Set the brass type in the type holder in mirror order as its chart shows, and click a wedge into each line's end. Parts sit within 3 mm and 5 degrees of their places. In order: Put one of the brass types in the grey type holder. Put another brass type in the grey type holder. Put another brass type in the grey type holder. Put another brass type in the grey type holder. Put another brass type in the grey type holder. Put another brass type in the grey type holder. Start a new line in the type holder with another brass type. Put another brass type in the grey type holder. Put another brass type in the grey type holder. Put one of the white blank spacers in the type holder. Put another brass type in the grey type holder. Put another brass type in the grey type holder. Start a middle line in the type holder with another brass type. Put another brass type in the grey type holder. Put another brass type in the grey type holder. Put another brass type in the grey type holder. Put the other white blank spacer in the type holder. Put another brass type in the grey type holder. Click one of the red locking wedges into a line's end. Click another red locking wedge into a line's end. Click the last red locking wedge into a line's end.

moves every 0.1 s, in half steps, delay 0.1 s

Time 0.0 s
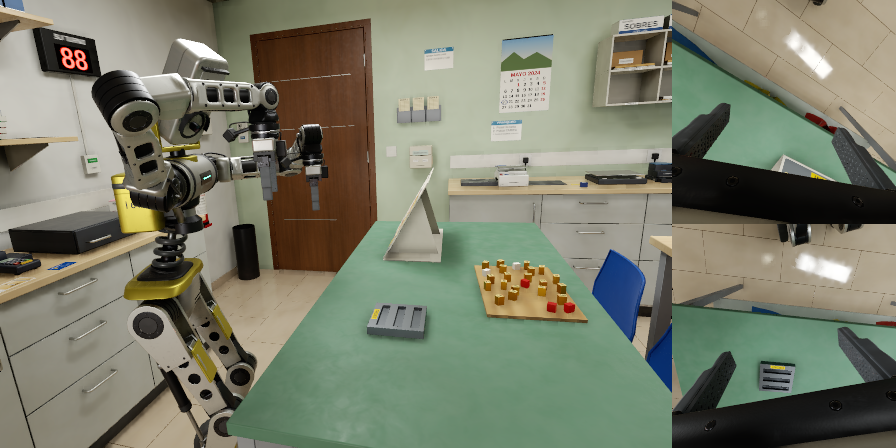C514 R462537476500600500494500600110e414485422 L483560552500600500494500600110e457530614

hold
B500500504
B500500513
B500500527
B500500540
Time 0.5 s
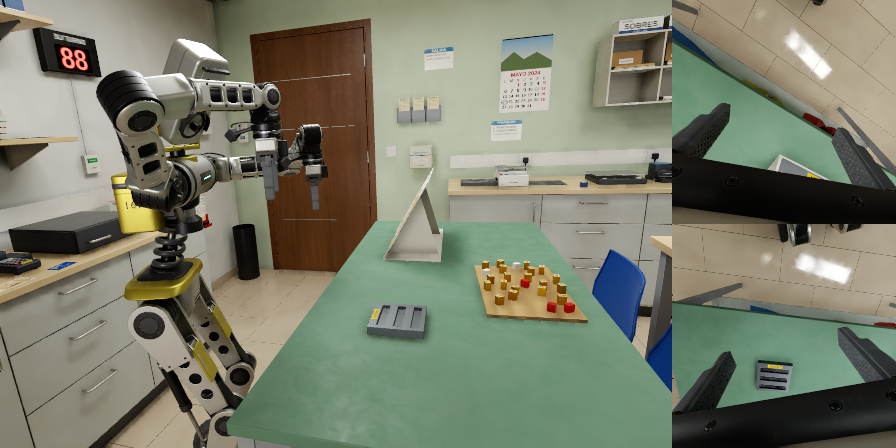C514 R463537479500600500491500600110e416485423 L482560554500600500492500600110e456530615

R500500503 L500500503 B500500551
B500500561
L499500502 B500500568
R502500501 B500500572
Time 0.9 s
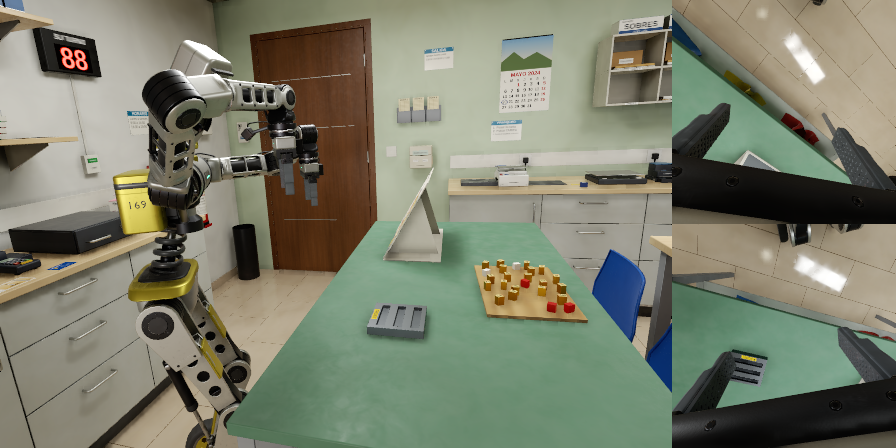C514 R471537493500600500475500597110e432485430 L478560571500600500475500597110e443530626

B500500574
B500500574
B500500572
B500500566
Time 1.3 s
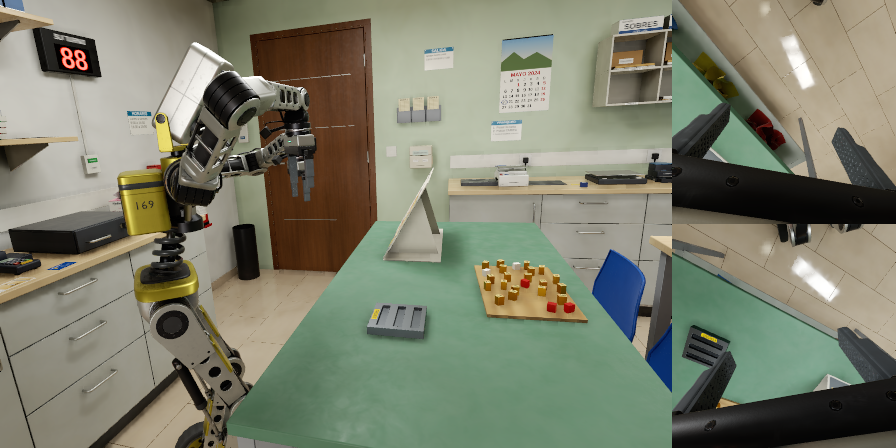C514 R477537515500600500454500589110e453485444 L466560592500600500455501589110e421530638

L500500500 B500500558
B500500548
B500500536
L501500498 B500500523
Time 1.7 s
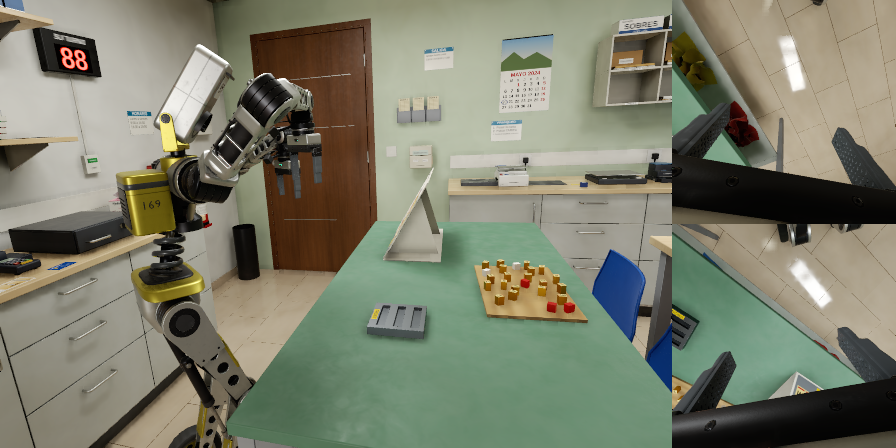C514 R479537532500600500440500580110e468485459 L455560606500600500440501580110e401530644

R500500497 B500500510
B505500503
R500500497 L501500498 B514500502
B526500505
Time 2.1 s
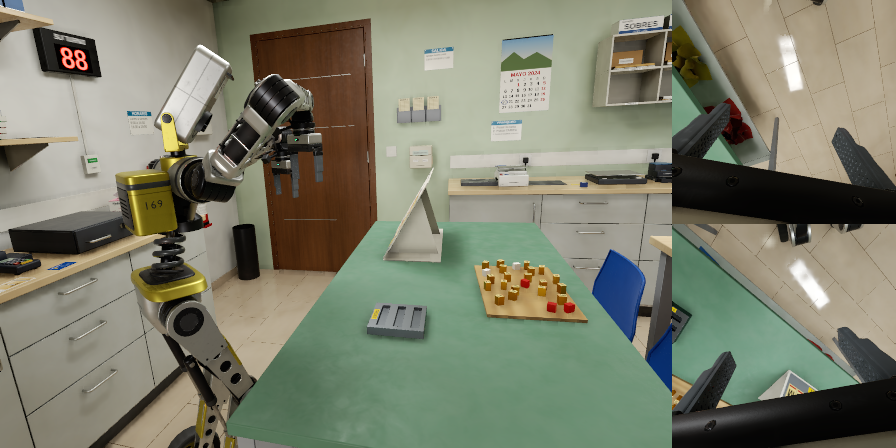C514 R479537535500600500438500578110e472485463 L454559609501600500438500579110e397530645

B537500508
B546501510
B553501512
B559501513
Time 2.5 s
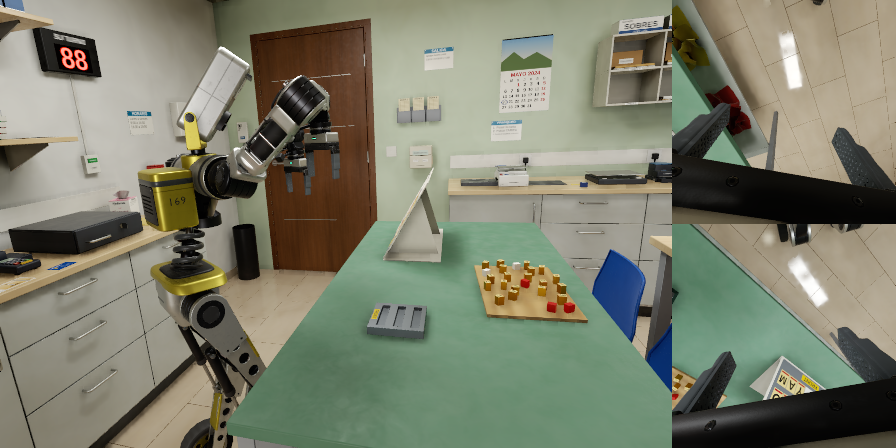C514 R493537548500600500436500577110e484485474 L465560622500600500436500577110e406530655

B564500514
B566501514
B567501514
B565501514
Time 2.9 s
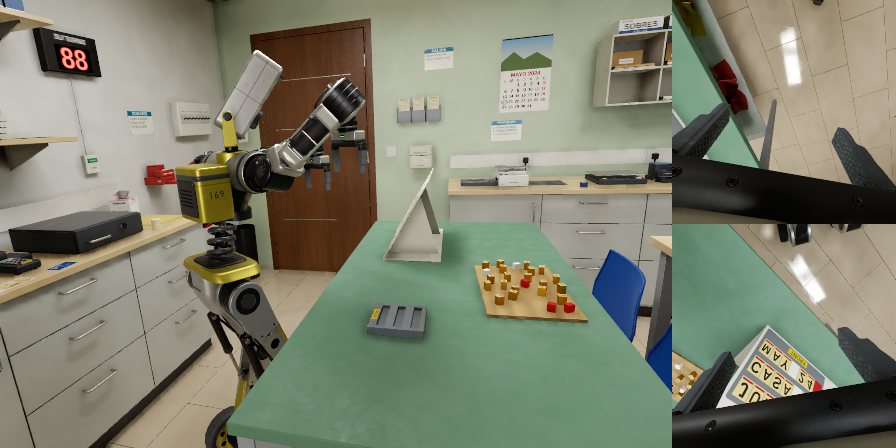C514 R514537571500600500433500574110e508485496 L483560643500600500433500574110e422530673

B562501514
B557501512
B550500511
B542500509
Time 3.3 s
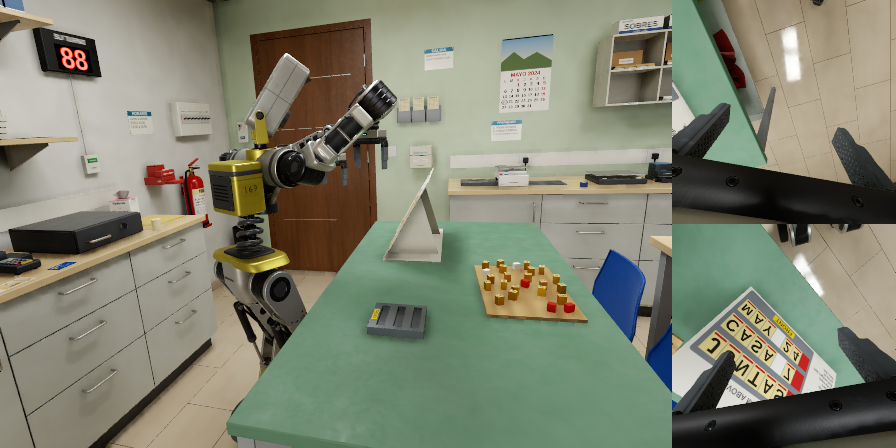C514 R533537593500600500430500571110e530485519 L499560664500600500430500571110e437530692

B533500507
B522500505
B511500503
hold
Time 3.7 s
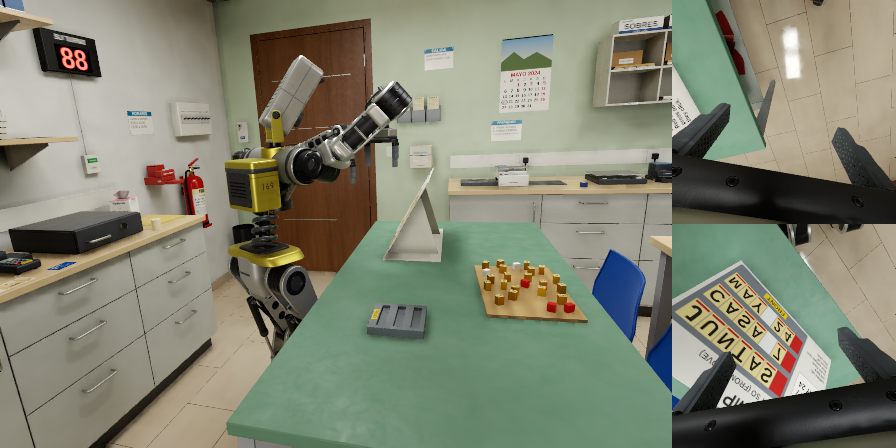C514 R542537605500600500428500570110e542485532 L507560674500600499429500570110e445530703

hold
hold
hold
hold
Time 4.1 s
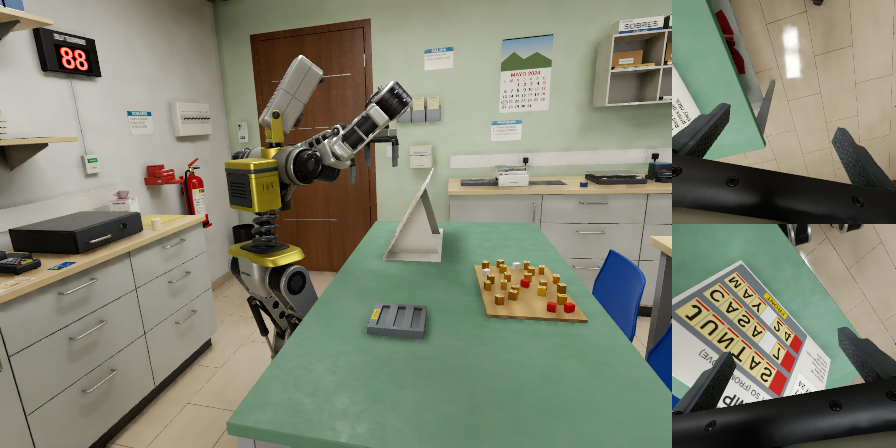C514 R541537604500600500428500570110e543485532 L507560674500600500429500570110e446530703

B500500499
B500500495
B500500489
B500500483
B500500478
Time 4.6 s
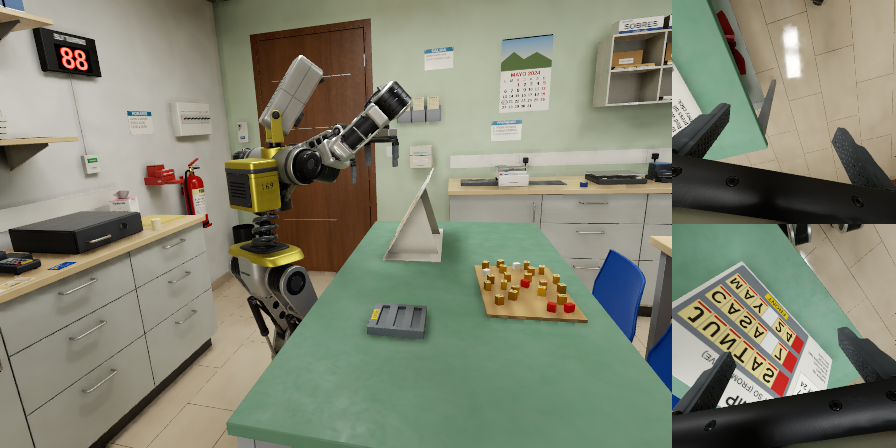C514 R541537603500600500430500571110e542485531 L508560673500600500430500571110e447530703

B500500473
L501500498 B500500468
B500500463
R500500497 B500500457
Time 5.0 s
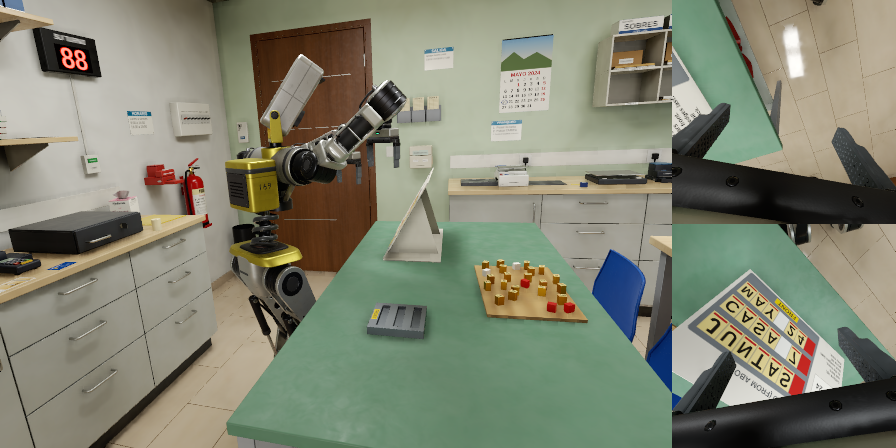C514 R542537595500600500435500576110e537485523 L514560668500600500436500577110e456530702

B500500453
B500500449
B500500444
B500500440
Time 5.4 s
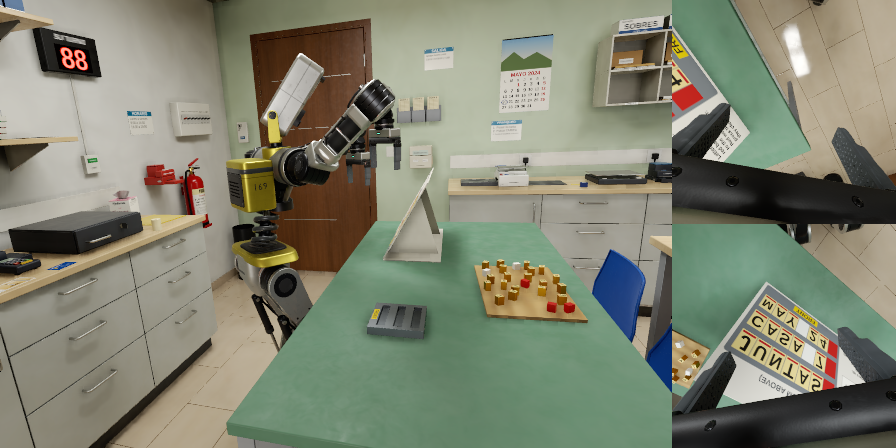C514 R542537580500600500447500585110e526485510 L525560656500600500447500585110e472530699

B500500436
B500500433
B500500429
L501500498 B500500426
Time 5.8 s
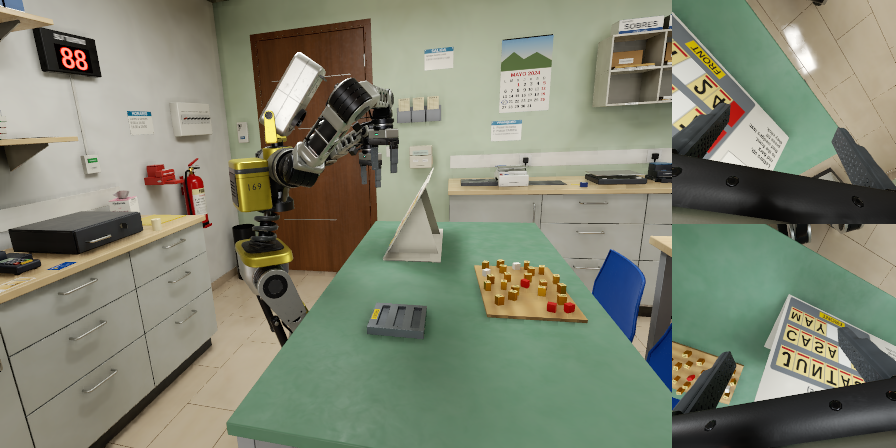C514 R538537561500600500464500593110e510485495 L536560639500600500464500593110e492530691

B500500424
B500500422
B500500419
B500500417
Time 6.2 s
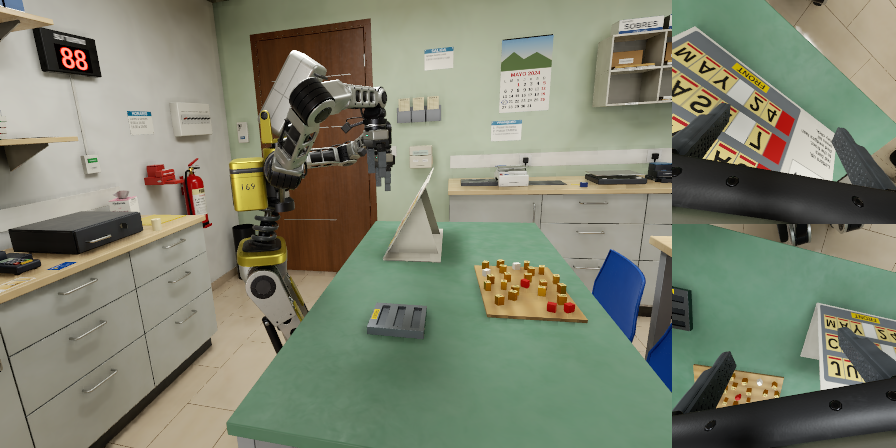C514 R529537540500600500486500599110e486485482 L545560616500600500486500599110e514530677

B500500416
R498500499 B500500415
B500500414
B500500414
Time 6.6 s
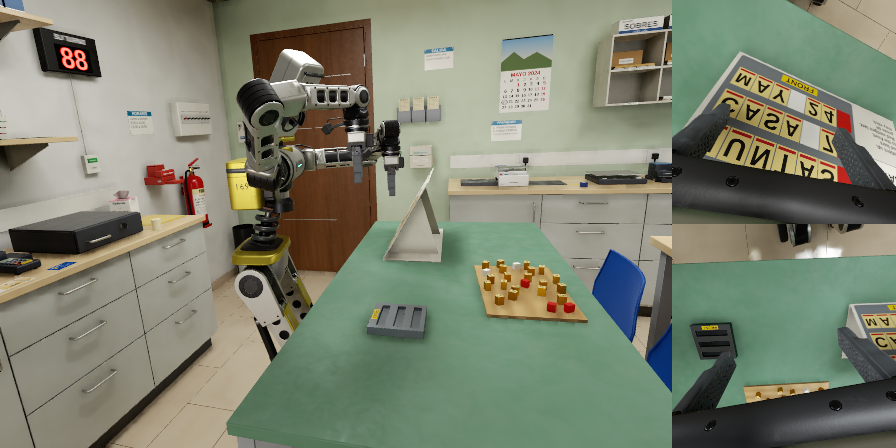C514 R514537519500600500512500599110e458485474 L548560589500600500512500599110e534530655

B500500414
B500500414
B500500414
B500500416
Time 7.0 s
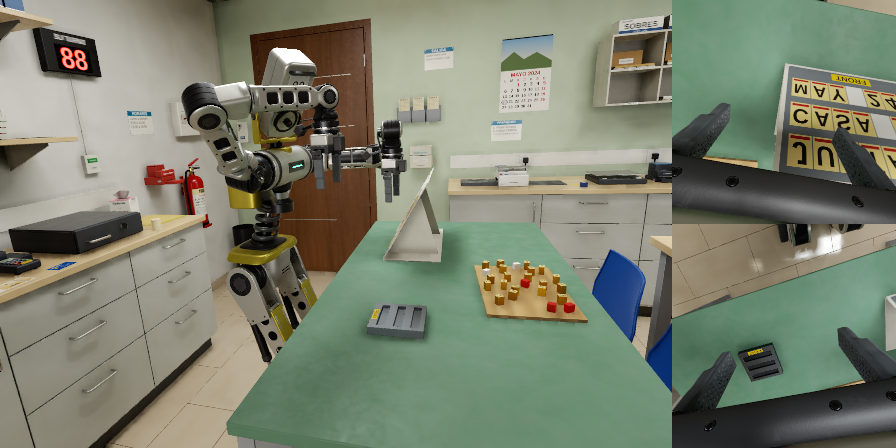C514 R493537503500600500537500593110e427485474 L545560562500600500537500593110e548530629

B500500417
B500500419
B500500421
B500500424
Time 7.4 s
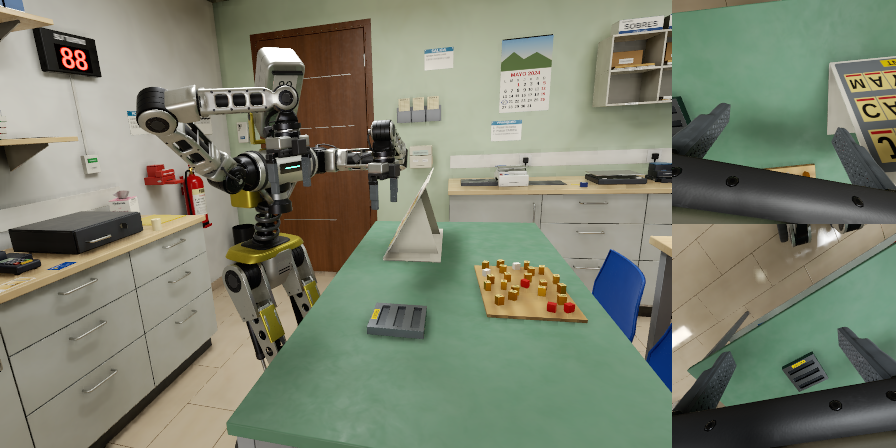C514 R470537493500600500559500581110e398485481 L534560537500600500559500581110e554530601

B500500426
B500500429
B500500432
B500500436
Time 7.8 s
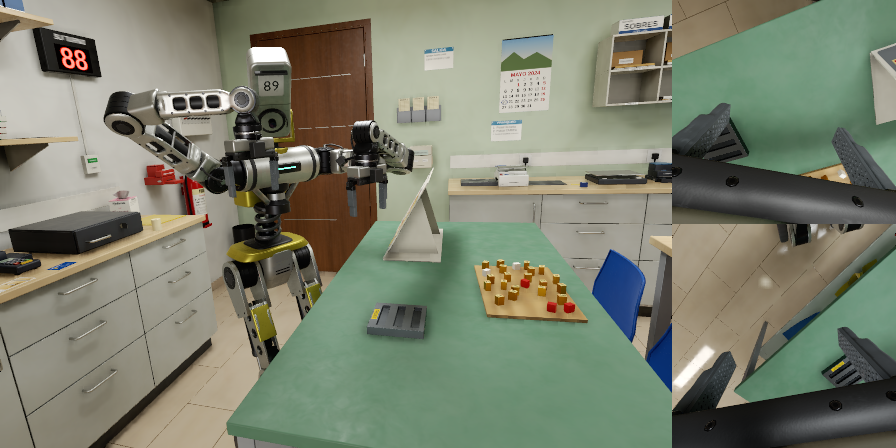C514 R447537489500600500576500565110e375485494 L520560517500600500576500565110e554530576

B500500440
R503500500 B500500444
L502500501 B500500448
B500500452
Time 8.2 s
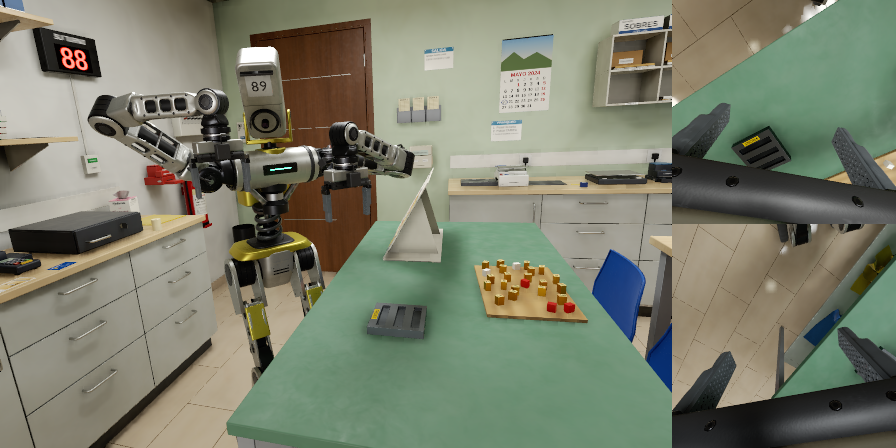C514 R429537490500600500586500550110e359485507 L505560504500600500587500550110e550530555

B500500457
B500500462
B500500467
B500500472
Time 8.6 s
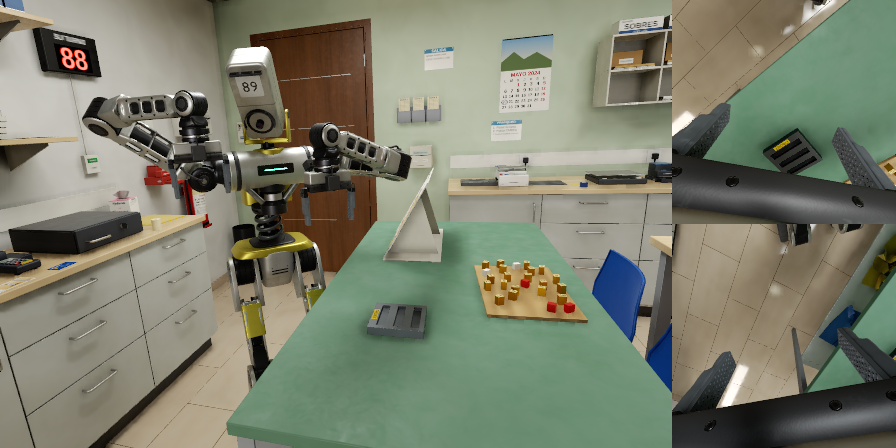C514 R416537492500600500592500538110e349485519 L494560496500600500592500538110e544530541

B500500478
L502500501 B500500483
R503500500 B500500488
hold
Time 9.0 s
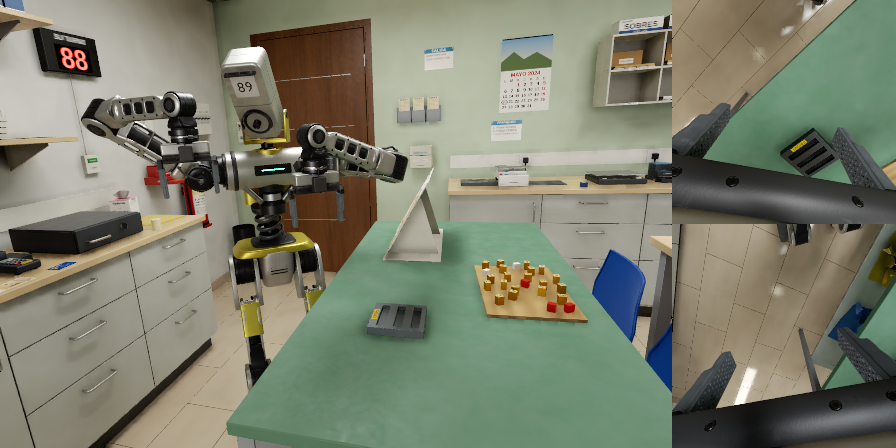C514 R409537494500600500595500532110e344485526 L487560493500600500595500531110e541530534

B502500495
B508500487
R498500499 B516500473
B525499459
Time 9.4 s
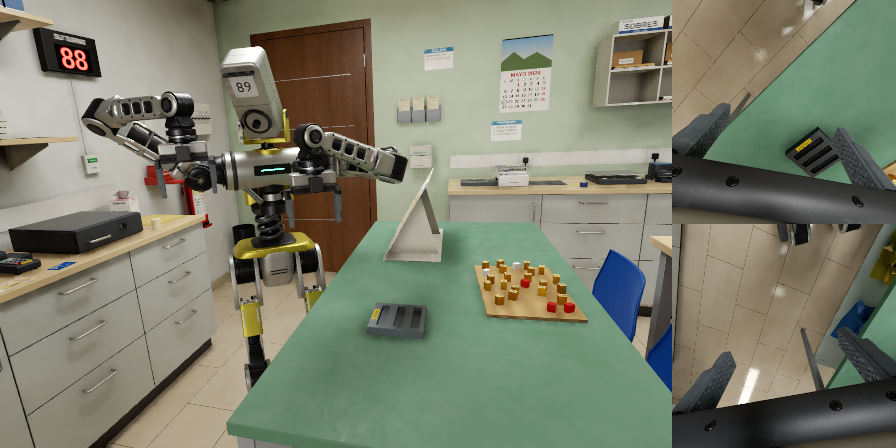C514 R407537494500600500596500529110e343485527 L485559491500600500596500529110e540530530

B532498447
L497500497 B537498437
R497500500 B541498431
B543497427
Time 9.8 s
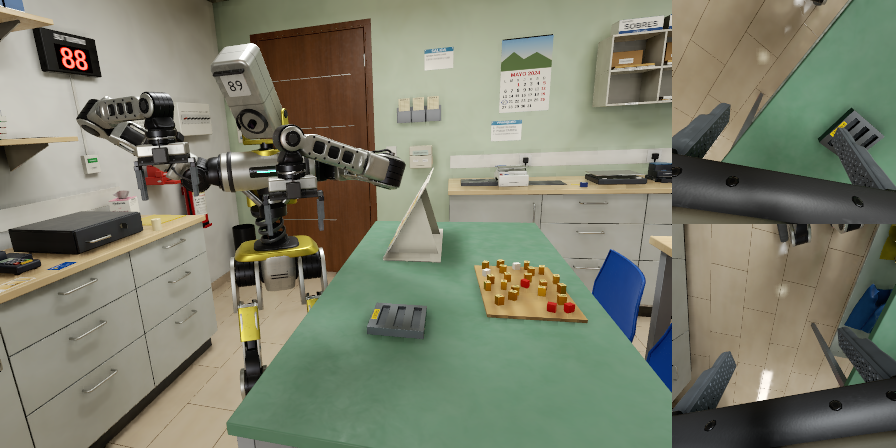C514 R396537488500600500599500514110e338485530 L472560473500600500599500514110e533530504

B543497427
B542497429
B539498435
R500500500 B534498443
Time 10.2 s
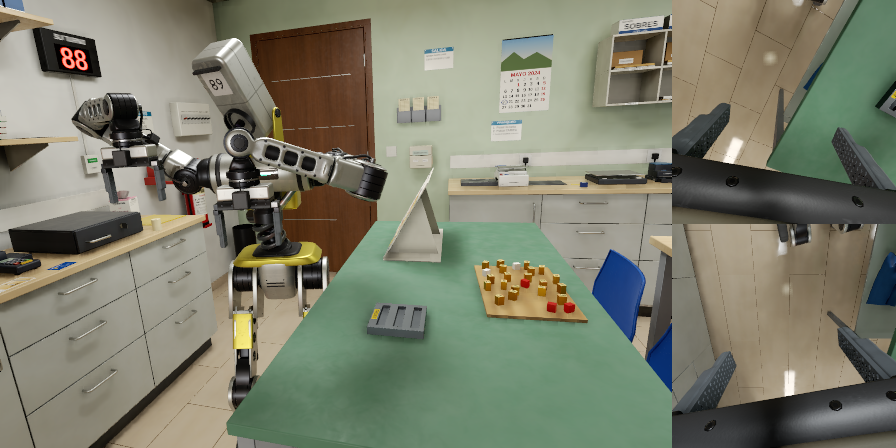C514 R378537482500600500600500493110e331485536 L450560450500600500600500492110e515530467

B527498454
B519499466
R502500501 B511500481
L504500501
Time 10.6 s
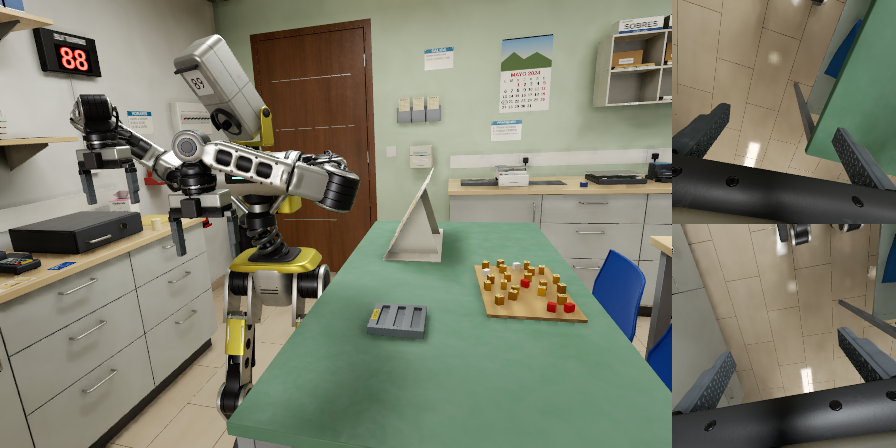C514 R366537480500600500598500478110e327485541 L432560438500600500598500478110e499530446

hold
hold
R500500500
hold
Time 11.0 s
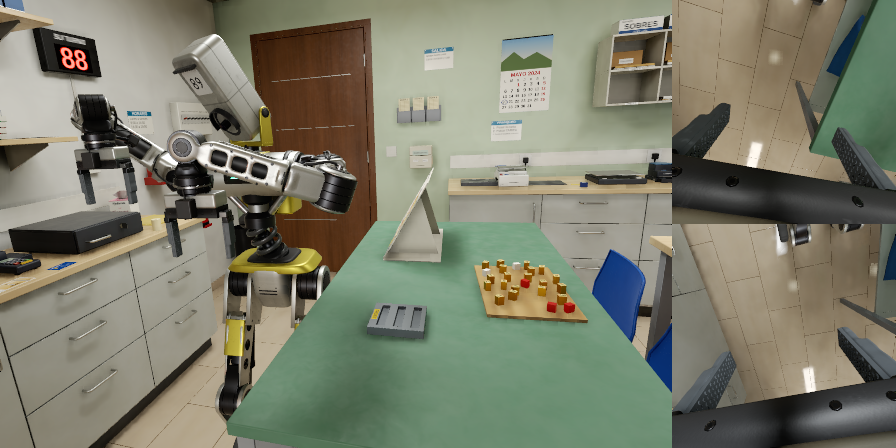C514 R366537480500600500597500477110e327485541 L432560438500600500597500477110e499530445

hold
hold
Re500500500 L521506497500484500493e527488502
L545512496500464500487e555474506
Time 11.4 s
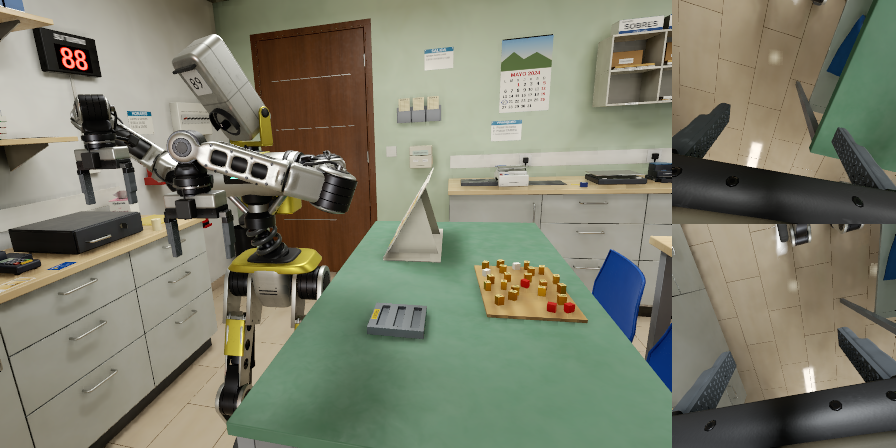C514 R366537480500600500597500477110e327485541 L432560438500600500598500478108e499530445

L569516492500446500500e582466513
L584520492500434500493e593464522
L602524493500430500500e605482533
L614528493500428500493e606508541
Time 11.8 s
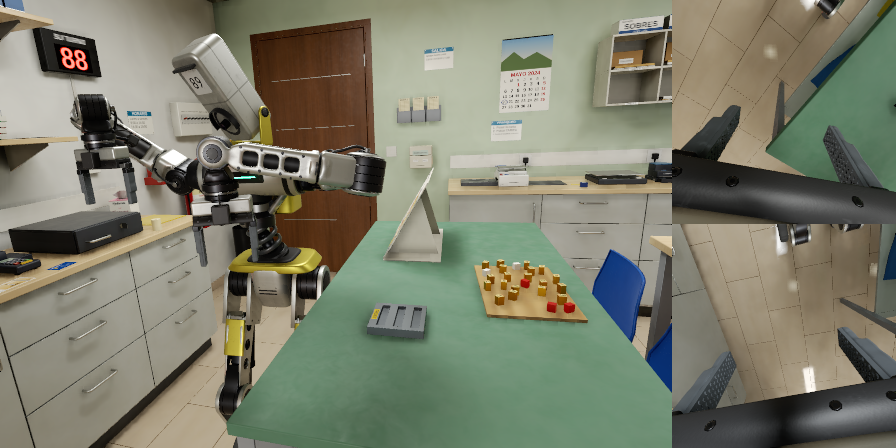C514 R366537480500600500597500477110e327485541 L448564436500600500598500521090e515524447

L620528496500428500500e606516551
L619530500500430500494e602514561
L620528503500430500500
L620526506501428498493
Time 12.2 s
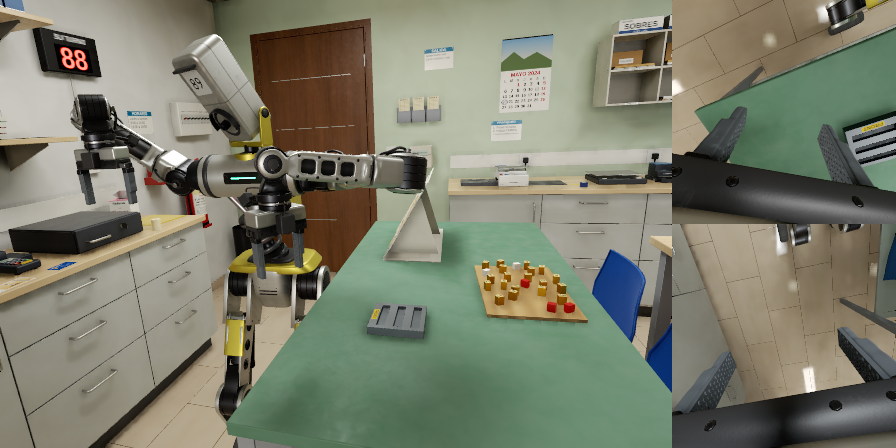C514 R366537480500600500597500477110e327485541 L474570436499600499573501568077e538526459

L620526508501428498500
L618526512500428500493
L618524514500430500500
L620522518501430498494
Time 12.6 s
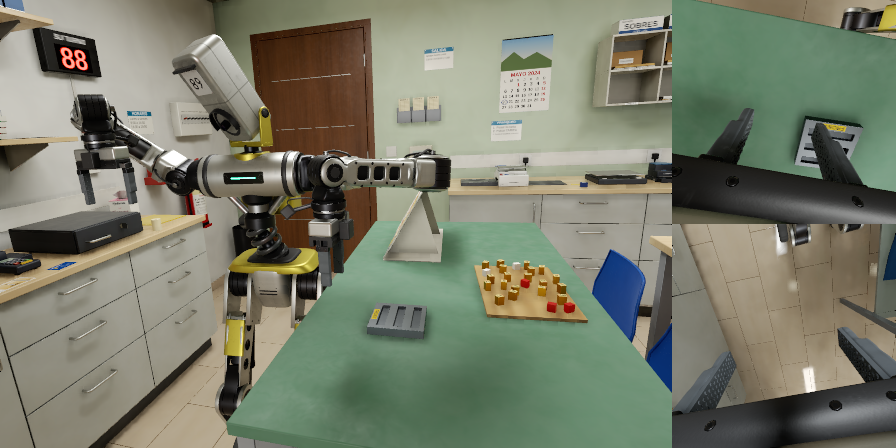C514 R366537480500600500597500477110e327485541 L499576438499600499527501596063e556529477

L620522521501428498500
L617524524500428500493
L616522526500430500500
L618520530501430498493
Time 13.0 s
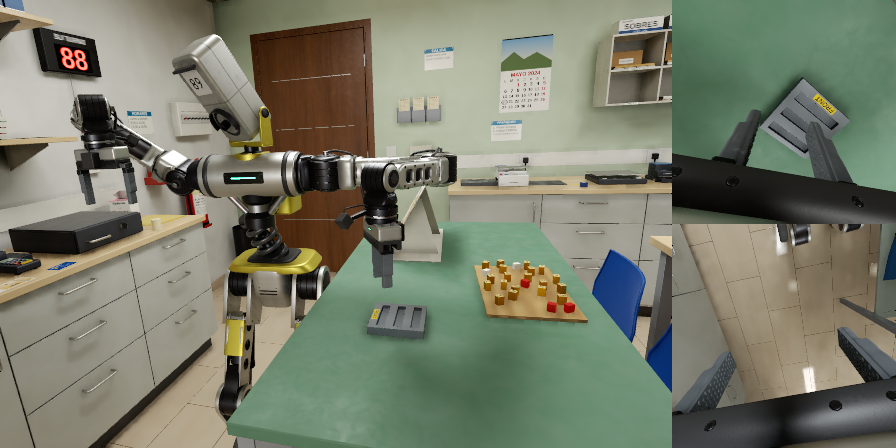C514 R366537480500600500597500477110e327485541 L525581443499600500474500597050e566530499

L615520533501430498500e512498585
L616520536500428500494e506500578
L614516537500428500500e501498571
L613516542501430498493e499500561
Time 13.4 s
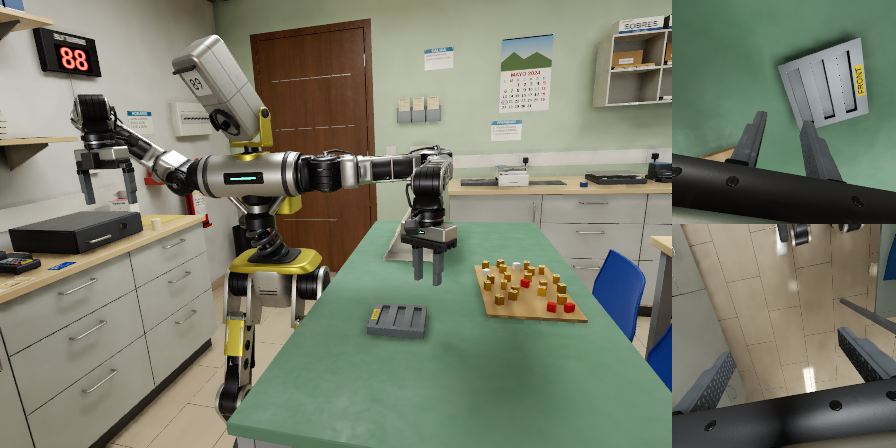C514 R366537480500600500597500477110e327485541 L551585450499600500428499569037e569529518

L612518546501430498500
L612516546498428499500
L613514549498428499500
L607514549501432498500
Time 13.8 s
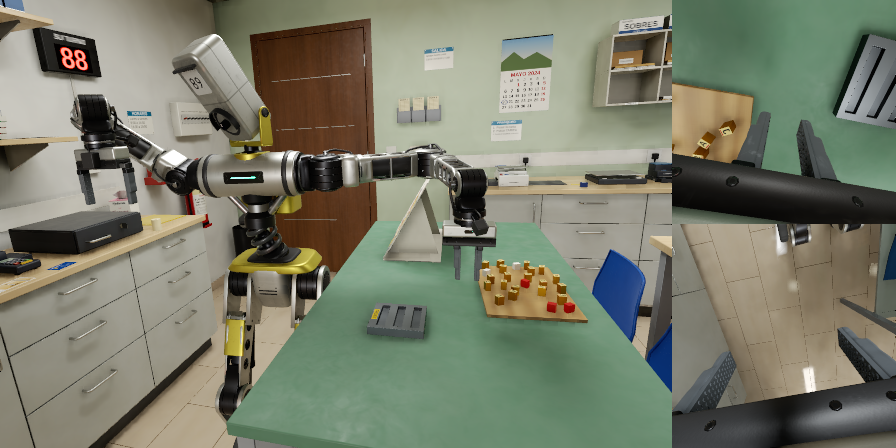C514 R366537480500600500597500477110e327485541 L575589460499600500402499522030e568528530

L590512545501442498500e496502520
L570508537501454498500e496506517
L548504524500470500500
L530502514500482500500
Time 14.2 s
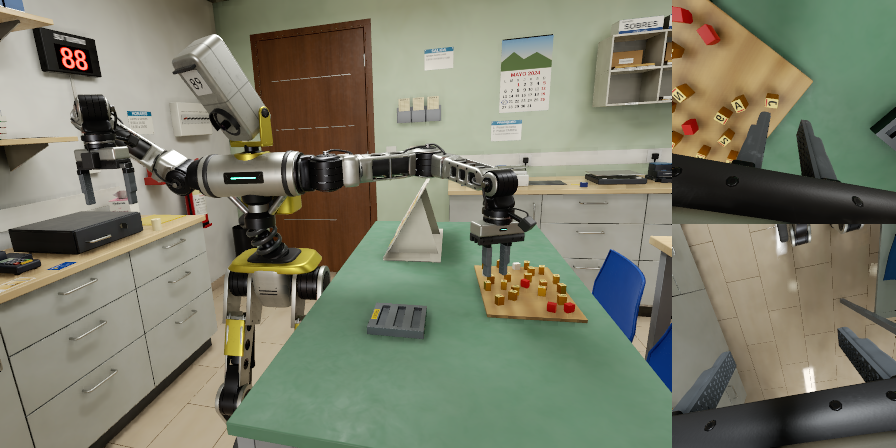C514 R366537480500600500597500477110e327485541 L594591469500600500402500482030e567528535

L513502506
hold
hold
L498514499
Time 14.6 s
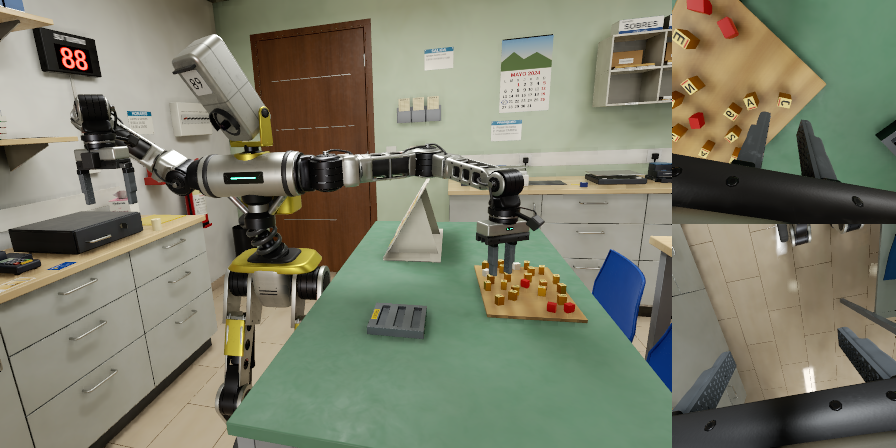C514 R366537480500600500597500477110e327485541 L596591470499600500403499476030e567528536

L500530497
L500540497
L500542497
L500534497
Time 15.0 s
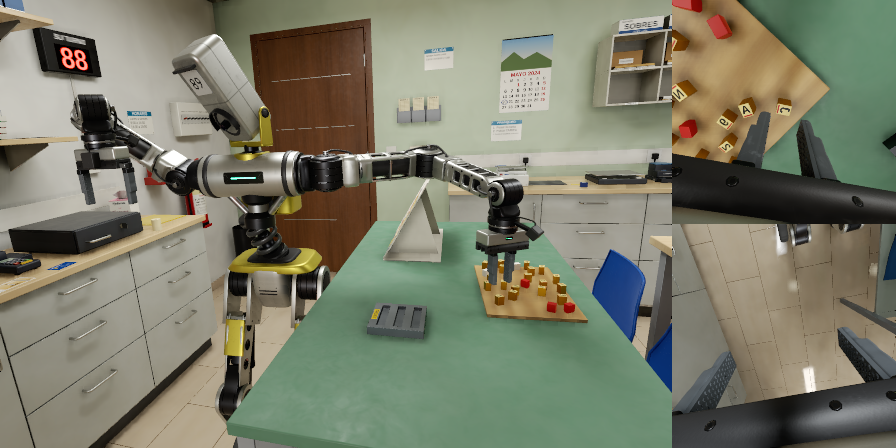C514 R366537480500600500597500477110e327485541 L596598470499600500403500477030e567529535

L500520497
L500510500
hold
L500500500
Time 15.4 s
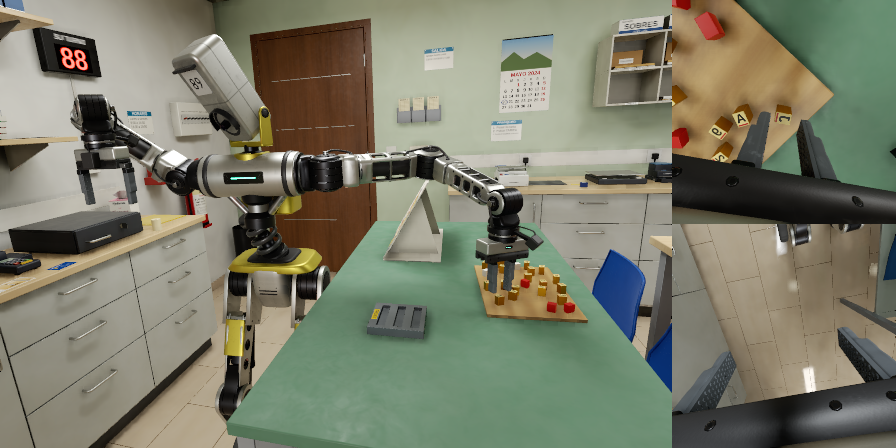C514 R366537480500600500597500477110e327485541 L596602470500600500403500477030e568529533

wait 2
L500508500500498500500
L499518502e502506501
L499524502e503508497
L500522500e502506494
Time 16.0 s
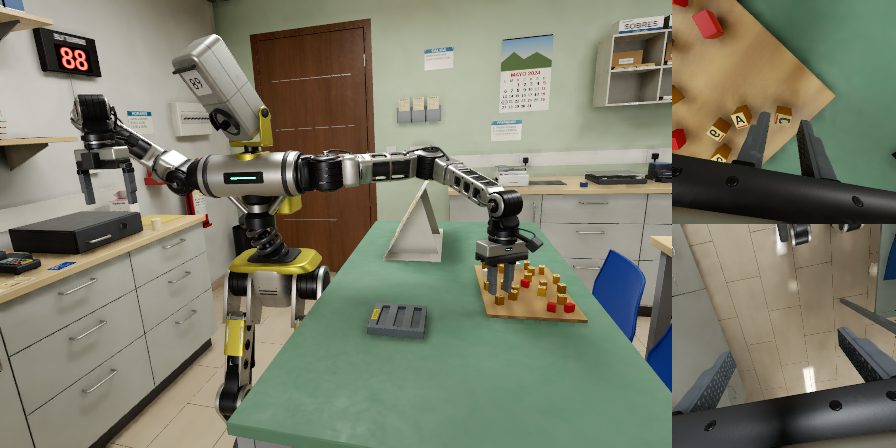C514 R366537480500600500597500477110e327485541 L596604470500600500403500476030e568530533

L500516500e501502496
L500508500500500500470e501502498
hold
hold
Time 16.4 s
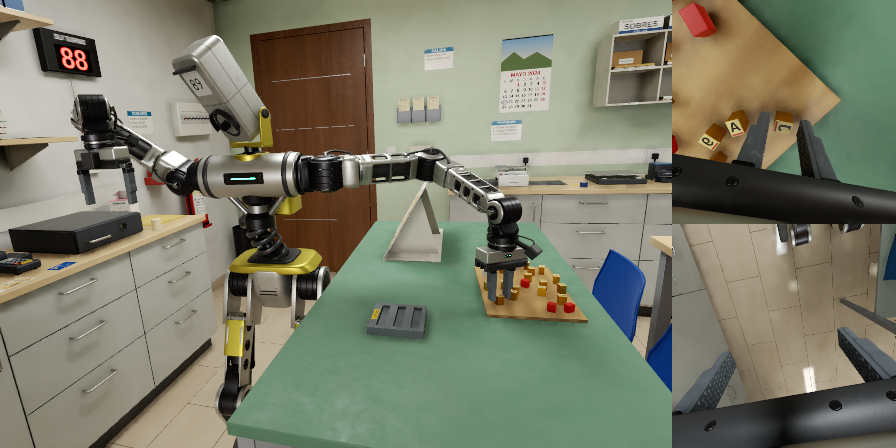C514 R366537480500600500597500477110e327485541 L596607470500600500403500476028e568530532

hold
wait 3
L500488500
L500474500500504500500
L497460497500522500500
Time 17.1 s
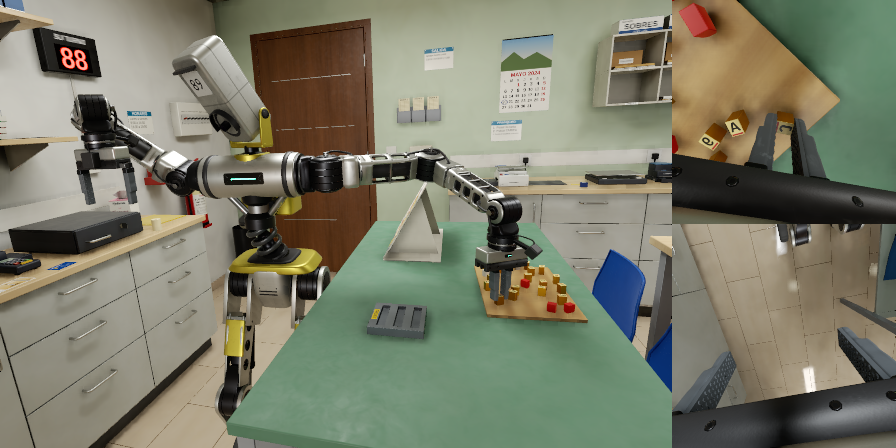C514 R366537480500600500597500477110e327485541 L596606470499600500403499476017e568530533

L490454497500544500500
L469462487500572500500e498498512
L448474478500594500500e500504500
L436488471500602500500e501500493
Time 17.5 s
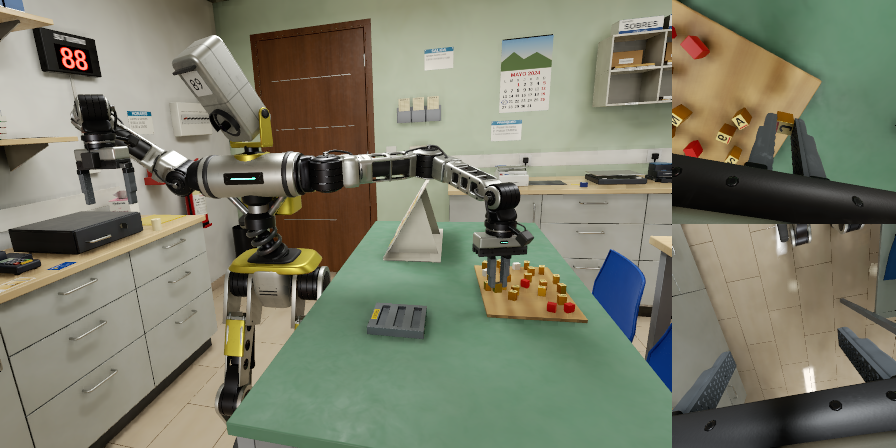C514 R366537480500600500597500477110e327485541 L593598468500600500400500508017e567529535

L435496469500604500500e503498487
L435498469500606500500e503500484
L433500471499606502500e503500477
L433500471500604503500e503500477
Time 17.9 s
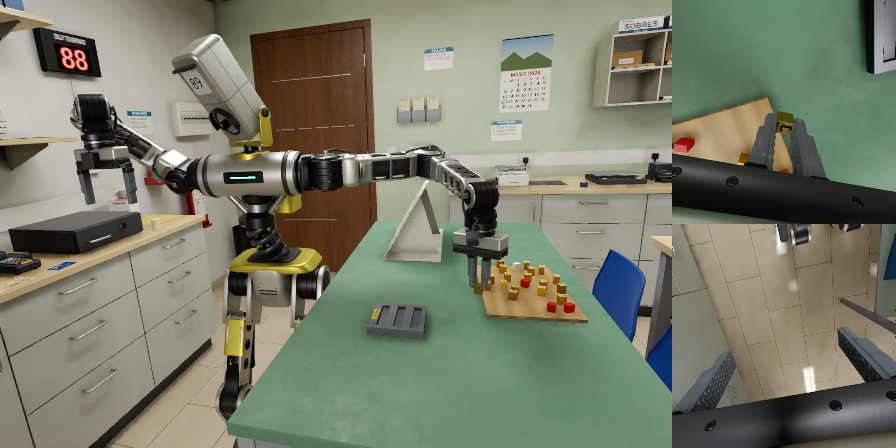C514 R366537480500600500597500477110e327485541 L579596462501600500435500576017e568529532

L433500471502604501500e504500473
L433500471500606500500e504504470
L433500471500606500500
L433500471499604502500
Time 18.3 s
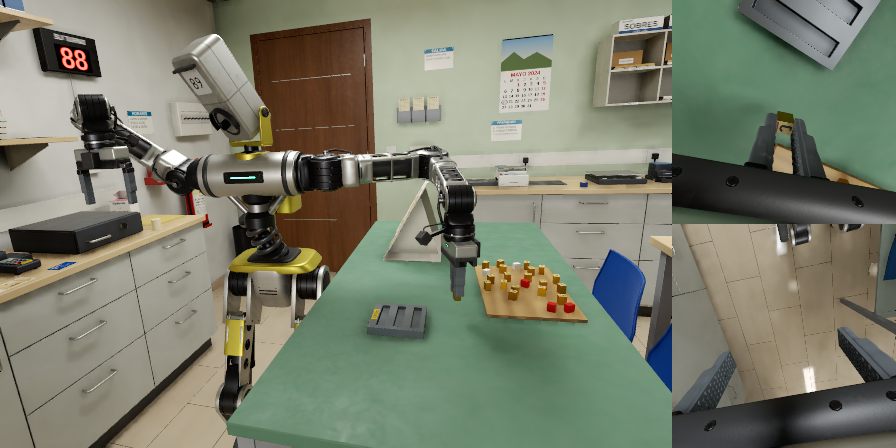C514 R366537480500600500597500477110e327485541 L564596456500600500509500600017e569529526

L435500469499604502500
L435500469500604500500
L436502471500604500500e501506452
L447504477500606500500e498508459
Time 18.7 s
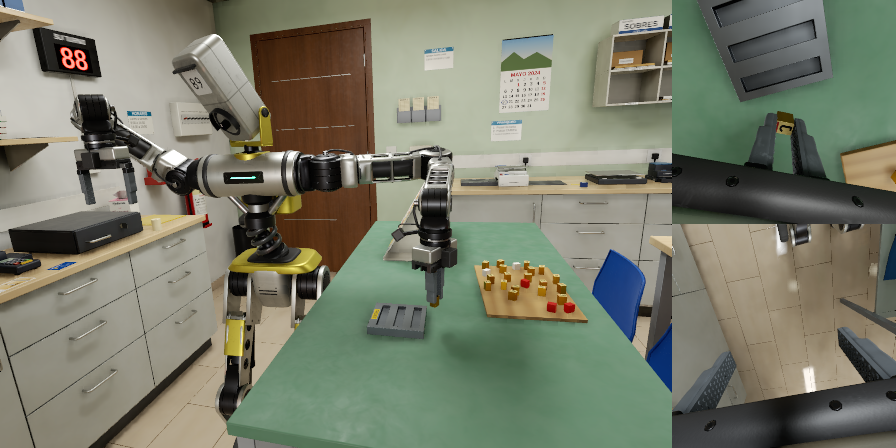C514 R366537480500600500597500477110e327485541 L550596449500600500577500564017e569529518

L460506482500602500500e498506467
L472508490500588500500
L482510493500570500500
L493508496500544500500
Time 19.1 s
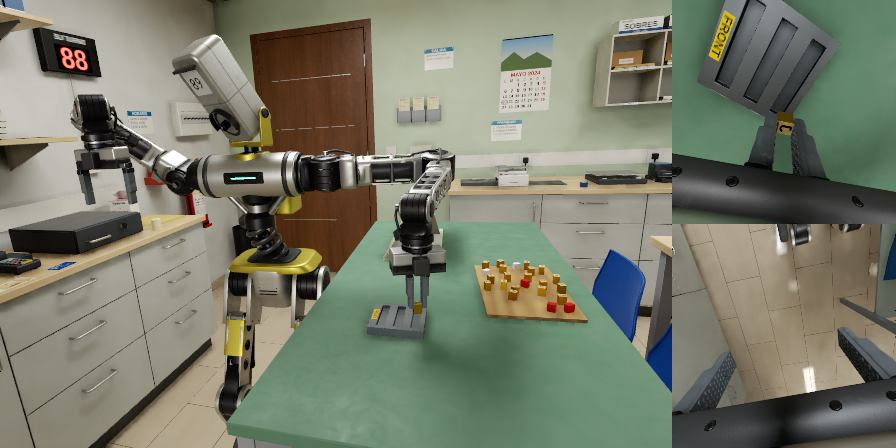C514 R366537480500600500597500477110e327485541 L541598445500600500600500496017e569530510

L498506499500524500500
hold
hold
L500500500500500500500
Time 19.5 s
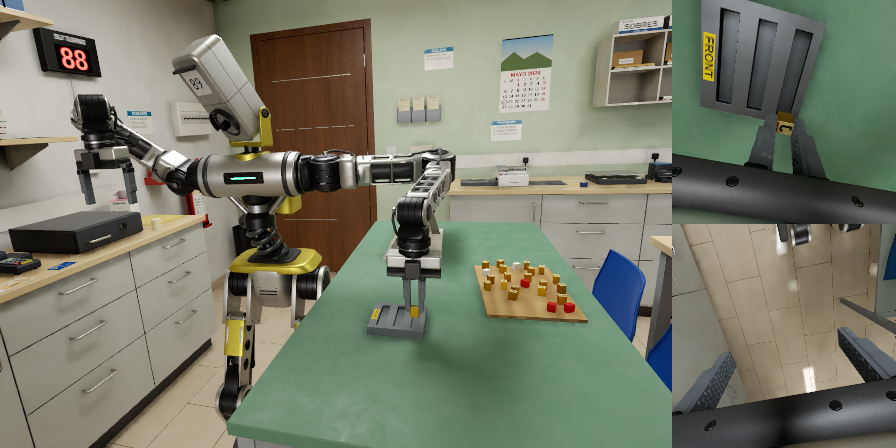C514 R366537480500600500597500477110e327485541 L539599445500600500596500473017e568530509

hold
L500502500
L501518498
L500532497
L500528497
L500518497
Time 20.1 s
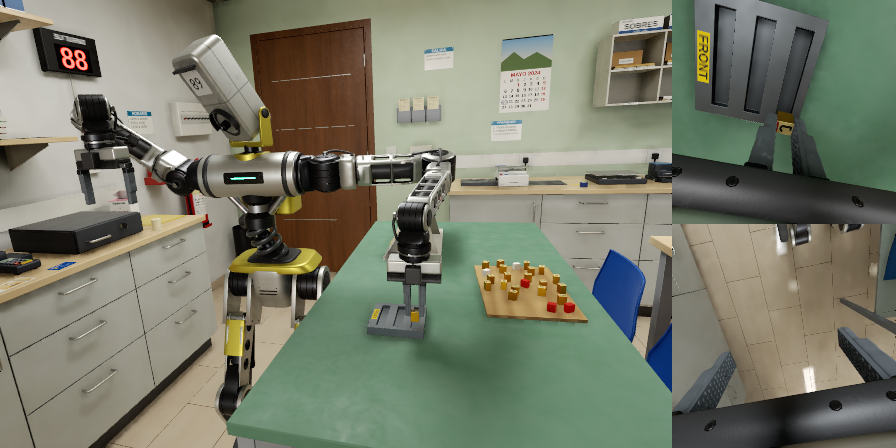C514 R366537480500600500597500477110e327485541 L539603444500600500596500473017e568530508

L500514500
L500512500
L498510499
L498508499
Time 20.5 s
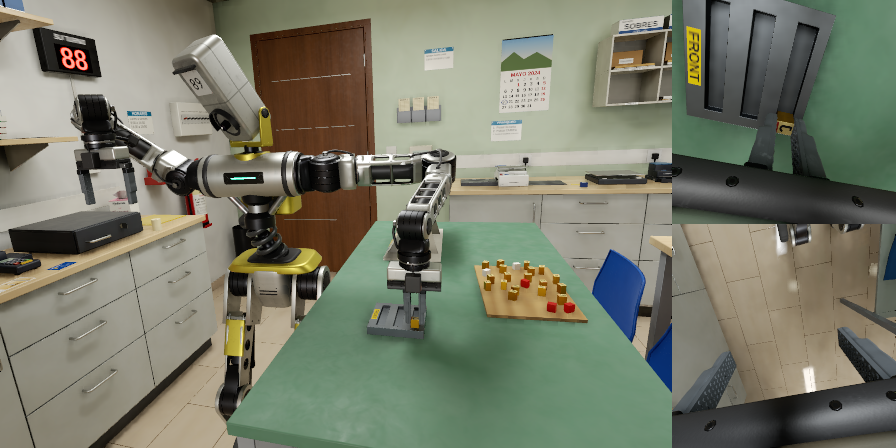C514 R366537480500600500597500477110e327485541 L539606444500600500596500473017e568530507

L498506499
hold
hold
L500500500
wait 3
L500500500500500500514
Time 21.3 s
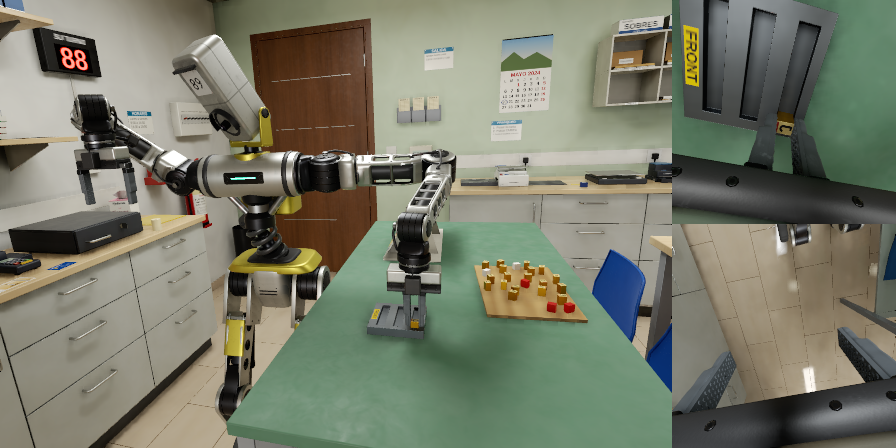C514 R366537480500600500597500477110e327485541 L539607444500600500596500473017e568530506

L500500500500500500510
hold
hold
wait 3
L500486500
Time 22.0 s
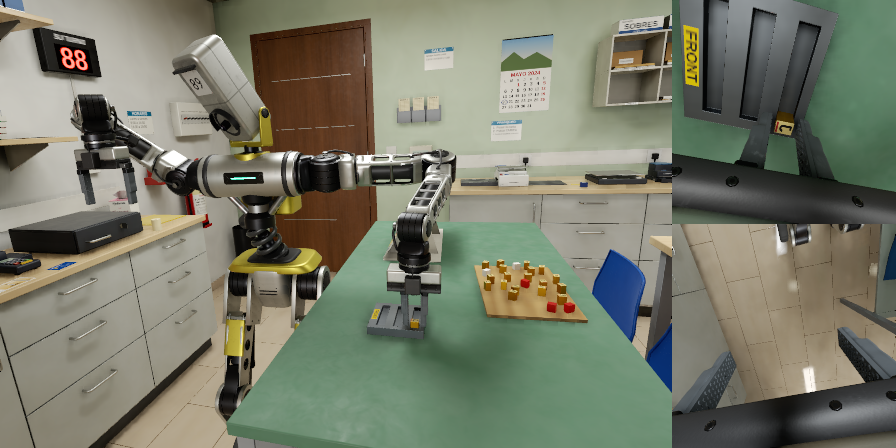C514 R366537480500600500597500477110e327485541 L539607444500600500596500473027e568530506

L502466501500500500503
L515452513500488500500
L537452528502472501500
L561466548502452501500
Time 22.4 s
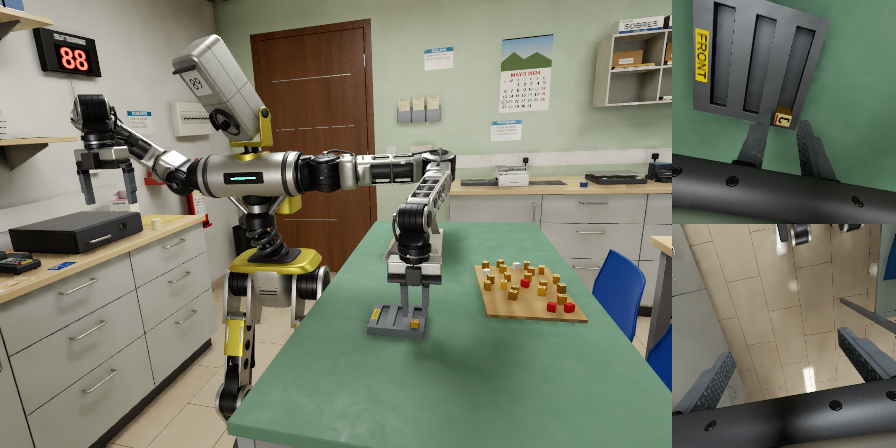C514 R366537480500600500597500477110e327485541 L541601445500600500597500476030e569529510

L577484564500434500500
L586496571500424500500e496496593
L588500573500424500500
L588502570500424500500
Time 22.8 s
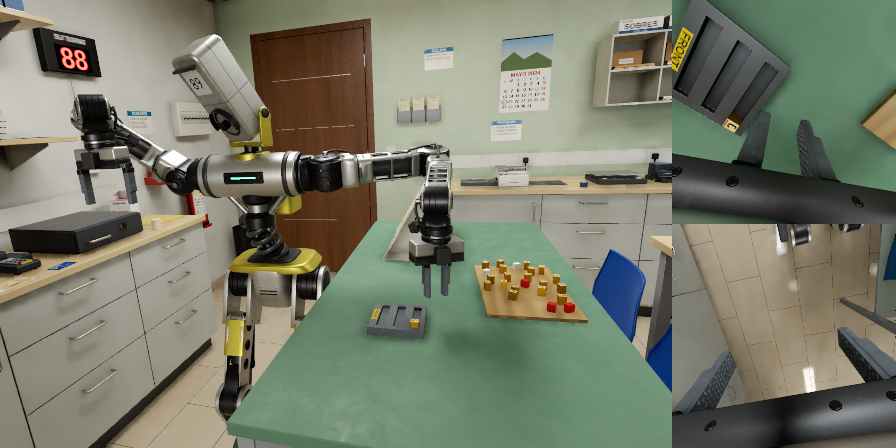C514 R366537480500600500597500477110e327485541 L556596457500600500598500522030e569528527

L588502573501424498500
L588500570501424498500e482496563
L589500571500424500500e481502554
L588502570500424500500e484500541
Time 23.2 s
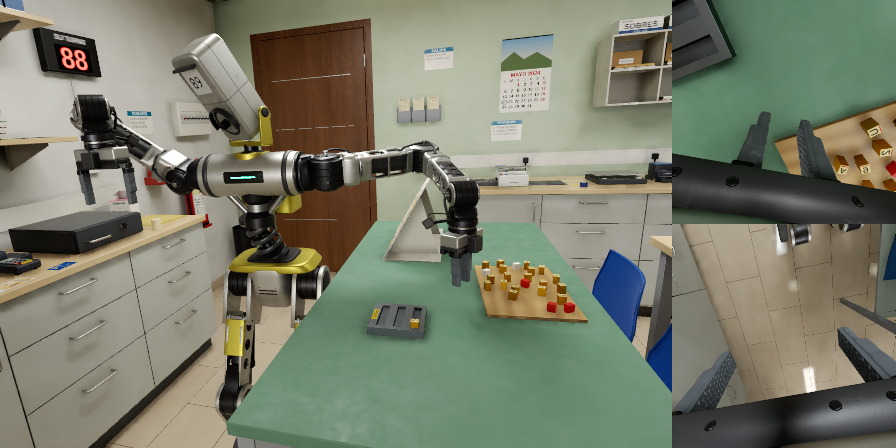C514 R366537480500600500597500477110e327485541 L575596473500600500570500571030e565526543

L586502571500426500500e486496533
L572510560500436500500e491498521
L557520547501448498500e494504513
L535524526501464498500e499512504
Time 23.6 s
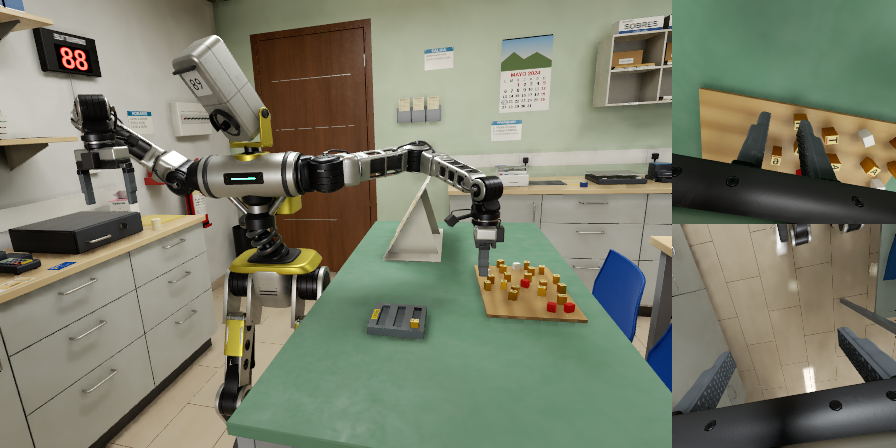C514 R366537480500600500597500477110e327485541 L593597488499600499523501597030e562526551

L515524513500480500500e501508498
L505516504500492500500e501506498
L500506500e500502500
hold
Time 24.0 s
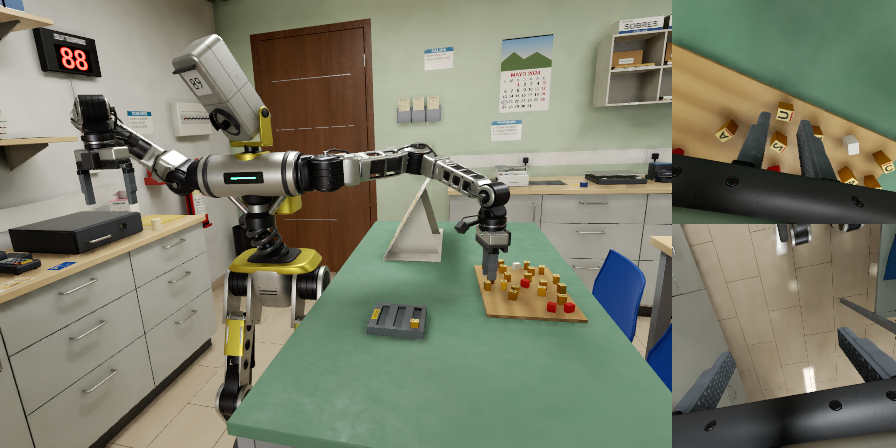C514 R366537480500600500597500477110e327485541 L598602491499600500504500600030e562528551

hold
hold
hold
Le502490494
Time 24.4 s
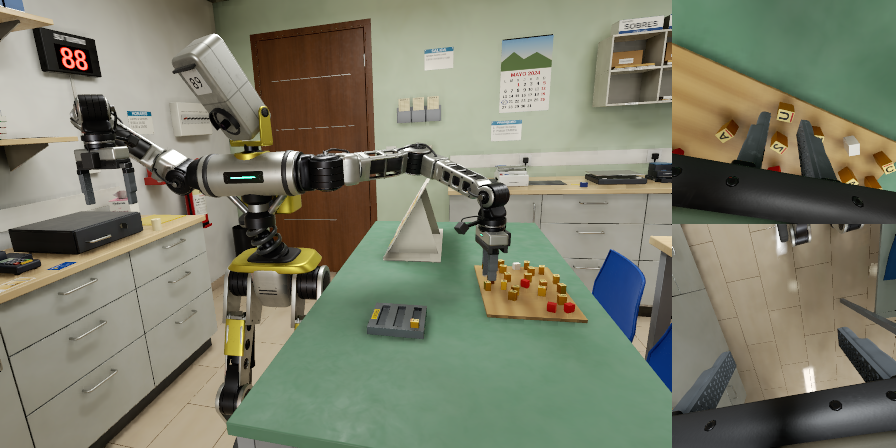C514 R366537480500600500597500477110e327485541 L598602491500600500505500600030e562528551

Le502472491
Le504456483
Le502452481
Le502456478
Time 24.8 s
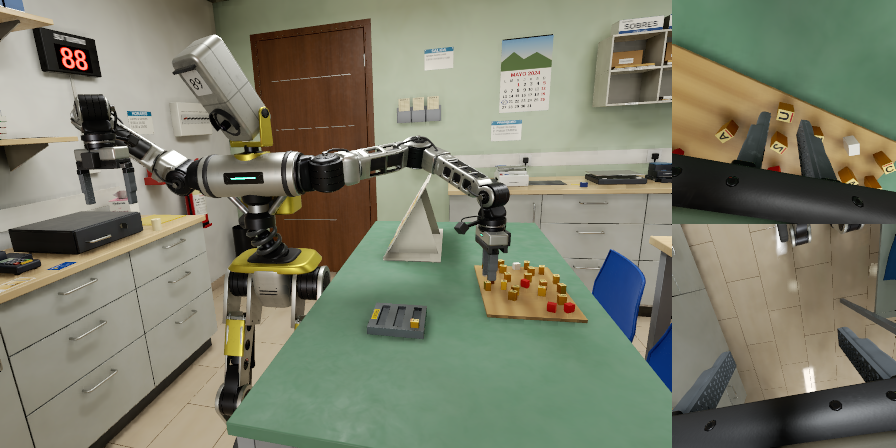C514 R366537480500600500597500477110e327485541 L598602491500600500505500600030e562522549

Le502458476
Le500454472
Le500460472
Le499462470
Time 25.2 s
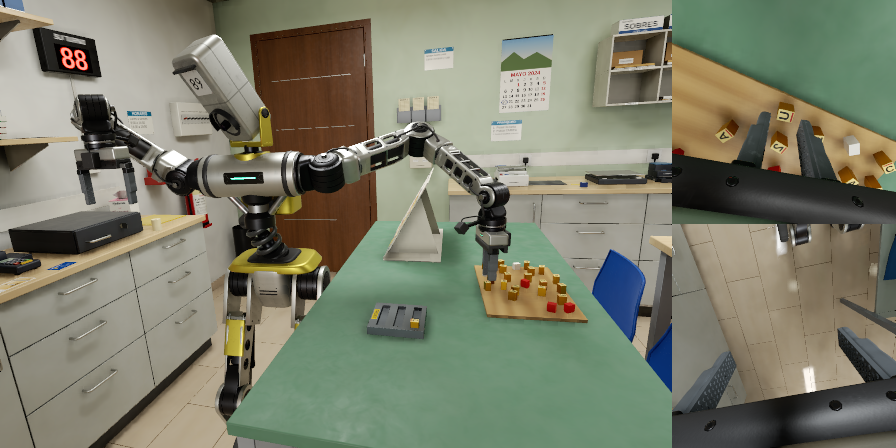C514 R366537480500600500597500477110e327485541 L598602491500600500505500600030e563512544

Le499466470
hold
hold
hold
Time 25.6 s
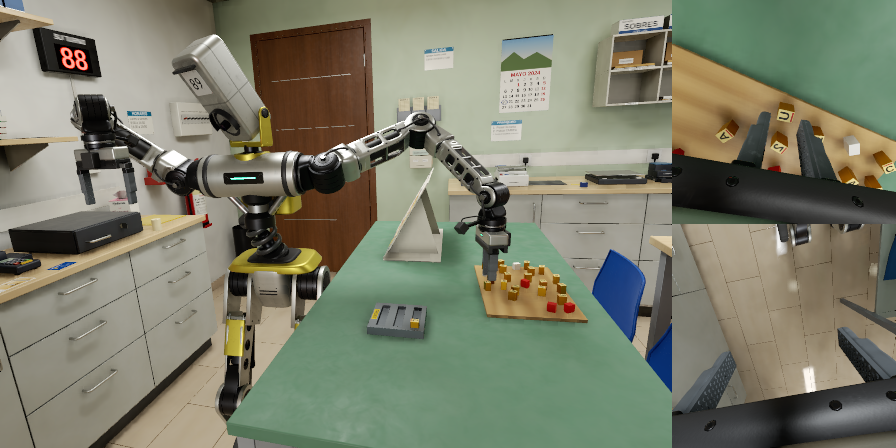C514 R366537480500600500597500477110e327485541 L598602491500600500505500600030e562506539

L503510503
L505518504500502500500
L503524500
L501522498
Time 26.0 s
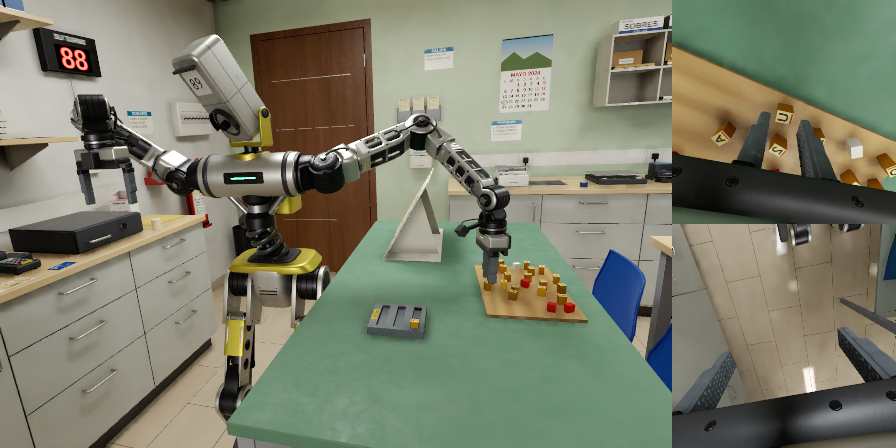C514 R366537480500600500597500477110e327485541 L598605492500600500506500600030e563507538

L500516500
L500508500501500498470
L500504500
L499502502500500500500
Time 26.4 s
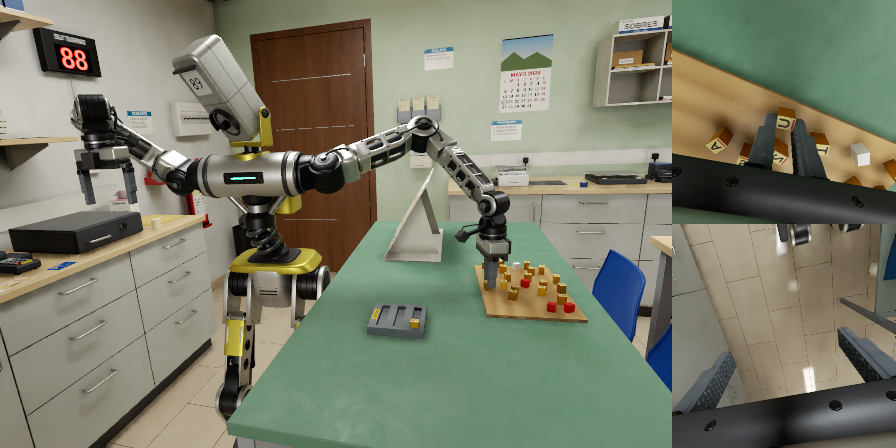C514 R366537480500600500597500477110e327485541 L599608492500600500506500600017e564508537

hold
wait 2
L500498500
L500480500
L497458497500498500500
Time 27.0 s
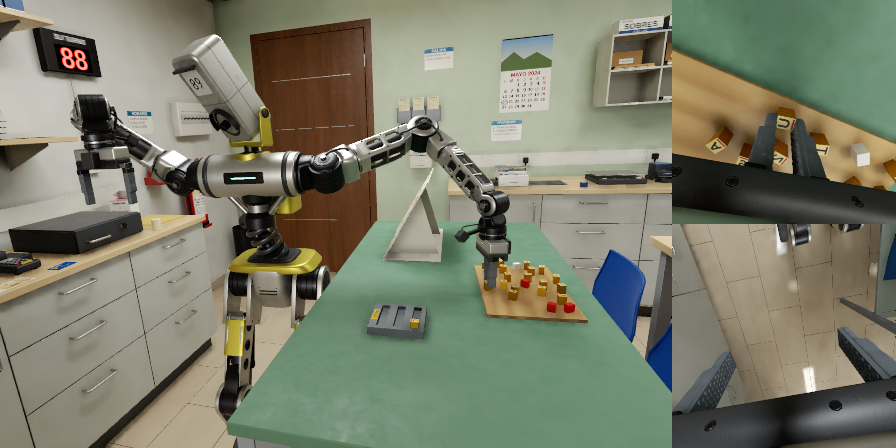C514 R366537480500600500597500477110e327485541 L598608492500600500506500600017e564508537

L477446484500488500500
L454450467500476500500
L428470446500460500500
L408490432500448500500
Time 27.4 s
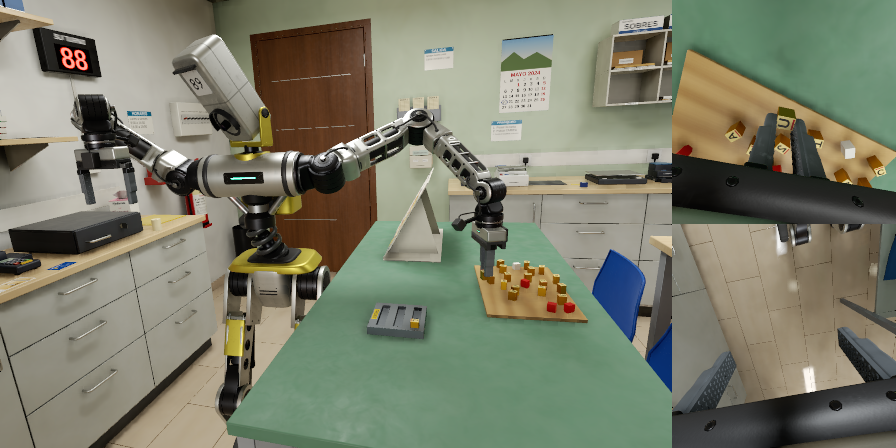C514 R366537480500600500597500477110e327485541 L594598488500600500497500600017e561502538

L399500427500444500500
L399500427499442502500
L401500426499442502500
L401500426500442500500
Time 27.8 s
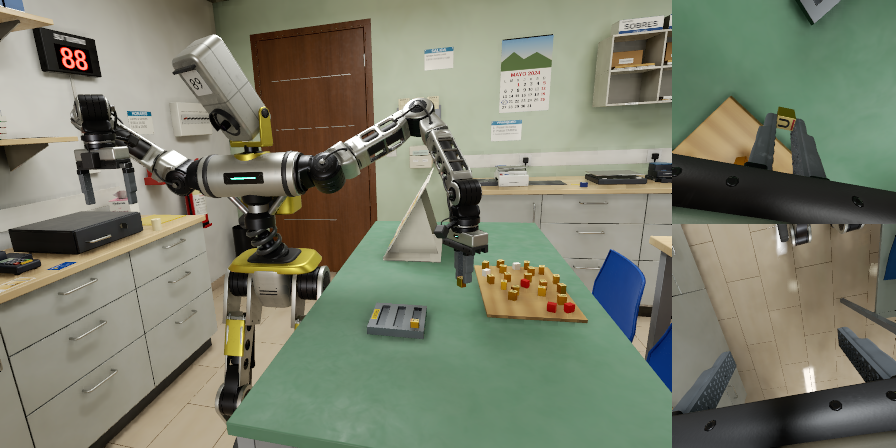C514 R366537480500600500597500477110e327485541 L573596473500600500458500591017e561497528

L398500426500442500500
L401500428499442502500
L418504440499442502500
L439508455500442500500e513544459
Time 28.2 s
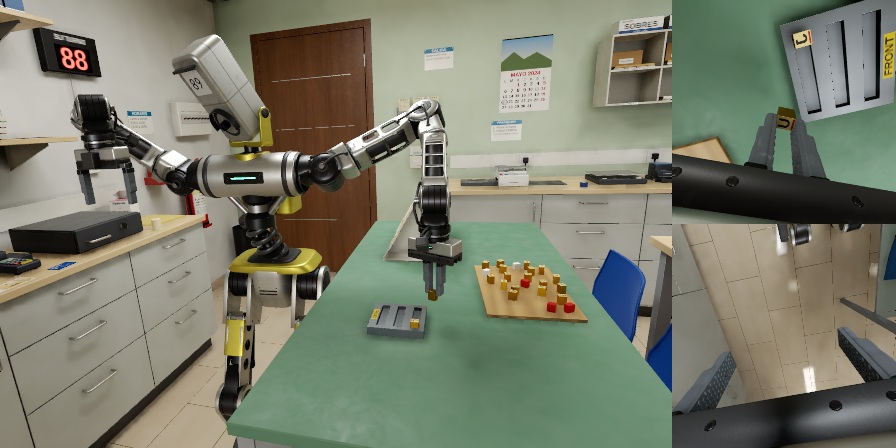C514 R366537480500600500597500477110e327485541 L551596457500600500424500565017e562500514

L460514470500450500500
L476518482497460500500
L489514491497474500500
L495510496500488500500
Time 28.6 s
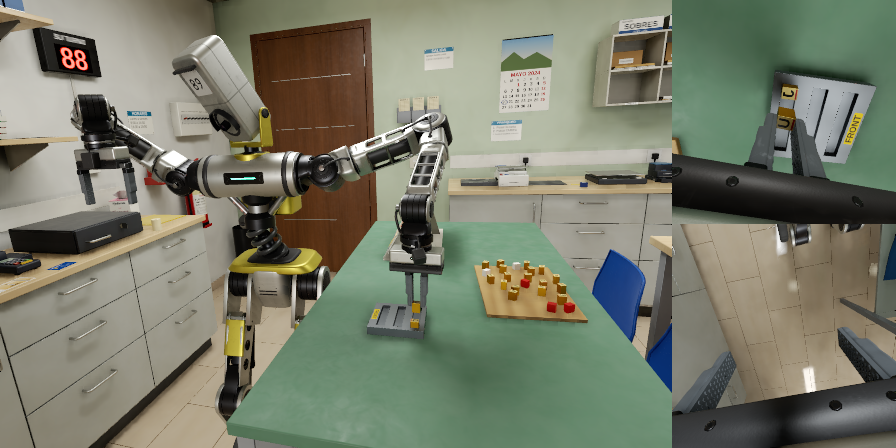C514 R366537480500600500597500477110e327485541 L541599450500600500406500533017e565508507

L498504499500496500500
L500502500500498500500
hold
hold
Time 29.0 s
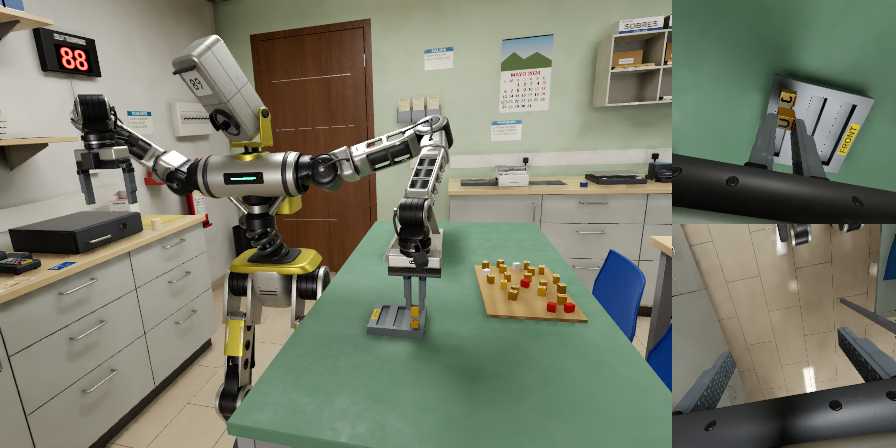C514 R366537480500600500597500477110e327485541 L541601449500600500404500527017e565509506

L502502501
L502504504
L502512501
L500520500
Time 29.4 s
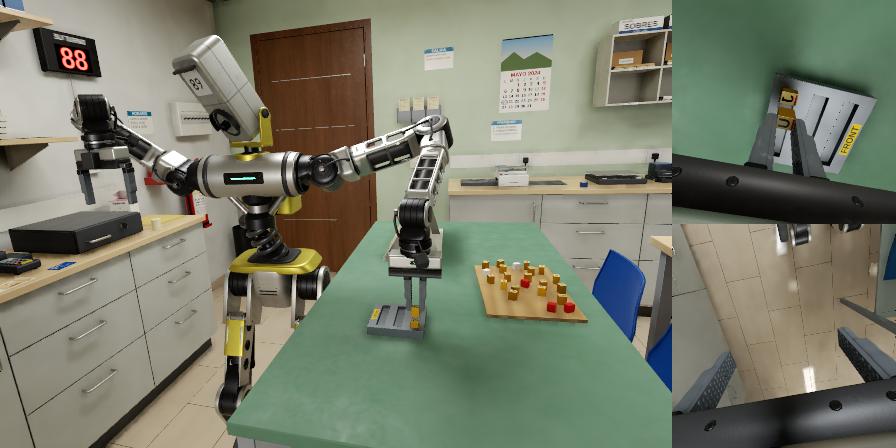C514 R366537480500600500597500477110e327485541 L541601450500600500404500527017e565509507

L500520500
L501514498
L498512499
L498512499
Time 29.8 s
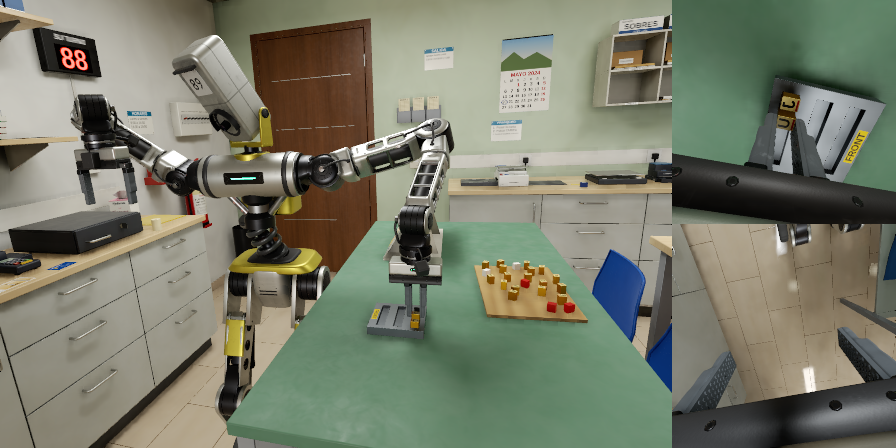C514 R366537480500600500597500477110e327485541 L541605449500600500404500527017e565511505

L498512499
L500510497
hold
hold
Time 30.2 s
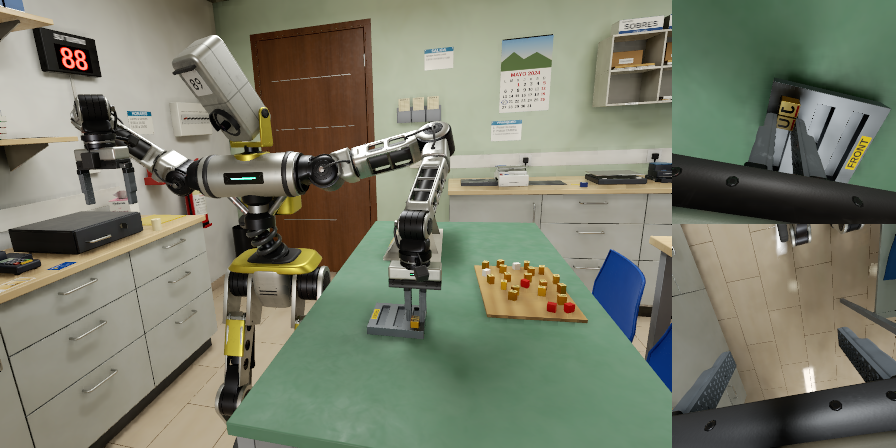C514 R366537480500600500597500477110e327485541 L541607449500600500404500527017e566513504

hold
L500502500500500500514
L500502500500500500510
hold
hold
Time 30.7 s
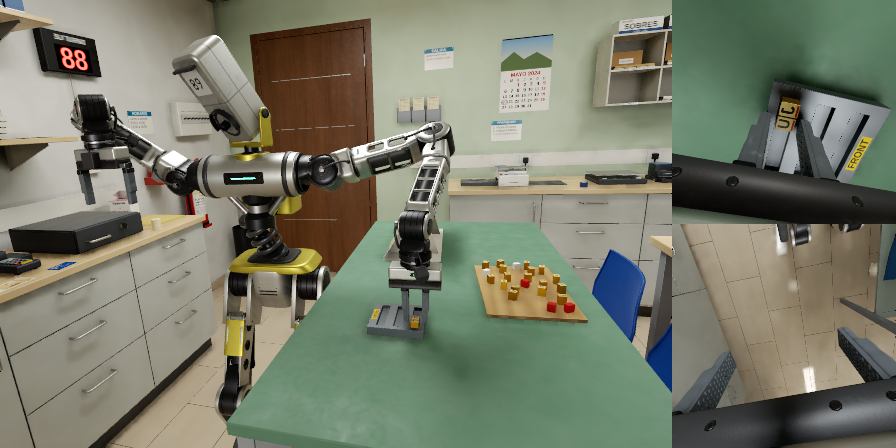C514 R366537480500600500597500477110e327485541 L541608449500600500404500527027e566513504

hold
L500498500
L500488500
L500468500
L515454504500488500503
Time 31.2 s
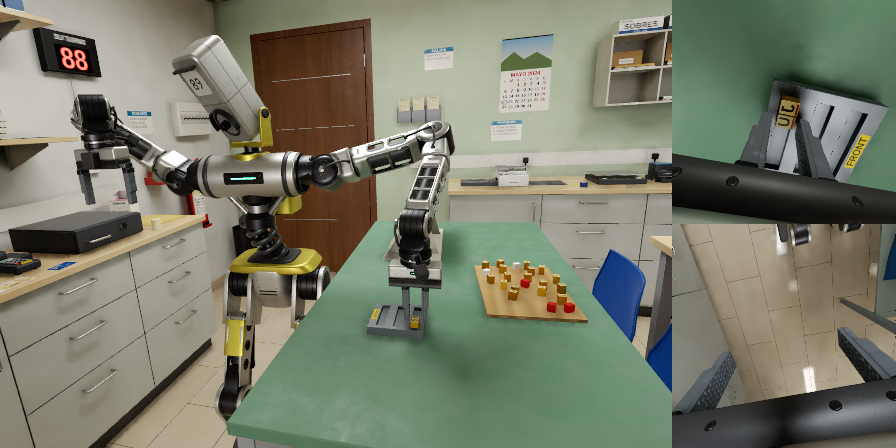C514 R366537480500600500597500477110e327485541 L541606449500600500404500527027e565512504

L538450513500468500500
L566460524500442500500
L589480530500416500500
L604494534500400500500
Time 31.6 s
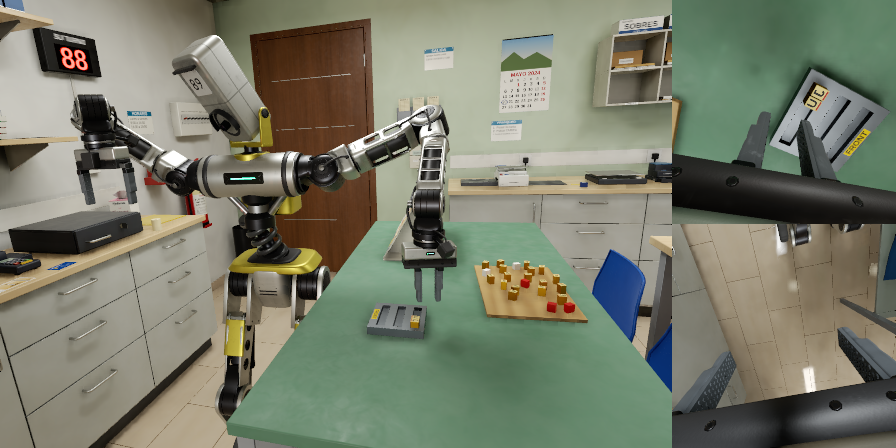C514 R366537480500600500597500477110e327485541 L551597453500600500400500496030e563502510

L610500536500394500500
L612500538500394500500
L610500536500396500500
L610500536501396498500
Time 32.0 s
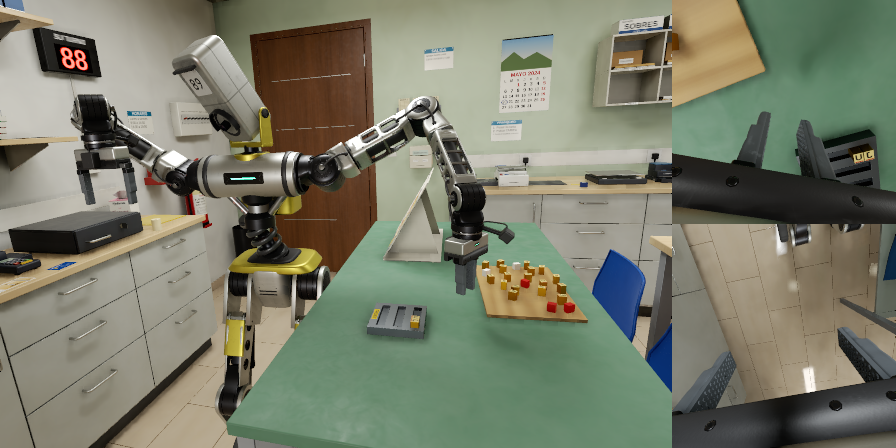C514 R366537480500600500597500477110e327485541 L575596461499600499433499426030e561497515

L610500536503396500500e507512498
L609500538500396500500e511520496
L609500538500396500500e512526489
L607502537501396498500e512534479
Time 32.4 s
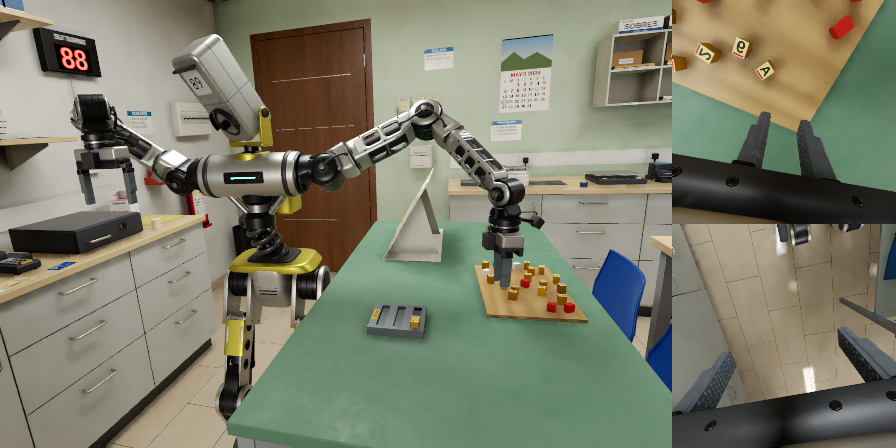C514 R366537480500600500597500477110e327485541 L599596469499600499506499400030e562499515

L608502535501396498500e516546474
L598508532501406498500
L579518527501422498500
L551524516501444498500
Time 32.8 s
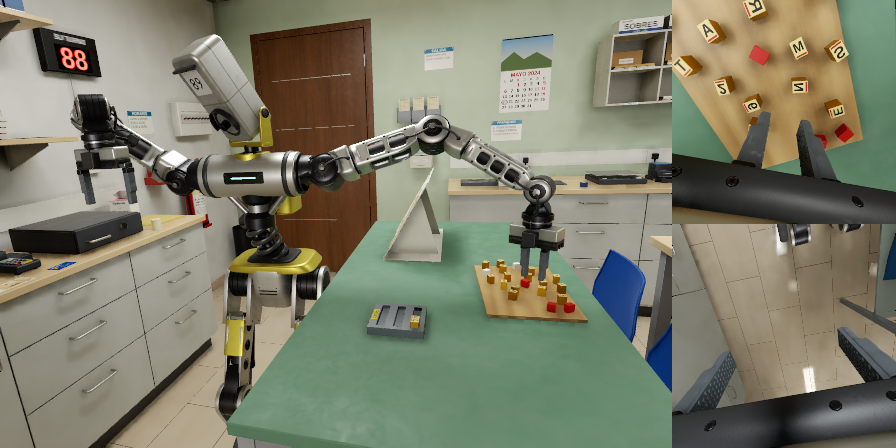C514 R366537480500600500597500477110e327485541 L621598476499600500572500430030e565509510

L526524509501468498500
L510518503501486498500
hold
L500502500498500499500
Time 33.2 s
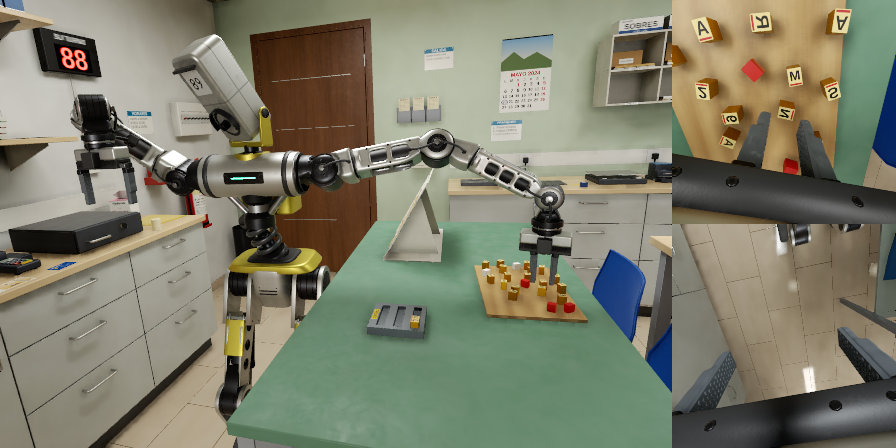C514 R366537480500600500597500477110e327485541 L626602478500600500585501448030e567517506

hold
L500500500500500500500
hold
hold
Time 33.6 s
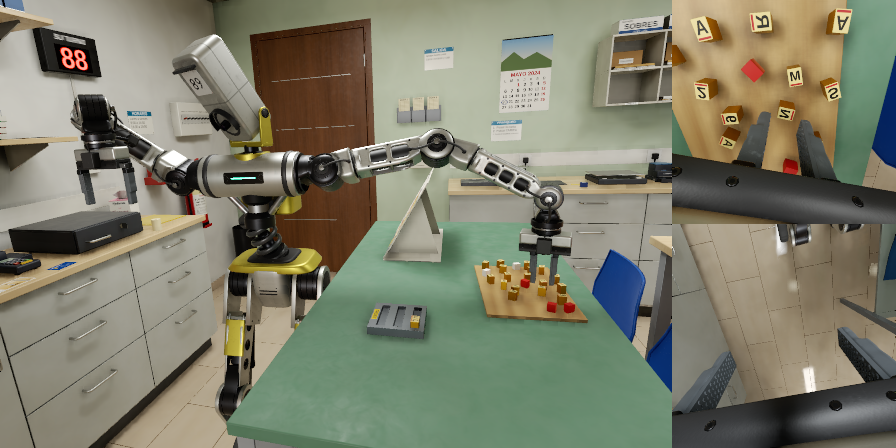C514 R366537480500600500597500477110e327485541 L626602478500600500585500448030e567517507

L503510500
L503520500
L501524498
L501522498
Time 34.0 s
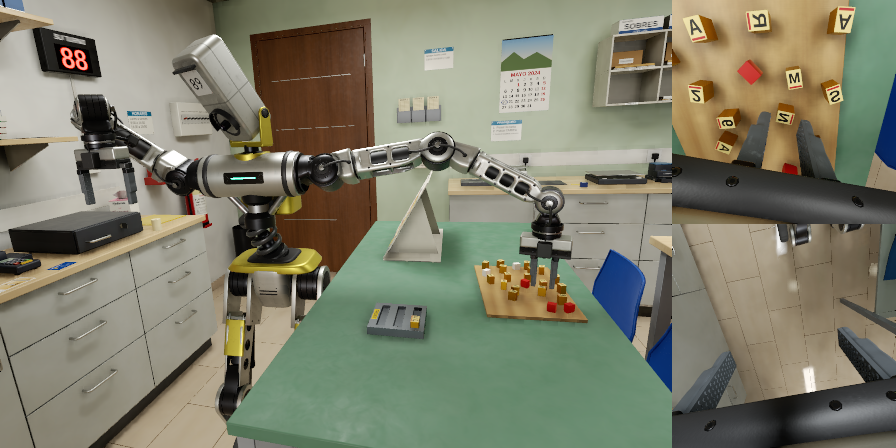C514 R366537480500600500597500477110e327485541 L626605478500600500585500448030e567519506

L500516500
L500508500500500500470
L500504500
hold
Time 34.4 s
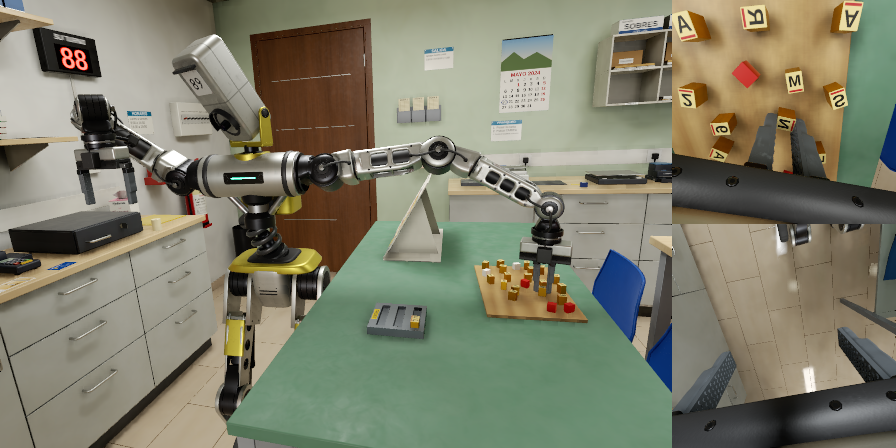C514 R366537480500600500597500477110e327485541 L626608478500600500585500448017e567522505

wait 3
L500498500
L500478500
L496456499500504500500
L472446493500522500500
L442452483500544500500
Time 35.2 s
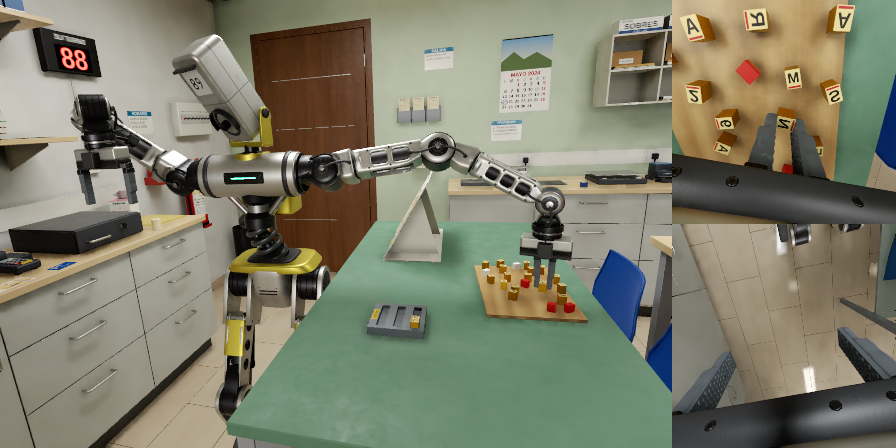C514 R366537480500600500597500477110e327485541 L626603477500600500585500447017e567518506

L410470475500572500500
L388488469500594500500e480434533
L376498465499604502500e483450530
L374500464500604503500e485462521
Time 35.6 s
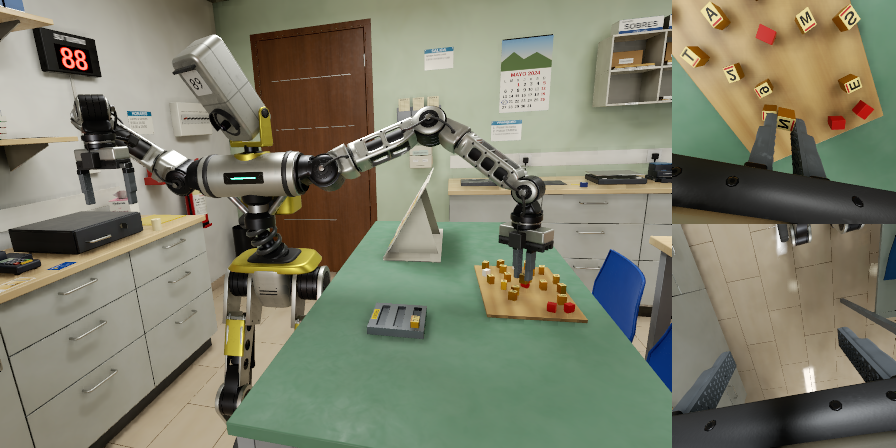C514 R366537480500600500597500477110e327485541 L608596472501600500548500412017e563502513

L374500464502604501500e487472513
L376500465499604502500
L376500465500604503500
L377500463500604503500
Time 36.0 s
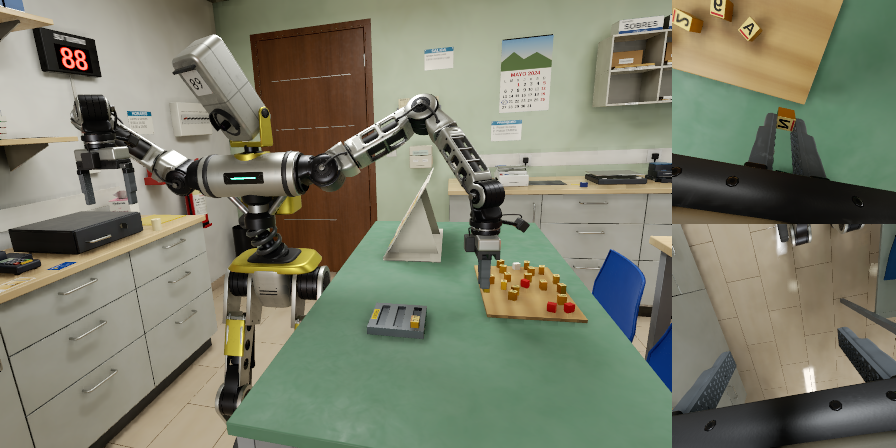C514 R366537480500600500597500477110e327485541 L581596464501600500471500404017e560495516

L377502463500604500500
L380502466500604500500
L398504473500604503500
L423508478500602503500
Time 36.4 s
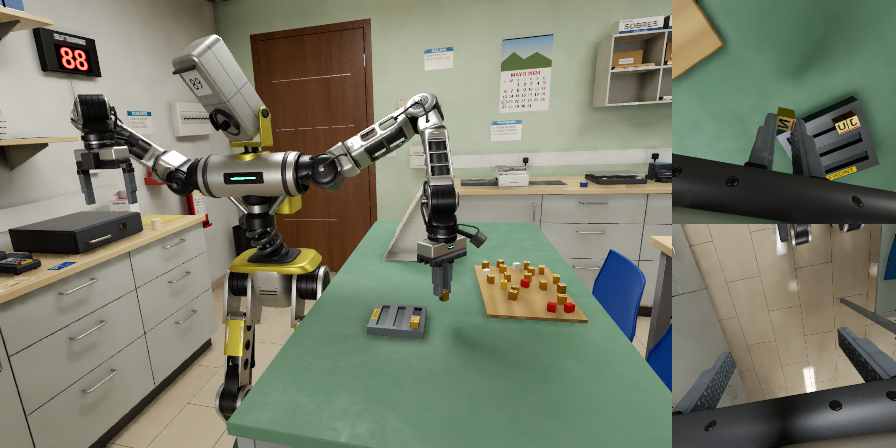C514 R366537480500600500597500477110e327485541 L555596457501600500412501453017e560496512

L450514485499588502500
L471518491500568500500
L485516496500544500500
L496512499500524500500
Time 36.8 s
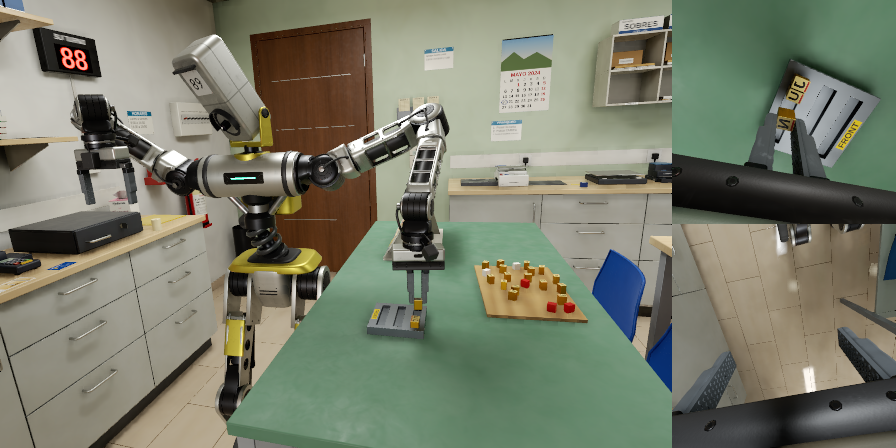C514 R366537480500600500597500477110e327485541 L542599453500600500402500517017e563502508

hold
hold
hold
L500512500
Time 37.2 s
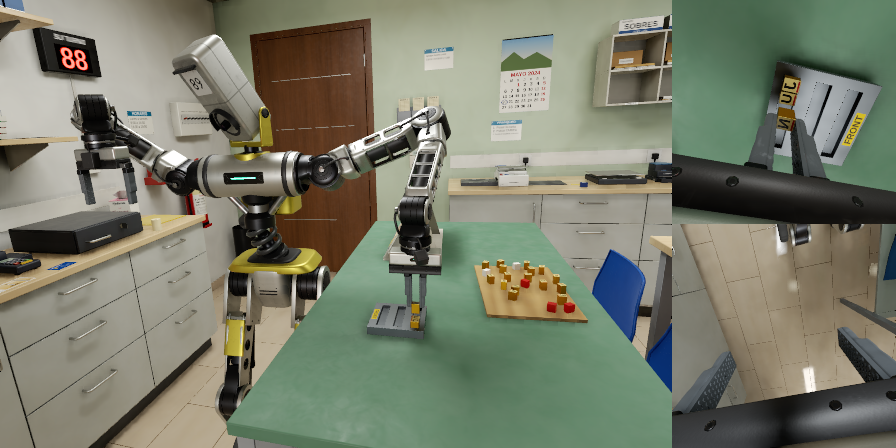C514 R366537480500600500597500477110e327485541 L542601453500600500404500528017e563503507

L501522498
L500522497
L500516497
L498514499
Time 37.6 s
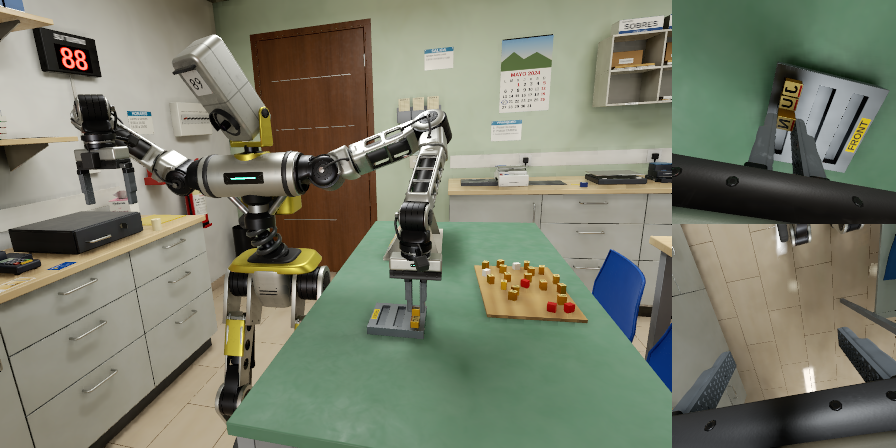C514 R366537480500600500597500477110e327485541 L542604453500600500404500528017e564506506

L500512500
L501512498
L501510498
hold
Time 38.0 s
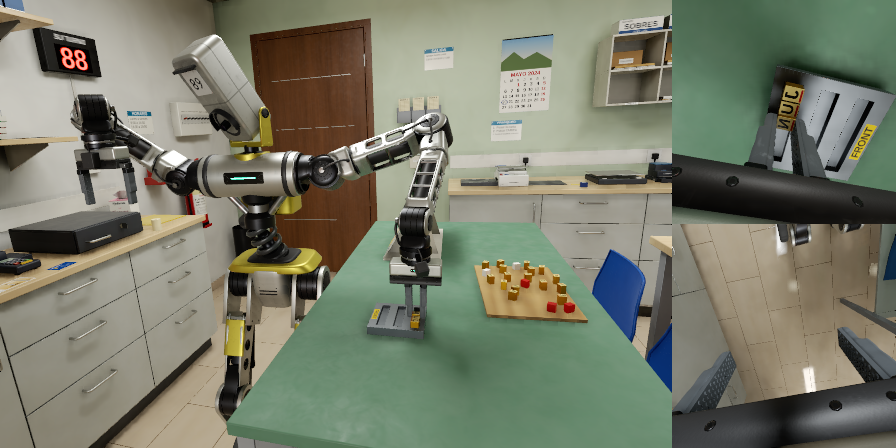C514 R366537480500600500597500477110e327485541 L542607452500600500404500528017e564508505

L500502500
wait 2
L500502500500500500515
L500502500500500500510
hold
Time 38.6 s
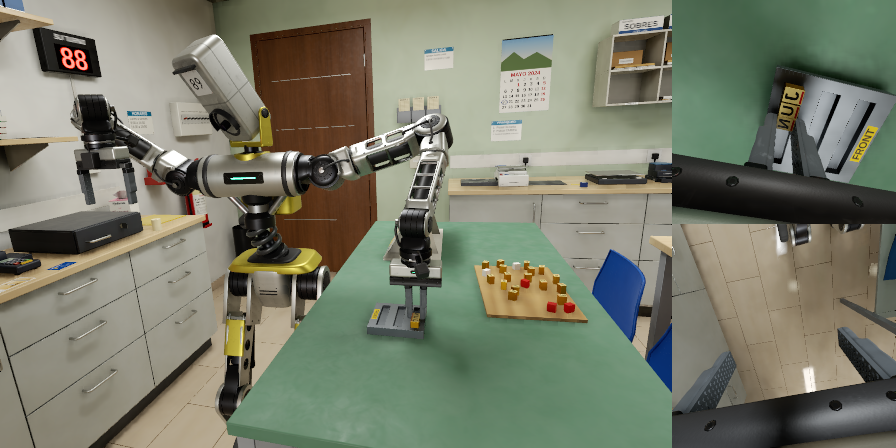C514 R366537480500600500597500477110e327485541 L542607452500600500404500527028e564508505

hold
hold
L498498499
L500486500
L500468500
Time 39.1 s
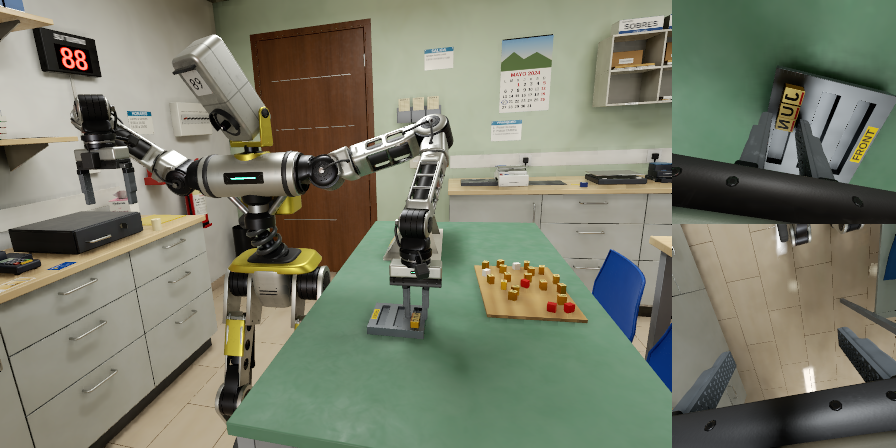C514 R366537480500600500597500477110e327485541 L542607452500600500404500527027e564508505

L511456509500492500503
L531452525500476500500
L554460545500456500500
L576478562500434500500
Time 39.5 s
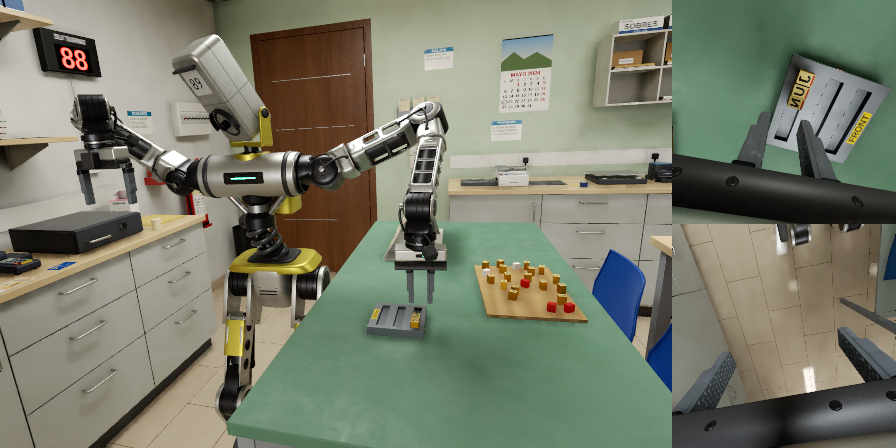C514 R366537480500600500597500477110e327485541 L546598456500600500401500515030e562500509

L586494571500422500500
L589500574500420500500
L589500574500420500500
L591500572500418500500e492490540
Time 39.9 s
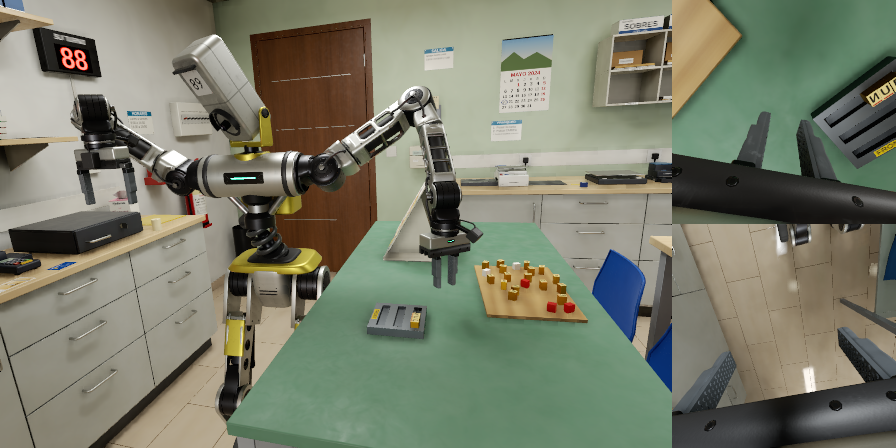C514 R366537480500600500597500477110e327485541 L565596471500600500409500459030e557490520

L591500572502418501500
L589500574502420501500
L589500574501420498500
L589500574501420498500
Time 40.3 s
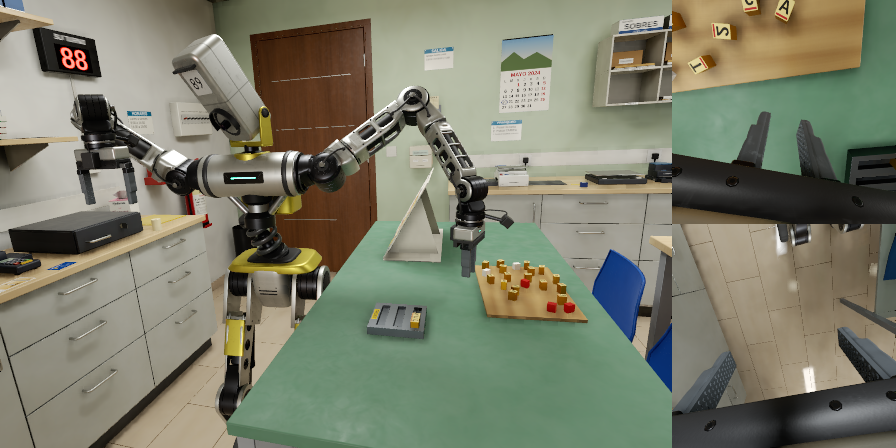C514 R366537480500600500597500477110e327485541 L584596487499600500449499414030e556489528

L580508566501428498500
L563518552501440498500
L542524534501458498500
L520526517500476500500
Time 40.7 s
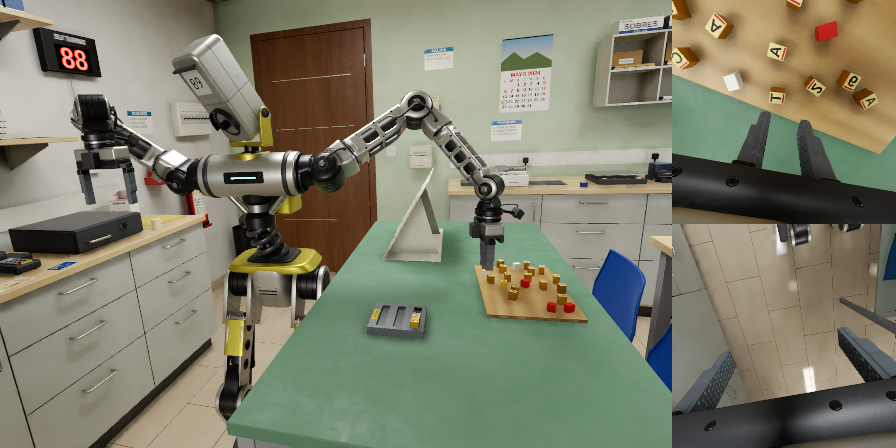C514 R366537480500600500597500477110e327485541 L600599500500600500498500400030e558492530

L508518506500488500500
hold
L500502500
hold
hold
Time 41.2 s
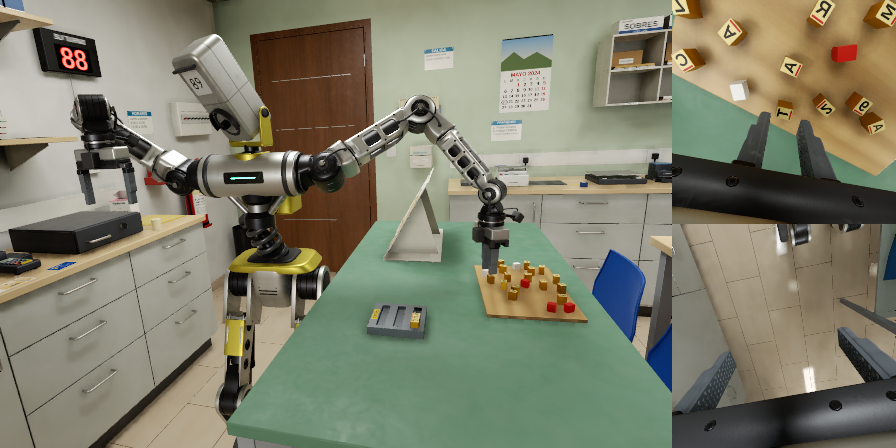C514 R366537480500600500597500477110e327485541 L602602502500600500506500400030e560495529

L500510500500502500500
L500520500500504500500
L500524500
L500522500
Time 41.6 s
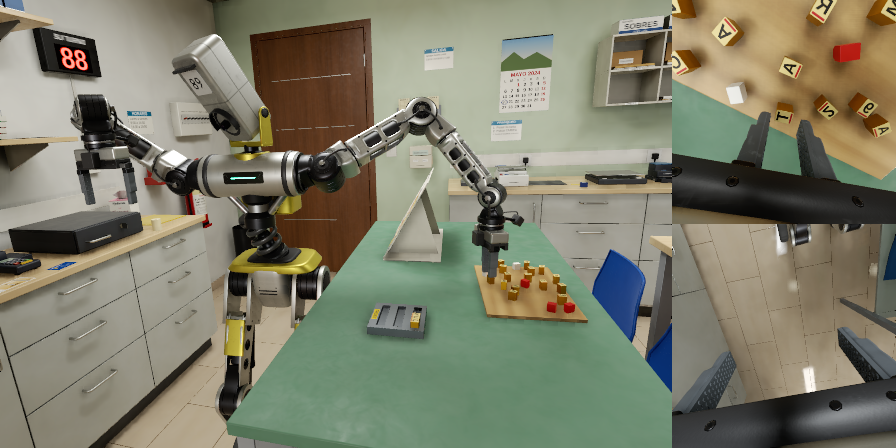C514 R366537480500600500597500477110e327485541 L602605502500600500504500400030e561496528

L500516500
L500510500500500500470
hold
L500500500
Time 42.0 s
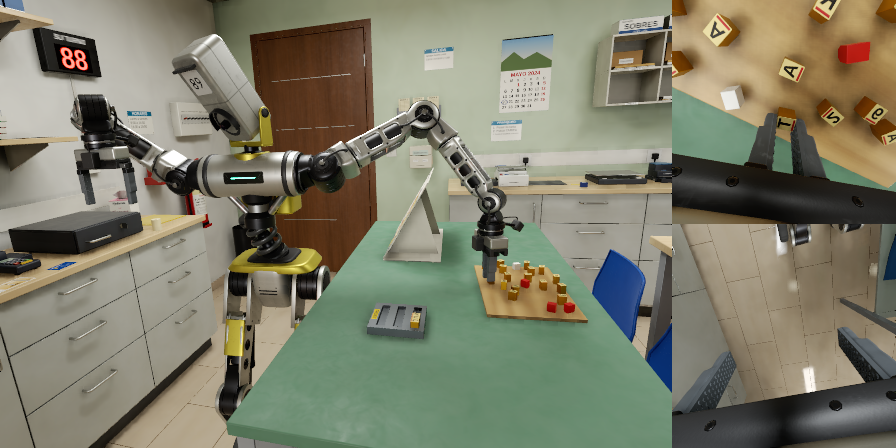C514 R366537480500600500597500477110e327485541 L602608502500600500504500400017e562499527

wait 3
L500496500
L500480500e494490511
L498462499500502500500e487478515
L483450489500514500500e480468515
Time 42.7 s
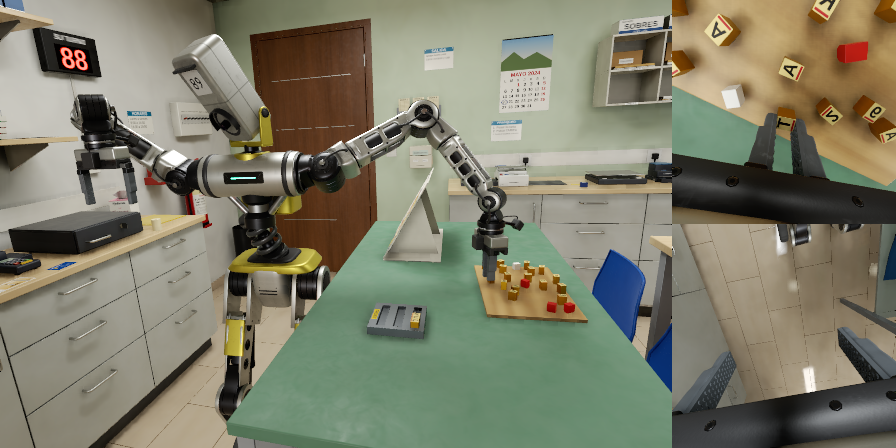C514 R366537480500600500597500477110e327485541 L602606502500600500504500400017e561498528

L465450474500530500500
L442466454500548500500
L422486441500562500500
L413498433500568500500
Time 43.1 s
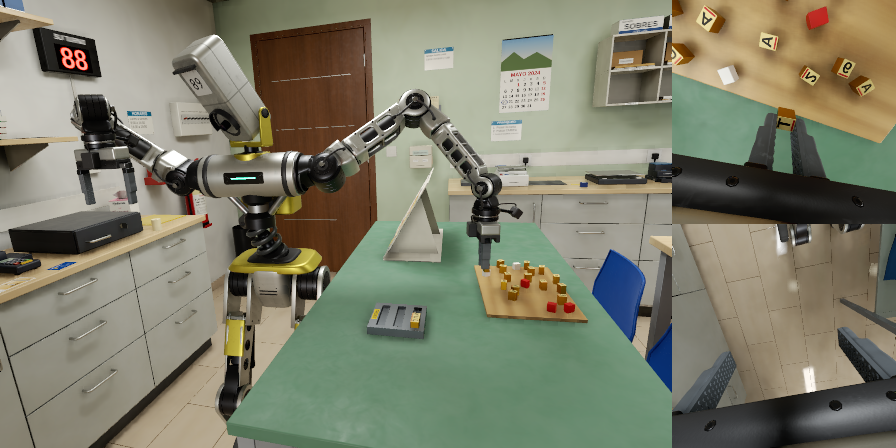C514 R366537480500600500597500477110e327485541 L594597496500600500483500401017e557490530

L411500432500568500500
L411500432499568502500e501496477
L411500432499568502500e505504478
L413500433499568502500
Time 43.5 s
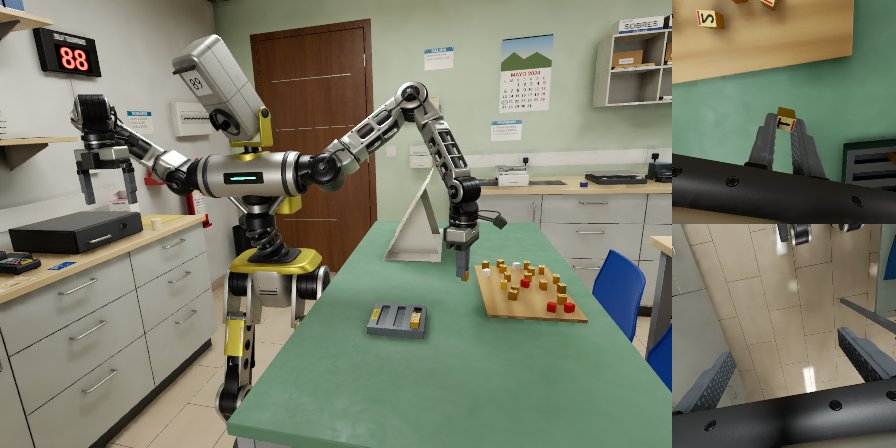C514 R366537480500600500597500477110e327485541 L575596482500600500436500423017e555487524

L413500433500568500500
L411500432500570500500
L415502433500568500500
L429506444499568502500
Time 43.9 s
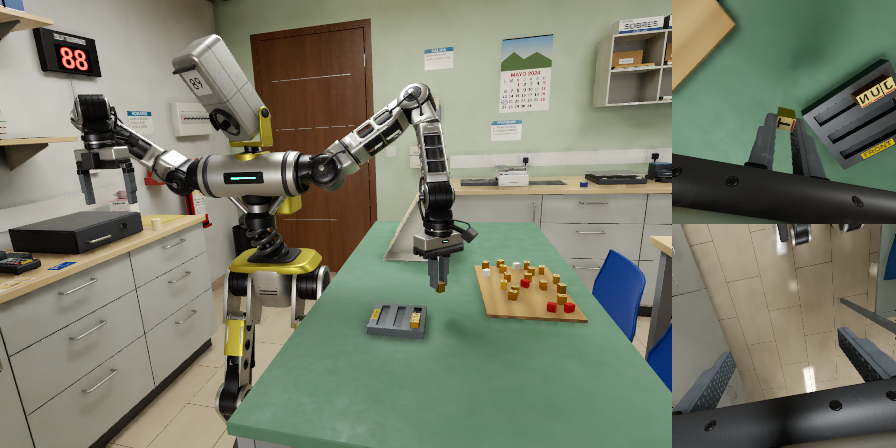C514 R366537480500600500597500477110e327485541 L556596467501600500406501465017e557489517

L446510458500566503500
L465514474499558502500
L480516483500544500500
L489514494500528500500
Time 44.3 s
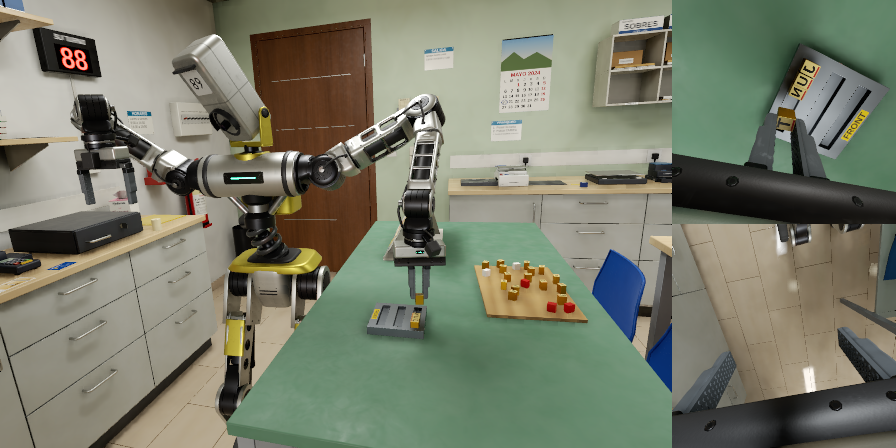C514 R366537480500600500597500477110e327485541 L544598457500600500401500513017e560496510

L497510497500516500500
L500504500
hold
hold
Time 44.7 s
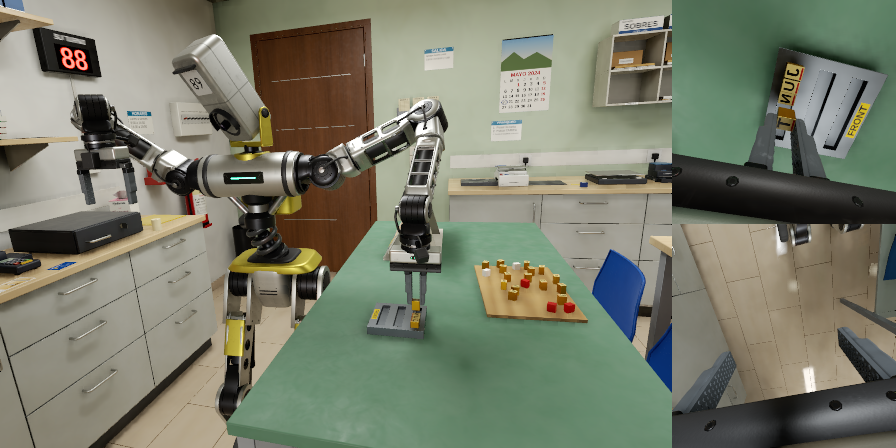C514 R366537480500600500597500477110e327485541 L543601456500600500404500528017e561499508

hold
L500502500
L502504501
L502512501
L500520500
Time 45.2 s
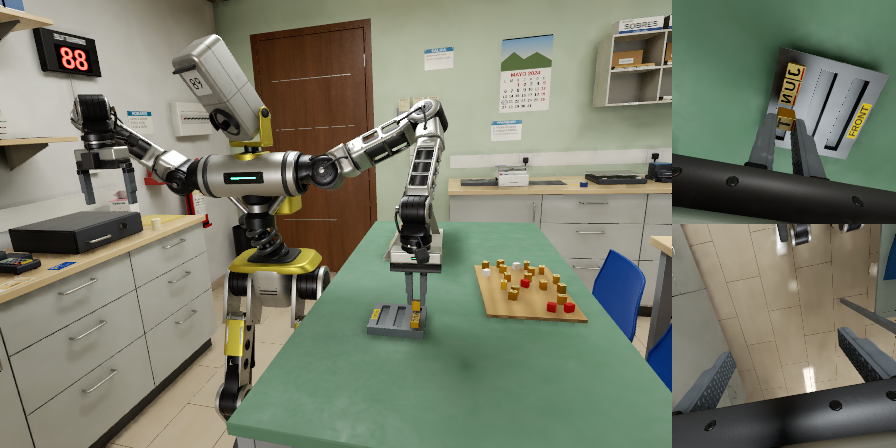C514 R366537480500600500597500477110e327485541 L543601457500600500404500527017e562499508

L498520499
L500516497
L501514498
L501512498
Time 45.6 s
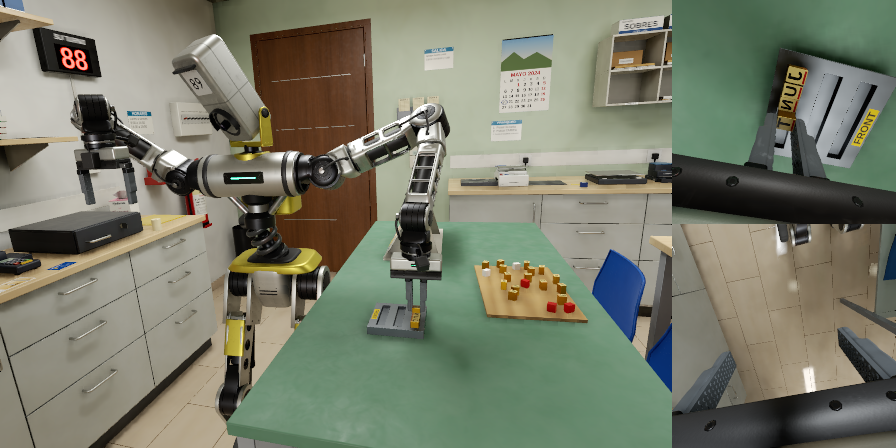C514 R366537480500600500597500477110e327485541 L543605456500600500404500527017e562502506

L500510497
L498508499
L500506500
hold
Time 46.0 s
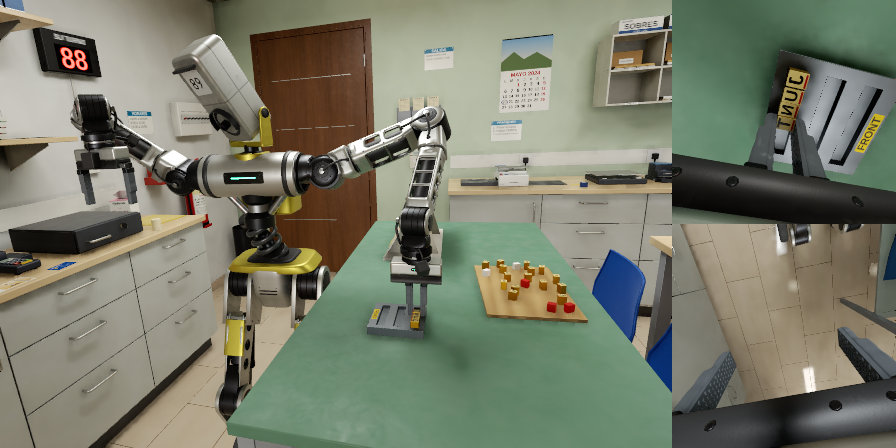C514 R366537480500600500597500477110e327485541 L543608456500600500404500527017e563504505

hold
L500500500500500500514
L500500500500500500510
hold
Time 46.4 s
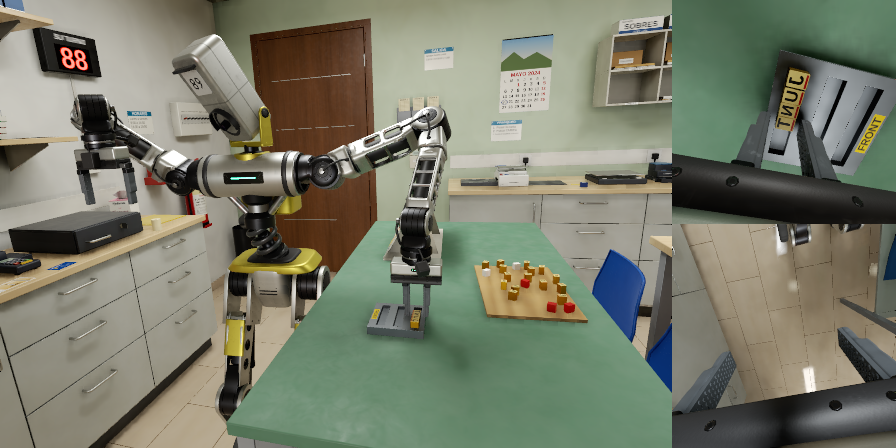C514 R366537480500600500597500477110e327485541 L543608456500600500404500527031e563504505

hold
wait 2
L500496500
L500478500
L504460501500502500503
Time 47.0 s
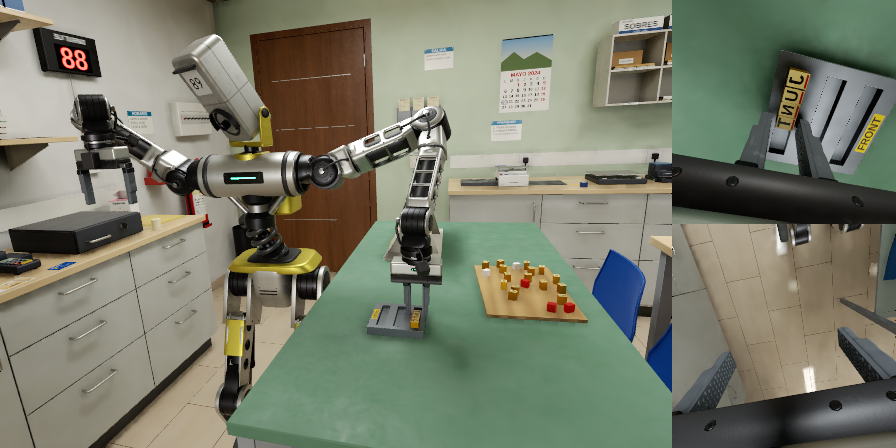C514 R366537480500600500597500477110e327485541 L543607456500600500404500527027e563504505

L526450509500506500500
L556452517500510500500
L585470526500518500500
L605490533500524500500
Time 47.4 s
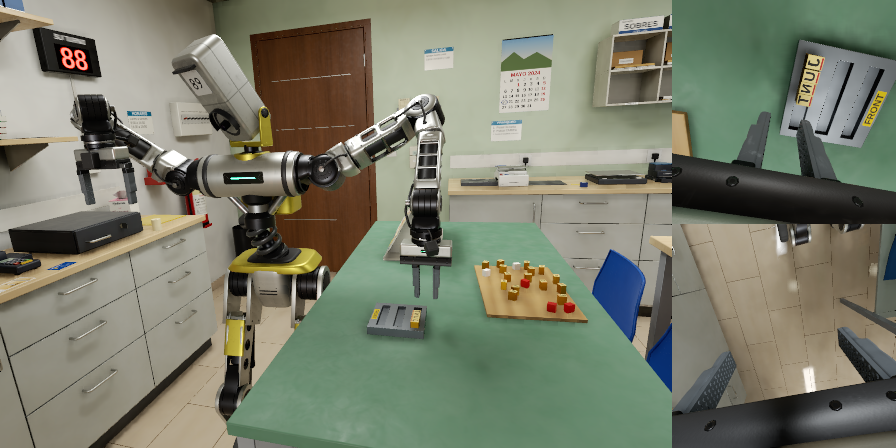C514 R366537480500600500597500477110e327485541 L551597458500600500406500533030e560496511

L614498535500526500500
L616500536500526500500
L616500536500528500500
L616500536500528500500
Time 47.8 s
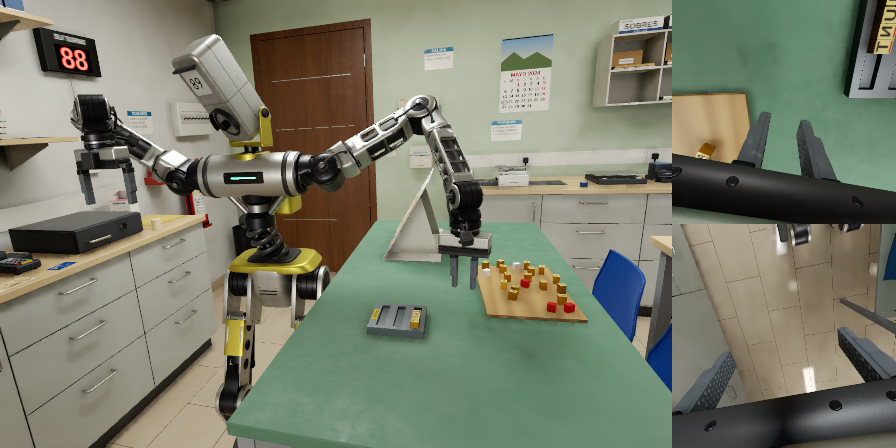C514 R366537480500600500597500477110e327485541 L576596466500600500413500550030e561496520

L614502535501528498500
L610504534501526498500
L592512530500522500500
L570520522500518500500
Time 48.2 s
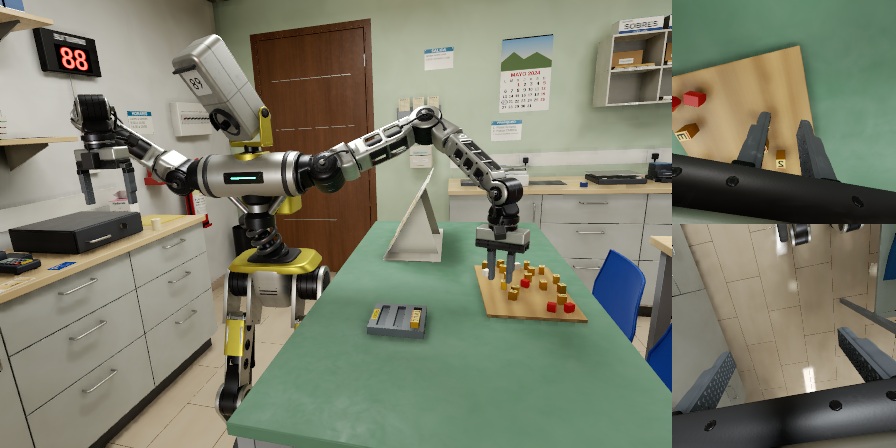C514 R366537480500600500597500477110e327485541 L600597474499600500425500566030e564502523

L539526512501514498500
L516524506
L504514501
hold
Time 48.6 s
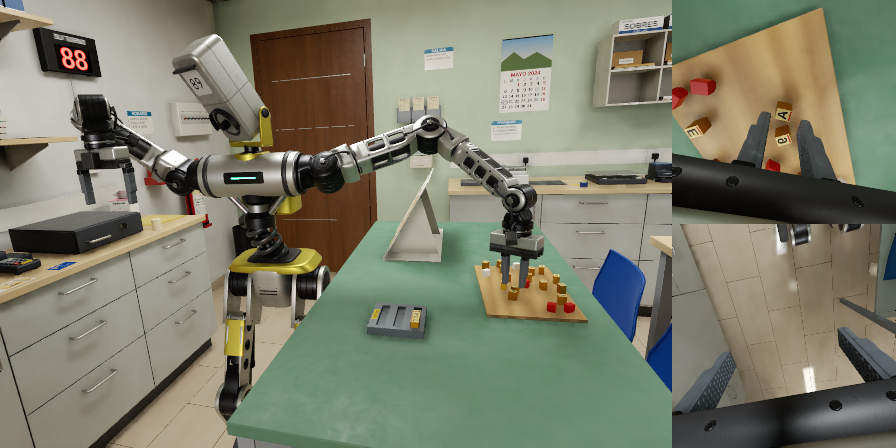C514 R366537480500600500597500477110e327485541 L607602476499600500430499571030e566509521

hold
hold
L502510501500502500500
L502520501
L500524500
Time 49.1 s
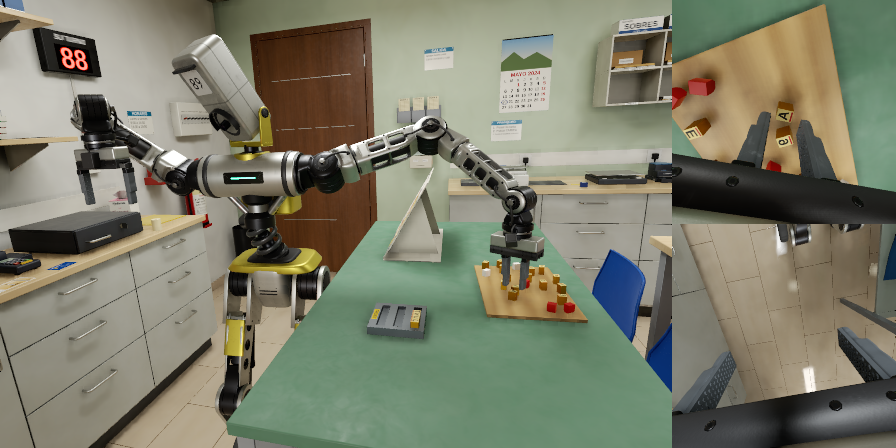C514 R366537480500600500597500477110e327485541 L608603476500600500431500572030e566509521

L500522500
L500516500
L500510500500500500470
hold
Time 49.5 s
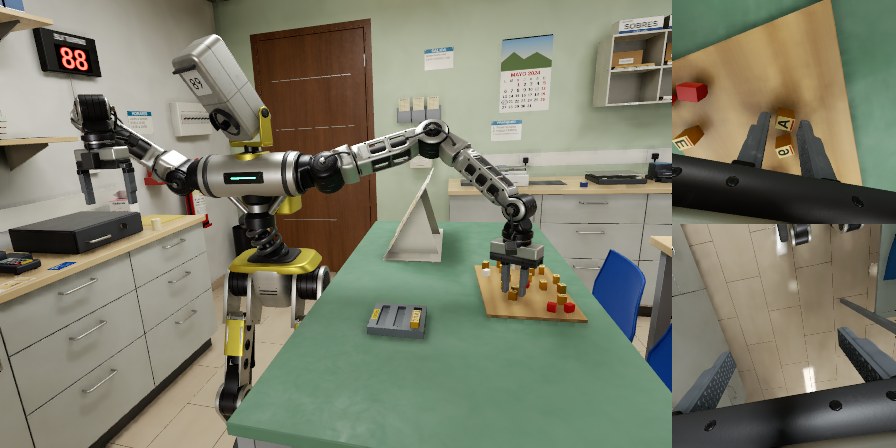C514 R366537480500600500597500477110e327485541 L608608476500600500431500572027e567511519

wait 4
L500498500
L500480500
L497460500
L477448497500496500500e491470524
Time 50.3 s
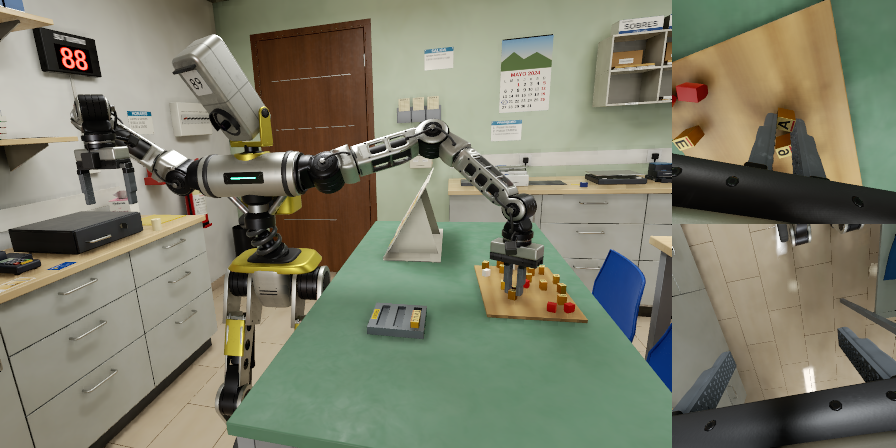C514 R366537480500600500597500477110e327485541 L608606476500600500431500572017e567511519

L452450489500490500500e486462527
L423468480500484500500
L400488474500480500500
L388498469500478500500
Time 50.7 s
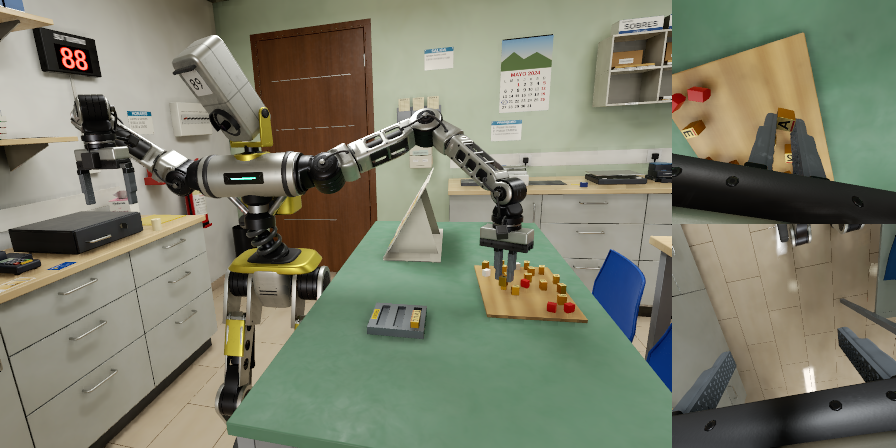C514 R366537480500600500597500477110e327485541 L598597474500600500426500567017e564503524

L386498471500478500500
L388498472499478502500
L388500472500476503500
L388500472502476501500e495488472
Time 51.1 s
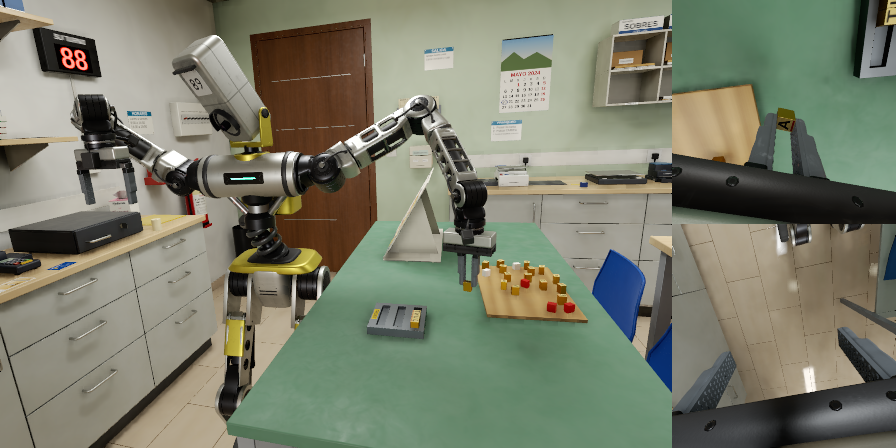C514 R366537480500600500597500477110e327485541 L573596467501600500416501554017e560495521

L391502472500476500500
L408506476499476502500
L429510483499478502500
L455514489499480502500
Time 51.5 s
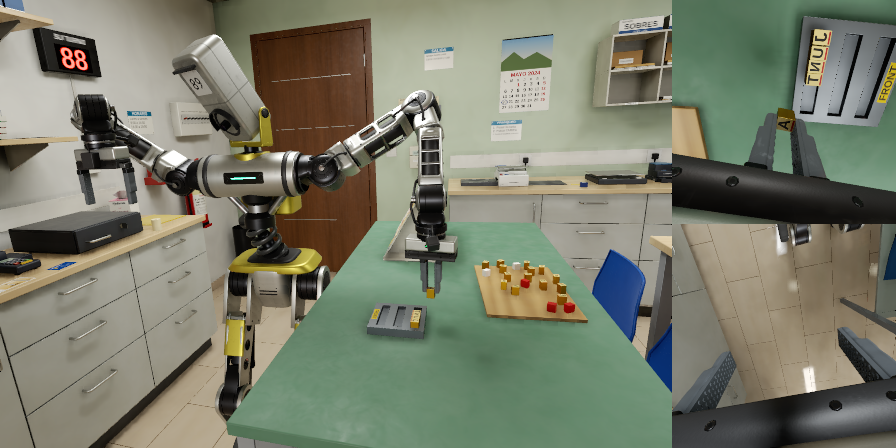C514 R366537480500600500597500477110e327485541 L551597462500600500408500539017e559493514

L474516494500484500500
L487514497500490500500
L496510499
L500504500500498500500
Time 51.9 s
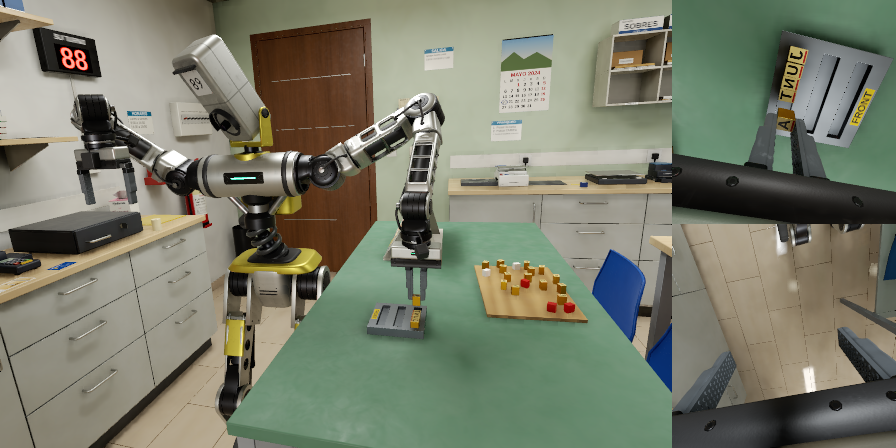C514 R366537480500600500597500477110e327485541 L544600460500600500404500528017e560495510

hold
L501500498
hold
L500502500
L500512497
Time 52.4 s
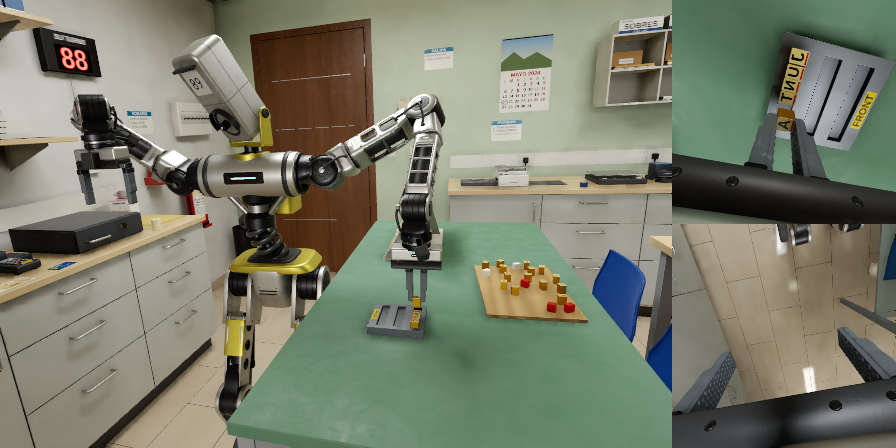C514 R366537480500600500597500477110e327485541 L544601460500600500404500527017e560496509

L501522496
L501522496
L498516499
L500512500
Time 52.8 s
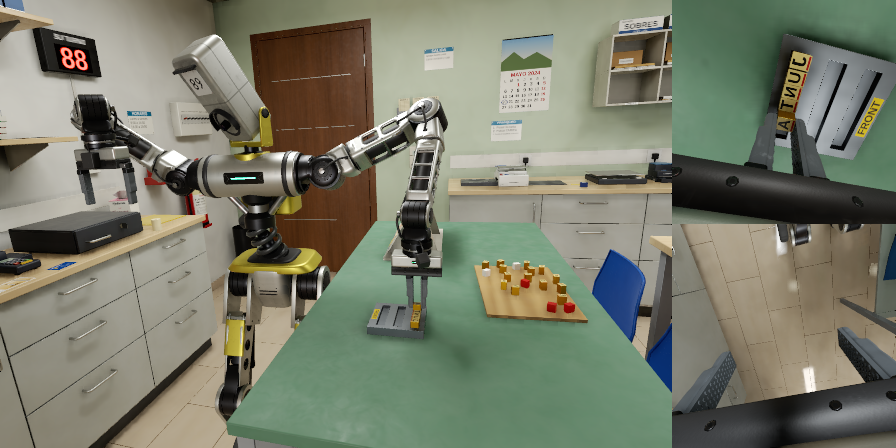C514 R366537480500600500597500477110e327485541 L544605459500600500404500527017e561498507

L501512498
L500512497
L500510497
hold
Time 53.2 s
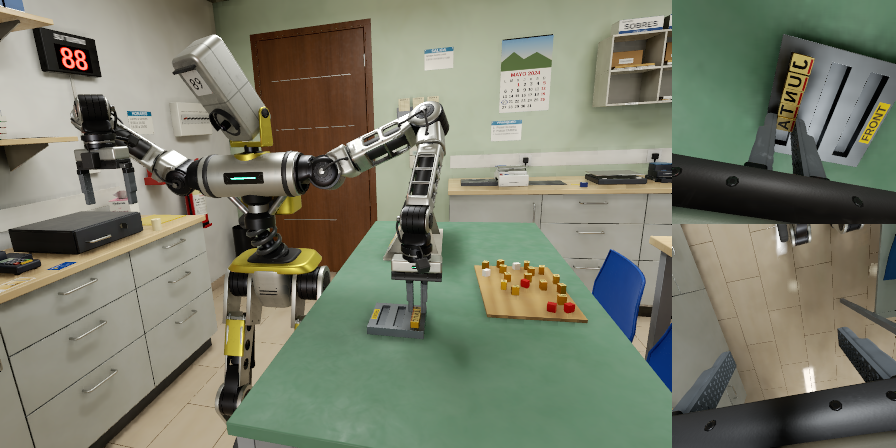C514 R366537480500600500597500477110e327485541 L544607459500600500404500527017e562501506

hold
hold
L500502500500500500515
L500502500500500500510
hold
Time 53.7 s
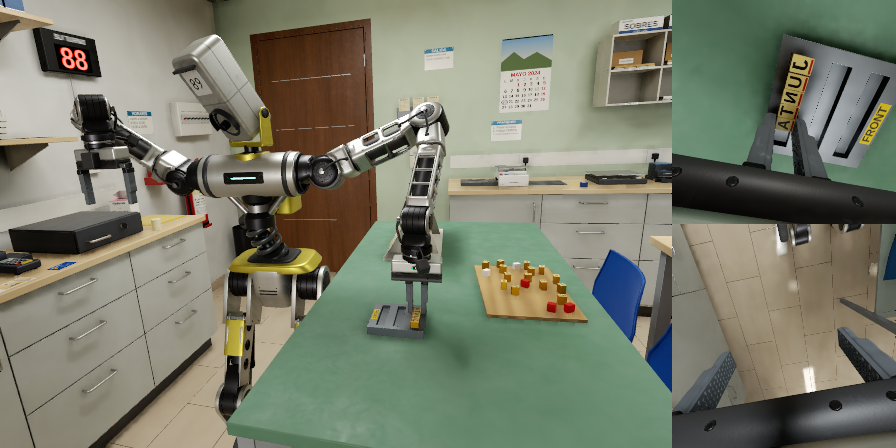C514 R366537480500600500597500477110e327485541 L544608459500600500404500527032e562501506

hold
hold
L500498500
L500486500
L500466500
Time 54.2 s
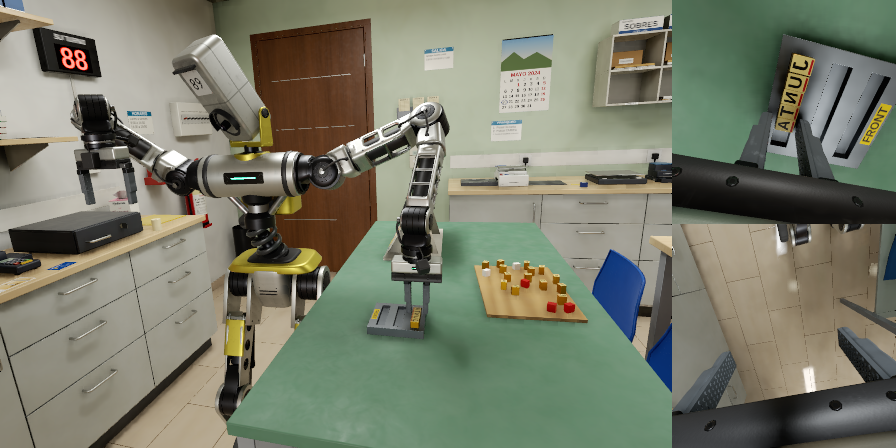C514 R366537480500600500597500477110e327485541 L544607459500600500404500527027e562501506

L514454509500504500503
L536450522500514500500
L566462536503524500500
L589480550504534498500
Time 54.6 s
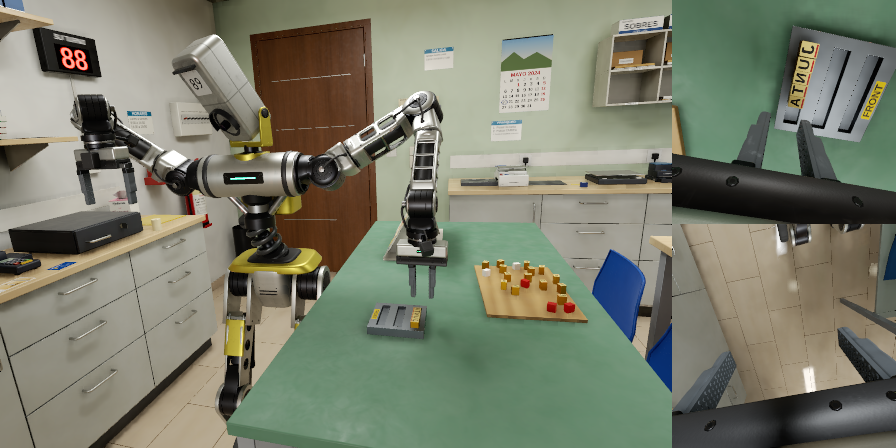C514 R366537480500600500597500477110e327485541 L549598462500600500406500534030e559494512

L602494558504542498500
L607500559504544498500
L607500559504544498500
L605500558505544497500
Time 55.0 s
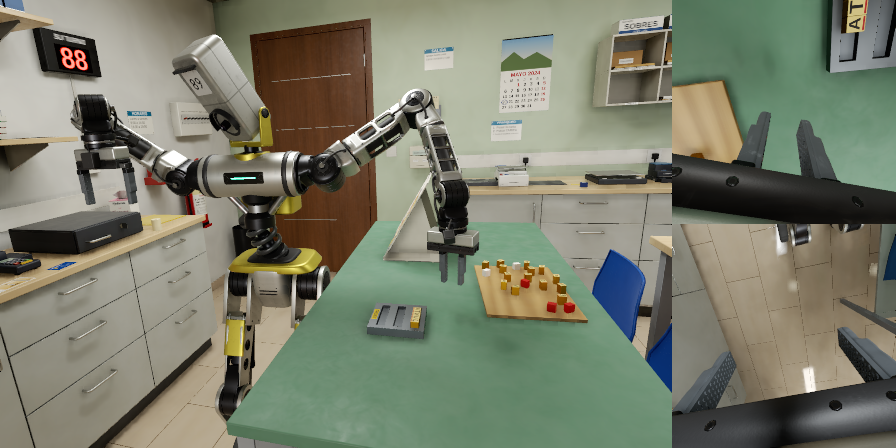C514 R366537480500600500597500477110e327485541 L571596474502600503420500560030e558491523

L604500560504544495500
L604500560504544495500
L607500559504544495500
L607500559504546495500
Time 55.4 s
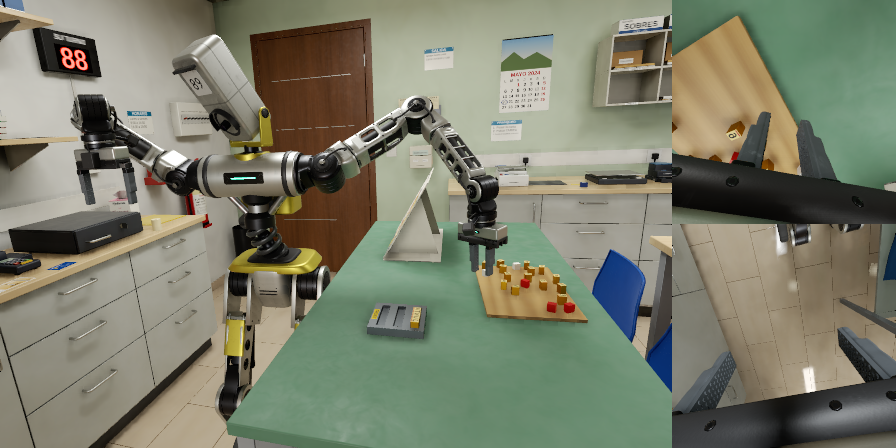C514 R366537480500600500597500477110e327485541 L594596487506600504443500582030e559495531

L605500558501546496500
L604500560501544496500
L604500560502544494500
L605500558502544494500
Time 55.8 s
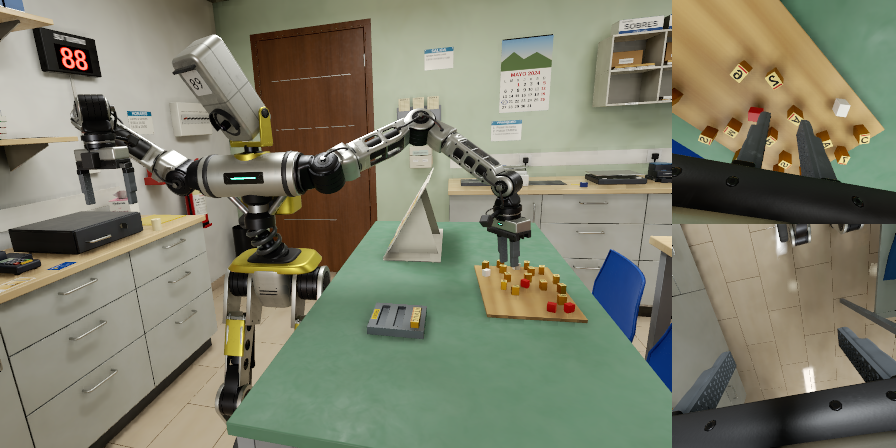C514 R366537480500600500597500477110e327485541 L617596500509600502473500596030e562504537

L594506552501540496500
L575516541501534496500
L551524526501524496500
L527524512501514496500
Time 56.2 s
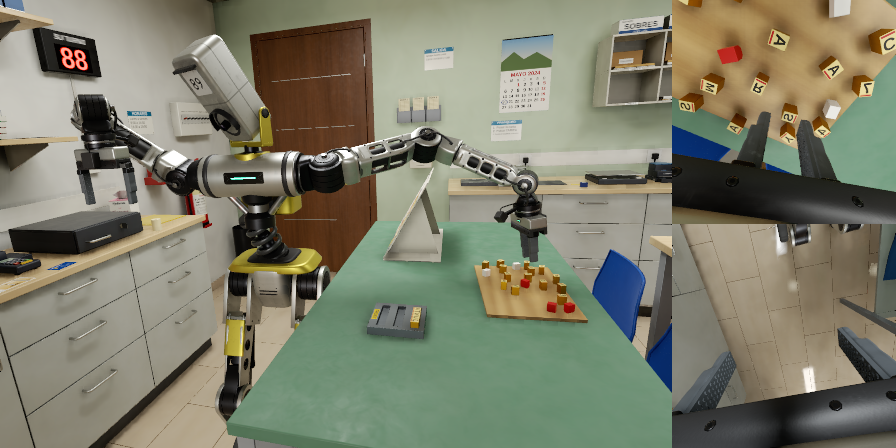C514 R366537480500600500597500477110e327485541 L635599511513599500500500600030e566516537

L510518503500508497500
hold
hold
hold
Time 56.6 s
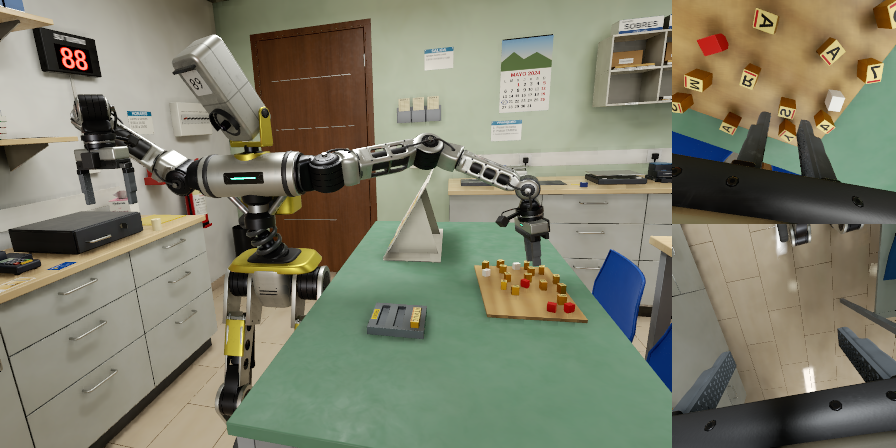C514 R366537480500600500597500477110e327485541 L637602512514599499505500600030e567521535

L500500500
L502506501
L503516503500502500500
L503522503500504500500
L502524501
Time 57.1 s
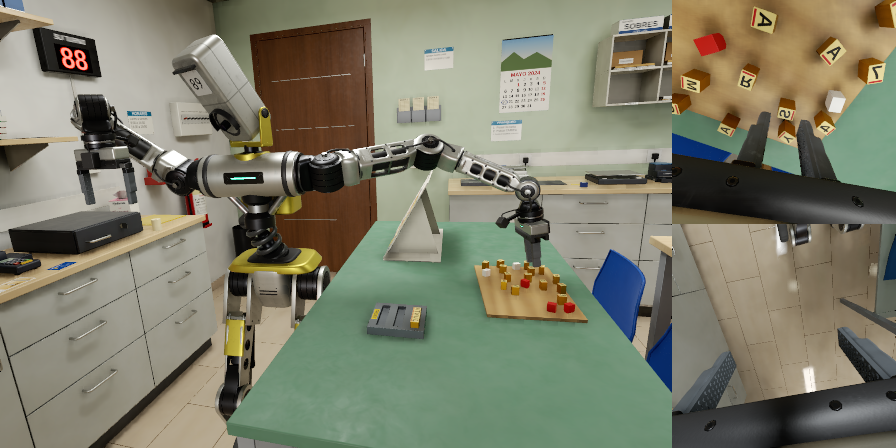C514 R366537480500600500597500477110e327485541 L638603512514599499506500600030e567522535

L500520500
L500512500
L500506500500500500470
hold
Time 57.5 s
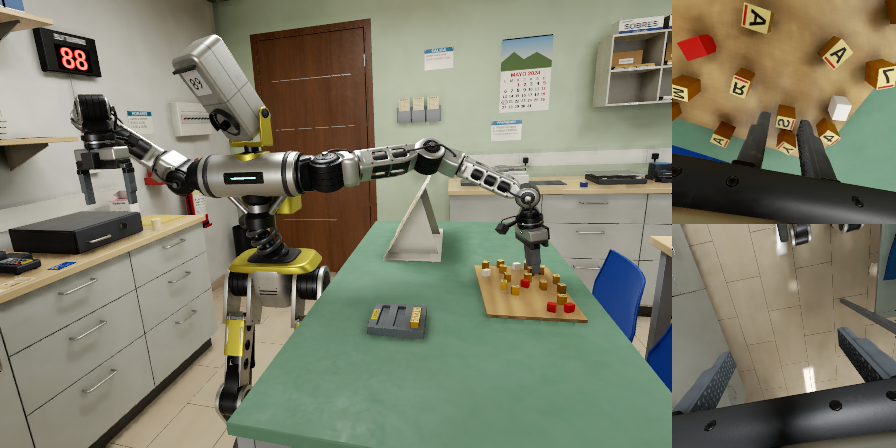C514 R366537480500600500597500477110e327485541 L638607512514599499507500600030e567524534

hold
L500500500
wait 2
L500488500
L500468500
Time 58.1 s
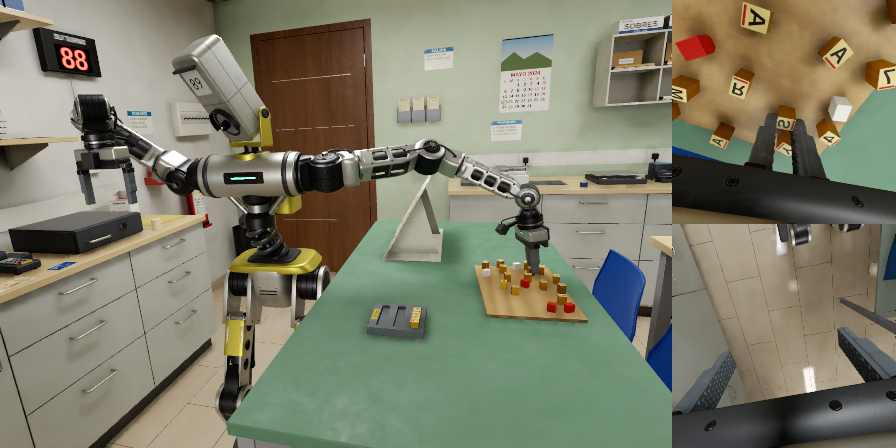C514 R366537480500600500597500477110e327485541 L638608512514599499507500600017e567525534

L488454495500496500500
L467448483500488500500e487450525
L442458470500478500500e481436526
L416478457500468500500
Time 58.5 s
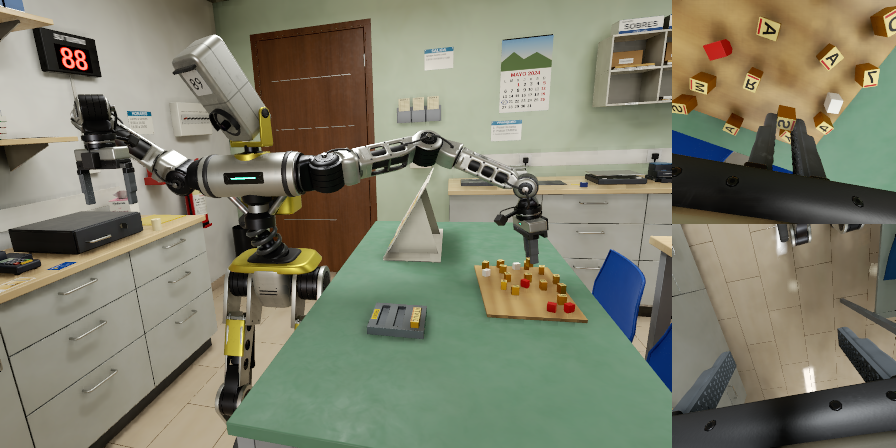C514 R366537480500600500597500477110e327485541 L635599511514599500503500600017e566517537

L400494448500462500500
L395500445499460502500
L395500445500460503500
L395500445500460503500
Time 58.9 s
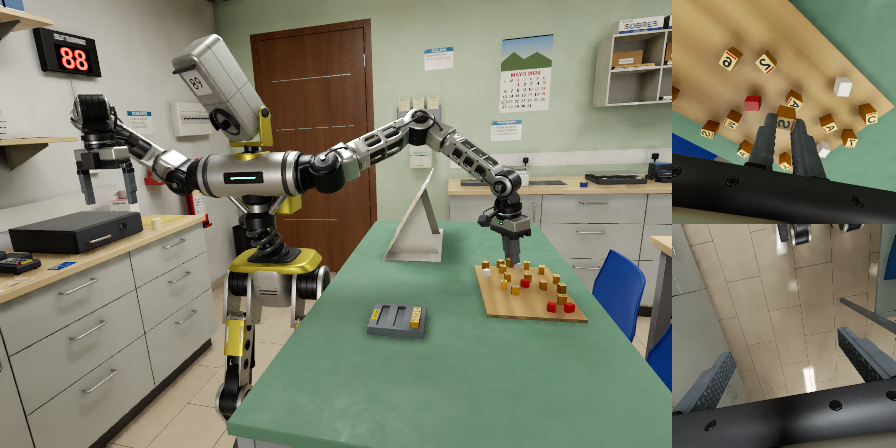C514 R366537480500600500597500477110e327485541 L615596500514599503477500597017e561502537

L395500445499462502500
L397500446500462500500e488468467
L396500447500460500500
L394502446499458502500
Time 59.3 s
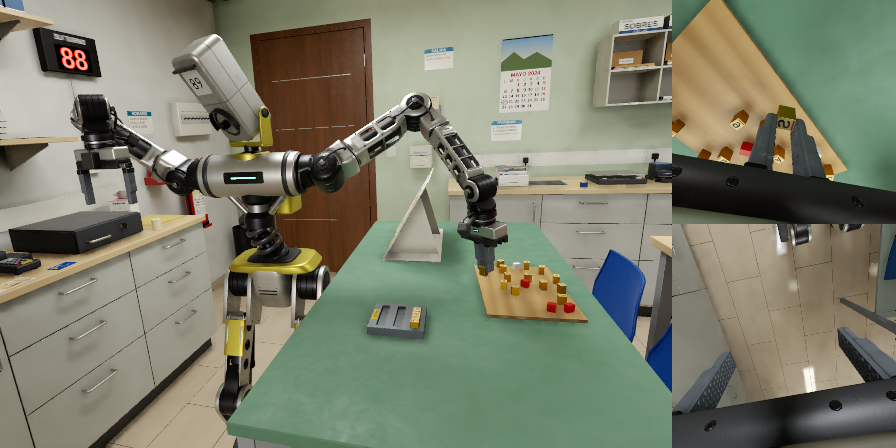C514 R366537480500600500597500477110e327485541 L592596488512599507450500587017e558492530

L397500446499460502500
L397500446500460500500
L397500446500460500500
L395502445499460502500
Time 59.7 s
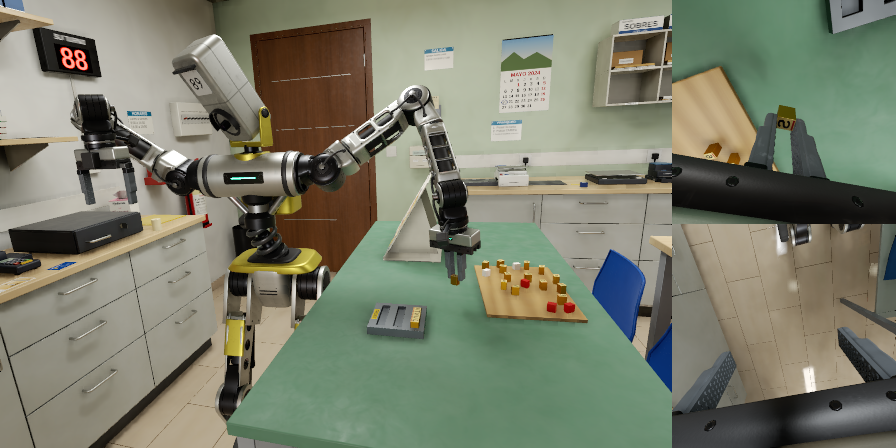C514 R366537480500600500597500477110e327485541 L569596477510599511427500568017e557489520

L407502452499460502500
L425506462500460500500
L448512472500464500500
L468518482499470502500
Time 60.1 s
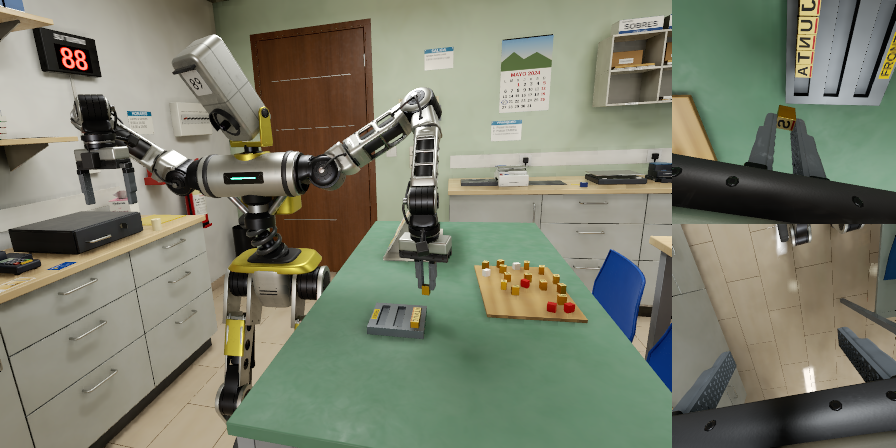C514 R366537480500600500597500477110e327485541 L549597466506599513410500544017e558492510

L483516489499478502500
L493512496500486500500
L498506499
L500502500
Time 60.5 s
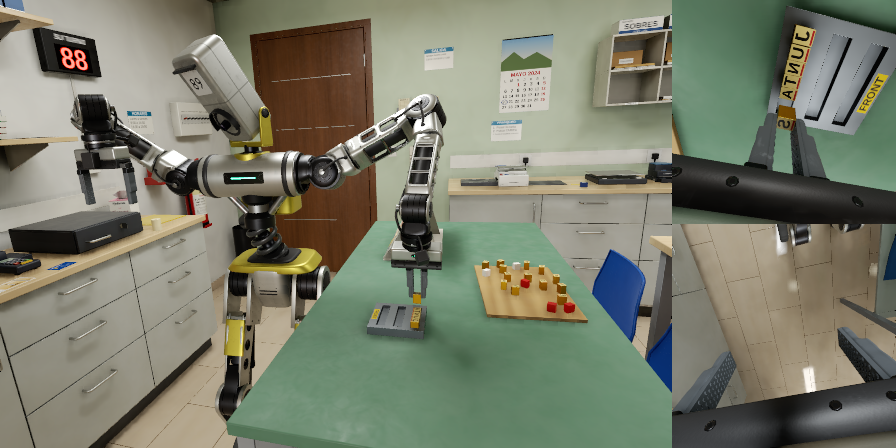C514 R366537480500600500597500477110e327485541 L545600464504599514404500528017e560496506

hold
hold
hold
L501512498
L503524497
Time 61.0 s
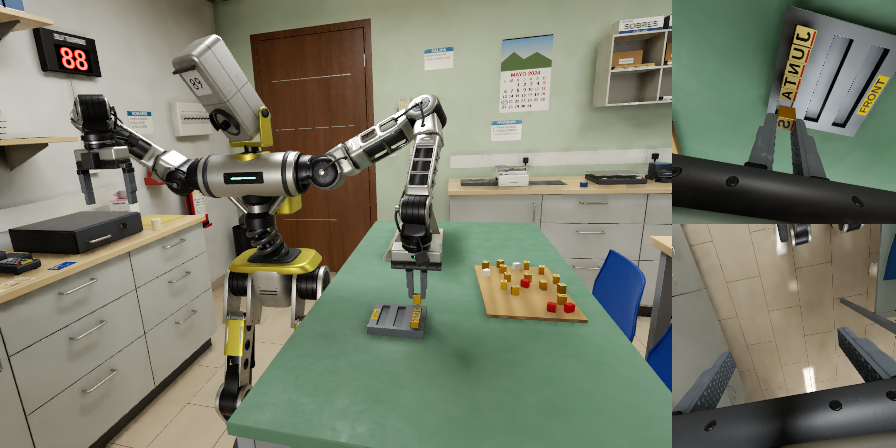C514 R366537480500600500597500477110e327485541 L545600464504599514404500528017e560496506

L500524497
L500516497
L498512499
L500512500
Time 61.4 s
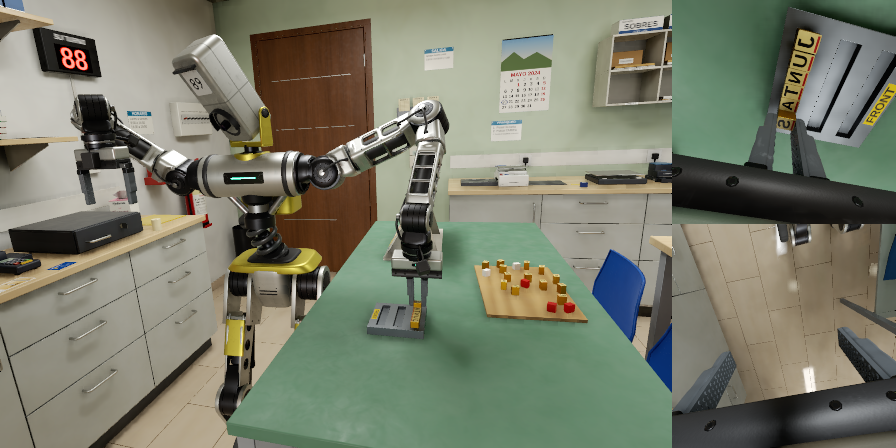C514 R366537480500600500597500477110e327485541 L545605463504599514404500528017e561500504

L501510498
L500510497
hold
hold
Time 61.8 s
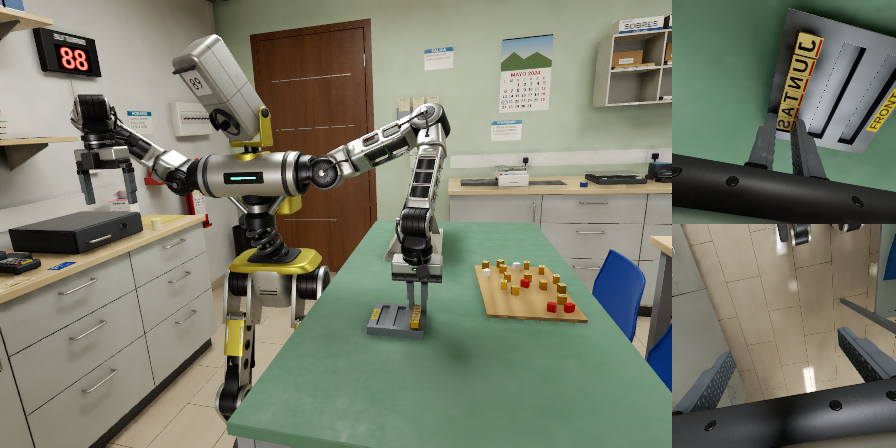C514 R366537480500600500597500477110e327485541 L545607463504599514404500528017e562502503

hold
L500500500500500500514
L500500500500500500510
hold
hold
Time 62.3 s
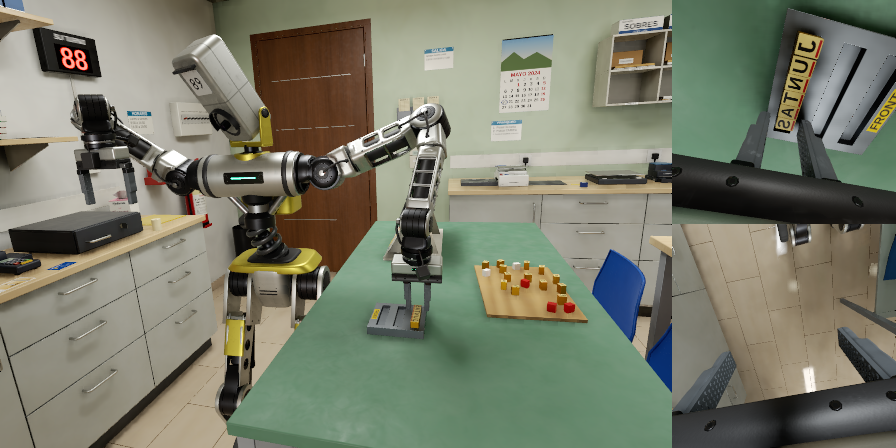C514 R366537480500600500597500477110e327485541 L545607463504599514404500528027e562502503

hold
L500498500
L500486500
L500468500
L515456504497504500503
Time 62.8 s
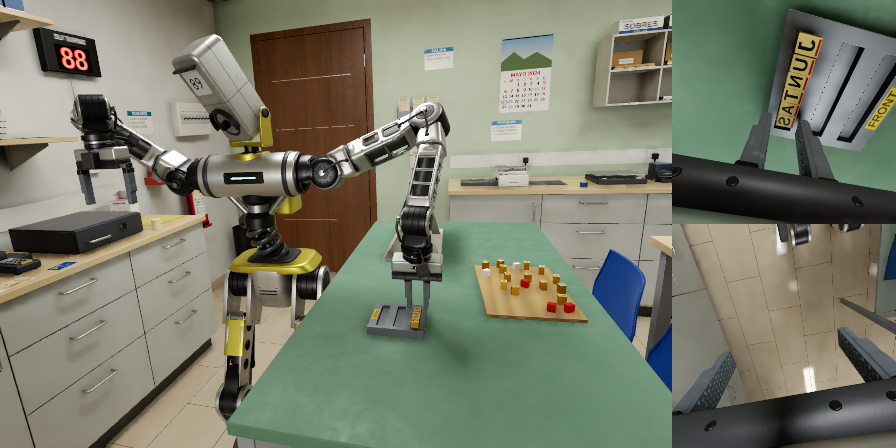C514 R366537480500600500597500477110e327485541 L545605463504599514404500528027e561501503

L538452513497514500500
L567460519499530502500
L593480525497544503500
L608494530496550502500
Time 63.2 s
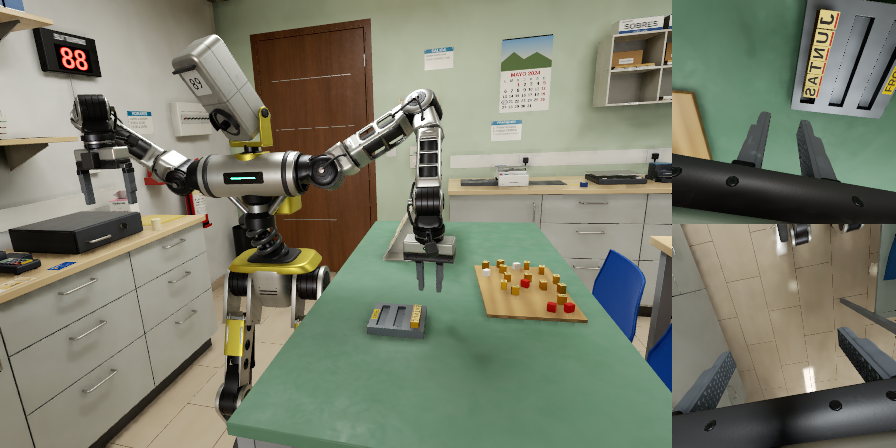C514 R366537480500600500597500477110e327485541 L555596466505599511410500543030e559493510

L611500532496552502500
L611500532497554503500
L611502532497554503500
L611502532496554505500
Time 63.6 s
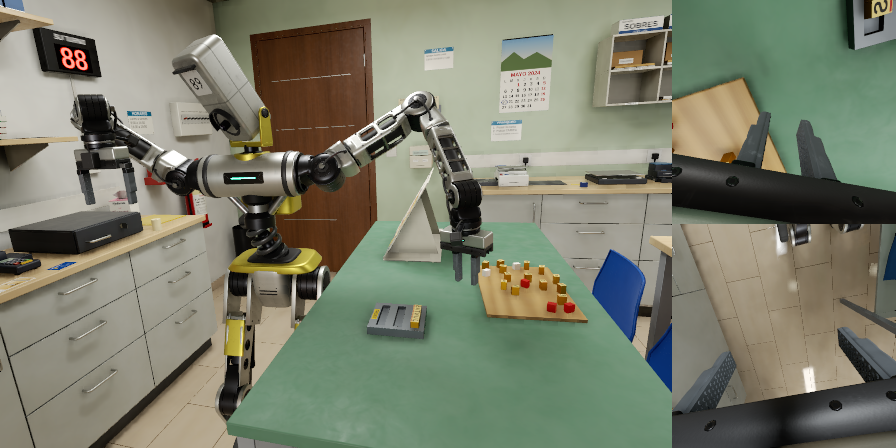C514 R366537480500600500597500477110e327485541 L580596473506600506432500574030e559493520

L611500532496554505500
L614500532497554503500
L612500531500554503500
L609502531499554504500
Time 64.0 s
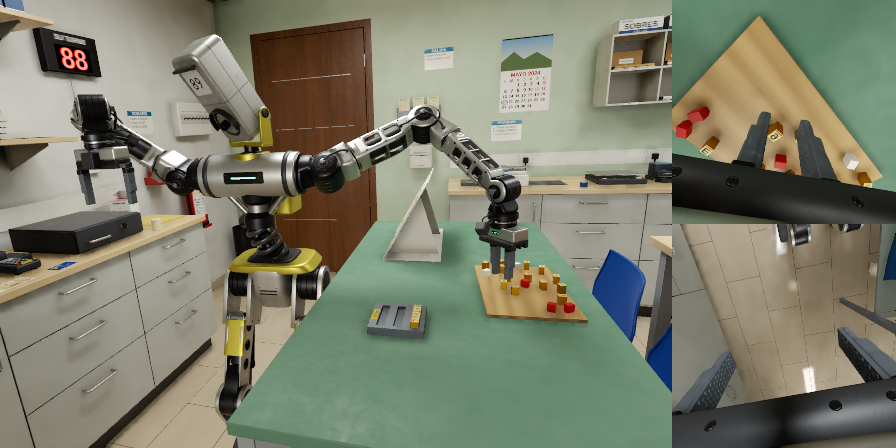C514 R366537480500600500597500477110e327485541 L604596480504600501466500594030e563502526

L608502532499552504500
L598506529500548503500
L580518522500540503500
L555524515499530502500
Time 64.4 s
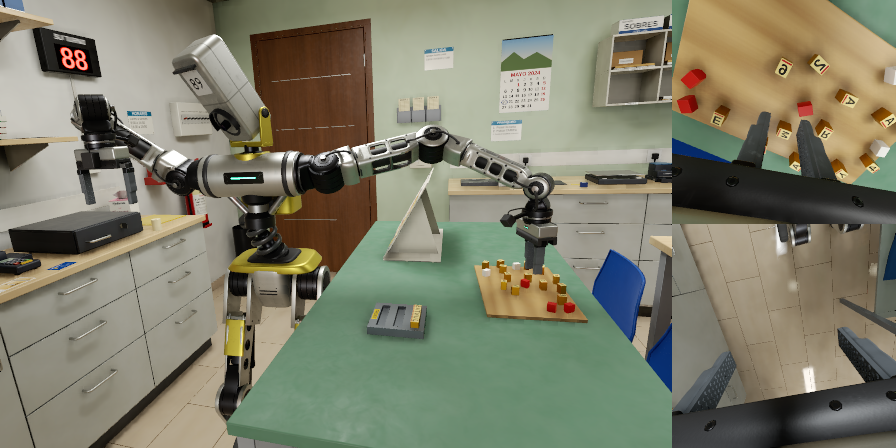C514 R366537480500600500597500477110e327485541 L626597486500600500501500600030e568515522

L531524507500518500500
L513518503501510498500
hold
L501502498
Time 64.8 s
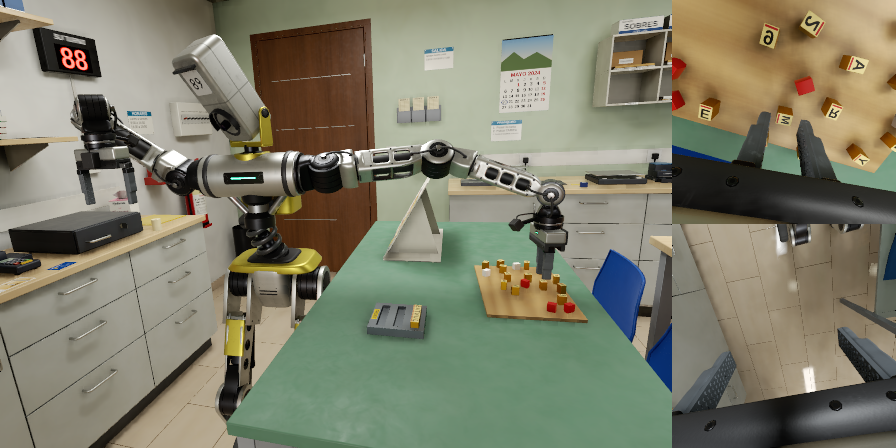C514 R366537480500600500597500477110e327485541 L632602488499600500514500599030e569525515

hold
hold
L502512501
L503522503
L503524500
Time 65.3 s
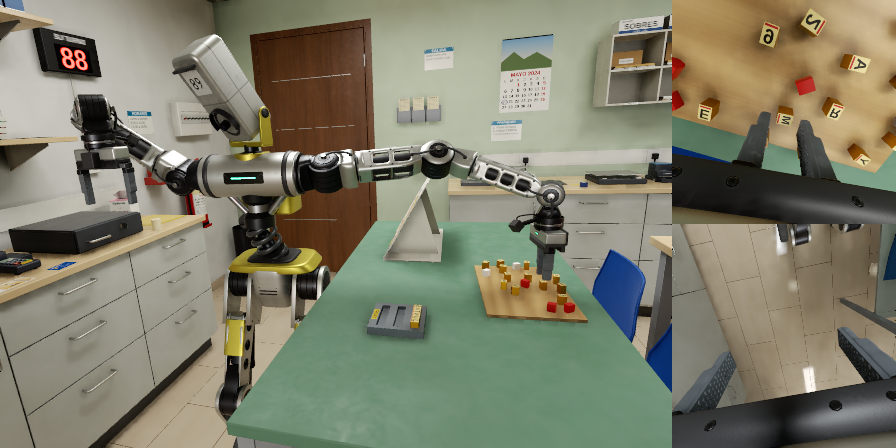C514 R366537480500600500597500477110e327485541 L632603488500600500514500599030e569525514

L503522500500502500500
L500516500
L500508500500500500470
hold
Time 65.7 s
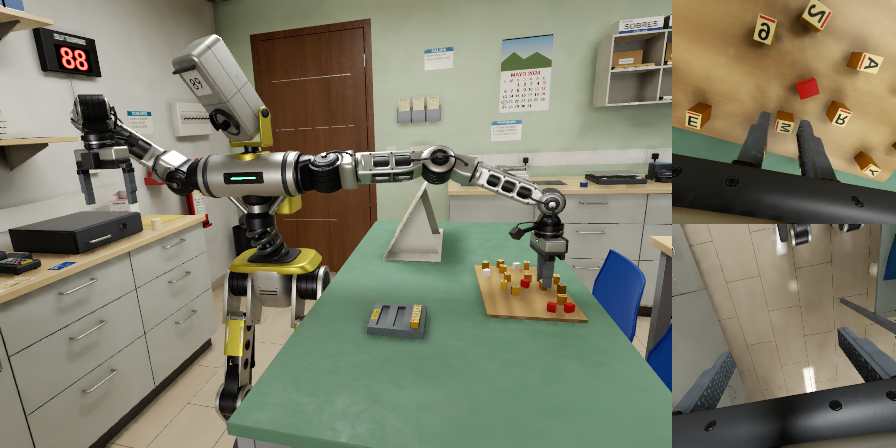C514 R366537480500600500597500477110e327485541 L632608488500600500515500599030e569528511

hold
hold
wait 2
L500498500
L500480500
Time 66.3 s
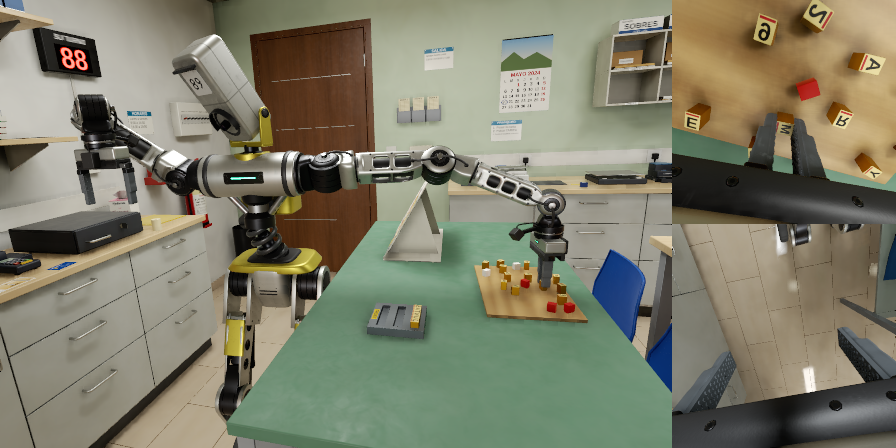C514 R366537480500600500597500477110e327485541 L632608488499600500514500599017e569529511

L496460502500502500500
L477450497500508500500
L453450485500518500500
L426466473500530500500e490444562
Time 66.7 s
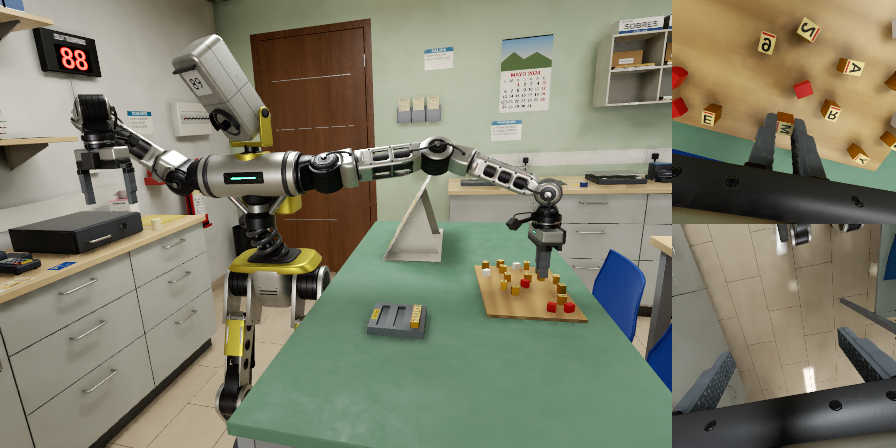C514 R366537480500600500597500477110e327485541 L629600487500600500519500598017e569523517

L404486465500538500500
L394496462499542502500
L388500462499544502500
L386502463500544503500
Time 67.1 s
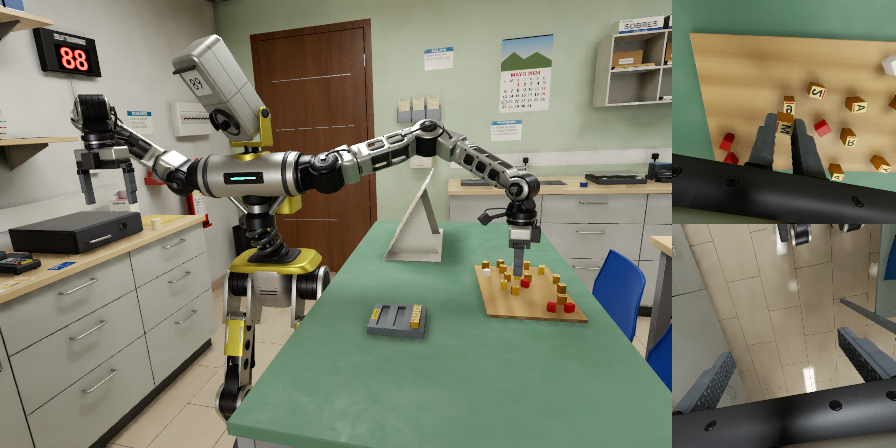C514 R366537480500600500597500477110e327485541 L609596479501600500546500589017e566511528

L386502463500544503500
L388500462500544503500
L388500462500544500500
L390500464500544500500
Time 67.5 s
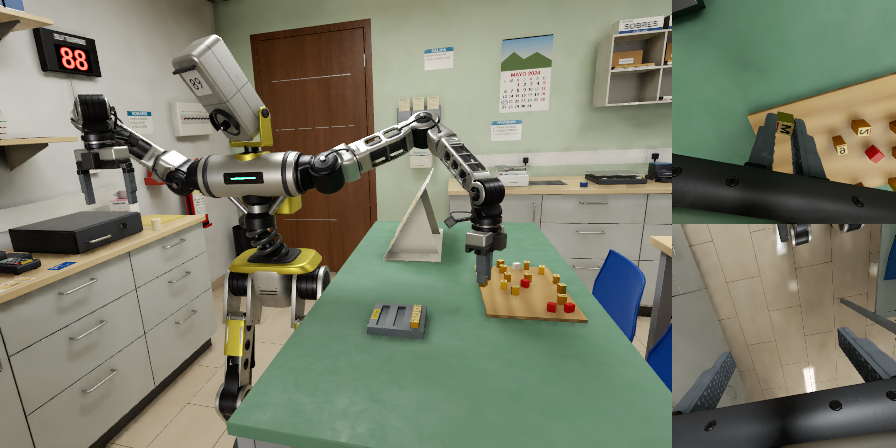C514 R366537480500600500597500477110e327485541 L584596471500600500572500569017e564505530

L390500464500544503500e504506485
L388500462500544503500e508516478
L388500462500544500500e510520469
L390500464500544500500
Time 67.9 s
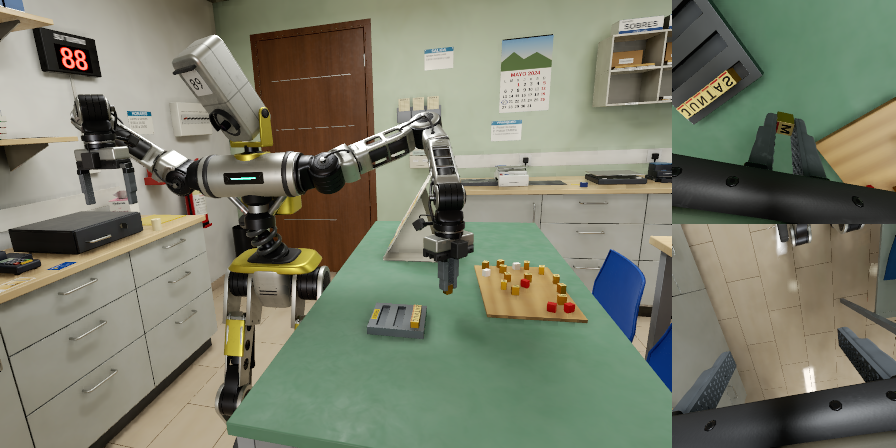C514 R366537480500600500597500477110e327485541 L560596463500600500591500541017e565506527

L390500464499544502500
L388502462500544503500
L390502464502542501500
L409504469500542500500
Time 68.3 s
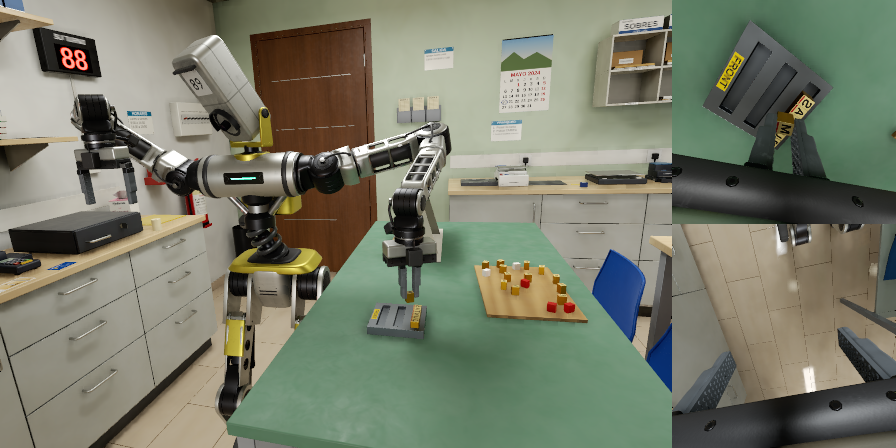C514 R366537480500600500597500477110e327485541 L536596455500600500600500509017e567513516

L429508475500542500500
L453514485500538500500
L472518490499530502500
L487516497499520502500
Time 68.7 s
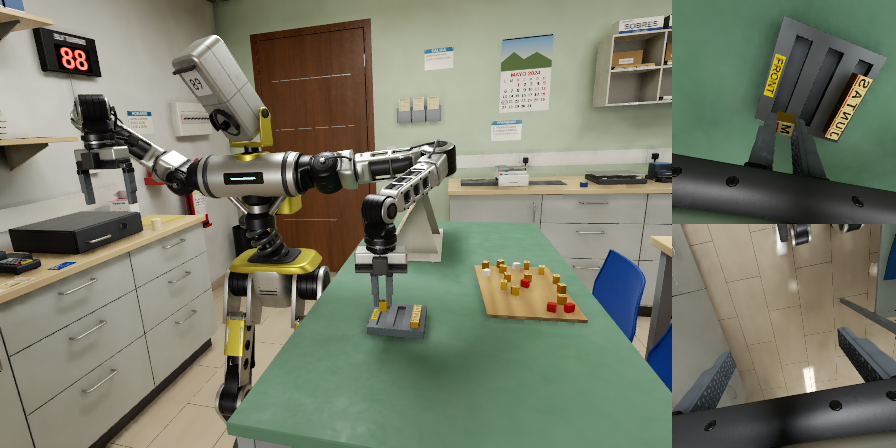C514 R366537480500600500597500477110e327485541 L522599451500600500598500480017e567524504

L496510499500510500500
L498504499500504500500
hold
L500500500
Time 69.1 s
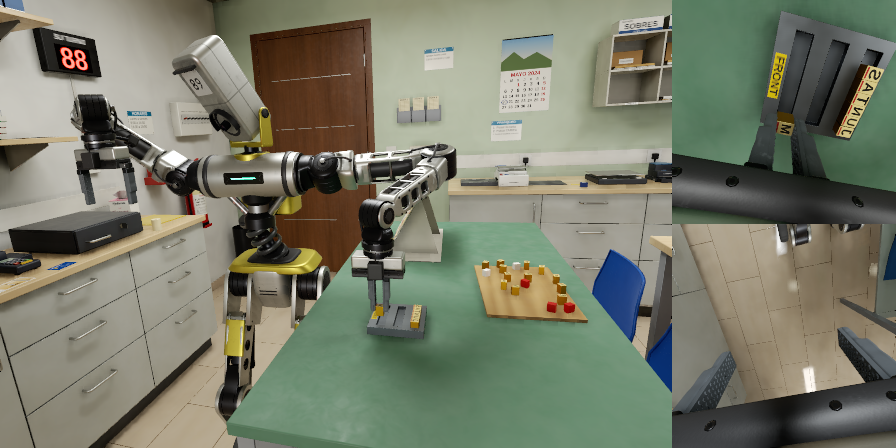C514 R366537480500600500597500477110e327485541 L521600450500600500596500473017e567526502

hold
L500502500
L501512498
L501522496
L501522496
L501516498
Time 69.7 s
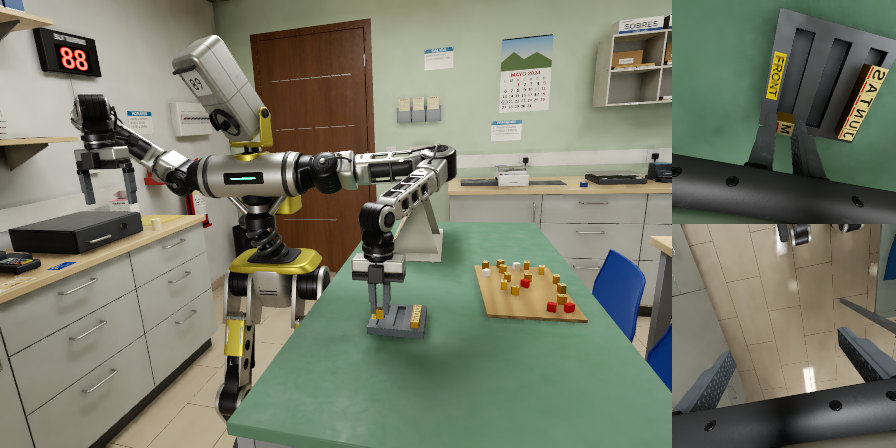C514 R366537480500600500597500477110e327485541 L521603450500600500596500473017e567527501

L500514500
L498512499
L498512499
L500510500
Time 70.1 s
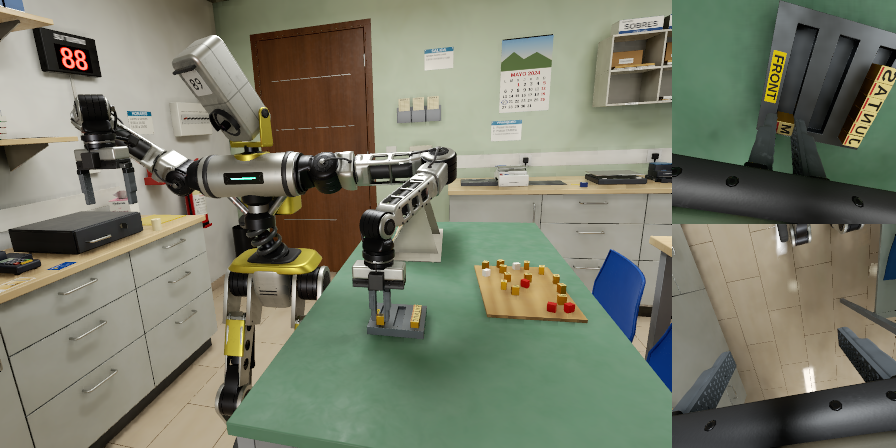C514 R366537480500600500597500477110e327485541 L521606449500600500596500473017e567528500

L501506498
hold
hold
L501502498500500500514
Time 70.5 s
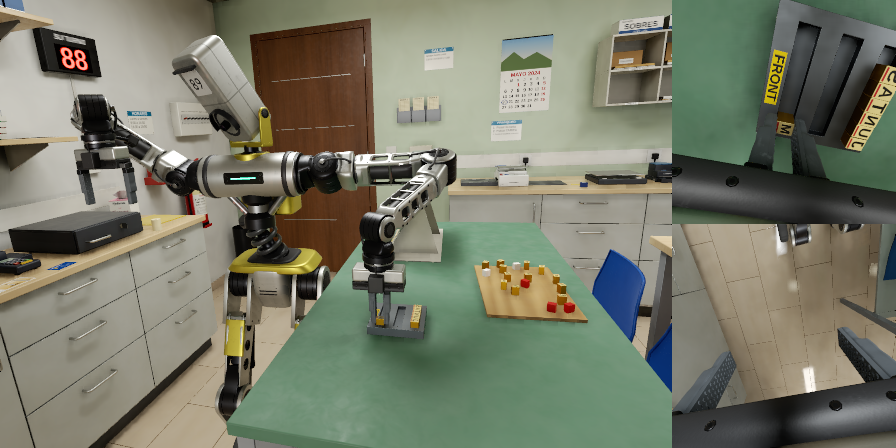C514 R366537480500600500597500477110e327485541 L521608449500600500596500473017e567529500

L501502498500500500510
hold
hold
L500494500
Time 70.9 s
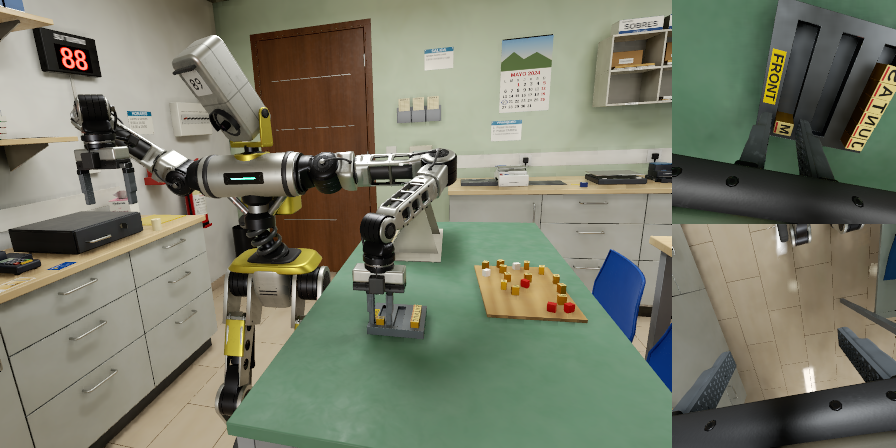C514 R366537480500600500597500477110e327485541 L521608449500600500596501473027e567529500

L500478500
L503460503500500500503
L521452515500490500500
L547452528500478500500
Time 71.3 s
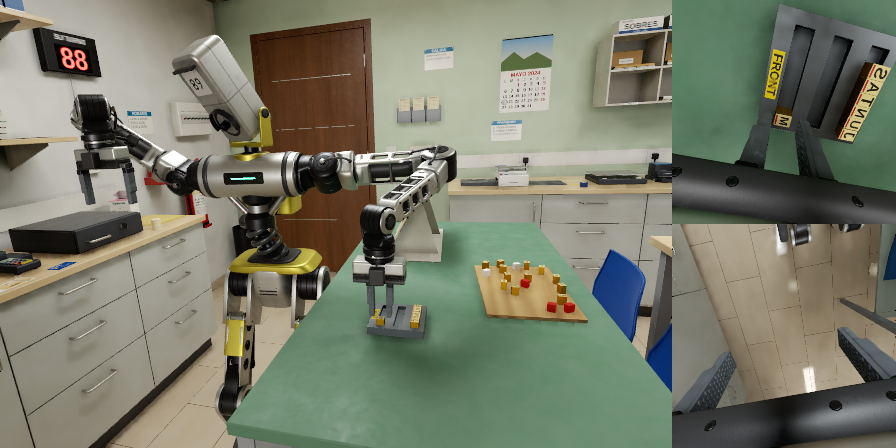C514 R366537480500600500597500477110e327485541 L522602450500600500596501474030e567527501

L575468544500464500500e502428579
L595488555500452500500
L604498560500444500500
L605500561500444500500
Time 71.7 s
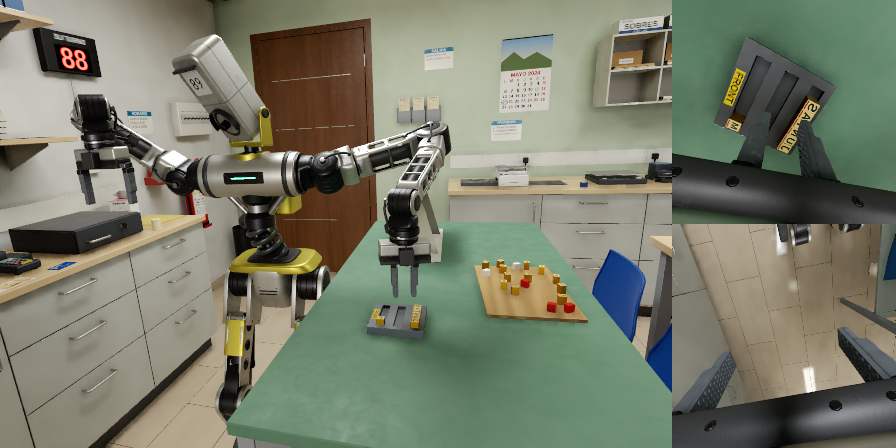C514 R366537480500600500597500477110e327485541 L539596460500600500600500503030e567513517

L604500563500444500500
L604498563500444500500
L605500561501446498500e482480553
L605500561501446498500
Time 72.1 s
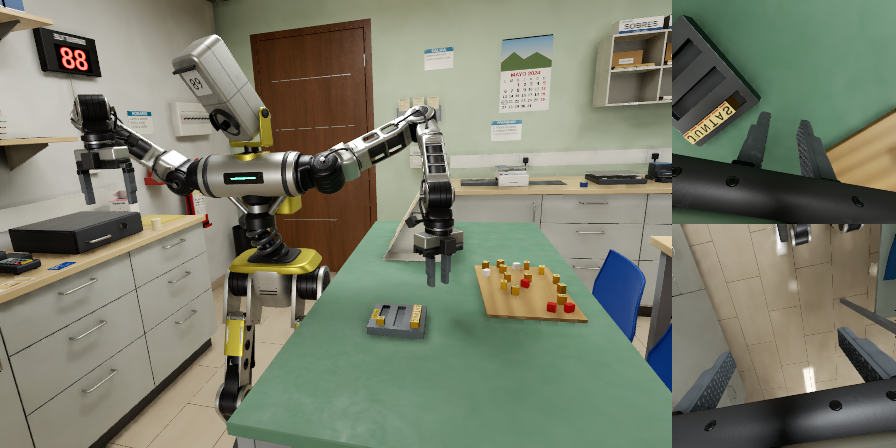C514 R366537480500600500597500477110e327485541 L562596473500600499590501544030e562501532

L605500561500446500500
L604500563500444500500
L602500561501444498500
L604500560501446498500
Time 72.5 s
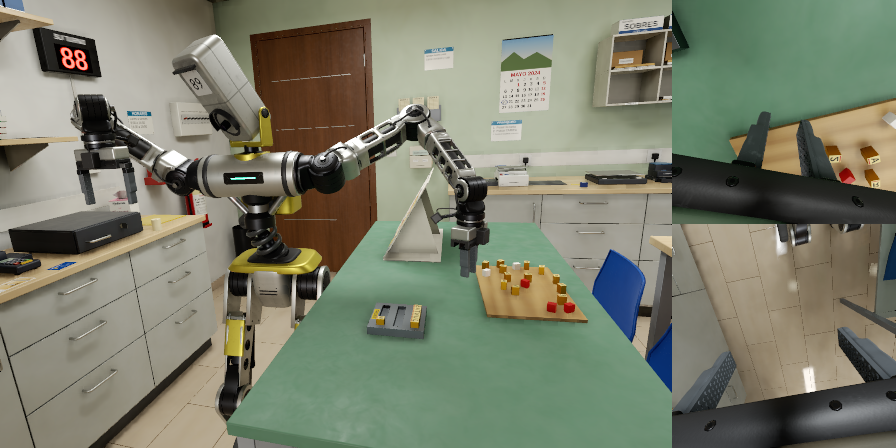C514 R366537480500600500597500477110e327485541 L585596487500600499564501577030e560500540

L605500561500446500500
L602502561500446500500
L586512550501454498500
L565522538501464498500
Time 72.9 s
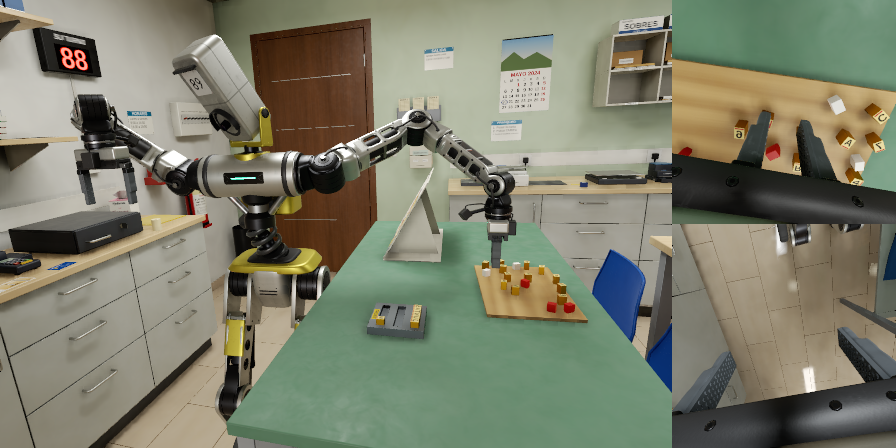C514 R366537480500600500597500477110e327485541 L607597500500600499528501596030e561504541

L539526522501476498500
L518524510501486498500
L506514502
L500504500500498500500
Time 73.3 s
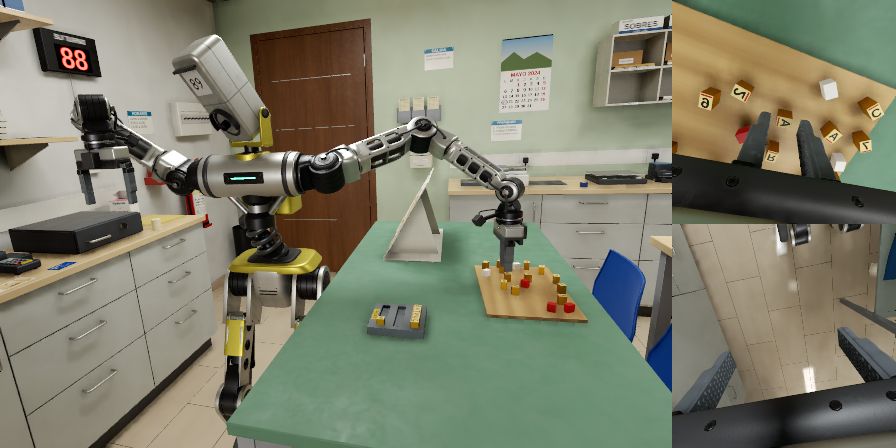C514 R366537480500600500597500477110e327485541 L614602504500600500512500599030e563509539

hold
hold
L503510500500502500500
L504520501
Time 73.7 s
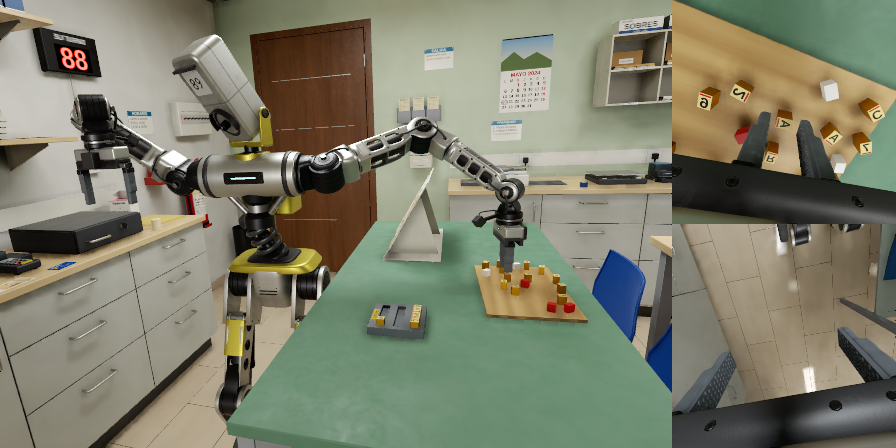C514 R366537480500600500597500477110e327485541 L614602504500600500512500599030e563509539

L503524503
L500524503
L500516500
L501508498500500500470
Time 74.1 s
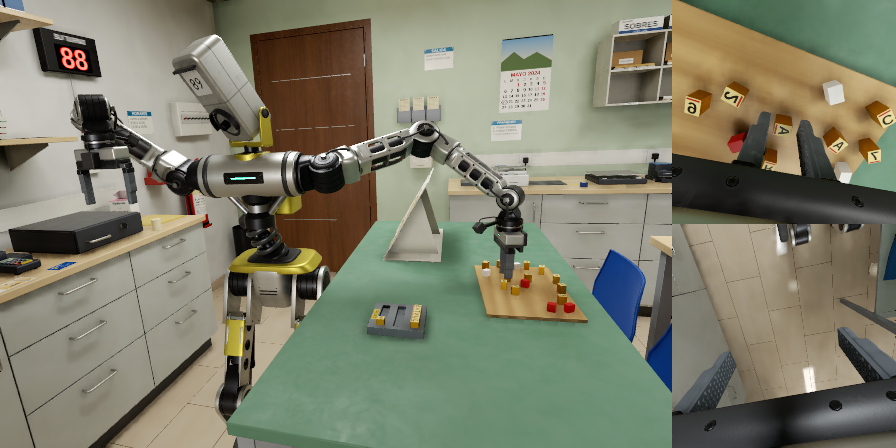C514 R366537480500600500597500477110e327485541 L615607504500600500513500599030e565512537

L500504500
hold
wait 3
L500498500
L500480500
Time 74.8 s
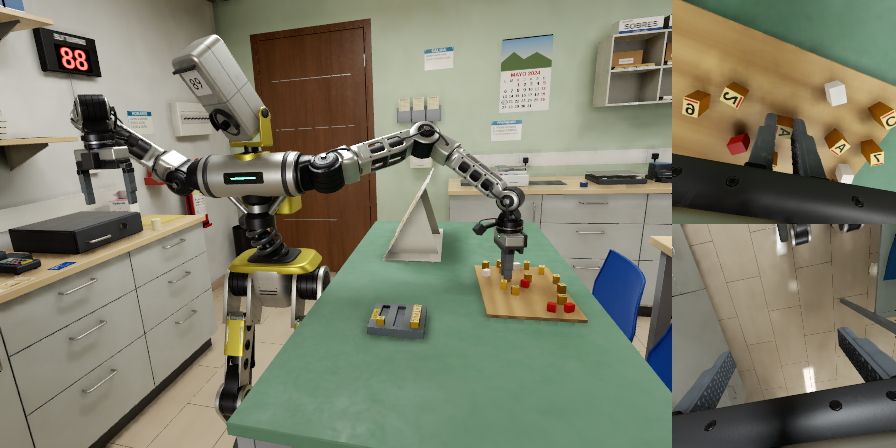C514 R366537480500600500597500477110e327485541 L615608504500600500513500599017e565513537

L497460497500502500500
L478448489500510500500
L455450479500520500500e481462523
L430468463500534500500e481464520
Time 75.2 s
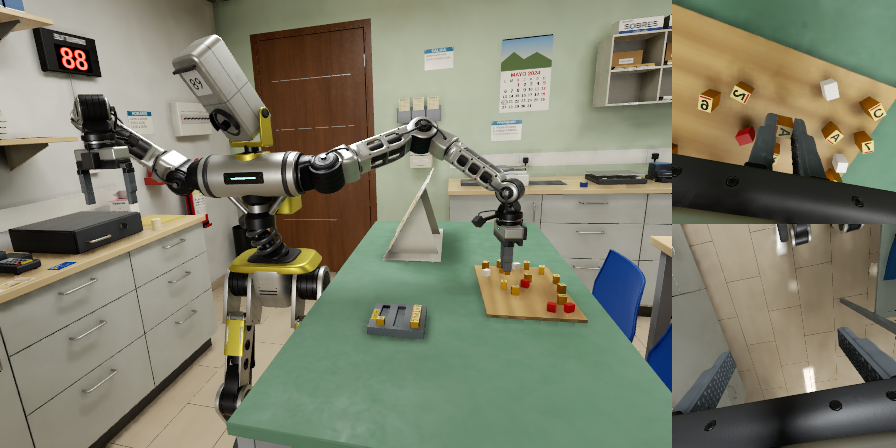C514 R366537480500600500597500477110e327485541 L613601503500600500516500599017e563508539

L409488450500544500500e484468510
L398498444500548500500e489474501
L397498443499550502500
L398498444499550502500
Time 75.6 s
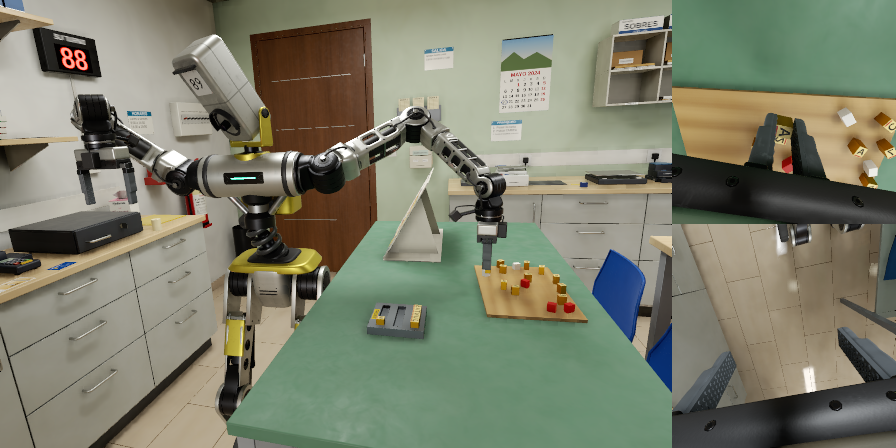C514 R366537480500600500597500477110e327485541 L595597493501600500544499590017e559501542

L397500446500548500500
L395502445502548501500
L397500443500550503500
L398500444499550502500
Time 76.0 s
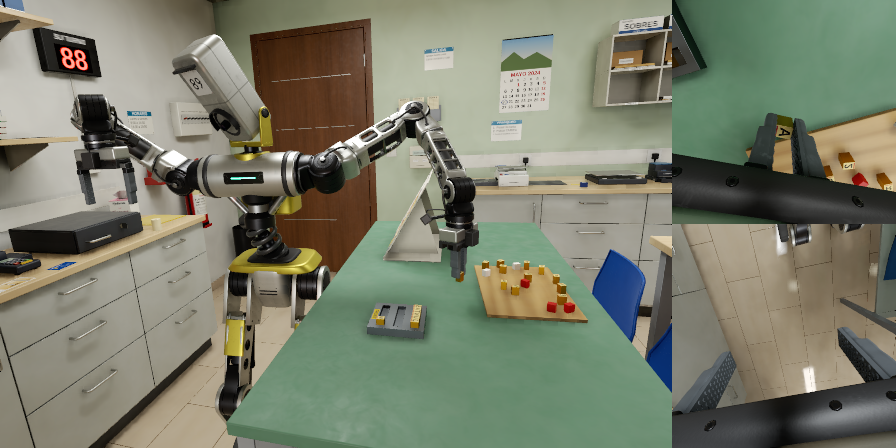C514 R366537480500600500597500477110e327485541 L572596481501600500574499567017e559498537

L397500446500548500500
L397500446500548500500
L398500444499548502500e523544444
L398500444499550502500
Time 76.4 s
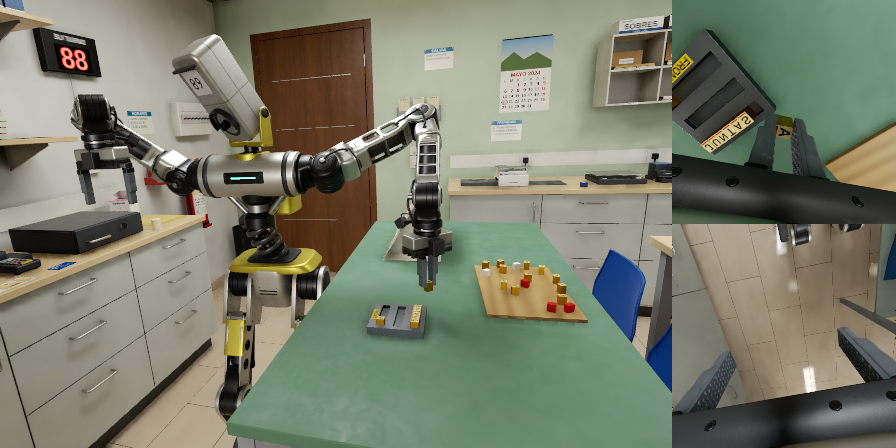C514 R366537480500600500597500477110e327485541 L550596469500600500593499535017e563501528

L401500447500550500500
L418506455500548500500
L436510465500546500500
L457514477499540502500
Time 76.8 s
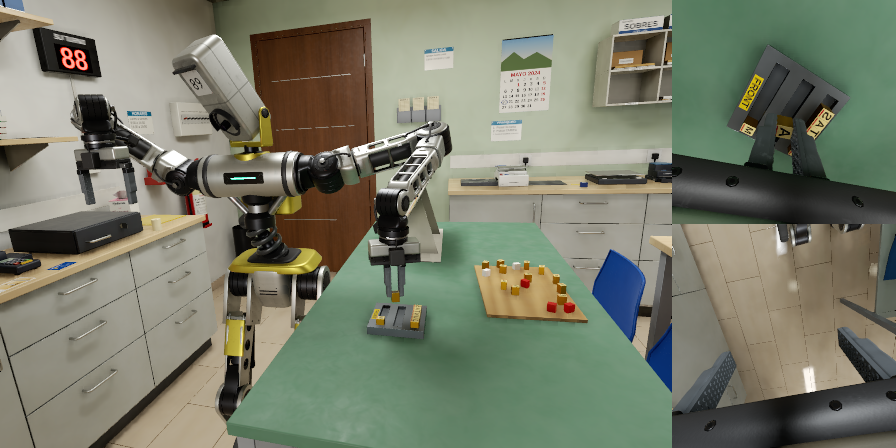C514 R366537480500600500597500477110e327485541 L529597458500600500600500499017e567514513

L475518487499532502500
L489514494500522500500
L497510497500512500500
hold
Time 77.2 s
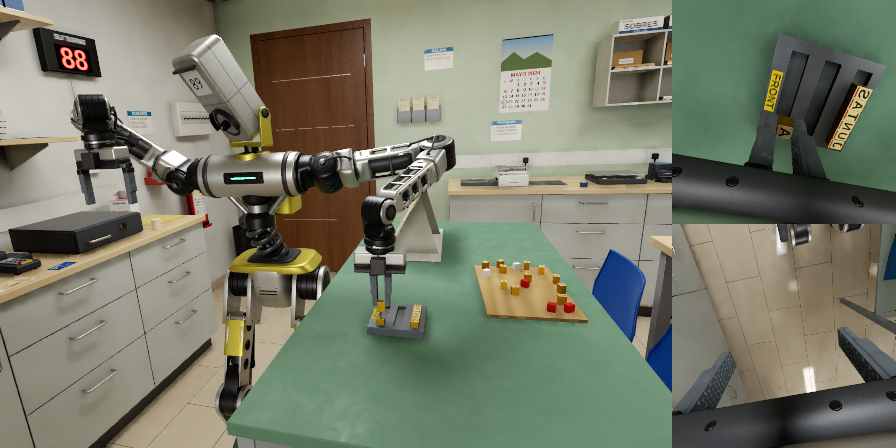C514 R366537480500600500597500477110e327485541 L523600455500600500597500474017e567521506

hold
hold
L501512498
L501524496
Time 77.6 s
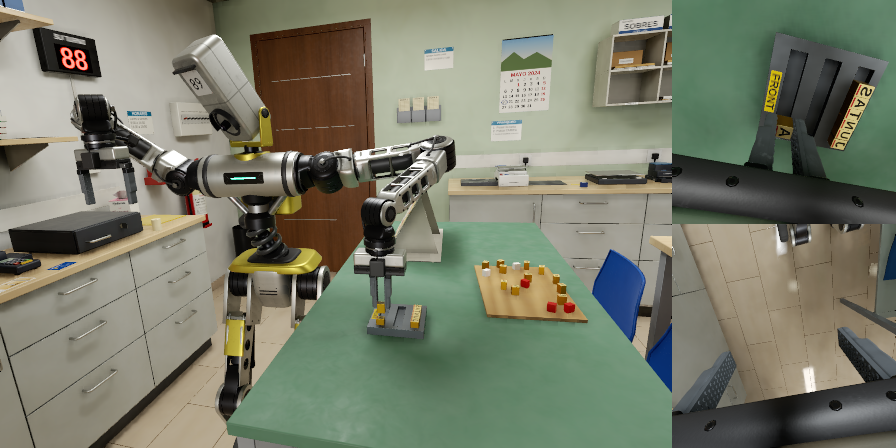C514 R366537480500600500597500477110e327485541 L522601455500600500596500473017e567521506

L500524497
L498516499
L498512499
L500512497
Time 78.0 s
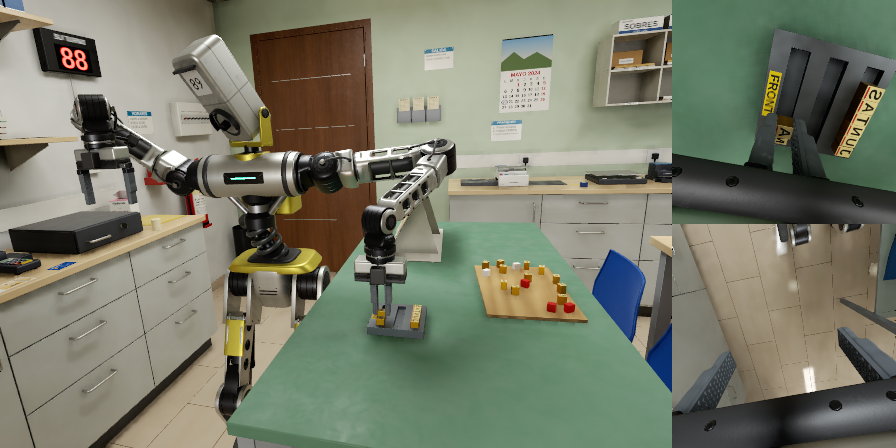C514 R366537480500600500597500477110e327485541 L522605454500600500596500473017e567523504

L501512498
L500510500
hold
hold
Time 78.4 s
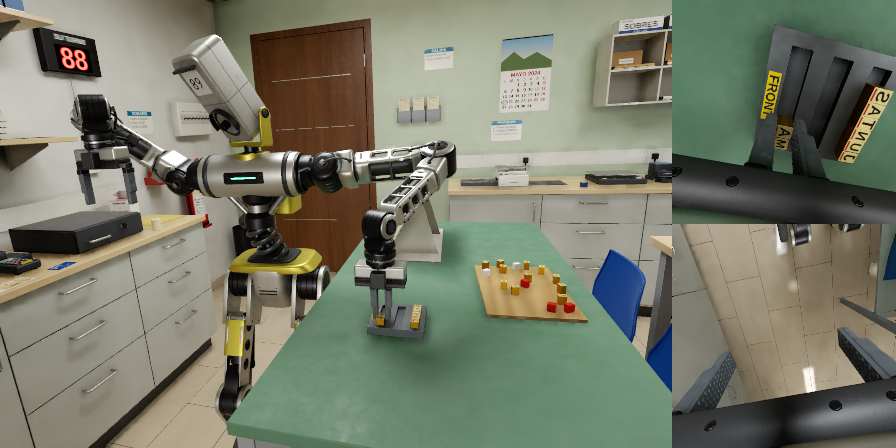C514 R366537480500600500597500477110e327485541 L522608454500600500596500473017e567524503

L498502499500500500514
L498502499500500500510
hold
hold
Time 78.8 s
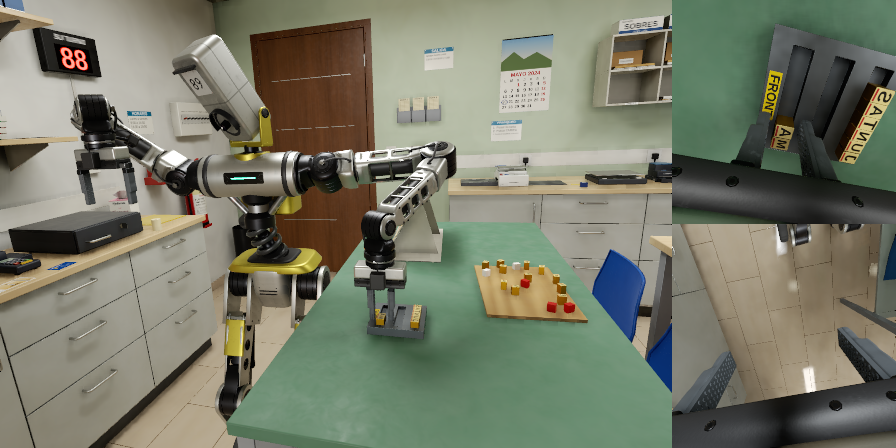C514 R366537480500600500597500477110e327485541 L522608454500600500596500473027e567525503

hold
L500498500
L500494500
L500478500
L506462502500498500503
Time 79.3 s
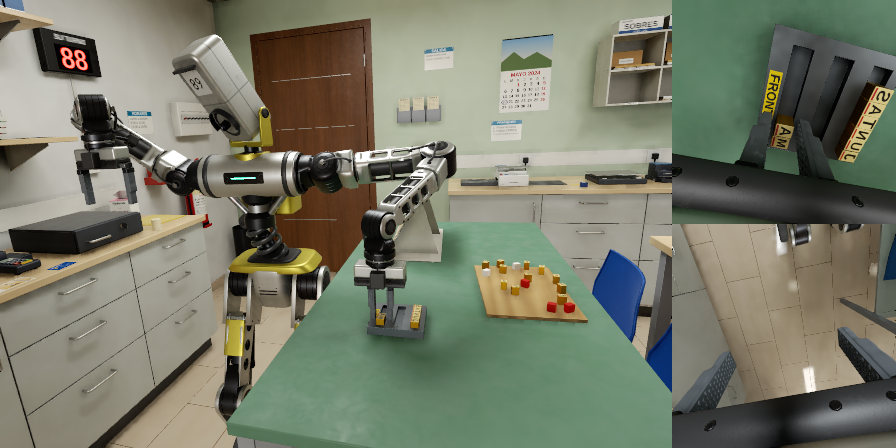C514 R366537480500600500597500477110e327485541 L522607454500600500596500473027e567524503

L524454512503478500500
L545452521503454500500
L570468535503428500500e496438567
L590486545503406500500
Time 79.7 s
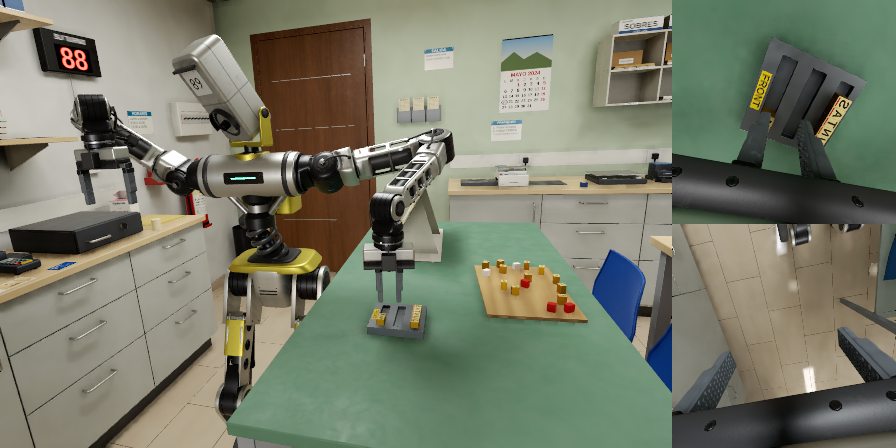C514 R366537480500600500597500477110e327485541 L529597457500600501600500496030e567517509

L599496550502396501500
L600500552503394503500
L599500550503394503500
L600500549503394503500
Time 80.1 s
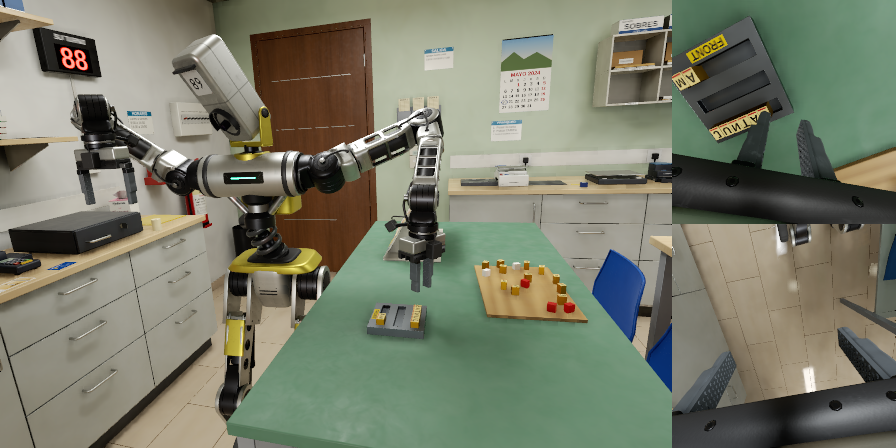C514 R366537480500600500597500477110e327485541 L550596468497600502574501568030e564503525

L601500550503396503500e485482540
L600500552502396501500e488488537
L599500550502396501500
L599500550500394503500
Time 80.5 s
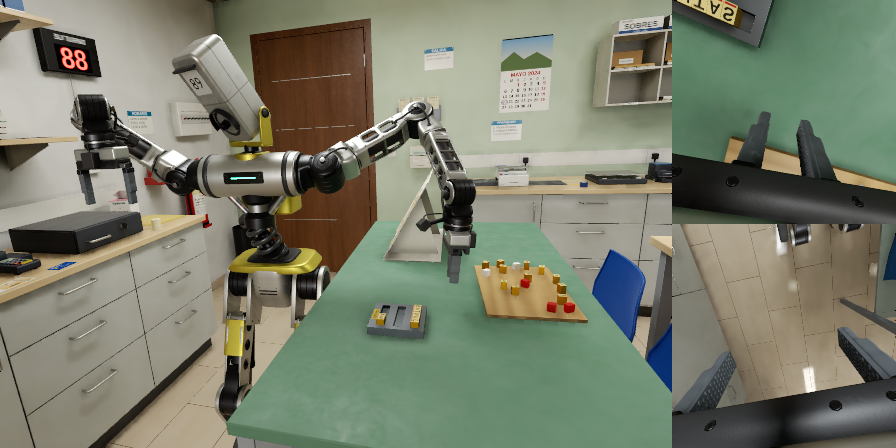C514 R366537480500600500597500477110e327485541 L572596479494600500503500600030e561499534

L600500549500394503500
L600498549499396502500
L599500550499396502500
L599500550497396500500
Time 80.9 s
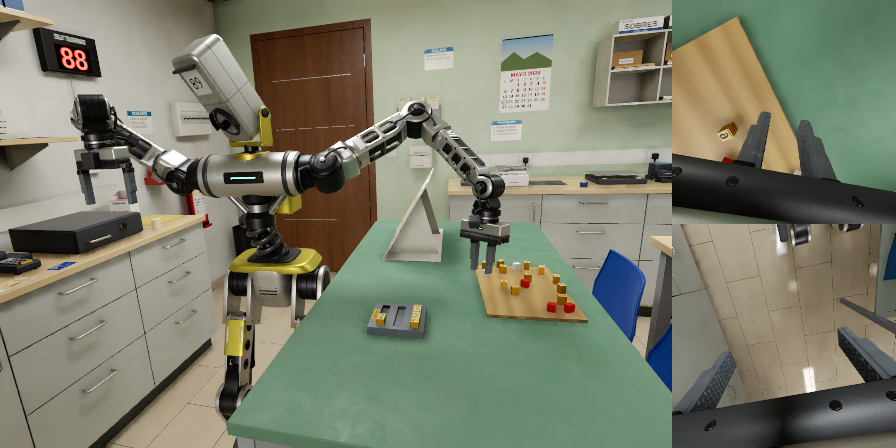C514 R366537480500600500597500477110e327485541 L594596489494600494430500572030e560498537

L600500549497396500500
L600500549497396500500
L599500550498394499500
L599500550498394499500
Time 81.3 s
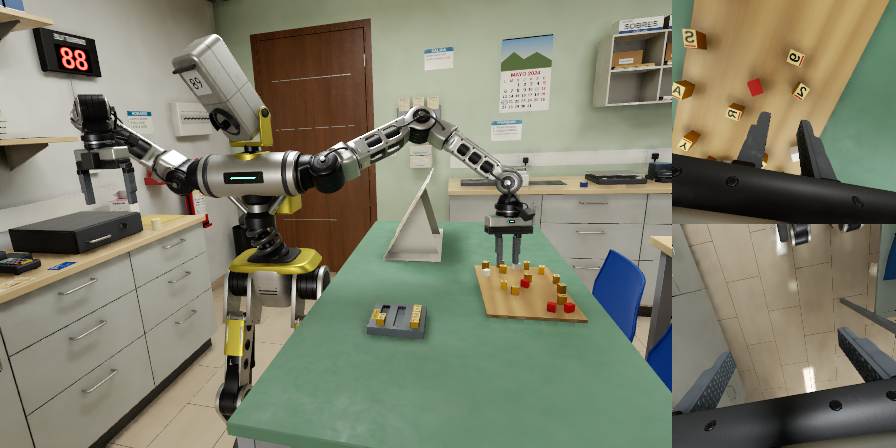C514 R366537480500600500597500477110e327485541 L616596500499599489400499500030e562502535

L599502550498396499500
L595504548497398497500
L582514539498412496500
L560524528500430497500
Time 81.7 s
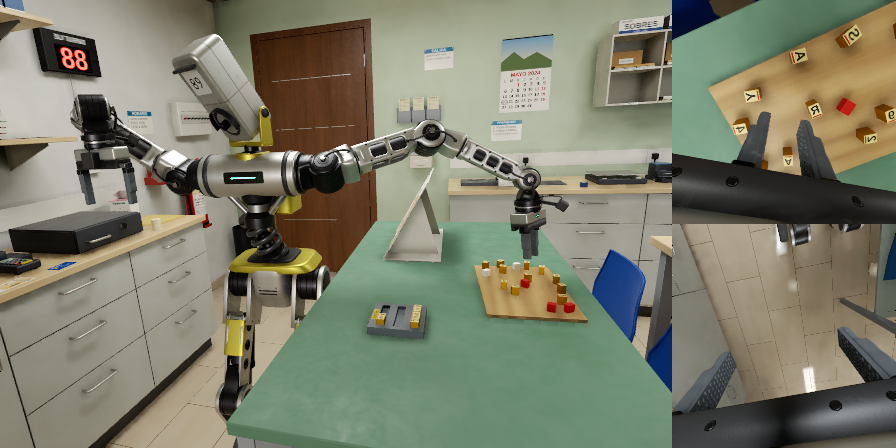C514 R366537480500600500597500477110e327485541 L636597511508599490429499430030e566511529

L534526515501456498500
L516522506501478498500
L504514501501490498500
hold
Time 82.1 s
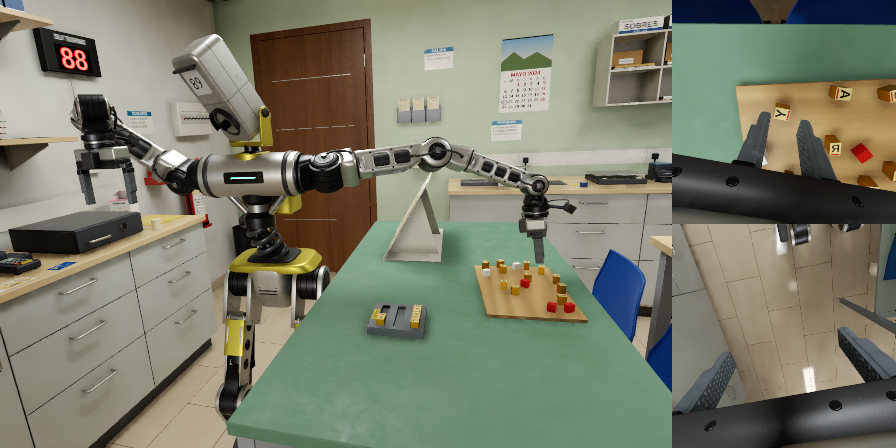C514 R366537480500600500597500477110e327485541 L643602514512599493452499412030e569523524

hold
hold
L500510503
L499520504500502500500e501518511
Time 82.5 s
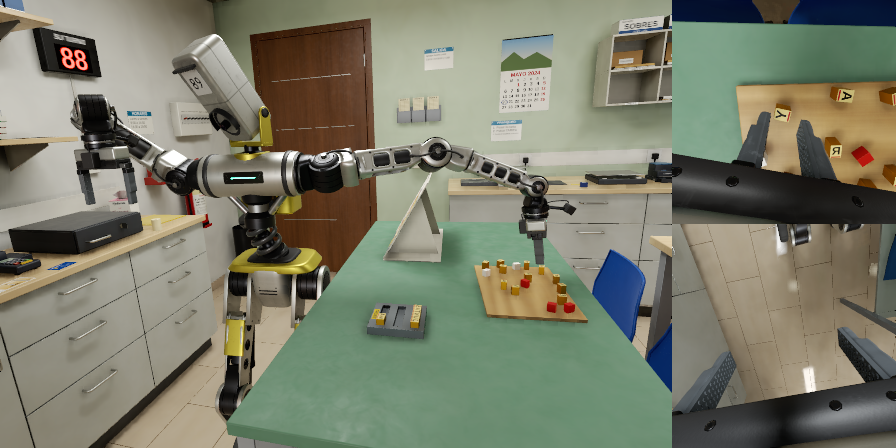C514 R366537480500600500597500477110e327485541 L643602514512599494453500412030e569523523

L499524502e502522510
L502522501e499522507
L500516500
L500510500500500500470
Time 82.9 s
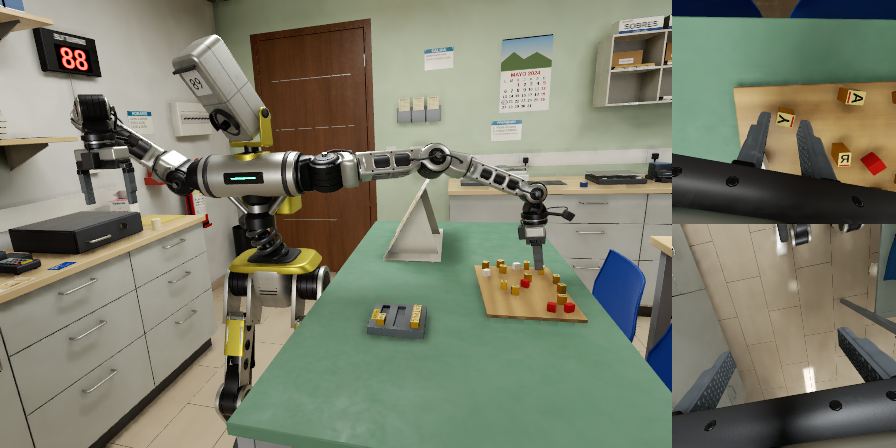C514 R366537480500600500597500477110e327485541 L643607515512599493452500412030e569527525

hold
hold
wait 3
L500496500
L500478500
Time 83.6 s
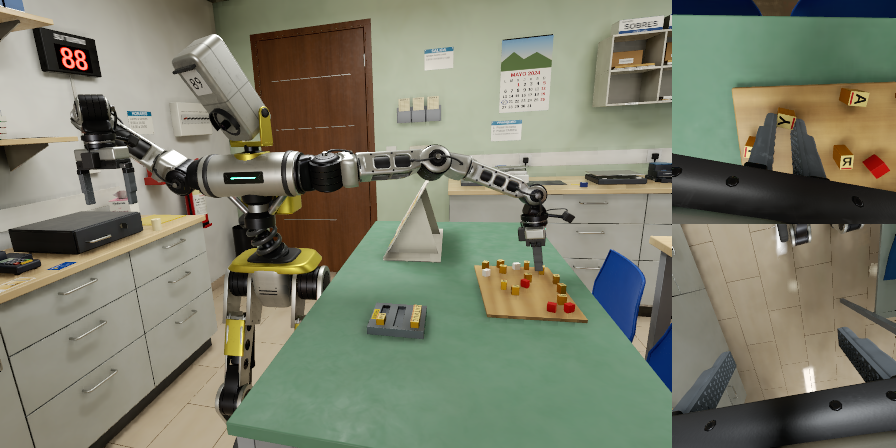C514 R366537480500600500597500477110e327485541 L643608515512599493452500412017e569528525

L494460501
L477452494500504500500e491434526
L458452481500512500500
L434464466500520500500
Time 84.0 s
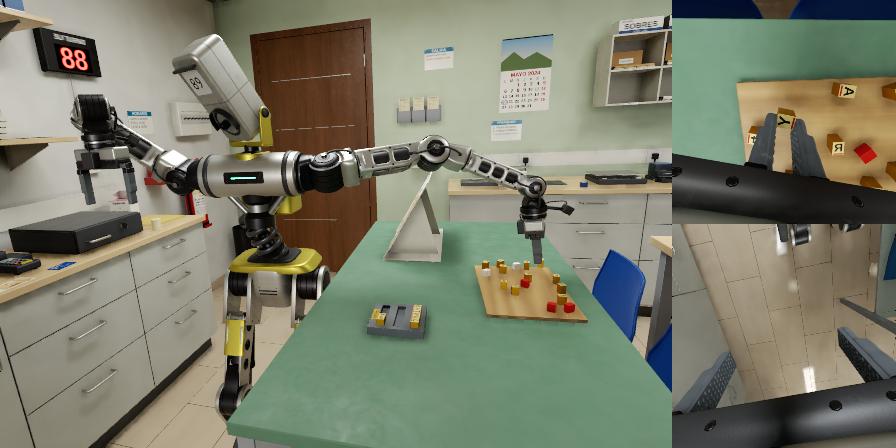C514 R366537480500600500597500477110e327485541 L641601514512599494451500413017e568520528

L412484456499526502500
L399496450499530502500
L394500449499532502500
L391502449499532502500
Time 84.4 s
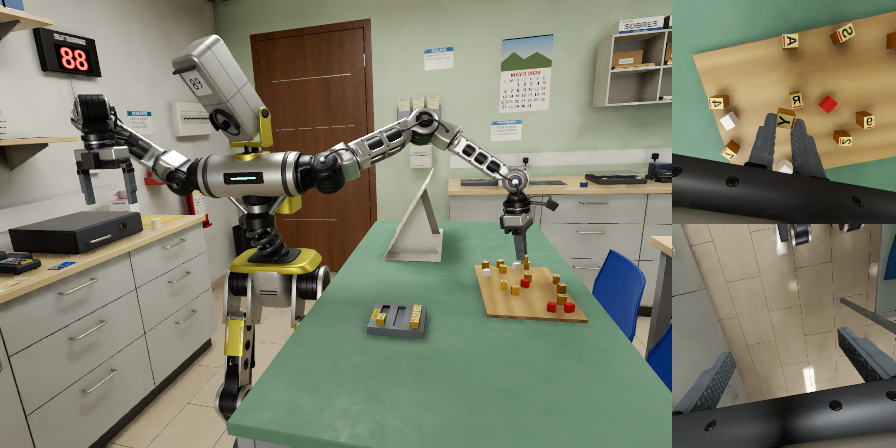C514 R366537480500600500597500477110e327485541 L624596505511599492436501423017e562501533

L391502449499532502500
L391502449500532503500
L391500449500532503500
L393500451499532502500
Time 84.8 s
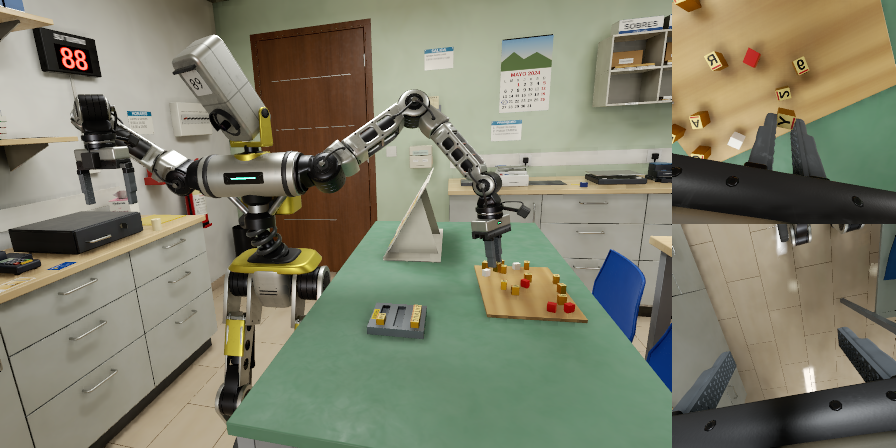C514 R366537480500600500597500477110e327485541 L600596494509599489419501441017e556490532

L393500451500530500500
L393500451500530500500e484474469
L391502449499532502500
L394500449499532502500
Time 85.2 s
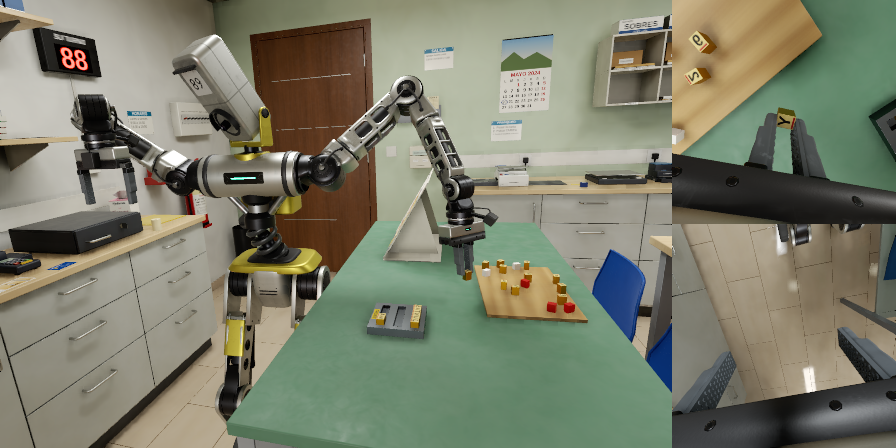C514 R366537480500600500597500477110e327485541 L577596483506599488408501461017e551482525

L394500449502532501500
L393500448500532500500
L393500448499530502500
L394498449499530502500
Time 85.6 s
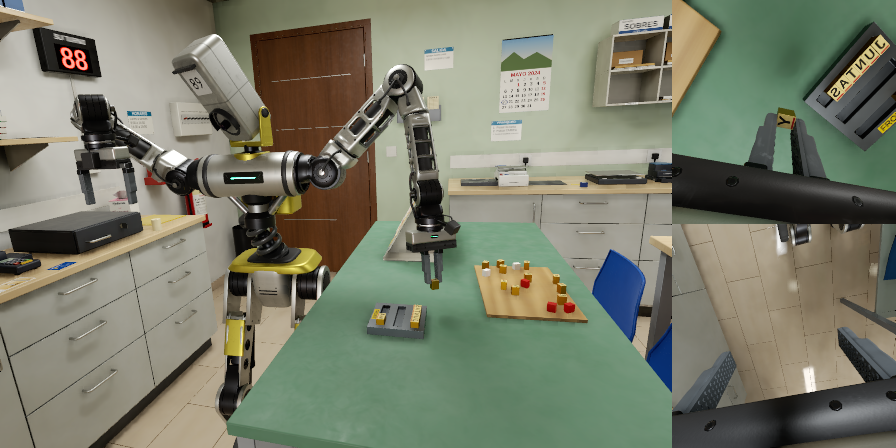C514 R366537480500600500597500477110e327485541 L554596472503599487401501485017e545476509

L394498449499532502500
L406504456499532502500e446494427
L426508464499532502500e470506449
L451512475499528502500e490512465
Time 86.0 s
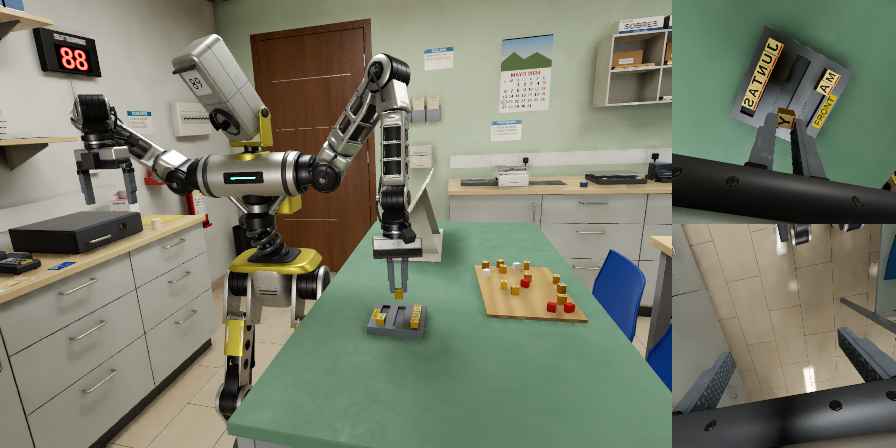C514 R366537480500600500597500477110e327485541 L531596462499599487400500509017e533473490

L472516484499522502500e496514471
L486516491500514500500e497512479
L495510493500508500500e497508485
L500504497e498504493
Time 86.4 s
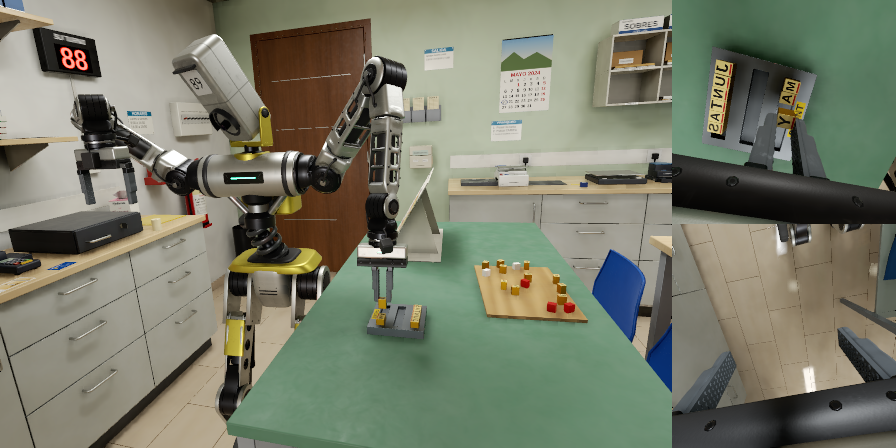C514 R366537480500600500597500477110e327485541 L523600458496599487403499525017e531475484

Le500502497
L502500501e500500500
Le500500500
Le500500500
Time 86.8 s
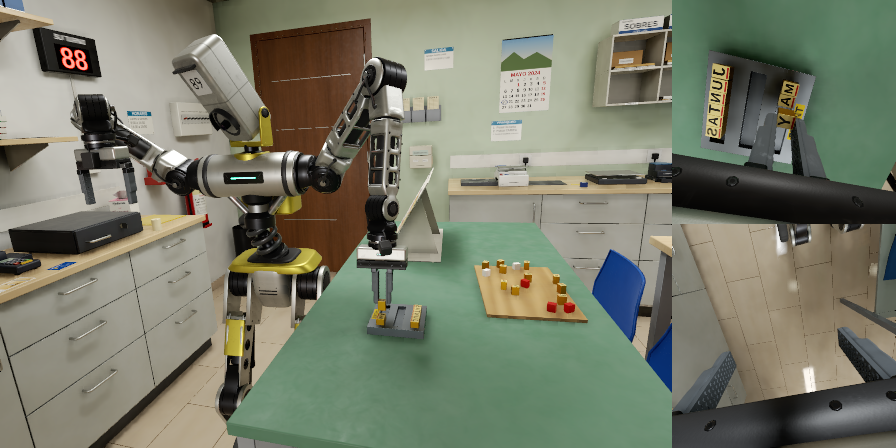C514 R366537480500600500597500477110e327485541 L523600458496599487404499527017e531476483

L500500500e500500500
hold
Le500500500
L502502501e501502498
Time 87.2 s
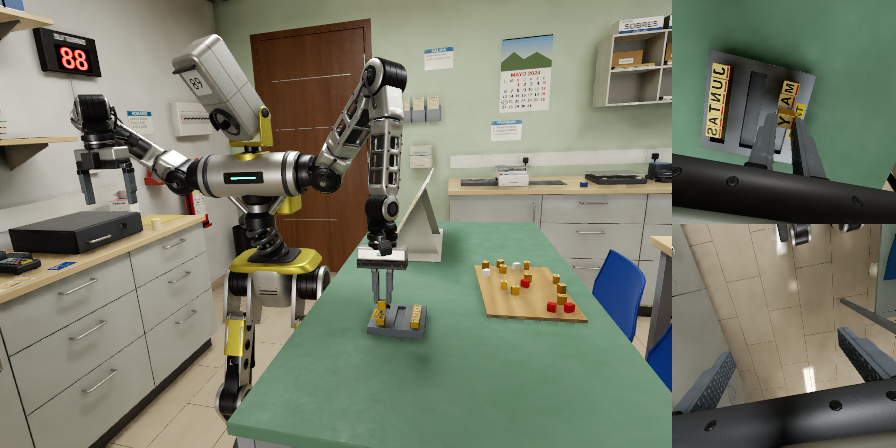C514 R366537480500600500597500477110e327485541 L523600458496599487404499527017e531476483

L500510503e531516510
L500520500e568536525
L501522496498500499500e571542527
L500516497e550534518
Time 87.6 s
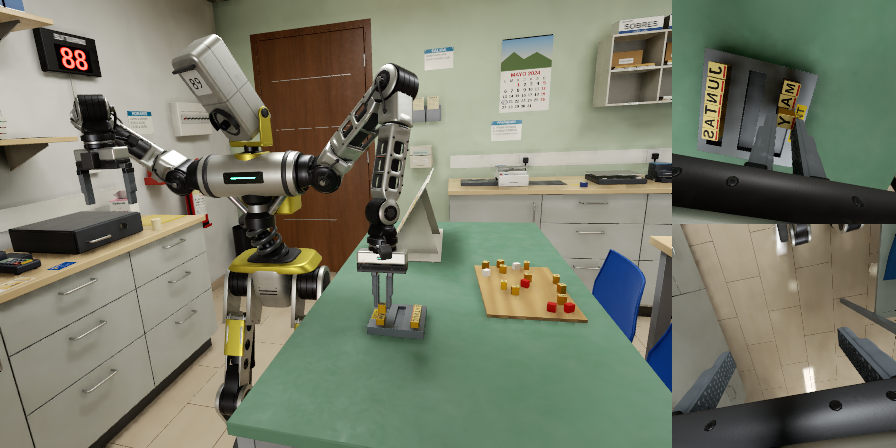C514 R366537480500600500597500477110e327485541 L523603458496599487404499527017e538479485

L498512499e532526511
L500512500e526524509
L501512498e521522507
L500510497e514516501
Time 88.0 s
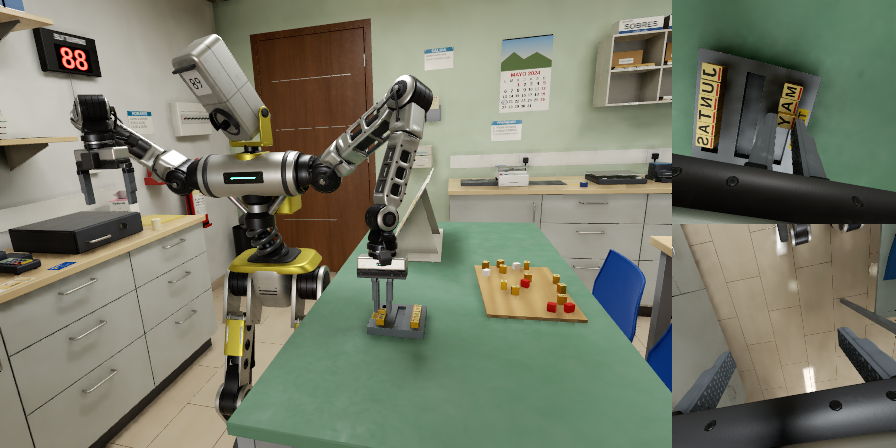C514 R366537480500600500597500477110e327485541 L523606458496599487404500527017e546486488

L500506497
hold
L500502500
hold
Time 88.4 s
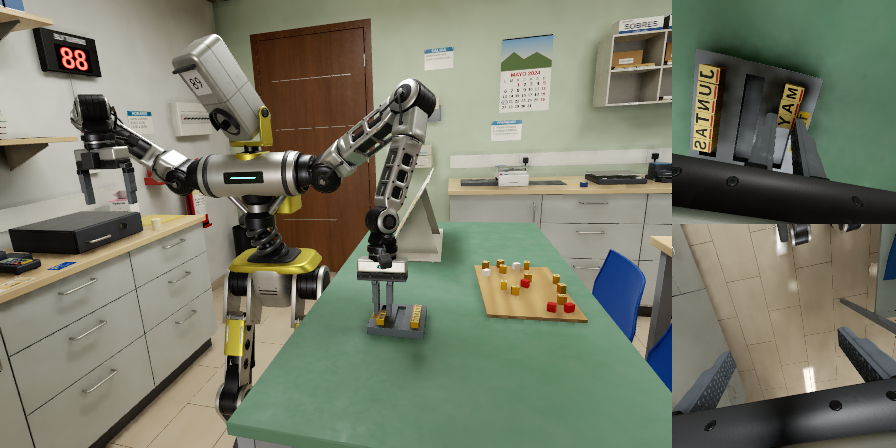C514 R366537480500600500597500477110e327485541 L523607458496599487404500527017e548488488

L500500500
L500500500500500500514
L500500500500500500510
hold
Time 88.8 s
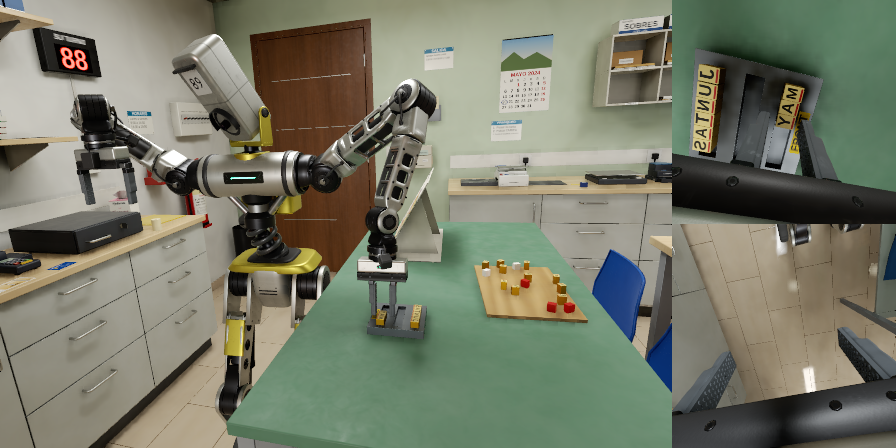C514 R366537480500600500597500477110e327485541 L523607458496599487404500527029e548488488

hold
L500498500
L500482500e490482510
L502462501500500500503e482464524
L520450514500498500500e492458553
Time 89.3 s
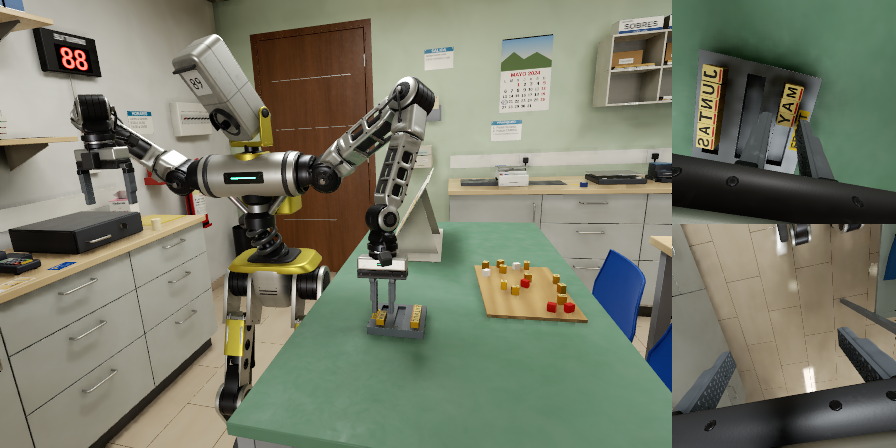C514 R366537480500600500597500477110e327485541 L523605458496599487404500527027e547487489

L544450531503492500500e500462578
L570468550504484501500e505472585
L591488565506480499500
L603498570506478499500
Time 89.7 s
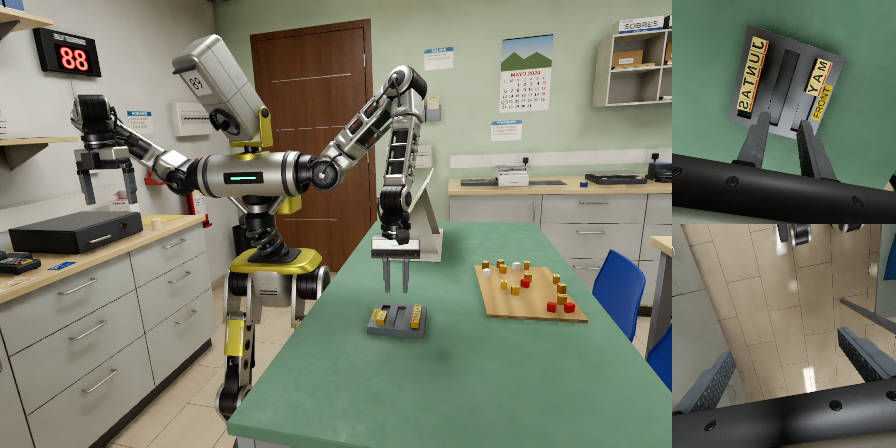C514 R366537480500600500597500477110e327485541 L535596466497599488402499519030e547479504

L606500572506476499500
L606500572506476499500
L606500572507476498500
L607502575507476498500
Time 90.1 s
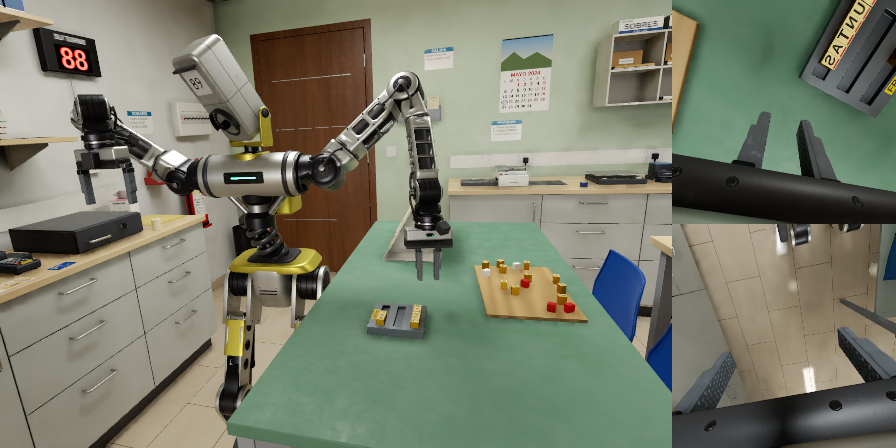C514 R366537480500600500597500477110e327485541 L557596481499600491400499501030e550480522

L607502575507474498500
L606500572506474499500
L606500572506476499500
L606500572507476501500
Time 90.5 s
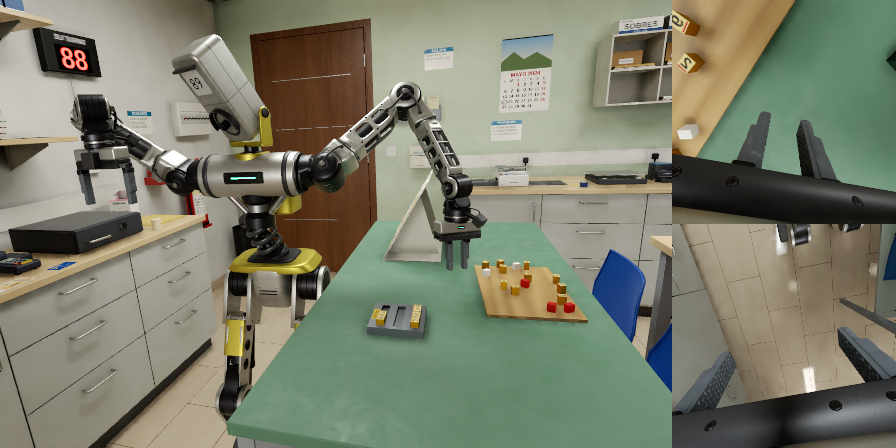C514 R366537480500600500597500477110e327485541 L580596497500600495402499482030e552485536

L605502571507476501500
L590510561506478499500
L571518549504482498500
L545524530503488500500
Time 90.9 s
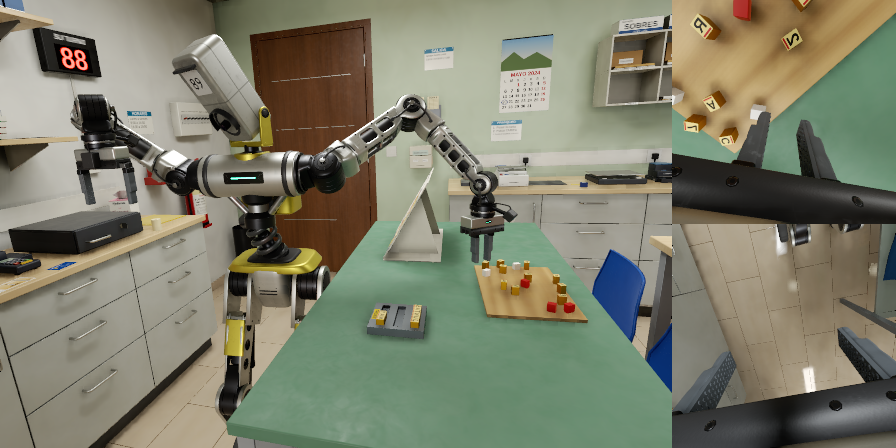C514 R366537480500600500597500477110e327485541 L601598511500600499406499465030e556493541

L523524513503494500500
L507518504
hold
hold
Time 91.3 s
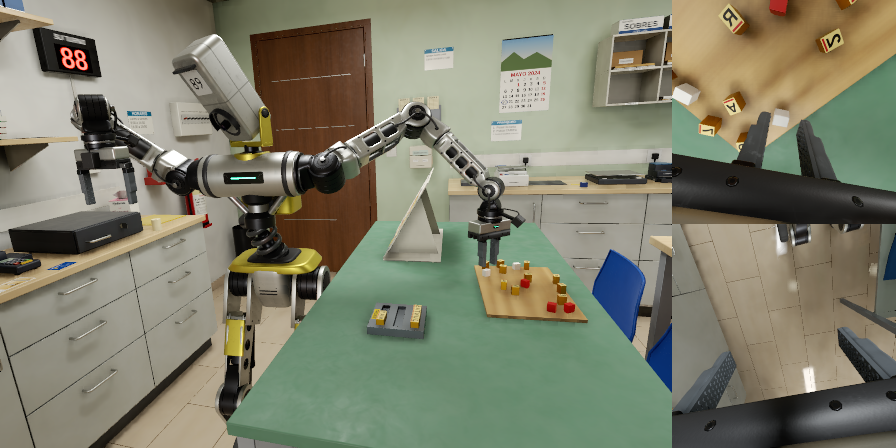C514 R366537480500600500597500477110e327485541 L605602514500600500408500461030e559499540

L500508503
L503518505500498500500
L503524503
L500524500
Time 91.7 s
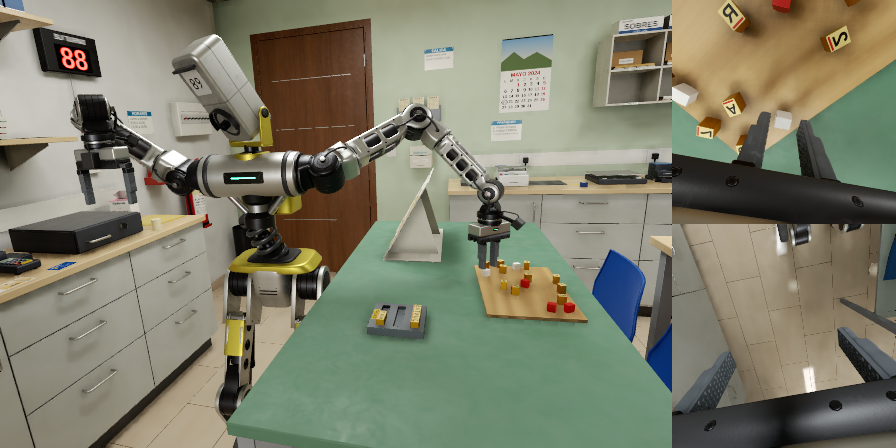C514 R366537480500600500597500477110e327485541 L606605515500600500408500460030e560500540

L498516499
L500508500500500500470
hold
L500502500
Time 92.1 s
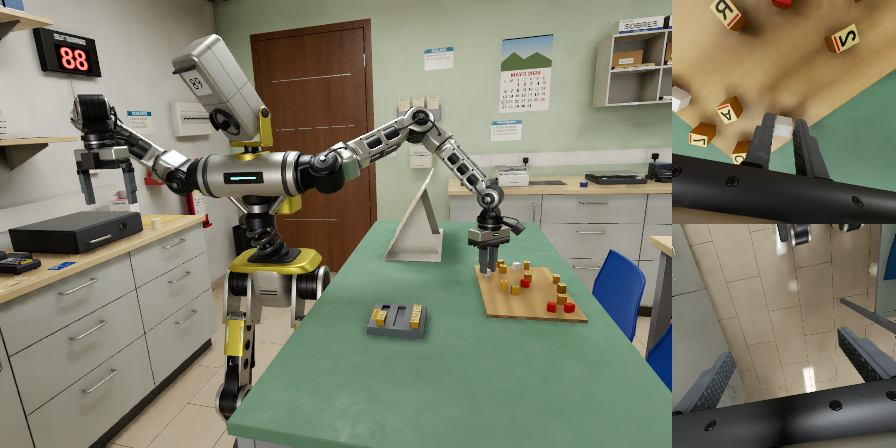C514 R366537480500600500597500477110e327485541 L606608515500600500408500460017e561502539

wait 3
L500498500
L500482500
L498464499500504500500
L487452494500520500500
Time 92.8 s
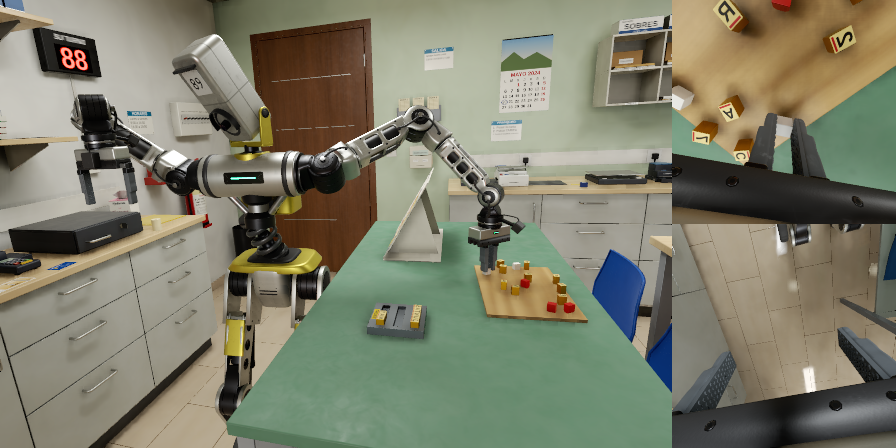C514 R366537480500600500597500477110e327485541 L606605515500600500408500461017e560501539

L473452483500542500500
L450466466500568500500
L427484453500588500500
L418494448500596500500
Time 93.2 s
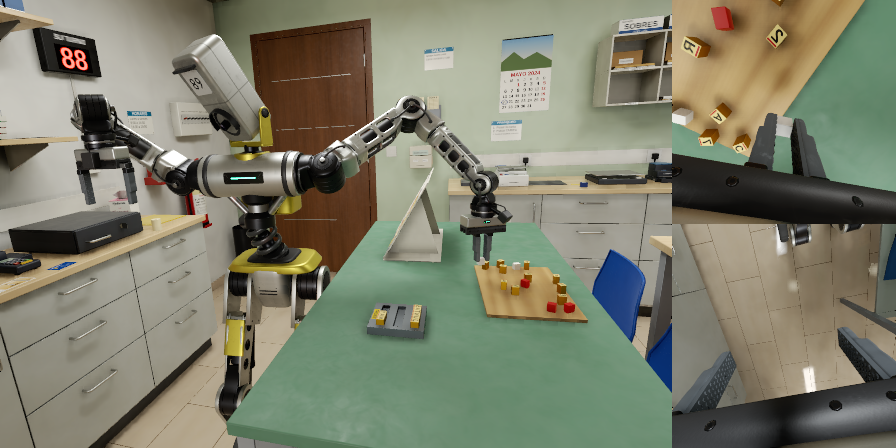C514 R366537480500600500597500477110e327485541 L598597509500600500400500499017e556494542

L417498447499598502500e492494509
L418502445499598502500e498500506
L420502447500598500500e503500497
L418500448502598501500
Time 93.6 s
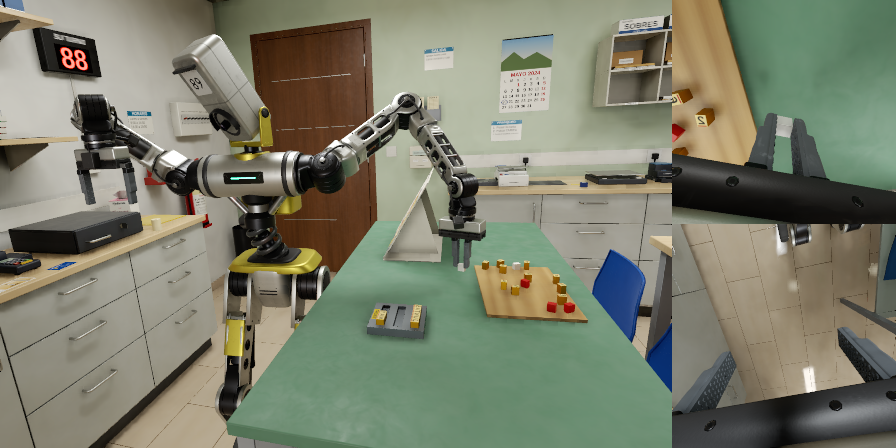C514 R366537480500600500597500477110e327485541 L580596498500600500426500567017e554492543

L417500447500598503500
L417500447499598502500
L418500445500598500500
L418500445500598500500
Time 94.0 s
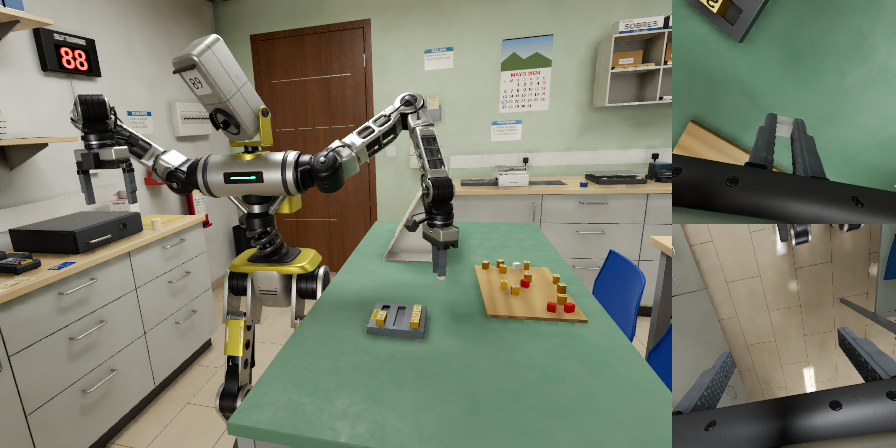C514 R366537480500600500597500477110e327485541 L562596486500600500491500600017e556492540

L417502447500598500500e525528464
L417500447499598502500
L418500445500598503500
L420502447502598501500
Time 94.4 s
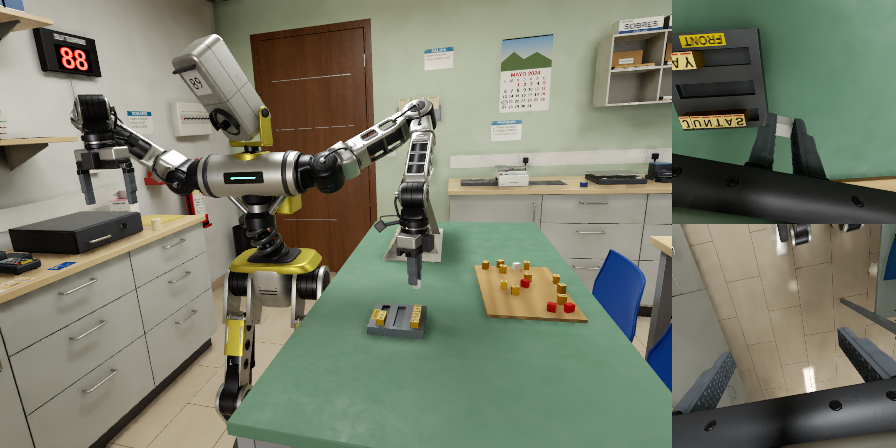C514 R366537480500600500597500477110e327485541 L544596474500600500561500579017e561497531

L420502449500598500500
L432506457500598500500
L450510466500596500500
L468516479499582502500
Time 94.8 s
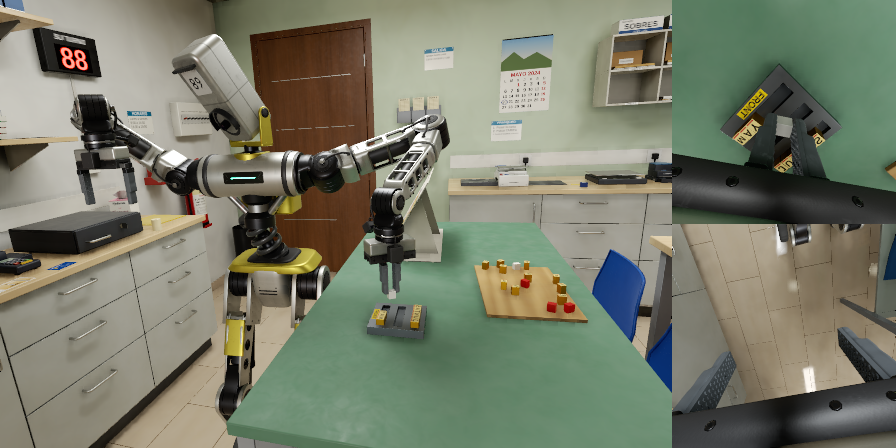C514 R366537480500600500597500477110e327485541 L528597464500600500599500517017e566508517

L482516488499564502500
L491514495500542500500
L498508499500522500500
L500504500500508500500
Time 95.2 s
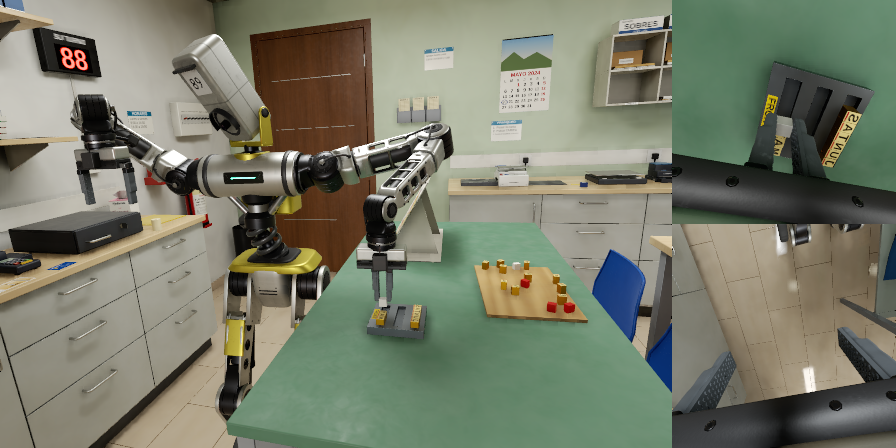C514 R366537480500600500597500477110e327485541 L524600462500600500597500475017e567514511

hold
hold
hold
L500512497
L501526493
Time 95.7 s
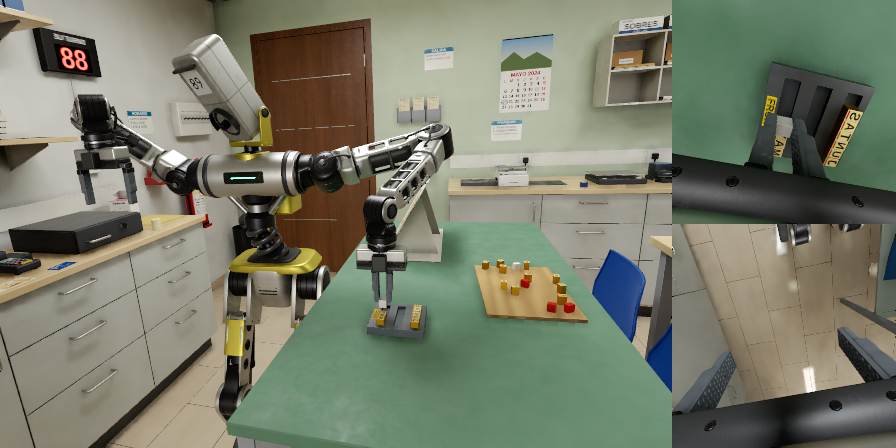C514 R366537480500600500597500477110e327485541 L524601462500600500596500473017e567514511

L502526494
L501518498
L500512500
L498512499
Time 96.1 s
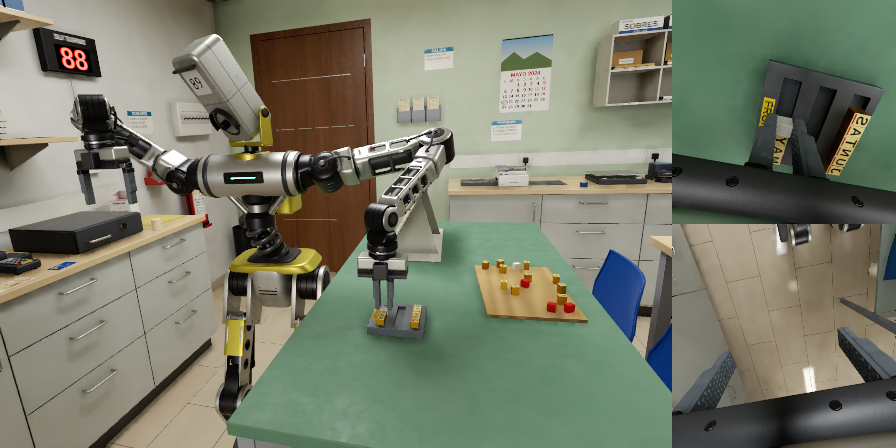C514 R366537480500600500597500477110e327485541 L524605461500600500596500473017e567516508

L500512497
L500510497
hold
L500504500
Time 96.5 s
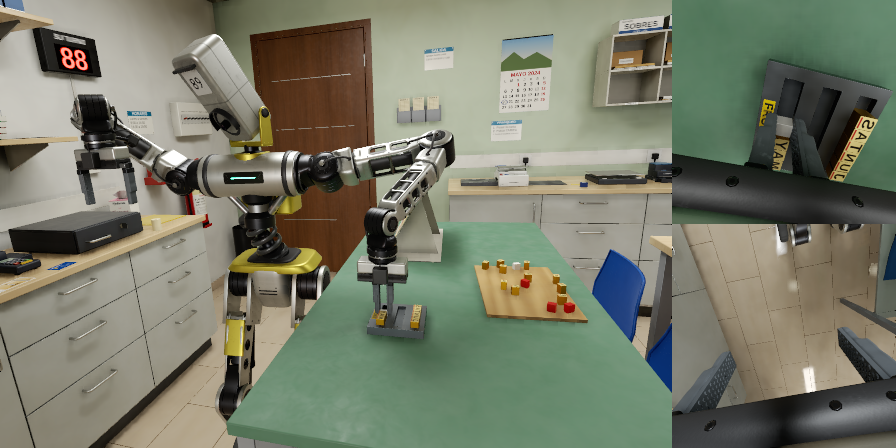C514 R366537480500600500597500477110e327485541 L524607461500600500596500473017e567518507

hold
hold
L500500500
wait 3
L500500500500500500515
L500500500500500500510
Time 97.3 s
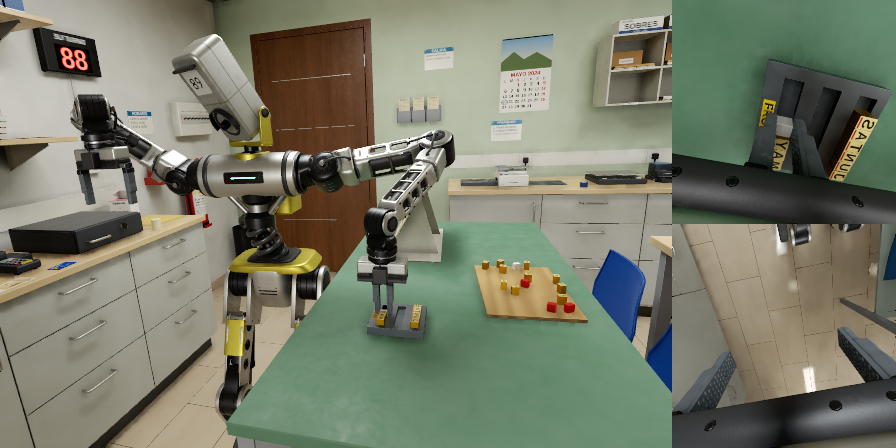C514 R366537480500600500597500477110e327485541 L524607461500600500596500473018e567518507

hold
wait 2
L500502500
L500494500
L500476500
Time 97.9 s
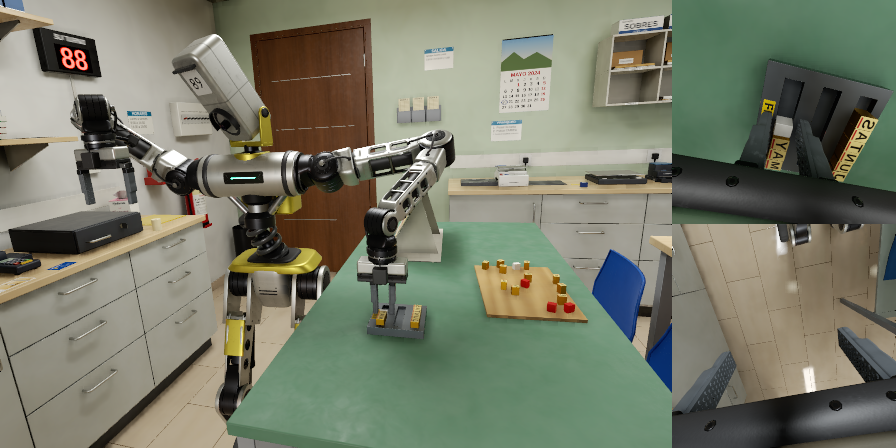C514 R366537480500600500597500477110e327485541 L524608461500600500596500473027e567518507

L510458503500498500503
L532448511500488500500
L557454522500474500500
L585476532500460500500
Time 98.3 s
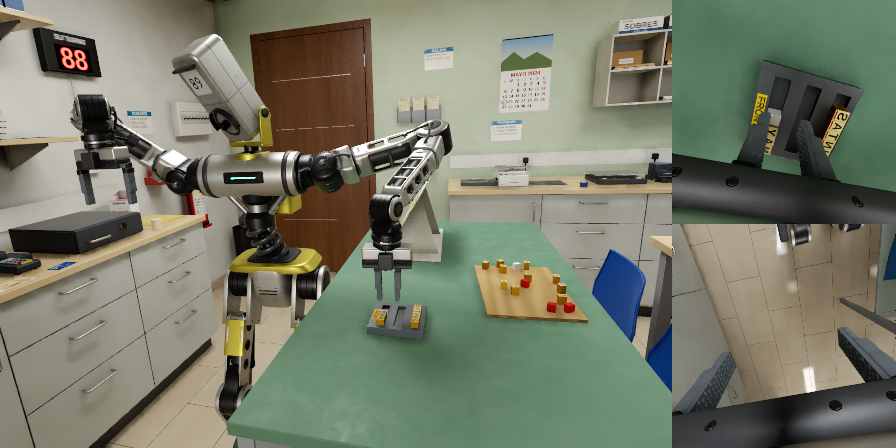C514 R366537480500600500597500477110e327485541 L529598462500600500598500479030e567511512

L603492536500452500500
L609498538500448500500
L609500541500448500500e484474551
L609500541500448500500
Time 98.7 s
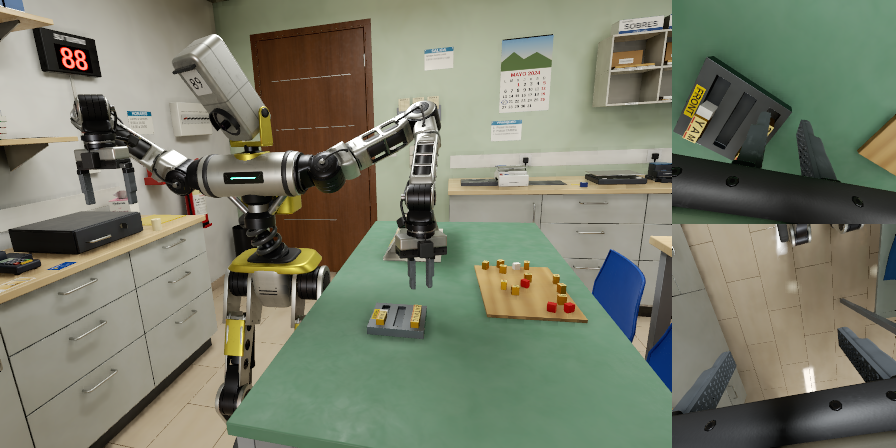C514 R366537480500600500597500477110e327485541 L551596470500600500599500515030e562499525

L609500541500448500500
L609500538501448498500
L609500538501450498500
L607500540500450500500
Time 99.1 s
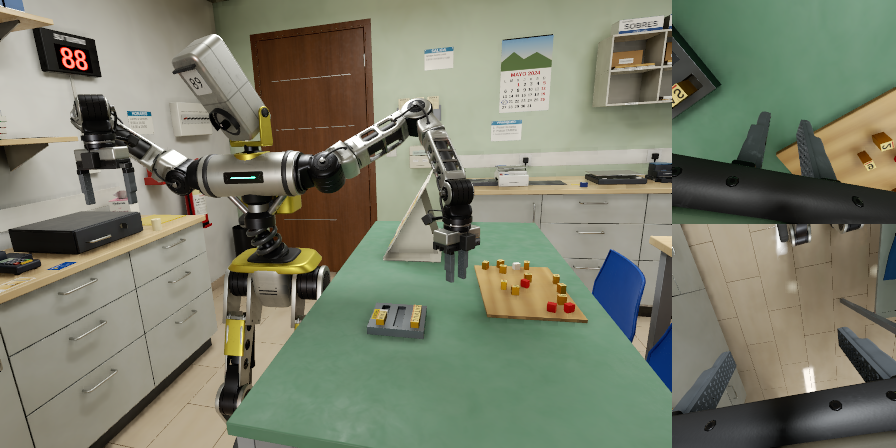C514 R366537480500600500597500477110e327485541 L575596479500600500585500552030e560497533

L609500541500448500500
L607502540501448498500
L600506536501452498500
L582516529500460500500
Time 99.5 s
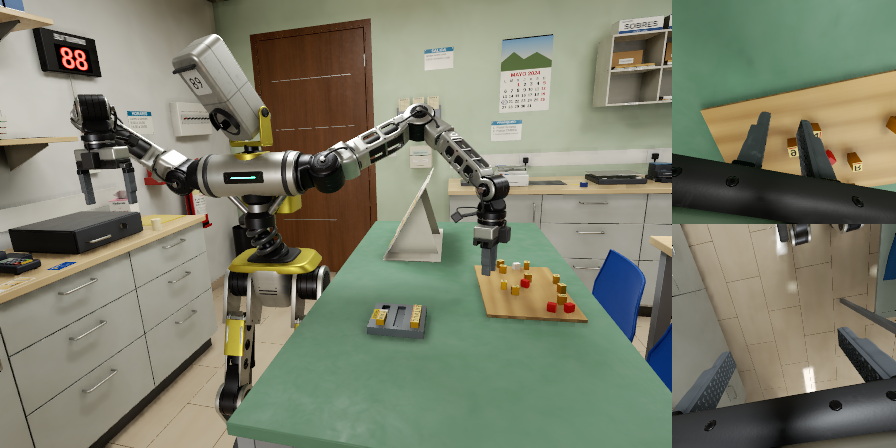C514 R366537480500600500597500477110e327485541 L598597487500600500559500580030e561500534

L557522519500470500500
L531524510501482498500
L512520505500492497500
hold
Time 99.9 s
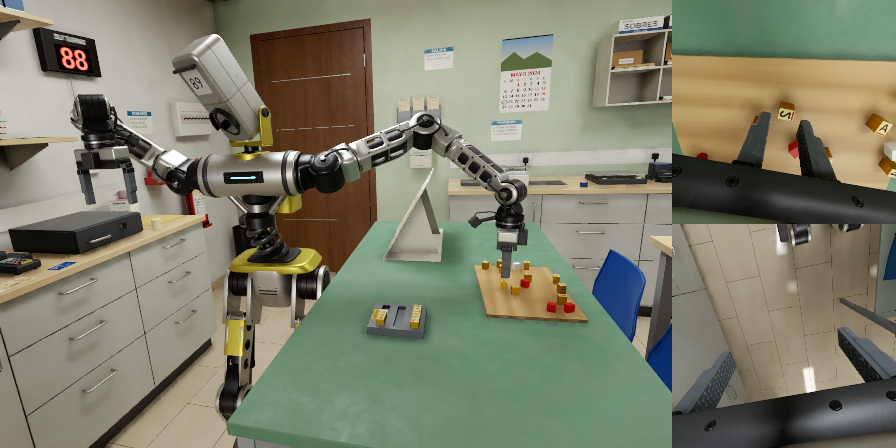C514 R366537480500600500597500477110e327485541 L609601491499600500543500590030e564506531

hold
L500500500
hold
L500504500
L502514501
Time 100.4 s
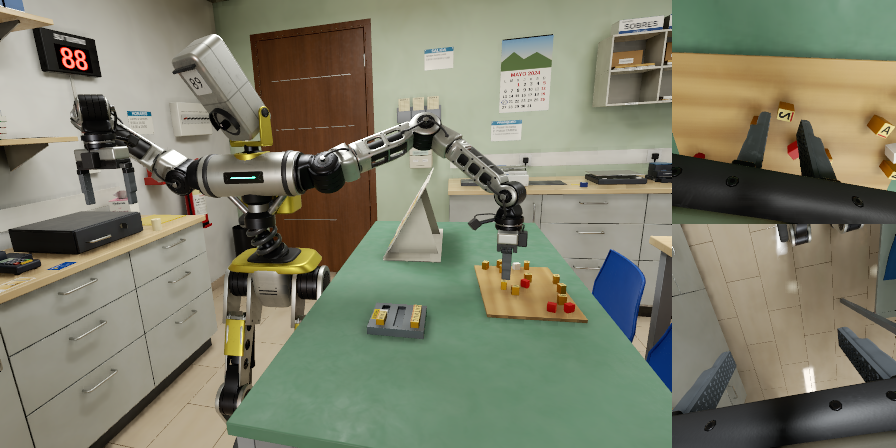C514 R366537480500600500597500477110e327485541 L609602491500600500542500591030e564507531

L503522500
L503526500
L500522500
L500514500
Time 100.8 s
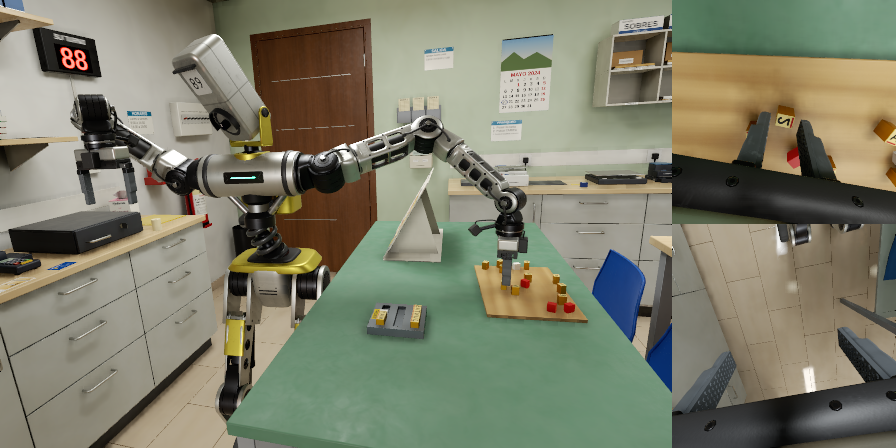C514 R366537480500600500597500477110e327485541 L609607491500600500542500591030e565509530

L500506500500500500470
hold
hold
hold
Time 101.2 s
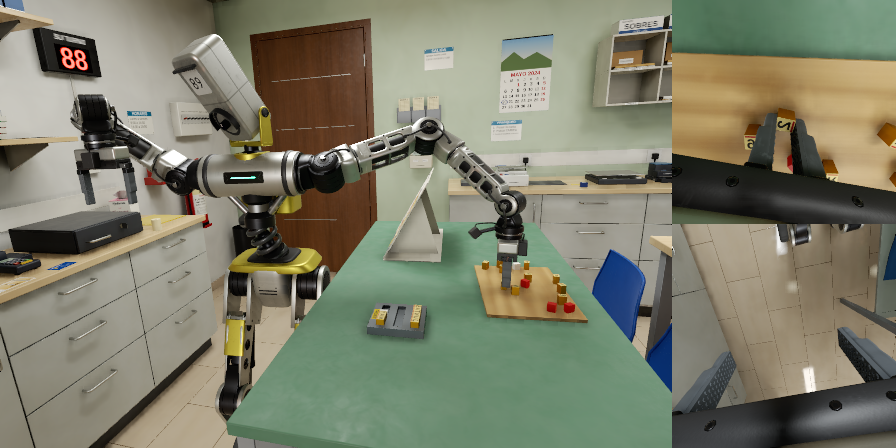C514 R366537480500600500597500477110e327485541 L609608491500600500542500591017e566510529

L500500500
hold
L500492500
L500470500
L490452497500496500500
L462446489502484501500
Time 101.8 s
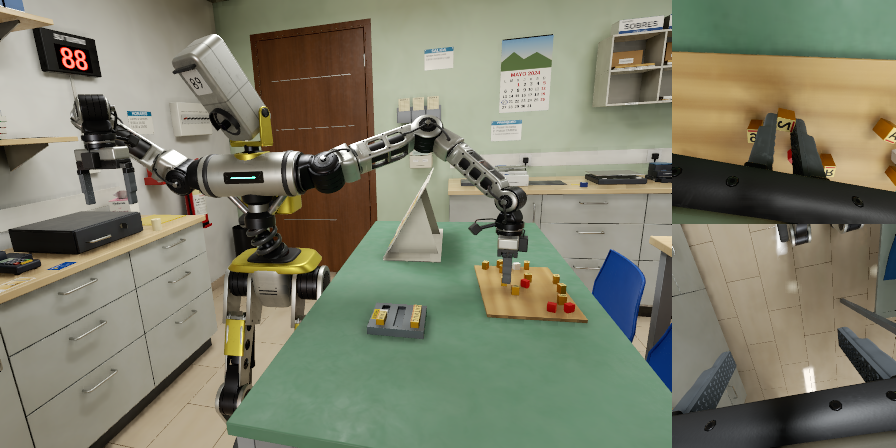C514 R366537480500600500597500477110e327485541 L609604491500600500542500591017e565508530

L433456481502468501500
L403476469500452500500e476446501
L386492463500440500500
L377500461500436500500
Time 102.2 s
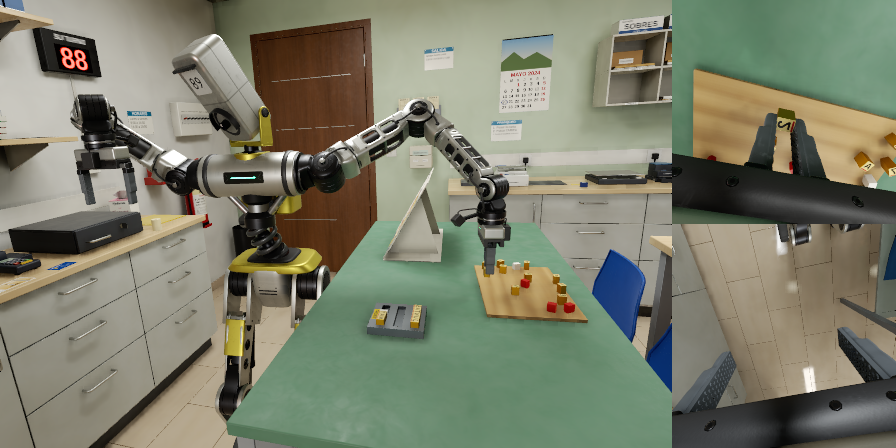C514 R366537480500600500597500477110e327485541 L592596486500600500516500599017e560497532

L377500461499436502500
L378500462499436502500
L378500462499436502500
L378500459500436500500
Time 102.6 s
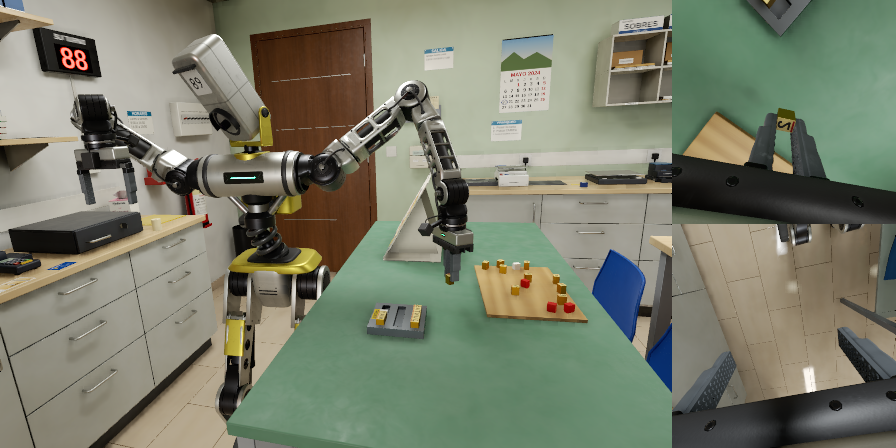C514 R366537480500600500597500477110e327485541 L566596478500600500469500595017e555486523

L378500459500434500500
L378498459499434502500
L384502464499434502500
L405506471499436502500e450486420
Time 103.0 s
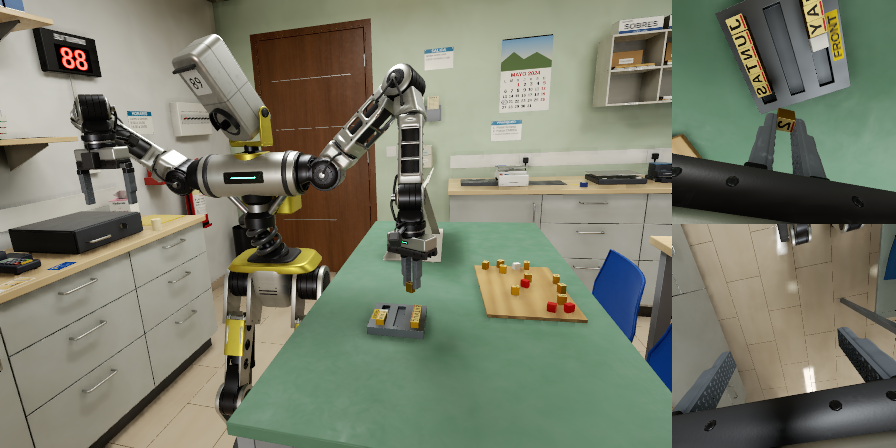C514 R366537480500600500597500477110e327485541 L539596469500600501428500570017e546478504

L431510477499440502500e472500446
L459514484497448500500e494512466
L478516489497460500500e503516477
L489514494499476502500e506514487
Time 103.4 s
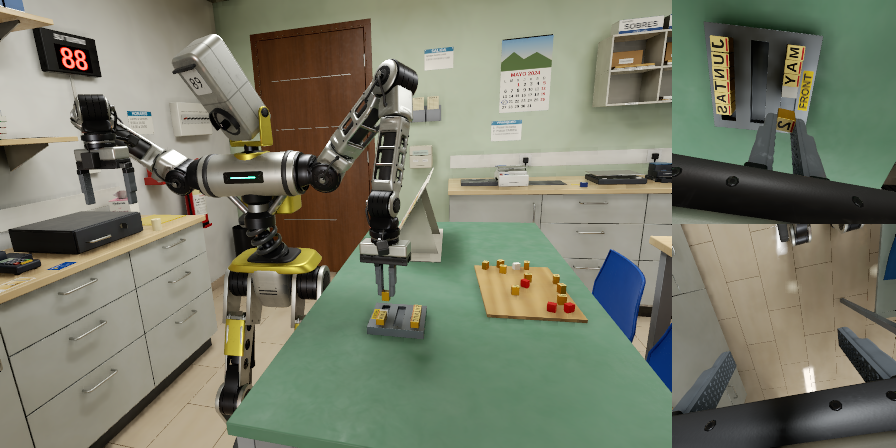C514 R366537480500600500597500477110e327485541 L526599465500600500407500536017e538477490

L497508497500488500500e505510494
hold
L501500498500498500500
hold
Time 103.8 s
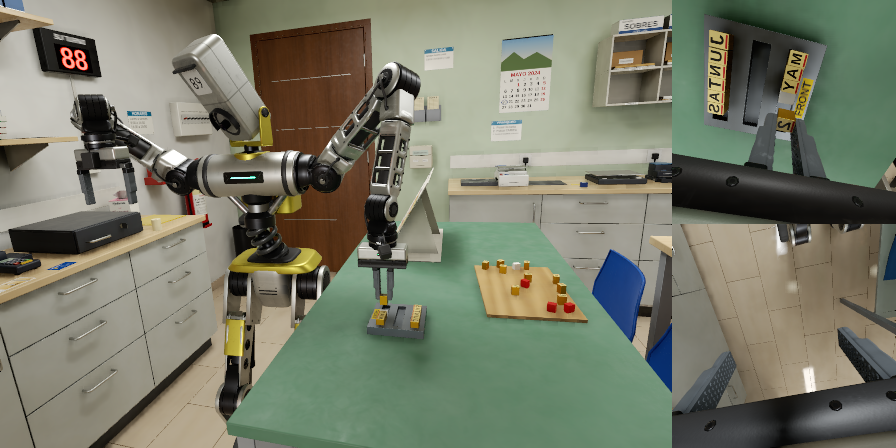C514 R366537480500600500597500477110e327485541 L525601465500600500404500528017e539479488

hold
L502502501
L502504501e509506502
L502512501e513514497
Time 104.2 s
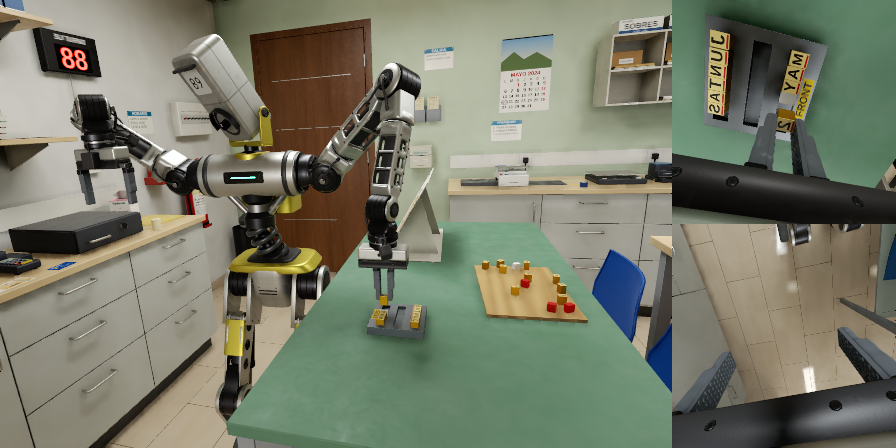C514 R366537480500600500597500477110e327485541 L525601465500600500404500527017e539479488

L500520500e512520489
L500520497e512520489
L500516497e515518494
L500512500e514516499
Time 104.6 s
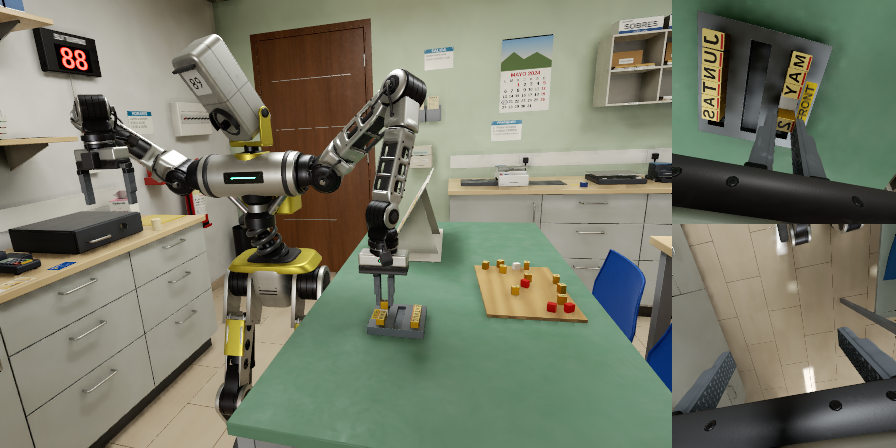C514 R366537480500600500597500477110e327485541 L525605464500600500404500527017e542483487

L500512500e514516499
L500512497e511514496
L500510497e507512495
hold
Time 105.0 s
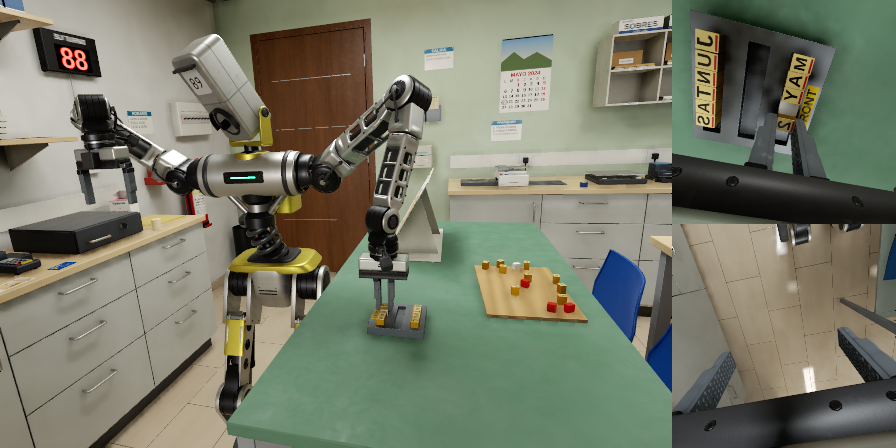C514 R366537480500600500597500477110e327485541 L525607464500600500404500527017e545486486

hold
L500500500
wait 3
L500500500500500500515
L500500500500500500510
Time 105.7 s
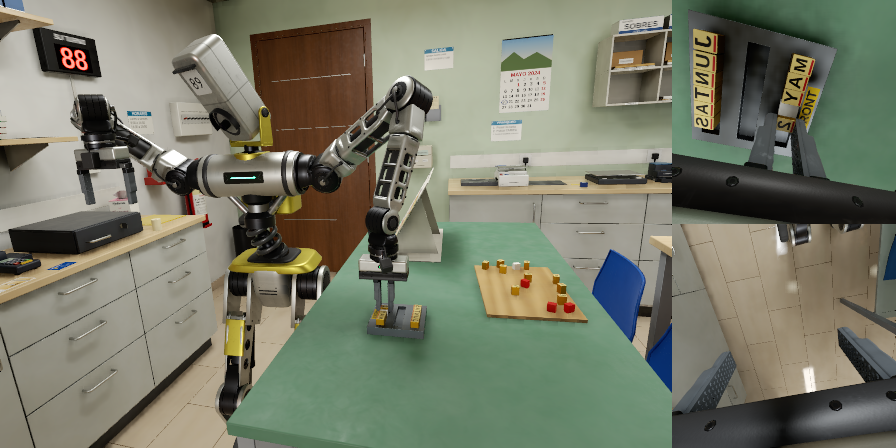C514 R366537480500600500597500477110e327485541 L525608464500600500404500527017e546487486

hold
hold
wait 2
L500494500
L502476501
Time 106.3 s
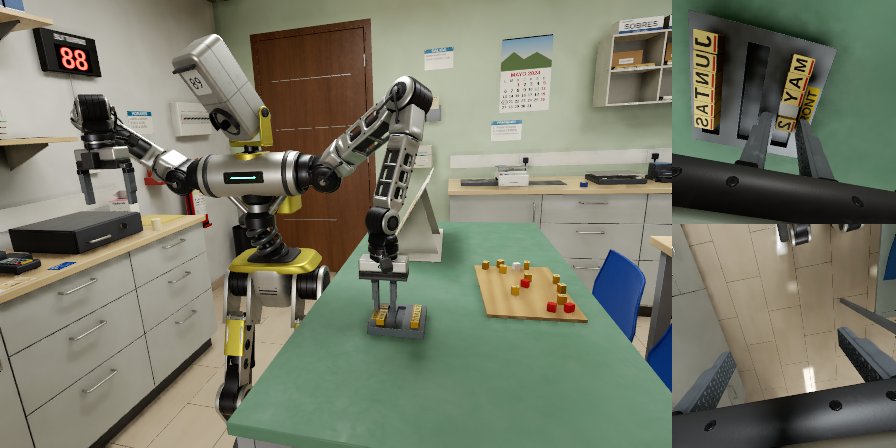C514 R366537480500600500597500477110e327485541 L525608464500600500404500527027e546487486

L507458504500498500503
L528450516498492499500e513470575
L557454532498484499500
L585472544499472502500
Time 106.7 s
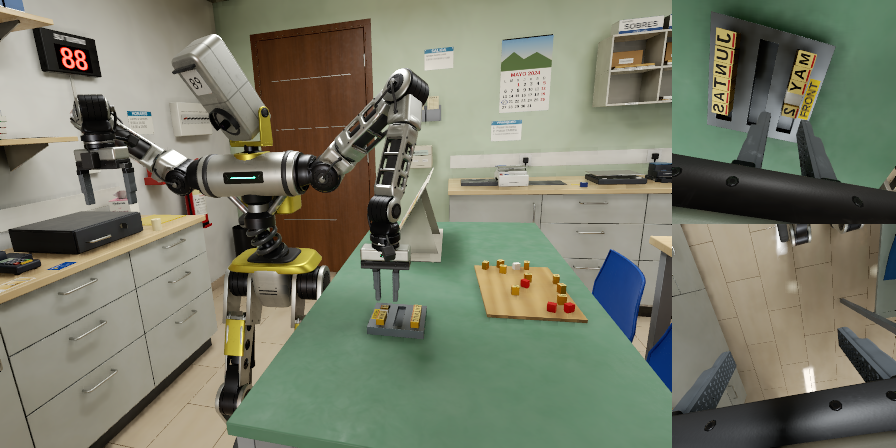C514 R365537480500600500597500477110e327485541 L528600465500600499403500525030e546481495

L604490553497464500500
L613498557497462500500
L617500560497460500500
L615500561496460499500
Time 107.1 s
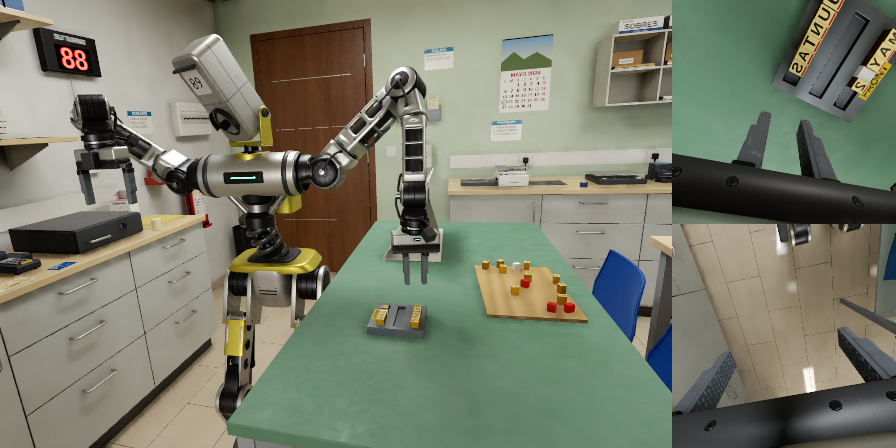C514 R366537480500600500597500477110e327485541 L549596476500600497400500501030e549479514

L615500561497460497500
L615500559497460497500
L615500559497460497500
L617500560498460499500
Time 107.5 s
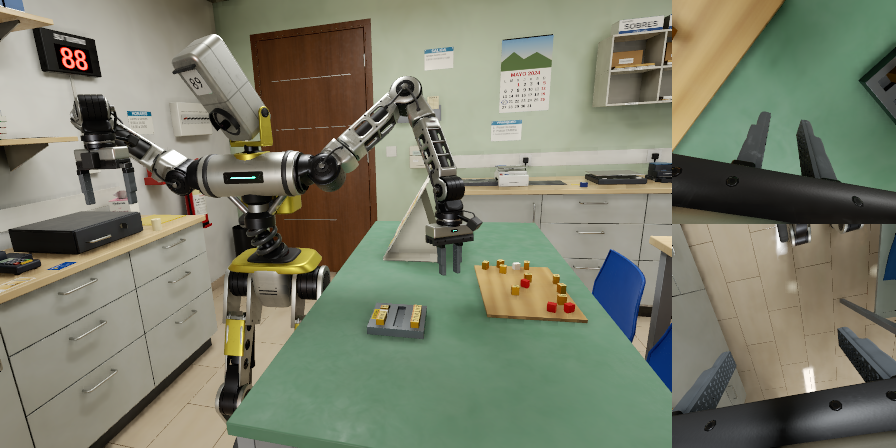C514 R366537480500600500597500477110e327485541 L574596489501600494404499471030e552483530

L615500559500460497500
L615500559498460496500
L615498559498460496500
L614498560498460496500
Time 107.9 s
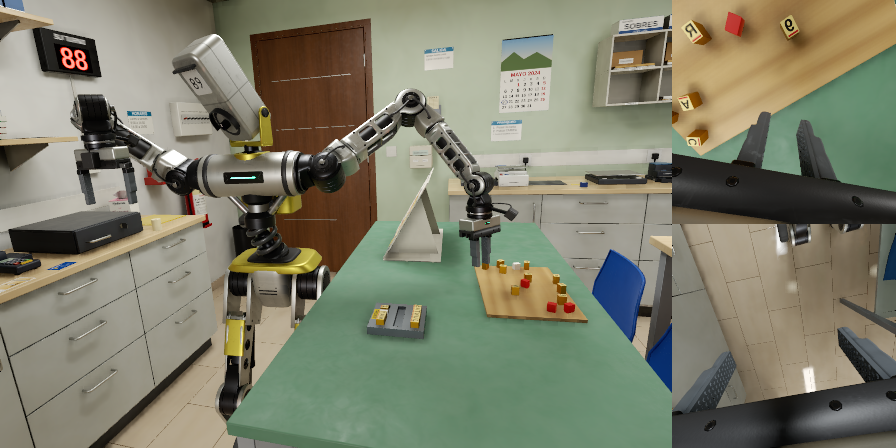C514 R366537480500600500597500477110e327485541 L599596502504600493417499444030e556491537

L613500557498460496500
L613500557498460496500
L610502555498462496500
L594512546498468496500e527580489
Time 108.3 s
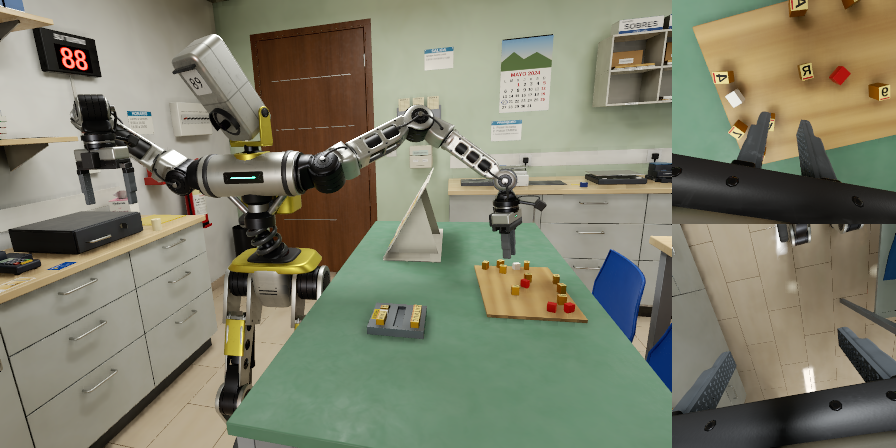C514 R366537480500600500597500477110e327485541 L623596515508599493438499422030e561503538

L572522536499474494500
L542526522501482496500
L519522508501490498500
L506514499
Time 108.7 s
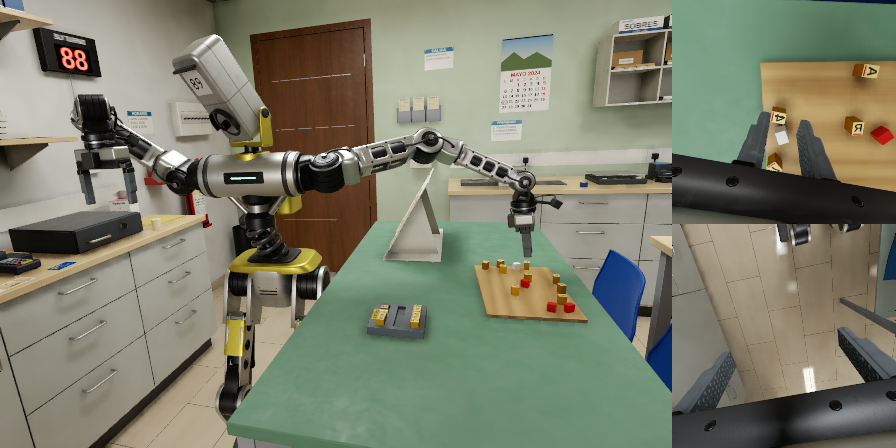C514 R366537480500600500597500477110e327485541 L639600523512599493455500411030e566518535

hold
hold
hold
L500508503
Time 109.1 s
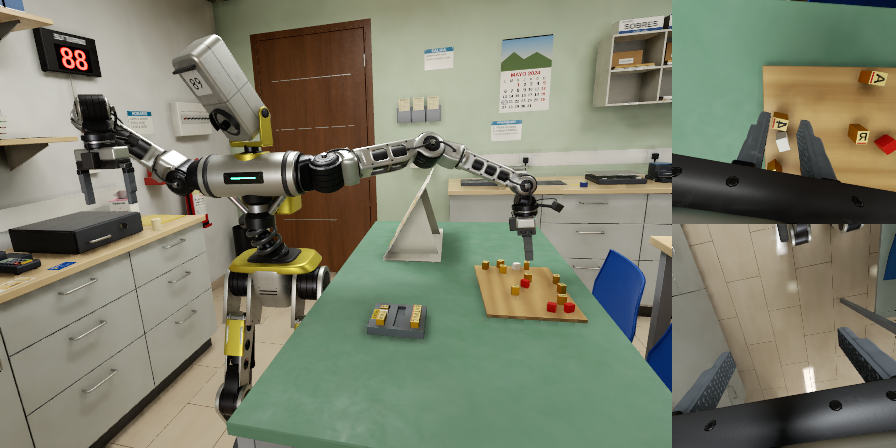C514 R366537480500600500597500477110e327485541 L640602523512599494456500410030e567520534

L501518506500502500500
L500524503
L500524500
L501516498
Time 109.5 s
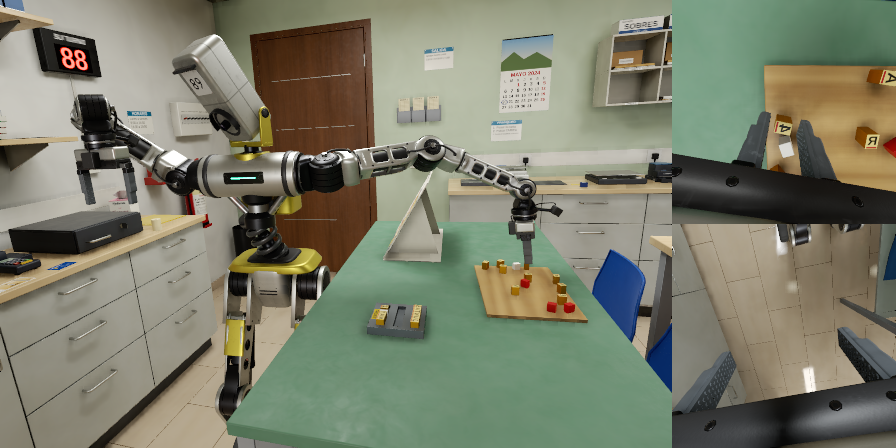C514 R366537480500600500597500477110e327485541 L640606524512599494455500411030e567522534

L502508501500500500470
L500504503
hold
hold
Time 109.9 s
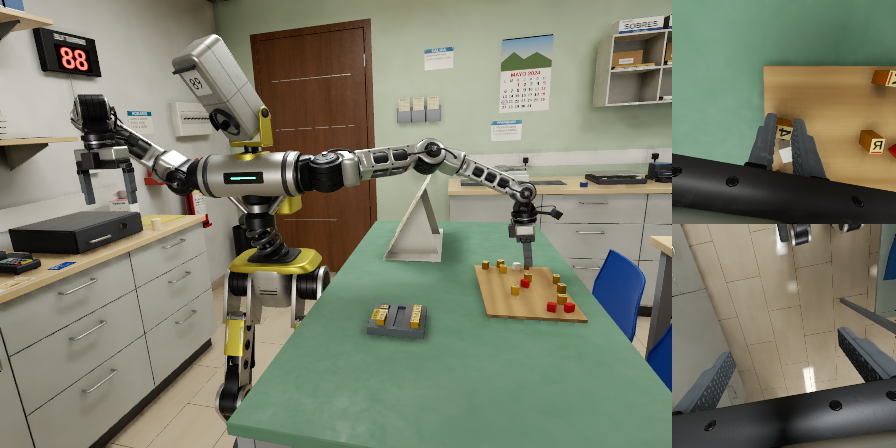C514 R366537480500600500597500477110e327485541 L640607524512599494455500411017e567524534

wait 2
L500498500
L500480500
L497460497498504499500
L479450493498522499500
L457452480500546500500
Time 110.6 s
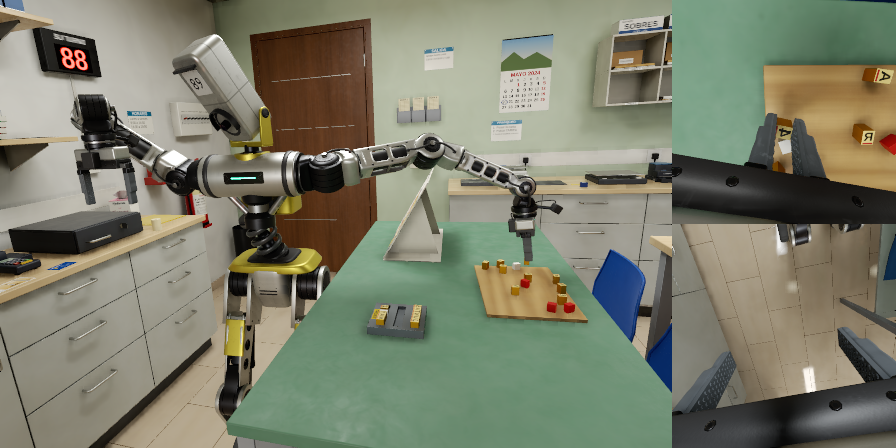C514 R366537480500600500597500477110e327485541 L639602523512599493452500412017e567521535

L430468465500574500500
L408486455500594500500
L399496450499604502500
L399500450499608502500
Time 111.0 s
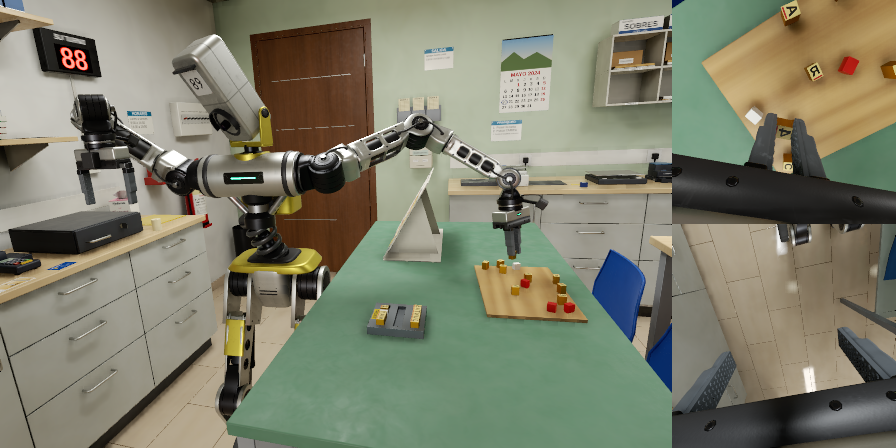C514 R366537480500600500597500477110e327485541 L623596516507599488412501453017e561507543

L397500452499608502500
L396500450500608503500e484494528
L396502450500606503500
L399502450499606502500
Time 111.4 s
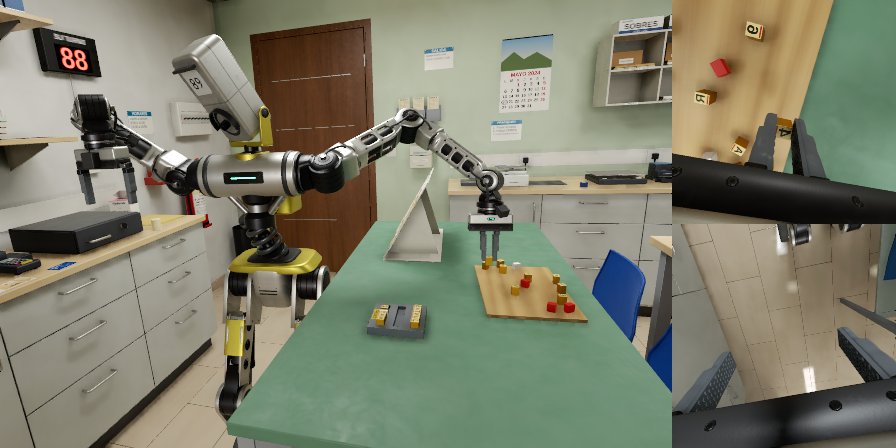C514 R366537480500600500597500477110e327485541 L601596505496599487405500532017e556502550

L397502452499606502500
L397500452502606501500
L397500452502606501500
L399500450499606502500e515510479
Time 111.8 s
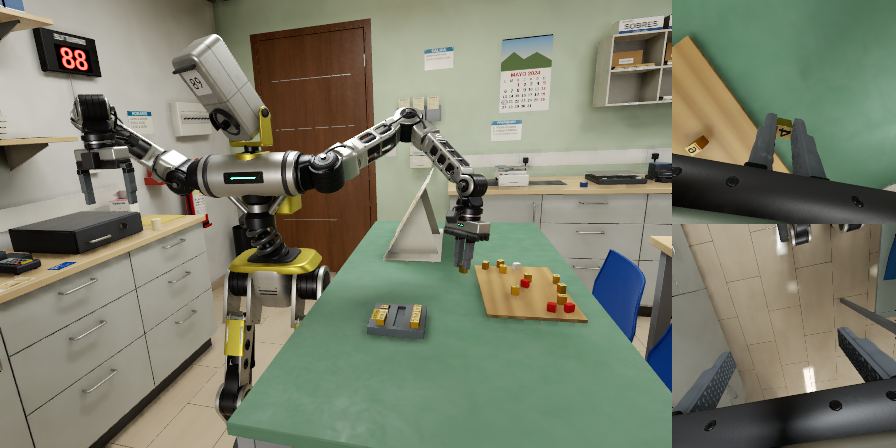C514 R366537480500600500597500477110e327485541 L578596494488599494457500590017e556501550

L399500450499606502500e519514471
L399500450500606500500e523514457
L397500452502606501500e527518445
L397500452502606501500e531526435
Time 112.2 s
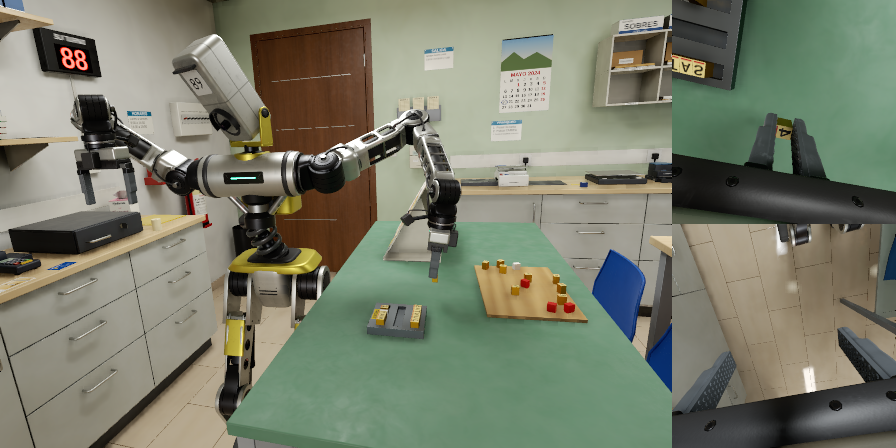C514 R366537480500600500597500477110e327485541 L556596483488599505536500593017e560503544

L399500450499606502500e530534423
L402502453499604502500e528544416
L418506461500604500500
L437510469500602500500
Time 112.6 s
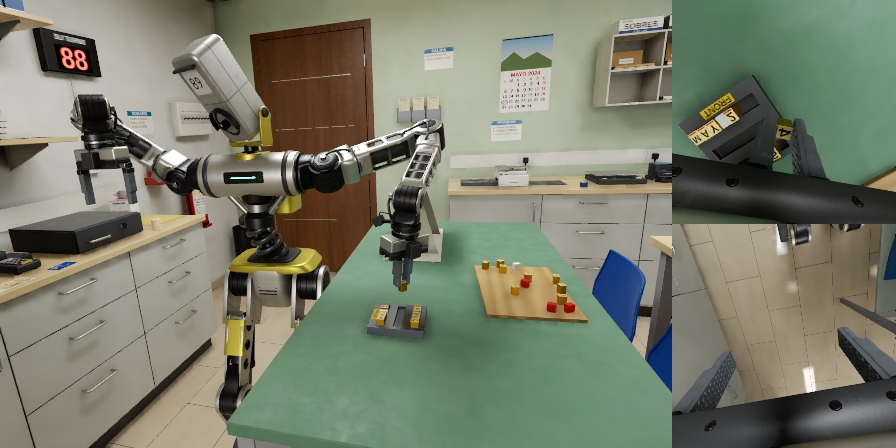C514 R366537480500600500597500477110e327485541 L535596473495599513592500539017e566511527

L458514478499588502500
L476516488500570500500
L488514495500544500500
L496510499500524500500
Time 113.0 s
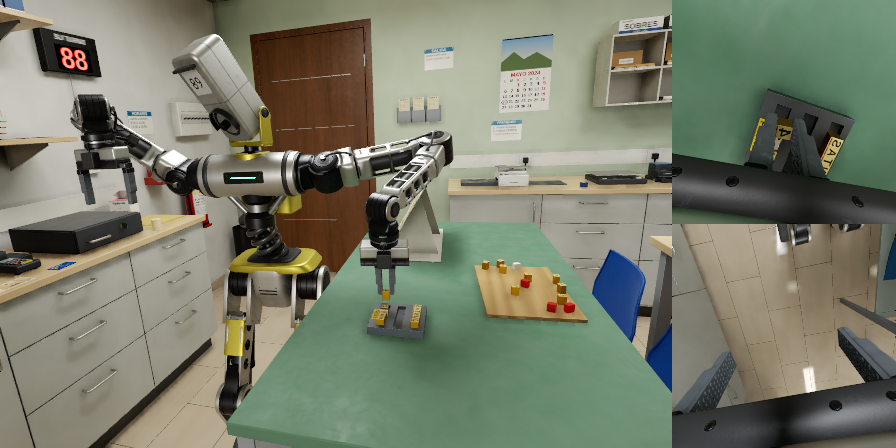C514 R366537480500600500597500477110e327485541 L527599469503599513598500479017e568518514

hold
L500500500500502500500
hold
hold
L501512496
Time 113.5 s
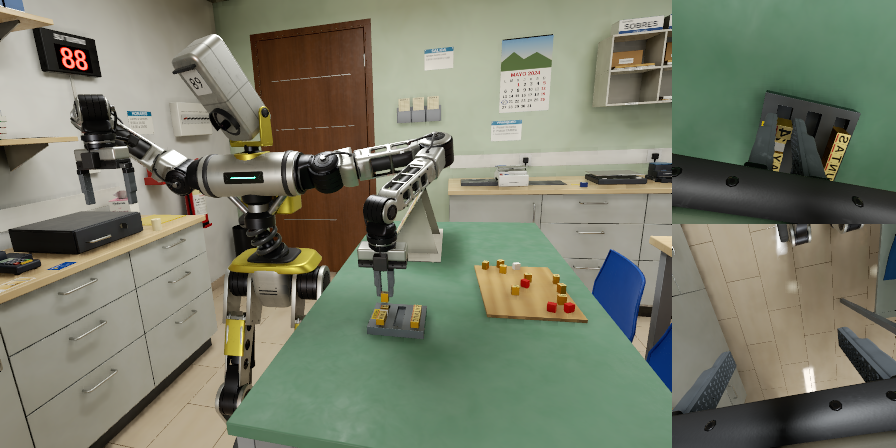C514 R366537480500600500597500477110e327485541 L526600469504599513596500473017e568519512

L501524493
L501524496
L500516497
L498512499
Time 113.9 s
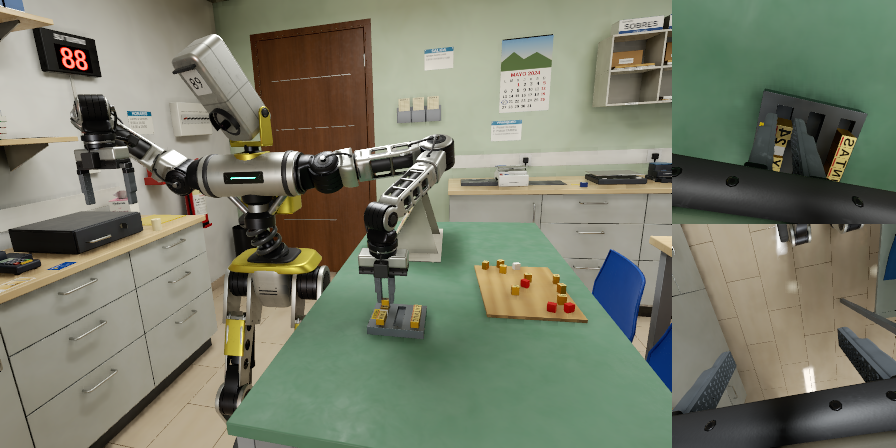C514 R366537480500600500597500477110e327485541 L527604468504599513596500473017e568521510

L500512500
L500512500
L498510499
hold
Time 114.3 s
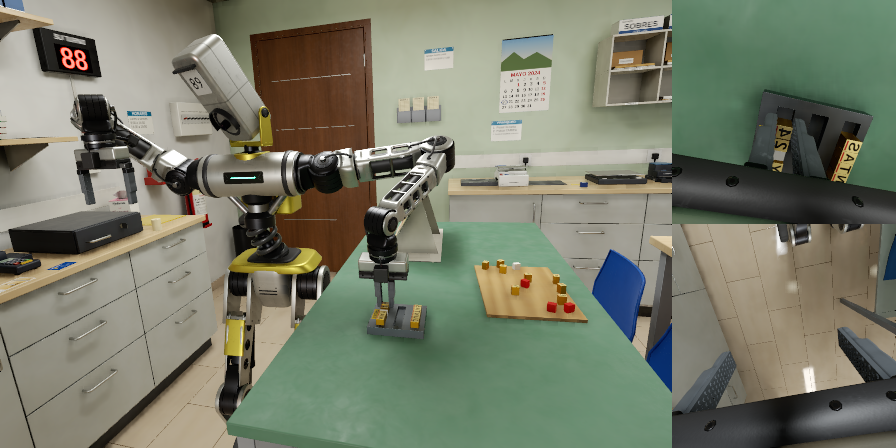C514 R366537480500600500597500477110e327485541 L526607468504599513596500473017e568521509

hold
L501502498500500500515
L501502498500500500510
hold
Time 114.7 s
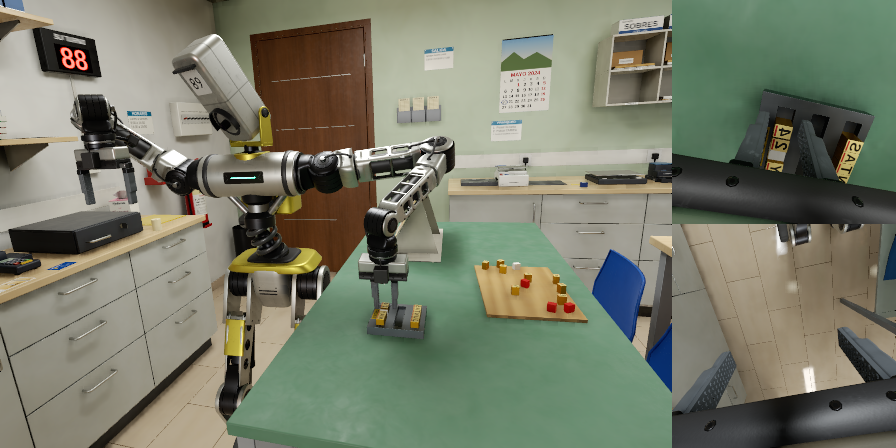C514 R366537480500600500597500477110e327485541 L526607468504599513596500473032e568522509

hold
hold
L500498500
L500496500
L500482500
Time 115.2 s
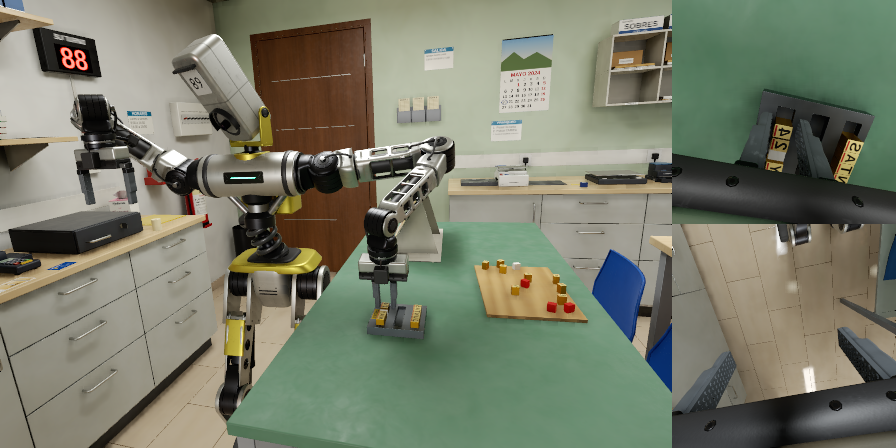C514 R366537480500600500597500477110e327485541 L526607468504599513596500473027e568522509

L502468501500496500503
L512456510500478500500
L529452521499456502500e499464564
L550464536497426500500
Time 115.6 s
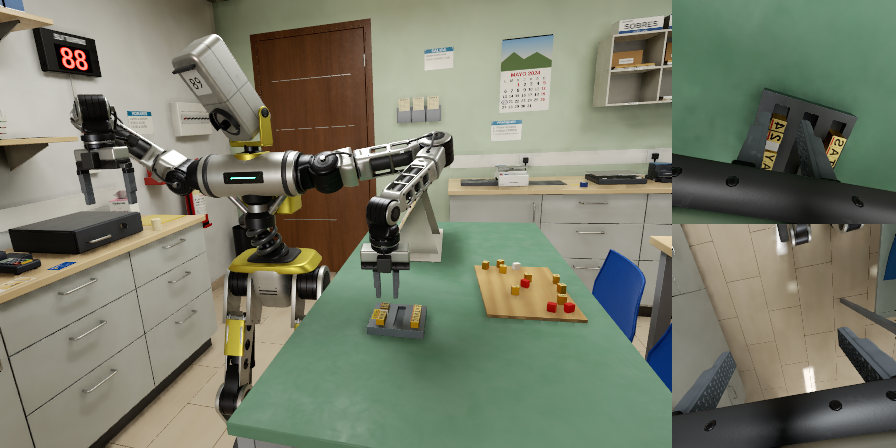C514 R366537480500600500597500477110e327485541 L528600469502599513599500484030e568519513

L566484549497404500500
L575496557497394500500
L578498557497392497500e468456593
L576500555497394497500e465468583
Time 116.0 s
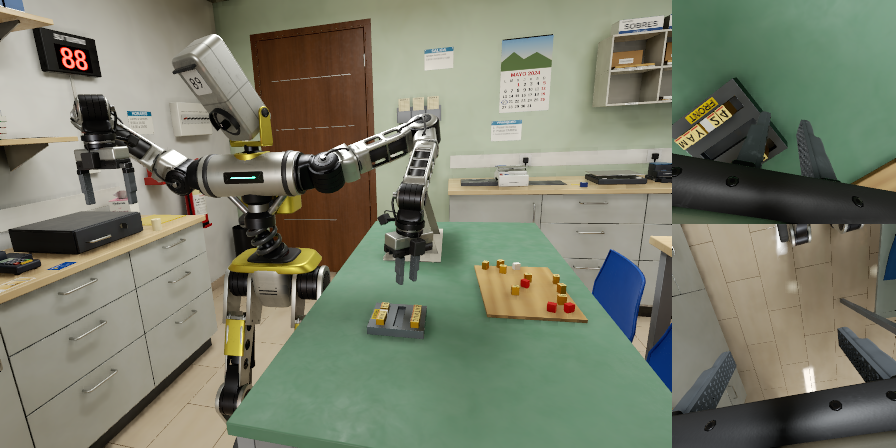C514 R366537480500600500597500477110e327485541 L543596480494599509585500553030e564507532

L576500555497394497500e464472572
L577500558500394497500e464474559
L575500557501394496500e468480549
L576500555501392496500
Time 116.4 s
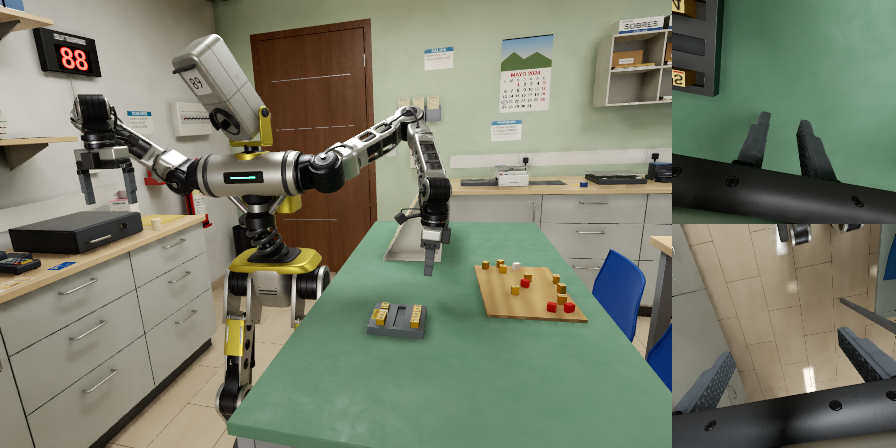C514 R366537480500600500597500477110e327485541 L559596492491600502520500598030e557501548

L576500555501392496500
L577500558501394496500
L576500555503394497500
L576500555503394497500e493494505
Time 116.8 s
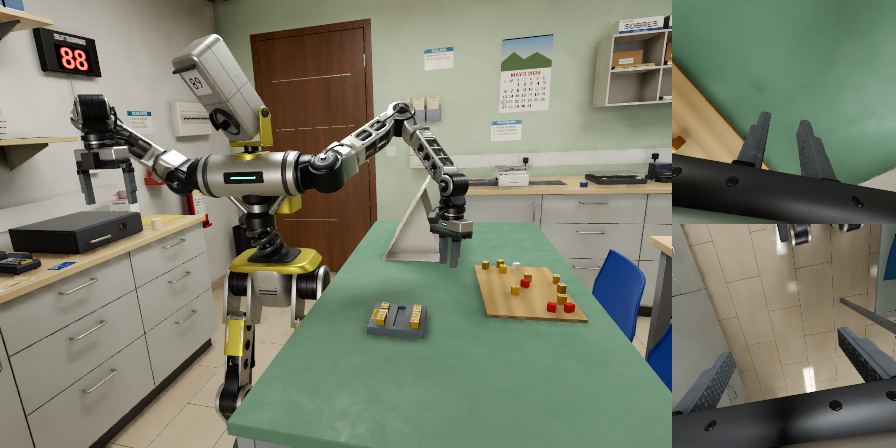C514 R366537480500600500597500477110e327485541 L576596504495600496443500582030e551497555

L576502555504394498500e497496500
L576502555504392498500e505498491
L576500555506392499500e509500486
L576502555506394499500
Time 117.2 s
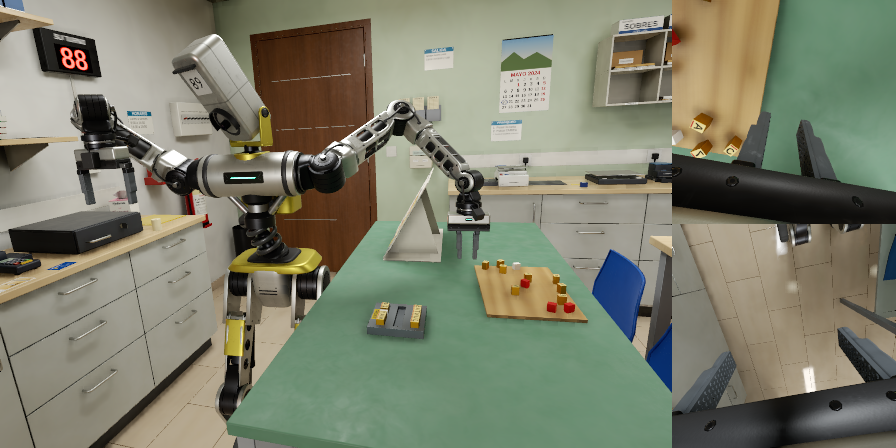C514 R366537480500600500597500477110e327485541 L593596516499600497401499515030e551496555

L573506556506398499500
L560514544504412498500
L544522531503430500500
L524524518503454500500
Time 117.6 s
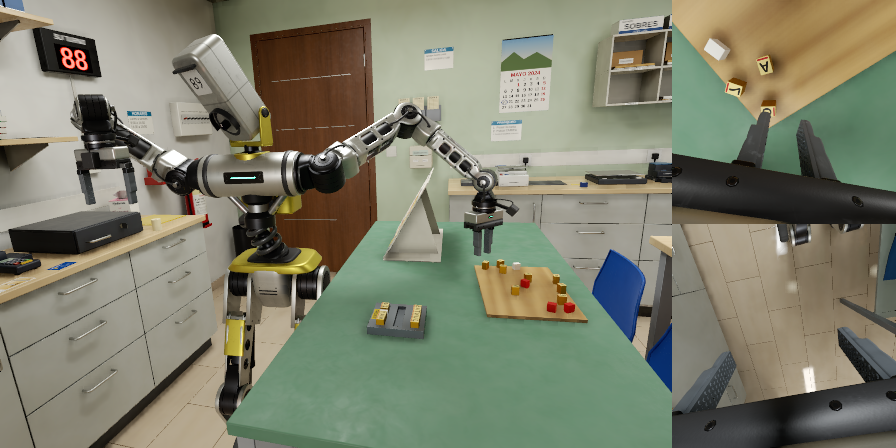C514 R366537480500600500597500477110e327485541 L607599527500600499415500447030e554498550

L511520506501476498500
L502512501501490498500
L500504500500498500500
L500500500
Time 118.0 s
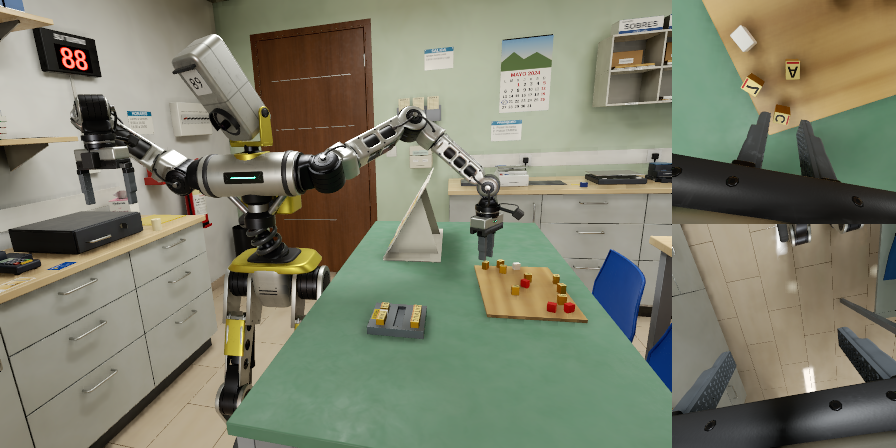C514 R366537480500600500597500477110e327485541 L609602528500600500426500433030e557501548

hold
L500502500
L500510503
L500518503
L500522503
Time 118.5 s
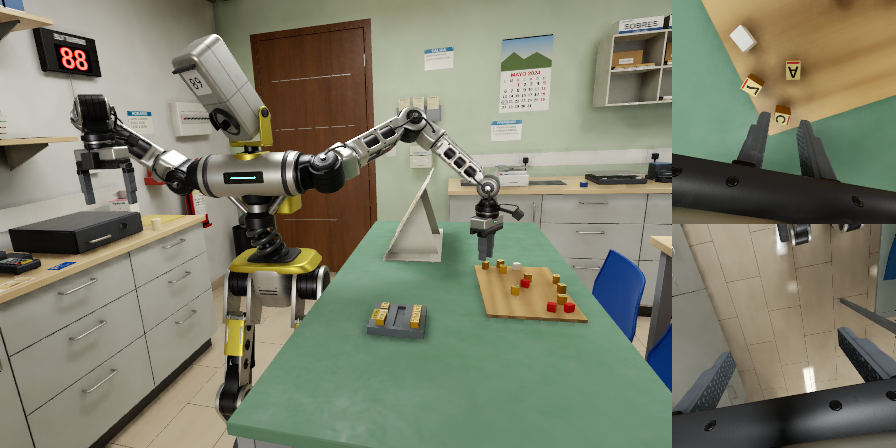C514 R366537480500600500597500477110e327485541 L609603529500600500426500433030e557502548

L500522503
L500516500
L500510500500500500470
hold
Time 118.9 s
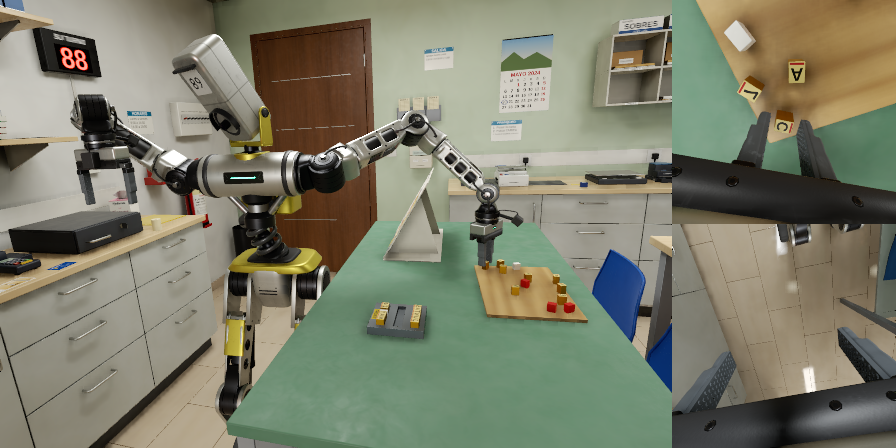C514 R366537480500600500597500477110e327485541 L609607529500600500426500433030e559504547

hold
hold
hold
hold
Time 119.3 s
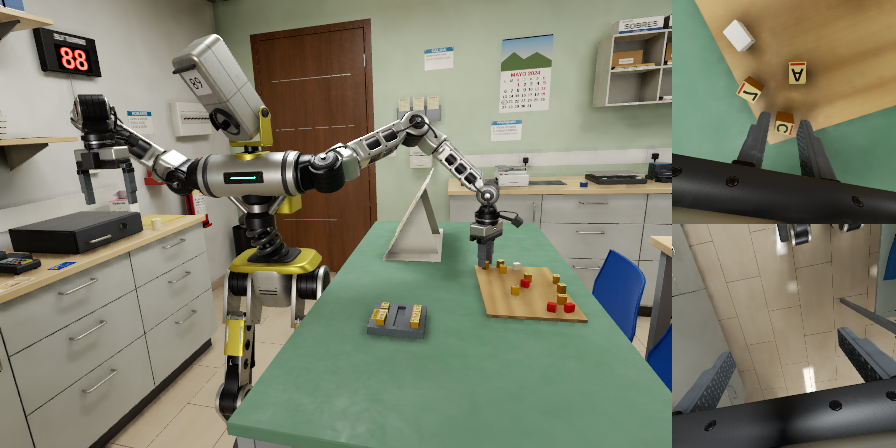C514 R366537480500600500597500477110e327485541 L609608529500600500426500433018e559505547

hold
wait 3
L500496500
L500478500
L495456496
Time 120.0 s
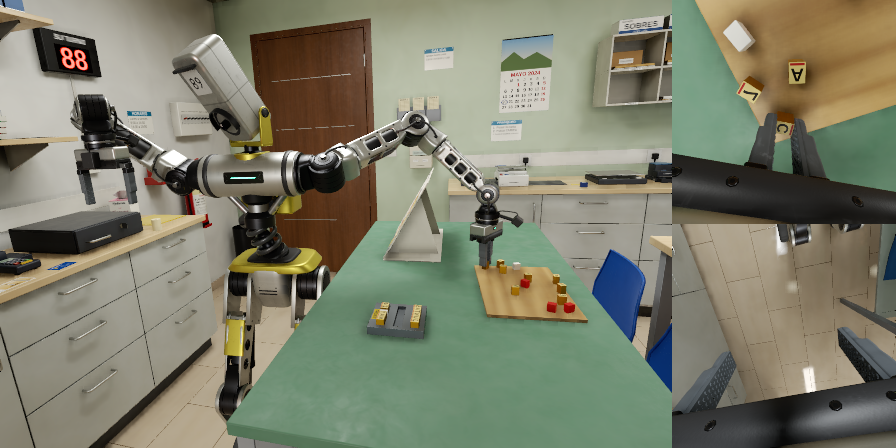C514 R366537480500600500597500477110e327485541 L609607529500600500426500433017e559505547

L478448479500506500500
L459452458500512500500
L438470433500520500500e480456489
L421490417500526500500
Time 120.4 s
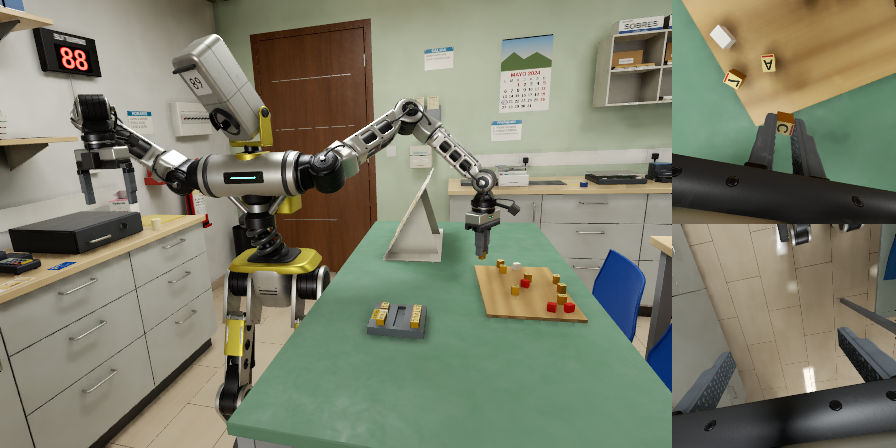C514 R366537480500600500597500477110e327485541 L603597523500600500422501438017e555496547

L413498410499528502500
L412500409499528502500
L413500410499530502500
L413500410500530500500
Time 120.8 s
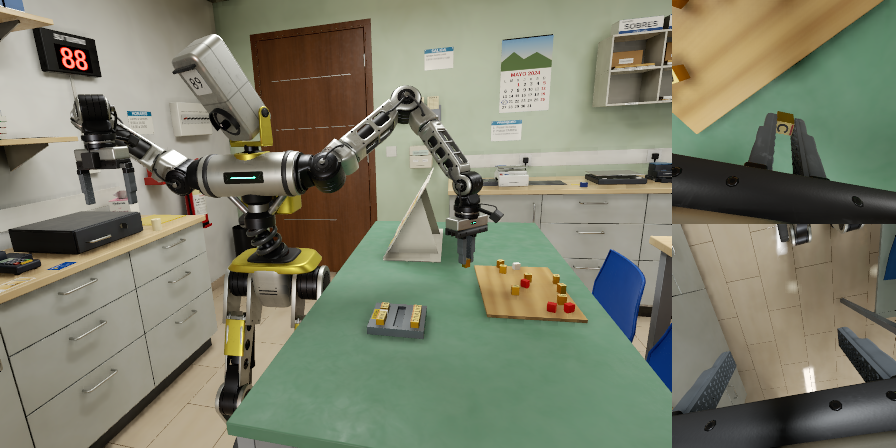C514 R366537480500600500597500477110e327485541 L585596503500600500410500456017e552488540

L412500409500528500500
L412502409499528502500e504492441
L413500410499528502500e506500445
L413500410499528502500
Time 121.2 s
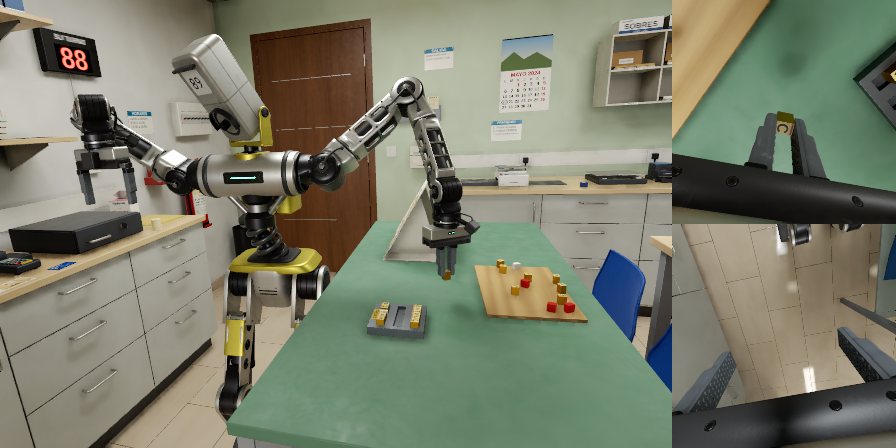C514 R366537480500600500597500477110e327485541 L566596484500600500403500477017e552483526

L412500409500530500500
L413500407500530500500
L412500409499528502500
L415500411499528502500
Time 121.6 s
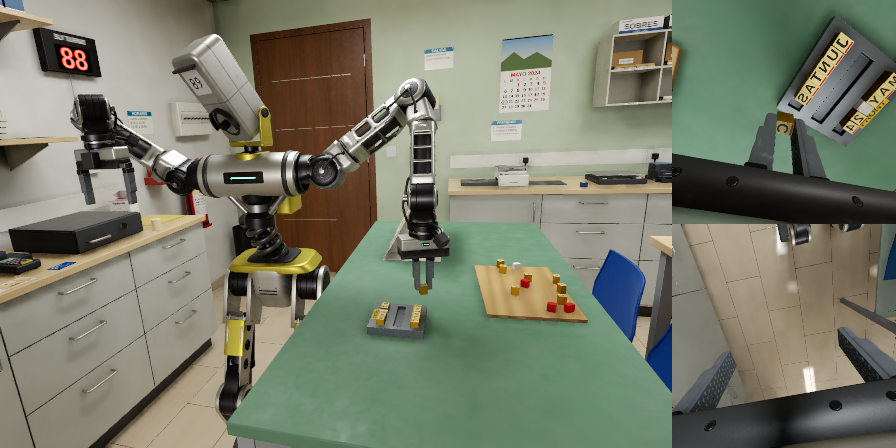C514 R366537480500600500597500477110e327485541 L546596464500600501400500498017e554486512

L429502426499528502500
L446508443499528502500
L465514461497524500500
L478516477497520500500
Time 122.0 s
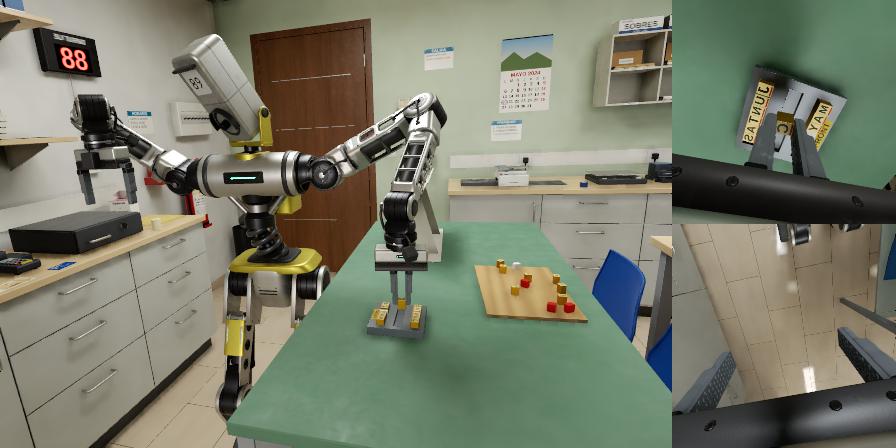C514 R366537480500600500597500477110e327485541 L532598450500600501402500519017e558496500

L489514488500514500500
L497510495
L498504499499502502500
hold
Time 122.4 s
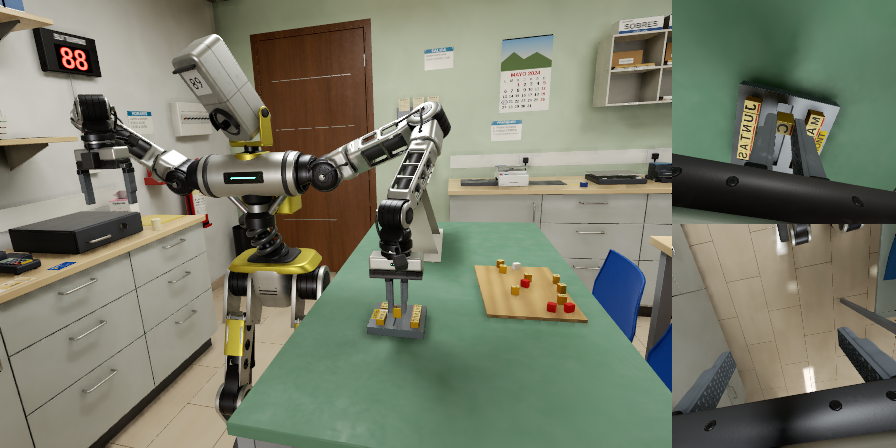C514 R366537480500600500597500477110e327485541 L530601447500600500404500527017e559501496

hold
hold
L502502501
L502504501
L501512498
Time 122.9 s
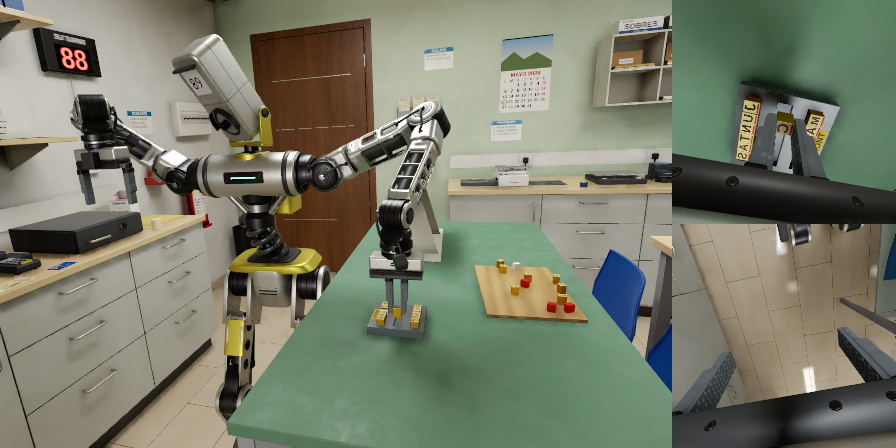C514 R366537480500600500597500477110e327485541 L530601448499600500404500527017e559501496

L501520498
L501520498
L498516499
L498514499
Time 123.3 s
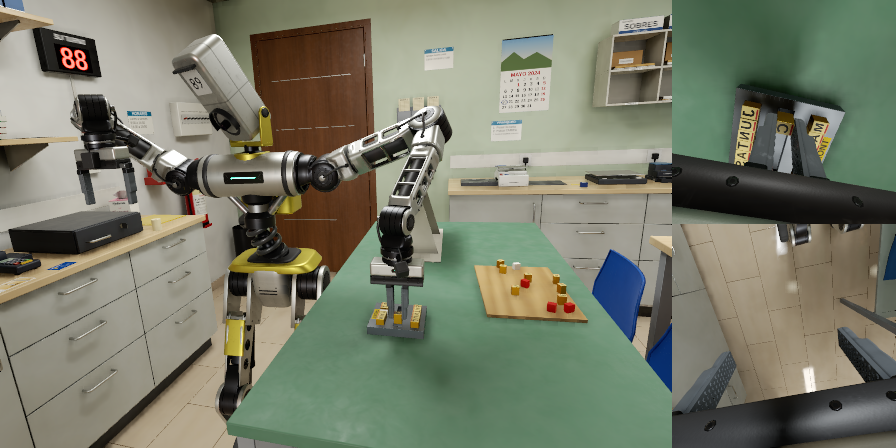C514 R366537480500600500597500477110e327485541 L531605447499600500404499527017e560504495

L500512500
L500512500
L500510497
hold
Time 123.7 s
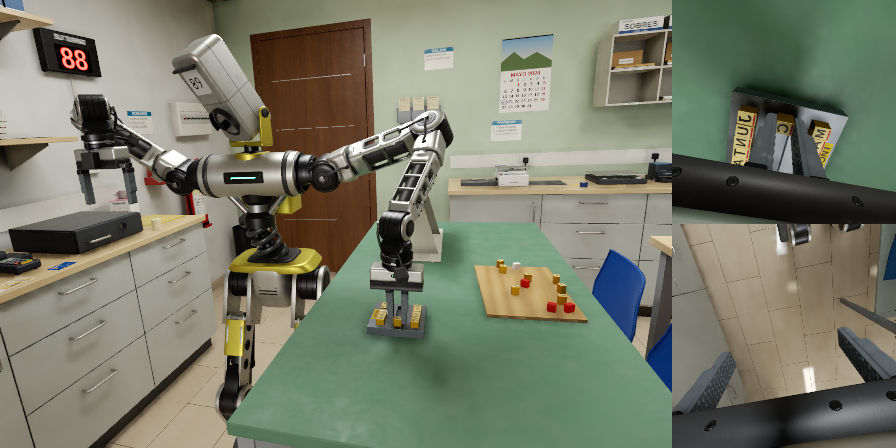C514 R366537480500600500597500477110e327485541 L530607447499600500404500527017e561506494

hold
L500500500
hold
L500500500501500498515
L500500500501500498510
L500500500500500500500
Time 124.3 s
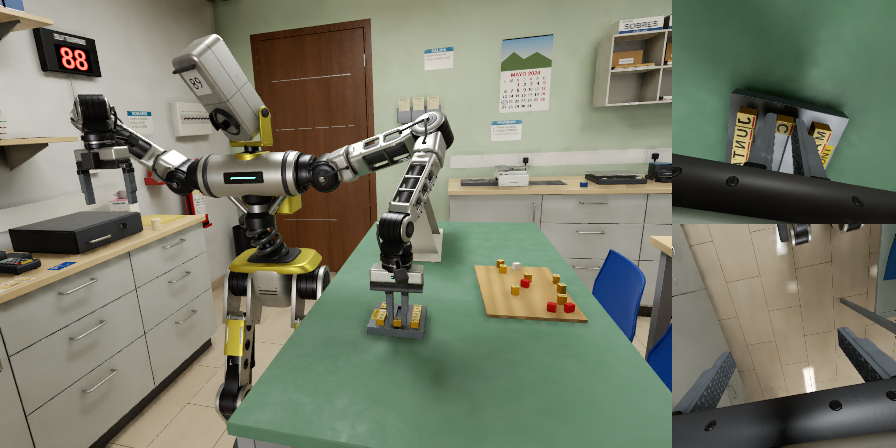C514 R366537480500600500597500477110e327485541 L530608447500600500404500527031e561507494

hold
hold
hold
L500494500
L500476500
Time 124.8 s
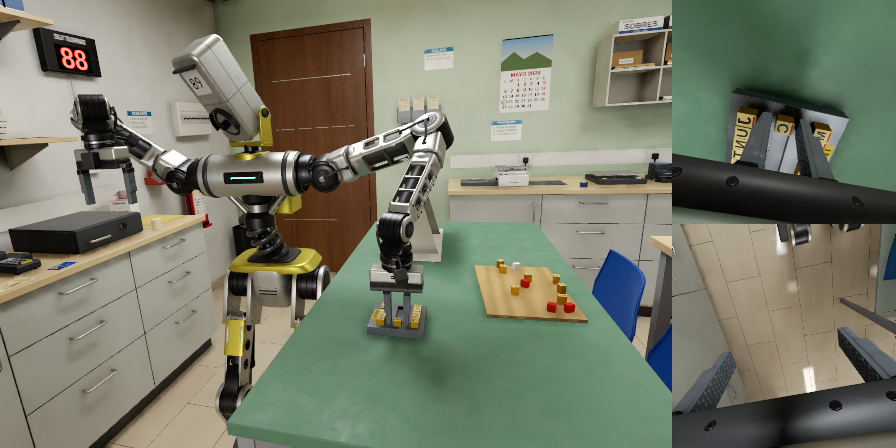C514 R366537480500600500597500477110e327485541 L530607447500600500404500527027e561507494

L505458504500500500503
L525452520500502500500
L548454539500504500500
L572470560500508500500
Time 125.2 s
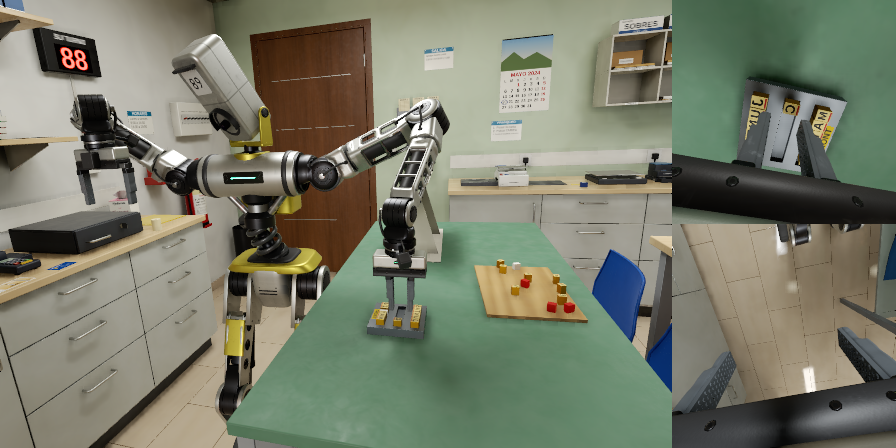C514 R366537480500600500597500477110e327485541 L534599450500600500404500528030e559499498

L589490574500510500500
L598500579500510500500
L600502580503510500500
L600500580503510500500
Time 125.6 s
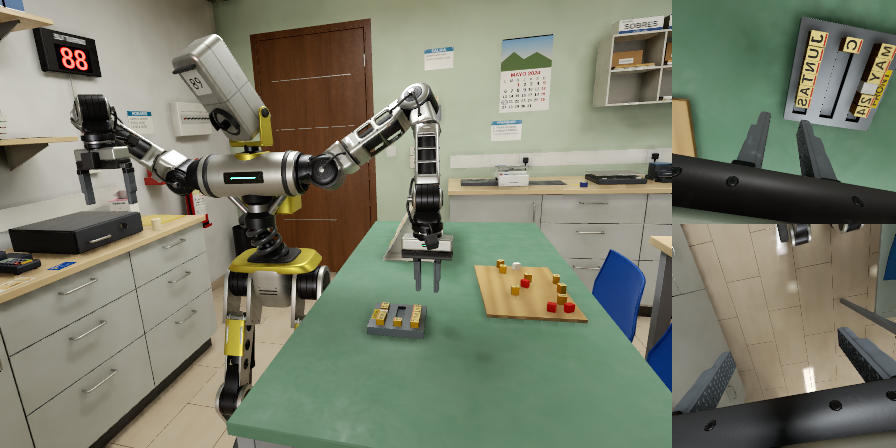C514 R366537480500600500597500477110e327485541 L553596465500600499406500535030e557489513

L599500582500510500500
L599500582500510500500
L599500582501510498500
L597500580501510498500
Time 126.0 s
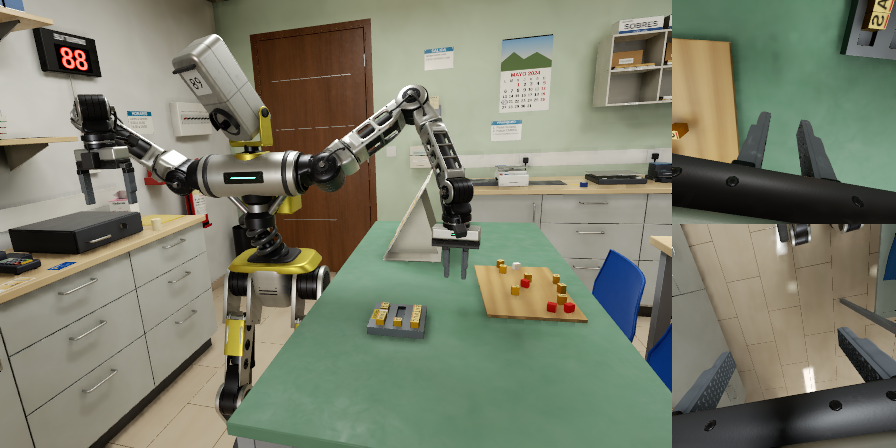C514 R366537480500600500597500477110e327485541 L575596483499600499409500541030e556488527

L597502580501510498500
L598500579501510498500
L598500579501512498500
L598500579500512500500
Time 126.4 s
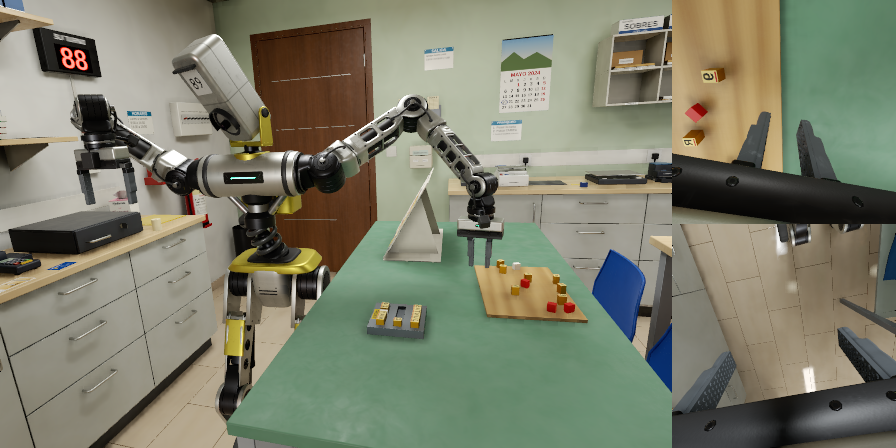C514 R366537480500600500597500477110e327485541 L596596500500600499412500547030e557494538

L595504576502510501500
L579512565501508498500
L559520548501508498500
L535524526
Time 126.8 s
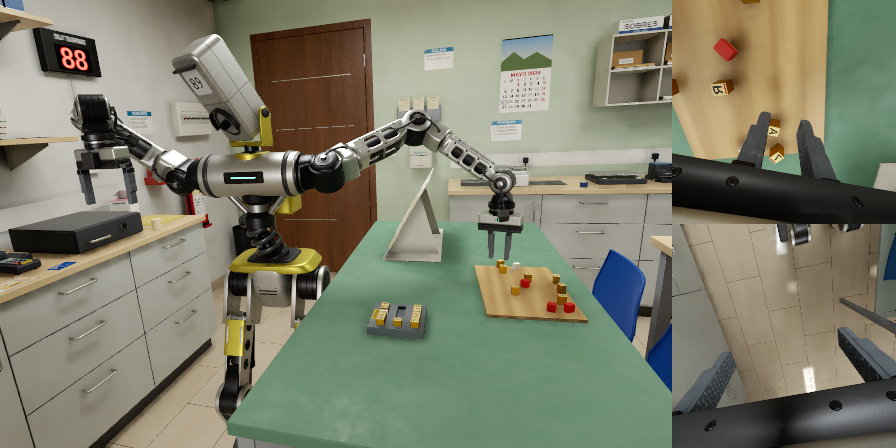C514 R366537480500600500597500477110e327485541 L615598515499600500416500554030e560504544

L515524510501502498500
L504514501
L502504501
L500500500
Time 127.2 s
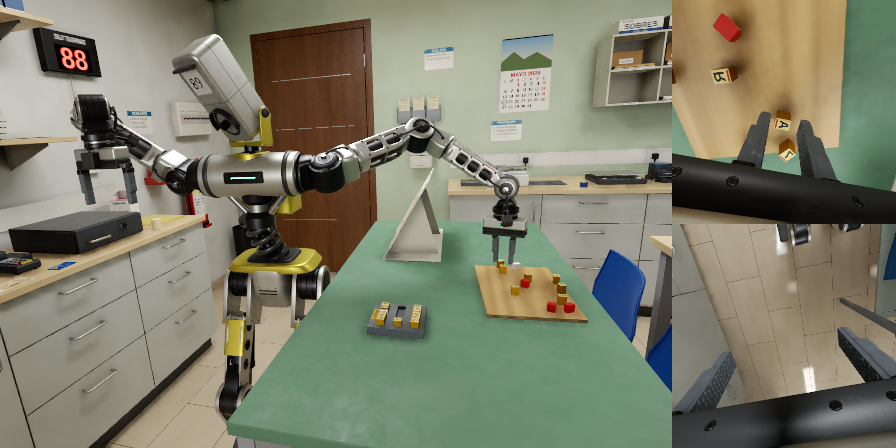C514 R366537480500600500597500477110e327485541 L618602518500600500416500555030e562509543

L500500500
L500502500
L502510501
L503518503
L502522501
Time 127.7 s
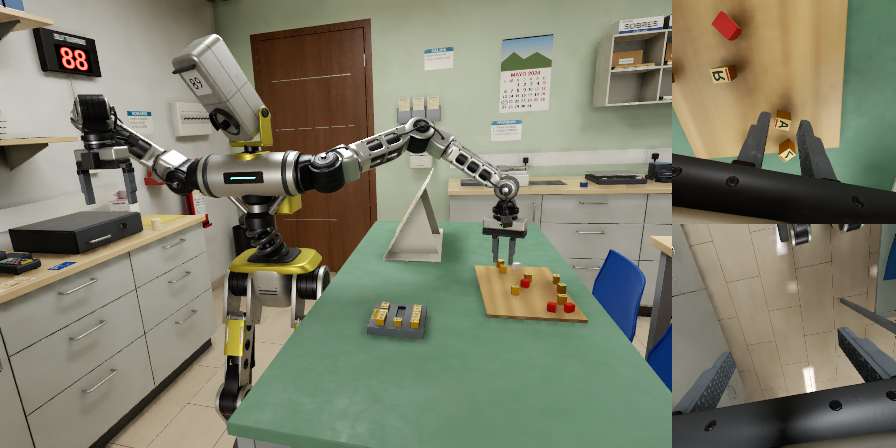C514 R366537480500600500597500477110e327485541 L618603518500600500416500555030e562510543

L499522502
L500516500
L502510501500500500470
hold
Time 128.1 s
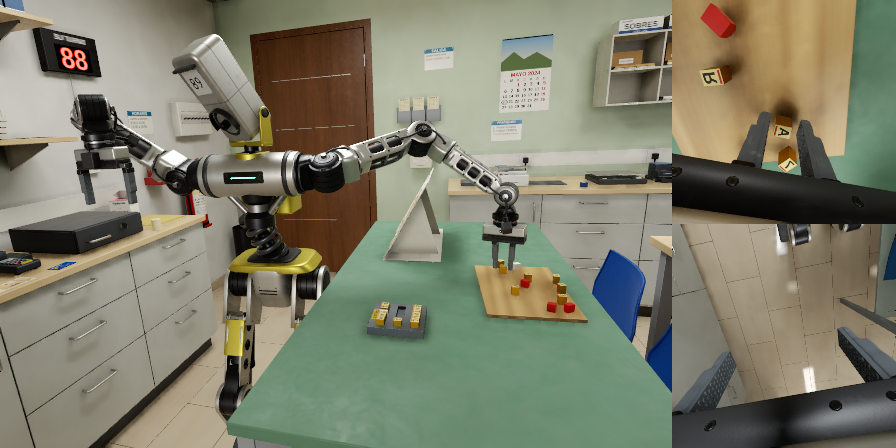C514 R366537480500600500597500477110e327485541 L618607518500600500416500555030e563512542

hold
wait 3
L500498500
L500480500
L497458497500502500500
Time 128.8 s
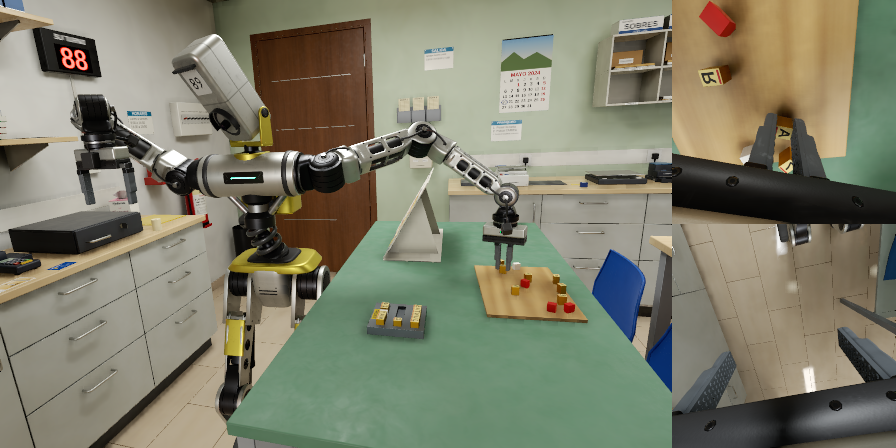C514 R366537480500600500597500477110e327485541 L618608518500600500416500555017e563512542

L479448485500516500500
L457452467500534500500e479460519
L431470448500556500500
L413488433499572502500
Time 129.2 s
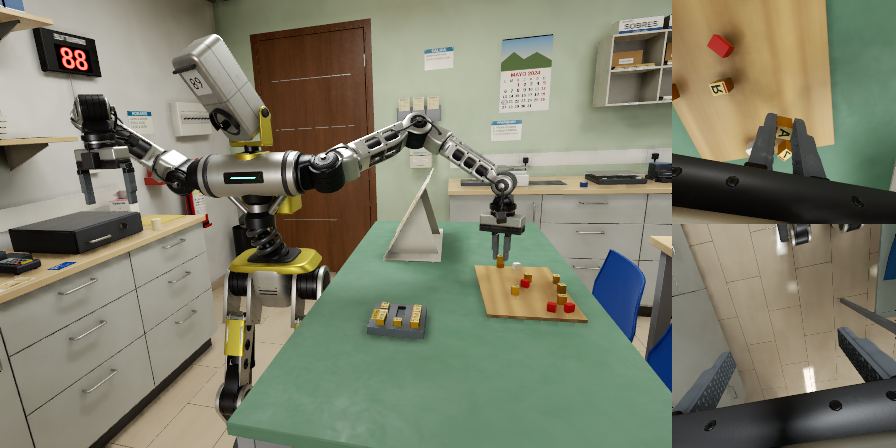C514 R366537480500600500597500477110e327485541 L614598515500600500424500565017e560505545

L403498425499580502500
L403500425502582501500
L404500428500582500500
L404500428499580502500
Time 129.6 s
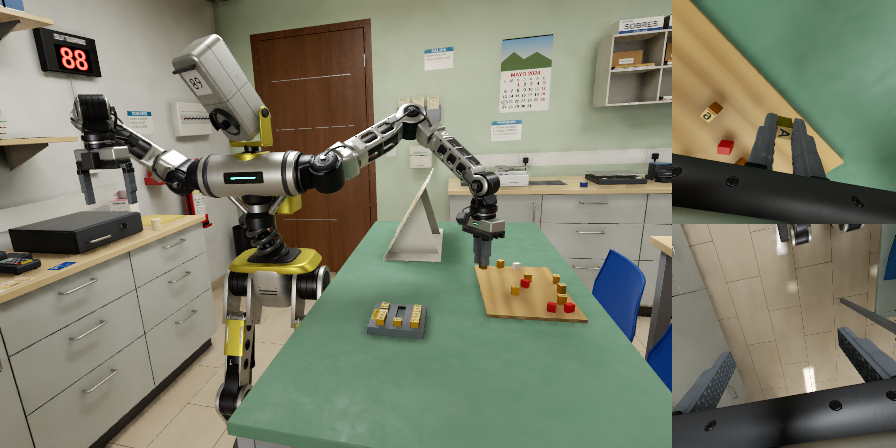C514 R366537480500600500597500477110e327485541 L594596499501600500472500596017e557499545

L403500425499580502500e510504482
L403500425502580501500
L403500425502580501500
L404500428499580502500
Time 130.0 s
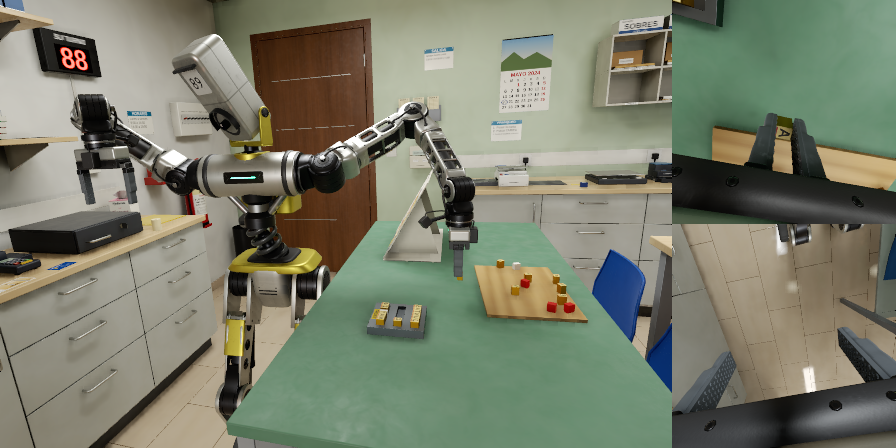C514 R366537480500600500597500477110e327485541 L573596484500600500533500595017e559499540

L404500428499582502500
L405500427499582502500
L403500425500580500500
L406502428500580500500e524560427
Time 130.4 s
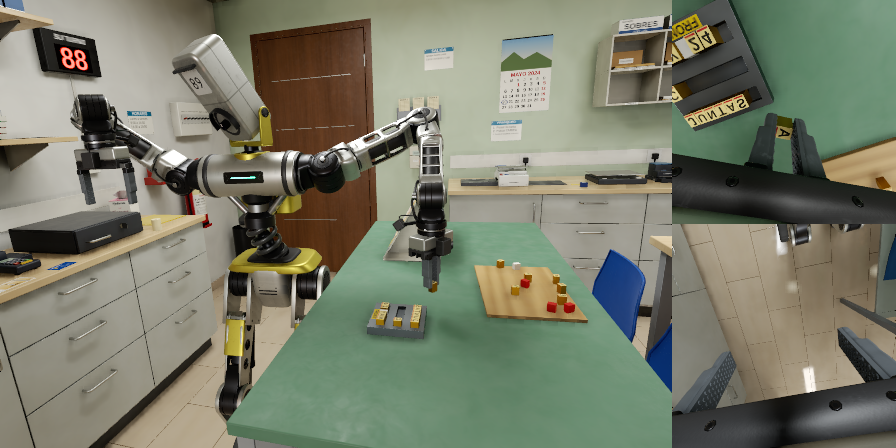C514 R366537480500600500597500477110e327485541 L552596468500600500582500558017e564504528

L422504441500580500500
L440508453499578502500
L462514471500566500500
L477518484500552500500
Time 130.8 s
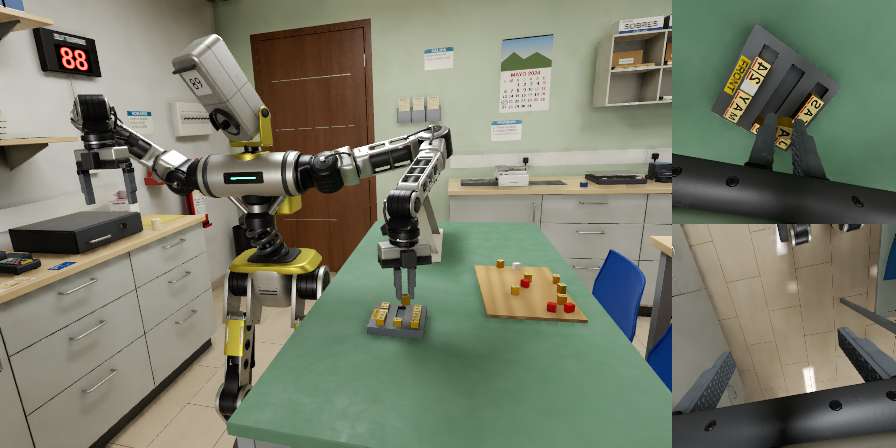C514 R366537480500600500597500477110e327485541 L535597455500600500600500501017e568516513

L489514491499534502500
L495510496499518502500
L500506500500508500500
hold
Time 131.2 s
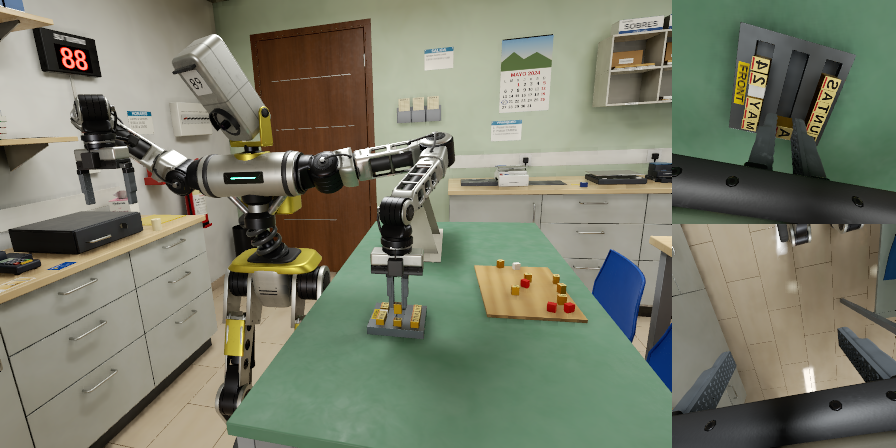C514 R366537480500600500597500477110e327485541 L531600452500600500596500473017e568519509

hold
hold
L501510498
L500522497
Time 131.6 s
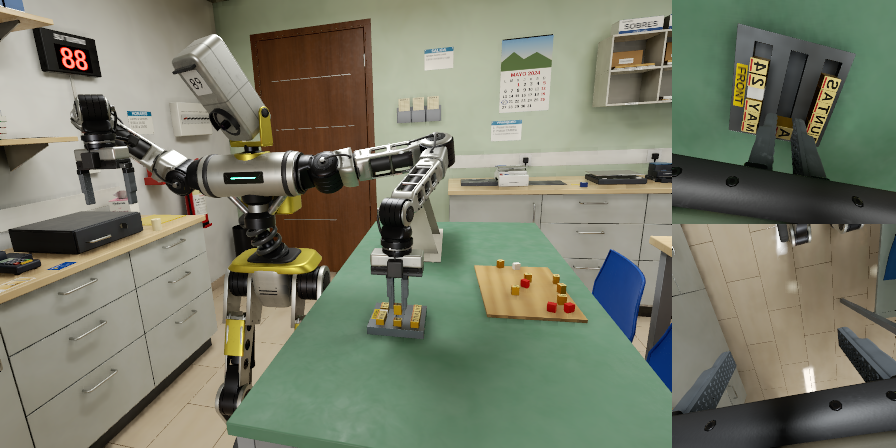C514 R366537480500600500597500477110e327485541 L532601452500600500596500472017e568519509

L500522497
L500516497
L500512497
L498512499
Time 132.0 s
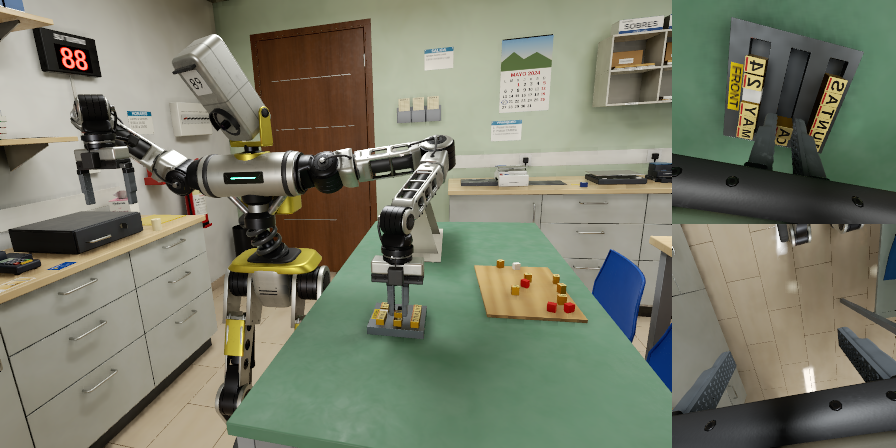C514 R366537480500600500597500477110e327485541 L532605452500600500596500472017e568521507

L500512500
L500510500
hold
hold
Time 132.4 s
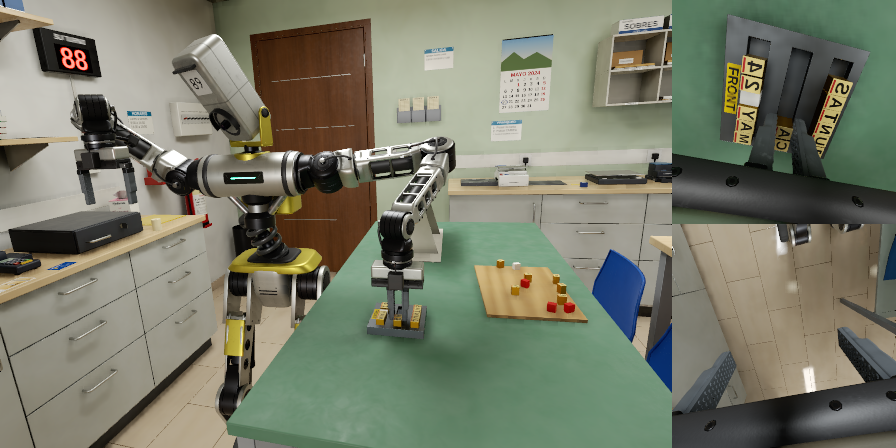C514 R366537480500600500597500477110e327485541 L532607451500600500596500472017e568522506

L500502497500500500515
L500502497500500500510
L500500500
hold
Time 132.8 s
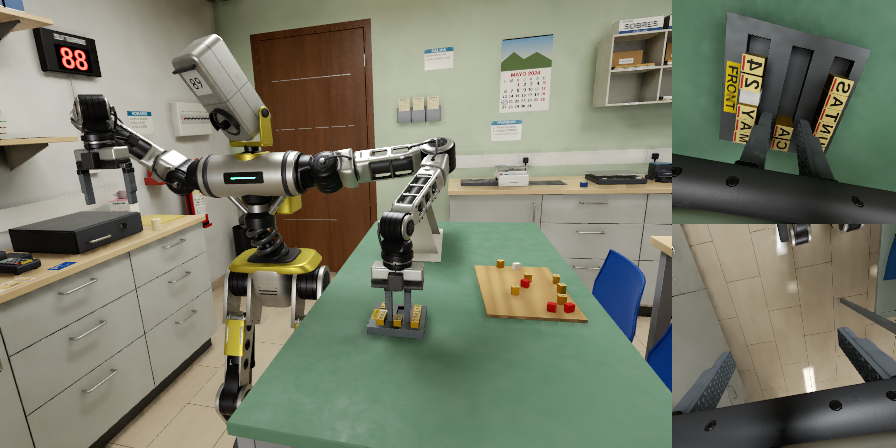C514 R366537480500600500597500477110e327485541 L531608451500600500596500473027e568522506

L500494500
L500476500
L506456502500498500503
L534450510500488500500
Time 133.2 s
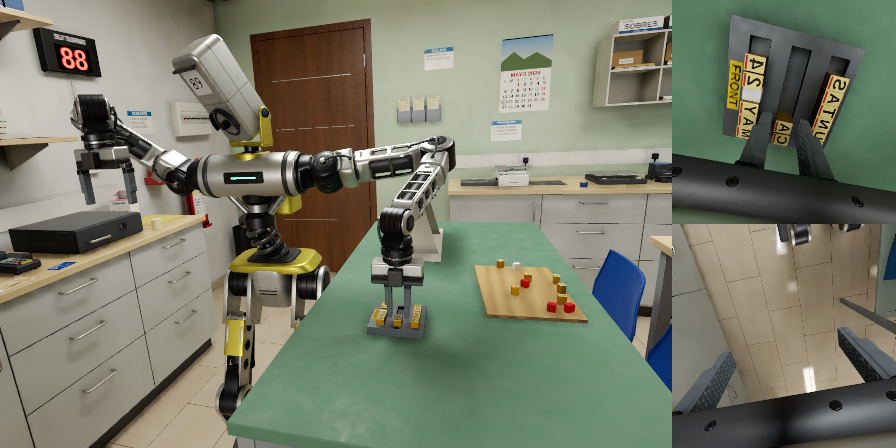C514 R366537480500600500597500477110e327485541 L532604451500600500596500473029e568521507

L564454517497474500500
L593472525494458501500e494448570
L612490531492444501500e490456569
L623498534492440501500
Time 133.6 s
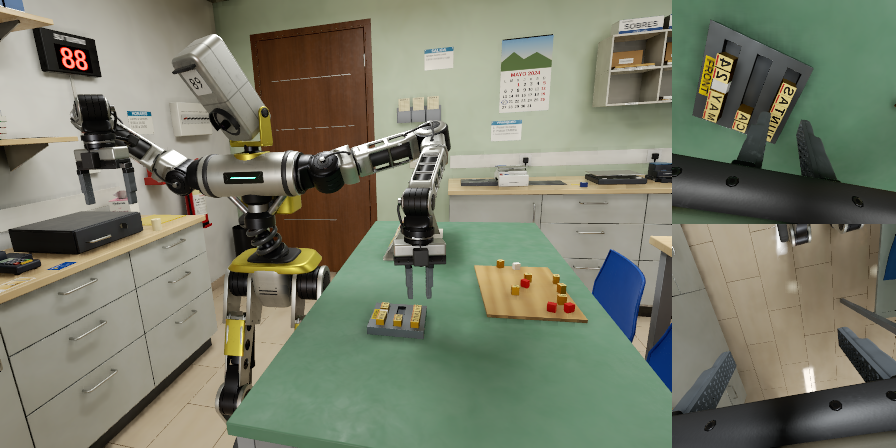C514 R366537480500600500597500477110e327485541 L547596455500600497600500496030e567512518

L625500534491440498500
L624500532493438496500
L623500534493438496500
L623498534493440496500
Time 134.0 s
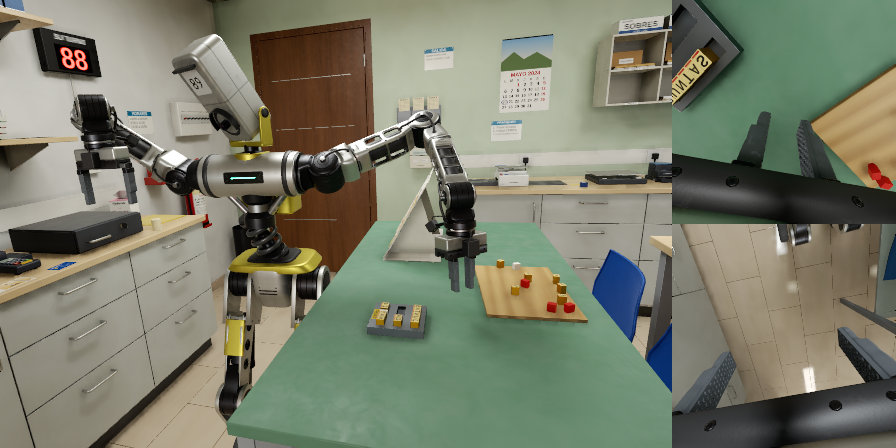C514 R366537480500600500597500477110e327485541 L574596463504600491591500542030e564505528

L623498534494440495500e500506513
L624500532495438493500
L624500532494438492500
L623500534495440491500
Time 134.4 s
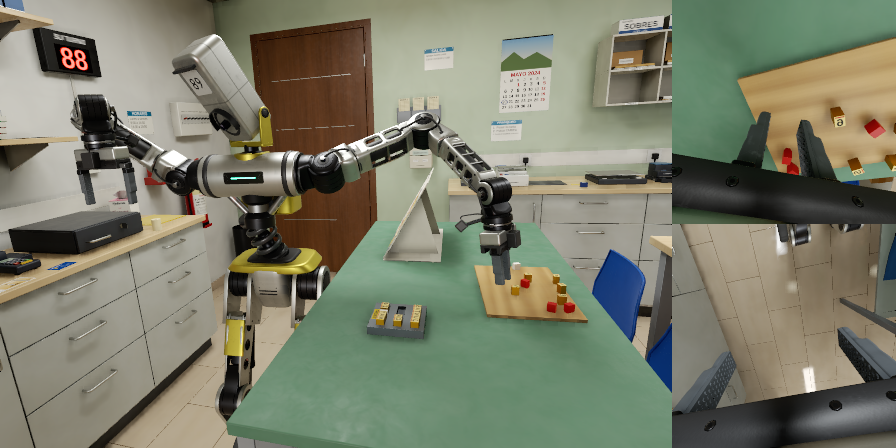C514 R366537480500600500597500477110e327485541 L601596470512599490563500578030e564506531

L621500533496440492500
L624500532499440492500
L619502531499442492500
L599512525499450492500
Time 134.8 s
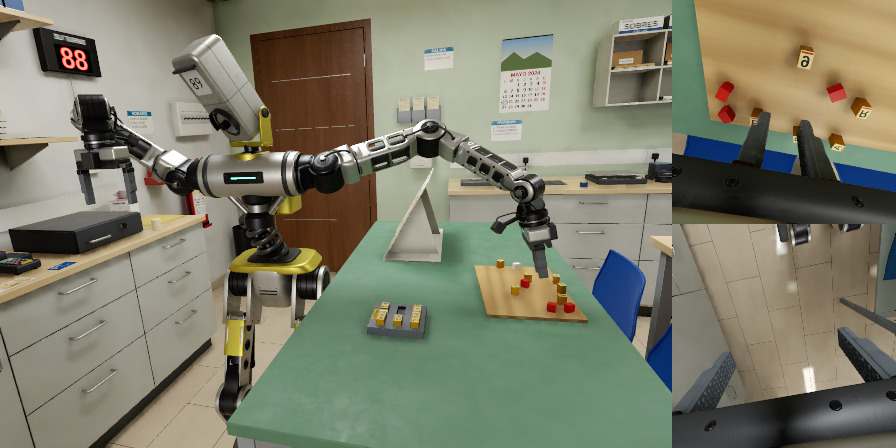C514 R366537480500600500597500477110e327485541 L628596477521598495522500598030e567511525

L574522520501460493500
L544526510499474494500
L519524502500486497500
L504516501
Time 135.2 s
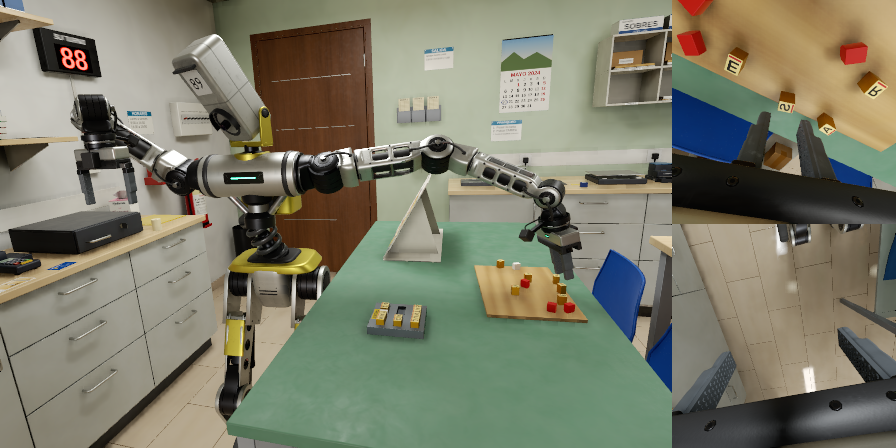C514 R366537480500600500597500477110e327485541 L642600481525597501496500600030e569521514

hold
L498500499501500498500
hold
hold
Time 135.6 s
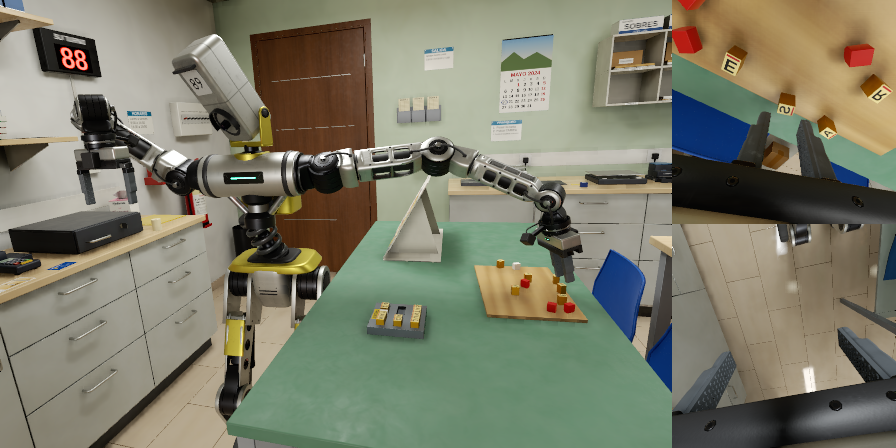C514 R366537480500600500597500477110e327485541 L642601481526597502494500600030e569523512

L503512500500502500500
L504522501
L503526500
L500522500
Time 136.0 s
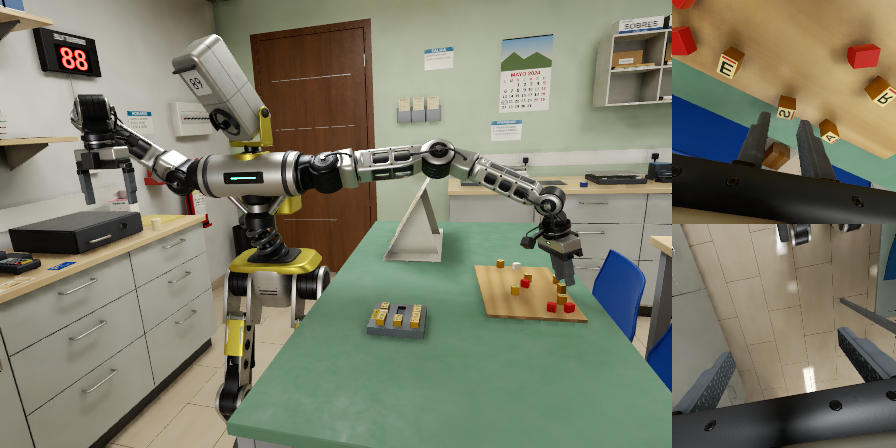C514 R366537480500600500597500477110e327485541 L643604481526597501495500600030e569524511

L500516500
L498508499500502500470
L500504500
L502500501500500500500
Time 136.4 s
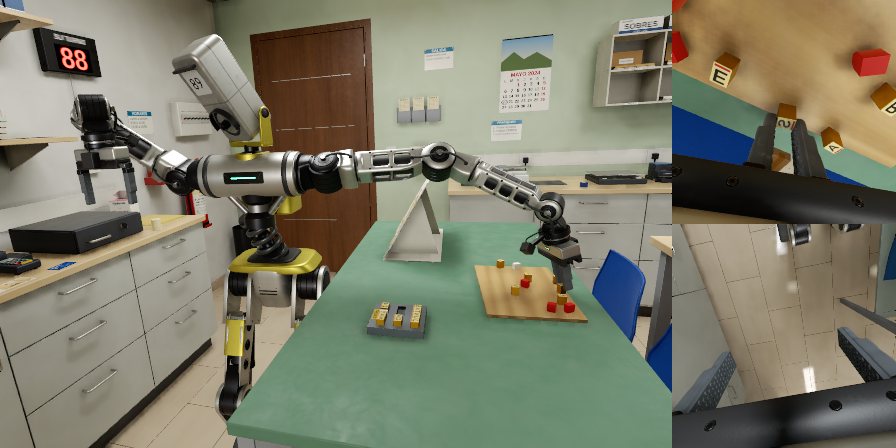C514 R366537480500600500597500477110e327485541 L642607481526597501496500600017e568526510

hold
hold
hold
L500496500
L500478500
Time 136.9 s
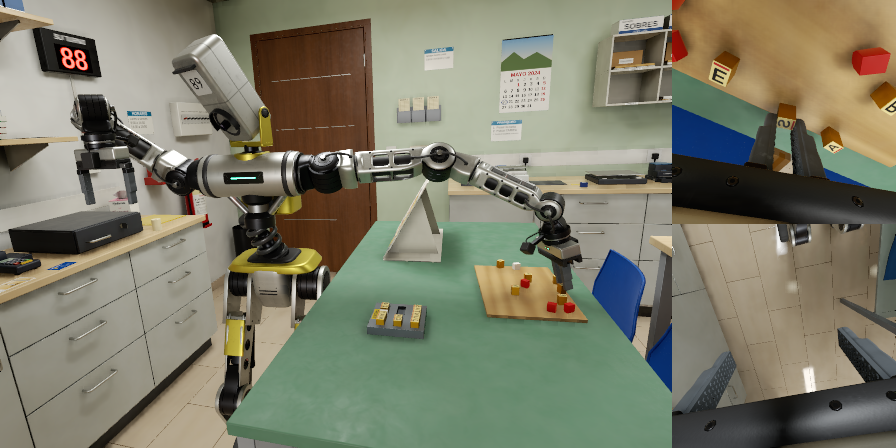C514 R366537480500600500597500477110e327485541 L643607481526597501496500600017e568526509

L494458501500498500500
L473450496500492500500
L445450488500486500500e496442549
L416466480500476500500
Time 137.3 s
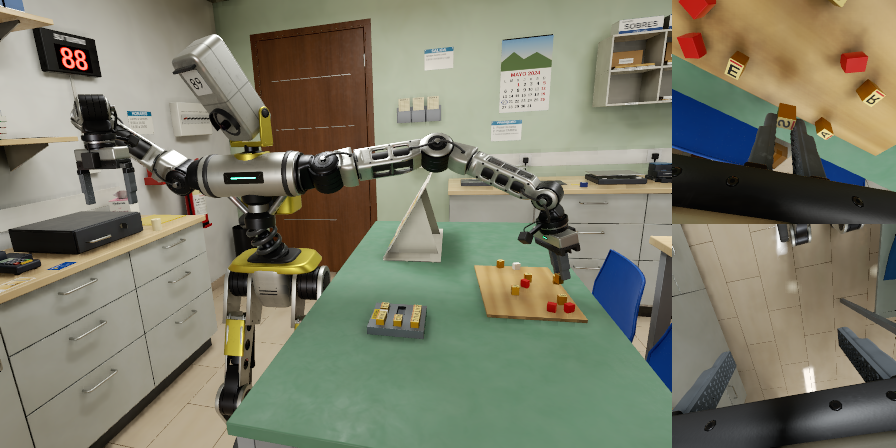C514 R366537480500600500597500477110e327485541 L639599480526597502492500600017e568520514

L394486475499468502500
L382500473499466502500
L378502472500464500500
L377502473502464501500
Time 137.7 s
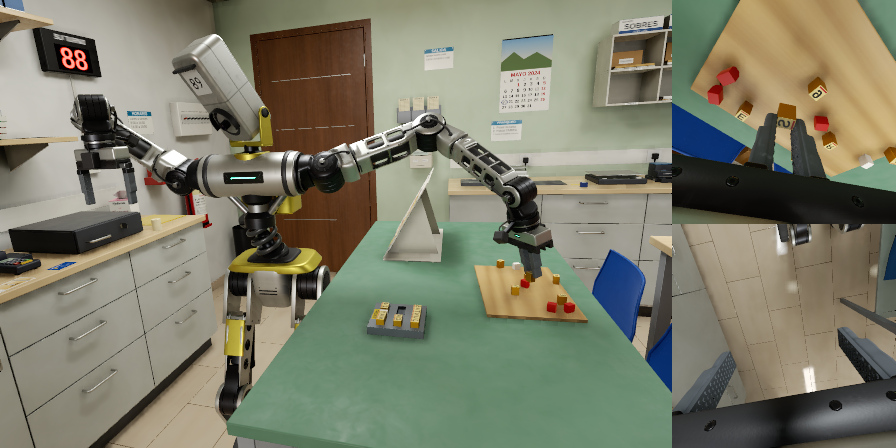C514 R366537480500600500597500477110e327485541 L616595475525596508469501595017e566507521

L377502473500464503500e492480494
L377502473499462502500
L378502472500462500500
L378502472502462501500
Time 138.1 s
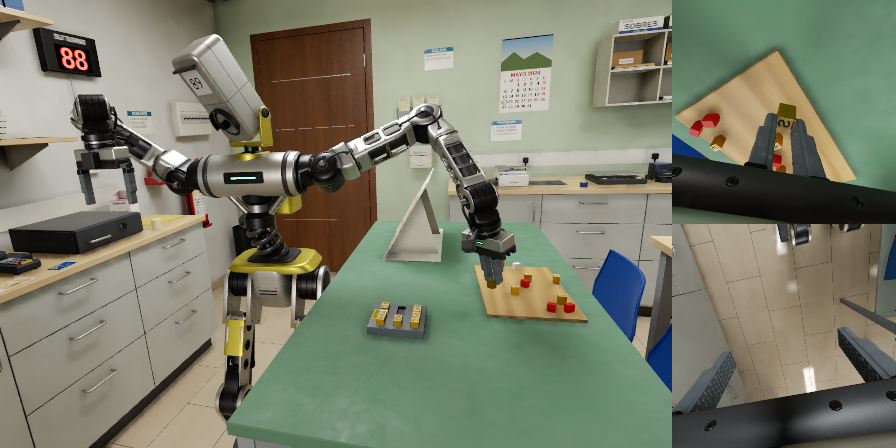C514 R366537480500600500597500477110e327485541 L589595469522596514445501584017e563501519

L377502473500464503500
L377500473499464502500
L378500472500462500500
L378502472502462501500e515556460
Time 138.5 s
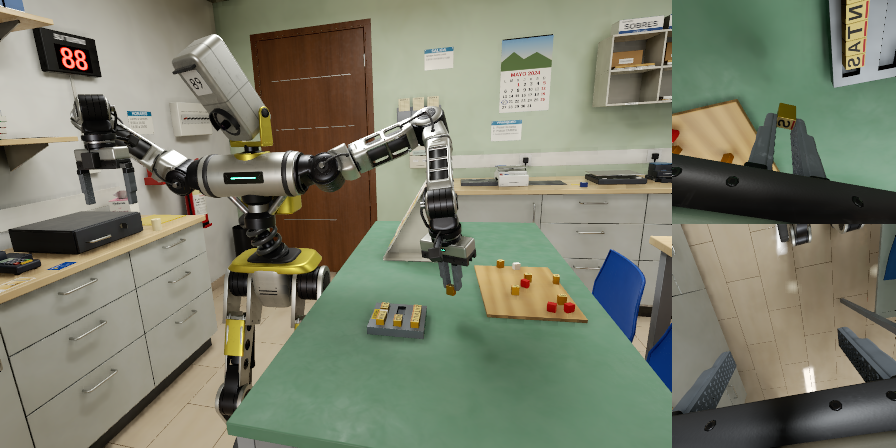C514 R366537480500600500597500477110e327485541 L562595463518597519425501566017e564503514

L381502474500464503500e513572456
L400504477499464502500
L422508482500464500500
L448514488500468500500
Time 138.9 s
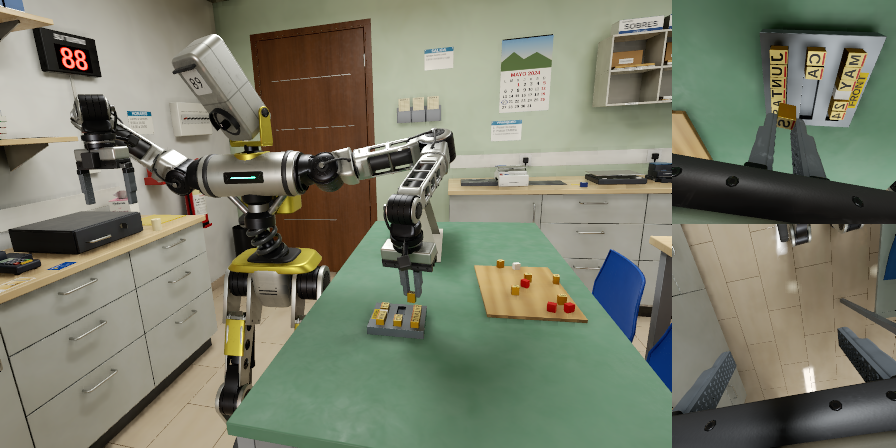C514 R366537480500600500597500477110e327485541 L539596458511597523410500543017e567517505

L468518492500476500500
L484516497500484500500
L494512498500490500500
hold
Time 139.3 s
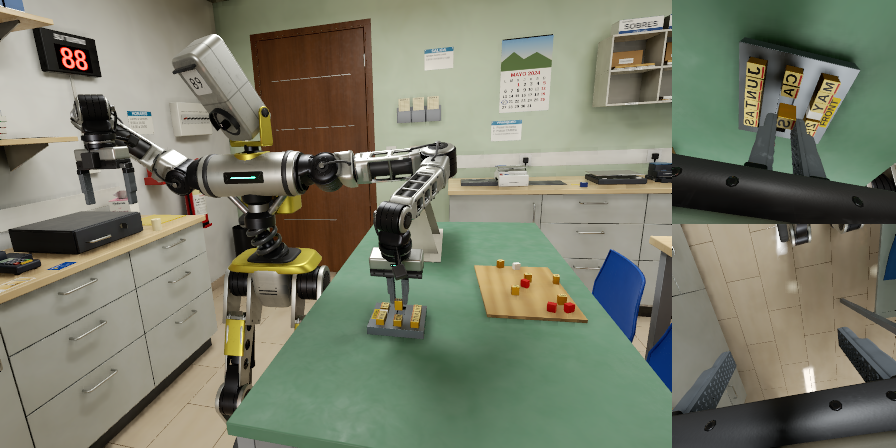C514 R366537480500600500597500477110e327485541 L533599456507596525404500528017e567525500

L500502500
hold
hold
L500512500
L501522498
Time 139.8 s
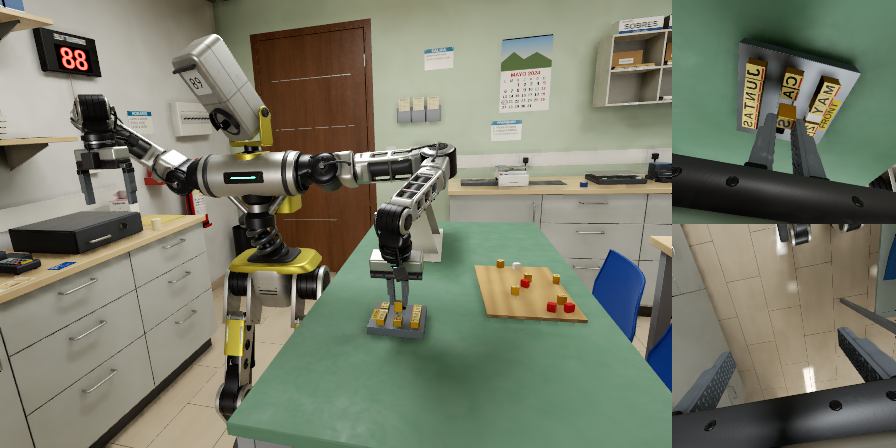C514 R366537480500600500597500477110e327485541 L533600456507597525404500527017e567525500

L501522498
L500516497
L498514499
L498512499
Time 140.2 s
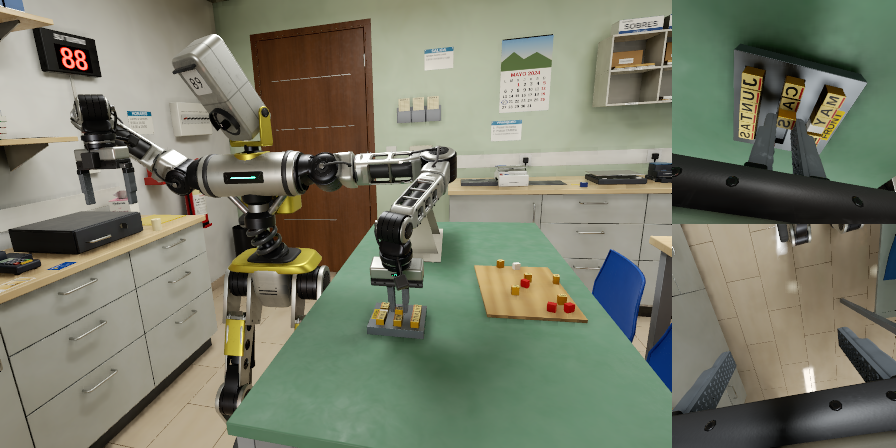C514 R366537480500600500597500477110e327485541 L533605456507597525404500527017e566528499

L500510497
L500510497
hold
hold
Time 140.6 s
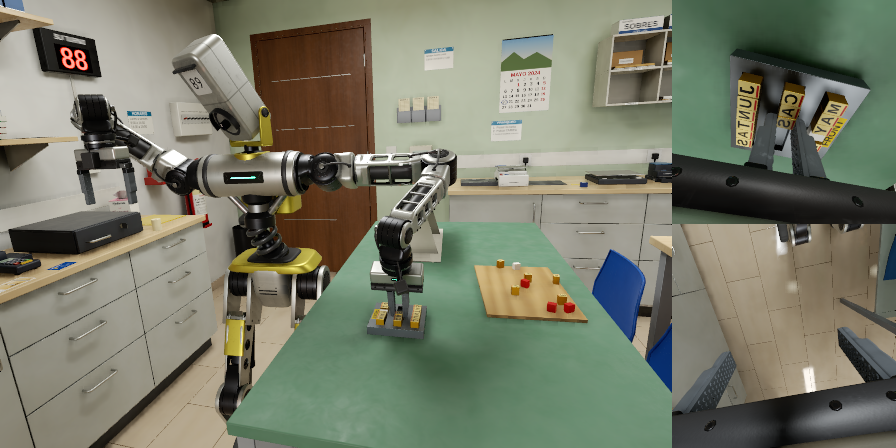C514 R366537480500600500597500477110e327485541 L533607455507597525404500527017e566529498

hold
L500500500500500500514
L500500500500500500510
hold
hold
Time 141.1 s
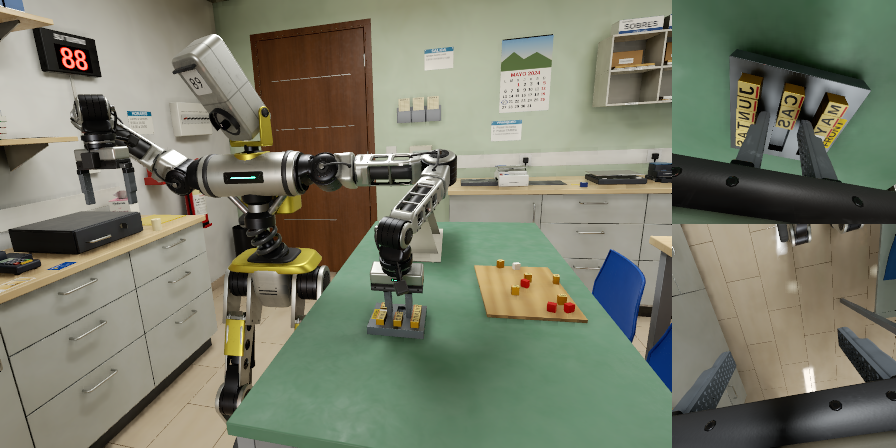C514 R366537480500600500597500477110e327485541 L533607455507597525404500527027e566529498

hold
L500498500
L500486500
L500468500
L516454506497496500503
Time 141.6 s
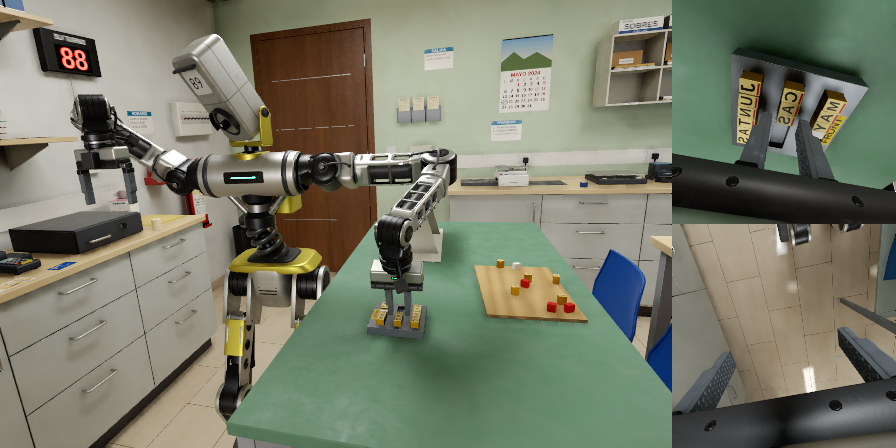C514 R366537480500600500597500477110e327485541 L533605456507597525404500527027e566529498

L543450514494486501500
L571462525493476502500
L594482534489466504500
L609496538486460501500
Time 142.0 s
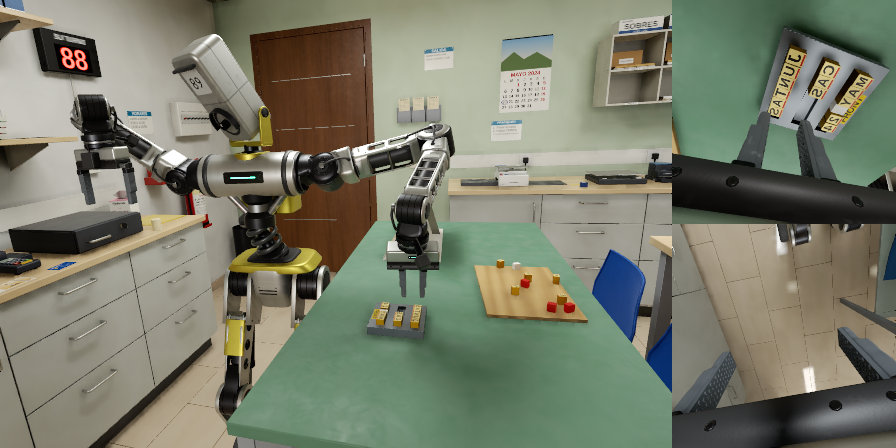C514 R366537480500600500597500477110e327485541 L544596459503598522401500515030e566514506

L616500539484458500500e485444563
L615500540486458499500e488466558
L615500540484456497500
L615502540485458496500
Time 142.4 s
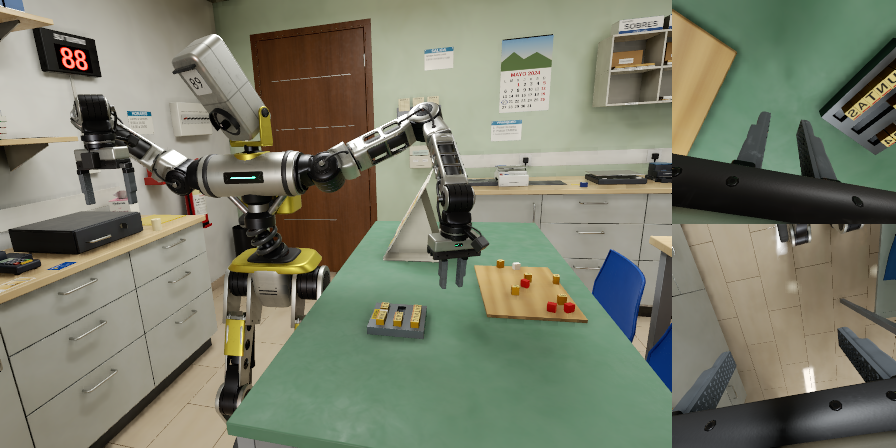C514 R366537480500600500597500477110e327485541 L568596468498599510402500483030e563500519

L613502539487458494500
L613500539487458494500
L613500539486458491500
L613500539488458490500
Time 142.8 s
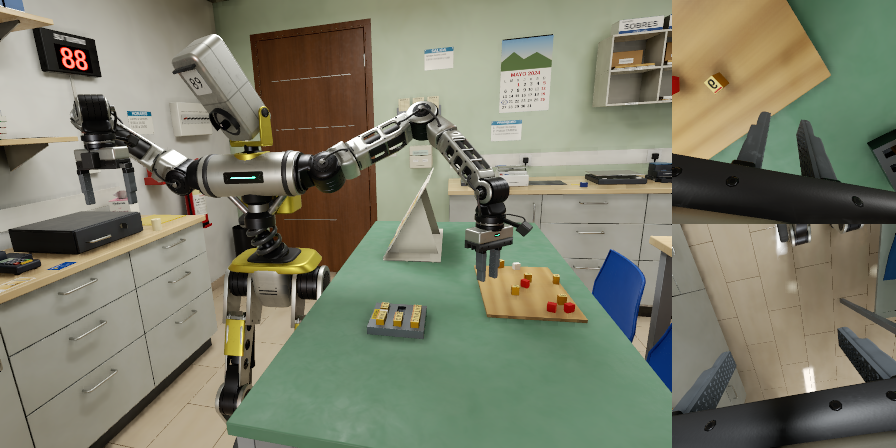C514 R366537480500600500597500477110e327485541 L593596477500600499412499452030e562499527

L613500539489458491500
L613500539489458491500e511534509
L613498539489458488500
L613498539490458487500
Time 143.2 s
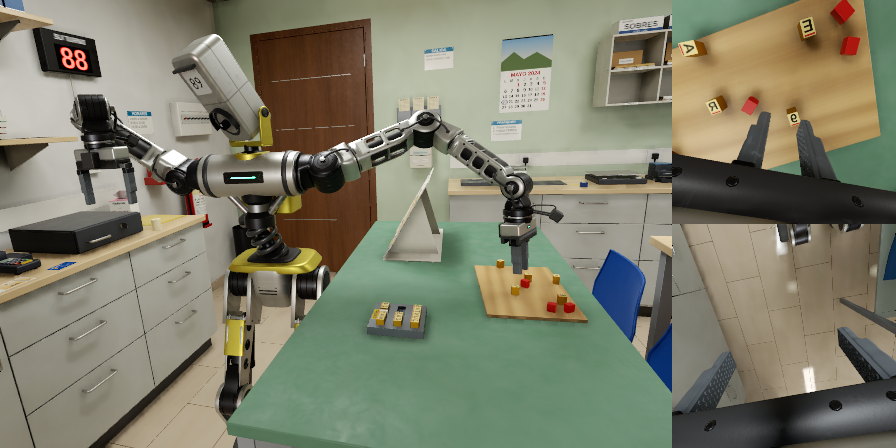C514 R366537480500600500597500477110e327485541 L618596485508599491432499427030e564505529

L614500537493458486500
L601508534495462488500
L581518528496468489500
L556524517496476492500
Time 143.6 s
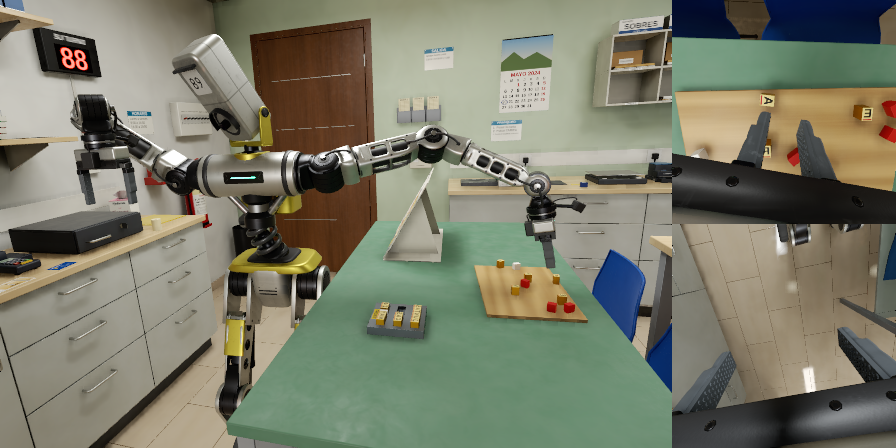C514 R366537480500600500597500477110e327485541 L641597493520598490456500410030e568515524

L528524507498486493500
L510518500
L502510501501498498500
hold
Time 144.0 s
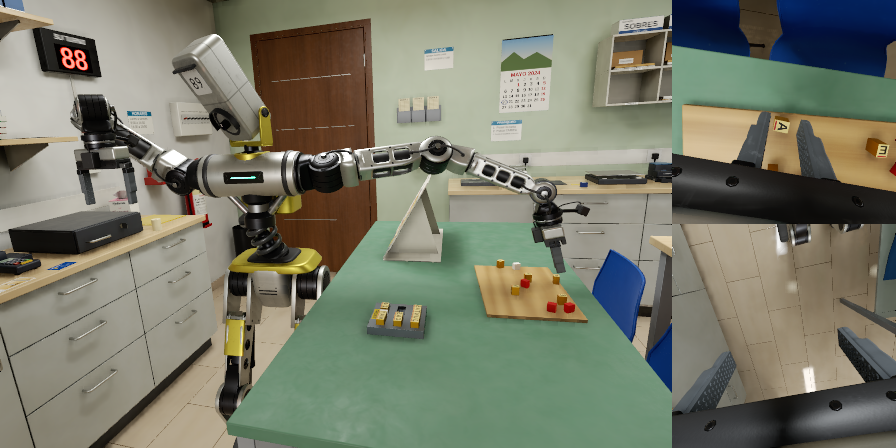C514 R366537480500600500597500477110e327485541 L647601495524597491464500407030e569523520

L498502499
hold
hold
L500510500
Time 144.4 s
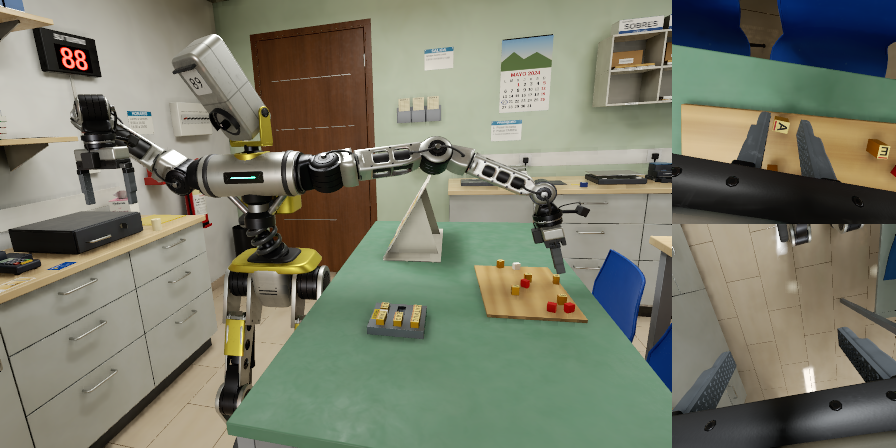C514 R366537480500600500597500477110e327485541 L647602495524597491465500406030e569523520

L500518500500502500500
L500524500
L500522500
L500516500
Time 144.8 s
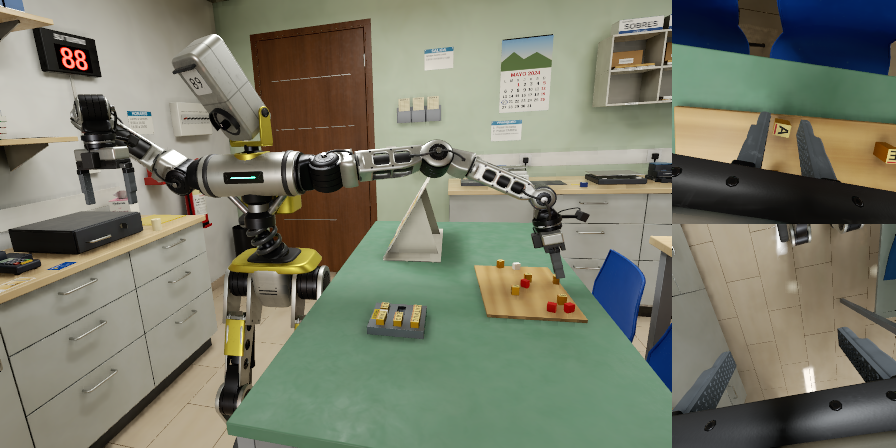C514 R366537480500600500597500477110e327485541 L647606495524597491464500407030e569525519

L500508500500500500470
hold
hold
hold
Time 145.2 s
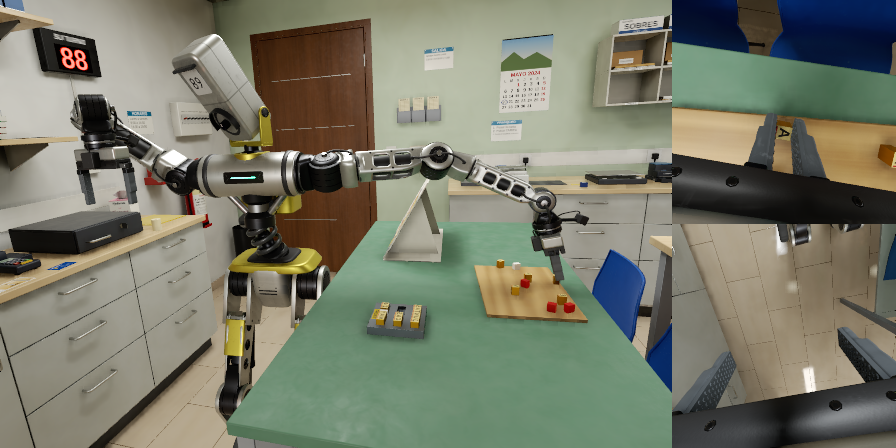C514 R366537480500600500597500477110e327485541 L647607495524597491464500407017e569526518

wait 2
L500498500
L500484500
L497466500500504500500
L486452499500520500500
L468450492500542500500
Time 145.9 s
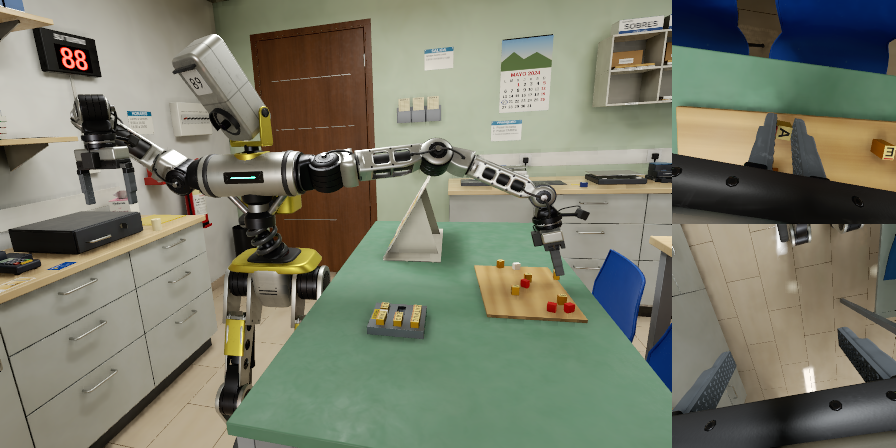C514 R366537480500600500597500477110e327485541 L646602495524597490461500408017e569524520

L443464481500568500500
L418482474499590502500e484466570
L408494470499600502500e484484567
L405500471499600502500e488496552
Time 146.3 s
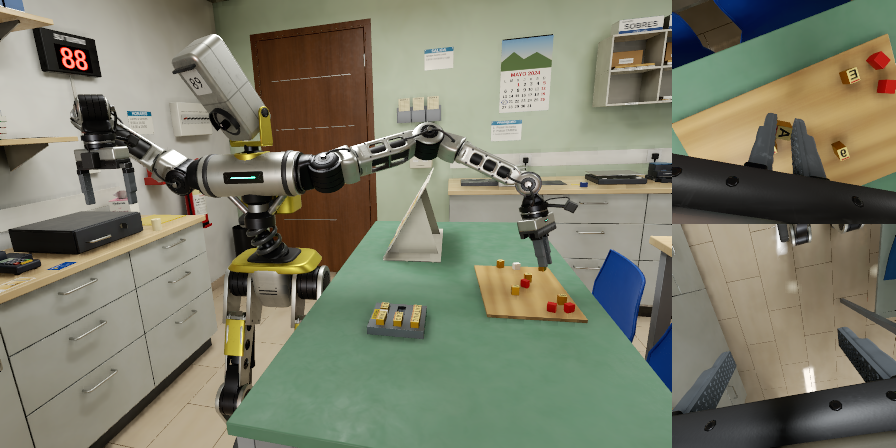C514 R366537480500600500597500477110e327485541 L632596491515597479419500442017e566514532

L405502471499600502500e491502539
L406500469499602502500e493508531
L405502471500602503500e496512520
L405502471500600503500e500512510
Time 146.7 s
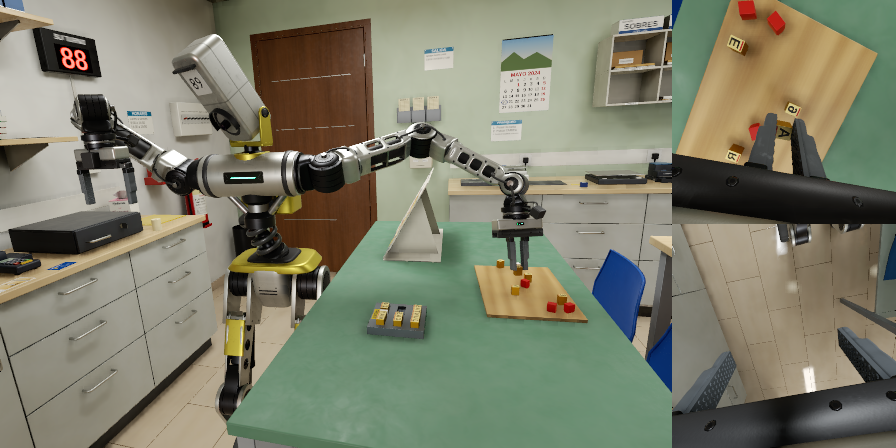C514 R366537480500600500597500477110e327485541 L612595484497597474401501514017e564513541

L405500471500600500500e502508501
L406500469500600500500e504508493
L405500471502600501500e507510485
L406500469500600503500
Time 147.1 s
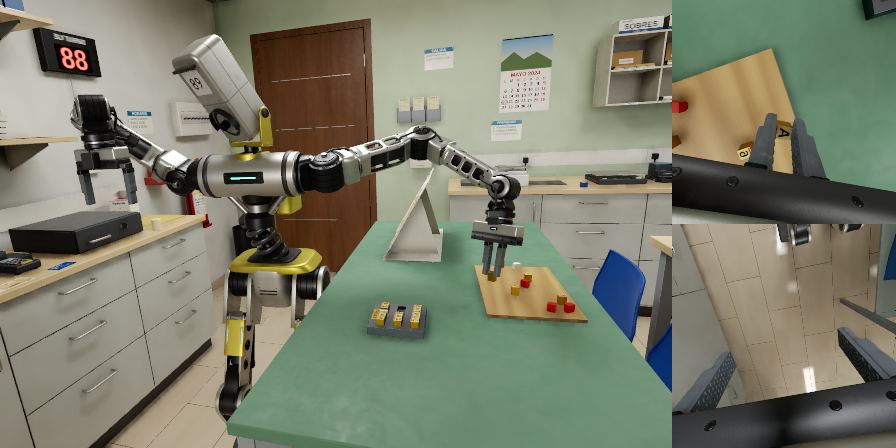C514 R366537480500600500597500477110e327485541 L591596478481597484437500578017e564515542

L406500469499600502500
L406500472500600500500
L406500472500600500500
L408500470502598501500
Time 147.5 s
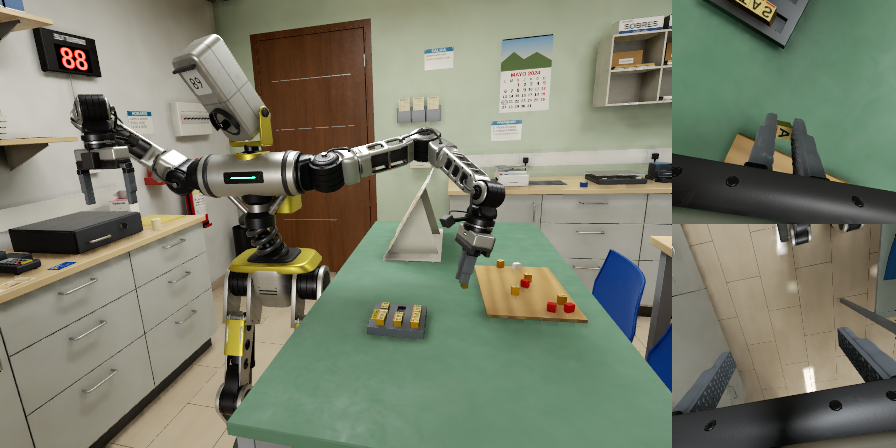C514 R366537480500600500597500477110e327485541 L571596471475597502508500600017e566516536

L406500469502598501500e512520445
L405500471500600503500e510524441
L406500472499600502500e508528437
L411502473500598500500
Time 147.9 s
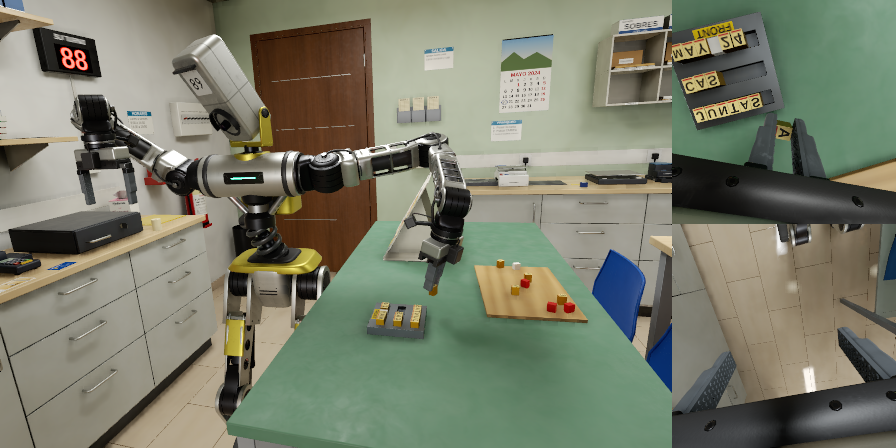C514 R366537480500600500597500477110e327485541 L550596465482597519574500567017e568520524

L425506474500598500500
L443512481502596501500
L463514488499582502500
L479516493499564502500
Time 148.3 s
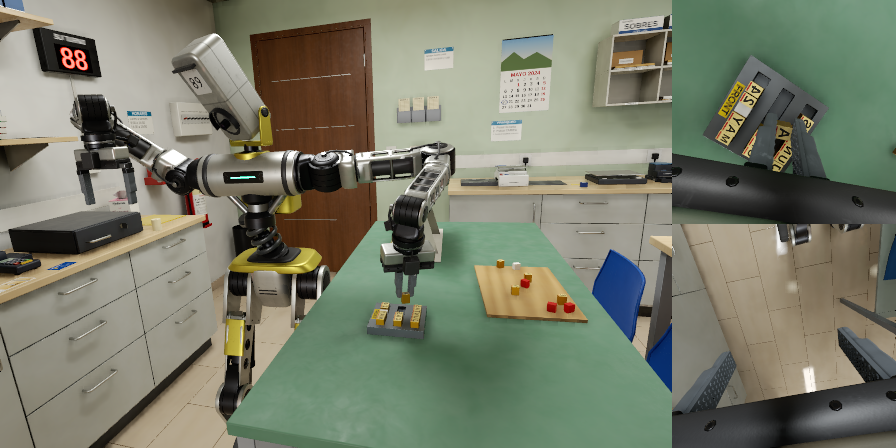C514 R366537480500600500597500477110e327485541 L536597460500597526600500500017e568525509

L490512497500542500500
L496508499500522500500
L500504500500508500500
L502502501500502500500
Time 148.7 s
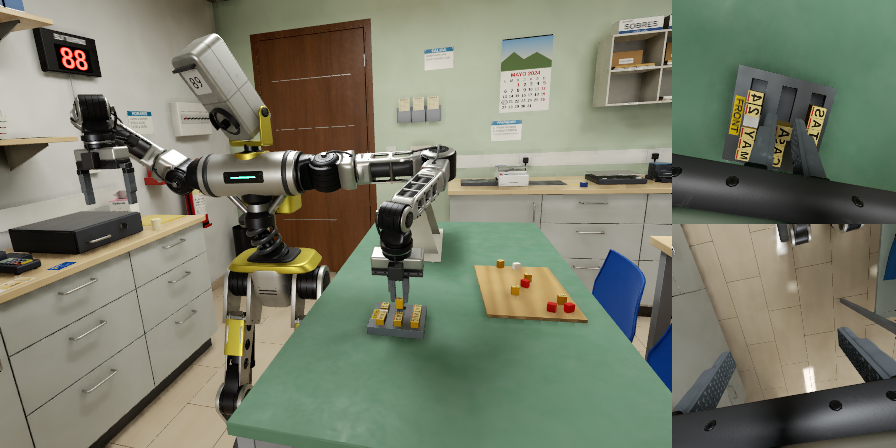C514 R366537480500600500597500477110e327485541 L534600460507597525596500473017e568527504

L500500500
hold
L500500500
L500512497
L501524496
L500522497
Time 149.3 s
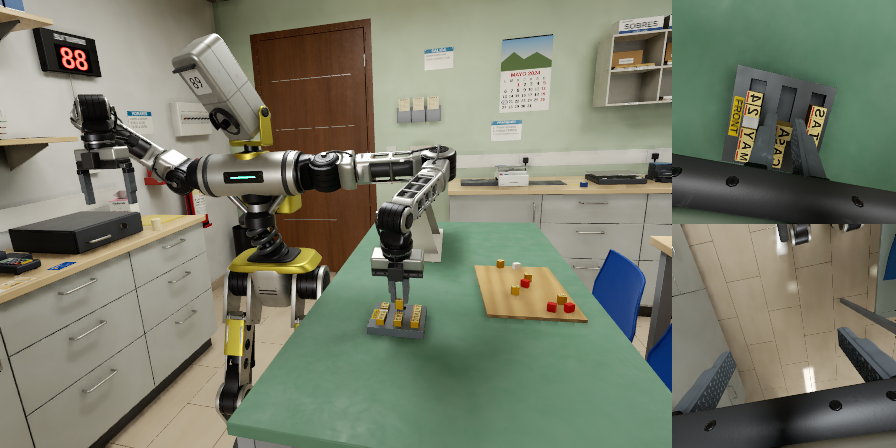C514 R366537480500600500597500477110e327485541 L534601459507597525596500473017e568528504

L500516497
L498514499
L500512500
L498510499
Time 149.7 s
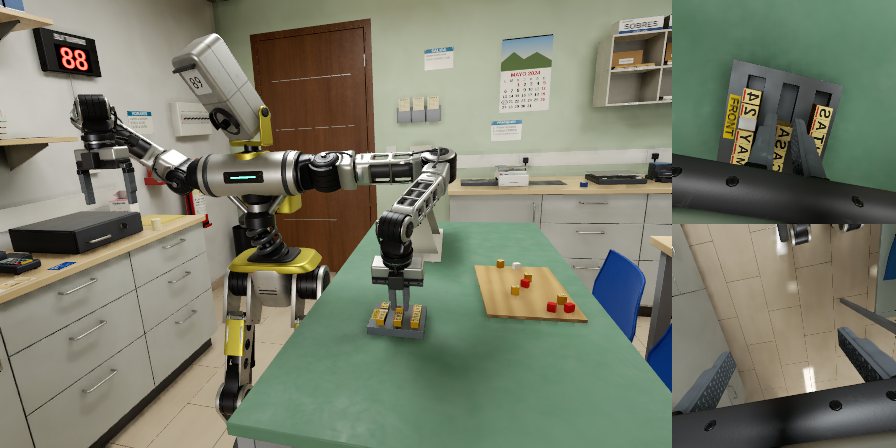C514 R366537480500600500597500477110e327485541 L534605459507597525596500473017e567529502

L500510497
hold
hold
hold
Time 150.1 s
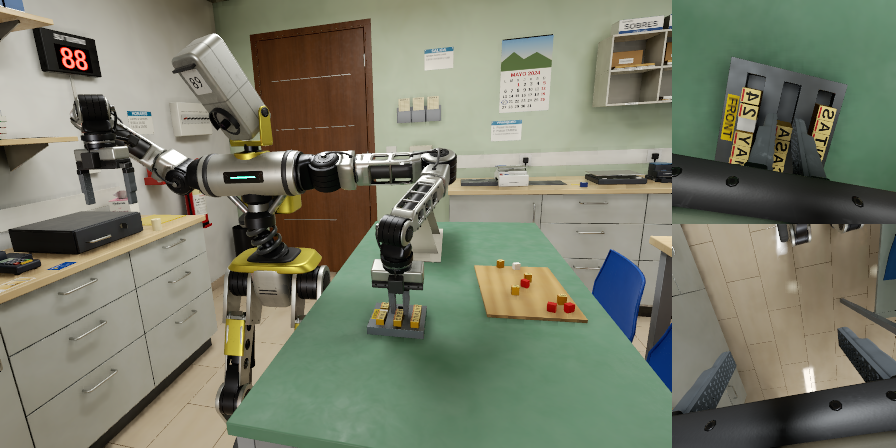C514 R366537480500600500597500477110e327485541 L534607459507597525596500473017e567529501

L500500500
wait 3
L500500500500500500514
L500500500500500500510
hold
hold
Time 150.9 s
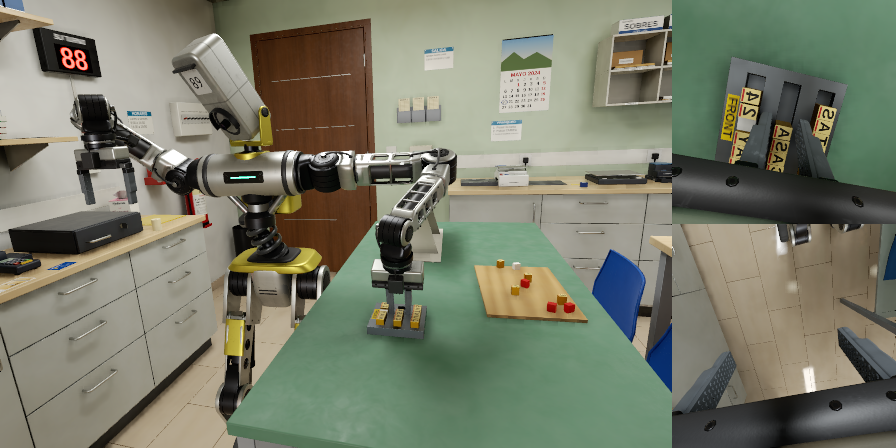C514 R366537480500600500597500477110e327485541 L534607459507597525596500473027e567529502

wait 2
L500492500
L500474500
L509458505500492500503
L529452521497474500500
L555456537497450500500
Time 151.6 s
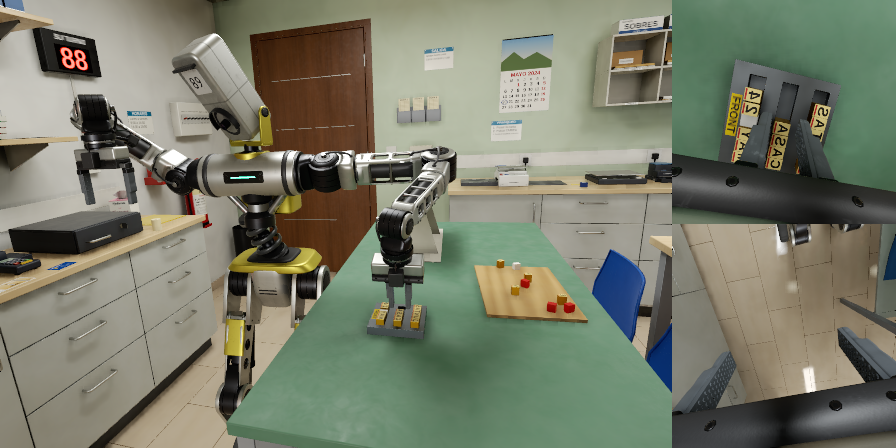C514 R366537480500600500597500477110e327485541 L534602459506597525597500475030e568528504

L579476555494424501500
L593494564493408499500e494454614
L596500569494402498500e485462609
L596500566494400498500e478466599
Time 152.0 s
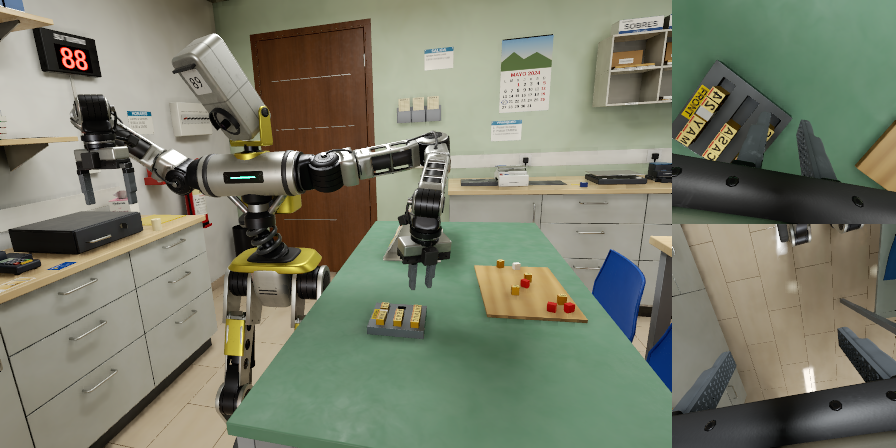C514 R366537480500600500597500477110e327485541 L550596470494598521596500526030e568518525

L597500567494400495500e474472585
L597500567495402493500e473480574
L597500567498402493500e475488562
L597502567499400492500
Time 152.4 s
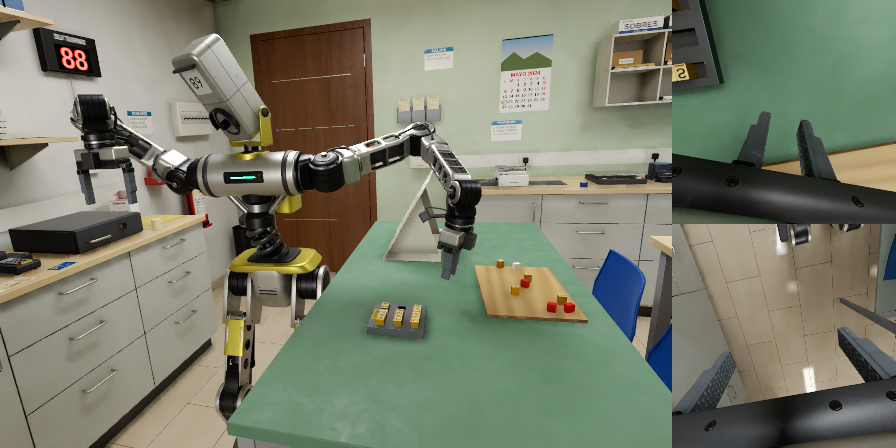C514 R366537480500600500597500477110e327485541 L571596484486599508552500585030e563512544

L597502567499400492500
L597500567502402491500
L599500566502402491500e493500515
L599502566504402493500e498504506
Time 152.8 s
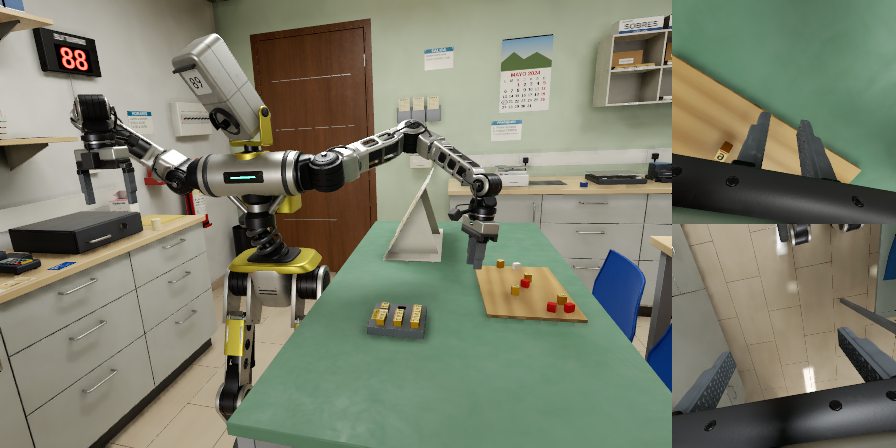C514 R366537480500600500597500477110e327485541 L592596499489599498479500598030e559510552

L597502567505402494500e504508495
L597502567508402494500e511512483
L596502566507402495500
L590506561507408495500
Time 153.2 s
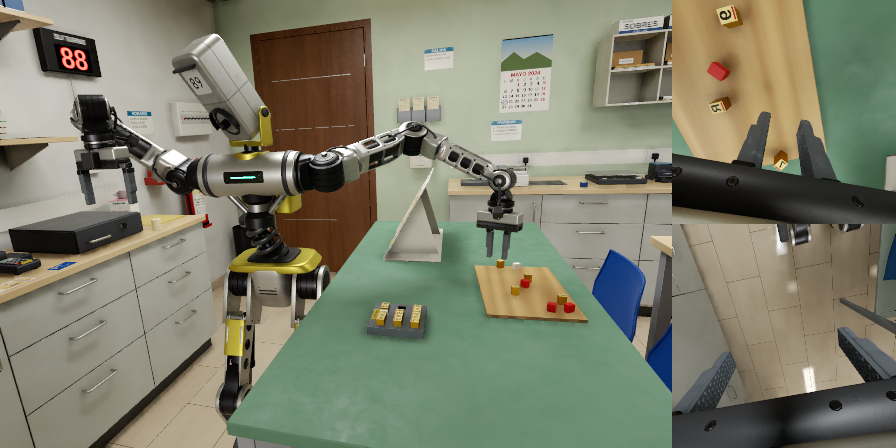C514 R366537480500600500597500477110e327485541 L614596514496600496418499558030e560512551

L573516550507422498500
L551524532506442499500
L527526514504464498500
L511522506503482497500
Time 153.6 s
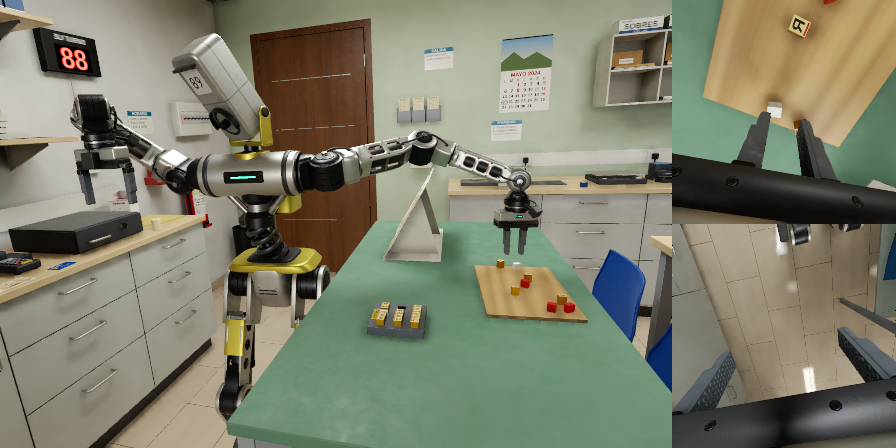C514 R366537480500600500597500477110e327485541 L630599525499600499400499502030e565520543

hold
hold
hold
L502510501500502500500
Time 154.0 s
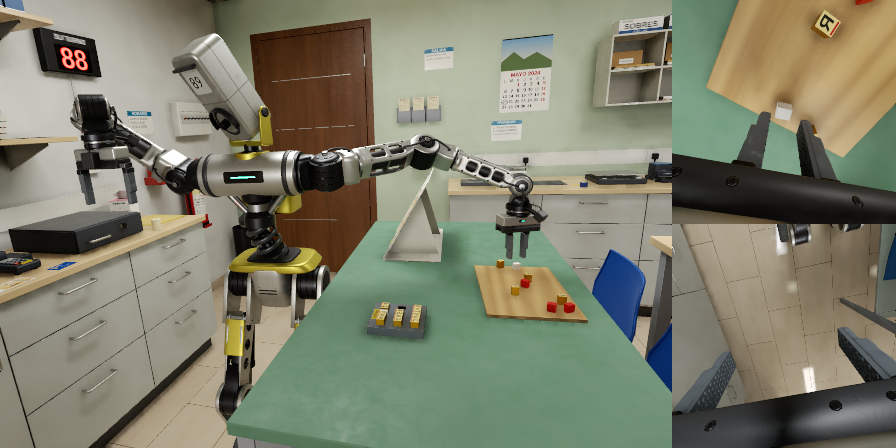C514 R366537480500600500597500477110e327485541 L631602526500600500400500494030e565521542

L502520504500504500500
L502524501
L500522500
L500516497
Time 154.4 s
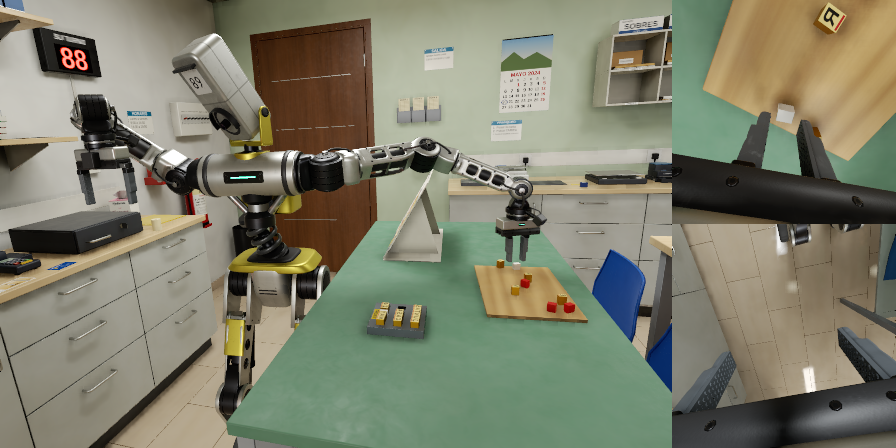C514 R366537480500600500597500477110e327485541 L631605527500600500400500496030e566524541

L500508500500500500470
L502504501
hold
hold
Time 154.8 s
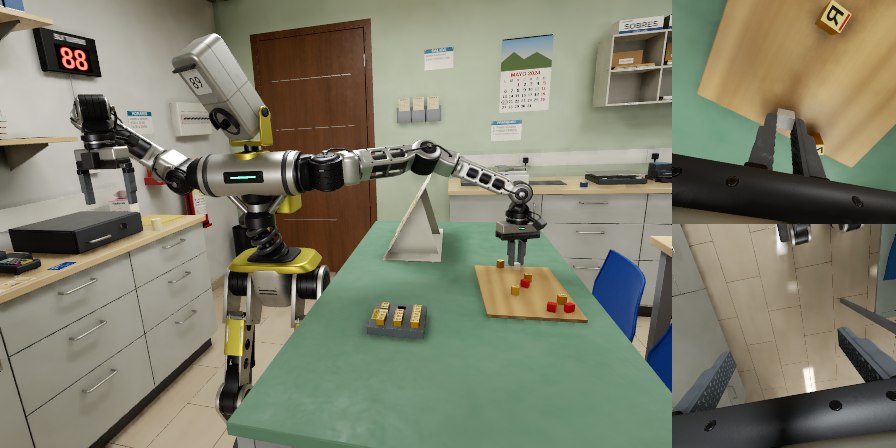C514 R366537480500600500597500477110e327485541 L631608526500600500400500496017e566526541

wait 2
L500498500
L500478500
L495456496
L474448484500502500500
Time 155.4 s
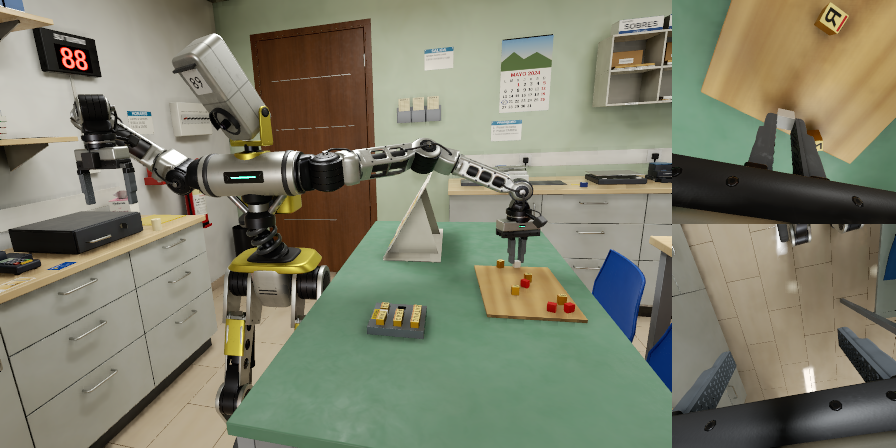C514 R366537480500600500597500477110e327485541 L631605526500600500400500496017e566524541

L449454468500504500500
L423470449500506500500
L401488434499508502500e472438524
L394498428500510503500e477450512
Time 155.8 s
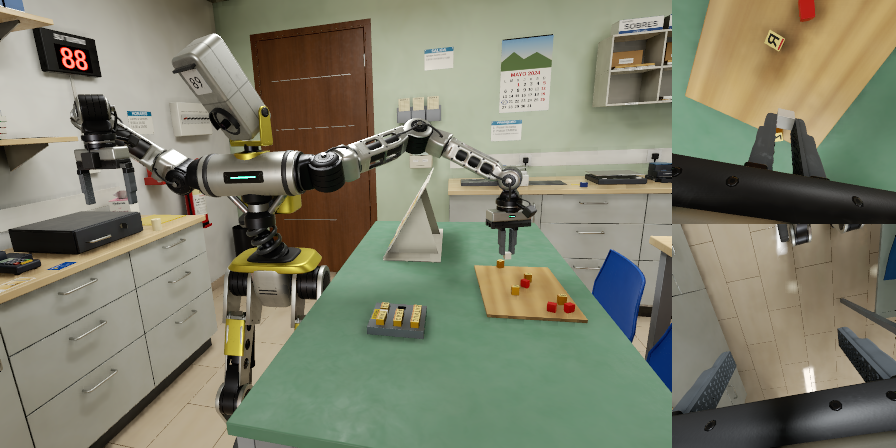C514 R366537480500600500597500477110e327484541 L618596518501600500400501499017e561510546

L392500429500510503500
L392502429499510502500
L391502428499508502500
L391500428499508502500
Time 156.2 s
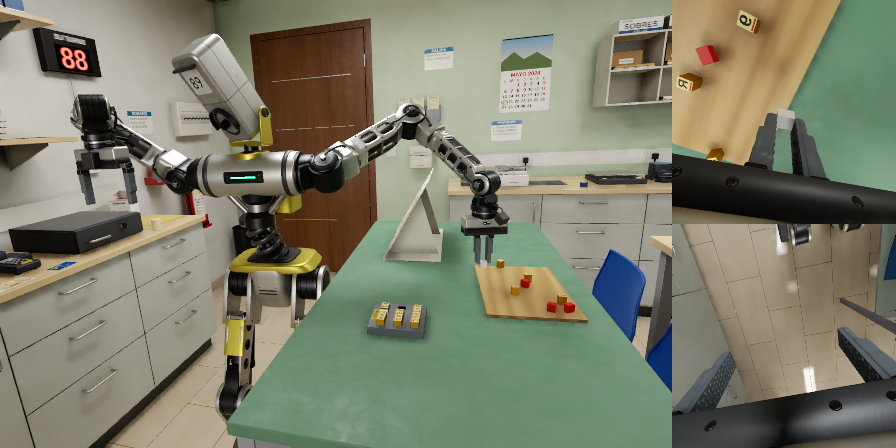C514 R366537480500600500597500477110e327485541 L595596502501600500400501507017e557499546

L394500428499510502500
L394502428499510502500e504484464
L392502429500508500500e509492458
L392500429500508500500
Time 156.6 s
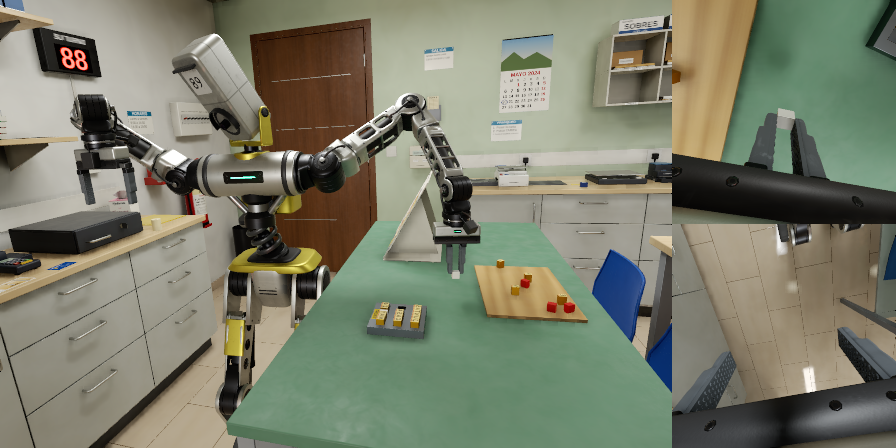C514 R366537480500600500597500477110e327485541 L572596487500600500401500514017e556493539

L392500429499508502500
L394500428499508502500
L397502430500510500500
L412504443500510500500
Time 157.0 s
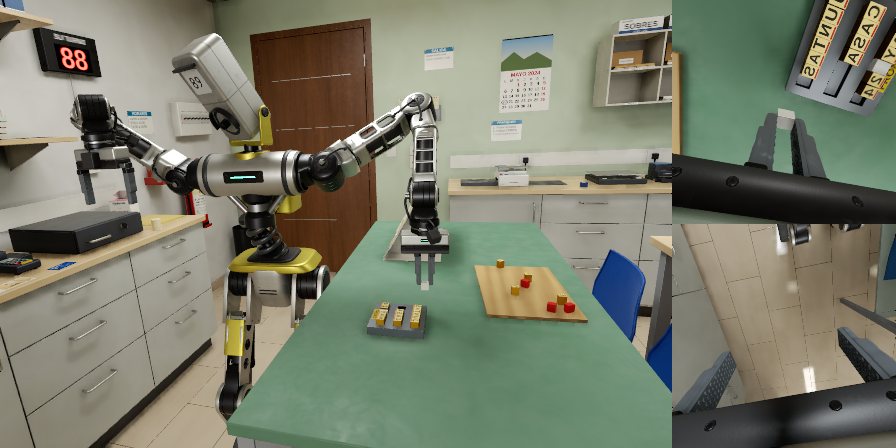C514 R366537480500600500597500477110e327484541 L548596471500600500402500520017e559493527

L433508455499508502500
L456514472499506502500
L474518484500506500500
L488516493
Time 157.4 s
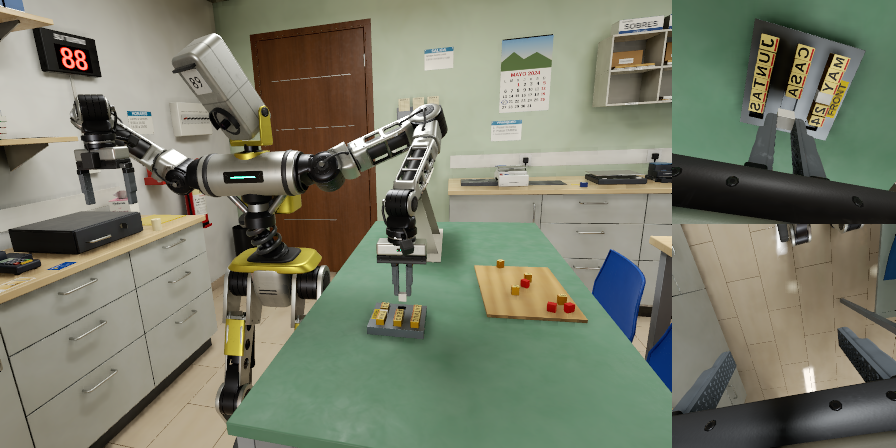C514 R366537480500600500597500477110e327484541 L535599463500600500403500526017e564501515

L495510496
L500506500
hold
hold
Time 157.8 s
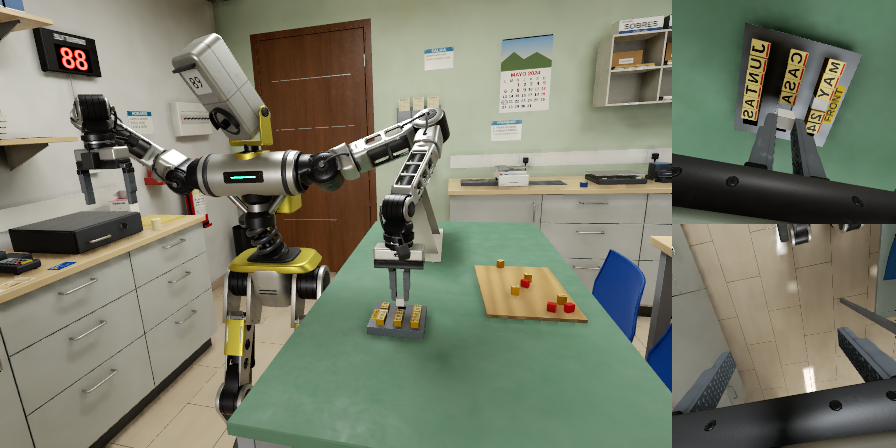C514 R366537480500600500597500477110e327484541 L534601462500600500404500527017e564504513

hold
L500510497
L500522497
L500522497
L500516497
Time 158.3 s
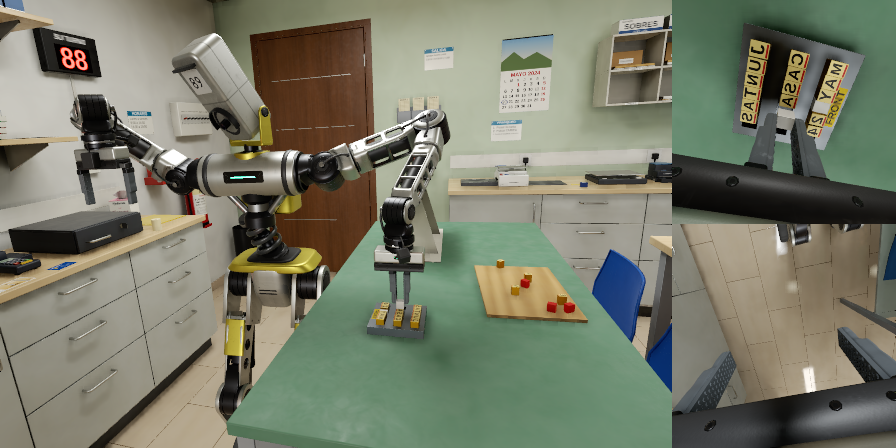C514 R366537480500600500597500477110e327484541 L534603462500600500404500527017e565505512

L500512497
L498512499
L500512500
L500510500
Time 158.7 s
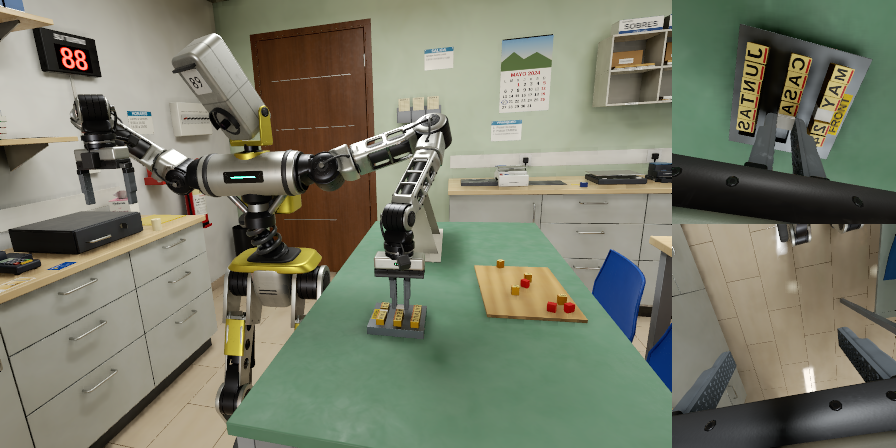C514 R366537480500600500597500477110e327484541 L534606461500600500404500527017e565508510

L500506500
hold
hold
L500500500500500500515
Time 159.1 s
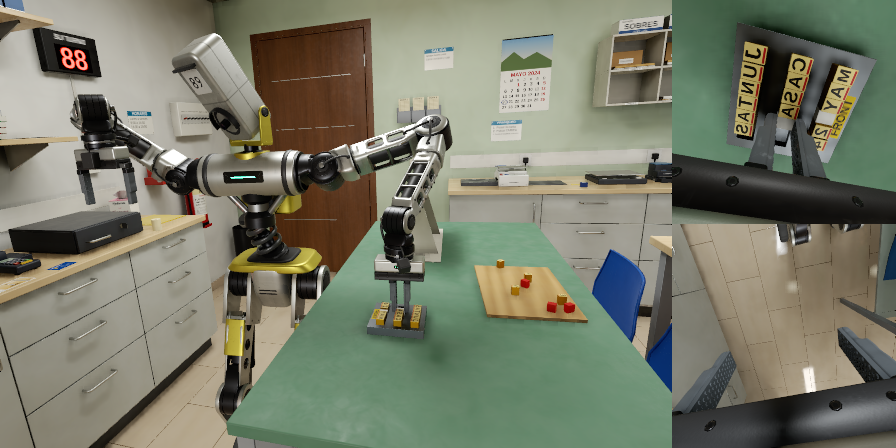C514 R366537480500600500597500477110e327484541 L534607462500600500404500527017e566509509

L500500500500500500510
hold
hold
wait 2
L498494499
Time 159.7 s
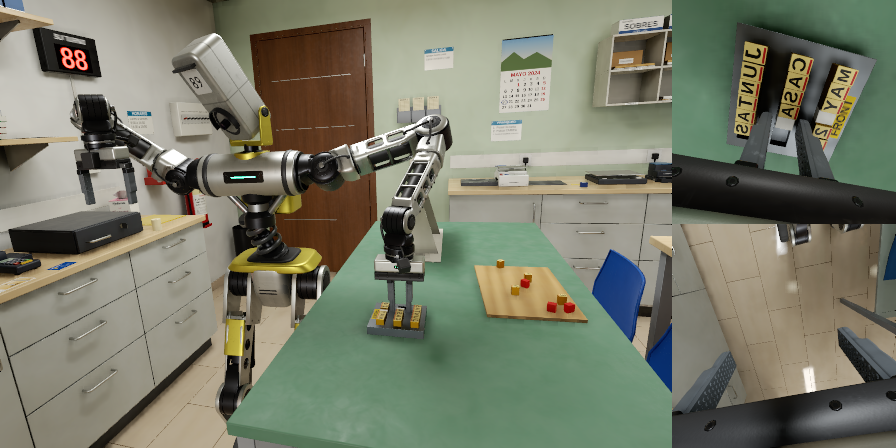C514 R366537480500600500597500477110e327484541 L534607462500600500404500527027e566509509

L500476500
L505460504500500500503
L526452519500496500500e487456544
L550454536500492500500e480442562
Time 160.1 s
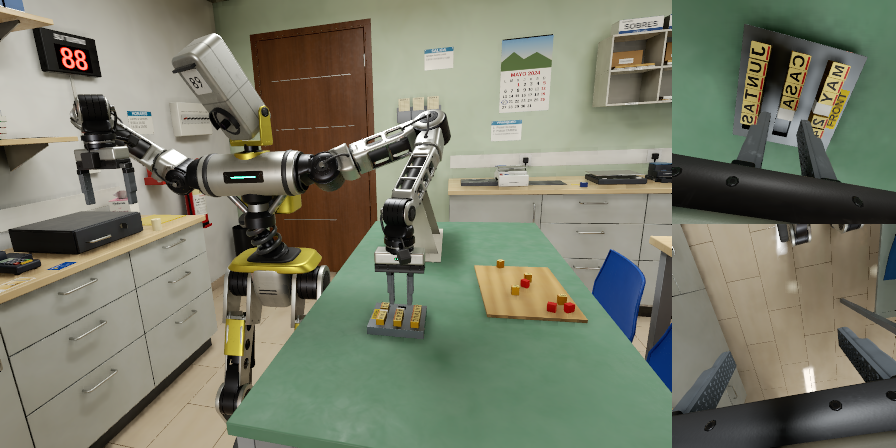C514 R366537480500600500597500477110e327484541 L535601462500600500404500527030e565505512

L572470557502486501500e474440569
L588490570502482501500
L597500575500480500500
L599500574500480500500
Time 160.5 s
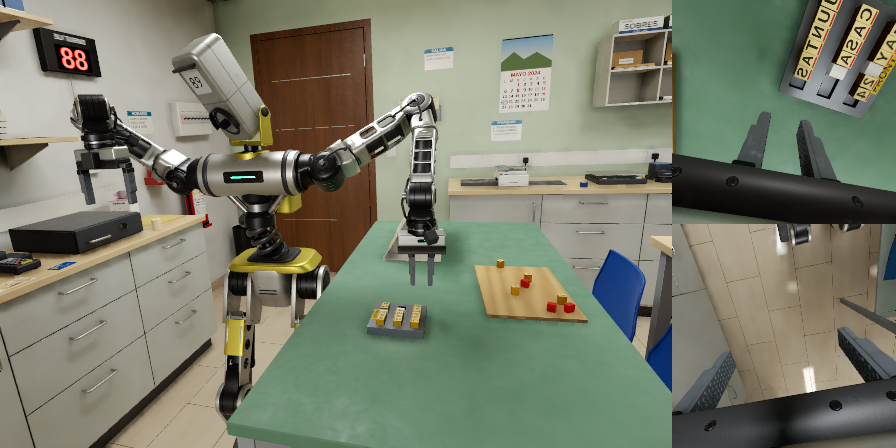C514 R366537480500600500597500477110e327484541 L552596475500600500401500516030e560493526

L599500574500480500500
L598500576500480500500e485502555
L597500575500480500500e491512552
L597500575501480498500e494518545
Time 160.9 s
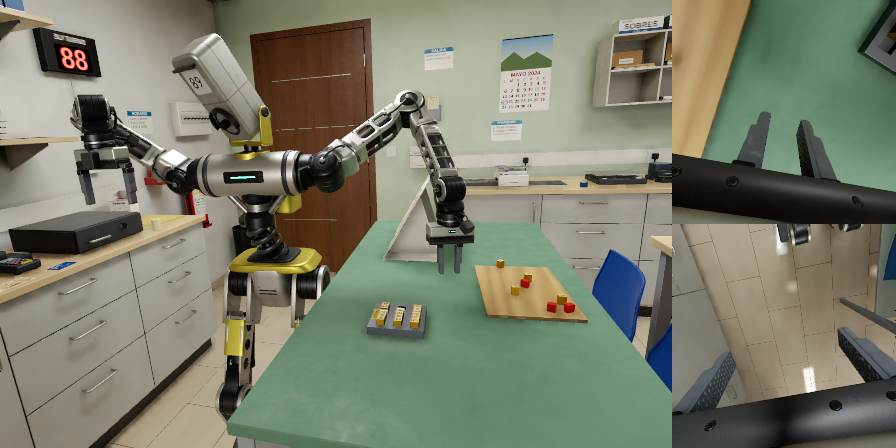C514 R366537480500600500597500477110e327485541 L573596491499600500400499500030e555491538

L598500576501480498500
L598500576500480500500
L597500575500480500500
L597500575501478498500
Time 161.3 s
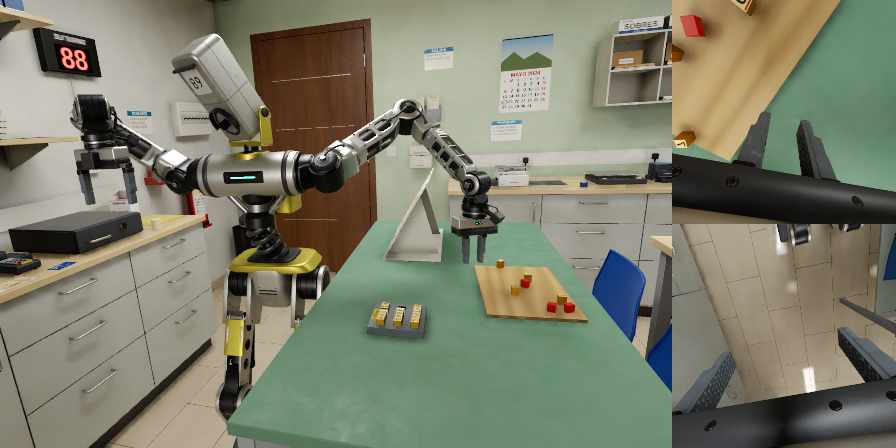C514 R366537480500600500597500477110e327485541 L595596508499600499401499485030e555496547

L597500575501478498500
L594502572501480498500
L580512561501484498500
L560522544501488498500
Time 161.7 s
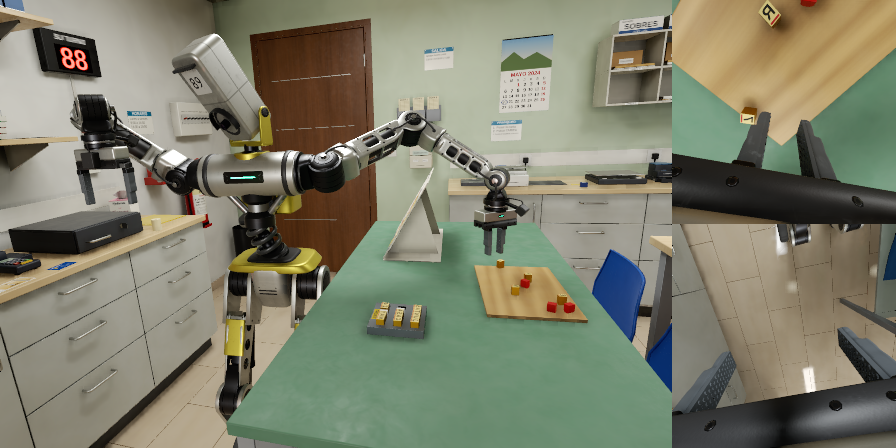C514 R366537480500600500597500477110e327485541 L615597524500600500405500470030e558504550

L535526524501492498500
L515522510
L505514504500498500500
L502504501
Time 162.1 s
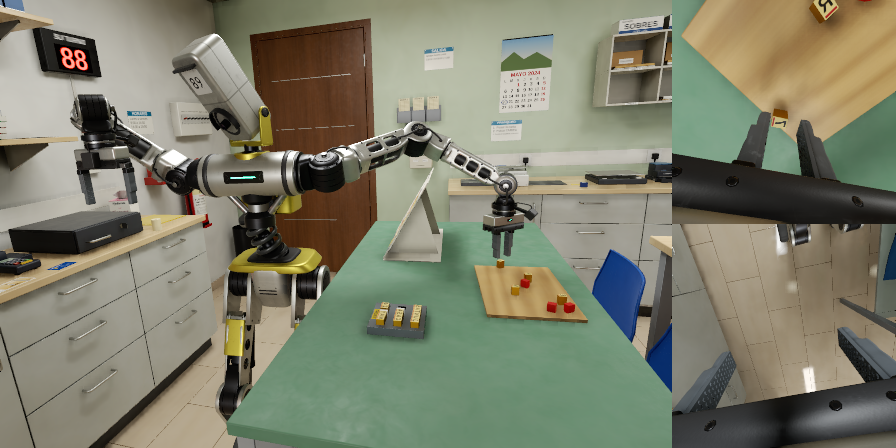C514 R366537480500600500597500477110e327485541 L621602528500600500406500465030e561512548

hold
hold
L500510503
L503520505
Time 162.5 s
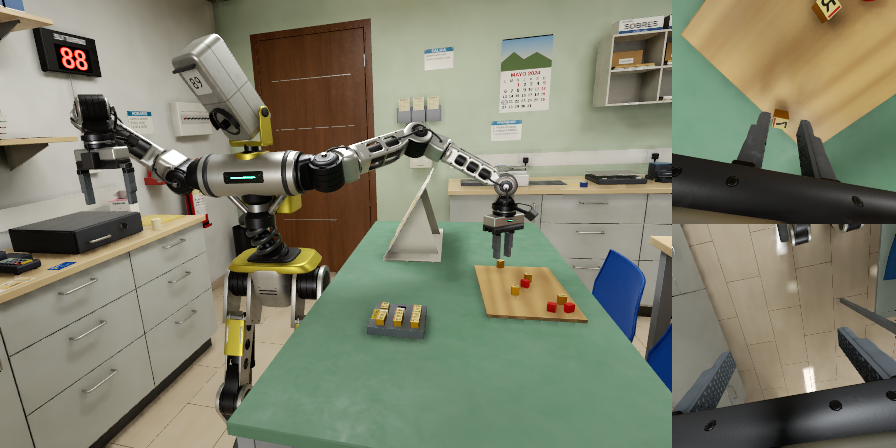C514 R366537480500600500597500477110e327485541 L621602528500600500406500465030e561513548

L503524503
L502522501
L500516500
L499510502501500498470
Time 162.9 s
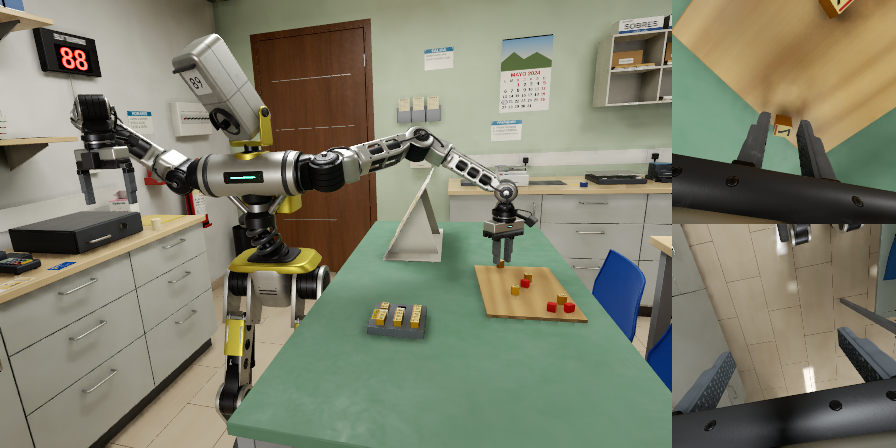C514 R366537480500600500597500477110e327485541 L622607529499600500406499465030e562516547

hold
hold
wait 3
L500498500
L500480500
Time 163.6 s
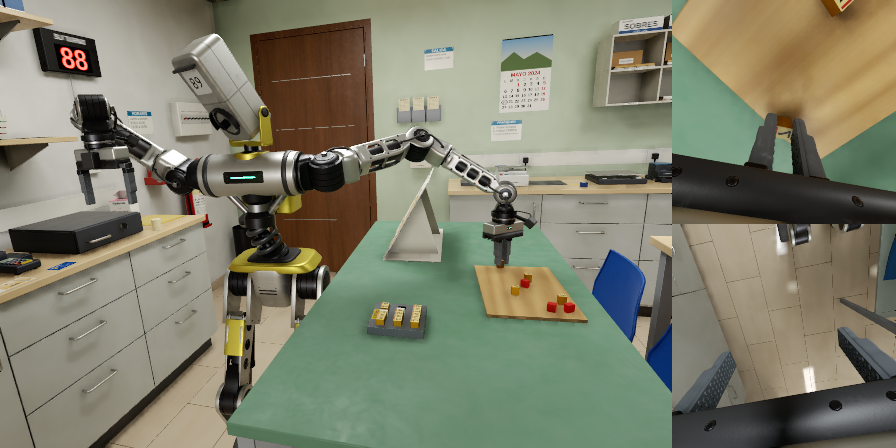C514 R366537480500600500597500477110e327485541 L622608529500600500406500465017e562516547

L497458497500504500500e491478511
L480448486500522500500
L457452470499546502500
L433468450499574502500
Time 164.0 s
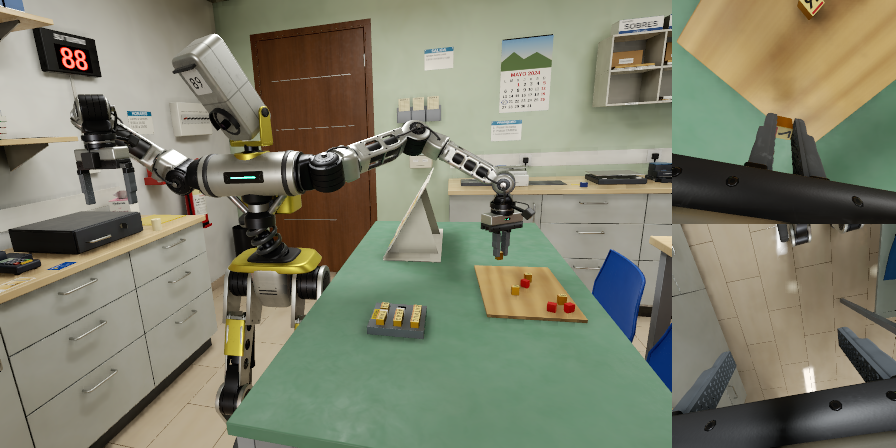C514 R366537480500600500597500477110e327485541 L619599527500600500403500476017e560511549

L414488437500596500500
L405498429500606500500e480476517
L404500428499608502500e486486514
L402500430500608503500e492490506
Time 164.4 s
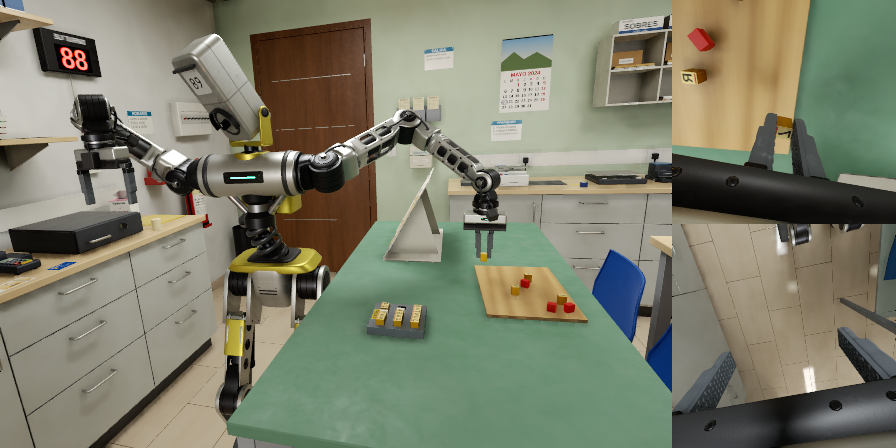C514 R366537480500600500597500477110e327485541 L600596513501600500411501546017e555503553

L404500431500608503500e498494499
L405500429499608502500e505498491
L404500428499608502500e511502483
L402500430500608500500e516506474
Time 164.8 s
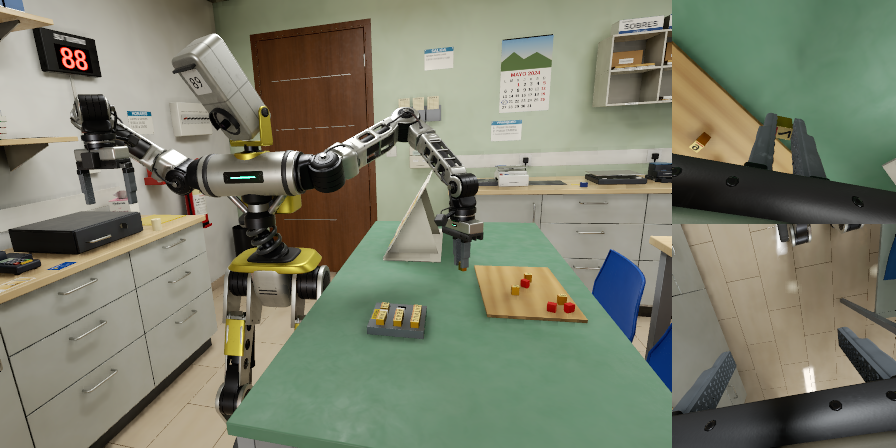C514 R366537480500600500597500477110e327485541 L579596498500600500473500596017e554501553

L402500430500608500500e522510464
L405500429500606500500e527516455
L405500429500606503500e532522443
L404500431500608503500e532528433
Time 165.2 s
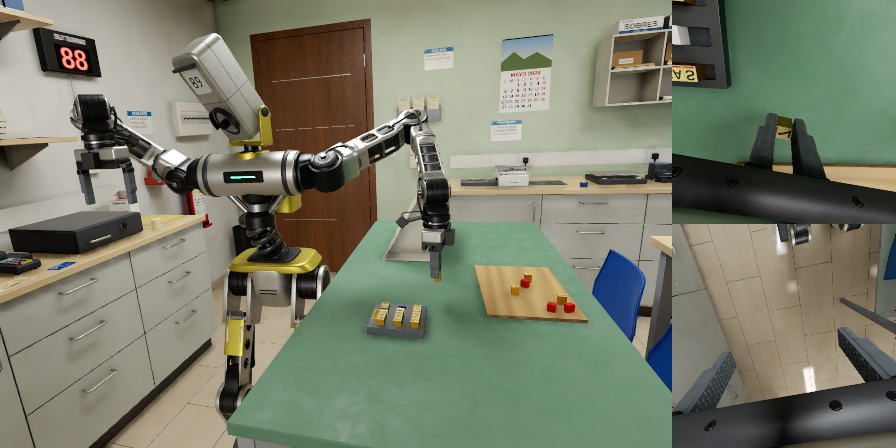C514 R366537480500600500597500477110e327484541 L558596483500600500552500586017e559503546

L407502431500608500500e533534426
L421506442500608500500
L440510456500604500500
L462514471499590502500
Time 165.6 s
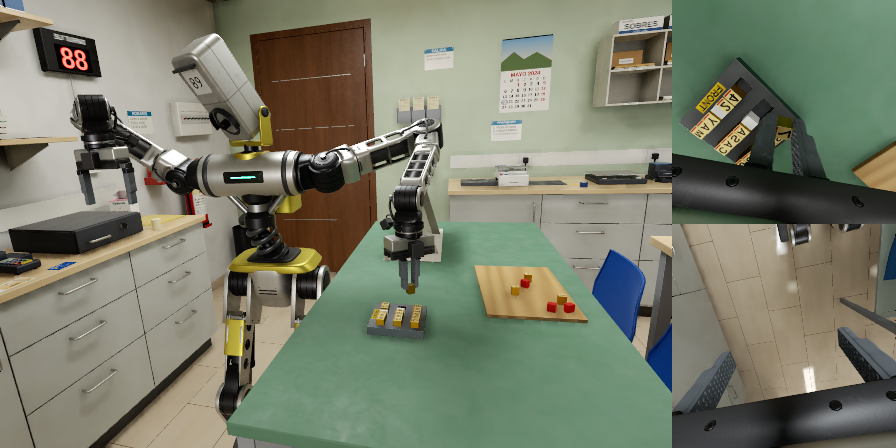C514 R366537480500600500597500477110e327485541 L540597469500600500598500521017e566510530

L477516484499570502500
L491514492500546500500
L497510497500524500500
L500504500500510500500
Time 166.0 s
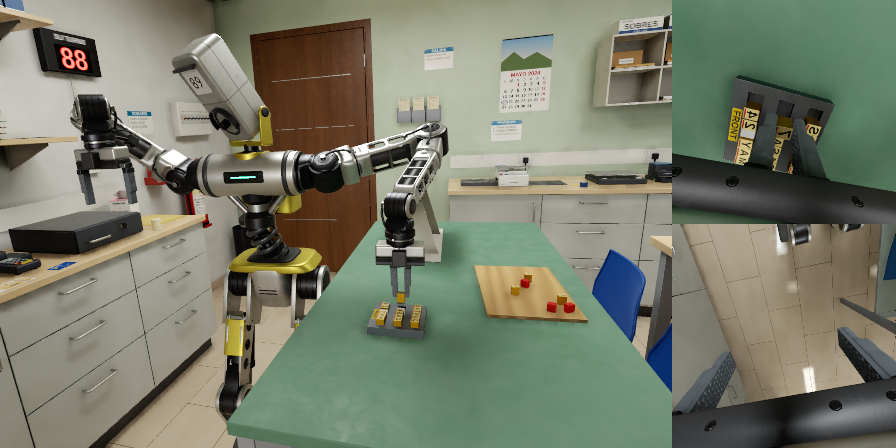C514 R366537480500600500597500477110e327485541 L535600466500600500597500475017e567513522

hold
hold
L500512497
L499522494
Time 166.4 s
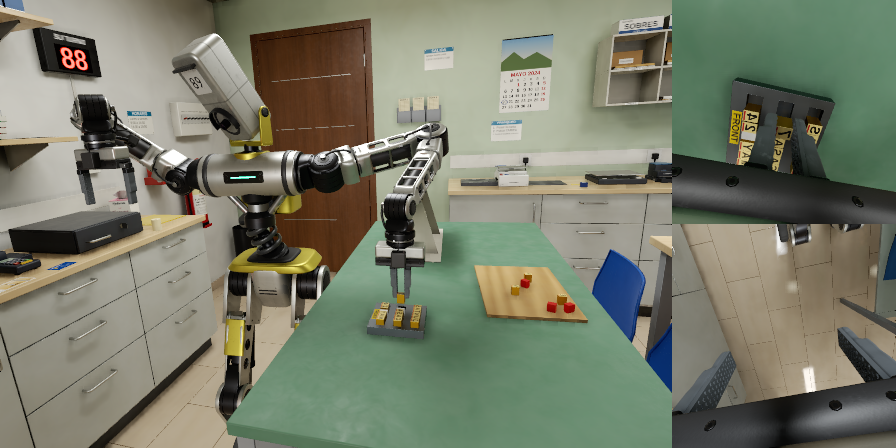C514 R366537480500600500597500477110e327485541 L535601466500600500596500472017e567513522

L498522496
L501516498
L500512500
L498512499
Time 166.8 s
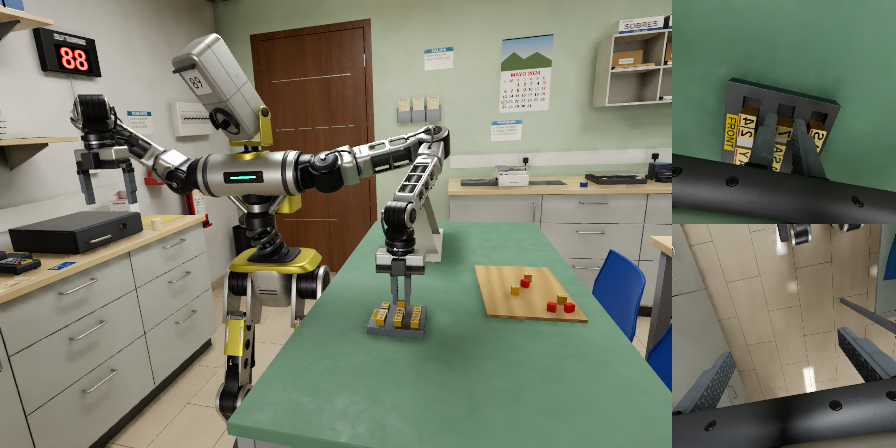C514 R366537480500600500597500477110e327485541 L535605465500600500596500473017e568515519

L500512497
L500510497
hold
hold
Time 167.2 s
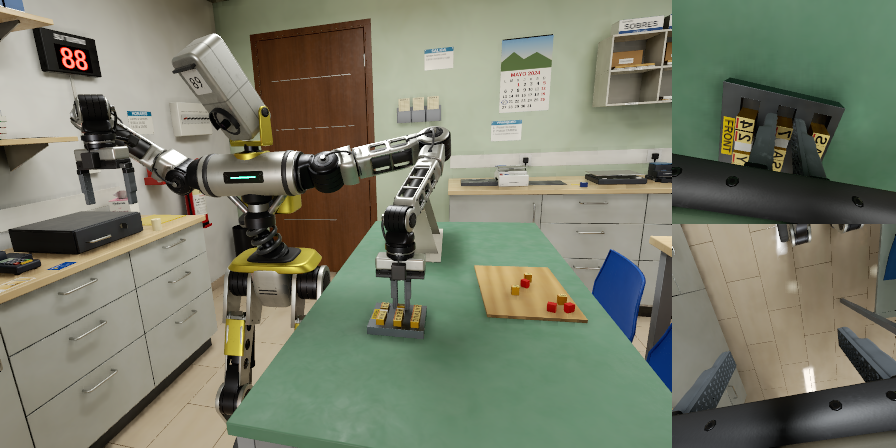C514 R366537480500600500597500477110e327485541 L535607465500600500596500473017e568516518

hold
L500500500500500500514
L500500500500500500510
hold
hold
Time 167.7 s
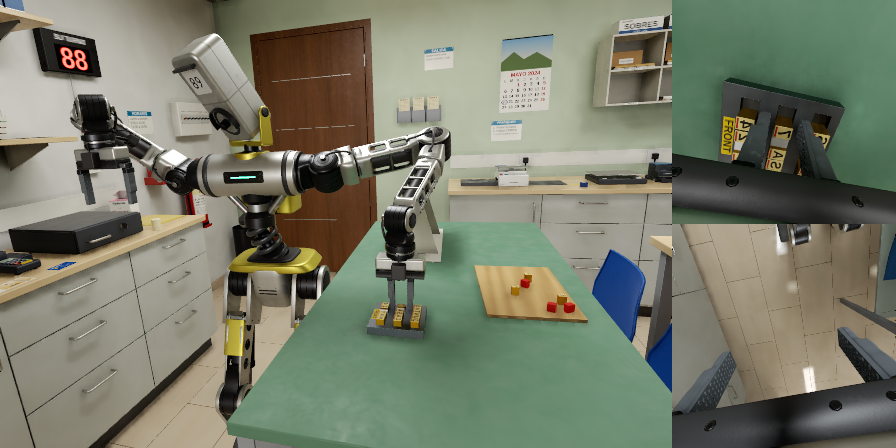C514 R366537480500600500597500477110e327485541 L535607465500600500596500473027e568516518

hold
hold
L500488500
L502468501e499496520
L516454506500492500503
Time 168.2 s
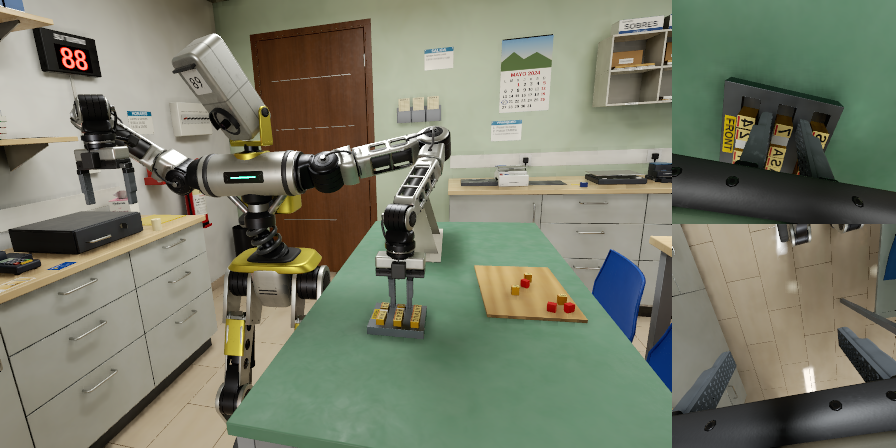C514 R366537480500600500597500477110e327485541 L535606465500600500596500473027e568515518

L538450513500474500500
L567462522500452500500
L595480529500432500500
L610494534500422500500e484478554
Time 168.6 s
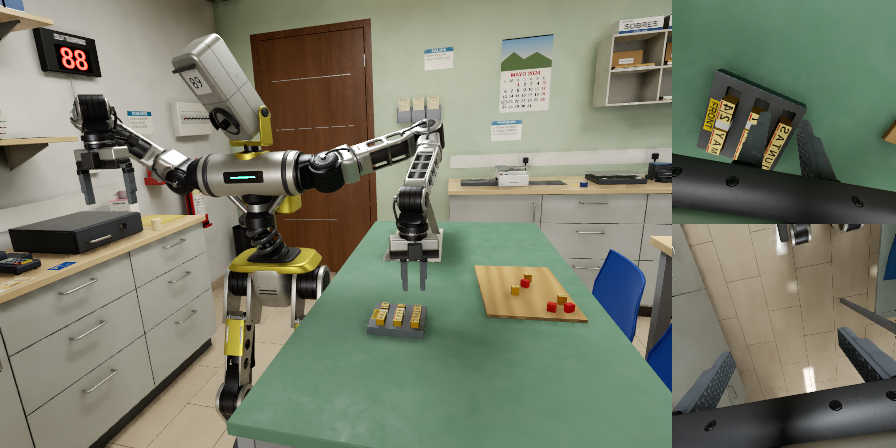C514 R366537480500600500597500477110e327485541 L546597468500600500600500498030e566510528

L613500536500418500500e486486545
L613500536500416500500e489492532
L613500536500416500500
L613500536500418500500
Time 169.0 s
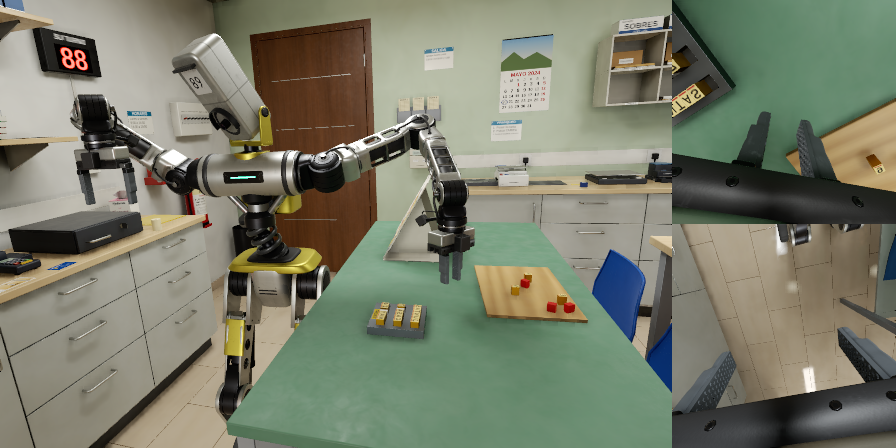C514 R366537480500600500597500477110e327485541 L571596476499600500582500557030e563507538

L613500536501418498500
L613500536501418498500
L611500535501418498500e508516491
L611500535501418498500
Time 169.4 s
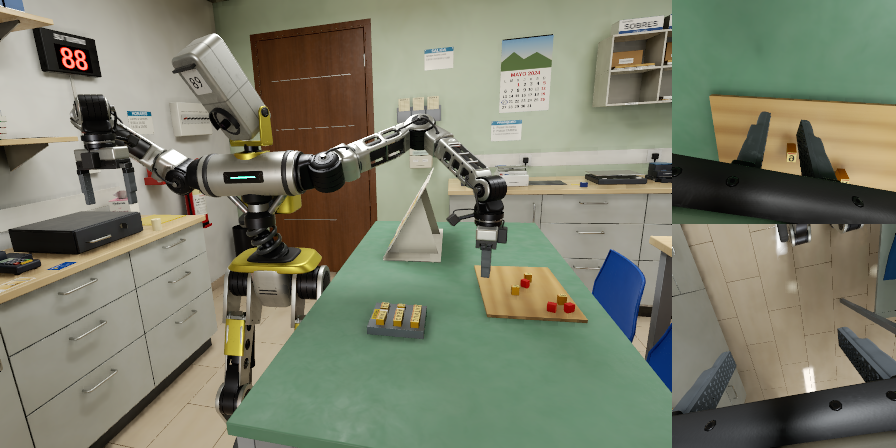C514 R366537480500600500597500477110e327485541 L595596484499600500533500594030e563507539

L613502536500418500500
L601508532498424499500
L582518523500438497500
L553524515501456498500
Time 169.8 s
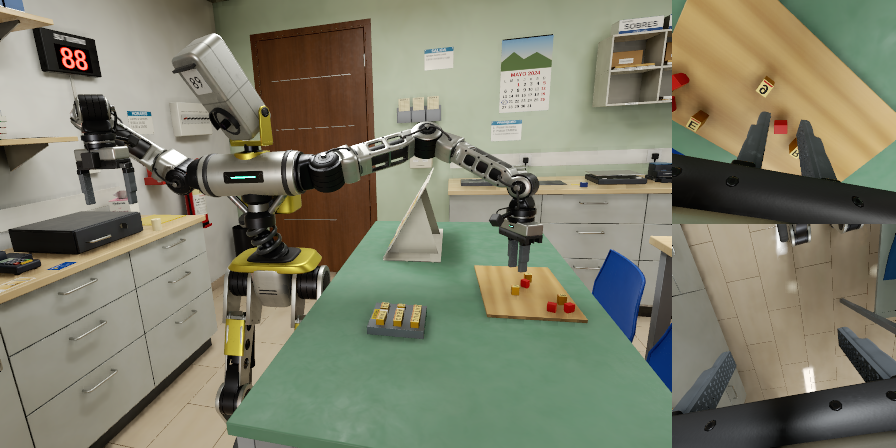C514 R366537480500600500597500477110e327485541 L618597491499600499475500597030e566513533

L528524507501474498500
L510518503501488498500
hold
hold
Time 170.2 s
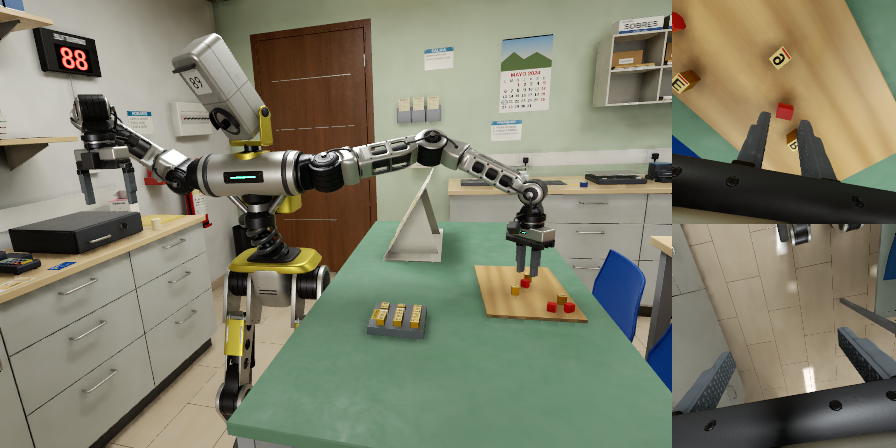C514 R366537480500600500597500477110e327485541 L623602493499600500458500591030e568518528

hold
L500510500
L502520501
L503526500
L501524498
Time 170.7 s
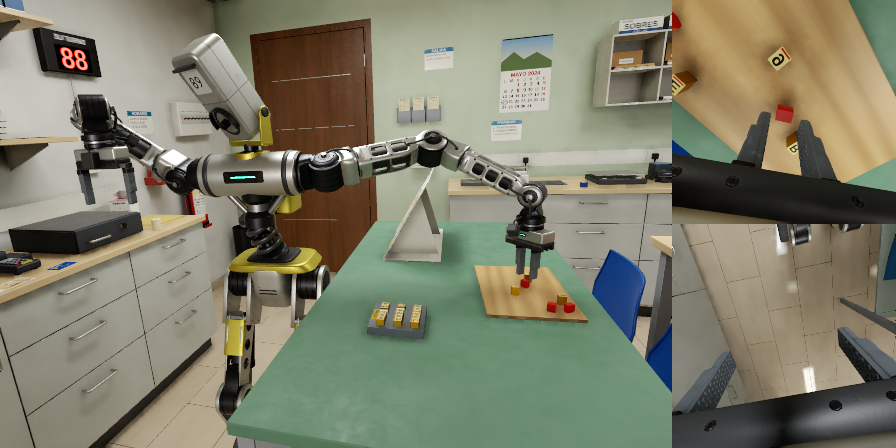C514 R366537480500600500597500477110e327484541 L623604493500600500458500591030e568519527

L500516500
L499508502498502499470
hold
L500500500500500500500
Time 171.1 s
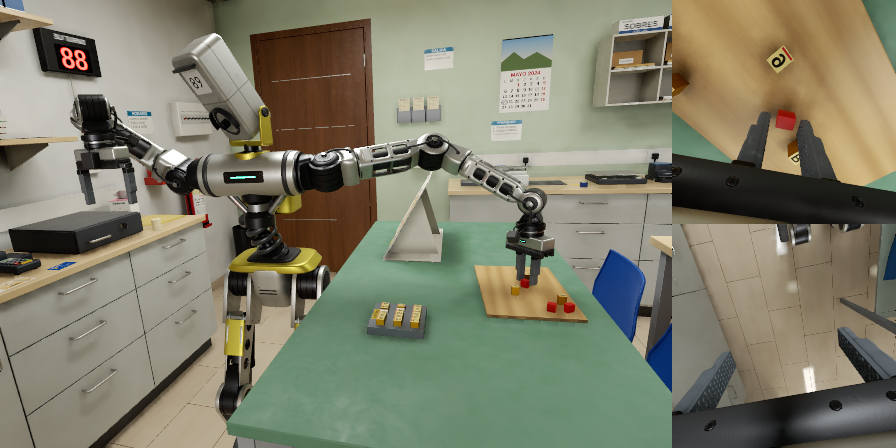C514 R366537480500600500597500477110e327484541 L623608493500600500459500591030e568520526

hold
hold
hold
L500498500
L500478500
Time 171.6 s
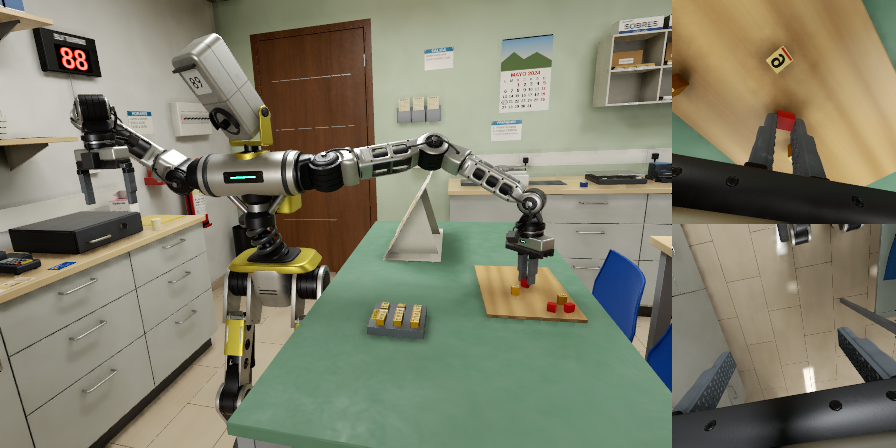C514 R366537480500600500597500477110e327484541 L623608493500600500459500591017e568520526

L496458499500498500500
L475450492500492500500
L449452484500488500500e486456535
L419468472500478500500
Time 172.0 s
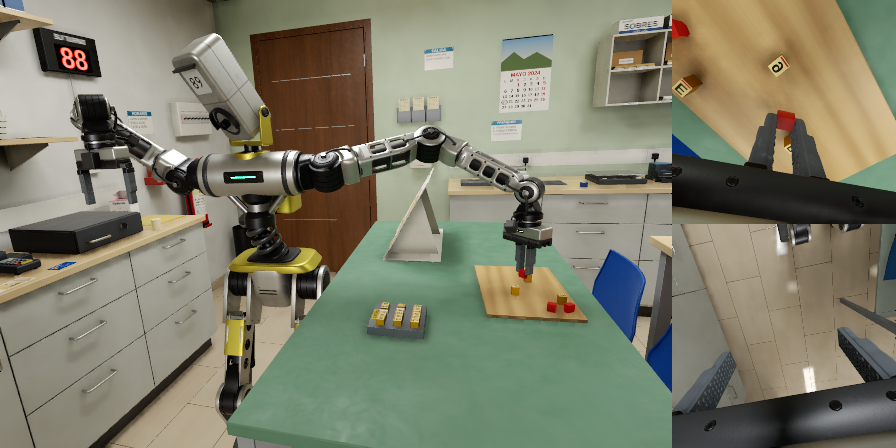C514 R366537480500600500597500477110e327484541 L620599491500600500455500590017e567515529

L397488464500472500500
L387498461502468501500
L385500460500468503500
L384500461499468502500
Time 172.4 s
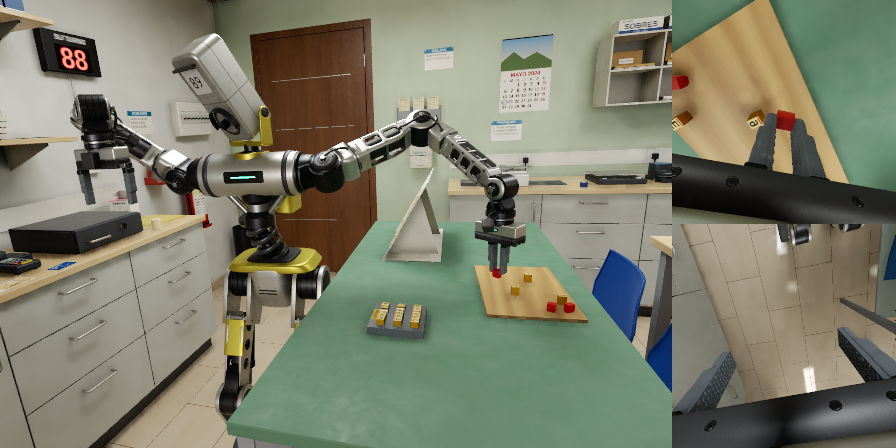C514 R366537480500600500597500477110e327484541 L598596484501600501438500578017e563504534

L384500461499468502500e489470488
L384500461499468502500e493478484
L385502460500468500500
L385502460500466500500
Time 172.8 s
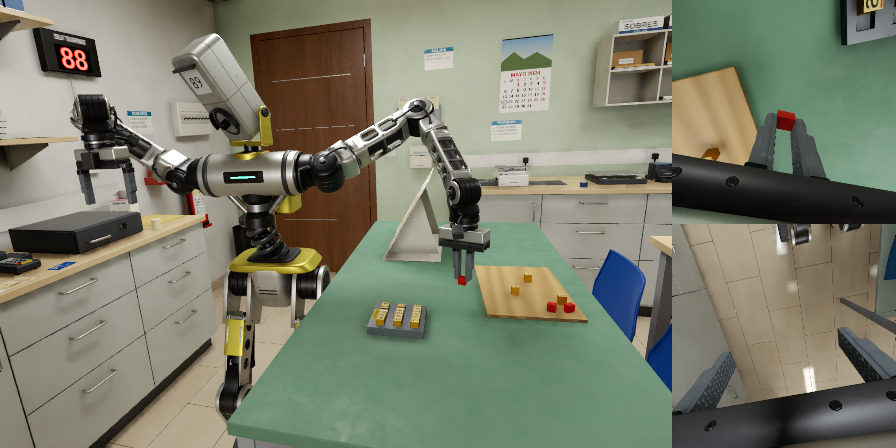C514 R366537480500600500597500477110e327484541 L573596475501600500422501562017e560497531

L390502461500466503500
L407504468499468502500
L429508475499468502500
L452514483499472502500
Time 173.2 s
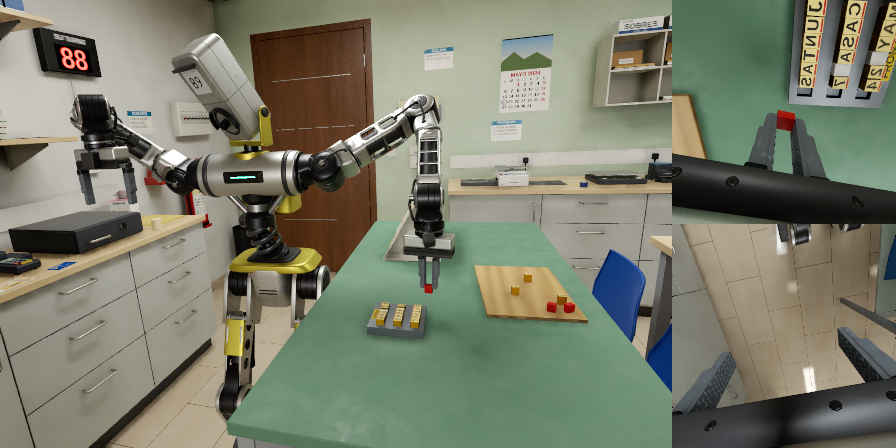C514 R366537480500600500597500477110e327484541 L551597468500600500409500542017e561495523

L472518490500478500500
L488516495500486500500
L496510499500492500500
L500504500
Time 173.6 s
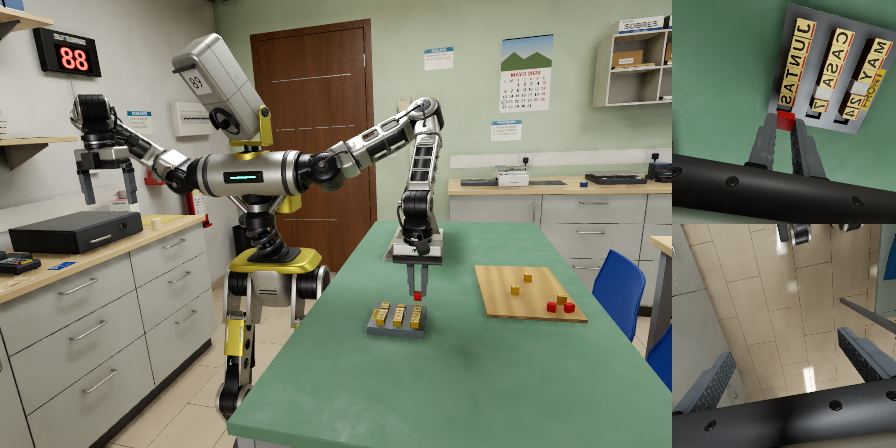C514 R366537480500600500597500477110e327485541 L545600466500600500404500528017e562497518

L500502500
hold
hold
L500512500
L500524500
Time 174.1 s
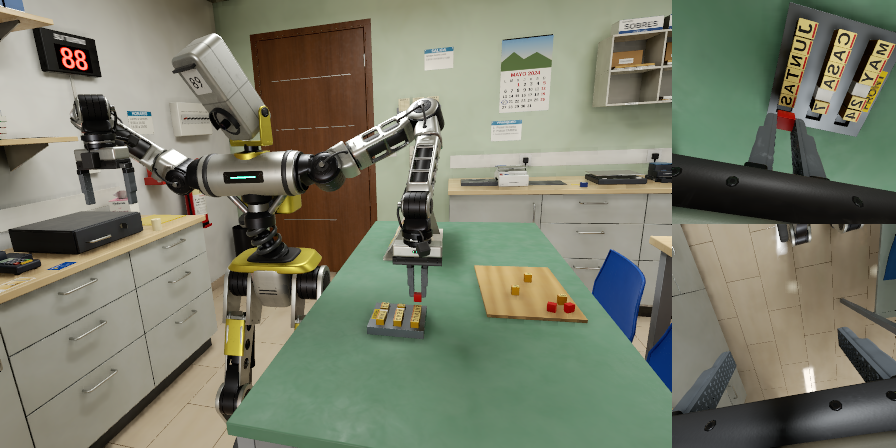C514 R366537480500600500597500477110e327485541 L545601466500600500404500527017e562498517

L500524500
L500516500
L500512500
L500512500
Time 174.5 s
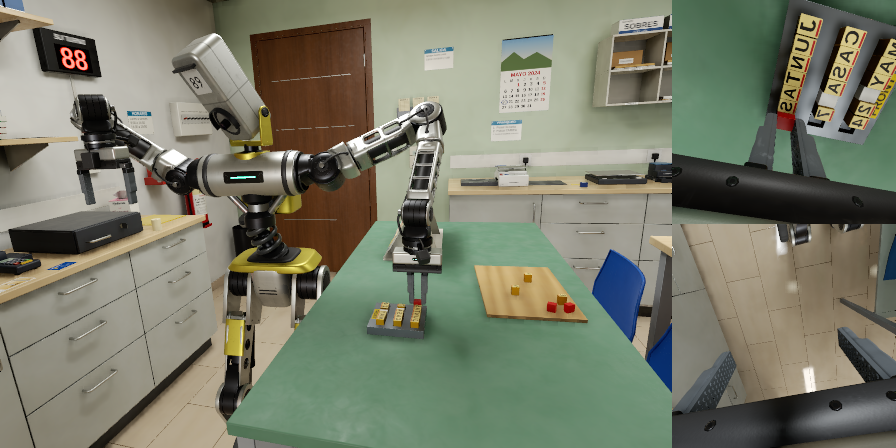C514 R366537480500600500597500477110e327485541 L545605466500600500404500527017e563500515

L501514498
L500516500
L500510500
L500506500
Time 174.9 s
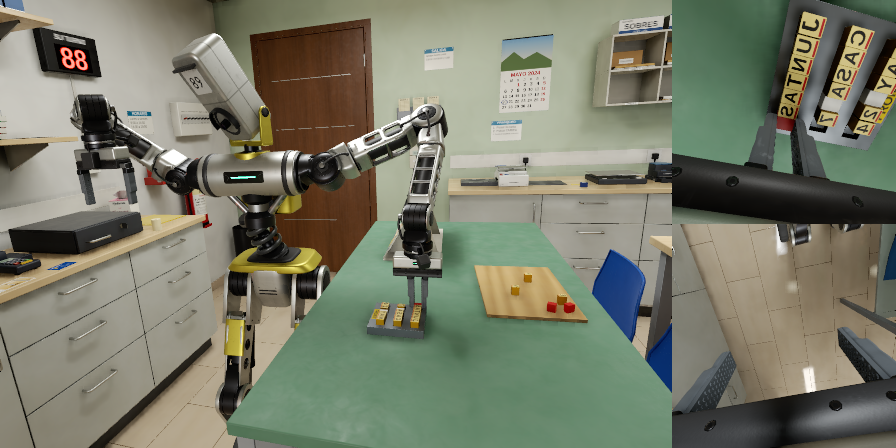C514 R366537480500600500597500477110e327485541 L545608466500600500404500527017e564502514

hold
hold
L500504500
L500502500
L500500500
L500498500
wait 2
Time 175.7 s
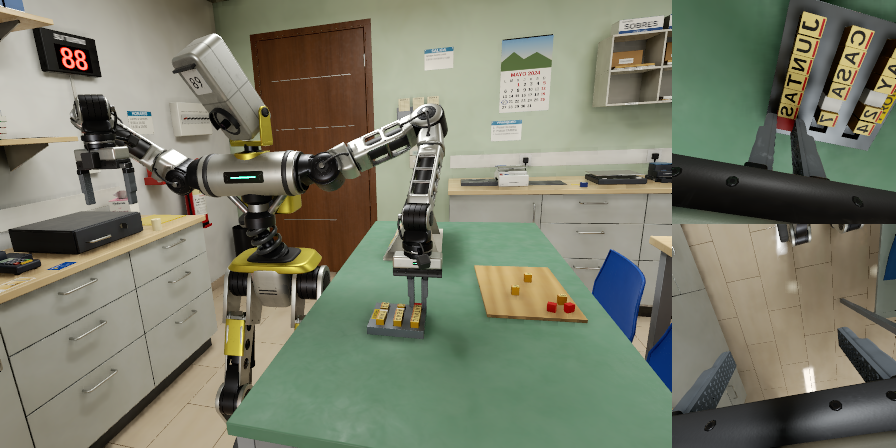C514 R366537480500600500597500477110e327485541 L545608466500600500404500527017e564502514

L500498500500500500515
L500498500500500500510
hold
hold
hold
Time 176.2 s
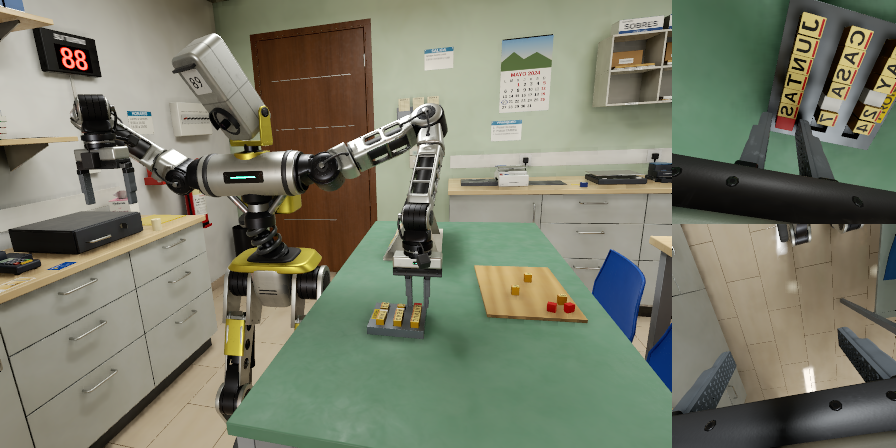C514 R366537480500600500597500477110e327484541 L545607466500600500404500527027e564501514

L500498500
L500488500
L500470500e496488520
L514456499500502500503
L538452495500506500500
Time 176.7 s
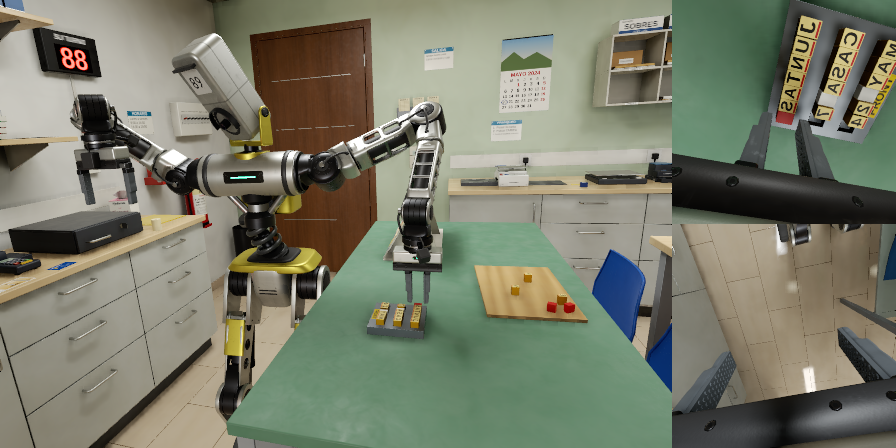C514 R366537480500600500597500477110e327485541 L546603466500600500404500528027e563500516

L567462491500510500500
L593480488502514501500
L610494487502518501500
L614500485500518500500
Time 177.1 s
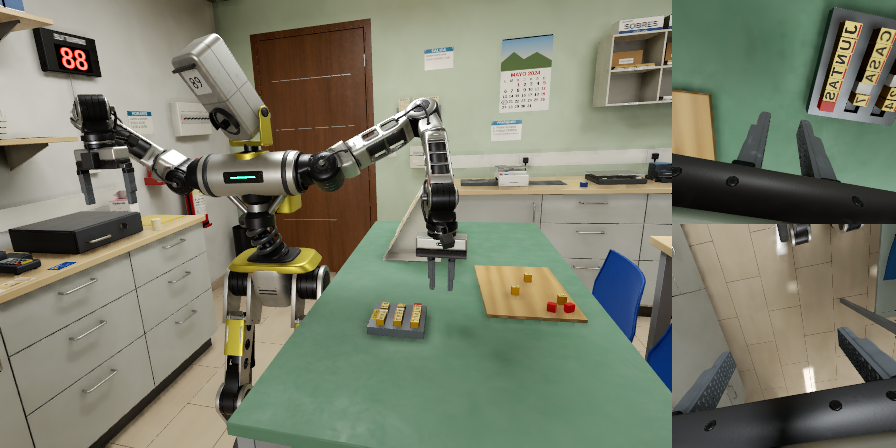C514 R366537480500600500597500477110e327485541 L562596464500600500407500536030e562497521

L611500485500518500500
L611500485500520500500
L612502486498520499500
L612502486500518497500
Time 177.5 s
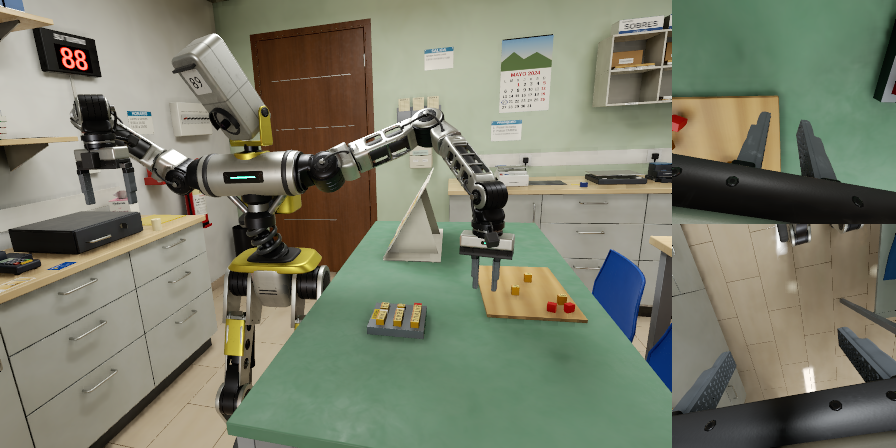C514 R366537480500600500597500477110e327485541 L586596460499600500412499548030e565504519

L612500486500518497500
L609500484500518500500
L600506486500518500500
L580518488500514497500
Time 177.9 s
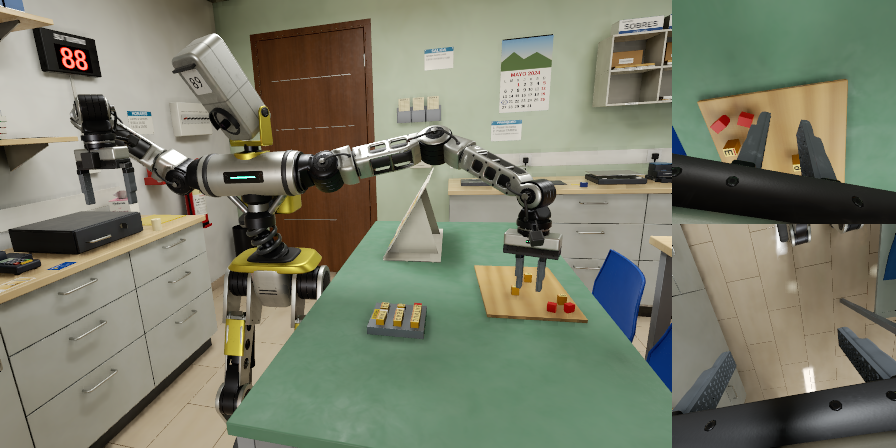C514 R366537480500600500597500477110e327485541 L610596457499600500420499559030e567515511

L555526493500510497500
L528526497500506497500
L511518499500504497500
L504508501
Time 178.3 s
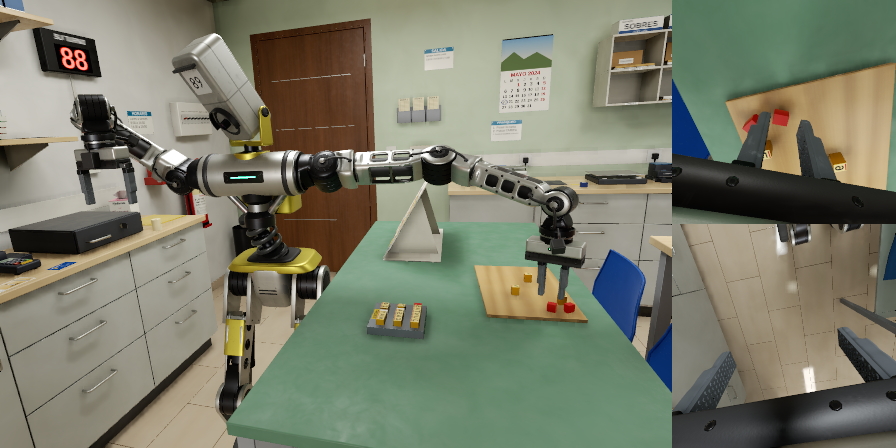C514 R366537480500600500597500477110e327485541 L620601456499600500424500565030e567527502

L503502500
hold
hold
L500510497500498500500
L500520497500496500500
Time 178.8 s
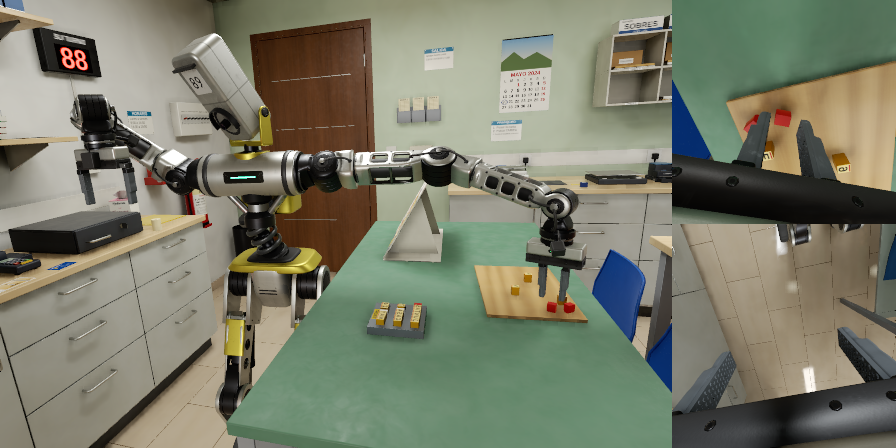C514 R366537480500600500597500477110e327485541 L620602456500600500424500565030e567528501

L500526497
L500522500
L500516500
L502508501500500500470
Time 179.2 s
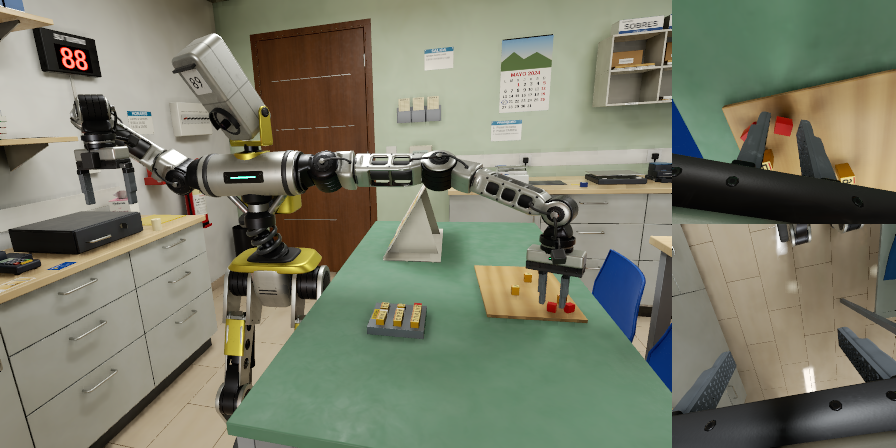C514 R366537480500600500597500477110e327485541 L620607456500600500423500564030e566531499

L500504500
hold
hold
hold
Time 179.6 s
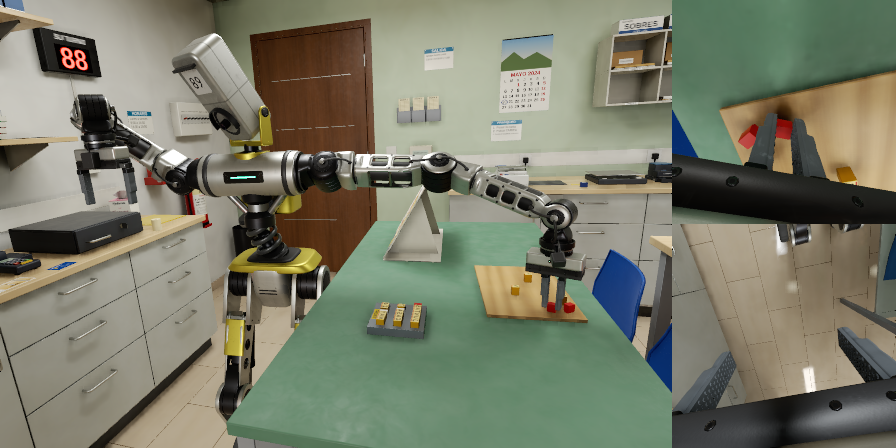C514 R366537480500600500597500477110e327485541 L620608456500600500423500564017e566532499

hold
L500496500
L500478500
L497456500500502500500
L473448504500520500500
L447452508500542500500
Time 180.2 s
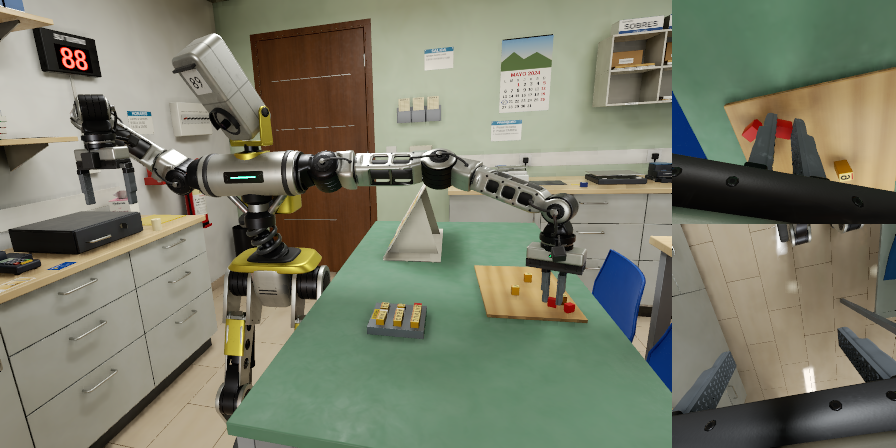C514 R366537480500600500597500477110e327485541 L620603456500600500423500564017e567529501

L420470515500562500500e504432568
L404488516500576503500
L389500518500586503500
L381502518502594501500
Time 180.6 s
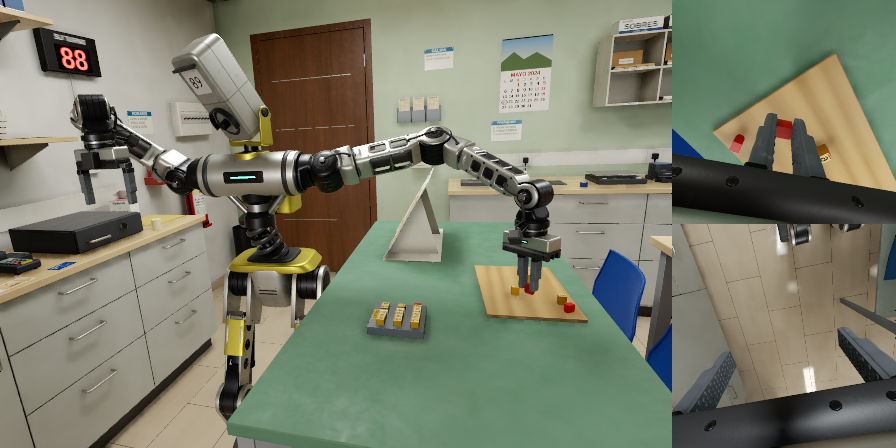C514 R366537480500600500597500477110e327485541 L605596458501600500457501590017e567514514

L375500519502600501500
L375500519500600503500
L377500517500600503500
L377500517502600501500e495490522
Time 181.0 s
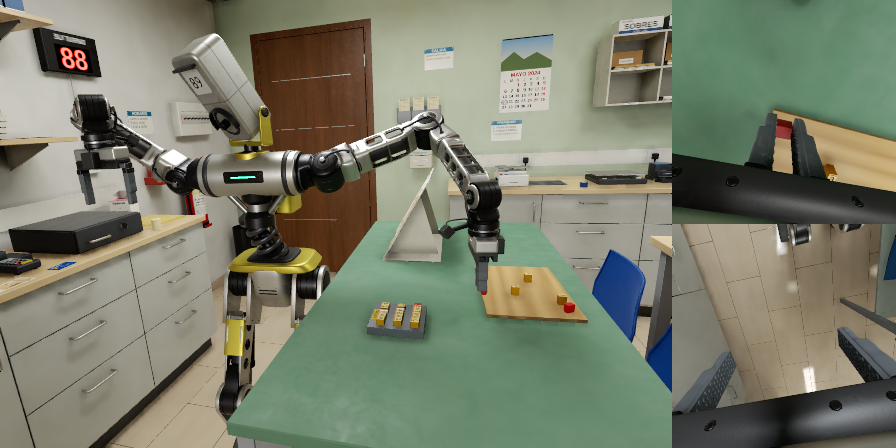C514 R366537480500600500597500477110e327484541 L578596462500600500528500596017e565505524

L377500517500602500500
L377500517499600502500
L391504516502600501500
L413508514502600501500
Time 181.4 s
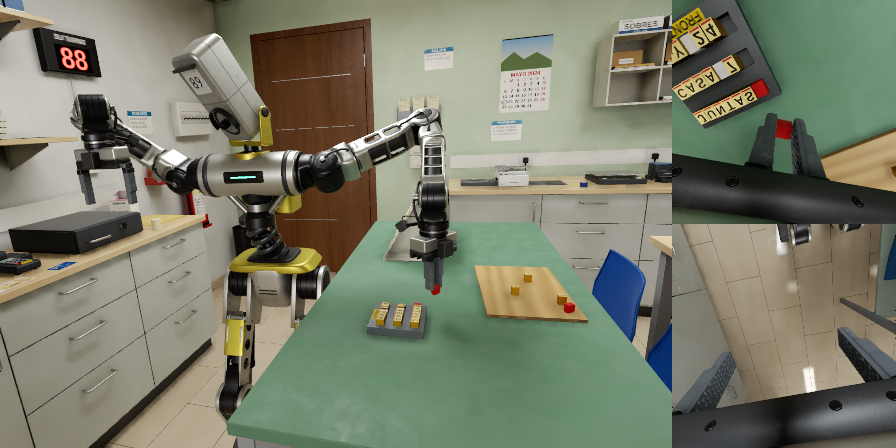C514 R366537480500600500597500477110e327484541 L552596466500600499586500551017e564503527

L440514510502588501500
L462518505500572500500
L479516503500552500500
L492512501502530501500
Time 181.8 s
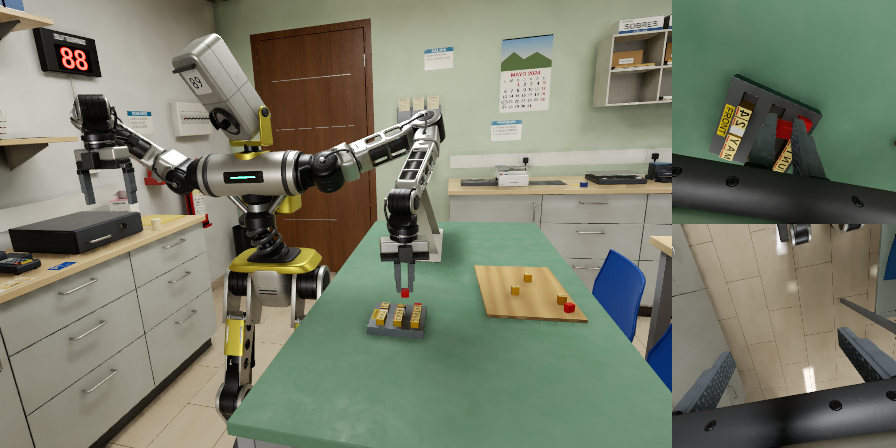C514 R366537480500600500597500477110e327485541 L537599468500600500599500487017e565505523

L499506502500514500500
hold
L500500500
Le502508501
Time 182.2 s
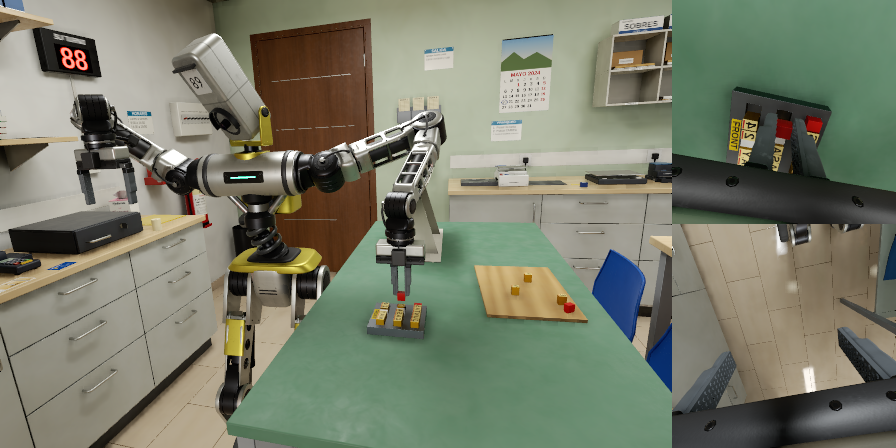C514 R366537480500600500597500477110e327485541 L536600469500600500596500472017e565506522

hold
hold
L500502500
L502514501
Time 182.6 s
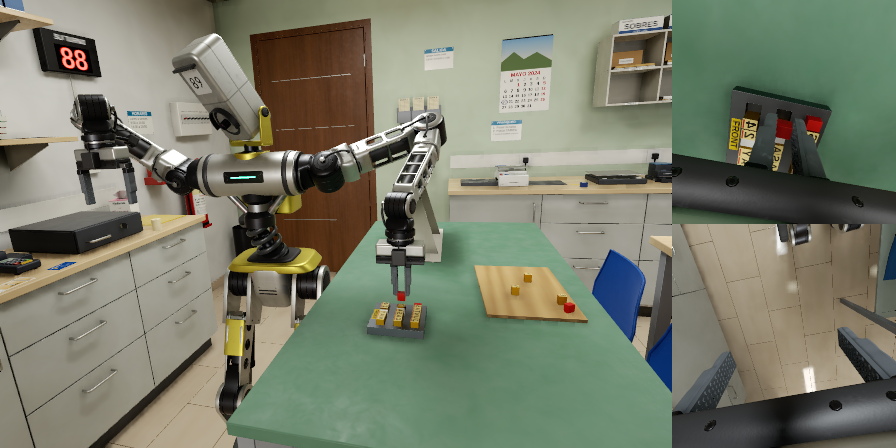C514 R366537480500600500597500477110e327485541 L536600469500600500596500473017e565506522

L503524500
L501522498
L500516500
L500514500
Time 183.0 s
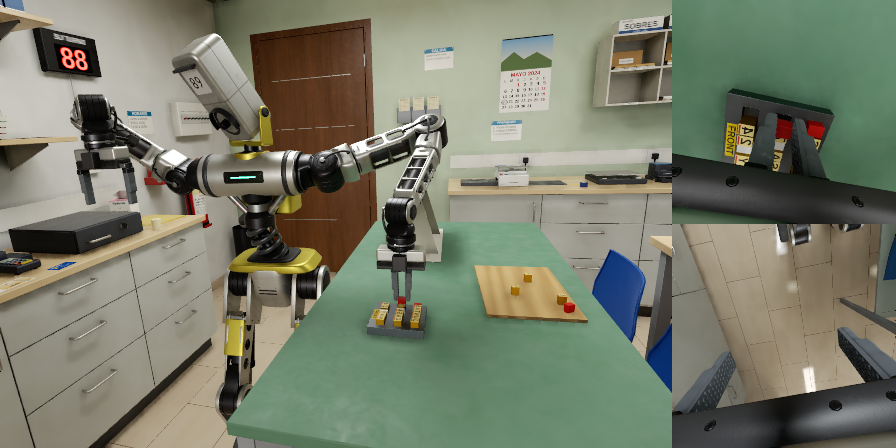C514 R366537480500600500597500477110e327485541 L536604469500600500596500473017e566508520

L500512500
L500510500
L500510500
L500508500
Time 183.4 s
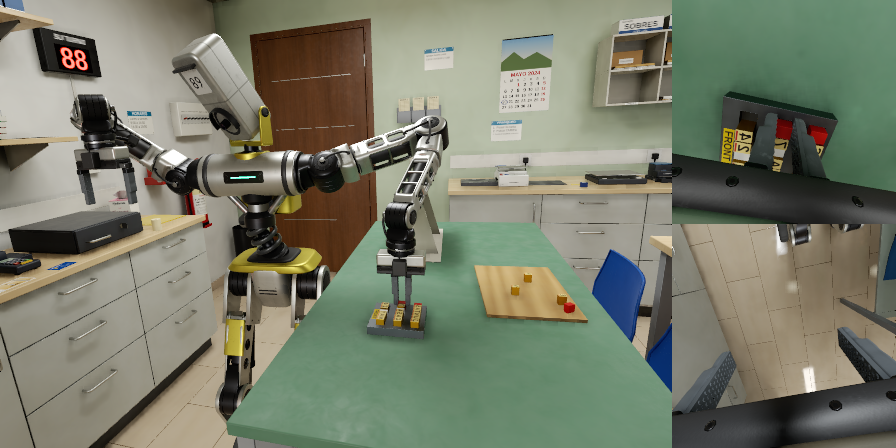C514 R366537480500600500597500477110e327485541 L536607469500600500596500473017e566509518

L500508500
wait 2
L500504500
L500502500
hold
L500500500
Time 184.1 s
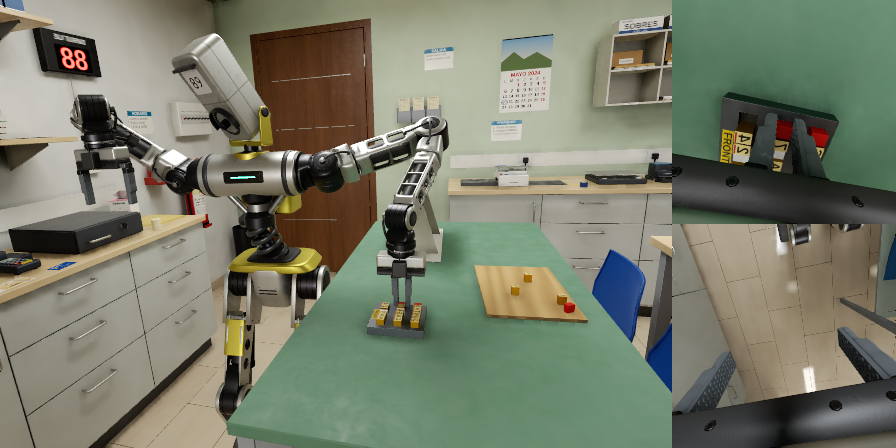C514 R366537480500600500597500477110e327485541 L536607469500600500596500473017e566509518

hold
hold
L500500500500500500515
L500500500500500500510
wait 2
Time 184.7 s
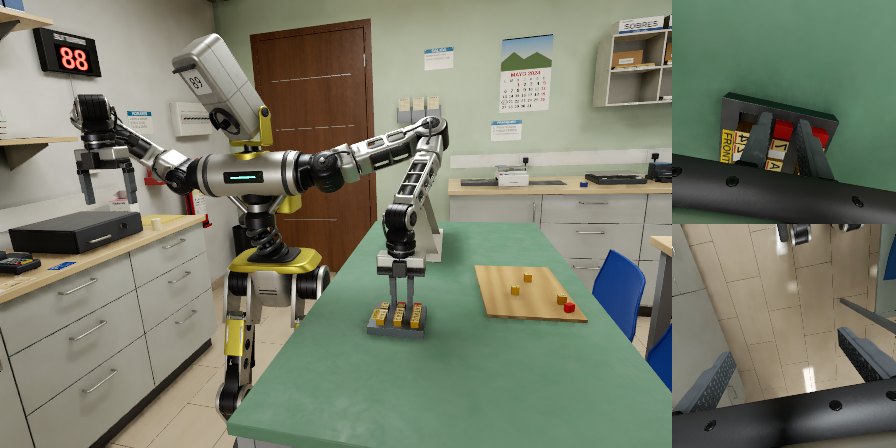C514 R366537480500600500597500477110e327485541 L536607469500600500596500473027e566509518

hold
L500498500
L500488500
L500474500
L510460498500488500503
L528452495503468500500
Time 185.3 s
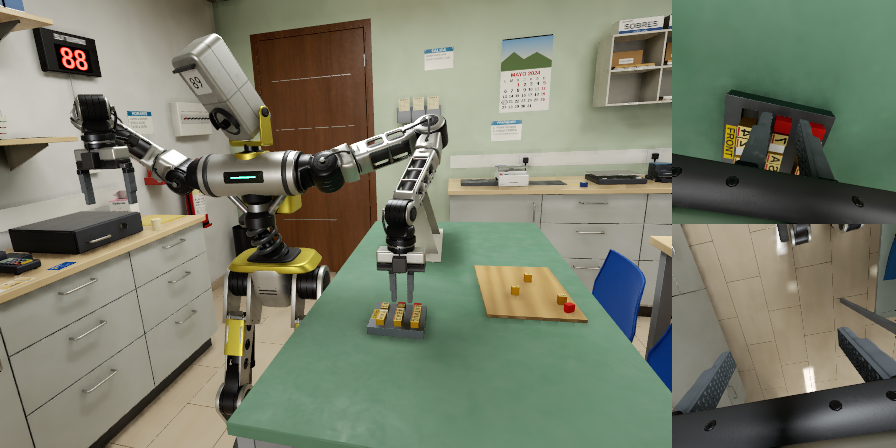C514 R366537480500600500597500477110e327485541 L537604469500600500596500474028e566508519

L553458492504440501500
L577476488507414501500e498494519
L591490484509398502500
L596498484507394504500
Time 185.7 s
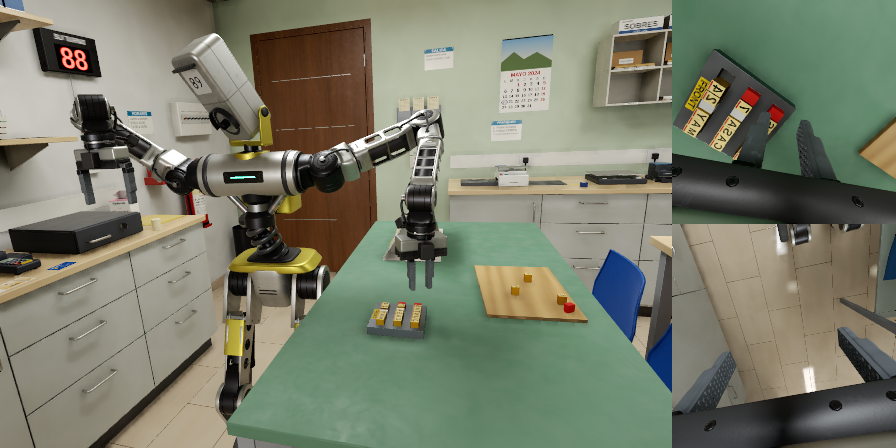C514 R366537480500600500597500477110e327484541 L550596466499600504597500524030e565504525

L597500487507394504500
L595500485506394505500
L596500484505394507500
L596500484503394505500
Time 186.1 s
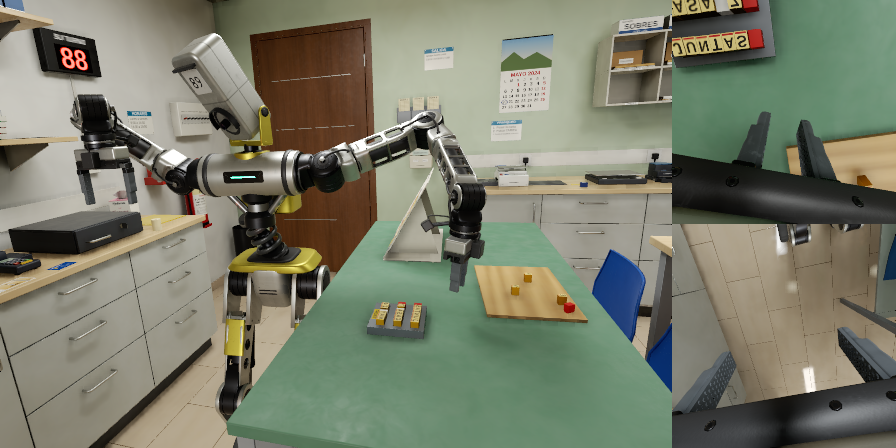C514 R366537480500600500597500477110e327484541 L571596463490599505549500587030e565506523

L596500484502394507500
L595500485499394507500
L596500484498396506500
L598500485498396506500
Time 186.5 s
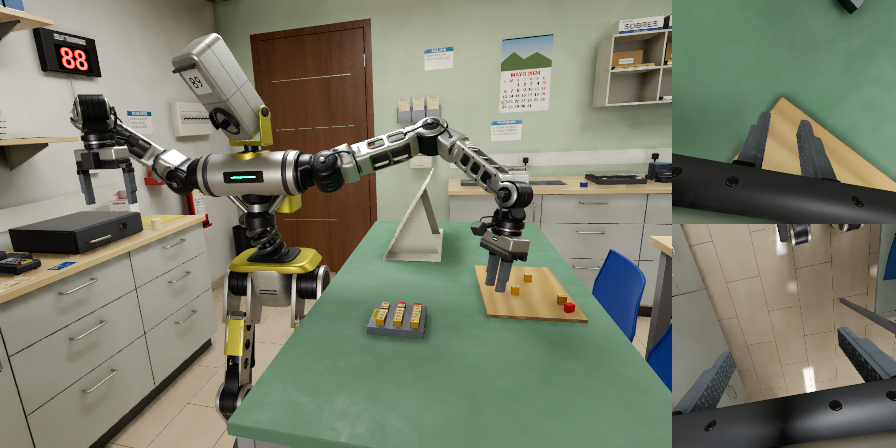C514 R366537480500600500597500477110e327484541 L591596460484599495471500596030e566510518

L596498484495394506500
L596498484495394503500
L598500485493394502500
L598504485492394501500
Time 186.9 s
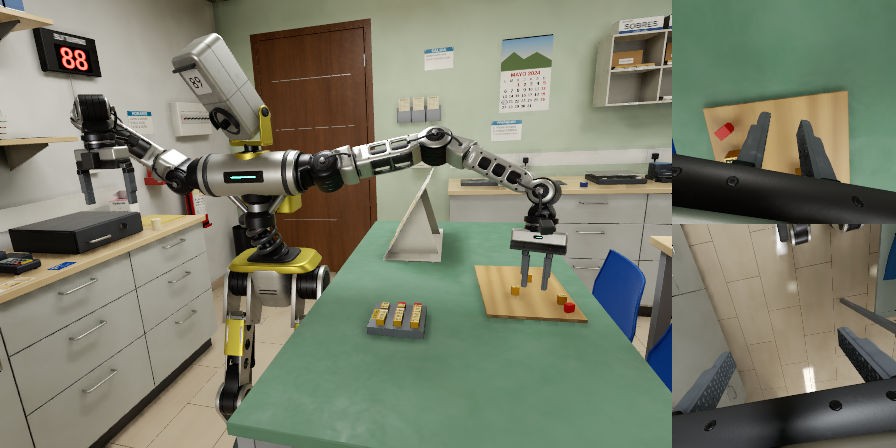C514 R366537480500600500597500477110e327484541 L612596456489597480412499547030e568516512

L587510486493402499500
L567518488494418498500
L545524490497442497500
L522524495497466497500
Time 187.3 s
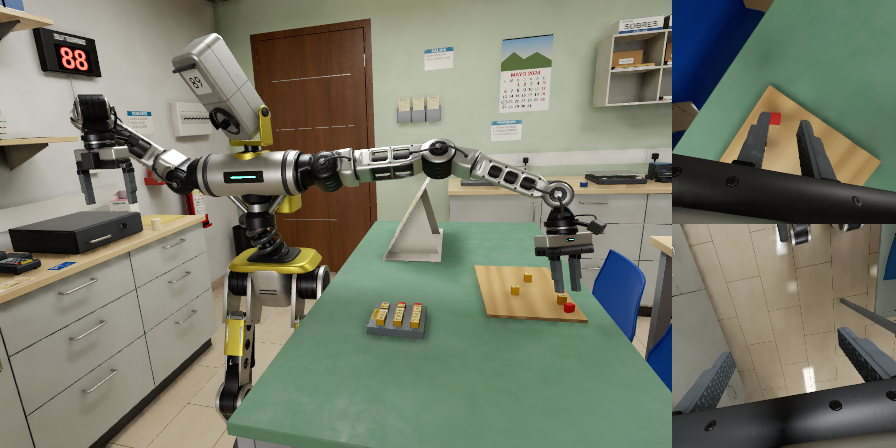C514 R366537480500600500597500477110e327484541 L629598454505596473402499481030e568524505

L508516499498484499500
L503506503
L500502500
hold
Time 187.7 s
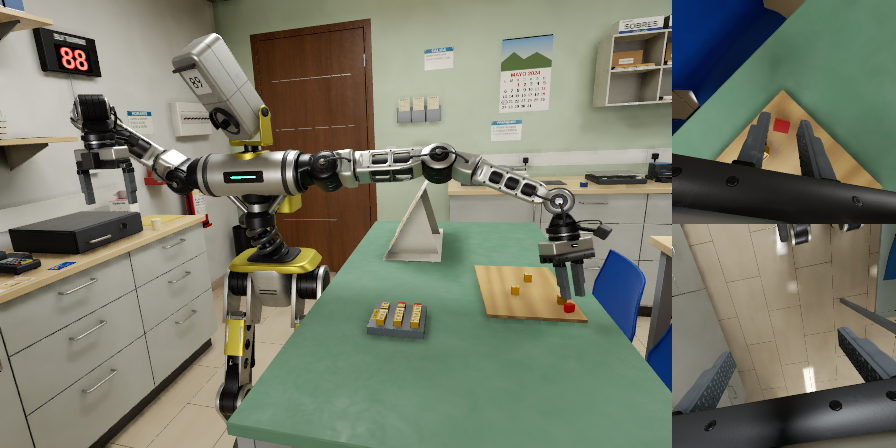C514 R366537480500600500597500477110e327484541 L631601453508596473405499470030e567526503

hold
L500510500500502500500
L498520499500504500500
L498524499
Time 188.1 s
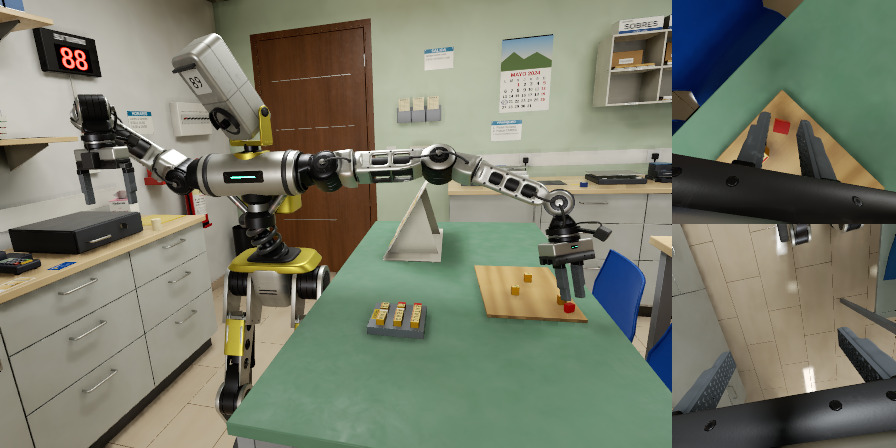C514 R366537480500600500597500477110e327484541 L631603453508596473404499471030e567527503

L500522500
L500516500
L500510500500500500470
hold
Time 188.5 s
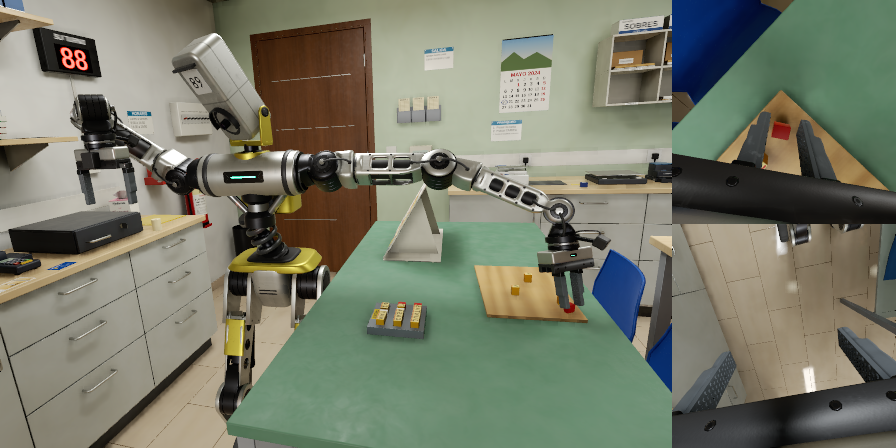C514 R366537480500600500597500477110e327484541 L631607453507596473404499472027e567530501

L500502500
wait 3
L500498500
L500480500
L497460500498504499500
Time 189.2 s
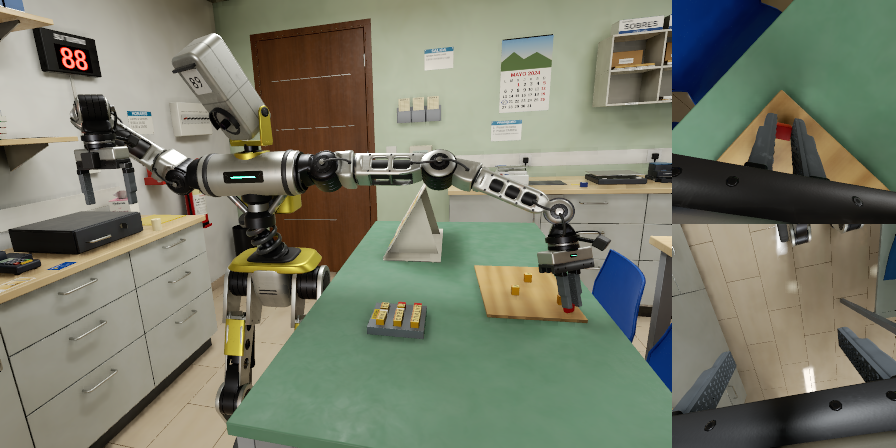C514 R366537480500600500597500477110e327484541 L631606453507596473404499472017e567530501

L476448504498522499500e506450544
L450450510500544500500
L419468516502572501500
L397486518502596501500
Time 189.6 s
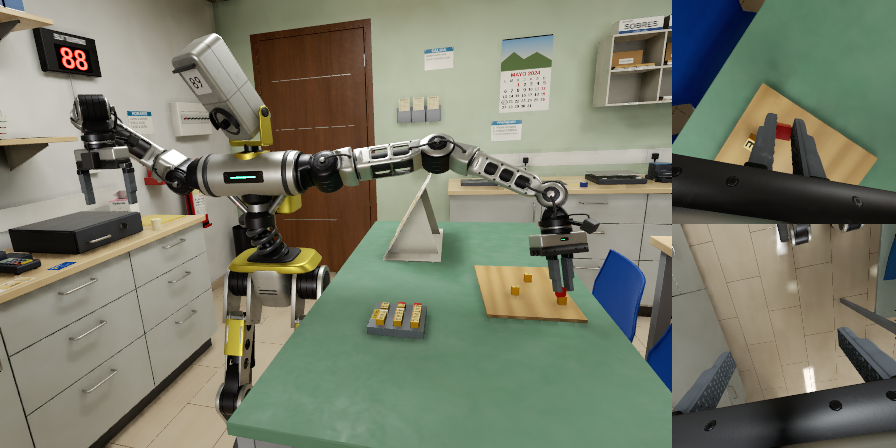C514 R366537480500600500597500477110e327484541 L623596455502596472400501495017e568521509

L385498519499606502500
L383500523500608503500
L383500523500608503500
L381500521500608503500
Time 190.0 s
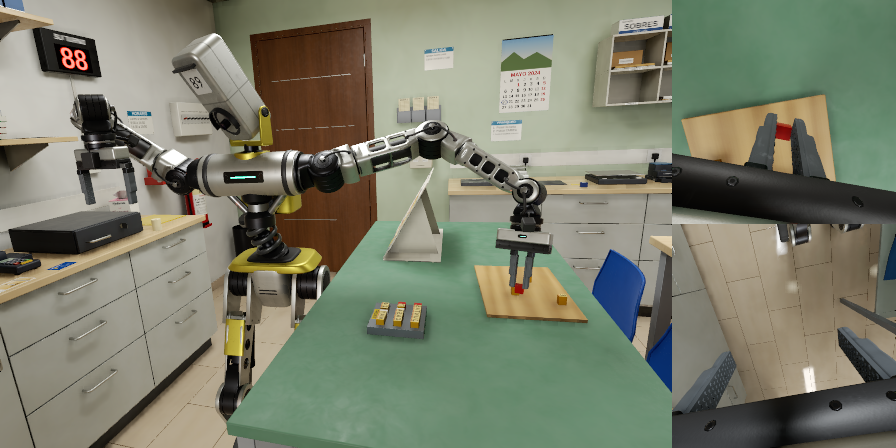C514 R366537480500600500597500477110e327484541 L599595459482596479426500567017e567512519

L381500521502606501500
L384500521502606501500
L384500521502608501500
L384502521500608503500e500502500
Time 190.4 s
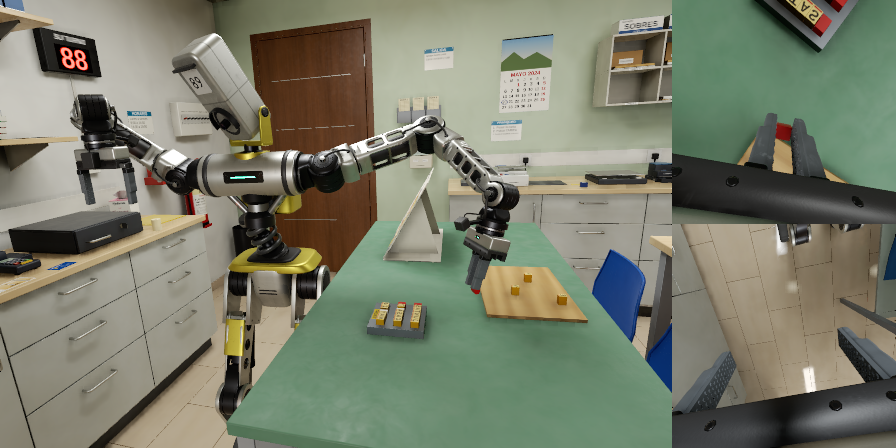C514 R366537480500600500597500477110e327484541 L574595464472596499496500600017e566509523

L384502521500606503500e502508494
L384500521500606500500e504510485
L384500521500606500500
L388500519502606501500
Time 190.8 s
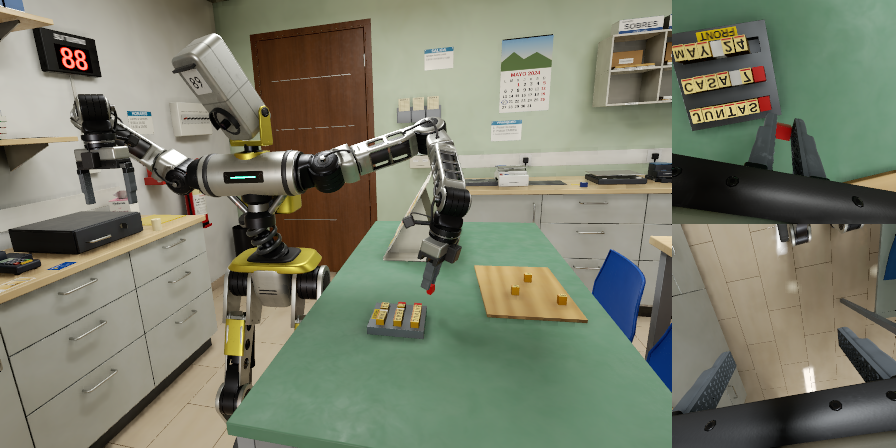C514 R366537480500600500597500477110e327484541 L548595468480596519570500572017e566509522

L407504519502604501500
L429510514500602500500
L454516509500588500500
L472518503502568501500
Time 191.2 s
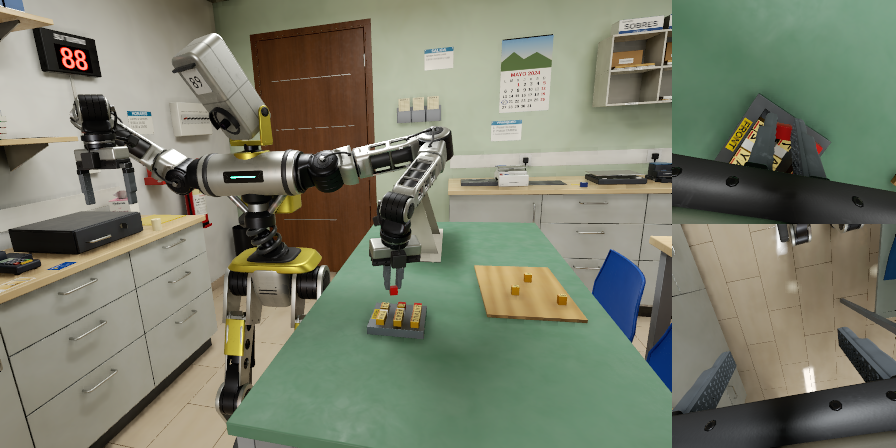C514 R366537480500600500597500477110e327484541 L530597472500596528600500502017e568516513

L486514501502544501500
L496510502500522500500
L500504500500508500500
L500502500
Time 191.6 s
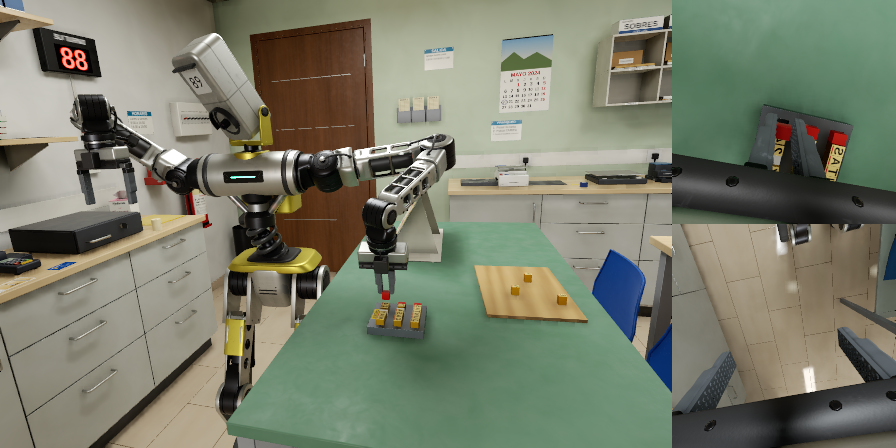C514 R366537480500600500597500477110e327484541 L527600472508596528596500473017e568520507

hold
hold
L500512500
L501524498
L501524498
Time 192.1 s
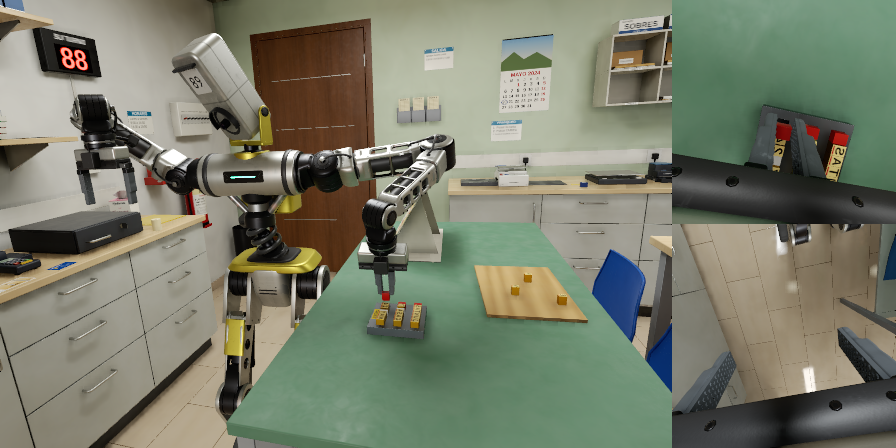C514 R366537480500600500597500477110e327484541 L527601472508596528596500473017e568521507

L501516498
L500514500
L500514500
L500516500
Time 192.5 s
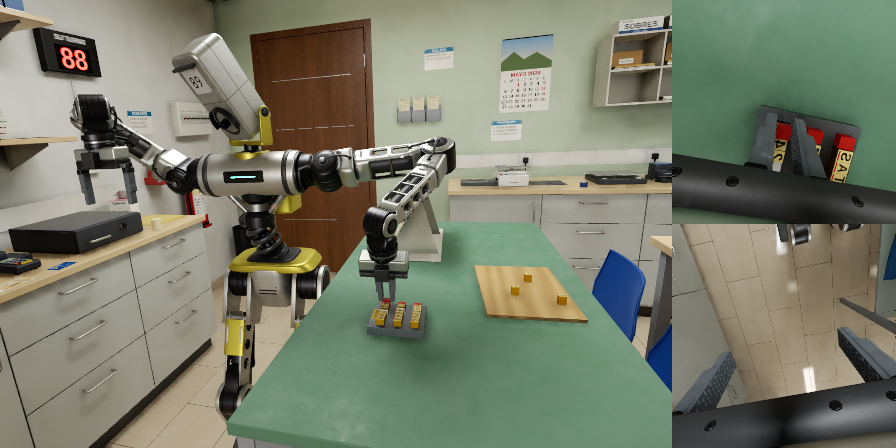C514 R366537480500600500597500477110e327484541 L528604472508596528596500473017e568522505

L500520500
L500522500
L500514500
L501508498
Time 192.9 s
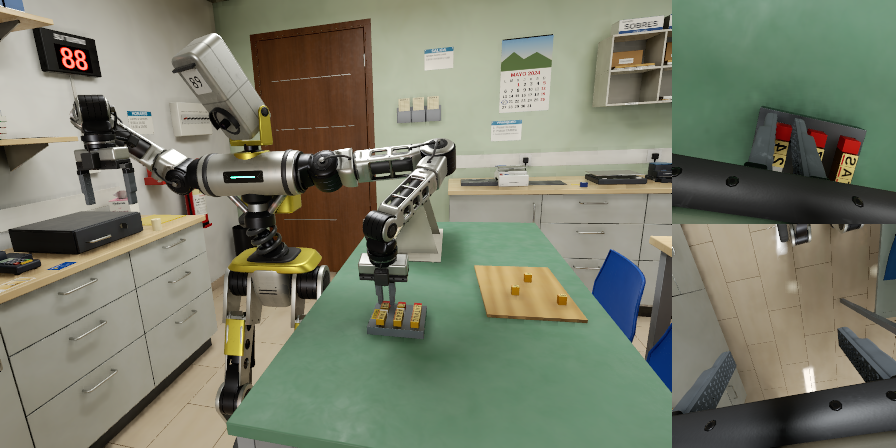C514 R366537480500600500597500477110e327484541 L527607472507596528596500473017e567523504

hold
hold
L501504498
L501502498
L501500498
L501498498
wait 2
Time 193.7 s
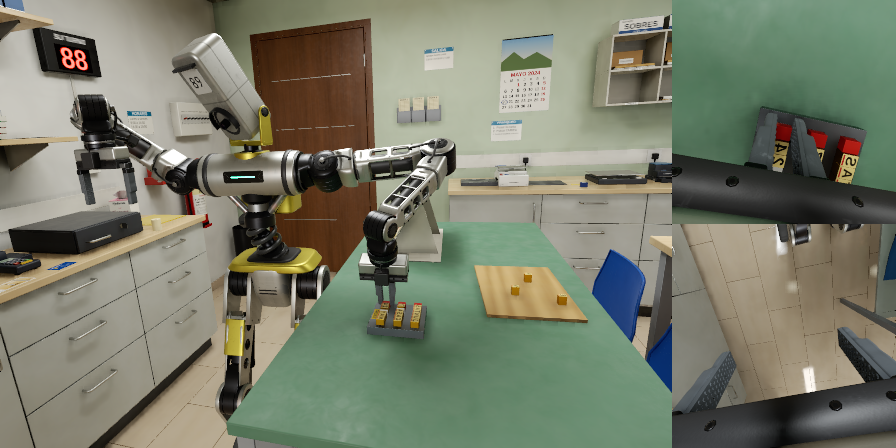C514 R366537480500600500597500477110e327484541 L527607472507596528596501473017e567523505

L501498498498500499515
L501498498498500499510
hold
hold
hold
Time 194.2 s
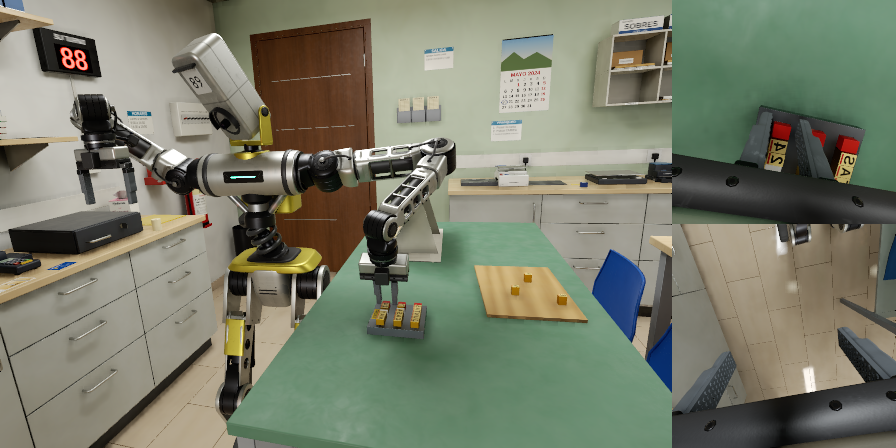C514 R366537480500600500597500477110e327484541 L528606472508596527596500473027e567523505

hold
L499488502
L499472502
L500450500499502502533
L500430500493500502500e501472537
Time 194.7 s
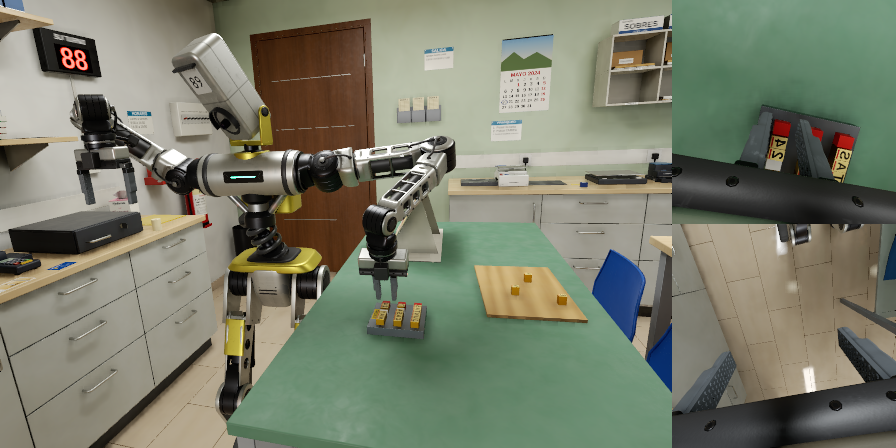C514 R366537480500600500597500477110e327484541 L527602472508596527596500473028e568521506

L500416500486500504540e501464558
L500412500479500506530
L500420500476500506529
L500434500476500506500
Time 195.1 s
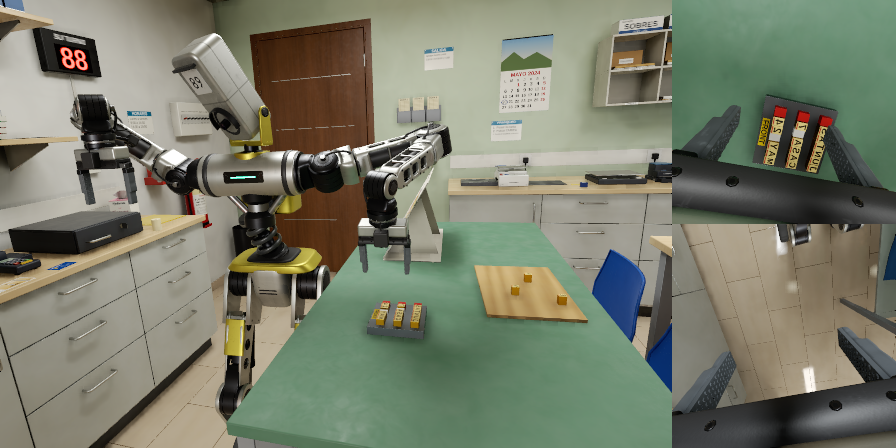C514 R366537480500600500597500477110e327484541 L528584472504599515596500473104e567514517

L500452500478500508500
L500470500485500506500
L500486500492500504500
L500496500496500502500
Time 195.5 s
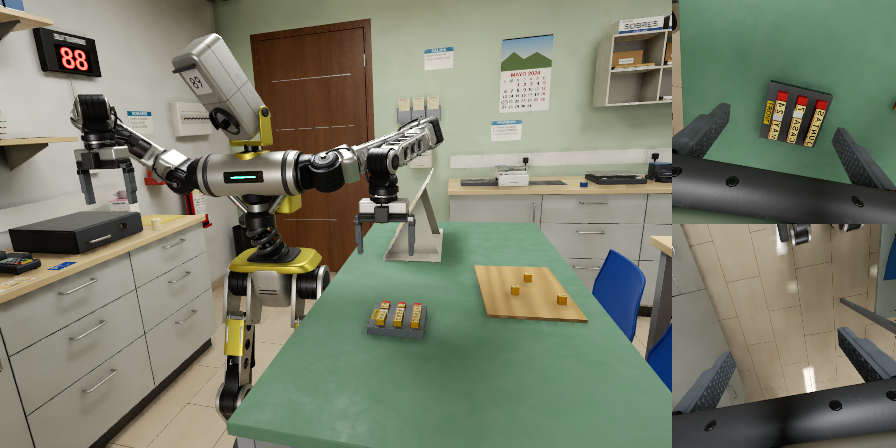C514 R366537480500600500597500477110e327484541 L527575472500600501596500473110e565508531

hold
hold
hold
hold
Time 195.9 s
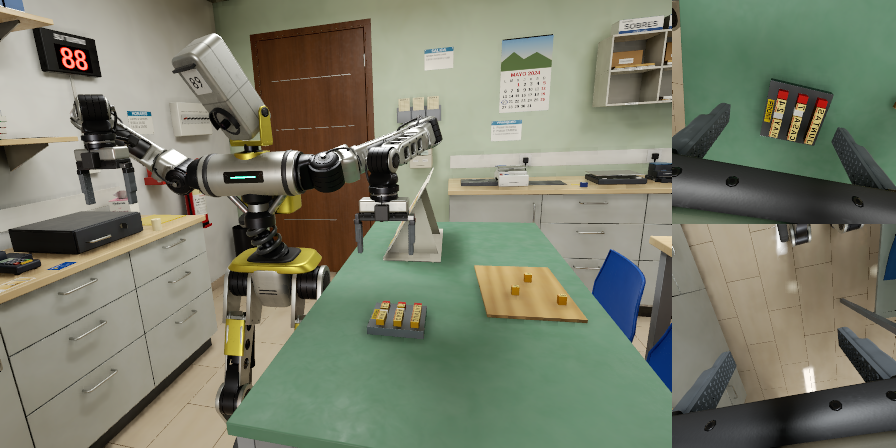C514 R366537480500600500597500477110e327484541 L528575472500600500596500473110e565508533

hold
hold
hold
hold
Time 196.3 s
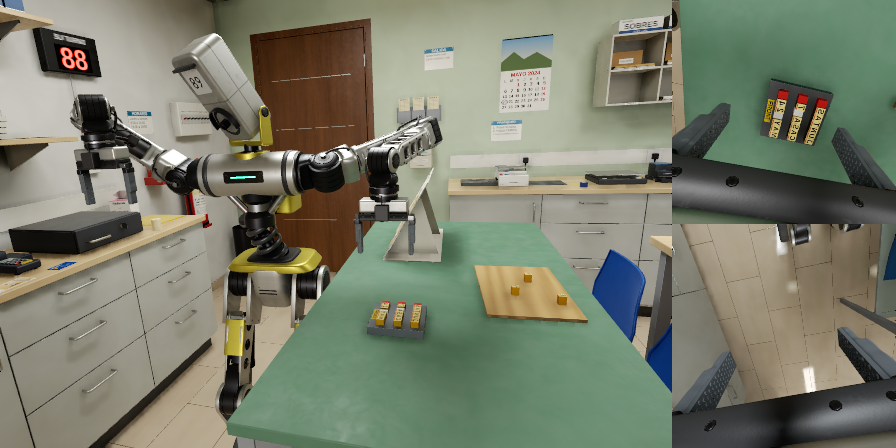C514 R366537480500600500597500477110e327484541 L528575472500600500596500473110e565508533

hold
hold
hold
hold
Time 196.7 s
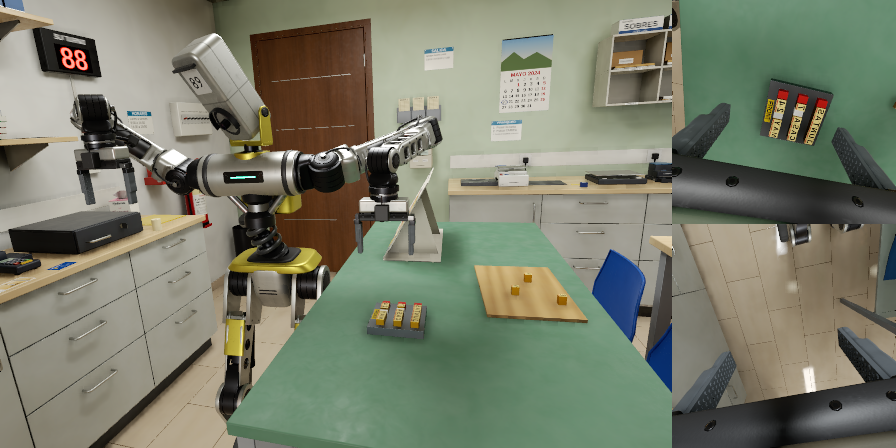C514 R366537480500600500597500477110e327484541 L528575472500600500596500473110e565508533

done
